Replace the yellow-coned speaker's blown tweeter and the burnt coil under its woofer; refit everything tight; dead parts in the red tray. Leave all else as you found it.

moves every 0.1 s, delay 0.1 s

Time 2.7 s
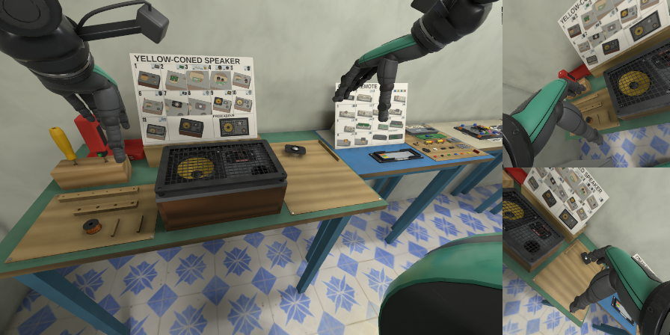C538 R558538353500600500455500589096t515488623i521606624m504606625r487607622l472604602e612547287 L443549324500600501544501410096t515512623i521394624m504394625r487393622l472396602e394529246 E474531

hold
R500496499 L500496499e502505503
R501488498e499492501 L501487499e506512507
R501479498501500500500e498485501 L501479499e510511509
R500476499e499479500 L501477499e513508508
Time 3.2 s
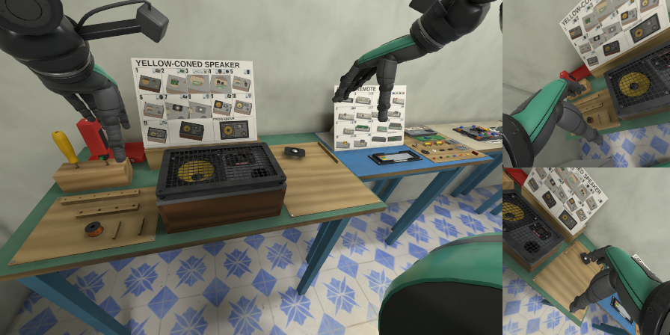C537 R557537354500600501455499589096t515488623i521606624m504606625r487607622l472604602e611547289 L442548325500600501544501410096t515512623i521394624m504394625r487393622l472396602e396536250 E474531

R500479500500500500500e499479500 L500480499e514507506
R499485501e498485501 L500486500e514508505
R499495502499500500500e497496503 L500496501e513514506
L499502502e508514505
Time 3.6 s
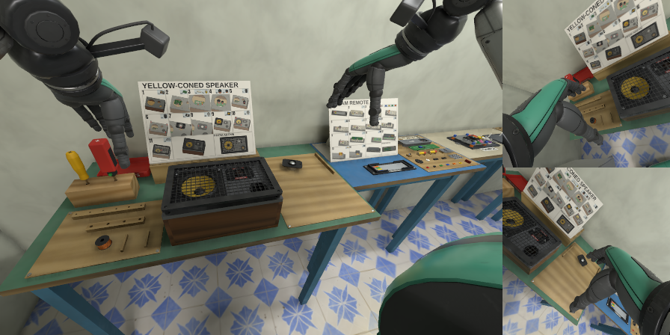C535 R555540358500600500455500589096t515488623i521606624m504606625r487607622l472604602e608550293 L440551329500600501544501410096t515512623i521394624m504394625r487393622l472396602e400549256 E474531

hold
hold
hold
L501499498 E501501
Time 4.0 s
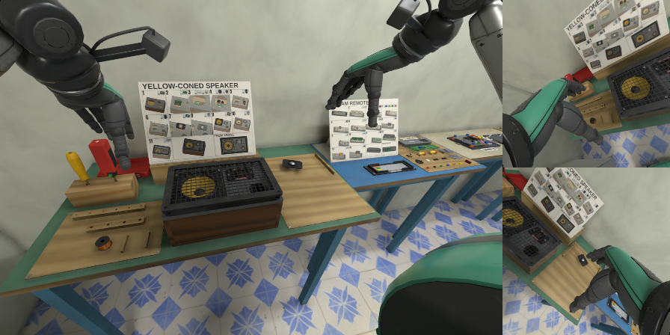C535 R555540358500600500455500589096t515488623i521606624m504606625r487607622l472604602e608550293 L440551329500600501544501410096t515512623i521394624m504394625r487393622l472396602e401550256 E474531

R500499499 E516507
E544519
E574532
E590539
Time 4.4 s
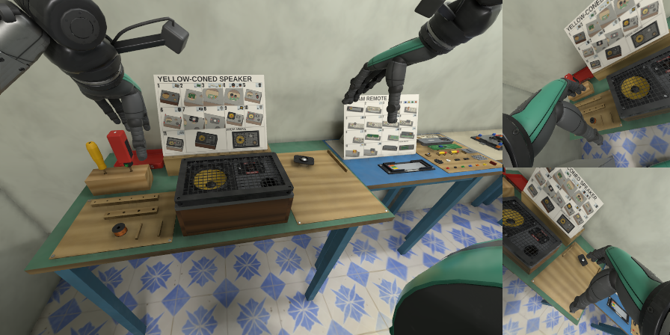C539 R573538348500600500468500595096t515488623i521606624m504606625r487607622l472604602e616548277 L455550336500600501531501405096t515512623i521394624m504394625r487393622l472396602e406549270 E482534

E586537
E560526
hold
hold
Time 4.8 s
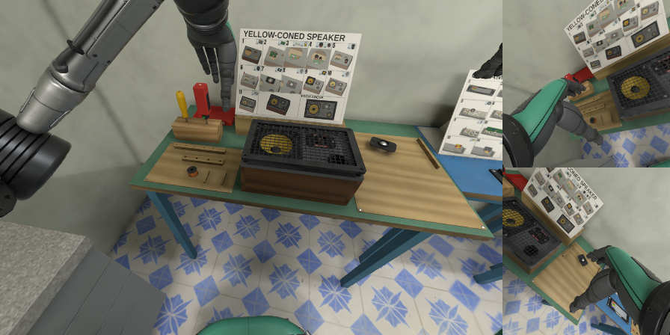C547 R605536322500600500497500600096t515488623i521606624m504606625r487607622l472604602e625546241 L489547345500600501502501400096t515512623i521394624m504394625r487393622l472396602e422546297 E499542

hold
hold
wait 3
B502495498
B505485493
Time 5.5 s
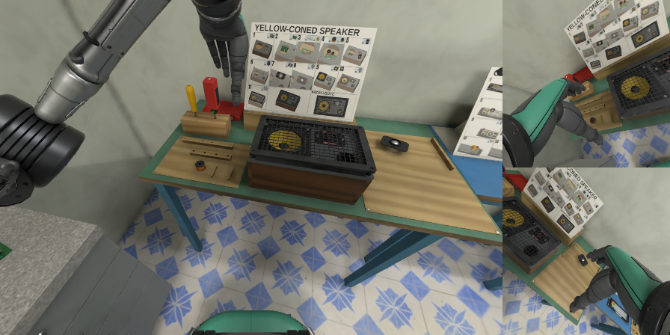C547 R606535321500600500499500600096t515488623i521606624m504606625r487607622l472604602e626545239 L490547345500600501500501400096t515512623i521394624m504394625r487393622l472396602e424546298 E500542

B508473487
B511463481
B515453477
B517445473
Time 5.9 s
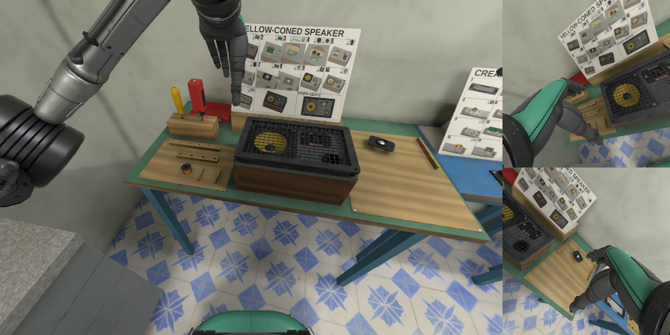C547 R606535321500600500499500600096t515488623i521606624m504606625r487607622l472604602e629545239 L490546345500600501500501400096t515512623i521394624m504394625r487393622l472396602e427546300 E500542

B518440471
B518439470
B518440471
B517443472
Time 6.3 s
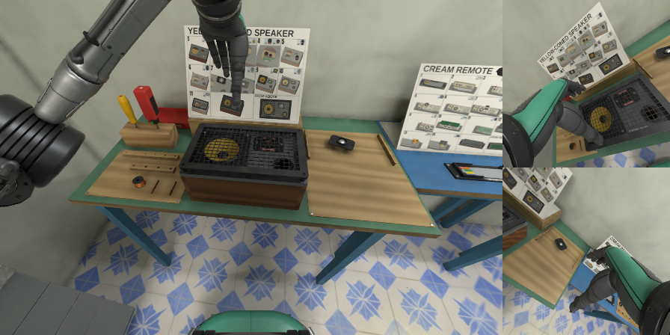C547 R606536321500600500499500600096t515488623i521606624m504606625r487607622l472604602e629545238 L490547345500600501500501400096t515512623i521394624m504394625r487393622l472396602e427546299 E500542

B516448475
B514457479
B510467484
B506479489
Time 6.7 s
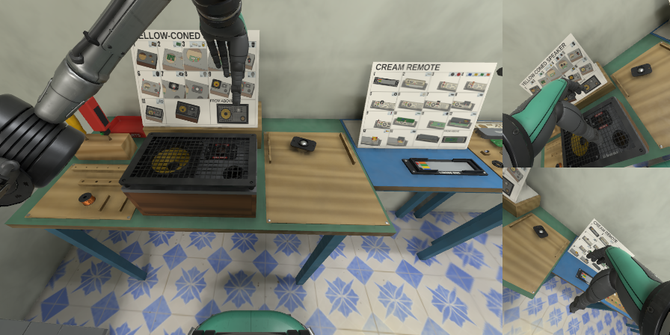C547 R606536320499600500499500600096t515488623i521606624m504606625r487607622l472604602e626545238 L490547345500600501500501400096t515512623i521394624m504394625r487393622l472396602e423546298 E500542

B503491495
hold
hold
hold
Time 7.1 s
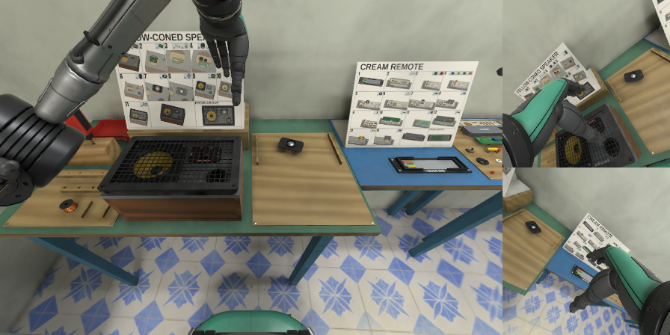C547 R606535321500600500499500600096t515488623i521606624m504606625r487607622l472604602e626546239 L490546345500600501500501400096t515512623i521394624m504394625r487393622l472396602e423546298 E500542

hold
hold
hold
hold
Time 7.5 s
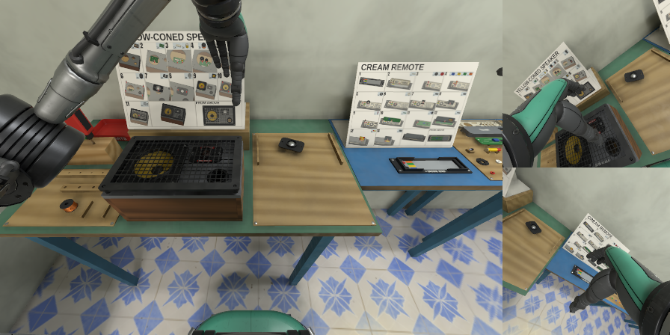C547 R606536321500600500499500600096t515488623i521606624m504606625r487607622l472604602e625545239 L490547345500600501500501400096t515512623i521394624m504394625r487393622l472396602e422546298 E500542

hold
hold
hold
R500502501
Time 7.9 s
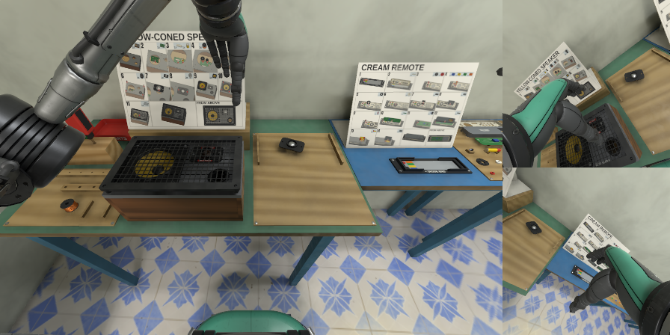C547 R606535321500600500499500600096t515488623i521606624m504606625r487607622l472604602e626545239 L490546345500600501500501400096t515512623i521394624m504394625r487393622l472396602e423546298 E500542

R498505504500501501500
R495511508499502502500e498507507
R491516513498503503500e497510511
R487521517498503503500e496512513
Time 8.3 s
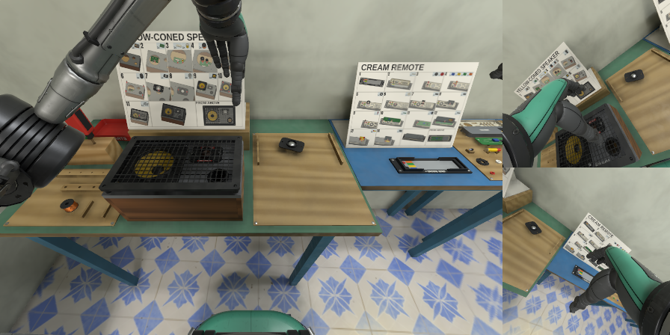C547 R604539323498600499501501600096t515488623i521606624m504606625r487607622l472604602e625548242 L490546345500600501500501400096t515512623i521394624m504394625r487393622l472396602e423546298 E500542

R482525520498503503500e495513515
R476527523499502503500e493514519
R469527525499502502500e491514522
R462526526499501501500e489512526
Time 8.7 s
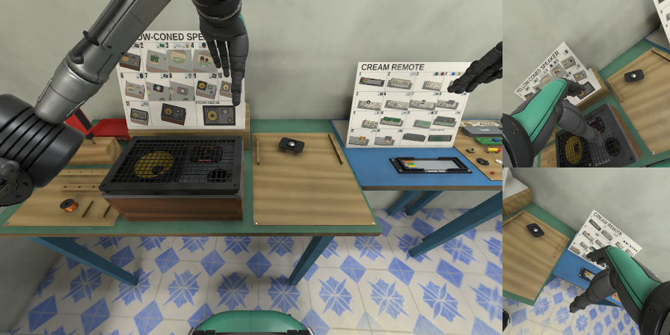C547 R596550332493600496505504600096t515488623i521606624m504606625r487607622l472604602e622554249 L490546345500600501500501400096t515512623i521394624m504394625r487393622l472396602e423546298 E500542

R457524526e488509527
R454522524501499499500e488507526
R453518521502498498500e487504526
R454515517502498498500e487501524
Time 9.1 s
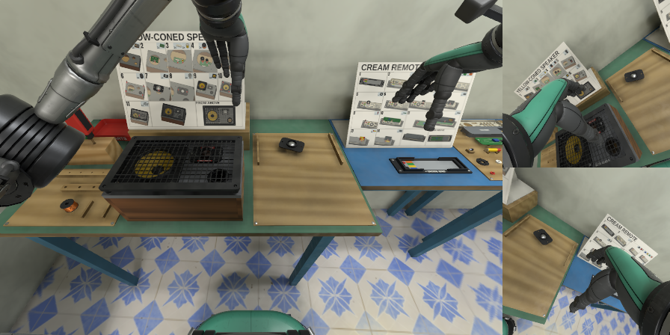C547 R577560342494600495504505600096t515488623i521606624m504606625r487607622l472604602e616557261 L490546345500600501500501400096t515512623i521394624m504394625r487393622l472396602e423546298 E500542

R458512514502498497500e488499522
R464509511503498497500e489496519
R470506508503498498500e491498514
R478503505502498498500e494498510
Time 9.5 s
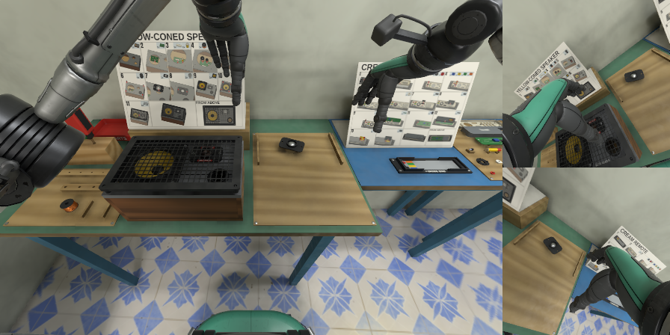C547 R560565348498600498501502600096t515488623i521606624m504606625r487607622l472604602e611556270 L490546345500600501500501400096t515512623i521394624m504394625r487393622l472396602e423546298 E500542

R487503502e497498506
R495502500501499500500
R499499500
hold
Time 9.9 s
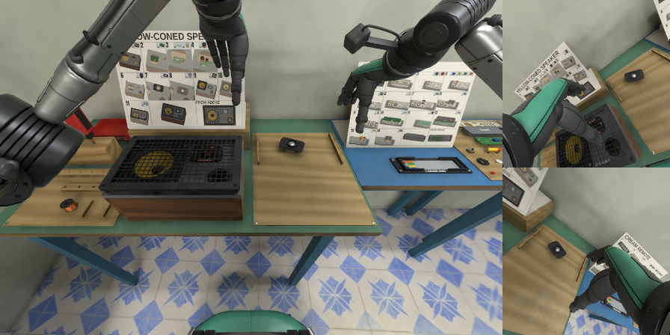C547 R555566349500600500500500600096t515488623i521606624m504606625r487607622l472604602e611555271 L490546345500600501500501400096t515512623i521394624m504394625r487393622l472396602e423546298 E500542

hold
hold
Ri499500500m500496500
Ri497500500m500476497r500484501l500495502
Ri496500500m501450480r500456492l502471507
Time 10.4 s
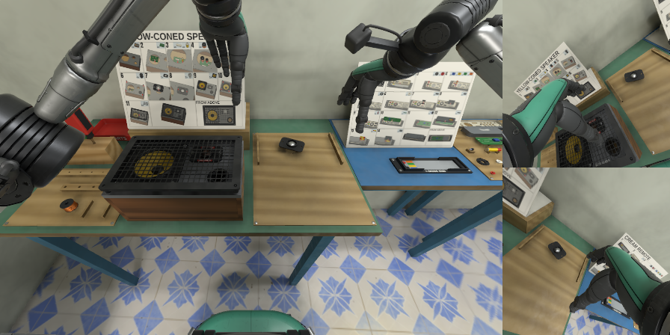C547 R555565349500600500499500600096t515488623i520606624m504598625r487603622l472603603e611555271 L490546345500600501500501400096t515512623i521394624m504394625r487393622l472396602e423546298 E500542

Ri495500500m502446456r502438465l506442491
Rm502467457r503453448l507442463
Rm501488475r502480458l505469455
Rr501497481l501493468
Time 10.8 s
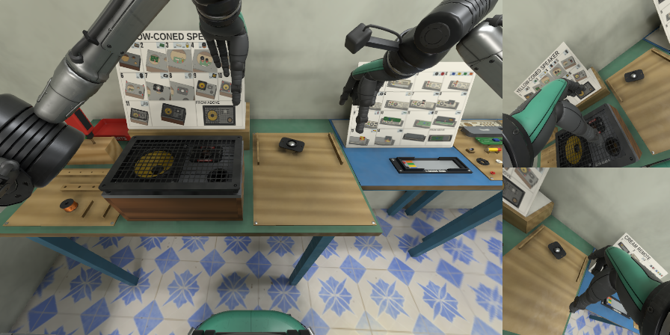C547 R555565349500600500499500600072t515488623i515605624m506545579r490539574l479538573e611555271 L490546345500600501500501400096t515512623i521394624m504394625r487393622l472396602e423546298 E500542

Rm500499495l500500490
Rr500500498l501500498
Rr500500498l501500498
Rr500500498
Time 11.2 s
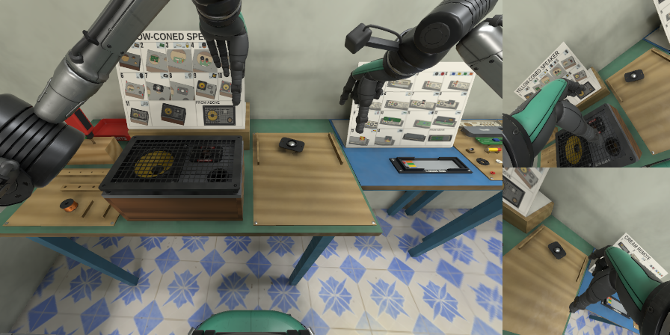C547 R555565349500600500499500600072t515488623i515605624m506544575r490539568l479538561e611555271 L490546345500600501500501400096t515512623i521394624m504394625r487393622l472396602e423546298 E500542

Rr500500498
R497504505t500504501i500491502r500501498l500501499 L494502499t500497501i500503501m500504500r500504500l500503502e493498498
R490517519t500509502i500485502 L475510498500499500500t500491501i500509501m500509500r500510500l500507504e469496490
R484529533500500499500t500511501i500484497 L457517497t500488501i500511501m500512500r500512500l500509504e449493480
R480534540t500512500i500489492 L448520497500499500500t500488500i500512500m500512500r500512500l501509504e444494473
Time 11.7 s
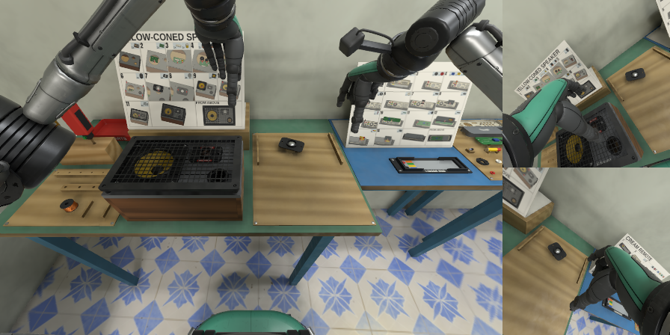C547 R552570355499600500499500600059t515494625i515593626m506544574r490540566l479539560e605558276 L483549345500600501501501400090t515506625i521401626m504400625r488400622l472401605e411544294 E500542

R479534540t500510496i500490485 L447520497499498499500t500489500i500511500m500512500r500512500l501508503e450500470
R480535539t500510490i501493488 L449520496t500489500i500511500m500512500r500511500l500509502
R482534539t500512483 L451519496500499500500t500491500i500503500m500502500r500506500l500506501
R482534540t501510491i500499499 L451519496500499501500t500499500m500501500r500501500l500503500
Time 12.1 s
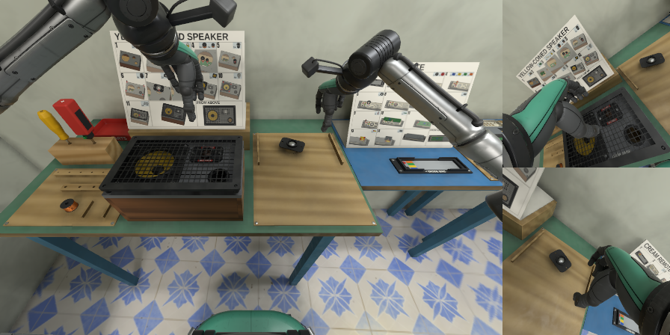C547 R544585372500600499499501600037t516509618i516579610m506544574r490540566l479539560e594562285 L462558343501600501503500400061t515491624i521416626m504416625r488415622l473413609e392547279 E500542

R482536538t500509501i501490495m500500498r500500498l500500498 L450520496499498501500t500499500i500501500m500501500r500502500l500502500
R484540531t500499500i500499498m500499500r499500500l500499500 L449520496500498500500t501485498i500510499m500506499
R489542522t499501498i500499500m500499500r499500500l500499500 L450520496t500498500i500502500m500503500
R495538512t500498494i499505501m500500501r500500501l500500501 L450520496500498500500i500501500
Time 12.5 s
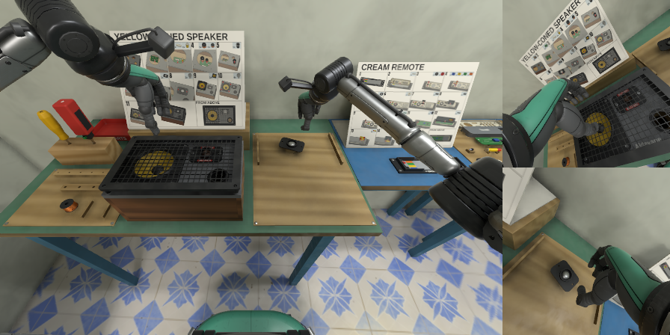C547 R537601386500600499499501600027t516517613i516575607m506543574r490540565l479539559e581566290 L440567341500600501505501400048t516482624i521420625m504418625r488417622l473415609e379548262 E500542

R499531505 L451520495i500498500
R500522501t500499497 L451519495
R500514500 L450519496500498500500
R500507500 L449520496
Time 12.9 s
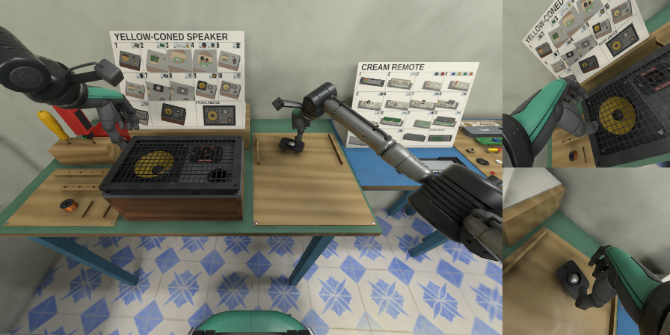C547 R536613389500600500500500600030t516516607i516578608m506543574r490540566l479539560e578569290 L419576340500600501507501400055t515488624i521419625m504418625r488418622l472416609e372543244 E500542

L455518497500498500500
L475510498
L493502499
hold
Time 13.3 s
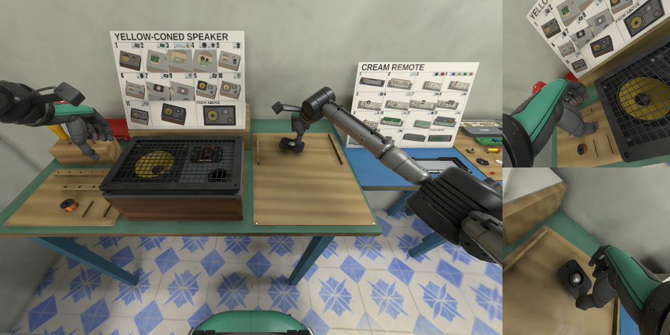C547 R536614389500600500500500600030t516516607i516578608m506543574r490540566l479539560e578570290 L405582339500600501509501400055t515488624i521419625m504418625r488418622l472416609e370540237 E500542

hold
L500500500
hold
R500503500
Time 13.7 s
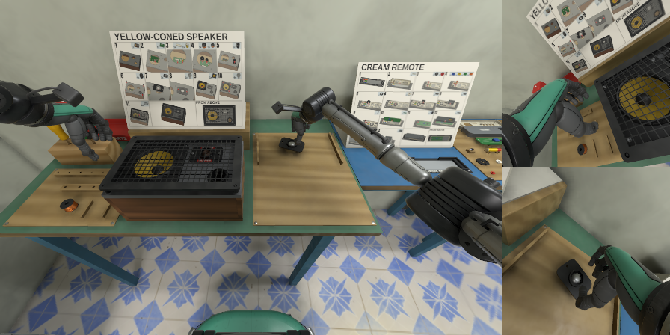C547 R536614389500600500500500600030t516516607i516578608m506543574r490540566l479539560e578570290 L404581339500600501509501400055t515488624i521419625m504418625r488418622l472416609e370540237 E500542

R500513501
R500521502
R500520502500500499500
R500515501
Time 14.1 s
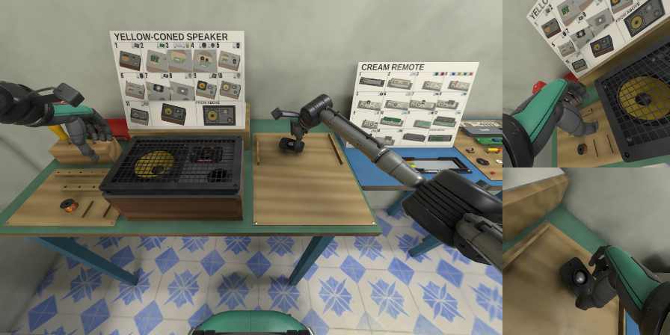C547 R536621389500600500500500600030t516516607i516578608m506543574r490540566l479539560e576572289 L404581339500600500509500400055t515488624i521419625m504418625r488418622l472416609e370540237 E500542

R499511500e499500500
R500508499
hold
hold
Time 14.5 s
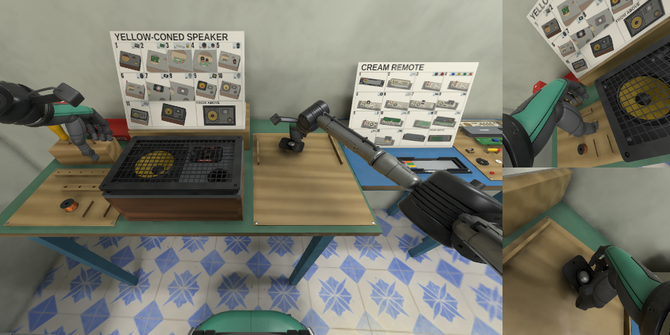C547 R536624390501600500500500600030t516516607i516578607m506543574r490540566l479539560e576572290 L405581339500600501509501400055t515488624i521419625m504418625r488418622l472416609e370540237 E500542

Ri500499500
hold
Ri501496500
Ri501495500
R501503500
Ri500495500
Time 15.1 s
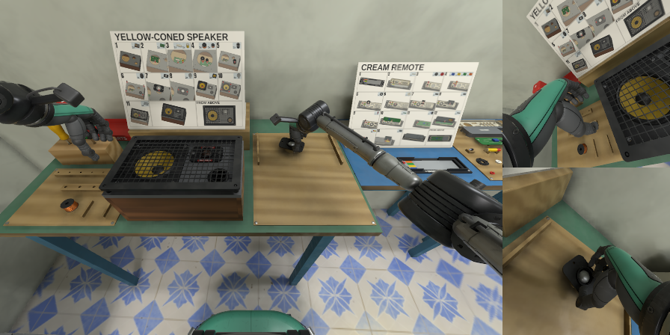C547 R536624390501600500500500600027t515516607i517574607m506543574r490540566l479539560e576572290 L405581339500600501509501400055t515488624i521419625m504418625r488418622l472416609e370540237 E500542

Ri500496500
Ri500496501
Rt501501500i500500501
Rt501508499i501494498m500500498r500500499l500500499
Rt501515497i502488495m500500497r500500497l501500497
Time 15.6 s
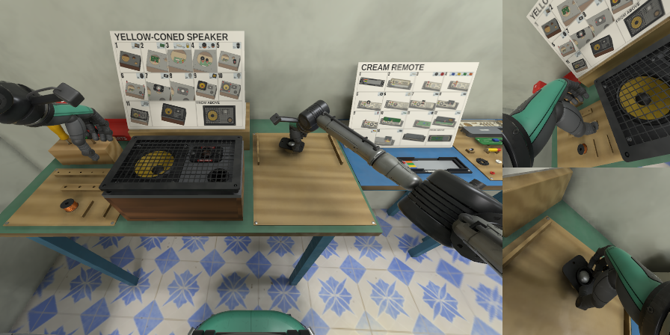C547 R536624390501600500500500600024t516517607i517570607m506544574r490540566l479539559e576572290 L405581339500600501509501400055t515488624i521419625m504418625r488418622l472416609e370540237 E500542

Rt502518495i503485493m500500497
Rm500500497r500500497l501501497
Rt502518495i503483493m500500497r500500497l501500497
Rm500500497l500500498
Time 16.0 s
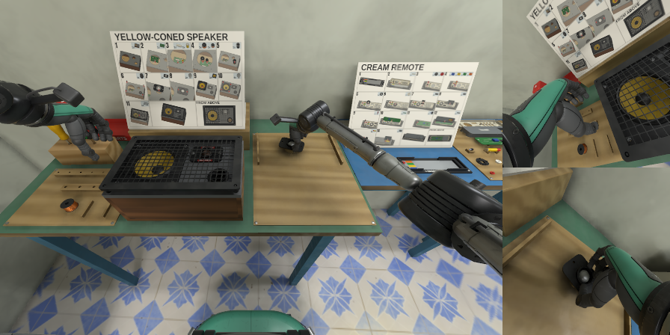C547 R536624390501600500500500600022t516520607i517570607m506544570r490540562l479540556e576572290 L404581339500600501509501400055t515488624i521419625m504418625r488418622l472416609e370540237 E500542

Rm500500497r500500497l500500498
hold
Rm500500497r500501497l500501498
hold
Rm500500497l500501498
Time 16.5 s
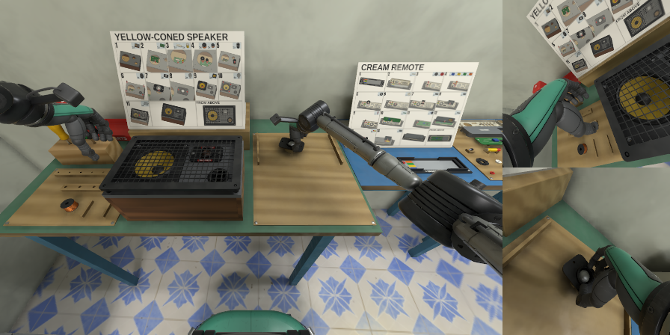C547 R536624390501600500500500600022t516520607i517570607m506544566r490540558l479540553e576572290 L404581339500600501509501400055t515488624i521419625m504418625r488418622l472416609e370540237 E500542

Rm500501498r500501499
hold
hold
R500498500m500501499r499501499l500501499
R500493500
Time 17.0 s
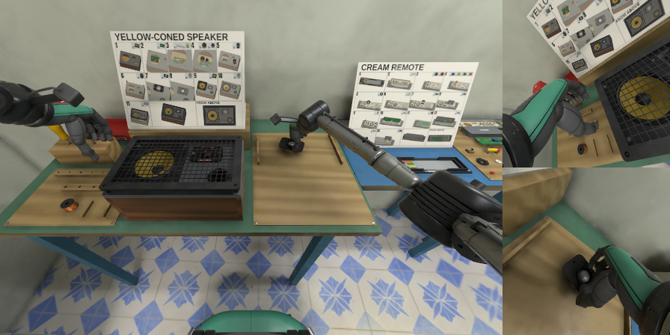C547 R536624389501600500500500600022t516520607i517570608m506545563r490542557l478541551e576572290 L405581339500600501509501400055t515488624i521419625m504418625r488418622l472416609e370540237 E500542

R500488501
R500483501
R500478500
R500474500
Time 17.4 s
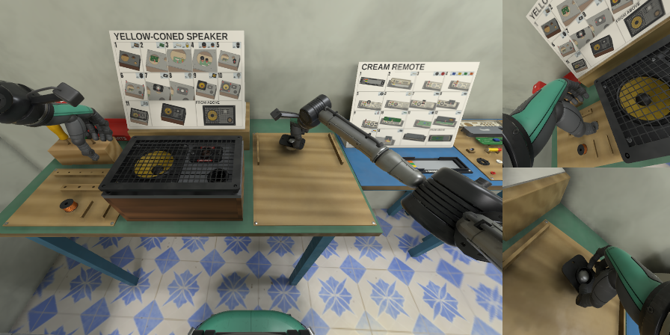C547 R536618390501600500500500600023t516520608i517570608m506545563r490542556l478542551e577570290 L404581338500600500509500400055t515488624i521419625m504418625r488418622l472416609e370540237 E500542

R500482499
hold
R500499500
hold
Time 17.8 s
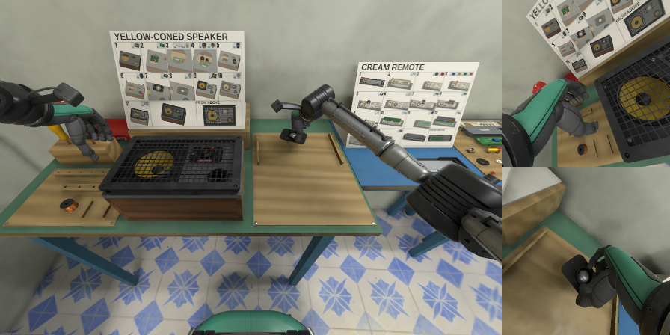C547 R536614389501600500500500600023t516520608i517570608m506545563r490542556l478542551e578569290 L404581338500600500509500400055t515488624i521419625m504418625r488418622l472416609e370540237 E500542

R501498496
R507498479
R514499461
R518500451500500501500e544507469
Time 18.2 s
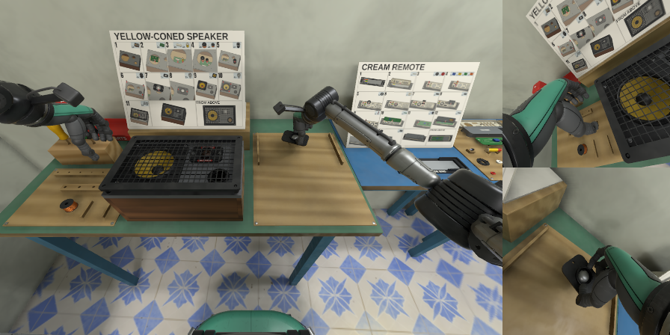C547 R539613381501600500500500600023t516520608i517570608m506545563r490542556l478542551e586571285 L405582338500600500509500400055t515488624i521419625m504418625r488418622l472416609e370540237 E500542

R519499449e543502467
R518499449e540499466
R518500449
R518500449
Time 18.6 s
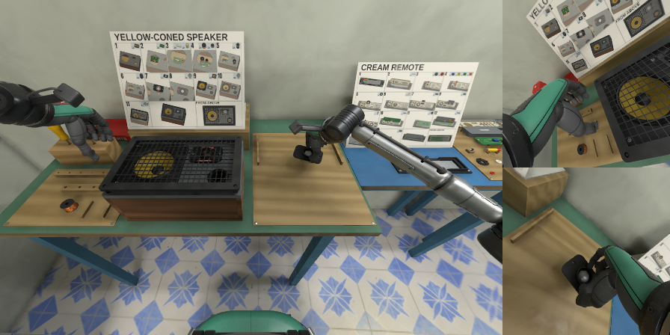C547 R547613360500600501500499600023t516520608i517570608m506545563r490542556l478542551e603571270 L405582339500600500509500400055t515488624i521419625m504418625r488418622l472416609e370540237 E500542

R518500449
R518500449
R518501451t500517494r500501499
R515508460
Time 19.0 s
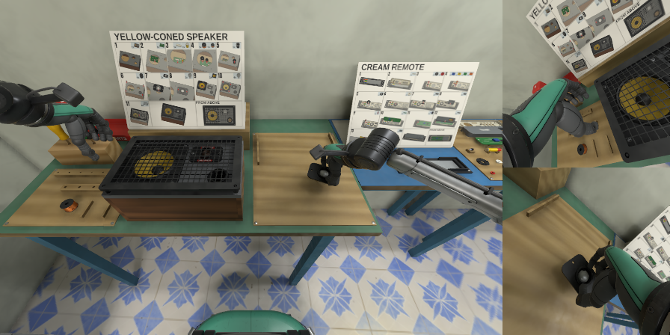C547 R555614338500600501500499600023t516520608i517570608m506545563r490542556l478542551e617565254 L404581339500600500509500400055t515488624i521419625m504418625r488418622l472416609e370540237 E500542

R510517470
R505520483
R502518494
R501515499
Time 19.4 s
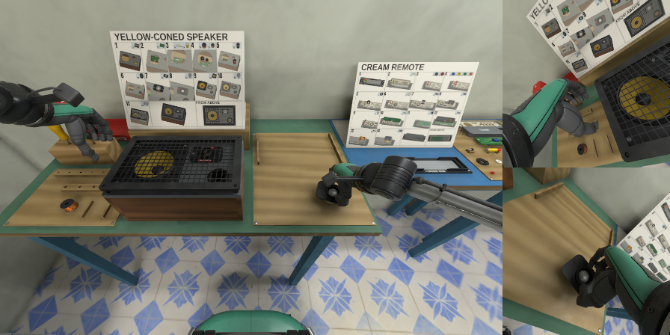C547 R557621330500600500500500600022t515520608i517570608m506545563r490543556l478542551e620562248 L404581339500600500509500400055t515488624i521419625m504418625r488418622l472416609e370540237 E500542

R500511499
R500506499
hold
hold
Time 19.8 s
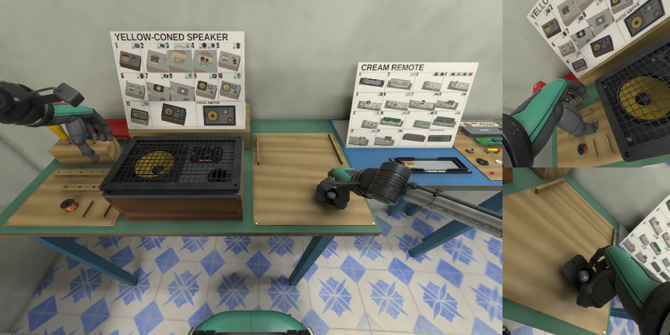C547 R557623331500600500500500600022t515520607i517571608m506545563r490543556l478542551e620563248 L405581339500600501509501400055t515488624i521419625m504418625r488418622l472416609e370540237 E500542

R500500501
R500499500
hold
hold
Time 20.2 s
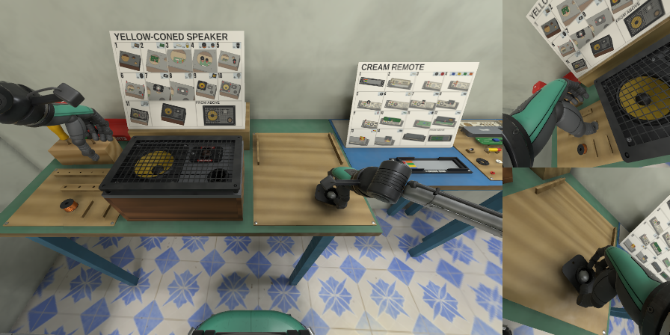C547 R557623330500600500500500600022t515520607i517570608m506545563r490543556l478542551e620563248 L405581339500600500509500400055t515488624i521419625m504418625r488418622l472416609e370540237 E500542

hold
R500499500
hold
R500499500500500500500
hold
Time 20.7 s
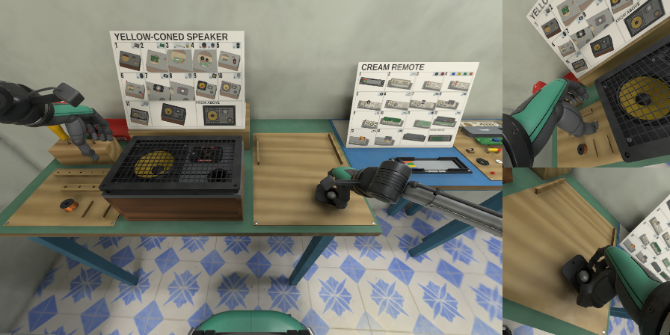C547 R557623330500600500500500600022t515520608i517570608m506545563r490543556l478542551e620563248 L404581339500600500509500400055t515488624i521419625m504418625r488418622l472416609e370540237 E500542

R500500500t502513496i502486494
Rt501504499i501495499
Rt500499500i500501500
hold
Rt500497500i500502500
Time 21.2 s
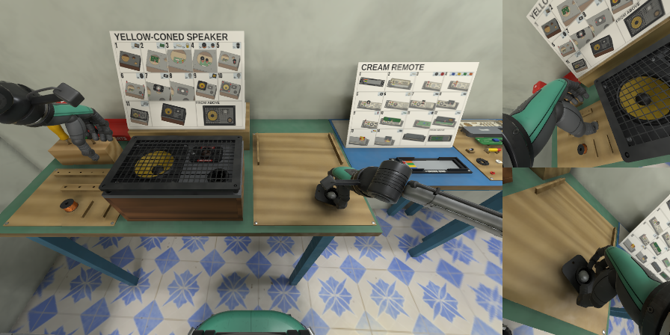C547 R557623331500600500500500600024t515520608i517571608m506545563r490543556l478542551e620563248 L404581339500600500509500400055t515488624i521419625m504418625r488418622l472416609e370540237 E500542

Rt499497500i500503500
Rt499494501i499508499m500499502r500499501l500499501
Rt500497500i499506500m500499505r500499502
Rt501500499i499503499m500500506r500500505l500499504
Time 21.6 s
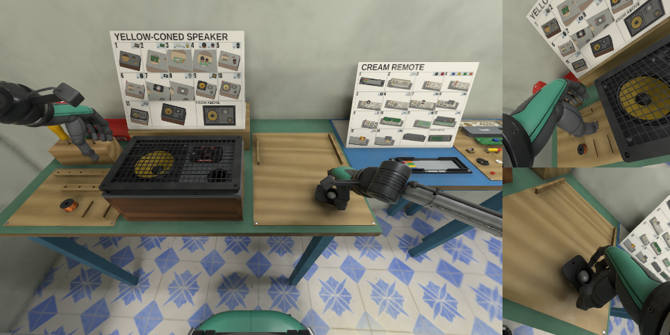C547 R557623330500600500500500600032t514514608i516578608m506544565r490542557l478541551e620563248 L404581339500600500509500400055t515488624i521419625m504418625r488418622l472416609e370540237 E500542

Rm500500506r500499504l501497505
R500499500t501501499m500500506r500499507l501499506
R500495499m500499505l501500503
R499488499r500499504l500501503
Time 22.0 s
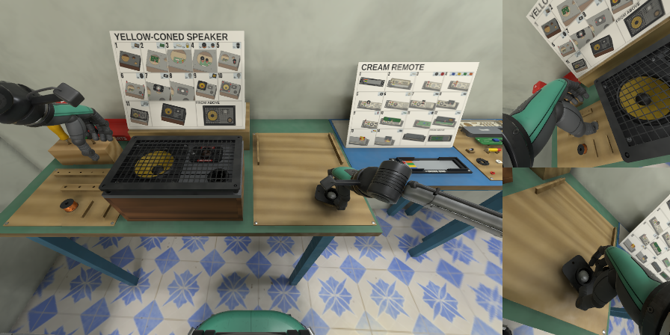C547 R557622330500600500500500600030t516516607i516578607m506544573r490541564l478539557e620562248 L404581339500600500509500400055t515488624i521419625m504418625r488418622l472416609e370540237 E500542

R495478500r500500502l500500502
R488469502r500500501
R476464504499501500500
R466461506499502500500
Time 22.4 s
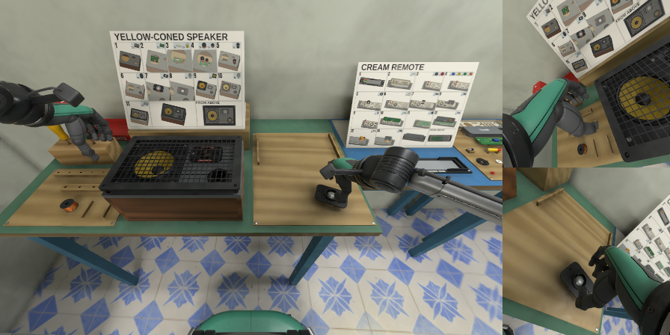C547 R552610331500600500500500600030t516516607i516578607m506544574r490541566l478539559e618563252 L404581339500600501509501400055t515488624i521419625m504418625r488418622l472416609e370540237 E500542

R461461507500502500500
R459462507500502500500
R458463507500503500500e467509544
R457464508
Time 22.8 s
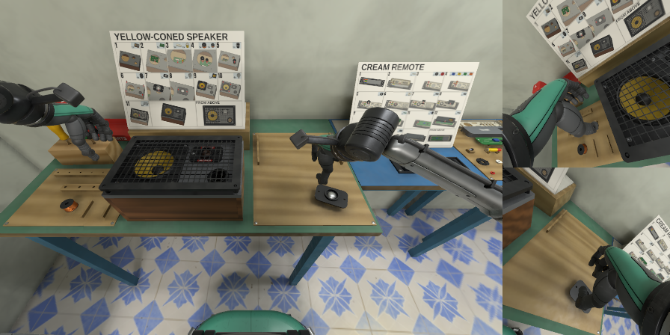C547 R535594334500600500504500600030t516516607i516578607m506544574r490540566l478539559e606569269 L404581339500600500509500400055t515488624i521419625m504418625r488418622l472416609e370540237 E500542

R457465509500502500500
R457466509500502500500
R457466509500502500500
R459468509500502500500e460481533
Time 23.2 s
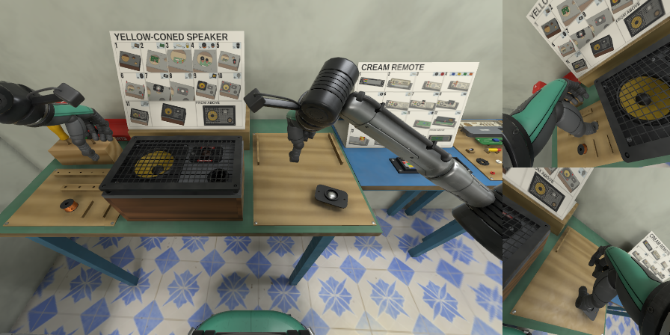C547 R517579338500600499507501600030t516516607i516578607m506544574r490540566l478539559e588568286 L405582339500600500509500400055t515488624i521419625m504418625r488418622l472416609e370540237 E500542

R474480505e477483520
hold
hold
R502500500
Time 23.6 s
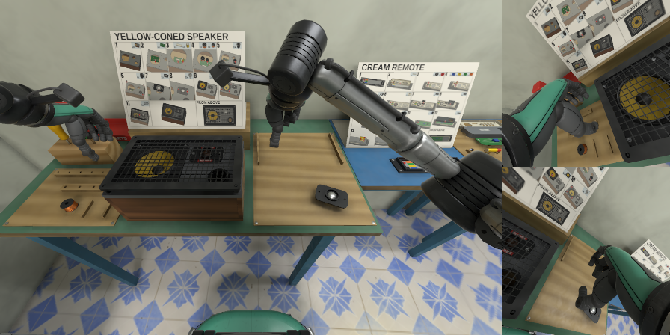C547 R510574339500600499508501600030t516516607i516578607m506544574r490540566l478539559e582563291 L405582339500600500509500400055t515488624i521419625m504418625r488418622l472416609e370540237 E500542

hold
hold
Rt500500501i500501502m500500501
Rt501496508i500507510m500501512r500500503l501499501
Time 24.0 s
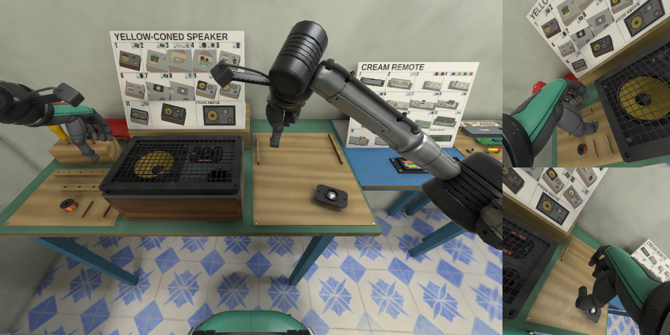C547 R510574339500600499508501600030t516516607i516578608m506544574r490540566l478539559e582563291 L405582339500600500509500400055t515488624i521419625m504418625r488418622l472416609e370540237 E500542

Rt503487515i502517517m499512533r499501525l502497513
Rt498478515i504521514m498541547r497527551l499509538
Rt499478508i505515506m498554537r495556550l494540546
Rm499544516r498562527l492567526
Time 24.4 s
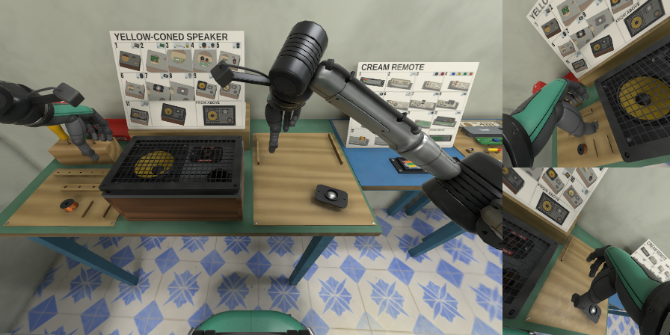C547 R510574339500600499508501600081t516494625i519601625m504579624r487565617l477549599e582563291 L404581339500600500509500400055t515488624i521419625m504418625r488418622l472416609e370540237 E500542

Rt500494498i502504499m500526501r501534506l492552506
Rm500512499r502516498l499527493
Rr501507499l501508496
Rt499499500l501504498
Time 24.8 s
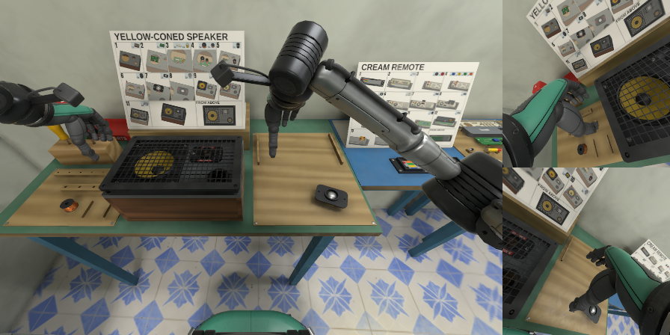C547 R510574339500600499508501600096t516488623i521605624m504606625r488604622l472603603e582563291 L404581339500600500509500400055t515488624i521419625m504418625r488418622l472416609e370540237 E500542

hold
hold
hold
R485507500t500501500i500497501m500499500r500499500l500499500
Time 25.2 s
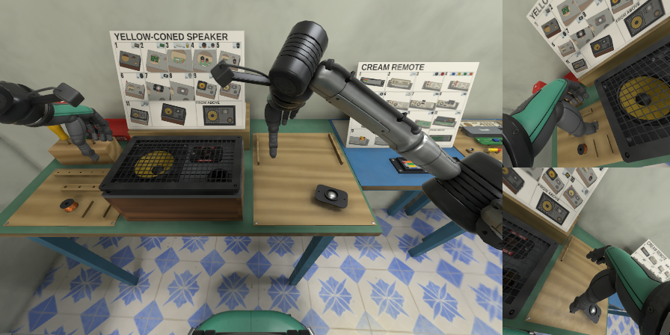C547 R510574339500600499508501600096t515488623i521605624m504606625r488607622l472604602e582563291 L404581339500600500509500400055t515488624i521419625m504418625r488418622l472416609e370540237 E500542

R471513500t500506501i500489501m500493500r500494500l501495503
R469514500t500512501i500485501m500488500r500489500l501492504
R475511500501500500500t500515501i500488500m500488500r500490499
R482509500t500513500i500489500m500488500r500490499l500493503
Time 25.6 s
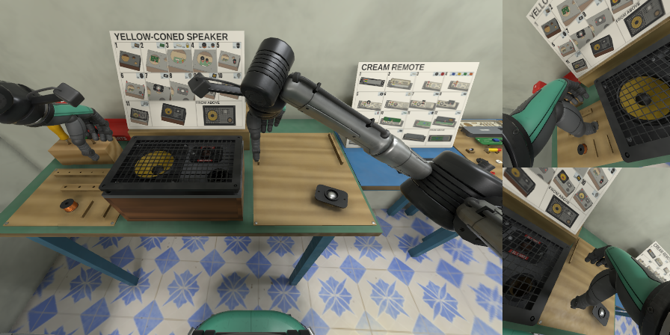C547 R499580339500600500508500600078t515499624i521591625m504595625r488596622l473597606e573565294 L405582338500600500509500400055t515488624i521419625m504418625r488418622l472416609e370540237 E500542

R487506500t500512500i500495500m500488500r500489500l500493503
R493503500t500506500i500495500m500494500r500489500l500491503
Rt500505500i500497500m500495500r500495500l500491502
Rt500504500m500499500r500496500l500494500
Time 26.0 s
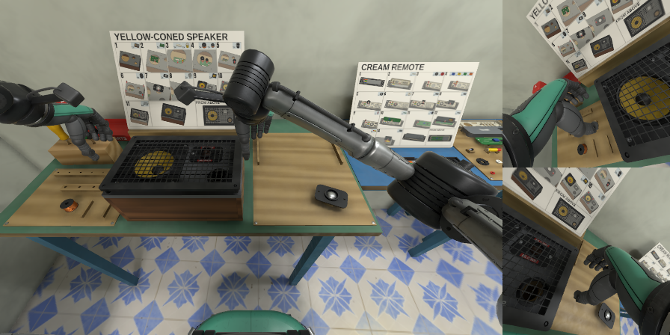C547 R495582339500600500508500600059t515510624i521583625m504585625r488584621l473586610e570566294 L405581339500600500509500400055t515488624i521419625m504418625r488418622l472416609e370540237 E500542

Rt501513499i500494500m500497500
Rt500502500i500499500m500499500
Rt500497500m500498500
Rm500499500
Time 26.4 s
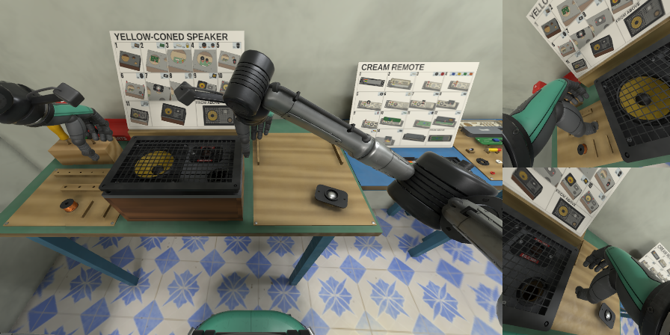C547 R495582339500600500508500600051t515515624i521581626m504583625r488582622l472584609e570566294 L405581339500600500509500400055t515488624i521419625m504418625r488418622l472416609e370540237 E500542

hold
R500502500 L500502499
R499513498 L502513499
R498525497 L504524498499501500500
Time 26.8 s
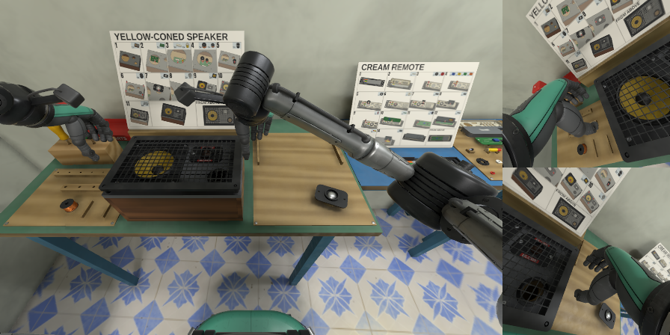C547 R495584339500600500508500600055t515512624i521581625m504582625r488582622l472584609e570567294 L405584338500600500509500400055t515488624i521419625m504418625r488418622l472416609e370540237 E500542

R498527498500501499500e503509495 L505525498
R497521498e502505497 L504520499
R494511499 L507511499
R490504499 L511504499
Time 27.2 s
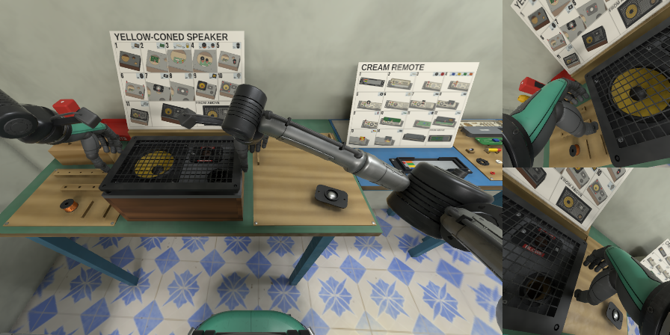C547 R493593338501600500509500600055t515512624i521581625m504582625r488582622l472584609e570570292 L407592338500600500509500400055t515488624i521419625m504418625r488418622l472416609e370541237 E500542

R488500500 L512500500
R487499499 L513500500500500500500
R488499499t506500501 L512500500
Rt509500501i502500500 Lt507501500
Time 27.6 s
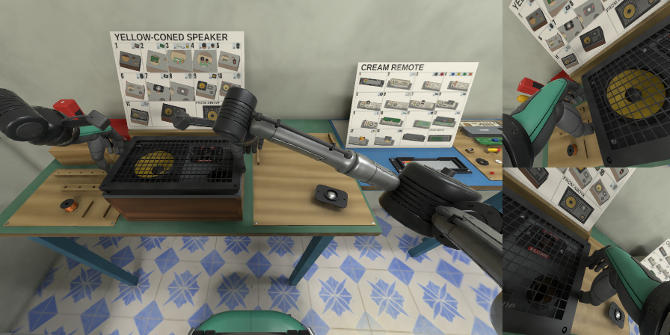C547 R491593338502600499511500599054t507512623i517582625m504582625r488582622l472584609e567570293 L409592338499600500510500401054t509487624i517418625m504418625r488418622l472416609e370542239 E500542

Rt512499501i504500500 Lt509502501i505500501
Rt514500501 Lt511502501
R491497499t515499501i505500500 L510497500t512502501i506500501
R491494499t517500501i506500500 L510495500t513502500
R491492499t518500501 L510493500t514502500i507501500
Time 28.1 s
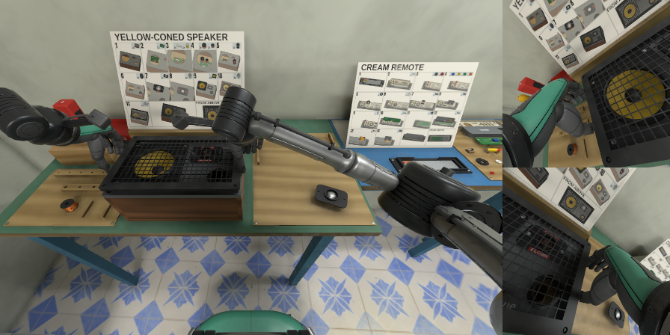C547 R491593338502600499511501599055t508512624i517581625m504582625r488582622l472584609e567570293 L409592338498600499511499401055t509487624i518417626m504418625r488418622l472416609e371542239 E500542

R491489498501498502500t519500501i506501501 L510490500t515503500i505501500
R490487498t520500500i506501500 L511489500t515503501i506501500
R490484498t520500500i506500500 L512487500t516503501
R490481498t521499500i507499500 L512483500t517503500i506502500
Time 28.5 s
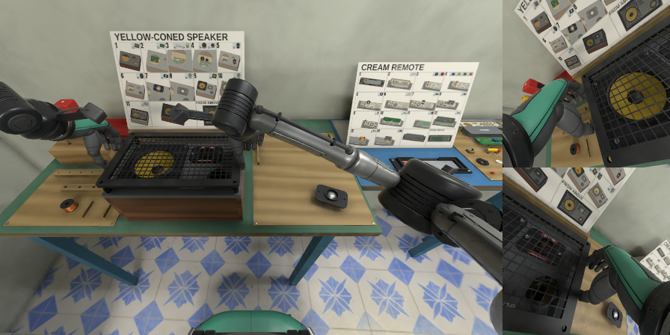C547 R491589339501600499510500599054t510513624i519583625m504582625r488582622l472584609e567568294 L408588338498600500511500401055t511487624i519418625m504418625r488418622l472416609e370542239 E500542

R490479498t522498500 L512481500
R490484497t522498500i507498501 L513486499t518503500i507502500
Rt522498499i506498500 Lt519503500
R489496497t523498499 Li507502500
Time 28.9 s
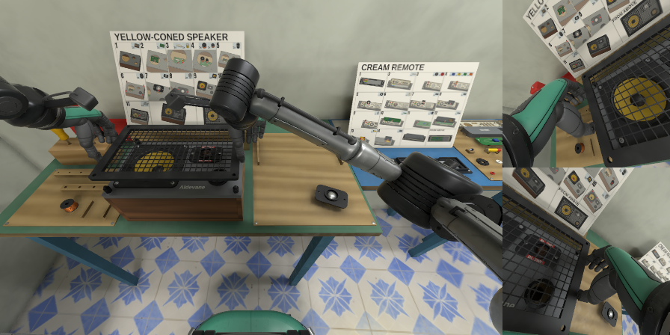C547 R492584339502600499510500599054t512513624i521582625m504582625r488582622l472584609e566566295 L408583338498600500511500401055t512488624i520418625m504418625r488418622l472416609e370541239 E500542

Rt523498499i505498500 Lt520503500i507502500
R492497499t523498499 L518499501i507502500
R511497506 L537499507500502500500t520503499
R531497515501497502500t524498499 L558499513500501502500t521503499
R542497520500497502500e537496490 L570499517500501503500i507501500
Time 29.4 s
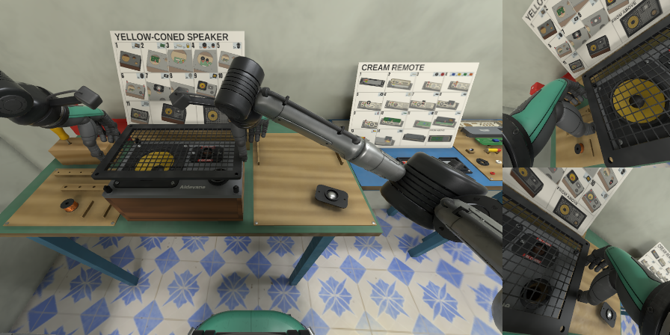C547 R498583341502600500510500600055t513512624i522582626m504582625r488582622l472584609e574567293 L414583340496600499511500401055t513488624i521419625m504418625r488418622l472416609e374547248 E500542

R544498520500497502500t524499499 L572499518500501503500t521503499
R543497520501497502500i504499500 L571499517500501503500t522503499i506501500e536521559
R541497519501497502500t525499499 L570498516500501503500e541514557
R540497519500497501500 L570497516500501503500
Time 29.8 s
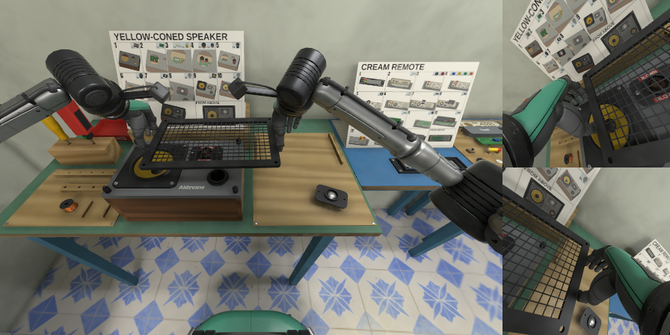C547 R521583351501600500507500600055t513512624i522581626m504582625r488582622l472584609e590565286 L437583348490599499514500401055t514488624i522419625m504418625r488418622l472416609e386555270 E500542

R541497519500497501500t525499499 L570498517501501503500t522502499i505501500
R541498520501497502500 L570498517501501504500
R541498520501497502500 L570498516500501504500t523502499
R540498519501497502500t525500499e516492488 L570497516500501503500i504500500
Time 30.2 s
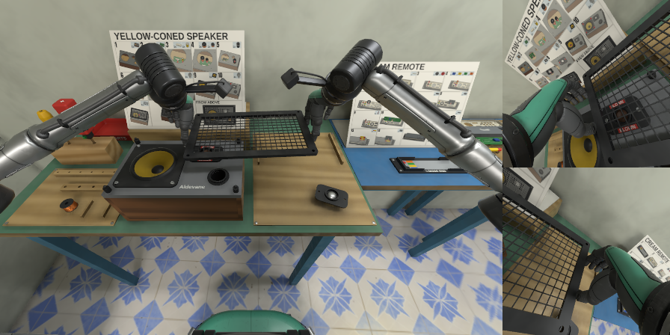C547 R544583360502600500505500600055t514511624i522581626m504582625r488582622l472584609e601562279 L460583356483598498516501401055t514488624i522419625m504418625r488418622l472416609e406558288 E500542

R540498519501497502500 L570497516501501503500
R539497520501497502500t524500499 L569496516501500503500t523502499
R538500520i503500500 L568498516501500503500i503500500e568486520
R534509521501498501500 L565507517501501503500e565488512
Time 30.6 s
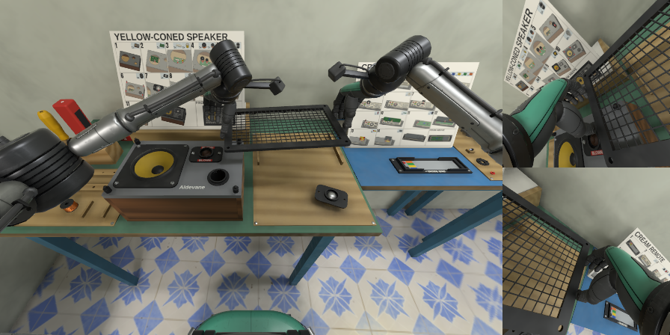C547 R567583370502600499502501600055t514512625i522582626m504582625r488582622l472584609e606559274 L483584364476597496518501402055t514488624i522419625m504418625r488418622l472416609e430554298 E500542

R528521520501498501500t523500499 L558519516501501503500e562494505
R514537515 L543534511501501502500i502500500
R500549509t522499498 L530545506501501502500t522502499
R491554503 L520551502e523510496
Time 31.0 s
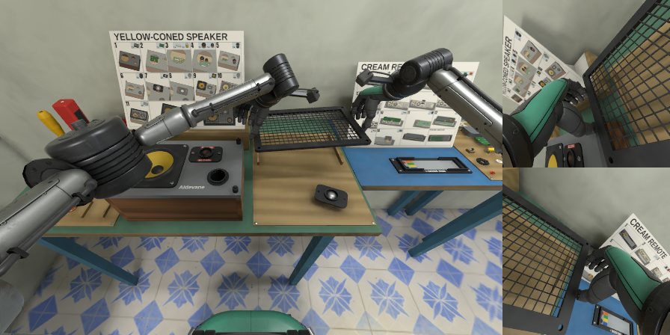C547 R582595377502600499501501600054t514513625i521582625m504582625r488582622l472584609e606562273 L498596371469595496518501402055t515488625i522419625m504418625r488418622l472416609e448556298 E500542

R486553500t521499498 L515550499501501499500t521502499e515504497
R485545500501499502500i503498500 L512541498e512505497
R485535500 L513532497t520501499e513509495
R485525499 L513522497i501499501e512508495
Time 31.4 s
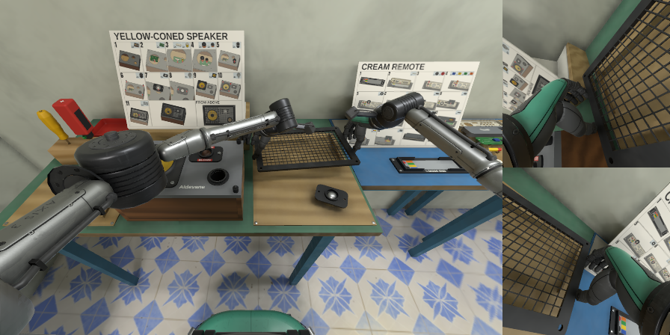C547 R583616378502600500500500600055t515512624i521582625m504582625r488582622l472584609e604568272 L499616371467594496517502402056t515489625i522419625m504418625r488418622l472416609e452559297 E500542

R485517499t519499500 L513514497
R486512500 L513509497t519501499i501499500
R486509500 L513506498
R485505500 L513506498t507497500i501501499m500501500
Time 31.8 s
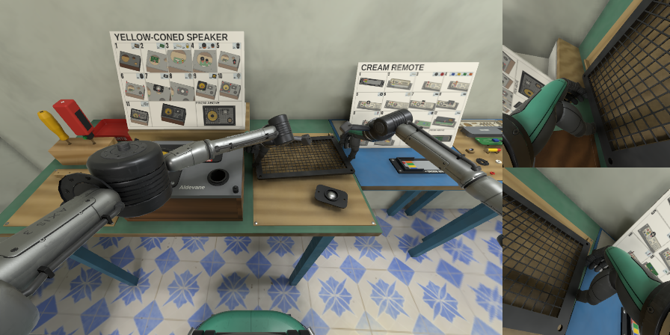C547 R583623378502600500500500600055t515512624i521582625m504582625r488582622l472584609e603571272 L499623372467594497517502401056t513489624i521418626m504418625r488418622l472416609e453562297 E500542

R485502501t518499499 Lt504492500i500503500m500503500
Lt504492500
Ri502499500 Lt506495500m500501500
R487502502t517499500 L508504498500501499500t508499501i504503500m500499500
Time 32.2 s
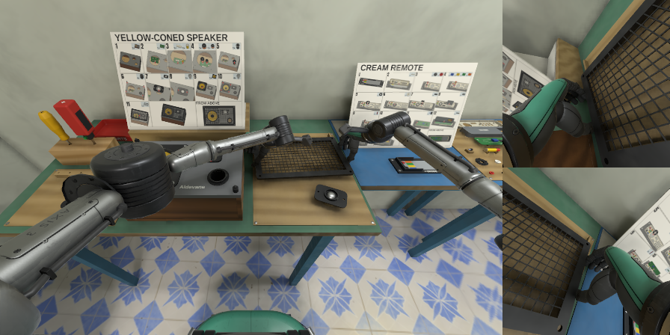C547 R583624378501600500501500600055t515511624i521581625m504582625r488582622l472584609e603571272 L500623372468595497518503402051t507485624i517417625m504420625r488418622l472416609e454562297 E500542

R491502502 L504504497i504503500
R497501502t516500500 L499504497t509501501i504503500
R501501502t515501500 L495504497
R504499502t513502499i501501500 L493502498t507502500i503503500
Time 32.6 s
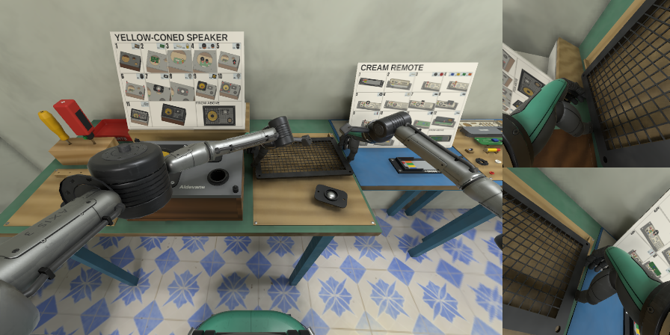C547 R583624378500600500500500600056t519510625i523580625m504582625r488582622l472584609e603570272 L499623371469595497518503402052t509485624i519417625m504419625r488418622l472416609e451562297 E500542

R503488502t504501500i499501500 L494494499
R500473501t494505500i498498500m500498500 L498483500
R499456501t493501500i498501500m500501500 L500471500
R500448499t491501500m500501500e508481503 L499464500t500502500i500499500m500499500
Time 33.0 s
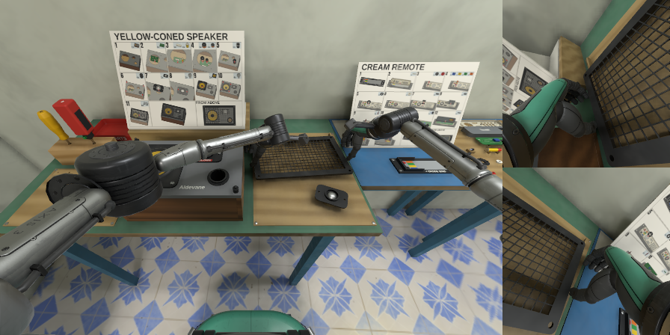C547 R584616378500600500500500600053t521512625i522580625m504581625r488582622l472584609e605567271 L497619370469595497517502402052t515486624i521419625m504419625r488418622l472416609e447560297 E500542

R500443500m500501500 L499460499e493481506
R500454500 L500466500
R500476500 L500482501
hold
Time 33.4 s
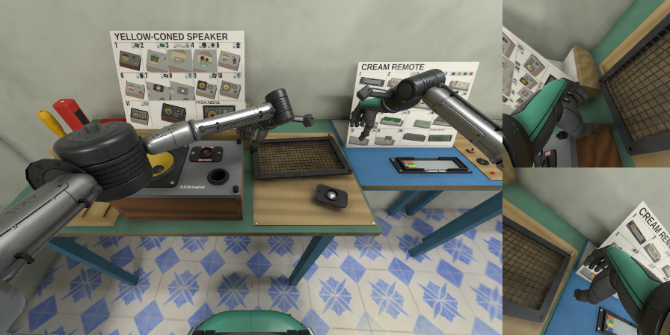C547 R584596378500600501500499600055t515512625i521582625m504582625r488582622l472584609e607561273 L497604371469595497517503402055t515488624i521418625m504418625r488418622l472416609e446554299 E500542

hold
R500488498500500501500 L500478500
R501475495500499501500 L500456500
R501469493500499502500 L501450497
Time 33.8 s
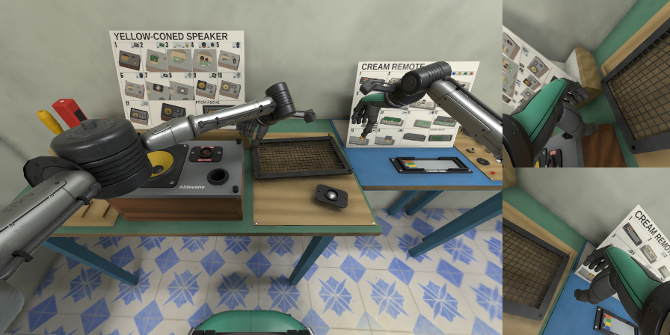C548 R584592378499600500500500600055t515512625i521582625m504582625r488582622l472584609e608559273 L497597370469595497517502402055t515488624i521418625m504418625r488418622l472416609e445550299 E500542

R501472493499498503500 L503457492500500499500
R503477490498495508500 L506464484500502497500e490485502
R504484486497492513500 L507470475500504494500
R505489482497490516500 L499477469500505493500
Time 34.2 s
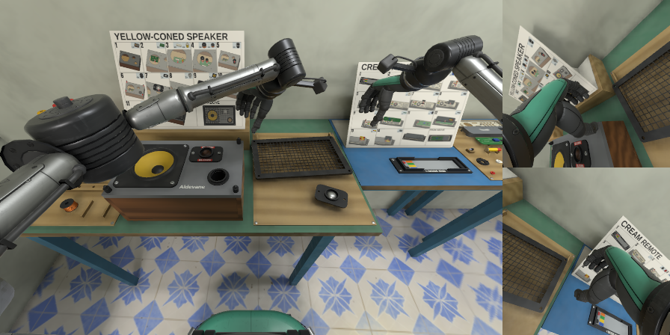C547 R585581374491600498494501600055t515512625i521582625m504582625r488582622l472584609e610557271 L499580366472596498515503401055t515488624i521418625m504418625r488418622l472416609e441544300 E500542

R506491479498490517500 L489480466499505493500
R506492477498490518500 L477485468499504493500
R506493476497490517500 L470488472499504493500
R505496476497490517500 L466489474499504493500
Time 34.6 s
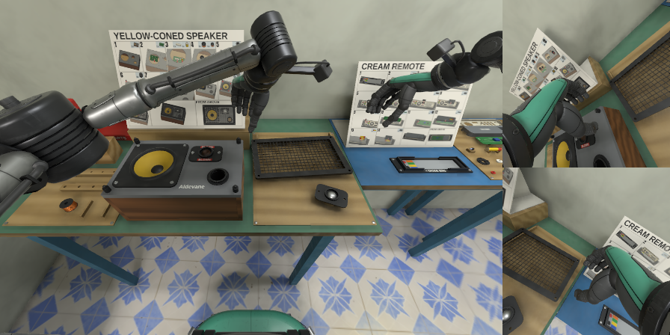C547 R587577365468594492479501598055t515512625i521582625m504582625r488582622l472584609e614557265 L494572352482598501508502400055t515488624i521418625m504418625r488418622l472416609e424546298 E500542

R504498476497490517500 L466489475498504493500e454503483
R505500476497490517500 L466490474498505493500
R504501475497489517500 L466489474499505493500
R503503475497490517500 L465489474499504493500
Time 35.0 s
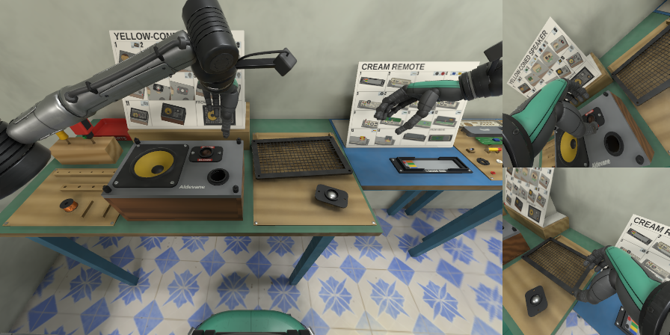C547 R588576354448583482464498593055t515512625i521582625m504582625r488582622l472584609e616559260 L480567341493600501501501400055t515488624i521418625m504418625r488418622l472416609e404548289 E500542

R503503476497490517500 L467490477499504494500
R503504475497490517500 L480494485
R503504477497490516500e499506496 L493498495
R502503486498494510500 L500500500499500500500
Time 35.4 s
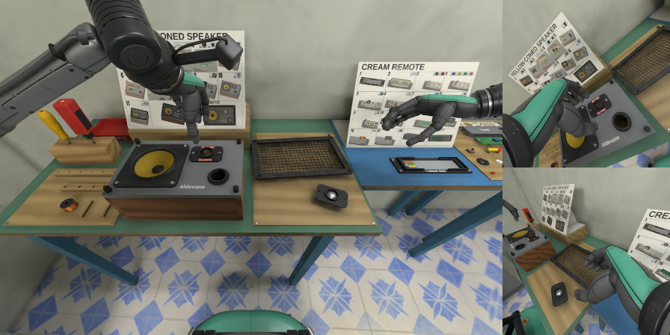C547 R589576343433568470452491587055t515512625i521582625m504582625r488582622l472584609e617563257 L470564333500600501497501400055t515488624i521418625m504418625r488418622l472416609e394549281 E500542

R501501496
hold
hold
hold
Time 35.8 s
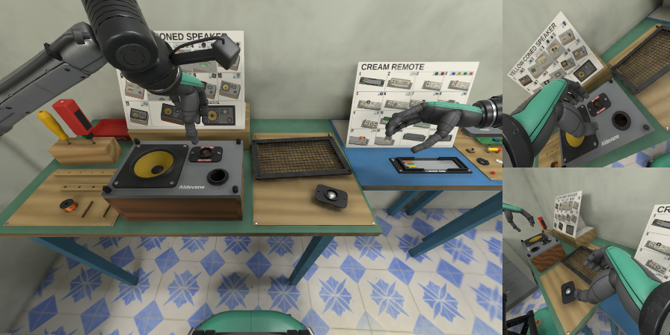C547 R589577341430563467450489586055t515512625i521582625m504582625r488582622l472584609e616563257 L469564333500600500497500400055t515488624i521418625m504418625r488418622l472416609e394549281 E500542

hold
B500502500
B501509498
B502519496
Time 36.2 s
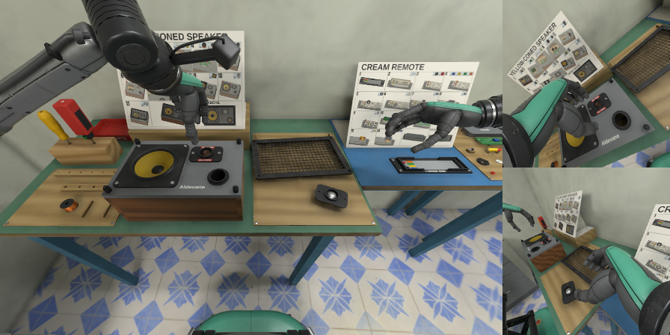C547 R589577341430563467450489586055t515512625i521582625m504582625r488582622l472584609e615563257 L469564333499600500497500400055t515488624i521418625m504418625r488418622l472416609e393549282 E500542

B503529494
B504538493
B505546491
B506553489
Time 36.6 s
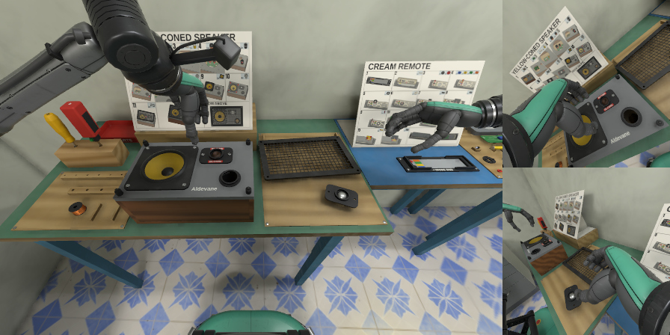C547 R589577341430563467450489586055t515512625i521582625m504582625r488582622l472584609e613563257 L469564333499600500497500400055t515488624i521418625m504418625r488418622l472416609e391549282 E500542

B507558488
B508563487
B508567487
B508569486
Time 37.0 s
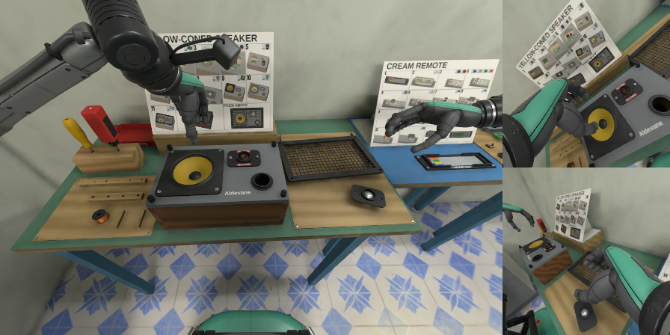C547 R589577341430563467450489586055t515512625i521582625m504582625r488582622l472584609e612563257 L469564333499600500497500400055t515488624i521418625m504418625r488418622l472416609e390549282 E500542

B508569486
B508567486
B507564487
B507559488
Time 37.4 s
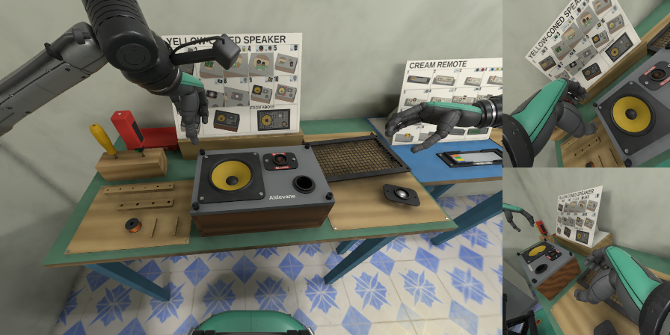C547 R589577341430564467450489586055t515512625i521582625m504582625r488582622l472584609e614563257 L470564333500600500497500400055t515488624i521418625m504418625r488418622l472416609e392549282 E500542

B506554490
B505547491
B504539492
L502499499500500500500 B504529494
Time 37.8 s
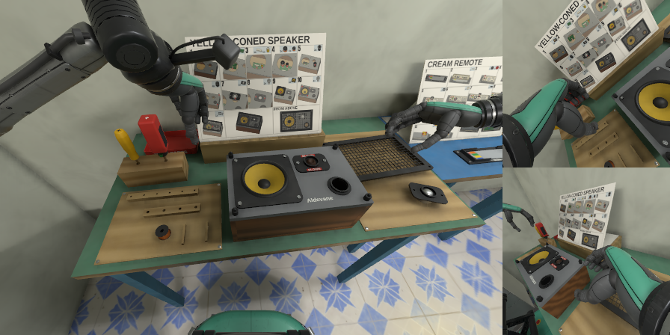C547 R589577341430564467450489586055t515512625i521582625m504582625r488582622l472584609e615563257 L470564333500600500497500400055t515488624i521418625m504418625r488418622l472416609e393549282 E500542

B502520496
B501510498
hold
hold
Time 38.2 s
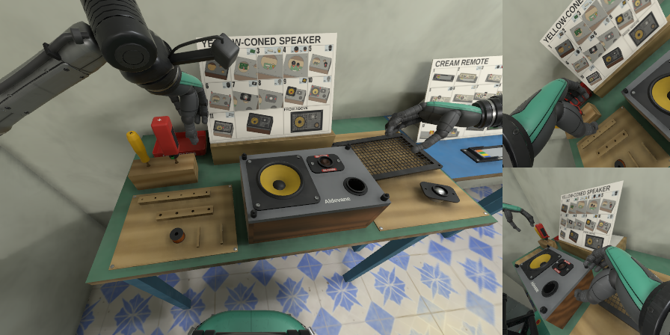C547 R589577341430564467450489586055t515512625i521582625m504582625r488582622l472584609e617563257 L469564333500600500497500400055t515488624i521418625m504418625r488418622l472416609e395549281 E500542

hold
hold
hold
R497498499t500496500i500504500m500504500r499504500l500504500 L479496499500496500500t500504500i500496500m500497500r500496500l500497500
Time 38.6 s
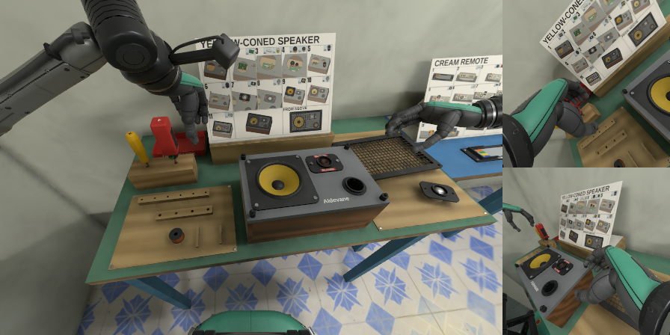C547 R589577341430563467450489586055t515512625i521582625m504582625r488582622l472584609e616563257 L469564333500600500497500400055t515488624i521418625m504418625r488418622l472416609e394549281 E500542

R497496498t500490500i500509500m500509500r499510500l500508499 L460493499500492500500
Rt500486500i500513500m500513500r500514500l500511498 L452492500500491500500m500497500r500497500
Rr500510500 L452493503500491500500
Rl500505498 L457496514499492500500
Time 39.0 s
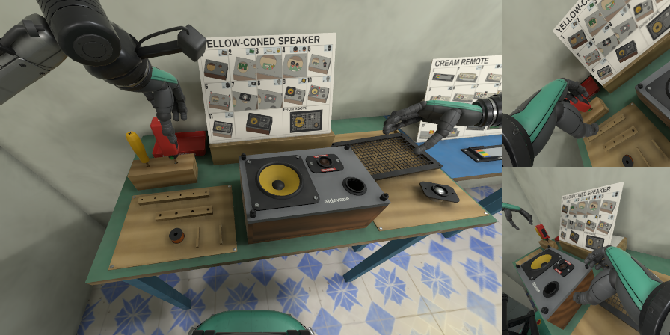C547 R588576340430563467450489586077t515501625i521593626m504593625r487594622l472594607e617563257 L453562333500600501507501400062t515492624i521415625m504415625r488414622l472412609e384547271 E500542

L464501526499493500500
L476507534
L487509536
L495508530e507501510
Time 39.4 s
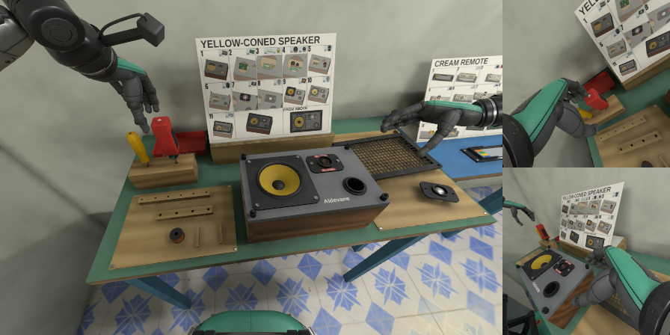C547 R588576340430563467450489586083t515497625i521595625m504596625r487596622l472597606e617563256 L440563344500600499515499401062t515492624i521414625m504415625r488414622l472412609e384548270 E500542

L497506523
L498504516
L499503511
hold
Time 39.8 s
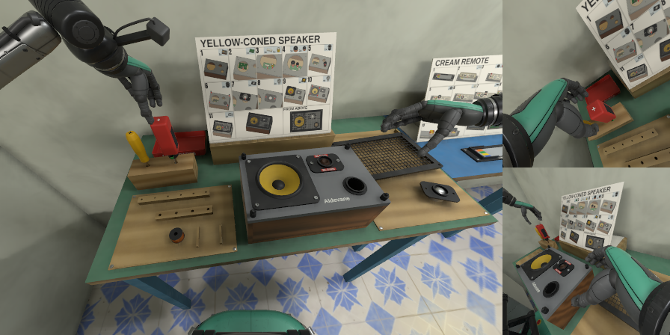C547 R588576340430563467450489586083t515497625i521595625m504596625r487596622l472597606e617563256 L438565354500600499515499401062t515492624i521414625m504415625r488414622l472412609e386548273 E500542

L500500502
hold
hold
hold
L500516500501499500500
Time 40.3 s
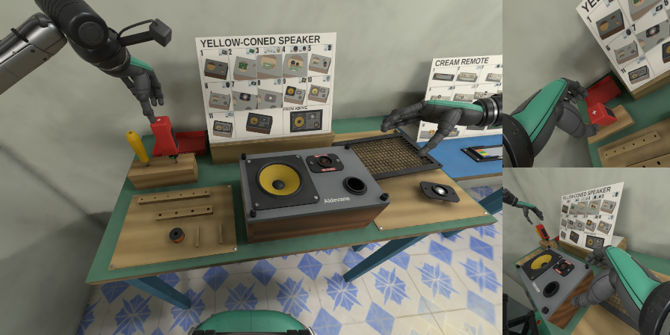C547 R588576340430563467450489586083t515497625i521595625m504596625r487596622l472597606e617563256 L438565355500600500515500401062t515492624i521414625m504415625r488414622l472412609e386548273 E500542

L500532500501498500500
L500539500
L500537500
L500534500
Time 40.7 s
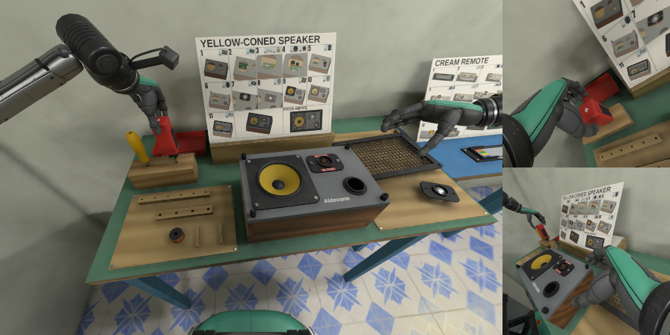C547 R588576340430563467450489586083t515497625i521595625m504596625r487596622l472597606e617563256 L438578355500600500517500401062t515492624i521414625m504415625r488414622l472412609e385553270 E500542

L500529499
L500522499
L500516500
L500508500
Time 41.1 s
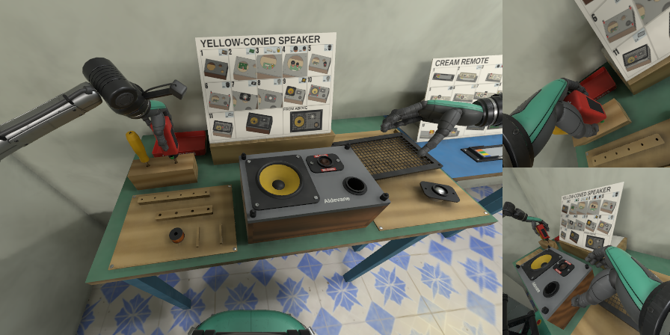C547 R588576340430563467450489586083t515497625i521595625m504596625r487596622l472597606e617563256 L439590355500600500517500401062t515492624i521414625m504415625r488414622l472412609e385556268 E500542

hold
hold
hold
Lt500500501
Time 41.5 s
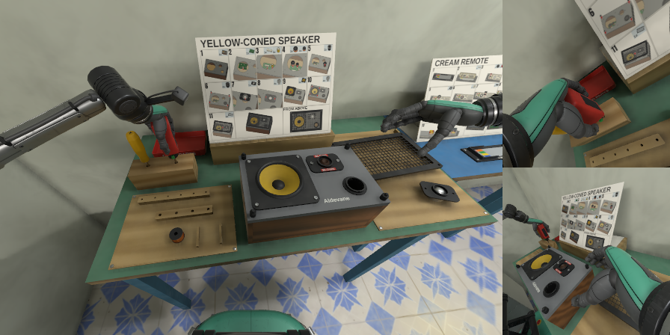C547 R588576340430563467450489586083t515497625i521595625m504596625r487596622l472597606e617563256 L438591355500600501517501401063t515492624i521414625m504415625r488414622l472412609e385556268 E500542

hold
hold
Lt500501500i500502500m500501500r500501500l500502500
Li500506500m500505500r500505500l500506500
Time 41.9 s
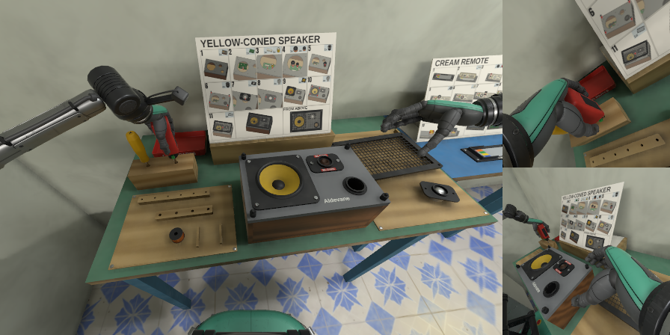C547 R588576340430563467450489586083t515497625i521595625m504596625r487596622l472597606e617563256 L438591355500600501517500401063t515492625i521415625m504415625r488414622l472413609e385556268 E500542

Lt500502499
Li500505500m500505500r500505500l500505500
Li500505500m500505500r500505500l500505500
Li500505500m500505500r500505500l500506500
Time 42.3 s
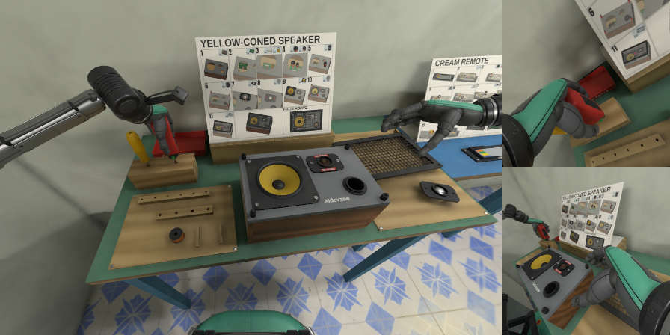C547 R588576340430563467450489586083t515497625i521595625m504596625r487596622l472597606e617563256 L438591355500600501517500401058t515494624i521422625m504421625r488421622l472421609e385556268 E500542

Li500505500m500505500r500505500l500505500
Li500505500m500505500r500505500l500505500
Li500505500m500505500r500505500l500505500
Li500499500m500505500r500505500l500505500
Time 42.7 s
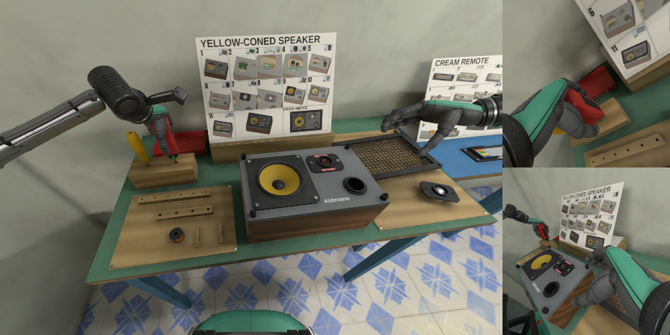C547 R588576340430563467450489586083t515497625i521595625m504596625r487596622l472597606e617563256 L438591355500600501517501401052t515494624i521427625m504428625r488427622l472427609e385556268 E500542

L500501500i500499500m500505500r500505500l500505500
Lm500505500r500505500l500505500
Lt501485500i500506499m500502499l500501500
Lt502468496i499515497m500506497
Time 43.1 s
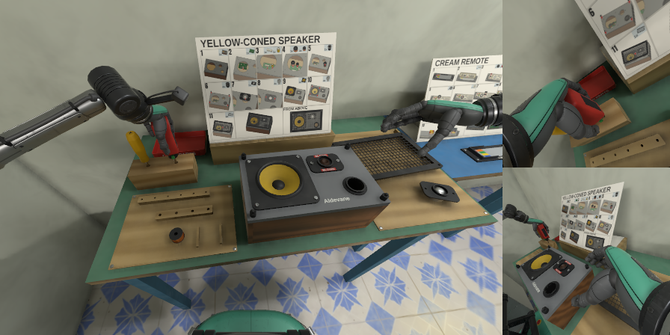C547 R588576340430563467450489586083t515497625i521595625m504596625r487596622l472597606e617563256 L438591355500600501517501401048t515492624i521426625m504431626r488433622l472433609e385556268 E500542

Lt503456489i499522494m501511495
Li499525492m501514494
Lt503462487i499529491m501519494r500506498l500502500
Lr500507498l500505500
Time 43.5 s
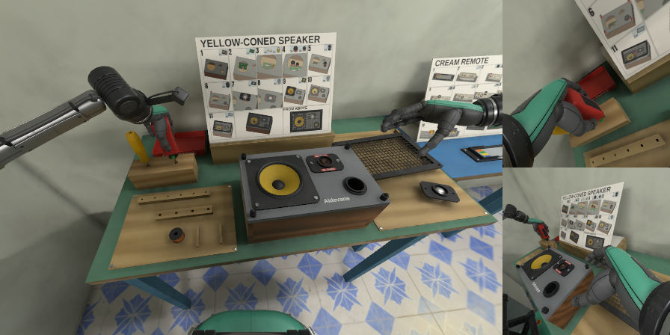C547 R588576340430563467450489586083t515497625i521595625m504596625r487596622l472597606e617563256 L439591355500600501517501401036t516481624i520429625m504431625r488434622l472432609e385556268 E500542

Lt502462487
L500500499
L500494499
L500485499
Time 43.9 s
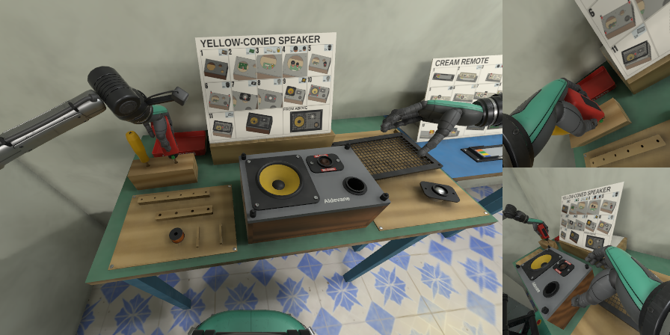C547 R588576340430563467450489586083t515497625i521595625m504596625r487596622l472597606e617563256 L438590355500600501517501401036t516482624i519429625m504432626r487436621l472437609e385556268 E500542

L500474500e501489505
L500466500
L501458499
L501452497499500500500
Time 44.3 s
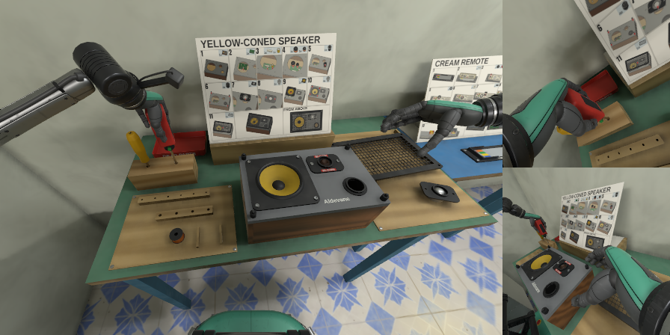C547 R588576340430563467450489586083t515497625i521595625m504596625r487596622l472597606e617563256 L439578355500600501517501401036t516482624i519429626m504432626r487436621l472437609e385552270 E500542

L502454486499501500500
L505461470499503500500t501461486
L507469459499504500500
R499499498 L509472455499504500500
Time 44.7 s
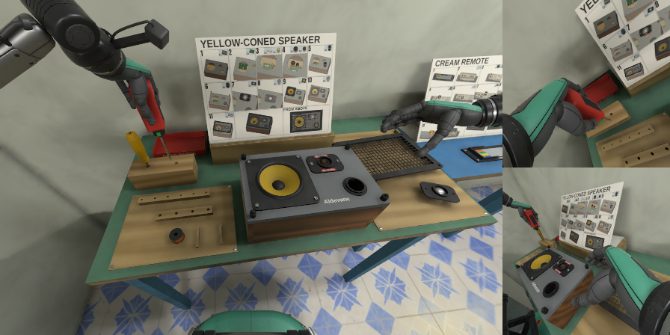C547 R588576340430563467450489586083t515497625i521595625m504596625r487596622l472597606e617563256 L440561344500600500514500401036t516482624i519430625m504433626r487436621l472437609e383547269 E500542

R484494499499502502500 L520476459499504500500e496489497
R464488499496506505500 L533480467499505500500
R452485498495509507500 L543485481499505501500
R449484498495509508500 L550490494499505500500t500460487
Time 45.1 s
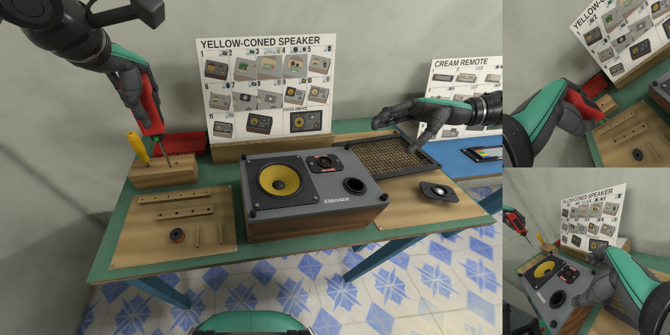C547 R575572340424558470457490590083t515497625i521596625m504596625r487596622l472597606e618563252 L453553330499600500507500400036t515482624i519430625m504433626r487436621l472437609e386544273 E500542

R449484499494509508500 L554494503499505500500e533490536
R448483499494509508500 L554496506500504500500e533481531
R448483497495509507500 L553495506500504500500e533477527
R447483497495510507500e503495497 L553495505500504499500e537482525
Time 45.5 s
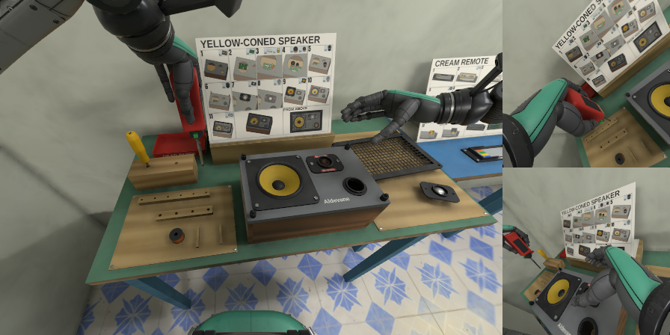C547 R552564339415547475469494595083t515497625i521596625m504596625r487596622l472597606e619563248 L475551332499600499500499400036t514482624i519430625m504433626r487436621l472437609e400537287 E500542

R447483497494510508500e501495501 L551496505500504499500e538489523
R448482498495509508500 L547496505500504500500
R448486498495509507500 L538497505500503500500
R448489497495509507500 L528497504501502499500
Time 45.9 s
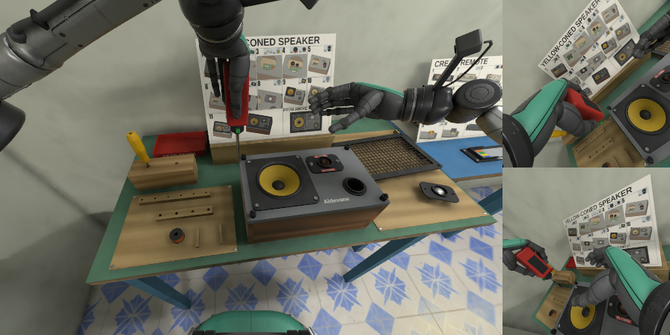C547 R530558338408536483482500598083t515497625i521596625m504596625r487596622l472597606e619562250 L495550335499600498495498400036t514482624i519430625m504433626r487436621l472437609e416533296 E500542

R455494496497506505500 L518497502
R464499496499503502500 L511498501
R475502497 L507498500500501500500
R484503498
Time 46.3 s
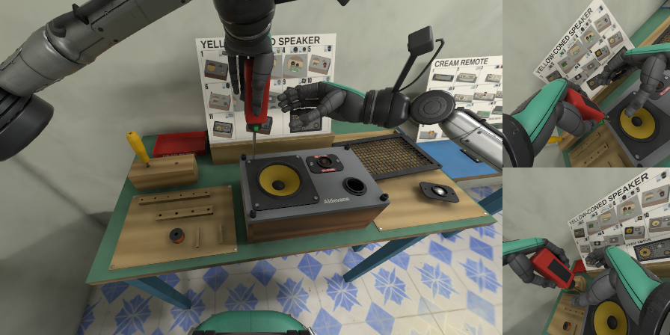C547 R514557337406531487487503599083t515497625i521596625m504596625r487596622l472597606e616564256 L501550335499600499494499400036t514482624i519430625m504433626r487436621l472437609e421533297 E500542

R491502499 L501499500
L500499500501500499500
R499500499
hold
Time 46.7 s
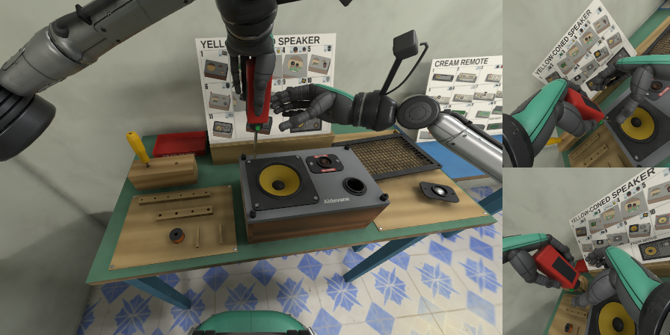C547 R512557336406531487488503599083t515497625i521596625m504596625r487596622l472597606e615565257 L501550336500600499493499400036t514482624i519430625m504433626r487436621l472437609e421533297 E500542

hold
R490506496499500503500
R480512493497500505500
R475514493
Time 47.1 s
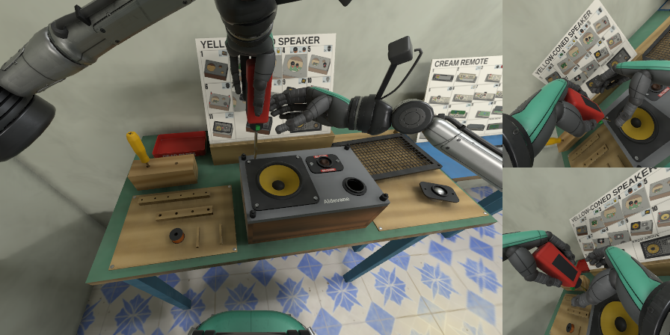C547 R507560335405528487487504599083t515497625i521596625m504596625r487596622l472597606e614567258 L501550336500600499493499400036t514482624i519430625m504433626r487436621l472437609e421533297 E500542

R477512493e493507507
R487507490e499501501
R497501487e505497494
R502499485e507495491
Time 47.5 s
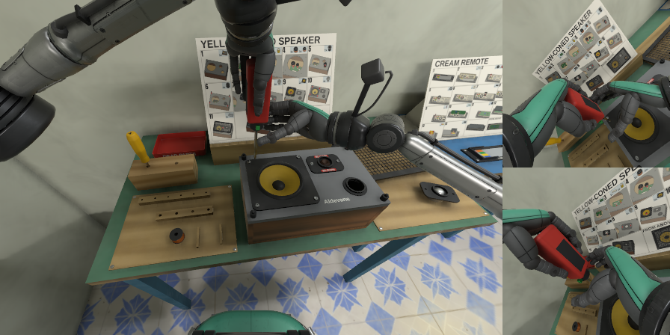C547 R502563331405527487487505599083t515497625i521596625m504596625r487596622l472597606e613568258 L501550336500600499493499400036t514482624i519430625m504433626r487436621l472437609e421533297 E500542

R502499486e507494491
R501499490
R500499498
R499500510i500497501
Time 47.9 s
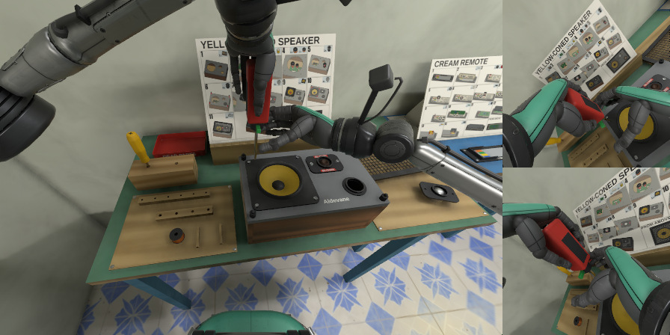C547 R502563327405527487488505599084t515497625i521598625m504596625r487596622l472597606e615567256 L502550335500600499493499400036t514483624i519431625m504433626r487436621l472437609e421533297 E500542

R500499519i500496501
R509496517i500499500
R518492510
R523490506 Lt502460486i501526491m500518492r501504499
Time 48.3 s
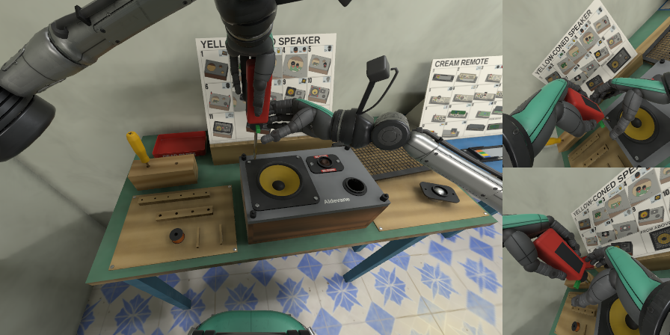C547 R506562334405527486487505599083t515497625i521595625m504596625r487596622l472597606e614567257 L501550336500600499493499400036t514483624i519431626m504433626r487436621l472437609e421533297 E500542

R522489504
R514493503
hold
R500500500500500501500
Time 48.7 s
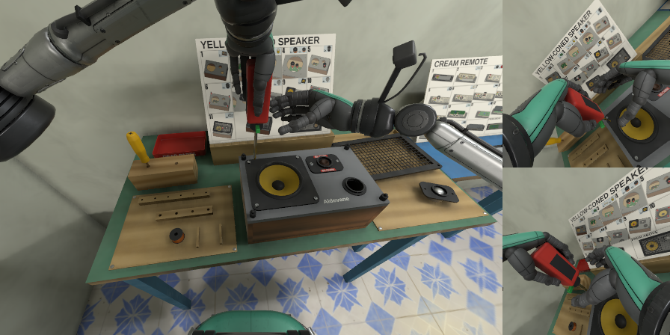C547 R512559335405527487487505599083t515497625i521595625m504596625r487596622l472597606e616565256 L501550336500600499493499400036t514483624i521431626m503433626r487435622l472437609e421533297 E500542

hold
hold
hold
hold
R520505502502497497500
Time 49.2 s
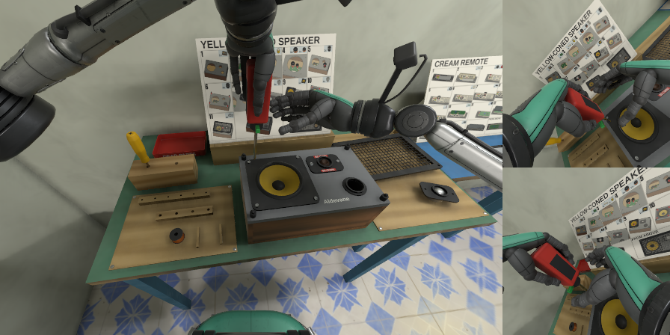C547 R512559335404526487487504599083t515497625i521595625m504596625r487596622l472597606e616565255 L501550336500600499493499400036t514483624i521431626m503433626r487435622l472437609e421533297 E500542

R540509503504494494500 L500499500500501500500
R550509502505492494500 L499499501501507500500
R550509502505492494500 L497500502501514500500
R549510503506493493500 L494501503501517499500
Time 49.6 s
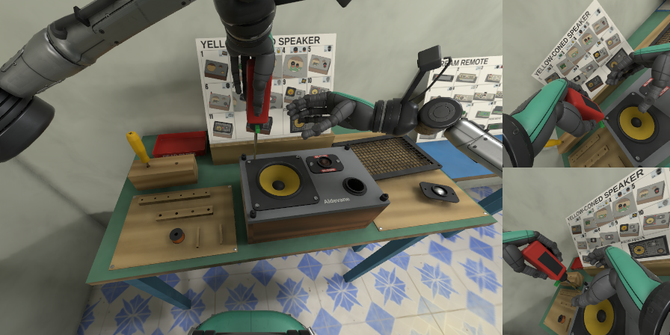C547 R528563336408534481479500598083t515498625i521595625m504596625r487596622l472597606e619564249 L501550336500600500486500401036t514483624i521431626m503433626r487435622l472437609e418534296 E500542

R548510503506493493500 L494501503501518499500
R548510503505492493500 L495501502501518499500
R549510502505492494500 L496501502501517499500
R549510502505492494500e500498503 L497501502501517499500e486506494
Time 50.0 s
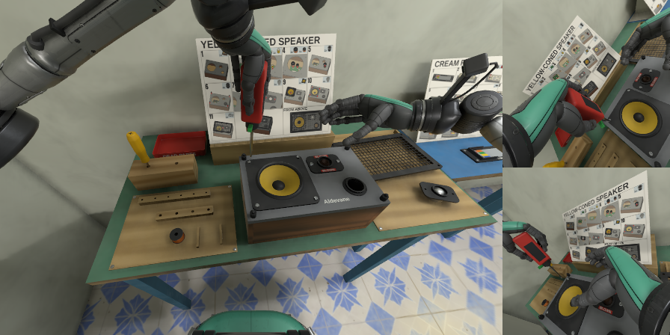C547 R549568338414545475469495595083t515498625i521595625m504596625r487596622l472597606e620564247 L499551337501600501461502408036t513483624i521431626m503433626r487435622l472437609e412538294 E500542

R549511503505492493500 L497501502502516498500t504460486i499525491m501517492r500504499
R549510503505493493500 L496504502501510499500
R547510502505493493500 L496507502
R544510502504493493500 L498505502
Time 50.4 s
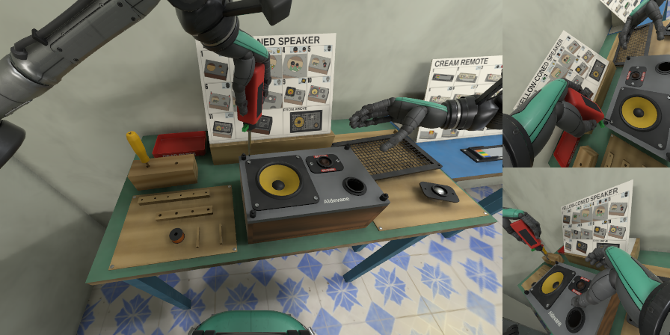C547 R570572339422555470459490591083t515497625i521595625m504596625r487596622l472597606e619563250 L498553338503600503444504417036t514483624i522431626m503433626r487435622l472437609e409541292 E500542

R540509502504493494500
R532507501503495495500
R524505500502496496500
R513503500
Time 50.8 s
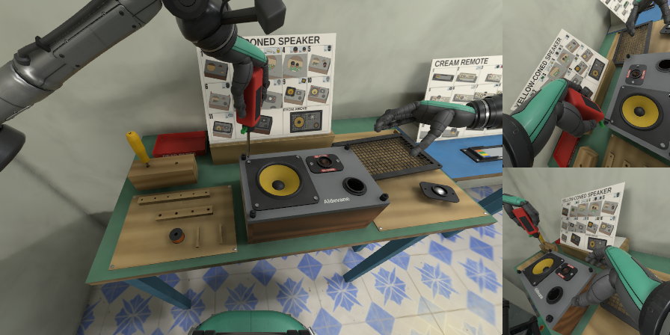C547 R586576340429562467451489586083t515497625i521595625m504596625r487596622l472597606e617563256 L497554339503600503444504417036t514483624i522431626m503433626r487435622l472437609e408541292 E500542

hold
hold
hold
L500499499
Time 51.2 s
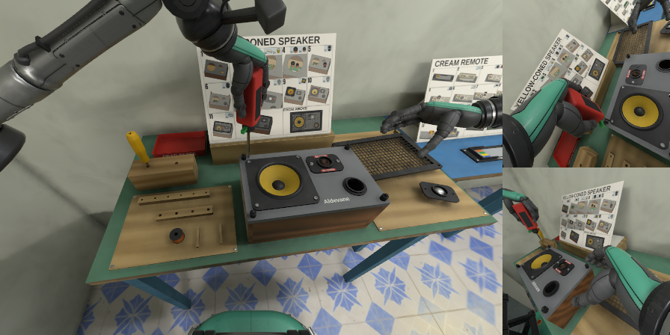C547 R588577340430563467450489586083t515497625i521595625m504596625r487596622l472597606e616563257 L497554339503600503444504417036t514483624i522431626m503433626r487435622l472437609e408541292 E500542

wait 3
L499501499500500499500
L499503500501500498500
L499505500
L499506500
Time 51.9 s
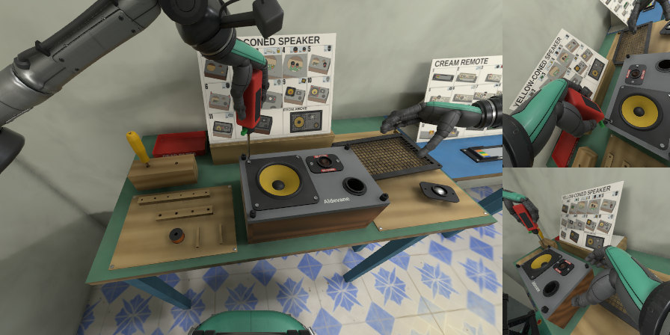C547 R588577340430563467450489586083t515498625i521595625m504596625r487596622l472597606e616563257 L497555339504600504445505417036t514483624i522431626m503433626r487435622l472437609e407543291 E500542

L500508500
L500508500
L500507499
L500507499
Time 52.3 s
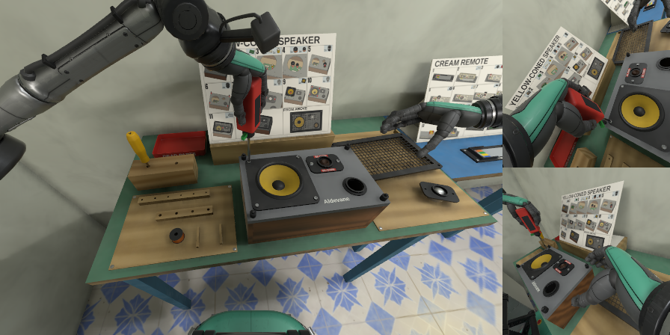C547 R588577340430563467450489586083t515498625i521595625m504596625r487596622l472597606e616563257 L497559339505600504445506417036t514483624i522431626m503433626r487435622l472437609e406544291 E500542

hold
L500507500
Lt505460486
hold
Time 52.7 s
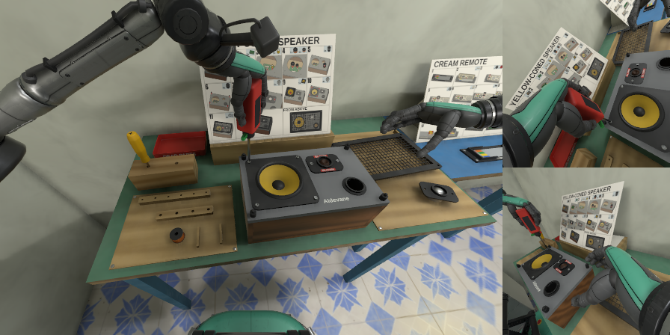C547 R588577340430563467450489586083t515498625i521595625m504596625r487596622l472597606e616563257 L497559339505600505445506417036t513483624i522431626m503433625r487435622l472437609e406544291 E500542

hold
hold
hold
hold
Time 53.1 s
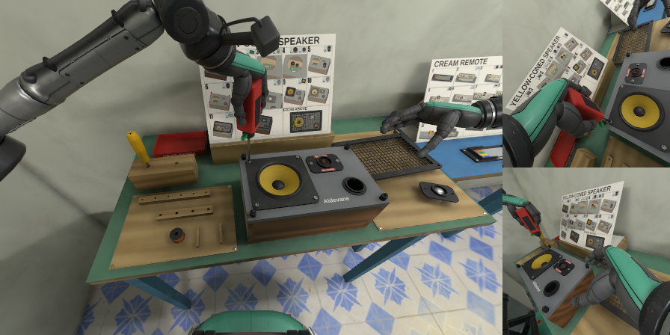C547 R588577340430563467450489586083t515498625i521595625m504596625r487596622l472597606e616563257 L497559339505600505445506417036t514483624i522431626m503433625r487435622l472437609e407544291 E500542

hold
L499508500
hold
hold
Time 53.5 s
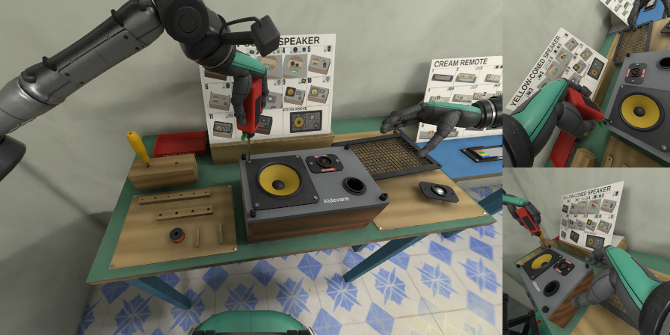C547 R588577340430563467450489586083t515498625i521595625m504596625r487596622l472597606e616563257 L497559339505600505445506417036t514483624i522431626m503433625r487435622l472437609e406544291 E500542

hold
hold
hold
hold
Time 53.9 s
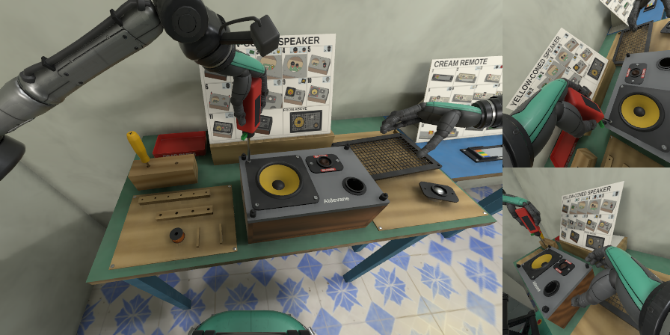C547 R588577340430563467450489586083t515497625i521595625m504596625r487596622l472597606e616563257 L497558339505600505445507417036t514483624i522431626m503433625r487435622l472437609e406544291 E500542

hold
Lt506460486i499526490
hold
hold
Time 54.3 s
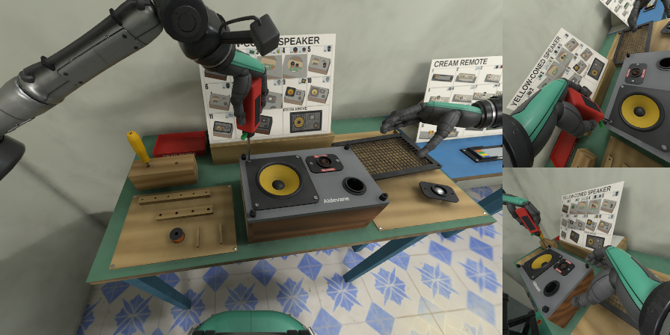C547 R588577340430563467450489586083t515498625i521595625m504596625r487596622l472597606e616563257 L497558339505600505445507417036t514483624i522431626m503433625r487435622l472437609e406544291 E500542

hold
hold
hold
Lt505458485i497524491m501514495r501506498
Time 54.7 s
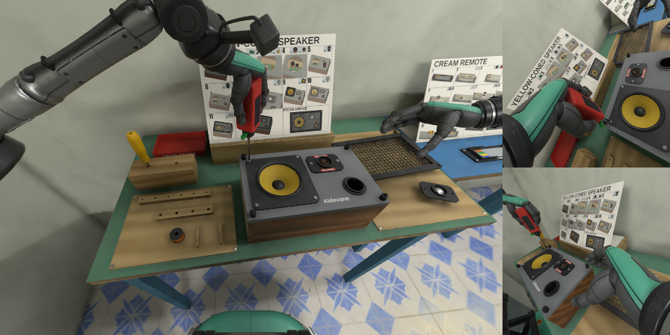C547 R588577340430563467450489586083t515498625i521595625m504596625r487596622l472597606e616563257 L497558339505600505445507417036t514483624i523431626m503433625r487436622l472437609e406544291 E500542

hold
hold
hold
hold
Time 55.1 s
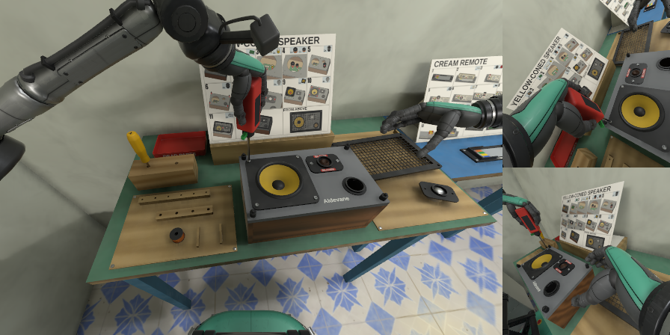C547 R588576340430563467450489586083t515497625i521595625m504596625r487596622l472597606e616563257 L497558339505600505445506417036t514483624i520431625m503433625r487436621l472437609e406544291 E500542

hold
hold
L500509501
L500503501
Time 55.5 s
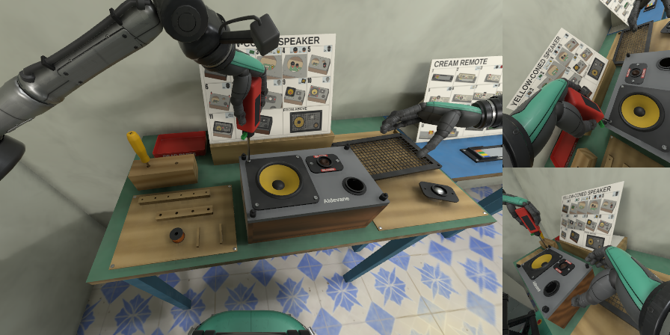C547 R588576340430563467450489586083t515498625i521595625m504596625r487596622l472597606e616563257 L497558339505600505445506417036t514483624i520431625m503433625r487436621l472437609e407544291 E500542

L500496501
L500490498
L501484493t503459486r501505499
R500499498501500500500 L502485482
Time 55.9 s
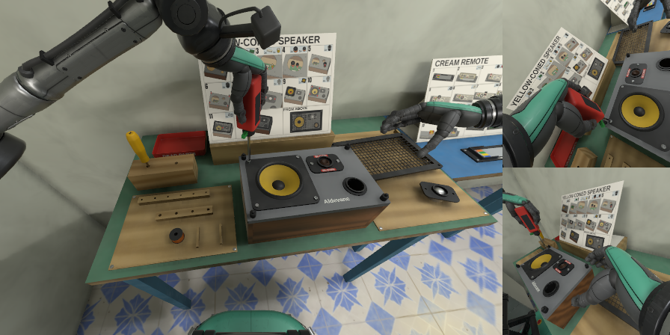C547 R588577340430563467450489586083t515498625i521595625m504596625r487596622l472597606e616563256 L497556338504600503445505417036t515482624i520430625m503433626r487436621l472437609e407542291 E500542

L504490471e497493499
L505495461e496494498
L506497455e496495498
L506498455
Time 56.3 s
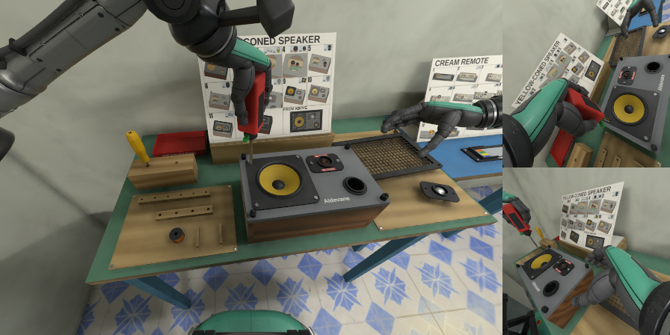C547 R588576340430563467450489586083t515498625i521595625m504596625r487596622l472597606e616563256 L499553325504600504445506417036t515483624i520430625m503433626r487436622l472437609e406540290 E500542

L506499458
L505500465
L504501474
L502503484
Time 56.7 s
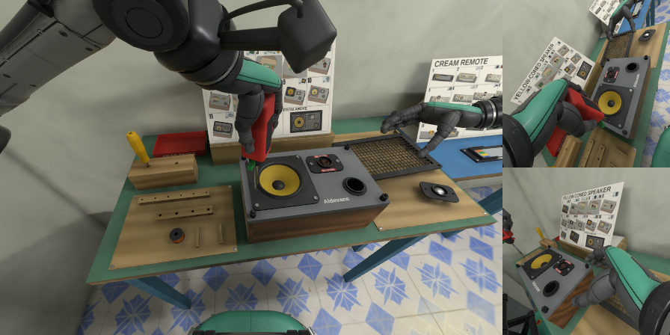C547 R588577340430563467450489586083t515498625i521595625m504596625r487596622l472597606e616563256 L501553309505600504445506417036t515483624i520430625m503433626r487436622l472437609e407539291 E500542

L501505491
L501504496
L500502499
L500500500t502459486i500524492r500506498
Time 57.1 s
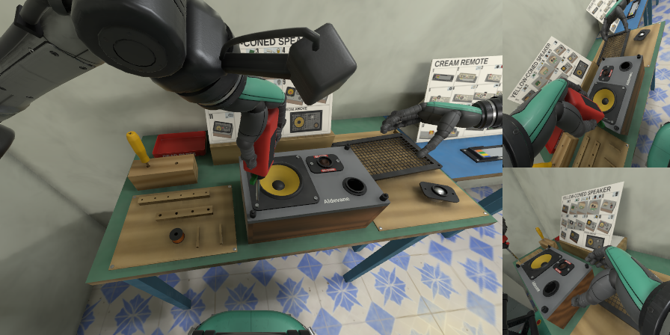C547 R588577340430563467450489586083t515498625i521595625m504596625r487596622l472597606e616563256 L502555305504600504445506417036t515483624i520430625m503433626r487436622l472437609e407540291 E500542

hold
hold
L500501501
L500504501500500501500
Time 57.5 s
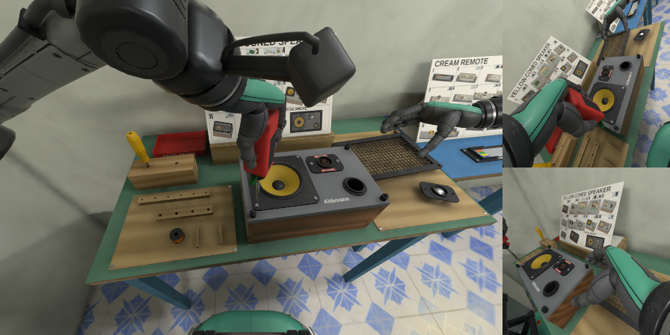C547 R588577340430563467450489586083t515498625i521595625m504596625r487596622l472597606e616563256 L502555305504600504445505417036t514482624i521430626m503433626r486436622l472437609e407540291 E500542

L500507501
L500509500
L499510499
L499510499
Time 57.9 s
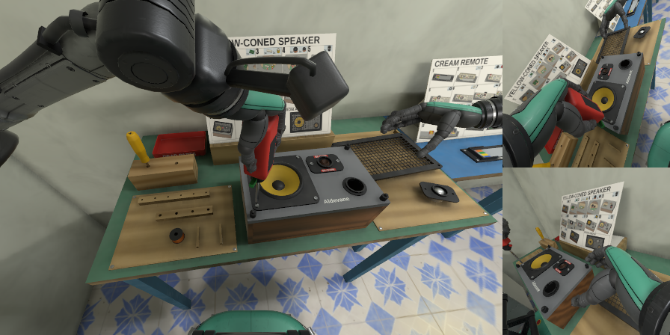C547 R588577340430563467450489586083t515498625i521595625m504596625r487596622l472597606e616563256 L502559306504600503445505417036t514482624i521430626m503433626r486436622l472437609e406542291 E500542

hold
hold
hold
hold
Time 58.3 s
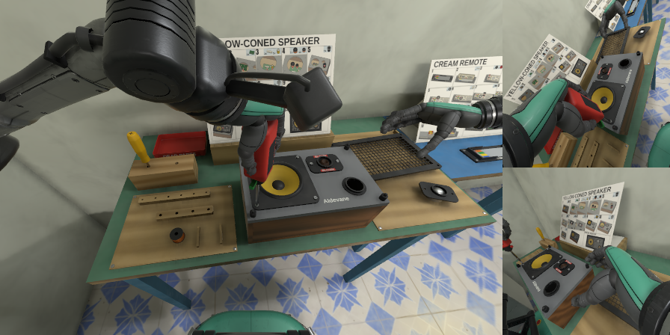C547 R588577340430563467450489586083t515497625i521595625m504596625r487596622l472597606e616563257 L502559306504600504445506417036t513482624i521430626m503433626r486436622l472437609e406542291 E500542

hold
L499508500
hold
hold
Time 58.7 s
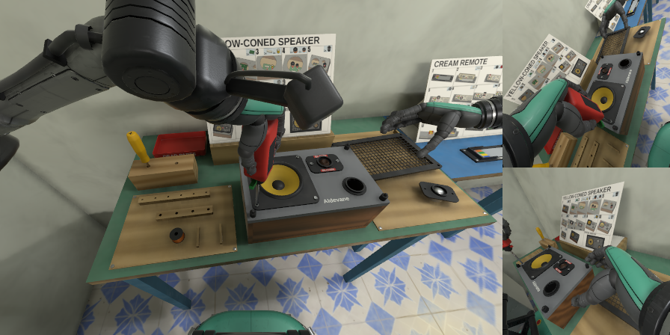C547 R588577340430563467450489586083t515497625i521595625m504596625r487596622l472597606e616563257 L502559306504600504445506417036t513482624i521430626m503433626r486436622l472437609e406542291 E500542

Lt505459486r502506498
hold
hold
hold
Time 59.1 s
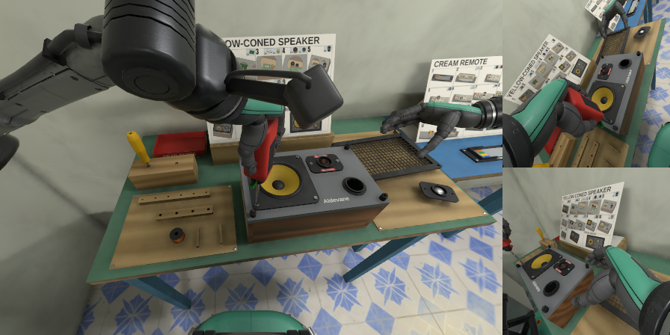C547 R588577340430563467450489586083t515498625i521595625m504596625r487596622l472597606e616563257 L502559306504600504445506417036t514483624i521430626m503433626r487436622l472437609e406542291 E500542

hold
hold
hold
hold
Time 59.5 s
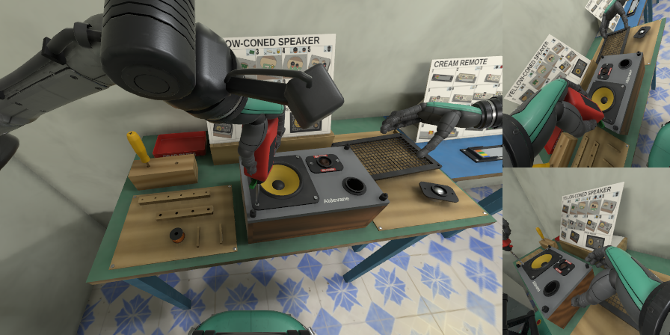C547 R588577340430563467450488586083t515497625i521595625m504596625r487596622l472597606e616563257 L502559306504600504445506417036t514483624i521430626m503433626r487436622l472437609e406542291 E500542

hold
hold
hold
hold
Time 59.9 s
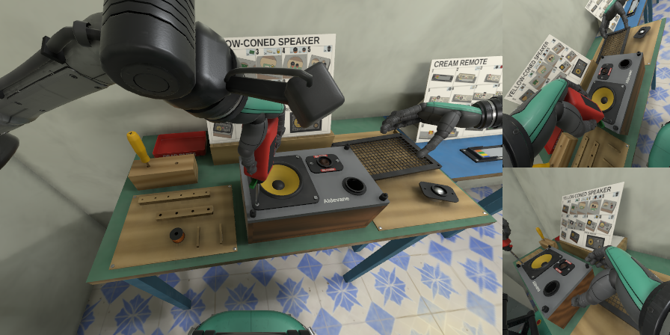C547 R588577340430563467450488586083t515497625i521595625m504596625r487596622l472597606e616563257 L502559306504600504445506417036t514483624i521430626m503433626r487436622l472437609e406542291 E500542

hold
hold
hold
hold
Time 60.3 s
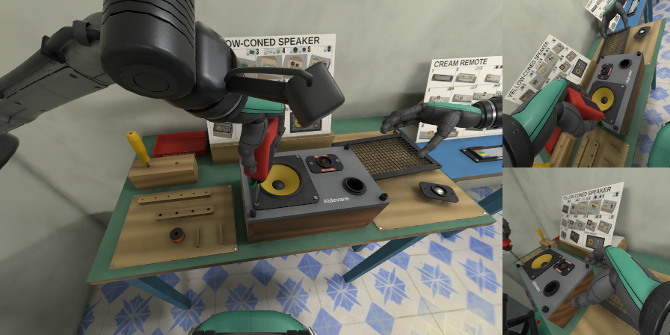C547 R588577340430563467450489586083t515498625i521595625m504596625r487596622l472597606e616563257 L502559306504600504445506417036t514483624i521430626m503433626r487436622l472437609e406542291 E500542

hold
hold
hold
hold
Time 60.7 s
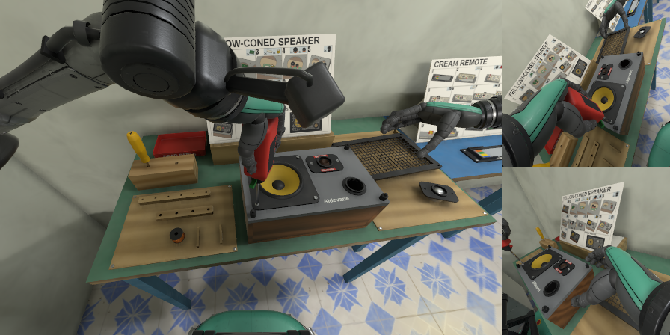C547 R588577340430563467450488586083t515497625i521595625m504596625r487596622l472597606e616563257 L502559306504600504445506417036t514483624i521430626m503433626r487436622l472437609e406542291 E500542

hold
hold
L500503501
L500497501
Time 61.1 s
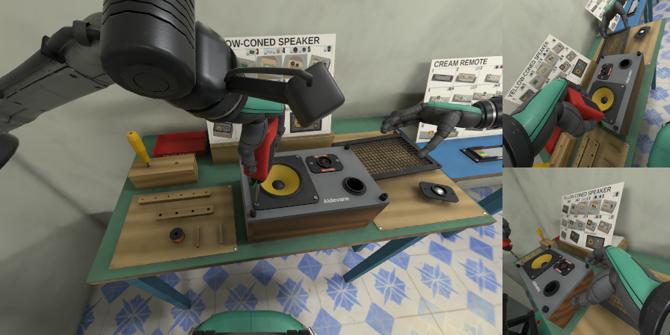C547 R588577340430563467450488586083t515498625i521595625m504596625r487596622l472597606e616563257 L502559306504600504445506417036t514482624i521430626m503433626r487436622l472437609e407542292 E500542

L502490501
L506485500
L517486501
L528491503
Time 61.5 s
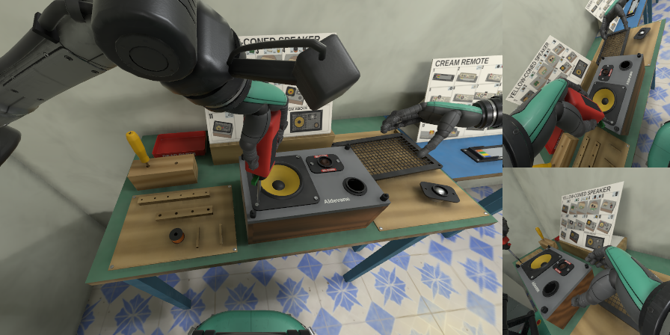C547 R588576340430563467450489586083t515498625i521595625m504596625r487596622l472597606e617563256 L504555306504600503445505417036t515483624i521430626m503433626r487436622l472437609e411539293 E500542

L539495505e535487514
L545498506
L546499506
L542500505
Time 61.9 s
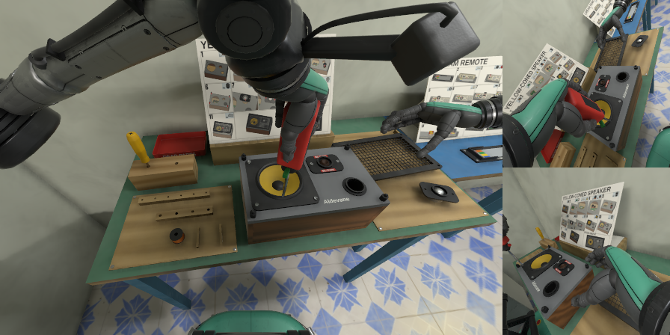C547 R588577340430563467450489586083t515497625i521595625m504596625r487596622l472597606e616563256 L521553309503600503444504417036t515483624i521430626m503433626r487436622l472437609e428535299 E500542

L534500504
L525501503
R499499500 L515503502
L507505501
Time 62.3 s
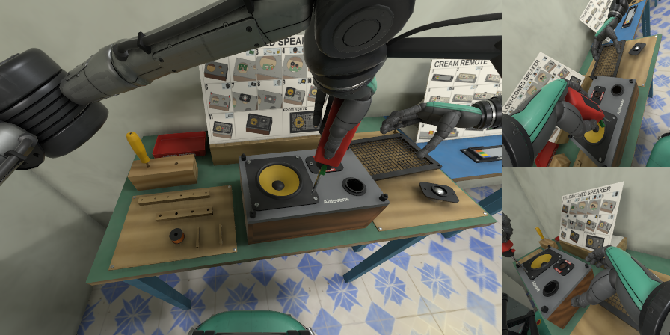C547 R588577340430563467450489586083t515498625i521595625m504596625r487596622l472597606e616563256 L534554310503600503444504417036t515483624i521430626m503433626r487436622l472437609e438534300 E500542

L502504500
L500501500
hold
hold
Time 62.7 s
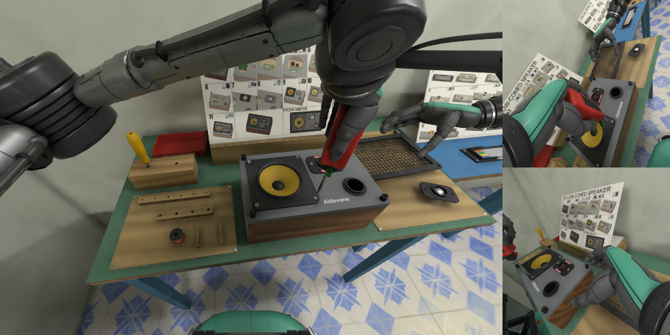C547 R588577340430563467450489586083t515497625i521595625m504596625r487596622l472597606e616563256 L536556311504600503445505417036t515483624i521430626m503433626r487436622l472437609e439535301 E500542

L500499499
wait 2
L500501500
L501503499501500501500
L501506499
L500508499
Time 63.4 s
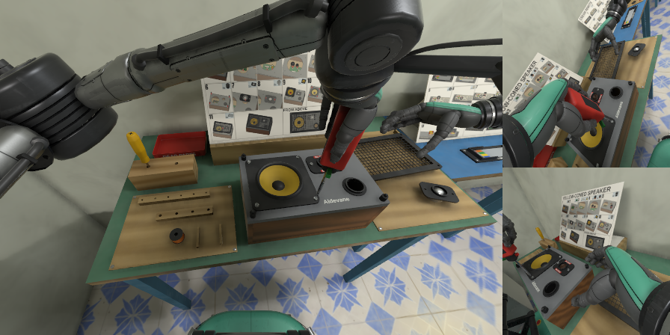C547 R588577340430563467450489586083t515498625i521595625m504596625r487596622l472597606e616563256 L536557311503600504444505417036t515483624i521430626m503433626r487436622l472437609e439535301 E500542

L499510500
L499509500
L499508500
L500508500
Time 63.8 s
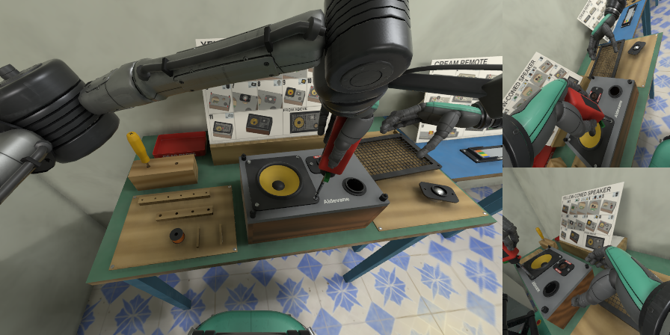C547 R588577340430563467450489586083t515498625i521595625m504596625r487596622l472597606e616563257 L536560311503600505444506417036t515483624i521430626m503433626r487436622l472437609e439536301 E500542

hold
hold
hold
hold
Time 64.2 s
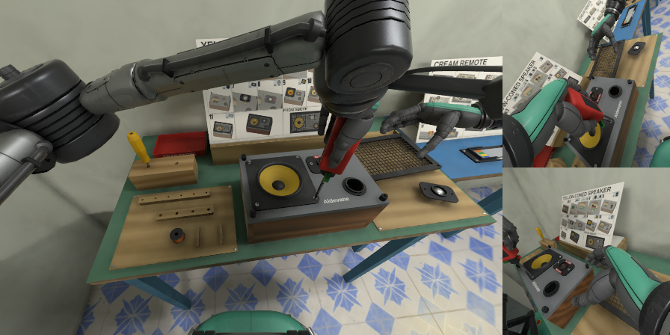C547 R588577340430563467450489586083t515498625i521595625m504596625r487596622l472597606e616563257 L536560311503600505444506417036t515483624i521430626m503433626r487436622l472437609e439536301 E500542

hold
hold
hold
hold
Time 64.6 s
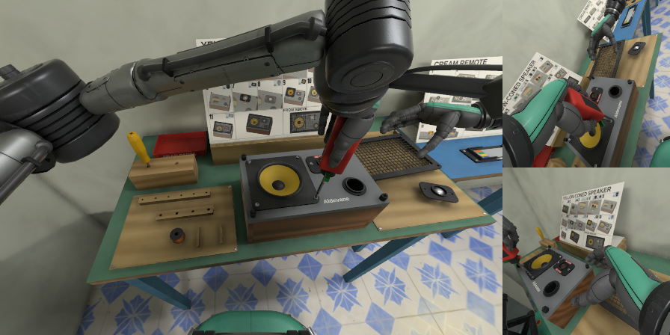C547 R588577340430563467450489586083t515498625i521595625m504596625r487596622l472597606e616563257 L536559311503600505444506417036t515483624i521430626m503433626r487436622l472437609e439536301 E500542

hold
hold
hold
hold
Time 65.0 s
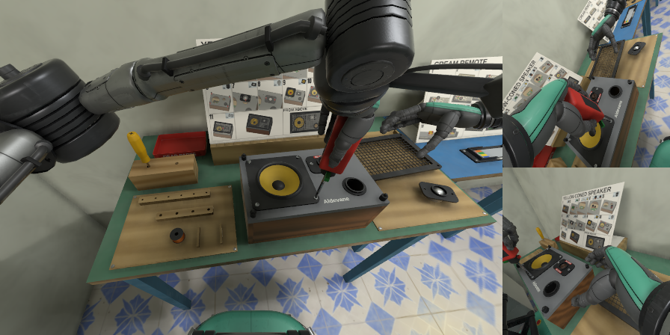C547 R588577340430563467450489586083t515497625i521595625m504596625r487596622l472597606e616563257 L536559311503600505444506417036t515483624i521430626m503433626r487436622l472437609e439536301 E500542

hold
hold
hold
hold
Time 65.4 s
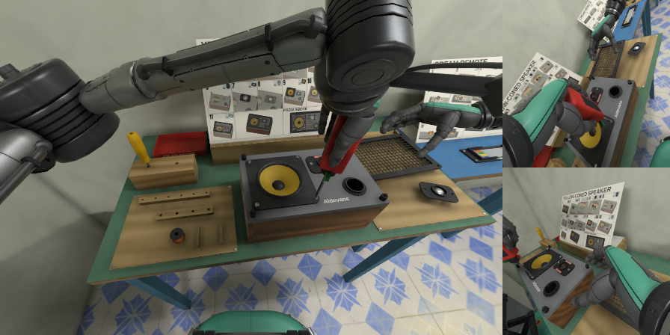C547 R588577340430563467450489586083t515498625i521595625m504596625r487596622l472597606e616563257 L536559311503600505444506417036t515483624i521430626m503433626r487436622l472437609e439536301 E500542

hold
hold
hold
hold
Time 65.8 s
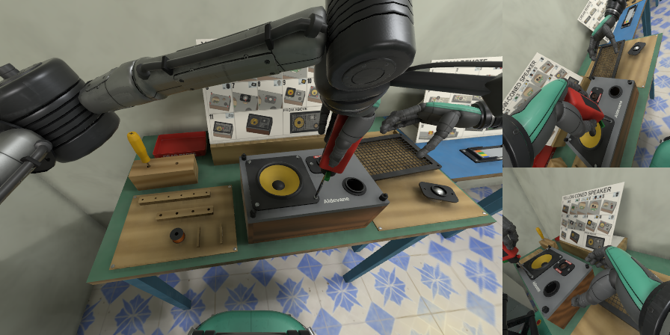C547 R588577340430563467450489586083t515497625i521595625m504596625r487596622l472597606e616563257 L536559311503600505444506417036t515483624i521430626m503433626r487436622l472437609e439536301 E500542

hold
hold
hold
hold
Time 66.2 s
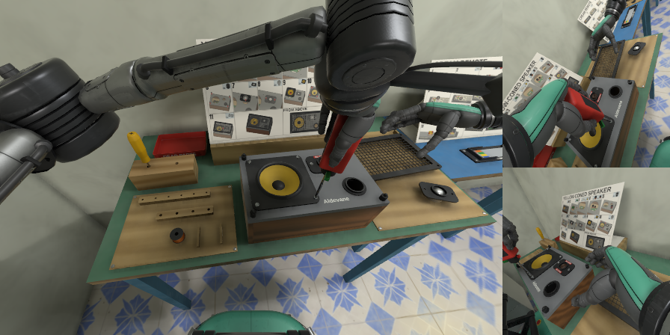C547 R588577340430563467450489586083t515497625i521595625m504596625r487596622l472597606e617563257 L536559311503600505444506417036t515483624i521430626m503433626r487436622l472437609e439536301 E500542

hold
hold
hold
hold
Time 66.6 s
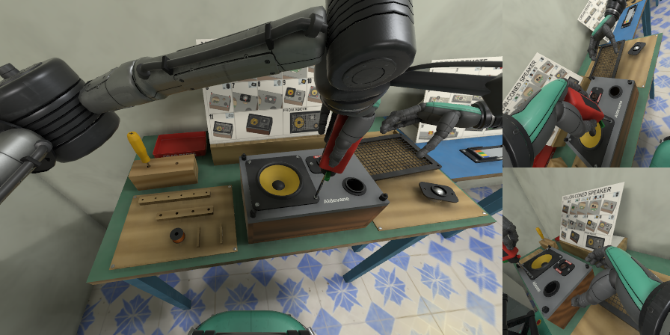C547 R588577340430563467450489586083t515497625i521595625m504596625r487596622l472597606e617563257 L536559311503600505444506417036t515483624i521430626m503433626r487436622l472437609e439536301 E500542

L500504501
L500497501
L500491503
L499485507
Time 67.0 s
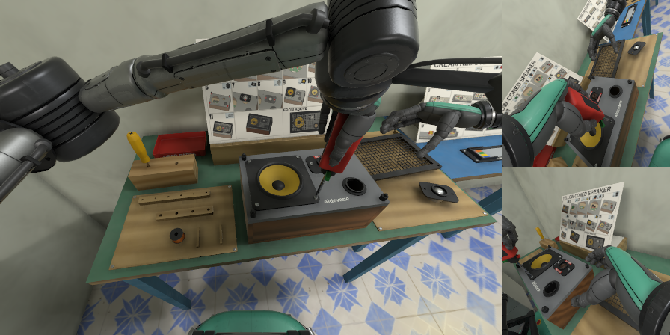C547 R588577340430563467450489586083t515498625i521595625m504596625r487596622l472597606e616563256 L536558311502600504444505417036t515483624i521430626m503433626r487436622l472437609e439535301 E500542

L497486516
L495490527e494496500
L494495538e494499500
L493498545e496502500
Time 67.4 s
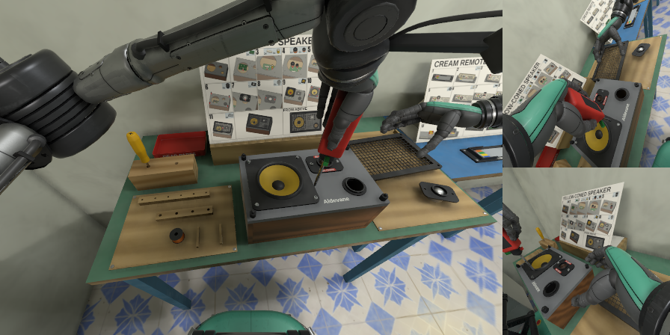C547 R588576340430563467450489586083t515498625i521595625m504596625r487596622l472597606e616563257 L535553319503600504444505417036t515483624i521430626m503433626r487436622l472437609e438533301 E500542

L494499546e498501500
L494500542e499500500
L495500533
L496501524
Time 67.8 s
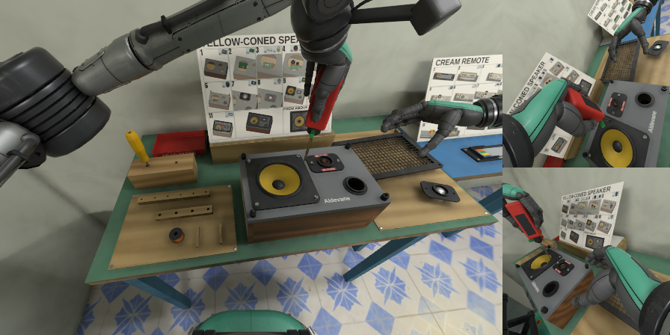C548 R588576340430563467450489586083t515498625i521595625m504596625r487596622l472597606e616563256 L532553338502600504445504417036t515483624i521430626m503433626r487436622l472437609e437534300 E500542

L498504514
L499505508
L500504503
hold
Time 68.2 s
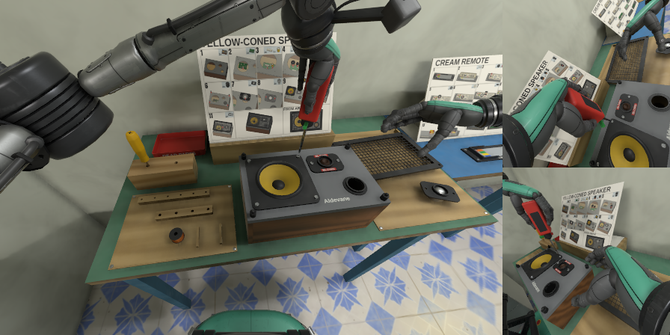C547 R588576340430563467450489586083t515498625i521595625m504596625r487596622l472597606e616563256 L531555344503600504444505417036t515483624i521430626m503433626r487436622l472437609e438535300 E500542

hold
hold
hold
L499501499
L499503499
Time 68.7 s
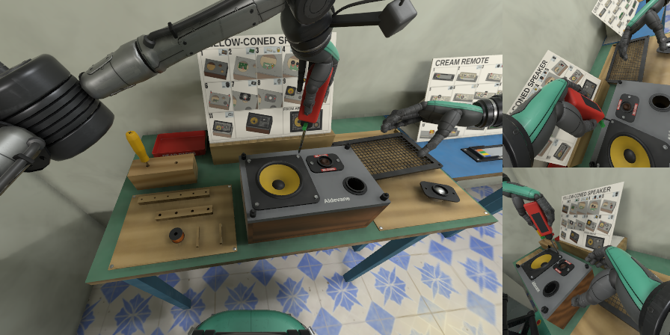C547 R588576340430563467450489586083t515498625i521595625m504596625r487596622l472597606e616563256 L531555344503600504444505417036t515483624i521430626m503433626r487436622l472437609e437535300 E500542

L499506499
L499508499
L500510500
L500509500
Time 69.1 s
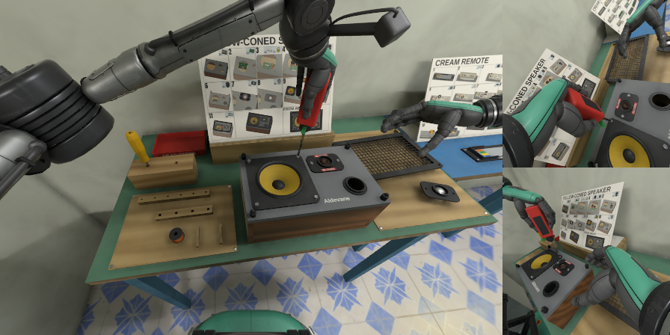C547 R588576340430563467450489586083t515498625i521595625m504596625r487596622l472597606e616563256 L531558344503600505444505417036t515483624i521430626m503433626r487436622l472437609e437537300 E500542

L499509500
hold
hold
hold
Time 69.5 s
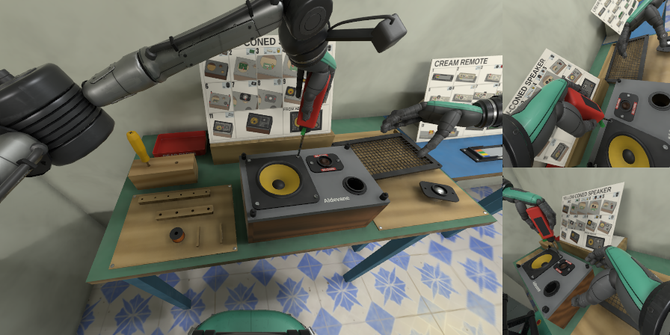C547 R588576340430563467450489586083t515497625i521595625m504596625r487596622l472597606e617563257 L531559344503600505444506417036t515483624i521430626m503433626r487436622l472437609e437538301 E500542

hold
hold
hold
hold
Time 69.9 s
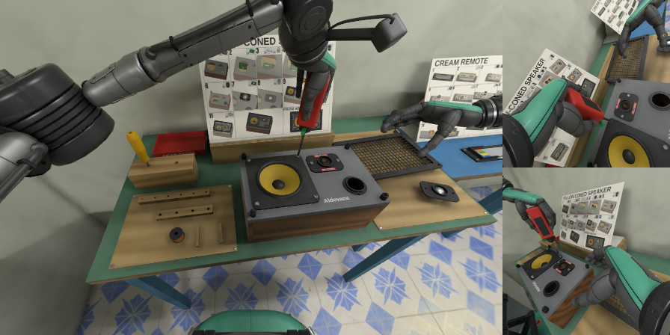C547 R588576340430563467450489586083t515497625i521595625m504596625r487596622l472597606e617563257 L531559344503600505444506417036t515483624i521430626m503433626r487436622l472437609e437538301 E500542

hold
hold
L500509501
hold
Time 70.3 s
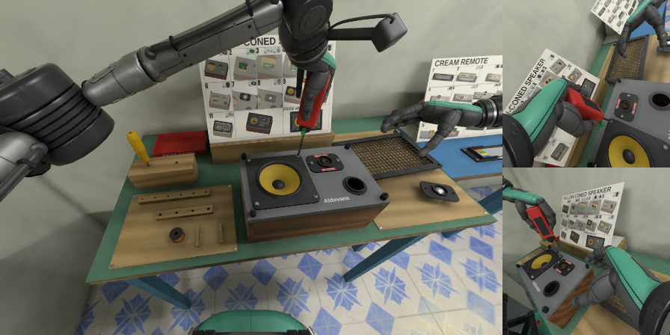C547 R588576340430563467450489586083t515497625i521595625m504596625r487596622l472597606e617563257 L531559344503600505444506417036t515483624i521430626m503433626r487436622l472437609e437537301 E500542

hold
hold
hold
L499510501
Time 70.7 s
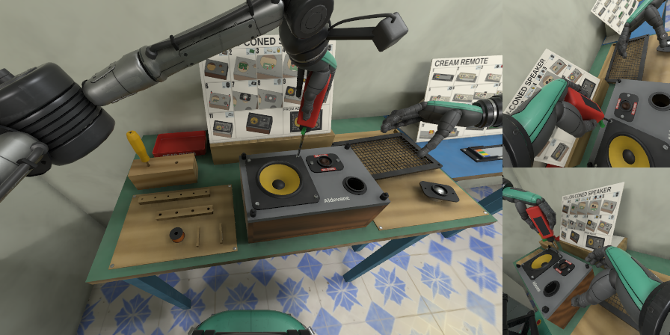C547 R588576340430563467450489586083t515497625i521595625m504596625r487596622l472597606e617563257 L531558344503600505444506417036t515483624i521430626m503433626r487436622l472437609e437537301 E500542

hold
hold
hold
hold
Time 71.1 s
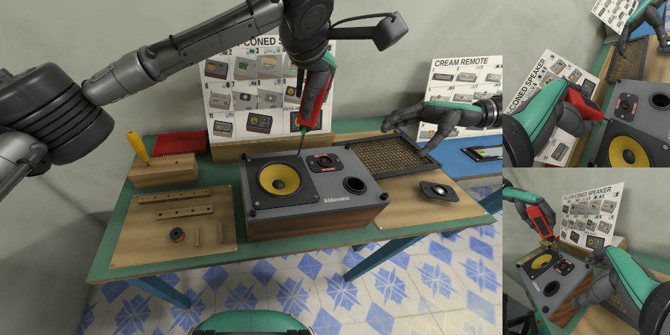C547 R588576340430563467450488586083t515498625i521595625m504596625r487596622l472597606e617563257 L531558344503600505444506417036t515483624i521430626m503433626r487436622l472437609e437537301 E500542

hold
hold
hold
hold
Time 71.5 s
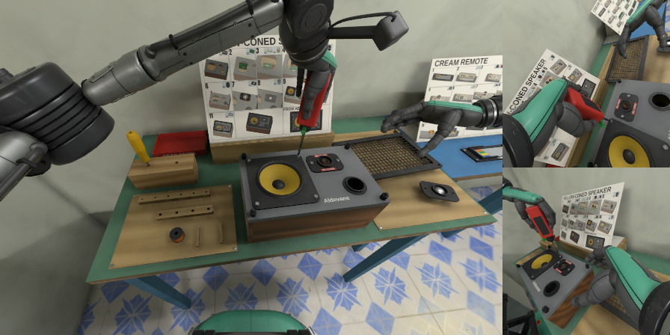C547 R588576340430563467450488586083t515497625i521595625m504596625r487596622l472597606e617563257 L531558344503600505444506417036t515483624i521430626m503433626r487436622l472437609e437537301 E500542

hold
hold
hold
hold
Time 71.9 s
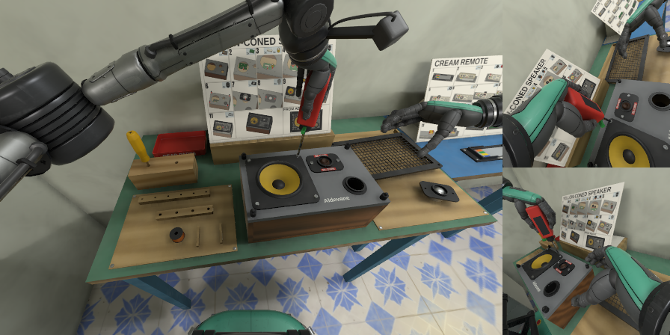C547 R588576340430563467450488586083t515497625i521595625m504596625r487596622l472597606e617563257 L531558344503600505444506417036t515483624i521430626m503433626r487436622l472437609e437537301 E500542

hold
hold
L500504501
L500496501
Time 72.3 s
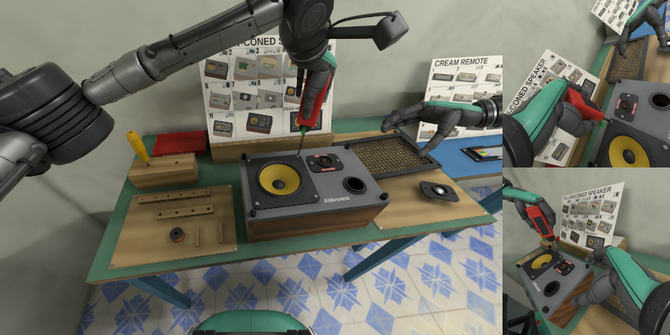C547 R588576340430563467450488586083t515497625i521595625m504596625r487596622l472597606e617563257 L531558344503600505444506417036t515483624i521430626m503433626r487436622l472437609e437537301 E500542

L504489498499500500500
L508483493
L515486487
L519494484e515492500
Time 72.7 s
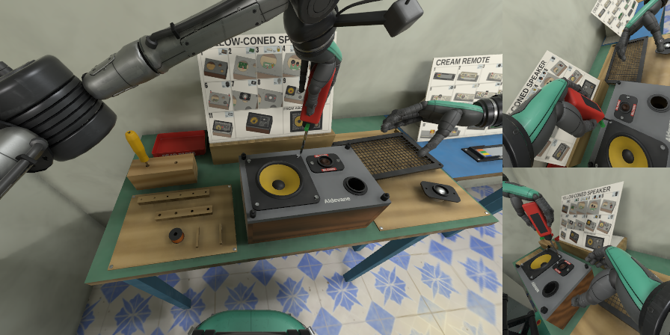C548 R588576340430563467450489586083t515497625i521595625m504596625r487596622l472597606e616563256 L533554342503600504444505417036t515483624i521430626m503433626r487436622l472437609e440534300 E500542

L516502487e509496499
L509506493
L503505497
hold
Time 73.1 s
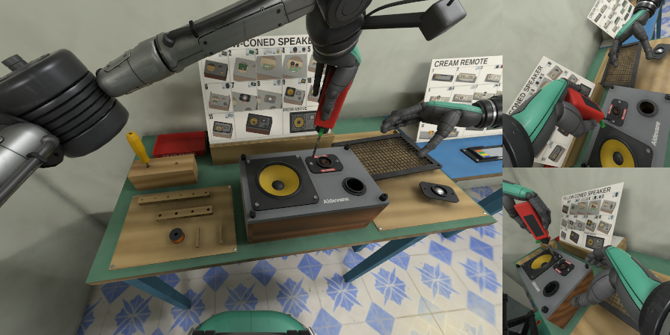C547 R588577340430563467450489586083t515497625i521595625m504596625r487596622l472597606e616563257 L539556338503600504444505417036t515483624i521430626m503433626r487436622l472437609e443535301 E500542

hold
hold
hold
L500500500
L500502501
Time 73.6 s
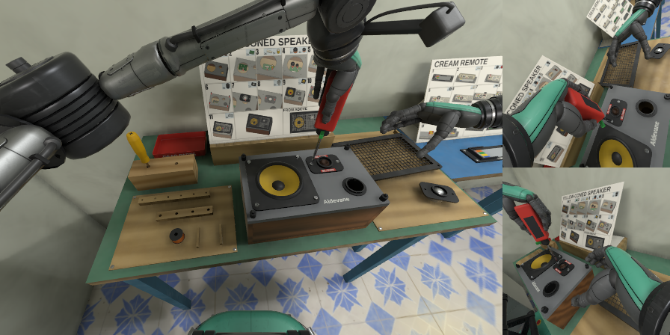C547 R588577340430563467450489586083t515497625i521595625m504596625r487596622l472597606e616563256 L539556338503600504444505417036t515483624i521430626m503433626r487436622l472437609e443535301 E500542

L499506500
L499509499
L500510499
L500509500
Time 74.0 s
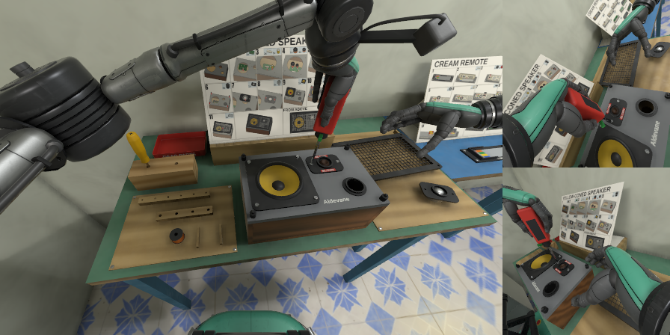C547 R588577340430563467450489586083t515498625i521595625m504596625r487596622l472597606e616563256 L539559338503600504444505417036t515483624i521430626m503433626r487436622l472437609e443536301 E500542

L499508500499500500500
hold
L500508501
hold
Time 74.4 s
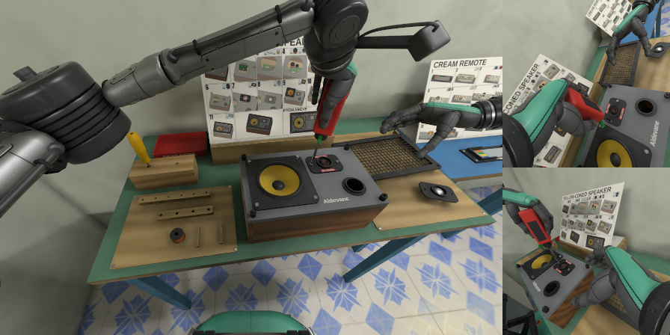C547 R588577340430563467450489586083t515497625i521595625m504596625r487596622l472597606e616563257 L539559338504600504444506417036t515483624i521430626m503433626r487436622l472437609e443537301 E500542

hold
hold
hold
hold
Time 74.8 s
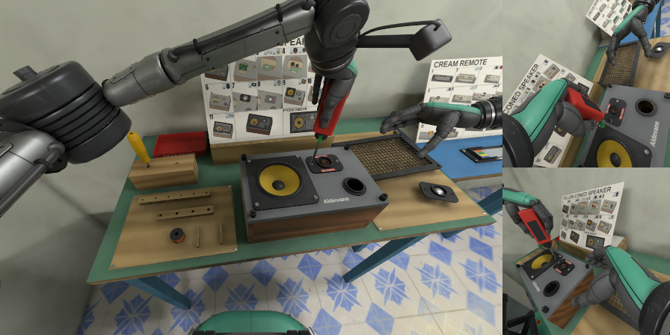C547 R588577340430563467450489586083t515497625i521595625m504596625r487596622l472597606e616563257 L539559338504600504444506417036t515483624i521430626m503433626r487436622l472437609e443537301 E500542

hold
hold
hold
hold
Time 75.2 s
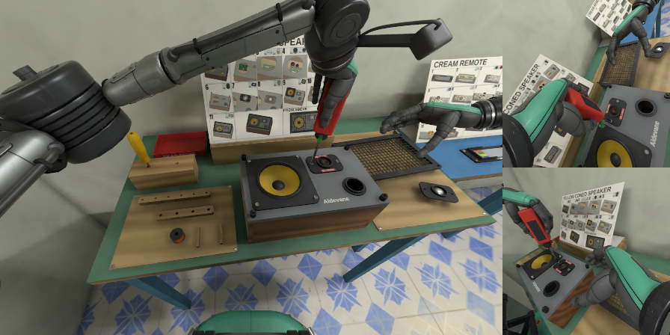C547 R588577340430563467450489586083t515498625i521595625m504596625r487596622l472597606e616563257 L539559338504600504444506417036t515483624i521430626m503433626r487436622l472437609e443537301 E500542

hold
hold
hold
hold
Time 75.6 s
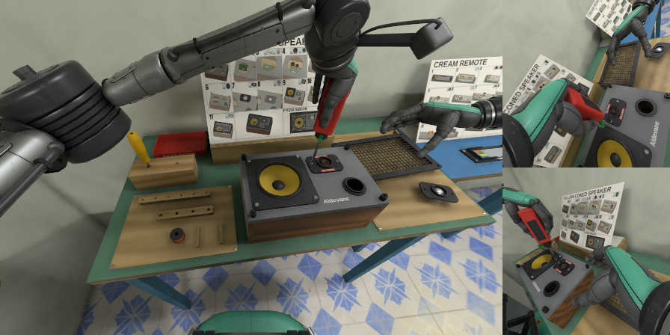C547 R588577340430563467450489586083t515498625i521595625m504596625r487596622l472597606e616563257 L539559338504600504444506417036t515483624i521430626m503433626r487436622l472437609e443537301 E500542

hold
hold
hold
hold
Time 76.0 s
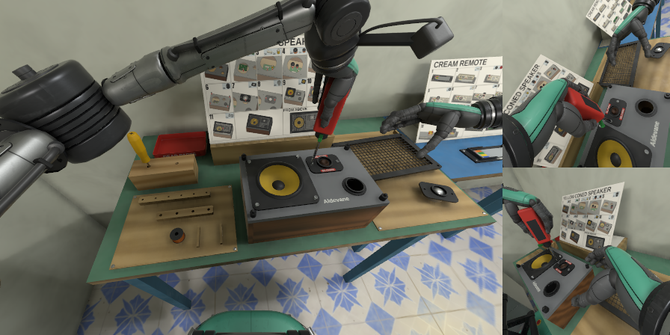C547 R588577340430563467450489586083t515497625i521595625m504596625r487596622l472597606e616563257 L539559338504600504444506417036t515483624i521430626m503433626r487436622l472437609e443537301 E500542

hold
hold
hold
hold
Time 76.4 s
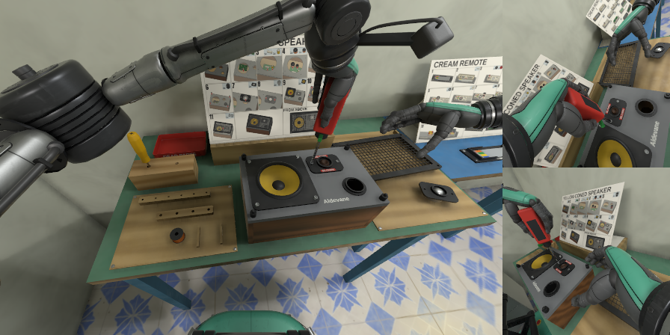C547 R588577340430563467450489586083t515498625i521595625m504596625r487596622l472597606e616563257 L539559338504600504444506417036t515483624i521430626m503433626r487436622l472437609e443537301 E500542

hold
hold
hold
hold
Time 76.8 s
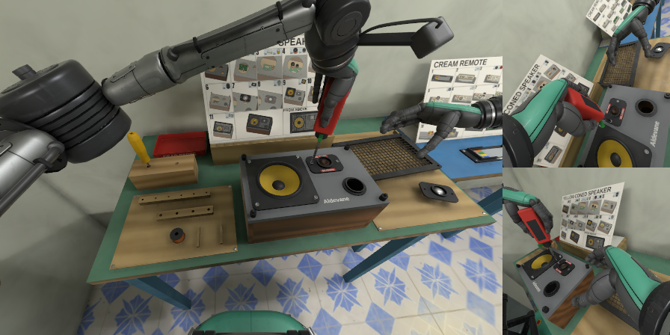C547 R588577340430563467450489586083t515498625i521595625m504596625r487596622l472597606e616563257 L539559338504600504444506417036t515483624i521430626m503433626r487436622l472437609e443537301 E500542

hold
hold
L500503501
L501496501
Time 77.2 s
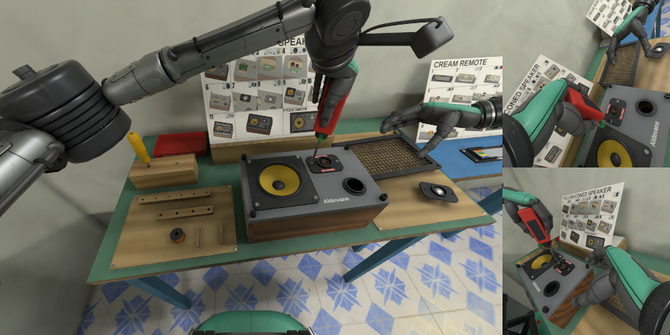C547 R588577340430563467450489586083t515497625i521595625m504596625r487596622l472597606e616563257 L539559338504600504444506417036t515482624i521430626m503433626r487436622l472437609e443536301 E500542

L504489501
L510483501
L522486502e523486498
L533492503e530479495
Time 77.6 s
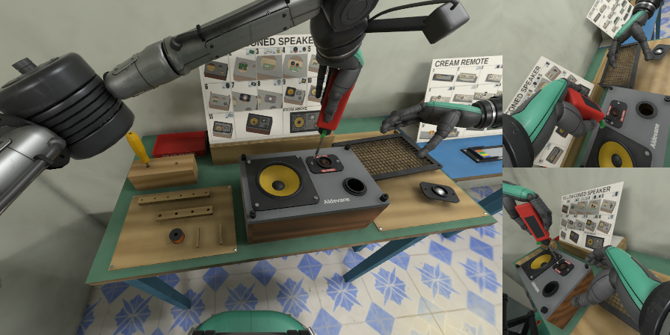C547 R588577340430563467450489586083t515498625i521595625m504596625r487596622l472597606e616563256 L542554339503600503444504417036t515483624i521430626m503433626r487436622l472437609e449532300 E500542

L535498504e530478493
L530500504e525481492
L519504502e518491495
Re501497499 L510504501e508494497
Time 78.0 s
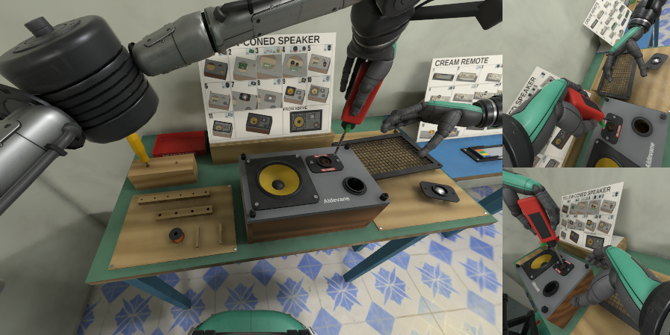C547 R588576340430563467450489586083t515498625i521595625m504596625r487596622l472597606e616563256 L555554340503600503444504417036t515483624i521430626m503433626r487436622l472437609e460525297 E500542

L503504501e501495498
Le500494499
Le498494499
hold
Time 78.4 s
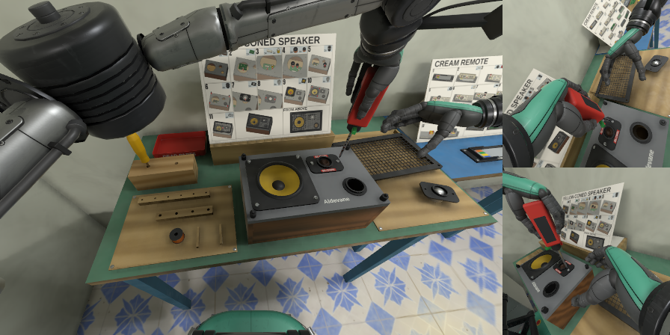C548 R588576340430563467450489586083t515498625i521595625m504596625r487596622l472597606e617562256 L557555340503600503444504417036t515483624i521430626m503433626r487436622l472437609e460523297 E500542

hold
hold
hold
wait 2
L500501499e499496499
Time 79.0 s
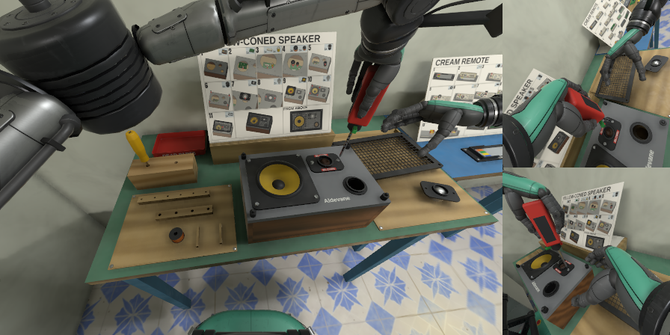C548 R588576340430563467450489586083t515498625i521595625m504596625r487596622l472597606e617562256 L557555340503600503444504417036t515483624i521430626m503433626r487436622l472437609e460522297 E500542

L499503499501500500500e498492499
L499505499e497493499
L499508499e498498500
L500509500e498500500
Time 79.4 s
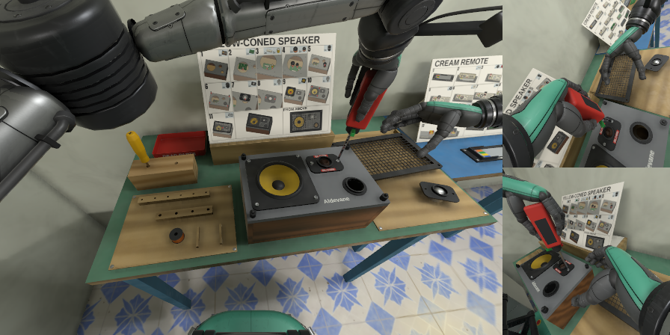C547 R588577340430563467450489586083t515498625i521595625m504596625r487596622l472597606e617562256 L557558341503600504444505417036t515483624i521430626m503433626r487436622l472437609e459521297 E500542

L500509500
L499508500
hold
hold
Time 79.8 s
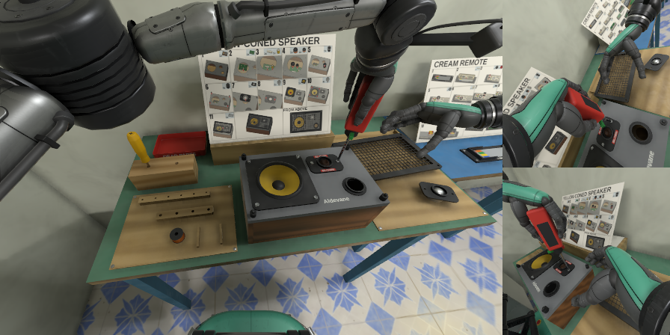C547 R588576340430563467450488586083t515497625i521595625m504596625r487596622l472597606e617563257 L557559341504600504444506417036t515483624i521430626m503433626r487436622l472437609e459521297 E500542

hold
hold
L500508500
hold
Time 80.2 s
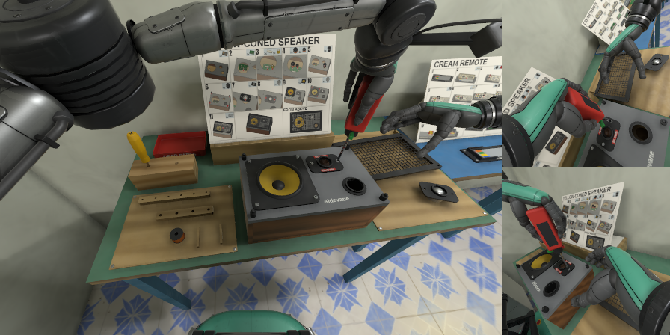C547 R588577340430563467450489586083t515497625i521595625m504596625r487596622l472597606e617563257 L557559341504600504444506417036t515483624i521430626m503433626r487436622l472437609e459521297 E500542

hold
hold
hold
hold
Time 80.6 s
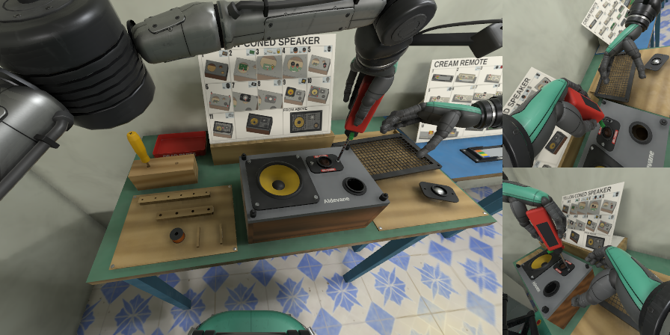C547 R588577340430563467450489586083t515498625i521595625m504596625r487596622l472597606e617562257 L557559341504600504444506417036t515483624i521430626m503433626r487436622l472437609e459521297 E500542

hold
hold
hold
hold
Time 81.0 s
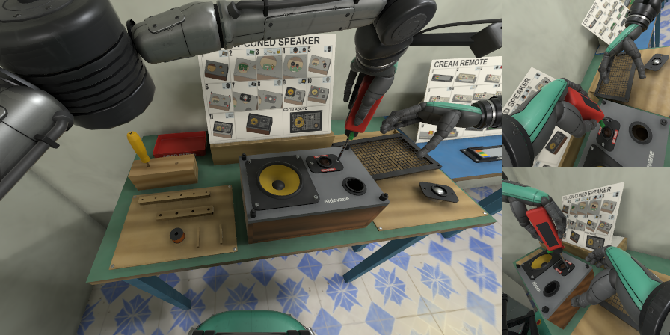C547 R588576340430563467450489586083t515498625i521595625m504596625r487596622l472597606e617562257 L557559341504600505444506417036t515483624i521430626m503433626r487436622l472437609e459521297 E500542

hold
hold
hold
hold
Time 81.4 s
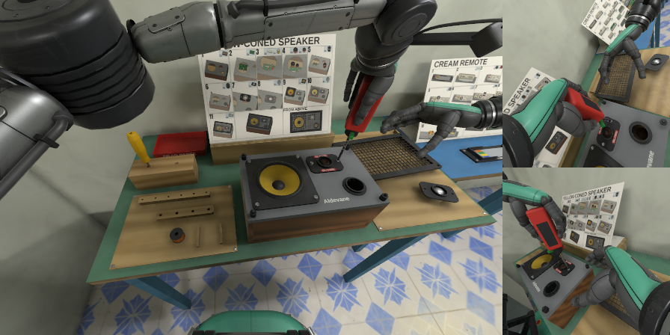C547 R588576340430563467450489586083t515497625i521595625m504596625r487596622l472597606e617562257 L557559341504600505444506417036t515483624i521430626m503433626r487436622l472437609e459521297 E500542

hold
hold
L500509501
hold
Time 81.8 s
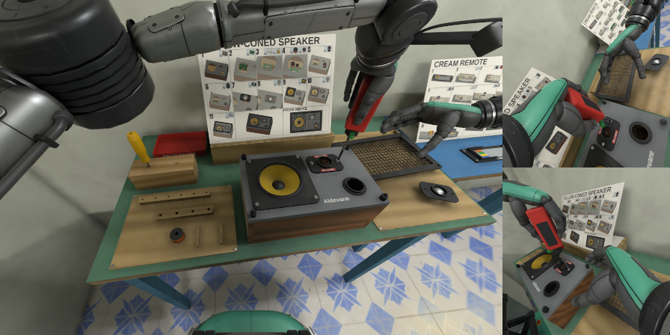C547 R588576340430563467450489586083t515497625i521595625m504596625r487596622l472597606e617562257 L557559341504600505444506417036t515483624i521430626m503433626r487436622l472437609e459520297 E500542

hold
hold
hold
hold
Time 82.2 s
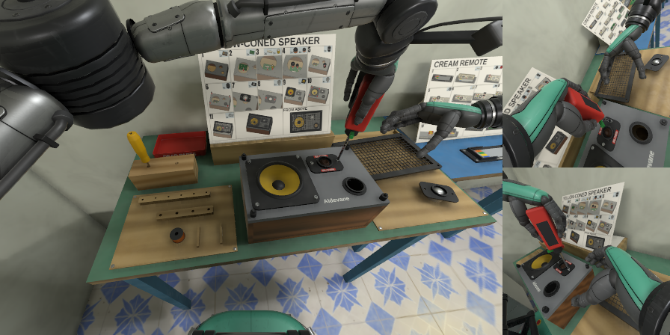C547 R588576340430563467450489586083t515498625i521595625m504596625r487596622l472597606e617562257 L557559341504600505444506417036t515483624i521430626m503433626r487436622l472437609e459520297 E500542

hold
hold
hold
L499502500
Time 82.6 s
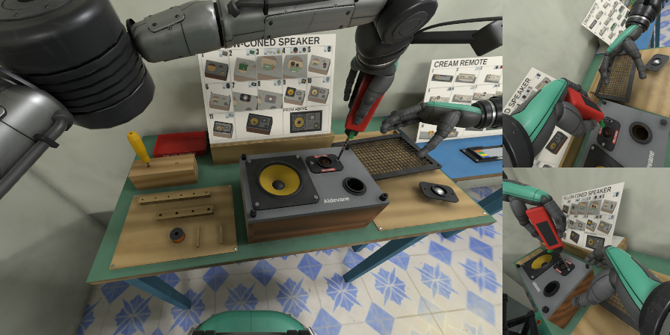C547 R588576340430563467450489586083t515498625i521595625m504596625r487596622l472597606e617562257 L557559341504600505444506417036t515483624i521430626m503433626r487436622l472437609e459520297 E500542

L497495500
L491489500
L483483498500499500500
L469485494500496500500
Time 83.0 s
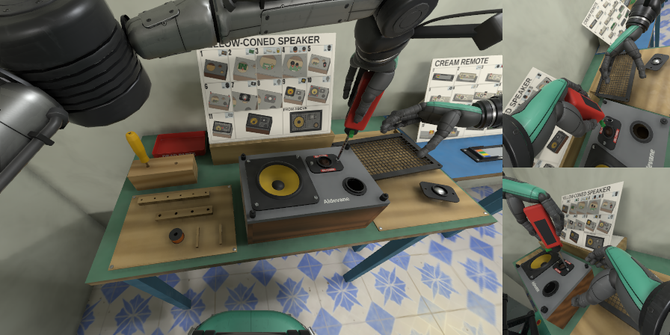C547 R588577340430563467450489586083t515498625i521595625m504596625r487596622l472597606e616562256 L554556340503600504444505417036t515483624i521430626m503433626r487436622l472437609e455519297 E500542

L457489492500494500500e459492502
L448493492499494500500e453491500
L445496493499494501500
L443498492499494501500
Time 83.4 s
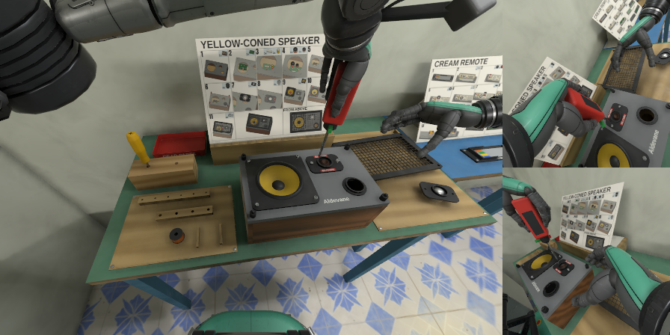C547 R588577340430563467450489586083t515498625i521595625m504596625r487596622l472597606e617562256 L536552337504600505451506413036t515483624i521430626m503433626r487436622l472437609e436516297 E500542

L444497492499494501500
L443497491499493501500e452500487
L443497491499493501500e452500483
L444496491499494501500e453502480
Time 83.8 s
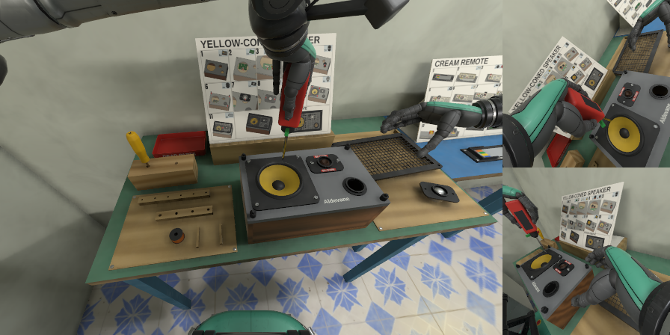C547 R588576340430563467450489586083t515498625i521595625m504596625r487596622l472597606e617562256 L512552333503600505460505408036t515483624i521430626m503433626r487436622l472437609e414516291 E500542

L444496492499494500500t502459486e454503476
L443497492499494500500
L443498492499494501500
L444497492500494501500
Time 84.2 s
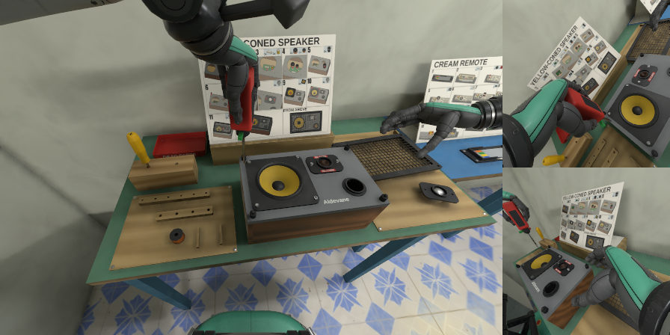C547 R588577340430563467450489586083t515497625i521595625m504596625r487596622l472597606e617563256 L488551330503600505468505405036t515483624i521430626m503433626r487436622l472437609e395520280 E500542

L444497492500493501500
L443497491499493501500
L443497492499494501500
L443498496499494501500
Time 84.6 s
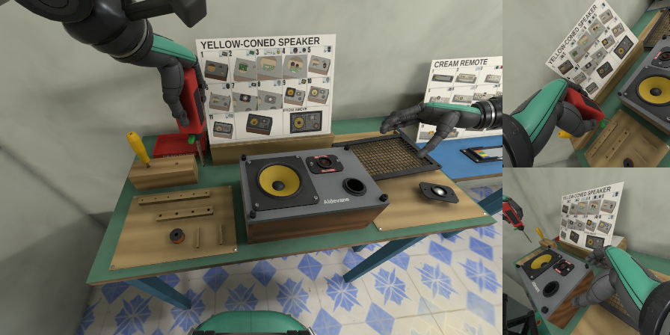C547 R588577340430563467450489586083t515497625i521595625m504596625r487596622l472597606e617563256 L464551327502600505478505403036t515483624i521430626m503433626r487436622l472437609e380526264 E500542

L446501503499493500500
L457507521500492500500e491508481
L470513538500492501500e500502501
L483517548500493501500
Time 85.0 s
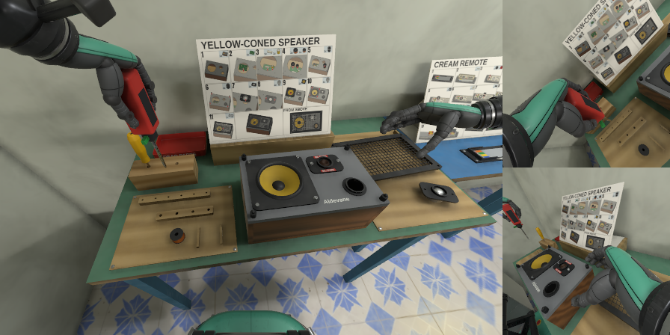C547 R588576340430563467450489586083t515497625i521595625m504596625r487596622l472597606e617563257 L444552332502600505488505401036t515483624i521430626m503433626r487436622l472437609e376529255 E500542

L491519551500493501500
L494524545500494501500
L495526535501495501500
L497524521
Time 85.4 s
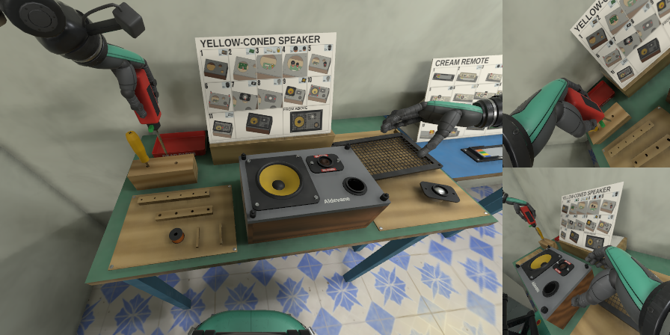C547 R588576340430563467450489586083t515497625i521595625m504596625r487596622l472597606e617562256 L439562351500600504497504400036t515483624i521430626m503433626r487436622l472437609e380530264 E500542

L499521510
L501515504
L501509501
L501504500
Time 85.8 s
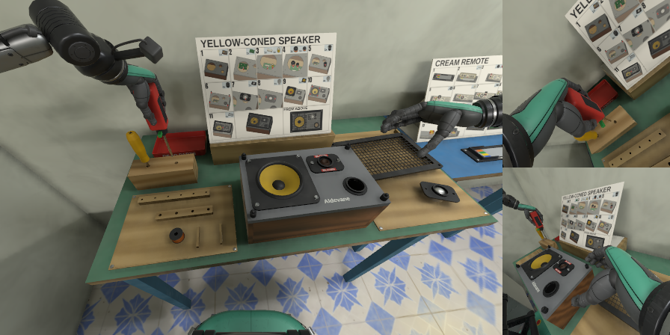C547 R588576340430563467450489586083t515498625i521595625m504596625r487596622l472597606e617562256 L438570355500600504499504400036t515483624i521430626m503433626r487436622l472437609e381533266 E500542

L500501499
hold
hold
hold
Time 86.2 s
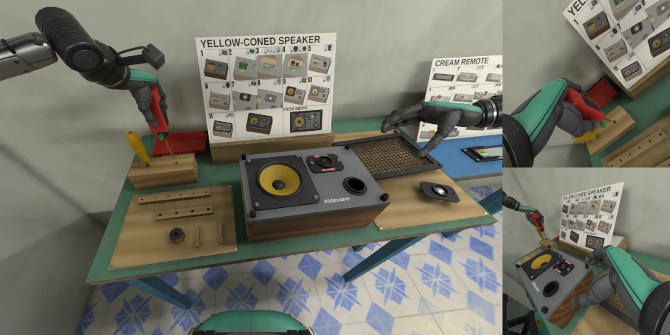C547 R588576340430563467450489586083t515497625i521595625m504596625r487596622l472597606e617562256 L438571355500600505499505400036t515483624i521430626m503433626r487436622l472437609e380533265 E500542

L501499500
hold
L502501498499500499500
L503503497499499499500
L503505498
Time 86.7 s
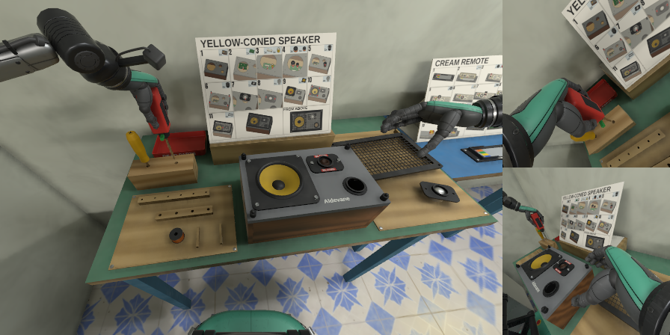C547 R588576340430563467450489586083t515497625i521595625m504596625r487596622l472597606e617562256 L439572355501600504500504400036t515483624i521430626m503433626r487436622l472437609e380533266 E500542

L501507499e500499500
L500508499e499498498
L500507499
L500504499
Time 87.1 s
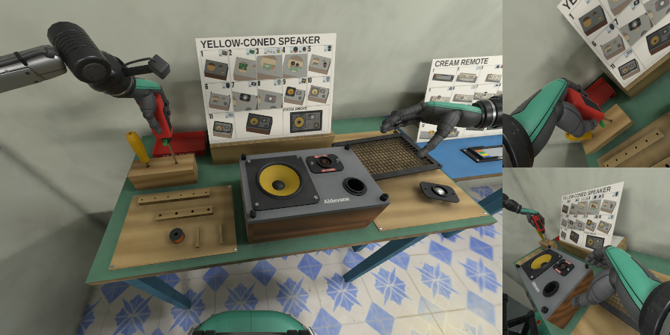C547 R588577340430563467450489586083t515498625i521595625m504596625r487596622l472597606e617563256 L439576355501600504500504400036t515483624i521430626m503433626r487436622l472437609e380534266 E500542

L500502499
hold
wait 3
L500497500
hold
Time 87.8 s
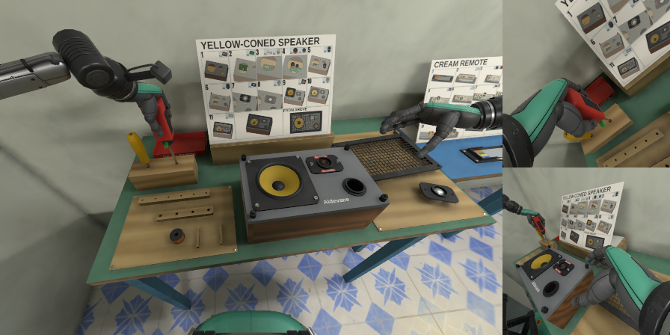C547 R588577340430563467450489586083t515498625i521595625m504596625r487596622l472597606e617563256 L439577355501600504500504400036t515483624i521430626m503433626r487436622l472437609e380534266 E500542

hold
hold
L500509500
L500519499
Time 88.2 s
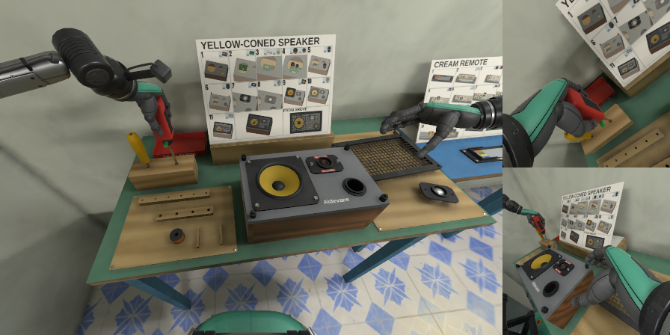C547 R588577340430563467450489586083t515498625i521595625m504596625r487596622l472597606e617563256 L439578355501600504500504400036t515483624i521430626m503433626r487436622l472437609e380534266 E500542

L500523499t501459486
L499532499t504458486
L498538500
L499524502
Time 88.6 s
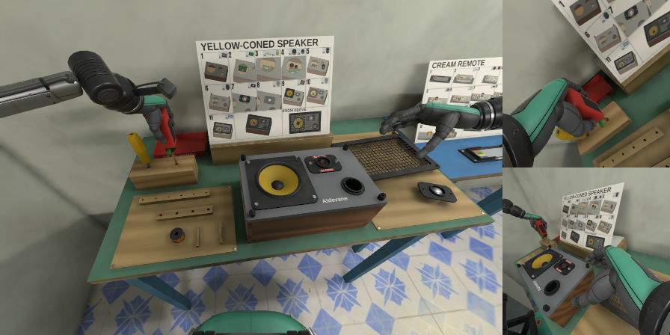C547 R588577340430563467450489586083t515497625i521595625m504596625r487596622l472597606e617563256 L439588355501600504500504400036t514483624i521430626m503433626r487436622l472437609e380537266 E500542

L500510499
L500505498
hold
hold
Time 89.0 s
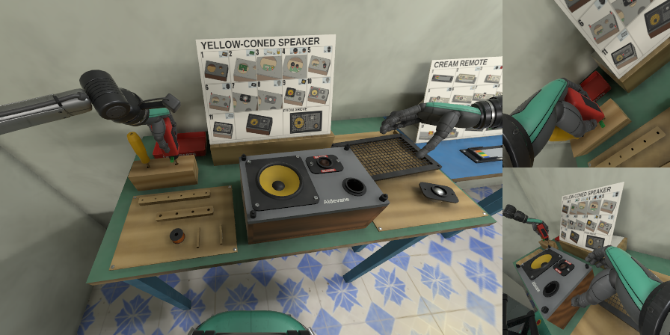C547 R588577340430563467450489586083t515497625i521595625m504596625r487596622l472597606e617563257 L439591355501600504500504400036t515483624i521430626m503433626r487436622l472437609e380539266 E500542

L500500501
hold
L500499499t501468492i499519494m501511496r500504499
Lt500489499i500506499m500504499r500502500
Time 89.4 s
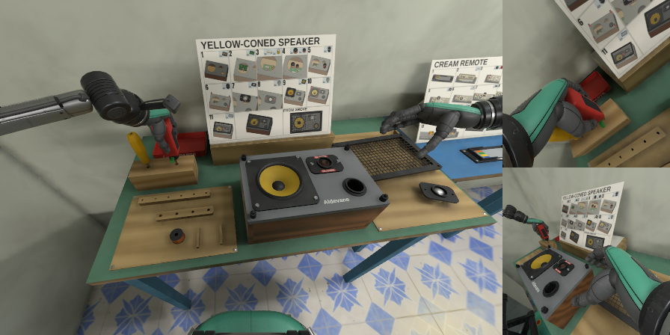C547 R588577340430563467450489586083t515498625i521595625m504596625r487596622l472597606e617563256 L439592355501600504500504400036t515483624i521430626m503433626r487436622l472437609e380539266 E500542

Lt500501500i500499500m500499500r500499500
Lt500501500i500499500m500499500l500498500
Lt500501500i500498500m500498500r500498499l500497500
Lt500501500i500498500m500498500r500498500l500496500
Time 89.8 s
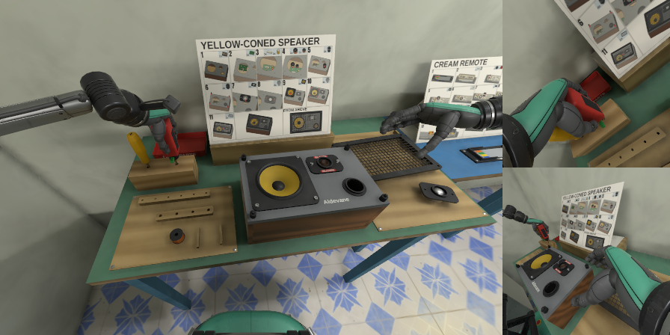C547 R588577340430563467450489586083t515498625i521595625m504596625r487596622l472597606e617563256 L439592355501600504500504400041t515485624i521428626m503431626r487434622l472435609e380539266 E500542

L500500500t500504499i500495499m500493499r501493500l500493500
Lt501507499i500489499m500488499r501484500l500485500
Lt501511500i500486499m500486499l499481500
Lt500507501i500491500m501491500r500488499l500485500
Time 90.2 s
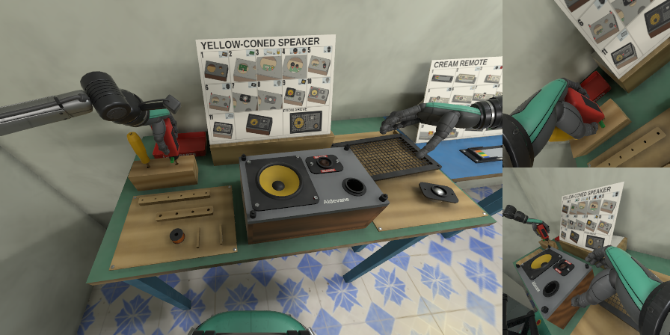C547 R588577340430563467450489586083t515498625i521595625m504596625r487596622l472597606e617563256 L439592355501600504500504400059t515492624i521417625m503419625r488420622l472419610e380539266 E500542

Lt500501501i500497500
hold
L500498500i500501500r500499500l501500500
L500488500
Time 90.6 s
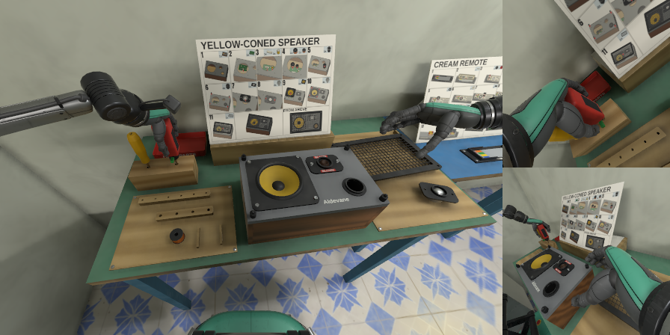C547 R588577340430563467450489586083t515497625i521595625m504596625r487596622l472597606e617563256 L439591355501600504500504400064t515494624i521414625m504415625r488415621l472412609e380539266 E500542

L500475500t500499500
L500464500t500498500
L500456498e499485498
L501455490
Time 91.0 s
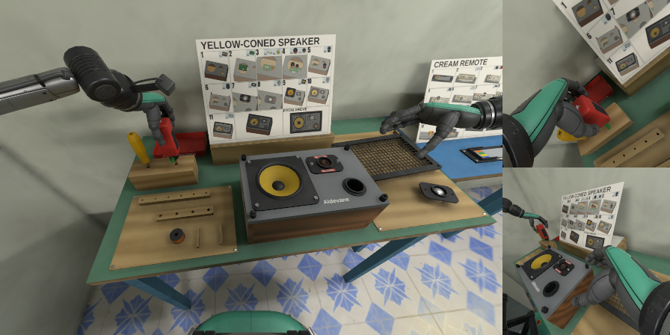C547 R588577340430563467450489586083t515497625i521595625m504596625r487596622l472597606e617563256 L439577355501600504500504400063t515492625i521414625m504415626r488414621l473412609e380534265 E500542

L503458479
L505469467
L507479458
L514485461499502500500
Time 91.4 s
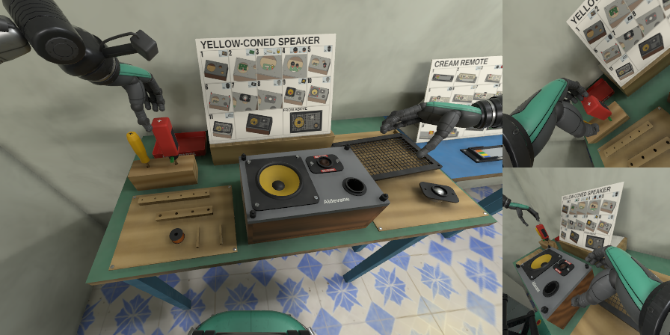C547 R588577340430563467450489586083t515498625i521595625m504596625r487596622l472597606e617562256 L441563342501600505500505400062t515492625i521414625m504415626r488414621l473412609e377531259 E500542

L522487474498505500500
L531492499497508501500e512490521
L534497520496509501500e520489534
L523500520497506500500
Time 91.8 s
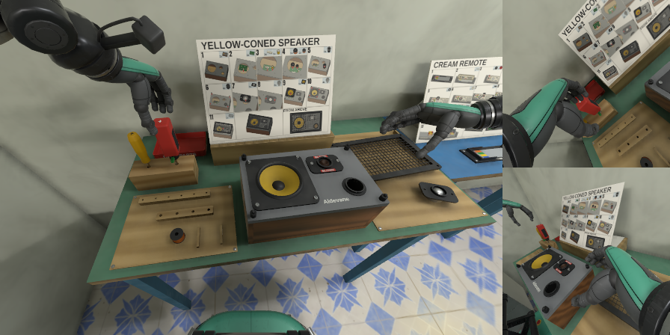C547 R588577340430563467450488586083t515497625i521595625m504596625r487596622l472597606e617563257 L453560340500600501490501401062t515492625i521414625m504415626r488414621l473412609e381528266 E500542

hold
L500499500
hold
hold
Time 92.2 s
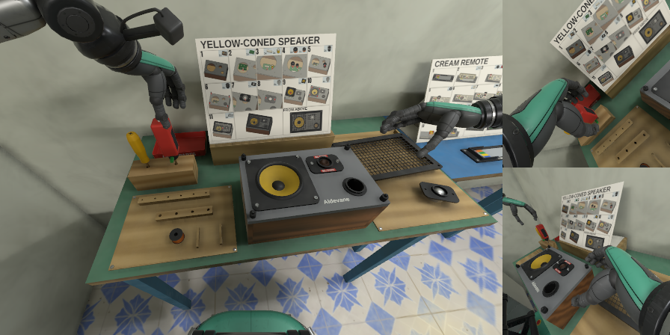C547 R588577340430563467450489586083t515497625i521595625m504596625r487596622l472597606e617562257 L455560341500600500488500401062t515492625i521414625m504415626r488414621l473412609e383527269 E500542

hold
L500501502
L500501502
hold
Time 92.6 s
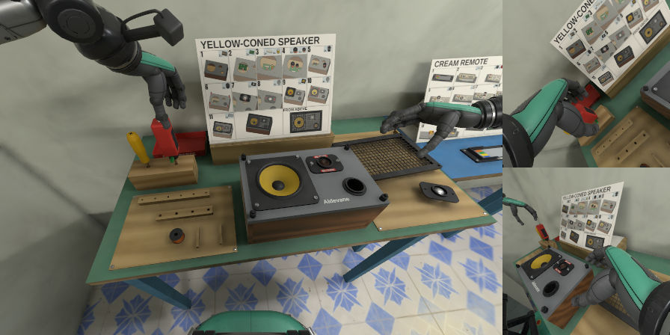C547 R588577340430563467450489586083t515498625i521595625m504596625r487596622l472597606e617562256 L455560342500600500488500401062t515492625i521414625m504415626r488414621l473412609e383528268 E500542

hold
hold
Lt500502500i500497501m500505498r500501500
Lt500508501i498491501m500519489r500515496l501508501
Lt500515500i496485500m501538469r501538478l504532495
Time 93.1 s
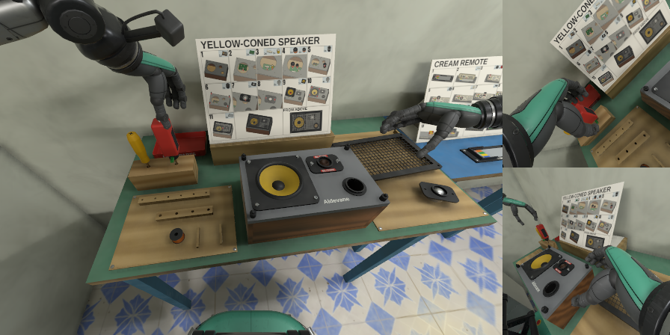C547 R588577340430563467450489586083t515498625i521595625m504596625r487596622l472597606e617562256 L455560342500600500488500401063t515495625i520410626m504423622r488419621l473414610e383528268 E500542

Lt500517498i495485498m502534461r502541459l507548474
Lt500512498m502519463r502527456l505537455
Li498496498r501509471l502515460
Lr501501488l500500480
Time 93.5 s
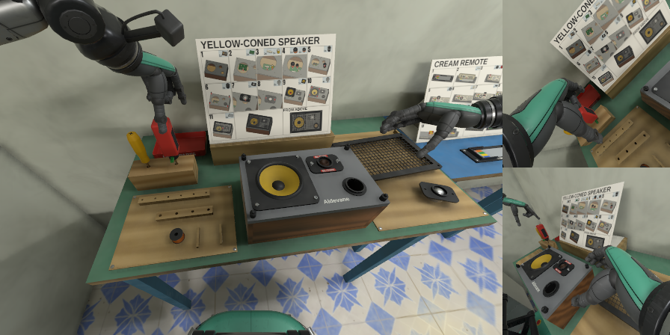C547 R588577340430563467450489586083t515498625i521595625m504596625r487596622l472597606e617562256 L455560342500600500488500401071t515512623i515396624m506457577r490460573l479463568e383528269 E500542

Lm500500497l500498493
Rl500499501 Li500497499r500500498l500499497
Rt500499500i499502500m500494499r500499500 Lr500500497l500500497
Rt500496500i497505500m500473492r500482498l501492503
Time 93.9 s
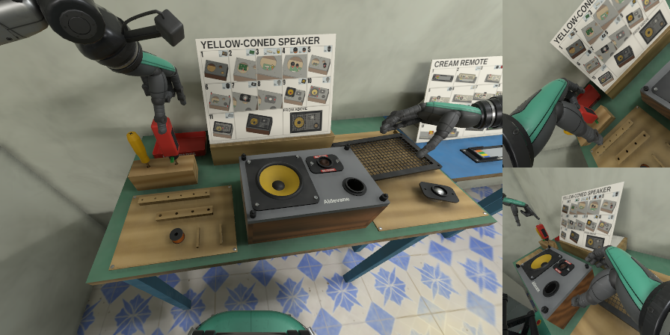C547 R588577340430563467450489586083t515497625i521596625m504594625r487596622l472597606e617562256 L455560342501600500488500401070t515512623i515397625m506457574r490460568l479461561e383528269 E500542

Rt500493499i495508499m501454471r501454481l504466501
Rt501492498i496507498m502458455r502448456l507446480
Rm502478460r503467450l505454455
Rt500497499m501494479r501489470l502480458
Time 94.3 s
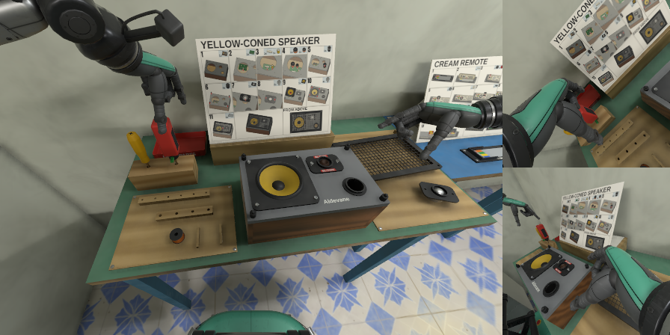C547 R588577340430563467450489586070t515489623i516604624m506545581r489541580l479540587e617562256 L455560342501600500488500401071t515512623i515396624m506457574r490460567l479461560e383528269 E500542

Ri499501500m501499493l499500475
Rr500500498l500501493
Rm500500499r500501495l501500495
Rl501500497
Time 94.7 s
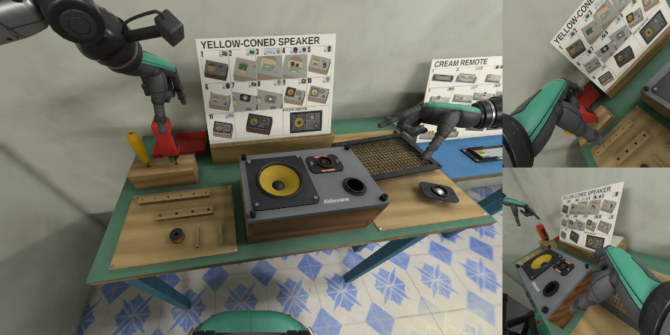C547 R588577340430563467450489586072t515488623i515606624m507544574r490540569l478539562e617562256 L455560342501600500488500401071t515512623i515396624m506457574r490460567l479461560e383528269 E500542

Rr500500498
Rr500500499 L502500499t500494502i500502501
L520503499500499500500t500488501i500508501
L541507498500498500500t500485500i500512501
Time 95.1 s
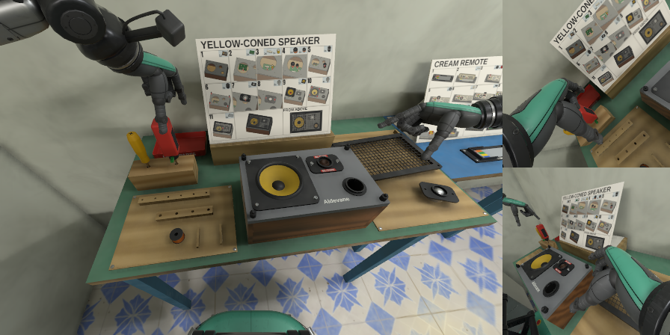C547 R588577340430563467450489586072t515488623i515605624m506544574r490540566l479539560e617563257 L458561342501600500489500401063t515506625i515399625m506457574r490460567l479461560e385527271 E500542

L553509498500497501500t500489498i500512497e530491533
L555509498500497501500t500492494i500511491e536489533
L555508498500497500500t500490487i500512483
L553509497500497500500t501490485i501509486
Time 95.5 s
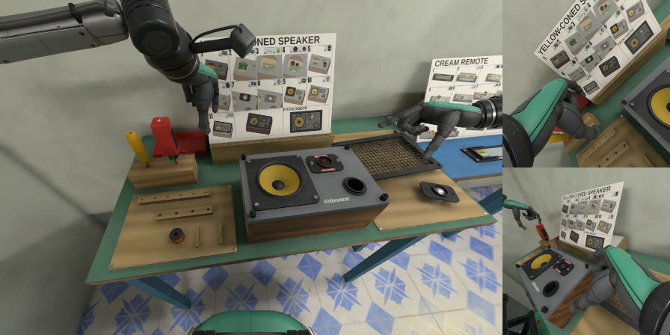C547 R588577340430563467450489586072t515488623i515605624m506544574r490540566l479539560e617562256 L481564341500600500493500400039t515491618i515418616m506457574r490460567l479461560e399524285 E500542

L553509497501497500500t500491497i500506499m500500499r500499499l500500499
L553509497501497500500t499500497i500500498m500499500e547496523
L554509498500497500500t499497498i500504498e548496519
L554508498500497500500t500489494i502511493m500500498r500500497l501500498
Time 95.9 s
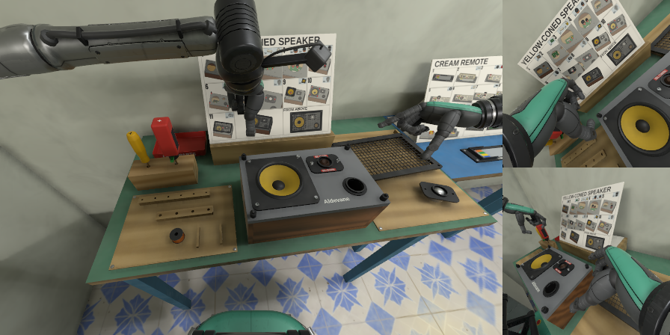C547 R588577340430563467450489586072t515488623i515605624m506544574r490540566l479539560e617562256 L504568340499600500498500400030t515484610i516423609m506456574r490459566l478461559e420522295 E500542

L553509497501497500500t502481494i503517493m500500497l501500497
L553509497501497499500t501503498i500495500m500500501r500500501l500500501
L553509497501498499500t500510500l500500502e552504504
L552509497501498500500i498488503e553501499
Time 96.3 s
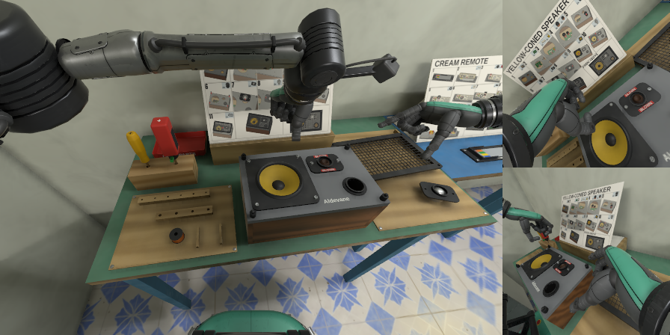C547 R588576340430563467450489586072t515488623i515605624m506544574r490540566l479539560e617562256 L527572339500600500502500400023t516479607i517426607m506456574r490460565l479461559e443524299 E500542

L549514498501497500500e552507496
L544521498e547522496
L529526498500499499500e529524497
L513526499500499499500e515520499
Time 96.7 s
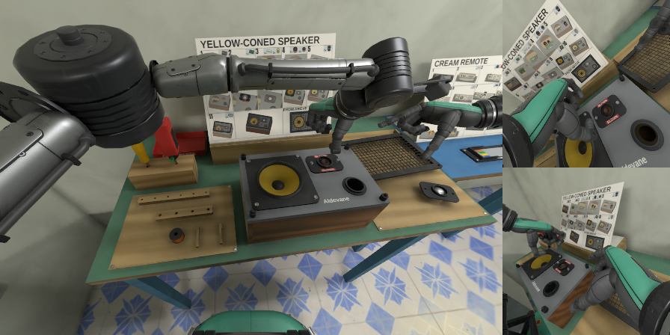C547 R588577340430563467450489586072t515488623i515605624m506544574r490540566l479539560e616562256 L545581338499600499505500400030t516484607i516422608m506456574r490459566l479461559e462530298 E500542

L503521501e504514500
L499516500e500513501
L499508500e498511501
Le500509501
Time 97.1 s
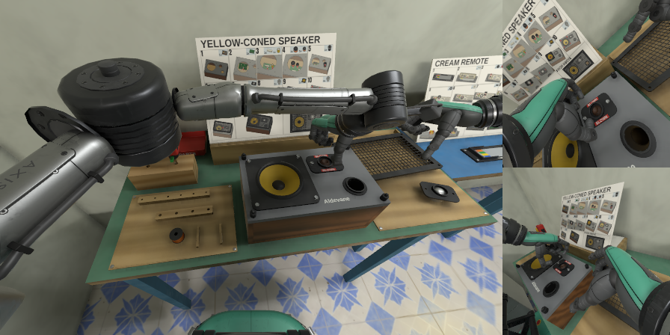C547 R588576340430563467450489586072t515488623i515605624m506544574r490540566l479539560e617562256 L546588338500600500505500400030t516484607i516422608m506456574r490459566l479461559e463536298 E500542

hold
hold
hold
hold
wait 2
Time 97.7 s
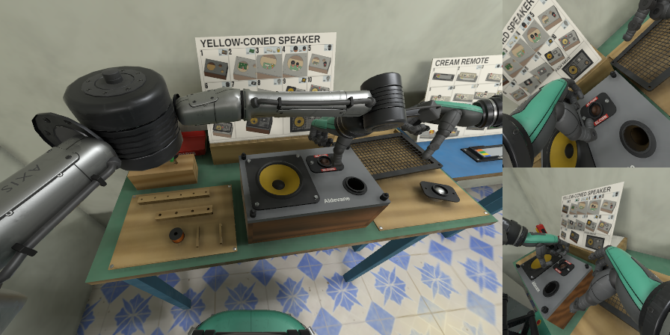C547 R588576340430563467450489586072t515488623i515605624m506544574r490540566l479539560e617562256 L546588338500600500505500400030t516484607i516422608m506456574r490459566l479461559e463537298 E500542

L499499499
hold
hold
L500500500
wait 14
L500510501
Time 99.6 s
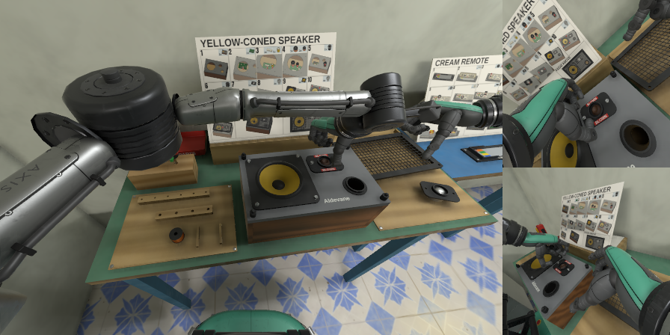C547 R588576340430563467450489586072t515488623i515605624m506544574r490540566l479539560e617562256 L546587338500600500505500400030t516484607i516422608m506456574r490459566l479461559e463537298 E500542

L500520502
L501520502
L501514501e501512499
L500510500e500513499
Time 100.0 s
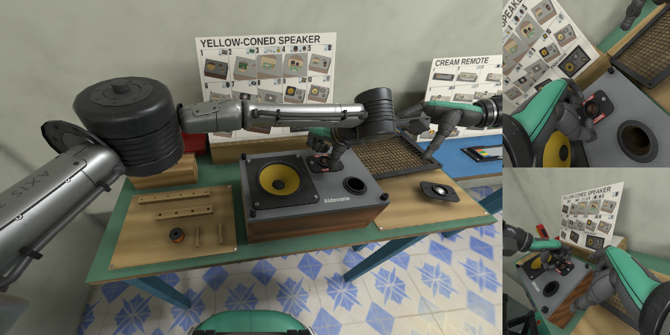C547 R588576340430563467450489586072t515488623i515605624m506544574r490540566l479539560e617562256 L546594339500600500505500400030t516484607i516422608m506456574r490459566l479461559e463541298 E500542

L499508499e499512499
L499505499
hold
hold
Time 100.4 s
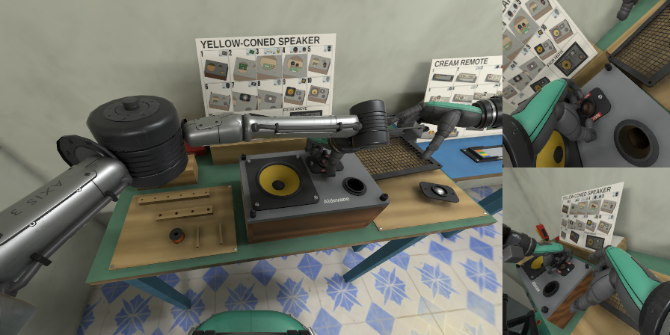C547 R588577340430563467450489586072t515488623i515605624m506544574r490540566l479539560e617562256 L546598339500600500505500400030t516484607i516422608m506456574r490459566l479461559e463545298 E500542

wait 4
Lt500497499i500503500
Lt501495499i501505500
hold
Lt501496500i501505500
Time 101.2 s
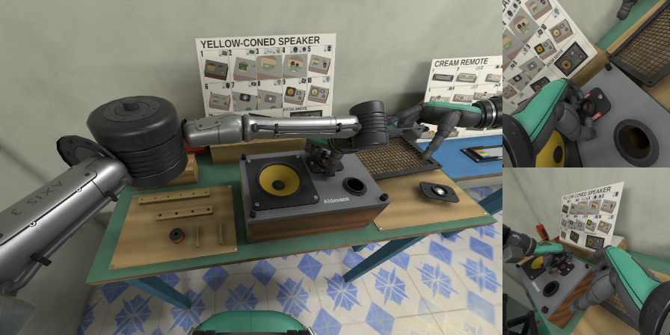C547 R588577340430563467450489586072t515488623i515605624m506544574r490540566l479539560e617562256 L546598339500600500505500400024t516480606i517426608m506456574r490459566l479461559e463545298 E500542

Lt500499500i500499500
L500501500t500496499i501506498m500500498r500500499l500500499
Lt501489497i502513495m500500497r500500497l500500497
Lt501485496i502517493m500500497l501500497
R500500500 L500501500m500500497r500500497
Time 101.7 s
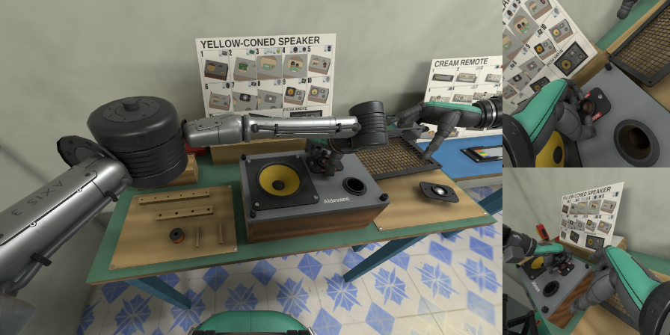C547 R588577340430563467450489586072t515488623i515605624m506544574r490540566l479539560e617562256 L546598339500600500505500400022t516479606i517428607m506456572r490460564l479461557e463545298 E500542

Lt502483495i503517494m500500497r500500497l501499498
L500502500m500500497l500500498
Lm500500497r500500497l500500498
Lm500500497l500500498
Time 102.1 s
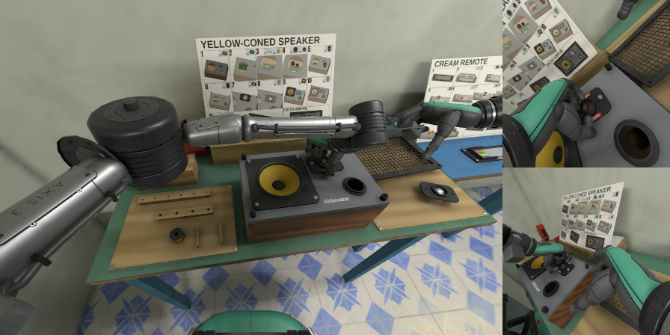C547 R588577340430563467450489586072t515488623i515605624m506544574r490540566l479539560e617562256 L546598339500600500505500400022t516479606i517428607m506456568r491460560l479461555e463545298 E500542

Lm500500497r500500497l500499498
hold
Lm500500497r499499498l500499498
hold
hold
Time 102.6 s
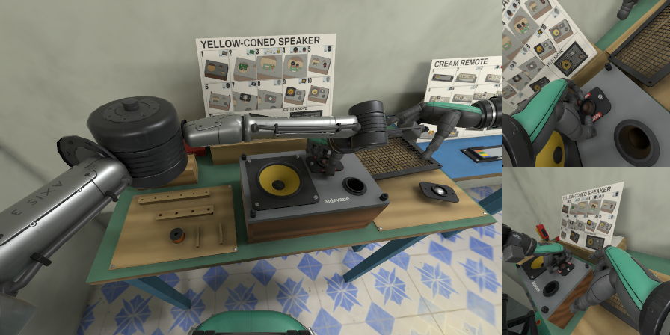C547 R588577340430563467450489586072t515488623i515605624m506544574r490540566l479539560e617562256 L546598339500600500505500400022t516479606i517428607m506456564r490459557l479459552e463545298 E500542

Lm500499499r500499499l500499499
hold
hold
Lr500498499
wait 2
L501498500
L501494500
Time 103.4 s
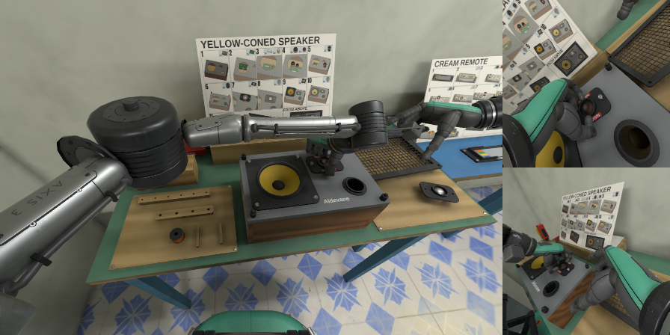C547 R588577340430563467450489586072t515488623i515605624m506544574r490540566l479539560e617562256 L546598339500600500505500400022t517479607i517428608m506455562r490457556l478458551e463545298 E500542

L500490500
L500487499t501482493
L500483499
L500481499
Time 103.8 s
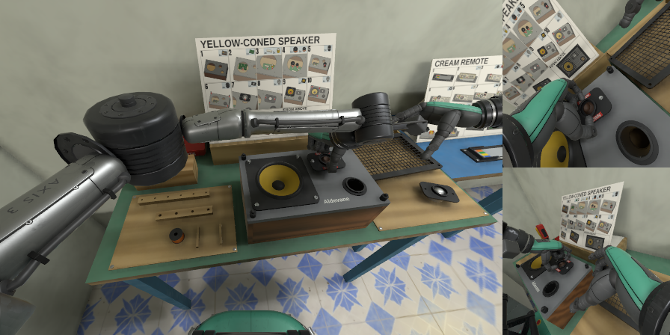C547 R588577340430563467450489586072t515488623i515605624m506544574r490540566l479539560e617562256 L546593339500600500505500400022t517479607i517428608m506455562r490457556l478458551e463543298 E500542

L500486500
hold
hold
hold
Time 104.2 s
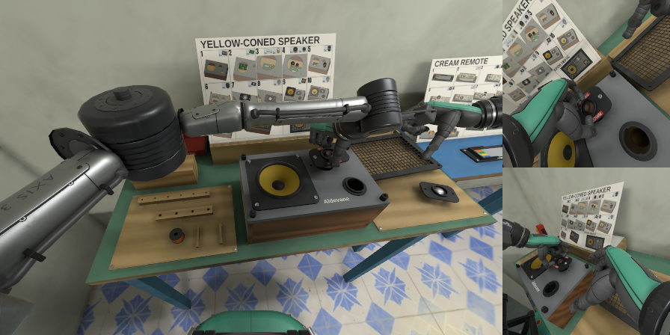C547 R588577340430563467450489586072t515488623i515605624m506544574r490540566l479539560e617562256 L546590339500600500505500400022t517479607i517429608m506455562r490457556l478458551e463542298 E500542

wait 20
L484484497500508500500
L467472494500515500500
L454476490500518500500e437490508
L449488486500518500500e434495503
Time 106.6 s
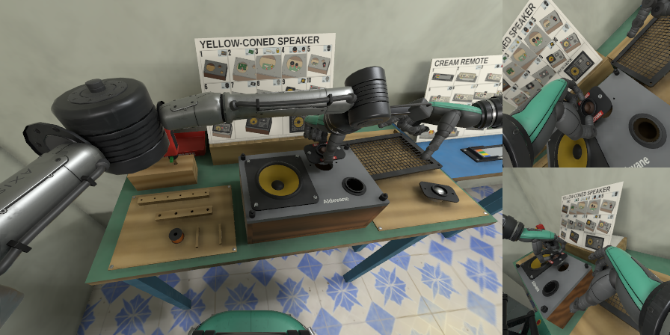C547 R588577340430563467450489586072t515488623i515605624m506544574r490540566l479539560e616562256 L537583337500600501491501400022t517478607i517428608m506455562r490457556l478458551e446539301 E500542

L448496484499518500500e432500496
L448499484499518500500e434504490
L448499484499518500500e435503483
L448501483499518500500e437505477
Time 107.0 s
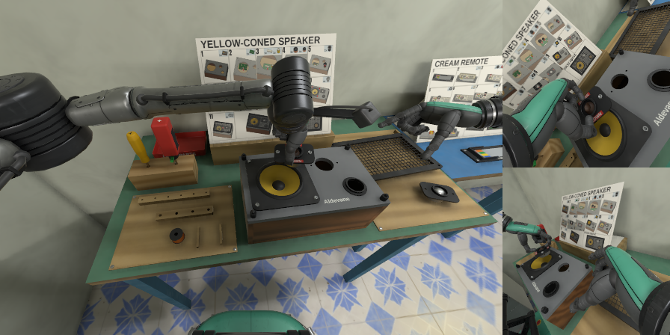C547 R588576340430563467450489586072t515488623i515605624m506544574r490540566l479539560e617562256 L516581330500600501466501406022t517478607i517428608m506455562r490457556l478458551e418539296 E500542

L448499483499518500500e439503470
L447501483499518500500e442503464
L447500484499518500500e445502458
L447502484499518500500e450502453
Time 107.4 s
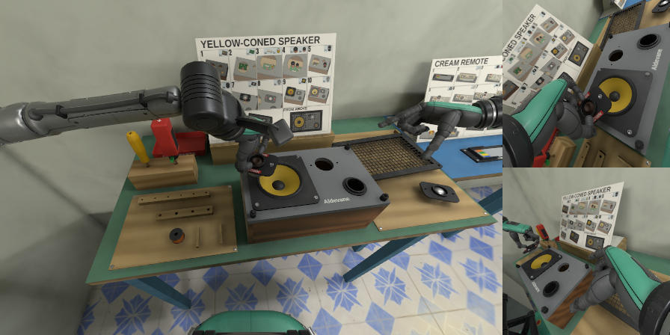C547 R588576340430563467450489586072t515488623i515605624m506544574r490540566l479539560e617562256 L494582323500600501442501418022t517478607i517428608m506455562r490457556l478458551e393541281 E500542

L448504486500518500500e455500449
L447507487500518500500
L447509488499518500500
L447510489499518500500
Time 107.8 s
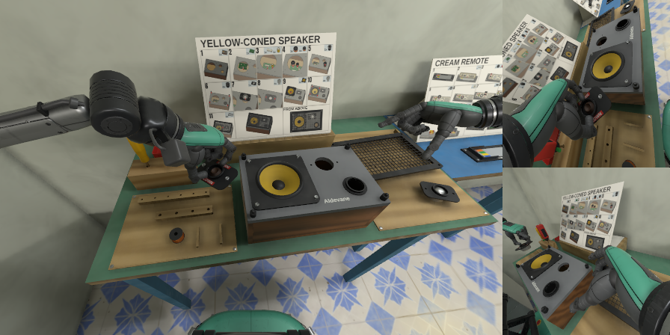C547 R588576340430563467450489586072t515488623i515605624m506544574r490540566l479539560e617562256 L472584317500600501423501436022t517478607i517428608m506455562r490457556l478458551e377541259 E500542

L447510490499518500500
L447510490499518500500t500482492i503516494
L447510489499518500500
L447510489499517500500
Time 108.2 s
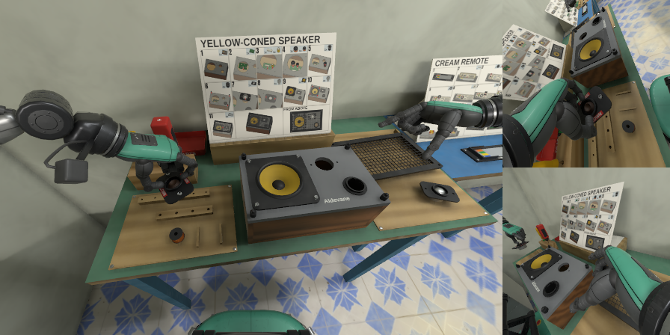C547 R588576340430563467450489586072t515488623i515605624m506544574r490540566l479539560e617562256 L449589313500600500409500458022t517478607i517428608m506455562r490457556l478458551e371540240 E500542

L447510489500517500500
L448511490500518500500
L451515492499517500500
L456521496499515500500
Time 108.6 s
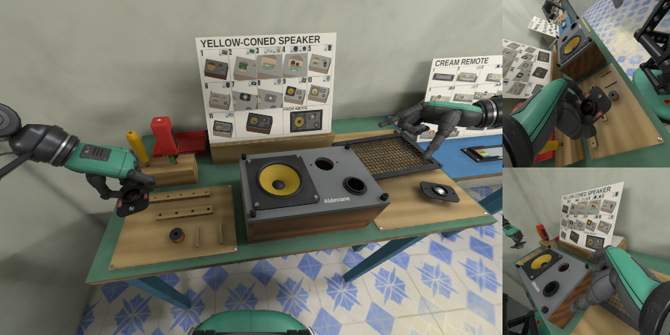C547 R588576340430563467450489586072t515488623i515605624m506544574r490540566l479539560e617562256 L427594309500600501401500483021t517478607i517428609m506455562r490457556l478458551e370538231 E500542

L467533503499509500500
L478543509
L488545509
L494539506
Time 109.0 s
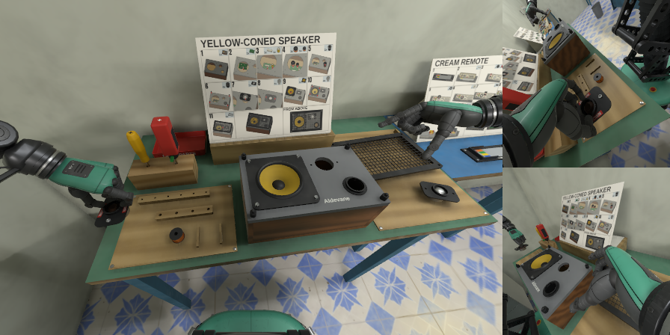C547 R588576340430563467450489586072t515488623i515605624m506544574r490540566l479539560e617562256 L415609310500600500400500494021t516478607i517428609m506455562r490457556l478458551e370541236 E500542

L497529503
L499520501
L500515499
L500511499
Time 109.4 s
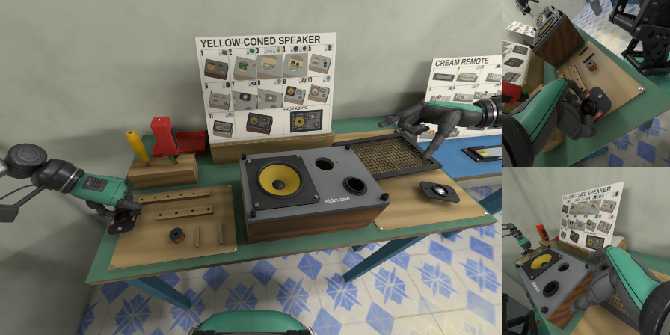C547 R588576340430563467450489586072t515488623i515605624m506544574r490540566l479539560e617562256 L414621312500600500400500494021t516478607i517428609m506455562r490457556l478458551e371544239 E500542

hold
L500502500
hold
hold
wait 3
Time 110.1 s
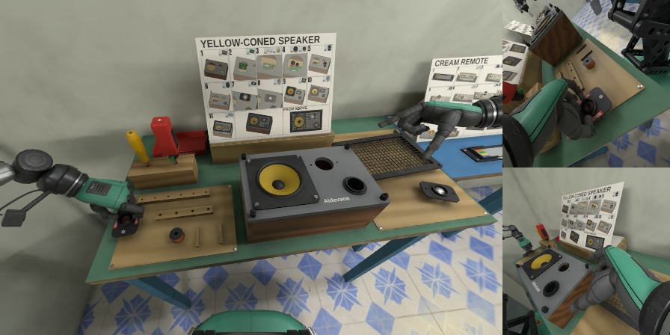C547 R588576340430563467450489586072t515488623i515605624m506544574r490540566l479539560e617562256 L414623312500600500400500493021t516478606i517428609m506455562r490457556l478458551e371544239 E500542

L500499500
hold
hold
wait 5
Lt501485495i502516493
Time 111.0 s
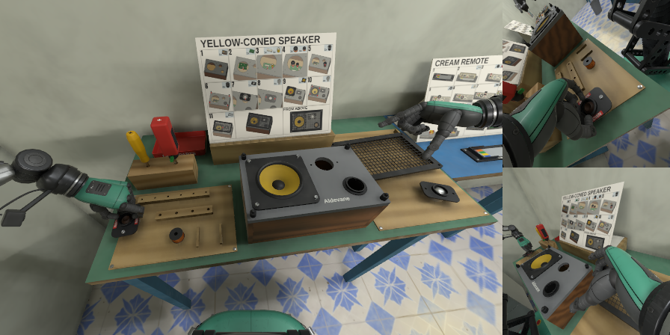C547 R588576340430563467450489586072t515488623i515605624m506544574r490540566l479539560e617562256 L414623312500600500400500493021t516478606i517428609m506455562r490457556l478458551e371544239 E500542

Lt500493498i501508498
Lt500501500i501500500
Li501499500
Lt500502500i500498500
Lt499503500i499497500
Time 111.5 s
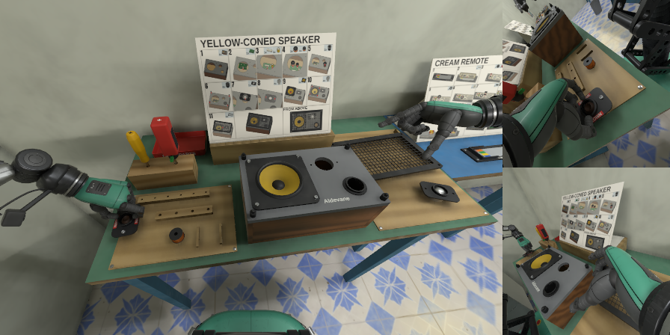C547 R588576340430563467450489586072t515488623i515605624m506544574r490540566l479539560e617562256 L414623312500600500400500493023t516479606i517426609m506455562r490457556l478458551e371544239 E500542

Lt499504500i499496500
Lt499504500i499496499m500501505r500502504l500501504
Lt500503500m500502507l500501503
Lm500501508r500502507l501502505
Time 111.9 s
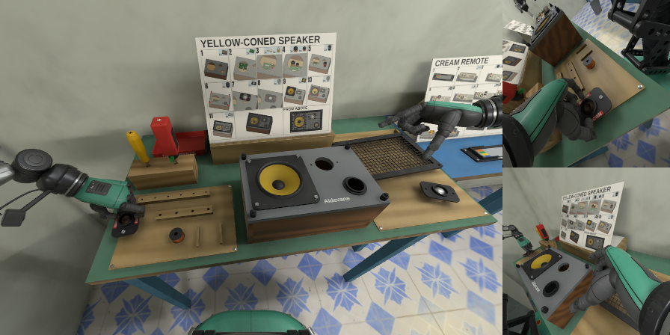C547 R588576340430563467450489586072t515488623i515605624m506544574r490540566l479539560e617562256 L414623312500600500400500493029t515483607i516422608m506456567r490458559l478459553e371544239 E500542

Lm500500506r500501504l500500503
L500496500m500500504r500500504l500500503
L500490500m500500503r500500502l500500502
L500482500i500501500r500500502
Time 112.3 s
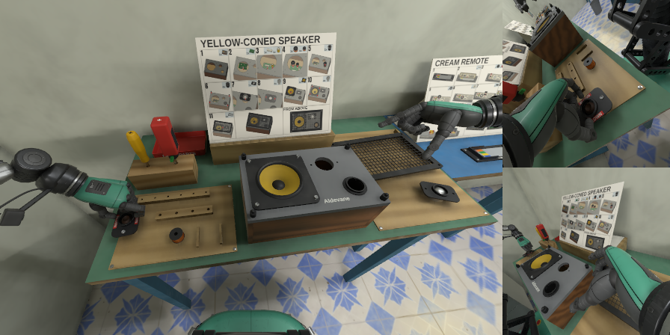C547 R588576340430563467450489586072t515488623i515605624m506544574r490540566l479539560e617562256 L414621312500600500400500493030t515484607i516422608m506457573r490459564l478460557e371543238 E500542

L500476500500501500500r500500502l500500501
L500480500l500500501
L500491500r500501501
hold
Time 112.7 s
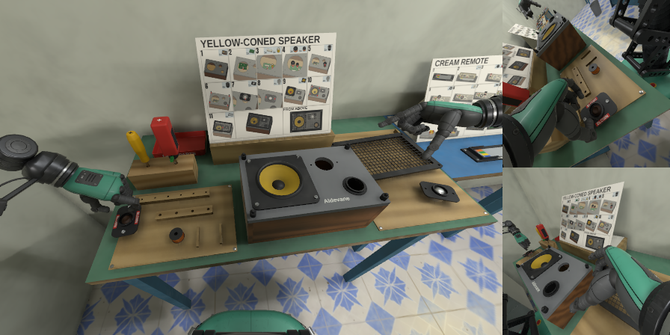C547 R588576340430563467450489586072t515488623i515605624m506544574r490540566l479539560e617562256 L414613312500600500400500494029t515484607i516422608m506456574r490459566l478460558e370542237 E500542

hold
Ll501501501
hold
hold
hold
hold
hold
hold
L500499500
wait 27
R488500497505494498500t500509501i500497501 L500477500500499499500t501496500i501504500
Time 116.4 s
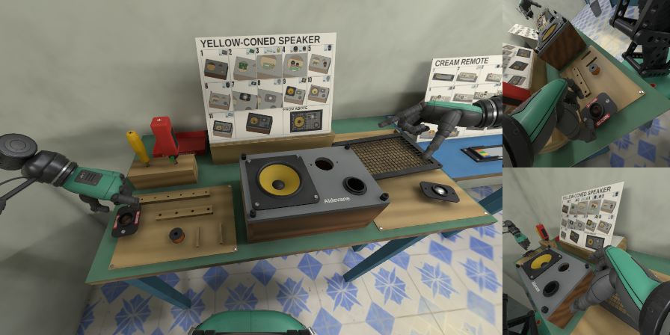C547 R588576340430563467450489586072t515488623i515605624m506544574r490540566l479539560e617562256 L414613312500600500400500494029t515484607i516422608m506456574r490460566l479461559e370542237 E500542

R476500495510489496500t500515502i500491502 L501455500500499498500t501495500i501505500
R470500493513486496500t500515499i500489501 L506447501500499497500i501505500
R471500493513486496500t500512493i500488499 L515452502500499496500t500497500i500505500
R471501494512486496500t500512485i500489493 L529462504500498496500t500498500
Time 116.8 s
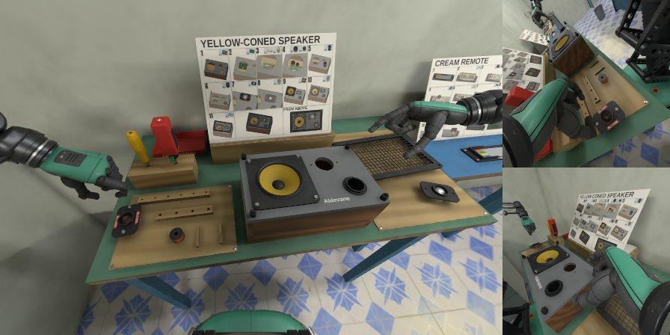C547 R577577337440573467434479572047t515506622i515593625m506544574r490540566l479539560e616565257 L417594312504600501400504493022t516479607i517428608m506456574r490460566l479461559e370539234 E500542

R471501494512486496500t501510485i500488485 L542473505500498496500t501498500
R471501494513486496500t501509489i501489484 L549480506500499496500
R471501493513486496500t501511495i501490490 L551483506500499496500t500500499i500502499
R471501493512486496500i501490496 L551484505500499497500t500498499i501504499m500500498r500499498l500500499
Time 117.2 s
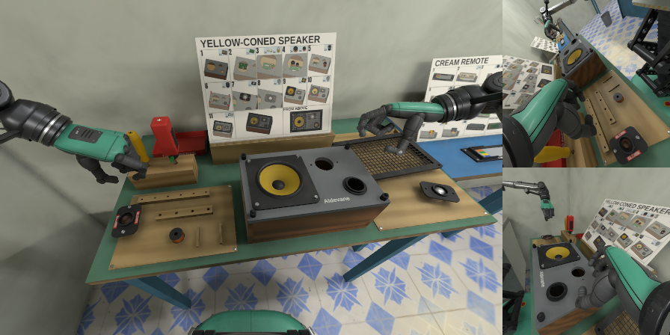C547 R565578335452582470419472552026t516519607i516577608m506544574r490540566l479539560e613567259 L437584314509600501401509491018t517477607i517431608m506456574r490460566l479461559e371540241 E500542

R470500492512486496500t500503499i501495498m500500499l500500499 L551484506501499497500t500501500i500501500m500500501r500499500l500500501
R471500492513486496500t500498500i500498500m500499500l501500500e496502506 L551487506501499496500t500499500i500498500m500500501l500500501e508502528
R471501493513487496500t501500500i500498500m500500501l501500500 L552490506501498496500r500500501
R471501493512487496500m500500501 L552495506501498496500t500499500
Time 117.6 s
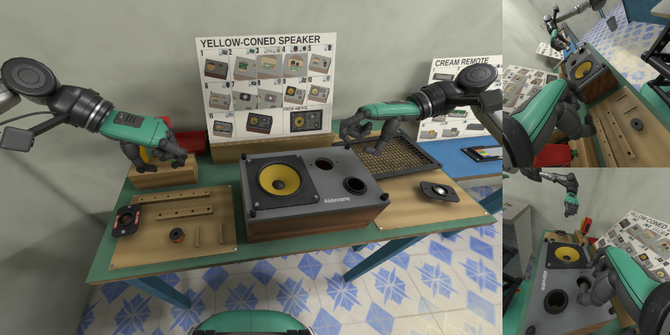C547 R553579331463590477409470528020t517522606i517571608m506543574r490540566l479539559e611569262 L459578317514599502402514489017t517476606i517431607m506457575r490459566l479461560e374542254 E500542

R471501493512486496500t500501500i500499500 L553500506501499496500
R472501493512486496500t500507498i501493498m500500498r500500498l500500499 L553503506501499496500
R473502492513486496500t500501500i500500501m500500499r501500500l500500501 L552505507500499497500e521504534
R475504492513486496500i500501500r500500501l500500501 L550508506500498497500
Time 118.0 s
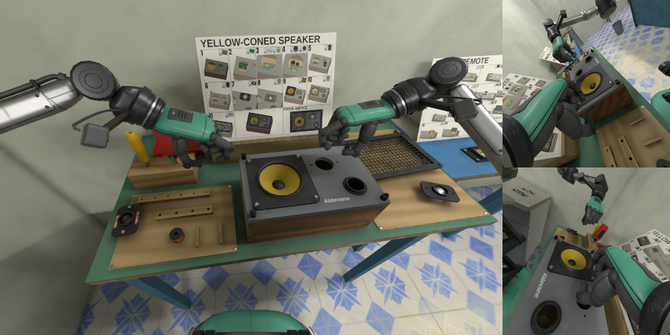C547 R541580329472595488404473503013t517526605i517566607m506543573r490540565l479539559e607571266 L482579320518598502403518488017t517476606i517430607m506456575r490459566l479461560e383545269 E500542

R477507493512487496500t500498501m500500501r500500501l500500501 L547511506501498496500
R481512495508491497500i500501500 L535516504
R484517496504496499500 L521519503
R490517497 L510518501
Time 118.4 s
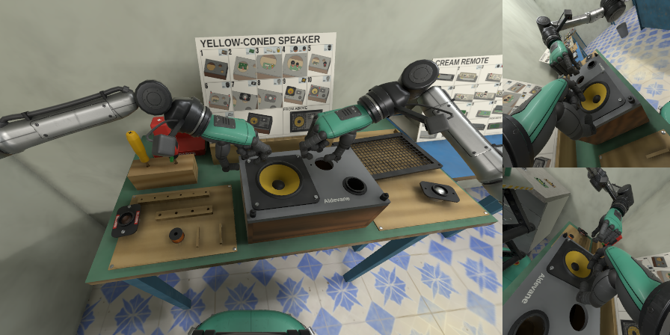C547 R533585327478597497403477487017t517525606i517569608m506543574r490540566l479539560e604573267 L497585322522598502403522486017t517476606i517430607m506456575r490459566l479461560e391548278 E500542

R495513498 L504515500
R499507499500500500500 L501508501
R499503500 L500503500
hold
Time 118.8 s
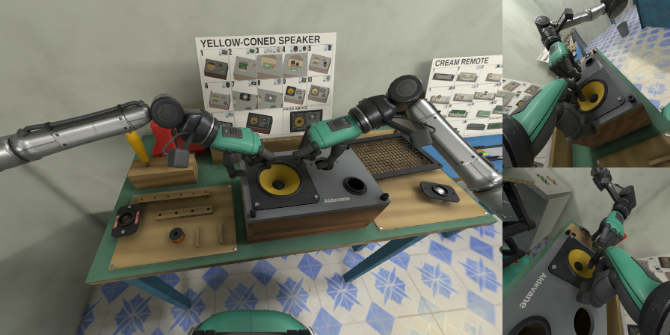C547 R532589326478597497404477487017t517525606i517569608m506543574r490540566l479539560e604575267 L499589322522598503403522486017t517476606i517430607m506456575r490459566l479461560e392550279 E500542

hold
hold
R499509500 L501509500
R497518500 L502518501
R497520500 L502519501
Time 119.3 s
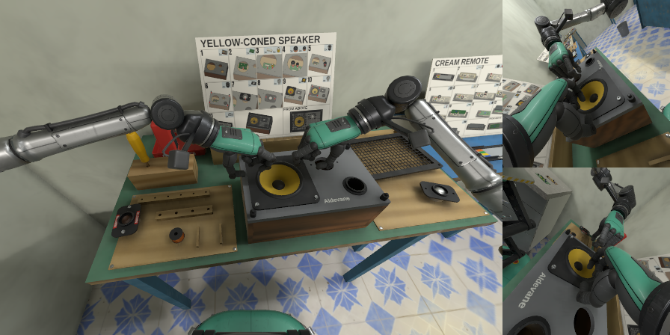C547 R531592326477597497404477487017t517525606i517569608m506543574r490540566l479539560e604576266 L499591322522598503403522486017t517476606i517430607m506456575r490459566l479461560e392552279 E500542

R498516501 L502514501
R498511500 L502511500
R498508499 L502508500
R496505499500500501500 L504504500501500498500
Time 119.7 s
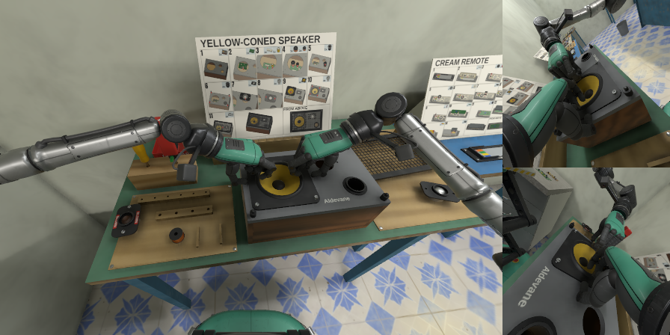C547 R530597327477597497404477487017t517524606i517569608m506543574r490540566l479539560e603578265 L500597323522598503403522486017t517475606i517430607m506456575r490459566l479461560e393554279 E500542

R493504499499500504500 L506503500501500496500e501501500
R492504499499500508500 L507502501501500493500
R490504499498499511500 L509502501501500489500
R488504498497499514500 L511502501501501486500
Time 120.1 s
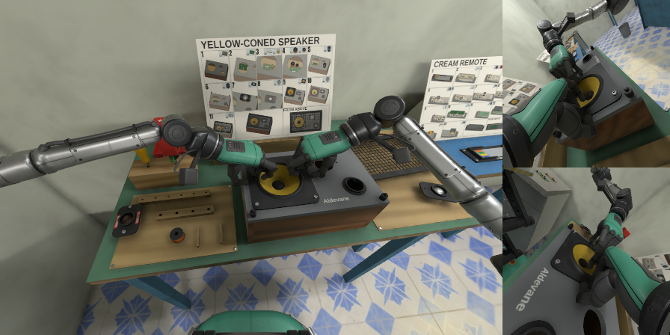C547 R529597327472596497405471487020t517521607i517569608m506543574r490540566l479539560e603579265 L501597324528596505405529486020t517478607i517430607m506456575r490459566l479461560e392555278 E500542

R487504498497499515500t500505498 L512503501501501486500t500496500
R487506498498499512500 L512505500500500490500
R488508497498499507500t499510496 L512507500500500494500t499492498
Rt499512495 Lt499489497
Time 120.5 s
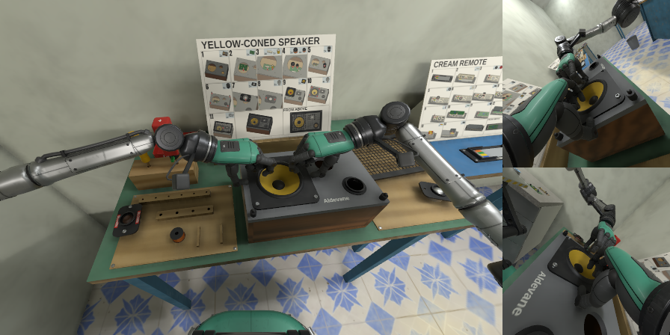C547 R528595328460591496409459488025t517516609i517569608m506543574r490540566l479539560e602581263 L502595324540591507410541486025t518483608i517430607m506456575r490459566l479461560e390558275 E500542

Rt500514494 Lt499487497
Rt500515494 Lt499486496
Rt501516494 Lt499485496
Lt499485497
R489509499 Lt499485498
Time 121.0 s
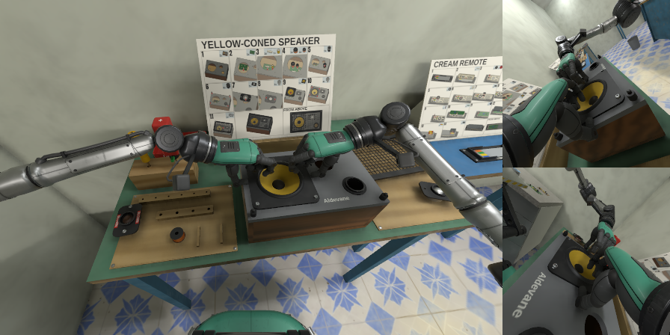C547 R528595327460592496409460488025t517516609i517569608m506543574r490540566l479539560e602581263 L502595324540591507410541486024t517483607i517430607m506456575r490459566l479461560e391558275 E500542

R489507499498499506500 L511504500500501495500
R489504498498499508500t501516495 L511501500500501493500t499485499
R489500498498498509500 L512498501
R488497498t501516495 L512496501t499485498
R488495498t501516496e498501501 L511493500501501496500t499483496
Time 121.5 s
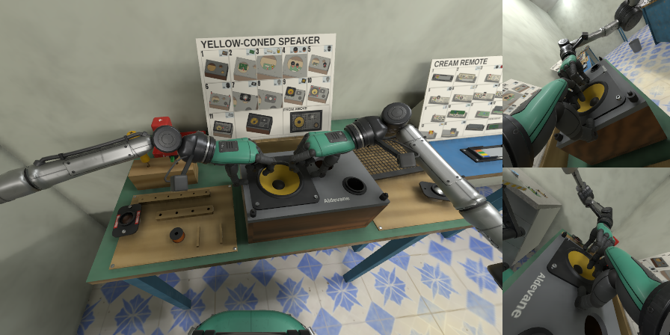C547 R528594327457590495411456488027t518514609i517569608m506543574r490540566l479539560e602582263 L502594324543590506411543486027t517485609i517430607m506456575r490459566l479461560e390559274 E500542

R489492497t500517496e500500502 L510491499
R490489496 L510489499
R490488497t499519495 L509486499
R490490497 L509488499
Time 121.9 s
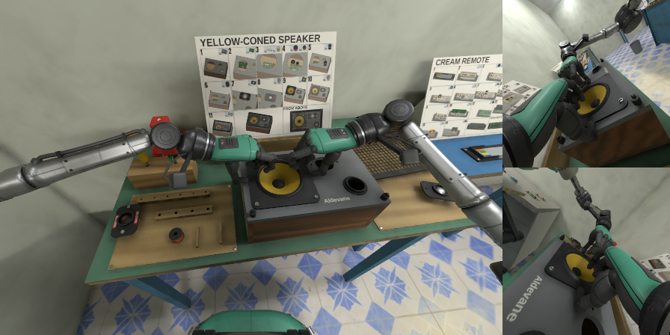C548 R527591326455589494412455488029t519512611i517569608m506543574r490540566l479539560e602580263 L503591323544589507412545487030t517488611i517430607m506456575r490459566l479461560e390558274 E500542

hold
Rt499520495
L508496499
hold
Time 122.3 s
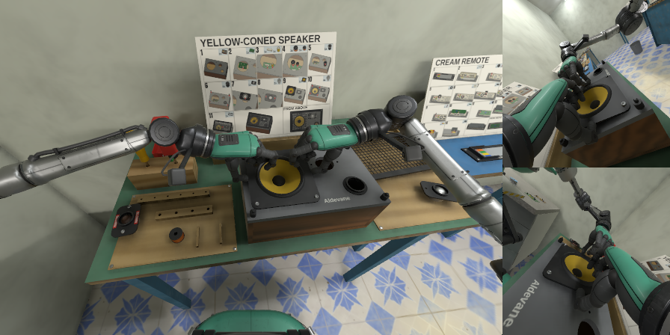C548 R527590326455589494412454488030t518511611i517569608m506543574r490540566l479539560e602580263 L503590323544589507412545487031t517489611i517430607m506456575r490459566l479461560e390558274 E500542

Lt500478495
hold
hold
hold
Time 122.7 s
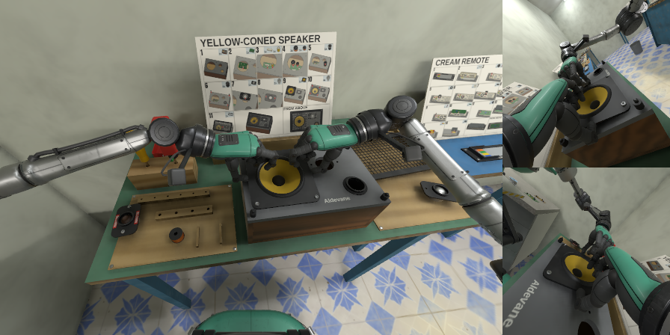C548 R527590326455589494412454488030t517511611i517569608m506543574r490540566l479539560e602580263 L503590323545589507412545487031t517490611i517430607m506456575r490459566l479461560e390558274 E500542

Lt501477494
hold
Lt502477494
hold
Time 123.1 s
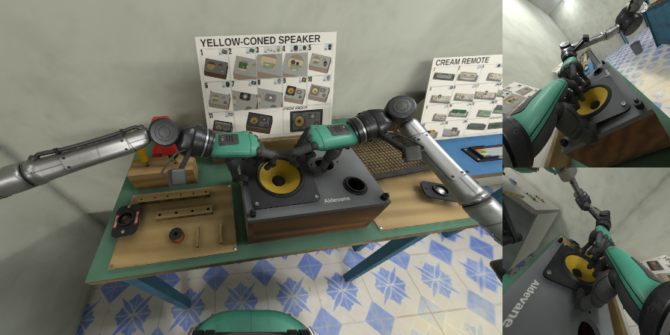C548 R527590326455589494412454488030t517511611i517569608m506543574r490540566l479539560e602580263 L503590323545589507412545487032t517490611i517430607m506456575r490459566l479461560e390558274 E500542

Rt501521496
Lt502477494
Rt502521496 Lt502477495
Rt502521495
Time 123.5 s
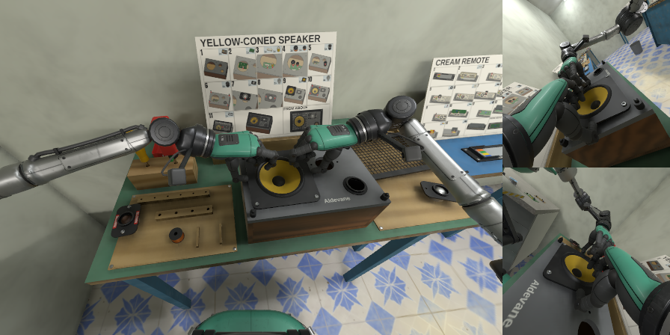C548 R527590326455589494412454488031t517510611i517569608m506543574r490540566l479539560e602580263 L503590323545589507412545487032t518490611i517430607m506456575r490459566l479461560e390558274 E500542

hold
Lt502477495
Lt501477495
Rt502522495 Lt502477495
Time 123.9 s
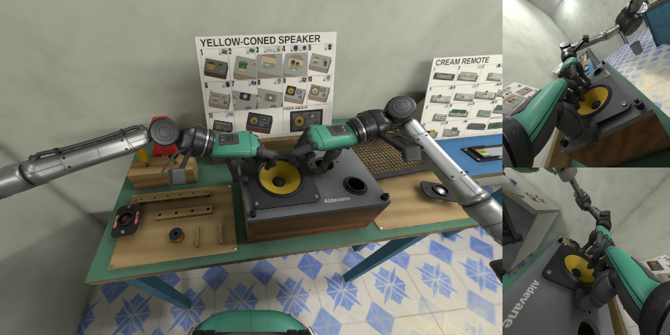C548 R527590326455589494412454488031t518510611i517569608m506543574r490540566l479539560e602580263 L503590323545589507412545487032t519490611i517430607m506456575r490459566l479461560e390558274 E500542

Lt501477495
Lt502477495
Lt501477495
hold
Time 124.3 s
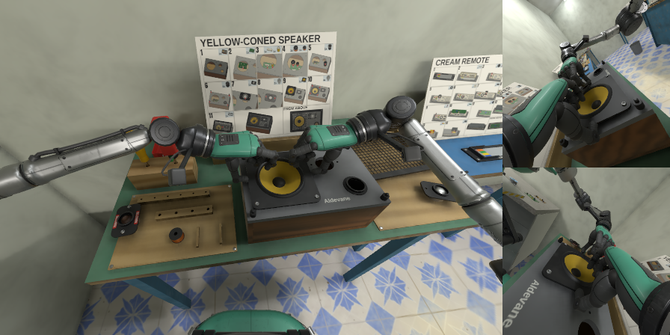C548 R527590326455589494412454488031t519510611i517569608m506543574r490540566l479539560e602580263 L503590323545589507412545487032t520490611i517430607m506456575r490459566l479461560e390558274 E500542

hold
Lt501477495
Rt501522494 Lt500477495
Lt501477495
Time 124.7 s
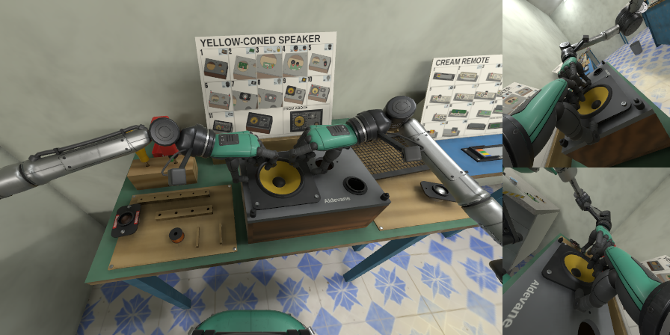C548 R527590326455589494412454488031t519510611i517569608m506543574r490540566l479539560e602580263 L503590323545589507412545487032t519490611i517430607m506456575r490459566l479461560e390558274 E500542

Lt500477495
Rt500522495 Lt502477495
Lt501477495
hold
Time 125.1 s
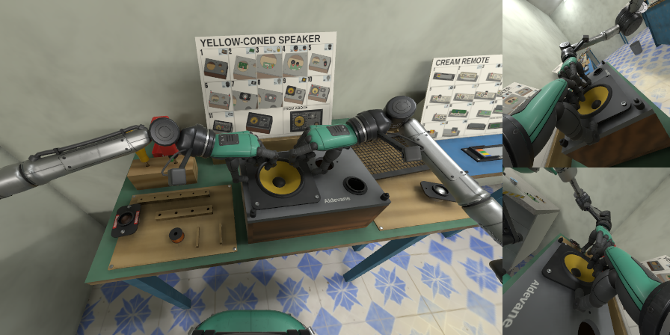C548 R527590326455589494412454488031t520510611i517569608m506543574r490540566l479539560e602580263 L503590323545589507412545487032t520490611i517430607m506456575r490459566l479461560e390558274 E500542

Lt500477495
Lt501477495
Lt501477495
hold
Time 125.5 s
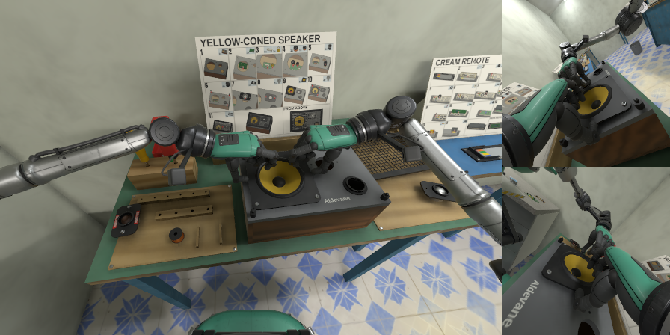C548 R527590326455589494412454488031t519510611i517569608m506543574r490540566l479539560e602580263 L503590323545589507412545487032t519490611i517430607m506456575r490459566l479461560e390558274 E500542

hold
hold
hold
hold
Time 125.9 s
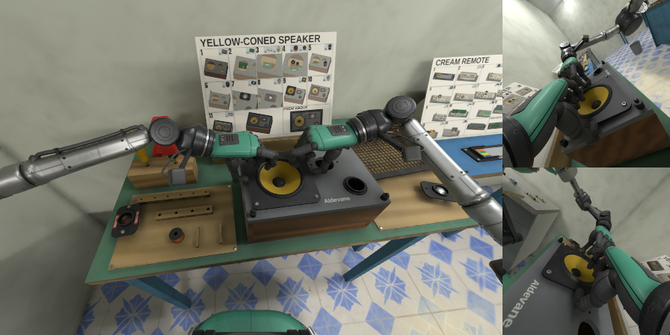C548 R527590326455589494412454488031t519510611i517569608m506543574r490540566l479539560e602580263 L503590323545589507412545487032t519490611i517430607m506456575r490459566l479461560e390558274 E500542

hold
hold
hold
hold
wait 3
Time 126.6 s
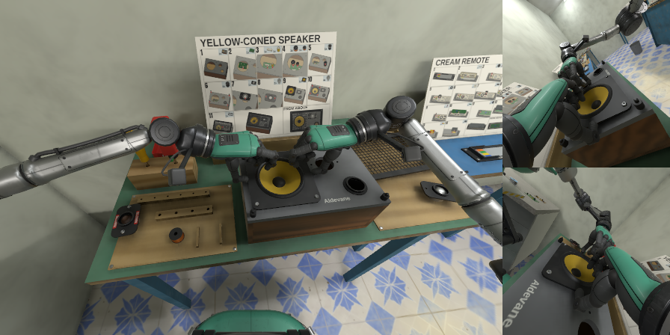C548 R527590326455589494412454488031t519510611i517569608m506543574r490540566l479539560e602580263 L503590323545589507412545487032t519490611i517430607m506456575r490459566l479461560e390558274 E500542

R492496497 L507494499t501476495
R492495497 L507493499
R492495497
hold
Rt500523495 L508496498
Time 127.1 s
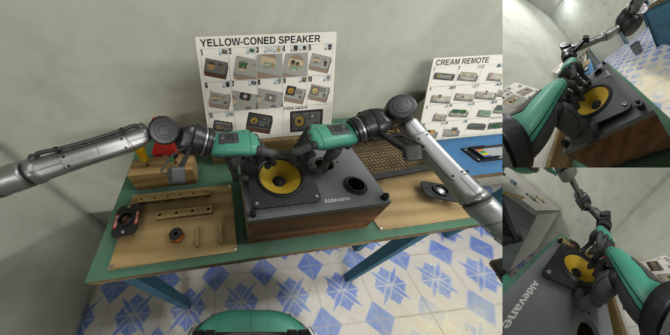C548 R527589326455589494412454488031t519510611i517569608m506543574r490540566l479539560e602580263 L503589324545589507412545487032t519490611i517430607m506456575r490459566l479461560e390558274 E500542

hold
hold
hold
hold
hold
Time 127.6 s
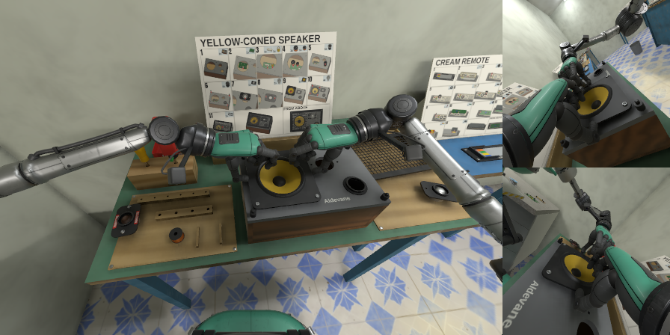C548 R527589326455589494412454488031t519510611i517569608m506543574r490540566l479539560e602580263 L503589323545589507412545487032t519490611i517430607m506456575r490459566l479461560e390558274 E500542

hold
hold
hold
hold
hold
hold
hold
hold
hold
Rt501523495
Lt501475494
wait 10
Rt502523496
hold
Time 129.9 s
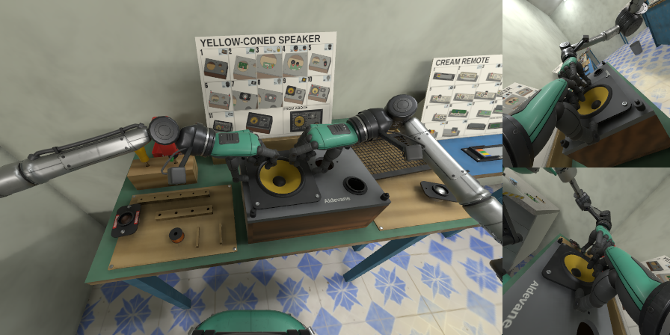C548 R527589326455589494412454488031t519510611i517569608m506543574r490540566l479539560e602580263 L503589323545589507412545487032t519490611i517430607m506456575r490459566l479461560e390558274 E500542

hold
Rt501524495
Lt502475494
Lt501475494
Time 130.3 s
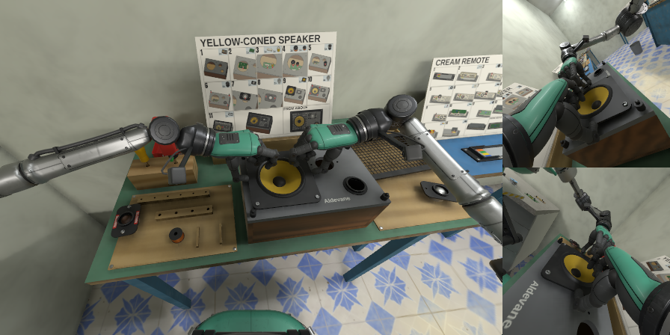C548 R527589326455589494412454488032t520509612i517569608m506543574r490540566l479539560e602580263 L503589323545589507412545487032t519490611i517430607m506456575r490459566l479461560e390558274 E500542

Lt502475494
Rt500525494 Lt501475494
hold
hold
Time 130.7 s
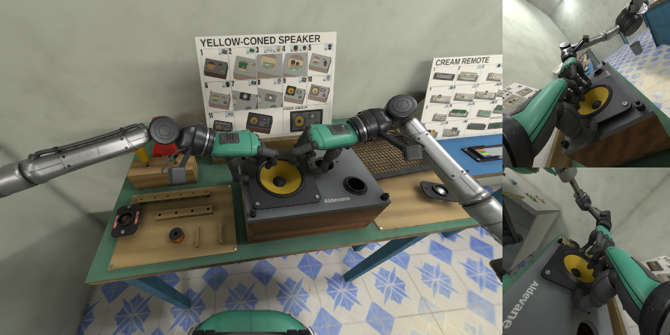C548 R527589326455589494412454488032t519509611i517569608m506543574r490540566l479539560e602580263 L503589323545589507412545487032t520490611i517430607m506456575r490459566l479461560e390558274 E500542

hold
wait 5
Rt501525494
hold
hold
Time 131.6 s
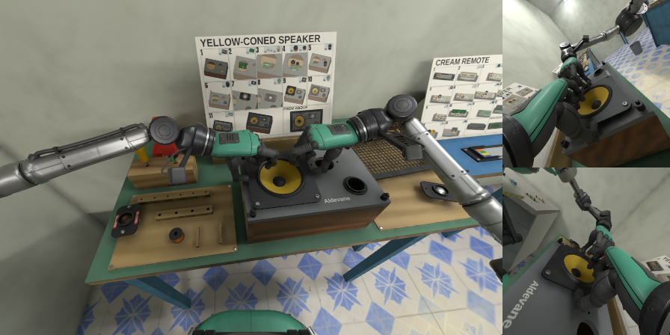C548 R527589326455589494412454488032t519510611i517569608m506543574r490540566l479539560e602580263 L503589323545589507412545487032t520490611i517430607m506456575r490459566l479461560e390558274 E500542

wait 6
Rt501525493 Lt500475494
Lt501475494
Lt501475494
hold
Rt501524494
hold
hold
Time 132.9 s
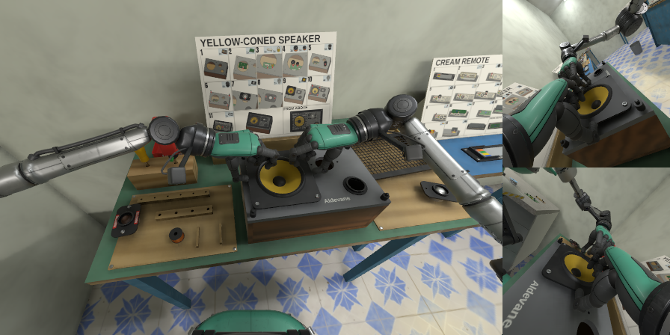C548 R527589326455589494412454488031t520510610i517569608m506543574r490540566l479539560e602580263 L503589323545589507412545487032t519490611i517430607m506456575r490459566l479461560e390558274 E500542

hold
Rt501524495
Lt502475494
Lt501474494
Lt502475494
Lt501474494
Lt502474494
Lt501474494
Lt502474494
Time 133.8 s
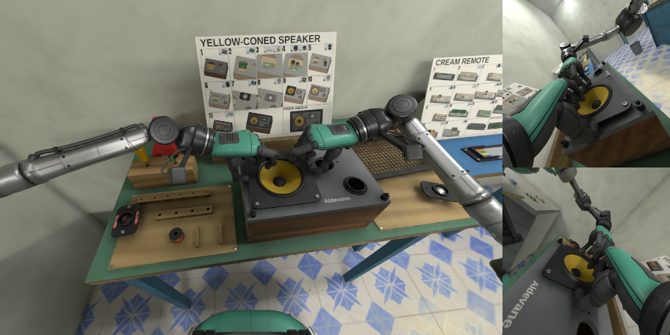C548 R527589326455589494412454488031t520510611i517569608m506543574r490540566l479539560e602580263 L503589323545589507412545487032t520490611i517430607m506456575r490459566l479461560e390558274 E500542

Lt501474494
Lt502474494
Rt501525495 Lt501474494
hold
Rt500525495
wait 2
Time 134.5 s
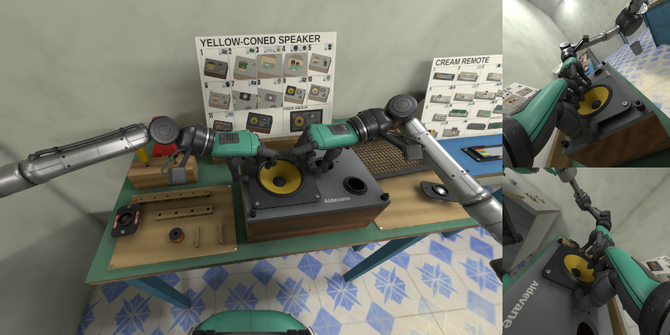C548 R527589326455589494412454488031t519510611i517569608m506543574r490540566l479539560e602580263 L503589323545589507412545487032t520490611i517430607m506456575r490459566l479461560e390558274 E500542

Rt501525495
hold
hold
hold
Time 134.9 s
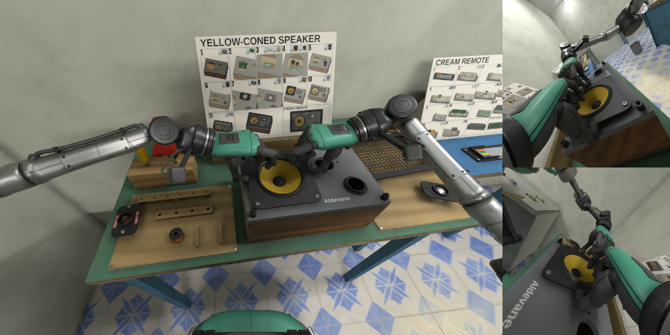C548 R527589326455589494412454488031t519510611i517569608m506543574r490540566l479539560e602580263 L503589323545589507412545487032t520490611i517430607m506456575r490459566l479461560e390558274 E500542

hold
hold
hold
hold
Rt502525494
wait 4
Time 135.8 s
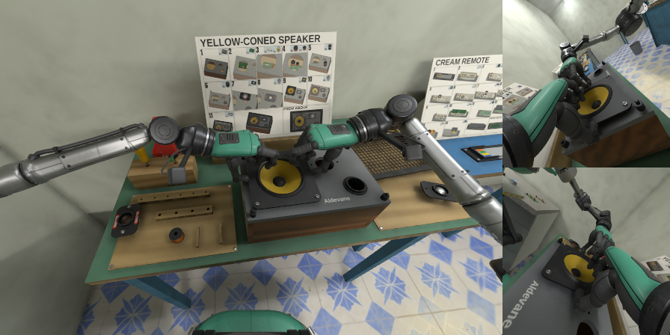C548 R527589326455589494412454488031t519510611i517569608m506543574r490540566l479539560e602580263 L503589323545589507412545487032t520490611i517430607m506456575r490459566l479461560e390558274 E500542

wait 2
Lt501474494
hold
Lt500474494
Rt501526494 Lt502474494
Lt501474494
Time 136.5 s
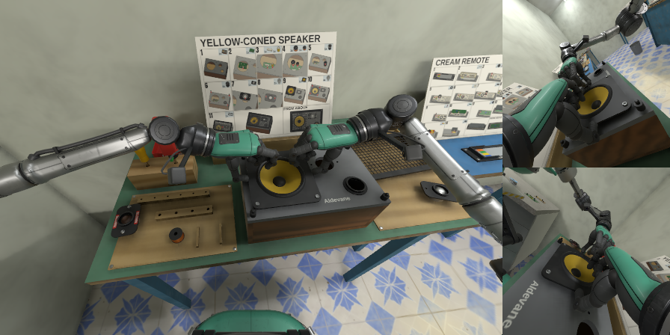C548 R527589326455589494412454488031t519510611i517569608m506543574r490540566l479539560e602580263 L503589323545589507412545487032t519490611i517430607m506456575r490459566l479461560e390558274 E500542

Lt502474494
Lt501474494
Lt502474494
Lt501474494
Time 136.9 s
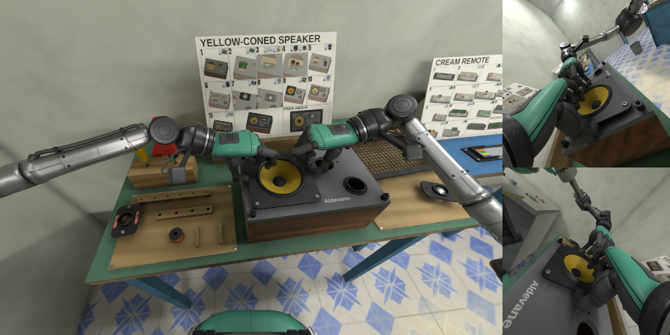C548 R527589326455589494412454488031t519510611i517569608m506543574r490540566l479539560e602580263 L503589323545589507412545487032t519490611i517430607m506456575r490459566l479461560e390558274 E500542

R492496497 L507495499t502474494
R492494497 L507493499t501474494
Lt502474494
Lt501474494
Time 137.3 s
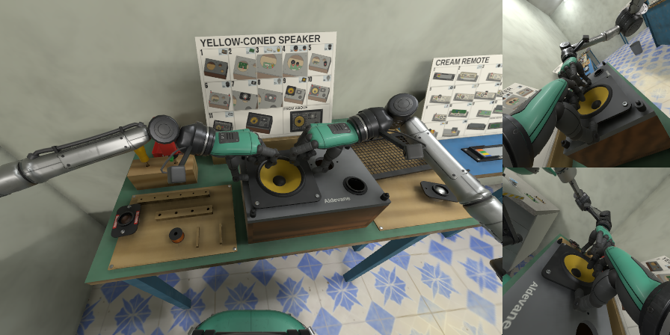C548 R527588326455589494412454488031t519510611i517569608m506543574r490540566l479539560e602580263 L503588323545589507412545487032t519490611i517430607m506456575r490459566l479461560e390558274 E500542

Lt502474494
Lt501474494
Lt502474494
Lt501473494
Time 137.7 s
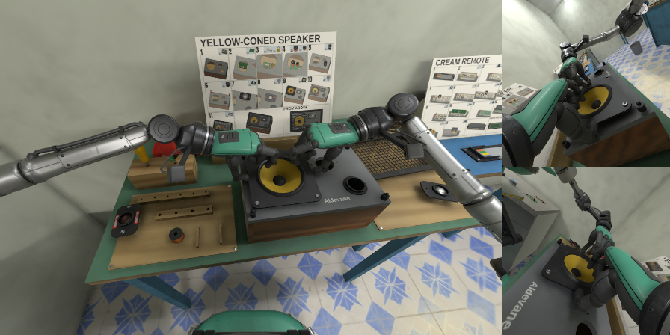C548 R527588326455589494412454488031t519510611i517569608m506543574r490540566l479539560e602580263 L503588323545589507412545487032t519490611i517430607m506456575r490459566l479461560e390558274 E500542

Lt502474494
Lt501473494
Lt502474494
Lt501473494
Lt502474494
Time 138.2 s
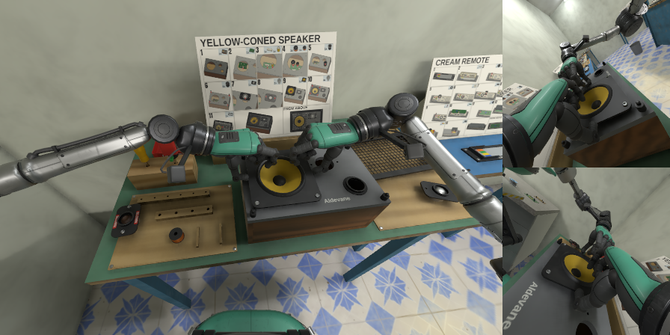C548 R527588326455589494412454488031t519510611i517569608m506543574r490540566l479539560e602580263 L503588323545589507412545487032t519490611i517430607m506456575r490459566l479461560e390558274 E500542

Lt501473494
Lt502473494
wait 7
Lt503473494
Lt502473494
hold
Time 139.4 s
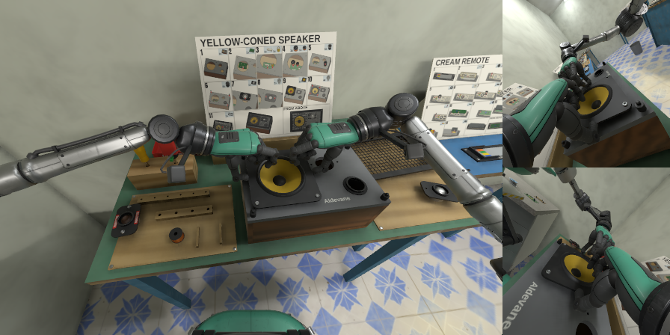C548 R527588326455589494412454488031t519510611i517569608m506543574r490540566l479539560e602580263 L503588323545589507412545487032t520490611i517430607m506456575r490459566l479461560e390558274 E500542

hold
Lt502473494
Rt501526493 Lt501473494
Lt502473494
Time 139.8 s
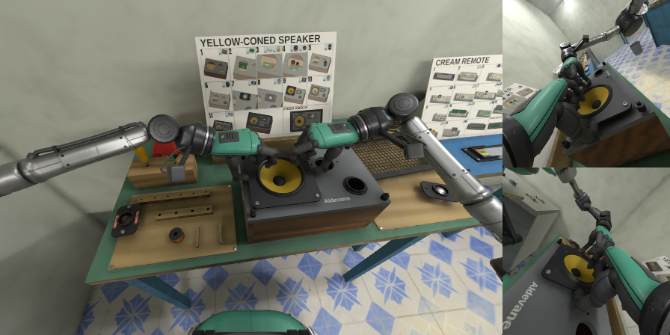C548 R527588326455589494412454488031t519510611i517569608m506543574r490540566l479539560e602580263 L503588323545589507412545487032t520490611i517430607m506456575r490459566l479461560e390558274 E500542

Lt501473494
Lt502473494
Rt501526494 Lt501473494
Lt502473494
Lt501473494
Lt502473494
Lt501473494
Lt502473494
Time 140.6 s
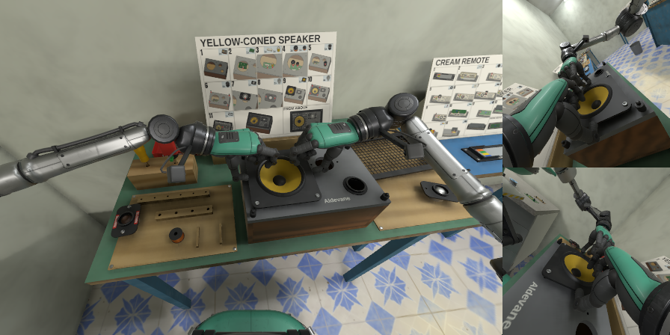C548 R527588326455589494412454488031t519510611i517569608m506543574r490540566l479539560e602580263 L503588323545589507412545487032t519490611i517430607m506456575r490459566l479461560e390558274 E500542

Lt501473494
Rt501526495 Lt502473494
hold
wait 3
Lt501473494
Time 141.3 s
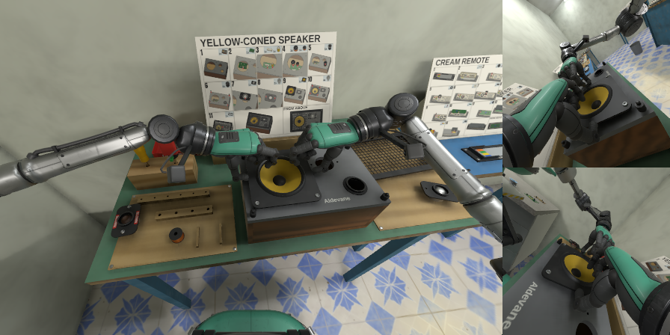C548 R527588326455589494412454488031t519510611i517569608m506543574r490540566l479539560e602580263 L503588323545589507412545487032t519490611i517430607m506456575r490459566l479461560e390558274 E500542

Lt502473494
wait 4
Lt501473494
Lt502473494
Lt501473494
Lt502473494
Lt501473494
Lt503473494
Lt502473494
hold
Rt502527494 Lt501473494
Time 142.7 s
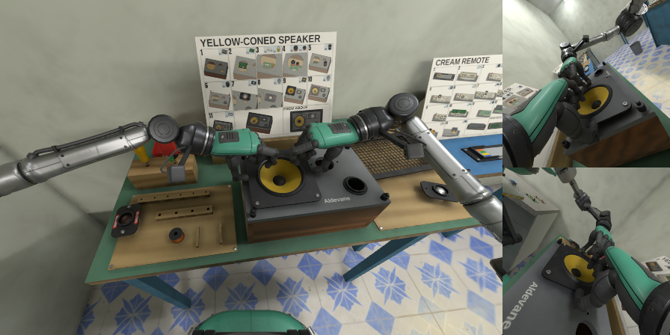C548 R527588326455589494412454488031t519510611i517569608m506543574r490540566l479539560e602580263 L503588323545589507412545487032t520490611i517430607m506456575r490459566l479461560e390558274 E500542

Lt502473494
Lt501472494
Lt502473494
Lt501472494
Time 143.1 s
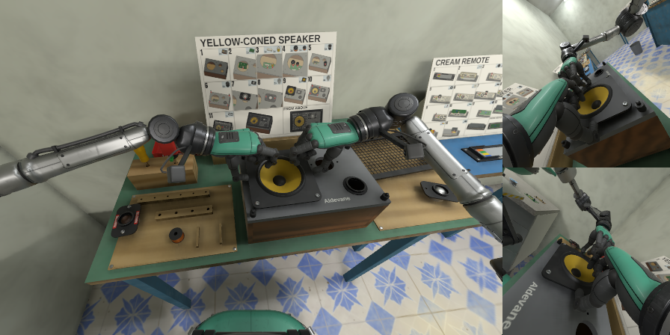C548 R527588326455589494412454488031t519510611i517569608m506543574r490540566l479539560e602580263 L503588323545589507412545487032t520490611i517430607m506456575r490459566l479461560e390558274 E500542

hold
hold
hold
hold
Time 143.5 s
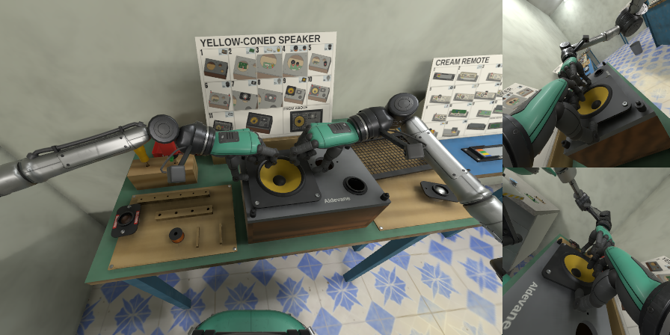C548 R527588326455589494412454488031t519510611i517569608m506543574r490540566l479539560e602580263 L503588323545589507412545487032t519490611i517430607m506456575r490459566l479461560e390558274 E500542

hold
hold
Lt503473494
hold
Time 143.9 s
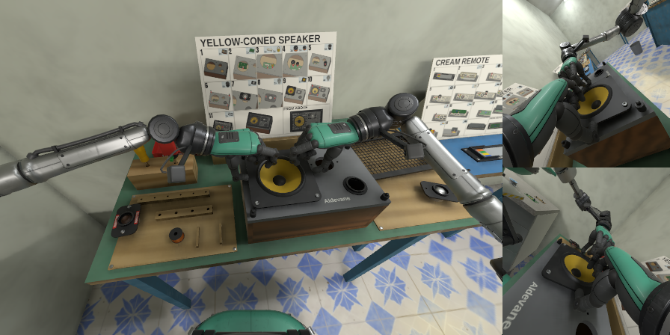C548 R527588326455589494412454488031t519510611i517569608m506543574r490540566l479539560e602580263 L503588323545589507412545487032t519490611i517430607m506456575r490459566l479461560e390558274 E500542

Lt502472494
hold
Lt501472494
Lt502472494
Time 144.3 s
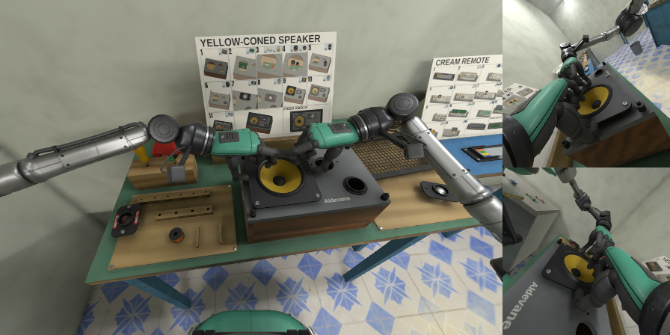C548 R527588326455589494412454488031t519510611i517569608m506543574r490540566l479539560e602580263 L503588323545589507412545487032t519490611i517430607m506456575r490459566l479461560e390558274 E500542

Lt501472494
Lt502472494
hold
Lt502472494
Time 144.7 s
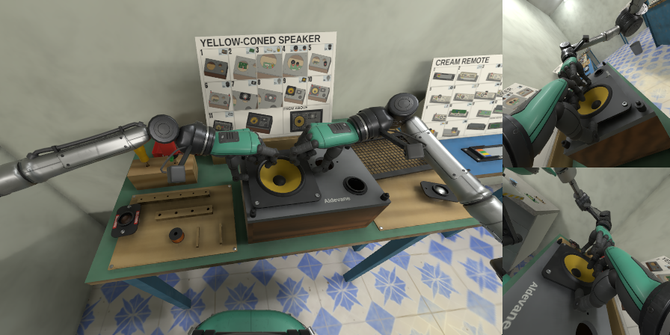C548 R527588326455589494412454488031t519510611i517569608m506543574r490540566l479539560e602580263 L503588323545589507412545487032t519490611i517430607m506456575r490459566l479461560e390558274 E500542

Lt503472494
hold
Lt502472494
hold
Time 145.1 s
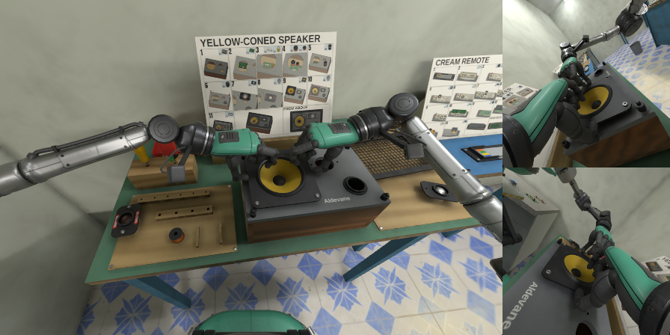C548 R527588326455589494412454488031t519510611i517569608m506543574r490540566l479539560e602580263 L503588323545589507412545487032t520490611i517430607m506456575r490459566l479461560e390558274 E500542

Lt502472494
Lt501472494
Lt502472494
Lt502472494
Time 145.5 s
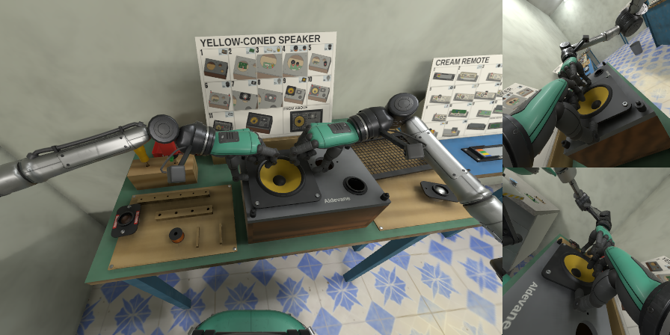C548 R527588326455589494412454488031t519510611i517569608m506543574r490540566l479539560e602580263 L503588323545589507412545487032t519490611i517430607m506456575r490459566l479461560e390558274 E500542

Lt502472494
hold
hold
hold
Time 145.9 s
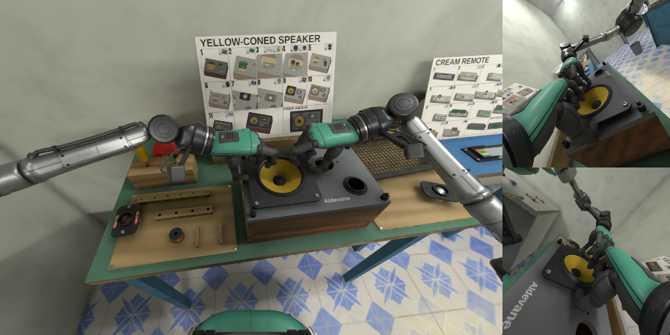C548 R527588326455589494412454488031t519510611i517569608m506543574r490540566l479539560e602580263 L503588323545589507412545487032t519490611i517430607m506456575r490459566l479461560e390558274 E500542

Lt503472494
hold
Lt502472494
Lt502472494
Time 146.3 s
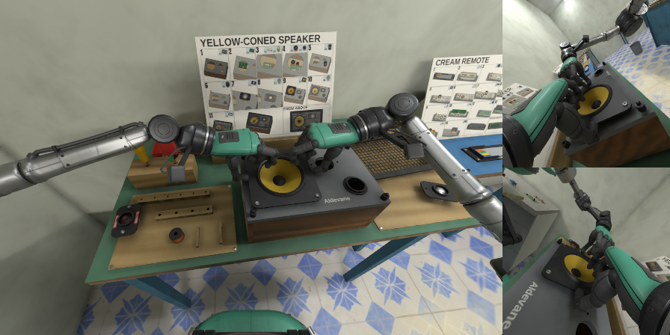C548 R527588326455589494412454488031t519510611i517569608m506543574r490540566l479539560e602580263 L503588323545589507412545487032t520490611i517430607m506456575r490459566l479461560e390558274 E500542

Lt501472494
R491495497 L507494498t502472494
R491491497 L507490499t501472494
R491487497 L507485499t502472494e502494504
R492485497 L507483499t501472494e503493505
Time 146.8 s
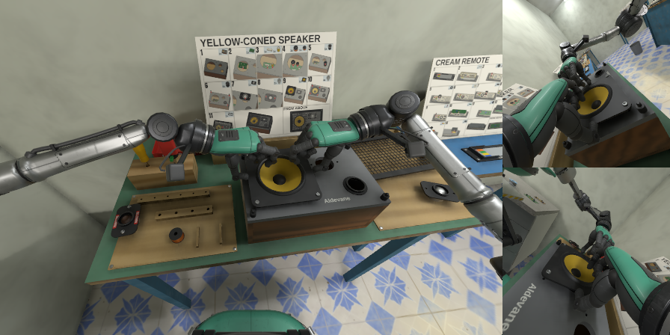C548 R527586326455589494412454488031t519510611i517569608m506543574r490540566l479539560e602579264 L503586324545589507412545487032t519490611i517430607m506456575r490459566l479461560e390556274 E500542

R492481498 L508479499t502472494e503493505
R492475498 L508473499e504492507
R498473500 L514471501t502472494e508491511
R509477503 L525475505e516493519
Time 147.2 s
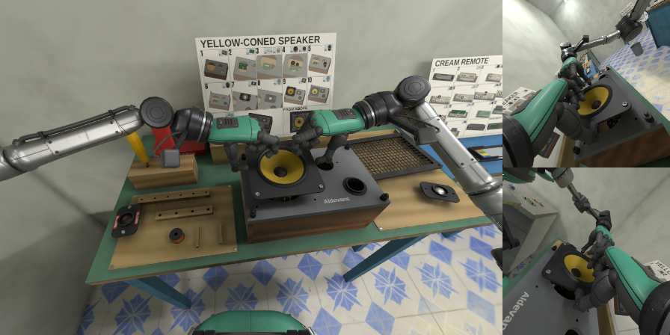C547 R528578327455589494412454488031t519510611i517569608m506543574r490540566l479539560e603577267 L504578324544589507412545487032t519490611i517430607m506456575r490459566l479461560e390553276 E500542

R518483506t502528494 L535482508t503472494e524495524
R524492508 L540491509e529498525
R526496509t501528494 L542494509t502471494e531499524
R526498508 L542496509e533499523
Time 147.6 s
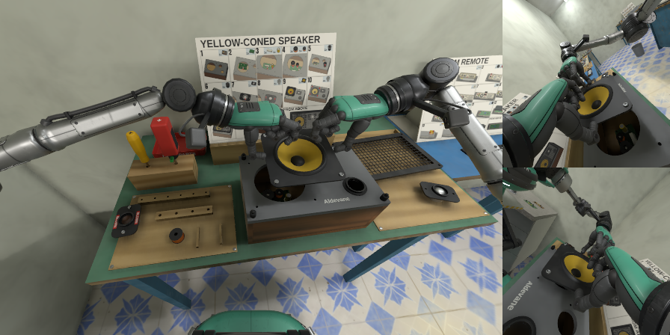C547 R540574331455589494412454488031t520510611i517569608m506543574r490540566l479539560e605573267 L517574329544589506411545487033t520491611i517430607m506456575r490459566l479461560e400551285 E500542

R526498508 L542496510e534499522
R526497509 L542495509e535498520
R526498509 L542495509t502471493e536499518
R526497510 L542495509t503471493e537498516
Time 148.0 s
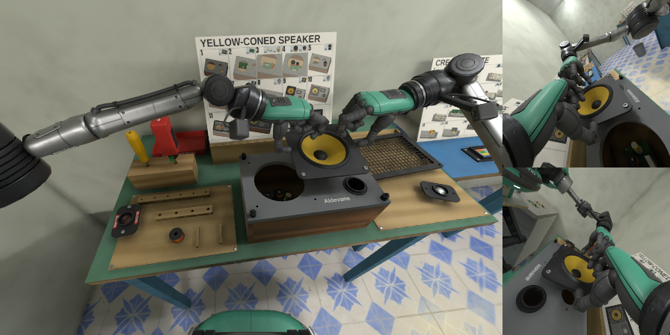C548 R555574336454589494412454488031t519510611i517569608m506543574r490540566l479539560e606570268 L531574334544589506411545487033t519491611i517430607m506456575r490459566l479461560e413550293 E500542

R525499509 L541496509t503471493e537499513
R523499509 L540495508e537499511
R518501507 L535497506t502471493e532500508
R510504505 L528501504t503471493e525502505
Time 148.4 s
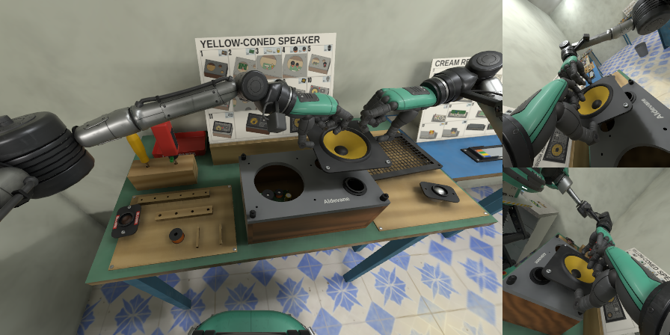C547 R568575340454589494412454488032t519510611i517569608m506543574r490540566l479539560e605566271 L544575338544590506411545487033t519491611i517430607m506456575r490459566l479461560e426551298 E500542

R503505503 L520502502t502471493
R497505501 L514502499t503471493
R493505499 L511502497
R492505499 L509502497
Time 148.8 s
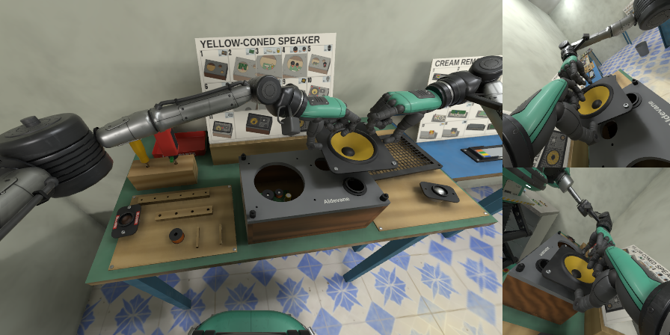C547 R571578341455589494412454488032t520509611i517569608m506543574r490540566l479539560e605566272 L548578340544589506411545487033t520491611i517430607m506456575r490459566l479461560e430552298 E500542

R491504499 L509500497t502471493
L508498497t503471493
Lt503471493
hold
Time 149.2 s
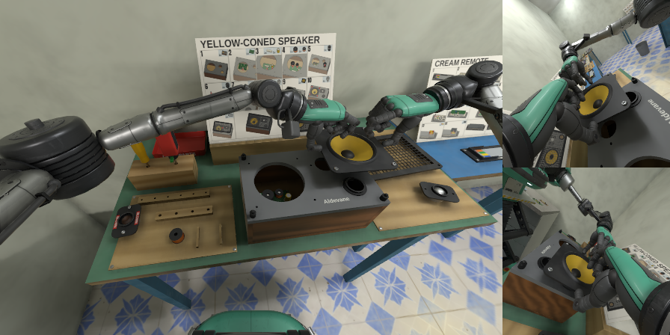C547 R571579341455589494412454488032t520509611i517569608m506543574r490540566l479539560e605566272 L548579340544589507412545487032t520491611i517430607m506456575r490459566l479461560e430553298 E500542

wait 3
Lt504472494
Rt501529493 L508497497t503471494
R491500499 L508499497
R491502499 L509501497
R491504499 L509502497
R491505500 L508504497
R493506500500499498500t501528495 L506506497499500502500
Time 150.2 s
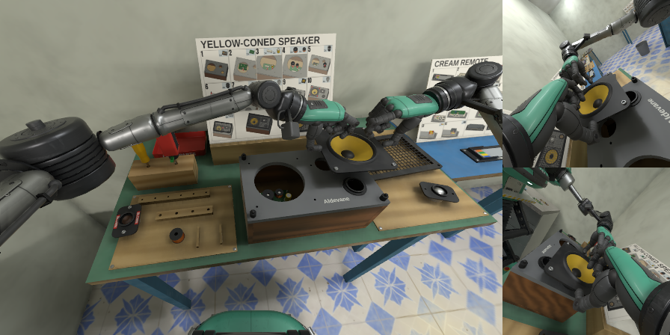C547 R572580342455589494412455488031t519510610i517569608m506543574r490540566l479539560e605567272 L548580340544589507412545487031t519489610i517430607m506456575r490459566l479461560e430553298 E500542

R495508501501499494500 L503507496499500506500
R497509501501499491500 L503508496499501509500
R498509501501499489500t501523497 L502507497498501511500t504479496
R500506501502499489500 L500505497498500511500t504482496
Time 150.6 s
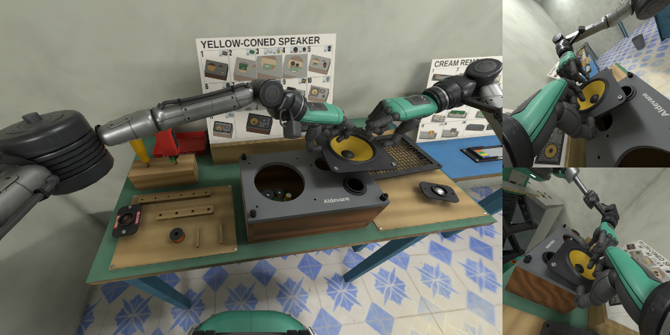C547 R574582342466594495407466487022t519519609i517569608m506543574r490540566l479539560e606565272 L546582340533594505407534487021t519480608i517430607m506456575r490459566l479461560e433548300 E500542

R501503501502499491500t501516497 L499501497498500510500t504486497
R501493501501500495500t500513497 L500492497499500506500t502489497
R499482500500500498500t500510496 L501481498t501492498e502485502
R499469500t499505497e504484504 L500468498t499494497e500482501
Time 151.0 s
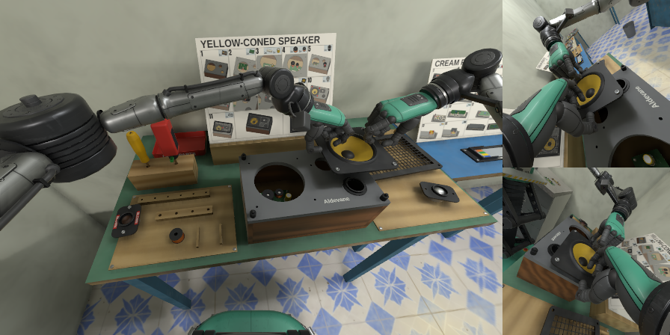C547 R575582342477597497404477486009t520532607i517569608m506543574r490540566l479539560e606563272 L544581338522597503404522486011t522469607i517430607m506456575r490459566l479461560e434543300 E500542

R502466499t498493500e505480504 L497466499t496506501e499483500
R502476500t498490501 L498476500t496509501
Lt497508501
Rt499496500 Lt498504500
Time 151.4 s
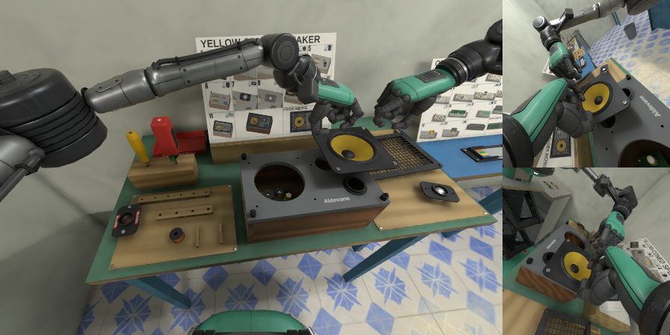C547 R576571342478597497404477486014t518527606i517569608m506543574r490540566l479539560e608557274 L544571338522597504404522486015t518473606i517430607m506456575r490459566l479461560e434538300 E500542

hold
L500499499
R500499499t500499500
hold
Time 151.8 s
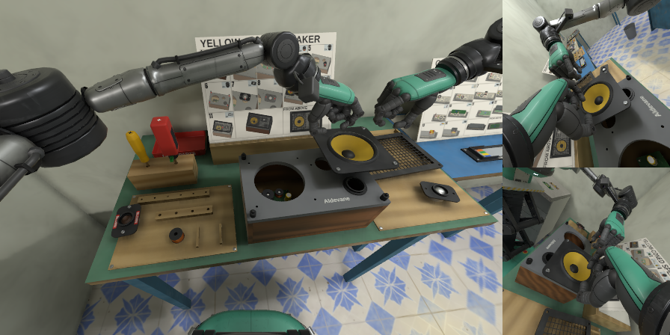C547 R576571342477597497404477486016t517525606i517569608m506543574r490540566l479539560e608557274 L544570338522597503404522486017t517475606i517430607m506456575r490459566l479461560e434538300 E500542

R500499499
R500499499
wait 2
Rt500499501i500501502
Rt501494509i500509511m499501512
Rt502482517i501522517m499510532
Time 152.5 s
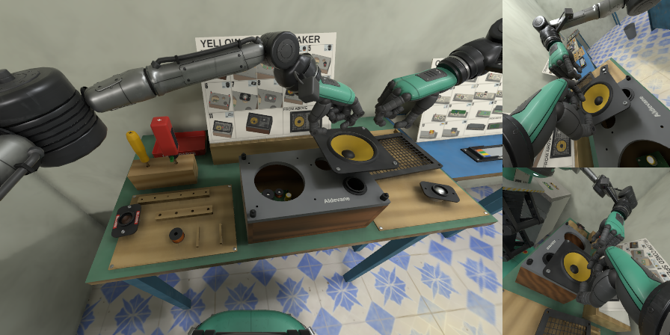C547 R576571342477597497404477486018t517524607i517570609m506543575r490540566l479539560e608557274 L544570338522597503404522486017t517475606i517430607m506456575r490459566l479461560e434538300 E500542

Rt499471515i503530513m499538546
Rt498471507i506525504m501559536
Rt498483501i503513500m501551517
Rt498493499i504504499
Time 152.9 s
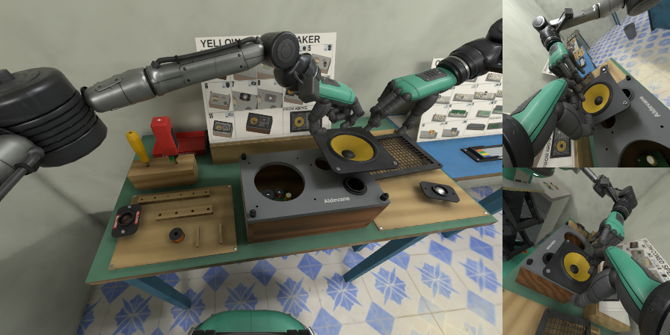C547 R576571342478597497404477486089t516492624i521604625m506590626r490540566l479539560e608557274 L544570338522597503404522486017t517475606i517430607m506456575r490459566l479461560e434538300 E500542

Rt499497499m500509499
hold
Rm500501500
Rt500509501i500497500m500494500 L488497498499498501500
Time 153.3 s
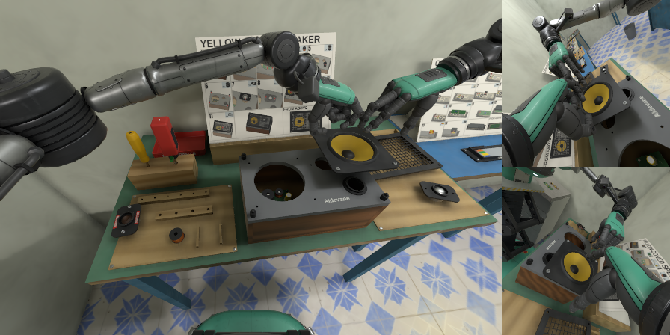C547 R576571342477597497404477486096t515488623i524601626m506606625r490540566l479539560e608557274 L544570338522597503404522486017t517475606i517430607m506456575r490459566l479461560e434538300 E500542

Rt500515501i500492499m500488500 L467492494499493501500
Rt500515501i500493499m500488500 L451488491499489501500
Rt499513500i500495498m500488500 L446487490498488502500e449486484
R495495498500504500500t499513500i500493499m500488500 L446486490498489502500e454484481
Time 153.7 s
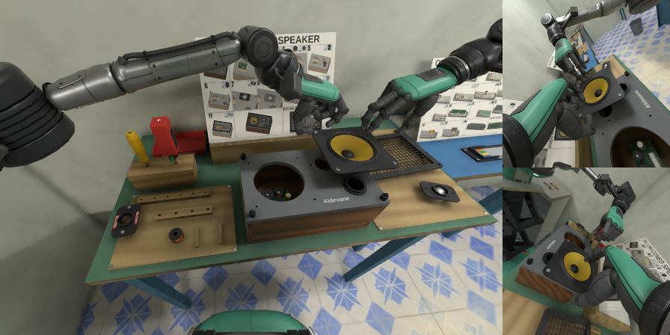C547 R576571342477597497404477486075t516503624i523592626m506594625r490540566l479539560e608557274 L529567335520598505406521475017t517475606i517430607m506456575r490459566l479461560e416534296 E500542

R490489496498512500500t500513500i500488500m500488500 L448488489498489503500e454489477
R485486494497517500500t500505500i500487500m500488500 L448489489497489503500e457490474
R481487493497518500500t500503500i500495500m500495500 L447491489497489502500
R479489493497519500500t500502500i500495500m500496500 L446492489498488502500
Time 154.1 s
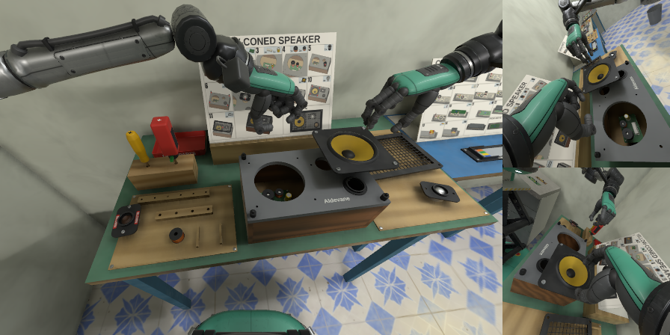C547 R571567340477597498403477504049t515515624i523580625m506579625r490540566l479539560e612558268 L506562331517598505411517459017t517475606i517430607m506456575r490459566l479461560e397530284 E500542

R479492493497519500500t500506499m500497499r500500499l500500499 L445495489498488503500
R478495493497519500500t501500500i500498500m500498500r500501500 L445495489497489503500
R477499493497519501500t500505500i500497500m500497500 L446496489497489502500
R477501492497518501500t500499500i500499500m501500500r500500501 L446496489498489502500
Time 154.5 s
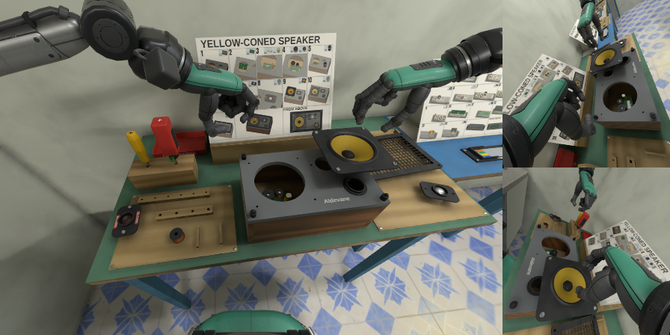C547 R561564337478597499408479533043t515518624i523577625m506576625r490540566l478539559e617557260 L483560326513599505419514443017t517475606i517430607m506456575r490459566l479461560e382531268 E500542

R476501492497518500500t500499500 L446496489498489503500
R476501492497519500500i500501500m500501500 L446496489498488503500
R476502492496519500500 L446495489498488503500
R476502492496519501500 L446496489497489502500
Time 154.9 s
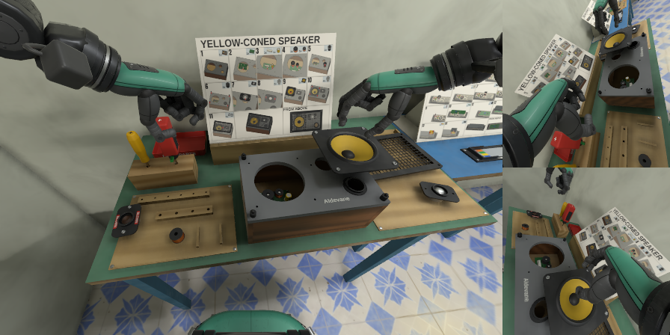C547 R551565334478597501420481558043t515518624i523576625m506576625r490540567l478539559e620555254 L460559321509599505430511430017t517475606i517430607m506456575r490459566l479461560e373533249 E500542

R475501493497519501500 L446496489497489502500
R475501493497518500500 L446496489497489503500
R475501493497518500500 L445495490498488503500
R476502492497519500500 L445496490498488502500e497508463
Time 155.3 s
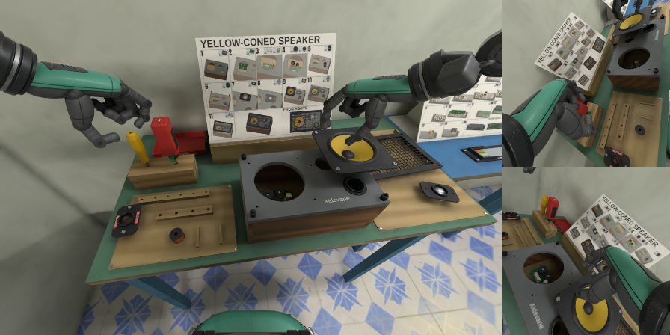C547 R540566331478597502439485578044t515517624i523576625m506576625r490540567l478539559e620554255 L437557317506600504442506419017t517475606i517430607m506456575r490459566l479461560e370536231 E500542

R476502492497519500500e493503515 L446496489498489502500e500510467
R476504493496519500500e490504519 L446496489498489503500
R477505494496519500500 L446495490498488503500
R479509494497519500500 L446496489498488502500
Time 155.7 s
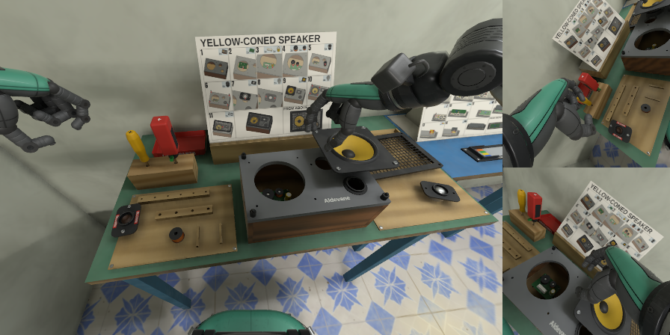C547 R530567327478598503463489592044t515517624i523576625m506576625r490540567l478539559e616557263 L414555312503600502457503410017t517475606i517430607m506456575r490459566l479461560e370539217 E500542

R481512494497519500500 L446497489498489502500
R483515495496518500500 L458497492498492502500e502505488
R484518496496518499500 L480498496
R485520496497518499500
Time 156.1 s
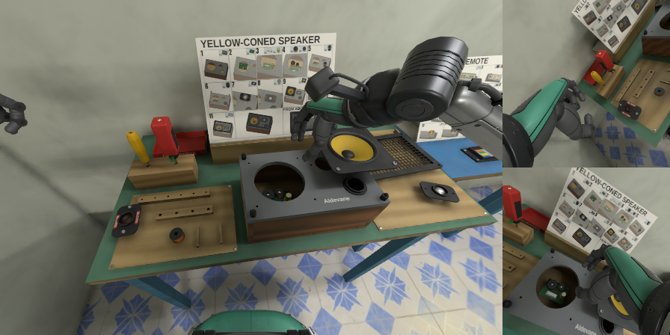C547 R523573325479598503490494599044t515517624i523576625m506576625r490540567l478539559e608562272 L394554308501600500470500405017t517475606i517430607m506456575r490459566l479461560e372541211 E500542

R487521497497518500500 L501500501500499501500
R489519497497516500500
R491515497497513499500
R494509498498508499500
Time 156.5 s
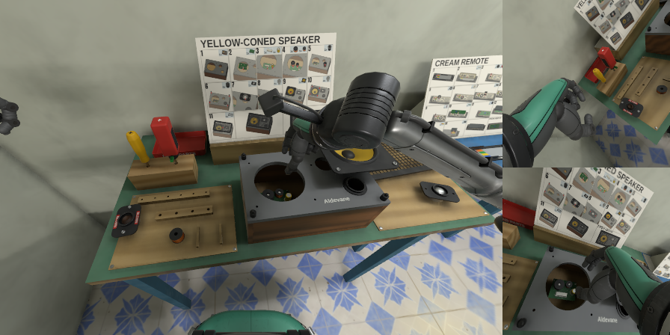C547 R517581324481598504515499599044t515517624i523576625m506576625r490540567l478539559e599567278 L394554308500600500471500404017t517475606i517430607m506456575r490459566l479461560e371541211 E500542

R497504499499504500500
R500501500500501500500
R501500500
hold
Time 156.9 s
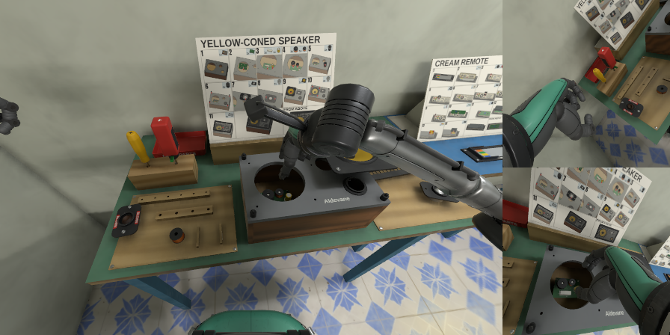C547 R516583324481598504521500598044t515517624i523576625m506576625r490540567l478539559e598568279 L394554308500600500471500404017t517475606i517430607m506456575r490459566l479461560e371541211 E500542

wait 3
R500500500
hold
hold
R498514501
R496527502
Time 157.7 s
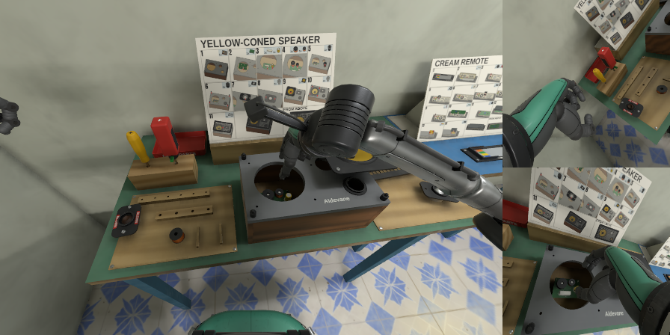C547 R516585324481598504520500598044t515517624i523576625m506576625r490540567l478539559e598569278 L394554308500600500471500404017t517475606i517430607m506456575r490459566l479461560e371541211 E500542

R495533501
R494532500
R493532499e498509495
R493532499
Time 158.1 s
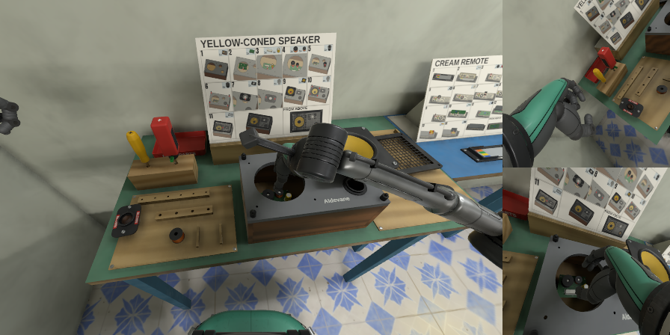C547 R513599324481598504520500598044t515517624i523576625m506576625r490540567l478539559e597573275 L394554308500600500471500404017t517475606i517430607m506456575r490459566l479461560e371541211 E500542

R492530503
R491526506
R494521506
R497517504
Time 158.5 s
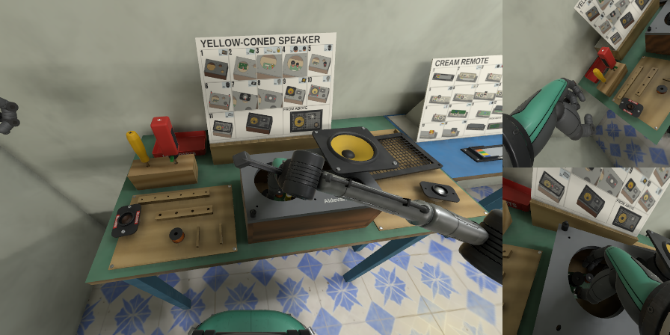C547 R510610326481598504520500598044t515517624i523576625m506576625r490540567l478539559e595577274 L394554308500600500471500404017t517475606i517430607m506456575r490459566l479461560e372541211 E500542

R499514502
R499510500
R500505500
R500502500
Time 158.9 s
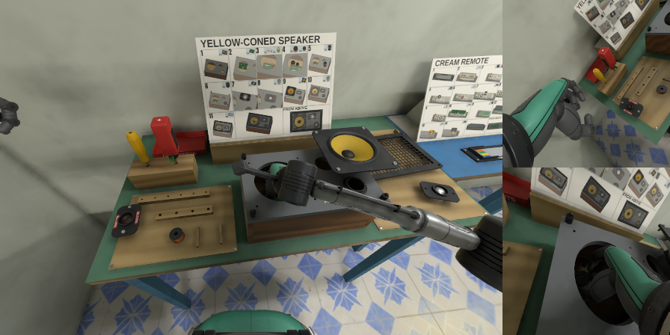C547 R509615327481598504521500598044t515517624i523576625m506576625r490540567l478539559e595579273 L394554308500600500471500404017t517475606i517430607m506456575r490459566l479461560e371541211 E500542

hold
hold
Rt500503500i500498500m500498500
Rt500505500i500495500m500495500
hold
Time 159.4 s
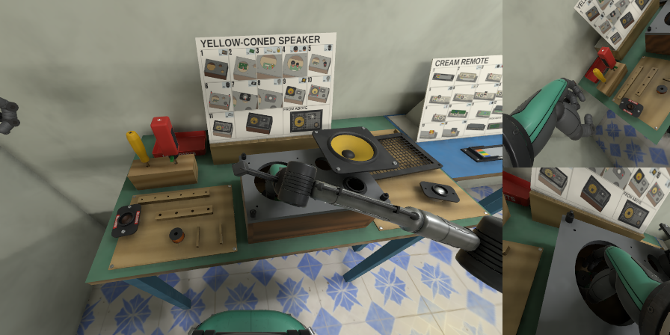C547 R509615327481598504521500598039t515520624i523574625m506574625r490540567l478539559e595579273 L394554308500600500471500404017t517475606i517430607m506456575r490459566l479461560e371541211 E500542

Rt500504500i500495500m500495500
Rt500504500i500495500m500496500
Rm500496500
Rt500498500i500495500m500496500
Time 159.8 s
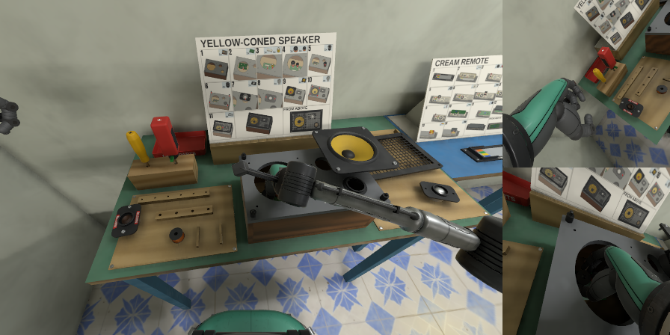C547 R509615326481598504521500598030t515523624i523568625m506568625r490540567l478539559e595579273 L394554308500600500471500404017t517475606i517430607m506456575r490459566l479461560e371541211 E500542

Ri501500500m500496500
Ri500501500m500495500
Rm500495500
Rt500507499i499496499m500498499r500500499
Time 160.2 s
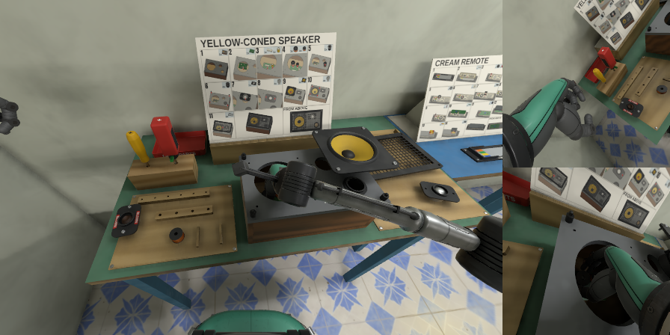C547 R509615327481598504521500598031t515520624i524568625m506564626r490540567l478539559e595579273 L394554308500600500471500404017t517475606i517430607m506456575r490459566l479461560e371541211 E500542

Rt501516497i499491498m500495497r500500497l501500498
Rt501518496i499491498m500494497
Rt501518496i499492498m500492497r500500497l501501497
Rt501520494i499490497m500491496r500500497
Rt502524493i499488496m499489495r500500497l500500498
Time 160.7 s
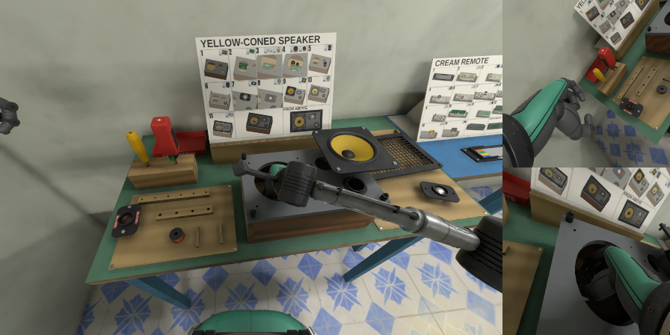C547 R509615326481598504521500598026t515523624i523566625m506564625r490540563l479540556e595579273 L394554308500600500471500404017t517475606i517430607m506456575r490459566l479461560e371541211 E500542

Rr500500497l500500498
R500498500r500500497l500500498
R500494500i498489497l500501498
R500489499r500501497l500501498
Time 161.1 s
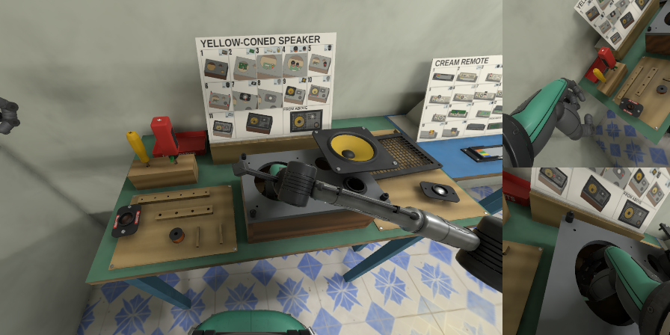C547 R509615326481598504521500598025t515524624i524565625m505564625r490540559l479540554e595579273 L394554308500600500471500404017t517475606i517430607m506456575r490459566l479461560e371541211 E500542

R501486498
R503485497e503492504
R505481495t502526492i498487496m500488495r499501499l500501499
R508477494t503529490i498485495m500486494
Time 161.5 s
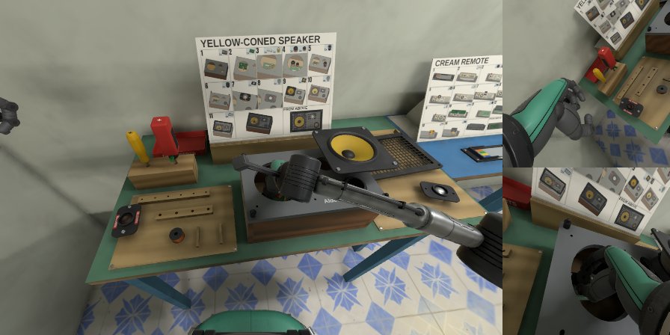C547 R510609325481598504521500598025t515524624i524565625m505564625r490541557l478541552e596576275 L394554308500600500471500404017t517475606i517430607m506456575r490459566l479461560e372541211 E500542

R508471495t503532488i497483494m500485493r500501499
R508467498r500501499
R508466500
R507465501r500501499
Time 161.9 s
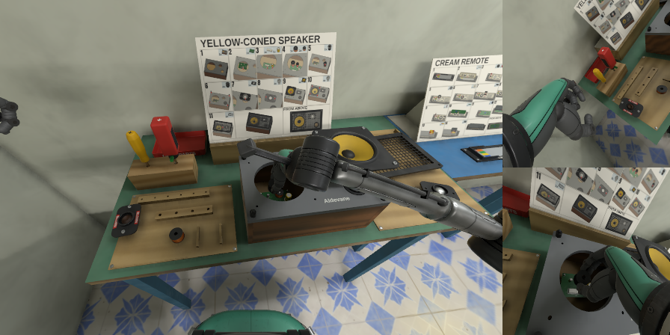C547 R514596324481598504520500598025t515525624i523565625m505564625r490542556l478542551e598572276 L394554308500600500471500404017t517475606i517430607m506456575r490459566l479461560e371541211 E500542

R506465501
R506467500e500486508
R504479499e501489506
hold
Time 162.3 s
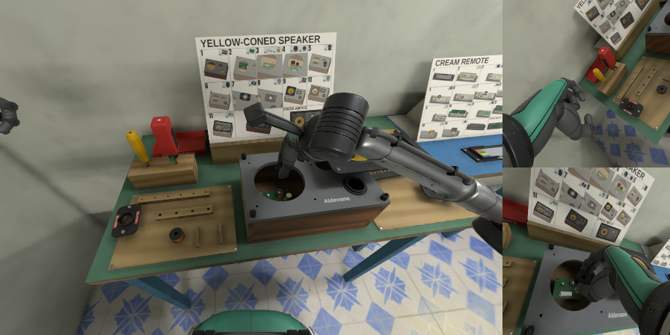C547 R516583324481598504520500598025t515525624i523565625m505564625r490543556l478542551e598567279 L394554308500600500471500404017t517475606i517430607m506456575r490459566l479461560e371541211 E500542

hold
hold
R477499498500496500500
R455499495500492500500
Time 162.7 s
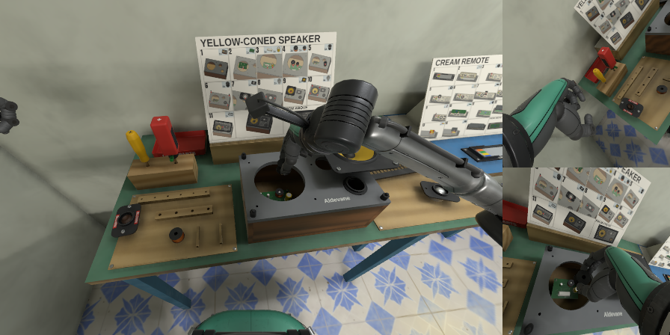C547 R516582324481598504520500598025t515525624i523565625m505564625r490543556l478542551e595567281 L394554308500600500471500404017t517475606i517430607m506456575r490459566l479461560e371541211 E500542

R444499494500490500500
R444500494500490500500
R446501490500490500500e459499519
R450504485500490500500e463499514
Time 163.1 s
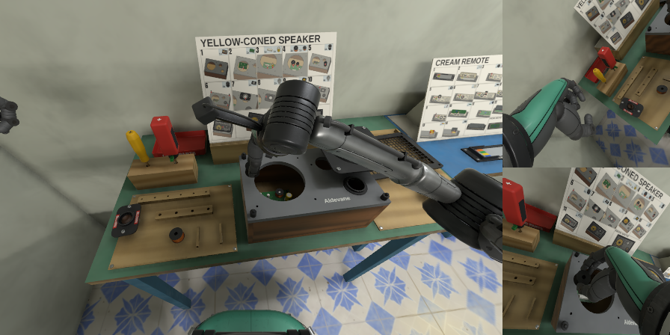C548 R493582321481598501506500600025t515525624i523565625m505564625r490543556l478542551e577569291 L394554308500600500471500404017t517475606i517430607m506456575r490459566l479461560e372541211 E500542

R460512475500489501500
R469521466500489501500
R477531465500491501500t502531488
R481539472501494500500
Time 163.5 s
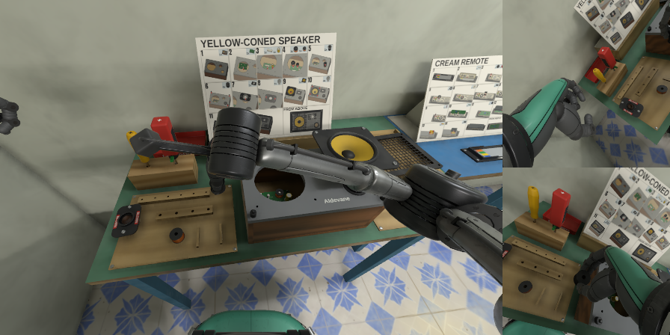C547 R476589309481598498490500600025t515525624i523565625m505564625r490543556l478542551e568573291 L394554308500600500471500404017t517475606i517430607m506456575r490459566l479461560e372541211 E500542

R485546483500497500500e497516491
R488549493e500515490
R492547498e502515490
R496542499e503513490
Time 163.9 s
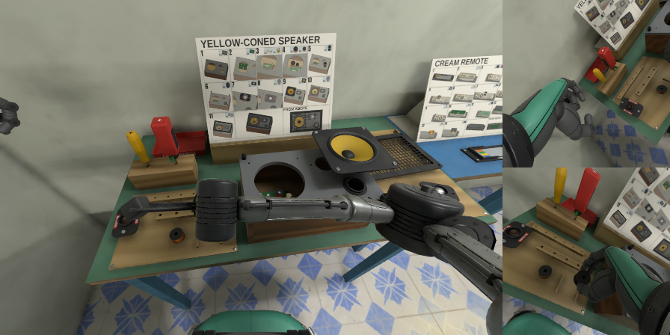C547 R470609303482598497486501599025t515525624i523565625m505564625r490543556l478542551e566580287 L394554308500600500471500404017t517475606i517430607m506456575r490459566l479461560e372541211 E500542

R499532500e504510492
R500522500e503506494
R500516500e503505496
R501512500e502503497
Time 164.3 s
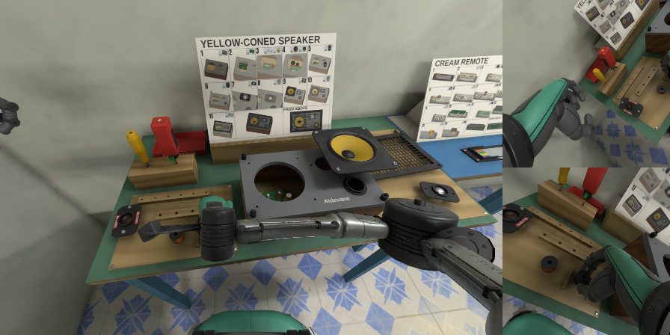C547 R469622303481598497486501599025t515525624i523565625m505564625r490543556l478542551e567583284 L394554308500600500471500404017t517475606i517430607m506456575r490459566l479461560e371541211 E500542

hold
R501503500500500500500
hold
hold
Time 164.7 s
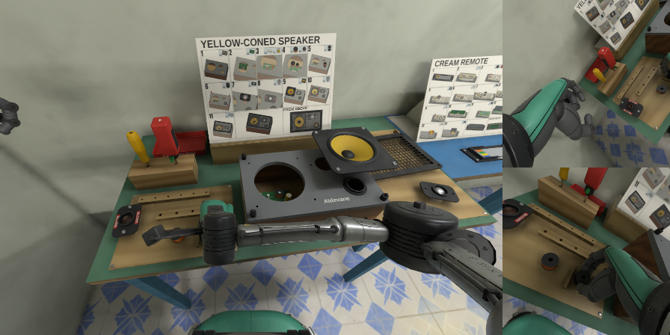C547 R469624303481598497486500599025t515524624i523565625m505564624r490543556l478542551e568584284 L394554308500600500471500404017t517475606i517430607m506456575r490459566l479461560e371541211 E500542

R500500500500500500500t501532488m501485494
hold
hold
hold
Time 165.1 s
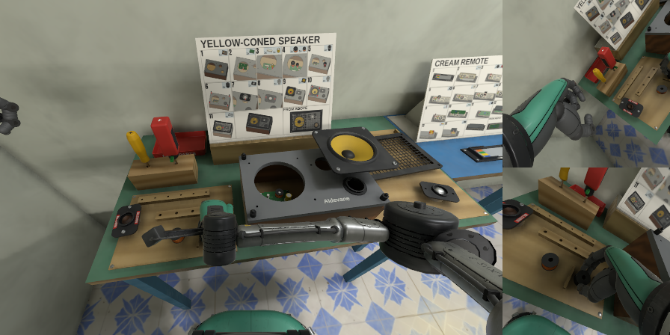C547 R469623303481598498486500599025t513524624i523565625m507565625r490543556l478542551e568584284 L394554308500600500471500404017t517475606i517430607m506456575r490459566l479461560e371541211 E500542

R500500500
hold
Rt505532489
hold
Rt504523493i499488496m499489495
Rt501507499i500496499m500497499
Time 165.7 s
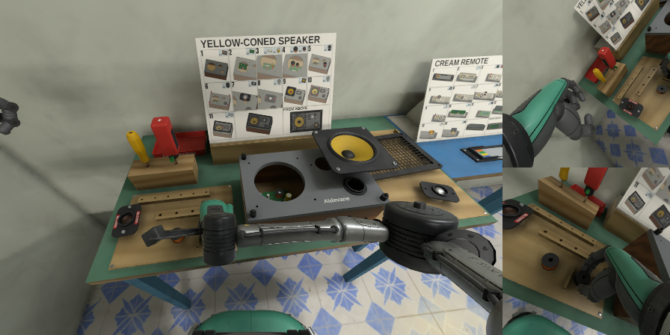C547 R469623303481598498486500599025t513524624i523565625m507565625r490543556l478542551e567584284 L394554308500600500471500404017t517475606i517430607m506456575r490459566l479461560e371541211 E500542

Rt500499500i500501500m500501500
Ri499502500m500501500
Rt500499500i499502500m500502500
Rt500498500i499502500m500502500
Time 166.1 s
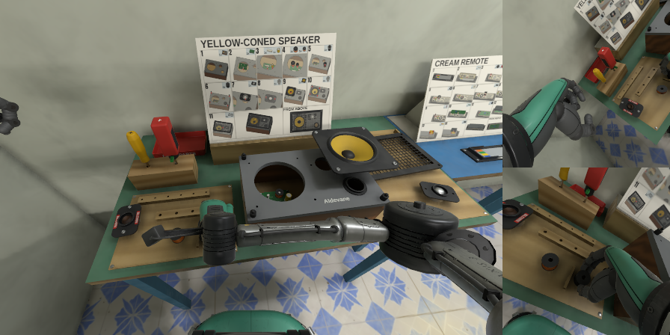C547 R469623303481598497486500599030t513522624i523567625m507567625r490543556l478542551e568584284 L394554308500600500471500404017t517475606i517430607m506456575r490459566l479461560e371541211 E500542

Rt500495500i500506500m500508500r500499502l500499501
Rt501493500i500508500m500509500r500499504l501498503
Rt502496500i501506500m499507500l501497504
Rt502499500r500499506l501499505
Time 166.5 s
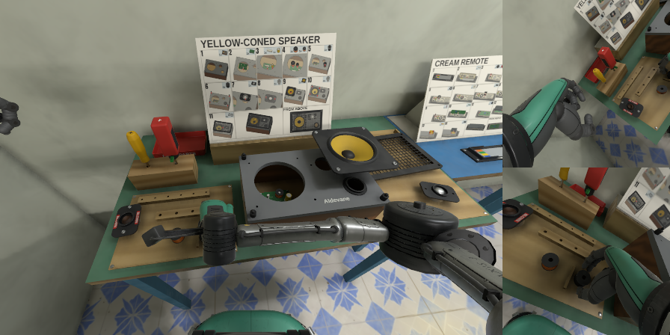C547 R469623303481598497486500599044t514516624i523575625m507576625r490542559l479540554e568584284 L394554308500600500471500404017t517475606i517430607m506456575r490459566l479461560e372541211 E500542

Ri500501500
Rr500500503l500500503
R500498500i500501500r500500502
R500493500r500500502l500500502
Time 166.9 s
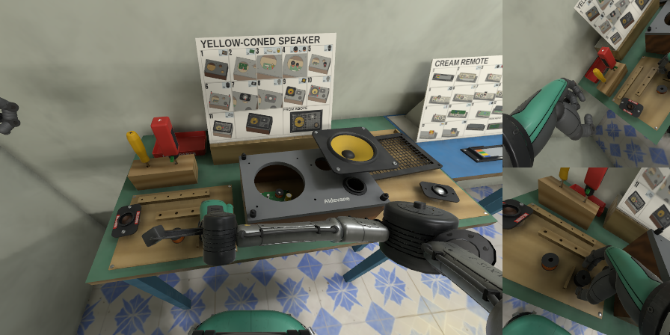C547 R469623303481598497486500599044t515517624i523576625m506576625r490541564l479539558e568584284 L394554308500600500471500404017t517475606i517430607m506456575r490459566l479461560e371541211 E500542

R500487500
R500479500r500499501
R496472500r500499501
R486466499500497499500
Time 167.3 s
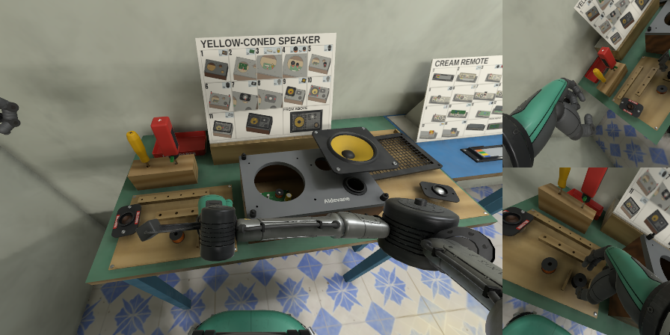C547 R468615303480598498486500599045t515517624i524576625m506576625r490540566l479539559e566582286 L394554308500600500471500404017t517475606i517430607m506456575r490459566l479461560e371541211 E500542

R474466497500493499500e473486514
R464474497500490500500e468486513
R461485497500489500500e468490508
R469498497500492500500e475496503
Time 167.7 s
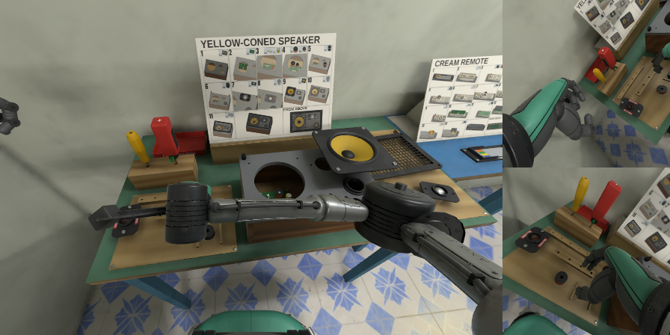C547 R455604302482598495473500596045t515517624i524576625m506576625r490540566l479539559e554577291 L394554308500600500471500404017t517475606i517430607m506456575r490459566l479461560e372541211 E500542

R479507498500495500500
R490512499
R497510499
R500506499
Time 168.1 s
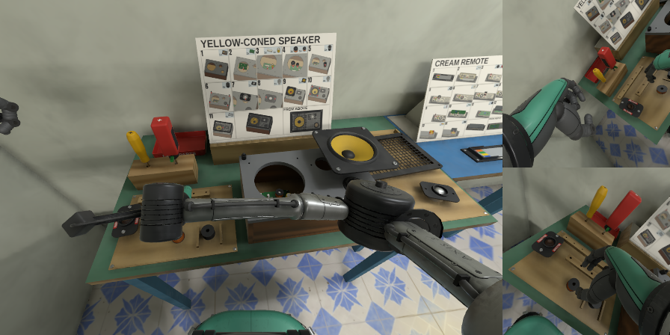C547 R449608301483598494469500595045t515517624i524576625m506576625r490540566l479539559e549577290 L394554308500600500471500404017t517475606i517430607m506456575r490459566l479461560e372541211 E500542

R500503500
hold
hold
hold
R501512500
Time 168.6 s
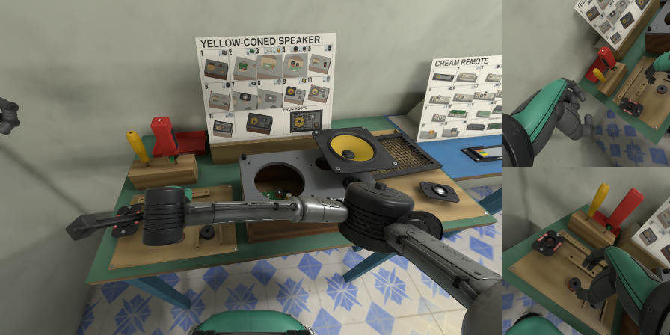C547 R449609301482598494469500595045t515517624i524576625m506576625r490540566l479539559e549578290 L394554308500600500471500404017t517475606i517430607m506456575r490459566l479461560e372541211 E500542

R501523500
R501526500500499501500
R500523499
R501518499
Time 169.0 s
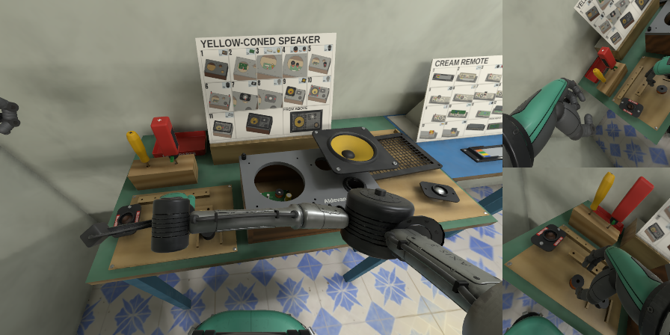C547 R449617301482598494468500595045t515517624i524576625m506576625r490540566l479539559e551582287 L394554308500600500471500404017t517475606i517430607m506456575r490459566l479461560e372541211 E500542

R501514500
R500510500e501500500
R500509500
R500505500
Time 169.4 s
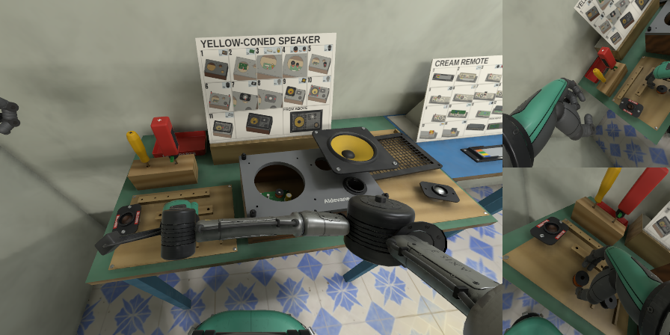C547 R449623301482598494468500595045t515517624i524576625m506576625r490540566l479539559e552582287 L394554308500600500471500404017t517475606i517430607m506456575r490459566l479461560e371541211 E500542

hold
hold
Rt500505500i500496500m500495500
hold
Ri500496500m500495500
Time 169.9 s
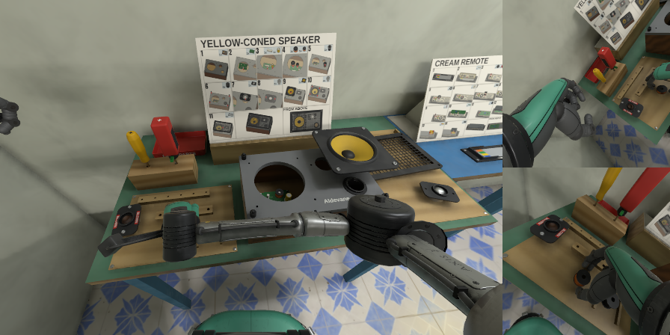C547 R449624301482598494468500595040t515519624i524574625m506574625r490540566l479539559e552583287 L394554308500600500471500404017t517475606i517430607m506456575r490459566l479461560e371541211 E500542

Rt500503500i500496500m500495500
Rt500503500i500496500m500495500
Ri500496500m500495500
Rt500503500i500496500m500495500
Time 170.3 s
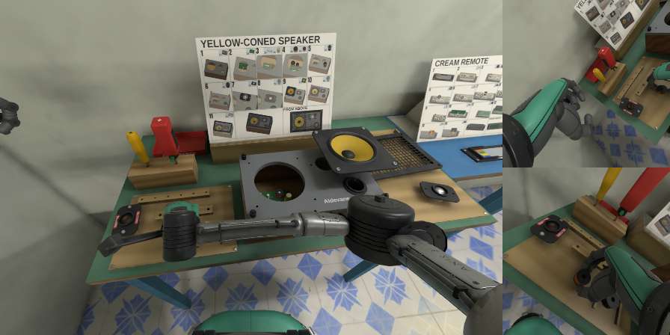C547 R449624301482598494468500595031t515522624i524569625m506567625r490540566l479539559e552583287 L394554308500600500471500404017t517475606i517430607m506456575r490459566l479461560e371541211 E500542

Rt500499500i500496500m500497500
Rt500500501i500501500m500499499
Rt501514497i499496499m500494497r500500499l500500499
Rt503528492i498490497m500488495r500500497l500500497
Rt504535487i498484495m499484493l501500497
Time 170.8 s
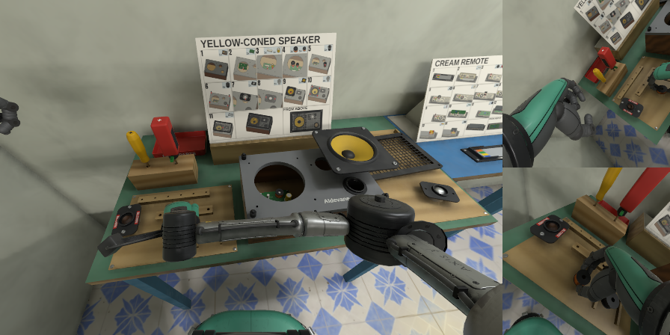C547 R449624301482598494468500595027t515524624i523567625m506565625r490540565l478539559e552583287 L394554308500600500471500404017t517475606i517430607m506456575r490459566l479461560e371541211 E500542

Ri498483495r500500497
Rt503533487i498482494m499482492r500500497l501501498
Rl500500498
Rm500483493r500500497l500500498
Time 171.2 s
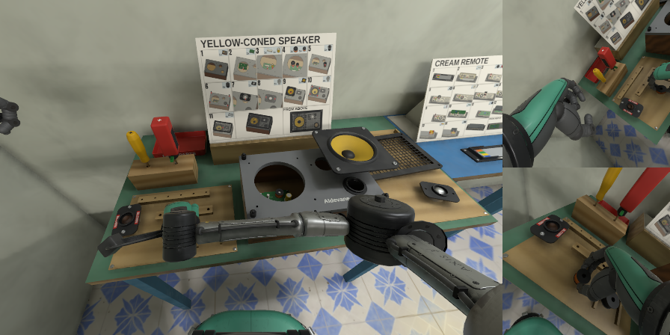C547 R449624301482598494468500595025t515526624i523567625m506565625r490540561l479540556e552583287 L394554308500600500471500404017t517475606i517430607m506456575r490459566l479461560e372541211 E500542

Ri498482494r500500497l500500498
R500495500
R500485500m499482492r500501498l500501498
R502472501500501500500
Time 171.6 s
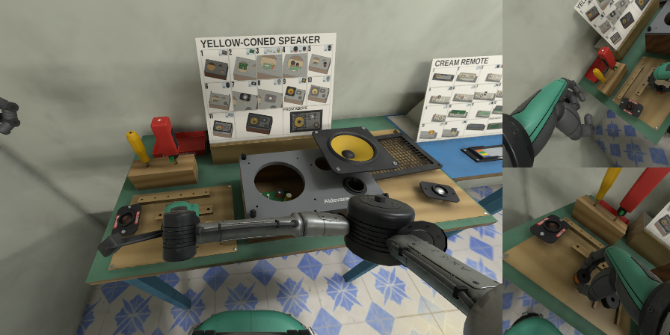C547 R449623301482598494468500595025t515526624i524567625m507565625r491540558l479540553e552582287 L394554308500600500471500404017t517475606i517430607m506456575r490459566l479461560e371541211 E500542

R506462504500502500500
R512456507500504500500r499501499l500501499e503485510
R518454511500507500500e505484511
R522454514500509500500e506484510
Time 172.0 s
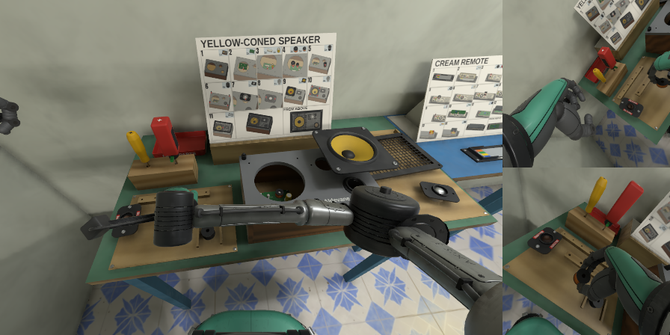C547 R453606303481598495473500596025t515526624i524567625m507565625r490541557l478541552e553577291 L394554308500600500471500404017t517475606i517430607m506456575r490459566l479461560e372541211 E500542

R525454516499510499500r500501499e507485509
R528455517499511499500e511477511
R530458517500511500500e518464515
R536466516500511500500e527464512
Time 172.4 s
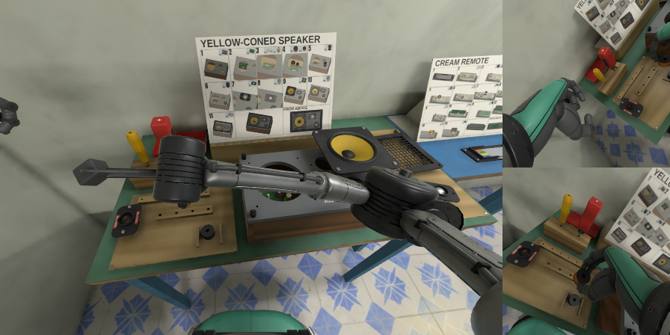C547 R464587310481598497487500599025t515526624i524567625m507565625r490542556l478542551e558566296 L394554308500600500471500404017t517475606i517430607m506456575r490459566l479461560e372541211 E500542

R544476515500511500500e533479504
R549486514500510499500e537493496
R552492513500510499500e540499490
R553495513500510500500e542499486
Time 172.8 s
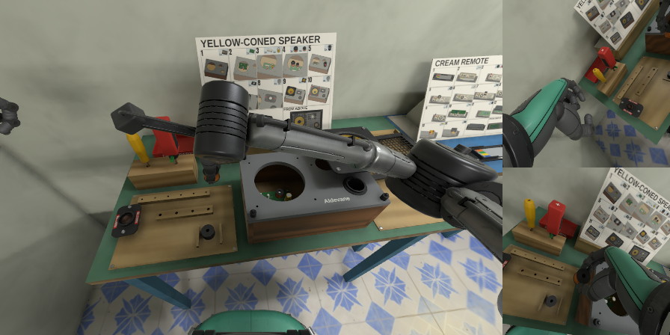C547 R483578316481598501503500600025t515526624i524567625m507565625r490542556l478542551e574561295 L394554308500600500471500404017t517475606i517430607m506456575r490459566l479461560e371541211 E500542

R553497512499510500500e543499483
R551501511499509499500e540499481
R546504510500508499500e537499479
R538509508500506500500
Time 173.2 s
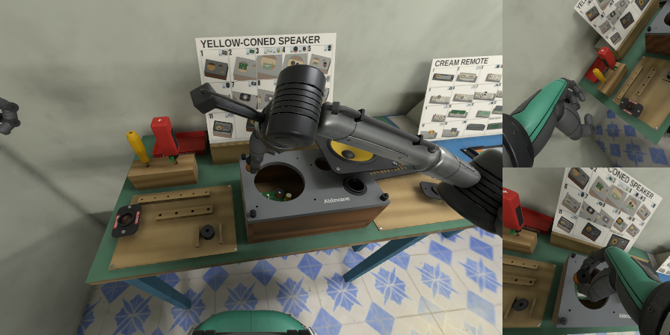C547 R505578322481598503517500599025t515526624i524567625m507565625r490542556l478542551e592561287 L394554308500600500471500404017t517475606i517430607m506456575r490459566l479461560e371541211 E500542

R527510505
R518509503
R511507501500500499500
R506504501
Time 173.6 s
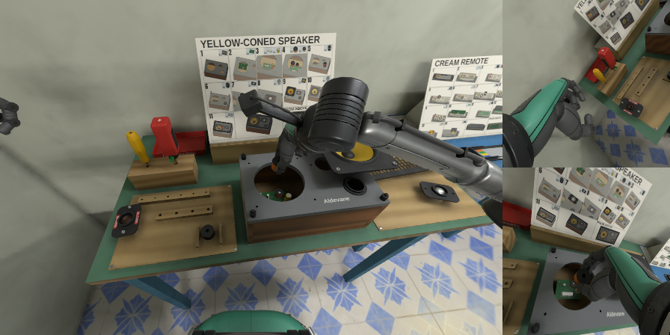C547 R515582324481598504520500598025t515526624i524567625m507565625r490542556l478542551e600562280 L394554308500600500471500404017t517475606i517430607m506456575r490459566l479461560e371541211 E500542

R503502500
hold
R500500500
hold
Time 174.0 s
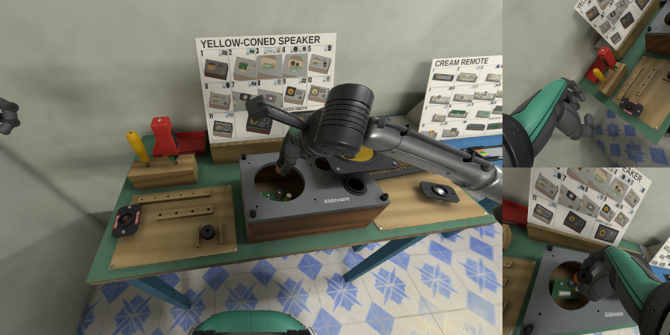C547 R516583324481598504520500598025t515526624i524567625m507565625r490542556l478542551e600562279 L394554308500600500471500404017t517475606i517430607m506456575r490459566l479461560e371541211 E500542

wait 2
R498513499
R495527498
R494534497
R493533497
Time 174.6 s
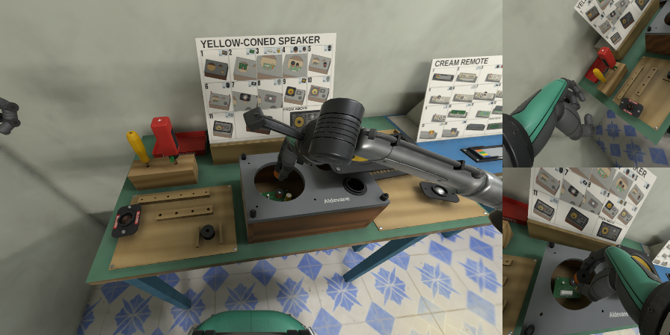C547 R515591324481598504520500598025t515526624i524567625m507565625r490542556l478542551e600566278 L394554308500600500471500404017t517475606i517430607m506456575r490459566l479461560e371541211 E500542

R493532498e497510496
R493530499e497509498
R494524500e497508498
R495518502
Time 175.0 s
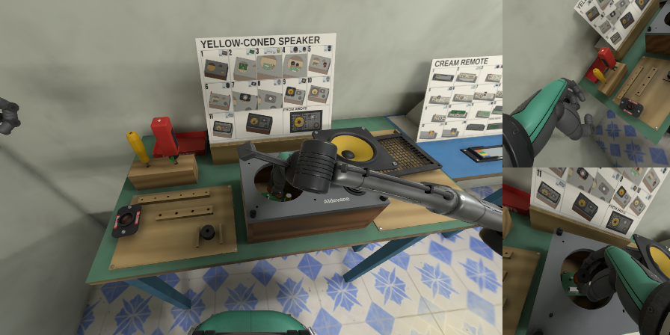C547 R512604323481598503520500598025t515526624i524567625m507565625r490542556l478542551e599570277 L394554308500600500471500404017t517475606i517430607m506456575r490459566l479461560e371541211 E500542

R496511504
R497509504
R497504503
hold
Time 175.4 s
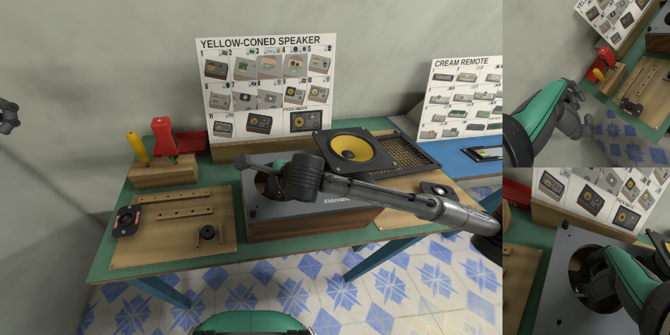C547 R510609325481598504521500598025t515526624i524567625m507565625r490542556l478542551e597572277 L394554308500600500471500404017t517475606i517430607m506456575r490459566l479461560e371541211 E500542

hold
R501499500
hold
hold
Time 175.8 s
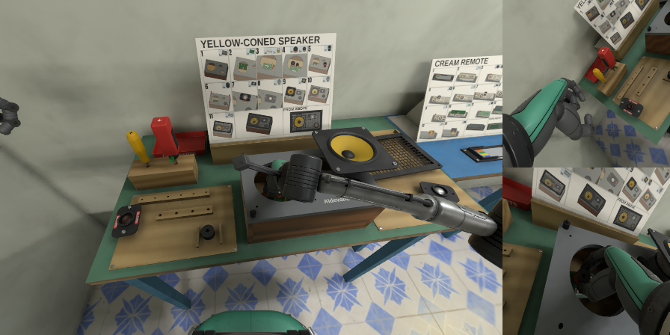C547 R510609325481598504521500598025t515526624i524567625m507565625r490542556l478542551e597572277 L394554308500600500471500404017t517475606i517430607m506456575r490459566l479461560e371541211 E500542

R499500500
R499501501
R498503502
R499503502
R499504501
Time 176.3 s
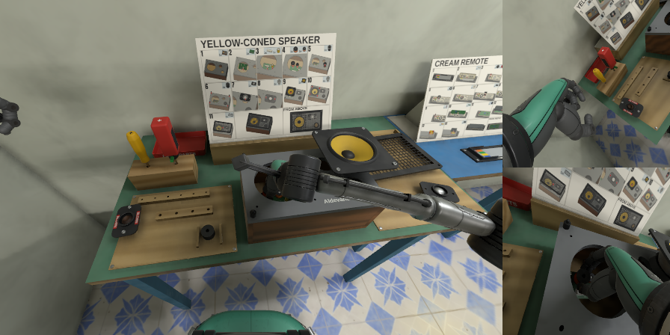C547 R510610325481598504521500598025t515526624i524567625m507565625r490542556l478542551e596572277 L394554308500600500471500404017t517475606i517430607m506456575r490459566l479461560e371541211 E500542

R500504500
R500504499
R500504499
R500499500
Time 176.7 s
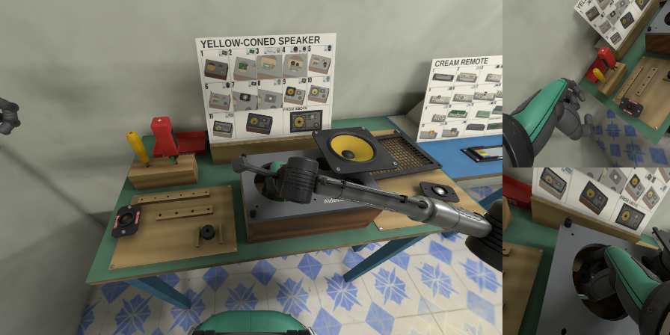C547 R509612326481598504521500598025t515526624i524567625m507565625r490542556l478542551e596573277 L394554308500600500471500404017t517475606i517430607m506456575r490459566l479461560e371541211 E500542

hold
hold
hold
hold
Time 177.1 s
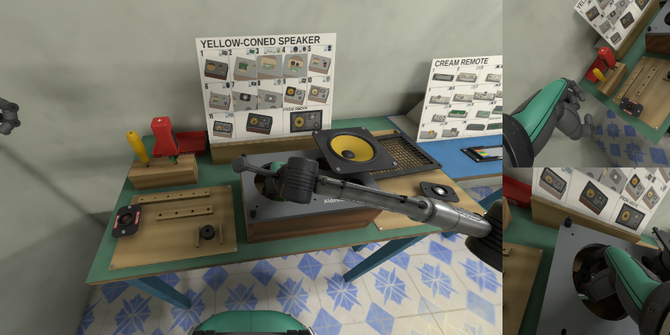C547 R510612326481598504521500598025t515526624i524567625m507565625r490542556l478542551e596573277 L394554308500600500471500404017t517475606i517430607m506456575r490459566l479461560e371541211 E500542

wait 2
R501499500
R501497500
R501498500
R501501500
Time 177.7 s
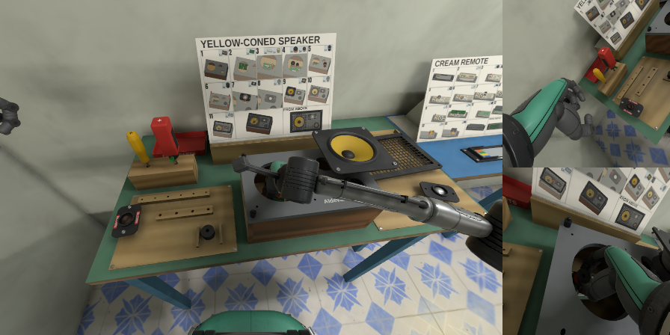C547 R510611326481598504521500598025t515526624i524567625m507565625r490542556l478542551e596573277 L394554308500600500471500404017t517475606i517430607m506456575r490459566l479461560e371541211 E500542

R501504500500500499500
R500505500
R500504500
R500504499
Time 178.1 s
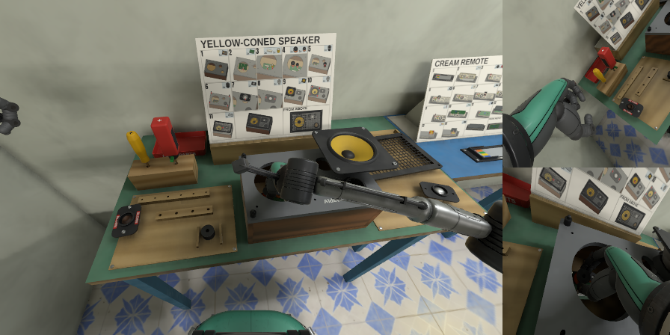C547 R510613326482598504521500598025t515526624i524567625m507565625r490542556l478542551e596573276 L394554308500600500471500404017t517475606i517430607m506456575r490459566l479461560e371541211 E500542

R500504499
R500504500
R500504500
R500504500
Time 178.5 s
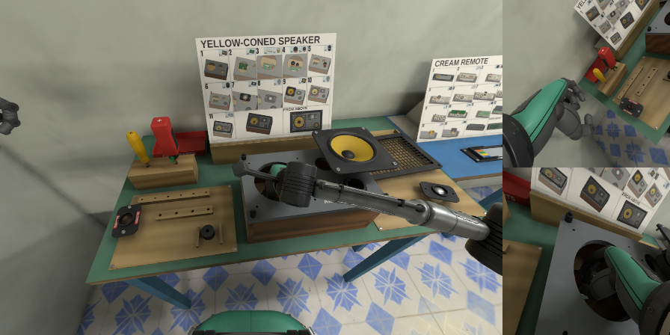C547 R510615326482598504520500598025t515526624i524567625m507565625r490542556l478542551e596574276 L394554308500600500471500404017t517475606i517430607m506456575r490459566l479461560e371541211 E500542

R500499500
hold
hold
hold
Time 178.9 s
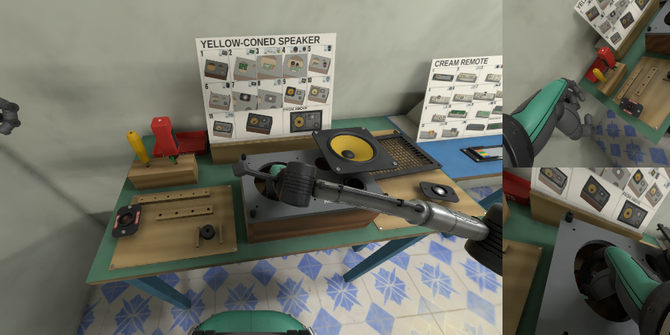C547 R510615326482598504521500598025t515526624i524567625m507565625r490542556l478542551e596574276 L394554308500600500471500404017t517475606i517430607m506456575r490459566l479461560e371541211 E500542

hold
hold
R500500500t502522493i498488497m499488496r500501500
Rt501505499i500497499m500497499r500501500
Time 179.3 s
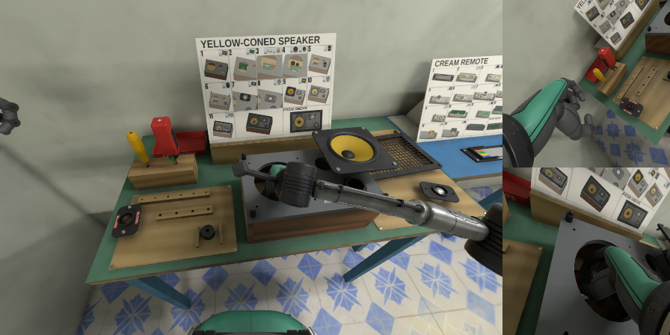C547 R510615326482598504521500598025t515526624i524567625m507565625r490542556l478542551e596574276 L394554308500600500471500404017t517475606i517430607m506456575r490459566l479461560e371541211 E500542

Rt500499500i500501500m500501500r500499500
Rt500499500i500501500m500501500r500499500
Rt500499500i500502500m500502500
Rt500499500i500502500m500502500
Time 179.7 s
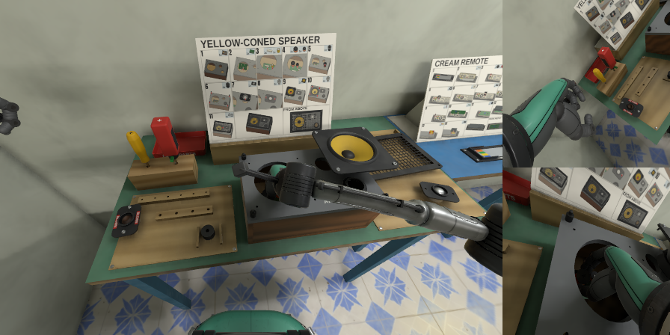C547 R510615326482598504521500598030t515523624i524569625m507567626r490542556l478542551e596574276 L394554308500600500471500404017t517475606i517430607m506456575r490459566l479461560e371541211 E500542

Rt500494500i500507500m500508500r500499502l500499501
Rt500493500i500508500m500509500r500498503l500498504
Rt500495500i500505500r500499506l500499503
Rm499503499l501499505
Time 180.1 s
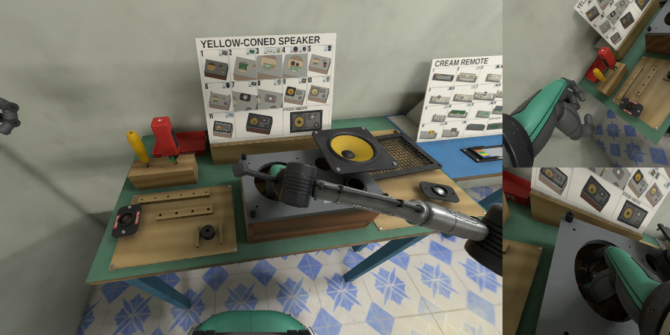C547 R510615326482598504521500598044t515517624i524577625m507576626r490540560l478540554e596574276 L394554308500600500471500404017t517475606i517430607m506456575r490459566l479461560e371541211 E500542

Rr500500503l501499504
Rr500500502l501499504
R501497499t500501500r500500502l500500502
R501490499501500501500r500500502
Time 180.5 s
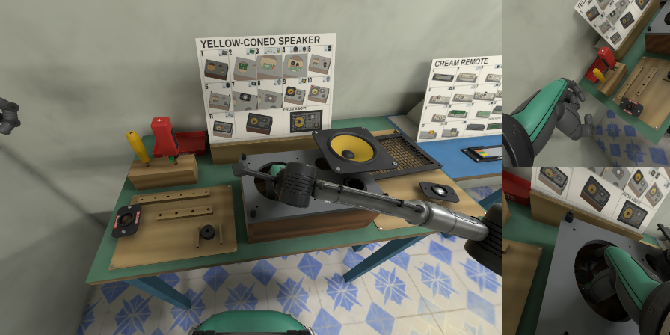C547 R510615326482598504521500598045t515517624i524577625m506577625r490540564l479539559e596574276 L394554308500600500471500404017t517475606i517430607m506456575r490459566l479461560e371541211 E500542

R502482498r500500502l500500501
R505475494
R509470492
R510465494
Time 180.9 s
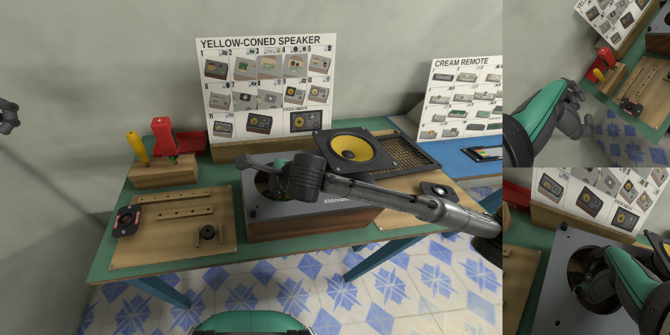C547 R512605324481598505521499598044t515517624i524577625m506577625r490540566l479539560e599571276 L394554308500600500471500404017t517475606i517430607m506456575r490459566l479461560e372541211 E500542

R509462498e506483505
R508460500
R508460501
R510461502
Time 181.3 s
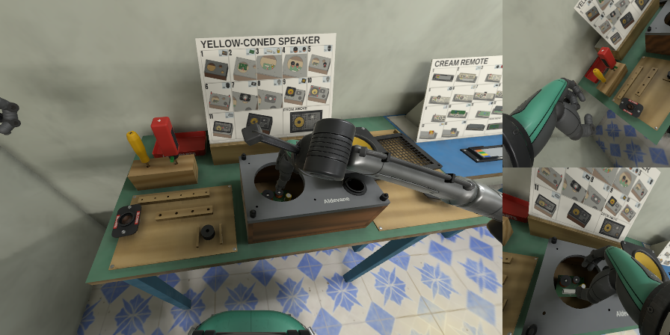C547 R516588323481598505521499598044t515518624i524577625m506577625r490540566l479539560e601564278 L394554308500600500471500404017t517475606i517430607m506456575r490459566l479461560e371541211 E500542

R511464502
R511471503
R510477504
R508483504
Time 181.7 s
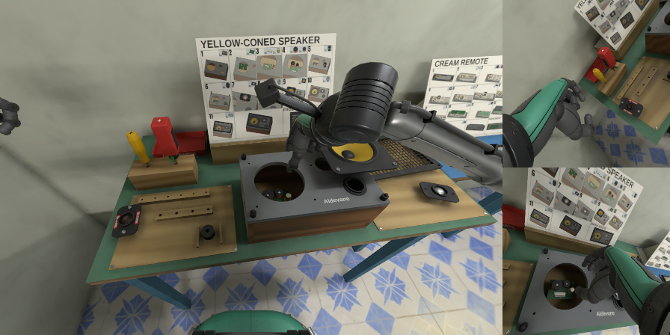C547 R520575324481598505520499598044t515518624i524577625m506577625r490540566l479539560e602559279 L394554308500600500471500404017t517475606i517430607m506456575r490459566l479461560e371541211 E500542

R506488502
R503494501
hold
hold
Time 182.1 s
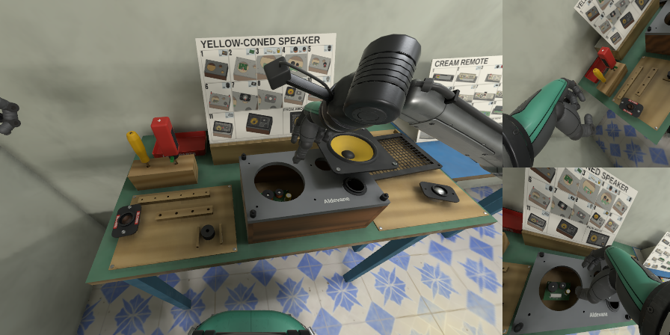C547 R522572325481598505520499598044t515518624i524577625m506577625r490540566l479539560e603558279 L394554308500600500471500404017t517475606i517430607m506456575r490459566l479461560e371541211 E500542

hold
Rt500498501i499502501m500498500
Rt500491502i497511502m499485492
Rt500481501i495521501m499475477
Rt500476498i494523498m500472460
Rt500480497i494516496m501483460
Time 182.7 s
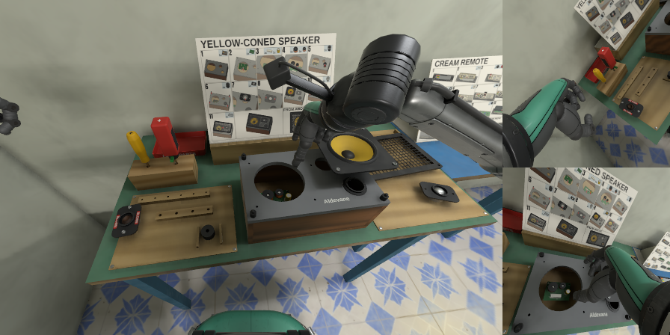C547 R522572325481598505520499598059t515500626i519598627m505550600r490540566l479539560e603558279 L394554308500600500471500404017t517475606i517430607m506456575r490459566l479461560e371541211 E500542

Ri496508497m501493478
Rm501498493
Rm500500496
R501500500t500501500i499499500 L501500500
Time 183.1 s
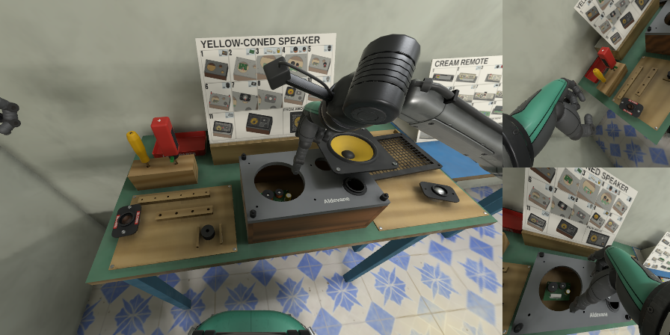C547 R522572325481598505520499598070t515488623i515603625m506543577r490540566l479539560e603558279 L394554308500600500471500404017t517475606i517430607m506456575r490459566l479461560e371541211 E500542

R507498502501495500500t500506502i499493501 L516501503500503499500
R514495504502487500500t500511501i500488500 L537502507501508499500
R520493505503482501500t500514500e528489470 L550502509502511499500
R522492506503481501500t500511498 L553502510502512498500
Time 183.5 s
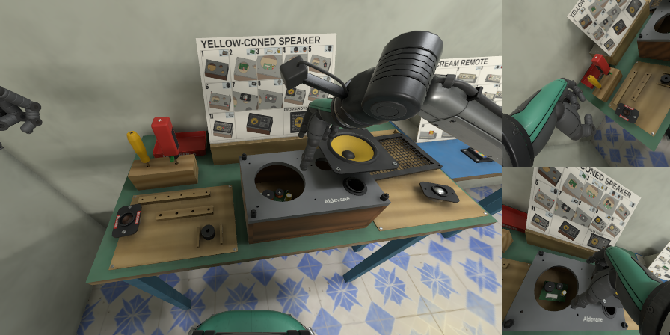C547 R527571327481598504505497600052t515499625i515590626m506544574r490540566l479539560e610556271 L407555310501600501462501408017t517475606i517430607m506456575r490459566l479461560e371540215 E500542

R521492506504481501500t500509493i500494490 L553503510502512498500
R520493506504481500500t501511486i501489483 L552503510502511497500
R520493506504481500500t501510485i501490484 L552503510501511497500
R520493505503481501500t501510489i501491491 L552503510501511498500
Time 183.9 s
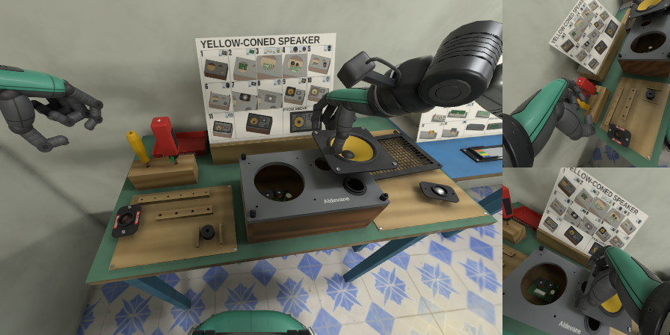C547 R535567329480598504476491597032t516514612i516578610m506544574r490540566l479539560e619551259 L430556315504600503447505416017t517475606i517430607m506456575r490459566l479461560e370536228 E500542

R520493506503481501500t500510495i500494498 L552503510502512498500
R521493506504481500500t500506498i501496499m500500499r500500499l500500499 L552503510502512497500
R520493506504481500500t500502499i500498500m500500501r500500501l501500500 L552502510502511497500
R520493506503481500500t500501500i500497500m500500501r500500501 L552502510502511498500e511491542
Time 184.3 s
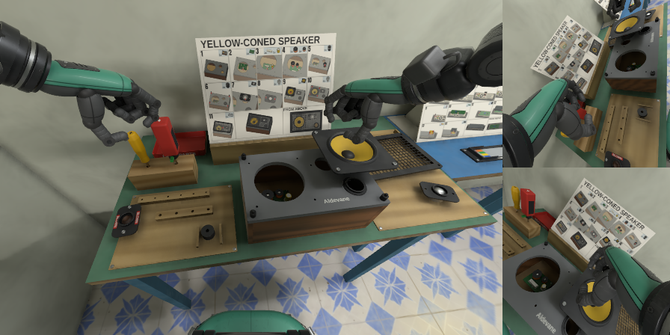C547 R544564332478598503450486586021t516522606i517572607m506544574r490540565l479539559e622548252 L452558319508600503433508426017t517475606i517430607m506456575r490459566l479461560e372534246 E500542

R520493506503481500500 L552503511503511498500e515490542
R520494505504481500500t500502500 L552503511502511497500e518491541
R520496505503480500500t501505498i501494498m500500498r500500499l500500499 L552504510502511497500
R520496506503480500500t500499500i500499500m500500499 L552503510502511498500
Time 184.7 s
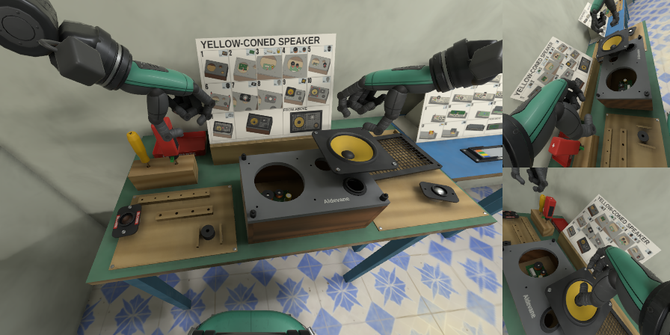C547 R552562334477597501428483567017t517524606i517569607m506544574r490540566l479539560e622548251 L475559324511599504422512439017t517475606i517430607m506456575r490459566l479461560e380530264 E500542

R520498506503481500500t501500500i500501500r499500500l499500500 L551504511502511498500
R519501505503481500500t500499501m500500501 L551505511503512497500
R519502505504481500500r500500501 L551506510503512497500e533499534
R519503506504481500500 L552506511502511498500e535498532
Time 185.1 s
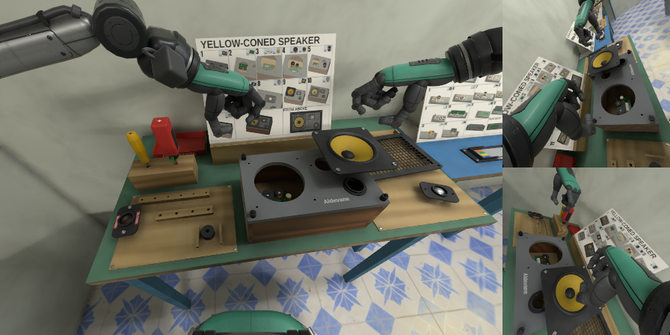C547 R561562337477597500412479544017t517524606i517569607m506544574r490540566l478539560e620551256 L497562328515599504413515454017t517475606i517430607m506456575r490459566l479461560e393530281 E500542

R520504506503481500500l501500500 L552506511502511498500
R520506506503481500500 L551506511502511497500
R518507505503481500500 L551505511502511497500
R517507505503481499500 L551506511503511497500e544507521
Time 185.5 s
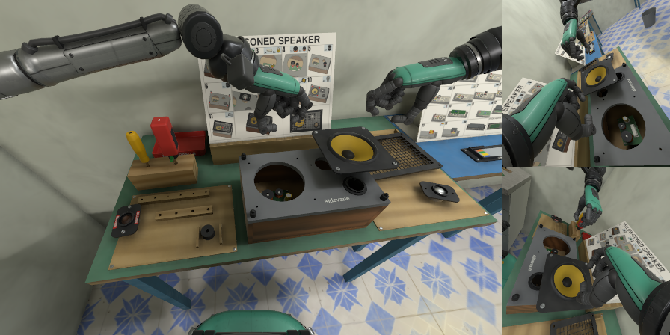C547 R569564339476597498404477516017t517524607i517570607m506544574r490540566l479539560e616554264 L520564333518598503407518469017t517475606i517430607m506456575r490459566l479461560e411532293 E500542

R515508504503481499500 L550508511503511498500e547508518
R513509504503481500500 L547511510502511498500e546512514
R512514503502485500500 L537515508502509498500e536514509
R510519503501492499500 L524519506e522513504
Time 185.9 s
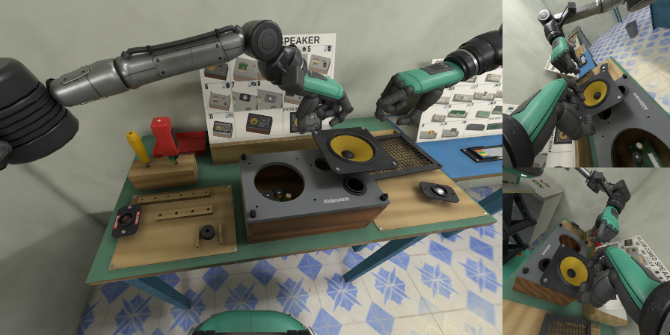C547 R575568341477597497403476490017t517524607i517570607m506544574r490540566l479539560e610555271 L540569336521598502403521485017t517475606i517430607m506456575r490459566l479461560e430536300 E500542

R506519501501497499500 L512518504e512510502
R502515500 L504514501e503507500
R500509499 L500509500e500504500
R499504500 L500504500e499502500
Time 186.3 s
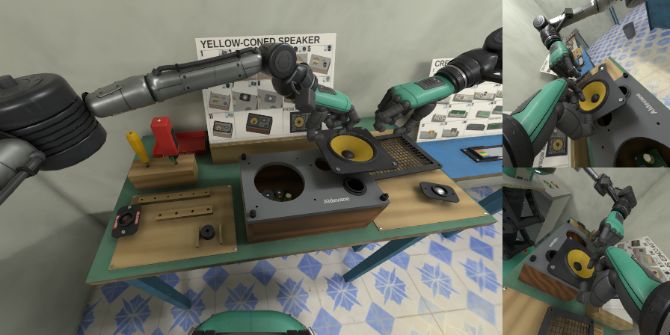C547 R577575342477597497404477487017t517524607i517570607m506544574r490540566l479539560e610556271 L543575337522598503403522486017t517475606i517430607m506456575r490459566l479461560e433540300 E500542

Le500501500
hold
hold
hold
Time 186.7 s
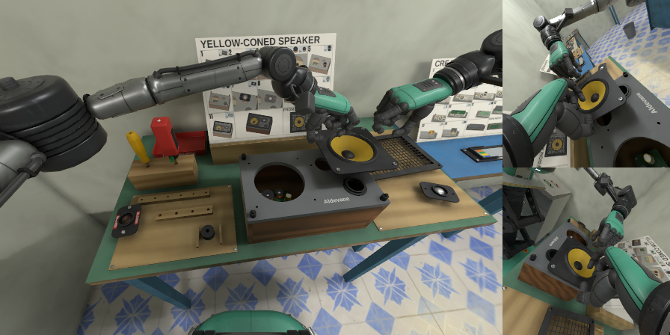C547 R577576342477597497404477487017t517524607i517570607m506544574r490540566l479539560e610556271 L543575337522598503403522486017t517475606i517430607m506456575r490459566l479461560e433540300 E500542

R498509499 L501509500
R496518500 L502517500500501500500
R497519500 L502518500
R498515500 L501513500
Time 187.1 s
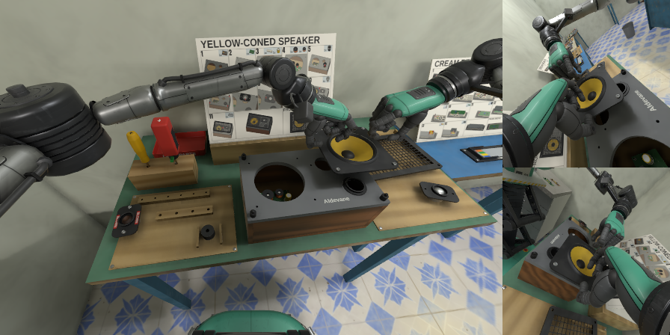C547 R576581342477597497404477487017t517524607i517570607m506544574r490540566l479539560e610559270 L544581338522598503403522487017t517475606i517430607m506456575r490459566l479461560e434543300 E500542

R498511500 L501510500
R498509499 L501508500500500499500
R496504499500500501500 L503504500500500498500
R494500499499500503500 L506500500501500496500
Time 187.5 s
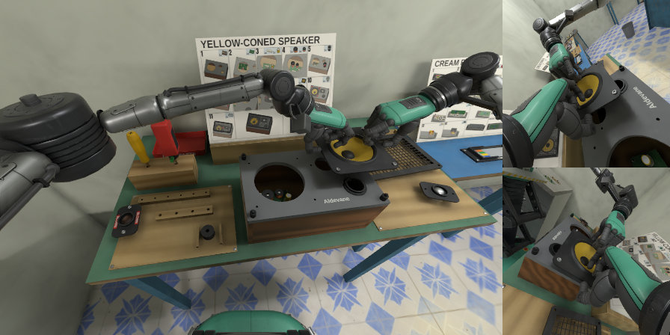C547 R575585341477597497404477487017t517524607i517570607m506544574r490540566l479539560e610560269 L545584338523597503404523487017t517475606i517430607m506456575r490459566l479461560e434546300 E500542

R493499499499500507500 L507498501501500493500e498504499
R492498499499500511500 L507498501501500490500
R491498499498500513500t500502499e499505499 L509498500502500487500
R490498499498500514500e499505499 L510498499502500486500
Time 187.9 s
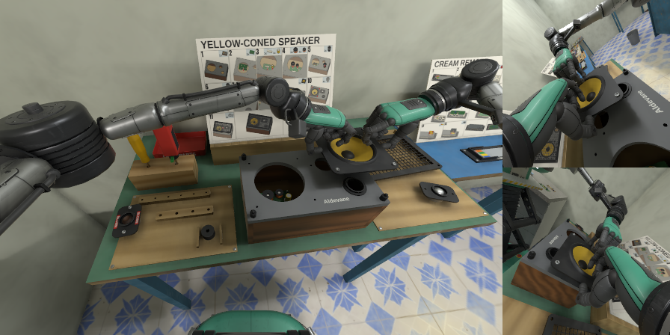C547 R573584341464593495407464488021t517520608i517570607m506544574r490540566l479539560e610561269 L547583339535593505408536487021t517480608i517430607m506456575r490459566l479461560e432549299 E500542

R490499500499499510500t500506498 L510499499501500490500t499495498
Rt500508497 Lt499494498
Rt499510497 Lt499492498
Rt498511497 Lt499490497
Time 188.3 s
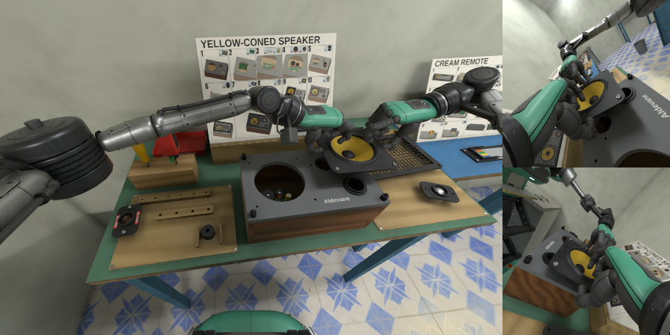C547 R573583341457590494411457489023t518518607i517570607m506544574r490540566l479539560e609562269 L547583339543590506411543487023t517482607i517430607m506456575r490459566l479461560e430553298 E500542

Rt498512496 Lt499489497
Rt498513496 Lt499488496
Rt498514496 Lt500487496
Rt498514497 Lt500486496
R490498500500499502500 L508497498t500487497
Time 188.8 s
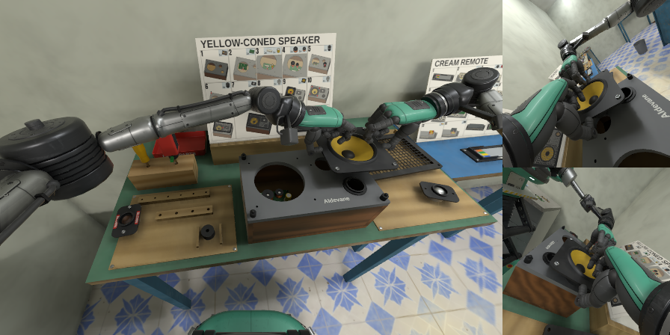C547 R573584341457590494411457489023t517519606i517570607m506544574r490540566l479539560e609562269 L547583339543590506411543487023t517481606i517430607m506456575r490459566l479461560e430553298 E500542

R490495500500499503500t499514498 L508494498500500497500
R489493499500499503500t499514498 L509491498500500496500t500487498
R489491499500499503500 L509489497
R489490499t500515498 L509486496501501498500t501486498
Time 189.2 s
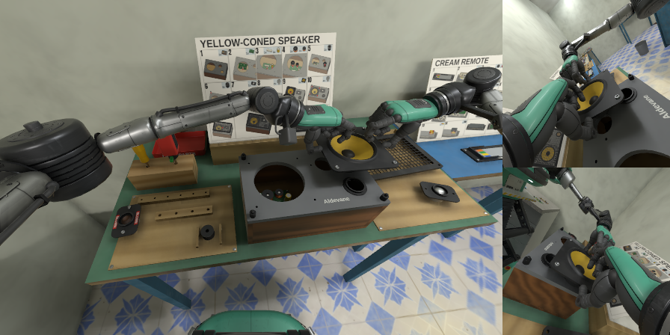C548 R573582341455589494412454489024t516517608i517570607m506544574r490540566l479539560e609562269 L547582339545589506412545487023t516482607i517430607m506456575r490459566l479461560e429553297 E500542

R489490499 L509486496501501498500
R489490499 L509487496
R490490499 L509488497t502485497
R490491499t500517496 L509489497
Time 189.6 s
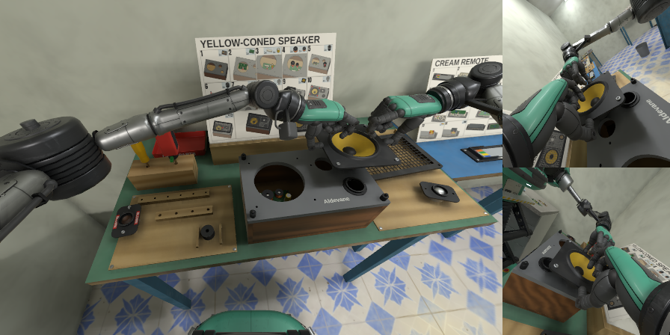C547 R572578341454589493412454489026t516515609i517570607m506544574r490540566l479539560e609561270 L547578339545589507412546488025t515484609i517430607m506456575r490459566l479461560e429552298 E500542

hold
Rt500517497 L508495496t502484497
Lt502484497
hold
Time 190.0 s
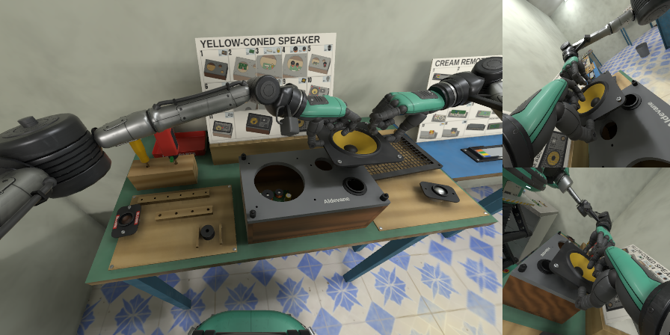C547 R572577341454589493412454489027t516515609i517570607m506544574r490540566l479539560e609561270 L548577339545589506412546488027t516486610i517430607m506456575r490459566l479461560e429552298 E500542

Rt500517497 Lt502483497
hold
hold
hold
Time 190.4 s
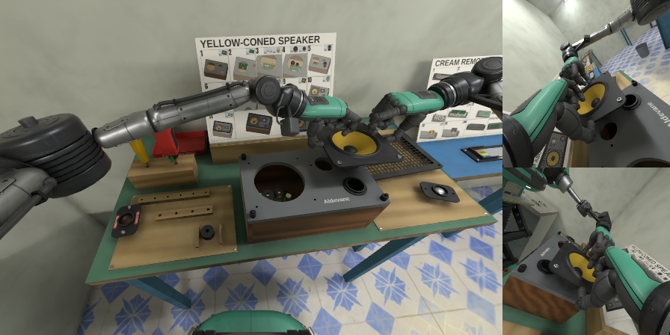C547 R572577341454589493412454489027t516515609i517570607m506544574r490540566l479539560e609561270 L548577339545589506412546488029t516487610i517430607m506456575r490459566l479461560e429552298 E500542

Rt501517497 Lt502482496
hold
hold
Lt502481496
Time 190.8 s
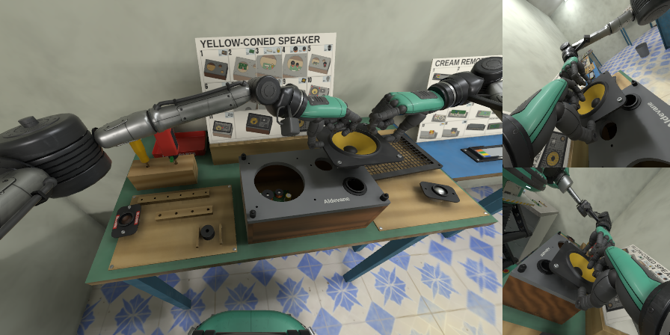C547 R572577341454589493412454489027t516514609i517570607m506544574r490540566l479539560e609561270 L548577339545589506412546488029t517488610i517430607m506456575r490459566l479461560e429552298 E500542

hold
Rt501517497
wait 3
Rt501517497
hold
Rt502517497
Lt503481496
hold
hold
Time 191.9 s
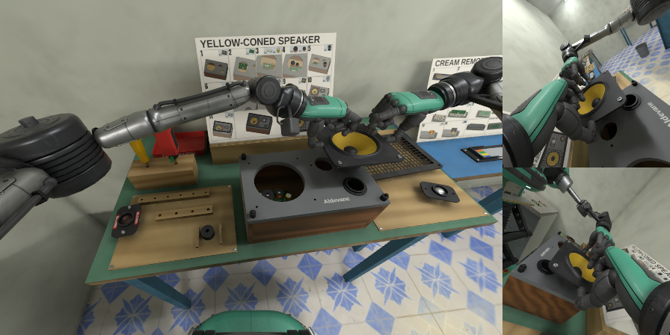C547 R572577341454589493412454489027t517514609i517570607m506544574r490540566l479539560e609561270 L548577339545589506412546488029t518488610i517430607m506456575r490459566l479461560e429552298 E500542

hold
hold
hold
Rt501517497
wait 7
Rt501518497 Lt503481496
hold
hold
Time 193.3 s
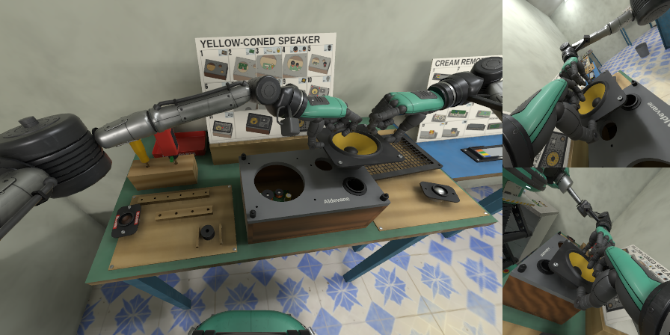C547 R572577341454589493412454489027t518514610i517570607m506544574r490540566l479539560e609561270 L548577339545589506412546488030t519488610i517430607m506456575r490459566l479461560e429552298 E500542

hold
hold
Lt501480496
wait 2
Lt501480496
Lt501480496
Lt500480496
R491497499 L505494497
R485495497 L500491495
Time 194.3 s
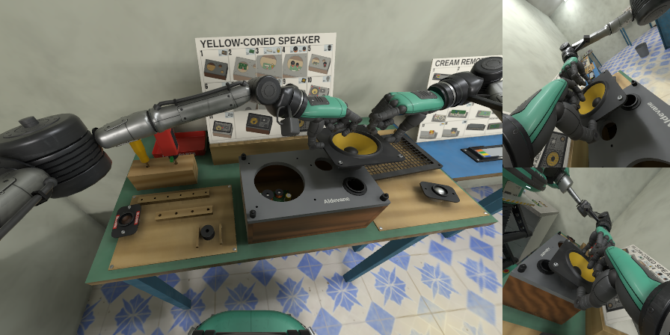C547 R572577341454589493412454489027t518514610i517570607m506544574r490540566l479539560e609561270 L548577339545589506412546488030t518488610i517430607m506456575r490459566l479461560e429552298 E500542

R478494495 L493488493
R470495493 L485489491
R464497491 L479492489e476496494
R461498489 L476495488500499499500
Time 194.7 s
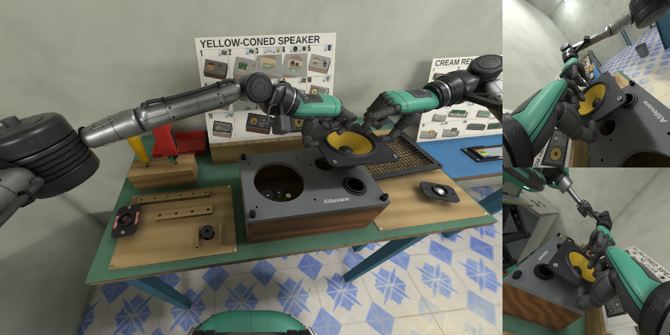C547 R565576339454589493412454489027t518514610i517570607m506544574r490540566l479539560e610563268 L541575336545589507412546488030t518488610i517430607m506456575r490459566l479461560e420551296 E500542

R460498488 L475496487
R459498488 L474496487
R459498488500499501500e499505498 L474496487
R459498488e498504500 L474496488
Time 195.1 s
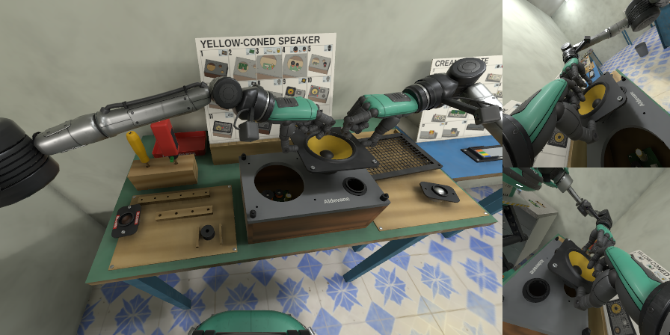C547 R551576335454589493412454489028t518514610i517570607m506544574r490540566l479539560e610565266 L528574332545589507412546487030t518488610i517430607m506456575r490459566l479461560e407551290 E500542

R459498488501499502500e497505501 L474497487499500498500t502480496
R459498488501499502500t500519497 L474497487
R459498488 L474497488500500499500
R459501487500499501500 L474500488
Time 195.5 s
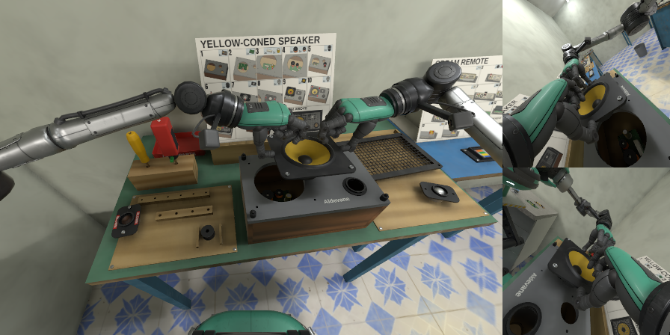C547 R538576331454589493412454488028t518513610i517570607m506544574r490540566l479539560e609567266 L514574327546589507412546486030t518488610i517430607m506456575r490459566l479461560e396552282 E500542

R463506488 L478505489e481501482
R472516491 L487515492e489504488
R482522494 L497522495
R489522496t502520496 L504523497
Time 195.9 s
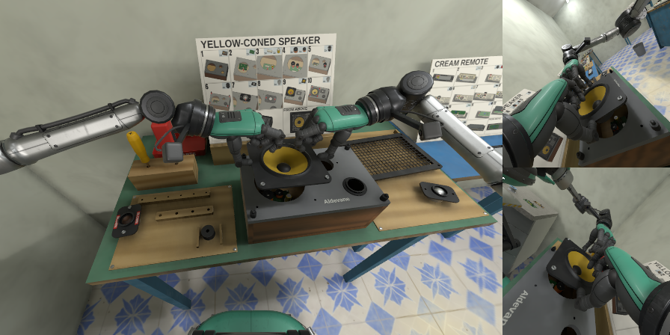C547 R527582327455589493412454487029t517512611i517570607m506544574r490540566l479539560e608571266 L504579324545589508412546486030t518488610i517430607m506456575r490459566l479461560e390554275 E500542

R492516497 L506517499
R492511497 L507510499
R492506497 L506506498
R492502497 Lt502479496
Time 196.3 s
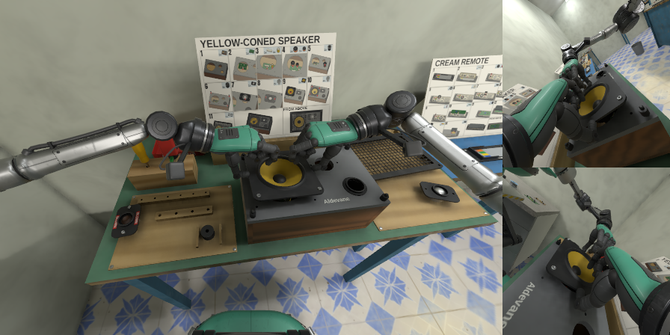C547 R527589327454589493412454487030t518511611i517570607m506544574r490540566l479539560e607572265 L503587324545589507412546486030t519488610i517430607m506456575r490459566l479461560e390556274 E500542

Rt502521496 L506499499
L507498499
L507498499
hold
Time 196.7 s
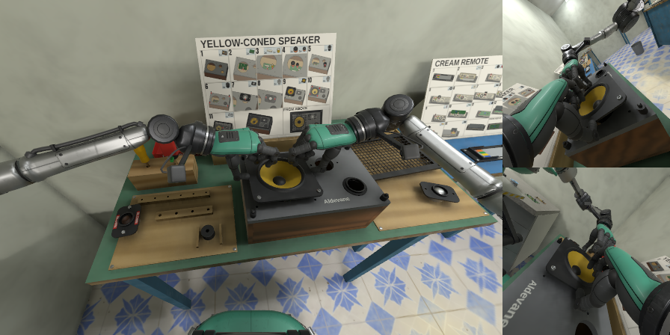C547 R526590327454589493412454487031t518511611i517570607m506544574r490540566l479539560e607573264 L503588324545589507412546486030t519488610i517430607m506456575r490459566l479461560e390557274 E500542

hold
Lt501479496
Rt502522495
hold
hold
hold
Rt502522496
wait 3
Lt500479496
hold
hold
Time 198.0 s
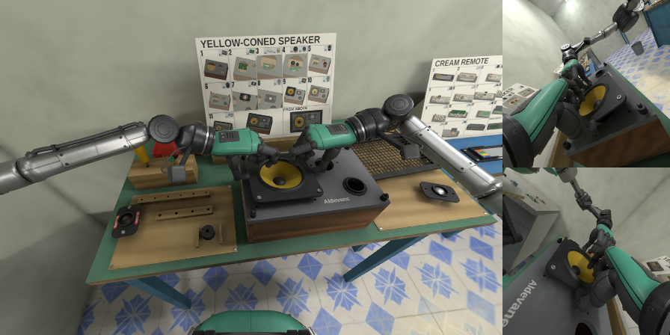C547 R527590327454589493412454487031t519511611i517570607m506544574r490540566l479539560e607573265 L504588324545589507412546486030t518488610i517430607m506456575r490459566l479461560e390557274 E500542

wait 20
Lt502478496
hold
hold
hold
Lt501478496
hold
hold
hold
hold
hold
hold
hold
hold
hold
Rt501523496
hold
Rt502523496
hold
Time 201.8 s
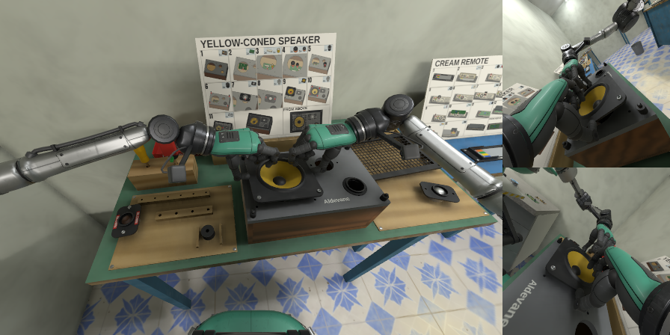C547 R526590327454589493412454487031t519510611i517570607m506544574r490540566l479539560e607573265 L504588324545589507412546486030t519488610i517430607m506456575r490459566l479461560e390557274 E500542

Lt501478496
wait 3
R492497496505500502500 L506498497506501499500
R492496494510501503500 L505499496510501500500
R492495494508501502500e506498493 L506500496508501500500
R492495495e503497498 L506499497
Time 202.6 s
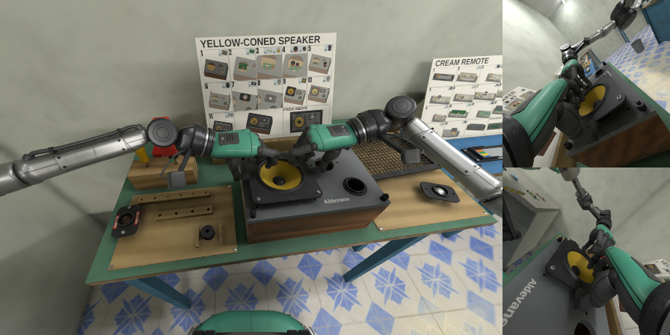C547 R526589326453588501413454484031t519510611i517570607m506544574r490540566l479539560e609572261 L503588323544589514412546491030t519488610i517430607m506456575r490459566l479461560e389556273 E500542

Rt501524495 L506499499
R492497498500499502500
hold
R493497497
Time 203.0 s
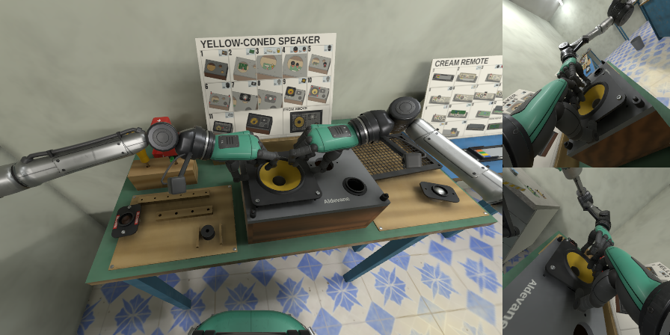C547 R526589326453588502413454484031t519510611i517570607m506544574r490540566l479539560e609572261 L503589323544589515411546492030t519488610i517430607m506456575r490459566l479461560e389557273 E500542

L507496498501500499500
hold
hold
hold
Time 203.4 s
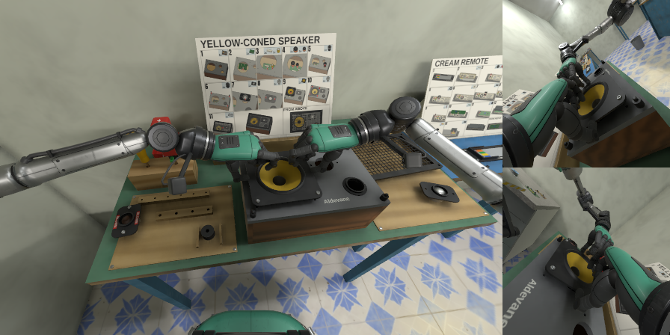C547 R526589326453588502413454484031t519510611i517570607m506544574r490540566l479539560e609572262 L503589323544589516411545492030t519488610i517430607m506456575r490459566l479461560e389557273 E500542

hold
hold
hold
hold
hold
hold
hold
Rt502524495
hold
hold
hold
hold
hold
hold
hold
hold
hold
hold
hold
Lt501477496
hold
hold
hold
hold
hold
hold
hold
hold
hold
hold
hold
hold
Rt501524495
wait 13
Rt502524495
hold
hold
hold
hold
hold
R492500497500500501500 L506500499500501499500
R492503496500501501500 L505502499
R492502496 L506501499501501498500
R492499497500500502500 L506498499
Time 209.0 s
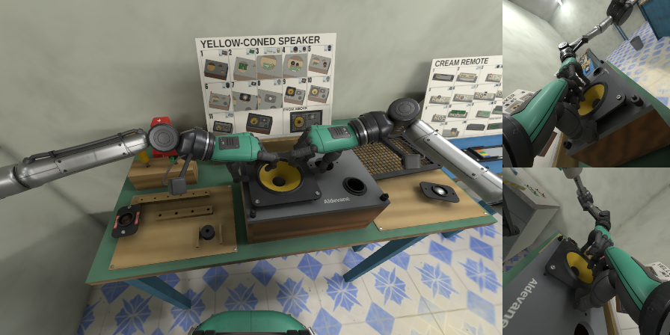C547 R526590326454589503412455485031t519510611i517570607m506544574r490540566l479539560e610572261 L503590323544589515411545492030t519488610i517430607m506456575r490459566l479461560e389558273 E500542

hold
hold
hold
R492498497
Rt501525495
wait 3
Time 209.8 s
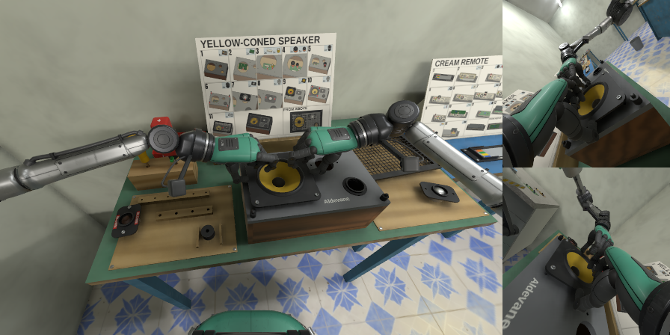C547 R526590326453588503412454485031t519510611i517570607m506544574r490540566l479539560e610572261 L503591323544588515411546493030t519488610i517430607m506456575r490459566l479461560e389558273 E500542

hold
hold
hold
hold
hold
hold
Rt502525495
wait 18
Lt501478496
hold
Rt503525495
hold
hold
Lt500478496
hold
hold
hold
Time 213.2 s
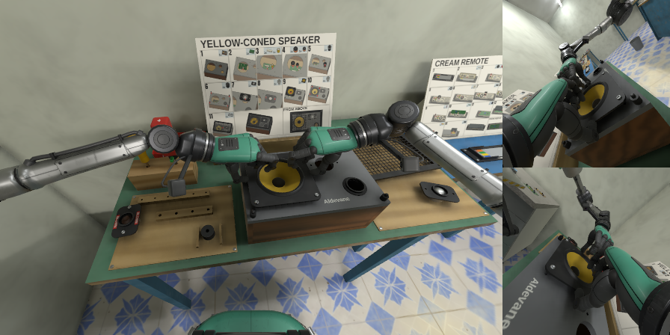C547 R526590326453588503412454484031t520510611i517570607m506544574r490540566l479539560e610572261 L503591323544588515411546493030t518488610i517430607m506456575r490459566l479461560e389558273 E500542

Rt501525495
Lt501478496
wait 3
R493498497 L507497499500501499500
R493499497 L507498499
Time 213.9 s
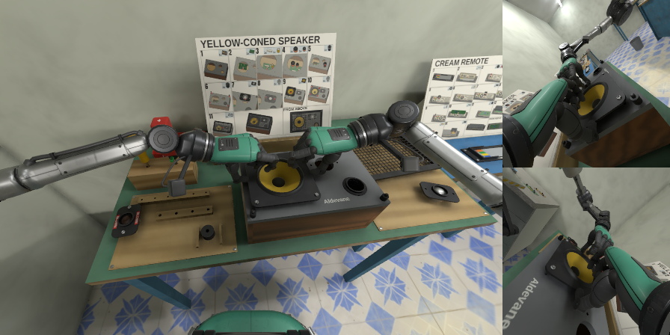C547 R526590326453588503412454484031t519510611i517570607m506544574r490540566l479539560e610572261 L503591323544588515411546493030t518488610i517430607m506456575r490459566l479461560e389558273 E500542

hold
R492500497 L506498499
R492500497 L506499499
R493501497 L507500499
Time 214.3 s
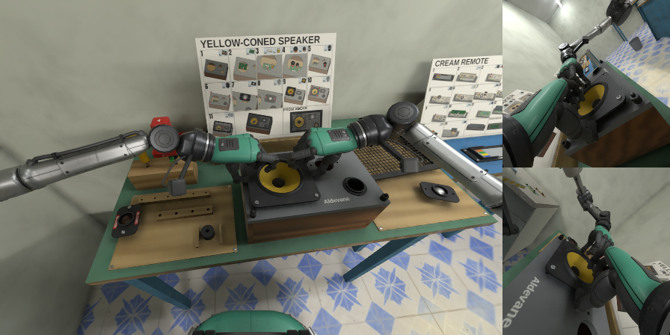C547 R526591326453588503412454485031t519510611i517570607m506544574r490540566l479539560e610572260 L503591323544588515411546493030t518488610i517430607m506456575r490459566l479461560e389558273 E500542

R493501497 L507500498
R493501497 L507500498
R493500497 L508499499
R494499498
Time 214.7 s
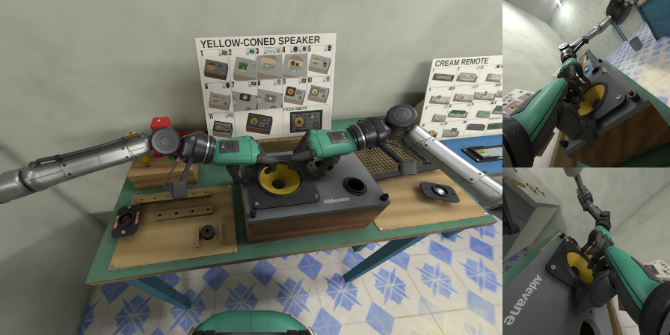C547 R526593326453588503412454485031t519510611i517570607m506544574r490540566l479539560e610573260 L503593324544588515411546493030t518488610i517430607m506456575r490459566l479461560e389559273 E500542

L507496500
R492497499 L506496500
R490497499 L505496500
R490497498 L504496499t501478496
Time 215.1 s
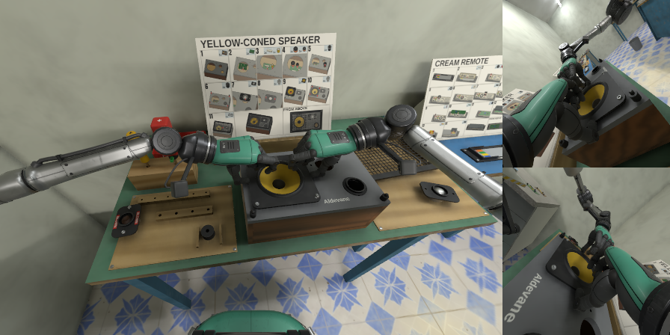C547 R526593327453588503412454485031t519511611i517570607m506544574r490540566l479539560e609573261 L503593324544588515411546493030t519488611i517430607m506456575r490459566l479461560e389559273 E500542

R490498496 L504496498
R490498495 L505496497
R492497495 L506496496
R493497495 L507496496
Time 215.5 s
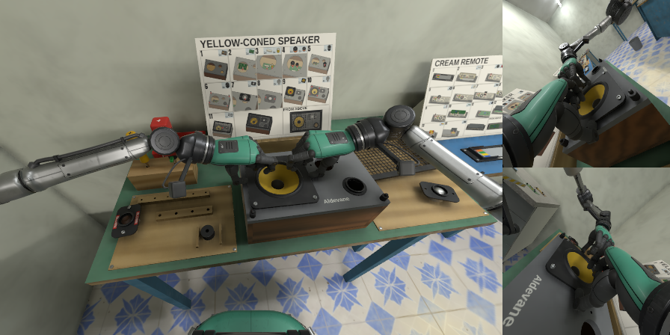C547 R526593326453588503412454485031t519511611i517570607m506544574r490540566l479539560e609573260 L503593323544588515411546493030t518488611i517430607m506456575r490459566l479461560e389559272 E500542

R494497495t501524495 L508497496
R494497496t501524495 L509496497
R494497498 L509496499
R494497499 L508496500t502478496
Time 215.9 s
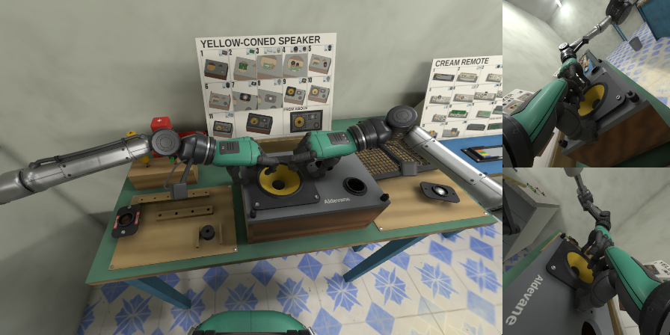C547 R527593326453588503412454485031t519511611i517570607m506544574r490540566l479539560e610573260 L504593323544588515411546493030t518488611i517430607m506456575r490459566l479461560e389559273 E500542

R492497498 L506496500
hold
R491497497 L505496499
hold
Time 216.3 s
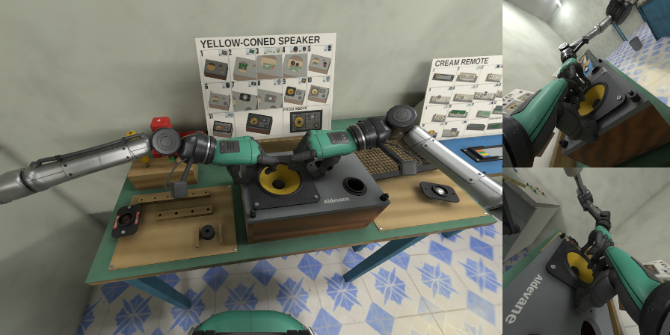C547 R526593326453588503412454485031t519511611i517570607m506544574r490540566l479539560e610573260 L503593323544588515411546493030t519488611i517430607m506456575r490459566l479461560e389559273 E500542

hold
hold
hold
hold
hold
hold
hold
hold
hold
Rt502523495
Lt501478496
hold
hold
hold
hold
Rt501523496
hold
hold
hold
hold
hold
hold
Rt500523495
hold
hold
hold
hold
Lt500478496
hold
hold
hold
hold
hold
hold
Rt501522496
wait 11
R492499498 L506498499
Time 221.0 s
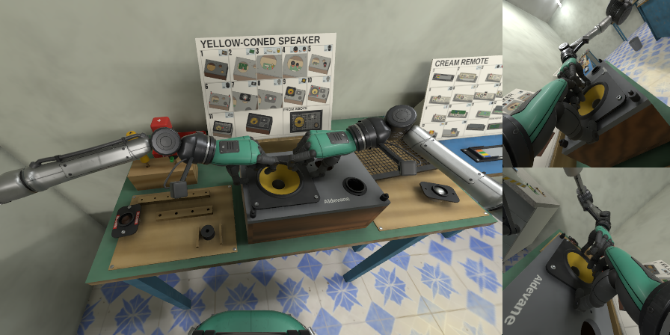C547 R526593326453588503412454485031t519511611i517570607m506544574r490540566l479539560e609573260 L503593323544588515411546493030t518488611i517430607m506456575r490459566l479461560e389559273 E500542

R492501498 L507499499500500499500t501479496
R493502498497499501500 L507500499498499499500e504499505
R493502498494499501500 L507500499495499498500e504499505
R492504499493499500500 L506501500493499497500
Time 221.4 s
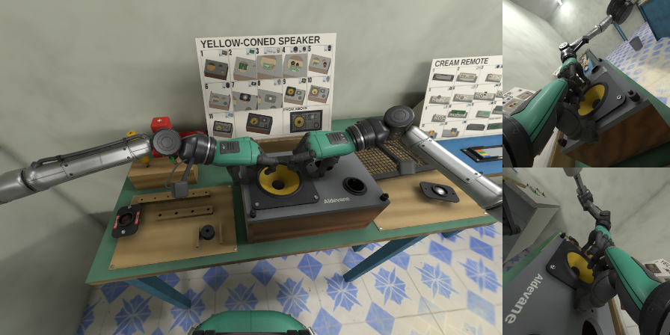C547 R526594327454589500412454486030t518511611i517570607m506544574r490540566l479539560e609573262 L503593324544589512411546491030t517488610i517430607m506456575r490459566l479461560e390559273 E500542

R492505499493499500500 L506502500493500498500
R495507499495499498500 L504504499495500502500
R497508499498499494500 L502505499497500506500
R499508499500499490500 L500505499498500510500t504481497
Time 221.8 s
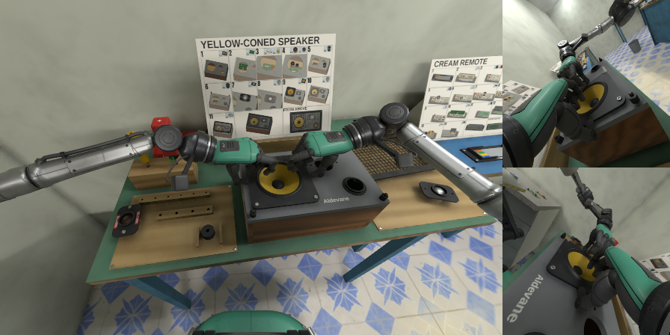C547 R527595327460591495409459488025t517516610i517570607m506544574r490540566l479539560e608572264 L502595324540591506410541487025t516483609i517430607m506456575r490459566l479461560e390558275 E500542

R501507499501499488500t504516497 L499503498498500513500
R503504500501500488500t503513497 L497501498498500512500t505488498
R504500500501500491500t503510497 L495497498498500510500t505490497
R503490499500500495500t503506497 L496488498499500506500t504493497
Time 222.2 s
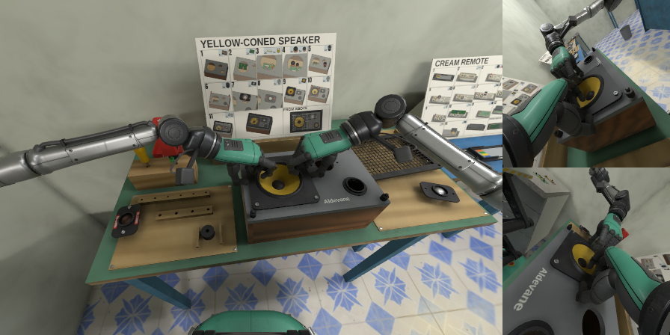C547 R530597327476597497404476487015t519527608i517570607m506544574r490540566l479539560e608569266 L499596323524597503404524486015t519473609i517430607m506456575r490459566l479461560e392553278 E500542

R501480499500500498500t502503498 L498478498t502497497
R501466499t501502497 L498468498t500501498e499484502
R502465499t498498499 L498467499t497505500
R502478500t497496500 L498478500t497505500
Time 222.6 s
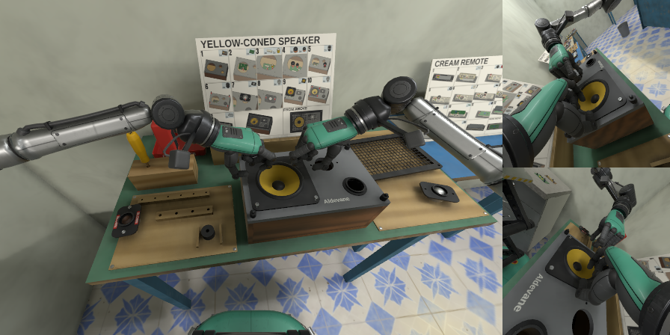C547 R531586327478597497403477487013t520528607i517570607m506544574r490540566l479539560e608566269 L499585323522597504404523486014t520472607i517430607m506456575r490459566l479461560e392547279 E500542

Rt497496500 Lt497504500
hold
R500499500 Lt499501500
hold
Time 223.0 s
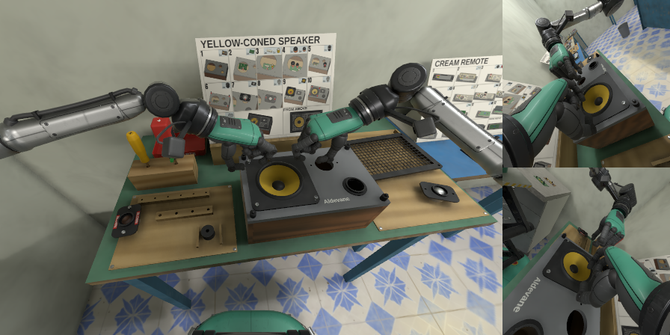C547 R531584327478597497403478487017t517525607i517570607m506544574r490540566l479539560e608566269 L498583323522597503404523486017t517476607i517430607m506456575r490459566l479461560e391547279 E500542

hold
R522498501500506499500t499494500i499506500e513490487
R545496502499512498500t498491500i499508500e524483474
R556495502499514497500e526479469 L501499499
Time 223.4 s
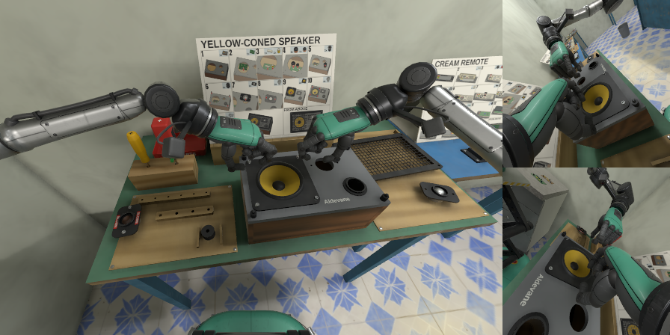C547 R540583328479598498402479495024t516520607i516575607m506544574r490540566l479539560e614562263 L499583323522597503404523486017t517476606i517430607m506456575r490459566l479461560e392547279 E500542

R556495502499514497500t500496500e521481471
R555494502499514497500e518480472 L500499500
R553495502498514497500
R553495502498514496500
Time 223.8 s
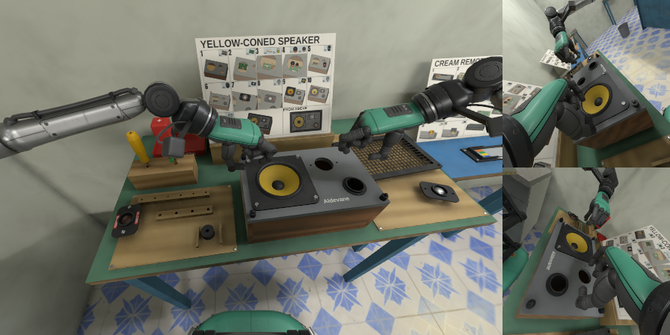C547 R563581329483599500403483516029t516516607i516578607m506544574r490540566l479539560e622553251 L498583323522597503404523486017t517476606i517430607m506456575r490459566l479461560e391547279 E500542

R554494502499515496500
R555495502499515497500
R554497502498514497500
R553503503498514496500
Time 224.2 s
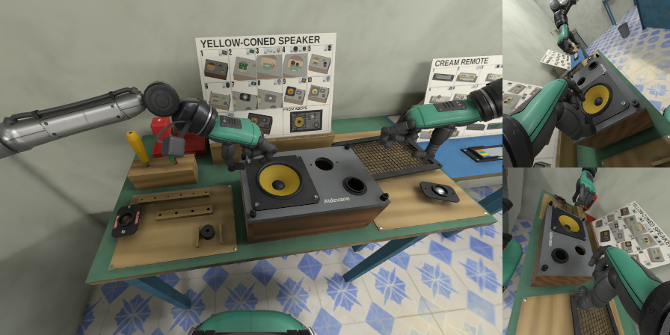C547 R587579330487599501408488537029t516516607i516578607m506544574r490540566l479539560e625545242 L498583323522597503404523486017t517476606i517430607m506456575r490459566l479461560e391547279 E500542

R552509503499514496500
R551516502499514496500
R550519502499515496500
R550521503499515496500
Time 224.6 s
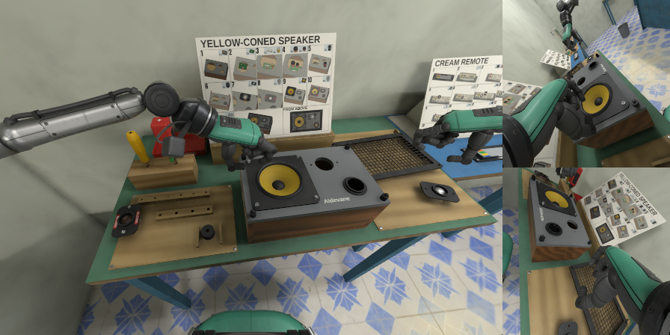C547 R609585332493600502418493557029t516516607i516578607m506544574r490540566l479539560e626540237 L499583323522597503404523486017t517476606i517430607m506456575r490459566l479461560e391546279 E500542

R549522503499514496500
R549523503499514497500
R547524503499514497500
R541530502499512496500
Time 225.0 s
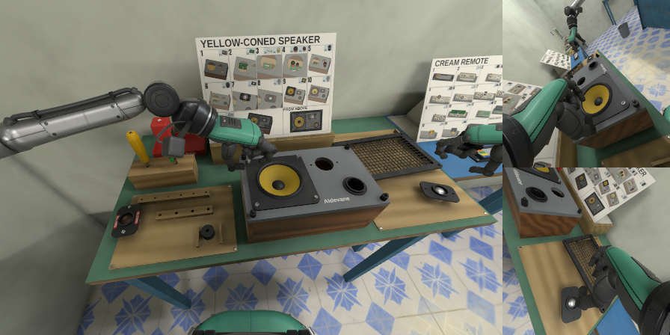C547 R631595333497600501432497573029t516516607i516578607m506544574r490540566l479539560e626542239 L498583323522597503404523486017t517476606i517430607m506456575r490459566l479461560e391546279 E500542

R531535502499509497500
R518535501499505498500
R506531501
R501523500
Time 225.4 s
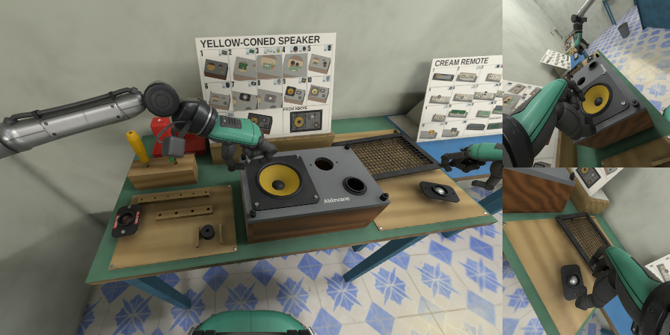C547 R640609334499600500438500579029t516516607i516578607m506544574r490540566l479539560e625549242 L498583323522597503404523486017t517476606i517430607m506456575r490459566l479461560e391546279 E500542

R499514500
R499507500
hold
R500500500
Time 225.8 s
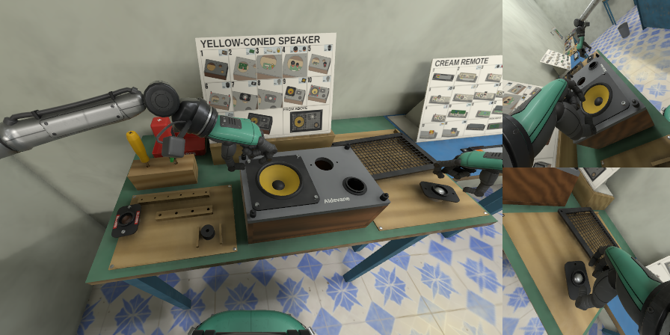C547 R640614334500600500438500578029t516516607i516578607m506544574r490540566l479539560e624551242 L498583323522597503404523486017t517476606i517430607m506456575r490459566l479461560e391546279 E500542

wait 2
R500511503e498503505
R500521505e496509509
R500521505500501500500e496512509
R500516503
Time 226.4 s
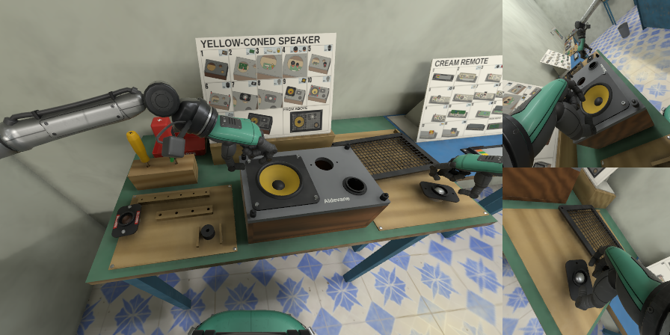C547 R640619335500600500438500579029t516516607i516578607m506544574r490540566l479539560e623554245 L499583323522597503404523486017t517476606i517430607m506456575r490459566l479461560e391546279 E500542

R500512501
R500509500
R500504499
hold
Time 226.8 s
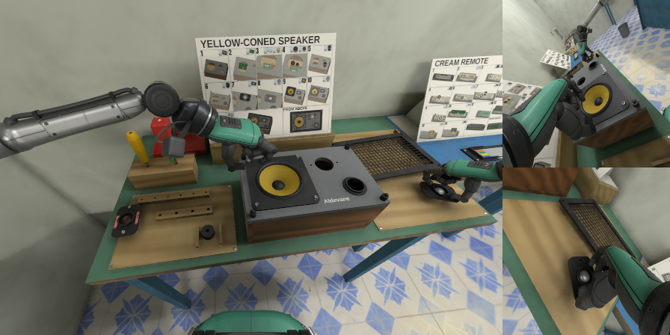C547 R640624336500600500439500579029t516516607i516577607m506544574r490540566l479539560e622556246 L499583323522597503404523486017t517476606i517430607m506456575r490459566l479461560e391546279 E500542

hold
hold
R500501500t500505500i500495501
hold
R500502500t501505500
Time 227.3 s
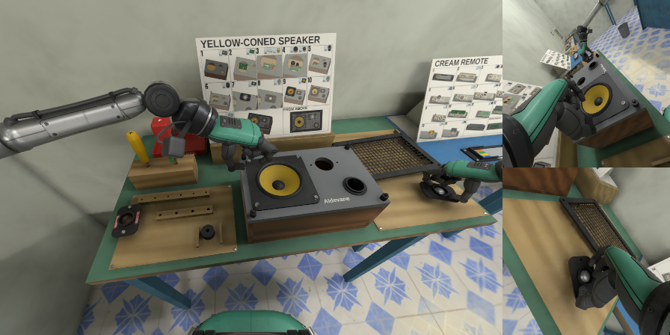C547 R640624336500600500439500579025t516519607i516574607m506544574r490540566l479539560e622556246 L499583323522597503404523486017t517476606i517430607m506456575r490459566l479461560e391547279 E500542

Rt500499499i500495500
hold
Rt500502499i500498499r500500499
R500503499t501510498i501493497m500500497r500500498l500500498
Rt501516496i502487495r500500497l500500497
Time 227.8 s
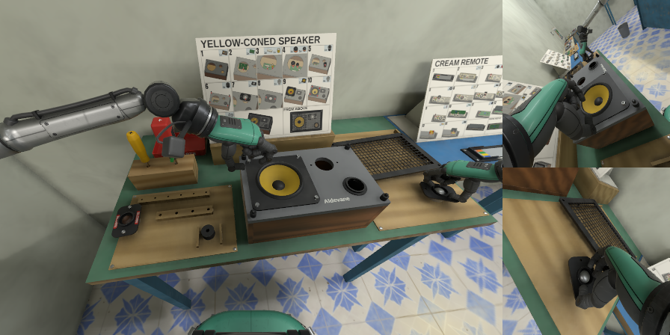C547 R640624336500600500439500579023t516519606i517571607m506544574r490540566l479539560e622556246 L499583323522597503404523486017t517476606i517430607m506456575r490459566l479461560e391546279 E500542

Rt502517496i503485495m500500497r500500497
R500502500t502517495m500500497r500500497l501501497
Rt502518495i503483494m500500497r500500497
Rm500500497r500500497l501501498
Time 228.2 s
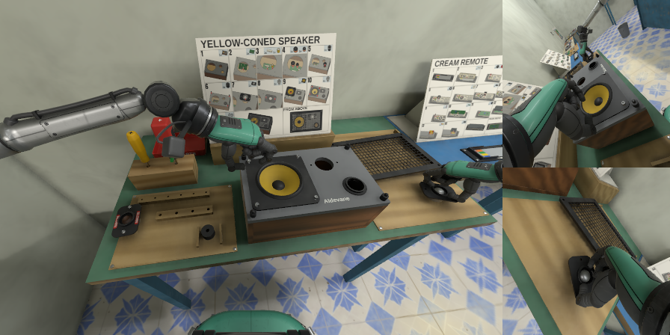C547 R640624336500600500439500579022t516521606i518571607m506544570r490540562l479540556e622556246 L499583323522597503404523486017t517476606i517430607m506456575r490459566l479461560e391547279 E500542

Rm500500497r500500497l500500498
hold
Rm500500497r500501497l500500498
hold
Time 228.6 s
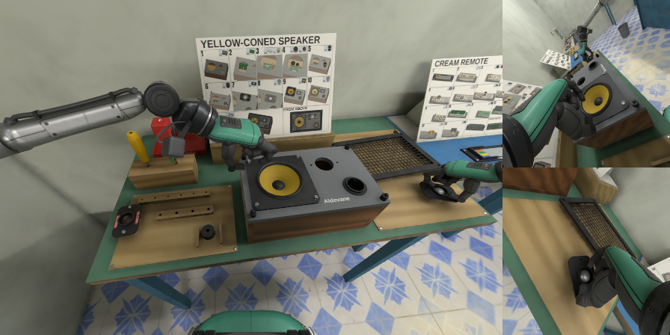C547 R640624336500600500439500579022t516520607i518571607m506544566r491540559l479540553e622556247 L499583323522597503404523486017t517476606i517430607m506456575r490459566l479461560e391547279 E500542

Rm500500497l500501498
hold
Rm500501498r499501499
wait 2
R500498500r500502499l500501500
R500494500
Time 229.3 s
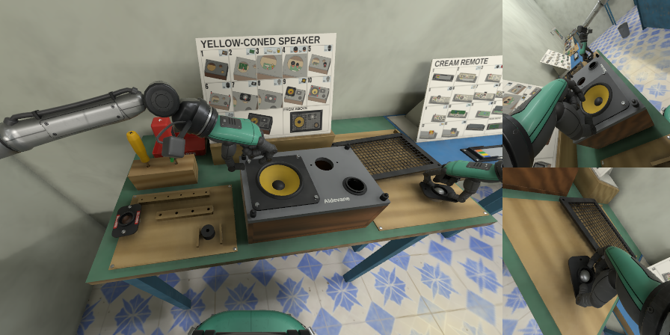C547 R640624336500600500439500579022t516520607i517571607m506545562r490541556l478541551e622556246 L499583323522597503404523486017t517476606i517430607m506456575r490459566l479461560e391547279 E500542

R500489500
R500485500501500500500
R499480500
R499477500
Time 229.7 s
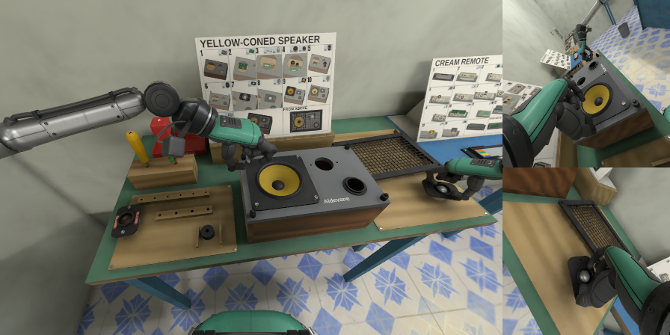C547 R640620336500600500439500579022t516520607i517571608m506545562r490543556l478542551e623553245 L498583323522597503404523486017t517476606i517430607m506456575r490459566l479461560e391546279 E500542

R500484500
R500494500
hold
hold
R492478499500498500500
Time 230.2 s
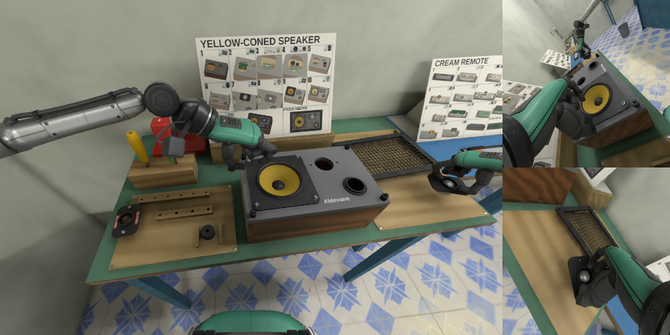C547 R640615336500600500439500579022t516520607i517571608m506545562r490543556l478542551e624552244 L498583323522597503404523486017t517476606i517430607m506456575r490459566l479461560e391546279 E500542

R484458498500496500500
R477450497500495500500
R470455498500495500500
R462464499500495500500
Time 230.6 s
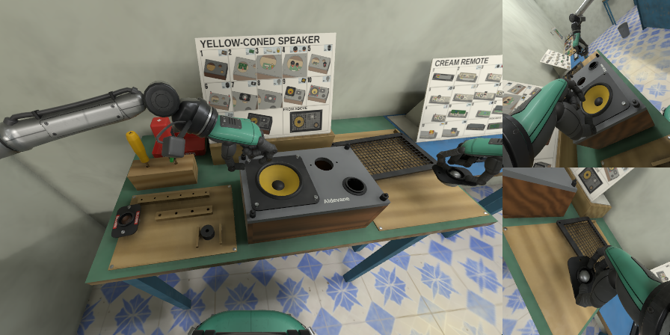C547 R632599335500600501434500575022t516520607i518571608m506545562r490543556l478542551e626543239 L498583323522597503404523486017t517476606i517430607m506456575r490459566l479461560e391546279 E500542

R456473500500495501500
R452479501500495501500t503518493i502484493
R450482502500495501500
R449483502500496500500
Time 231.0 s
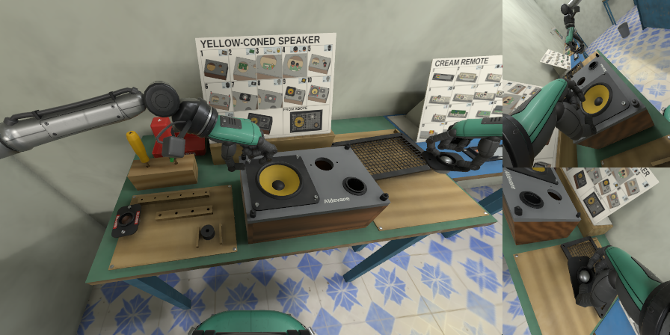C547 R613588335501600500429500570022t517520607i517571608m506545562r490543556l478542551e626539237 L498583323522597503404523486017t517476606i517430607m506456575r490459566l479461560e391546279 E500542

R449484502500496500500
R448488502500495501500
R448492503500495501500
R447497504500495501500
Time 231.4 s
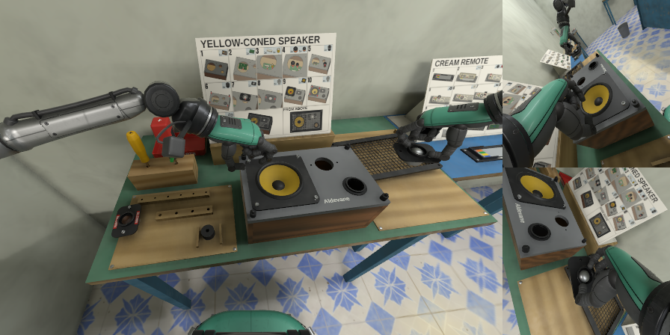C547 R591583335500600500424500565022t517520607i517571608m506545562r490543556l478542551e625544241 L499583323522597503404523486017t517476606i517430607m506456575r490459566l479461560e391546279 E500542

R447500504500495501500e493518522
R447503504500495500500e491518524
R447503505500495500500e488520528
R447504504500495500500
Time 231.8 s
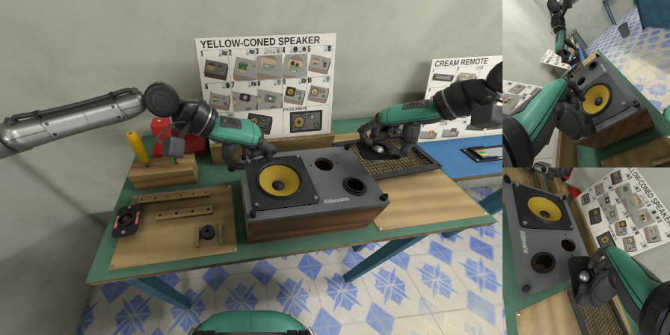C547 R568584337500600500420500559022t517520607i517571608m506545562r490543556l478542551e621553252 L498583323522597503404523486017t517476606i517430607m506456575r490459566l479461560e391547279 E500542

R451504504500496500500
R460507503500497501500
R472511502500497501500
R484512501
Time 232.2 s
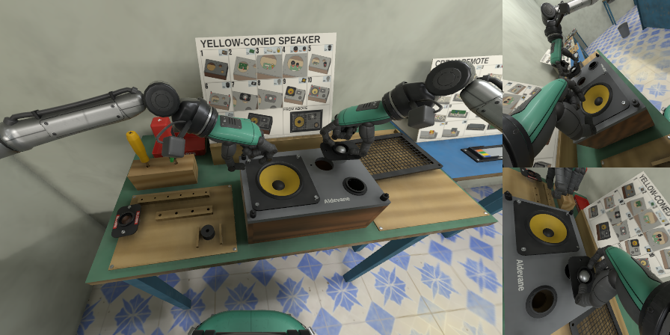C547 R549586339500600499416500555022t518520607i517571608m506545562r490543556l478542551e616559261 L499583322522597503404523486017t517476606i517430607m506456575r490459566l479461560e391546279 E500542

R494511500
R499507499
hold
R500500500
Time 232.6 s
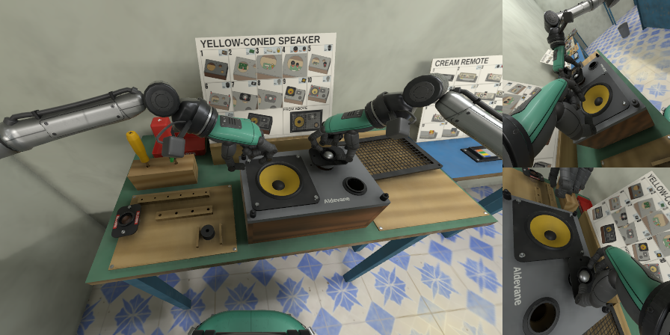C547 R547591339500600500416500554022t518520607i517571608m506545562r490543556l478542551e615561261 L498583323522597503404523486017t517476606i517430607m506456575r490459566l479461560e391546279 E500542

Rt501518493
hold
hold
hold
R499500500500498500500
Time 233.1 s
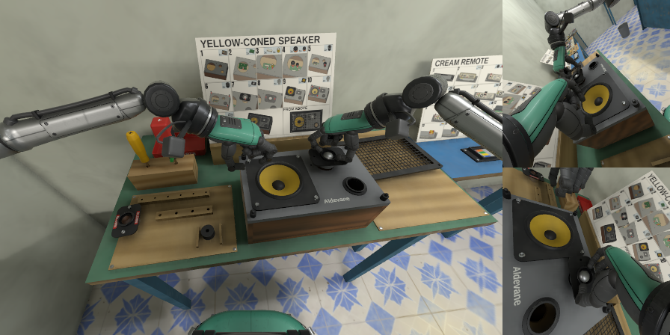C547 R547591339500600500416500554022t517520607i517571608m506545562r490543556l478542551e615561261 L498583323522597503404523486017t517476606i517430607m506456575r490459566l479461560e391546279 E500542

R499501501499494500500
R499503502499493500500
R500504502
R500504500
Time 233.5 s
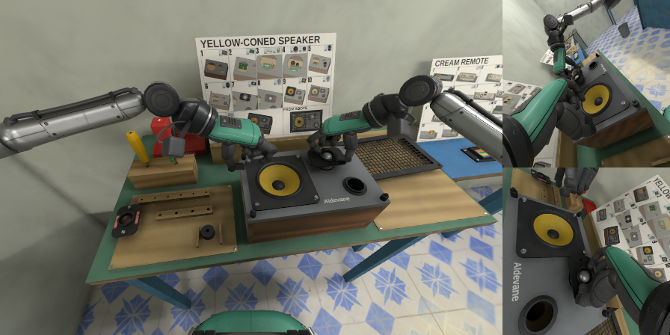C547 R546592340500600499412500548022t517520607i517571608m506545562r490543556l478542551e614562263 L499583322522597503404523486017t517476606i517430607m506456575r490459566l479461560e391546279 E500542

R500504499
R500498500
hold
hold
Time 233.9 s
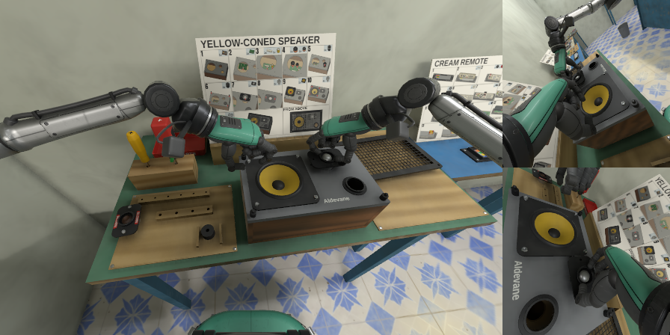C547 R546592340500600499412500548022t517520607i517571608m506545562r490543556l478542551e613562263 L498583323522597503404523486017t517476606i517430607m506456575r490459566l479461560e391547279 E500542

hold
hold
R500499499t500518493
hold
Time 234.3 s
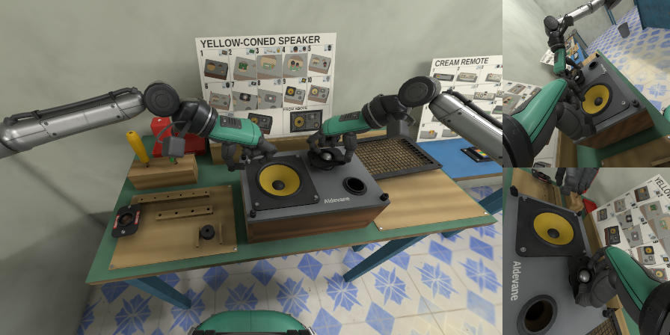C547 R546592340500600499412500548022t517520607i517571608m506545562r490543556l478542551e613562263 L499583323522597503404523486017t517476606i517430607m506456575r490459566l479461560e391546279 E500542

R499500500
R499501501
R499501500
R499501499
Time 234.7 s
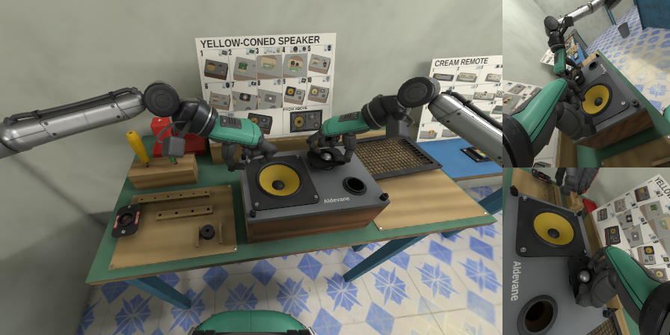C547 R546593340500600499412500548022t517520607i517571608m506545562r490543556l478542551e613562263 L498583323522597503404523486017t517476606i517430607m506456575r490459566l479461560e391547279 E500542

R499501499
R500501499
hold
R501500499
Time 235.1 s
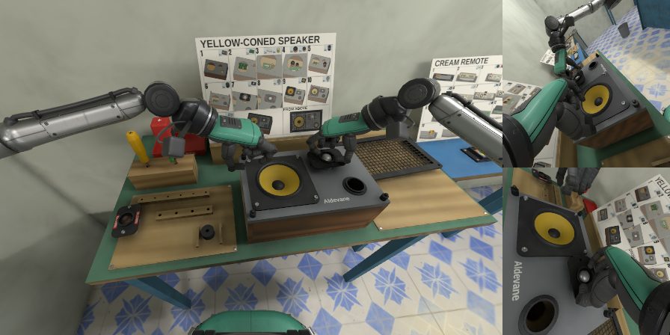C547 R546593339500600499412500548022t516520607i517571608m506545562r490543556l478542551e614562262 L498583323522597503404523486017t517476606i517430607m506456575r490459566l479461560e391546279 E500542

R502499500
R502499501
R501500502
R500500502
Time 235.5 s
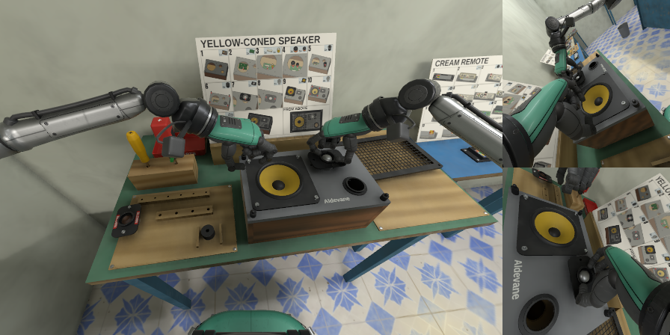C547 R547594340500600499412500548022t517521607i517571608m506545562r490543556l478542551e614562262 L499583323522597503404523486017t517476606i517430607m506456575r490459566l479461560e391546279 E500542

R498501502
R497501501
R497501499
R497501498
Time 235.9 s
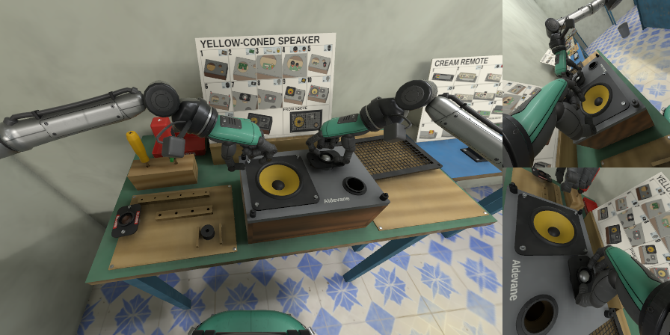C547 R546594340500600499412500548022t517520607i517571608m506545562r490543556l478542551e613563263 L498583323522597503404523486017t517476606i517430607m506456575r490459566l479461560e391546279 E500542

R498501498
R500500497
R501500497
R502500499
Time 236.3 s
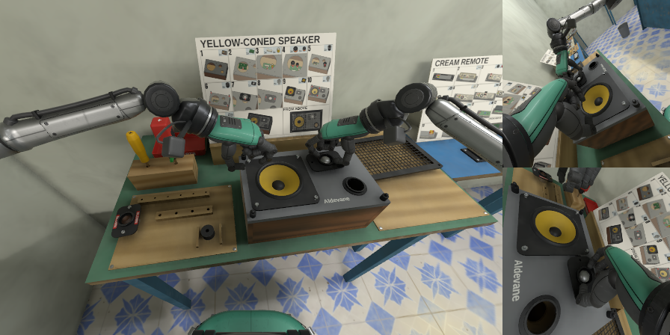C547 R546595339500600499412500548022t516521607i517571608m506545562r490543556l478542551e614563262 L499583323522597503404523486017t517476606i517430607m506456575r490459566l479461560e391546279 E500542

R503500500
R503500502
R501500503
R500501502
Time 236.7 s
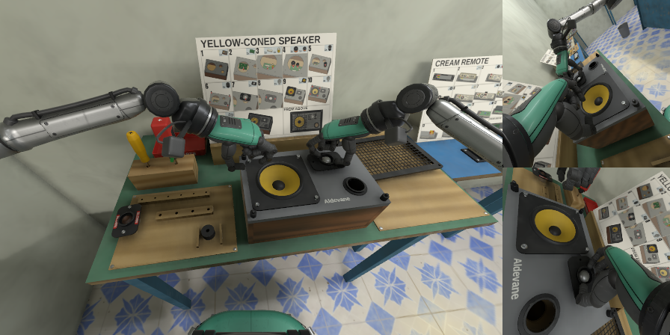C547 R547595340500600499412500548022t517521607i517571608m506545562r490543556l478542551e614563262 L499583323522597503404523486017t517476606i517430607m506456575r490459566l479461560e391546279 E500542

R499501500
R499501499
R499500499
hold
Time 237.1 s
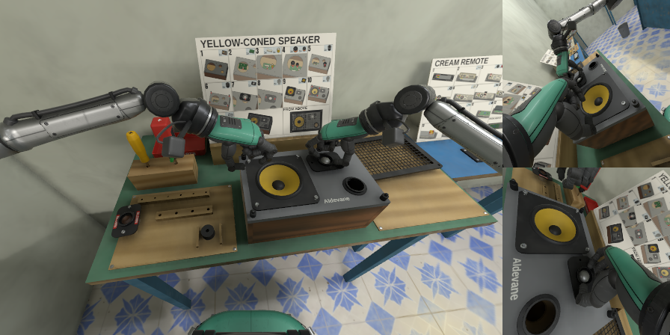C547 R546596340500600499412500548022t517521607i517571608m506545562r490543556l478542551e613563262 L498583323522597503404523486017t517476606i517430607m506456575r490459566l479461560e391546279 E500542

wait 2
R500501500
R500503500
R500504500
R500504500500500501500
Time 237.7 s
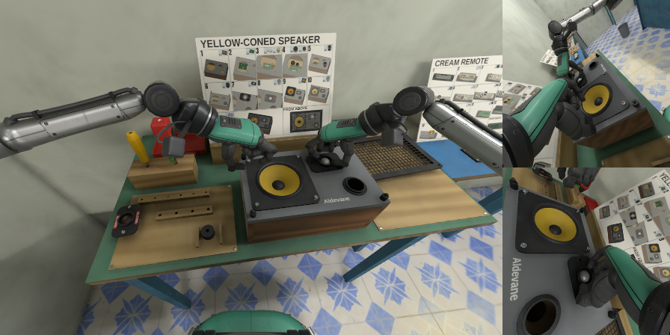C547 R546597340500600499412500548022t517521607i517571608m506545562r490543556l478542551e613564262 L499583323522597503404523486017t517476606i517430607m506456575r490459566l479461560e391546279 E500542

R500503500
R500499500500500500500
hold
hold
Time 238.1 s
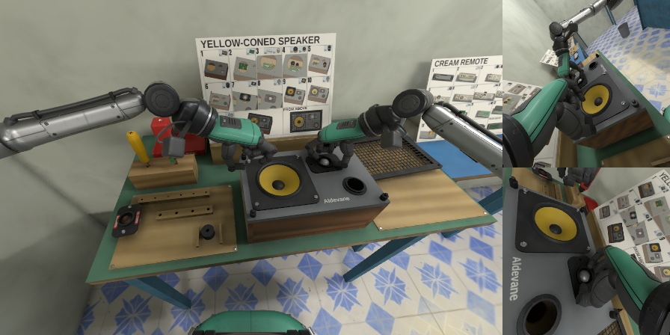C547 R547597340499600499412500548022t516521607i517571608m506545562r490543556l478542551e613564262 L499583323522597503404523486017t517476606i517430607m506456575r490459566l479461560e391547279 E500542

hold
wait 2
R500499500500502500500
R500498500500504500500
R500498500500504500500
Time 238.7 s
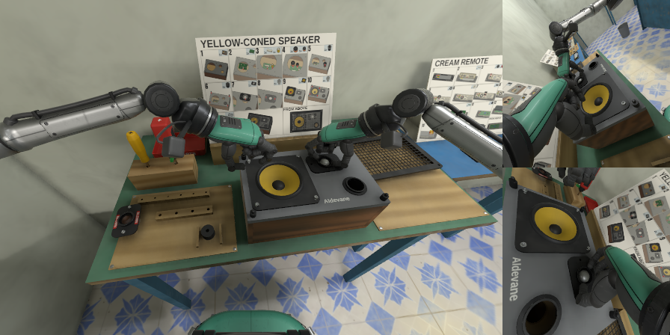C547 R546597340499600499413500549022t517521607i517571608m506545562r490543556l478542551e614564261 L499583323522597503404523486017t517476606i517430607m506456575r490459566l479461560e391546279 E500542

hold
hold
hold
hold
R500500500t500509497i501491497 L477495496502499502500t500495500i500504501
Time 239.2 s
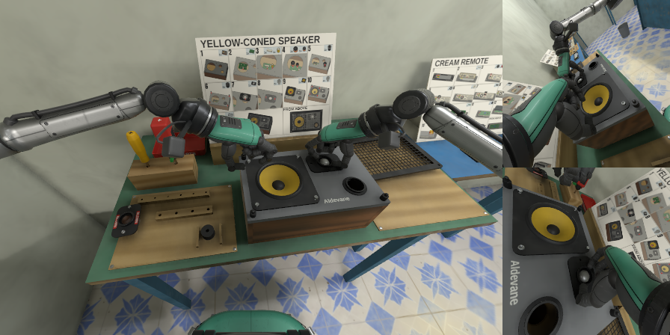C547 R546597340499600499414500552022t517521607i517571608m506545562r490543556l478542551e614563261 L498583323522597503404523486017t517476606i517430607m506456575r490459566l479461560e391546279 E500542

R500498500t500499500i500499500 L455490492503498503500
R500491500i500501500 L445488490504498504500i500505500
R501484500t500498500i500502500 L444491490504499504500t500499500i500501500l500500499
R506480500499500501500t499497500i499505500m500500501r500500501l500500501 L445496489504499505500t500499499i501504498m500500499r500500499
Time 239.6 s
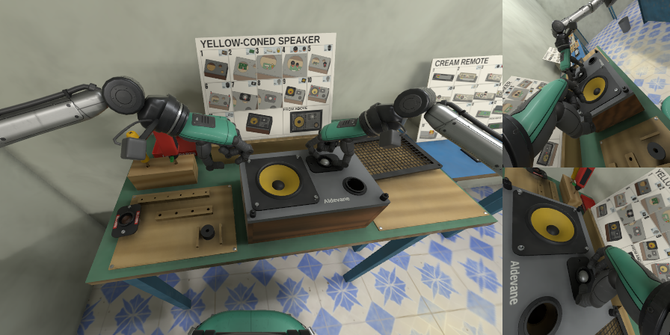C547 R547595340499600499414500552023t517520607i517571608m506545562r490543556l478542551e614563262 L481579320518598509403519485011t517471607i517435608m506456575r490459566l479461560e379544263 E500542

R512478500497502503500t499496500i499506500m500499506r500498504l501498503 L446503487503498505500t500501500i500501500m500500499r500501500
R518481500494505507500r500499503l501497504 L448511485503498505500t500500499i500503499
R521486500491506511500m500500506r500498506l500499504 L449517484504499505500t501494498i501506498m500500498r500500498l500500498
R525490501490507513500m500500506l500500503 L450521484504499505500t501499500i500499500m500500501r500499500l501500500
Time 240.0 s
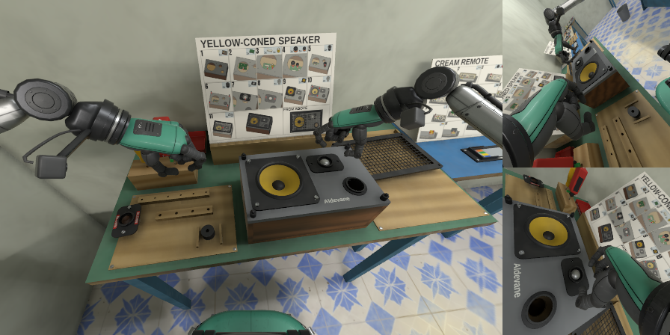C547 R552587340492599493417497556030t516516607i516577608m506544568r490541559l479540554e616560260 L458582314511598515402514483009t517471606i518437607m506457573r490460566l478461559e371540242 E500542

R528491502490508513500m500500505r500500504l500500503 L451523484503498505500r500500501
R529492501490508513500m500500504r500500502 L451523484503498505500l500500501
R529493501490508513500r500500502l500500502 L451522484503498505500i500499501e500491456
R529494501490508513500r500500502 L452524484503498504500
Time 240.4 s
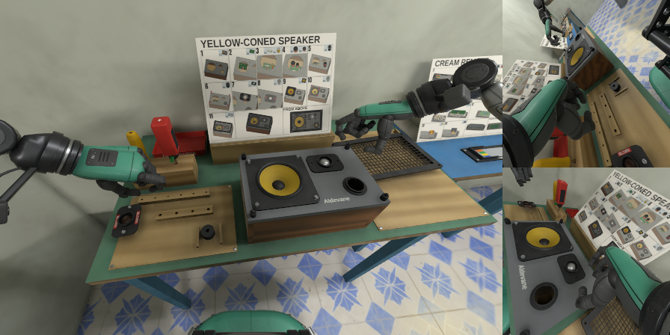C547 R563582340471594481425490566030t516516607i516577608m506544574r490541564l478540558e618559256 L436592307504598521402508481009t518470606i518436607m506457574r490460566l479461559e370535221 E500542

R529494501489508513500 L455526485504498504500
R530494501489508513500r500500501l501499501 L463533488503499504500
R529494500490508513500 L475537492
R529495500490508513500 L487534496500500502500
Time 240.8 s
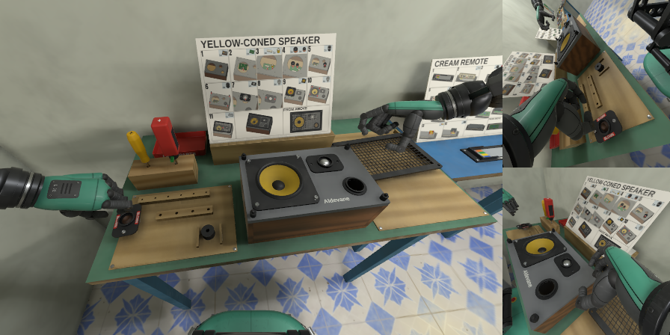C547 R575579340451582472436488576030t516516607i516577608m506544574r490541566l479539559e619559255 L419605302499597526402505479009t518470606i518436608m506457574r490460566l478461559e371533212 E500542

R529494501490508513500 L495526498
R527495501490507512500 L499518499
R523495500491506511500 L500511499
R514497500 L500506500
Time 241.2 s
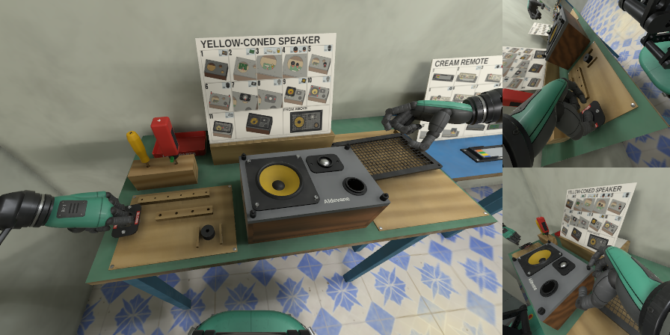C547 R586577340433567468447488584030t516516607i516578608m506544574r490540566l479539560e618560256 L416615301498597526402503479009t518470606i518436608m506457574r490460566l478461559e371534215 E500542

R504499500499501502500
Re502497499
hold
hold
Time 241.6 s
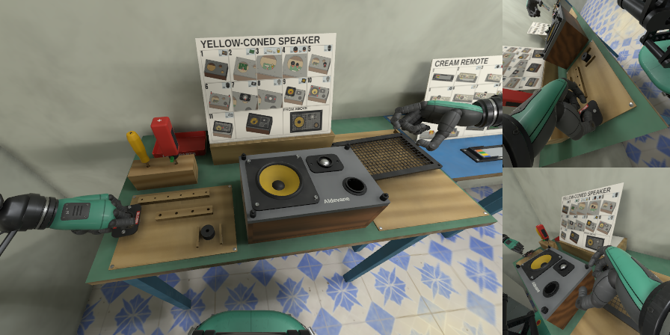C547 R588576340430563467449489586030t516516607i516578608m506544574r490540566l479539560e618559256 L416616301498597526402503479009t518470606i518436608m506457574r490460566l478461559e371534215 E500542

hold
hold
L499504500
L499508501
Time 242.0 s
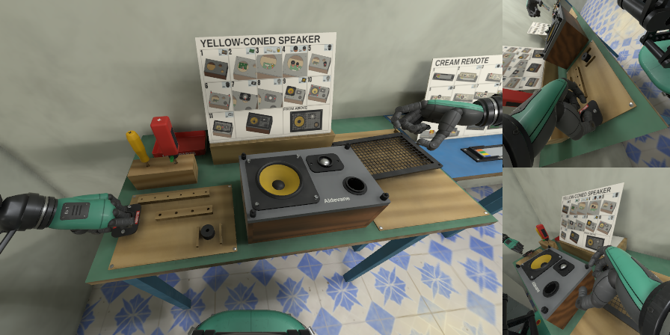C547 R588576340430563467449489586030t516516607i516578608m506544574r490540566l479539560e618559256 L416616301498597526402503479009t518470606i518436608m506457574r490460566l478461559e371534215 E500542

L499509501
L500507501
L500505501
L500504500
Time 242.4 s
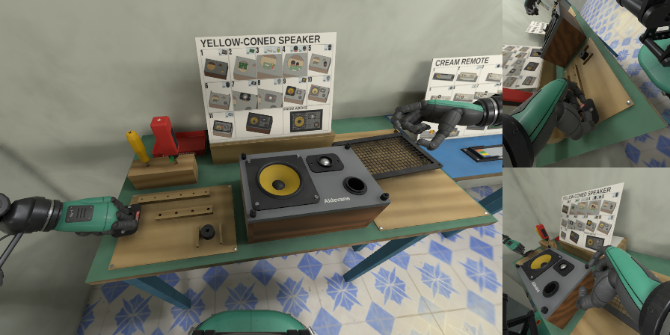C547 R588576340430563467449489586030t516516607i516578608m506544574r490540566l479539560e618559256 L416620302498597526402503479009t518470606i518436608m506457574r490460566l478461559e370535217 E500542

hold
hold
L500500500
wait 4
L500501500
L500503500
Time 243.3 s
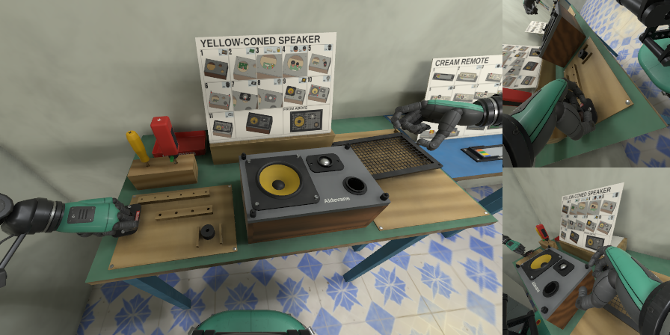C547 R588576340430563467449489586030t516516607i516578608m506544574r490540566l479539560e618559256 L416620302498597526402503479009t518470606i518436608m506457574r490460566l478461559e370535217 E500542

L500503500
L500502499
L500502499
L500502500
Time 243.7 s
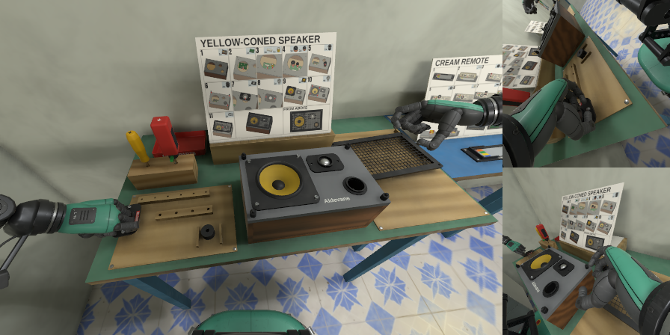C547 R588576340430563467449489586030t516516607i516578608m506544574r490540566l479539560e618559256 L416622302498597526402503479009t518470606i518436608m506457574r490460566l478461559e370535218 E500542

L500502500
L500502500
L500502500
L500502500
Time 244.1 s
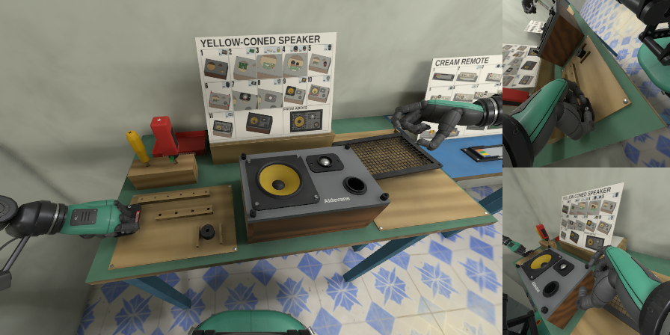C547 R588576340430563467449489586030t516516607i516578608m506544574r490540566l479539560e618559256 L416623302498597526402503479009t518470606i518436608m506457574r490460566l478461559e370536218 E500542

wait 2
Lt500498501i500503500
L500500500t499495500i500505500
L501500501i500505500
Lt500497500i501505500
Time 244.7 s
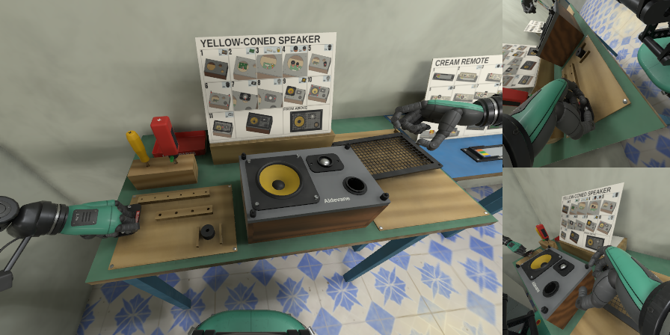C547 R588576340430563467449489586030t516516607i516578608m506544574r490540566l479539560e618559256 L416623302498597526402503479004t517467606i518439608m506457574r490460566l478461559e370536219 E500542

Li500505500
Lt500499500i500505500
Lt500498500i501505500
Lt500497500i501505500
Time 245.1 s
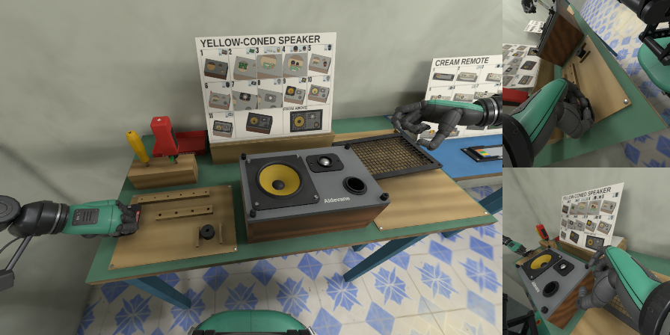C547 R588576340430563467449489586030t516516607i516577608m506544574r490540566l479539560e618559256 L416623302498597526402503479000t517465607i519445608m506457574r490460566l478461559e370536219 E500542

Lt500500499i500501499
Lt500497497i500503497m500500497r500499498l500500498
Lr500500497l501500497
Lt501497499i501503499m500500497
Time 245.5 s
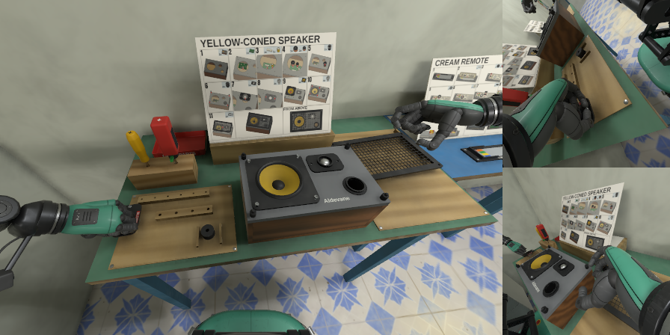C547 R588576340430563467449489586030t516516607i516578608m506544574r490540566l479539560e618559256 L416623302498597526402503479000t517465606i519446608m507456573r490460565l478461558e370536219 E500542

Lm500500497r500500497l501499498
Lm500500497
Li500502499m500500497l500499499
Lr499499498
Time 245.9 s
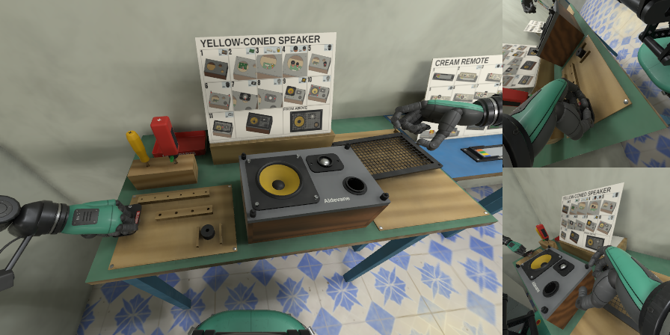C547 R588576340430563467449489586030t516516607i516578608m506544574r490540566l479539560e618559256 L416623302498597526402503479000t517465607i519446608m507456569r491460562l479460556e370536219 E500542

hold
hold
hold
hold
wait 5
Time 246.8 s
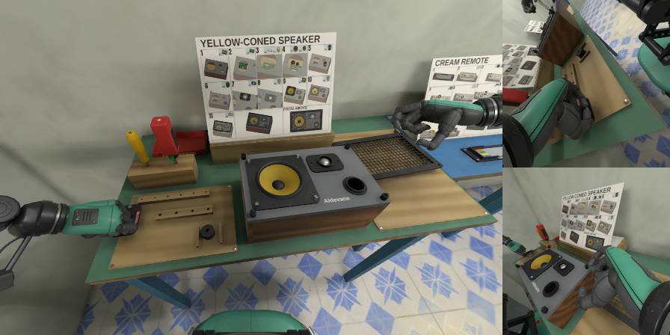C547 R588576340430563467449489586030t516516607i516578608m506544574r490540566l479539560e618559256 L416623302498597526402503479000t517465607i519446608m507456568r490459561l479460555e370536219 E500542

L500498500
L500496500
L500495500
L500494500
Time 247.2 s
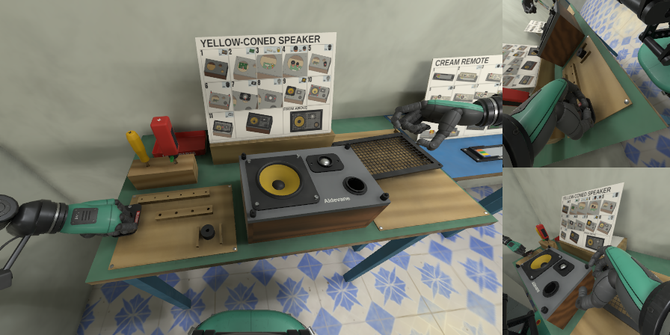C547 R588576340430563467449489586030t516516607i516578608m506544574r490540566l479539560e618559256 L416622302498597526402503479000t518465607i519446608m507456568r490459561l479460555e370535218 E500542

L500493500
L500493500
L500493500
L500493500
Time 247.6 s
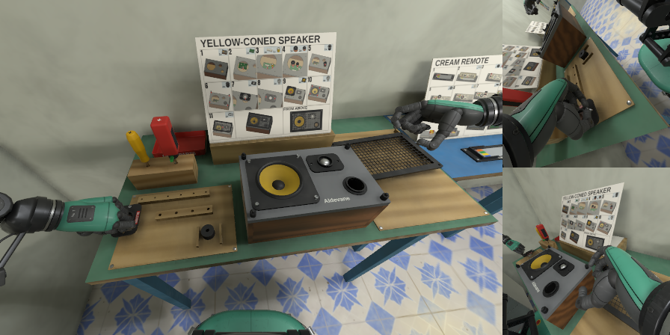C547 R588576340430563467449489586030t516516607i516578608m506544574r490540566l479539560e618559256 L416619302498597526402503479000t518465607i519446608m507456568r490459561l479460555e370535217 E500542

L500495500
hold
hold
hold
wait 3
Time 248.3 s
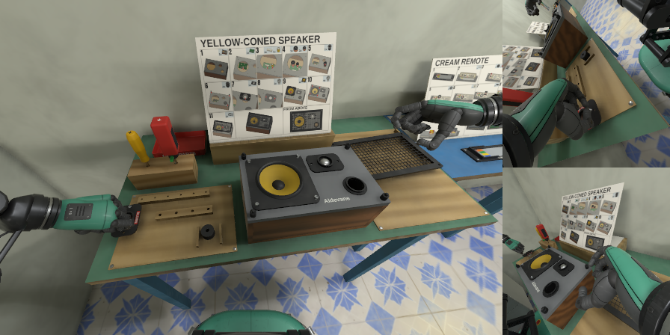C547 R588576340430563467449489586030t516516607i516578608m506544574r490540566l479539560e618559256 L416618302498597526402503479000t518465607i519446608m507456568r490459561l479460555e370535216 E500542

hold
L502477501501498499500
L506455502501497499500
R501499499 L520452505500496500500
L534462509499496500500
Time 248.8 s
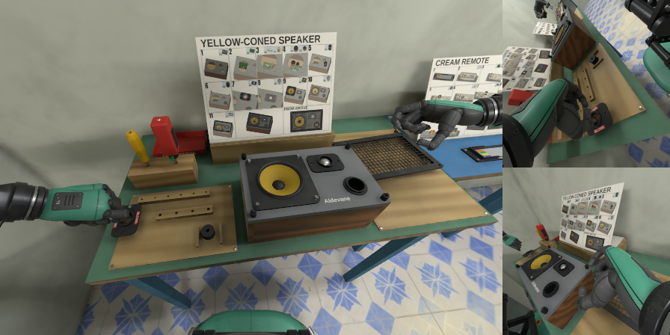C547 R588576340430563467449489585030t516516607i516578608m506544574r490540566l479539560e618559256 L420604303497596527403504475000t518465607i519446608m507456568r490459561l479460555e371532213 E500542

L544472513500496500500
L549480514500496500500
L552483514500497500500
L552483514500497500500
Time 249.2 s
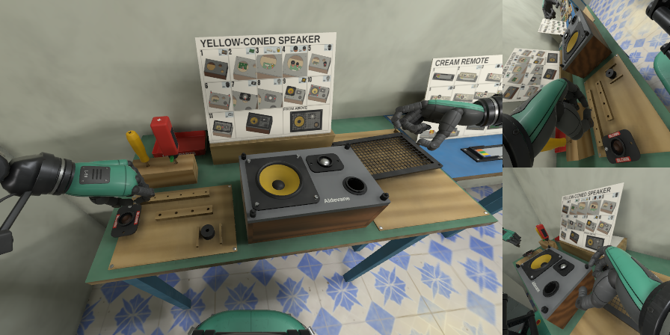C547 R588576340430564467449489586030t516516607i516578608m506544574r490540566l479539560e618559256 L440594309495597526405503470000t518465607i519446608m507456568r490459561l479460555e370536225 E500542

L552482514500496499500
L552482514500496499500
L552482514501497500500e514513558
L552483514501496500500e520509559
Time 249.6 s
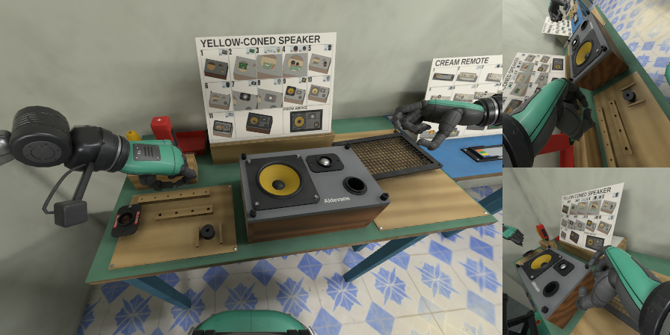C547 R588576340430564467449489586030t516516607i516578608m506544574r490540566l479539560e618559256 L462586315494597525406503465000t518465607i519446608m507456568r490459561l479460555e373543249 E500542

L552486514500496500500
L553489514500497499500
L553493514501497499500t501496498l500500499
L554497514501496500500t501495498i501504499m500499499r500499499
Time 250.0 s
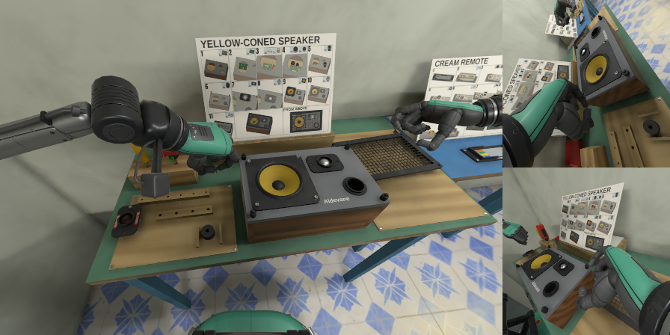C547 R588576340430564467449489586030t516516607i516578608m506544574r490540566l479539560e618559256 L485582321493597525408504461000t518465607i519446608m507456568r490459561l479460555e386547274 E500542

L554500514501496500500i501504498m500499498r500499498l500499498e546503544
L554502514500497500500r500499498e548501538
L554502514500497500500m500500498r500499498e550501533
L554502514501497499500e551502527
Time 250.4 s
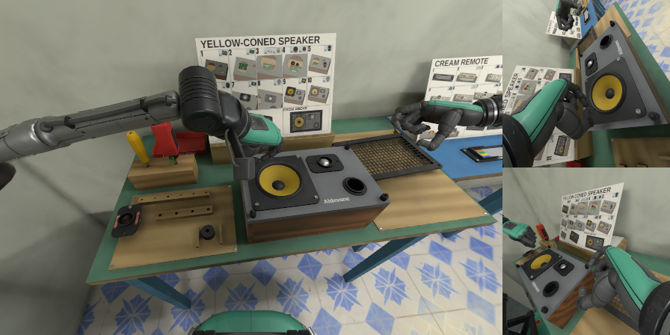C547 R588576340430564467449489586030t516516607i516577608m506544574r490540566l479539560e618559256 L508582328491597524410503456000t518465607i519446608m507455566r490458558l478459553e408548291 E500542

L553502515501497499500e552501522
L553502515501497500500e553499517
L553502515501496500500e555498513
L553501515501496499500e555498508
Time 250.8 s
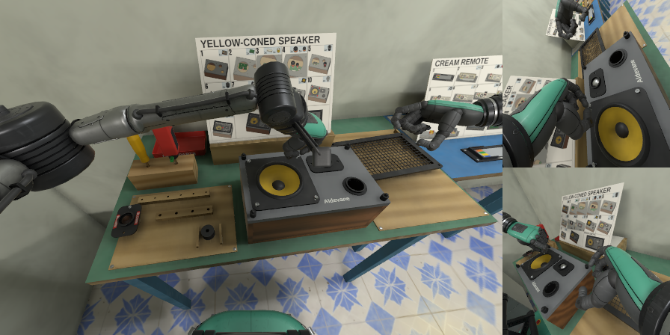C547 R588576340430564467449489586030t516516607i516577608m506544574r490540566l479539560e618559256 L531582334490596524413503451000t518465607i519446608m507456565r490457558l478459553e431547299 E500542

L553503515500497499500e555497504
L551505514500497499500e553496499
L540510511501498499500e541494497
L527514508501499499500e529494497
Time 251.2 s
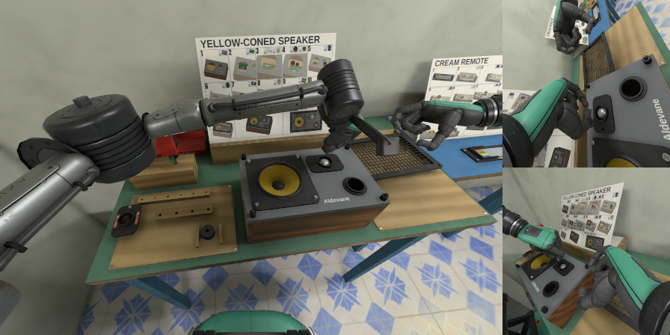C547 R588576340430563467449489586030t516516607i516578608m506544574r490540566l479539560e618559256 L552585340489597524415503447000t518465607i519446608m507456565r490457558l478459553e453545300 E500542

L514516506501499499500e515500498
L504515503
L499510502t501496498l500500499
L499504501t501497498i500503498m500500501r500501500l501500500
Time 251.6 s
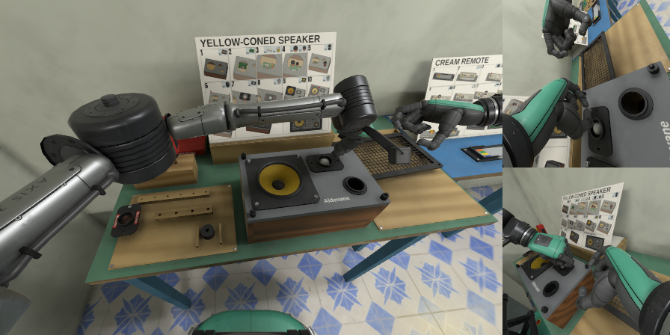C547 R588576340430563467449489586030t516516607i516578608m506544574r490540566l479539560e618559255 L556590341489596524416504447000t518465607i519446608m507456565r490457558l478459553e458545299 E500542

Lm500500502r500501501l501501501
Lr500501502
Lm500500502l500501502
hold
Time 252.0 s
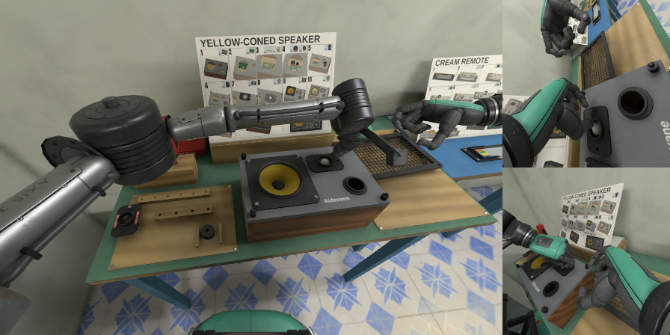C547 R588576340430563467449489586030t516516607i516578608m506544574r490540566l479539560e618559256 L556590341489596524416504447000t518465607i519446608m507456567r490459560l479460554e458545299 E500542

hold
L499501500
L500502500
L500503500
L500503500
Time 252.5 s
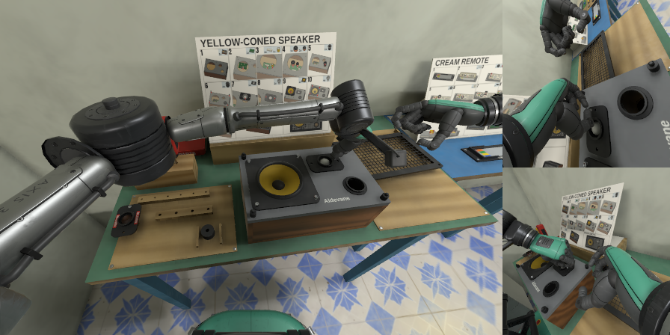C547 R588576340430563467449489586030t516516607i516578608m506544574r490540566l479539560e618559256 L556591341490596524416504447000t518465607i519446608m507456568r490459560l478460555e458546299 E500542

L500504500
L500504499
L500504499
L499503500
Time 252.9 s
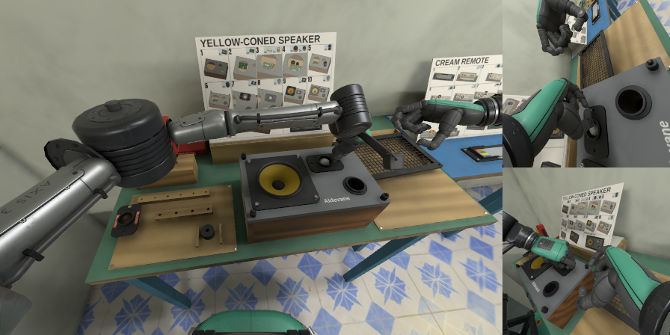C547 R588576340430563467449489586030t516516607i516577608m506544574r490540566l479539560e618559256 L556593341490596524416504447000t518465607i519446608m507456568r490459560l478460555e458547299 E500542

L499503500
L500504500
L500504500
L500504500
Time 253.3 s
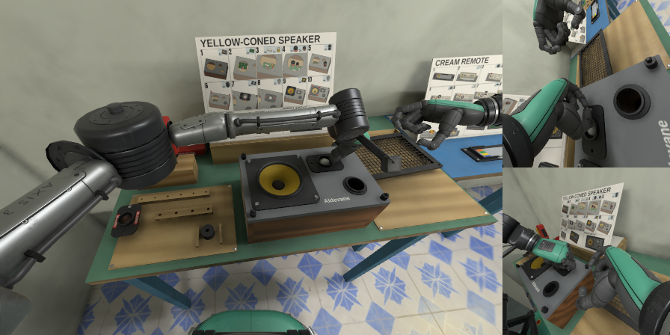C547 R588576340430563467449489586030t516516607i516578608m506544574r490540566l479539560e618559256 L556594341490596524416504447000t518465607i519446608m507456568r490459560l478460555e458547299 E500542

L500503500
L500499500
hold
hold
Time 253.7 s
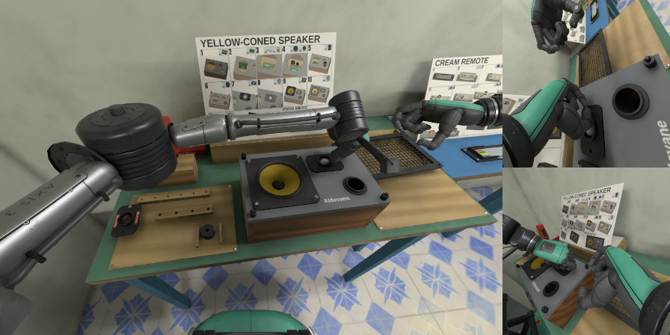C547 R588576340430563467449489586030t516516607i516578608m506544574r490540566l479539560e618559256 L556595341490596524416504447000t518465606i519446608m507456568r490459560l478460555e458548299 E500542

hold
hold
hold
L499498499
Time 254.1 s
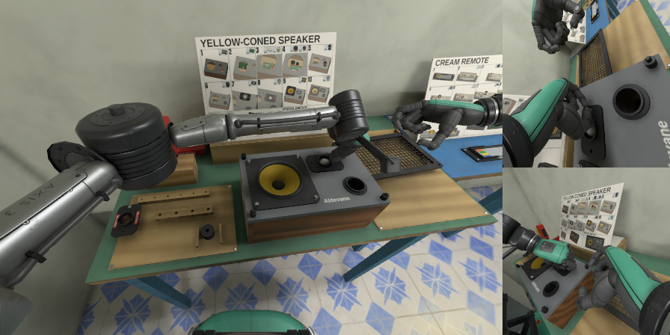C547 R588576340430563467449489586030t516516607i516578608m506544574r490540566l479539560e618559256 L556595341490596524416504447000t518465606i519446608m507456568r490459560l478460555e458548299 E500542

L499496498
L499495498500500501500
L500496498
L500498498499501500500
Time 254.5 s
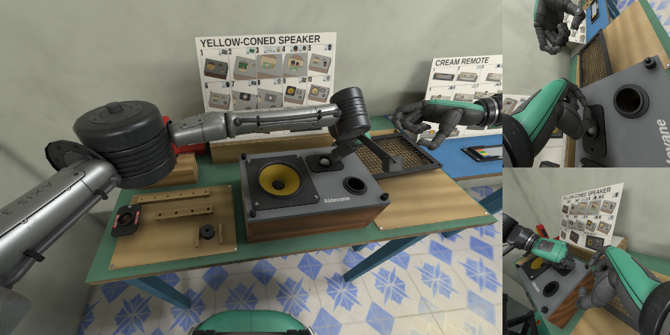C547 R588576340430563467449489586030t516516607i516578608m506544574r490540566l479539560e618559256 L556593341489596524416504447000t518465606i519446608m507456568r490459560l478460555e458547299 E500542

L500499499
L500499500500500500500
hold
hold
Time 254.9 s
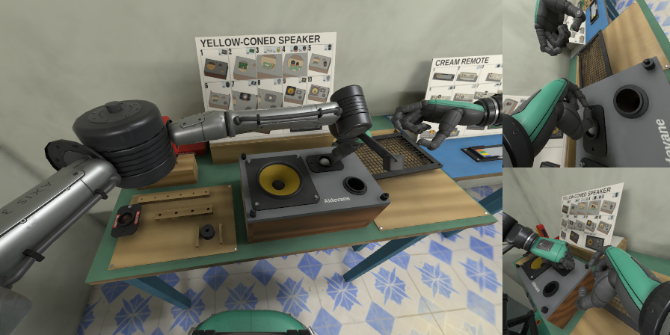C547 R588576340430563467449489586030t516516607i516577608m506544574r490540566l479539560e618559256 L556593341489596524415503447000t518465606i519446608m507456568r490459560l478460555e458547299 E500542

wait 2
L500500500
L500501501
L500502501
L500503501
L500504500
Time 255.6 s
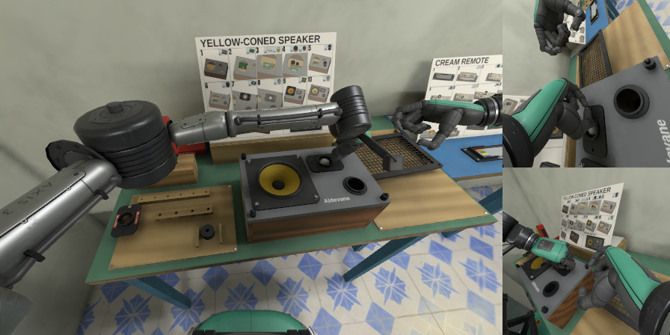C547 R588576340430563467449489586030t516516607i516578608m506544574r490540566l479539560e618559256 L556593341489596524415503447000t518465606i519446608m507456568r490459560l478460555e458547299 E500542

L500504500
L500503500t499497499
L500503500
L500504500
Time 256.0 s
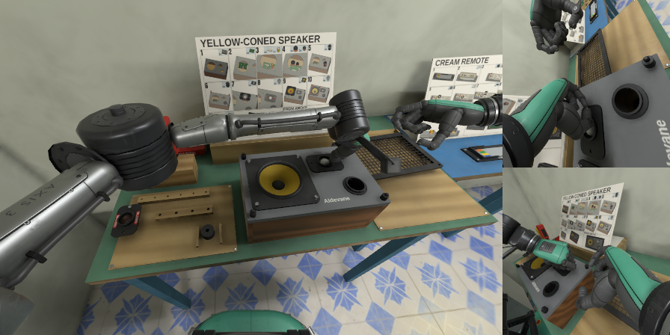C547 R588576340430563467449489586030t516516607i516577608m506544574r490540566l479539560e618559256 L556595341489596524415503447000t518465606i519446608m507456568r490459560l478460555e458548298 E500542

L500504500
L500500500
L499499500
hold
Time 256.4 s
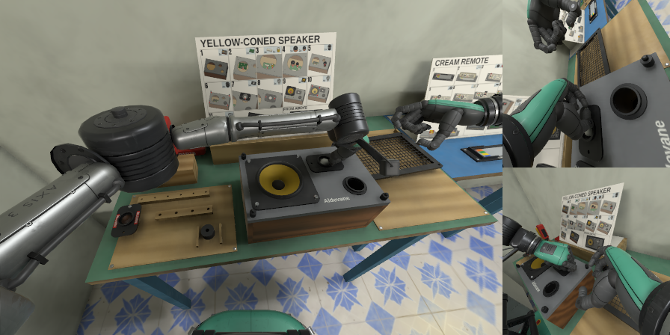C547 R588576340430563467449489586030t516516607i516577608m506544574r490540566l479539560e618559256 L557596341489596524415503447000t517465606i519446608m507456568r490459560l478460555e458548298 E500542

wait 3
Lt501497499
Lt500499499i500501499
Lt500501500i500499500
hold
Lt500502500i500498500
Lt500503500i500497500
Lt500504500i499496500
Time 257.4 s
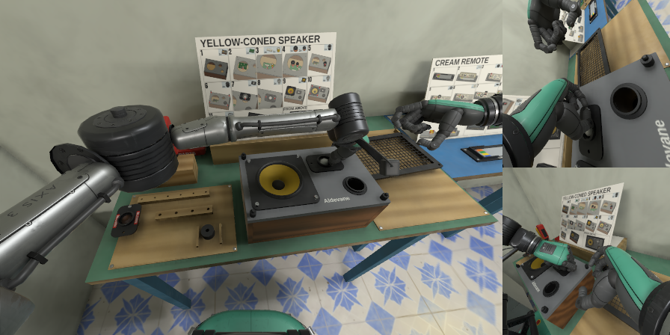C547 R588576340430563467449489586030t516516607i516578608m506544574r490540566l479539560e618559256 L556596341489596524415503447002t517466606i519444608m507456568r490459560l478460555e458548298 E500542

Lt500505502i499494500m500501503r500500502l500500502
Lt500505501m500501504r500501504l501501503
Lm500501504r500501505l501501504
Lm500500502r500501503
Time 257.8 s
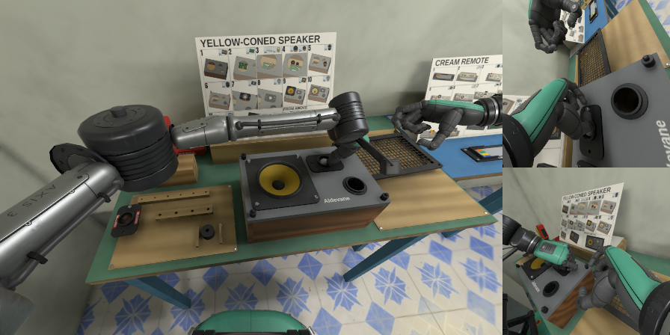C547 R588576340430563467449489586030t516516607i516577608m506544574r490540566l479539560e618559256 L556596341489596524415503447008t517470606i518438608m507457571r490460564l479461558e458548298 E500542

Lt501503501m500500502r500500502
Lt501502501m500500502
L499498500
L500494500
L500490500
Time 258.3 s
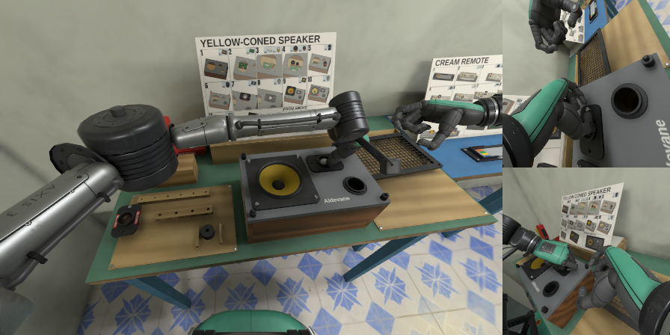C547 R588576340430563467449489586030t516516607i516577608m506544574r490540566l479539560e618559256 L556595341489596524415503447010t518472607i518438608m507457574r490460566l479461559e458548298 E500542

L500488500t500498500
L500486500t500496500
L500485500
L500485500
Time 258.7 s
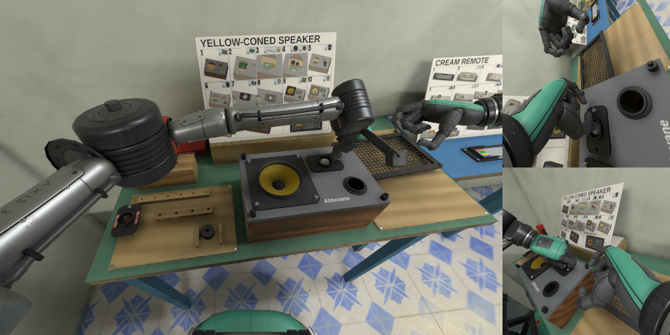C547 R588576340430563467449489586030t516516607i516578608m506544574r490540566l479539560e618559256 L556589341489596524415503447007t518469607i518438608m507457574r490460566l479461559e458546299 E500542

L500487500e500488501
L500491499e500488501
hold
L500499500
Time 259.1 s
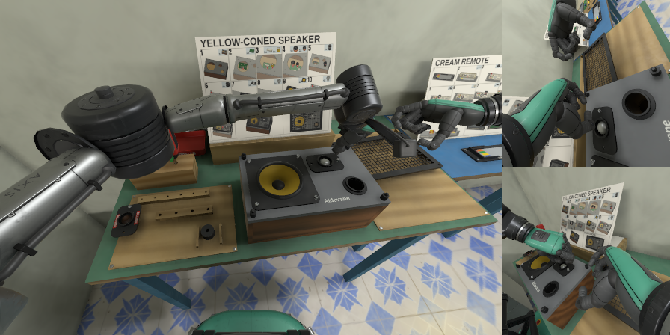C547 R588576340430563467449489586030t516516607i516578608m506544574r490540566l479539560e618559256 L556585341489596524415503447006t518469607i518438608m507457574r490460566l479461559e458542299 E500542

hold
Lt500501500i500499500
L486495497500501500500t500502500i500498500
L465488493500502500500
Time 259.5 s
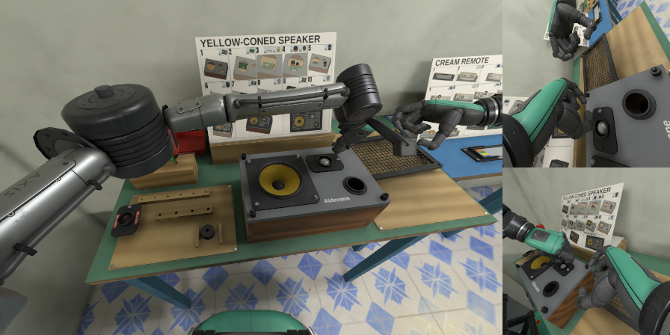C547 R588576340430563467449489586030t516516607i516577608m506544574r490540566l479539560e618559256 L554585341489596524415503447008t518469607i518437608m507457574r490460566l479461559e455542299 E500542

L449485490500503500500
L444487488499504500500e442496501
L444491486499504500500e442497496
L445495485499504500500e443499491
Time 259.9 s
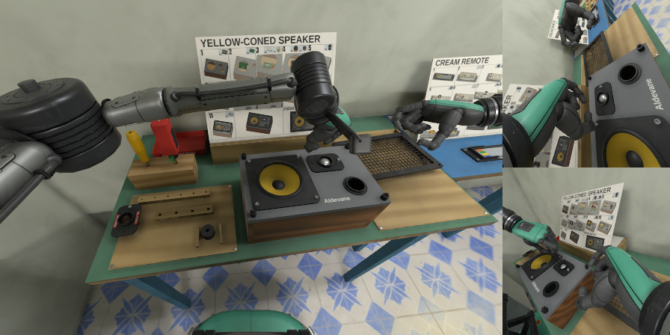C547 R588575340430563467449489586030t516516607i516578608m506544574r490540566l479539560e619559256 L533579336491596525412504452009t518470607i518436608m507457574r490460566l479461559e432541300 E500542

L445498484499504501500
L445499483499504501500
L445500483499503501500
L444500483499503501500
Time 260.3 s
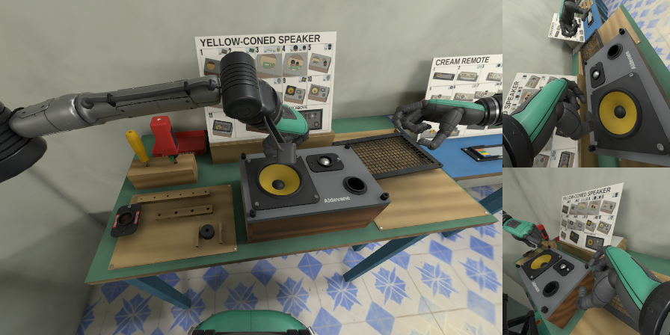C548 R588575340430563467450489586030t516516607i516578608m506544574r490540566l479539560e618559255 L509579329492596525410504457009t518470607i518436608m507457574r490460566l479461559e408542292 E500542

L444500483499504500500e448498464
L445500483499504500500
L445502485499504501500
L444505487499504501500
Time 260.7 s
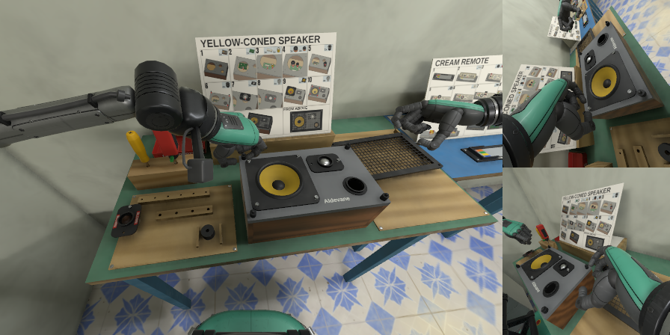C547 R588576340430563467449489586030t516516607i516578608m506544574r490540566l479539560e618559256 L486580322494596526408504462009t518470607i518436608m507457574r490460566l479461559e387542275 E500542

L444509491499504500500
L444513495499504500500
L445516498499504500500
L445517500499503501500
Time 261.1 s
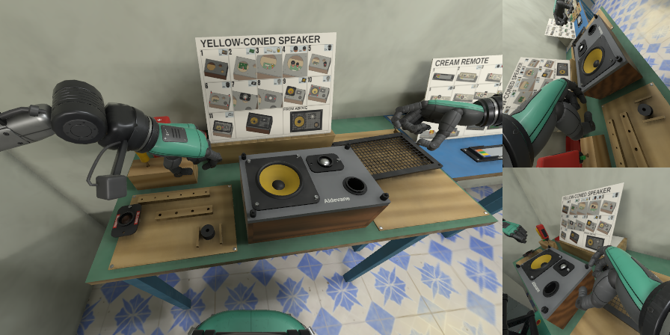C547 R588576340430563467449489586030t516516607i516578608m506544574r490540566l479539560e618559256 L463585319495597526406504467009t518470607i518436608m507457574r490460566l479461559e374542252 E500542

L445518501500503501500
L446518500500504500500
L446519500500504500500
L446518501500504501500
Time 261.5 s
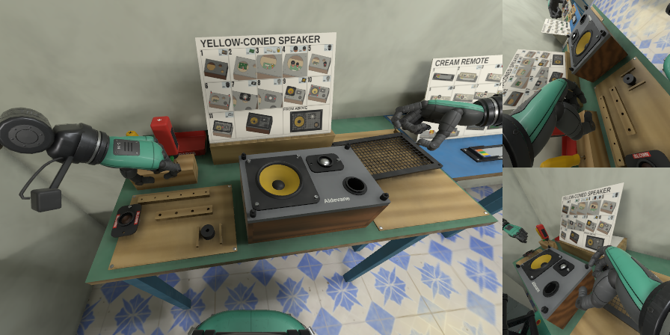C547 R588576340430563467450489586030t516516607i516578608m506544574r490540566l479539560e618559256 L439593319497597526404504472009t518470607i518436608m507457574r490460566l479461559e370539234 E500542

L446519501499504501500
L447521500499504500500
L455527500500503500500
L467534500500502501500
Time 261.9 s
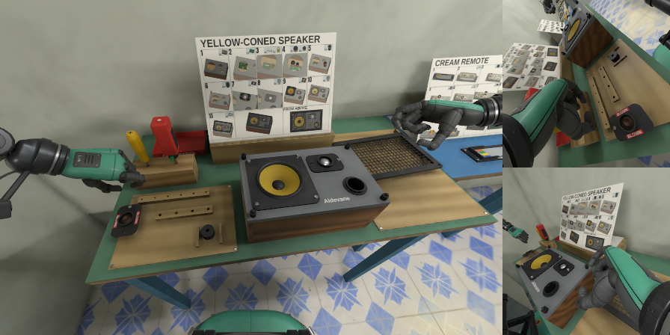C547 R588576340430563467449489586030t516516607i516578608m506544574r490540566l479539560e618559256 L418602319498597526403504477009t518470607i518436608m507457574r490460566l479461559e369537228 E500542

L480535499
L491529500
L498521500
L501514499
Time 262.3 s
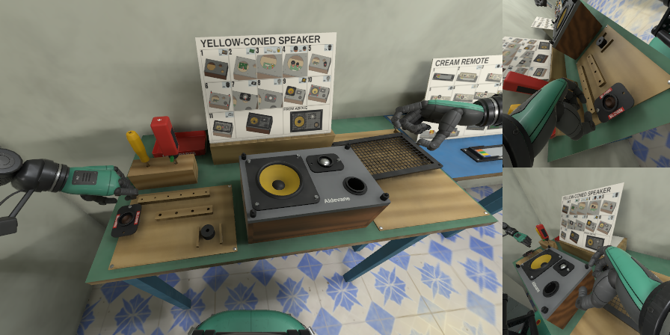C547 R588576340430563467449489586030t516516607i516578608m506544574r490540566l479539560e618559256 L412615319498597525402504478009t518470607i518436608m507457574r490460566l479461559e370539230 E500542

L500508499
hold
hold
hold
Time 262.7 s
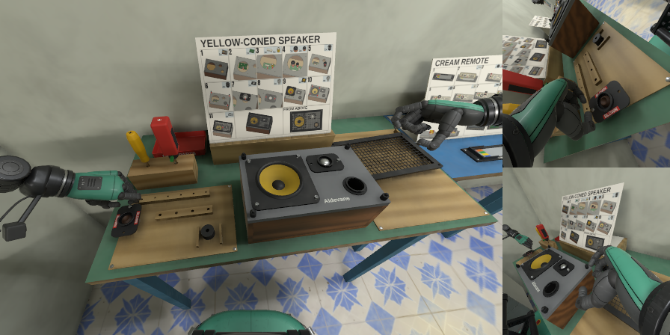C547 R588576340430563467449489586030t516516607i516578608m506544574r490540566l479539560e618559256 L412617319498597525402503478009t518470607i518436608m507457574r490460566l479461559e370539230 E500542

hold
L501504502
L501508503501501500500
L501509503
L501507503
L501505501
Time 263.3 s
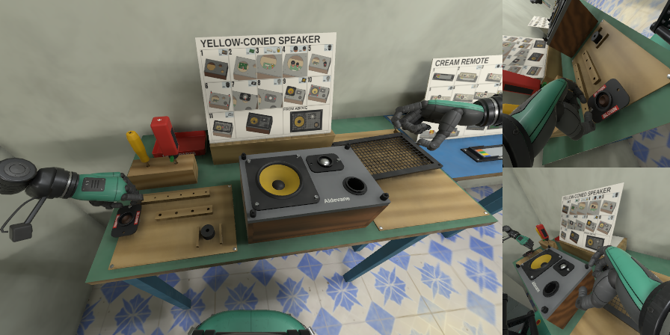C547 R588576340430563467449489586030t516516607i516578608m506544574r490540566l479539560e618559256 L413620320498596526402504479009t518470607i518436608m507457574r490460566l479461559e370541232 E500542

L500503500
hold
L500501500
hold
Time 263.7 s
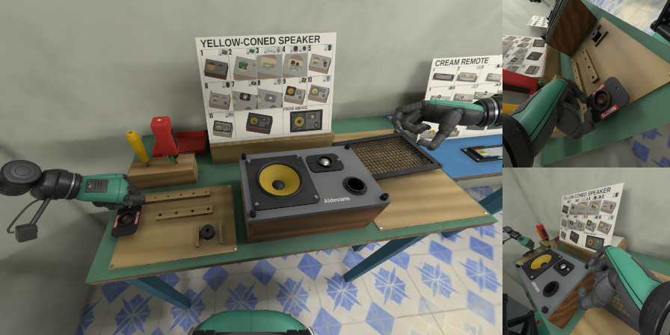C547 R588576340430563467449489586030t516516607i516578608m506544574r490540566l479539560e618559256 L413621321498596526402503479009t518470607i518436608m507457574r490460566l479461559e370541233 E500542

hold
hold
L500500499
L500502499
L500503500
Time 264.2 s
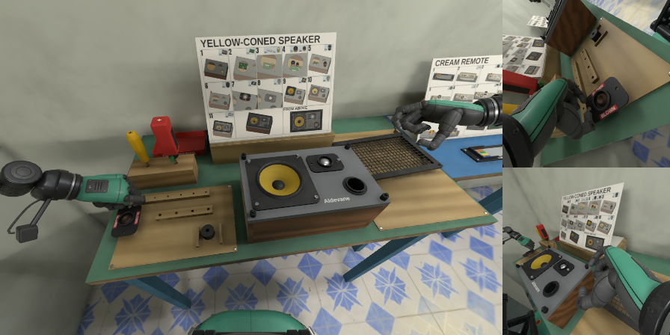C547 R588576340430563467449489586030t516516607i516578608m506544574r490540566l479539560e618559256 L413622321498596526402503479009t518470607i518436608m507457574r490460566l479461559e370541233 E500542

L500503500
L500502500
L500502500
L500502500
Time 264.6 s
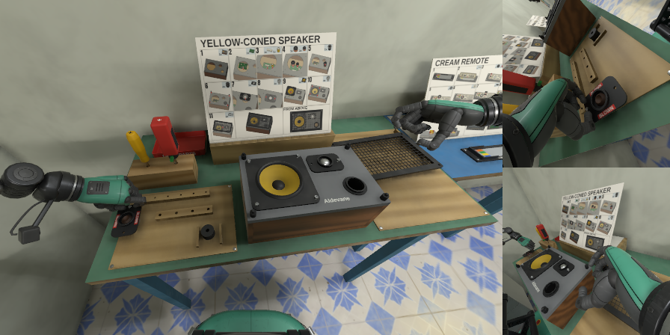C547 R588576340430563467449489586030t516516607i516578608m506544574r490540566l479539560e618559256 L413623321498596526402504479009t518470607i518436608m507457574r490460566l479461559e370541233 E500542

L500500500
hold
hold
Lt499500500
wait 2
Lt500498500i500502500
Lt500495500i500505500
Li500505500
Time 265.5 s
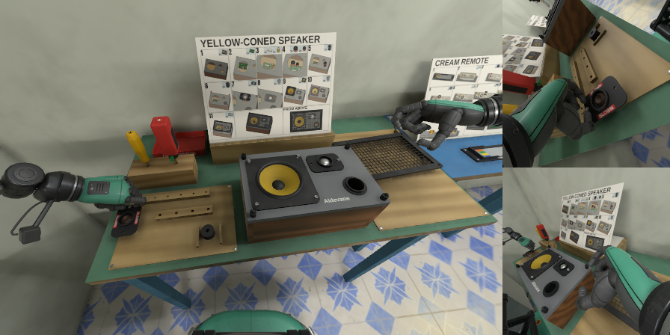C547 R588576340430563467449489586030t516516607i516578608m506544574r490540566l479539560e618559256 L413623321498596526402503479008t517469607i518437608m507457574r490460566l479461559e370541233 E500542

Li500505500
Li501505500
Lt501499500i501505500
Lt501498500i501505500
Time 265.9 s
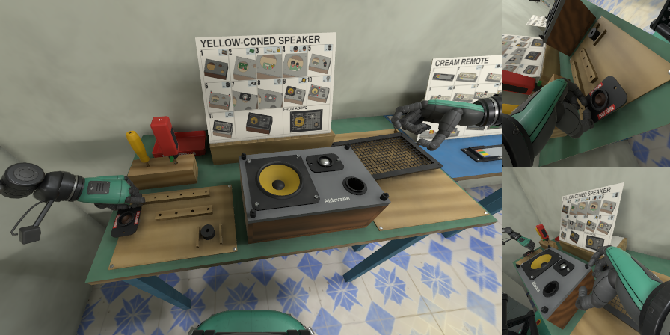C547 R588576340430563467449489586030t516516607i516577608m506544574r490540566l479539560e618559256 L413623321498596526402504479000t517465607i519443608m507457574r490460566l479461559e370541233 E500542

Lt500499500i500505500
Lt500500499i500501499
Lt500497497i500503497m500500498r500500498l500499498
L499500500t501498498i501502498m500500497r500500497l500500497
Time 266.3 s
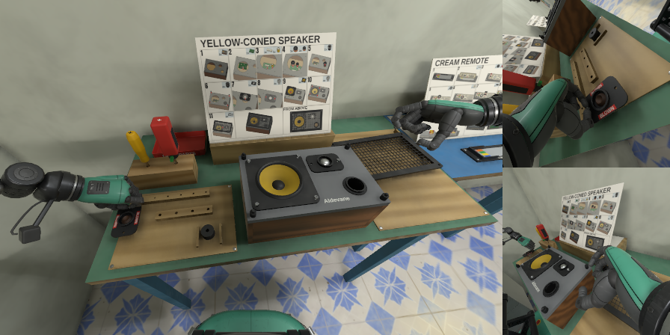C547 R588576340430563467449489586030t516516607i516578608m506544574r490540566l479539560e618559256 L413623321498596526402503479000t517465606i519446608m507457574r490460566l479461559e370541233 E500542

Lm500500497
Lm500500497r500500497l500500498
L500500500m500500497r500499498
Lr500499498l500499499
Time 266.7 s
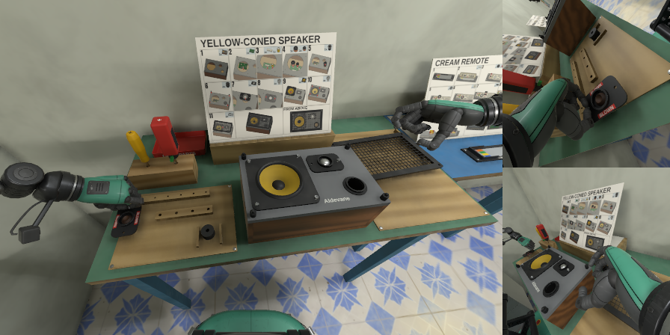C547 R588576340430563467449489586030t516516607i516577608m506544574r490540566l479539560e618559256 L413623321498596526402503479000t518465606i519446607m507457570r490460562l478461556e370541233 E500542

L500501500
hold
hold
hold
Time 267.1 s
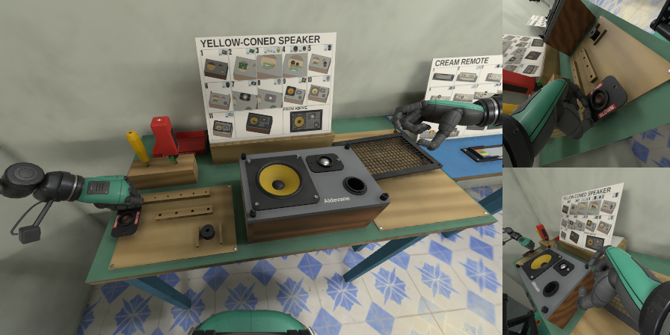C547 R588576340430563467449489586030t516516607i516578608m506544574r490540566l479539560e618559256 L413623321498596526402503479000t518465606i519446607m507456568r490459561l478460555e370541233 E500542

L500500500t500497499m500499500
Li500503499m500499499l501500499
Lr500500499
Li500502499
hold
hold
Lr500500501
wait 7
L500498500
L500496500
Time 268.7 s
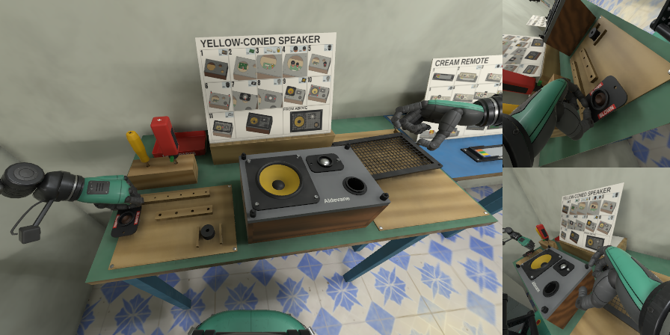C547 R588576340430563467449489586030t516516607i516578608m506544574r490540566l479539560e618559256 L413623321498596526402503479000t518465606i519446607m507456567r490459561l479460554e370541233 E500542

L500494500
L500494500
L500494500
L500493500
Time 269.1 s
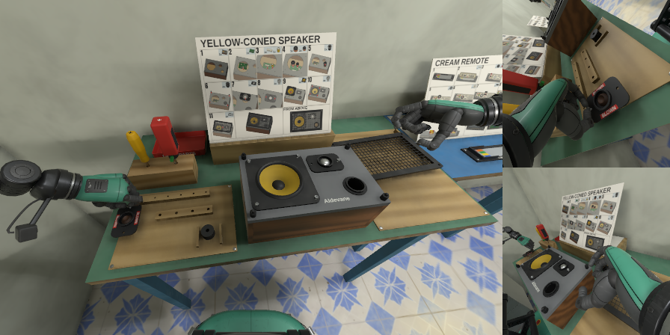C547 R588576340430563467449489586030t516516607i516577608m506544574r490540566l479539560e618559256 L413621321498596526402503479000t518465606i519446608m507456567r490459561l479460554e370541233 E500542

L500492500
L500492500
hold
hold
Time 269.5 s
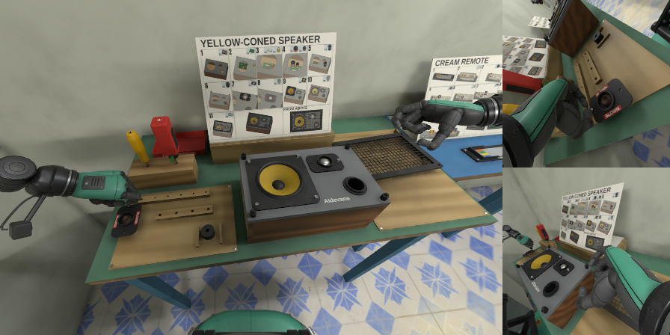C547 R588576340430563467449489586030t516516607i516578608m506544574r490540566l479539560e618559256 L413618321498596526402503479000t518465606i519446608m507456567r490459561l479460554e370540232 E500542

hold
L502477500500498500500
L506456500500496500500
L519453499500495500500
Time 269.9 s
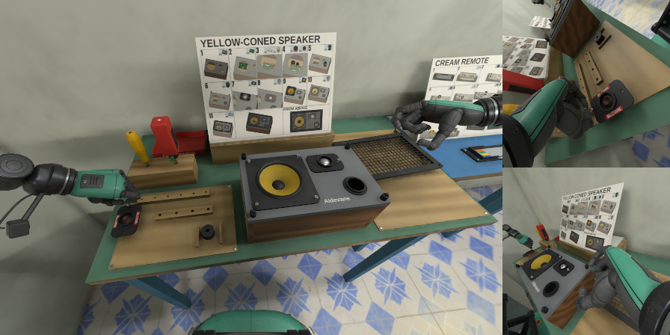C548 R588576340430563467449489586030t516516607i516578608m506544574r490540566l479539560e618559255 L413611321497596526403503477000t518465606i519446608m507456567r490459561l479460554e370538228 E500542

L533462499500495500500
L544472499500495500500
L550480500500496499500
L552484500500496499500
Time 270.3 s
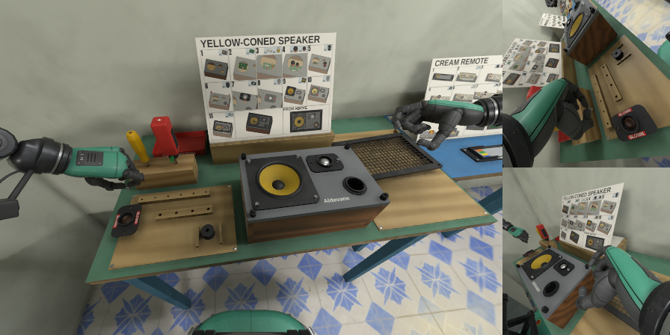C547 R588576340430563467449489586030t516516607i516577608m506544574r490540566l479539560e618559256 L428596320495596526405503470000t518465606i519446608m507456567r490459561l479460554e369538231 E500542

L552484499500496499500
L552484498500495500500
L552484498500495500500
L552484498500495499500e512510541
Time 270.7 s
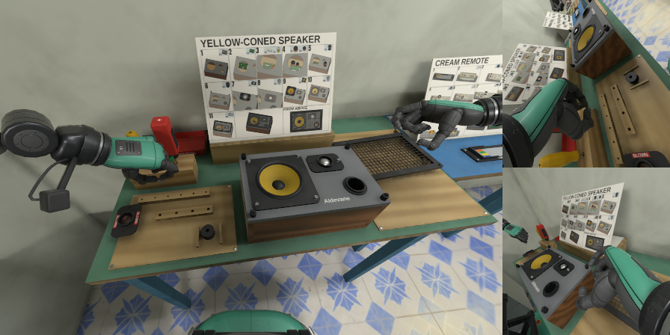C547 R588576340430564467449489586030t516516607i516578608m506544574r490540566l479539560e618559256 L450590320493596526407503464000t518465606i519446608m507456567r490459561l479460554e372543244 E500542

L552484499500496499500e517508546
L552485500500496500500e522508550
L553487501500495500500e529507553
L553491506500495500500e535507553
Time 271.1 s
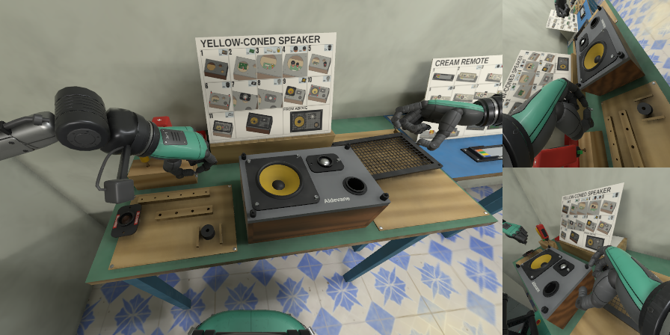C547 R588576340430564467449489586030t516516607i516578608m506544574r490540566l479539560e618559256 L473583320492597525409503458000t518465606i519446608m507456567r490459561l479460554e380546265 E500542

L553495510500495500500e541506551
L552499513500496499500
L552501515501496499500
L551502516501496500500
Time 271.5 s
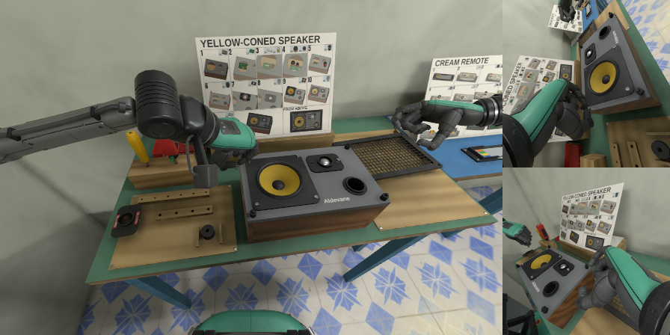C547 R588576340430564467449489586030t516516607i516577608m506544574r490540566l479539560e618559256 L495582325491597524412503452000t518465606i519446608m507456567r490459561l479460554e399549285 E500542

L551502517501496500500t500497499i501503499r500500499
L551502517500495500500m500500499r500499499e551499525
L551503516500495500500t500496498i500504498m500500498r499499498l500499499e551498520
L550503516501496499500i500504498e552498515
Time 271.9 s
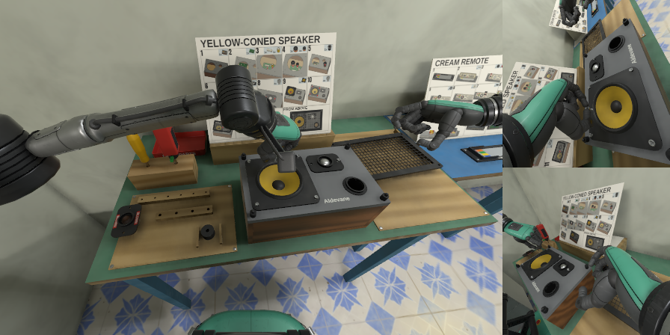C547 R588576340430564467449489586030t516516607i516578608m506544574r490540566l479539560e618559256 L517583332488597523416503446000t518465606i520446608m507456567r490458560l479460554e422549297 E500542

L548505516501496499500m500500498r500499498l500499499e549499510
L537510513501497499500l500500499
L525516509501498500500
L512517505
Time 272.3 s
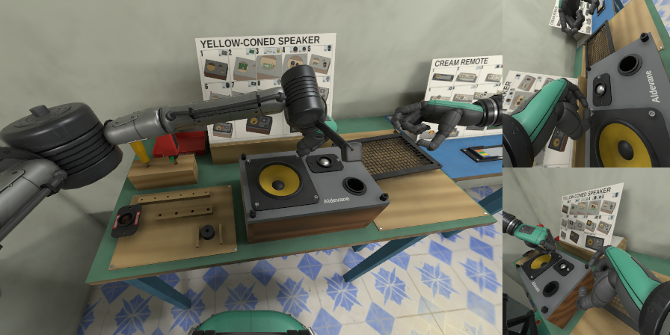C547 R588576340430564467449489586030t516516607i516578608m506544574r490540566l479539560e618559256 L535586338487597523419503442000t518465606i519446608m507456565r490457558l478459553e439549300 E500542

L504514502
L500508501500500499500
L499504500t500497499i501503499m500500501r500501501
Lm500500502l501500501
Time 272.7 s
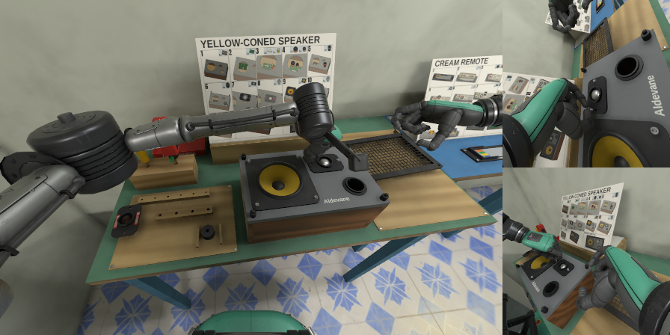C547 R588576340430563467449489586030t516516607i516577608m506544574r490540566l479539560e618559256 L538591339488597523419503441000t518465606i519446608m507456565r490457558l478459552e440551299 E500542

Lr500501502l501500502
Lm500500502
hold
hold
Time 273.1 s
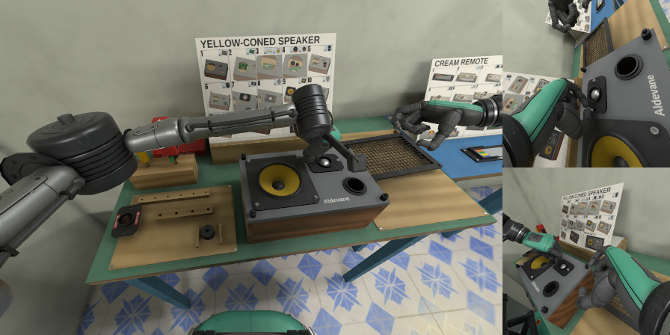C547 R588576340430563467449489586030t516516607i516577608m506544574r490540566l479539560e618559256 L538591339488597523419504441000t517465607i519446608m507456567r490459560l479459554e440552299 E500542

L500500501
L501502502
L501503501
L501503500
L500503500
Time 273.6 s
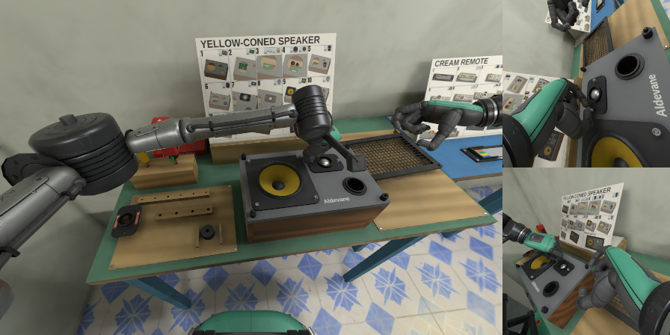C547 R588576340430563467449489586030t516516607i516578608m506544574r490540566l479539560e618559256 L538592339488597523419504441000t517465607i519446608m507456567r490459560l479459554e440552299 E500542

L500504500
L500504500
L500504499
L500504499
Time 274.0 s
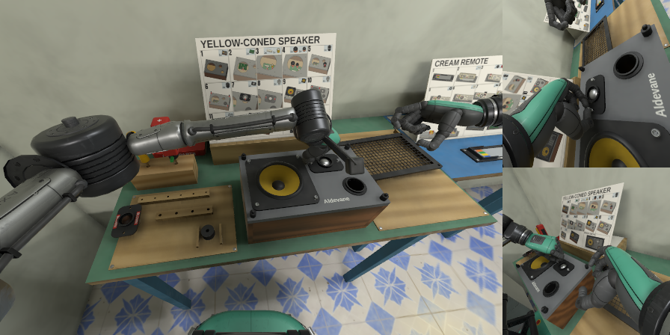C547 R588576340430563467449489586030t516516607i516577608m506544574r490540566l479539560e618559256 L538594339488597523419504441000t517465607i519446608m507456567r490459560l479459554e440553299 E500542

L500504500
L500504500
L499504500
L499503500
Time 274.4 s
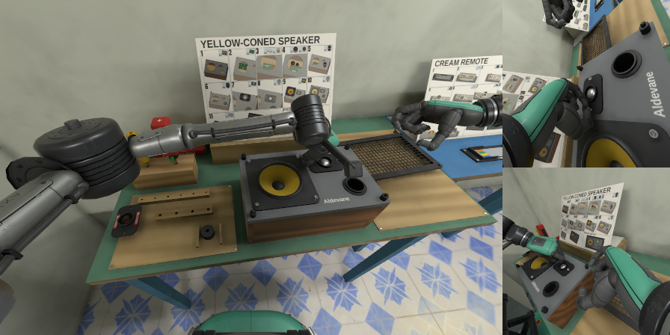C547 R588576340430563467449489586030t516516607i516578608m506544574r490540566l479539560e618559256 L538596339488597523419504441000t517465607i520447608m507456567r490459560l479459554e440554299 E500542

L500498500
hold
hold
hold
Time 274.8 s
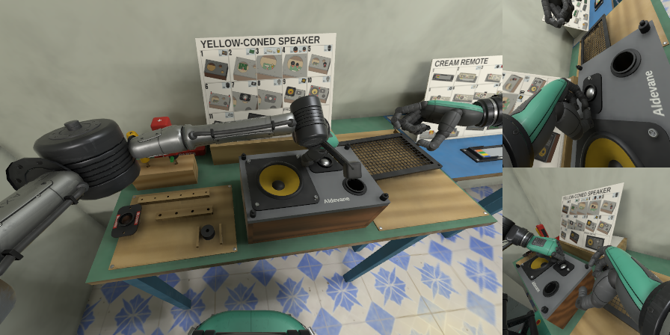C547 R588576340430563467449489586030t516516607i516578608m506544574r490540566l479539560e618559256 L538596339488597523419504441000t517465607i520447608m507456567r490459560l479459554e440554299 E500542

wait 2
Lt500498499i500501499
Lt500500499i500499500
Lt500501500
Lt500502500i500498500
Lt500504500i499495500m500500501r500500501l500500501
Lt500504500i499492500m500500504r500501503l500501502
Lt500501500m500501505r500501504l500502503
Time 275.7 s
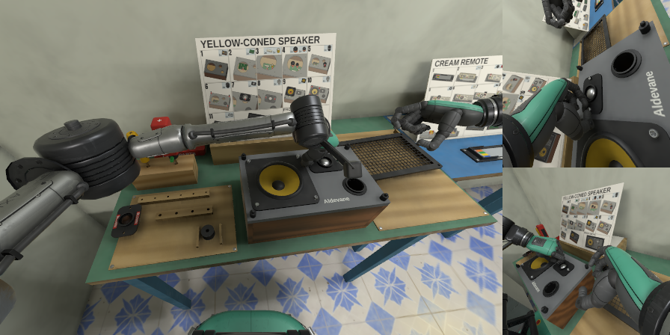C547 R588576340430563467449489586030t516516607i516578608m506544574r490540566l479539560e618559256 L538595339488597523419504441004t517468607i519443608m507456568r490459561l479459555e440554299 E500542

Li499496500m499500505r500501503l500502503
Li499498500r500500502
Lr500500502l500500502
L500498500m500500501
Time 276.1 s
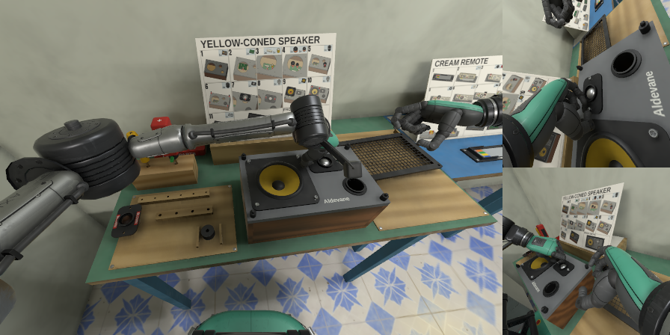C547 R588576340430563467449489586030t516516607i516577608m506544574r490540566l479539560e618559256 L538595339488597523419504441007t517469607i518437608m506456574r491460565l479461558e440554299 E500542

L500494500
L500490499i500501500
L500488499
L500487500
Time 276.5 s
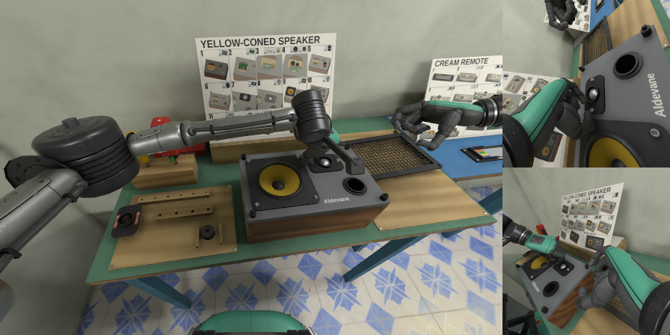C547 R588576340430563467449489586030t516516607i516577608m506544574r490540566l479539560e618559256 L538592339488597523419504441007t517469607i518438608m506456574r491460566l478461559e440552299 E500542

L500485500
L500485500
L500486500
L500491500
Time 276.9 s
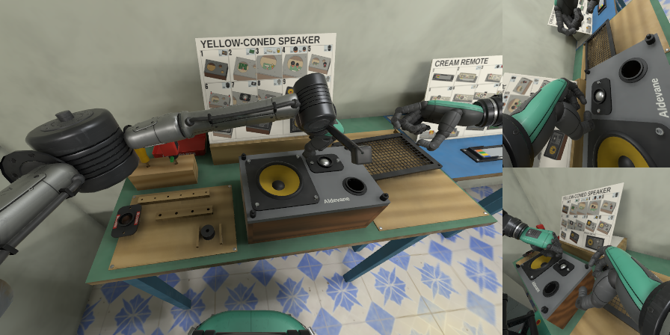C547 R588576340430563467449489586030t516516607i516578608m506544574r490540566l479539560e618559256 L538586339488597523419504441007t517469607i518438608m506456574r490460566l478461559e441550300 E500542

L500496500
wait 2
Lt500500501i500499502m500500501
Lt501507509i499490511m500499512r499500504l501500501
Lt501520517i498475517m499491532r499498527l501502514
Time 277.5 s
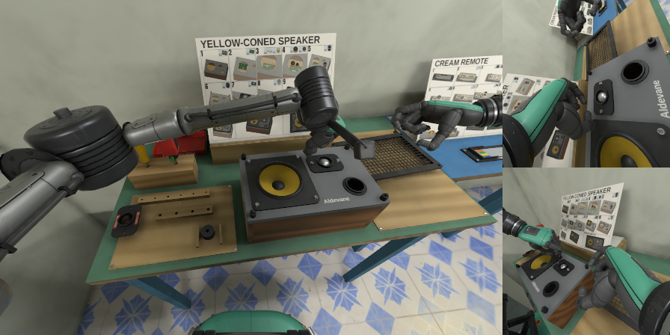C547 R588576340430563467449489586030t516516607i516577608m506544574r490540566l479539560e618559256 L538585339488597523419504441007t517469608i518437610m506457575r490460566l479461559e441549300 E500542

Lt499534515i501464513m497462546r496473551l499490538
Lt498534507i504471504m498441536r497447550l494458546
Li502484498m499449517r497438526l492438528
Lt498511498i503494498m500472502r501466506l495450505
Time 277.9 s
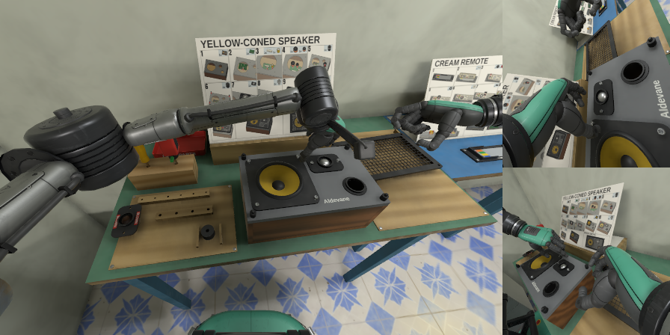C547 R588576340430563467449489586030t516516607i516578608m506544574r490540566l479539560e618559256 L538585339488597523419504441086t516506625i519399625m504411626r486423623l475437607e441549300 E500542

Lr501482498l499476494
Lr501492498l500490495
hold
Rt501500501i500501502m500500501
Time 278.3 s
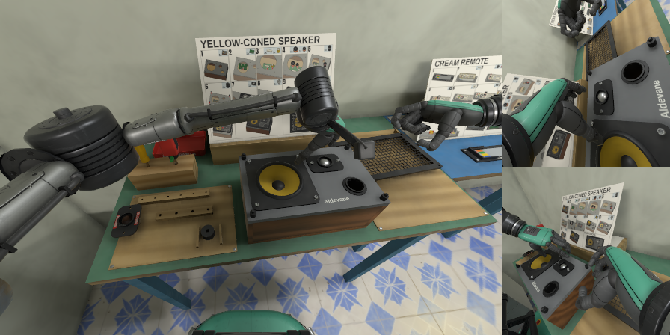C547 R588576340430563467449489586030t516516607i516577608m506544574r490540566l479539560e618559256 L538585339488597523419504441096t515512623i521397625m504394625r488394622l473399604e441549300 E500542

Rt502496508i500507510m500500512r500499505l500500501 Li500497499
Rt502487515i502517516m499509532r499501525l501498514
Rt499478514i504522513m498538546r497527550l499510538
Rt498478507i505516506m498559536r497555549l495542546
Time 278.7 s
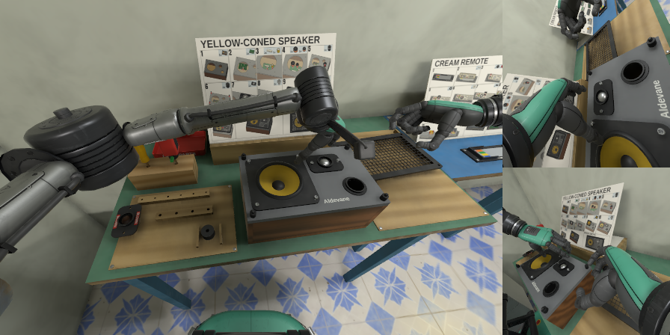C547 R588576340430563467449489586048t518507620i516592622m505547599r490539584l480536569e618559256 L538585339488597523419504441096t515512623i521396625m504394625r488393621l472396602e441549300 E500542

Rt500485501m499551516r498563527l491561528
Rt499494499i502504499m500525501r500535505l494553503
Rm500509499r500517497l498527493
Rr500507498l500510495
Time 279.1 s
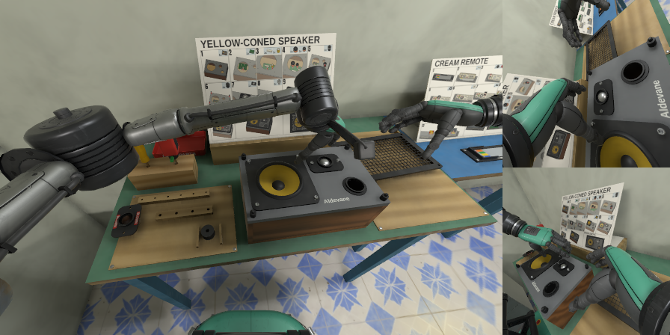C547 R588576340430563467449489586096t516488623i521604625m504603625r487600623l472598605e618559256 L538585339488597523419504441096t515512623i521396625m504394625r488393621l472396602e441549300 E500542

hold
hold
hold
Rt500509501i500497500m500496500r500496500l500496502 L483484498499493499500t500497501i500503501m500504500r500504500l500502501
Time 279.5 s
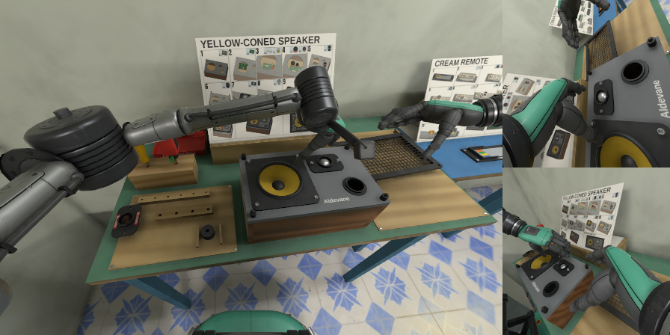C547 R588576340430563467449489586096t515488623i521604625m504606625r487607621l472601604e618559256 L538585339488597523419504441096t515512623i521396625m504394625r488393621l472396602e441549300 E500542

R500500499i500496500m500494500r500494500 L465469497498486497500t500491501i500509500m500509500r500509500l500506503
Rt500507501i500497500m500494500r500494500 L458462496498484496500t500489501i500511500m500512500r500512500l500508504e469485499
R499499499i500501499m500494501r500494500 L457463496498484497500t500488500i500510499m500512500r500512500
Rm500495500r500495500 L458463496498483497500t500488500i500509500m500512500r500512500l500505502
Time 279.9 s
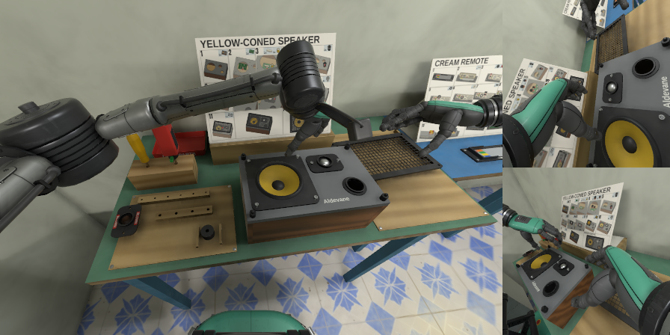C547 R588576340430563467449489586086t515497624i521596627m504600625r487600621l473596607e618559255 L525573338488598519432506427082t515502624i521407625m504405625r488404621l472402606e429544299 E500542

Ri500504498m500497500 L458465496497483497500t500494500m500505500r500505500l501507503
Rt500504501i500507498m500501500 L454471496497483497500i500501500m500501500r500505500l501508503
Rt500510501i500504499m500499500 L450478497497483497500t500494500i500503500m500501500
Rt500499500i500503498m500499500 L446487497497483497500t500497500i500501500m500502500r500502500e465495486
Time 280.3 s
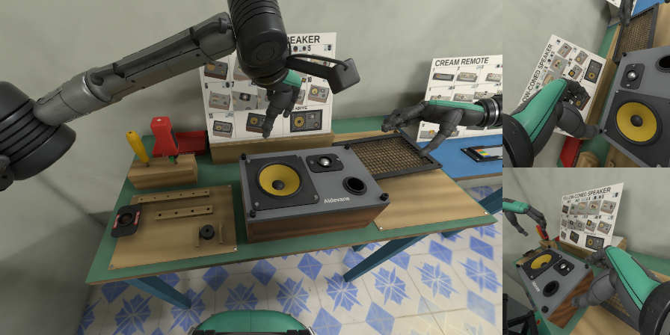C547 R588576340430563467450488586082t515499625i521597627m504597625r487596621l473595607e618559255 L505560336490599513452507412067t515494624i521413625m504412625r488413621l473411609e416541296 E500542

Rt500497500i500502499m500499500 L444494497497483497500t500497500i500502500m500501500e461498482
Rt500495499 L444498497498483497500t500501500m500502500e462502479
L444501497497483497500m500501500e463504476
L444501497497484497500e464502473
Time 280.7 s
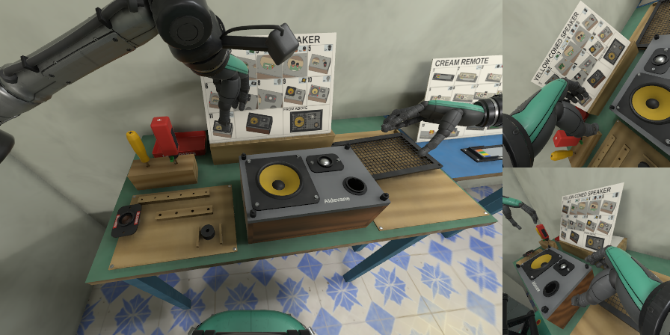C547 R588576340430563467449489586082t515498625i520595627m504596625r487596621l473596607e618559255 L482557334493599508475506403062t515491624i521415625m504414625r488414621l473412610e400542287 E500542

L444501497497484497500e464502470
Rt500506501i500506499m500498500 L444502497497483497500e468501469
Rt500499500i501507498m500501500 L445502498497483497500e471500468
Rt500499500i501503498m500501500 L448503505498484498500e477500471
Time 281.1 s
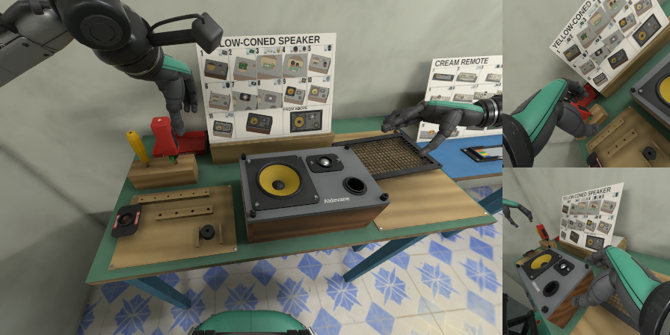C547 R588576340430563467449489586081t515501625i521598627m504595625r487596621l473596607e618559255 L459558333497600503500503400062t515492624i521415625m504414625r488414621l473412610e385542273 E500542

Ri500498499m500501500 L454505514498486498500e484500478
Ri500496500 L466509528499491499500
Rt500499500i500497500 L478513539
L489511538
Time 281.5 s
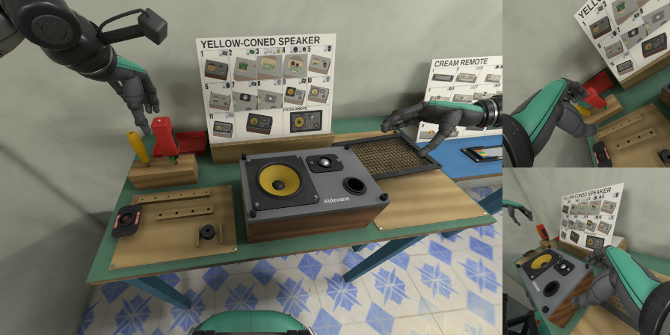C547 R588576340430564467449489586083t515498624i521597625m504596625r487596621l473596607e618559256 L441561341500600500517500401062t515492624i521415625m504414625r488414621l473412610e382543269 E500542

L495508529500500500500
L498505520
L499503513
L500502507
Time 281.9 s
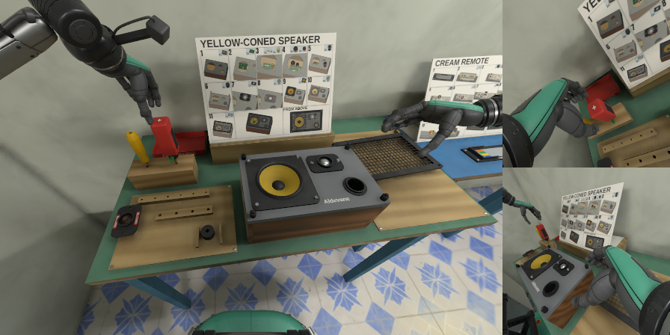C547 R588576340430563467449489586083t515498624i521596625m504596625r487596621l473596607e618559255 L439564352500600499517499401062t515492624i521415625m504414625r488414621l473412610e385545272 E500542

hold
hold
hold
L500499500
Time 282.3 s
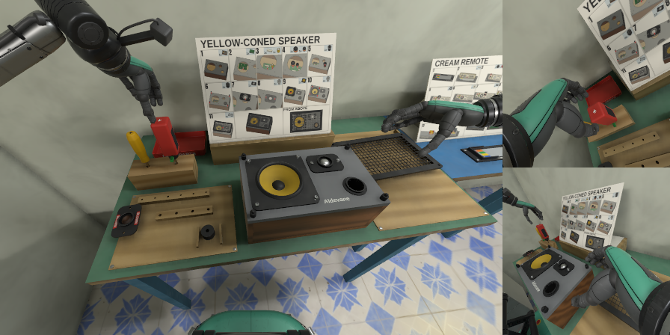C547 R588576340430563467449489586083t515498624i521596625m504596625r487596621l473596607e618559256 L439565354500600500517500401062t515492624i521415625m504414625r488414621l473412610e385545272 E500542

hold
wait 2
L501516500
L501532501500501500500
L499540501
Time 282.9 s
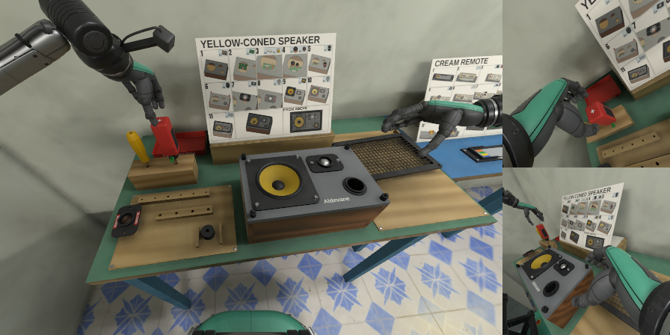C547 R588576340430563467449489586083t515498624i521596625m504596625r487596621l473596607e618559256 L439571354500600500516500401062t515492624i521415625m504414625r488414621l473412610e385547271 E500542

L499538500e496509492
L500535499e497507494
L500530499
L500524499
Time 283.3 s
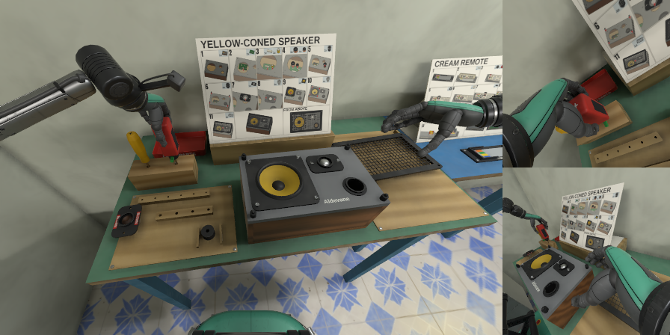C547 R588576340430563467449489586083t515498624i521596625m504596625r487596621l473596607e618559256 L439587354500600500516500401062t515492624i521415625m504414625r488414621l473412610e384551269 E500542

L499516500
L500509500
hold
hold
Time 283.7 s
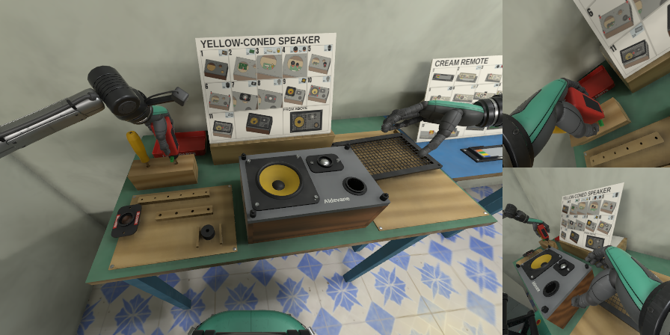C547 R588576340430564467449489586083t515498624i521596625m504596625r487596621l473596607e618559256 L439591354500600500516500401062t515492624i521415625m504414625r488414621l473412610e384553268 E500542

hold
Li500503500m500503500r500503500l500501500
Li500505500m500505500r500505500l500503500
Li500505500m500505500r500505500l500503500
Li500505500m500505500r500505500l499503499
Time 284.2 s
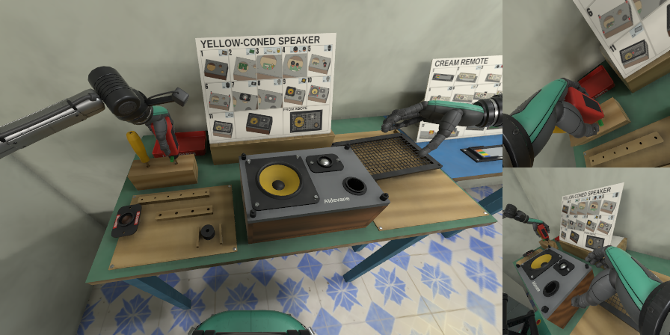C547 R588576340430563467449489586083t515498624i521596625m504596625r487596621l473596607e618559256 L439591354500600500516500401058t515492624i521420625m504419625r488418621l473415610e384553268 E500542

Li500505500m500505500r500505500l499503500
Li500505500m500505500r500505500l500504500
Li500505500m500505500r500505500l500505500
Li500505500m500505500r500505500
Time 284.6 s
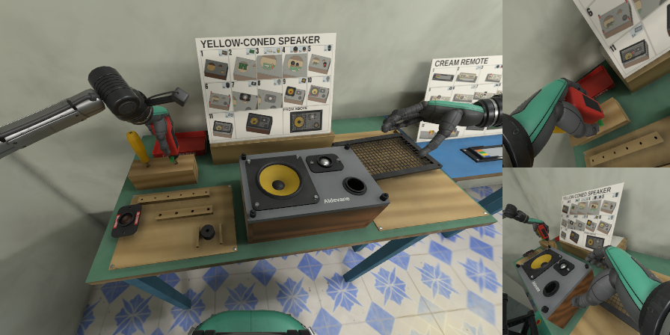C547 R588576340430563467449489586083t515498624i521596625m504596625r487596621l473596607e618559256 L439591354500600500516500401052t515492624i521426625m504425625r488424621l472420609e384553268 E500542

Li500505500m500505500r500505500l500504500
Li501500500m500505500r500505500l500505500
Lt500489499i500504499m500502499r500505500l500508500
Lt501472496i500513497m500505498
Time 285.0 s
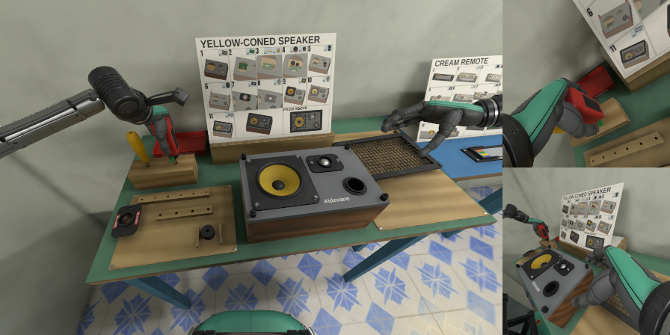C547 R588576340430563467449489586083t515498624i521596625m504596625r487596621l473596607e618559255 L439591354500600500516500401047t515490624i521428625m504428626r488431621l472427609e384553268 E500542

Lt503459490i499521494m500510496
Lt503466490i499524492m501513495
Lt503463487i499529490m501519494r500506498l500502500
Ll500505500
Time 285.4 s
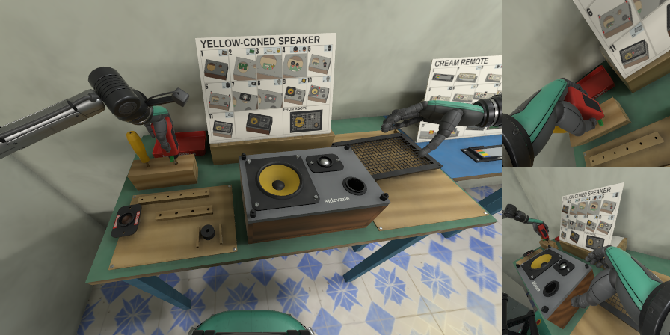C547 R588576340430563467449489586083t515498624i521596625m504596625r487596621l473596607e618559256 L439591354500600500516500401036t515479624i520429625m504429625r488433621l472431609e383553268 E500542

Li500529490
Li500529490
hold
L500499499
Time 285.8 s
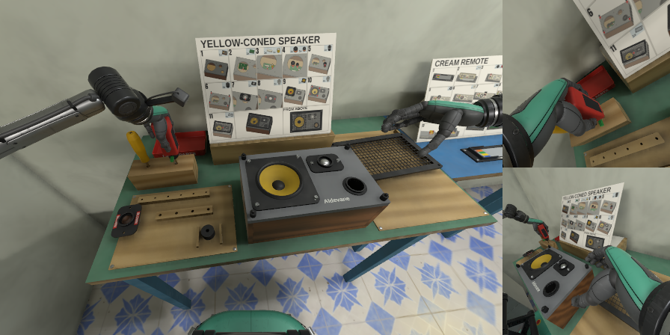C547 R588576340430563467449489586083t515498624i521596625m504596625r487596621l473596607e618559256 L439591354500600501516501401036t516480624i522430625m505429626r487435620l472435609e384553268 E500542

L500491499
L500482500
L501472500
L501465500
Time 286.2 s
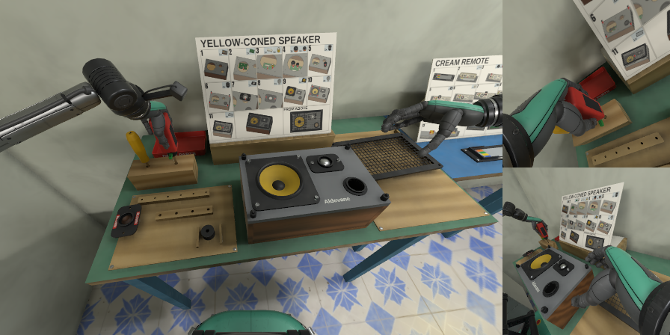C547 R588576340430563467449489586083t515498624i521596625m504596625r487596621l473596607e618559255 L439585354500600500516501401036t516480624i522430626m505429626r487436620l472435609e384551269 E500542

L501456499
L502450495
L504455481499502500500e497483499
L505464466499503500500
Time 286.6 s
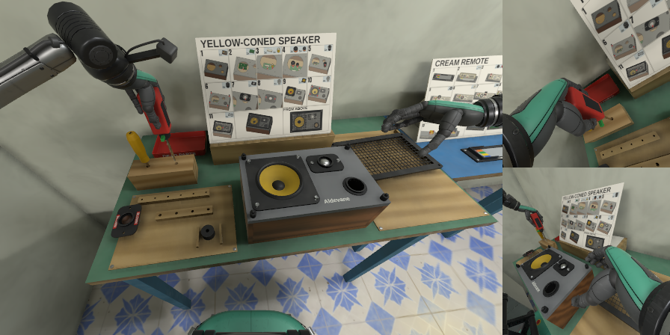C547 R588576340430563467449489586083t515498624i521596625m504596625r487596621l473596607e618559255 L440567351500600500515500401036t516480624i522430626m505430626r487436620l472435609e384545270 E500542

L507470456499504500500
R497499499499501500500 L511474455499504500500
R480493498498506503500 L522477462499505500500
R460486496497511506500 L535481471499505500500t504462486m500518493r501501500
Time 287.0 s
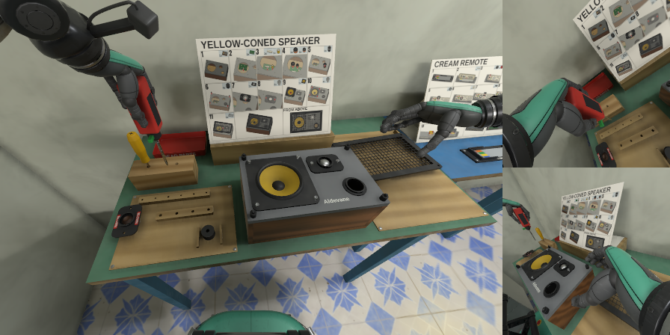C547 R585575340428562469453489587083t515498624i521596625m504596625r487596621l473596607e620558253 L445556333500600500509500400036t515480624i522430626m505430626r487436620l472435609e381542267 E500542

R450484494496513508500 L546487485499505500500
R448483494495513508500 L552492497499504500500e529495537
R448483495495513508500 L554494505500504499500e535493537
R448483495495513509500 L553495507500504499500
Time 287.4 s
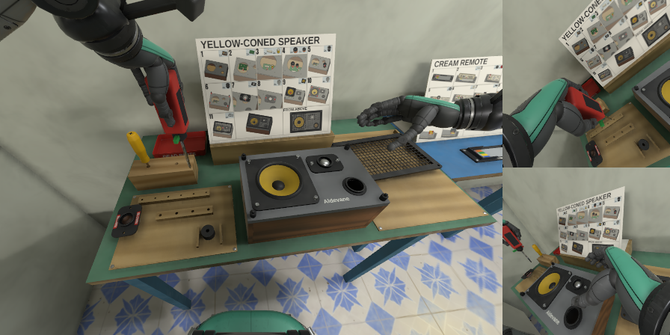C547 R563568338417552479471492595083t515498624i521596625m504596625r487596621l473596607e624552242 L466552330500600499502499400036t516480624i522430626m504430626r488436621l472435609e393539281 E500542

R447482494495513509500 L553495507500504500500e538488530
R447483494495514508500 L552496506500504500500e538482525
R449484494496514508500 L548496505500504500500e535485520
R450484494496513508500 L543496505501503499500
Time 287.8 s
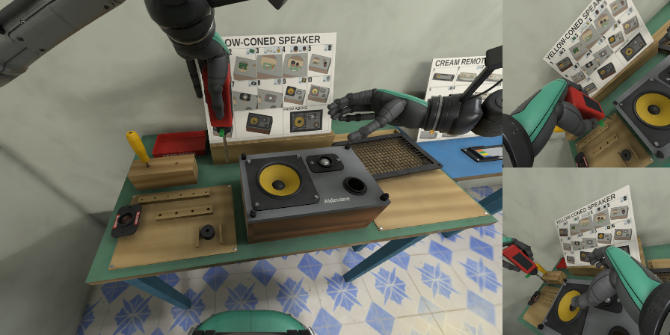C547 R540560336409541493491497600083t515498624i521596625m504596625r487596621l473596607e625546240 L488550333499600498496498400036t516480624i522430626m504430626r488436621l472435609e409533292 E500542

R455487495496511507500 L531497504501502499500
R461490496497509506500e497504513 L520497502
R464493497498508505500 L514497501500501499500
R467496498499505503500 L512498501
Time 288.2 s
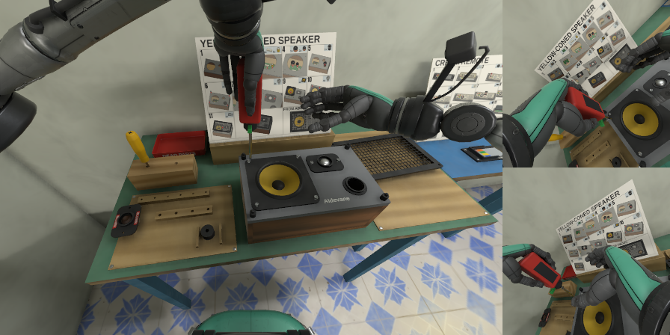C547 R523556334406533504504502600083t515498624i521596625m504596625r487596621l473596607e624549245 L499550334500600498494498400036t516480624i522430626m504430626r488436621l472435609e418532296 E500542

R472500499 L509498501501501500500
R479503501 L506498501501501500500
R486503501
R492502500
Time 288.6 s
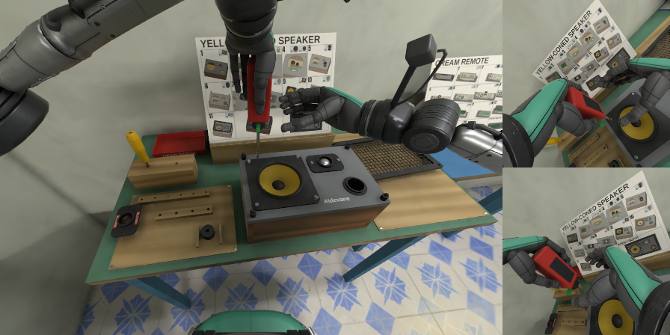C547 R513557334405532505506502600083t515498624i521596625m504596625r487596621l473596607e620557252 L502549335500600499493499400036t516480624i522430626m504430626r488436621l472435609e421531297 E500542

L500499499
hold
R500500500
hold
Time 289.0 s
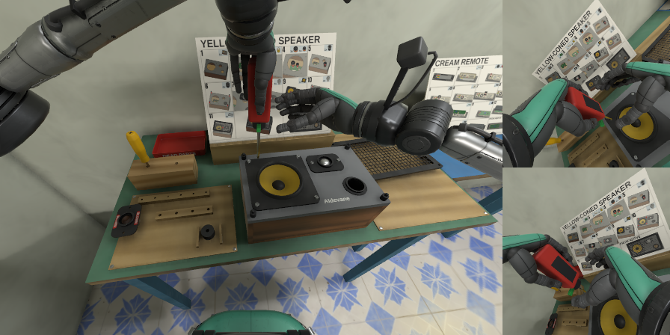C547 R513557334405532505506502600083t515498624i521596625m504596625r487596621l473596607e620557253 L502550335500600499493499400036t516480624i522430626m504430626r488436621l472435609e421531297 E500542

hold
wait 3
L499498499
hold
hold
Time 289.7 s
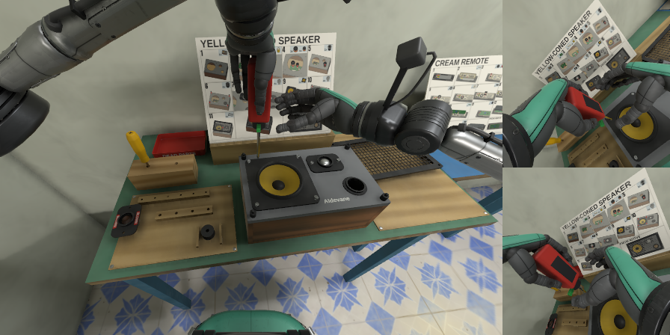C547 R513557334405532505506502600083t515498624i521596625m504596625r487596621l473596607e620557252 L501549335500600499493499400036t516480624i522430626m504430626r488436621l472435609e420531297 E500542

hold
R490504498499499502500
R481508498498498503500 Lt502462486i498529489m500519492r500501501
R476509499
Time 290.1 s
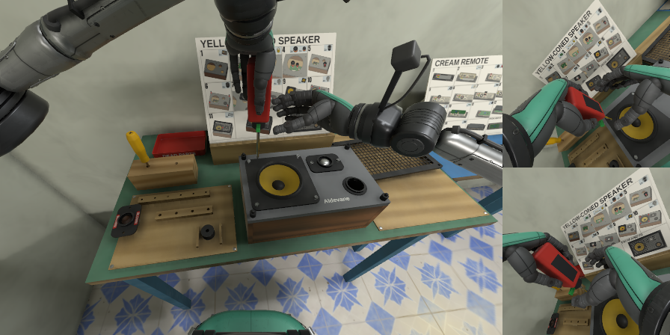C547 R509559334405530503505504600083t515498624i521596625m504596625r487596621l473596607e618561255 L501549335500600499493499400036t516480624i522430626m504430626r488436621l472435609e420531297 E500542

R477508502
R485505506 Lr501503500
R495502509
R501500511
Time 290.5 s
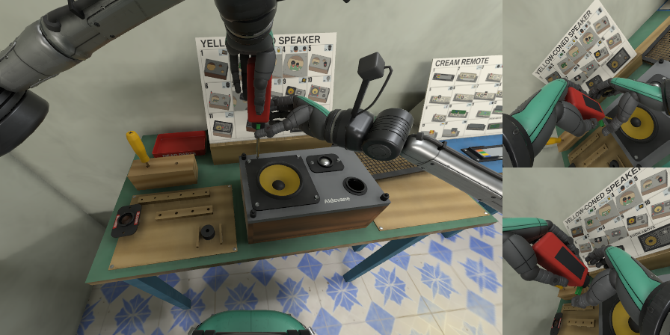C547 R502561336404529503504504600083t515497624i521596625m504596625r487596621l473596607e613567260 L501549335500600499493499400035t516481624i521430625m504430626r488437622l472435609e421531297 E500542

R501500511
R501500508e499496504 Lr500504499
R500499501t500504501e501496501
R502498490
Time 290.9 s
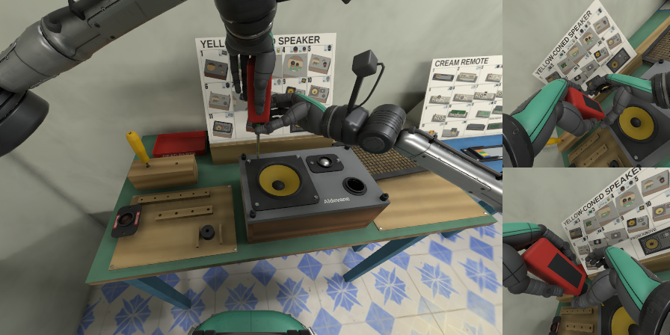C547 R502562339404529503504504600085t515496624i521596625m504596625r487596621l473596607e612566262 L501550335500600499493499400035t516481624i521430626m504430626r488438622l472435609e420531297 E500542

R504498482t500504501 Lt501461486r501502500
R511494485t500501500
R519493492
R523493496t500499500 Lr501500500
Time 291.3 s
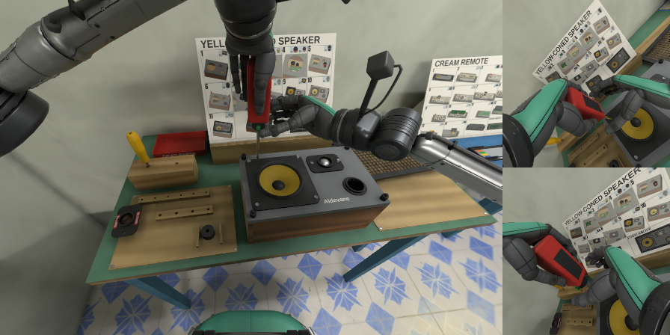C547 R507560334404529503505504600082t515499625i521596625m504596625r487596621l473596607e617562256 L501550335500600499493499400035t516481624i521430625m504430626r488438622l472435609e420532297 E500542

R521492497t500499500
R513494498
Lr500503499
hold
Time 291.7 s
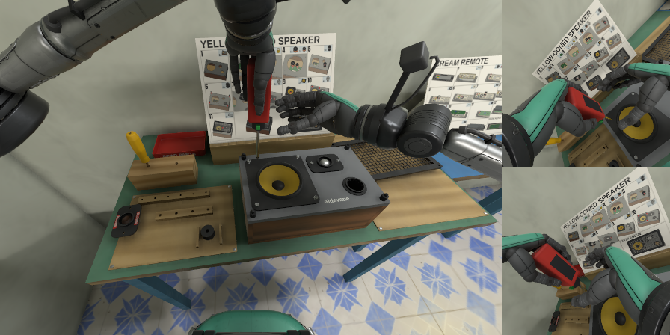C547 R513558333404529503504504600083t515498625i521596625m504596625r487596621l473596607e621556251 L501550335500600499493499400035t516481624i521430625m504430626r488437622l472435609e420532297 E500542

R500500500
hold
R503501500500499500500
R515504501502496498500
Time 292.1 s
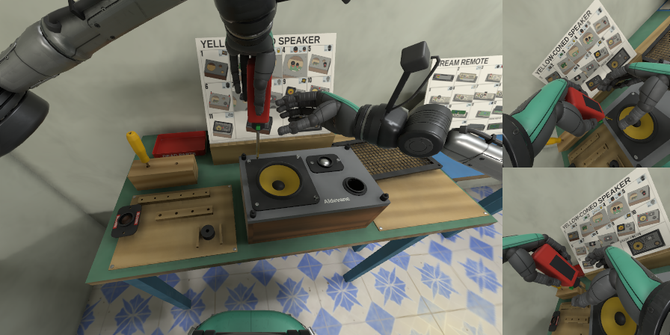C547 R514558333404529502504504600083t515498625i521596625m504596625r487596621l473596607e621556251 L501550335500600499493499400035t516481624i521430625m504430626r487438622l472435609e420531297 E500542

R529507502503494496500e508489483
R539508504503492495500e506495482 L500499500500504500500
R544510504504491494500e504499483 L499499501501511500500t500461486
R546510504505490494500e503500486 L497500502501516500500
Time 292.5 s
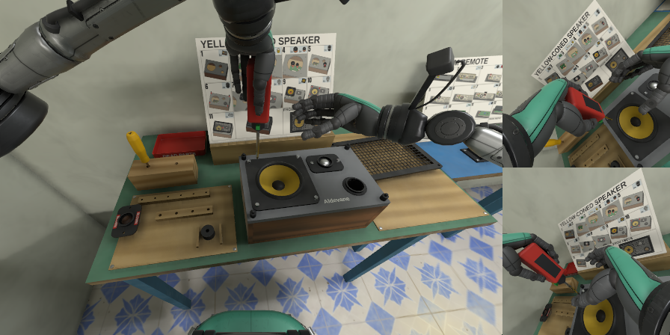C547 R529562335407536494494500600083t515498625i521596625m504596625r487596621l473596607e623553244 L501550335500600500486500401036t516481624i521431625m504430626r487438622l472435609e419532296 E500542

R547510503505489494500e502500491 L495500502501518500500
R547510503505489494500 L495501502501518499500
R547510504505489493500 L496500502501519499500
R547510504504489493500 L497500502501519500500
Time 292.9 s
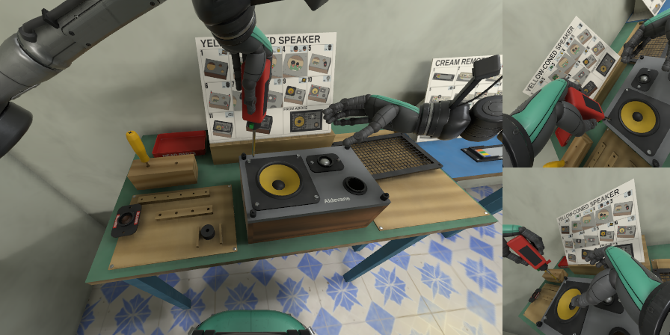C547 R549567337412545484478493597083t515498625i521596625m504596625r487596621l473596607e624553241 L500550336500600501459501409036t515481624i521431625m504430626r487437622l472435609e413536294 E500542

R547511504504489493500 L497500502501518500500
R548511504504489493500 L497501502500518499500
R547512504504489493500 L497500502500518499500
R544511503504490493500 L497501501501518500500e493504496
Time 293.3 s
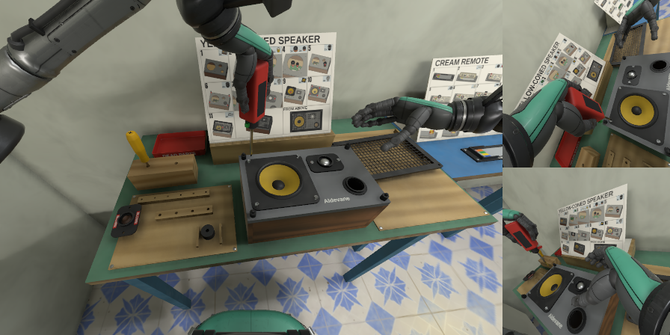C547 R570571338420555474463490592083t515498625i521596625m504596625r487596621l473596607e622558246 L498551337501600502436502423036t515481624i521431625m504430626r487437622l472435609e409539293 E500542

R541511503503491494500 L497501501501519500500
R535509503503492494500 L497502501501515499500
R527508502502493495500 L496505502500508499500
R517504501501495497500 L496506502
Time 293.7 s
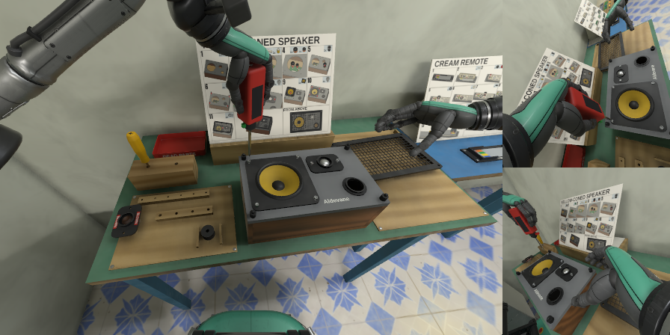C547 R586576340428562469452488587083t515498625i521596625m504596625r487596621l473596607e618561254 L497553338502600503421503438036t515481624i521431625m504430626r487437622l472435609e407542291 E500542

R508502500 L498503501
R502500500500499499500
hold
L500499499
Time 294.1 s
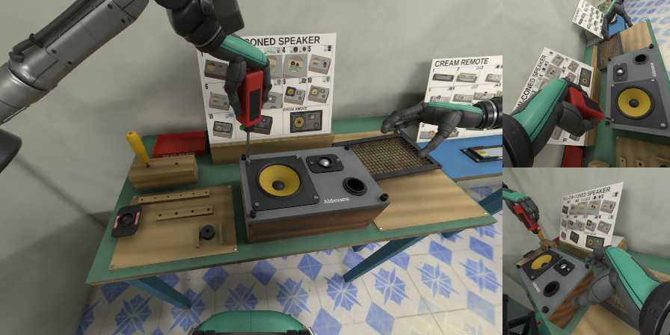C547 R588576340429563467450488586083t515498625i521596625m504596625r487596621l473596607e617561256 L497554339502600503421503438036t515481624i521431625m504430626r487437622l472435609e407543291 E500542

R499500500
hold
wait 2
L500501501
L500503502
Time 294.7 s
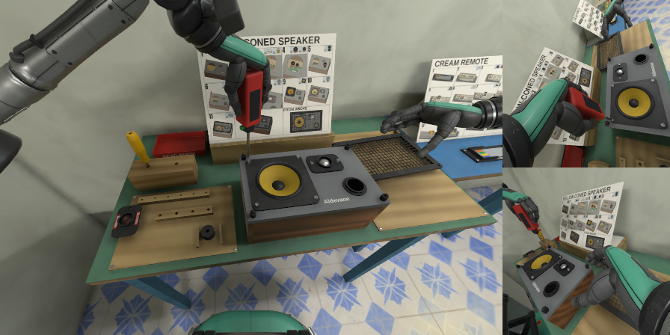C547 R588577340430563467450489586083t515498625i521596625m504596625r487596621l473596607e617561256 L497554339502600503421503438036t515481624i521431625m504430626r487437622l472435609e407543291 E500542

L500506502500500499500
L500508500
L500510499
L500509499
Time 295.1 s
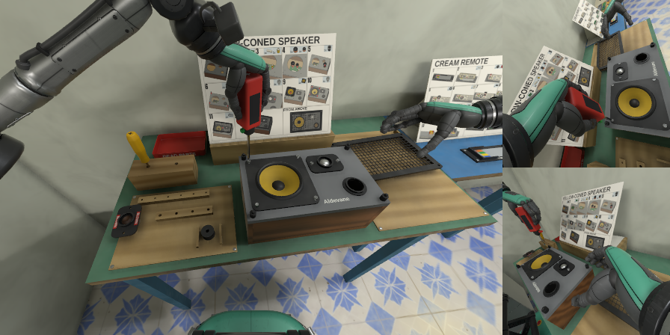C547 R588577340430563467450489586083t515498625i521596625m504596625r487596621l473596607e617561256 L497558339503600503421504438036t515481624i521431625m504430626r487438622l472435609e406545290 E500542

L499507500
hold
hold
L499508501
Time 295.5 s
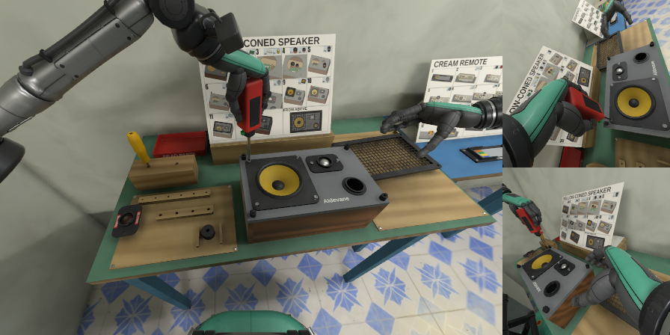C547 R588576340430563467450489586083t515498625i521596625m504596625r487596621l473596607e617561256 L497558340503600503421505438036t515481624i521431625m504430626r487438622l472435609e406545291 E500542

hold
hold
hold
hold
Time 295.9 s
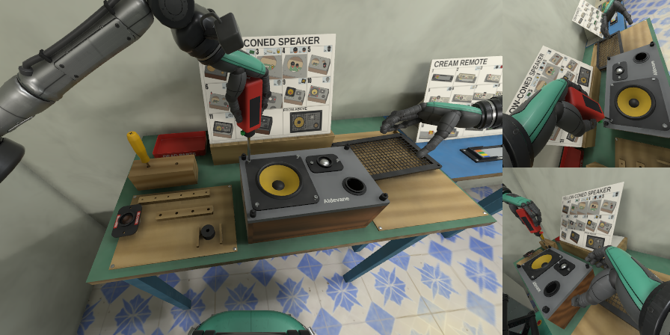C547 R588576340430563467450489586083t515498625i521596625m504596625r487596621l473596607e617561256 L497558340503600503421505438036t515481624i521431625m504430625r487438622l472435609e406545291 E500542

Lt502461487r501503499
hold
L500508501
hold
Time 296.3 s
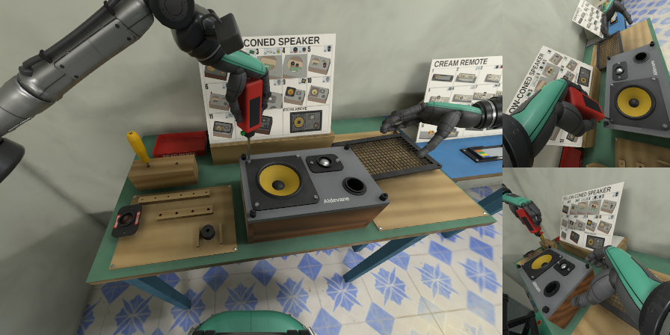C547 R588576340430563467450489586083t515498625i521596625m504596625r487596621l473596607e617561256 L497558340503600503421505438036t515481624i521431625m504431625r488438622l472435609e406545291 E500542

hold
hold
hold
hold
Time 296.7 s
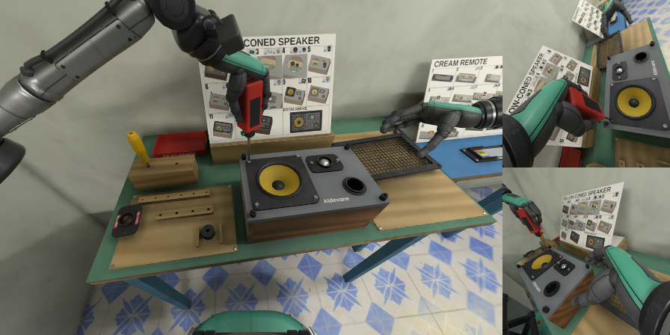C547 R588576340430563467450489586083t515498625i521596625m504596625r487596621l473596607e617561256 L497559340503600503421504438036t515481624i521431625m504431625r488438622l472435609e406545291 E500542

L499508501
hold
hold
hold
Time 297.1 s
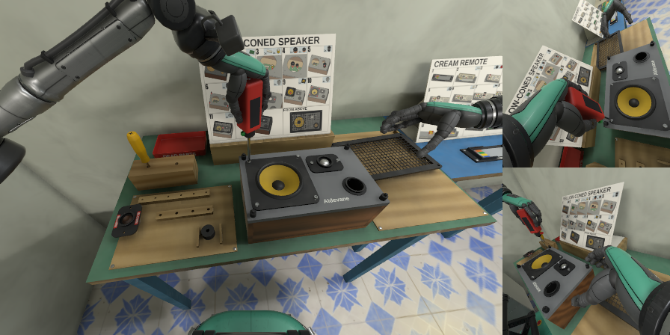C547 R588576340430563467450489586083t515498625i521596625m504596625r487596621l473596607e617561256 L497559340503600503421504438036t515481624i521431625m504431625r488438622l472435609e406545291 E500542

hold
hold
hold
hold
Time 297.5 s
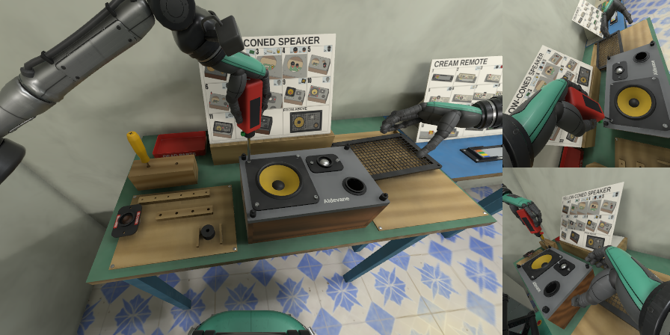C547 R588576340430563467450489586083t515498625i521596625m504596625r487596621l473596607e617561256 L497559340503600503421504438036t516481624i521431625m504431625r488438621l472435609e406545291 E500542

hold
hold
hold
hold
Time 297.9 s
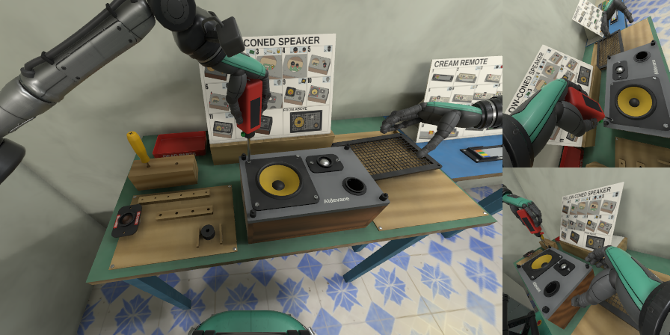C547 R588576340430563467450489586083t515498625i521596625m504596625r487596621l473596607e617561256 L497559340503600503422504438035t518481624i520431625m503432625r488439621l472435609e406545291 E500542

hold
Lt494461486r501498501
Lt491461486r500496501
hold
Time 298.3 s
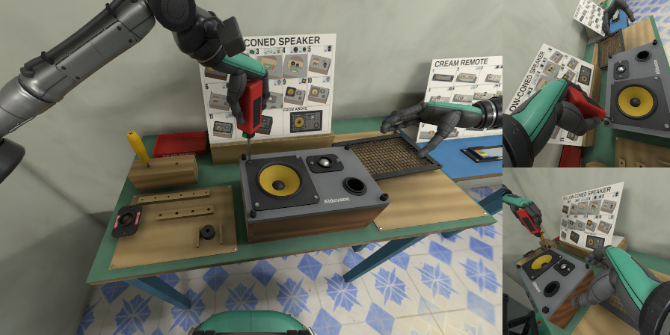C547 R588576340430563467450489586083t515498625i521596625m504596625r487596621l473596607e617561256 L497559340503600503423504437034t523481624i519430625m503434625r488441621l472435609e406545291 E500542

Lt489461486r500499500
Lt488461486m502514493r501503499
Li501528490r500505498
hold
L501506499499502500500
L501505499499496500500t486461486r500502499
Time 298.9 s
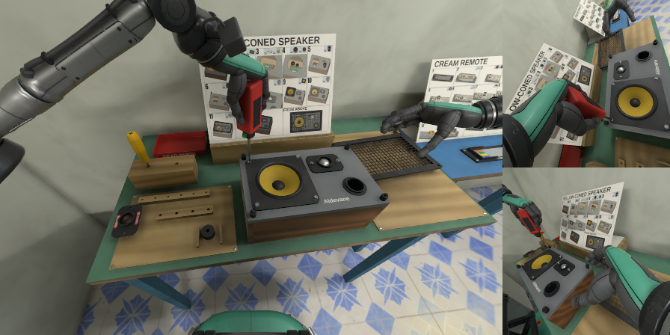C547 R588576340430563467450489586083t515498625i521596625m504596625r487596621l473596607e617561256 L497559340503600503423504436034t523481624i519430625m504434625r488440621l472435609e406545291 E500542

L500505499499489500500
L500505500500486500500
L500504500500485500500
L499504501500485501500
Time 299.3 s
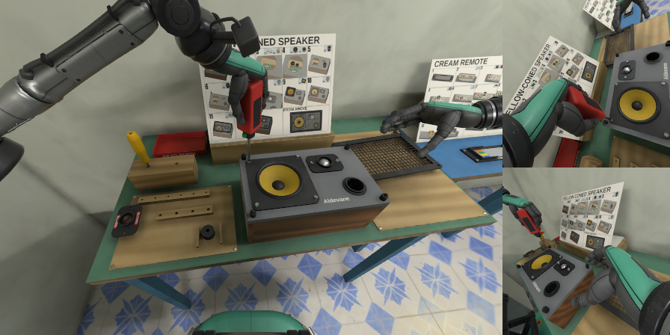C547 R588576340430563467450489586083t515498625i521596625m504596625r487596621l473596607e617561256 L497559340503600504436505424035t517481624i521431626m504432625r487438621l472435609e406544291 E500542

L499504501500484501500
L498503501500483501500e505493503
L498502501500484502500t498462487
L497500501500490502500
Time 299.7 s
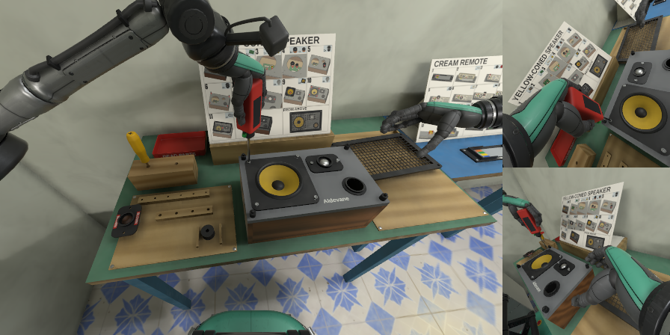C547 R588577340429563467450489586083t515498625i521596625m504596625r487596621l473596607e617561256 L497559340503600504456505411035t510480623i522431626m505429625r487438621l472435609e408542292 E500542

L498497501500495502500t501463487m500519492
L498495501
L498491498
L500485487500506501500t502463487
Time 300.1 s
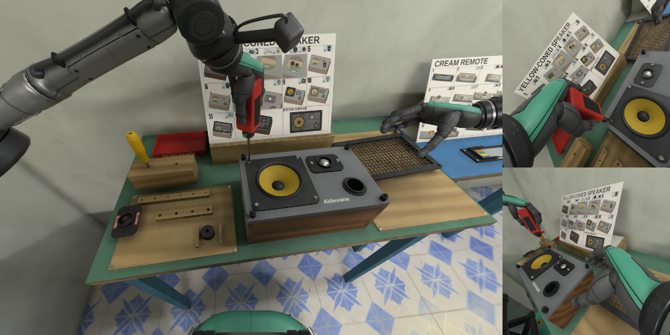C547 R588577340429563467450489586083t515498625i521596625m504596625r487596621l473596607e617561256 L497558340502600504462504408035t509481623i522432626m505429625r487438621l472435609e409541292 E500542

L503481474500513501500t506462488
L505486463500516501500
L506494458500518501500t508462488
L506498456500519500500e489501494
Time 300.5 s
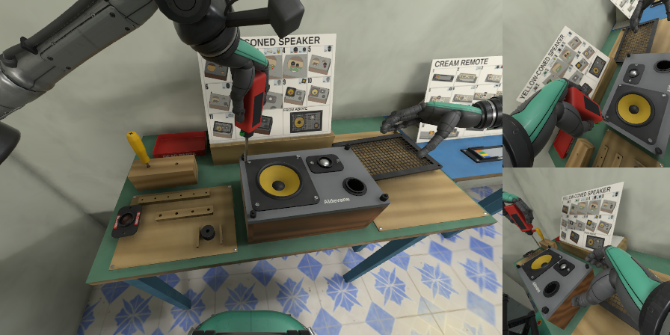C547 R588577340429563467450489586083t515498625i521596625m504596625r487596621l473596607e617561256 L498553328501600504446504416035t508481623i522432626m505429625r487438621l472435609e406540291 E500542

L506499456499519500500t508462488
L506499461499517500500
L505501468499515500500t508461487
L503504479499510500500
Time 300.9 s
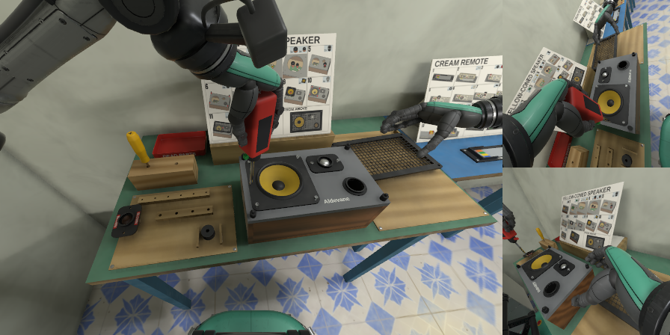C547 R588576340429563467450489586083t515498625i521596625m504596625r487596621l473596607e617561256 L501553310502600503426504433036t511481623i522432626m505430625r487439621l472435609e404541289 E500542

L502506488
L501504495t507461487i498527489
L500501498
L500499499500501500500
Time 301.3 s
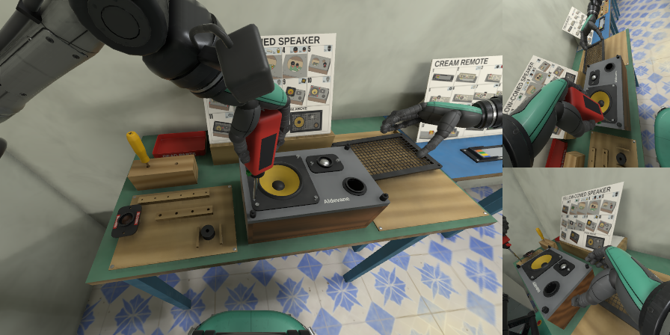C547 R588576340430563467450489586083t515498625i521596625m504596625r487596621l473596607e617561256 L502555306502600503422503438036t513482624i520432626m505430625r487439621l472435609e403543289 E500542

L500499500
hold
hold
Lt506460487i501527490r501501500
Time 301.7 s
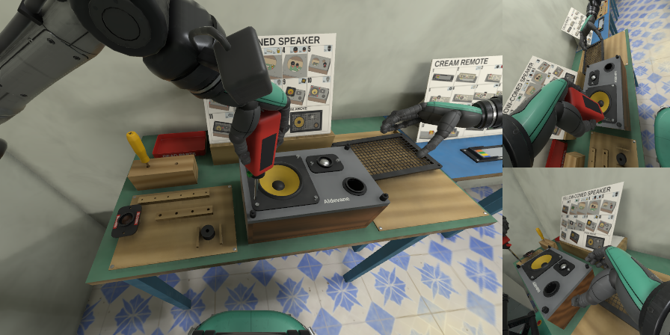C547 R588576340430563467450489586083t515498625i521596625m504596625r487596621l473596607e617561256 L502555306502600503421503439036t514482624i519432625m505431625r487440620l472435609e403543289 E500542

hold
L500499499
L500501498501500498500i500527489r500499500
L501503498
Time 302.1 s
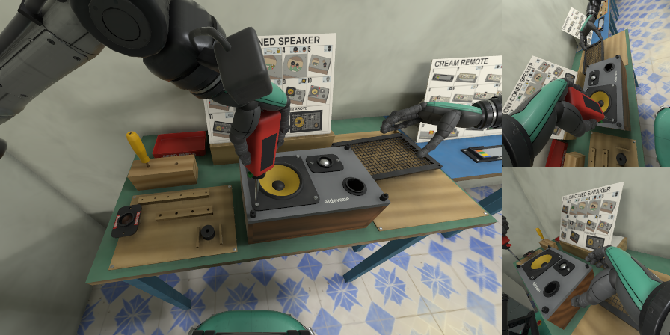C547 R588577340429563467450489586083t515498625i521596625m504596625r487596621l473596607e617561256 L502556306503600503421504439036t515481624i520431626m505431625r488440621l472435609e403543289 E500542

L500506498
L500507499r501501500
L500508500
L500508499
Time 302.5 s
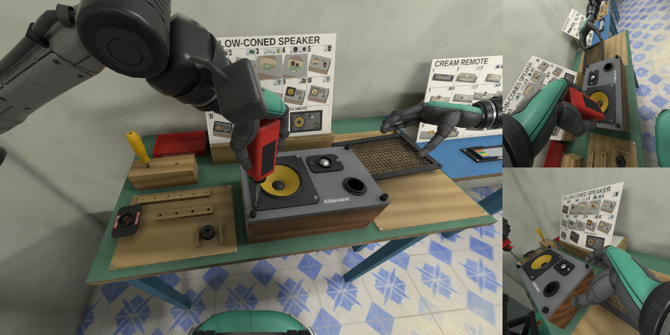C547 R588576340430563467450489586083t515498625i521596625m504596625r487596621l473596607e617561256 L502558306504600504421505439036t514481624i520431625m505431625r488440621l472435609e402545288 E500542

L500507499t506461486r500499500
hold
hold
Lt506461487r501500500
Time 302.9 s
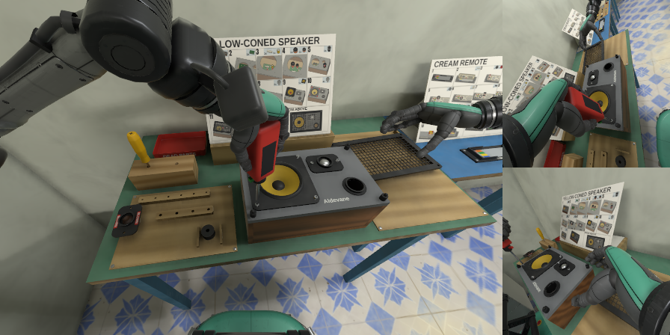C547 R588577340430563467450489586083t515498625i521596625m504596625r487596621l473596607e617561256 L502559306504600504421506439036t515481624i520431625m505431625r487440621l472435609e402545288 E500542

L500507500
hold
L500507500499500499500
hold
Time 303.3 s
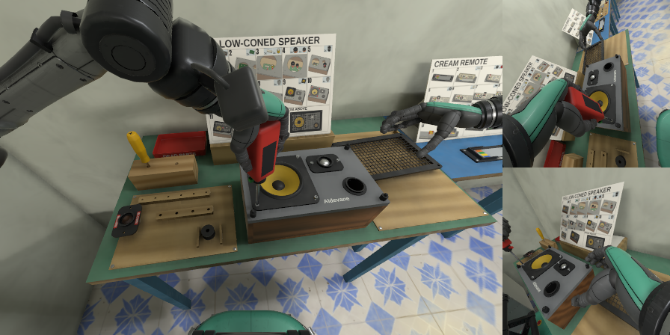C547 R588576340430563467450489586083t515498625i521596625m504596625r487596621l473596607e617561256 L502559306504600504421506439036t515481624i520431625m505431625r488440621l472435609e402545288 E500542

L500507500
hold
hold
hold
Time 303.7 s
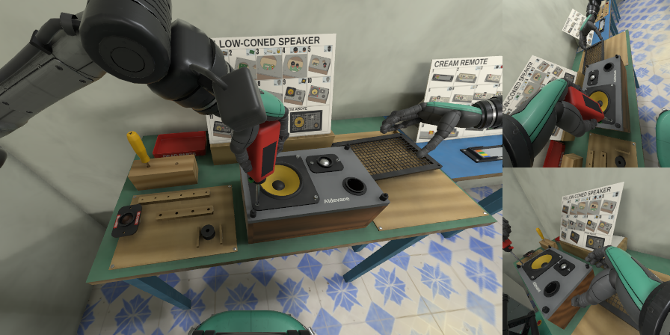C547 R588576340430563467450489586083t515498625i521596625m504596625r487596621l473596607e617561256 L502559306504600504421506439036t515481624i520431625m505431625r488440621l472435609e402545288 E500542

L500507500
hold
hold
L501507500
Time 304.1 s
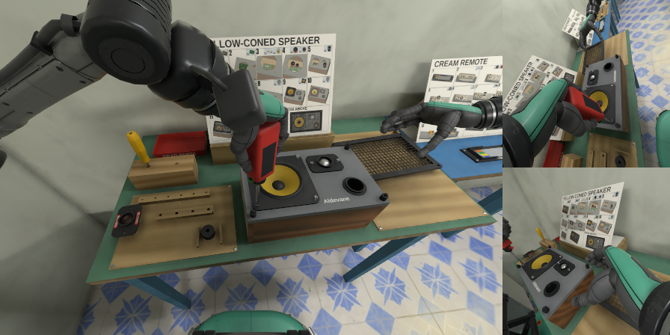C547 R588576340430563467450489586083t515498625i521596625m504596625r487596621l473596607e617561256 L502559306504600504421506439036t516481624i520431625m505431625r488440621l472435609e402546288 E500542

hold
hold
L500507500
hold
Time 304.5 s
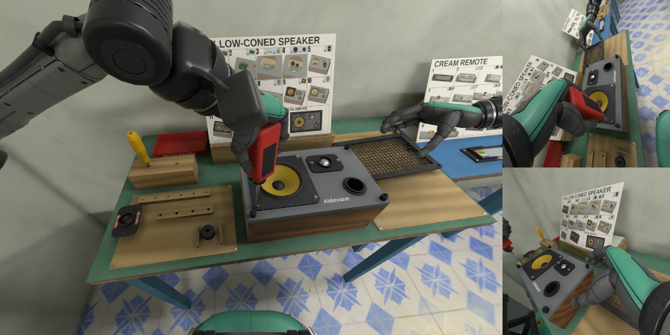C547 R588576340430563467450489586083t515498625i521596625m504596625r487596621l473596607e617561256 L502559306504600504421506439036t516481624i520431625m505431625r488440621l472435609e402546288 E500542

hold
hold
hold
Lt501461487i501528489m500516493r500496502
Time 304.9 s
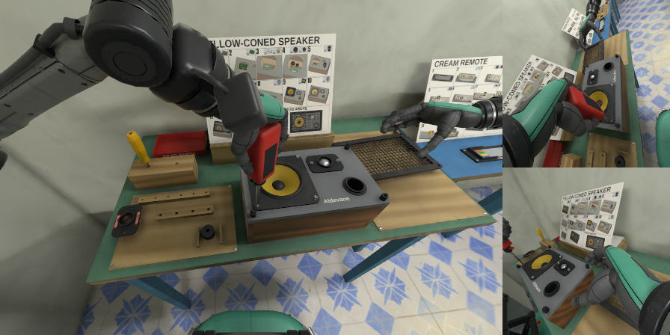C547 R588576340430563467450489586083t515498625i521596625m504596625r487596621l473596607e617561256 L502559306504600504422506438035t521481624i519431625m505432624r488443620l472435609e402546288 E500542

Lt498461487r499492503
Lt495461487i500529489r499490503
hold
Li499528489m500512495r500505498
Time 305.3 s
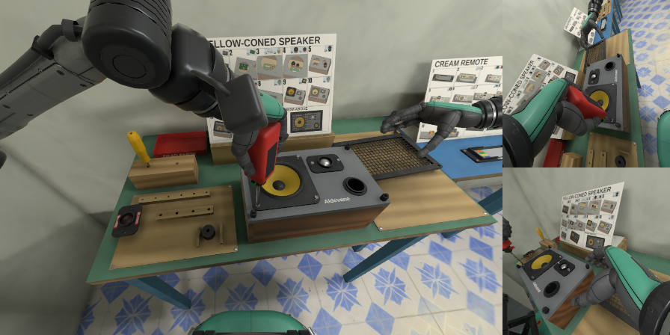C547 R588576340430563467450489586083t515498625i521596625m504596625r487596621l473596607e618561256 L502559306505600504422506437034t523482624i519431625m504434624r487435622l472435609e402546288 E500542

Lt492461487
hold
Lt491461487
hold
Lt490461486r501501500
hold
Lt489461486
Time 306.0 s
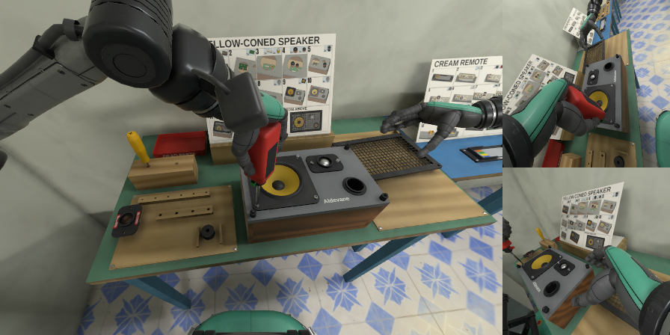C547 R588576340430563467450489586083t515498625i521596625m504596625r487596621l473596607e617561256 L502560306505600504422506437034t521481624i517431625m503434624r488439621l472435609e402546288 E500542

hold
L500505500500501500500
L500505500500496500500t488460486
L500505501500490501500
L500504501500487501500
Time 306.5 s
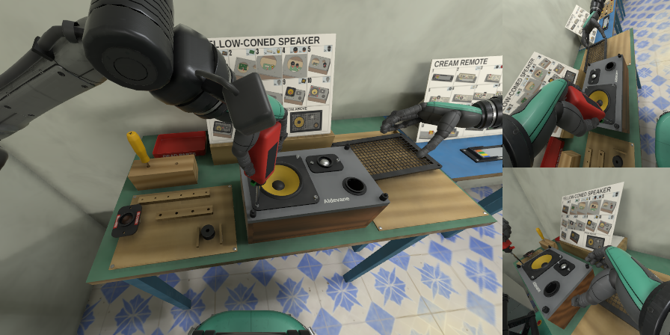C547 R588576340430563467450489586083t515498625i521596625m504596625r487596621l473596607e617561256 L502559306504600504428506431035t518482624i518431625m503433624r488438622l472435609e403545289 E500542

L500504501500486501500t490461486r500504498
L499503502500486501500m502514494r501507498
L499502502500487501500
L499500501501491501500
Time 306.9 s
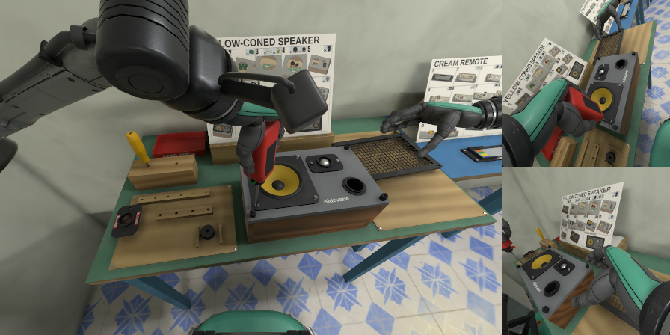C547 R588576340429563467450489586083t515498625i521596625m504596625r487596621l473596607e617561256 L502559306504600504443505418036t512482624i518431625m503431625r487435622l472435609e406543291 E500542

L498497500501496501500t498461487i502527490r501509497
L498495500
L501491500
L514486502500504501500t501461487i497525490m500517493r500504498
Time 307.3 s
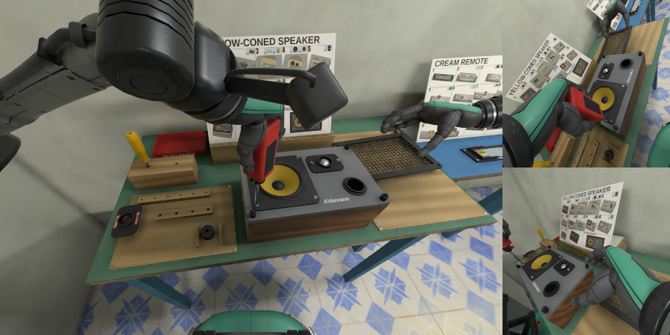C547 R588576340430563467450489586083t515498625i521596625m504596625r487596621l473596607e617561256 L502558306504600505446506416035t507481623i524433625m505430625r488439621l472435609e407542291 E500542

L529482503500509501500t506461488m500518493
L542487505501512501500e533489515
L547495506501514500500t508461488e535493513
L547499505500513500500e535497511
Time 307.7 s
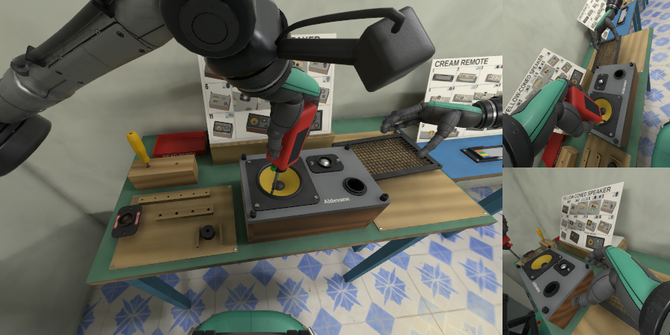C547 R588576340430563467450489586083t515498625i521596625m504596625r487596621l473596607e617561256 L518553308503600504433505426035t508481623i522433625m505430625r487439621l472435609e420538297 E500542

L543499505500512499500t509461487i498525490
L535500504501511499500
L526502503501509499500
L516504501t508460487
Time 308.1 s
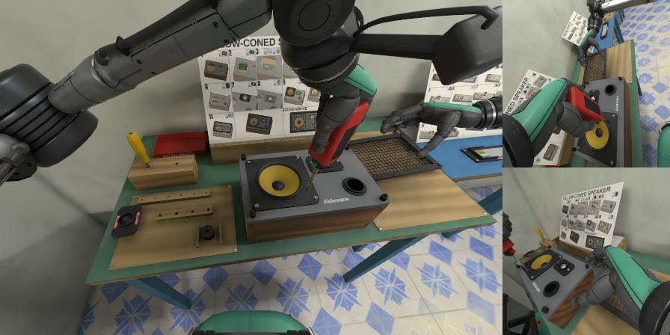C547 R588577340430563467450489586083t515498625i521596625m504596625r487596621l473596607e617561256 L533554310503600504422505438036t510482624i522432625m505430625r487440621l472435609e433538300 E500542

L508505501500501499500
L503503500
L500501500t508460486r500502500
hold
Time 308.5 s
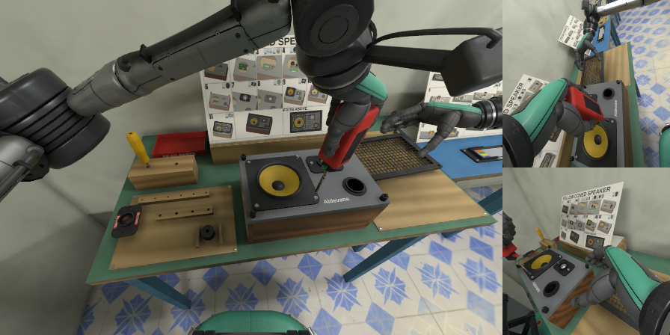C547 R588577340430563467450489586083t515498625i521596625m504596625r487596621l473596607e617561256 L536556310504600504422505438036t512482624i522432625m505430625r487440621l472435609e434539300 E500542

hold
L500499499i498527489r500498501
hold
Lr500497501
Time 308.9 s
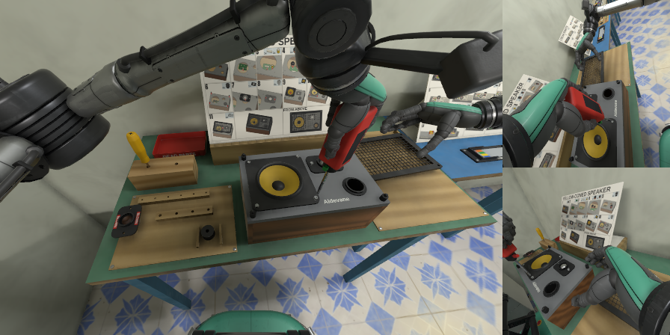C547 R588577340429563467450489586083t515498625i521596625m504596625r487596621l473596607e617561256 L535556310504600504422506438036t515482624i519431625m505431625r487440621l472435609e434539300 E500542

hold
hold
L500500501
L500503501
L500506501499500500500
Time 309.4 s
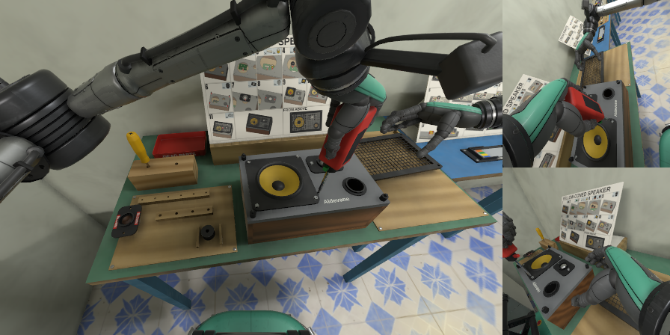C547 R588577340429563467450489586083t515498625i521596625m504596625r487596621l473596607e617561256 L536557310504600504422506438036t515482624i519431625m505431625r487440621l472435609e434539300 E500542

L500507500
L500507500
L500507499
L500508499
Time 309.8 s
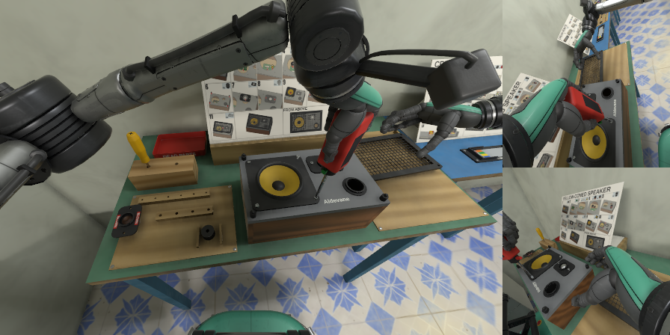C547 R588577340430563467450489586083t515498625i521596625m504596625r487596621l473596607e617561256 L536559311504600503422505438036t515482624i519431625m505431625r487440621l472435609e434541300 E500542

hold
L500508501
hold
hold
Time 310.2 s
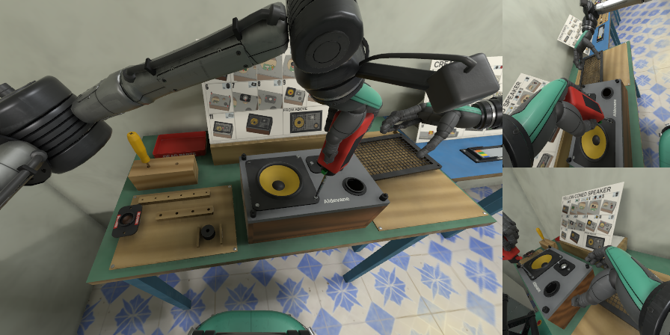C547 R588577340430563467450489586083t515498625i521596625m504596625r487596621l473596607e617561256 L536559311504600503422506438036t515482624i519431625m504431625r487440621l472435609e434541301 E500542

hold
hold
L500508501
hold
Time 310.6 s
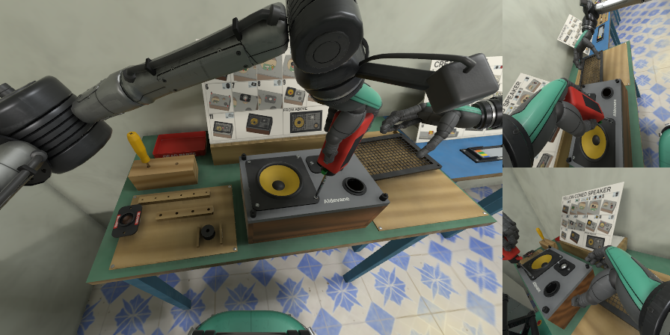C547 R588577340430563467450489586083t515498625i521596625m504596625r487596621l473596607e617561256 L536559311504600503422506438036t515482624i519431625m504431625r487440621l472435609e434541301 E500542

hold
hold
L500508500
hold
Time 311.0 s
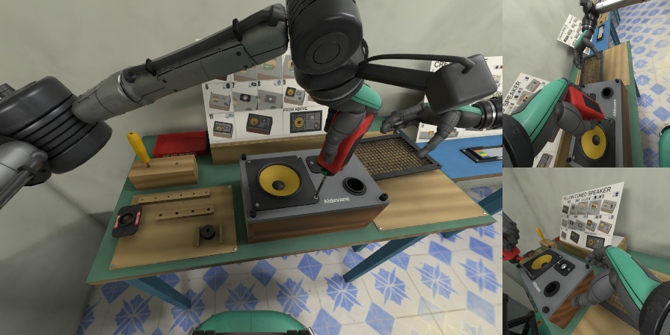C547 R588577340430563467450489586083t515498625i521596625m504596625r487596621l473596607e617561256 L536559311504600503422505438036t515482624i519431625m504431625r487440621l472435609e434541300 E500542

hold
L500508501
hold
hold
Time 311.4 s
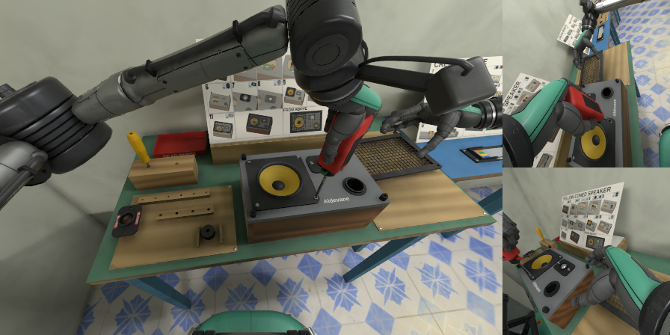C547 R588576340430563467450489586083t515498625i521596625m504596625r487596621l473596607e617561256 L536559311504600503422506438036t515482624i519431625m504431625r487440621l472435609e434541301 E500542

hold
hold
hold
hold
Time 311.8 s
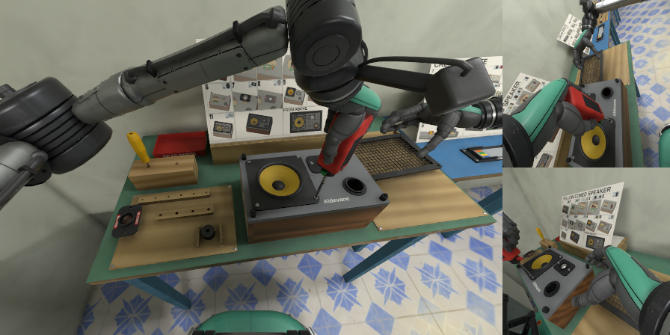C547 R588576340430563467450489586083t515498625i521596625m504596625r487596621l473596607e617561256 L536559311504600503422505438036t515482624i519431625m504431625r487440621l472435609e434541300 E500542

L500507500
Lt503461487m500515494
hold
hold
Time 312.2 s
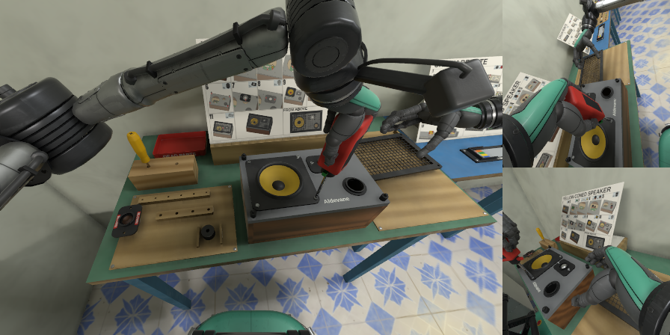C547 R588576340430563467450489586083t515498625i521596625m504596625r487596621l473596607e617561256 L536560311504600503422505438035t518481624i518431625m504432625r487442621l472435609e434541300 E500542

L500507500500501500500
Lt498461487i502529489r500493502
Lt495461487i502530488m501513495
hold
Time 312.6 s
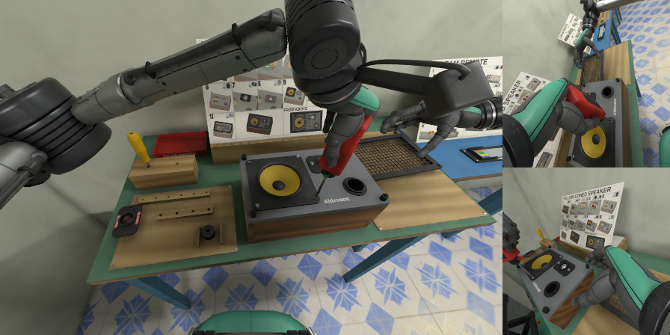C547 R588576340430563467450489586083t515498625i521596625m504596625r487596621l473596607e618561256 L535560311504600504423506437034t523481624i518430625m503434624r488445620l472435609e434541300 E500542

Lt491461487
hold
Lt489461486i505531487
hold
Lt488461486i505531488
hold
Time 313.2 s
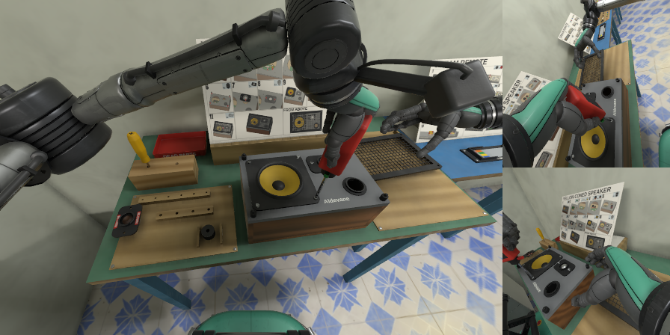C547 R588576340430563467450489586083t515498625i521596625m504596625r487596621l473596607e618561256 L536560311504600503423505437034t522481624i516431625m503434624r487444620l472435609e434541301 E500542

hold
L501506501500495500500
L501505501500487500500t487461486i504530488
L500505501500483500500
L500505502500482500500
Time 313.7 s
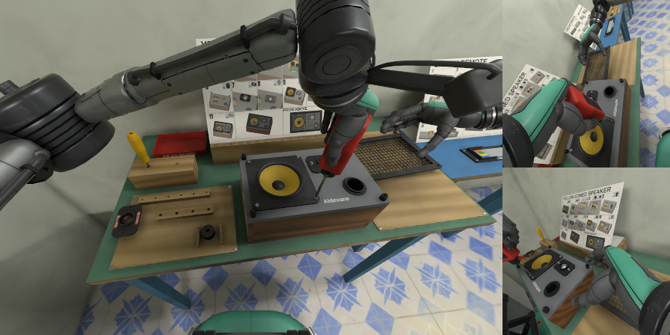C547 R588576340430563467450489586083t515498625i521596625m504596625r487596621l473596607e617561256 L536559311504600504435506425035t516481624i515431625m503432625r487441621l472435609e436540301 E500542

L499504502500482501500t493461486r501498501e511492501
L499503501500483501500i504529489r501501500e511491501
L499501501501489501500t499462487r501504499
L499498501501495501500t501462487i502528489m501517493
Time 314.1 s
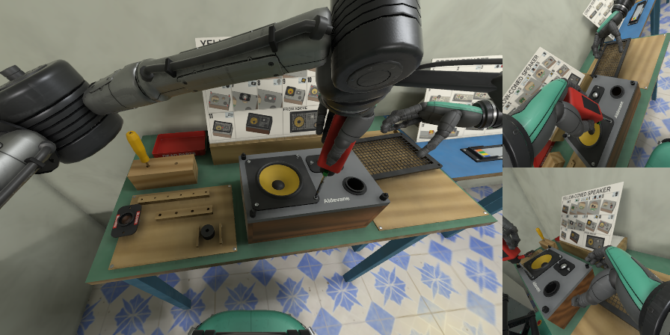C547 R588576340429563467450489586083t515498625i521596625m504596625r487596621l473596607e617561256 L536559311504600505453506412035t509481624i521432625m504430625r486438622l472435609e440536301 E500542

L498495500500498501500t502462487i500526490
L498492502500500501500t503462487r501502499
L497485513500505501500t504462487i498525491m500518493r501500500
L496482526500511501500t507462488i496523492m499519493
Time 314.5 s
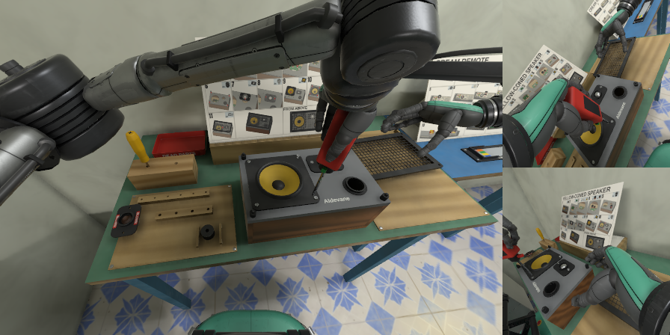C547 R588576340430563467450489586083t515498625i521596625m504596625r487596621l473596607e617561256 L535556313503600504452505412035t507481623i524433625m505429625r487439621l472435609e440535301 E500542

L495487538500515500500t508462488r500502499
L494495544500517500500t509462488i497524491
L493499546500517500500
L494499544501516499500t509461487i499526490
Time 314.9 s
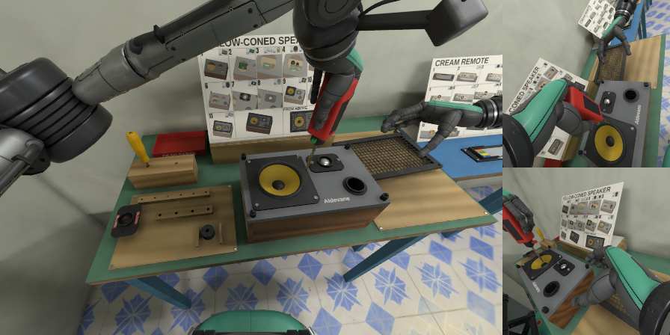C547 R588576340430563467450489586083t515498625i521596625m504596625r487596621l473596607e617561255 L533553330503600503433504426036t509481624i521432626m503429625r487440621l472435609e436537300 E500542

L495500536501514499500
L496501527500511499500e500501500
L498503517500507499500
L499505509t508461487i496525490m500518493
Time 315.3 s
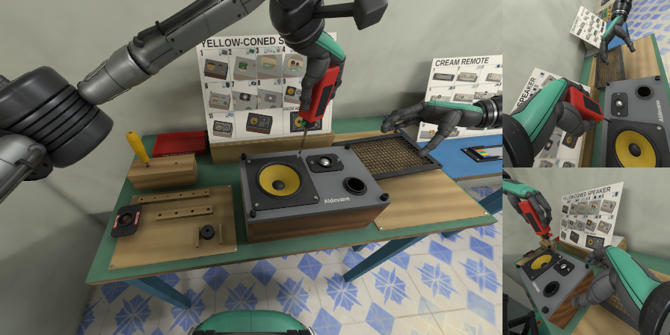C547 R588576340430563467450489586083t515498625i521596625m504596625r487596621l473596607e617561256 L531554343504600502422505438036t511481624i524432626m504430625r487440621l472435609e436539300 E500542

L499504503
L499501500t509460487
Li499527489m501517493r500498501
hold
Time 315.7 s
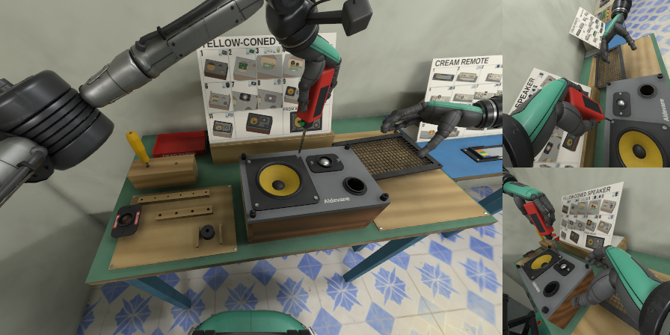C547 R588576340430563467450489586083t515498625i521596625m504596625r487596621l473596607e617561256 L531555344505600503421505438036t514482624i521431626m503431625r487441620l472435609e435540300 E500542

L500499500
Lr500497501
hold
hold
L500501499502500501500
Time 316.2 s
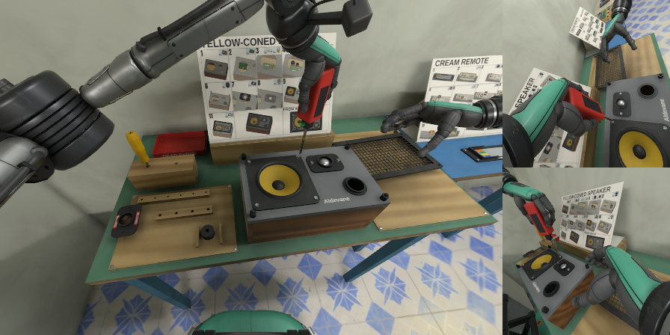C547 R588576340430563467450489586083t515498625i521596625m504596625r487596621l473596607e617561256 L531555344505600503421505438036t515482624i522431626m503431625r487440621l472435609e435540300 E500542

L499503499504500502500
L499505499
L500506499
L500507499
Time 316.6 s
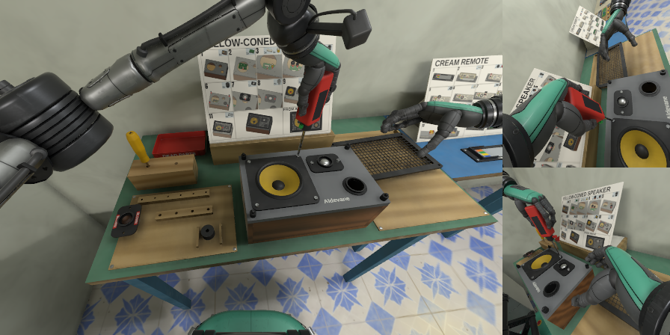C547 R588576340430563467450489586083t515498625i521596625m504596625r487596621l473596607e617561256 L531558344503600506421506439036t515482624i522432626m503431625r487440621l472435609e435540300 E500542

L500508500
L500509500t506460486r500499500
hold
hold
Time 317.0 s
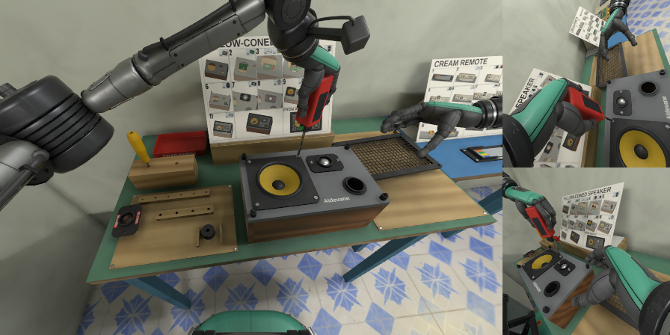C547 R588576340430563467450489586083t515498625i521596625m504596625r487596621l473596607e618561256 L531558344503600507421507439036t515482624i522432626m503431625r487440621l472435609e435541301 E500542

Lr500501500
hold
hold
L500508501m501516494r500498501
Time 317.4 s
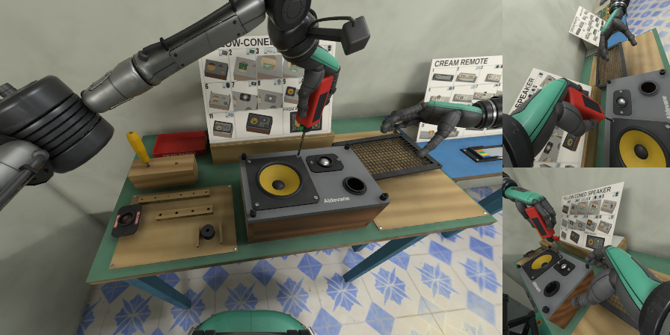C547 R588576340430563467450489586083t515498625i521596625m504596625r487596621l473596607e617561256 L531558344503600507421507439036t515482624i522432626m503431625r487441621l472435609e435541301 E500542

hold
hold
L500508501
hold
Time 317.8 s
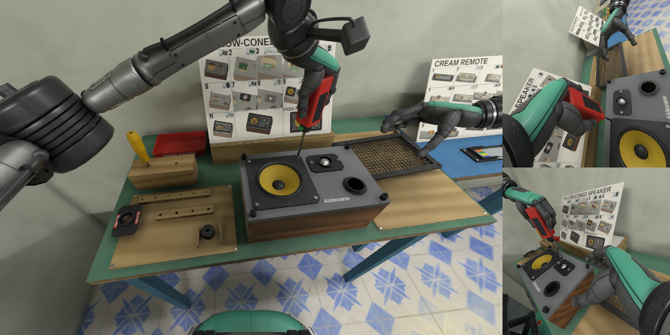C547 R588576340430563467450489586083t515498625i521596625m504596625r487596621l473596607e617561256 L531558344503600507421507439036t515482624i522432626m504431625r487440621l472435609e435541301 E500542

L500508501
hold
L500508501
hold
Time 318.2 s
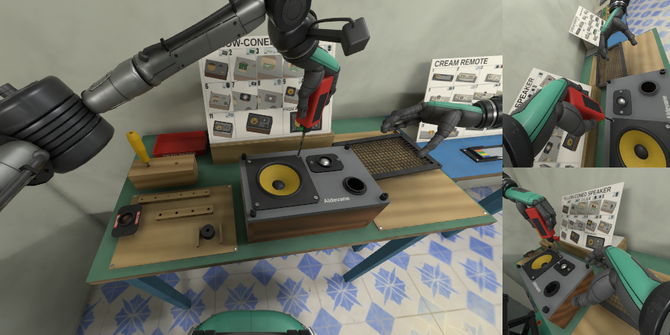C547 R588576340430563467450489586083t515498625i521596625m504596625r487596621l473596607e617561256 L531558344503600507421507439036t515482624i522432626m504431625r487440621l472435609e435541301 E500542

L500508501
hold
L499508501
hold
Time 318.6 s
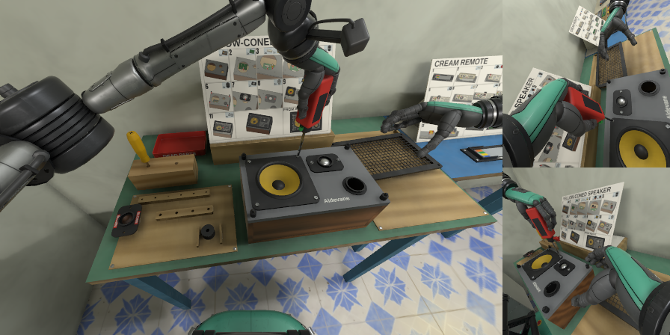C547 R588576340430563467450489586083t515498625i521596625m504596625r487596621l473596607e617561256 L531559344503600507421507439036t515482624i522432626m504431625r487440621l472435609e435541301 E500542

L500508501t507460486r500498500
hold
hold
Lr501502499
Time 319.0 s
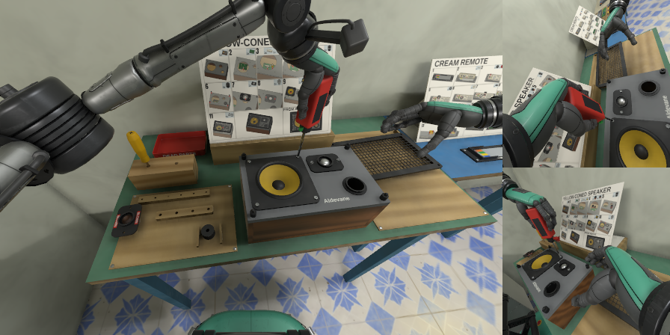C547 R588576340430563467450489586083t515498625i521596625m504596625r487596621l473596607e617561256 L531559344503600507421507439036t516482624i522432626m504431625r487439621l472435609e435541301 E500542

hold
Lr501503499
hold
Lt499460486m500513494r500497501
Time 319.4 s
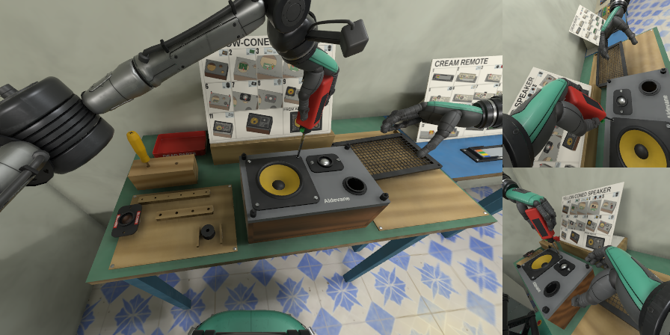C547 R588576340430563467450489586083t515498625i521596625m504596625r487596621l473596607e618561256 L530559345503600507422507438034t525482624i521431626m504435624r488443620l472435609e435541300 E500542

Lt494460486i499528488m500511495r499495502
Lt491460487i500528489m501509496r500499501
Lt490460487r500502499
hold
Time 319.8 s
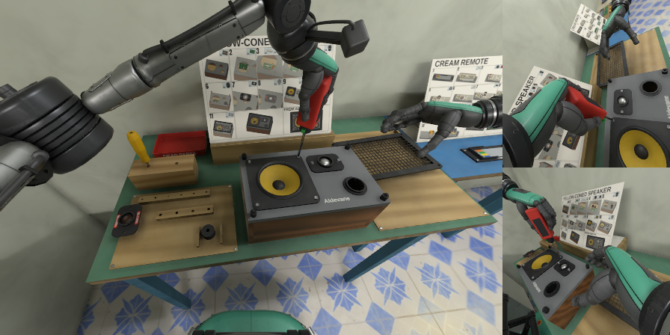C547 R588576340430563467450489586083t515498625i521596625m504596625r487596621l473596607e618561256 L530559345503600507423507437034t525482624i521431625m504435624r488441621l472435609e435541301 E500542

Lt489460486i499526490r500499500
Lr500500501
Lt488460486i499527489r500501500
Lt487460486i499528489r500501500
Li499528489r500497501
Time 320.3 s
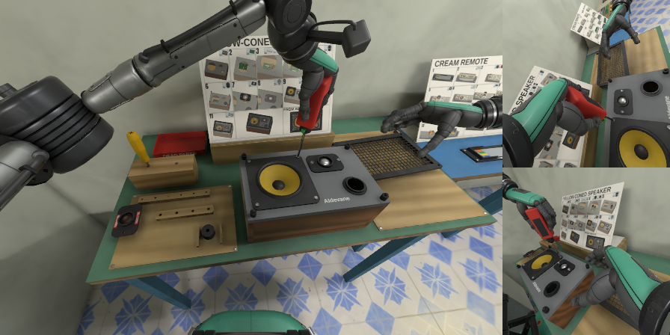C547 R588576340430563467450489586083t515498625i521596625m504596625r487596621l473596607e618561256 L531559345503600507423507436034t524482624i520431625m504435624r488442621l472435609e435541301 E500542

L501507499499502500500t486460486r500497501
L501507501500495500500
L500506501500487500500r500501499
L500506501501484501500t488460486r500503499
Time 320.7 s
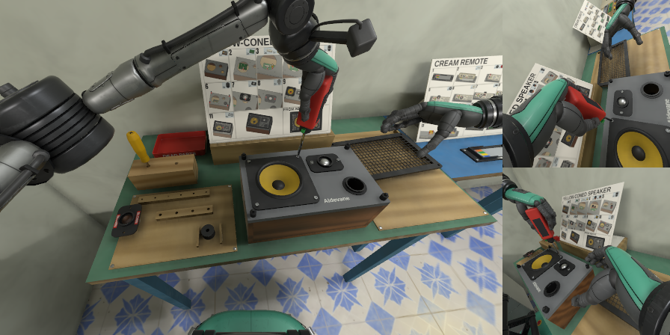C547 R588576340430563467450489586083t515498625i521596625m504596625r487596621l473596607e618561256 L531559344503600506430506429035t519482624i518431625m503433625r488438622l472435609e435541301 E500542

L499506502501482501500m501512495r501506498
L499505502500481501500
L498505502500481501500t495461486r501509497
L498504502500481501500
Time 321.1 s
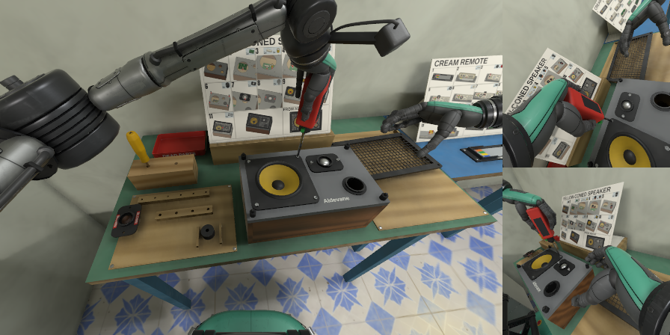C547 R588576340429563467450489586083t515498625i521596625m504596625r487596621l473596607e617561256 L531559344502600507452507413036t512482624i519432625m504431625r487436622l472435609e438539301 E500542

L498503502500482501500e510493500
L498501501500488502500
L498498501500494502500t499461487r501510496
L497496501
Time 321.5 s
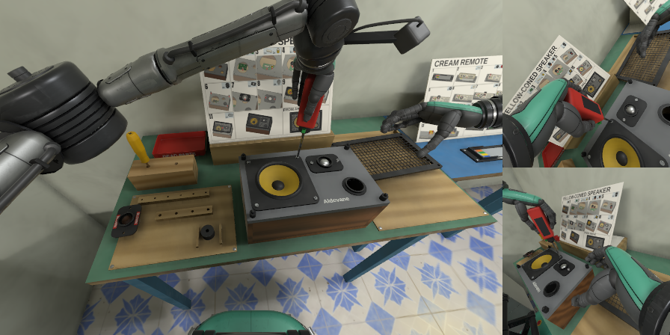C547 R588576340429563467450489586083t515498625i521596625m504596625r487596621l473596607e617561256 L531559344501600507468507406036t510482624i519432625m504431625r487436622l472435609e441537301 E500542

L498492500t501461487i501526490m500515494
L500485498501504502500
L504479495501509502500t502461487
L506483492500513501500
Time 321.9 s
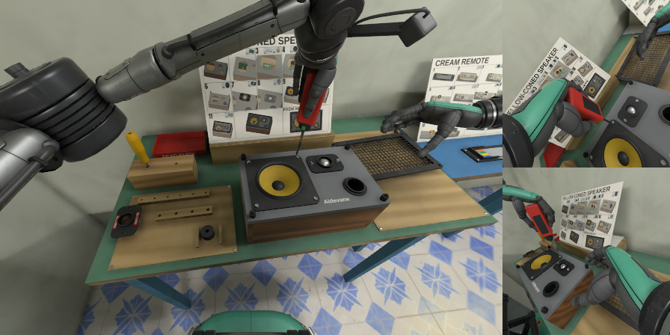C547 R588576340429563467450489586083t515498625i521596625m504596625r487596621l473596607e617561255 L531555344500600508462507408036t509482624i521433625m504431625r487438621l472435609e442535300 E500542

L507493493500516501500t505461488m501516494
L507498494500517501500
L508499494500517500500
L508499494499516500500t506460487r502507498
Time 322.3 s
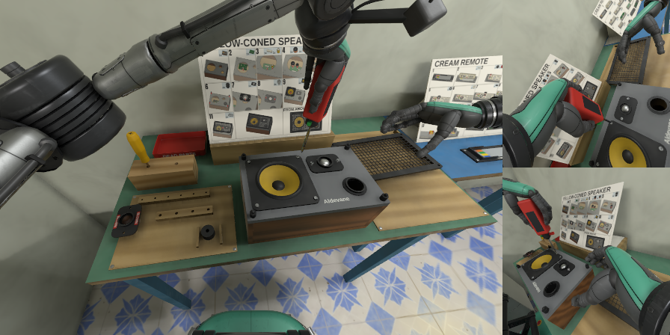C547 R588577340429563467450489586083t515498625i521596625m504596625r487596621l473596607e617561256 L535553341501600507441507420036t510482624i521433625m504431625r487439621l472435609e441536301 E500542

L507499493499516500500
L506500494500517499500
L505501495500516499500t505460487r501505498e496504500
L504503496500509500500
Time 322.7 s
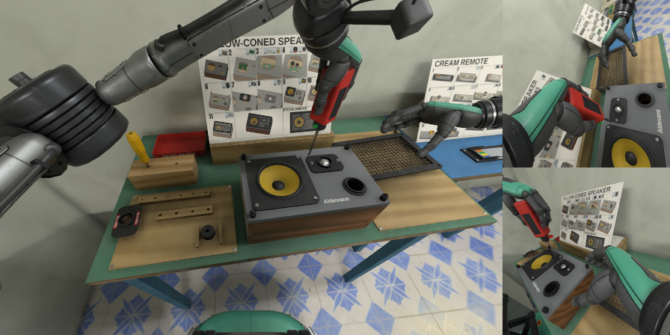C547 R588576340430563467450489586083t515498625i521596625m504596625r487596621l473596607e617561256 L538554339503600506423506436036t512482624i521432625m504431625r487439621l472435609e441538301 E500542

L504505497500503500500
L503504497t506460487m500515494
hold
hold
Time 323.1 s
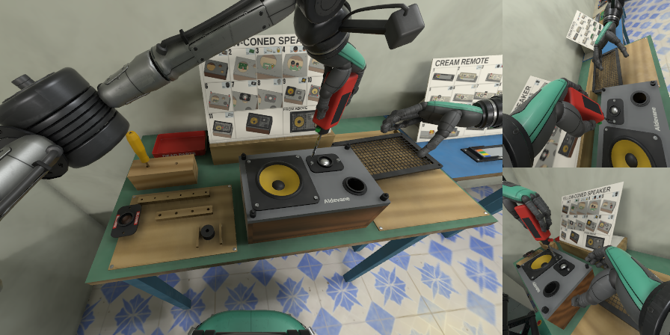C547 R588576340429563467450489586083t515498625i521596625m504596625r487596621l473596607e617561256 L539555338503600506421506439036t513482624i521432625m504431625r487439621l472435609e441539301 E500542

hold
hold
L500501499500500499500t506460487
L500502499499500498500
L500505499
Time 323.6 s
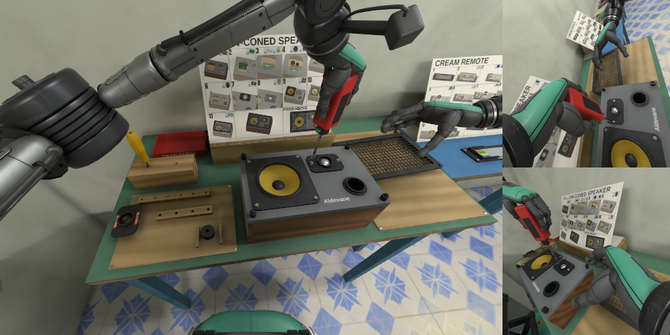C547 R588576340429563467450489586083t515498625i521596625m504596625r487596621l473596607e617561256 L539556338504600506421507439036t513483624i521432625m504431625r487439621l472435609e440540301 E500542

L500506499
L500508499
L500509499
L500510500
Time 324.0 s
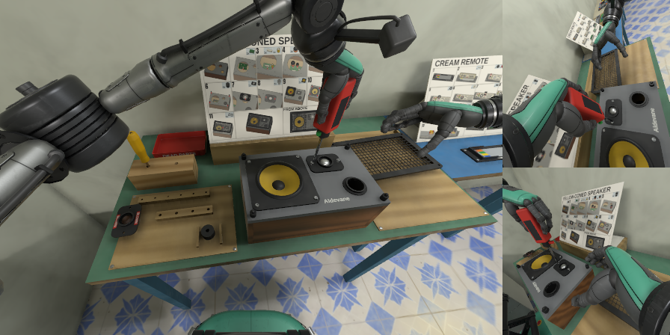C547 R588576340430563467450489586083t515498625i521596625m504596625r487596621l473596607e617561256 L539557338505600506422508439036t514483624i521432625m504432625r487440621l472435609e440541301 E500542

Lt506459486
hold
hold
hold
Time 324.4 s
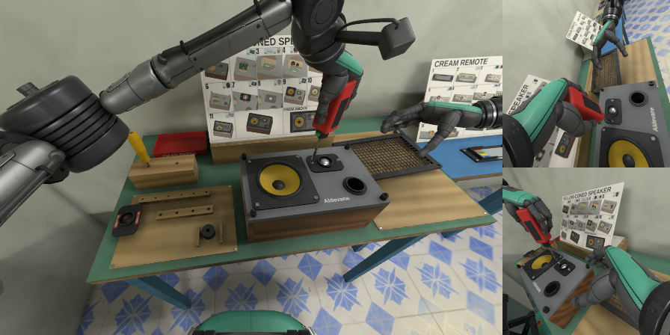C547 R588576340430563467450489586083t515498625i521596625m504596625r487596621l473596607e618561256 L539558338505600506421507438036t514483624i521432625m504432625r487440621l472435609e441541301 E500542

hold
L499510500
hold
hold
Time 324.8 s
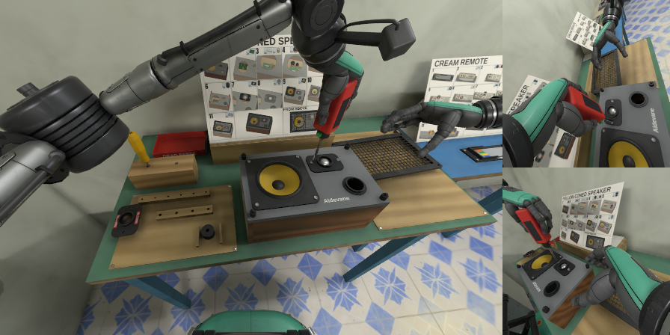C547 R588576340430563467450488586083t515498625i521596625m504596625r487596621l473596607e618561256 L539558338505600506421507439036t516483624i521432625m504432625r488441620l472435609e440541301 E500542

hold
hold
hold
hold
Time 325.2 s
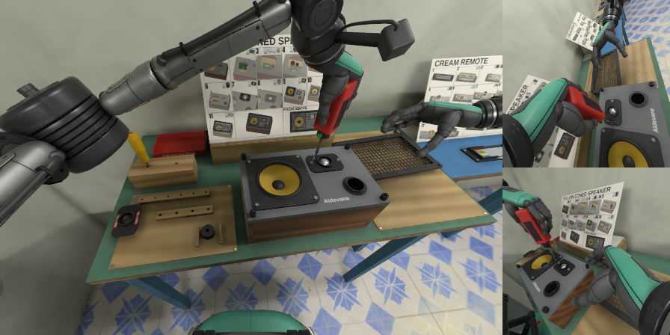C547 R588576340430563467450489586083t515498625i521596625m504596625r487596621l473596607e617561256 L539558338505600506422507438036t517483624i521432625m504433625r488442620l472435609e440541301 E500542

L501509501
hold
Lt501460487r500502499
L499509502
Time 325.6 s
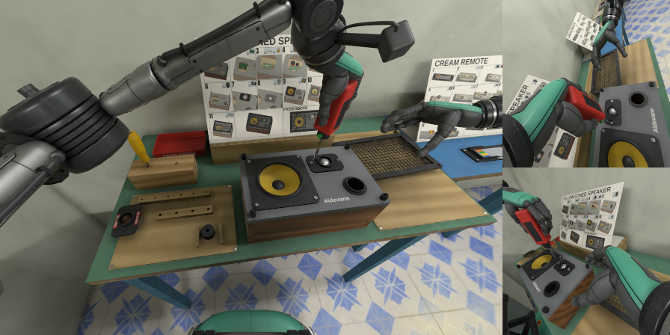C547 R588576340430563467450489586083t515498625i521596625m504596625r487596621l473596607e617561256 L539558337505600506422507439035t518483624i521432625m504433625r488442620l472435609e440541301 E500542

hold
hold
hold
L499509501
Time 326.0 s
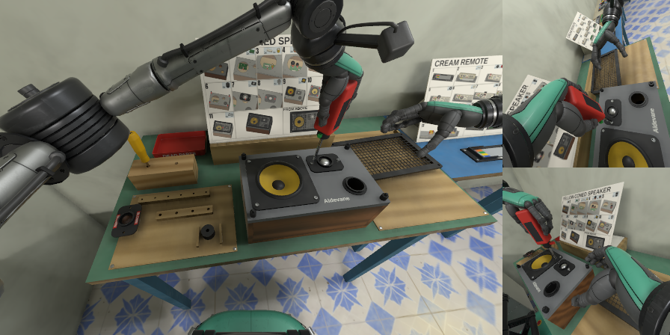C547 R588576340430563467450489586083t515498625i521596625m504596625r487596621l473596607e617561256 L539559337505600505421507439035t517482624i521432625m504432625r487442620l472435609e440542301 E500542

hold
L500506501
Lt500460486m500513495
hold
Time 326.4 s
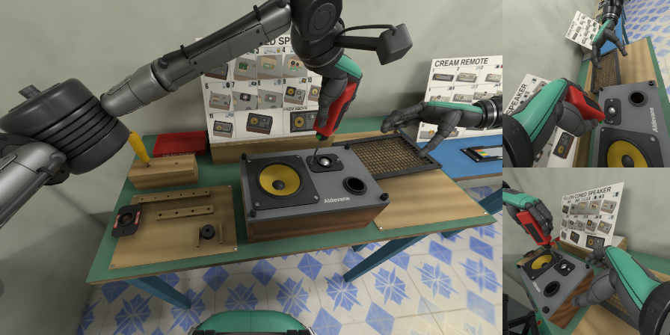C547 R588576340430563467450489586083t515498625i521596625m504596625r487596621l473596607e617561256 L539559337505600506422507438035t517482624i520432625m504433625r487442620l472435609e440542301 E500542

hold
hold
Lt498460486i500527489r501500500
hold
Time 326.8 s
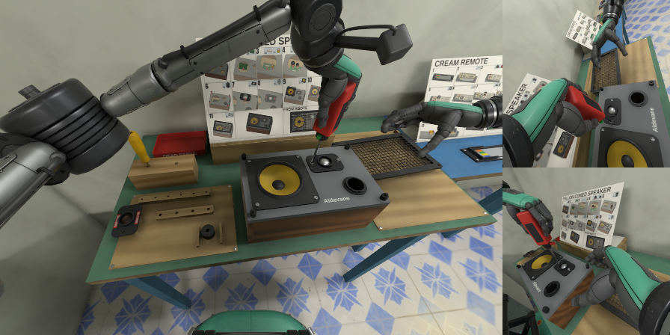C547 R588576340430563467450489586083t515498625i521596625m504596625r487596621l473596607e618561256 L539559338505600506422508438035t519482624i520432625m503433624r487443619l472435609e440542301 E500542

Lt495460486r500498501
hold
Lt492460486m502511496r500496501
hold
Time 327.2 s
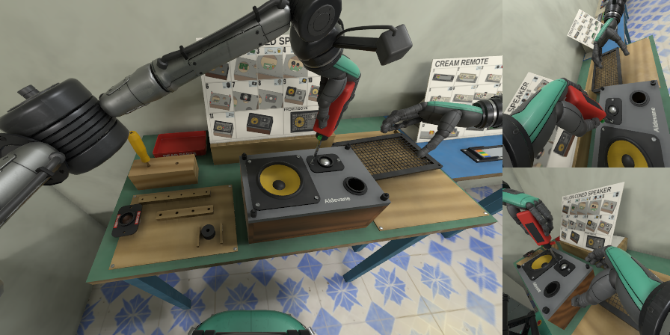C547 R588576340430563467450489586083t515498625i521596625m504596625r487596621l473596607e618561256 L539559338505600506423508437035t521482624i521431625m503434624r487444619l472435609e440542301 E500542

Lt491459486
Lt490459486r500499501
hold
L502506499500502500500
L501506500500496500500t489459486r500496501
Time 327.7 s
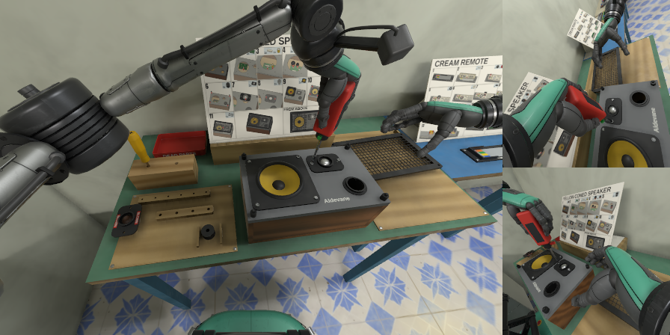C547 R588576340430563467450489586083t515498625i521596625m504596625r487596621l473596607e618561256 L539559338505600506423508436035t521482624i521431625m504434624r488444620l472435609e440542301 E500542

L501505500500490500500
L501505501500486501500
L501505501500485501500t492460486r501501500
L500504502500485501500i498527490r501504499
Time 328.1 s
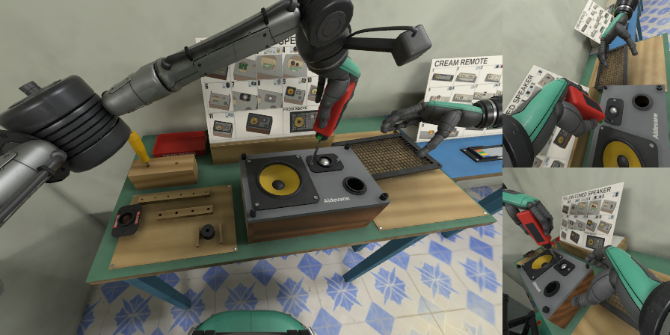C547 R588576340430563467450489586083t515498625i521596625m504596625r487596621l473596607e617561256 L539559338504600507436508424036t514482624i522432625m505432625r487440620l472435609e442540301 E500542

L499504502500484501500
L498503502500484501500t500461487i499526490m500515494r501506498
L498502501500485501500e509493500
L499500500501490501500
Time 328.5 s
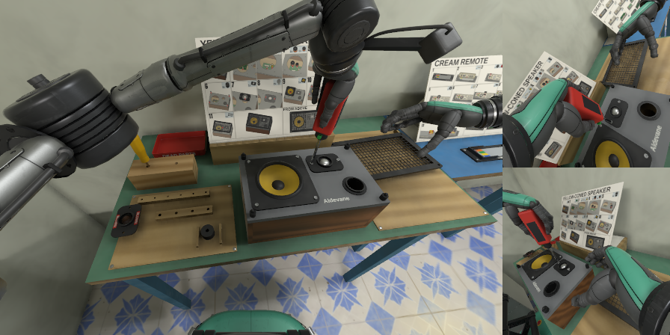C547 R588576340429563467450489586083t515498625i521596625m504596625r487596621l473596607e617561256 L539559338503600507455508411036t510482624i522432625m505430625r487439621l472435609e445538301 E500542

L499498500501495502500t503461488m499516494
L499495500500498502500
L500491500t504461487r501504498
L505484501500505501500
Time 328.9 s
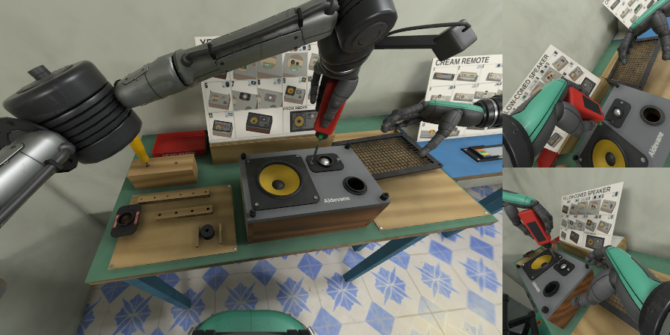C548 R588576340429563467450489586083t515498625i521596625m504596625r487596621l473596607e617561255 L539558338502600507461507408036t511482624i523432625m504431625r488440621l472435609e447536300 E500542

L512481500500511500500t505460487
L518487501500515500500t506460487r501506498
L522494502500517500500e509492498
L523498502500518500500e509488498
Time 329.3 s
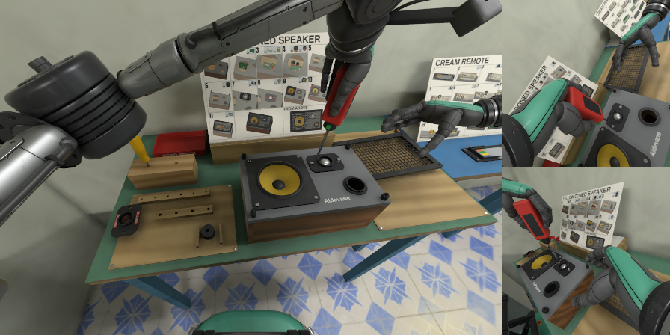C547 R588576340430563467450489586083t515498625i521596625m504596625r487596621l473596607e617561256 L545553339502600507446507416036t511482624i523433625m504431625r488440621l472435609e451533300 E500542

L522498502501518500500t507460487r500505498e508488497
L520500502500518499500e510491498
R500499499 L518501502500517499500r501503498e507493497
L513504501500511499500e505495498
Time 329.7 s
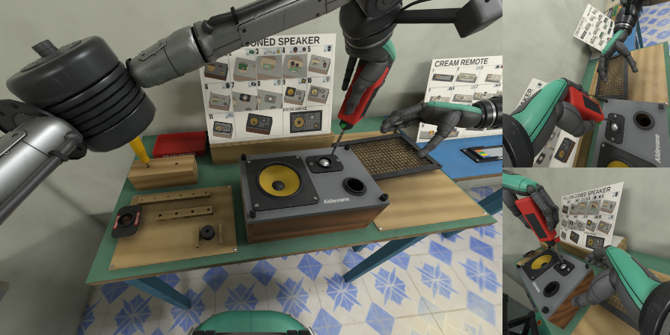C547 R588576340430563467450489586083t515498625i521596625m504596625r487596621l473596607e617561256 L554553340504600506426507433036t512482624i523432625m504431625r487441620l472435609e456529299 E500542

L508504500e504496499
L504505500500501500500t507460487r500504498e502497499
Le500495499
Le498493499
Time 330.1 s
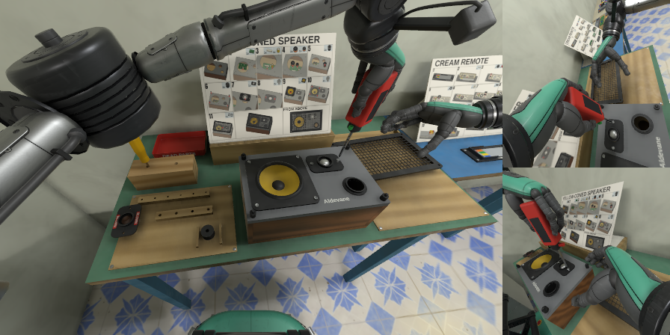C547 R588576340429563467450489586083t515498625i521596625m504596625r487596621l473596607e617561256 L558555340504600505421507439036t513482624i523432625m504431625r488441620l472435609e457528298 E500542

hold
hold
hold
L499500500e497495499
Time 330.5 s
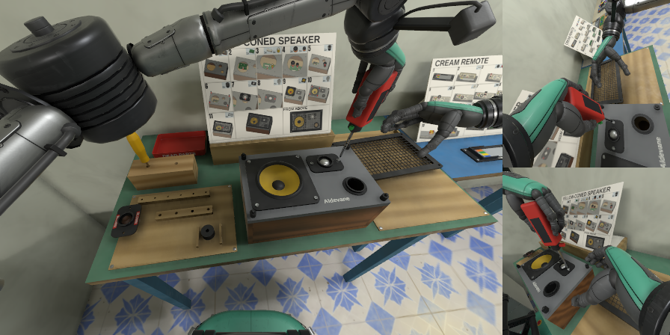C547 R588576340430563467450489586083t515498625i521596625m504596625r487596621l473596607e617561256 L558555340504600506421507439036t514483624i523432625m504431625r487442619l472435609e456526298 E500542

L498502500t507459486i497527489r501502500e496492499
L499504499e496494499
L499507499e497499500
L500508500t504459486i502527490r500497501e498501500
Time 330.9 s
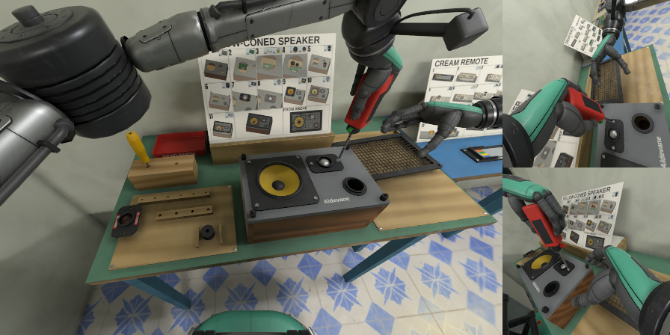C547 R588576340430563467450489586083t515498625i521596625m504596625r487596621l473596607e617561256 L557557340505600506421507439035t517482624i517432625m503432625r488444620l472435609e455524298 E500542

L500508500500500500500e497502500
L500509500
Lt502459486
hold
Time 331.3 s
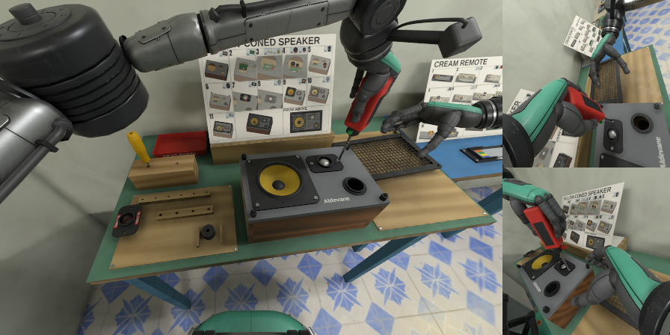C547 R588576340430563467450489586083t515498625i521596625m504596625r487596621l473596607e618561256 L557558340505600506421508439035t517483624i519432625m503433625r487443620l472435609e456524299 E500542

hold
hold
hold
hold
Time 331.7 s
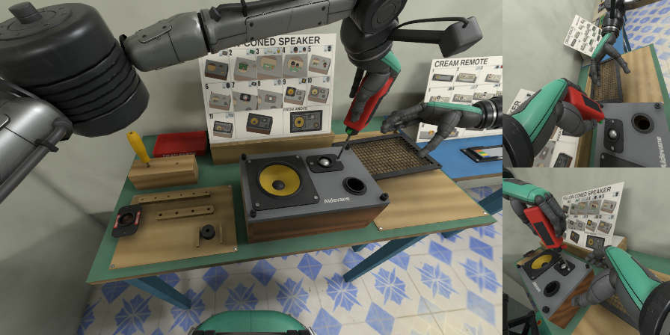C547 R588576340430563467450489586083t515498625i521596625m504596625r487596621l473596607e617561256 L558558340505600506421508439035t516482624i519432625m503432625r487443620l472435609e455524299 E500542

L499509501
Lt502459486r501498501
hold
hold
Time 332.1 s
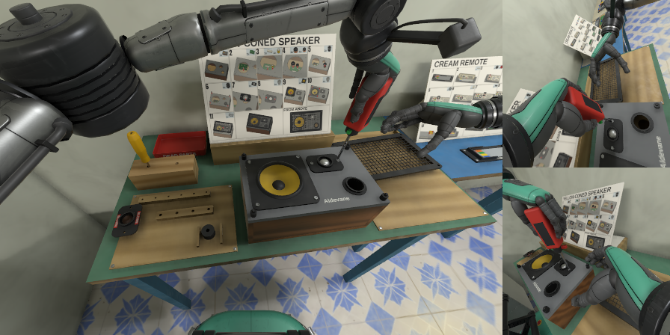C547 R588576340430563467450489586083t515498625i521596625m504596625r487596621l473596607e618561256 L558558341505600506421508439035t516482624i519432625m503432625r487443620l472435609e456524299 E500542

hold
hold
L500509501
hold
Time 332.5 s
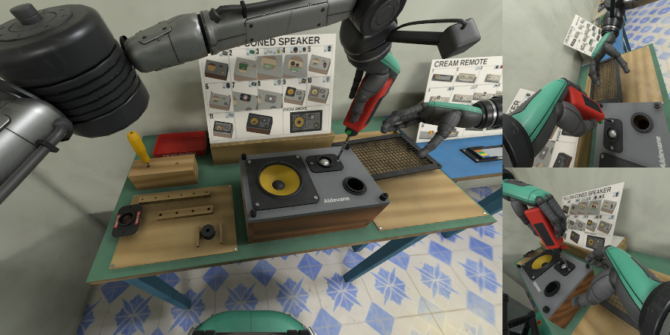C547 R588576340430563467450489586083t515498625i521596625m504596625r487596621l473596607e618561256 L558558341505600506421508439035t516482624i519432625m503432625r487442620l472435609e455524299 E500542

Lt501460486i501528489
hold
hold
hold
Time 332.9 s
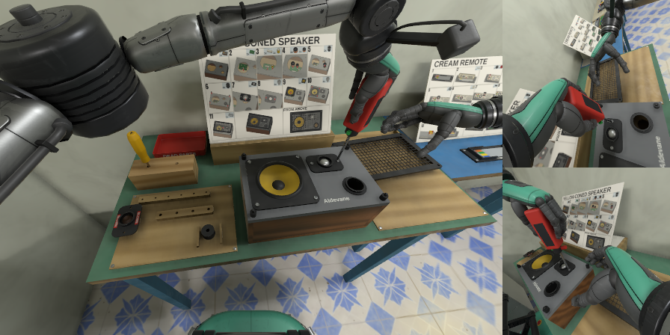C547 R588576340430563467450489586083t515498625i521596625m504596625r487596621l473596607e618561256 L557558340505600506421508439035t515482624i518432625m503432625r487442620l472435609e455525299 E500542

hold
L499508501
hold
hold
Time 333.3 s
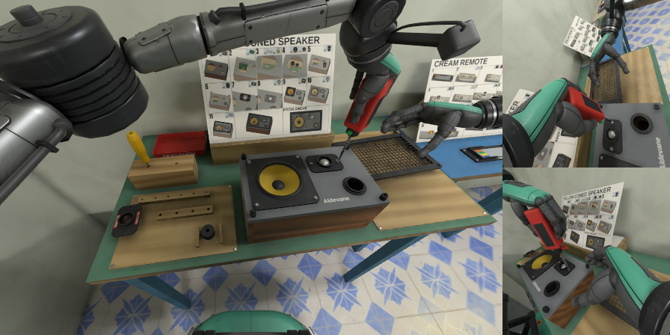C547 R588576340430563467450489586083t515498625i521596625m504596625r487596621l473596607e617561256 L558559340506600506421508439035t515482624i518432625m503432625r487442620l472435609e455525299 E500542

hold
hold
hold
hold
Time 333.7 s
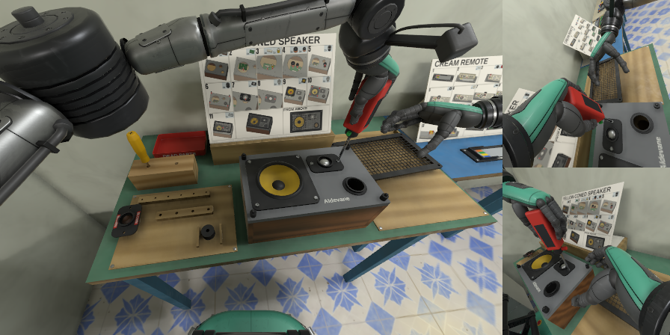C547 R588576340430563467450489586083t515498625i521596625m504596625r487596621l473596607e618561256 L557559340505600506422507438035t515482624i518432625m503432625r487443620l472435609e455525299 E500542

hold
Lt500460486r500497501
hold
hold
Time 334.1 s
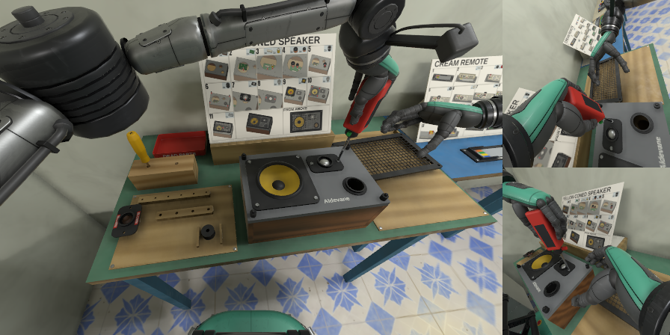C547 R588576340430563467450489586083t515498625i521596625m504596625r487596621l473596607e618561256 L557559340505600506422507438035t516482624i518432625m503432625r487443620l472435609e455525299 E500542

hold
Lt496460486r500493503
Lt493460486r500490503
hold
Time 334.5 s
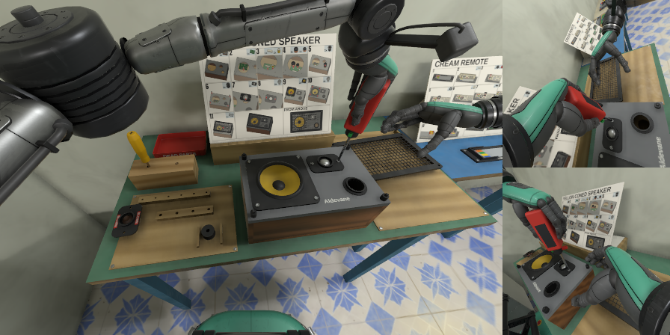C547 R588576340430563467450489586083t515498625i521596625m504596625r487596621l473596607e618561256 L557559340505600505423507437034t521482624i517431625m503434624r487446619l472435609e455525299 E500542

Lt490460486i503529488r500489504
L502505500501501500500
L501505500501496500500t489460486
L501504500501490500500
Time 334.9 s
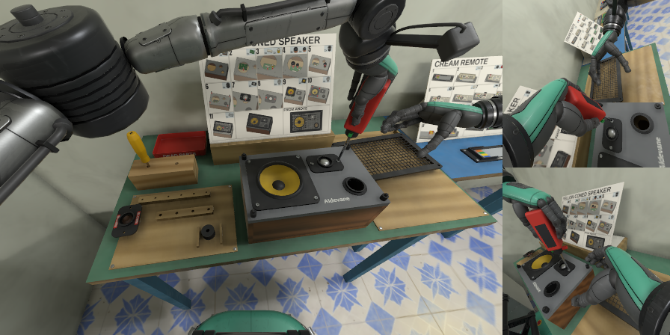C547 R588576340430563467450489586083t515498625i521596625m504596625r487596621l473596607e618561256 L557559341505600506424507435035t520482624i517431625m503434625r488446619l472435609e456524299 E500542

L501504501501486500500
L500504501501484500500
L500503501500484501500t493460486i502528489r500495502
L499503502500484501500r501498501
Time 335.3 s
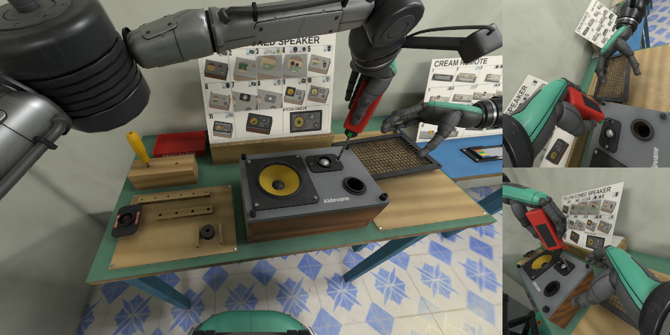C547 R588576340430563467450489586083t515498625i521596625m504596625r487596621l473596607e617561256 L557559340504600507441508420036t512482624i518432625m503431625r487440621l472435609e458521297 E500542

L499502502500484501500t499461487m501516493r501501500
L498502501500484501500t502462487i500527489m501517493r501503499e512491494
L498499500500489501500
L498496500500495501500t504462487r501504499
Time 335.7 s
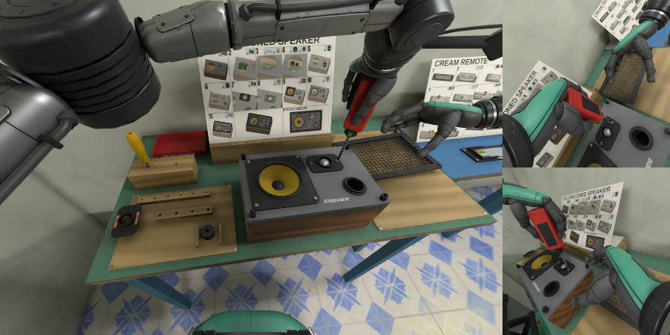C547 R588576340429563467450489586083t515498625i521596625m504596625r487596621l473596607e617561256 L557559341503600507460508409036t508482624i520432625m504430625r487439621l472435609e462518295 E500542

L499494500
L496491499500499501500t505461487
L481485496500498501500
L464480494500497501500
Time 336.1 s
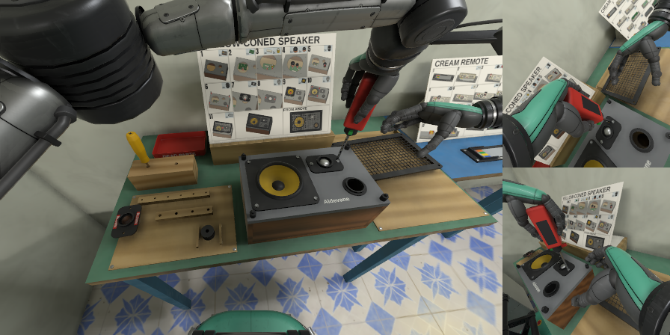C547 R588577340429563467450489586083t515498625i521596625m504596625r487596621l473596607e617561256 L556557340502600507463507407036t509482624i519432625m504430625r487440621l472435609e460517295 E500542

L452484493500496500500t506461487r501502499
L447492492500495500500e451493503
L445497491500494501500t507461487e449494499
L445497491499494501500r501504499e450496496
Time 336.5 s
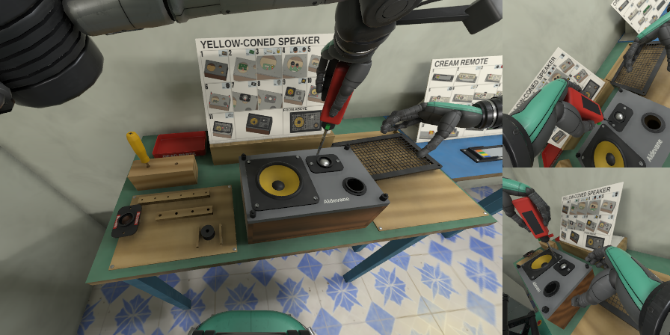C547 R588576340429563467450489586083t515498625i521596625m504596625r487596621l473596607e617561256 L536552337501600509469509405036t510482624i519432625m504430625r487440621l472435609e440513296 E500542

L446498491499494501500e451498493
L446497491499494501500t507460487r501503499e454498490
L446498491499494500500t507460487r501501500e453501487
L445496492499494500500e455502484
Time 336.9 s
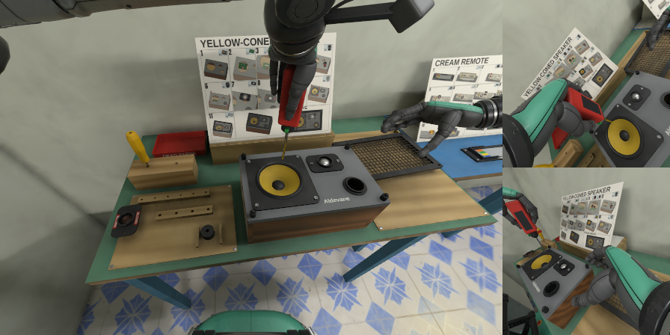C547 R588576340429563467450489586083t515498625i521596625m504596625r487596621l473596607e617561256 L513552333500600508478508403036t511482624i519432625m504431625r487440621l472435609e419513292 E500542

L445497491499493501500e456503481
L446497491500493501500e456505478
L446497491500494500500e457507474
L446497491499494500500t507460487r501500500e458509471
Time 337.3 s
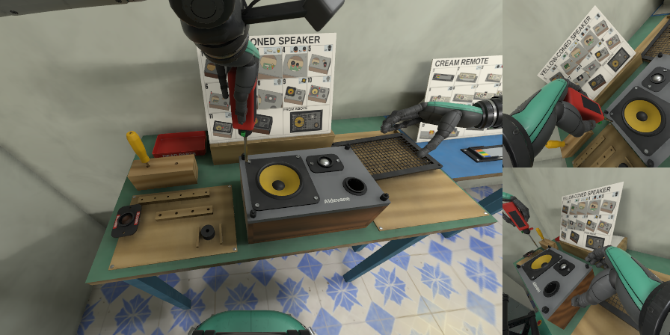C547 R588576340429563467450489586083t515498625i521596625m504596625r487596621l473596607e617561256 L489551330500600509487509401036t512482624i519432625m504431625r487440621l472435609e400516282 E500542

L445497491499494501500e461511469
L445496492499494501500e464511466
L446497491499494500500e465511461
L446498492500494500500
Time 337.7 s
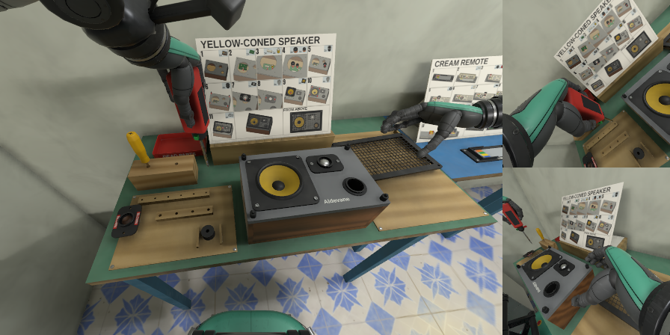C547 R588577340429563467450489586083t515498625i521596625m504596625r487596621l473596607e617561256 L466550326499600508496508400036t513482624i519432625m504431625r487440621l472435609e384521267 E500542

L447500499500493501500t507460487i501527490
L451503509499492501500
L463509526499492500500
L477514541500493500500t507460486i498526490
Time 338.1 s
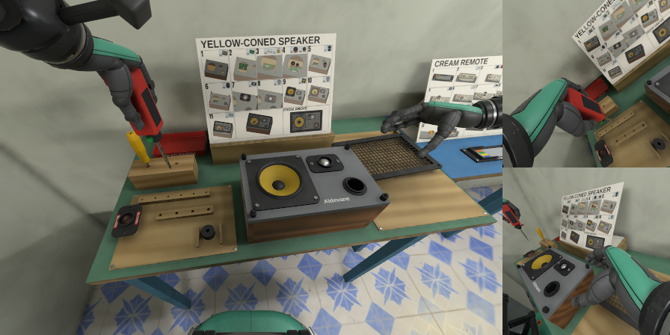C547 R588576340429563467450489586083t515498625i521596625m504596625r487596621l473596607e618561256 L445551328499600508507508401036t514482624i522432625m504431625r488440621l472435609e376527256 E500542

L488518549500494501500
L493519549500494501500e513499524
L495523541501495501500e512499521
L496525530502496501500
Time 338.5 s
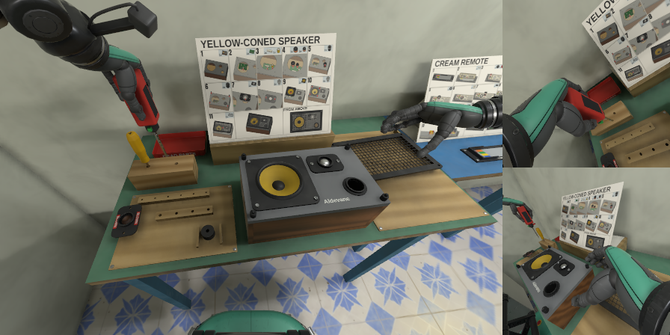C547 R588576340430563467450489586083t515498625i521596625m504596625r487596621l473596607e617561255 L439559347498600506515506401036t515482624i520432625m504432625r488441621l472435609e381527265 E500542

L498523517501497500500
L500518508
L501513503501500500500
L501509500
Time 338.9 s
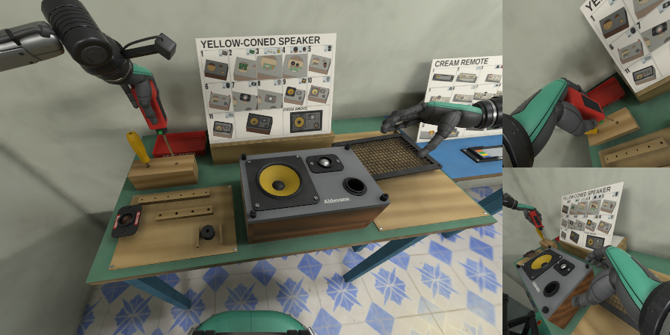C547 R588576340430563467450489586083t515498625i521596625m504596625r487596621l473596607e618561256 L438569355497600507519507402036t516482624i520432625m504432625r488441620l472435609e382530268 E500542

L501504499
hold
L500499500
hold
hold
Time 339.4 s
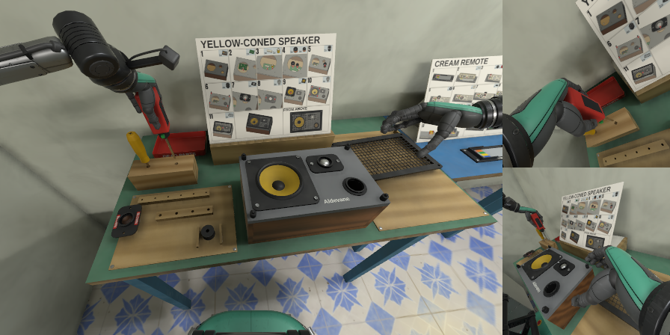C547 R588576340430563467450489586083t515498625i521596625m504596625r487596621l473596607e617561256 L438571355497600507519508402036t516482624i520432625m504432625r488441620l472435609e382530267 E500542

hold
L502501499498504500500
L503503499497507500500
L502505499498505500500
L500507499499502500500
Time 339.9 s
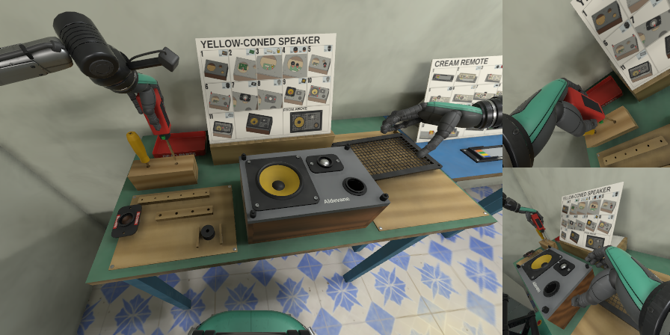C547 R588576340430563467450489586083t515498625i521596625m504596625r487596621l473596607e617561256 L439573355497600505512505401036t516482624i520432625m504432625r488441620l472435609e382531267 E500542

L500509499
L500508499t504460487r500498501
L500504499
L500501500
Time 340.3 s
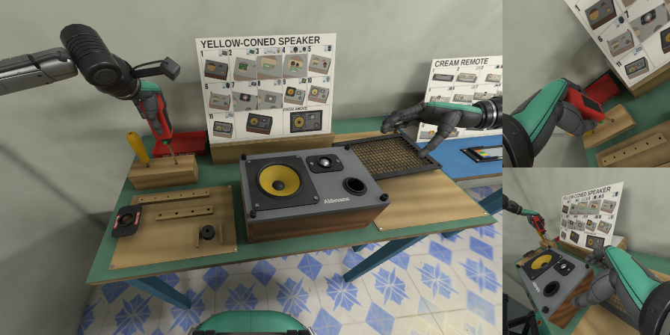C547 R588576340430563467450489586083t515498625i521596625m504596625r487596621l473596607e617561256 L439577354497600504512504401036t515482624i520432625m504432625r487441621l472435609e382532267 E500542

L500499500
hold
L500500499
L500509499
L500518499
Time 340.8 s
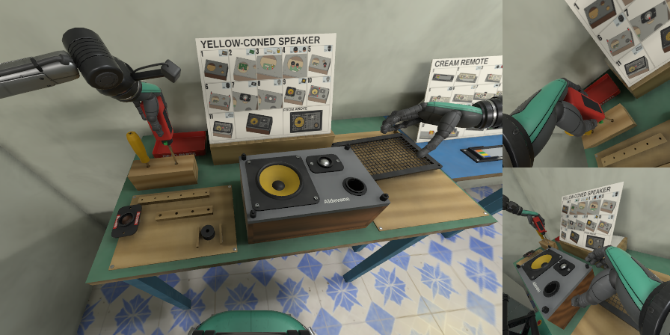C547 R588576340430563467450489586083t515498625i521596625m504596625r487596621l473596607e617561256 L439577355497600504512505401036t515482624i520432625m504432625r487441621l472435609e382533267 E500542

L500522499
L500521500
L500518499
L501514499e500501500
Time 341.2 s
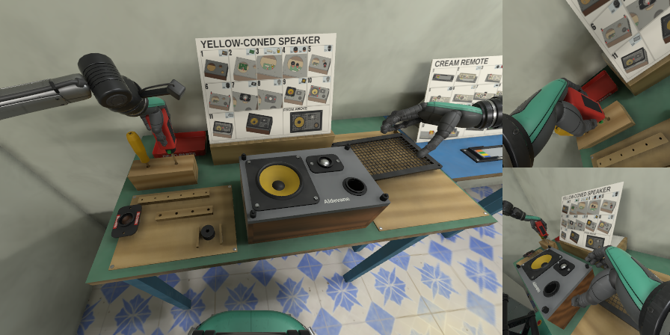C547 R588576340430563467450489586083t515498625i521596625m504596625r487596621l473596607e617561256 L439587355497600504512504401036t515482624i520432625m504432625r487441621l472435609e382536268 E500542

L500509499
L500506499
L500504499
hold
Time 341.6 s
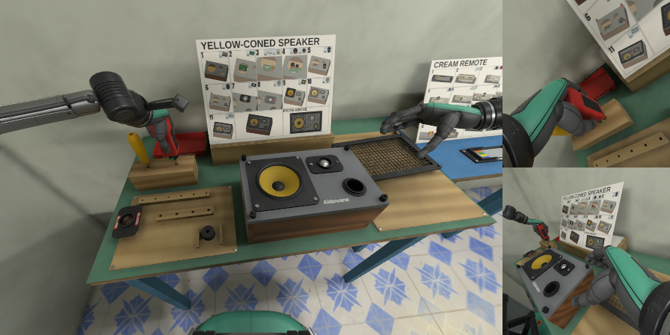C547 R588577340430563467450489586083t515498625i521596625m504596625r487596621l473596607e617561256 L439592355497600504512505401036t515482624i520432625m504431625r487441621l472435609e382537268 E500542

hold
L500500500t501479496i501514496m500508497
Lt500501500i500501500m500501500r500500499
Li500499500m500499500r500499500l500499500
Lt500501500i499499500m500499500r500498500l500498500
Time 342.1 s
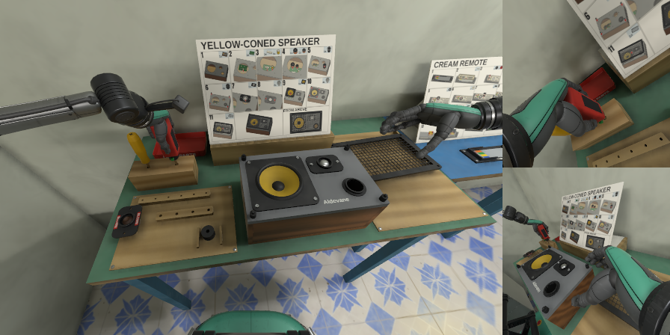C547 R588577340430563467450489586083t515498625i521596625m504596625r487596621l473596607e617561256 L439592355497600505512505401039t515484624i520430626m504430626r487441620l472435609e382537268 E500542

Lt500501500i499498500m500498500r500497501l500497500
Lt500502500i499498500m500498500r500496500l500496500
Lt500505500i500492500m500492500r500487501l500488500
Lt501510499i501485499m500487499r500477501l500484500
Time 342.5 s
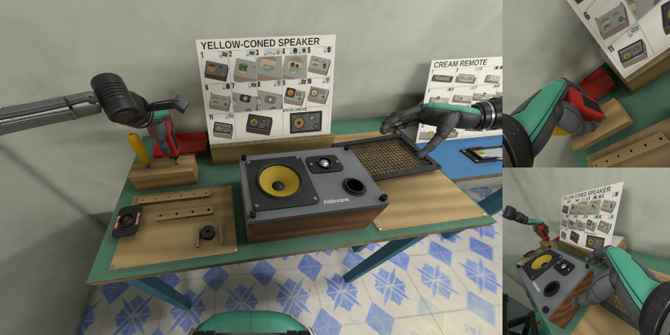C547 R588577340430563467450489586083t515498625i521596625m504596625r487596621l473596607e617561256 L439592355497600504512505401043t515486624i519427626m504427626r487439620l472431609e382537268 E500542

Lt501510500i502483499r500470499l501485500
Lt500506500i501492500r501484499
Lt500499500i501500500m500498500r500496500
Lr500503501l500498500
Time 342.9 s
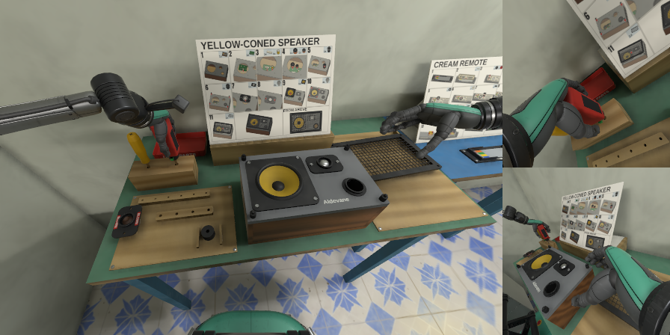C547 R588577340430563467450489586083t515498625i521596625m504596625r487596621l473596607e617561256 L439592355497600504512505401067t515495624i521411625m504415625r488411621l473414610e382537268 E500542

L500493499t500497500r500503501
L500481500
L501466500
L501454500
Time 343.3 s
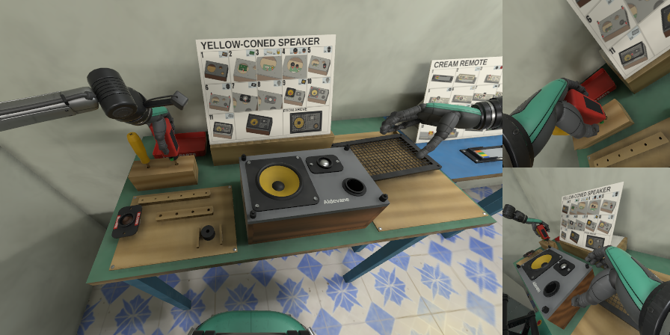C547 R588577340430563467450489586083t515498625i521596625m504596625r487596621l473596607e617561256 L439587355498600504512505401063t515492624i521414625m504415625r487414622l473412610e382535268 E500542

L501452492
L503456479e495485490
L505465464
L506475454
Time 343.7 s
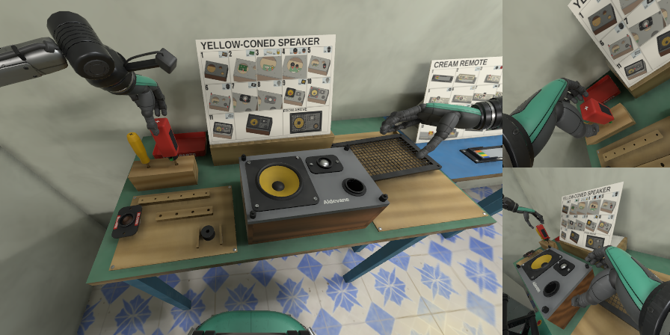C547 R588577340429563467450489586083t515498625i521596625m504596625r487596621l473596607e617561256 L440568349497600505512505401063t515492624i521414625m504415625r488414622l473412610e380530263 E500542

L505486454499502500500
L504494462499507500500
L502500474499512500500
L500503485498516500500
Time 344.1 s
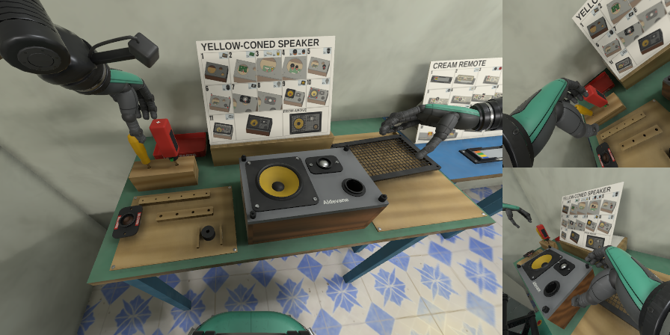C547 R588577340429563467450489586083t515498625i521596625m504596625r487596621l473596607e617562256 L442563331497600505505505400063t515492624i521414625m504415625r488414622l473412610e375531254 E500542

L499504491498518500500
L499505493498519499500
L499505494498519499500
L498505494499519499500
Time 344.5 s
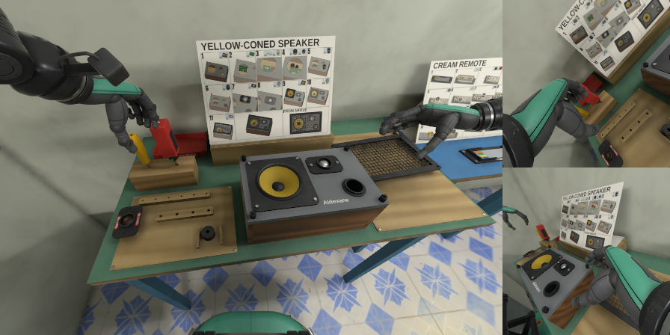C547 R588577340429563467450489586083t515498625i521596625m504596625r487596621l473596607e617562256 L442565327499600503478503402063t515492624i521414625m504415625r488414622l473412610e372533247 E500542

L498506494499519500500
L499507494499518500500
L500507495499518499500
L500506495498519499500
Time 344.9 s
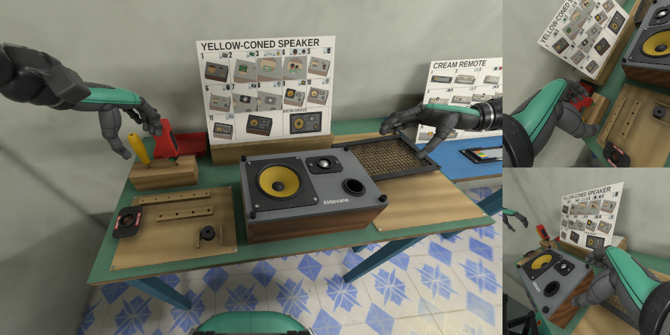C547 R588577340429563467450489586083t515498625i521596625m504596625r487596621l473596607e617562256 L441568325499600502452501412063t515492624i521414625m504415625r488414622l473412610e371535243 E500542

L500506495498519500500
L501507495499519500500
L505512492500519500500
L512522486500519500500
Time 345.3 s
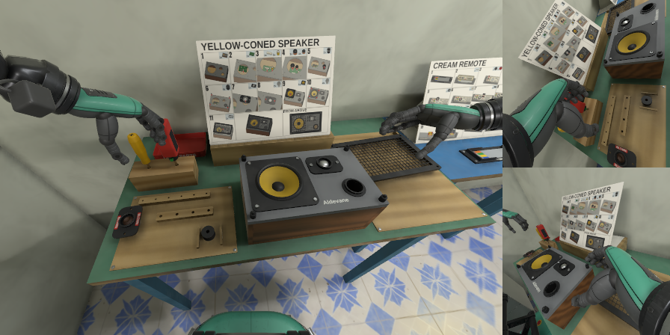C547 R588577340430563467450489586083t515498625i521596625m504596625r487596621l473596607e617562256 L442571323500600500429500429063t515492624i521414625m504415625r488414622l473412610e371536243 E500542

L519530482499519500500
L524533481499518500500
L527533482500518499500
L527533482500519499500
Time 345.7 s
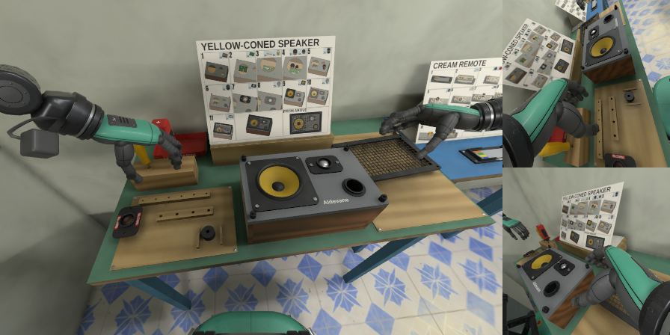C547 R588577340430563467450489586083t515498625i521596625m504596625r487596621l473596607e617562256 L450583315499600500413499451063t515492624i521414625m504415625r488414622l473412610e372538245 E500542

L527533482500519500500e505502519
L527534482500519500500e506503521
L527533483500519500500
L527533482500519499500
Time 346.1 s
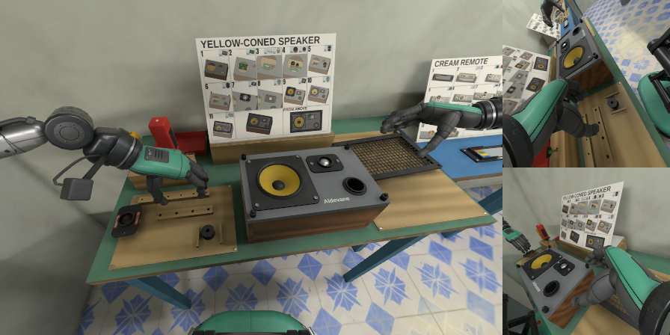C547 R588576340430563467450489586083t515498625i521596625m504596625r487596621l473596607e617561256 L462597307499600500402499478063t515492624i521414625m504415625r488414622l473412610e374539254 E500542

L520526485500514499500
L509512492
L502502498500502500500
hold
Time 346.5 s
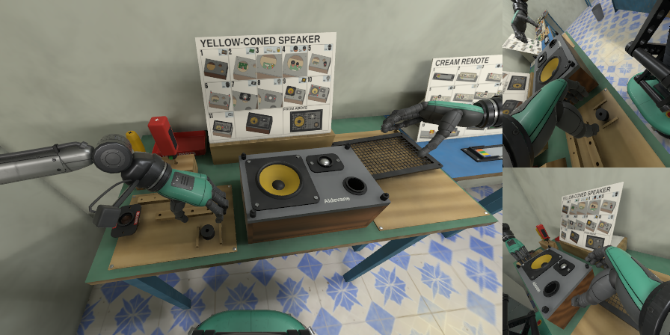C547 R588576340430563467450489586083t515498625i521596625m504596625r487596621l473596607e617561256 L469605303500600500400500494063t515492624i521414625m504415625r488414622l473412610e377541259 E500542

hold
Lm500501500
Lt499505501i498494501m500511498r500507499l500501500
Lt499512501i496487501m501533480r501527489l502518500
Lt500517499i495485499m502538461r502543466l506543486
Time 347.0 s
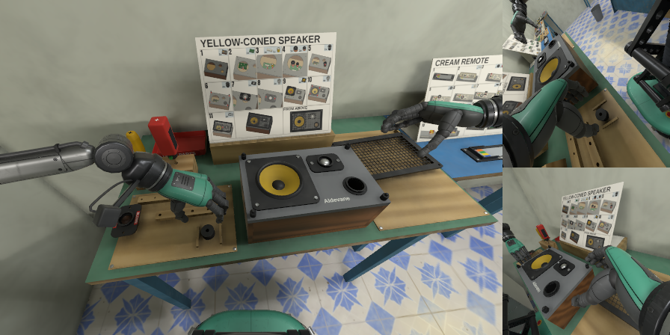C547 R588576340430563467450489586083t515498625i521596625m504596625r487596621l473596607e617561256 L469605303500600500400500495064t515495625i520410626m504422623r488419621l473414610e377541259 E500542

Lt501514498i496488498m502526456r502535451l506545463
Li498493498r502516459l504526453
Lt500504499l500506467
Lm500500496
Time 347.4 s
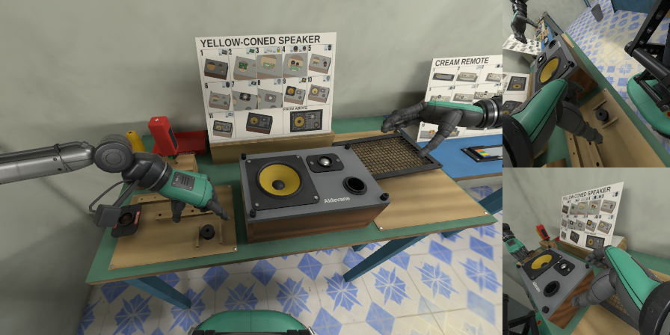C547 R588576340430563467450489586083t515498625i521596625m504596625r487596621l473596607e617561256 L469605303500600500400500495071t515512623i516394624m506456577r490460570l479462568e377541259 E500542

Lr500500498l500499497
L500505501498497499500t500495501i499505501l501499498
L500514502493493499500t500489502i499511502
L499519503490491499500t500488501i500511501
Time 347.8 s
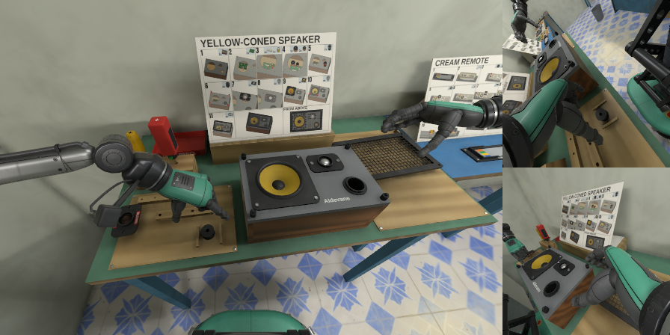C547 R588576340430563467450489586083t515498625i521596625m504596625r487596621l473596607e617561256 L469607303501600497400500492067t515509624i515398625m506456574r490460566l479461560e377542260 E500542

L499520503489491498500t500489499i500512496
L499517502491492498500t500490494i500511491
L499513501493494499500t500489488i501512484
L500508501496496500500t501489484i501506490
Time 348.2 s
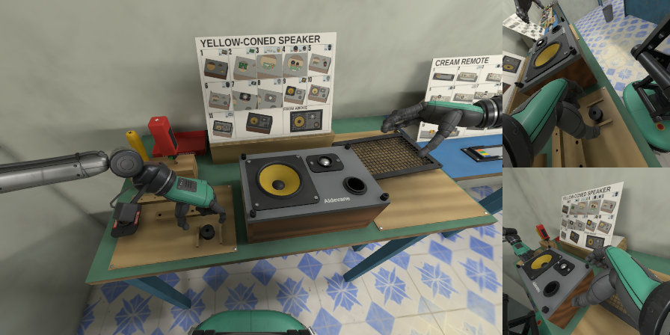C547 R588576340430563467450489586083t515498625i521596625m504596625r487596621l473596607e617561255 L469615303504598483402500480043t515493621i515415619m506456574r490460566l479461560e378545262 E500542

L500504501498498500500t500496491i501503493
Lt499498496i499500500
Lt499496500i500505499m500500499r500500499l500500499
Lt500499498i500502498m500501500r500499500l500501500
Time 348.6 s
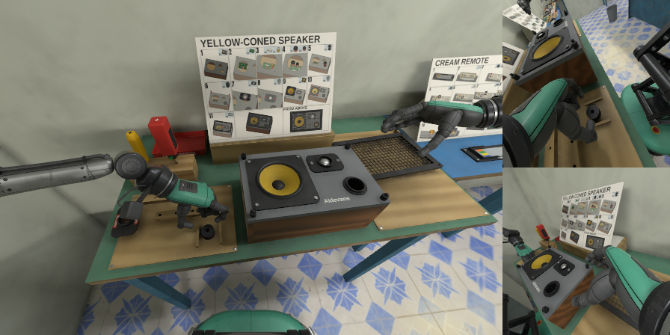C547 R588576340430563467450489586083t515498625i521596625m504596625r487596621l473596607e617561256 L469616304505598480403500477033t515486609i516420610m506456574r490460566l479461560e379545262 E500542

Lt500497500i500503499m500500499r500500499l500500499
Lt501492498i501507497m500500497r500500497l500500498
Lt500499500i500500499m501500500r499500500l500499500
Lt501503498i500497499m500500501r500500501l500500501
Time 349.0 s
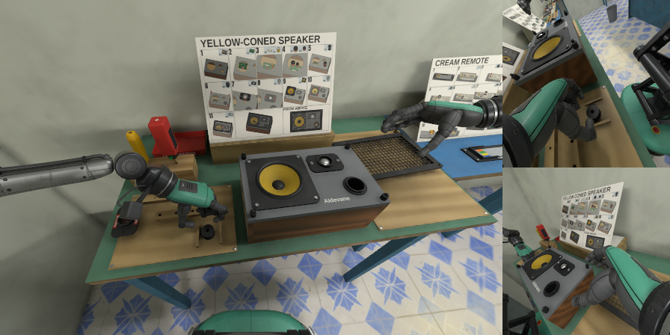C547 R588576340430563467450489586083t515498625i521596625m504596625r487596621l473596607e617561256 L469616304505598480403500477023t516480608i517427608m506456572r490460564l479461558e379545262 E500542

L501506500t500505499m500500502r500500502
L502516501
L502521501
L501518501e503502505
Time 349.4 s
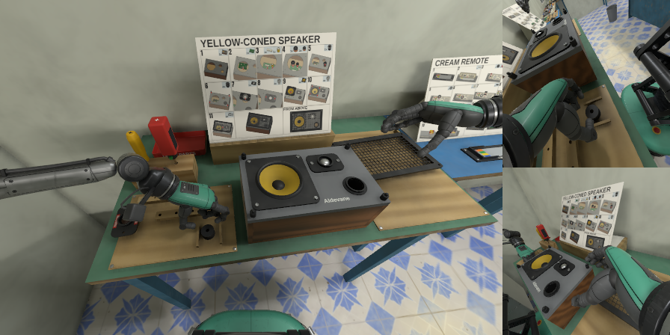C547 R588576340430563467450489586083t515498625i521596625m504596625r487596621l473596607e617561256 L469621304505598480403500477030t516484607i516423607m506456574r490460566l478461560e380547264 E500542

L500514500
L500510500
L500508499
hold
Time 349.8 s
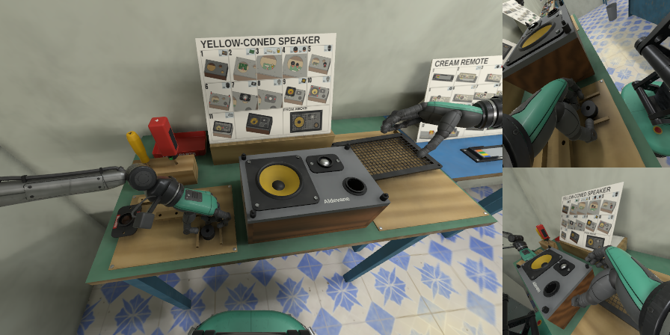C547 R588576340430563467450489586083t515498625i521596625m504596625r487596621l473596607e617561256 L470627304505598480403500477030t516484607i516422607m506456574r490460566l478461560e381548266 E500542

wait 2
L500500500
hold
L500500501
L500500501
hold
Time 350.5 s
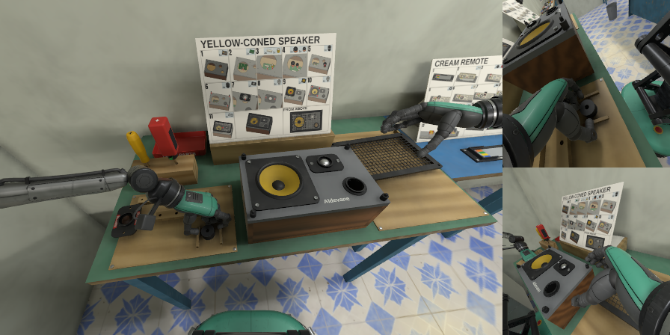C547 R588576340430563467450489586083t515498625i521596625m504596625r487596621l473596607e617561256 L470627305505598480403500477030t516484607i516422607m506456574r490460566l478461560e381549266 E500542

hold
Lt500498499i500503500
Lt501495499i501505500
hold
Lt501496500i501505500
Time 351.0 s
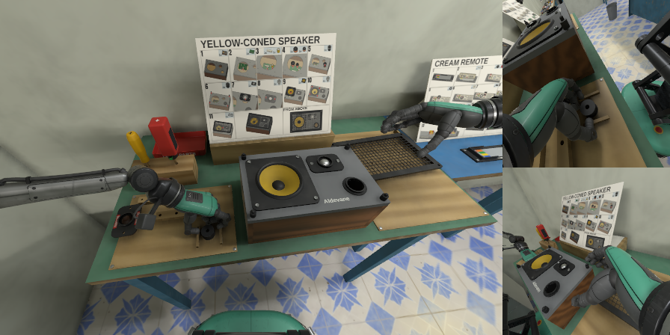C547 R588576340430563467450489586083t515498625i521596625m504596625r487596621l473596607e617561256 L470627305505598480403500477025t516481606i517426607m506456574r490460566l478461560e381549266 E500542

Lt500497500i500505500
Li500505500
Lt500498500i500505500
Lt501497500i501505500
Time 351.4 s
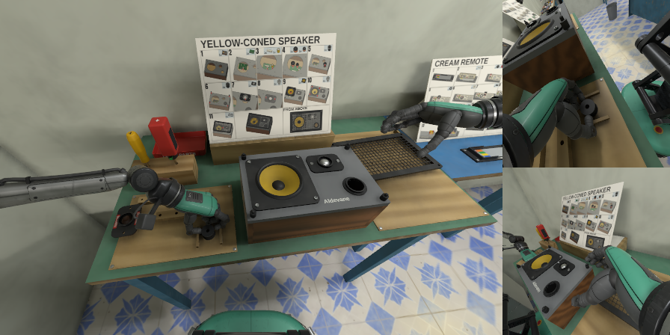C547 R588576340430563467450489586083t515498625i521596625m504596625r487596621l473596607e617561256 L470627305505598480403500477019t516478606i517432608m506456574r490460566l478461560e381549266 E500542

Lt500499499i500502499
Lt500494498i501505497m500500498r500500498l501500498
Lt501490497i502509496m500500497r500500497
Lt501489497i502510496m500500497r500500497l501500497
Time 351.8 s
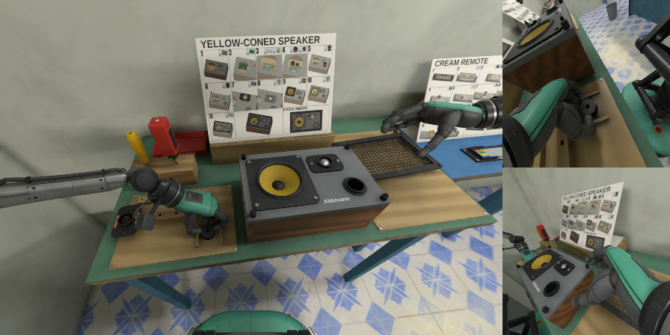C547 R588576340430563467450489586083t515498625i521596625m504596625r487596621l473596607e617561256 L470627305505598480403500477016t517476606i517433607m506456573r490460565l479461559e381549266 E500542

Lt501488496i502512495m500500497r500500497
Lm500500497r500500497l501500497
Lm500500497r500500497
Li502513495m500500497r500500497l500500498
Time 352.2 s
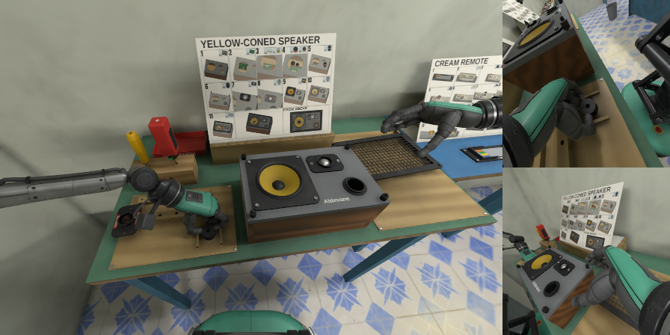C547 R588576340430563467450489586083t515498625i521596625m504596625r487596621l473596607e617561256 L470627305505598480403500477016t517475607i517433608m506456569r490460561l479461555e381548266 E500542

Lm500500497r500499497l500500498
L500499500
L500491500m500500497r500499498l500499498
L500480500
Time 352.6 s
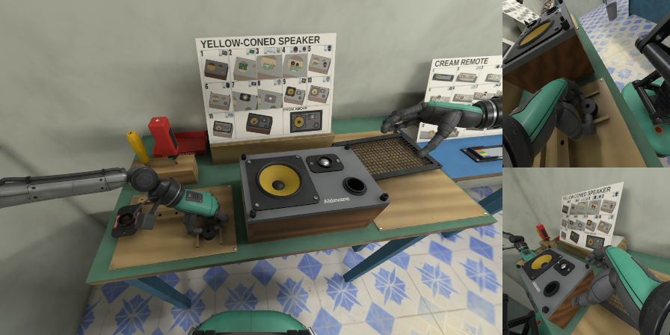C547 R588576340430563467450489586083t515498625i521596625m504596625r487596621l473596607e617561256 L470627305505598480403500477016t517475607i517433608m506456566r490459558l479461553e381548265 E500542

L498468501
L494460502m500499499r499499499l500499499
L487456505500495499500
L480455507500491500500
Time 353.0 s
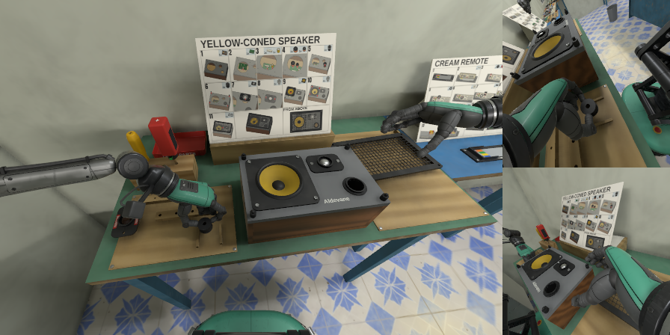C547 R588576340429563467450489586083t515498625i521596625m504596625r487596621l473596607e617561256 L468613305505598480403500476016t517475607i517433608m506456563r490459557l478459551e377543260 E500542

L475456509499489500500t500488495r500498499l500499500
L472457510499488500500
L471457510499488500500
L470458510500488500500
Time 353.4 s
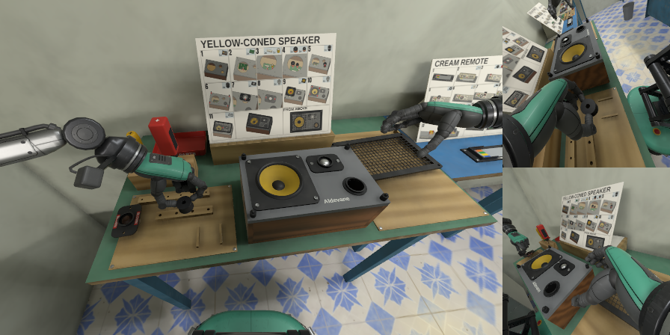C547 R588576340429563467450489586083t515498625i521596625m504596625r487596621l473596607e617561256 L457594309509598481408500460016t517475607i517433608m506455563r490457556l478458551e373539248 E500542

L470458511500488500500
L471458511499488500500
L471458511499488500500
L471458511499489500500
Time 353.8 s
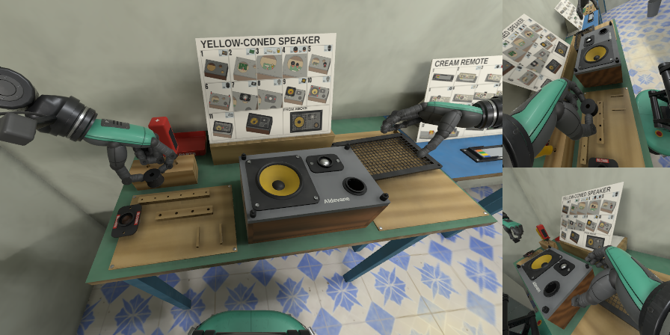C547 R588576340429563467450489586083t515498625i521596625m504596625r487596621l473596607e617561256 L444576314512598483417501444016t517475607i517433608m506455563r490457556l478458551e371537240 E500542

L471458511500489500500
L473461510500489501500
L483475505500493501500
hold
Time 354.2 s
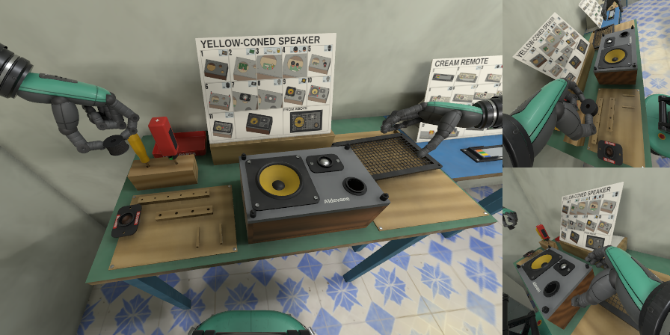C547 R588576340429563467450489586083t515498625i521596625m504596625r487596621l473596607e617561256 L433559318515598486427501431016t517475607i517433608m506455563r490457556l478458551e370535238 E500542

L500499501
hold
B500500499
B503502489
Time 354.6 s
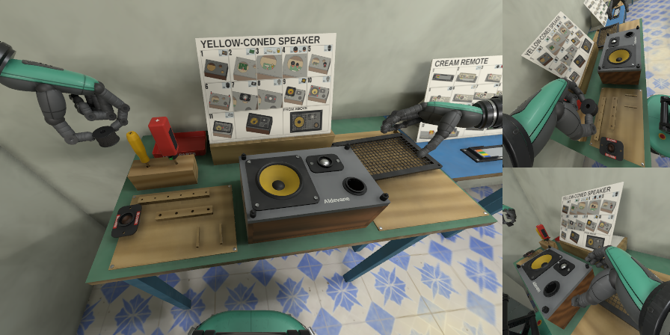C547 R588576340430563467450489586083t515498625i521596625m504596625r487596621l473596607e617561256 L432558318514598485428500431016t517475607i517433608m506455563r490457556l478458551e370535238 E500542

B508504472
B512506456
L500501503499500500500 B513506448
B513506450
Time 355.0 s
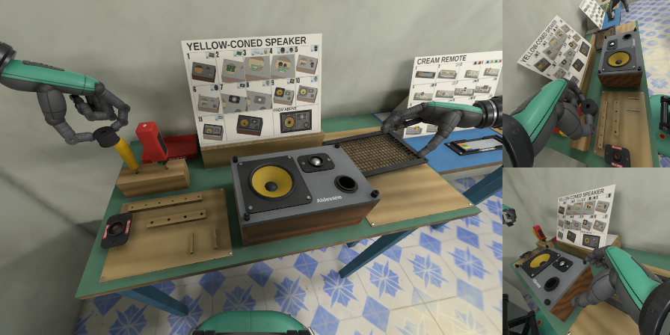C547 R588576340430563467450489586083t515498625i521596625m504596625r487596621l473596607e618561254 L432558318514598485428500431016t517475607i517433608m506455563r490457556l478458551e371535242 E500542

B510505462
B505503480
hold
hold
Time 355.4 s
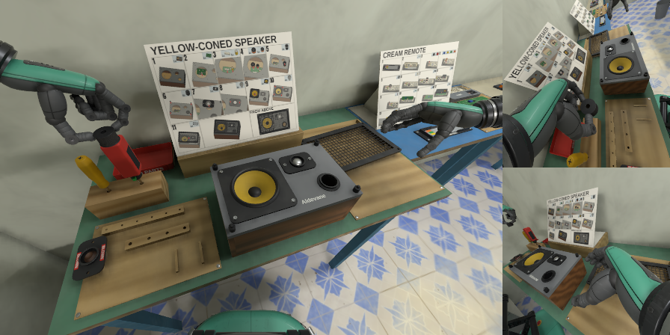C548 R588576340429563467450489586083t515498625i521596625m504596625r487596621l473596607e617561255 L432559318514598485428500431016t517475607i517433608m506455563r490457556l478458551e370535238 E500542

hold
L500500500
hold
hold
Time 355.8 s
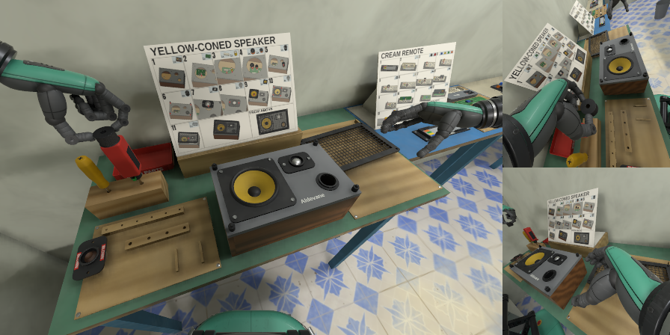C547 R588576340430563467450489586083t515498625i521596625m504596625r487596621l473596607e617561256 L432559318514598485428500431016t517475607i517433608m506455563r490457556l478458551e370535238 E500542

hold
L489499518500497500500
L478499538500494500500
L473500546500493500500
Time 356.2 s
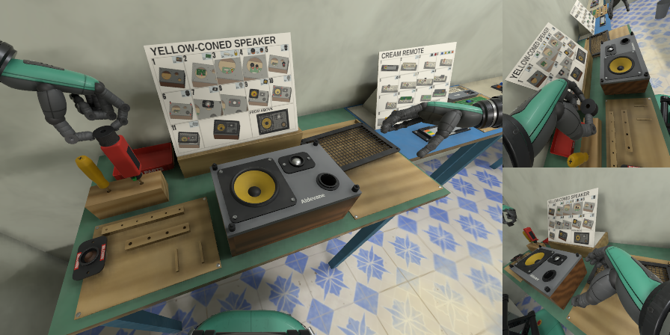C547 R588576340430563467450488586083t515498625i521596625m504596625r487596621l473596607e617561256 L429558323515598485430500429016t517475607i517433608m506455563r490457556l478458551e371535243 E500542

L473501546500493500500
L473500546500492500500
L473499545501492501500
L474499545501493501500
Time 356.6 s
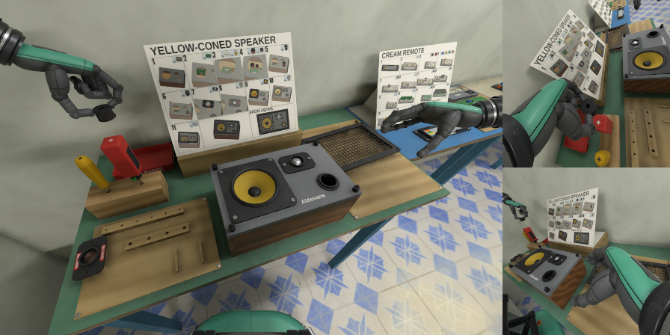C547 R588576340430563467450489586083t515498625i521596625m504596625r487596621l473596607e618561256 L417558343517598486438500422016t517475607i517433608m506455563r490457556l478458551e375534255 E500542

L474501545501493501500e516495532
L475510543501492501500t499488494e516496528
L478521538501493501500e515499523
L485536525501496501500e510510517
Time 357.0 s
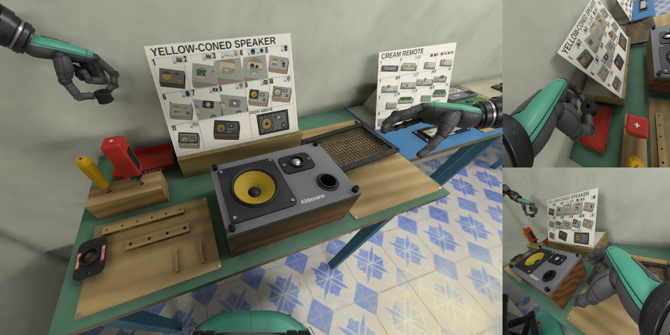C547 R588577340430563467450489586083t515498625i521596625m504596625r487596621l473596607e617562256 L407562361518598488446500416016t517475607i517433608m506455563r490457556l478458551e382533268 E500542

L491545513501498500500e503515505
L496550504501499500500
L498553500
L500551500
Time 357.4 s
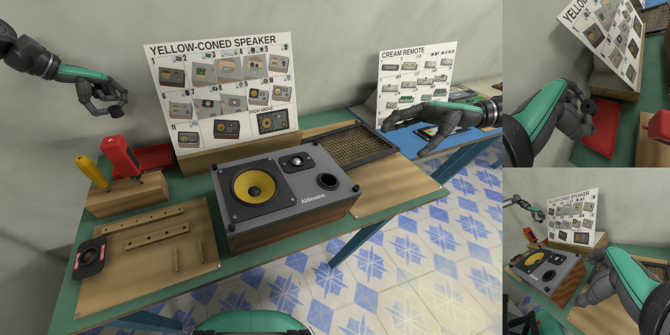C547 R588576340430563467450489586083t515498625i521596625m504596625r487596621l473596607e618561256 L404581366518598489448500415016t516475607i517433608m506455563r490457556l478458551e383539269 E500542

L500551499
L500544499
L500536499
L500525500e503506502
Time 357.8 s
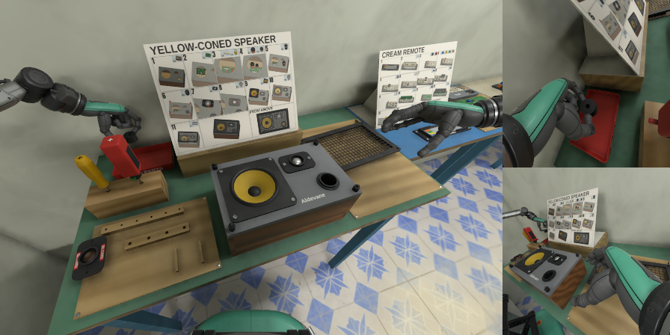C547 R588576340430563467450489586083t515498625i521596625m504596625r487596621l473596607e618561255 L403601366518598489448500414016t516475607i517433608m506455563r490457556l478458551e384547270 E500542

L500517500
L500508500
hold
L500499500
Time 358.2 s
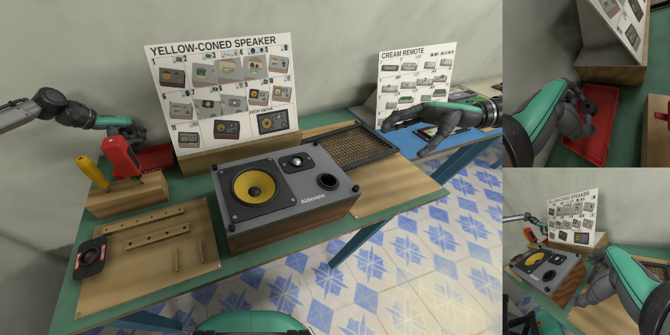C547 R588576340430563467450489586083t515498625i521596625m504596625r487596621l473596607e617561256 L404608367518598489448500414016t516475607i517433608m506455563r490457556l478458551e384548270 E500542

hold
hold
L501517502
L501533503500500501500
L501536503
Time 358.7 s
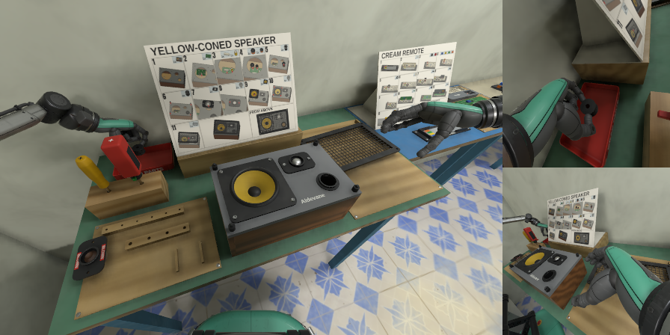C547 R588576340430563467450489586083t515498625i521596625m504596625r487596621l473596607e617561256 L404615368518598489448500414016t516475607i517433608m506455563r490457556l478458551e386551272 E500542

L501527502
L500520500
L500514499
L500510499
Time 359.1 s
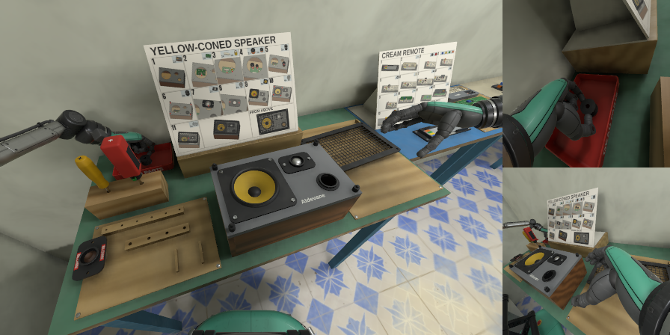C547 R588576340430563467450489586083t515498625i521596625m504596625r487596621l473596607e617561256 L404625368517598489448500414016t516475607i517433608m506455563r490457556l478458551e389556274 E500542

L501509499
L500505500
hold
hold
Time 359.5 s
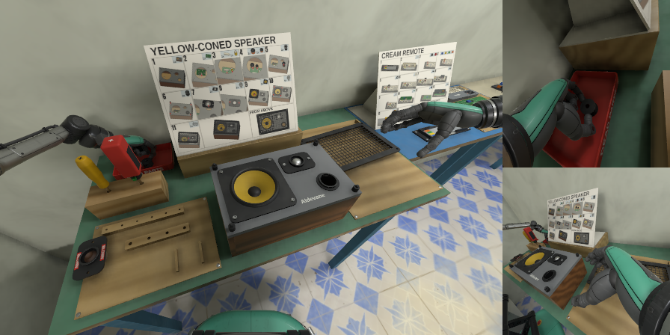C547 R588576340430563467450489586083t515498625i521596625m504596625r487596621l473596607e617561256 L404627368517598489448500414016t516475607i517433608m506455563r490457556l478458551e390557275 E500542

hold
L499501500t500494498i501507498
Lt499500500i500501500
Lt500501500i500499500
Lt500502500i500498500
Lt500503500i500498500
Lt500503500i500497500
Lt499508500i499491499m500501504r500502504l501502502
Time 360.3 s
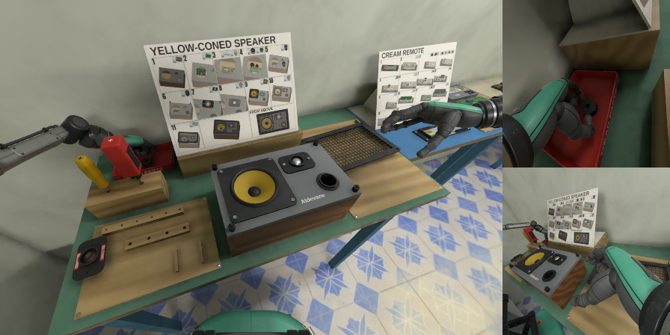C547 R588576340430563467450489586083t515498625i521596625m504596625r487596621l473596607e617561256 L404627368517598489448500414020t516478607i517430608m506455563r490457556l478458551e390557275 E500542

Lt499506500m500501507r500501503l500501503
Lt500504500m500502507r500502507l501502505
Lm500500506r500500504l500501504
Lm500500504r500500504
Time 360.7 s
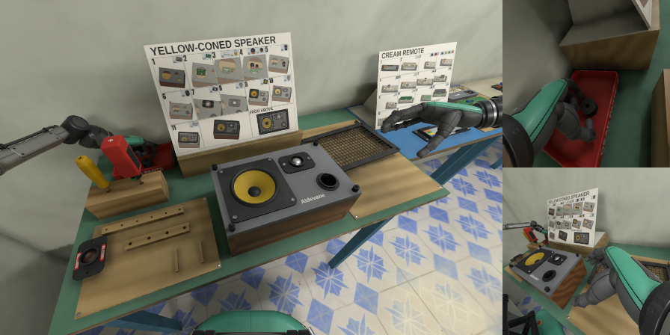C547 R588576340430563467450489586083t515498625i521596625m504596625r487596621l473596607e617561256 L404627368517598489448500414030t516484607i516422608m506457570r490459561l478460555e390557275 E500542

Lm500499503r500500502l500500502
L500495500r500500502
L500488500l501500502
L500478500r500501501e493487497
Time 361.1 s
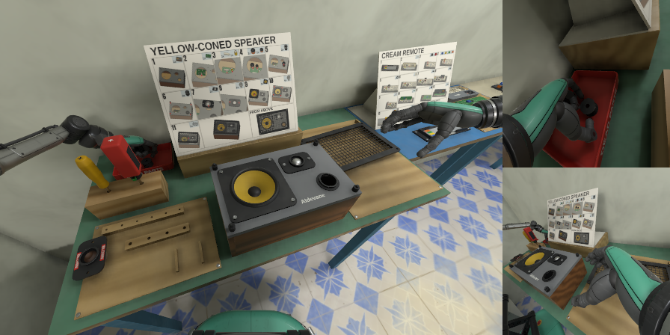C547 R588576340430563467450489586083t515498625i521596625m504596625r487596621l473596607e617561256 L404626368517598489448500414030t516484607i516422608m506456574r490459564l478460558e389556274 E500542

L500470500r500501501
L500460500r500501501
L500452500
L500446500
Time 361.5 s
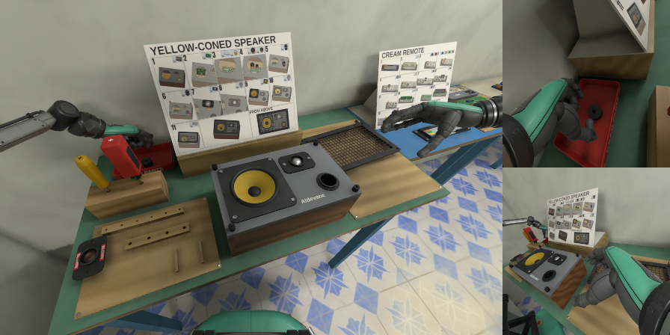C547 R588576340429563467450489586083t515498625i521596625m504596625r487596621l473596607e617561256 L404612368517598490448500414030t516484607i516422608m506456574r490460566l479461559e385548272 E500542

L500445500
L500445500e497479499
L500445500500500499500e498479500
L500445500e500481501
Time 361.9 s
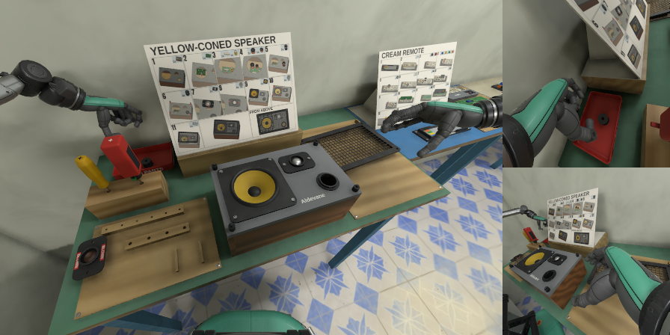C547 R588576340430563467450489586083t515498625i521596625m504596625r487596621l473596607e617561256 L404588368517598490449500414030t516484607i516422608m506456574r490460566l479461559e383540270 E500542

L500446499e502482503
L499448492
L498454480499498500500
L496466465499495500500
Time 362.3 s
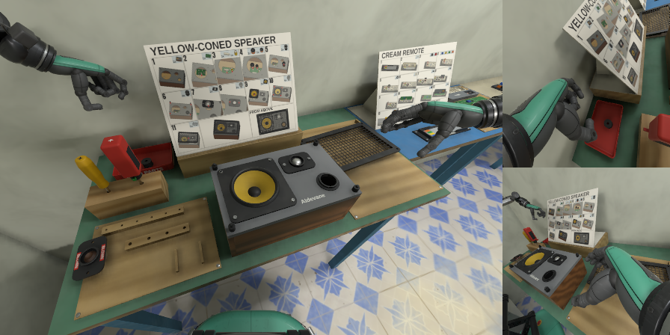C547 R588576340429563467450489586083t515498625i521596625m504596625r487596621l473596607e617561256 L403566365518598490449500414030t516484607i516422608m506456574r490460566l479461559e381533267 E500542

L495481453500492499500
L494493447500491499500
L494498445499492499500
L494499445499492500500
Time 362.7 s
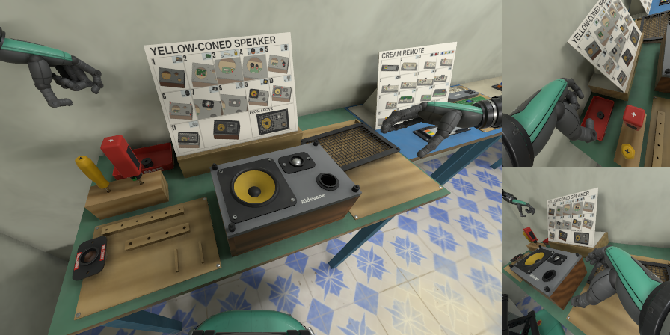C547 R588576340429563467450489586083t515498625i521596625m504596625r487596621l473596607e618561256 L402559346519598492459501409030t516484607i516422608m506456574r490460566l479461559e372535245 E500542

L494500445499492500500
L494501445499492499500
L494500445499492499500e500510444
L495503445499491499500e506513444
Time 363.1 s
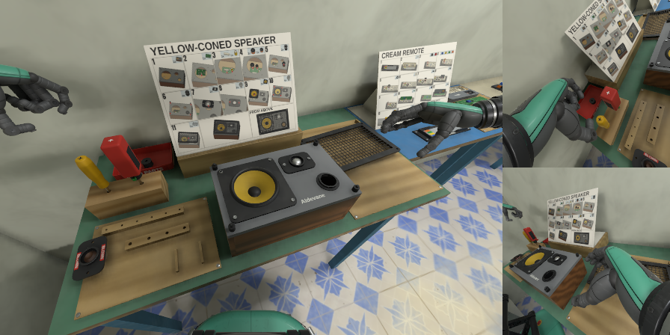C547 R588576340429563467450489586083t515498625i521596625m504596625r487596621l473596607e617561256 L399559322520598495471501404030t516484607i516422608m506456574r490460566l479461559e370538220 E500542

L496510446499491499500e512513442
L498521452499493500500e516511445
L501534461e518511453
L503543471e518508461
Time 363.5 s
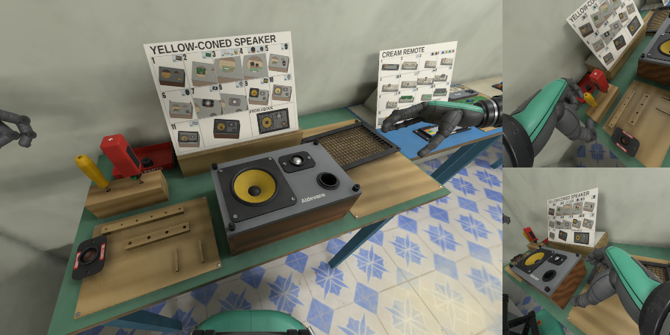C547 R588576340429563467450489586083t515498625i521596625m504596625r487596621l473596607e617561256 L398565301520598497482501402030t516484607i516422608m506456574r490460566l479461559e376543197 E500542

L505550478e517505468
L506551481e516504474
L506551483e514503478
L505550484e511499485
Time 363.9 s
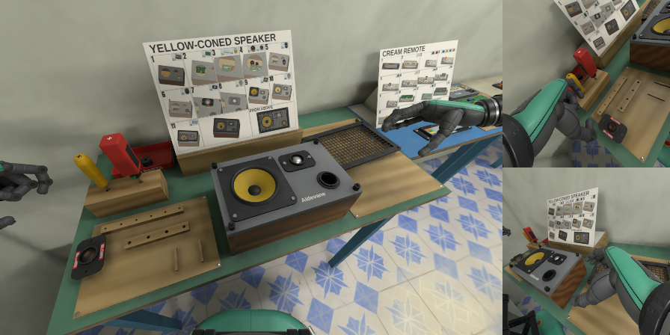C548 R588575339429563467450489586083t515498625i521596625m504596625r487596621l473596607e618560255 L400585291520598496482500402030t516484607i516422608m506456574r490460566l479461559e383544185 E500542

L504551486e507497490
L503547489e504500495
L501537494e501502500
L501526498
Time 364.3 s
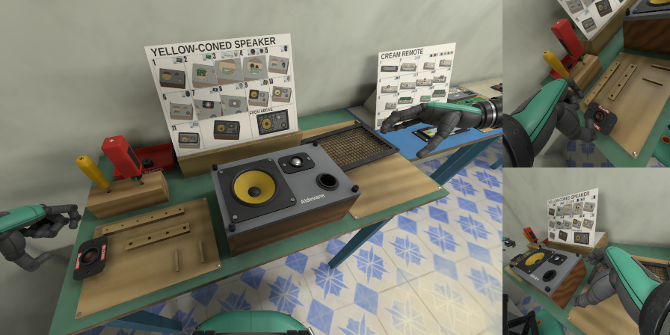C547 R588577340430563467450489586083t515498625i521596625m504596625r487596621l473596607e617561256 L402607287521598496482500402030t516484607i516422608m506456574r490460566l479461559e385545183 E500542

L500518499
L499511499
hold
hold
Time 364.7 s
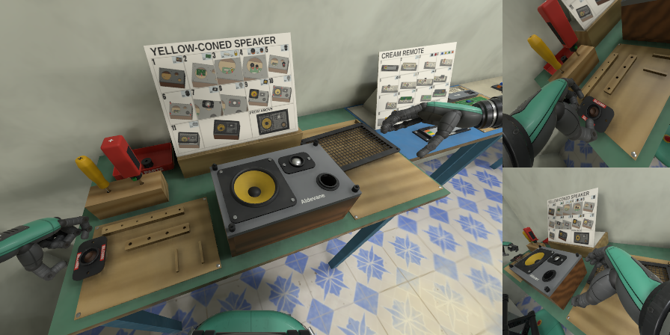C547 R588576340430563467450489586083t515498625i521596625m504596625r487596621l473596607e617561256 L402614286521598496482500402030t516484607i516422608m506456574r490460566l479461559e384545184 E500542

hold
hold
L500500500
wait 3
L500511502
L500522503500501500500
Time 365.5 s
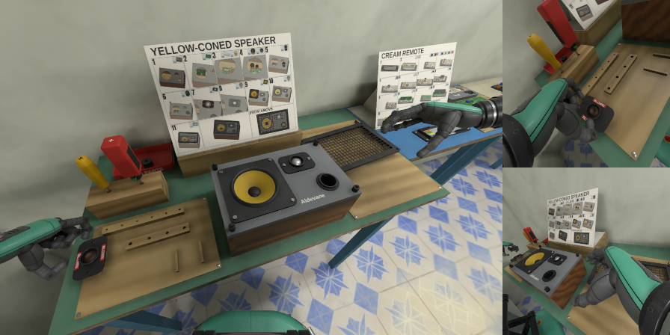C547 R588576340430563467450489586083t515498625i521596625m504596625r487596621l473596607e617561256 L402614286520598497482500402030t516484607i516422608m506456574r490460566l479461559e384545185 E500542

L500522502e494503509
L500516501e497504505
L500511500
L500508499
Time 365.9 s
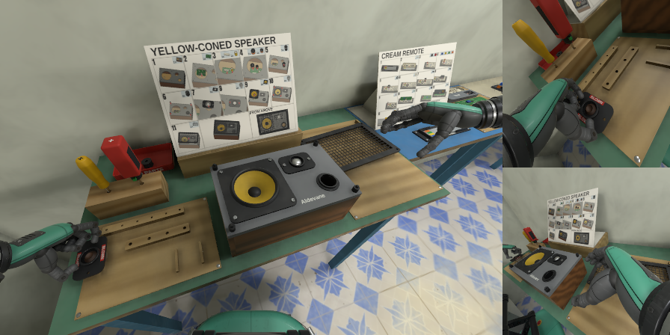C547 R588576340430563467450489586083t515498625i521596625m504596625r487596621l473596607e618561256 L402623287521598496481500402030t516484607i516422608m506456574r490460566l479461559e382546188 E500542

L500504500
L500503499499500500500
hold
hold
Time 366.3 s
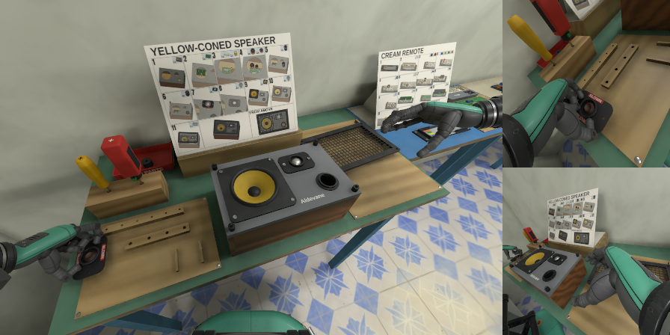C547 R588576340429563467450489586083t515498625i521596625m504596625r487596621l473596607e617561256 L402624288520598496481500402030t516484607i516422607m506456574r490460566l479461559e381546188 E500542

Lt500498500i500503500
Lt500495499i500505500
L500502500
Lt501495500i501505500
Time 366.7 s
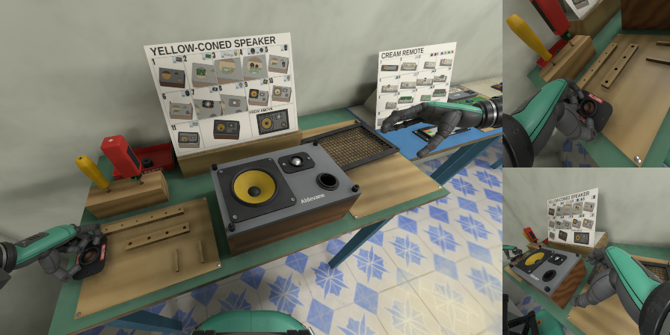C547 R588576340429563467450489586083t515498625i521596625m504596625r487596621l473596607e617561256 L402624287520598496481500402026t516481606i516425607m506456574r490460566l479461559e381546188 E500542

Lt500501501i501504501
Li501504501
Lt500498500i500502500
Lt500491498i501508497m500500498r500500498l500500498
Lt501484496i502513494m500500497r500500497
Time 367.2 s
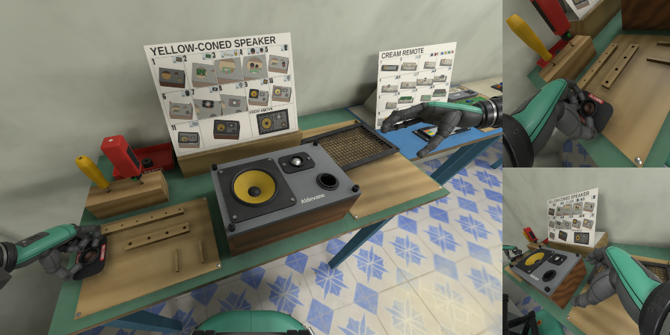C547 R588576340429563467450489586083t515498625i521596625m504596625r487596621l473596607e617561256 L402624288521598496481500402023t517480606i517429608m506456574r490460566l479461559e381546188 E500542

L500502499t501483495i502515493m500500497r500500497l501500497
Lt501482495i503517493m500500497r500500497
Lt501481494m500500497r500500497l501499498
Lm500500497r500500497l500500498
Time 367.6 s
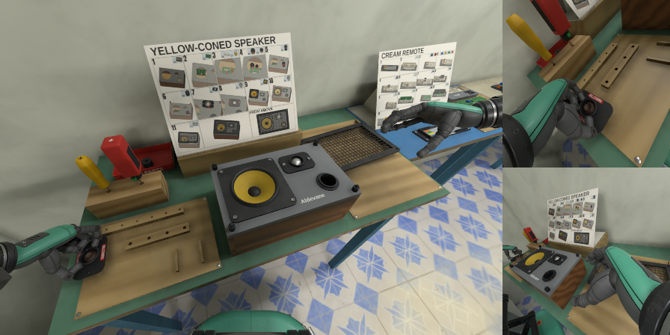C547 R588576340429563467450489586083t515498625i521596625m504596625r487596621l473596607e617561256 L402624288521598496481500402022t517480607i517429607m506456570r490460562l479460556e381546188 E500542

Lm500500497r500500497l500500498
L500501499
Lm500500497r500499497l500499498
hold
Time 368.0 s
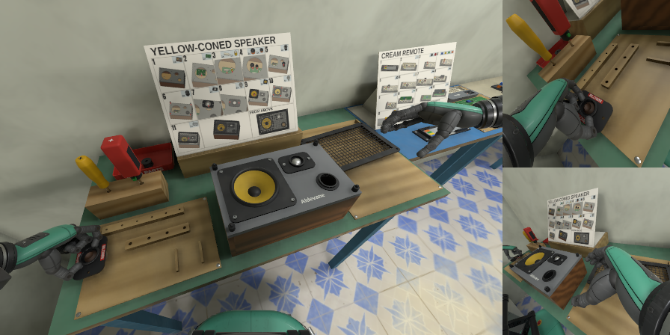C547 R588576340430563467450489586083t515498625i521596625m504596625r487596621l473596607e617561256 L402624287521598496481500402022t516479607i517429608m506456566r490460559l479460554e381546188 E500542

Lt502482494m500500497l500499498
L500502500
Lm500499498r499499499l500499499
hold
L500501499
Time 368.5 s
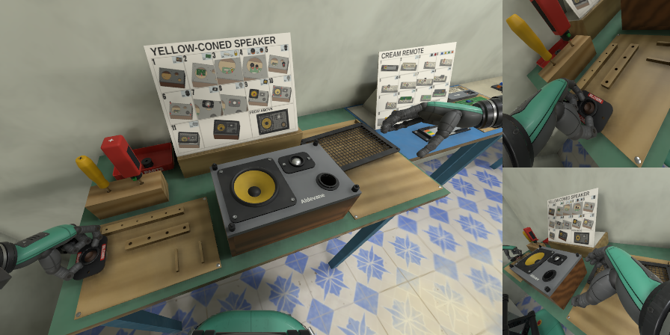C547 R588576340430563467450489586083t515498625i521596625m504596625r487596621l473596607e617561256 L402624288521598496481500402022t517479607i517429608m506455562r490458556l478458551e381546188 E500542

L500498499r500498499
L500494499
L500491500t501484494i503516493
L500489500t501485495i503514494
L500485500t501490496i502510496l500500499
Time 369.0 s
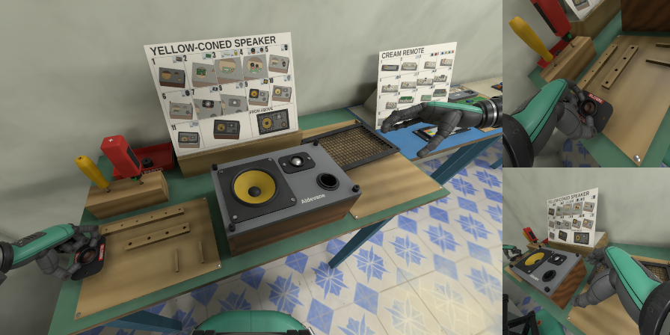C547 R588576340430563467450489586083t515498625i521596625m504596625r487596621l473596607e618561256 L402621287520598496481500402022t517479607i517429608m506455562r490457555l478458551e382545187 E500542

L500484501
L500490501t501488496i502512495
L500496500t500486495i502514494
Lt500484494i502515493l500500501
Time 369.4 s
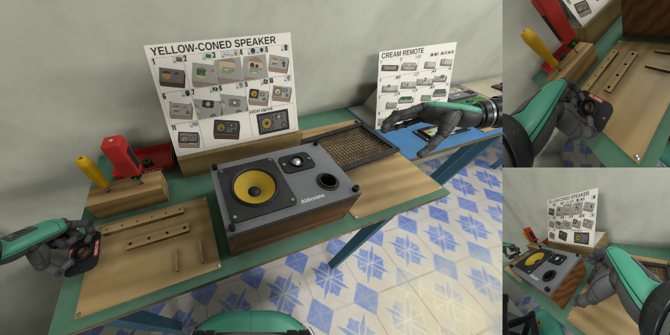C547 R588576340430563467450489586083t515498625i521596625m504596625r487596621l473596607e617561256 L402617287520598496481500402022t517479607i517429608m506455562r490457555l478458550e383545186 E500542

Lt501482493i503517492
L500495500
L500476502e504503495
L499456505l501500500
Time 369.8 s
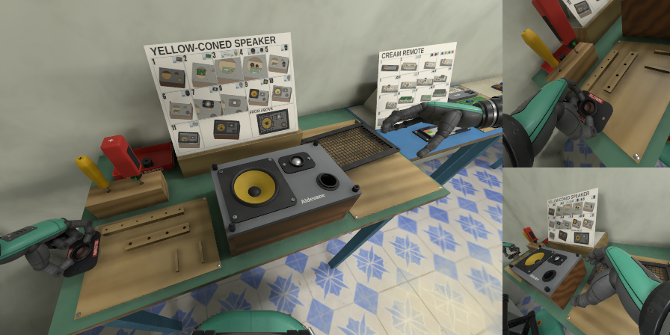C547 R588576340430563467450489586083t515498625i521596625m504596625r487596621l473596607e618561256 L402615287521598495481499402022t516479607i517429608m506455562r490457555l478458551e383545185 E500542

L498446508
L497445511500501500500e496500505
L496446514e492503513
L495446515500502499500e489501517
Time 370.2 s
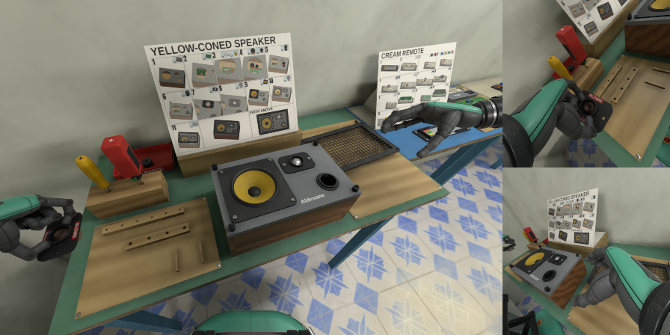C547 R588576340429563467450489586083t515498625i521596625m504596625r487596621l473596607e617561256 L401593291520598496480500402022t516479607i517429608m506455562r490457555l478458551e382545187 E500542

L495446515e487500522
L496447516
L495450522500501500500
L495456529500502500500
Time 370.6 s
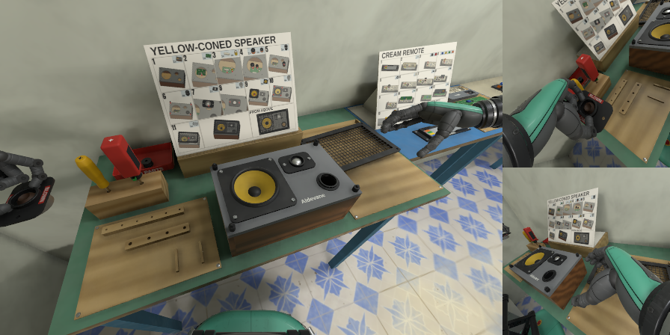C547 R588576340430563467450489586083t515498625i521596625m504596625r487596621l473596607e617561256 L399570297520598496479500402022t516479607i517429608m506455562r490457555l478458551e376544197 E500542

L494468539500502500500
L494481548
L494491553500501500500
L494497554
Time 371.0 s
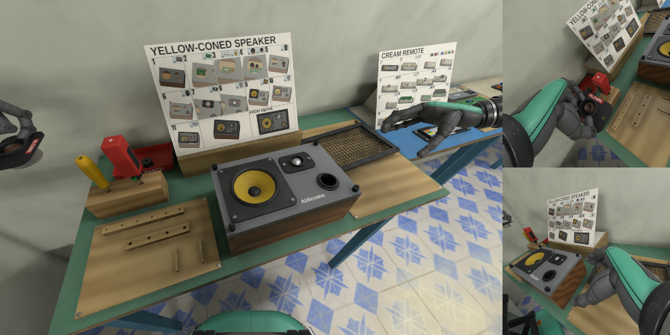C547 R588576340430563467450489586083t515498625i521596625m504596625r487596621l473596607e618561256 L396558315521598494477499403022t516479607i517429608m506455562r490457555l478458551e370538219 E500542

L494500554501501501500
L494501555501501501500
L493500555
L493501554501501501500e510493550
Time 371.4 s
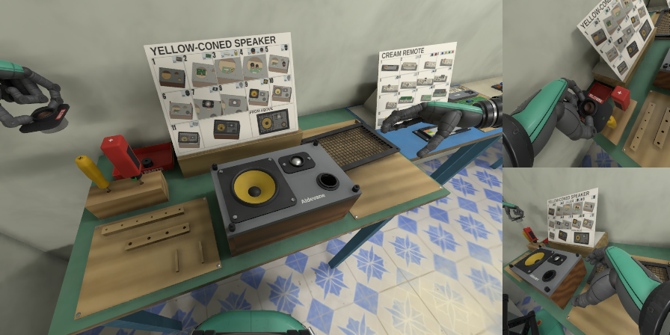C547 R588576340430563467450489586083t515498625i521596625m504596625r487596621l473596607e618561256 L393558339521598494475499403022t516479607i517429608m506455562r490457555l478458551e371535242 E500542

L494504554e515492549
L494508552502501501500e519495547
L494523542e516500535
L495539529
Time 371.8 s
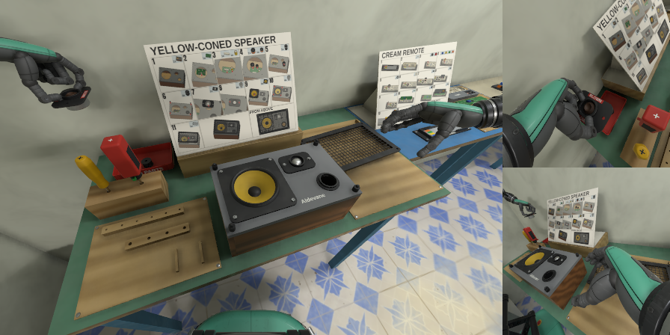C547 R588577340430563467450489586083t515498625i521596625m504596625r487596621l473596607e617561256 L391561361521598494472500404022t516479607i517429608m506455562r490457555l478458551e378533261 E500542

L496550515
L498553505
L498556499
L498554498
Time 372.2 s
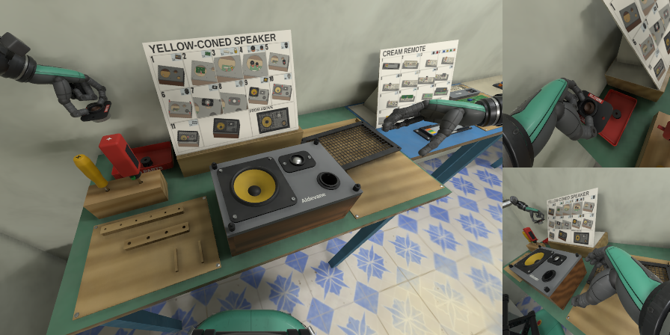C548 R588575339430563467450489586083t515498625i521596625m504596625r487596621l473596607e618561255 L390581367520598494473500404022t516479607i517429608m506455562r490457555l478458551e379539264 E500542

L498547498
L499539499
L500528499
L500518499
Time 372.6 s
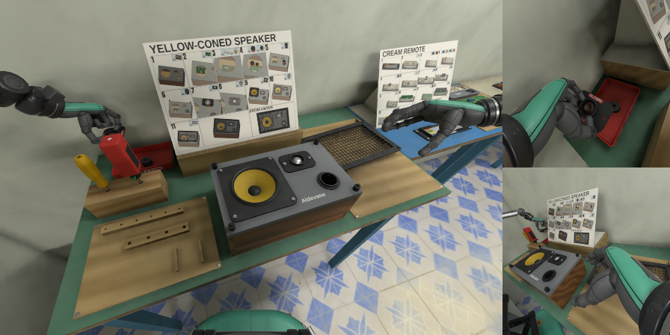C548 R588576339430563467450489586083t515498625i521596625m504596625r487596621l473596607e618561255 L390600367520598495473500404022t516479607i517429608m506455562r490457555l478458551e380545264 E500542

L499509499e501500502
hold
hold
hold
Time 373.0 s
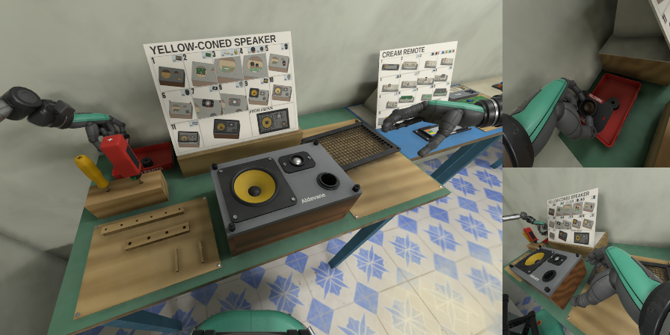C547 R588576340430563467450489586083t515498625i521596625m504596625r487596621l473596607e618561256 L390604367520598495473500404022t516479607i517429608m506455562r490457555l478458551e380545265 E500542

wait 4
L500498499
hold
hold
hold
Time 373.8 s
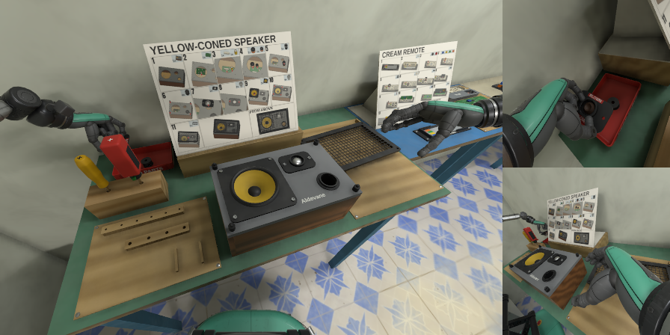C548 R588576340430563467450489586083t515498625i521596625m504596625r487596621l473596607e618561255 L390604367520598495473500404022t516479607i517429608m506455562r490457555l478458551e380545264 E500542

L500517499499499500500
L500533498499498500500
L500536498
L499527499
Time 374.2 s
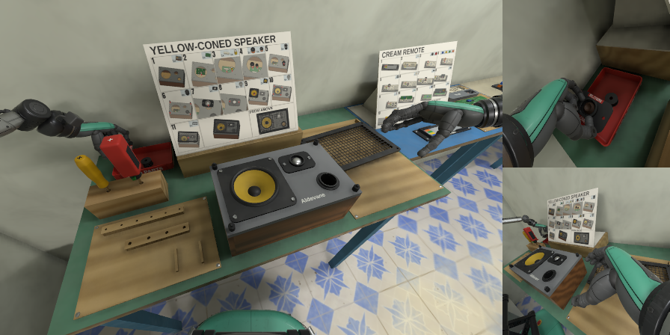C548 R588576340430563467450489586083t515498625i521596625m504596625r487596621l473596607e618561255 L390615366520598494475499403022t516479607i517429608m506455562r490457555l478458551e381549265 E500542

L500519499
L500513499
L501510500
L500508500
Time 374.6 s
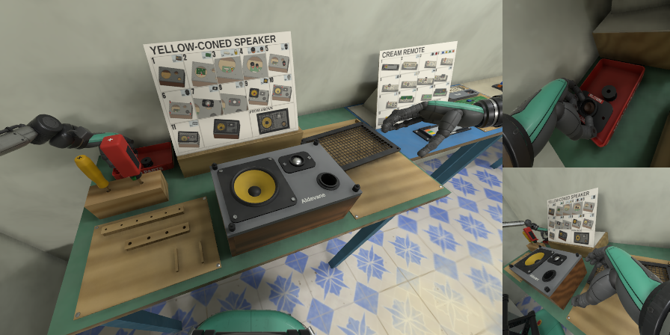C547 R588576340430563467450489586083t515498625i521596625m504596625r487596621l473596607e618561256 L390622366520598494475500403022t516479607i517429608m506455562r490457555l478458551e383552267 E500542

hold
L500503499
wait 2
L500500500500500500500
hold
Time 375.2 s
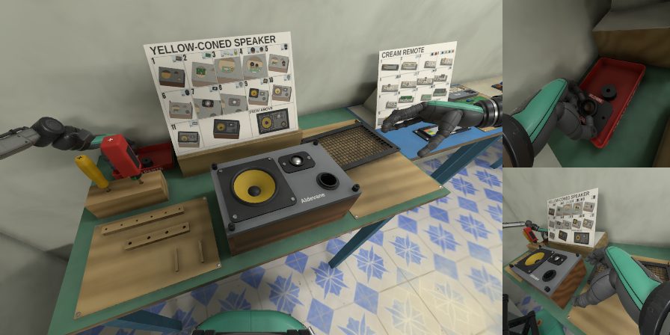C547 R588576340429563467450489586083t515498625i521596625m504596625r487596621l473596607e617561256 L390623366520598495475500403022t517479607i517429608m506455562r490457555l478458551e383553267 E500542

hold
hold
L500499500
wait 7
R499500503501504494500t500501500i500498500m500498500r500497500l500498501 Lt501485495i503514494
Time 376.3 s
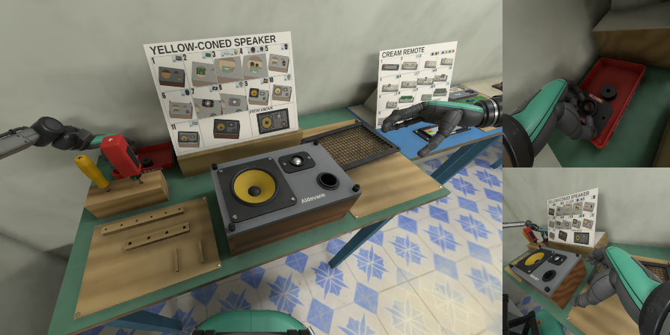C547 R588576340430563467450489586083t515498625i521596625m504596625r487596621l473596607e618561256 L390623366520598495475500403022t517479607i517429608m506455562r490457555l478458551e383552267 E500542

R498500506501509487500t500507500i500492500m500492500r500491500l500493503 Lt500494498i501506498
R498499507502511485500t500511500i500488500m500488500r500487500l500489502 L500493499t500501500i499500500
R498499507502510485500t500510500i500489500m500489500r500494500l500494502 L500486499i500499500
R497500507502510485500t500503500i500495500m500495500r500495500l500496500 L500475500t500503500i500498500
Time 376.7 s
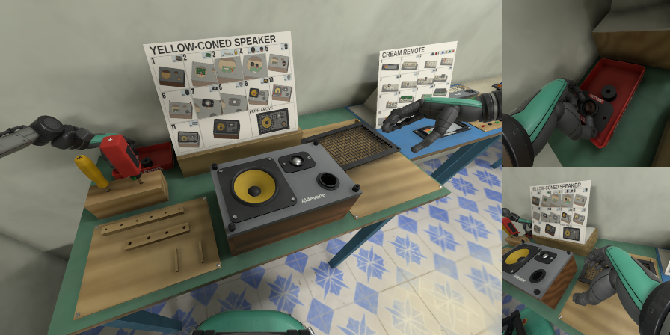C547 R588577343440577477460496592062t515508625i521584625m504585625r487585621l473586610e621556251 L390620366520598495475500403023t517479607i517429608m506455562r490457555l478458551e382551266 E500542

R497500508501511485500t500502500i500498500m500497500 L501467500t499505501i499493500m500501503r500502502l500501502
R497500508501511485500t500502500i500499500 L500456500t499504500m500502507r500501504l500501503
R497500508502510485500 L500449500m500502508r500502507l501502506
R497500508502510484500t500501500i500498500m500499500 L500445500m500501507l500501504
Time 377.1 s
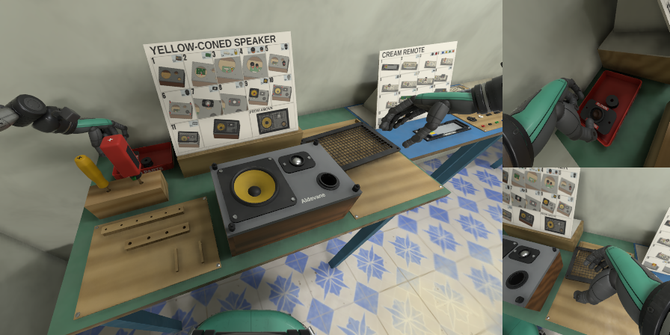C547 R587577347456589487475501597057t515510625i521582625m504582625r487583621l473584609e623552248 L390602366520598495475500403029t516484607i516422608m506457569r490458560l478460554e379545263 E500542

R497501507502510484500t500508500i500495500m500497500 L500445501m500499505r500500504l500500503e498481499
R496500508502510485500t500500499i500499500m500499500 L500445501m500499503r500500502l500500502
R496500508502510485500t500500499i500502500m500501500 L501445500r500500502
R496501508502510485500t500498500 L502445499m500500501
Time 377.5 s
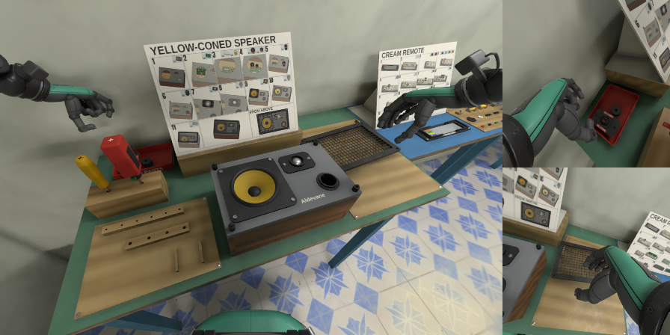C547 R586578351476597495490503600053t515512624i521580625m504581625r487583621l473584609e622551250 L390579366520598495475500403030t516484607i516422608m506456574r490459564l478460558e379538263 E500542

R496501508502511485500 L505447496500501500500r500500502l501500501
R496501509501511485500 L513456484500505502500r500501501
R496501508501509486500 L522467471501509504500r500501501
R497501504501506491500 L530481462502511505500l500501501
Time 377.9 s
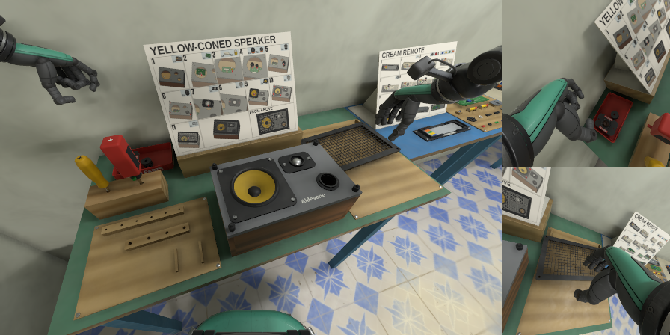C547 R585579354496600499506501600055t515512625i521582625m504582625r487583621l473584609e620554255 L395560360516598495469500405030t516484607i516422608m506457574r490460566l479460559e377534259 E500542

R499500501 L534491458503511506500
R500499500500500499500 L535497456503512506500
L536499456502513505500
L538500458502513505500
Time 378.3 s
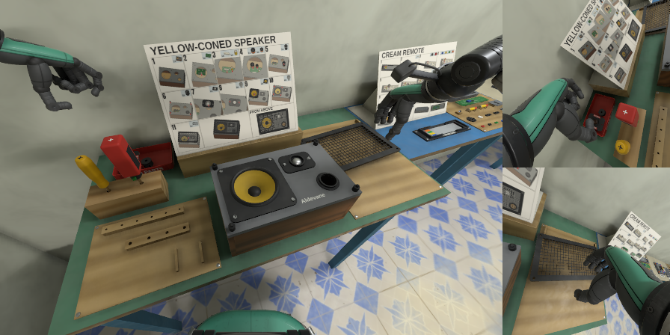C547 R585579355500600500508500600055t515512625i521582625m504582625r487583621l473584609e619554257 L409558342506600498453501412030t516484607i516422608m506457574r490460566l478461560e372535246 E500542

L540500462502511505500
L546501472501505504500
L551503484500497502500
L554505497500491501500e505494523
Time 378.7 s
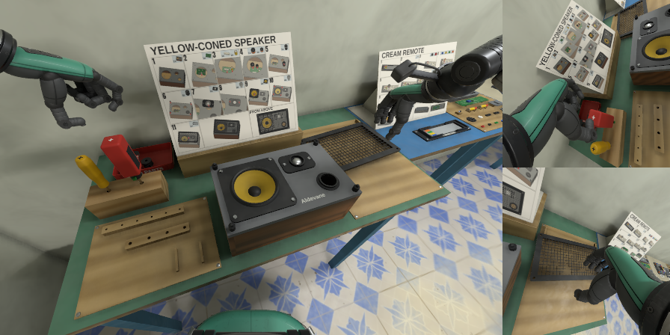C547 R585579355500600500508500600055t515512625i521582625m504582625r487583621l473584609e619554257 L428558330499600500447500415030t516484607i516422608m506457574r490460566l478461560e371535243 E500542

L555505507500487500500e510491535
L555505511500486500500e515489543
L554507512500486500500
L553505512500486500500
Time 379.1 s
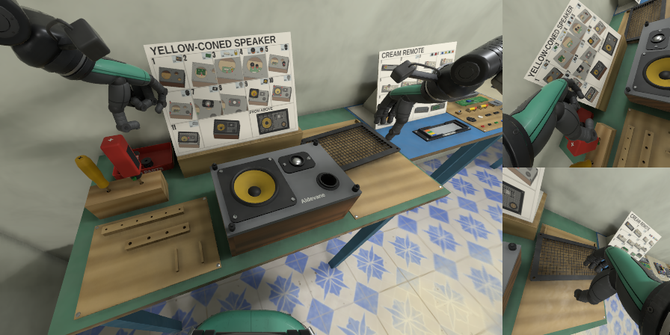C548 R585579355500600500508500600055t515512625i521582625m504582625r487583621l473584609e619554257 L451560334499600500465499406030t516484607i516422608m506457574r490460566l478461560e377530260 E500542

L554504511500486499500
L554505511501486499500
L554505511501485500500e544488545
L553506511500485500500e549486541
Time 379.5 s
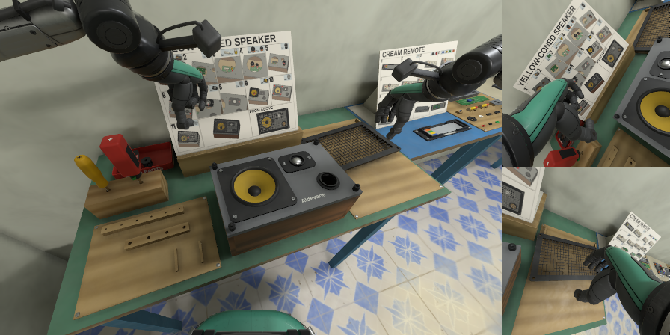C548 R585579355500600500508500600055t515512625i521582625m504582625r487583621l473584609e619554257 L474563339500600499486499401030t516484607i516422608m506457574r490460566l478461560e393526280 E500542

L553505511501486500500
L553505511501486500500
L550505510501487500500
L531503506501492500500
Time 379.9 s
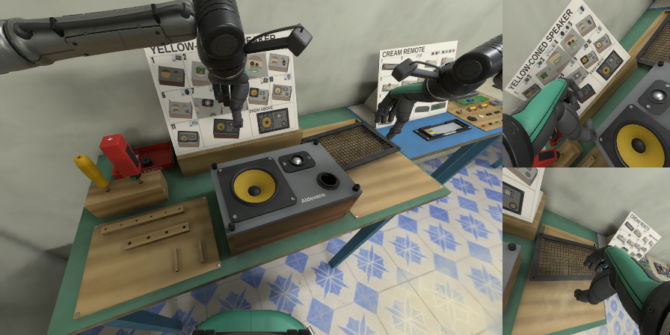C548 R585579355500600500508500600055t515512625i521582625m504582625r487583621l473584609e619554257 L496565344499600499507499400030t516484607i516422608m506457574r490460566l478461560e416523294 E500542

L511501502
R499499499 L499499500
hold
hold
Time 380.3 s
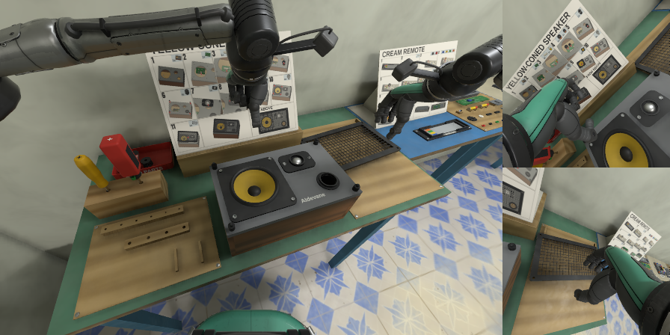C548 R585579355500600500508500600055t515512625i521582625m504582625r487583621l473584609e619554257 L499565344500600500509500400030t516484607i516422608m506457574r490460566l479461560e420523295 E500542

L501499500500500500500
Lt500500501i500499502m500500501
Lt502504508i500493510m499499512r500501505l501500501
L499500499t503513515i502483516m498486535r499499525l501502514
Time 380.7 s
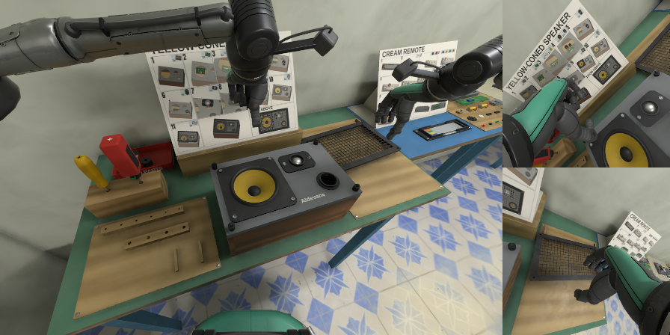C548 R585579355500600500508500600055t515512625i521582625m504582625r487583621l473584609e619554257 L499565344500600500509500400032t516485609i516419612m506457578r490460567l479461560e419523295 E500542

Lt498522515i504479513m498463546r497473550l499490538
Lt498522508i505485506m499443536r497443549l494458546
Lm500458515r499443528l492438528
Lt500506498i502496499m500476501r500464505l495450505
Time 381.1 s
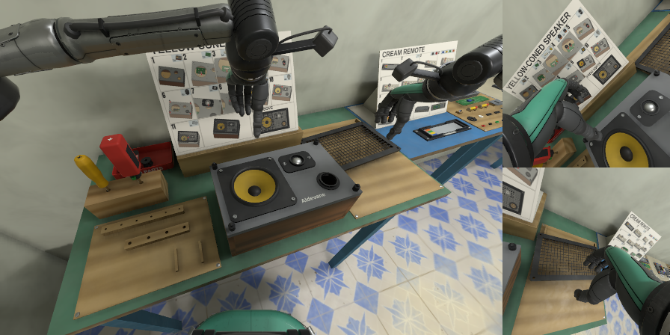C548 R585579355500600500508500600055t515512625i521582625m504582625r487583621l473584609e619554257 L499565344500600500509500400094t515510624i520397625m504405626r487412624l474423610e419523295 E500542

Lm500488499r500481498l499474493
Lr500490498l500490495
Lm500496500
hold
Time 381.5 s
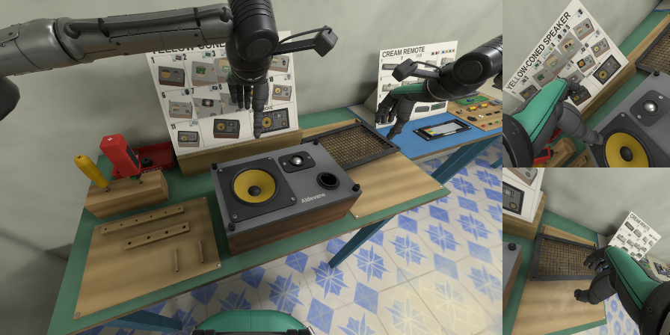C548 R585579355500600500508500600055t515512625i521582625m504582625r487583621l473584609e619554257 L499565344500600500509500400096t515512623i521397625m504394625r488393622l473398604e419523295 E500542

Ll499497498
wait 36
B500499500
B500495502
B499489505
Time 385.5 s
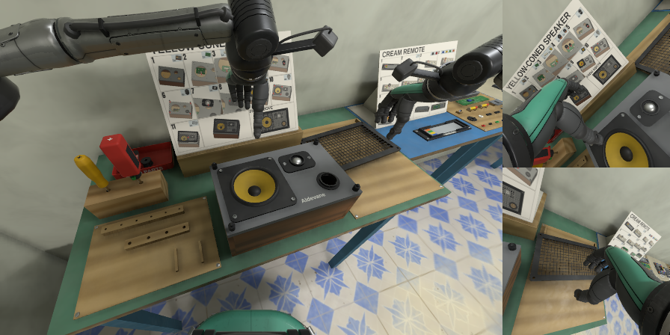C548 R585579355500600500508500600055t515512625i521582625m504582625r487583621l473584609e620554257 L499565344500600500509500400096t516512623i521396625m504394625r488393621l472398603e420523295 E500542

B498483508
B498476510
B498470513
B497465516
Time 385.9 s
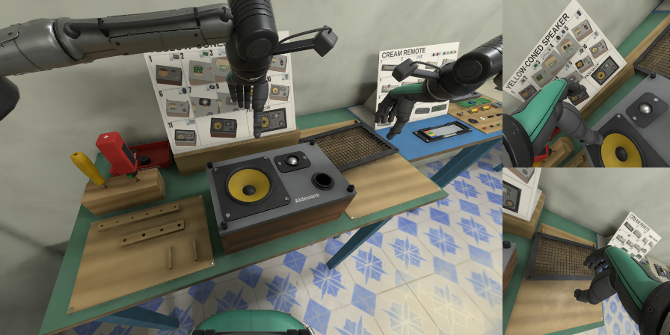C548 R585579355500600500508500600055t515512625i521582625m504582625r487583621l473584609e621554257 L499565344500600500509500400096t515512623i521396625m504394625r488393621l472398603e421523295 E500542

B496460518
B496455520
B496451522
B496448523
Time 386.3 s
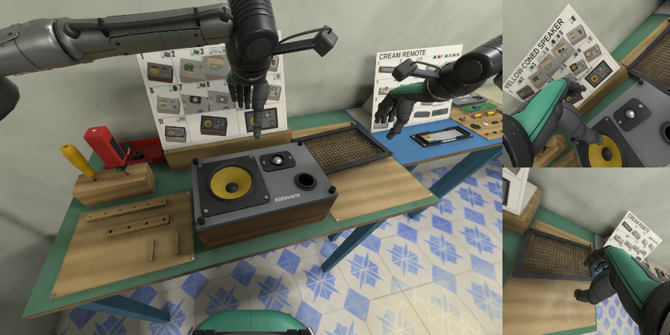C548 R585579355500600500508500600055t515512625i521582625m504582625r487583621l473584609e622554258 L499565344500600500509500400096t515512623i521396625m504394625r488393621l472397603e422523294 E500542

B496446524
B496444525
B496443525
B496444525
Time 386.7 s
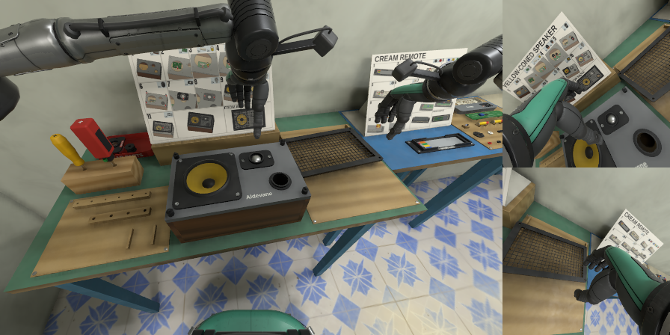C548 R585579355500600500508500600055t515512625i521582625m504582625r487583621l473584609e622554257 L499565344500600500509500400096t515512623i521396625m504394625r488393621l472397603e422523294 E500542

B496445525
B496446524
B496448523
B496451521
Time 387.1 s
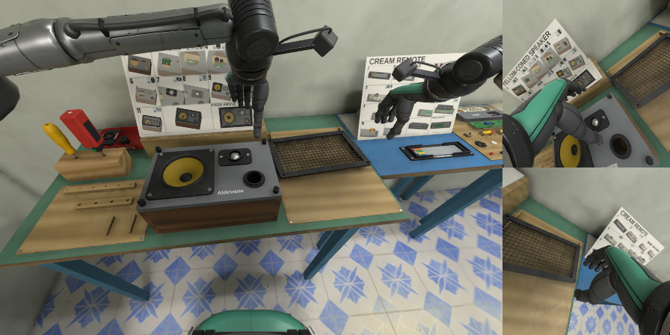C548 R585579355500600500508500600055t515512625i521582625m504582625r487583621l473584609e621554258 L499565344500600500509500400096t515512623i521396625m504394625r488393621l472397603e421523294 E500542

B496454520
B497459518
B497464516
B497470513
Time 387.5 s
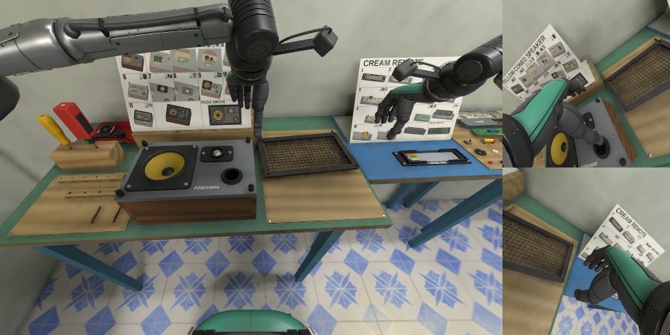C547 R585579355500600500508500600055t515512625i521582625m504582625r487583621l473584609e620554257 L499565344499600500509500400096t515512623i521396625m504394625r488393621l472397603e420523295 E500542

B498476511
B499482508
B499488505
hold
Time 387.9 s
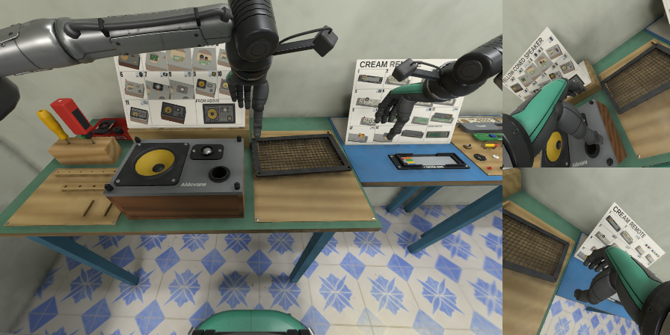C548 R585579355500600500508500600055t515512625i521582625m504582625r487583621l473584609e619554257 L499565344499600500509500400096t515512623i521396625m504394625r488393621l472397603e419523295 E500542

hold
hold
hold
hold
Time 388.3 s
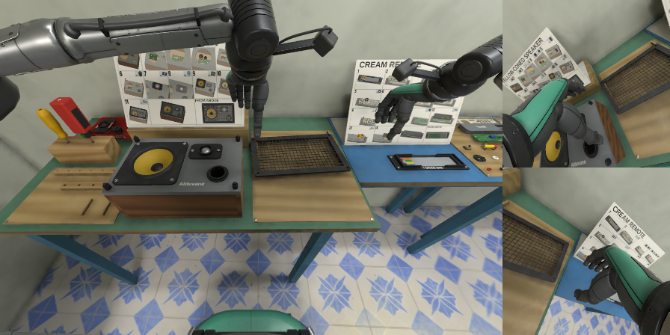C548 R585579355500600500508500600055t515512625i521582625m504582625r487583621l473584609e620554257 L499565344500600500509500400096t515512623i521396625m504394625r488393621l472397603e420523295 E500542

hold
hold
hold
hold
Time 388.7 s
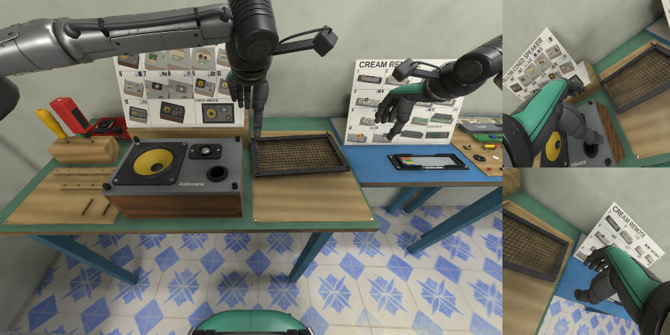C548 R585579355500600500508500600055t515512625i521582625m504582625r487583621l473584609e619554257 L499565344500600500509500400096t515512623i521396625m504394625r488393621l472397603e419523295 E500542

hold
hold
hold
hold
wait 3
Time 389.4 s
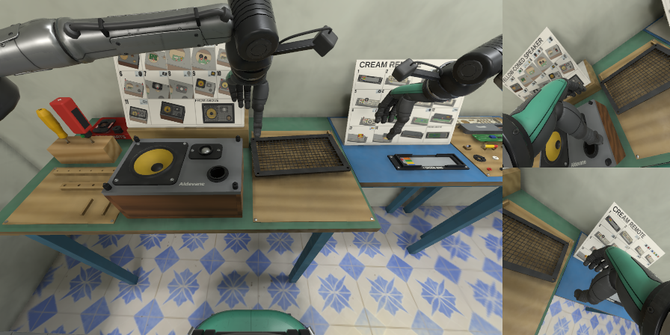C548 R585579355500600500508500600055t515512625i521582625m504582625r487583621l473584609e619554257 L499565344500600500509500400096t515512623i521396625m504394625r488393621l472397603e419523295 E500542

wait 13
R499510513500499500500 L498510520500498506500t500488502i500505501m500505500r500505500l500504502
R499521527500497500500 L495521540500497513500t500483502i500510501m500511500r500511500l500509504
R499527535500497500500 L495527550499496516500t500483501i500510500m500512500r500512500l500510505
R500527535500497500500 L495528550500496515500t499487500i500506499m500512500r500512500l500511503
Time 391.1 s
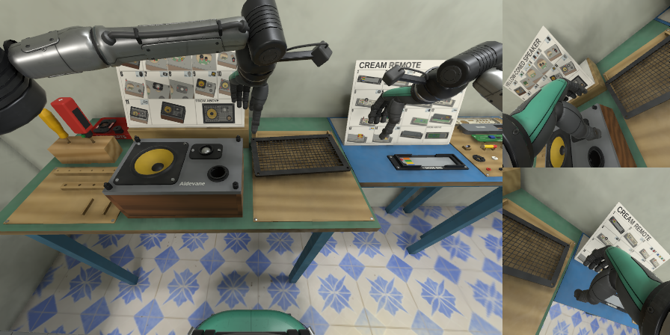C548 R585586364499600499505501600055t515512625i521582625m504582625r487583621l473584609e615559263 L497572358485599498513500401077t516497625i521407626m504404625r488403622l473407608e429525298 E500542

R499526533501497499500 L495533542500497514500t499495500i500507499m500512500r500512500l500505501e539511506
R499526530501497499500 L495540532501498511500t500495500i500510500m500511500r500511500l500505500e535516505
R499529524 L497547519501499507500t501490500i500503500m500501500r500504500l500499500e524521503
R499533518501498500500 L499552508t500499500i500500499m500501500r500501500l500502500
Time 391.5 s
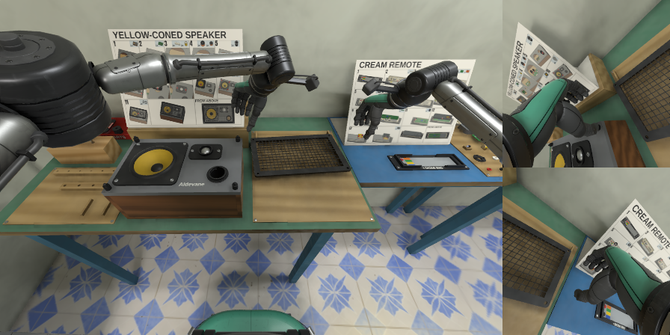C548 R584598377500600499501501600055t515512625i521582625m504582625r487583621l473584609e606563272 L495589372469595496516502401057t515488624i521415626m504416625r488416622l472414609e443532300 E500542

R500532511 L500550502t500501500i500500499r500502500
R500527505 L500545499t500492499i500507500m500505500r500502500
R500520501 L500534499t500501500i500503501m500502500
R500514499 L500523499t500496500i500504501m500502500
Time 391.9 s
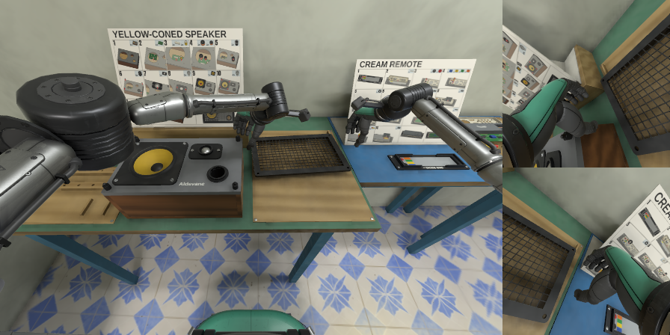C548 R584609380500600500500500600055t515512625i521582625m504582625r487583621l473584609e603567273 L495608372469595497516502401050t515483624i521418625m504418625r488417622l473416609e446542300 E500542

R500507499 L500512500t500505500i500499500
Li500500499
R500500500 Lt500504500i500499500
hold
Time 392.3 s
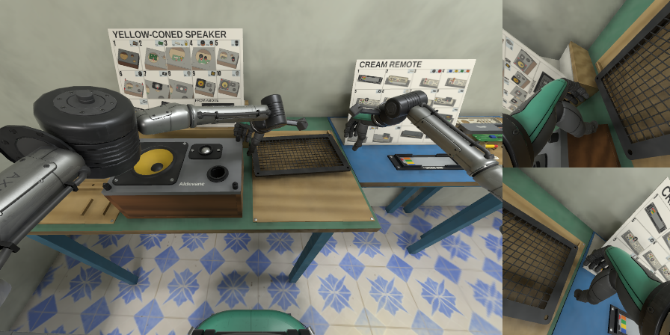C548 R584611380500600500500500600055t515512625i521582625m504582625r487583621l473584609e603568273 L495611373469595497516502401055t515488624i521418626m504418625r488417622l473416609e446544300 E500542

hold
hold
R497514501 L501514499
R495528502500500499500 L502527499e507512498
R494530502 L502529499501500500500e508513498
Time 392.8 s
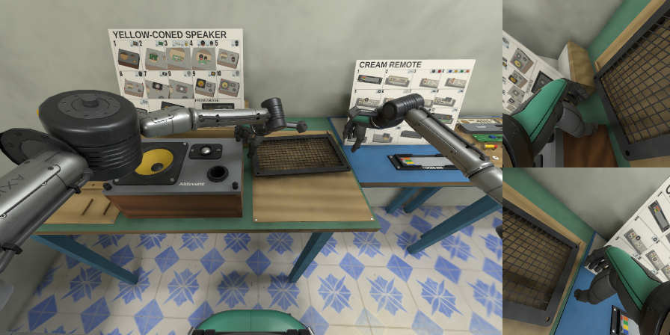C548 R583617380500600500500500600055t515512625i521582625m504582625r487583621l473584609e602570273 L495617372469595497516502401055t515488624i521418626m504418625r488417622l473415609e448546300 E500542

R495521502 L502520500501499499500
R493511500 L505511499
R490503498 L509503499
R490499498 L511500500e511507497
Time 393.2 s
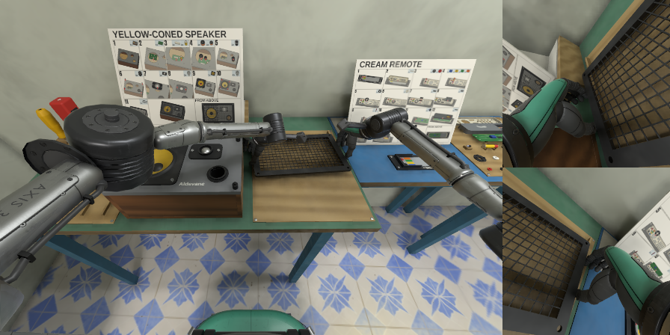C548 R581623381501600500500500600055t513512624i521582625m504582625r487583621l473584609e600572274 L497622372469595497517503402055t513488624i520418626m504418625r488417622l473415609e451550299 E500542

R488499499 L513500500e511509497
R488499500t504499500 L512500499t505501500
Rt507498500i502499500 Lt508501501
Rt509498500i504498500 L509499499500502499500t510501501i504501500
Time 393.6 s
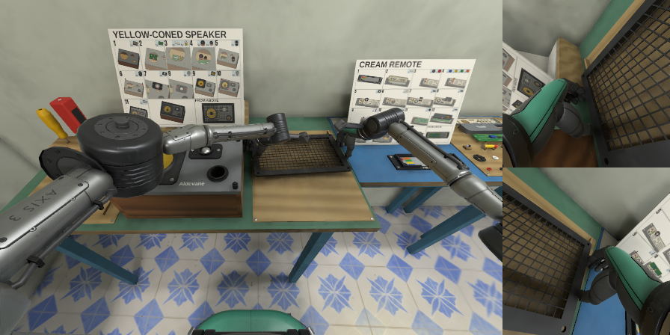C548 R580623380502600500501500600054t509513624i518583625m504582625r487583621l473584609e600572274 L498622373469595497518503402055t509488624i518418626m504418625r488417622l473415609e453552299 E500542

Rt510498500 Lt511501501i505501499
R490496501t511498501i505498501 L509497498t512501500
R490494501t512497501 L510494498t513500500
R489491500t512497501i504499500 L510491498t514501500e502502499
R489490500t513498501i505498500 L510489498i504501500e501503499
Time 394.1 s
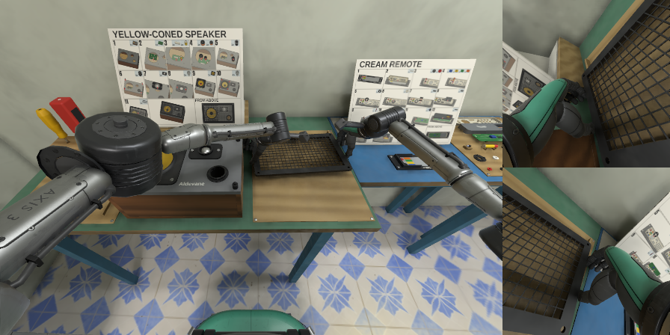C548 R580622380502600500502500600055t510512624i519582626m504582625r487583621l473584609e600572273 L498621373468595497518503402054t510487624i519418625m504418625r488417622l473415609e452552298 E500542

R488486500t514498501 L510486498t515501501i505501501e500502500
R488484499t515498500 L510483498t515501501e500501500
R488478500i505499500 L511476498t515501500
R488474500t515498500i506499500 L512472498t516501500i504501500
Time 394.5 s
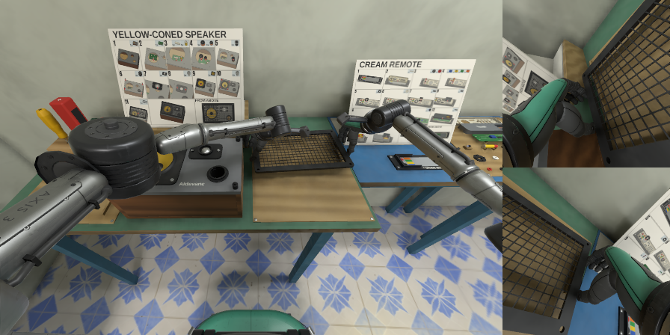C548 R580616380502600500502500600055t512512624i520582626m504582625r487583621l473584609e601570274 L497615373468595497518503402055t512488624i521418626m504418625r488417622l473415609e450553299 E500542

R488481500t515499500 L512480497
R487491500t516499500 L512490497t516501500
Lt517501500
hold
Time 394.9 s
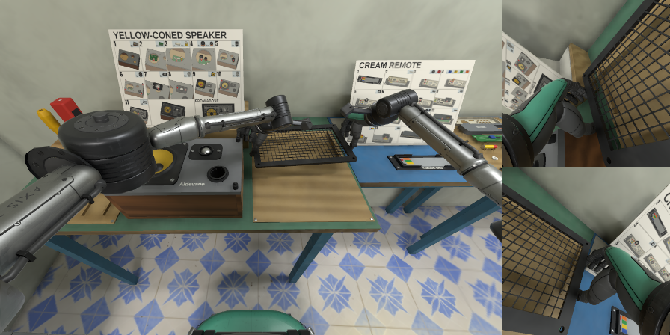C547 R581611381502600500502500600055t513512624i521582625m504582625r487583621l473584609e602569274 L497611373468595497518503402055t513488624i521418626m504418625r488417622l473415609e449551299 E500542

Rt516498500 Lt517501499
R487498499 Lt518501499
R487496499t517498499 L512494498
R486485499 L512483498
R486472500500499502500t517498499 L512470498500501497500t518500499
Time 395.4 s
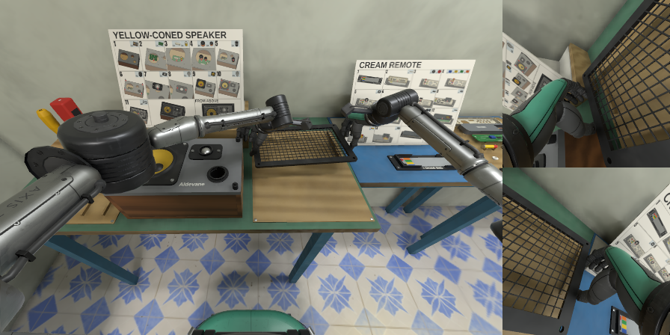C548 R581610380502600500501500600055t514512624i521582625m504582625r487583621l473584609e602568274 L497610373468595497518503402055t513488624i522419626m504418625r488417622l473415609e448550299 E500542

R486458500e502486507 L512456497501501495500t519500499
R483449498t518498500e502483509 L509447496501501495500
R475448493e500485508 L501446492500502496500
R464453487500499501500 L490451487500502496500t520500500i502500500
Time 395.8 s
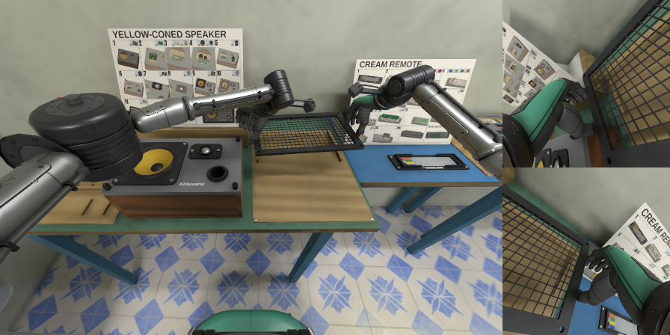C548 R580592380502600500502500600055t513512624i521582625m504582625r487583621l473584609e603561276 L496592372472596498518503402055t513488624i522418626m504418625r488417622l473415609e441542300 E500542

R450469481500500501500t519499500 L476467482500502496500e459484497
R439484478 L465483479500502496500
R434495476499500502500 L460492479500502496500t521500499i503500499
R434497476t520498499 L459495479500502496500
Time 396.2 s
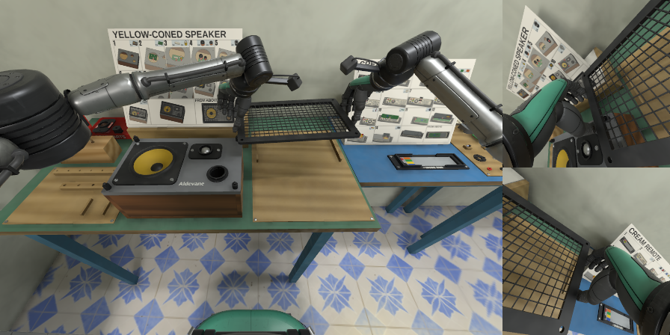C548 R564582372502600500503499600055t513512624i522582625m504582625r487583621l473584609e602561278 L480582366475597499516503401055t513488624i521418625m504418625r488417622l473415609e419539297 E500542

R434499475500500502500 L460496478500503496500t521501499e452500479
R434499475500500501500t521498499i503498500 L460496478500503496500i503501500e453498474
R434499475 L460496478500502496500t522501499
R433498475499500502500t522499499 L459497479500502496500
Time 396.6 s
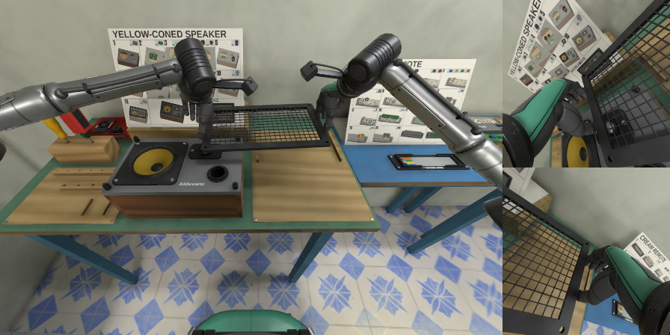C548 R542582363502600501505499600055t513512624i522581625m504582625r487583621l473584609e595565282 L458582357479598499514502401055t514487624i520418625m504418625r488417622l473415609e397539284 E500542

R433498475e469504520 L459497479500503497500
R434498474500500501500t523499499i503499500e467502520 L460497479500503497500t522502499i504501501
R435498474500501501500e462503520 L461497479500502496500
R435498474e458503519 L461497479500502496500
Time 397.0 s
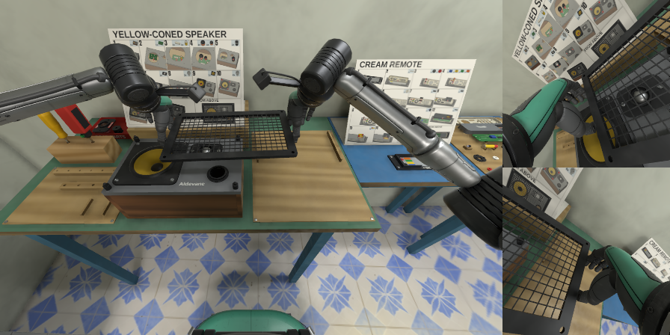C548 R520582353502600500507500600055t513512624i522581625m504582625r487583621l473584609e584566288 L436582348482598499512502401055t514488624i520418625m504418625r488417622l473415609e381540266 E500542

R436502475i502500500e457503516 L462501480500503496500
R440505477500500501500 L466504481
R450507481 L476507484i505502500
R461508486t524500499 L486509488
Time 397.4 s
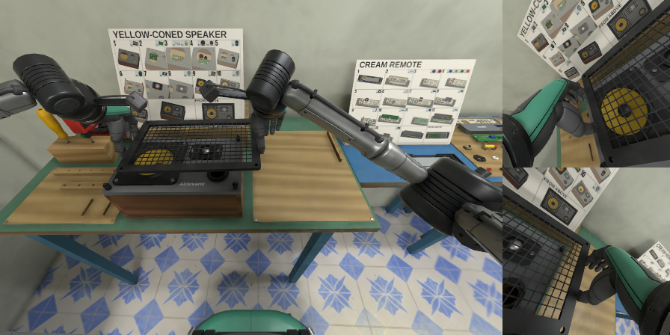C548 R499585344502600500508500600055t512512624i521581625m504582625r487583621l473584609e570568293 L415584341485599500511502401055t514488624i520418626m504418625r488417622l473415609e372539247 E500542

R470507490 L496508492
R477505492t525500499 L503505495
R482502494 L508502497500502498500
hold
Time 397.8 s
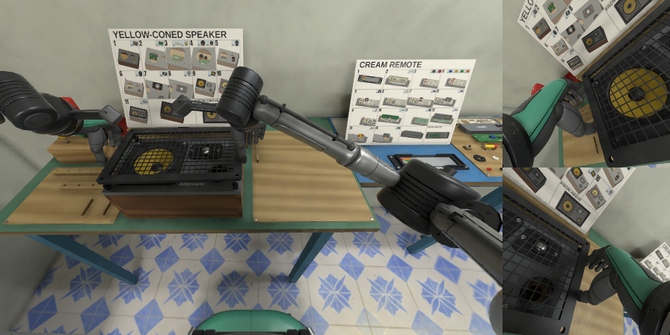C548 R492588341502600499508500600055t512512624i521582625m504582625r487583621l473584609e566570293 L408588338485599500511501401055t514488624i521418626m504418625r488417622l473415609e371539242 E500542

Ri503500500 Lt521501499
hold
hold
R489500496500501502500 L515500501t520501499i505502499
R489502495500502502500 L515502502500503499500
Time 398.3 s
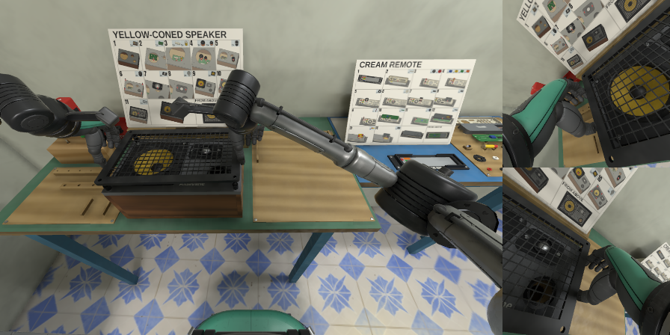C548 R491589341502600499508501600055t512512624i521582625m504582625r487583621l473584609e566570293 L407588338485599500511501401055t514488624i521418625m504418625r488417622l473415609e371539242 E500542

R489503495 L515503501
R489503496 L515503500500503498500
R489503497 L515503500
R489502497t526499499 L515503499
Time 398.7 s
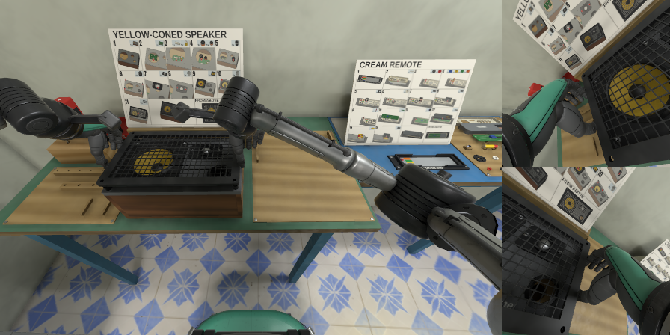C548 R491591340501600499509501600055t512512624i521582625m504582625r487583621l473584609e566571292 L407590339485599499510501400055t514488624i521418625m504418625r488417622l473415609e371540242 E500542

Ri504499500 Li505502501
hold
L515498500t519502499
hold
hold
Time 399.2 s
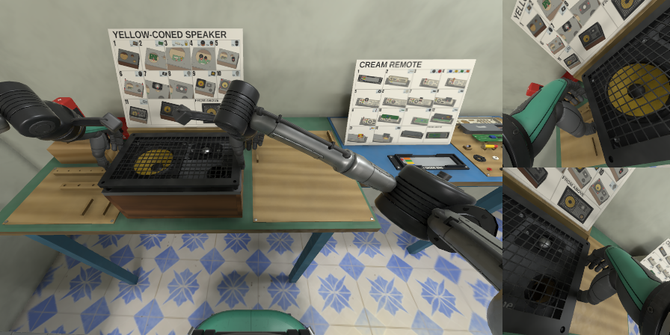C548 R492592340501600499509501600055t512512624i521582625m504582625r487583621l473584609e566571292 L407591339485599499510501400055t514488624i521418626m504418625r488417622l473415609e371540242 E500542

R489499498 L515500499t519501499
R489501498 L515502499
R488502497 L515503499
R488503497 L515504499
R488505497 L515506500
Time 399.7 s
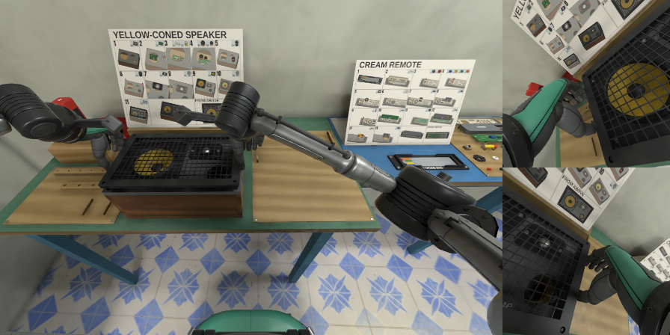C547 R492592340501600499510501600055t512512624i521582625m504582625r487583621l473584609e566572292 L407592339485599500510501400055t514488624i521418626m504418625r488417622l473415609e371540242 E500542

R488506498 L515507500
R488506498500500501500 L515507499t519501500
Ri503499501 Li505501500
hold
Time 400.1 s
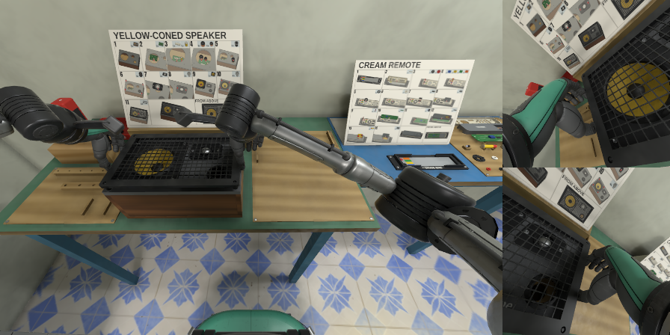C547 R491593341501600499510501600055t512512624i521582626m504582625r487583621l473584609e566572293 L407592339485599500510502400055t514488624i521418625m504418625r488417622l473415609e371540243 E500542

hold
R493505498t526499498i503498500 L510506500
R498505498 L504506500
R502505498 L500506499t518501500i505502500
R504502498t522498499 L497504499
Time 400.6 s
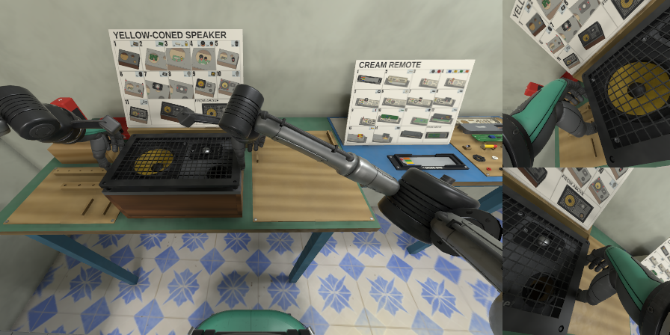C547 R493593340500600499509501600053t519513624i524581626m504582625r487583621l473584609e568573291 L406592339486599500508501400056t519489625i524419625m504418625r488417622l473415609e371540241 E500542

R502491499t518498499i498500500e502494503 L498494499t513500500i503501500
R500478499t516497499i497501500e498488506 L498481498t509500500
R505464496t513497499e500485507 L492466495501499499500t508501499i499500500
R514454490t510497500e507482506 L483456490501499497500t503500499i496499500
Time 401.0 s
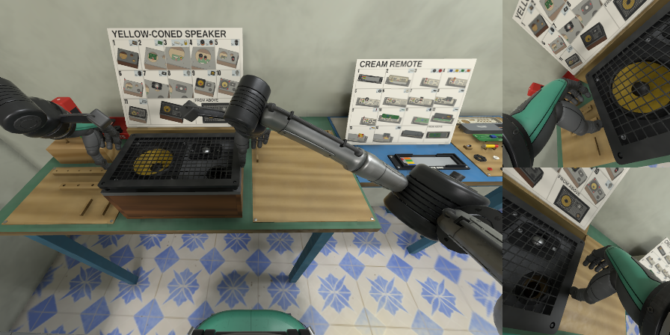C548 R495585339500600499509501600056t534511623i521581626m504582625r487583621l473584609e570569292 L404585337487599500508501400055t529489625i526419625m504418625r488417622l473415609e370538238 E500542

R526458486500500500500t491499501e522475504 L472459485500499495500t492500500i495499500
R534462484t483501502e536465501 L465464483500499493500t488500500
R538466484t485502501e543460496 L462468482500499492500t488499500
R536469484500499500500t488502500e541461491 L464470483500499493500
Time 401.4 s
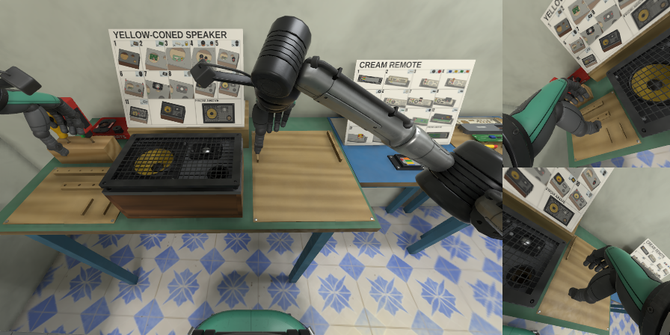C548 R508569333500600500508500600056t522511625i521582626m504582625r487583621l473584609e583556293 L391569331496600500509501400056t518489624i521418625m504418625r488417622l473415609e369536227 E500542

R523480489e526475492 L477481489500499496500
R509492495 L492494496t499500500
hold
hold
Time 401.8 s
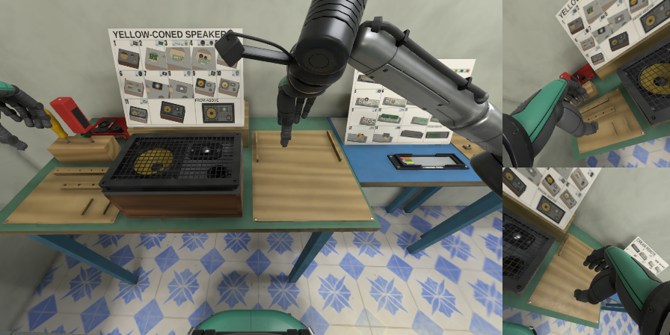C548 R514564330500600500507500600055t515512625i521582626m504582625r487583621l473584609e590549291 L385564328500600500510500401055t515488624i521418625m504418625r488417622l473415609e370536223 E500542

L500500500
hold
hold
L500500499
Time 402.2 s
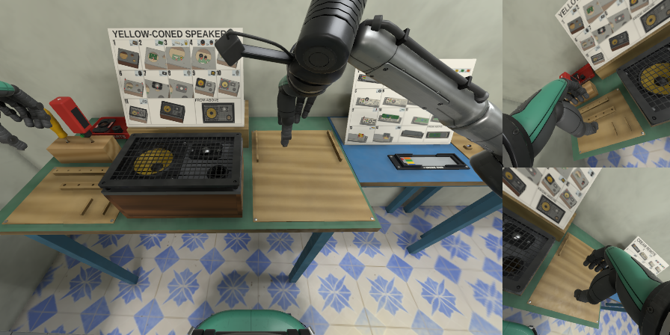C548 R514564330500600500507500600055t515512625i521582626m504582625r487583621l473584609e590549291 L385564328500600500510500401055t515488624i521418625m504418625r488417622l473415609e370536223 E500542

hold
hold
hold
hold
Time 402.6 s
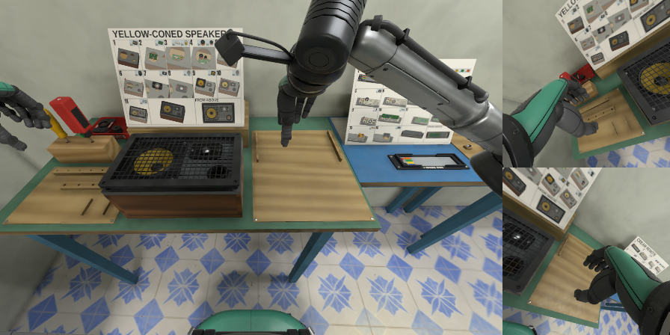C548 R514564330500600500507500600055t515512625i521582626m504582625r487583621l473584609e590549291 L385564328500600500510500401055t515488624i521418625m504418625r488417622l473415609e370536223 E500542

hold
hold
hold
hold
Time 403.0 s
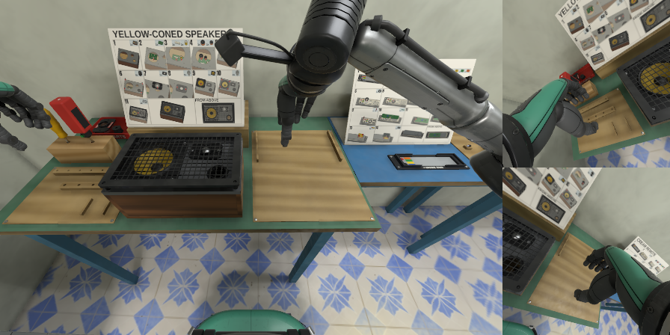C548 R514564330500600500507500600055t515512625i521582626m504582625r487583621l473584609e590549291 L385564328500600500510500401055t515488624i521418625m504418625r488417622l473415609e370536223 E500542

done
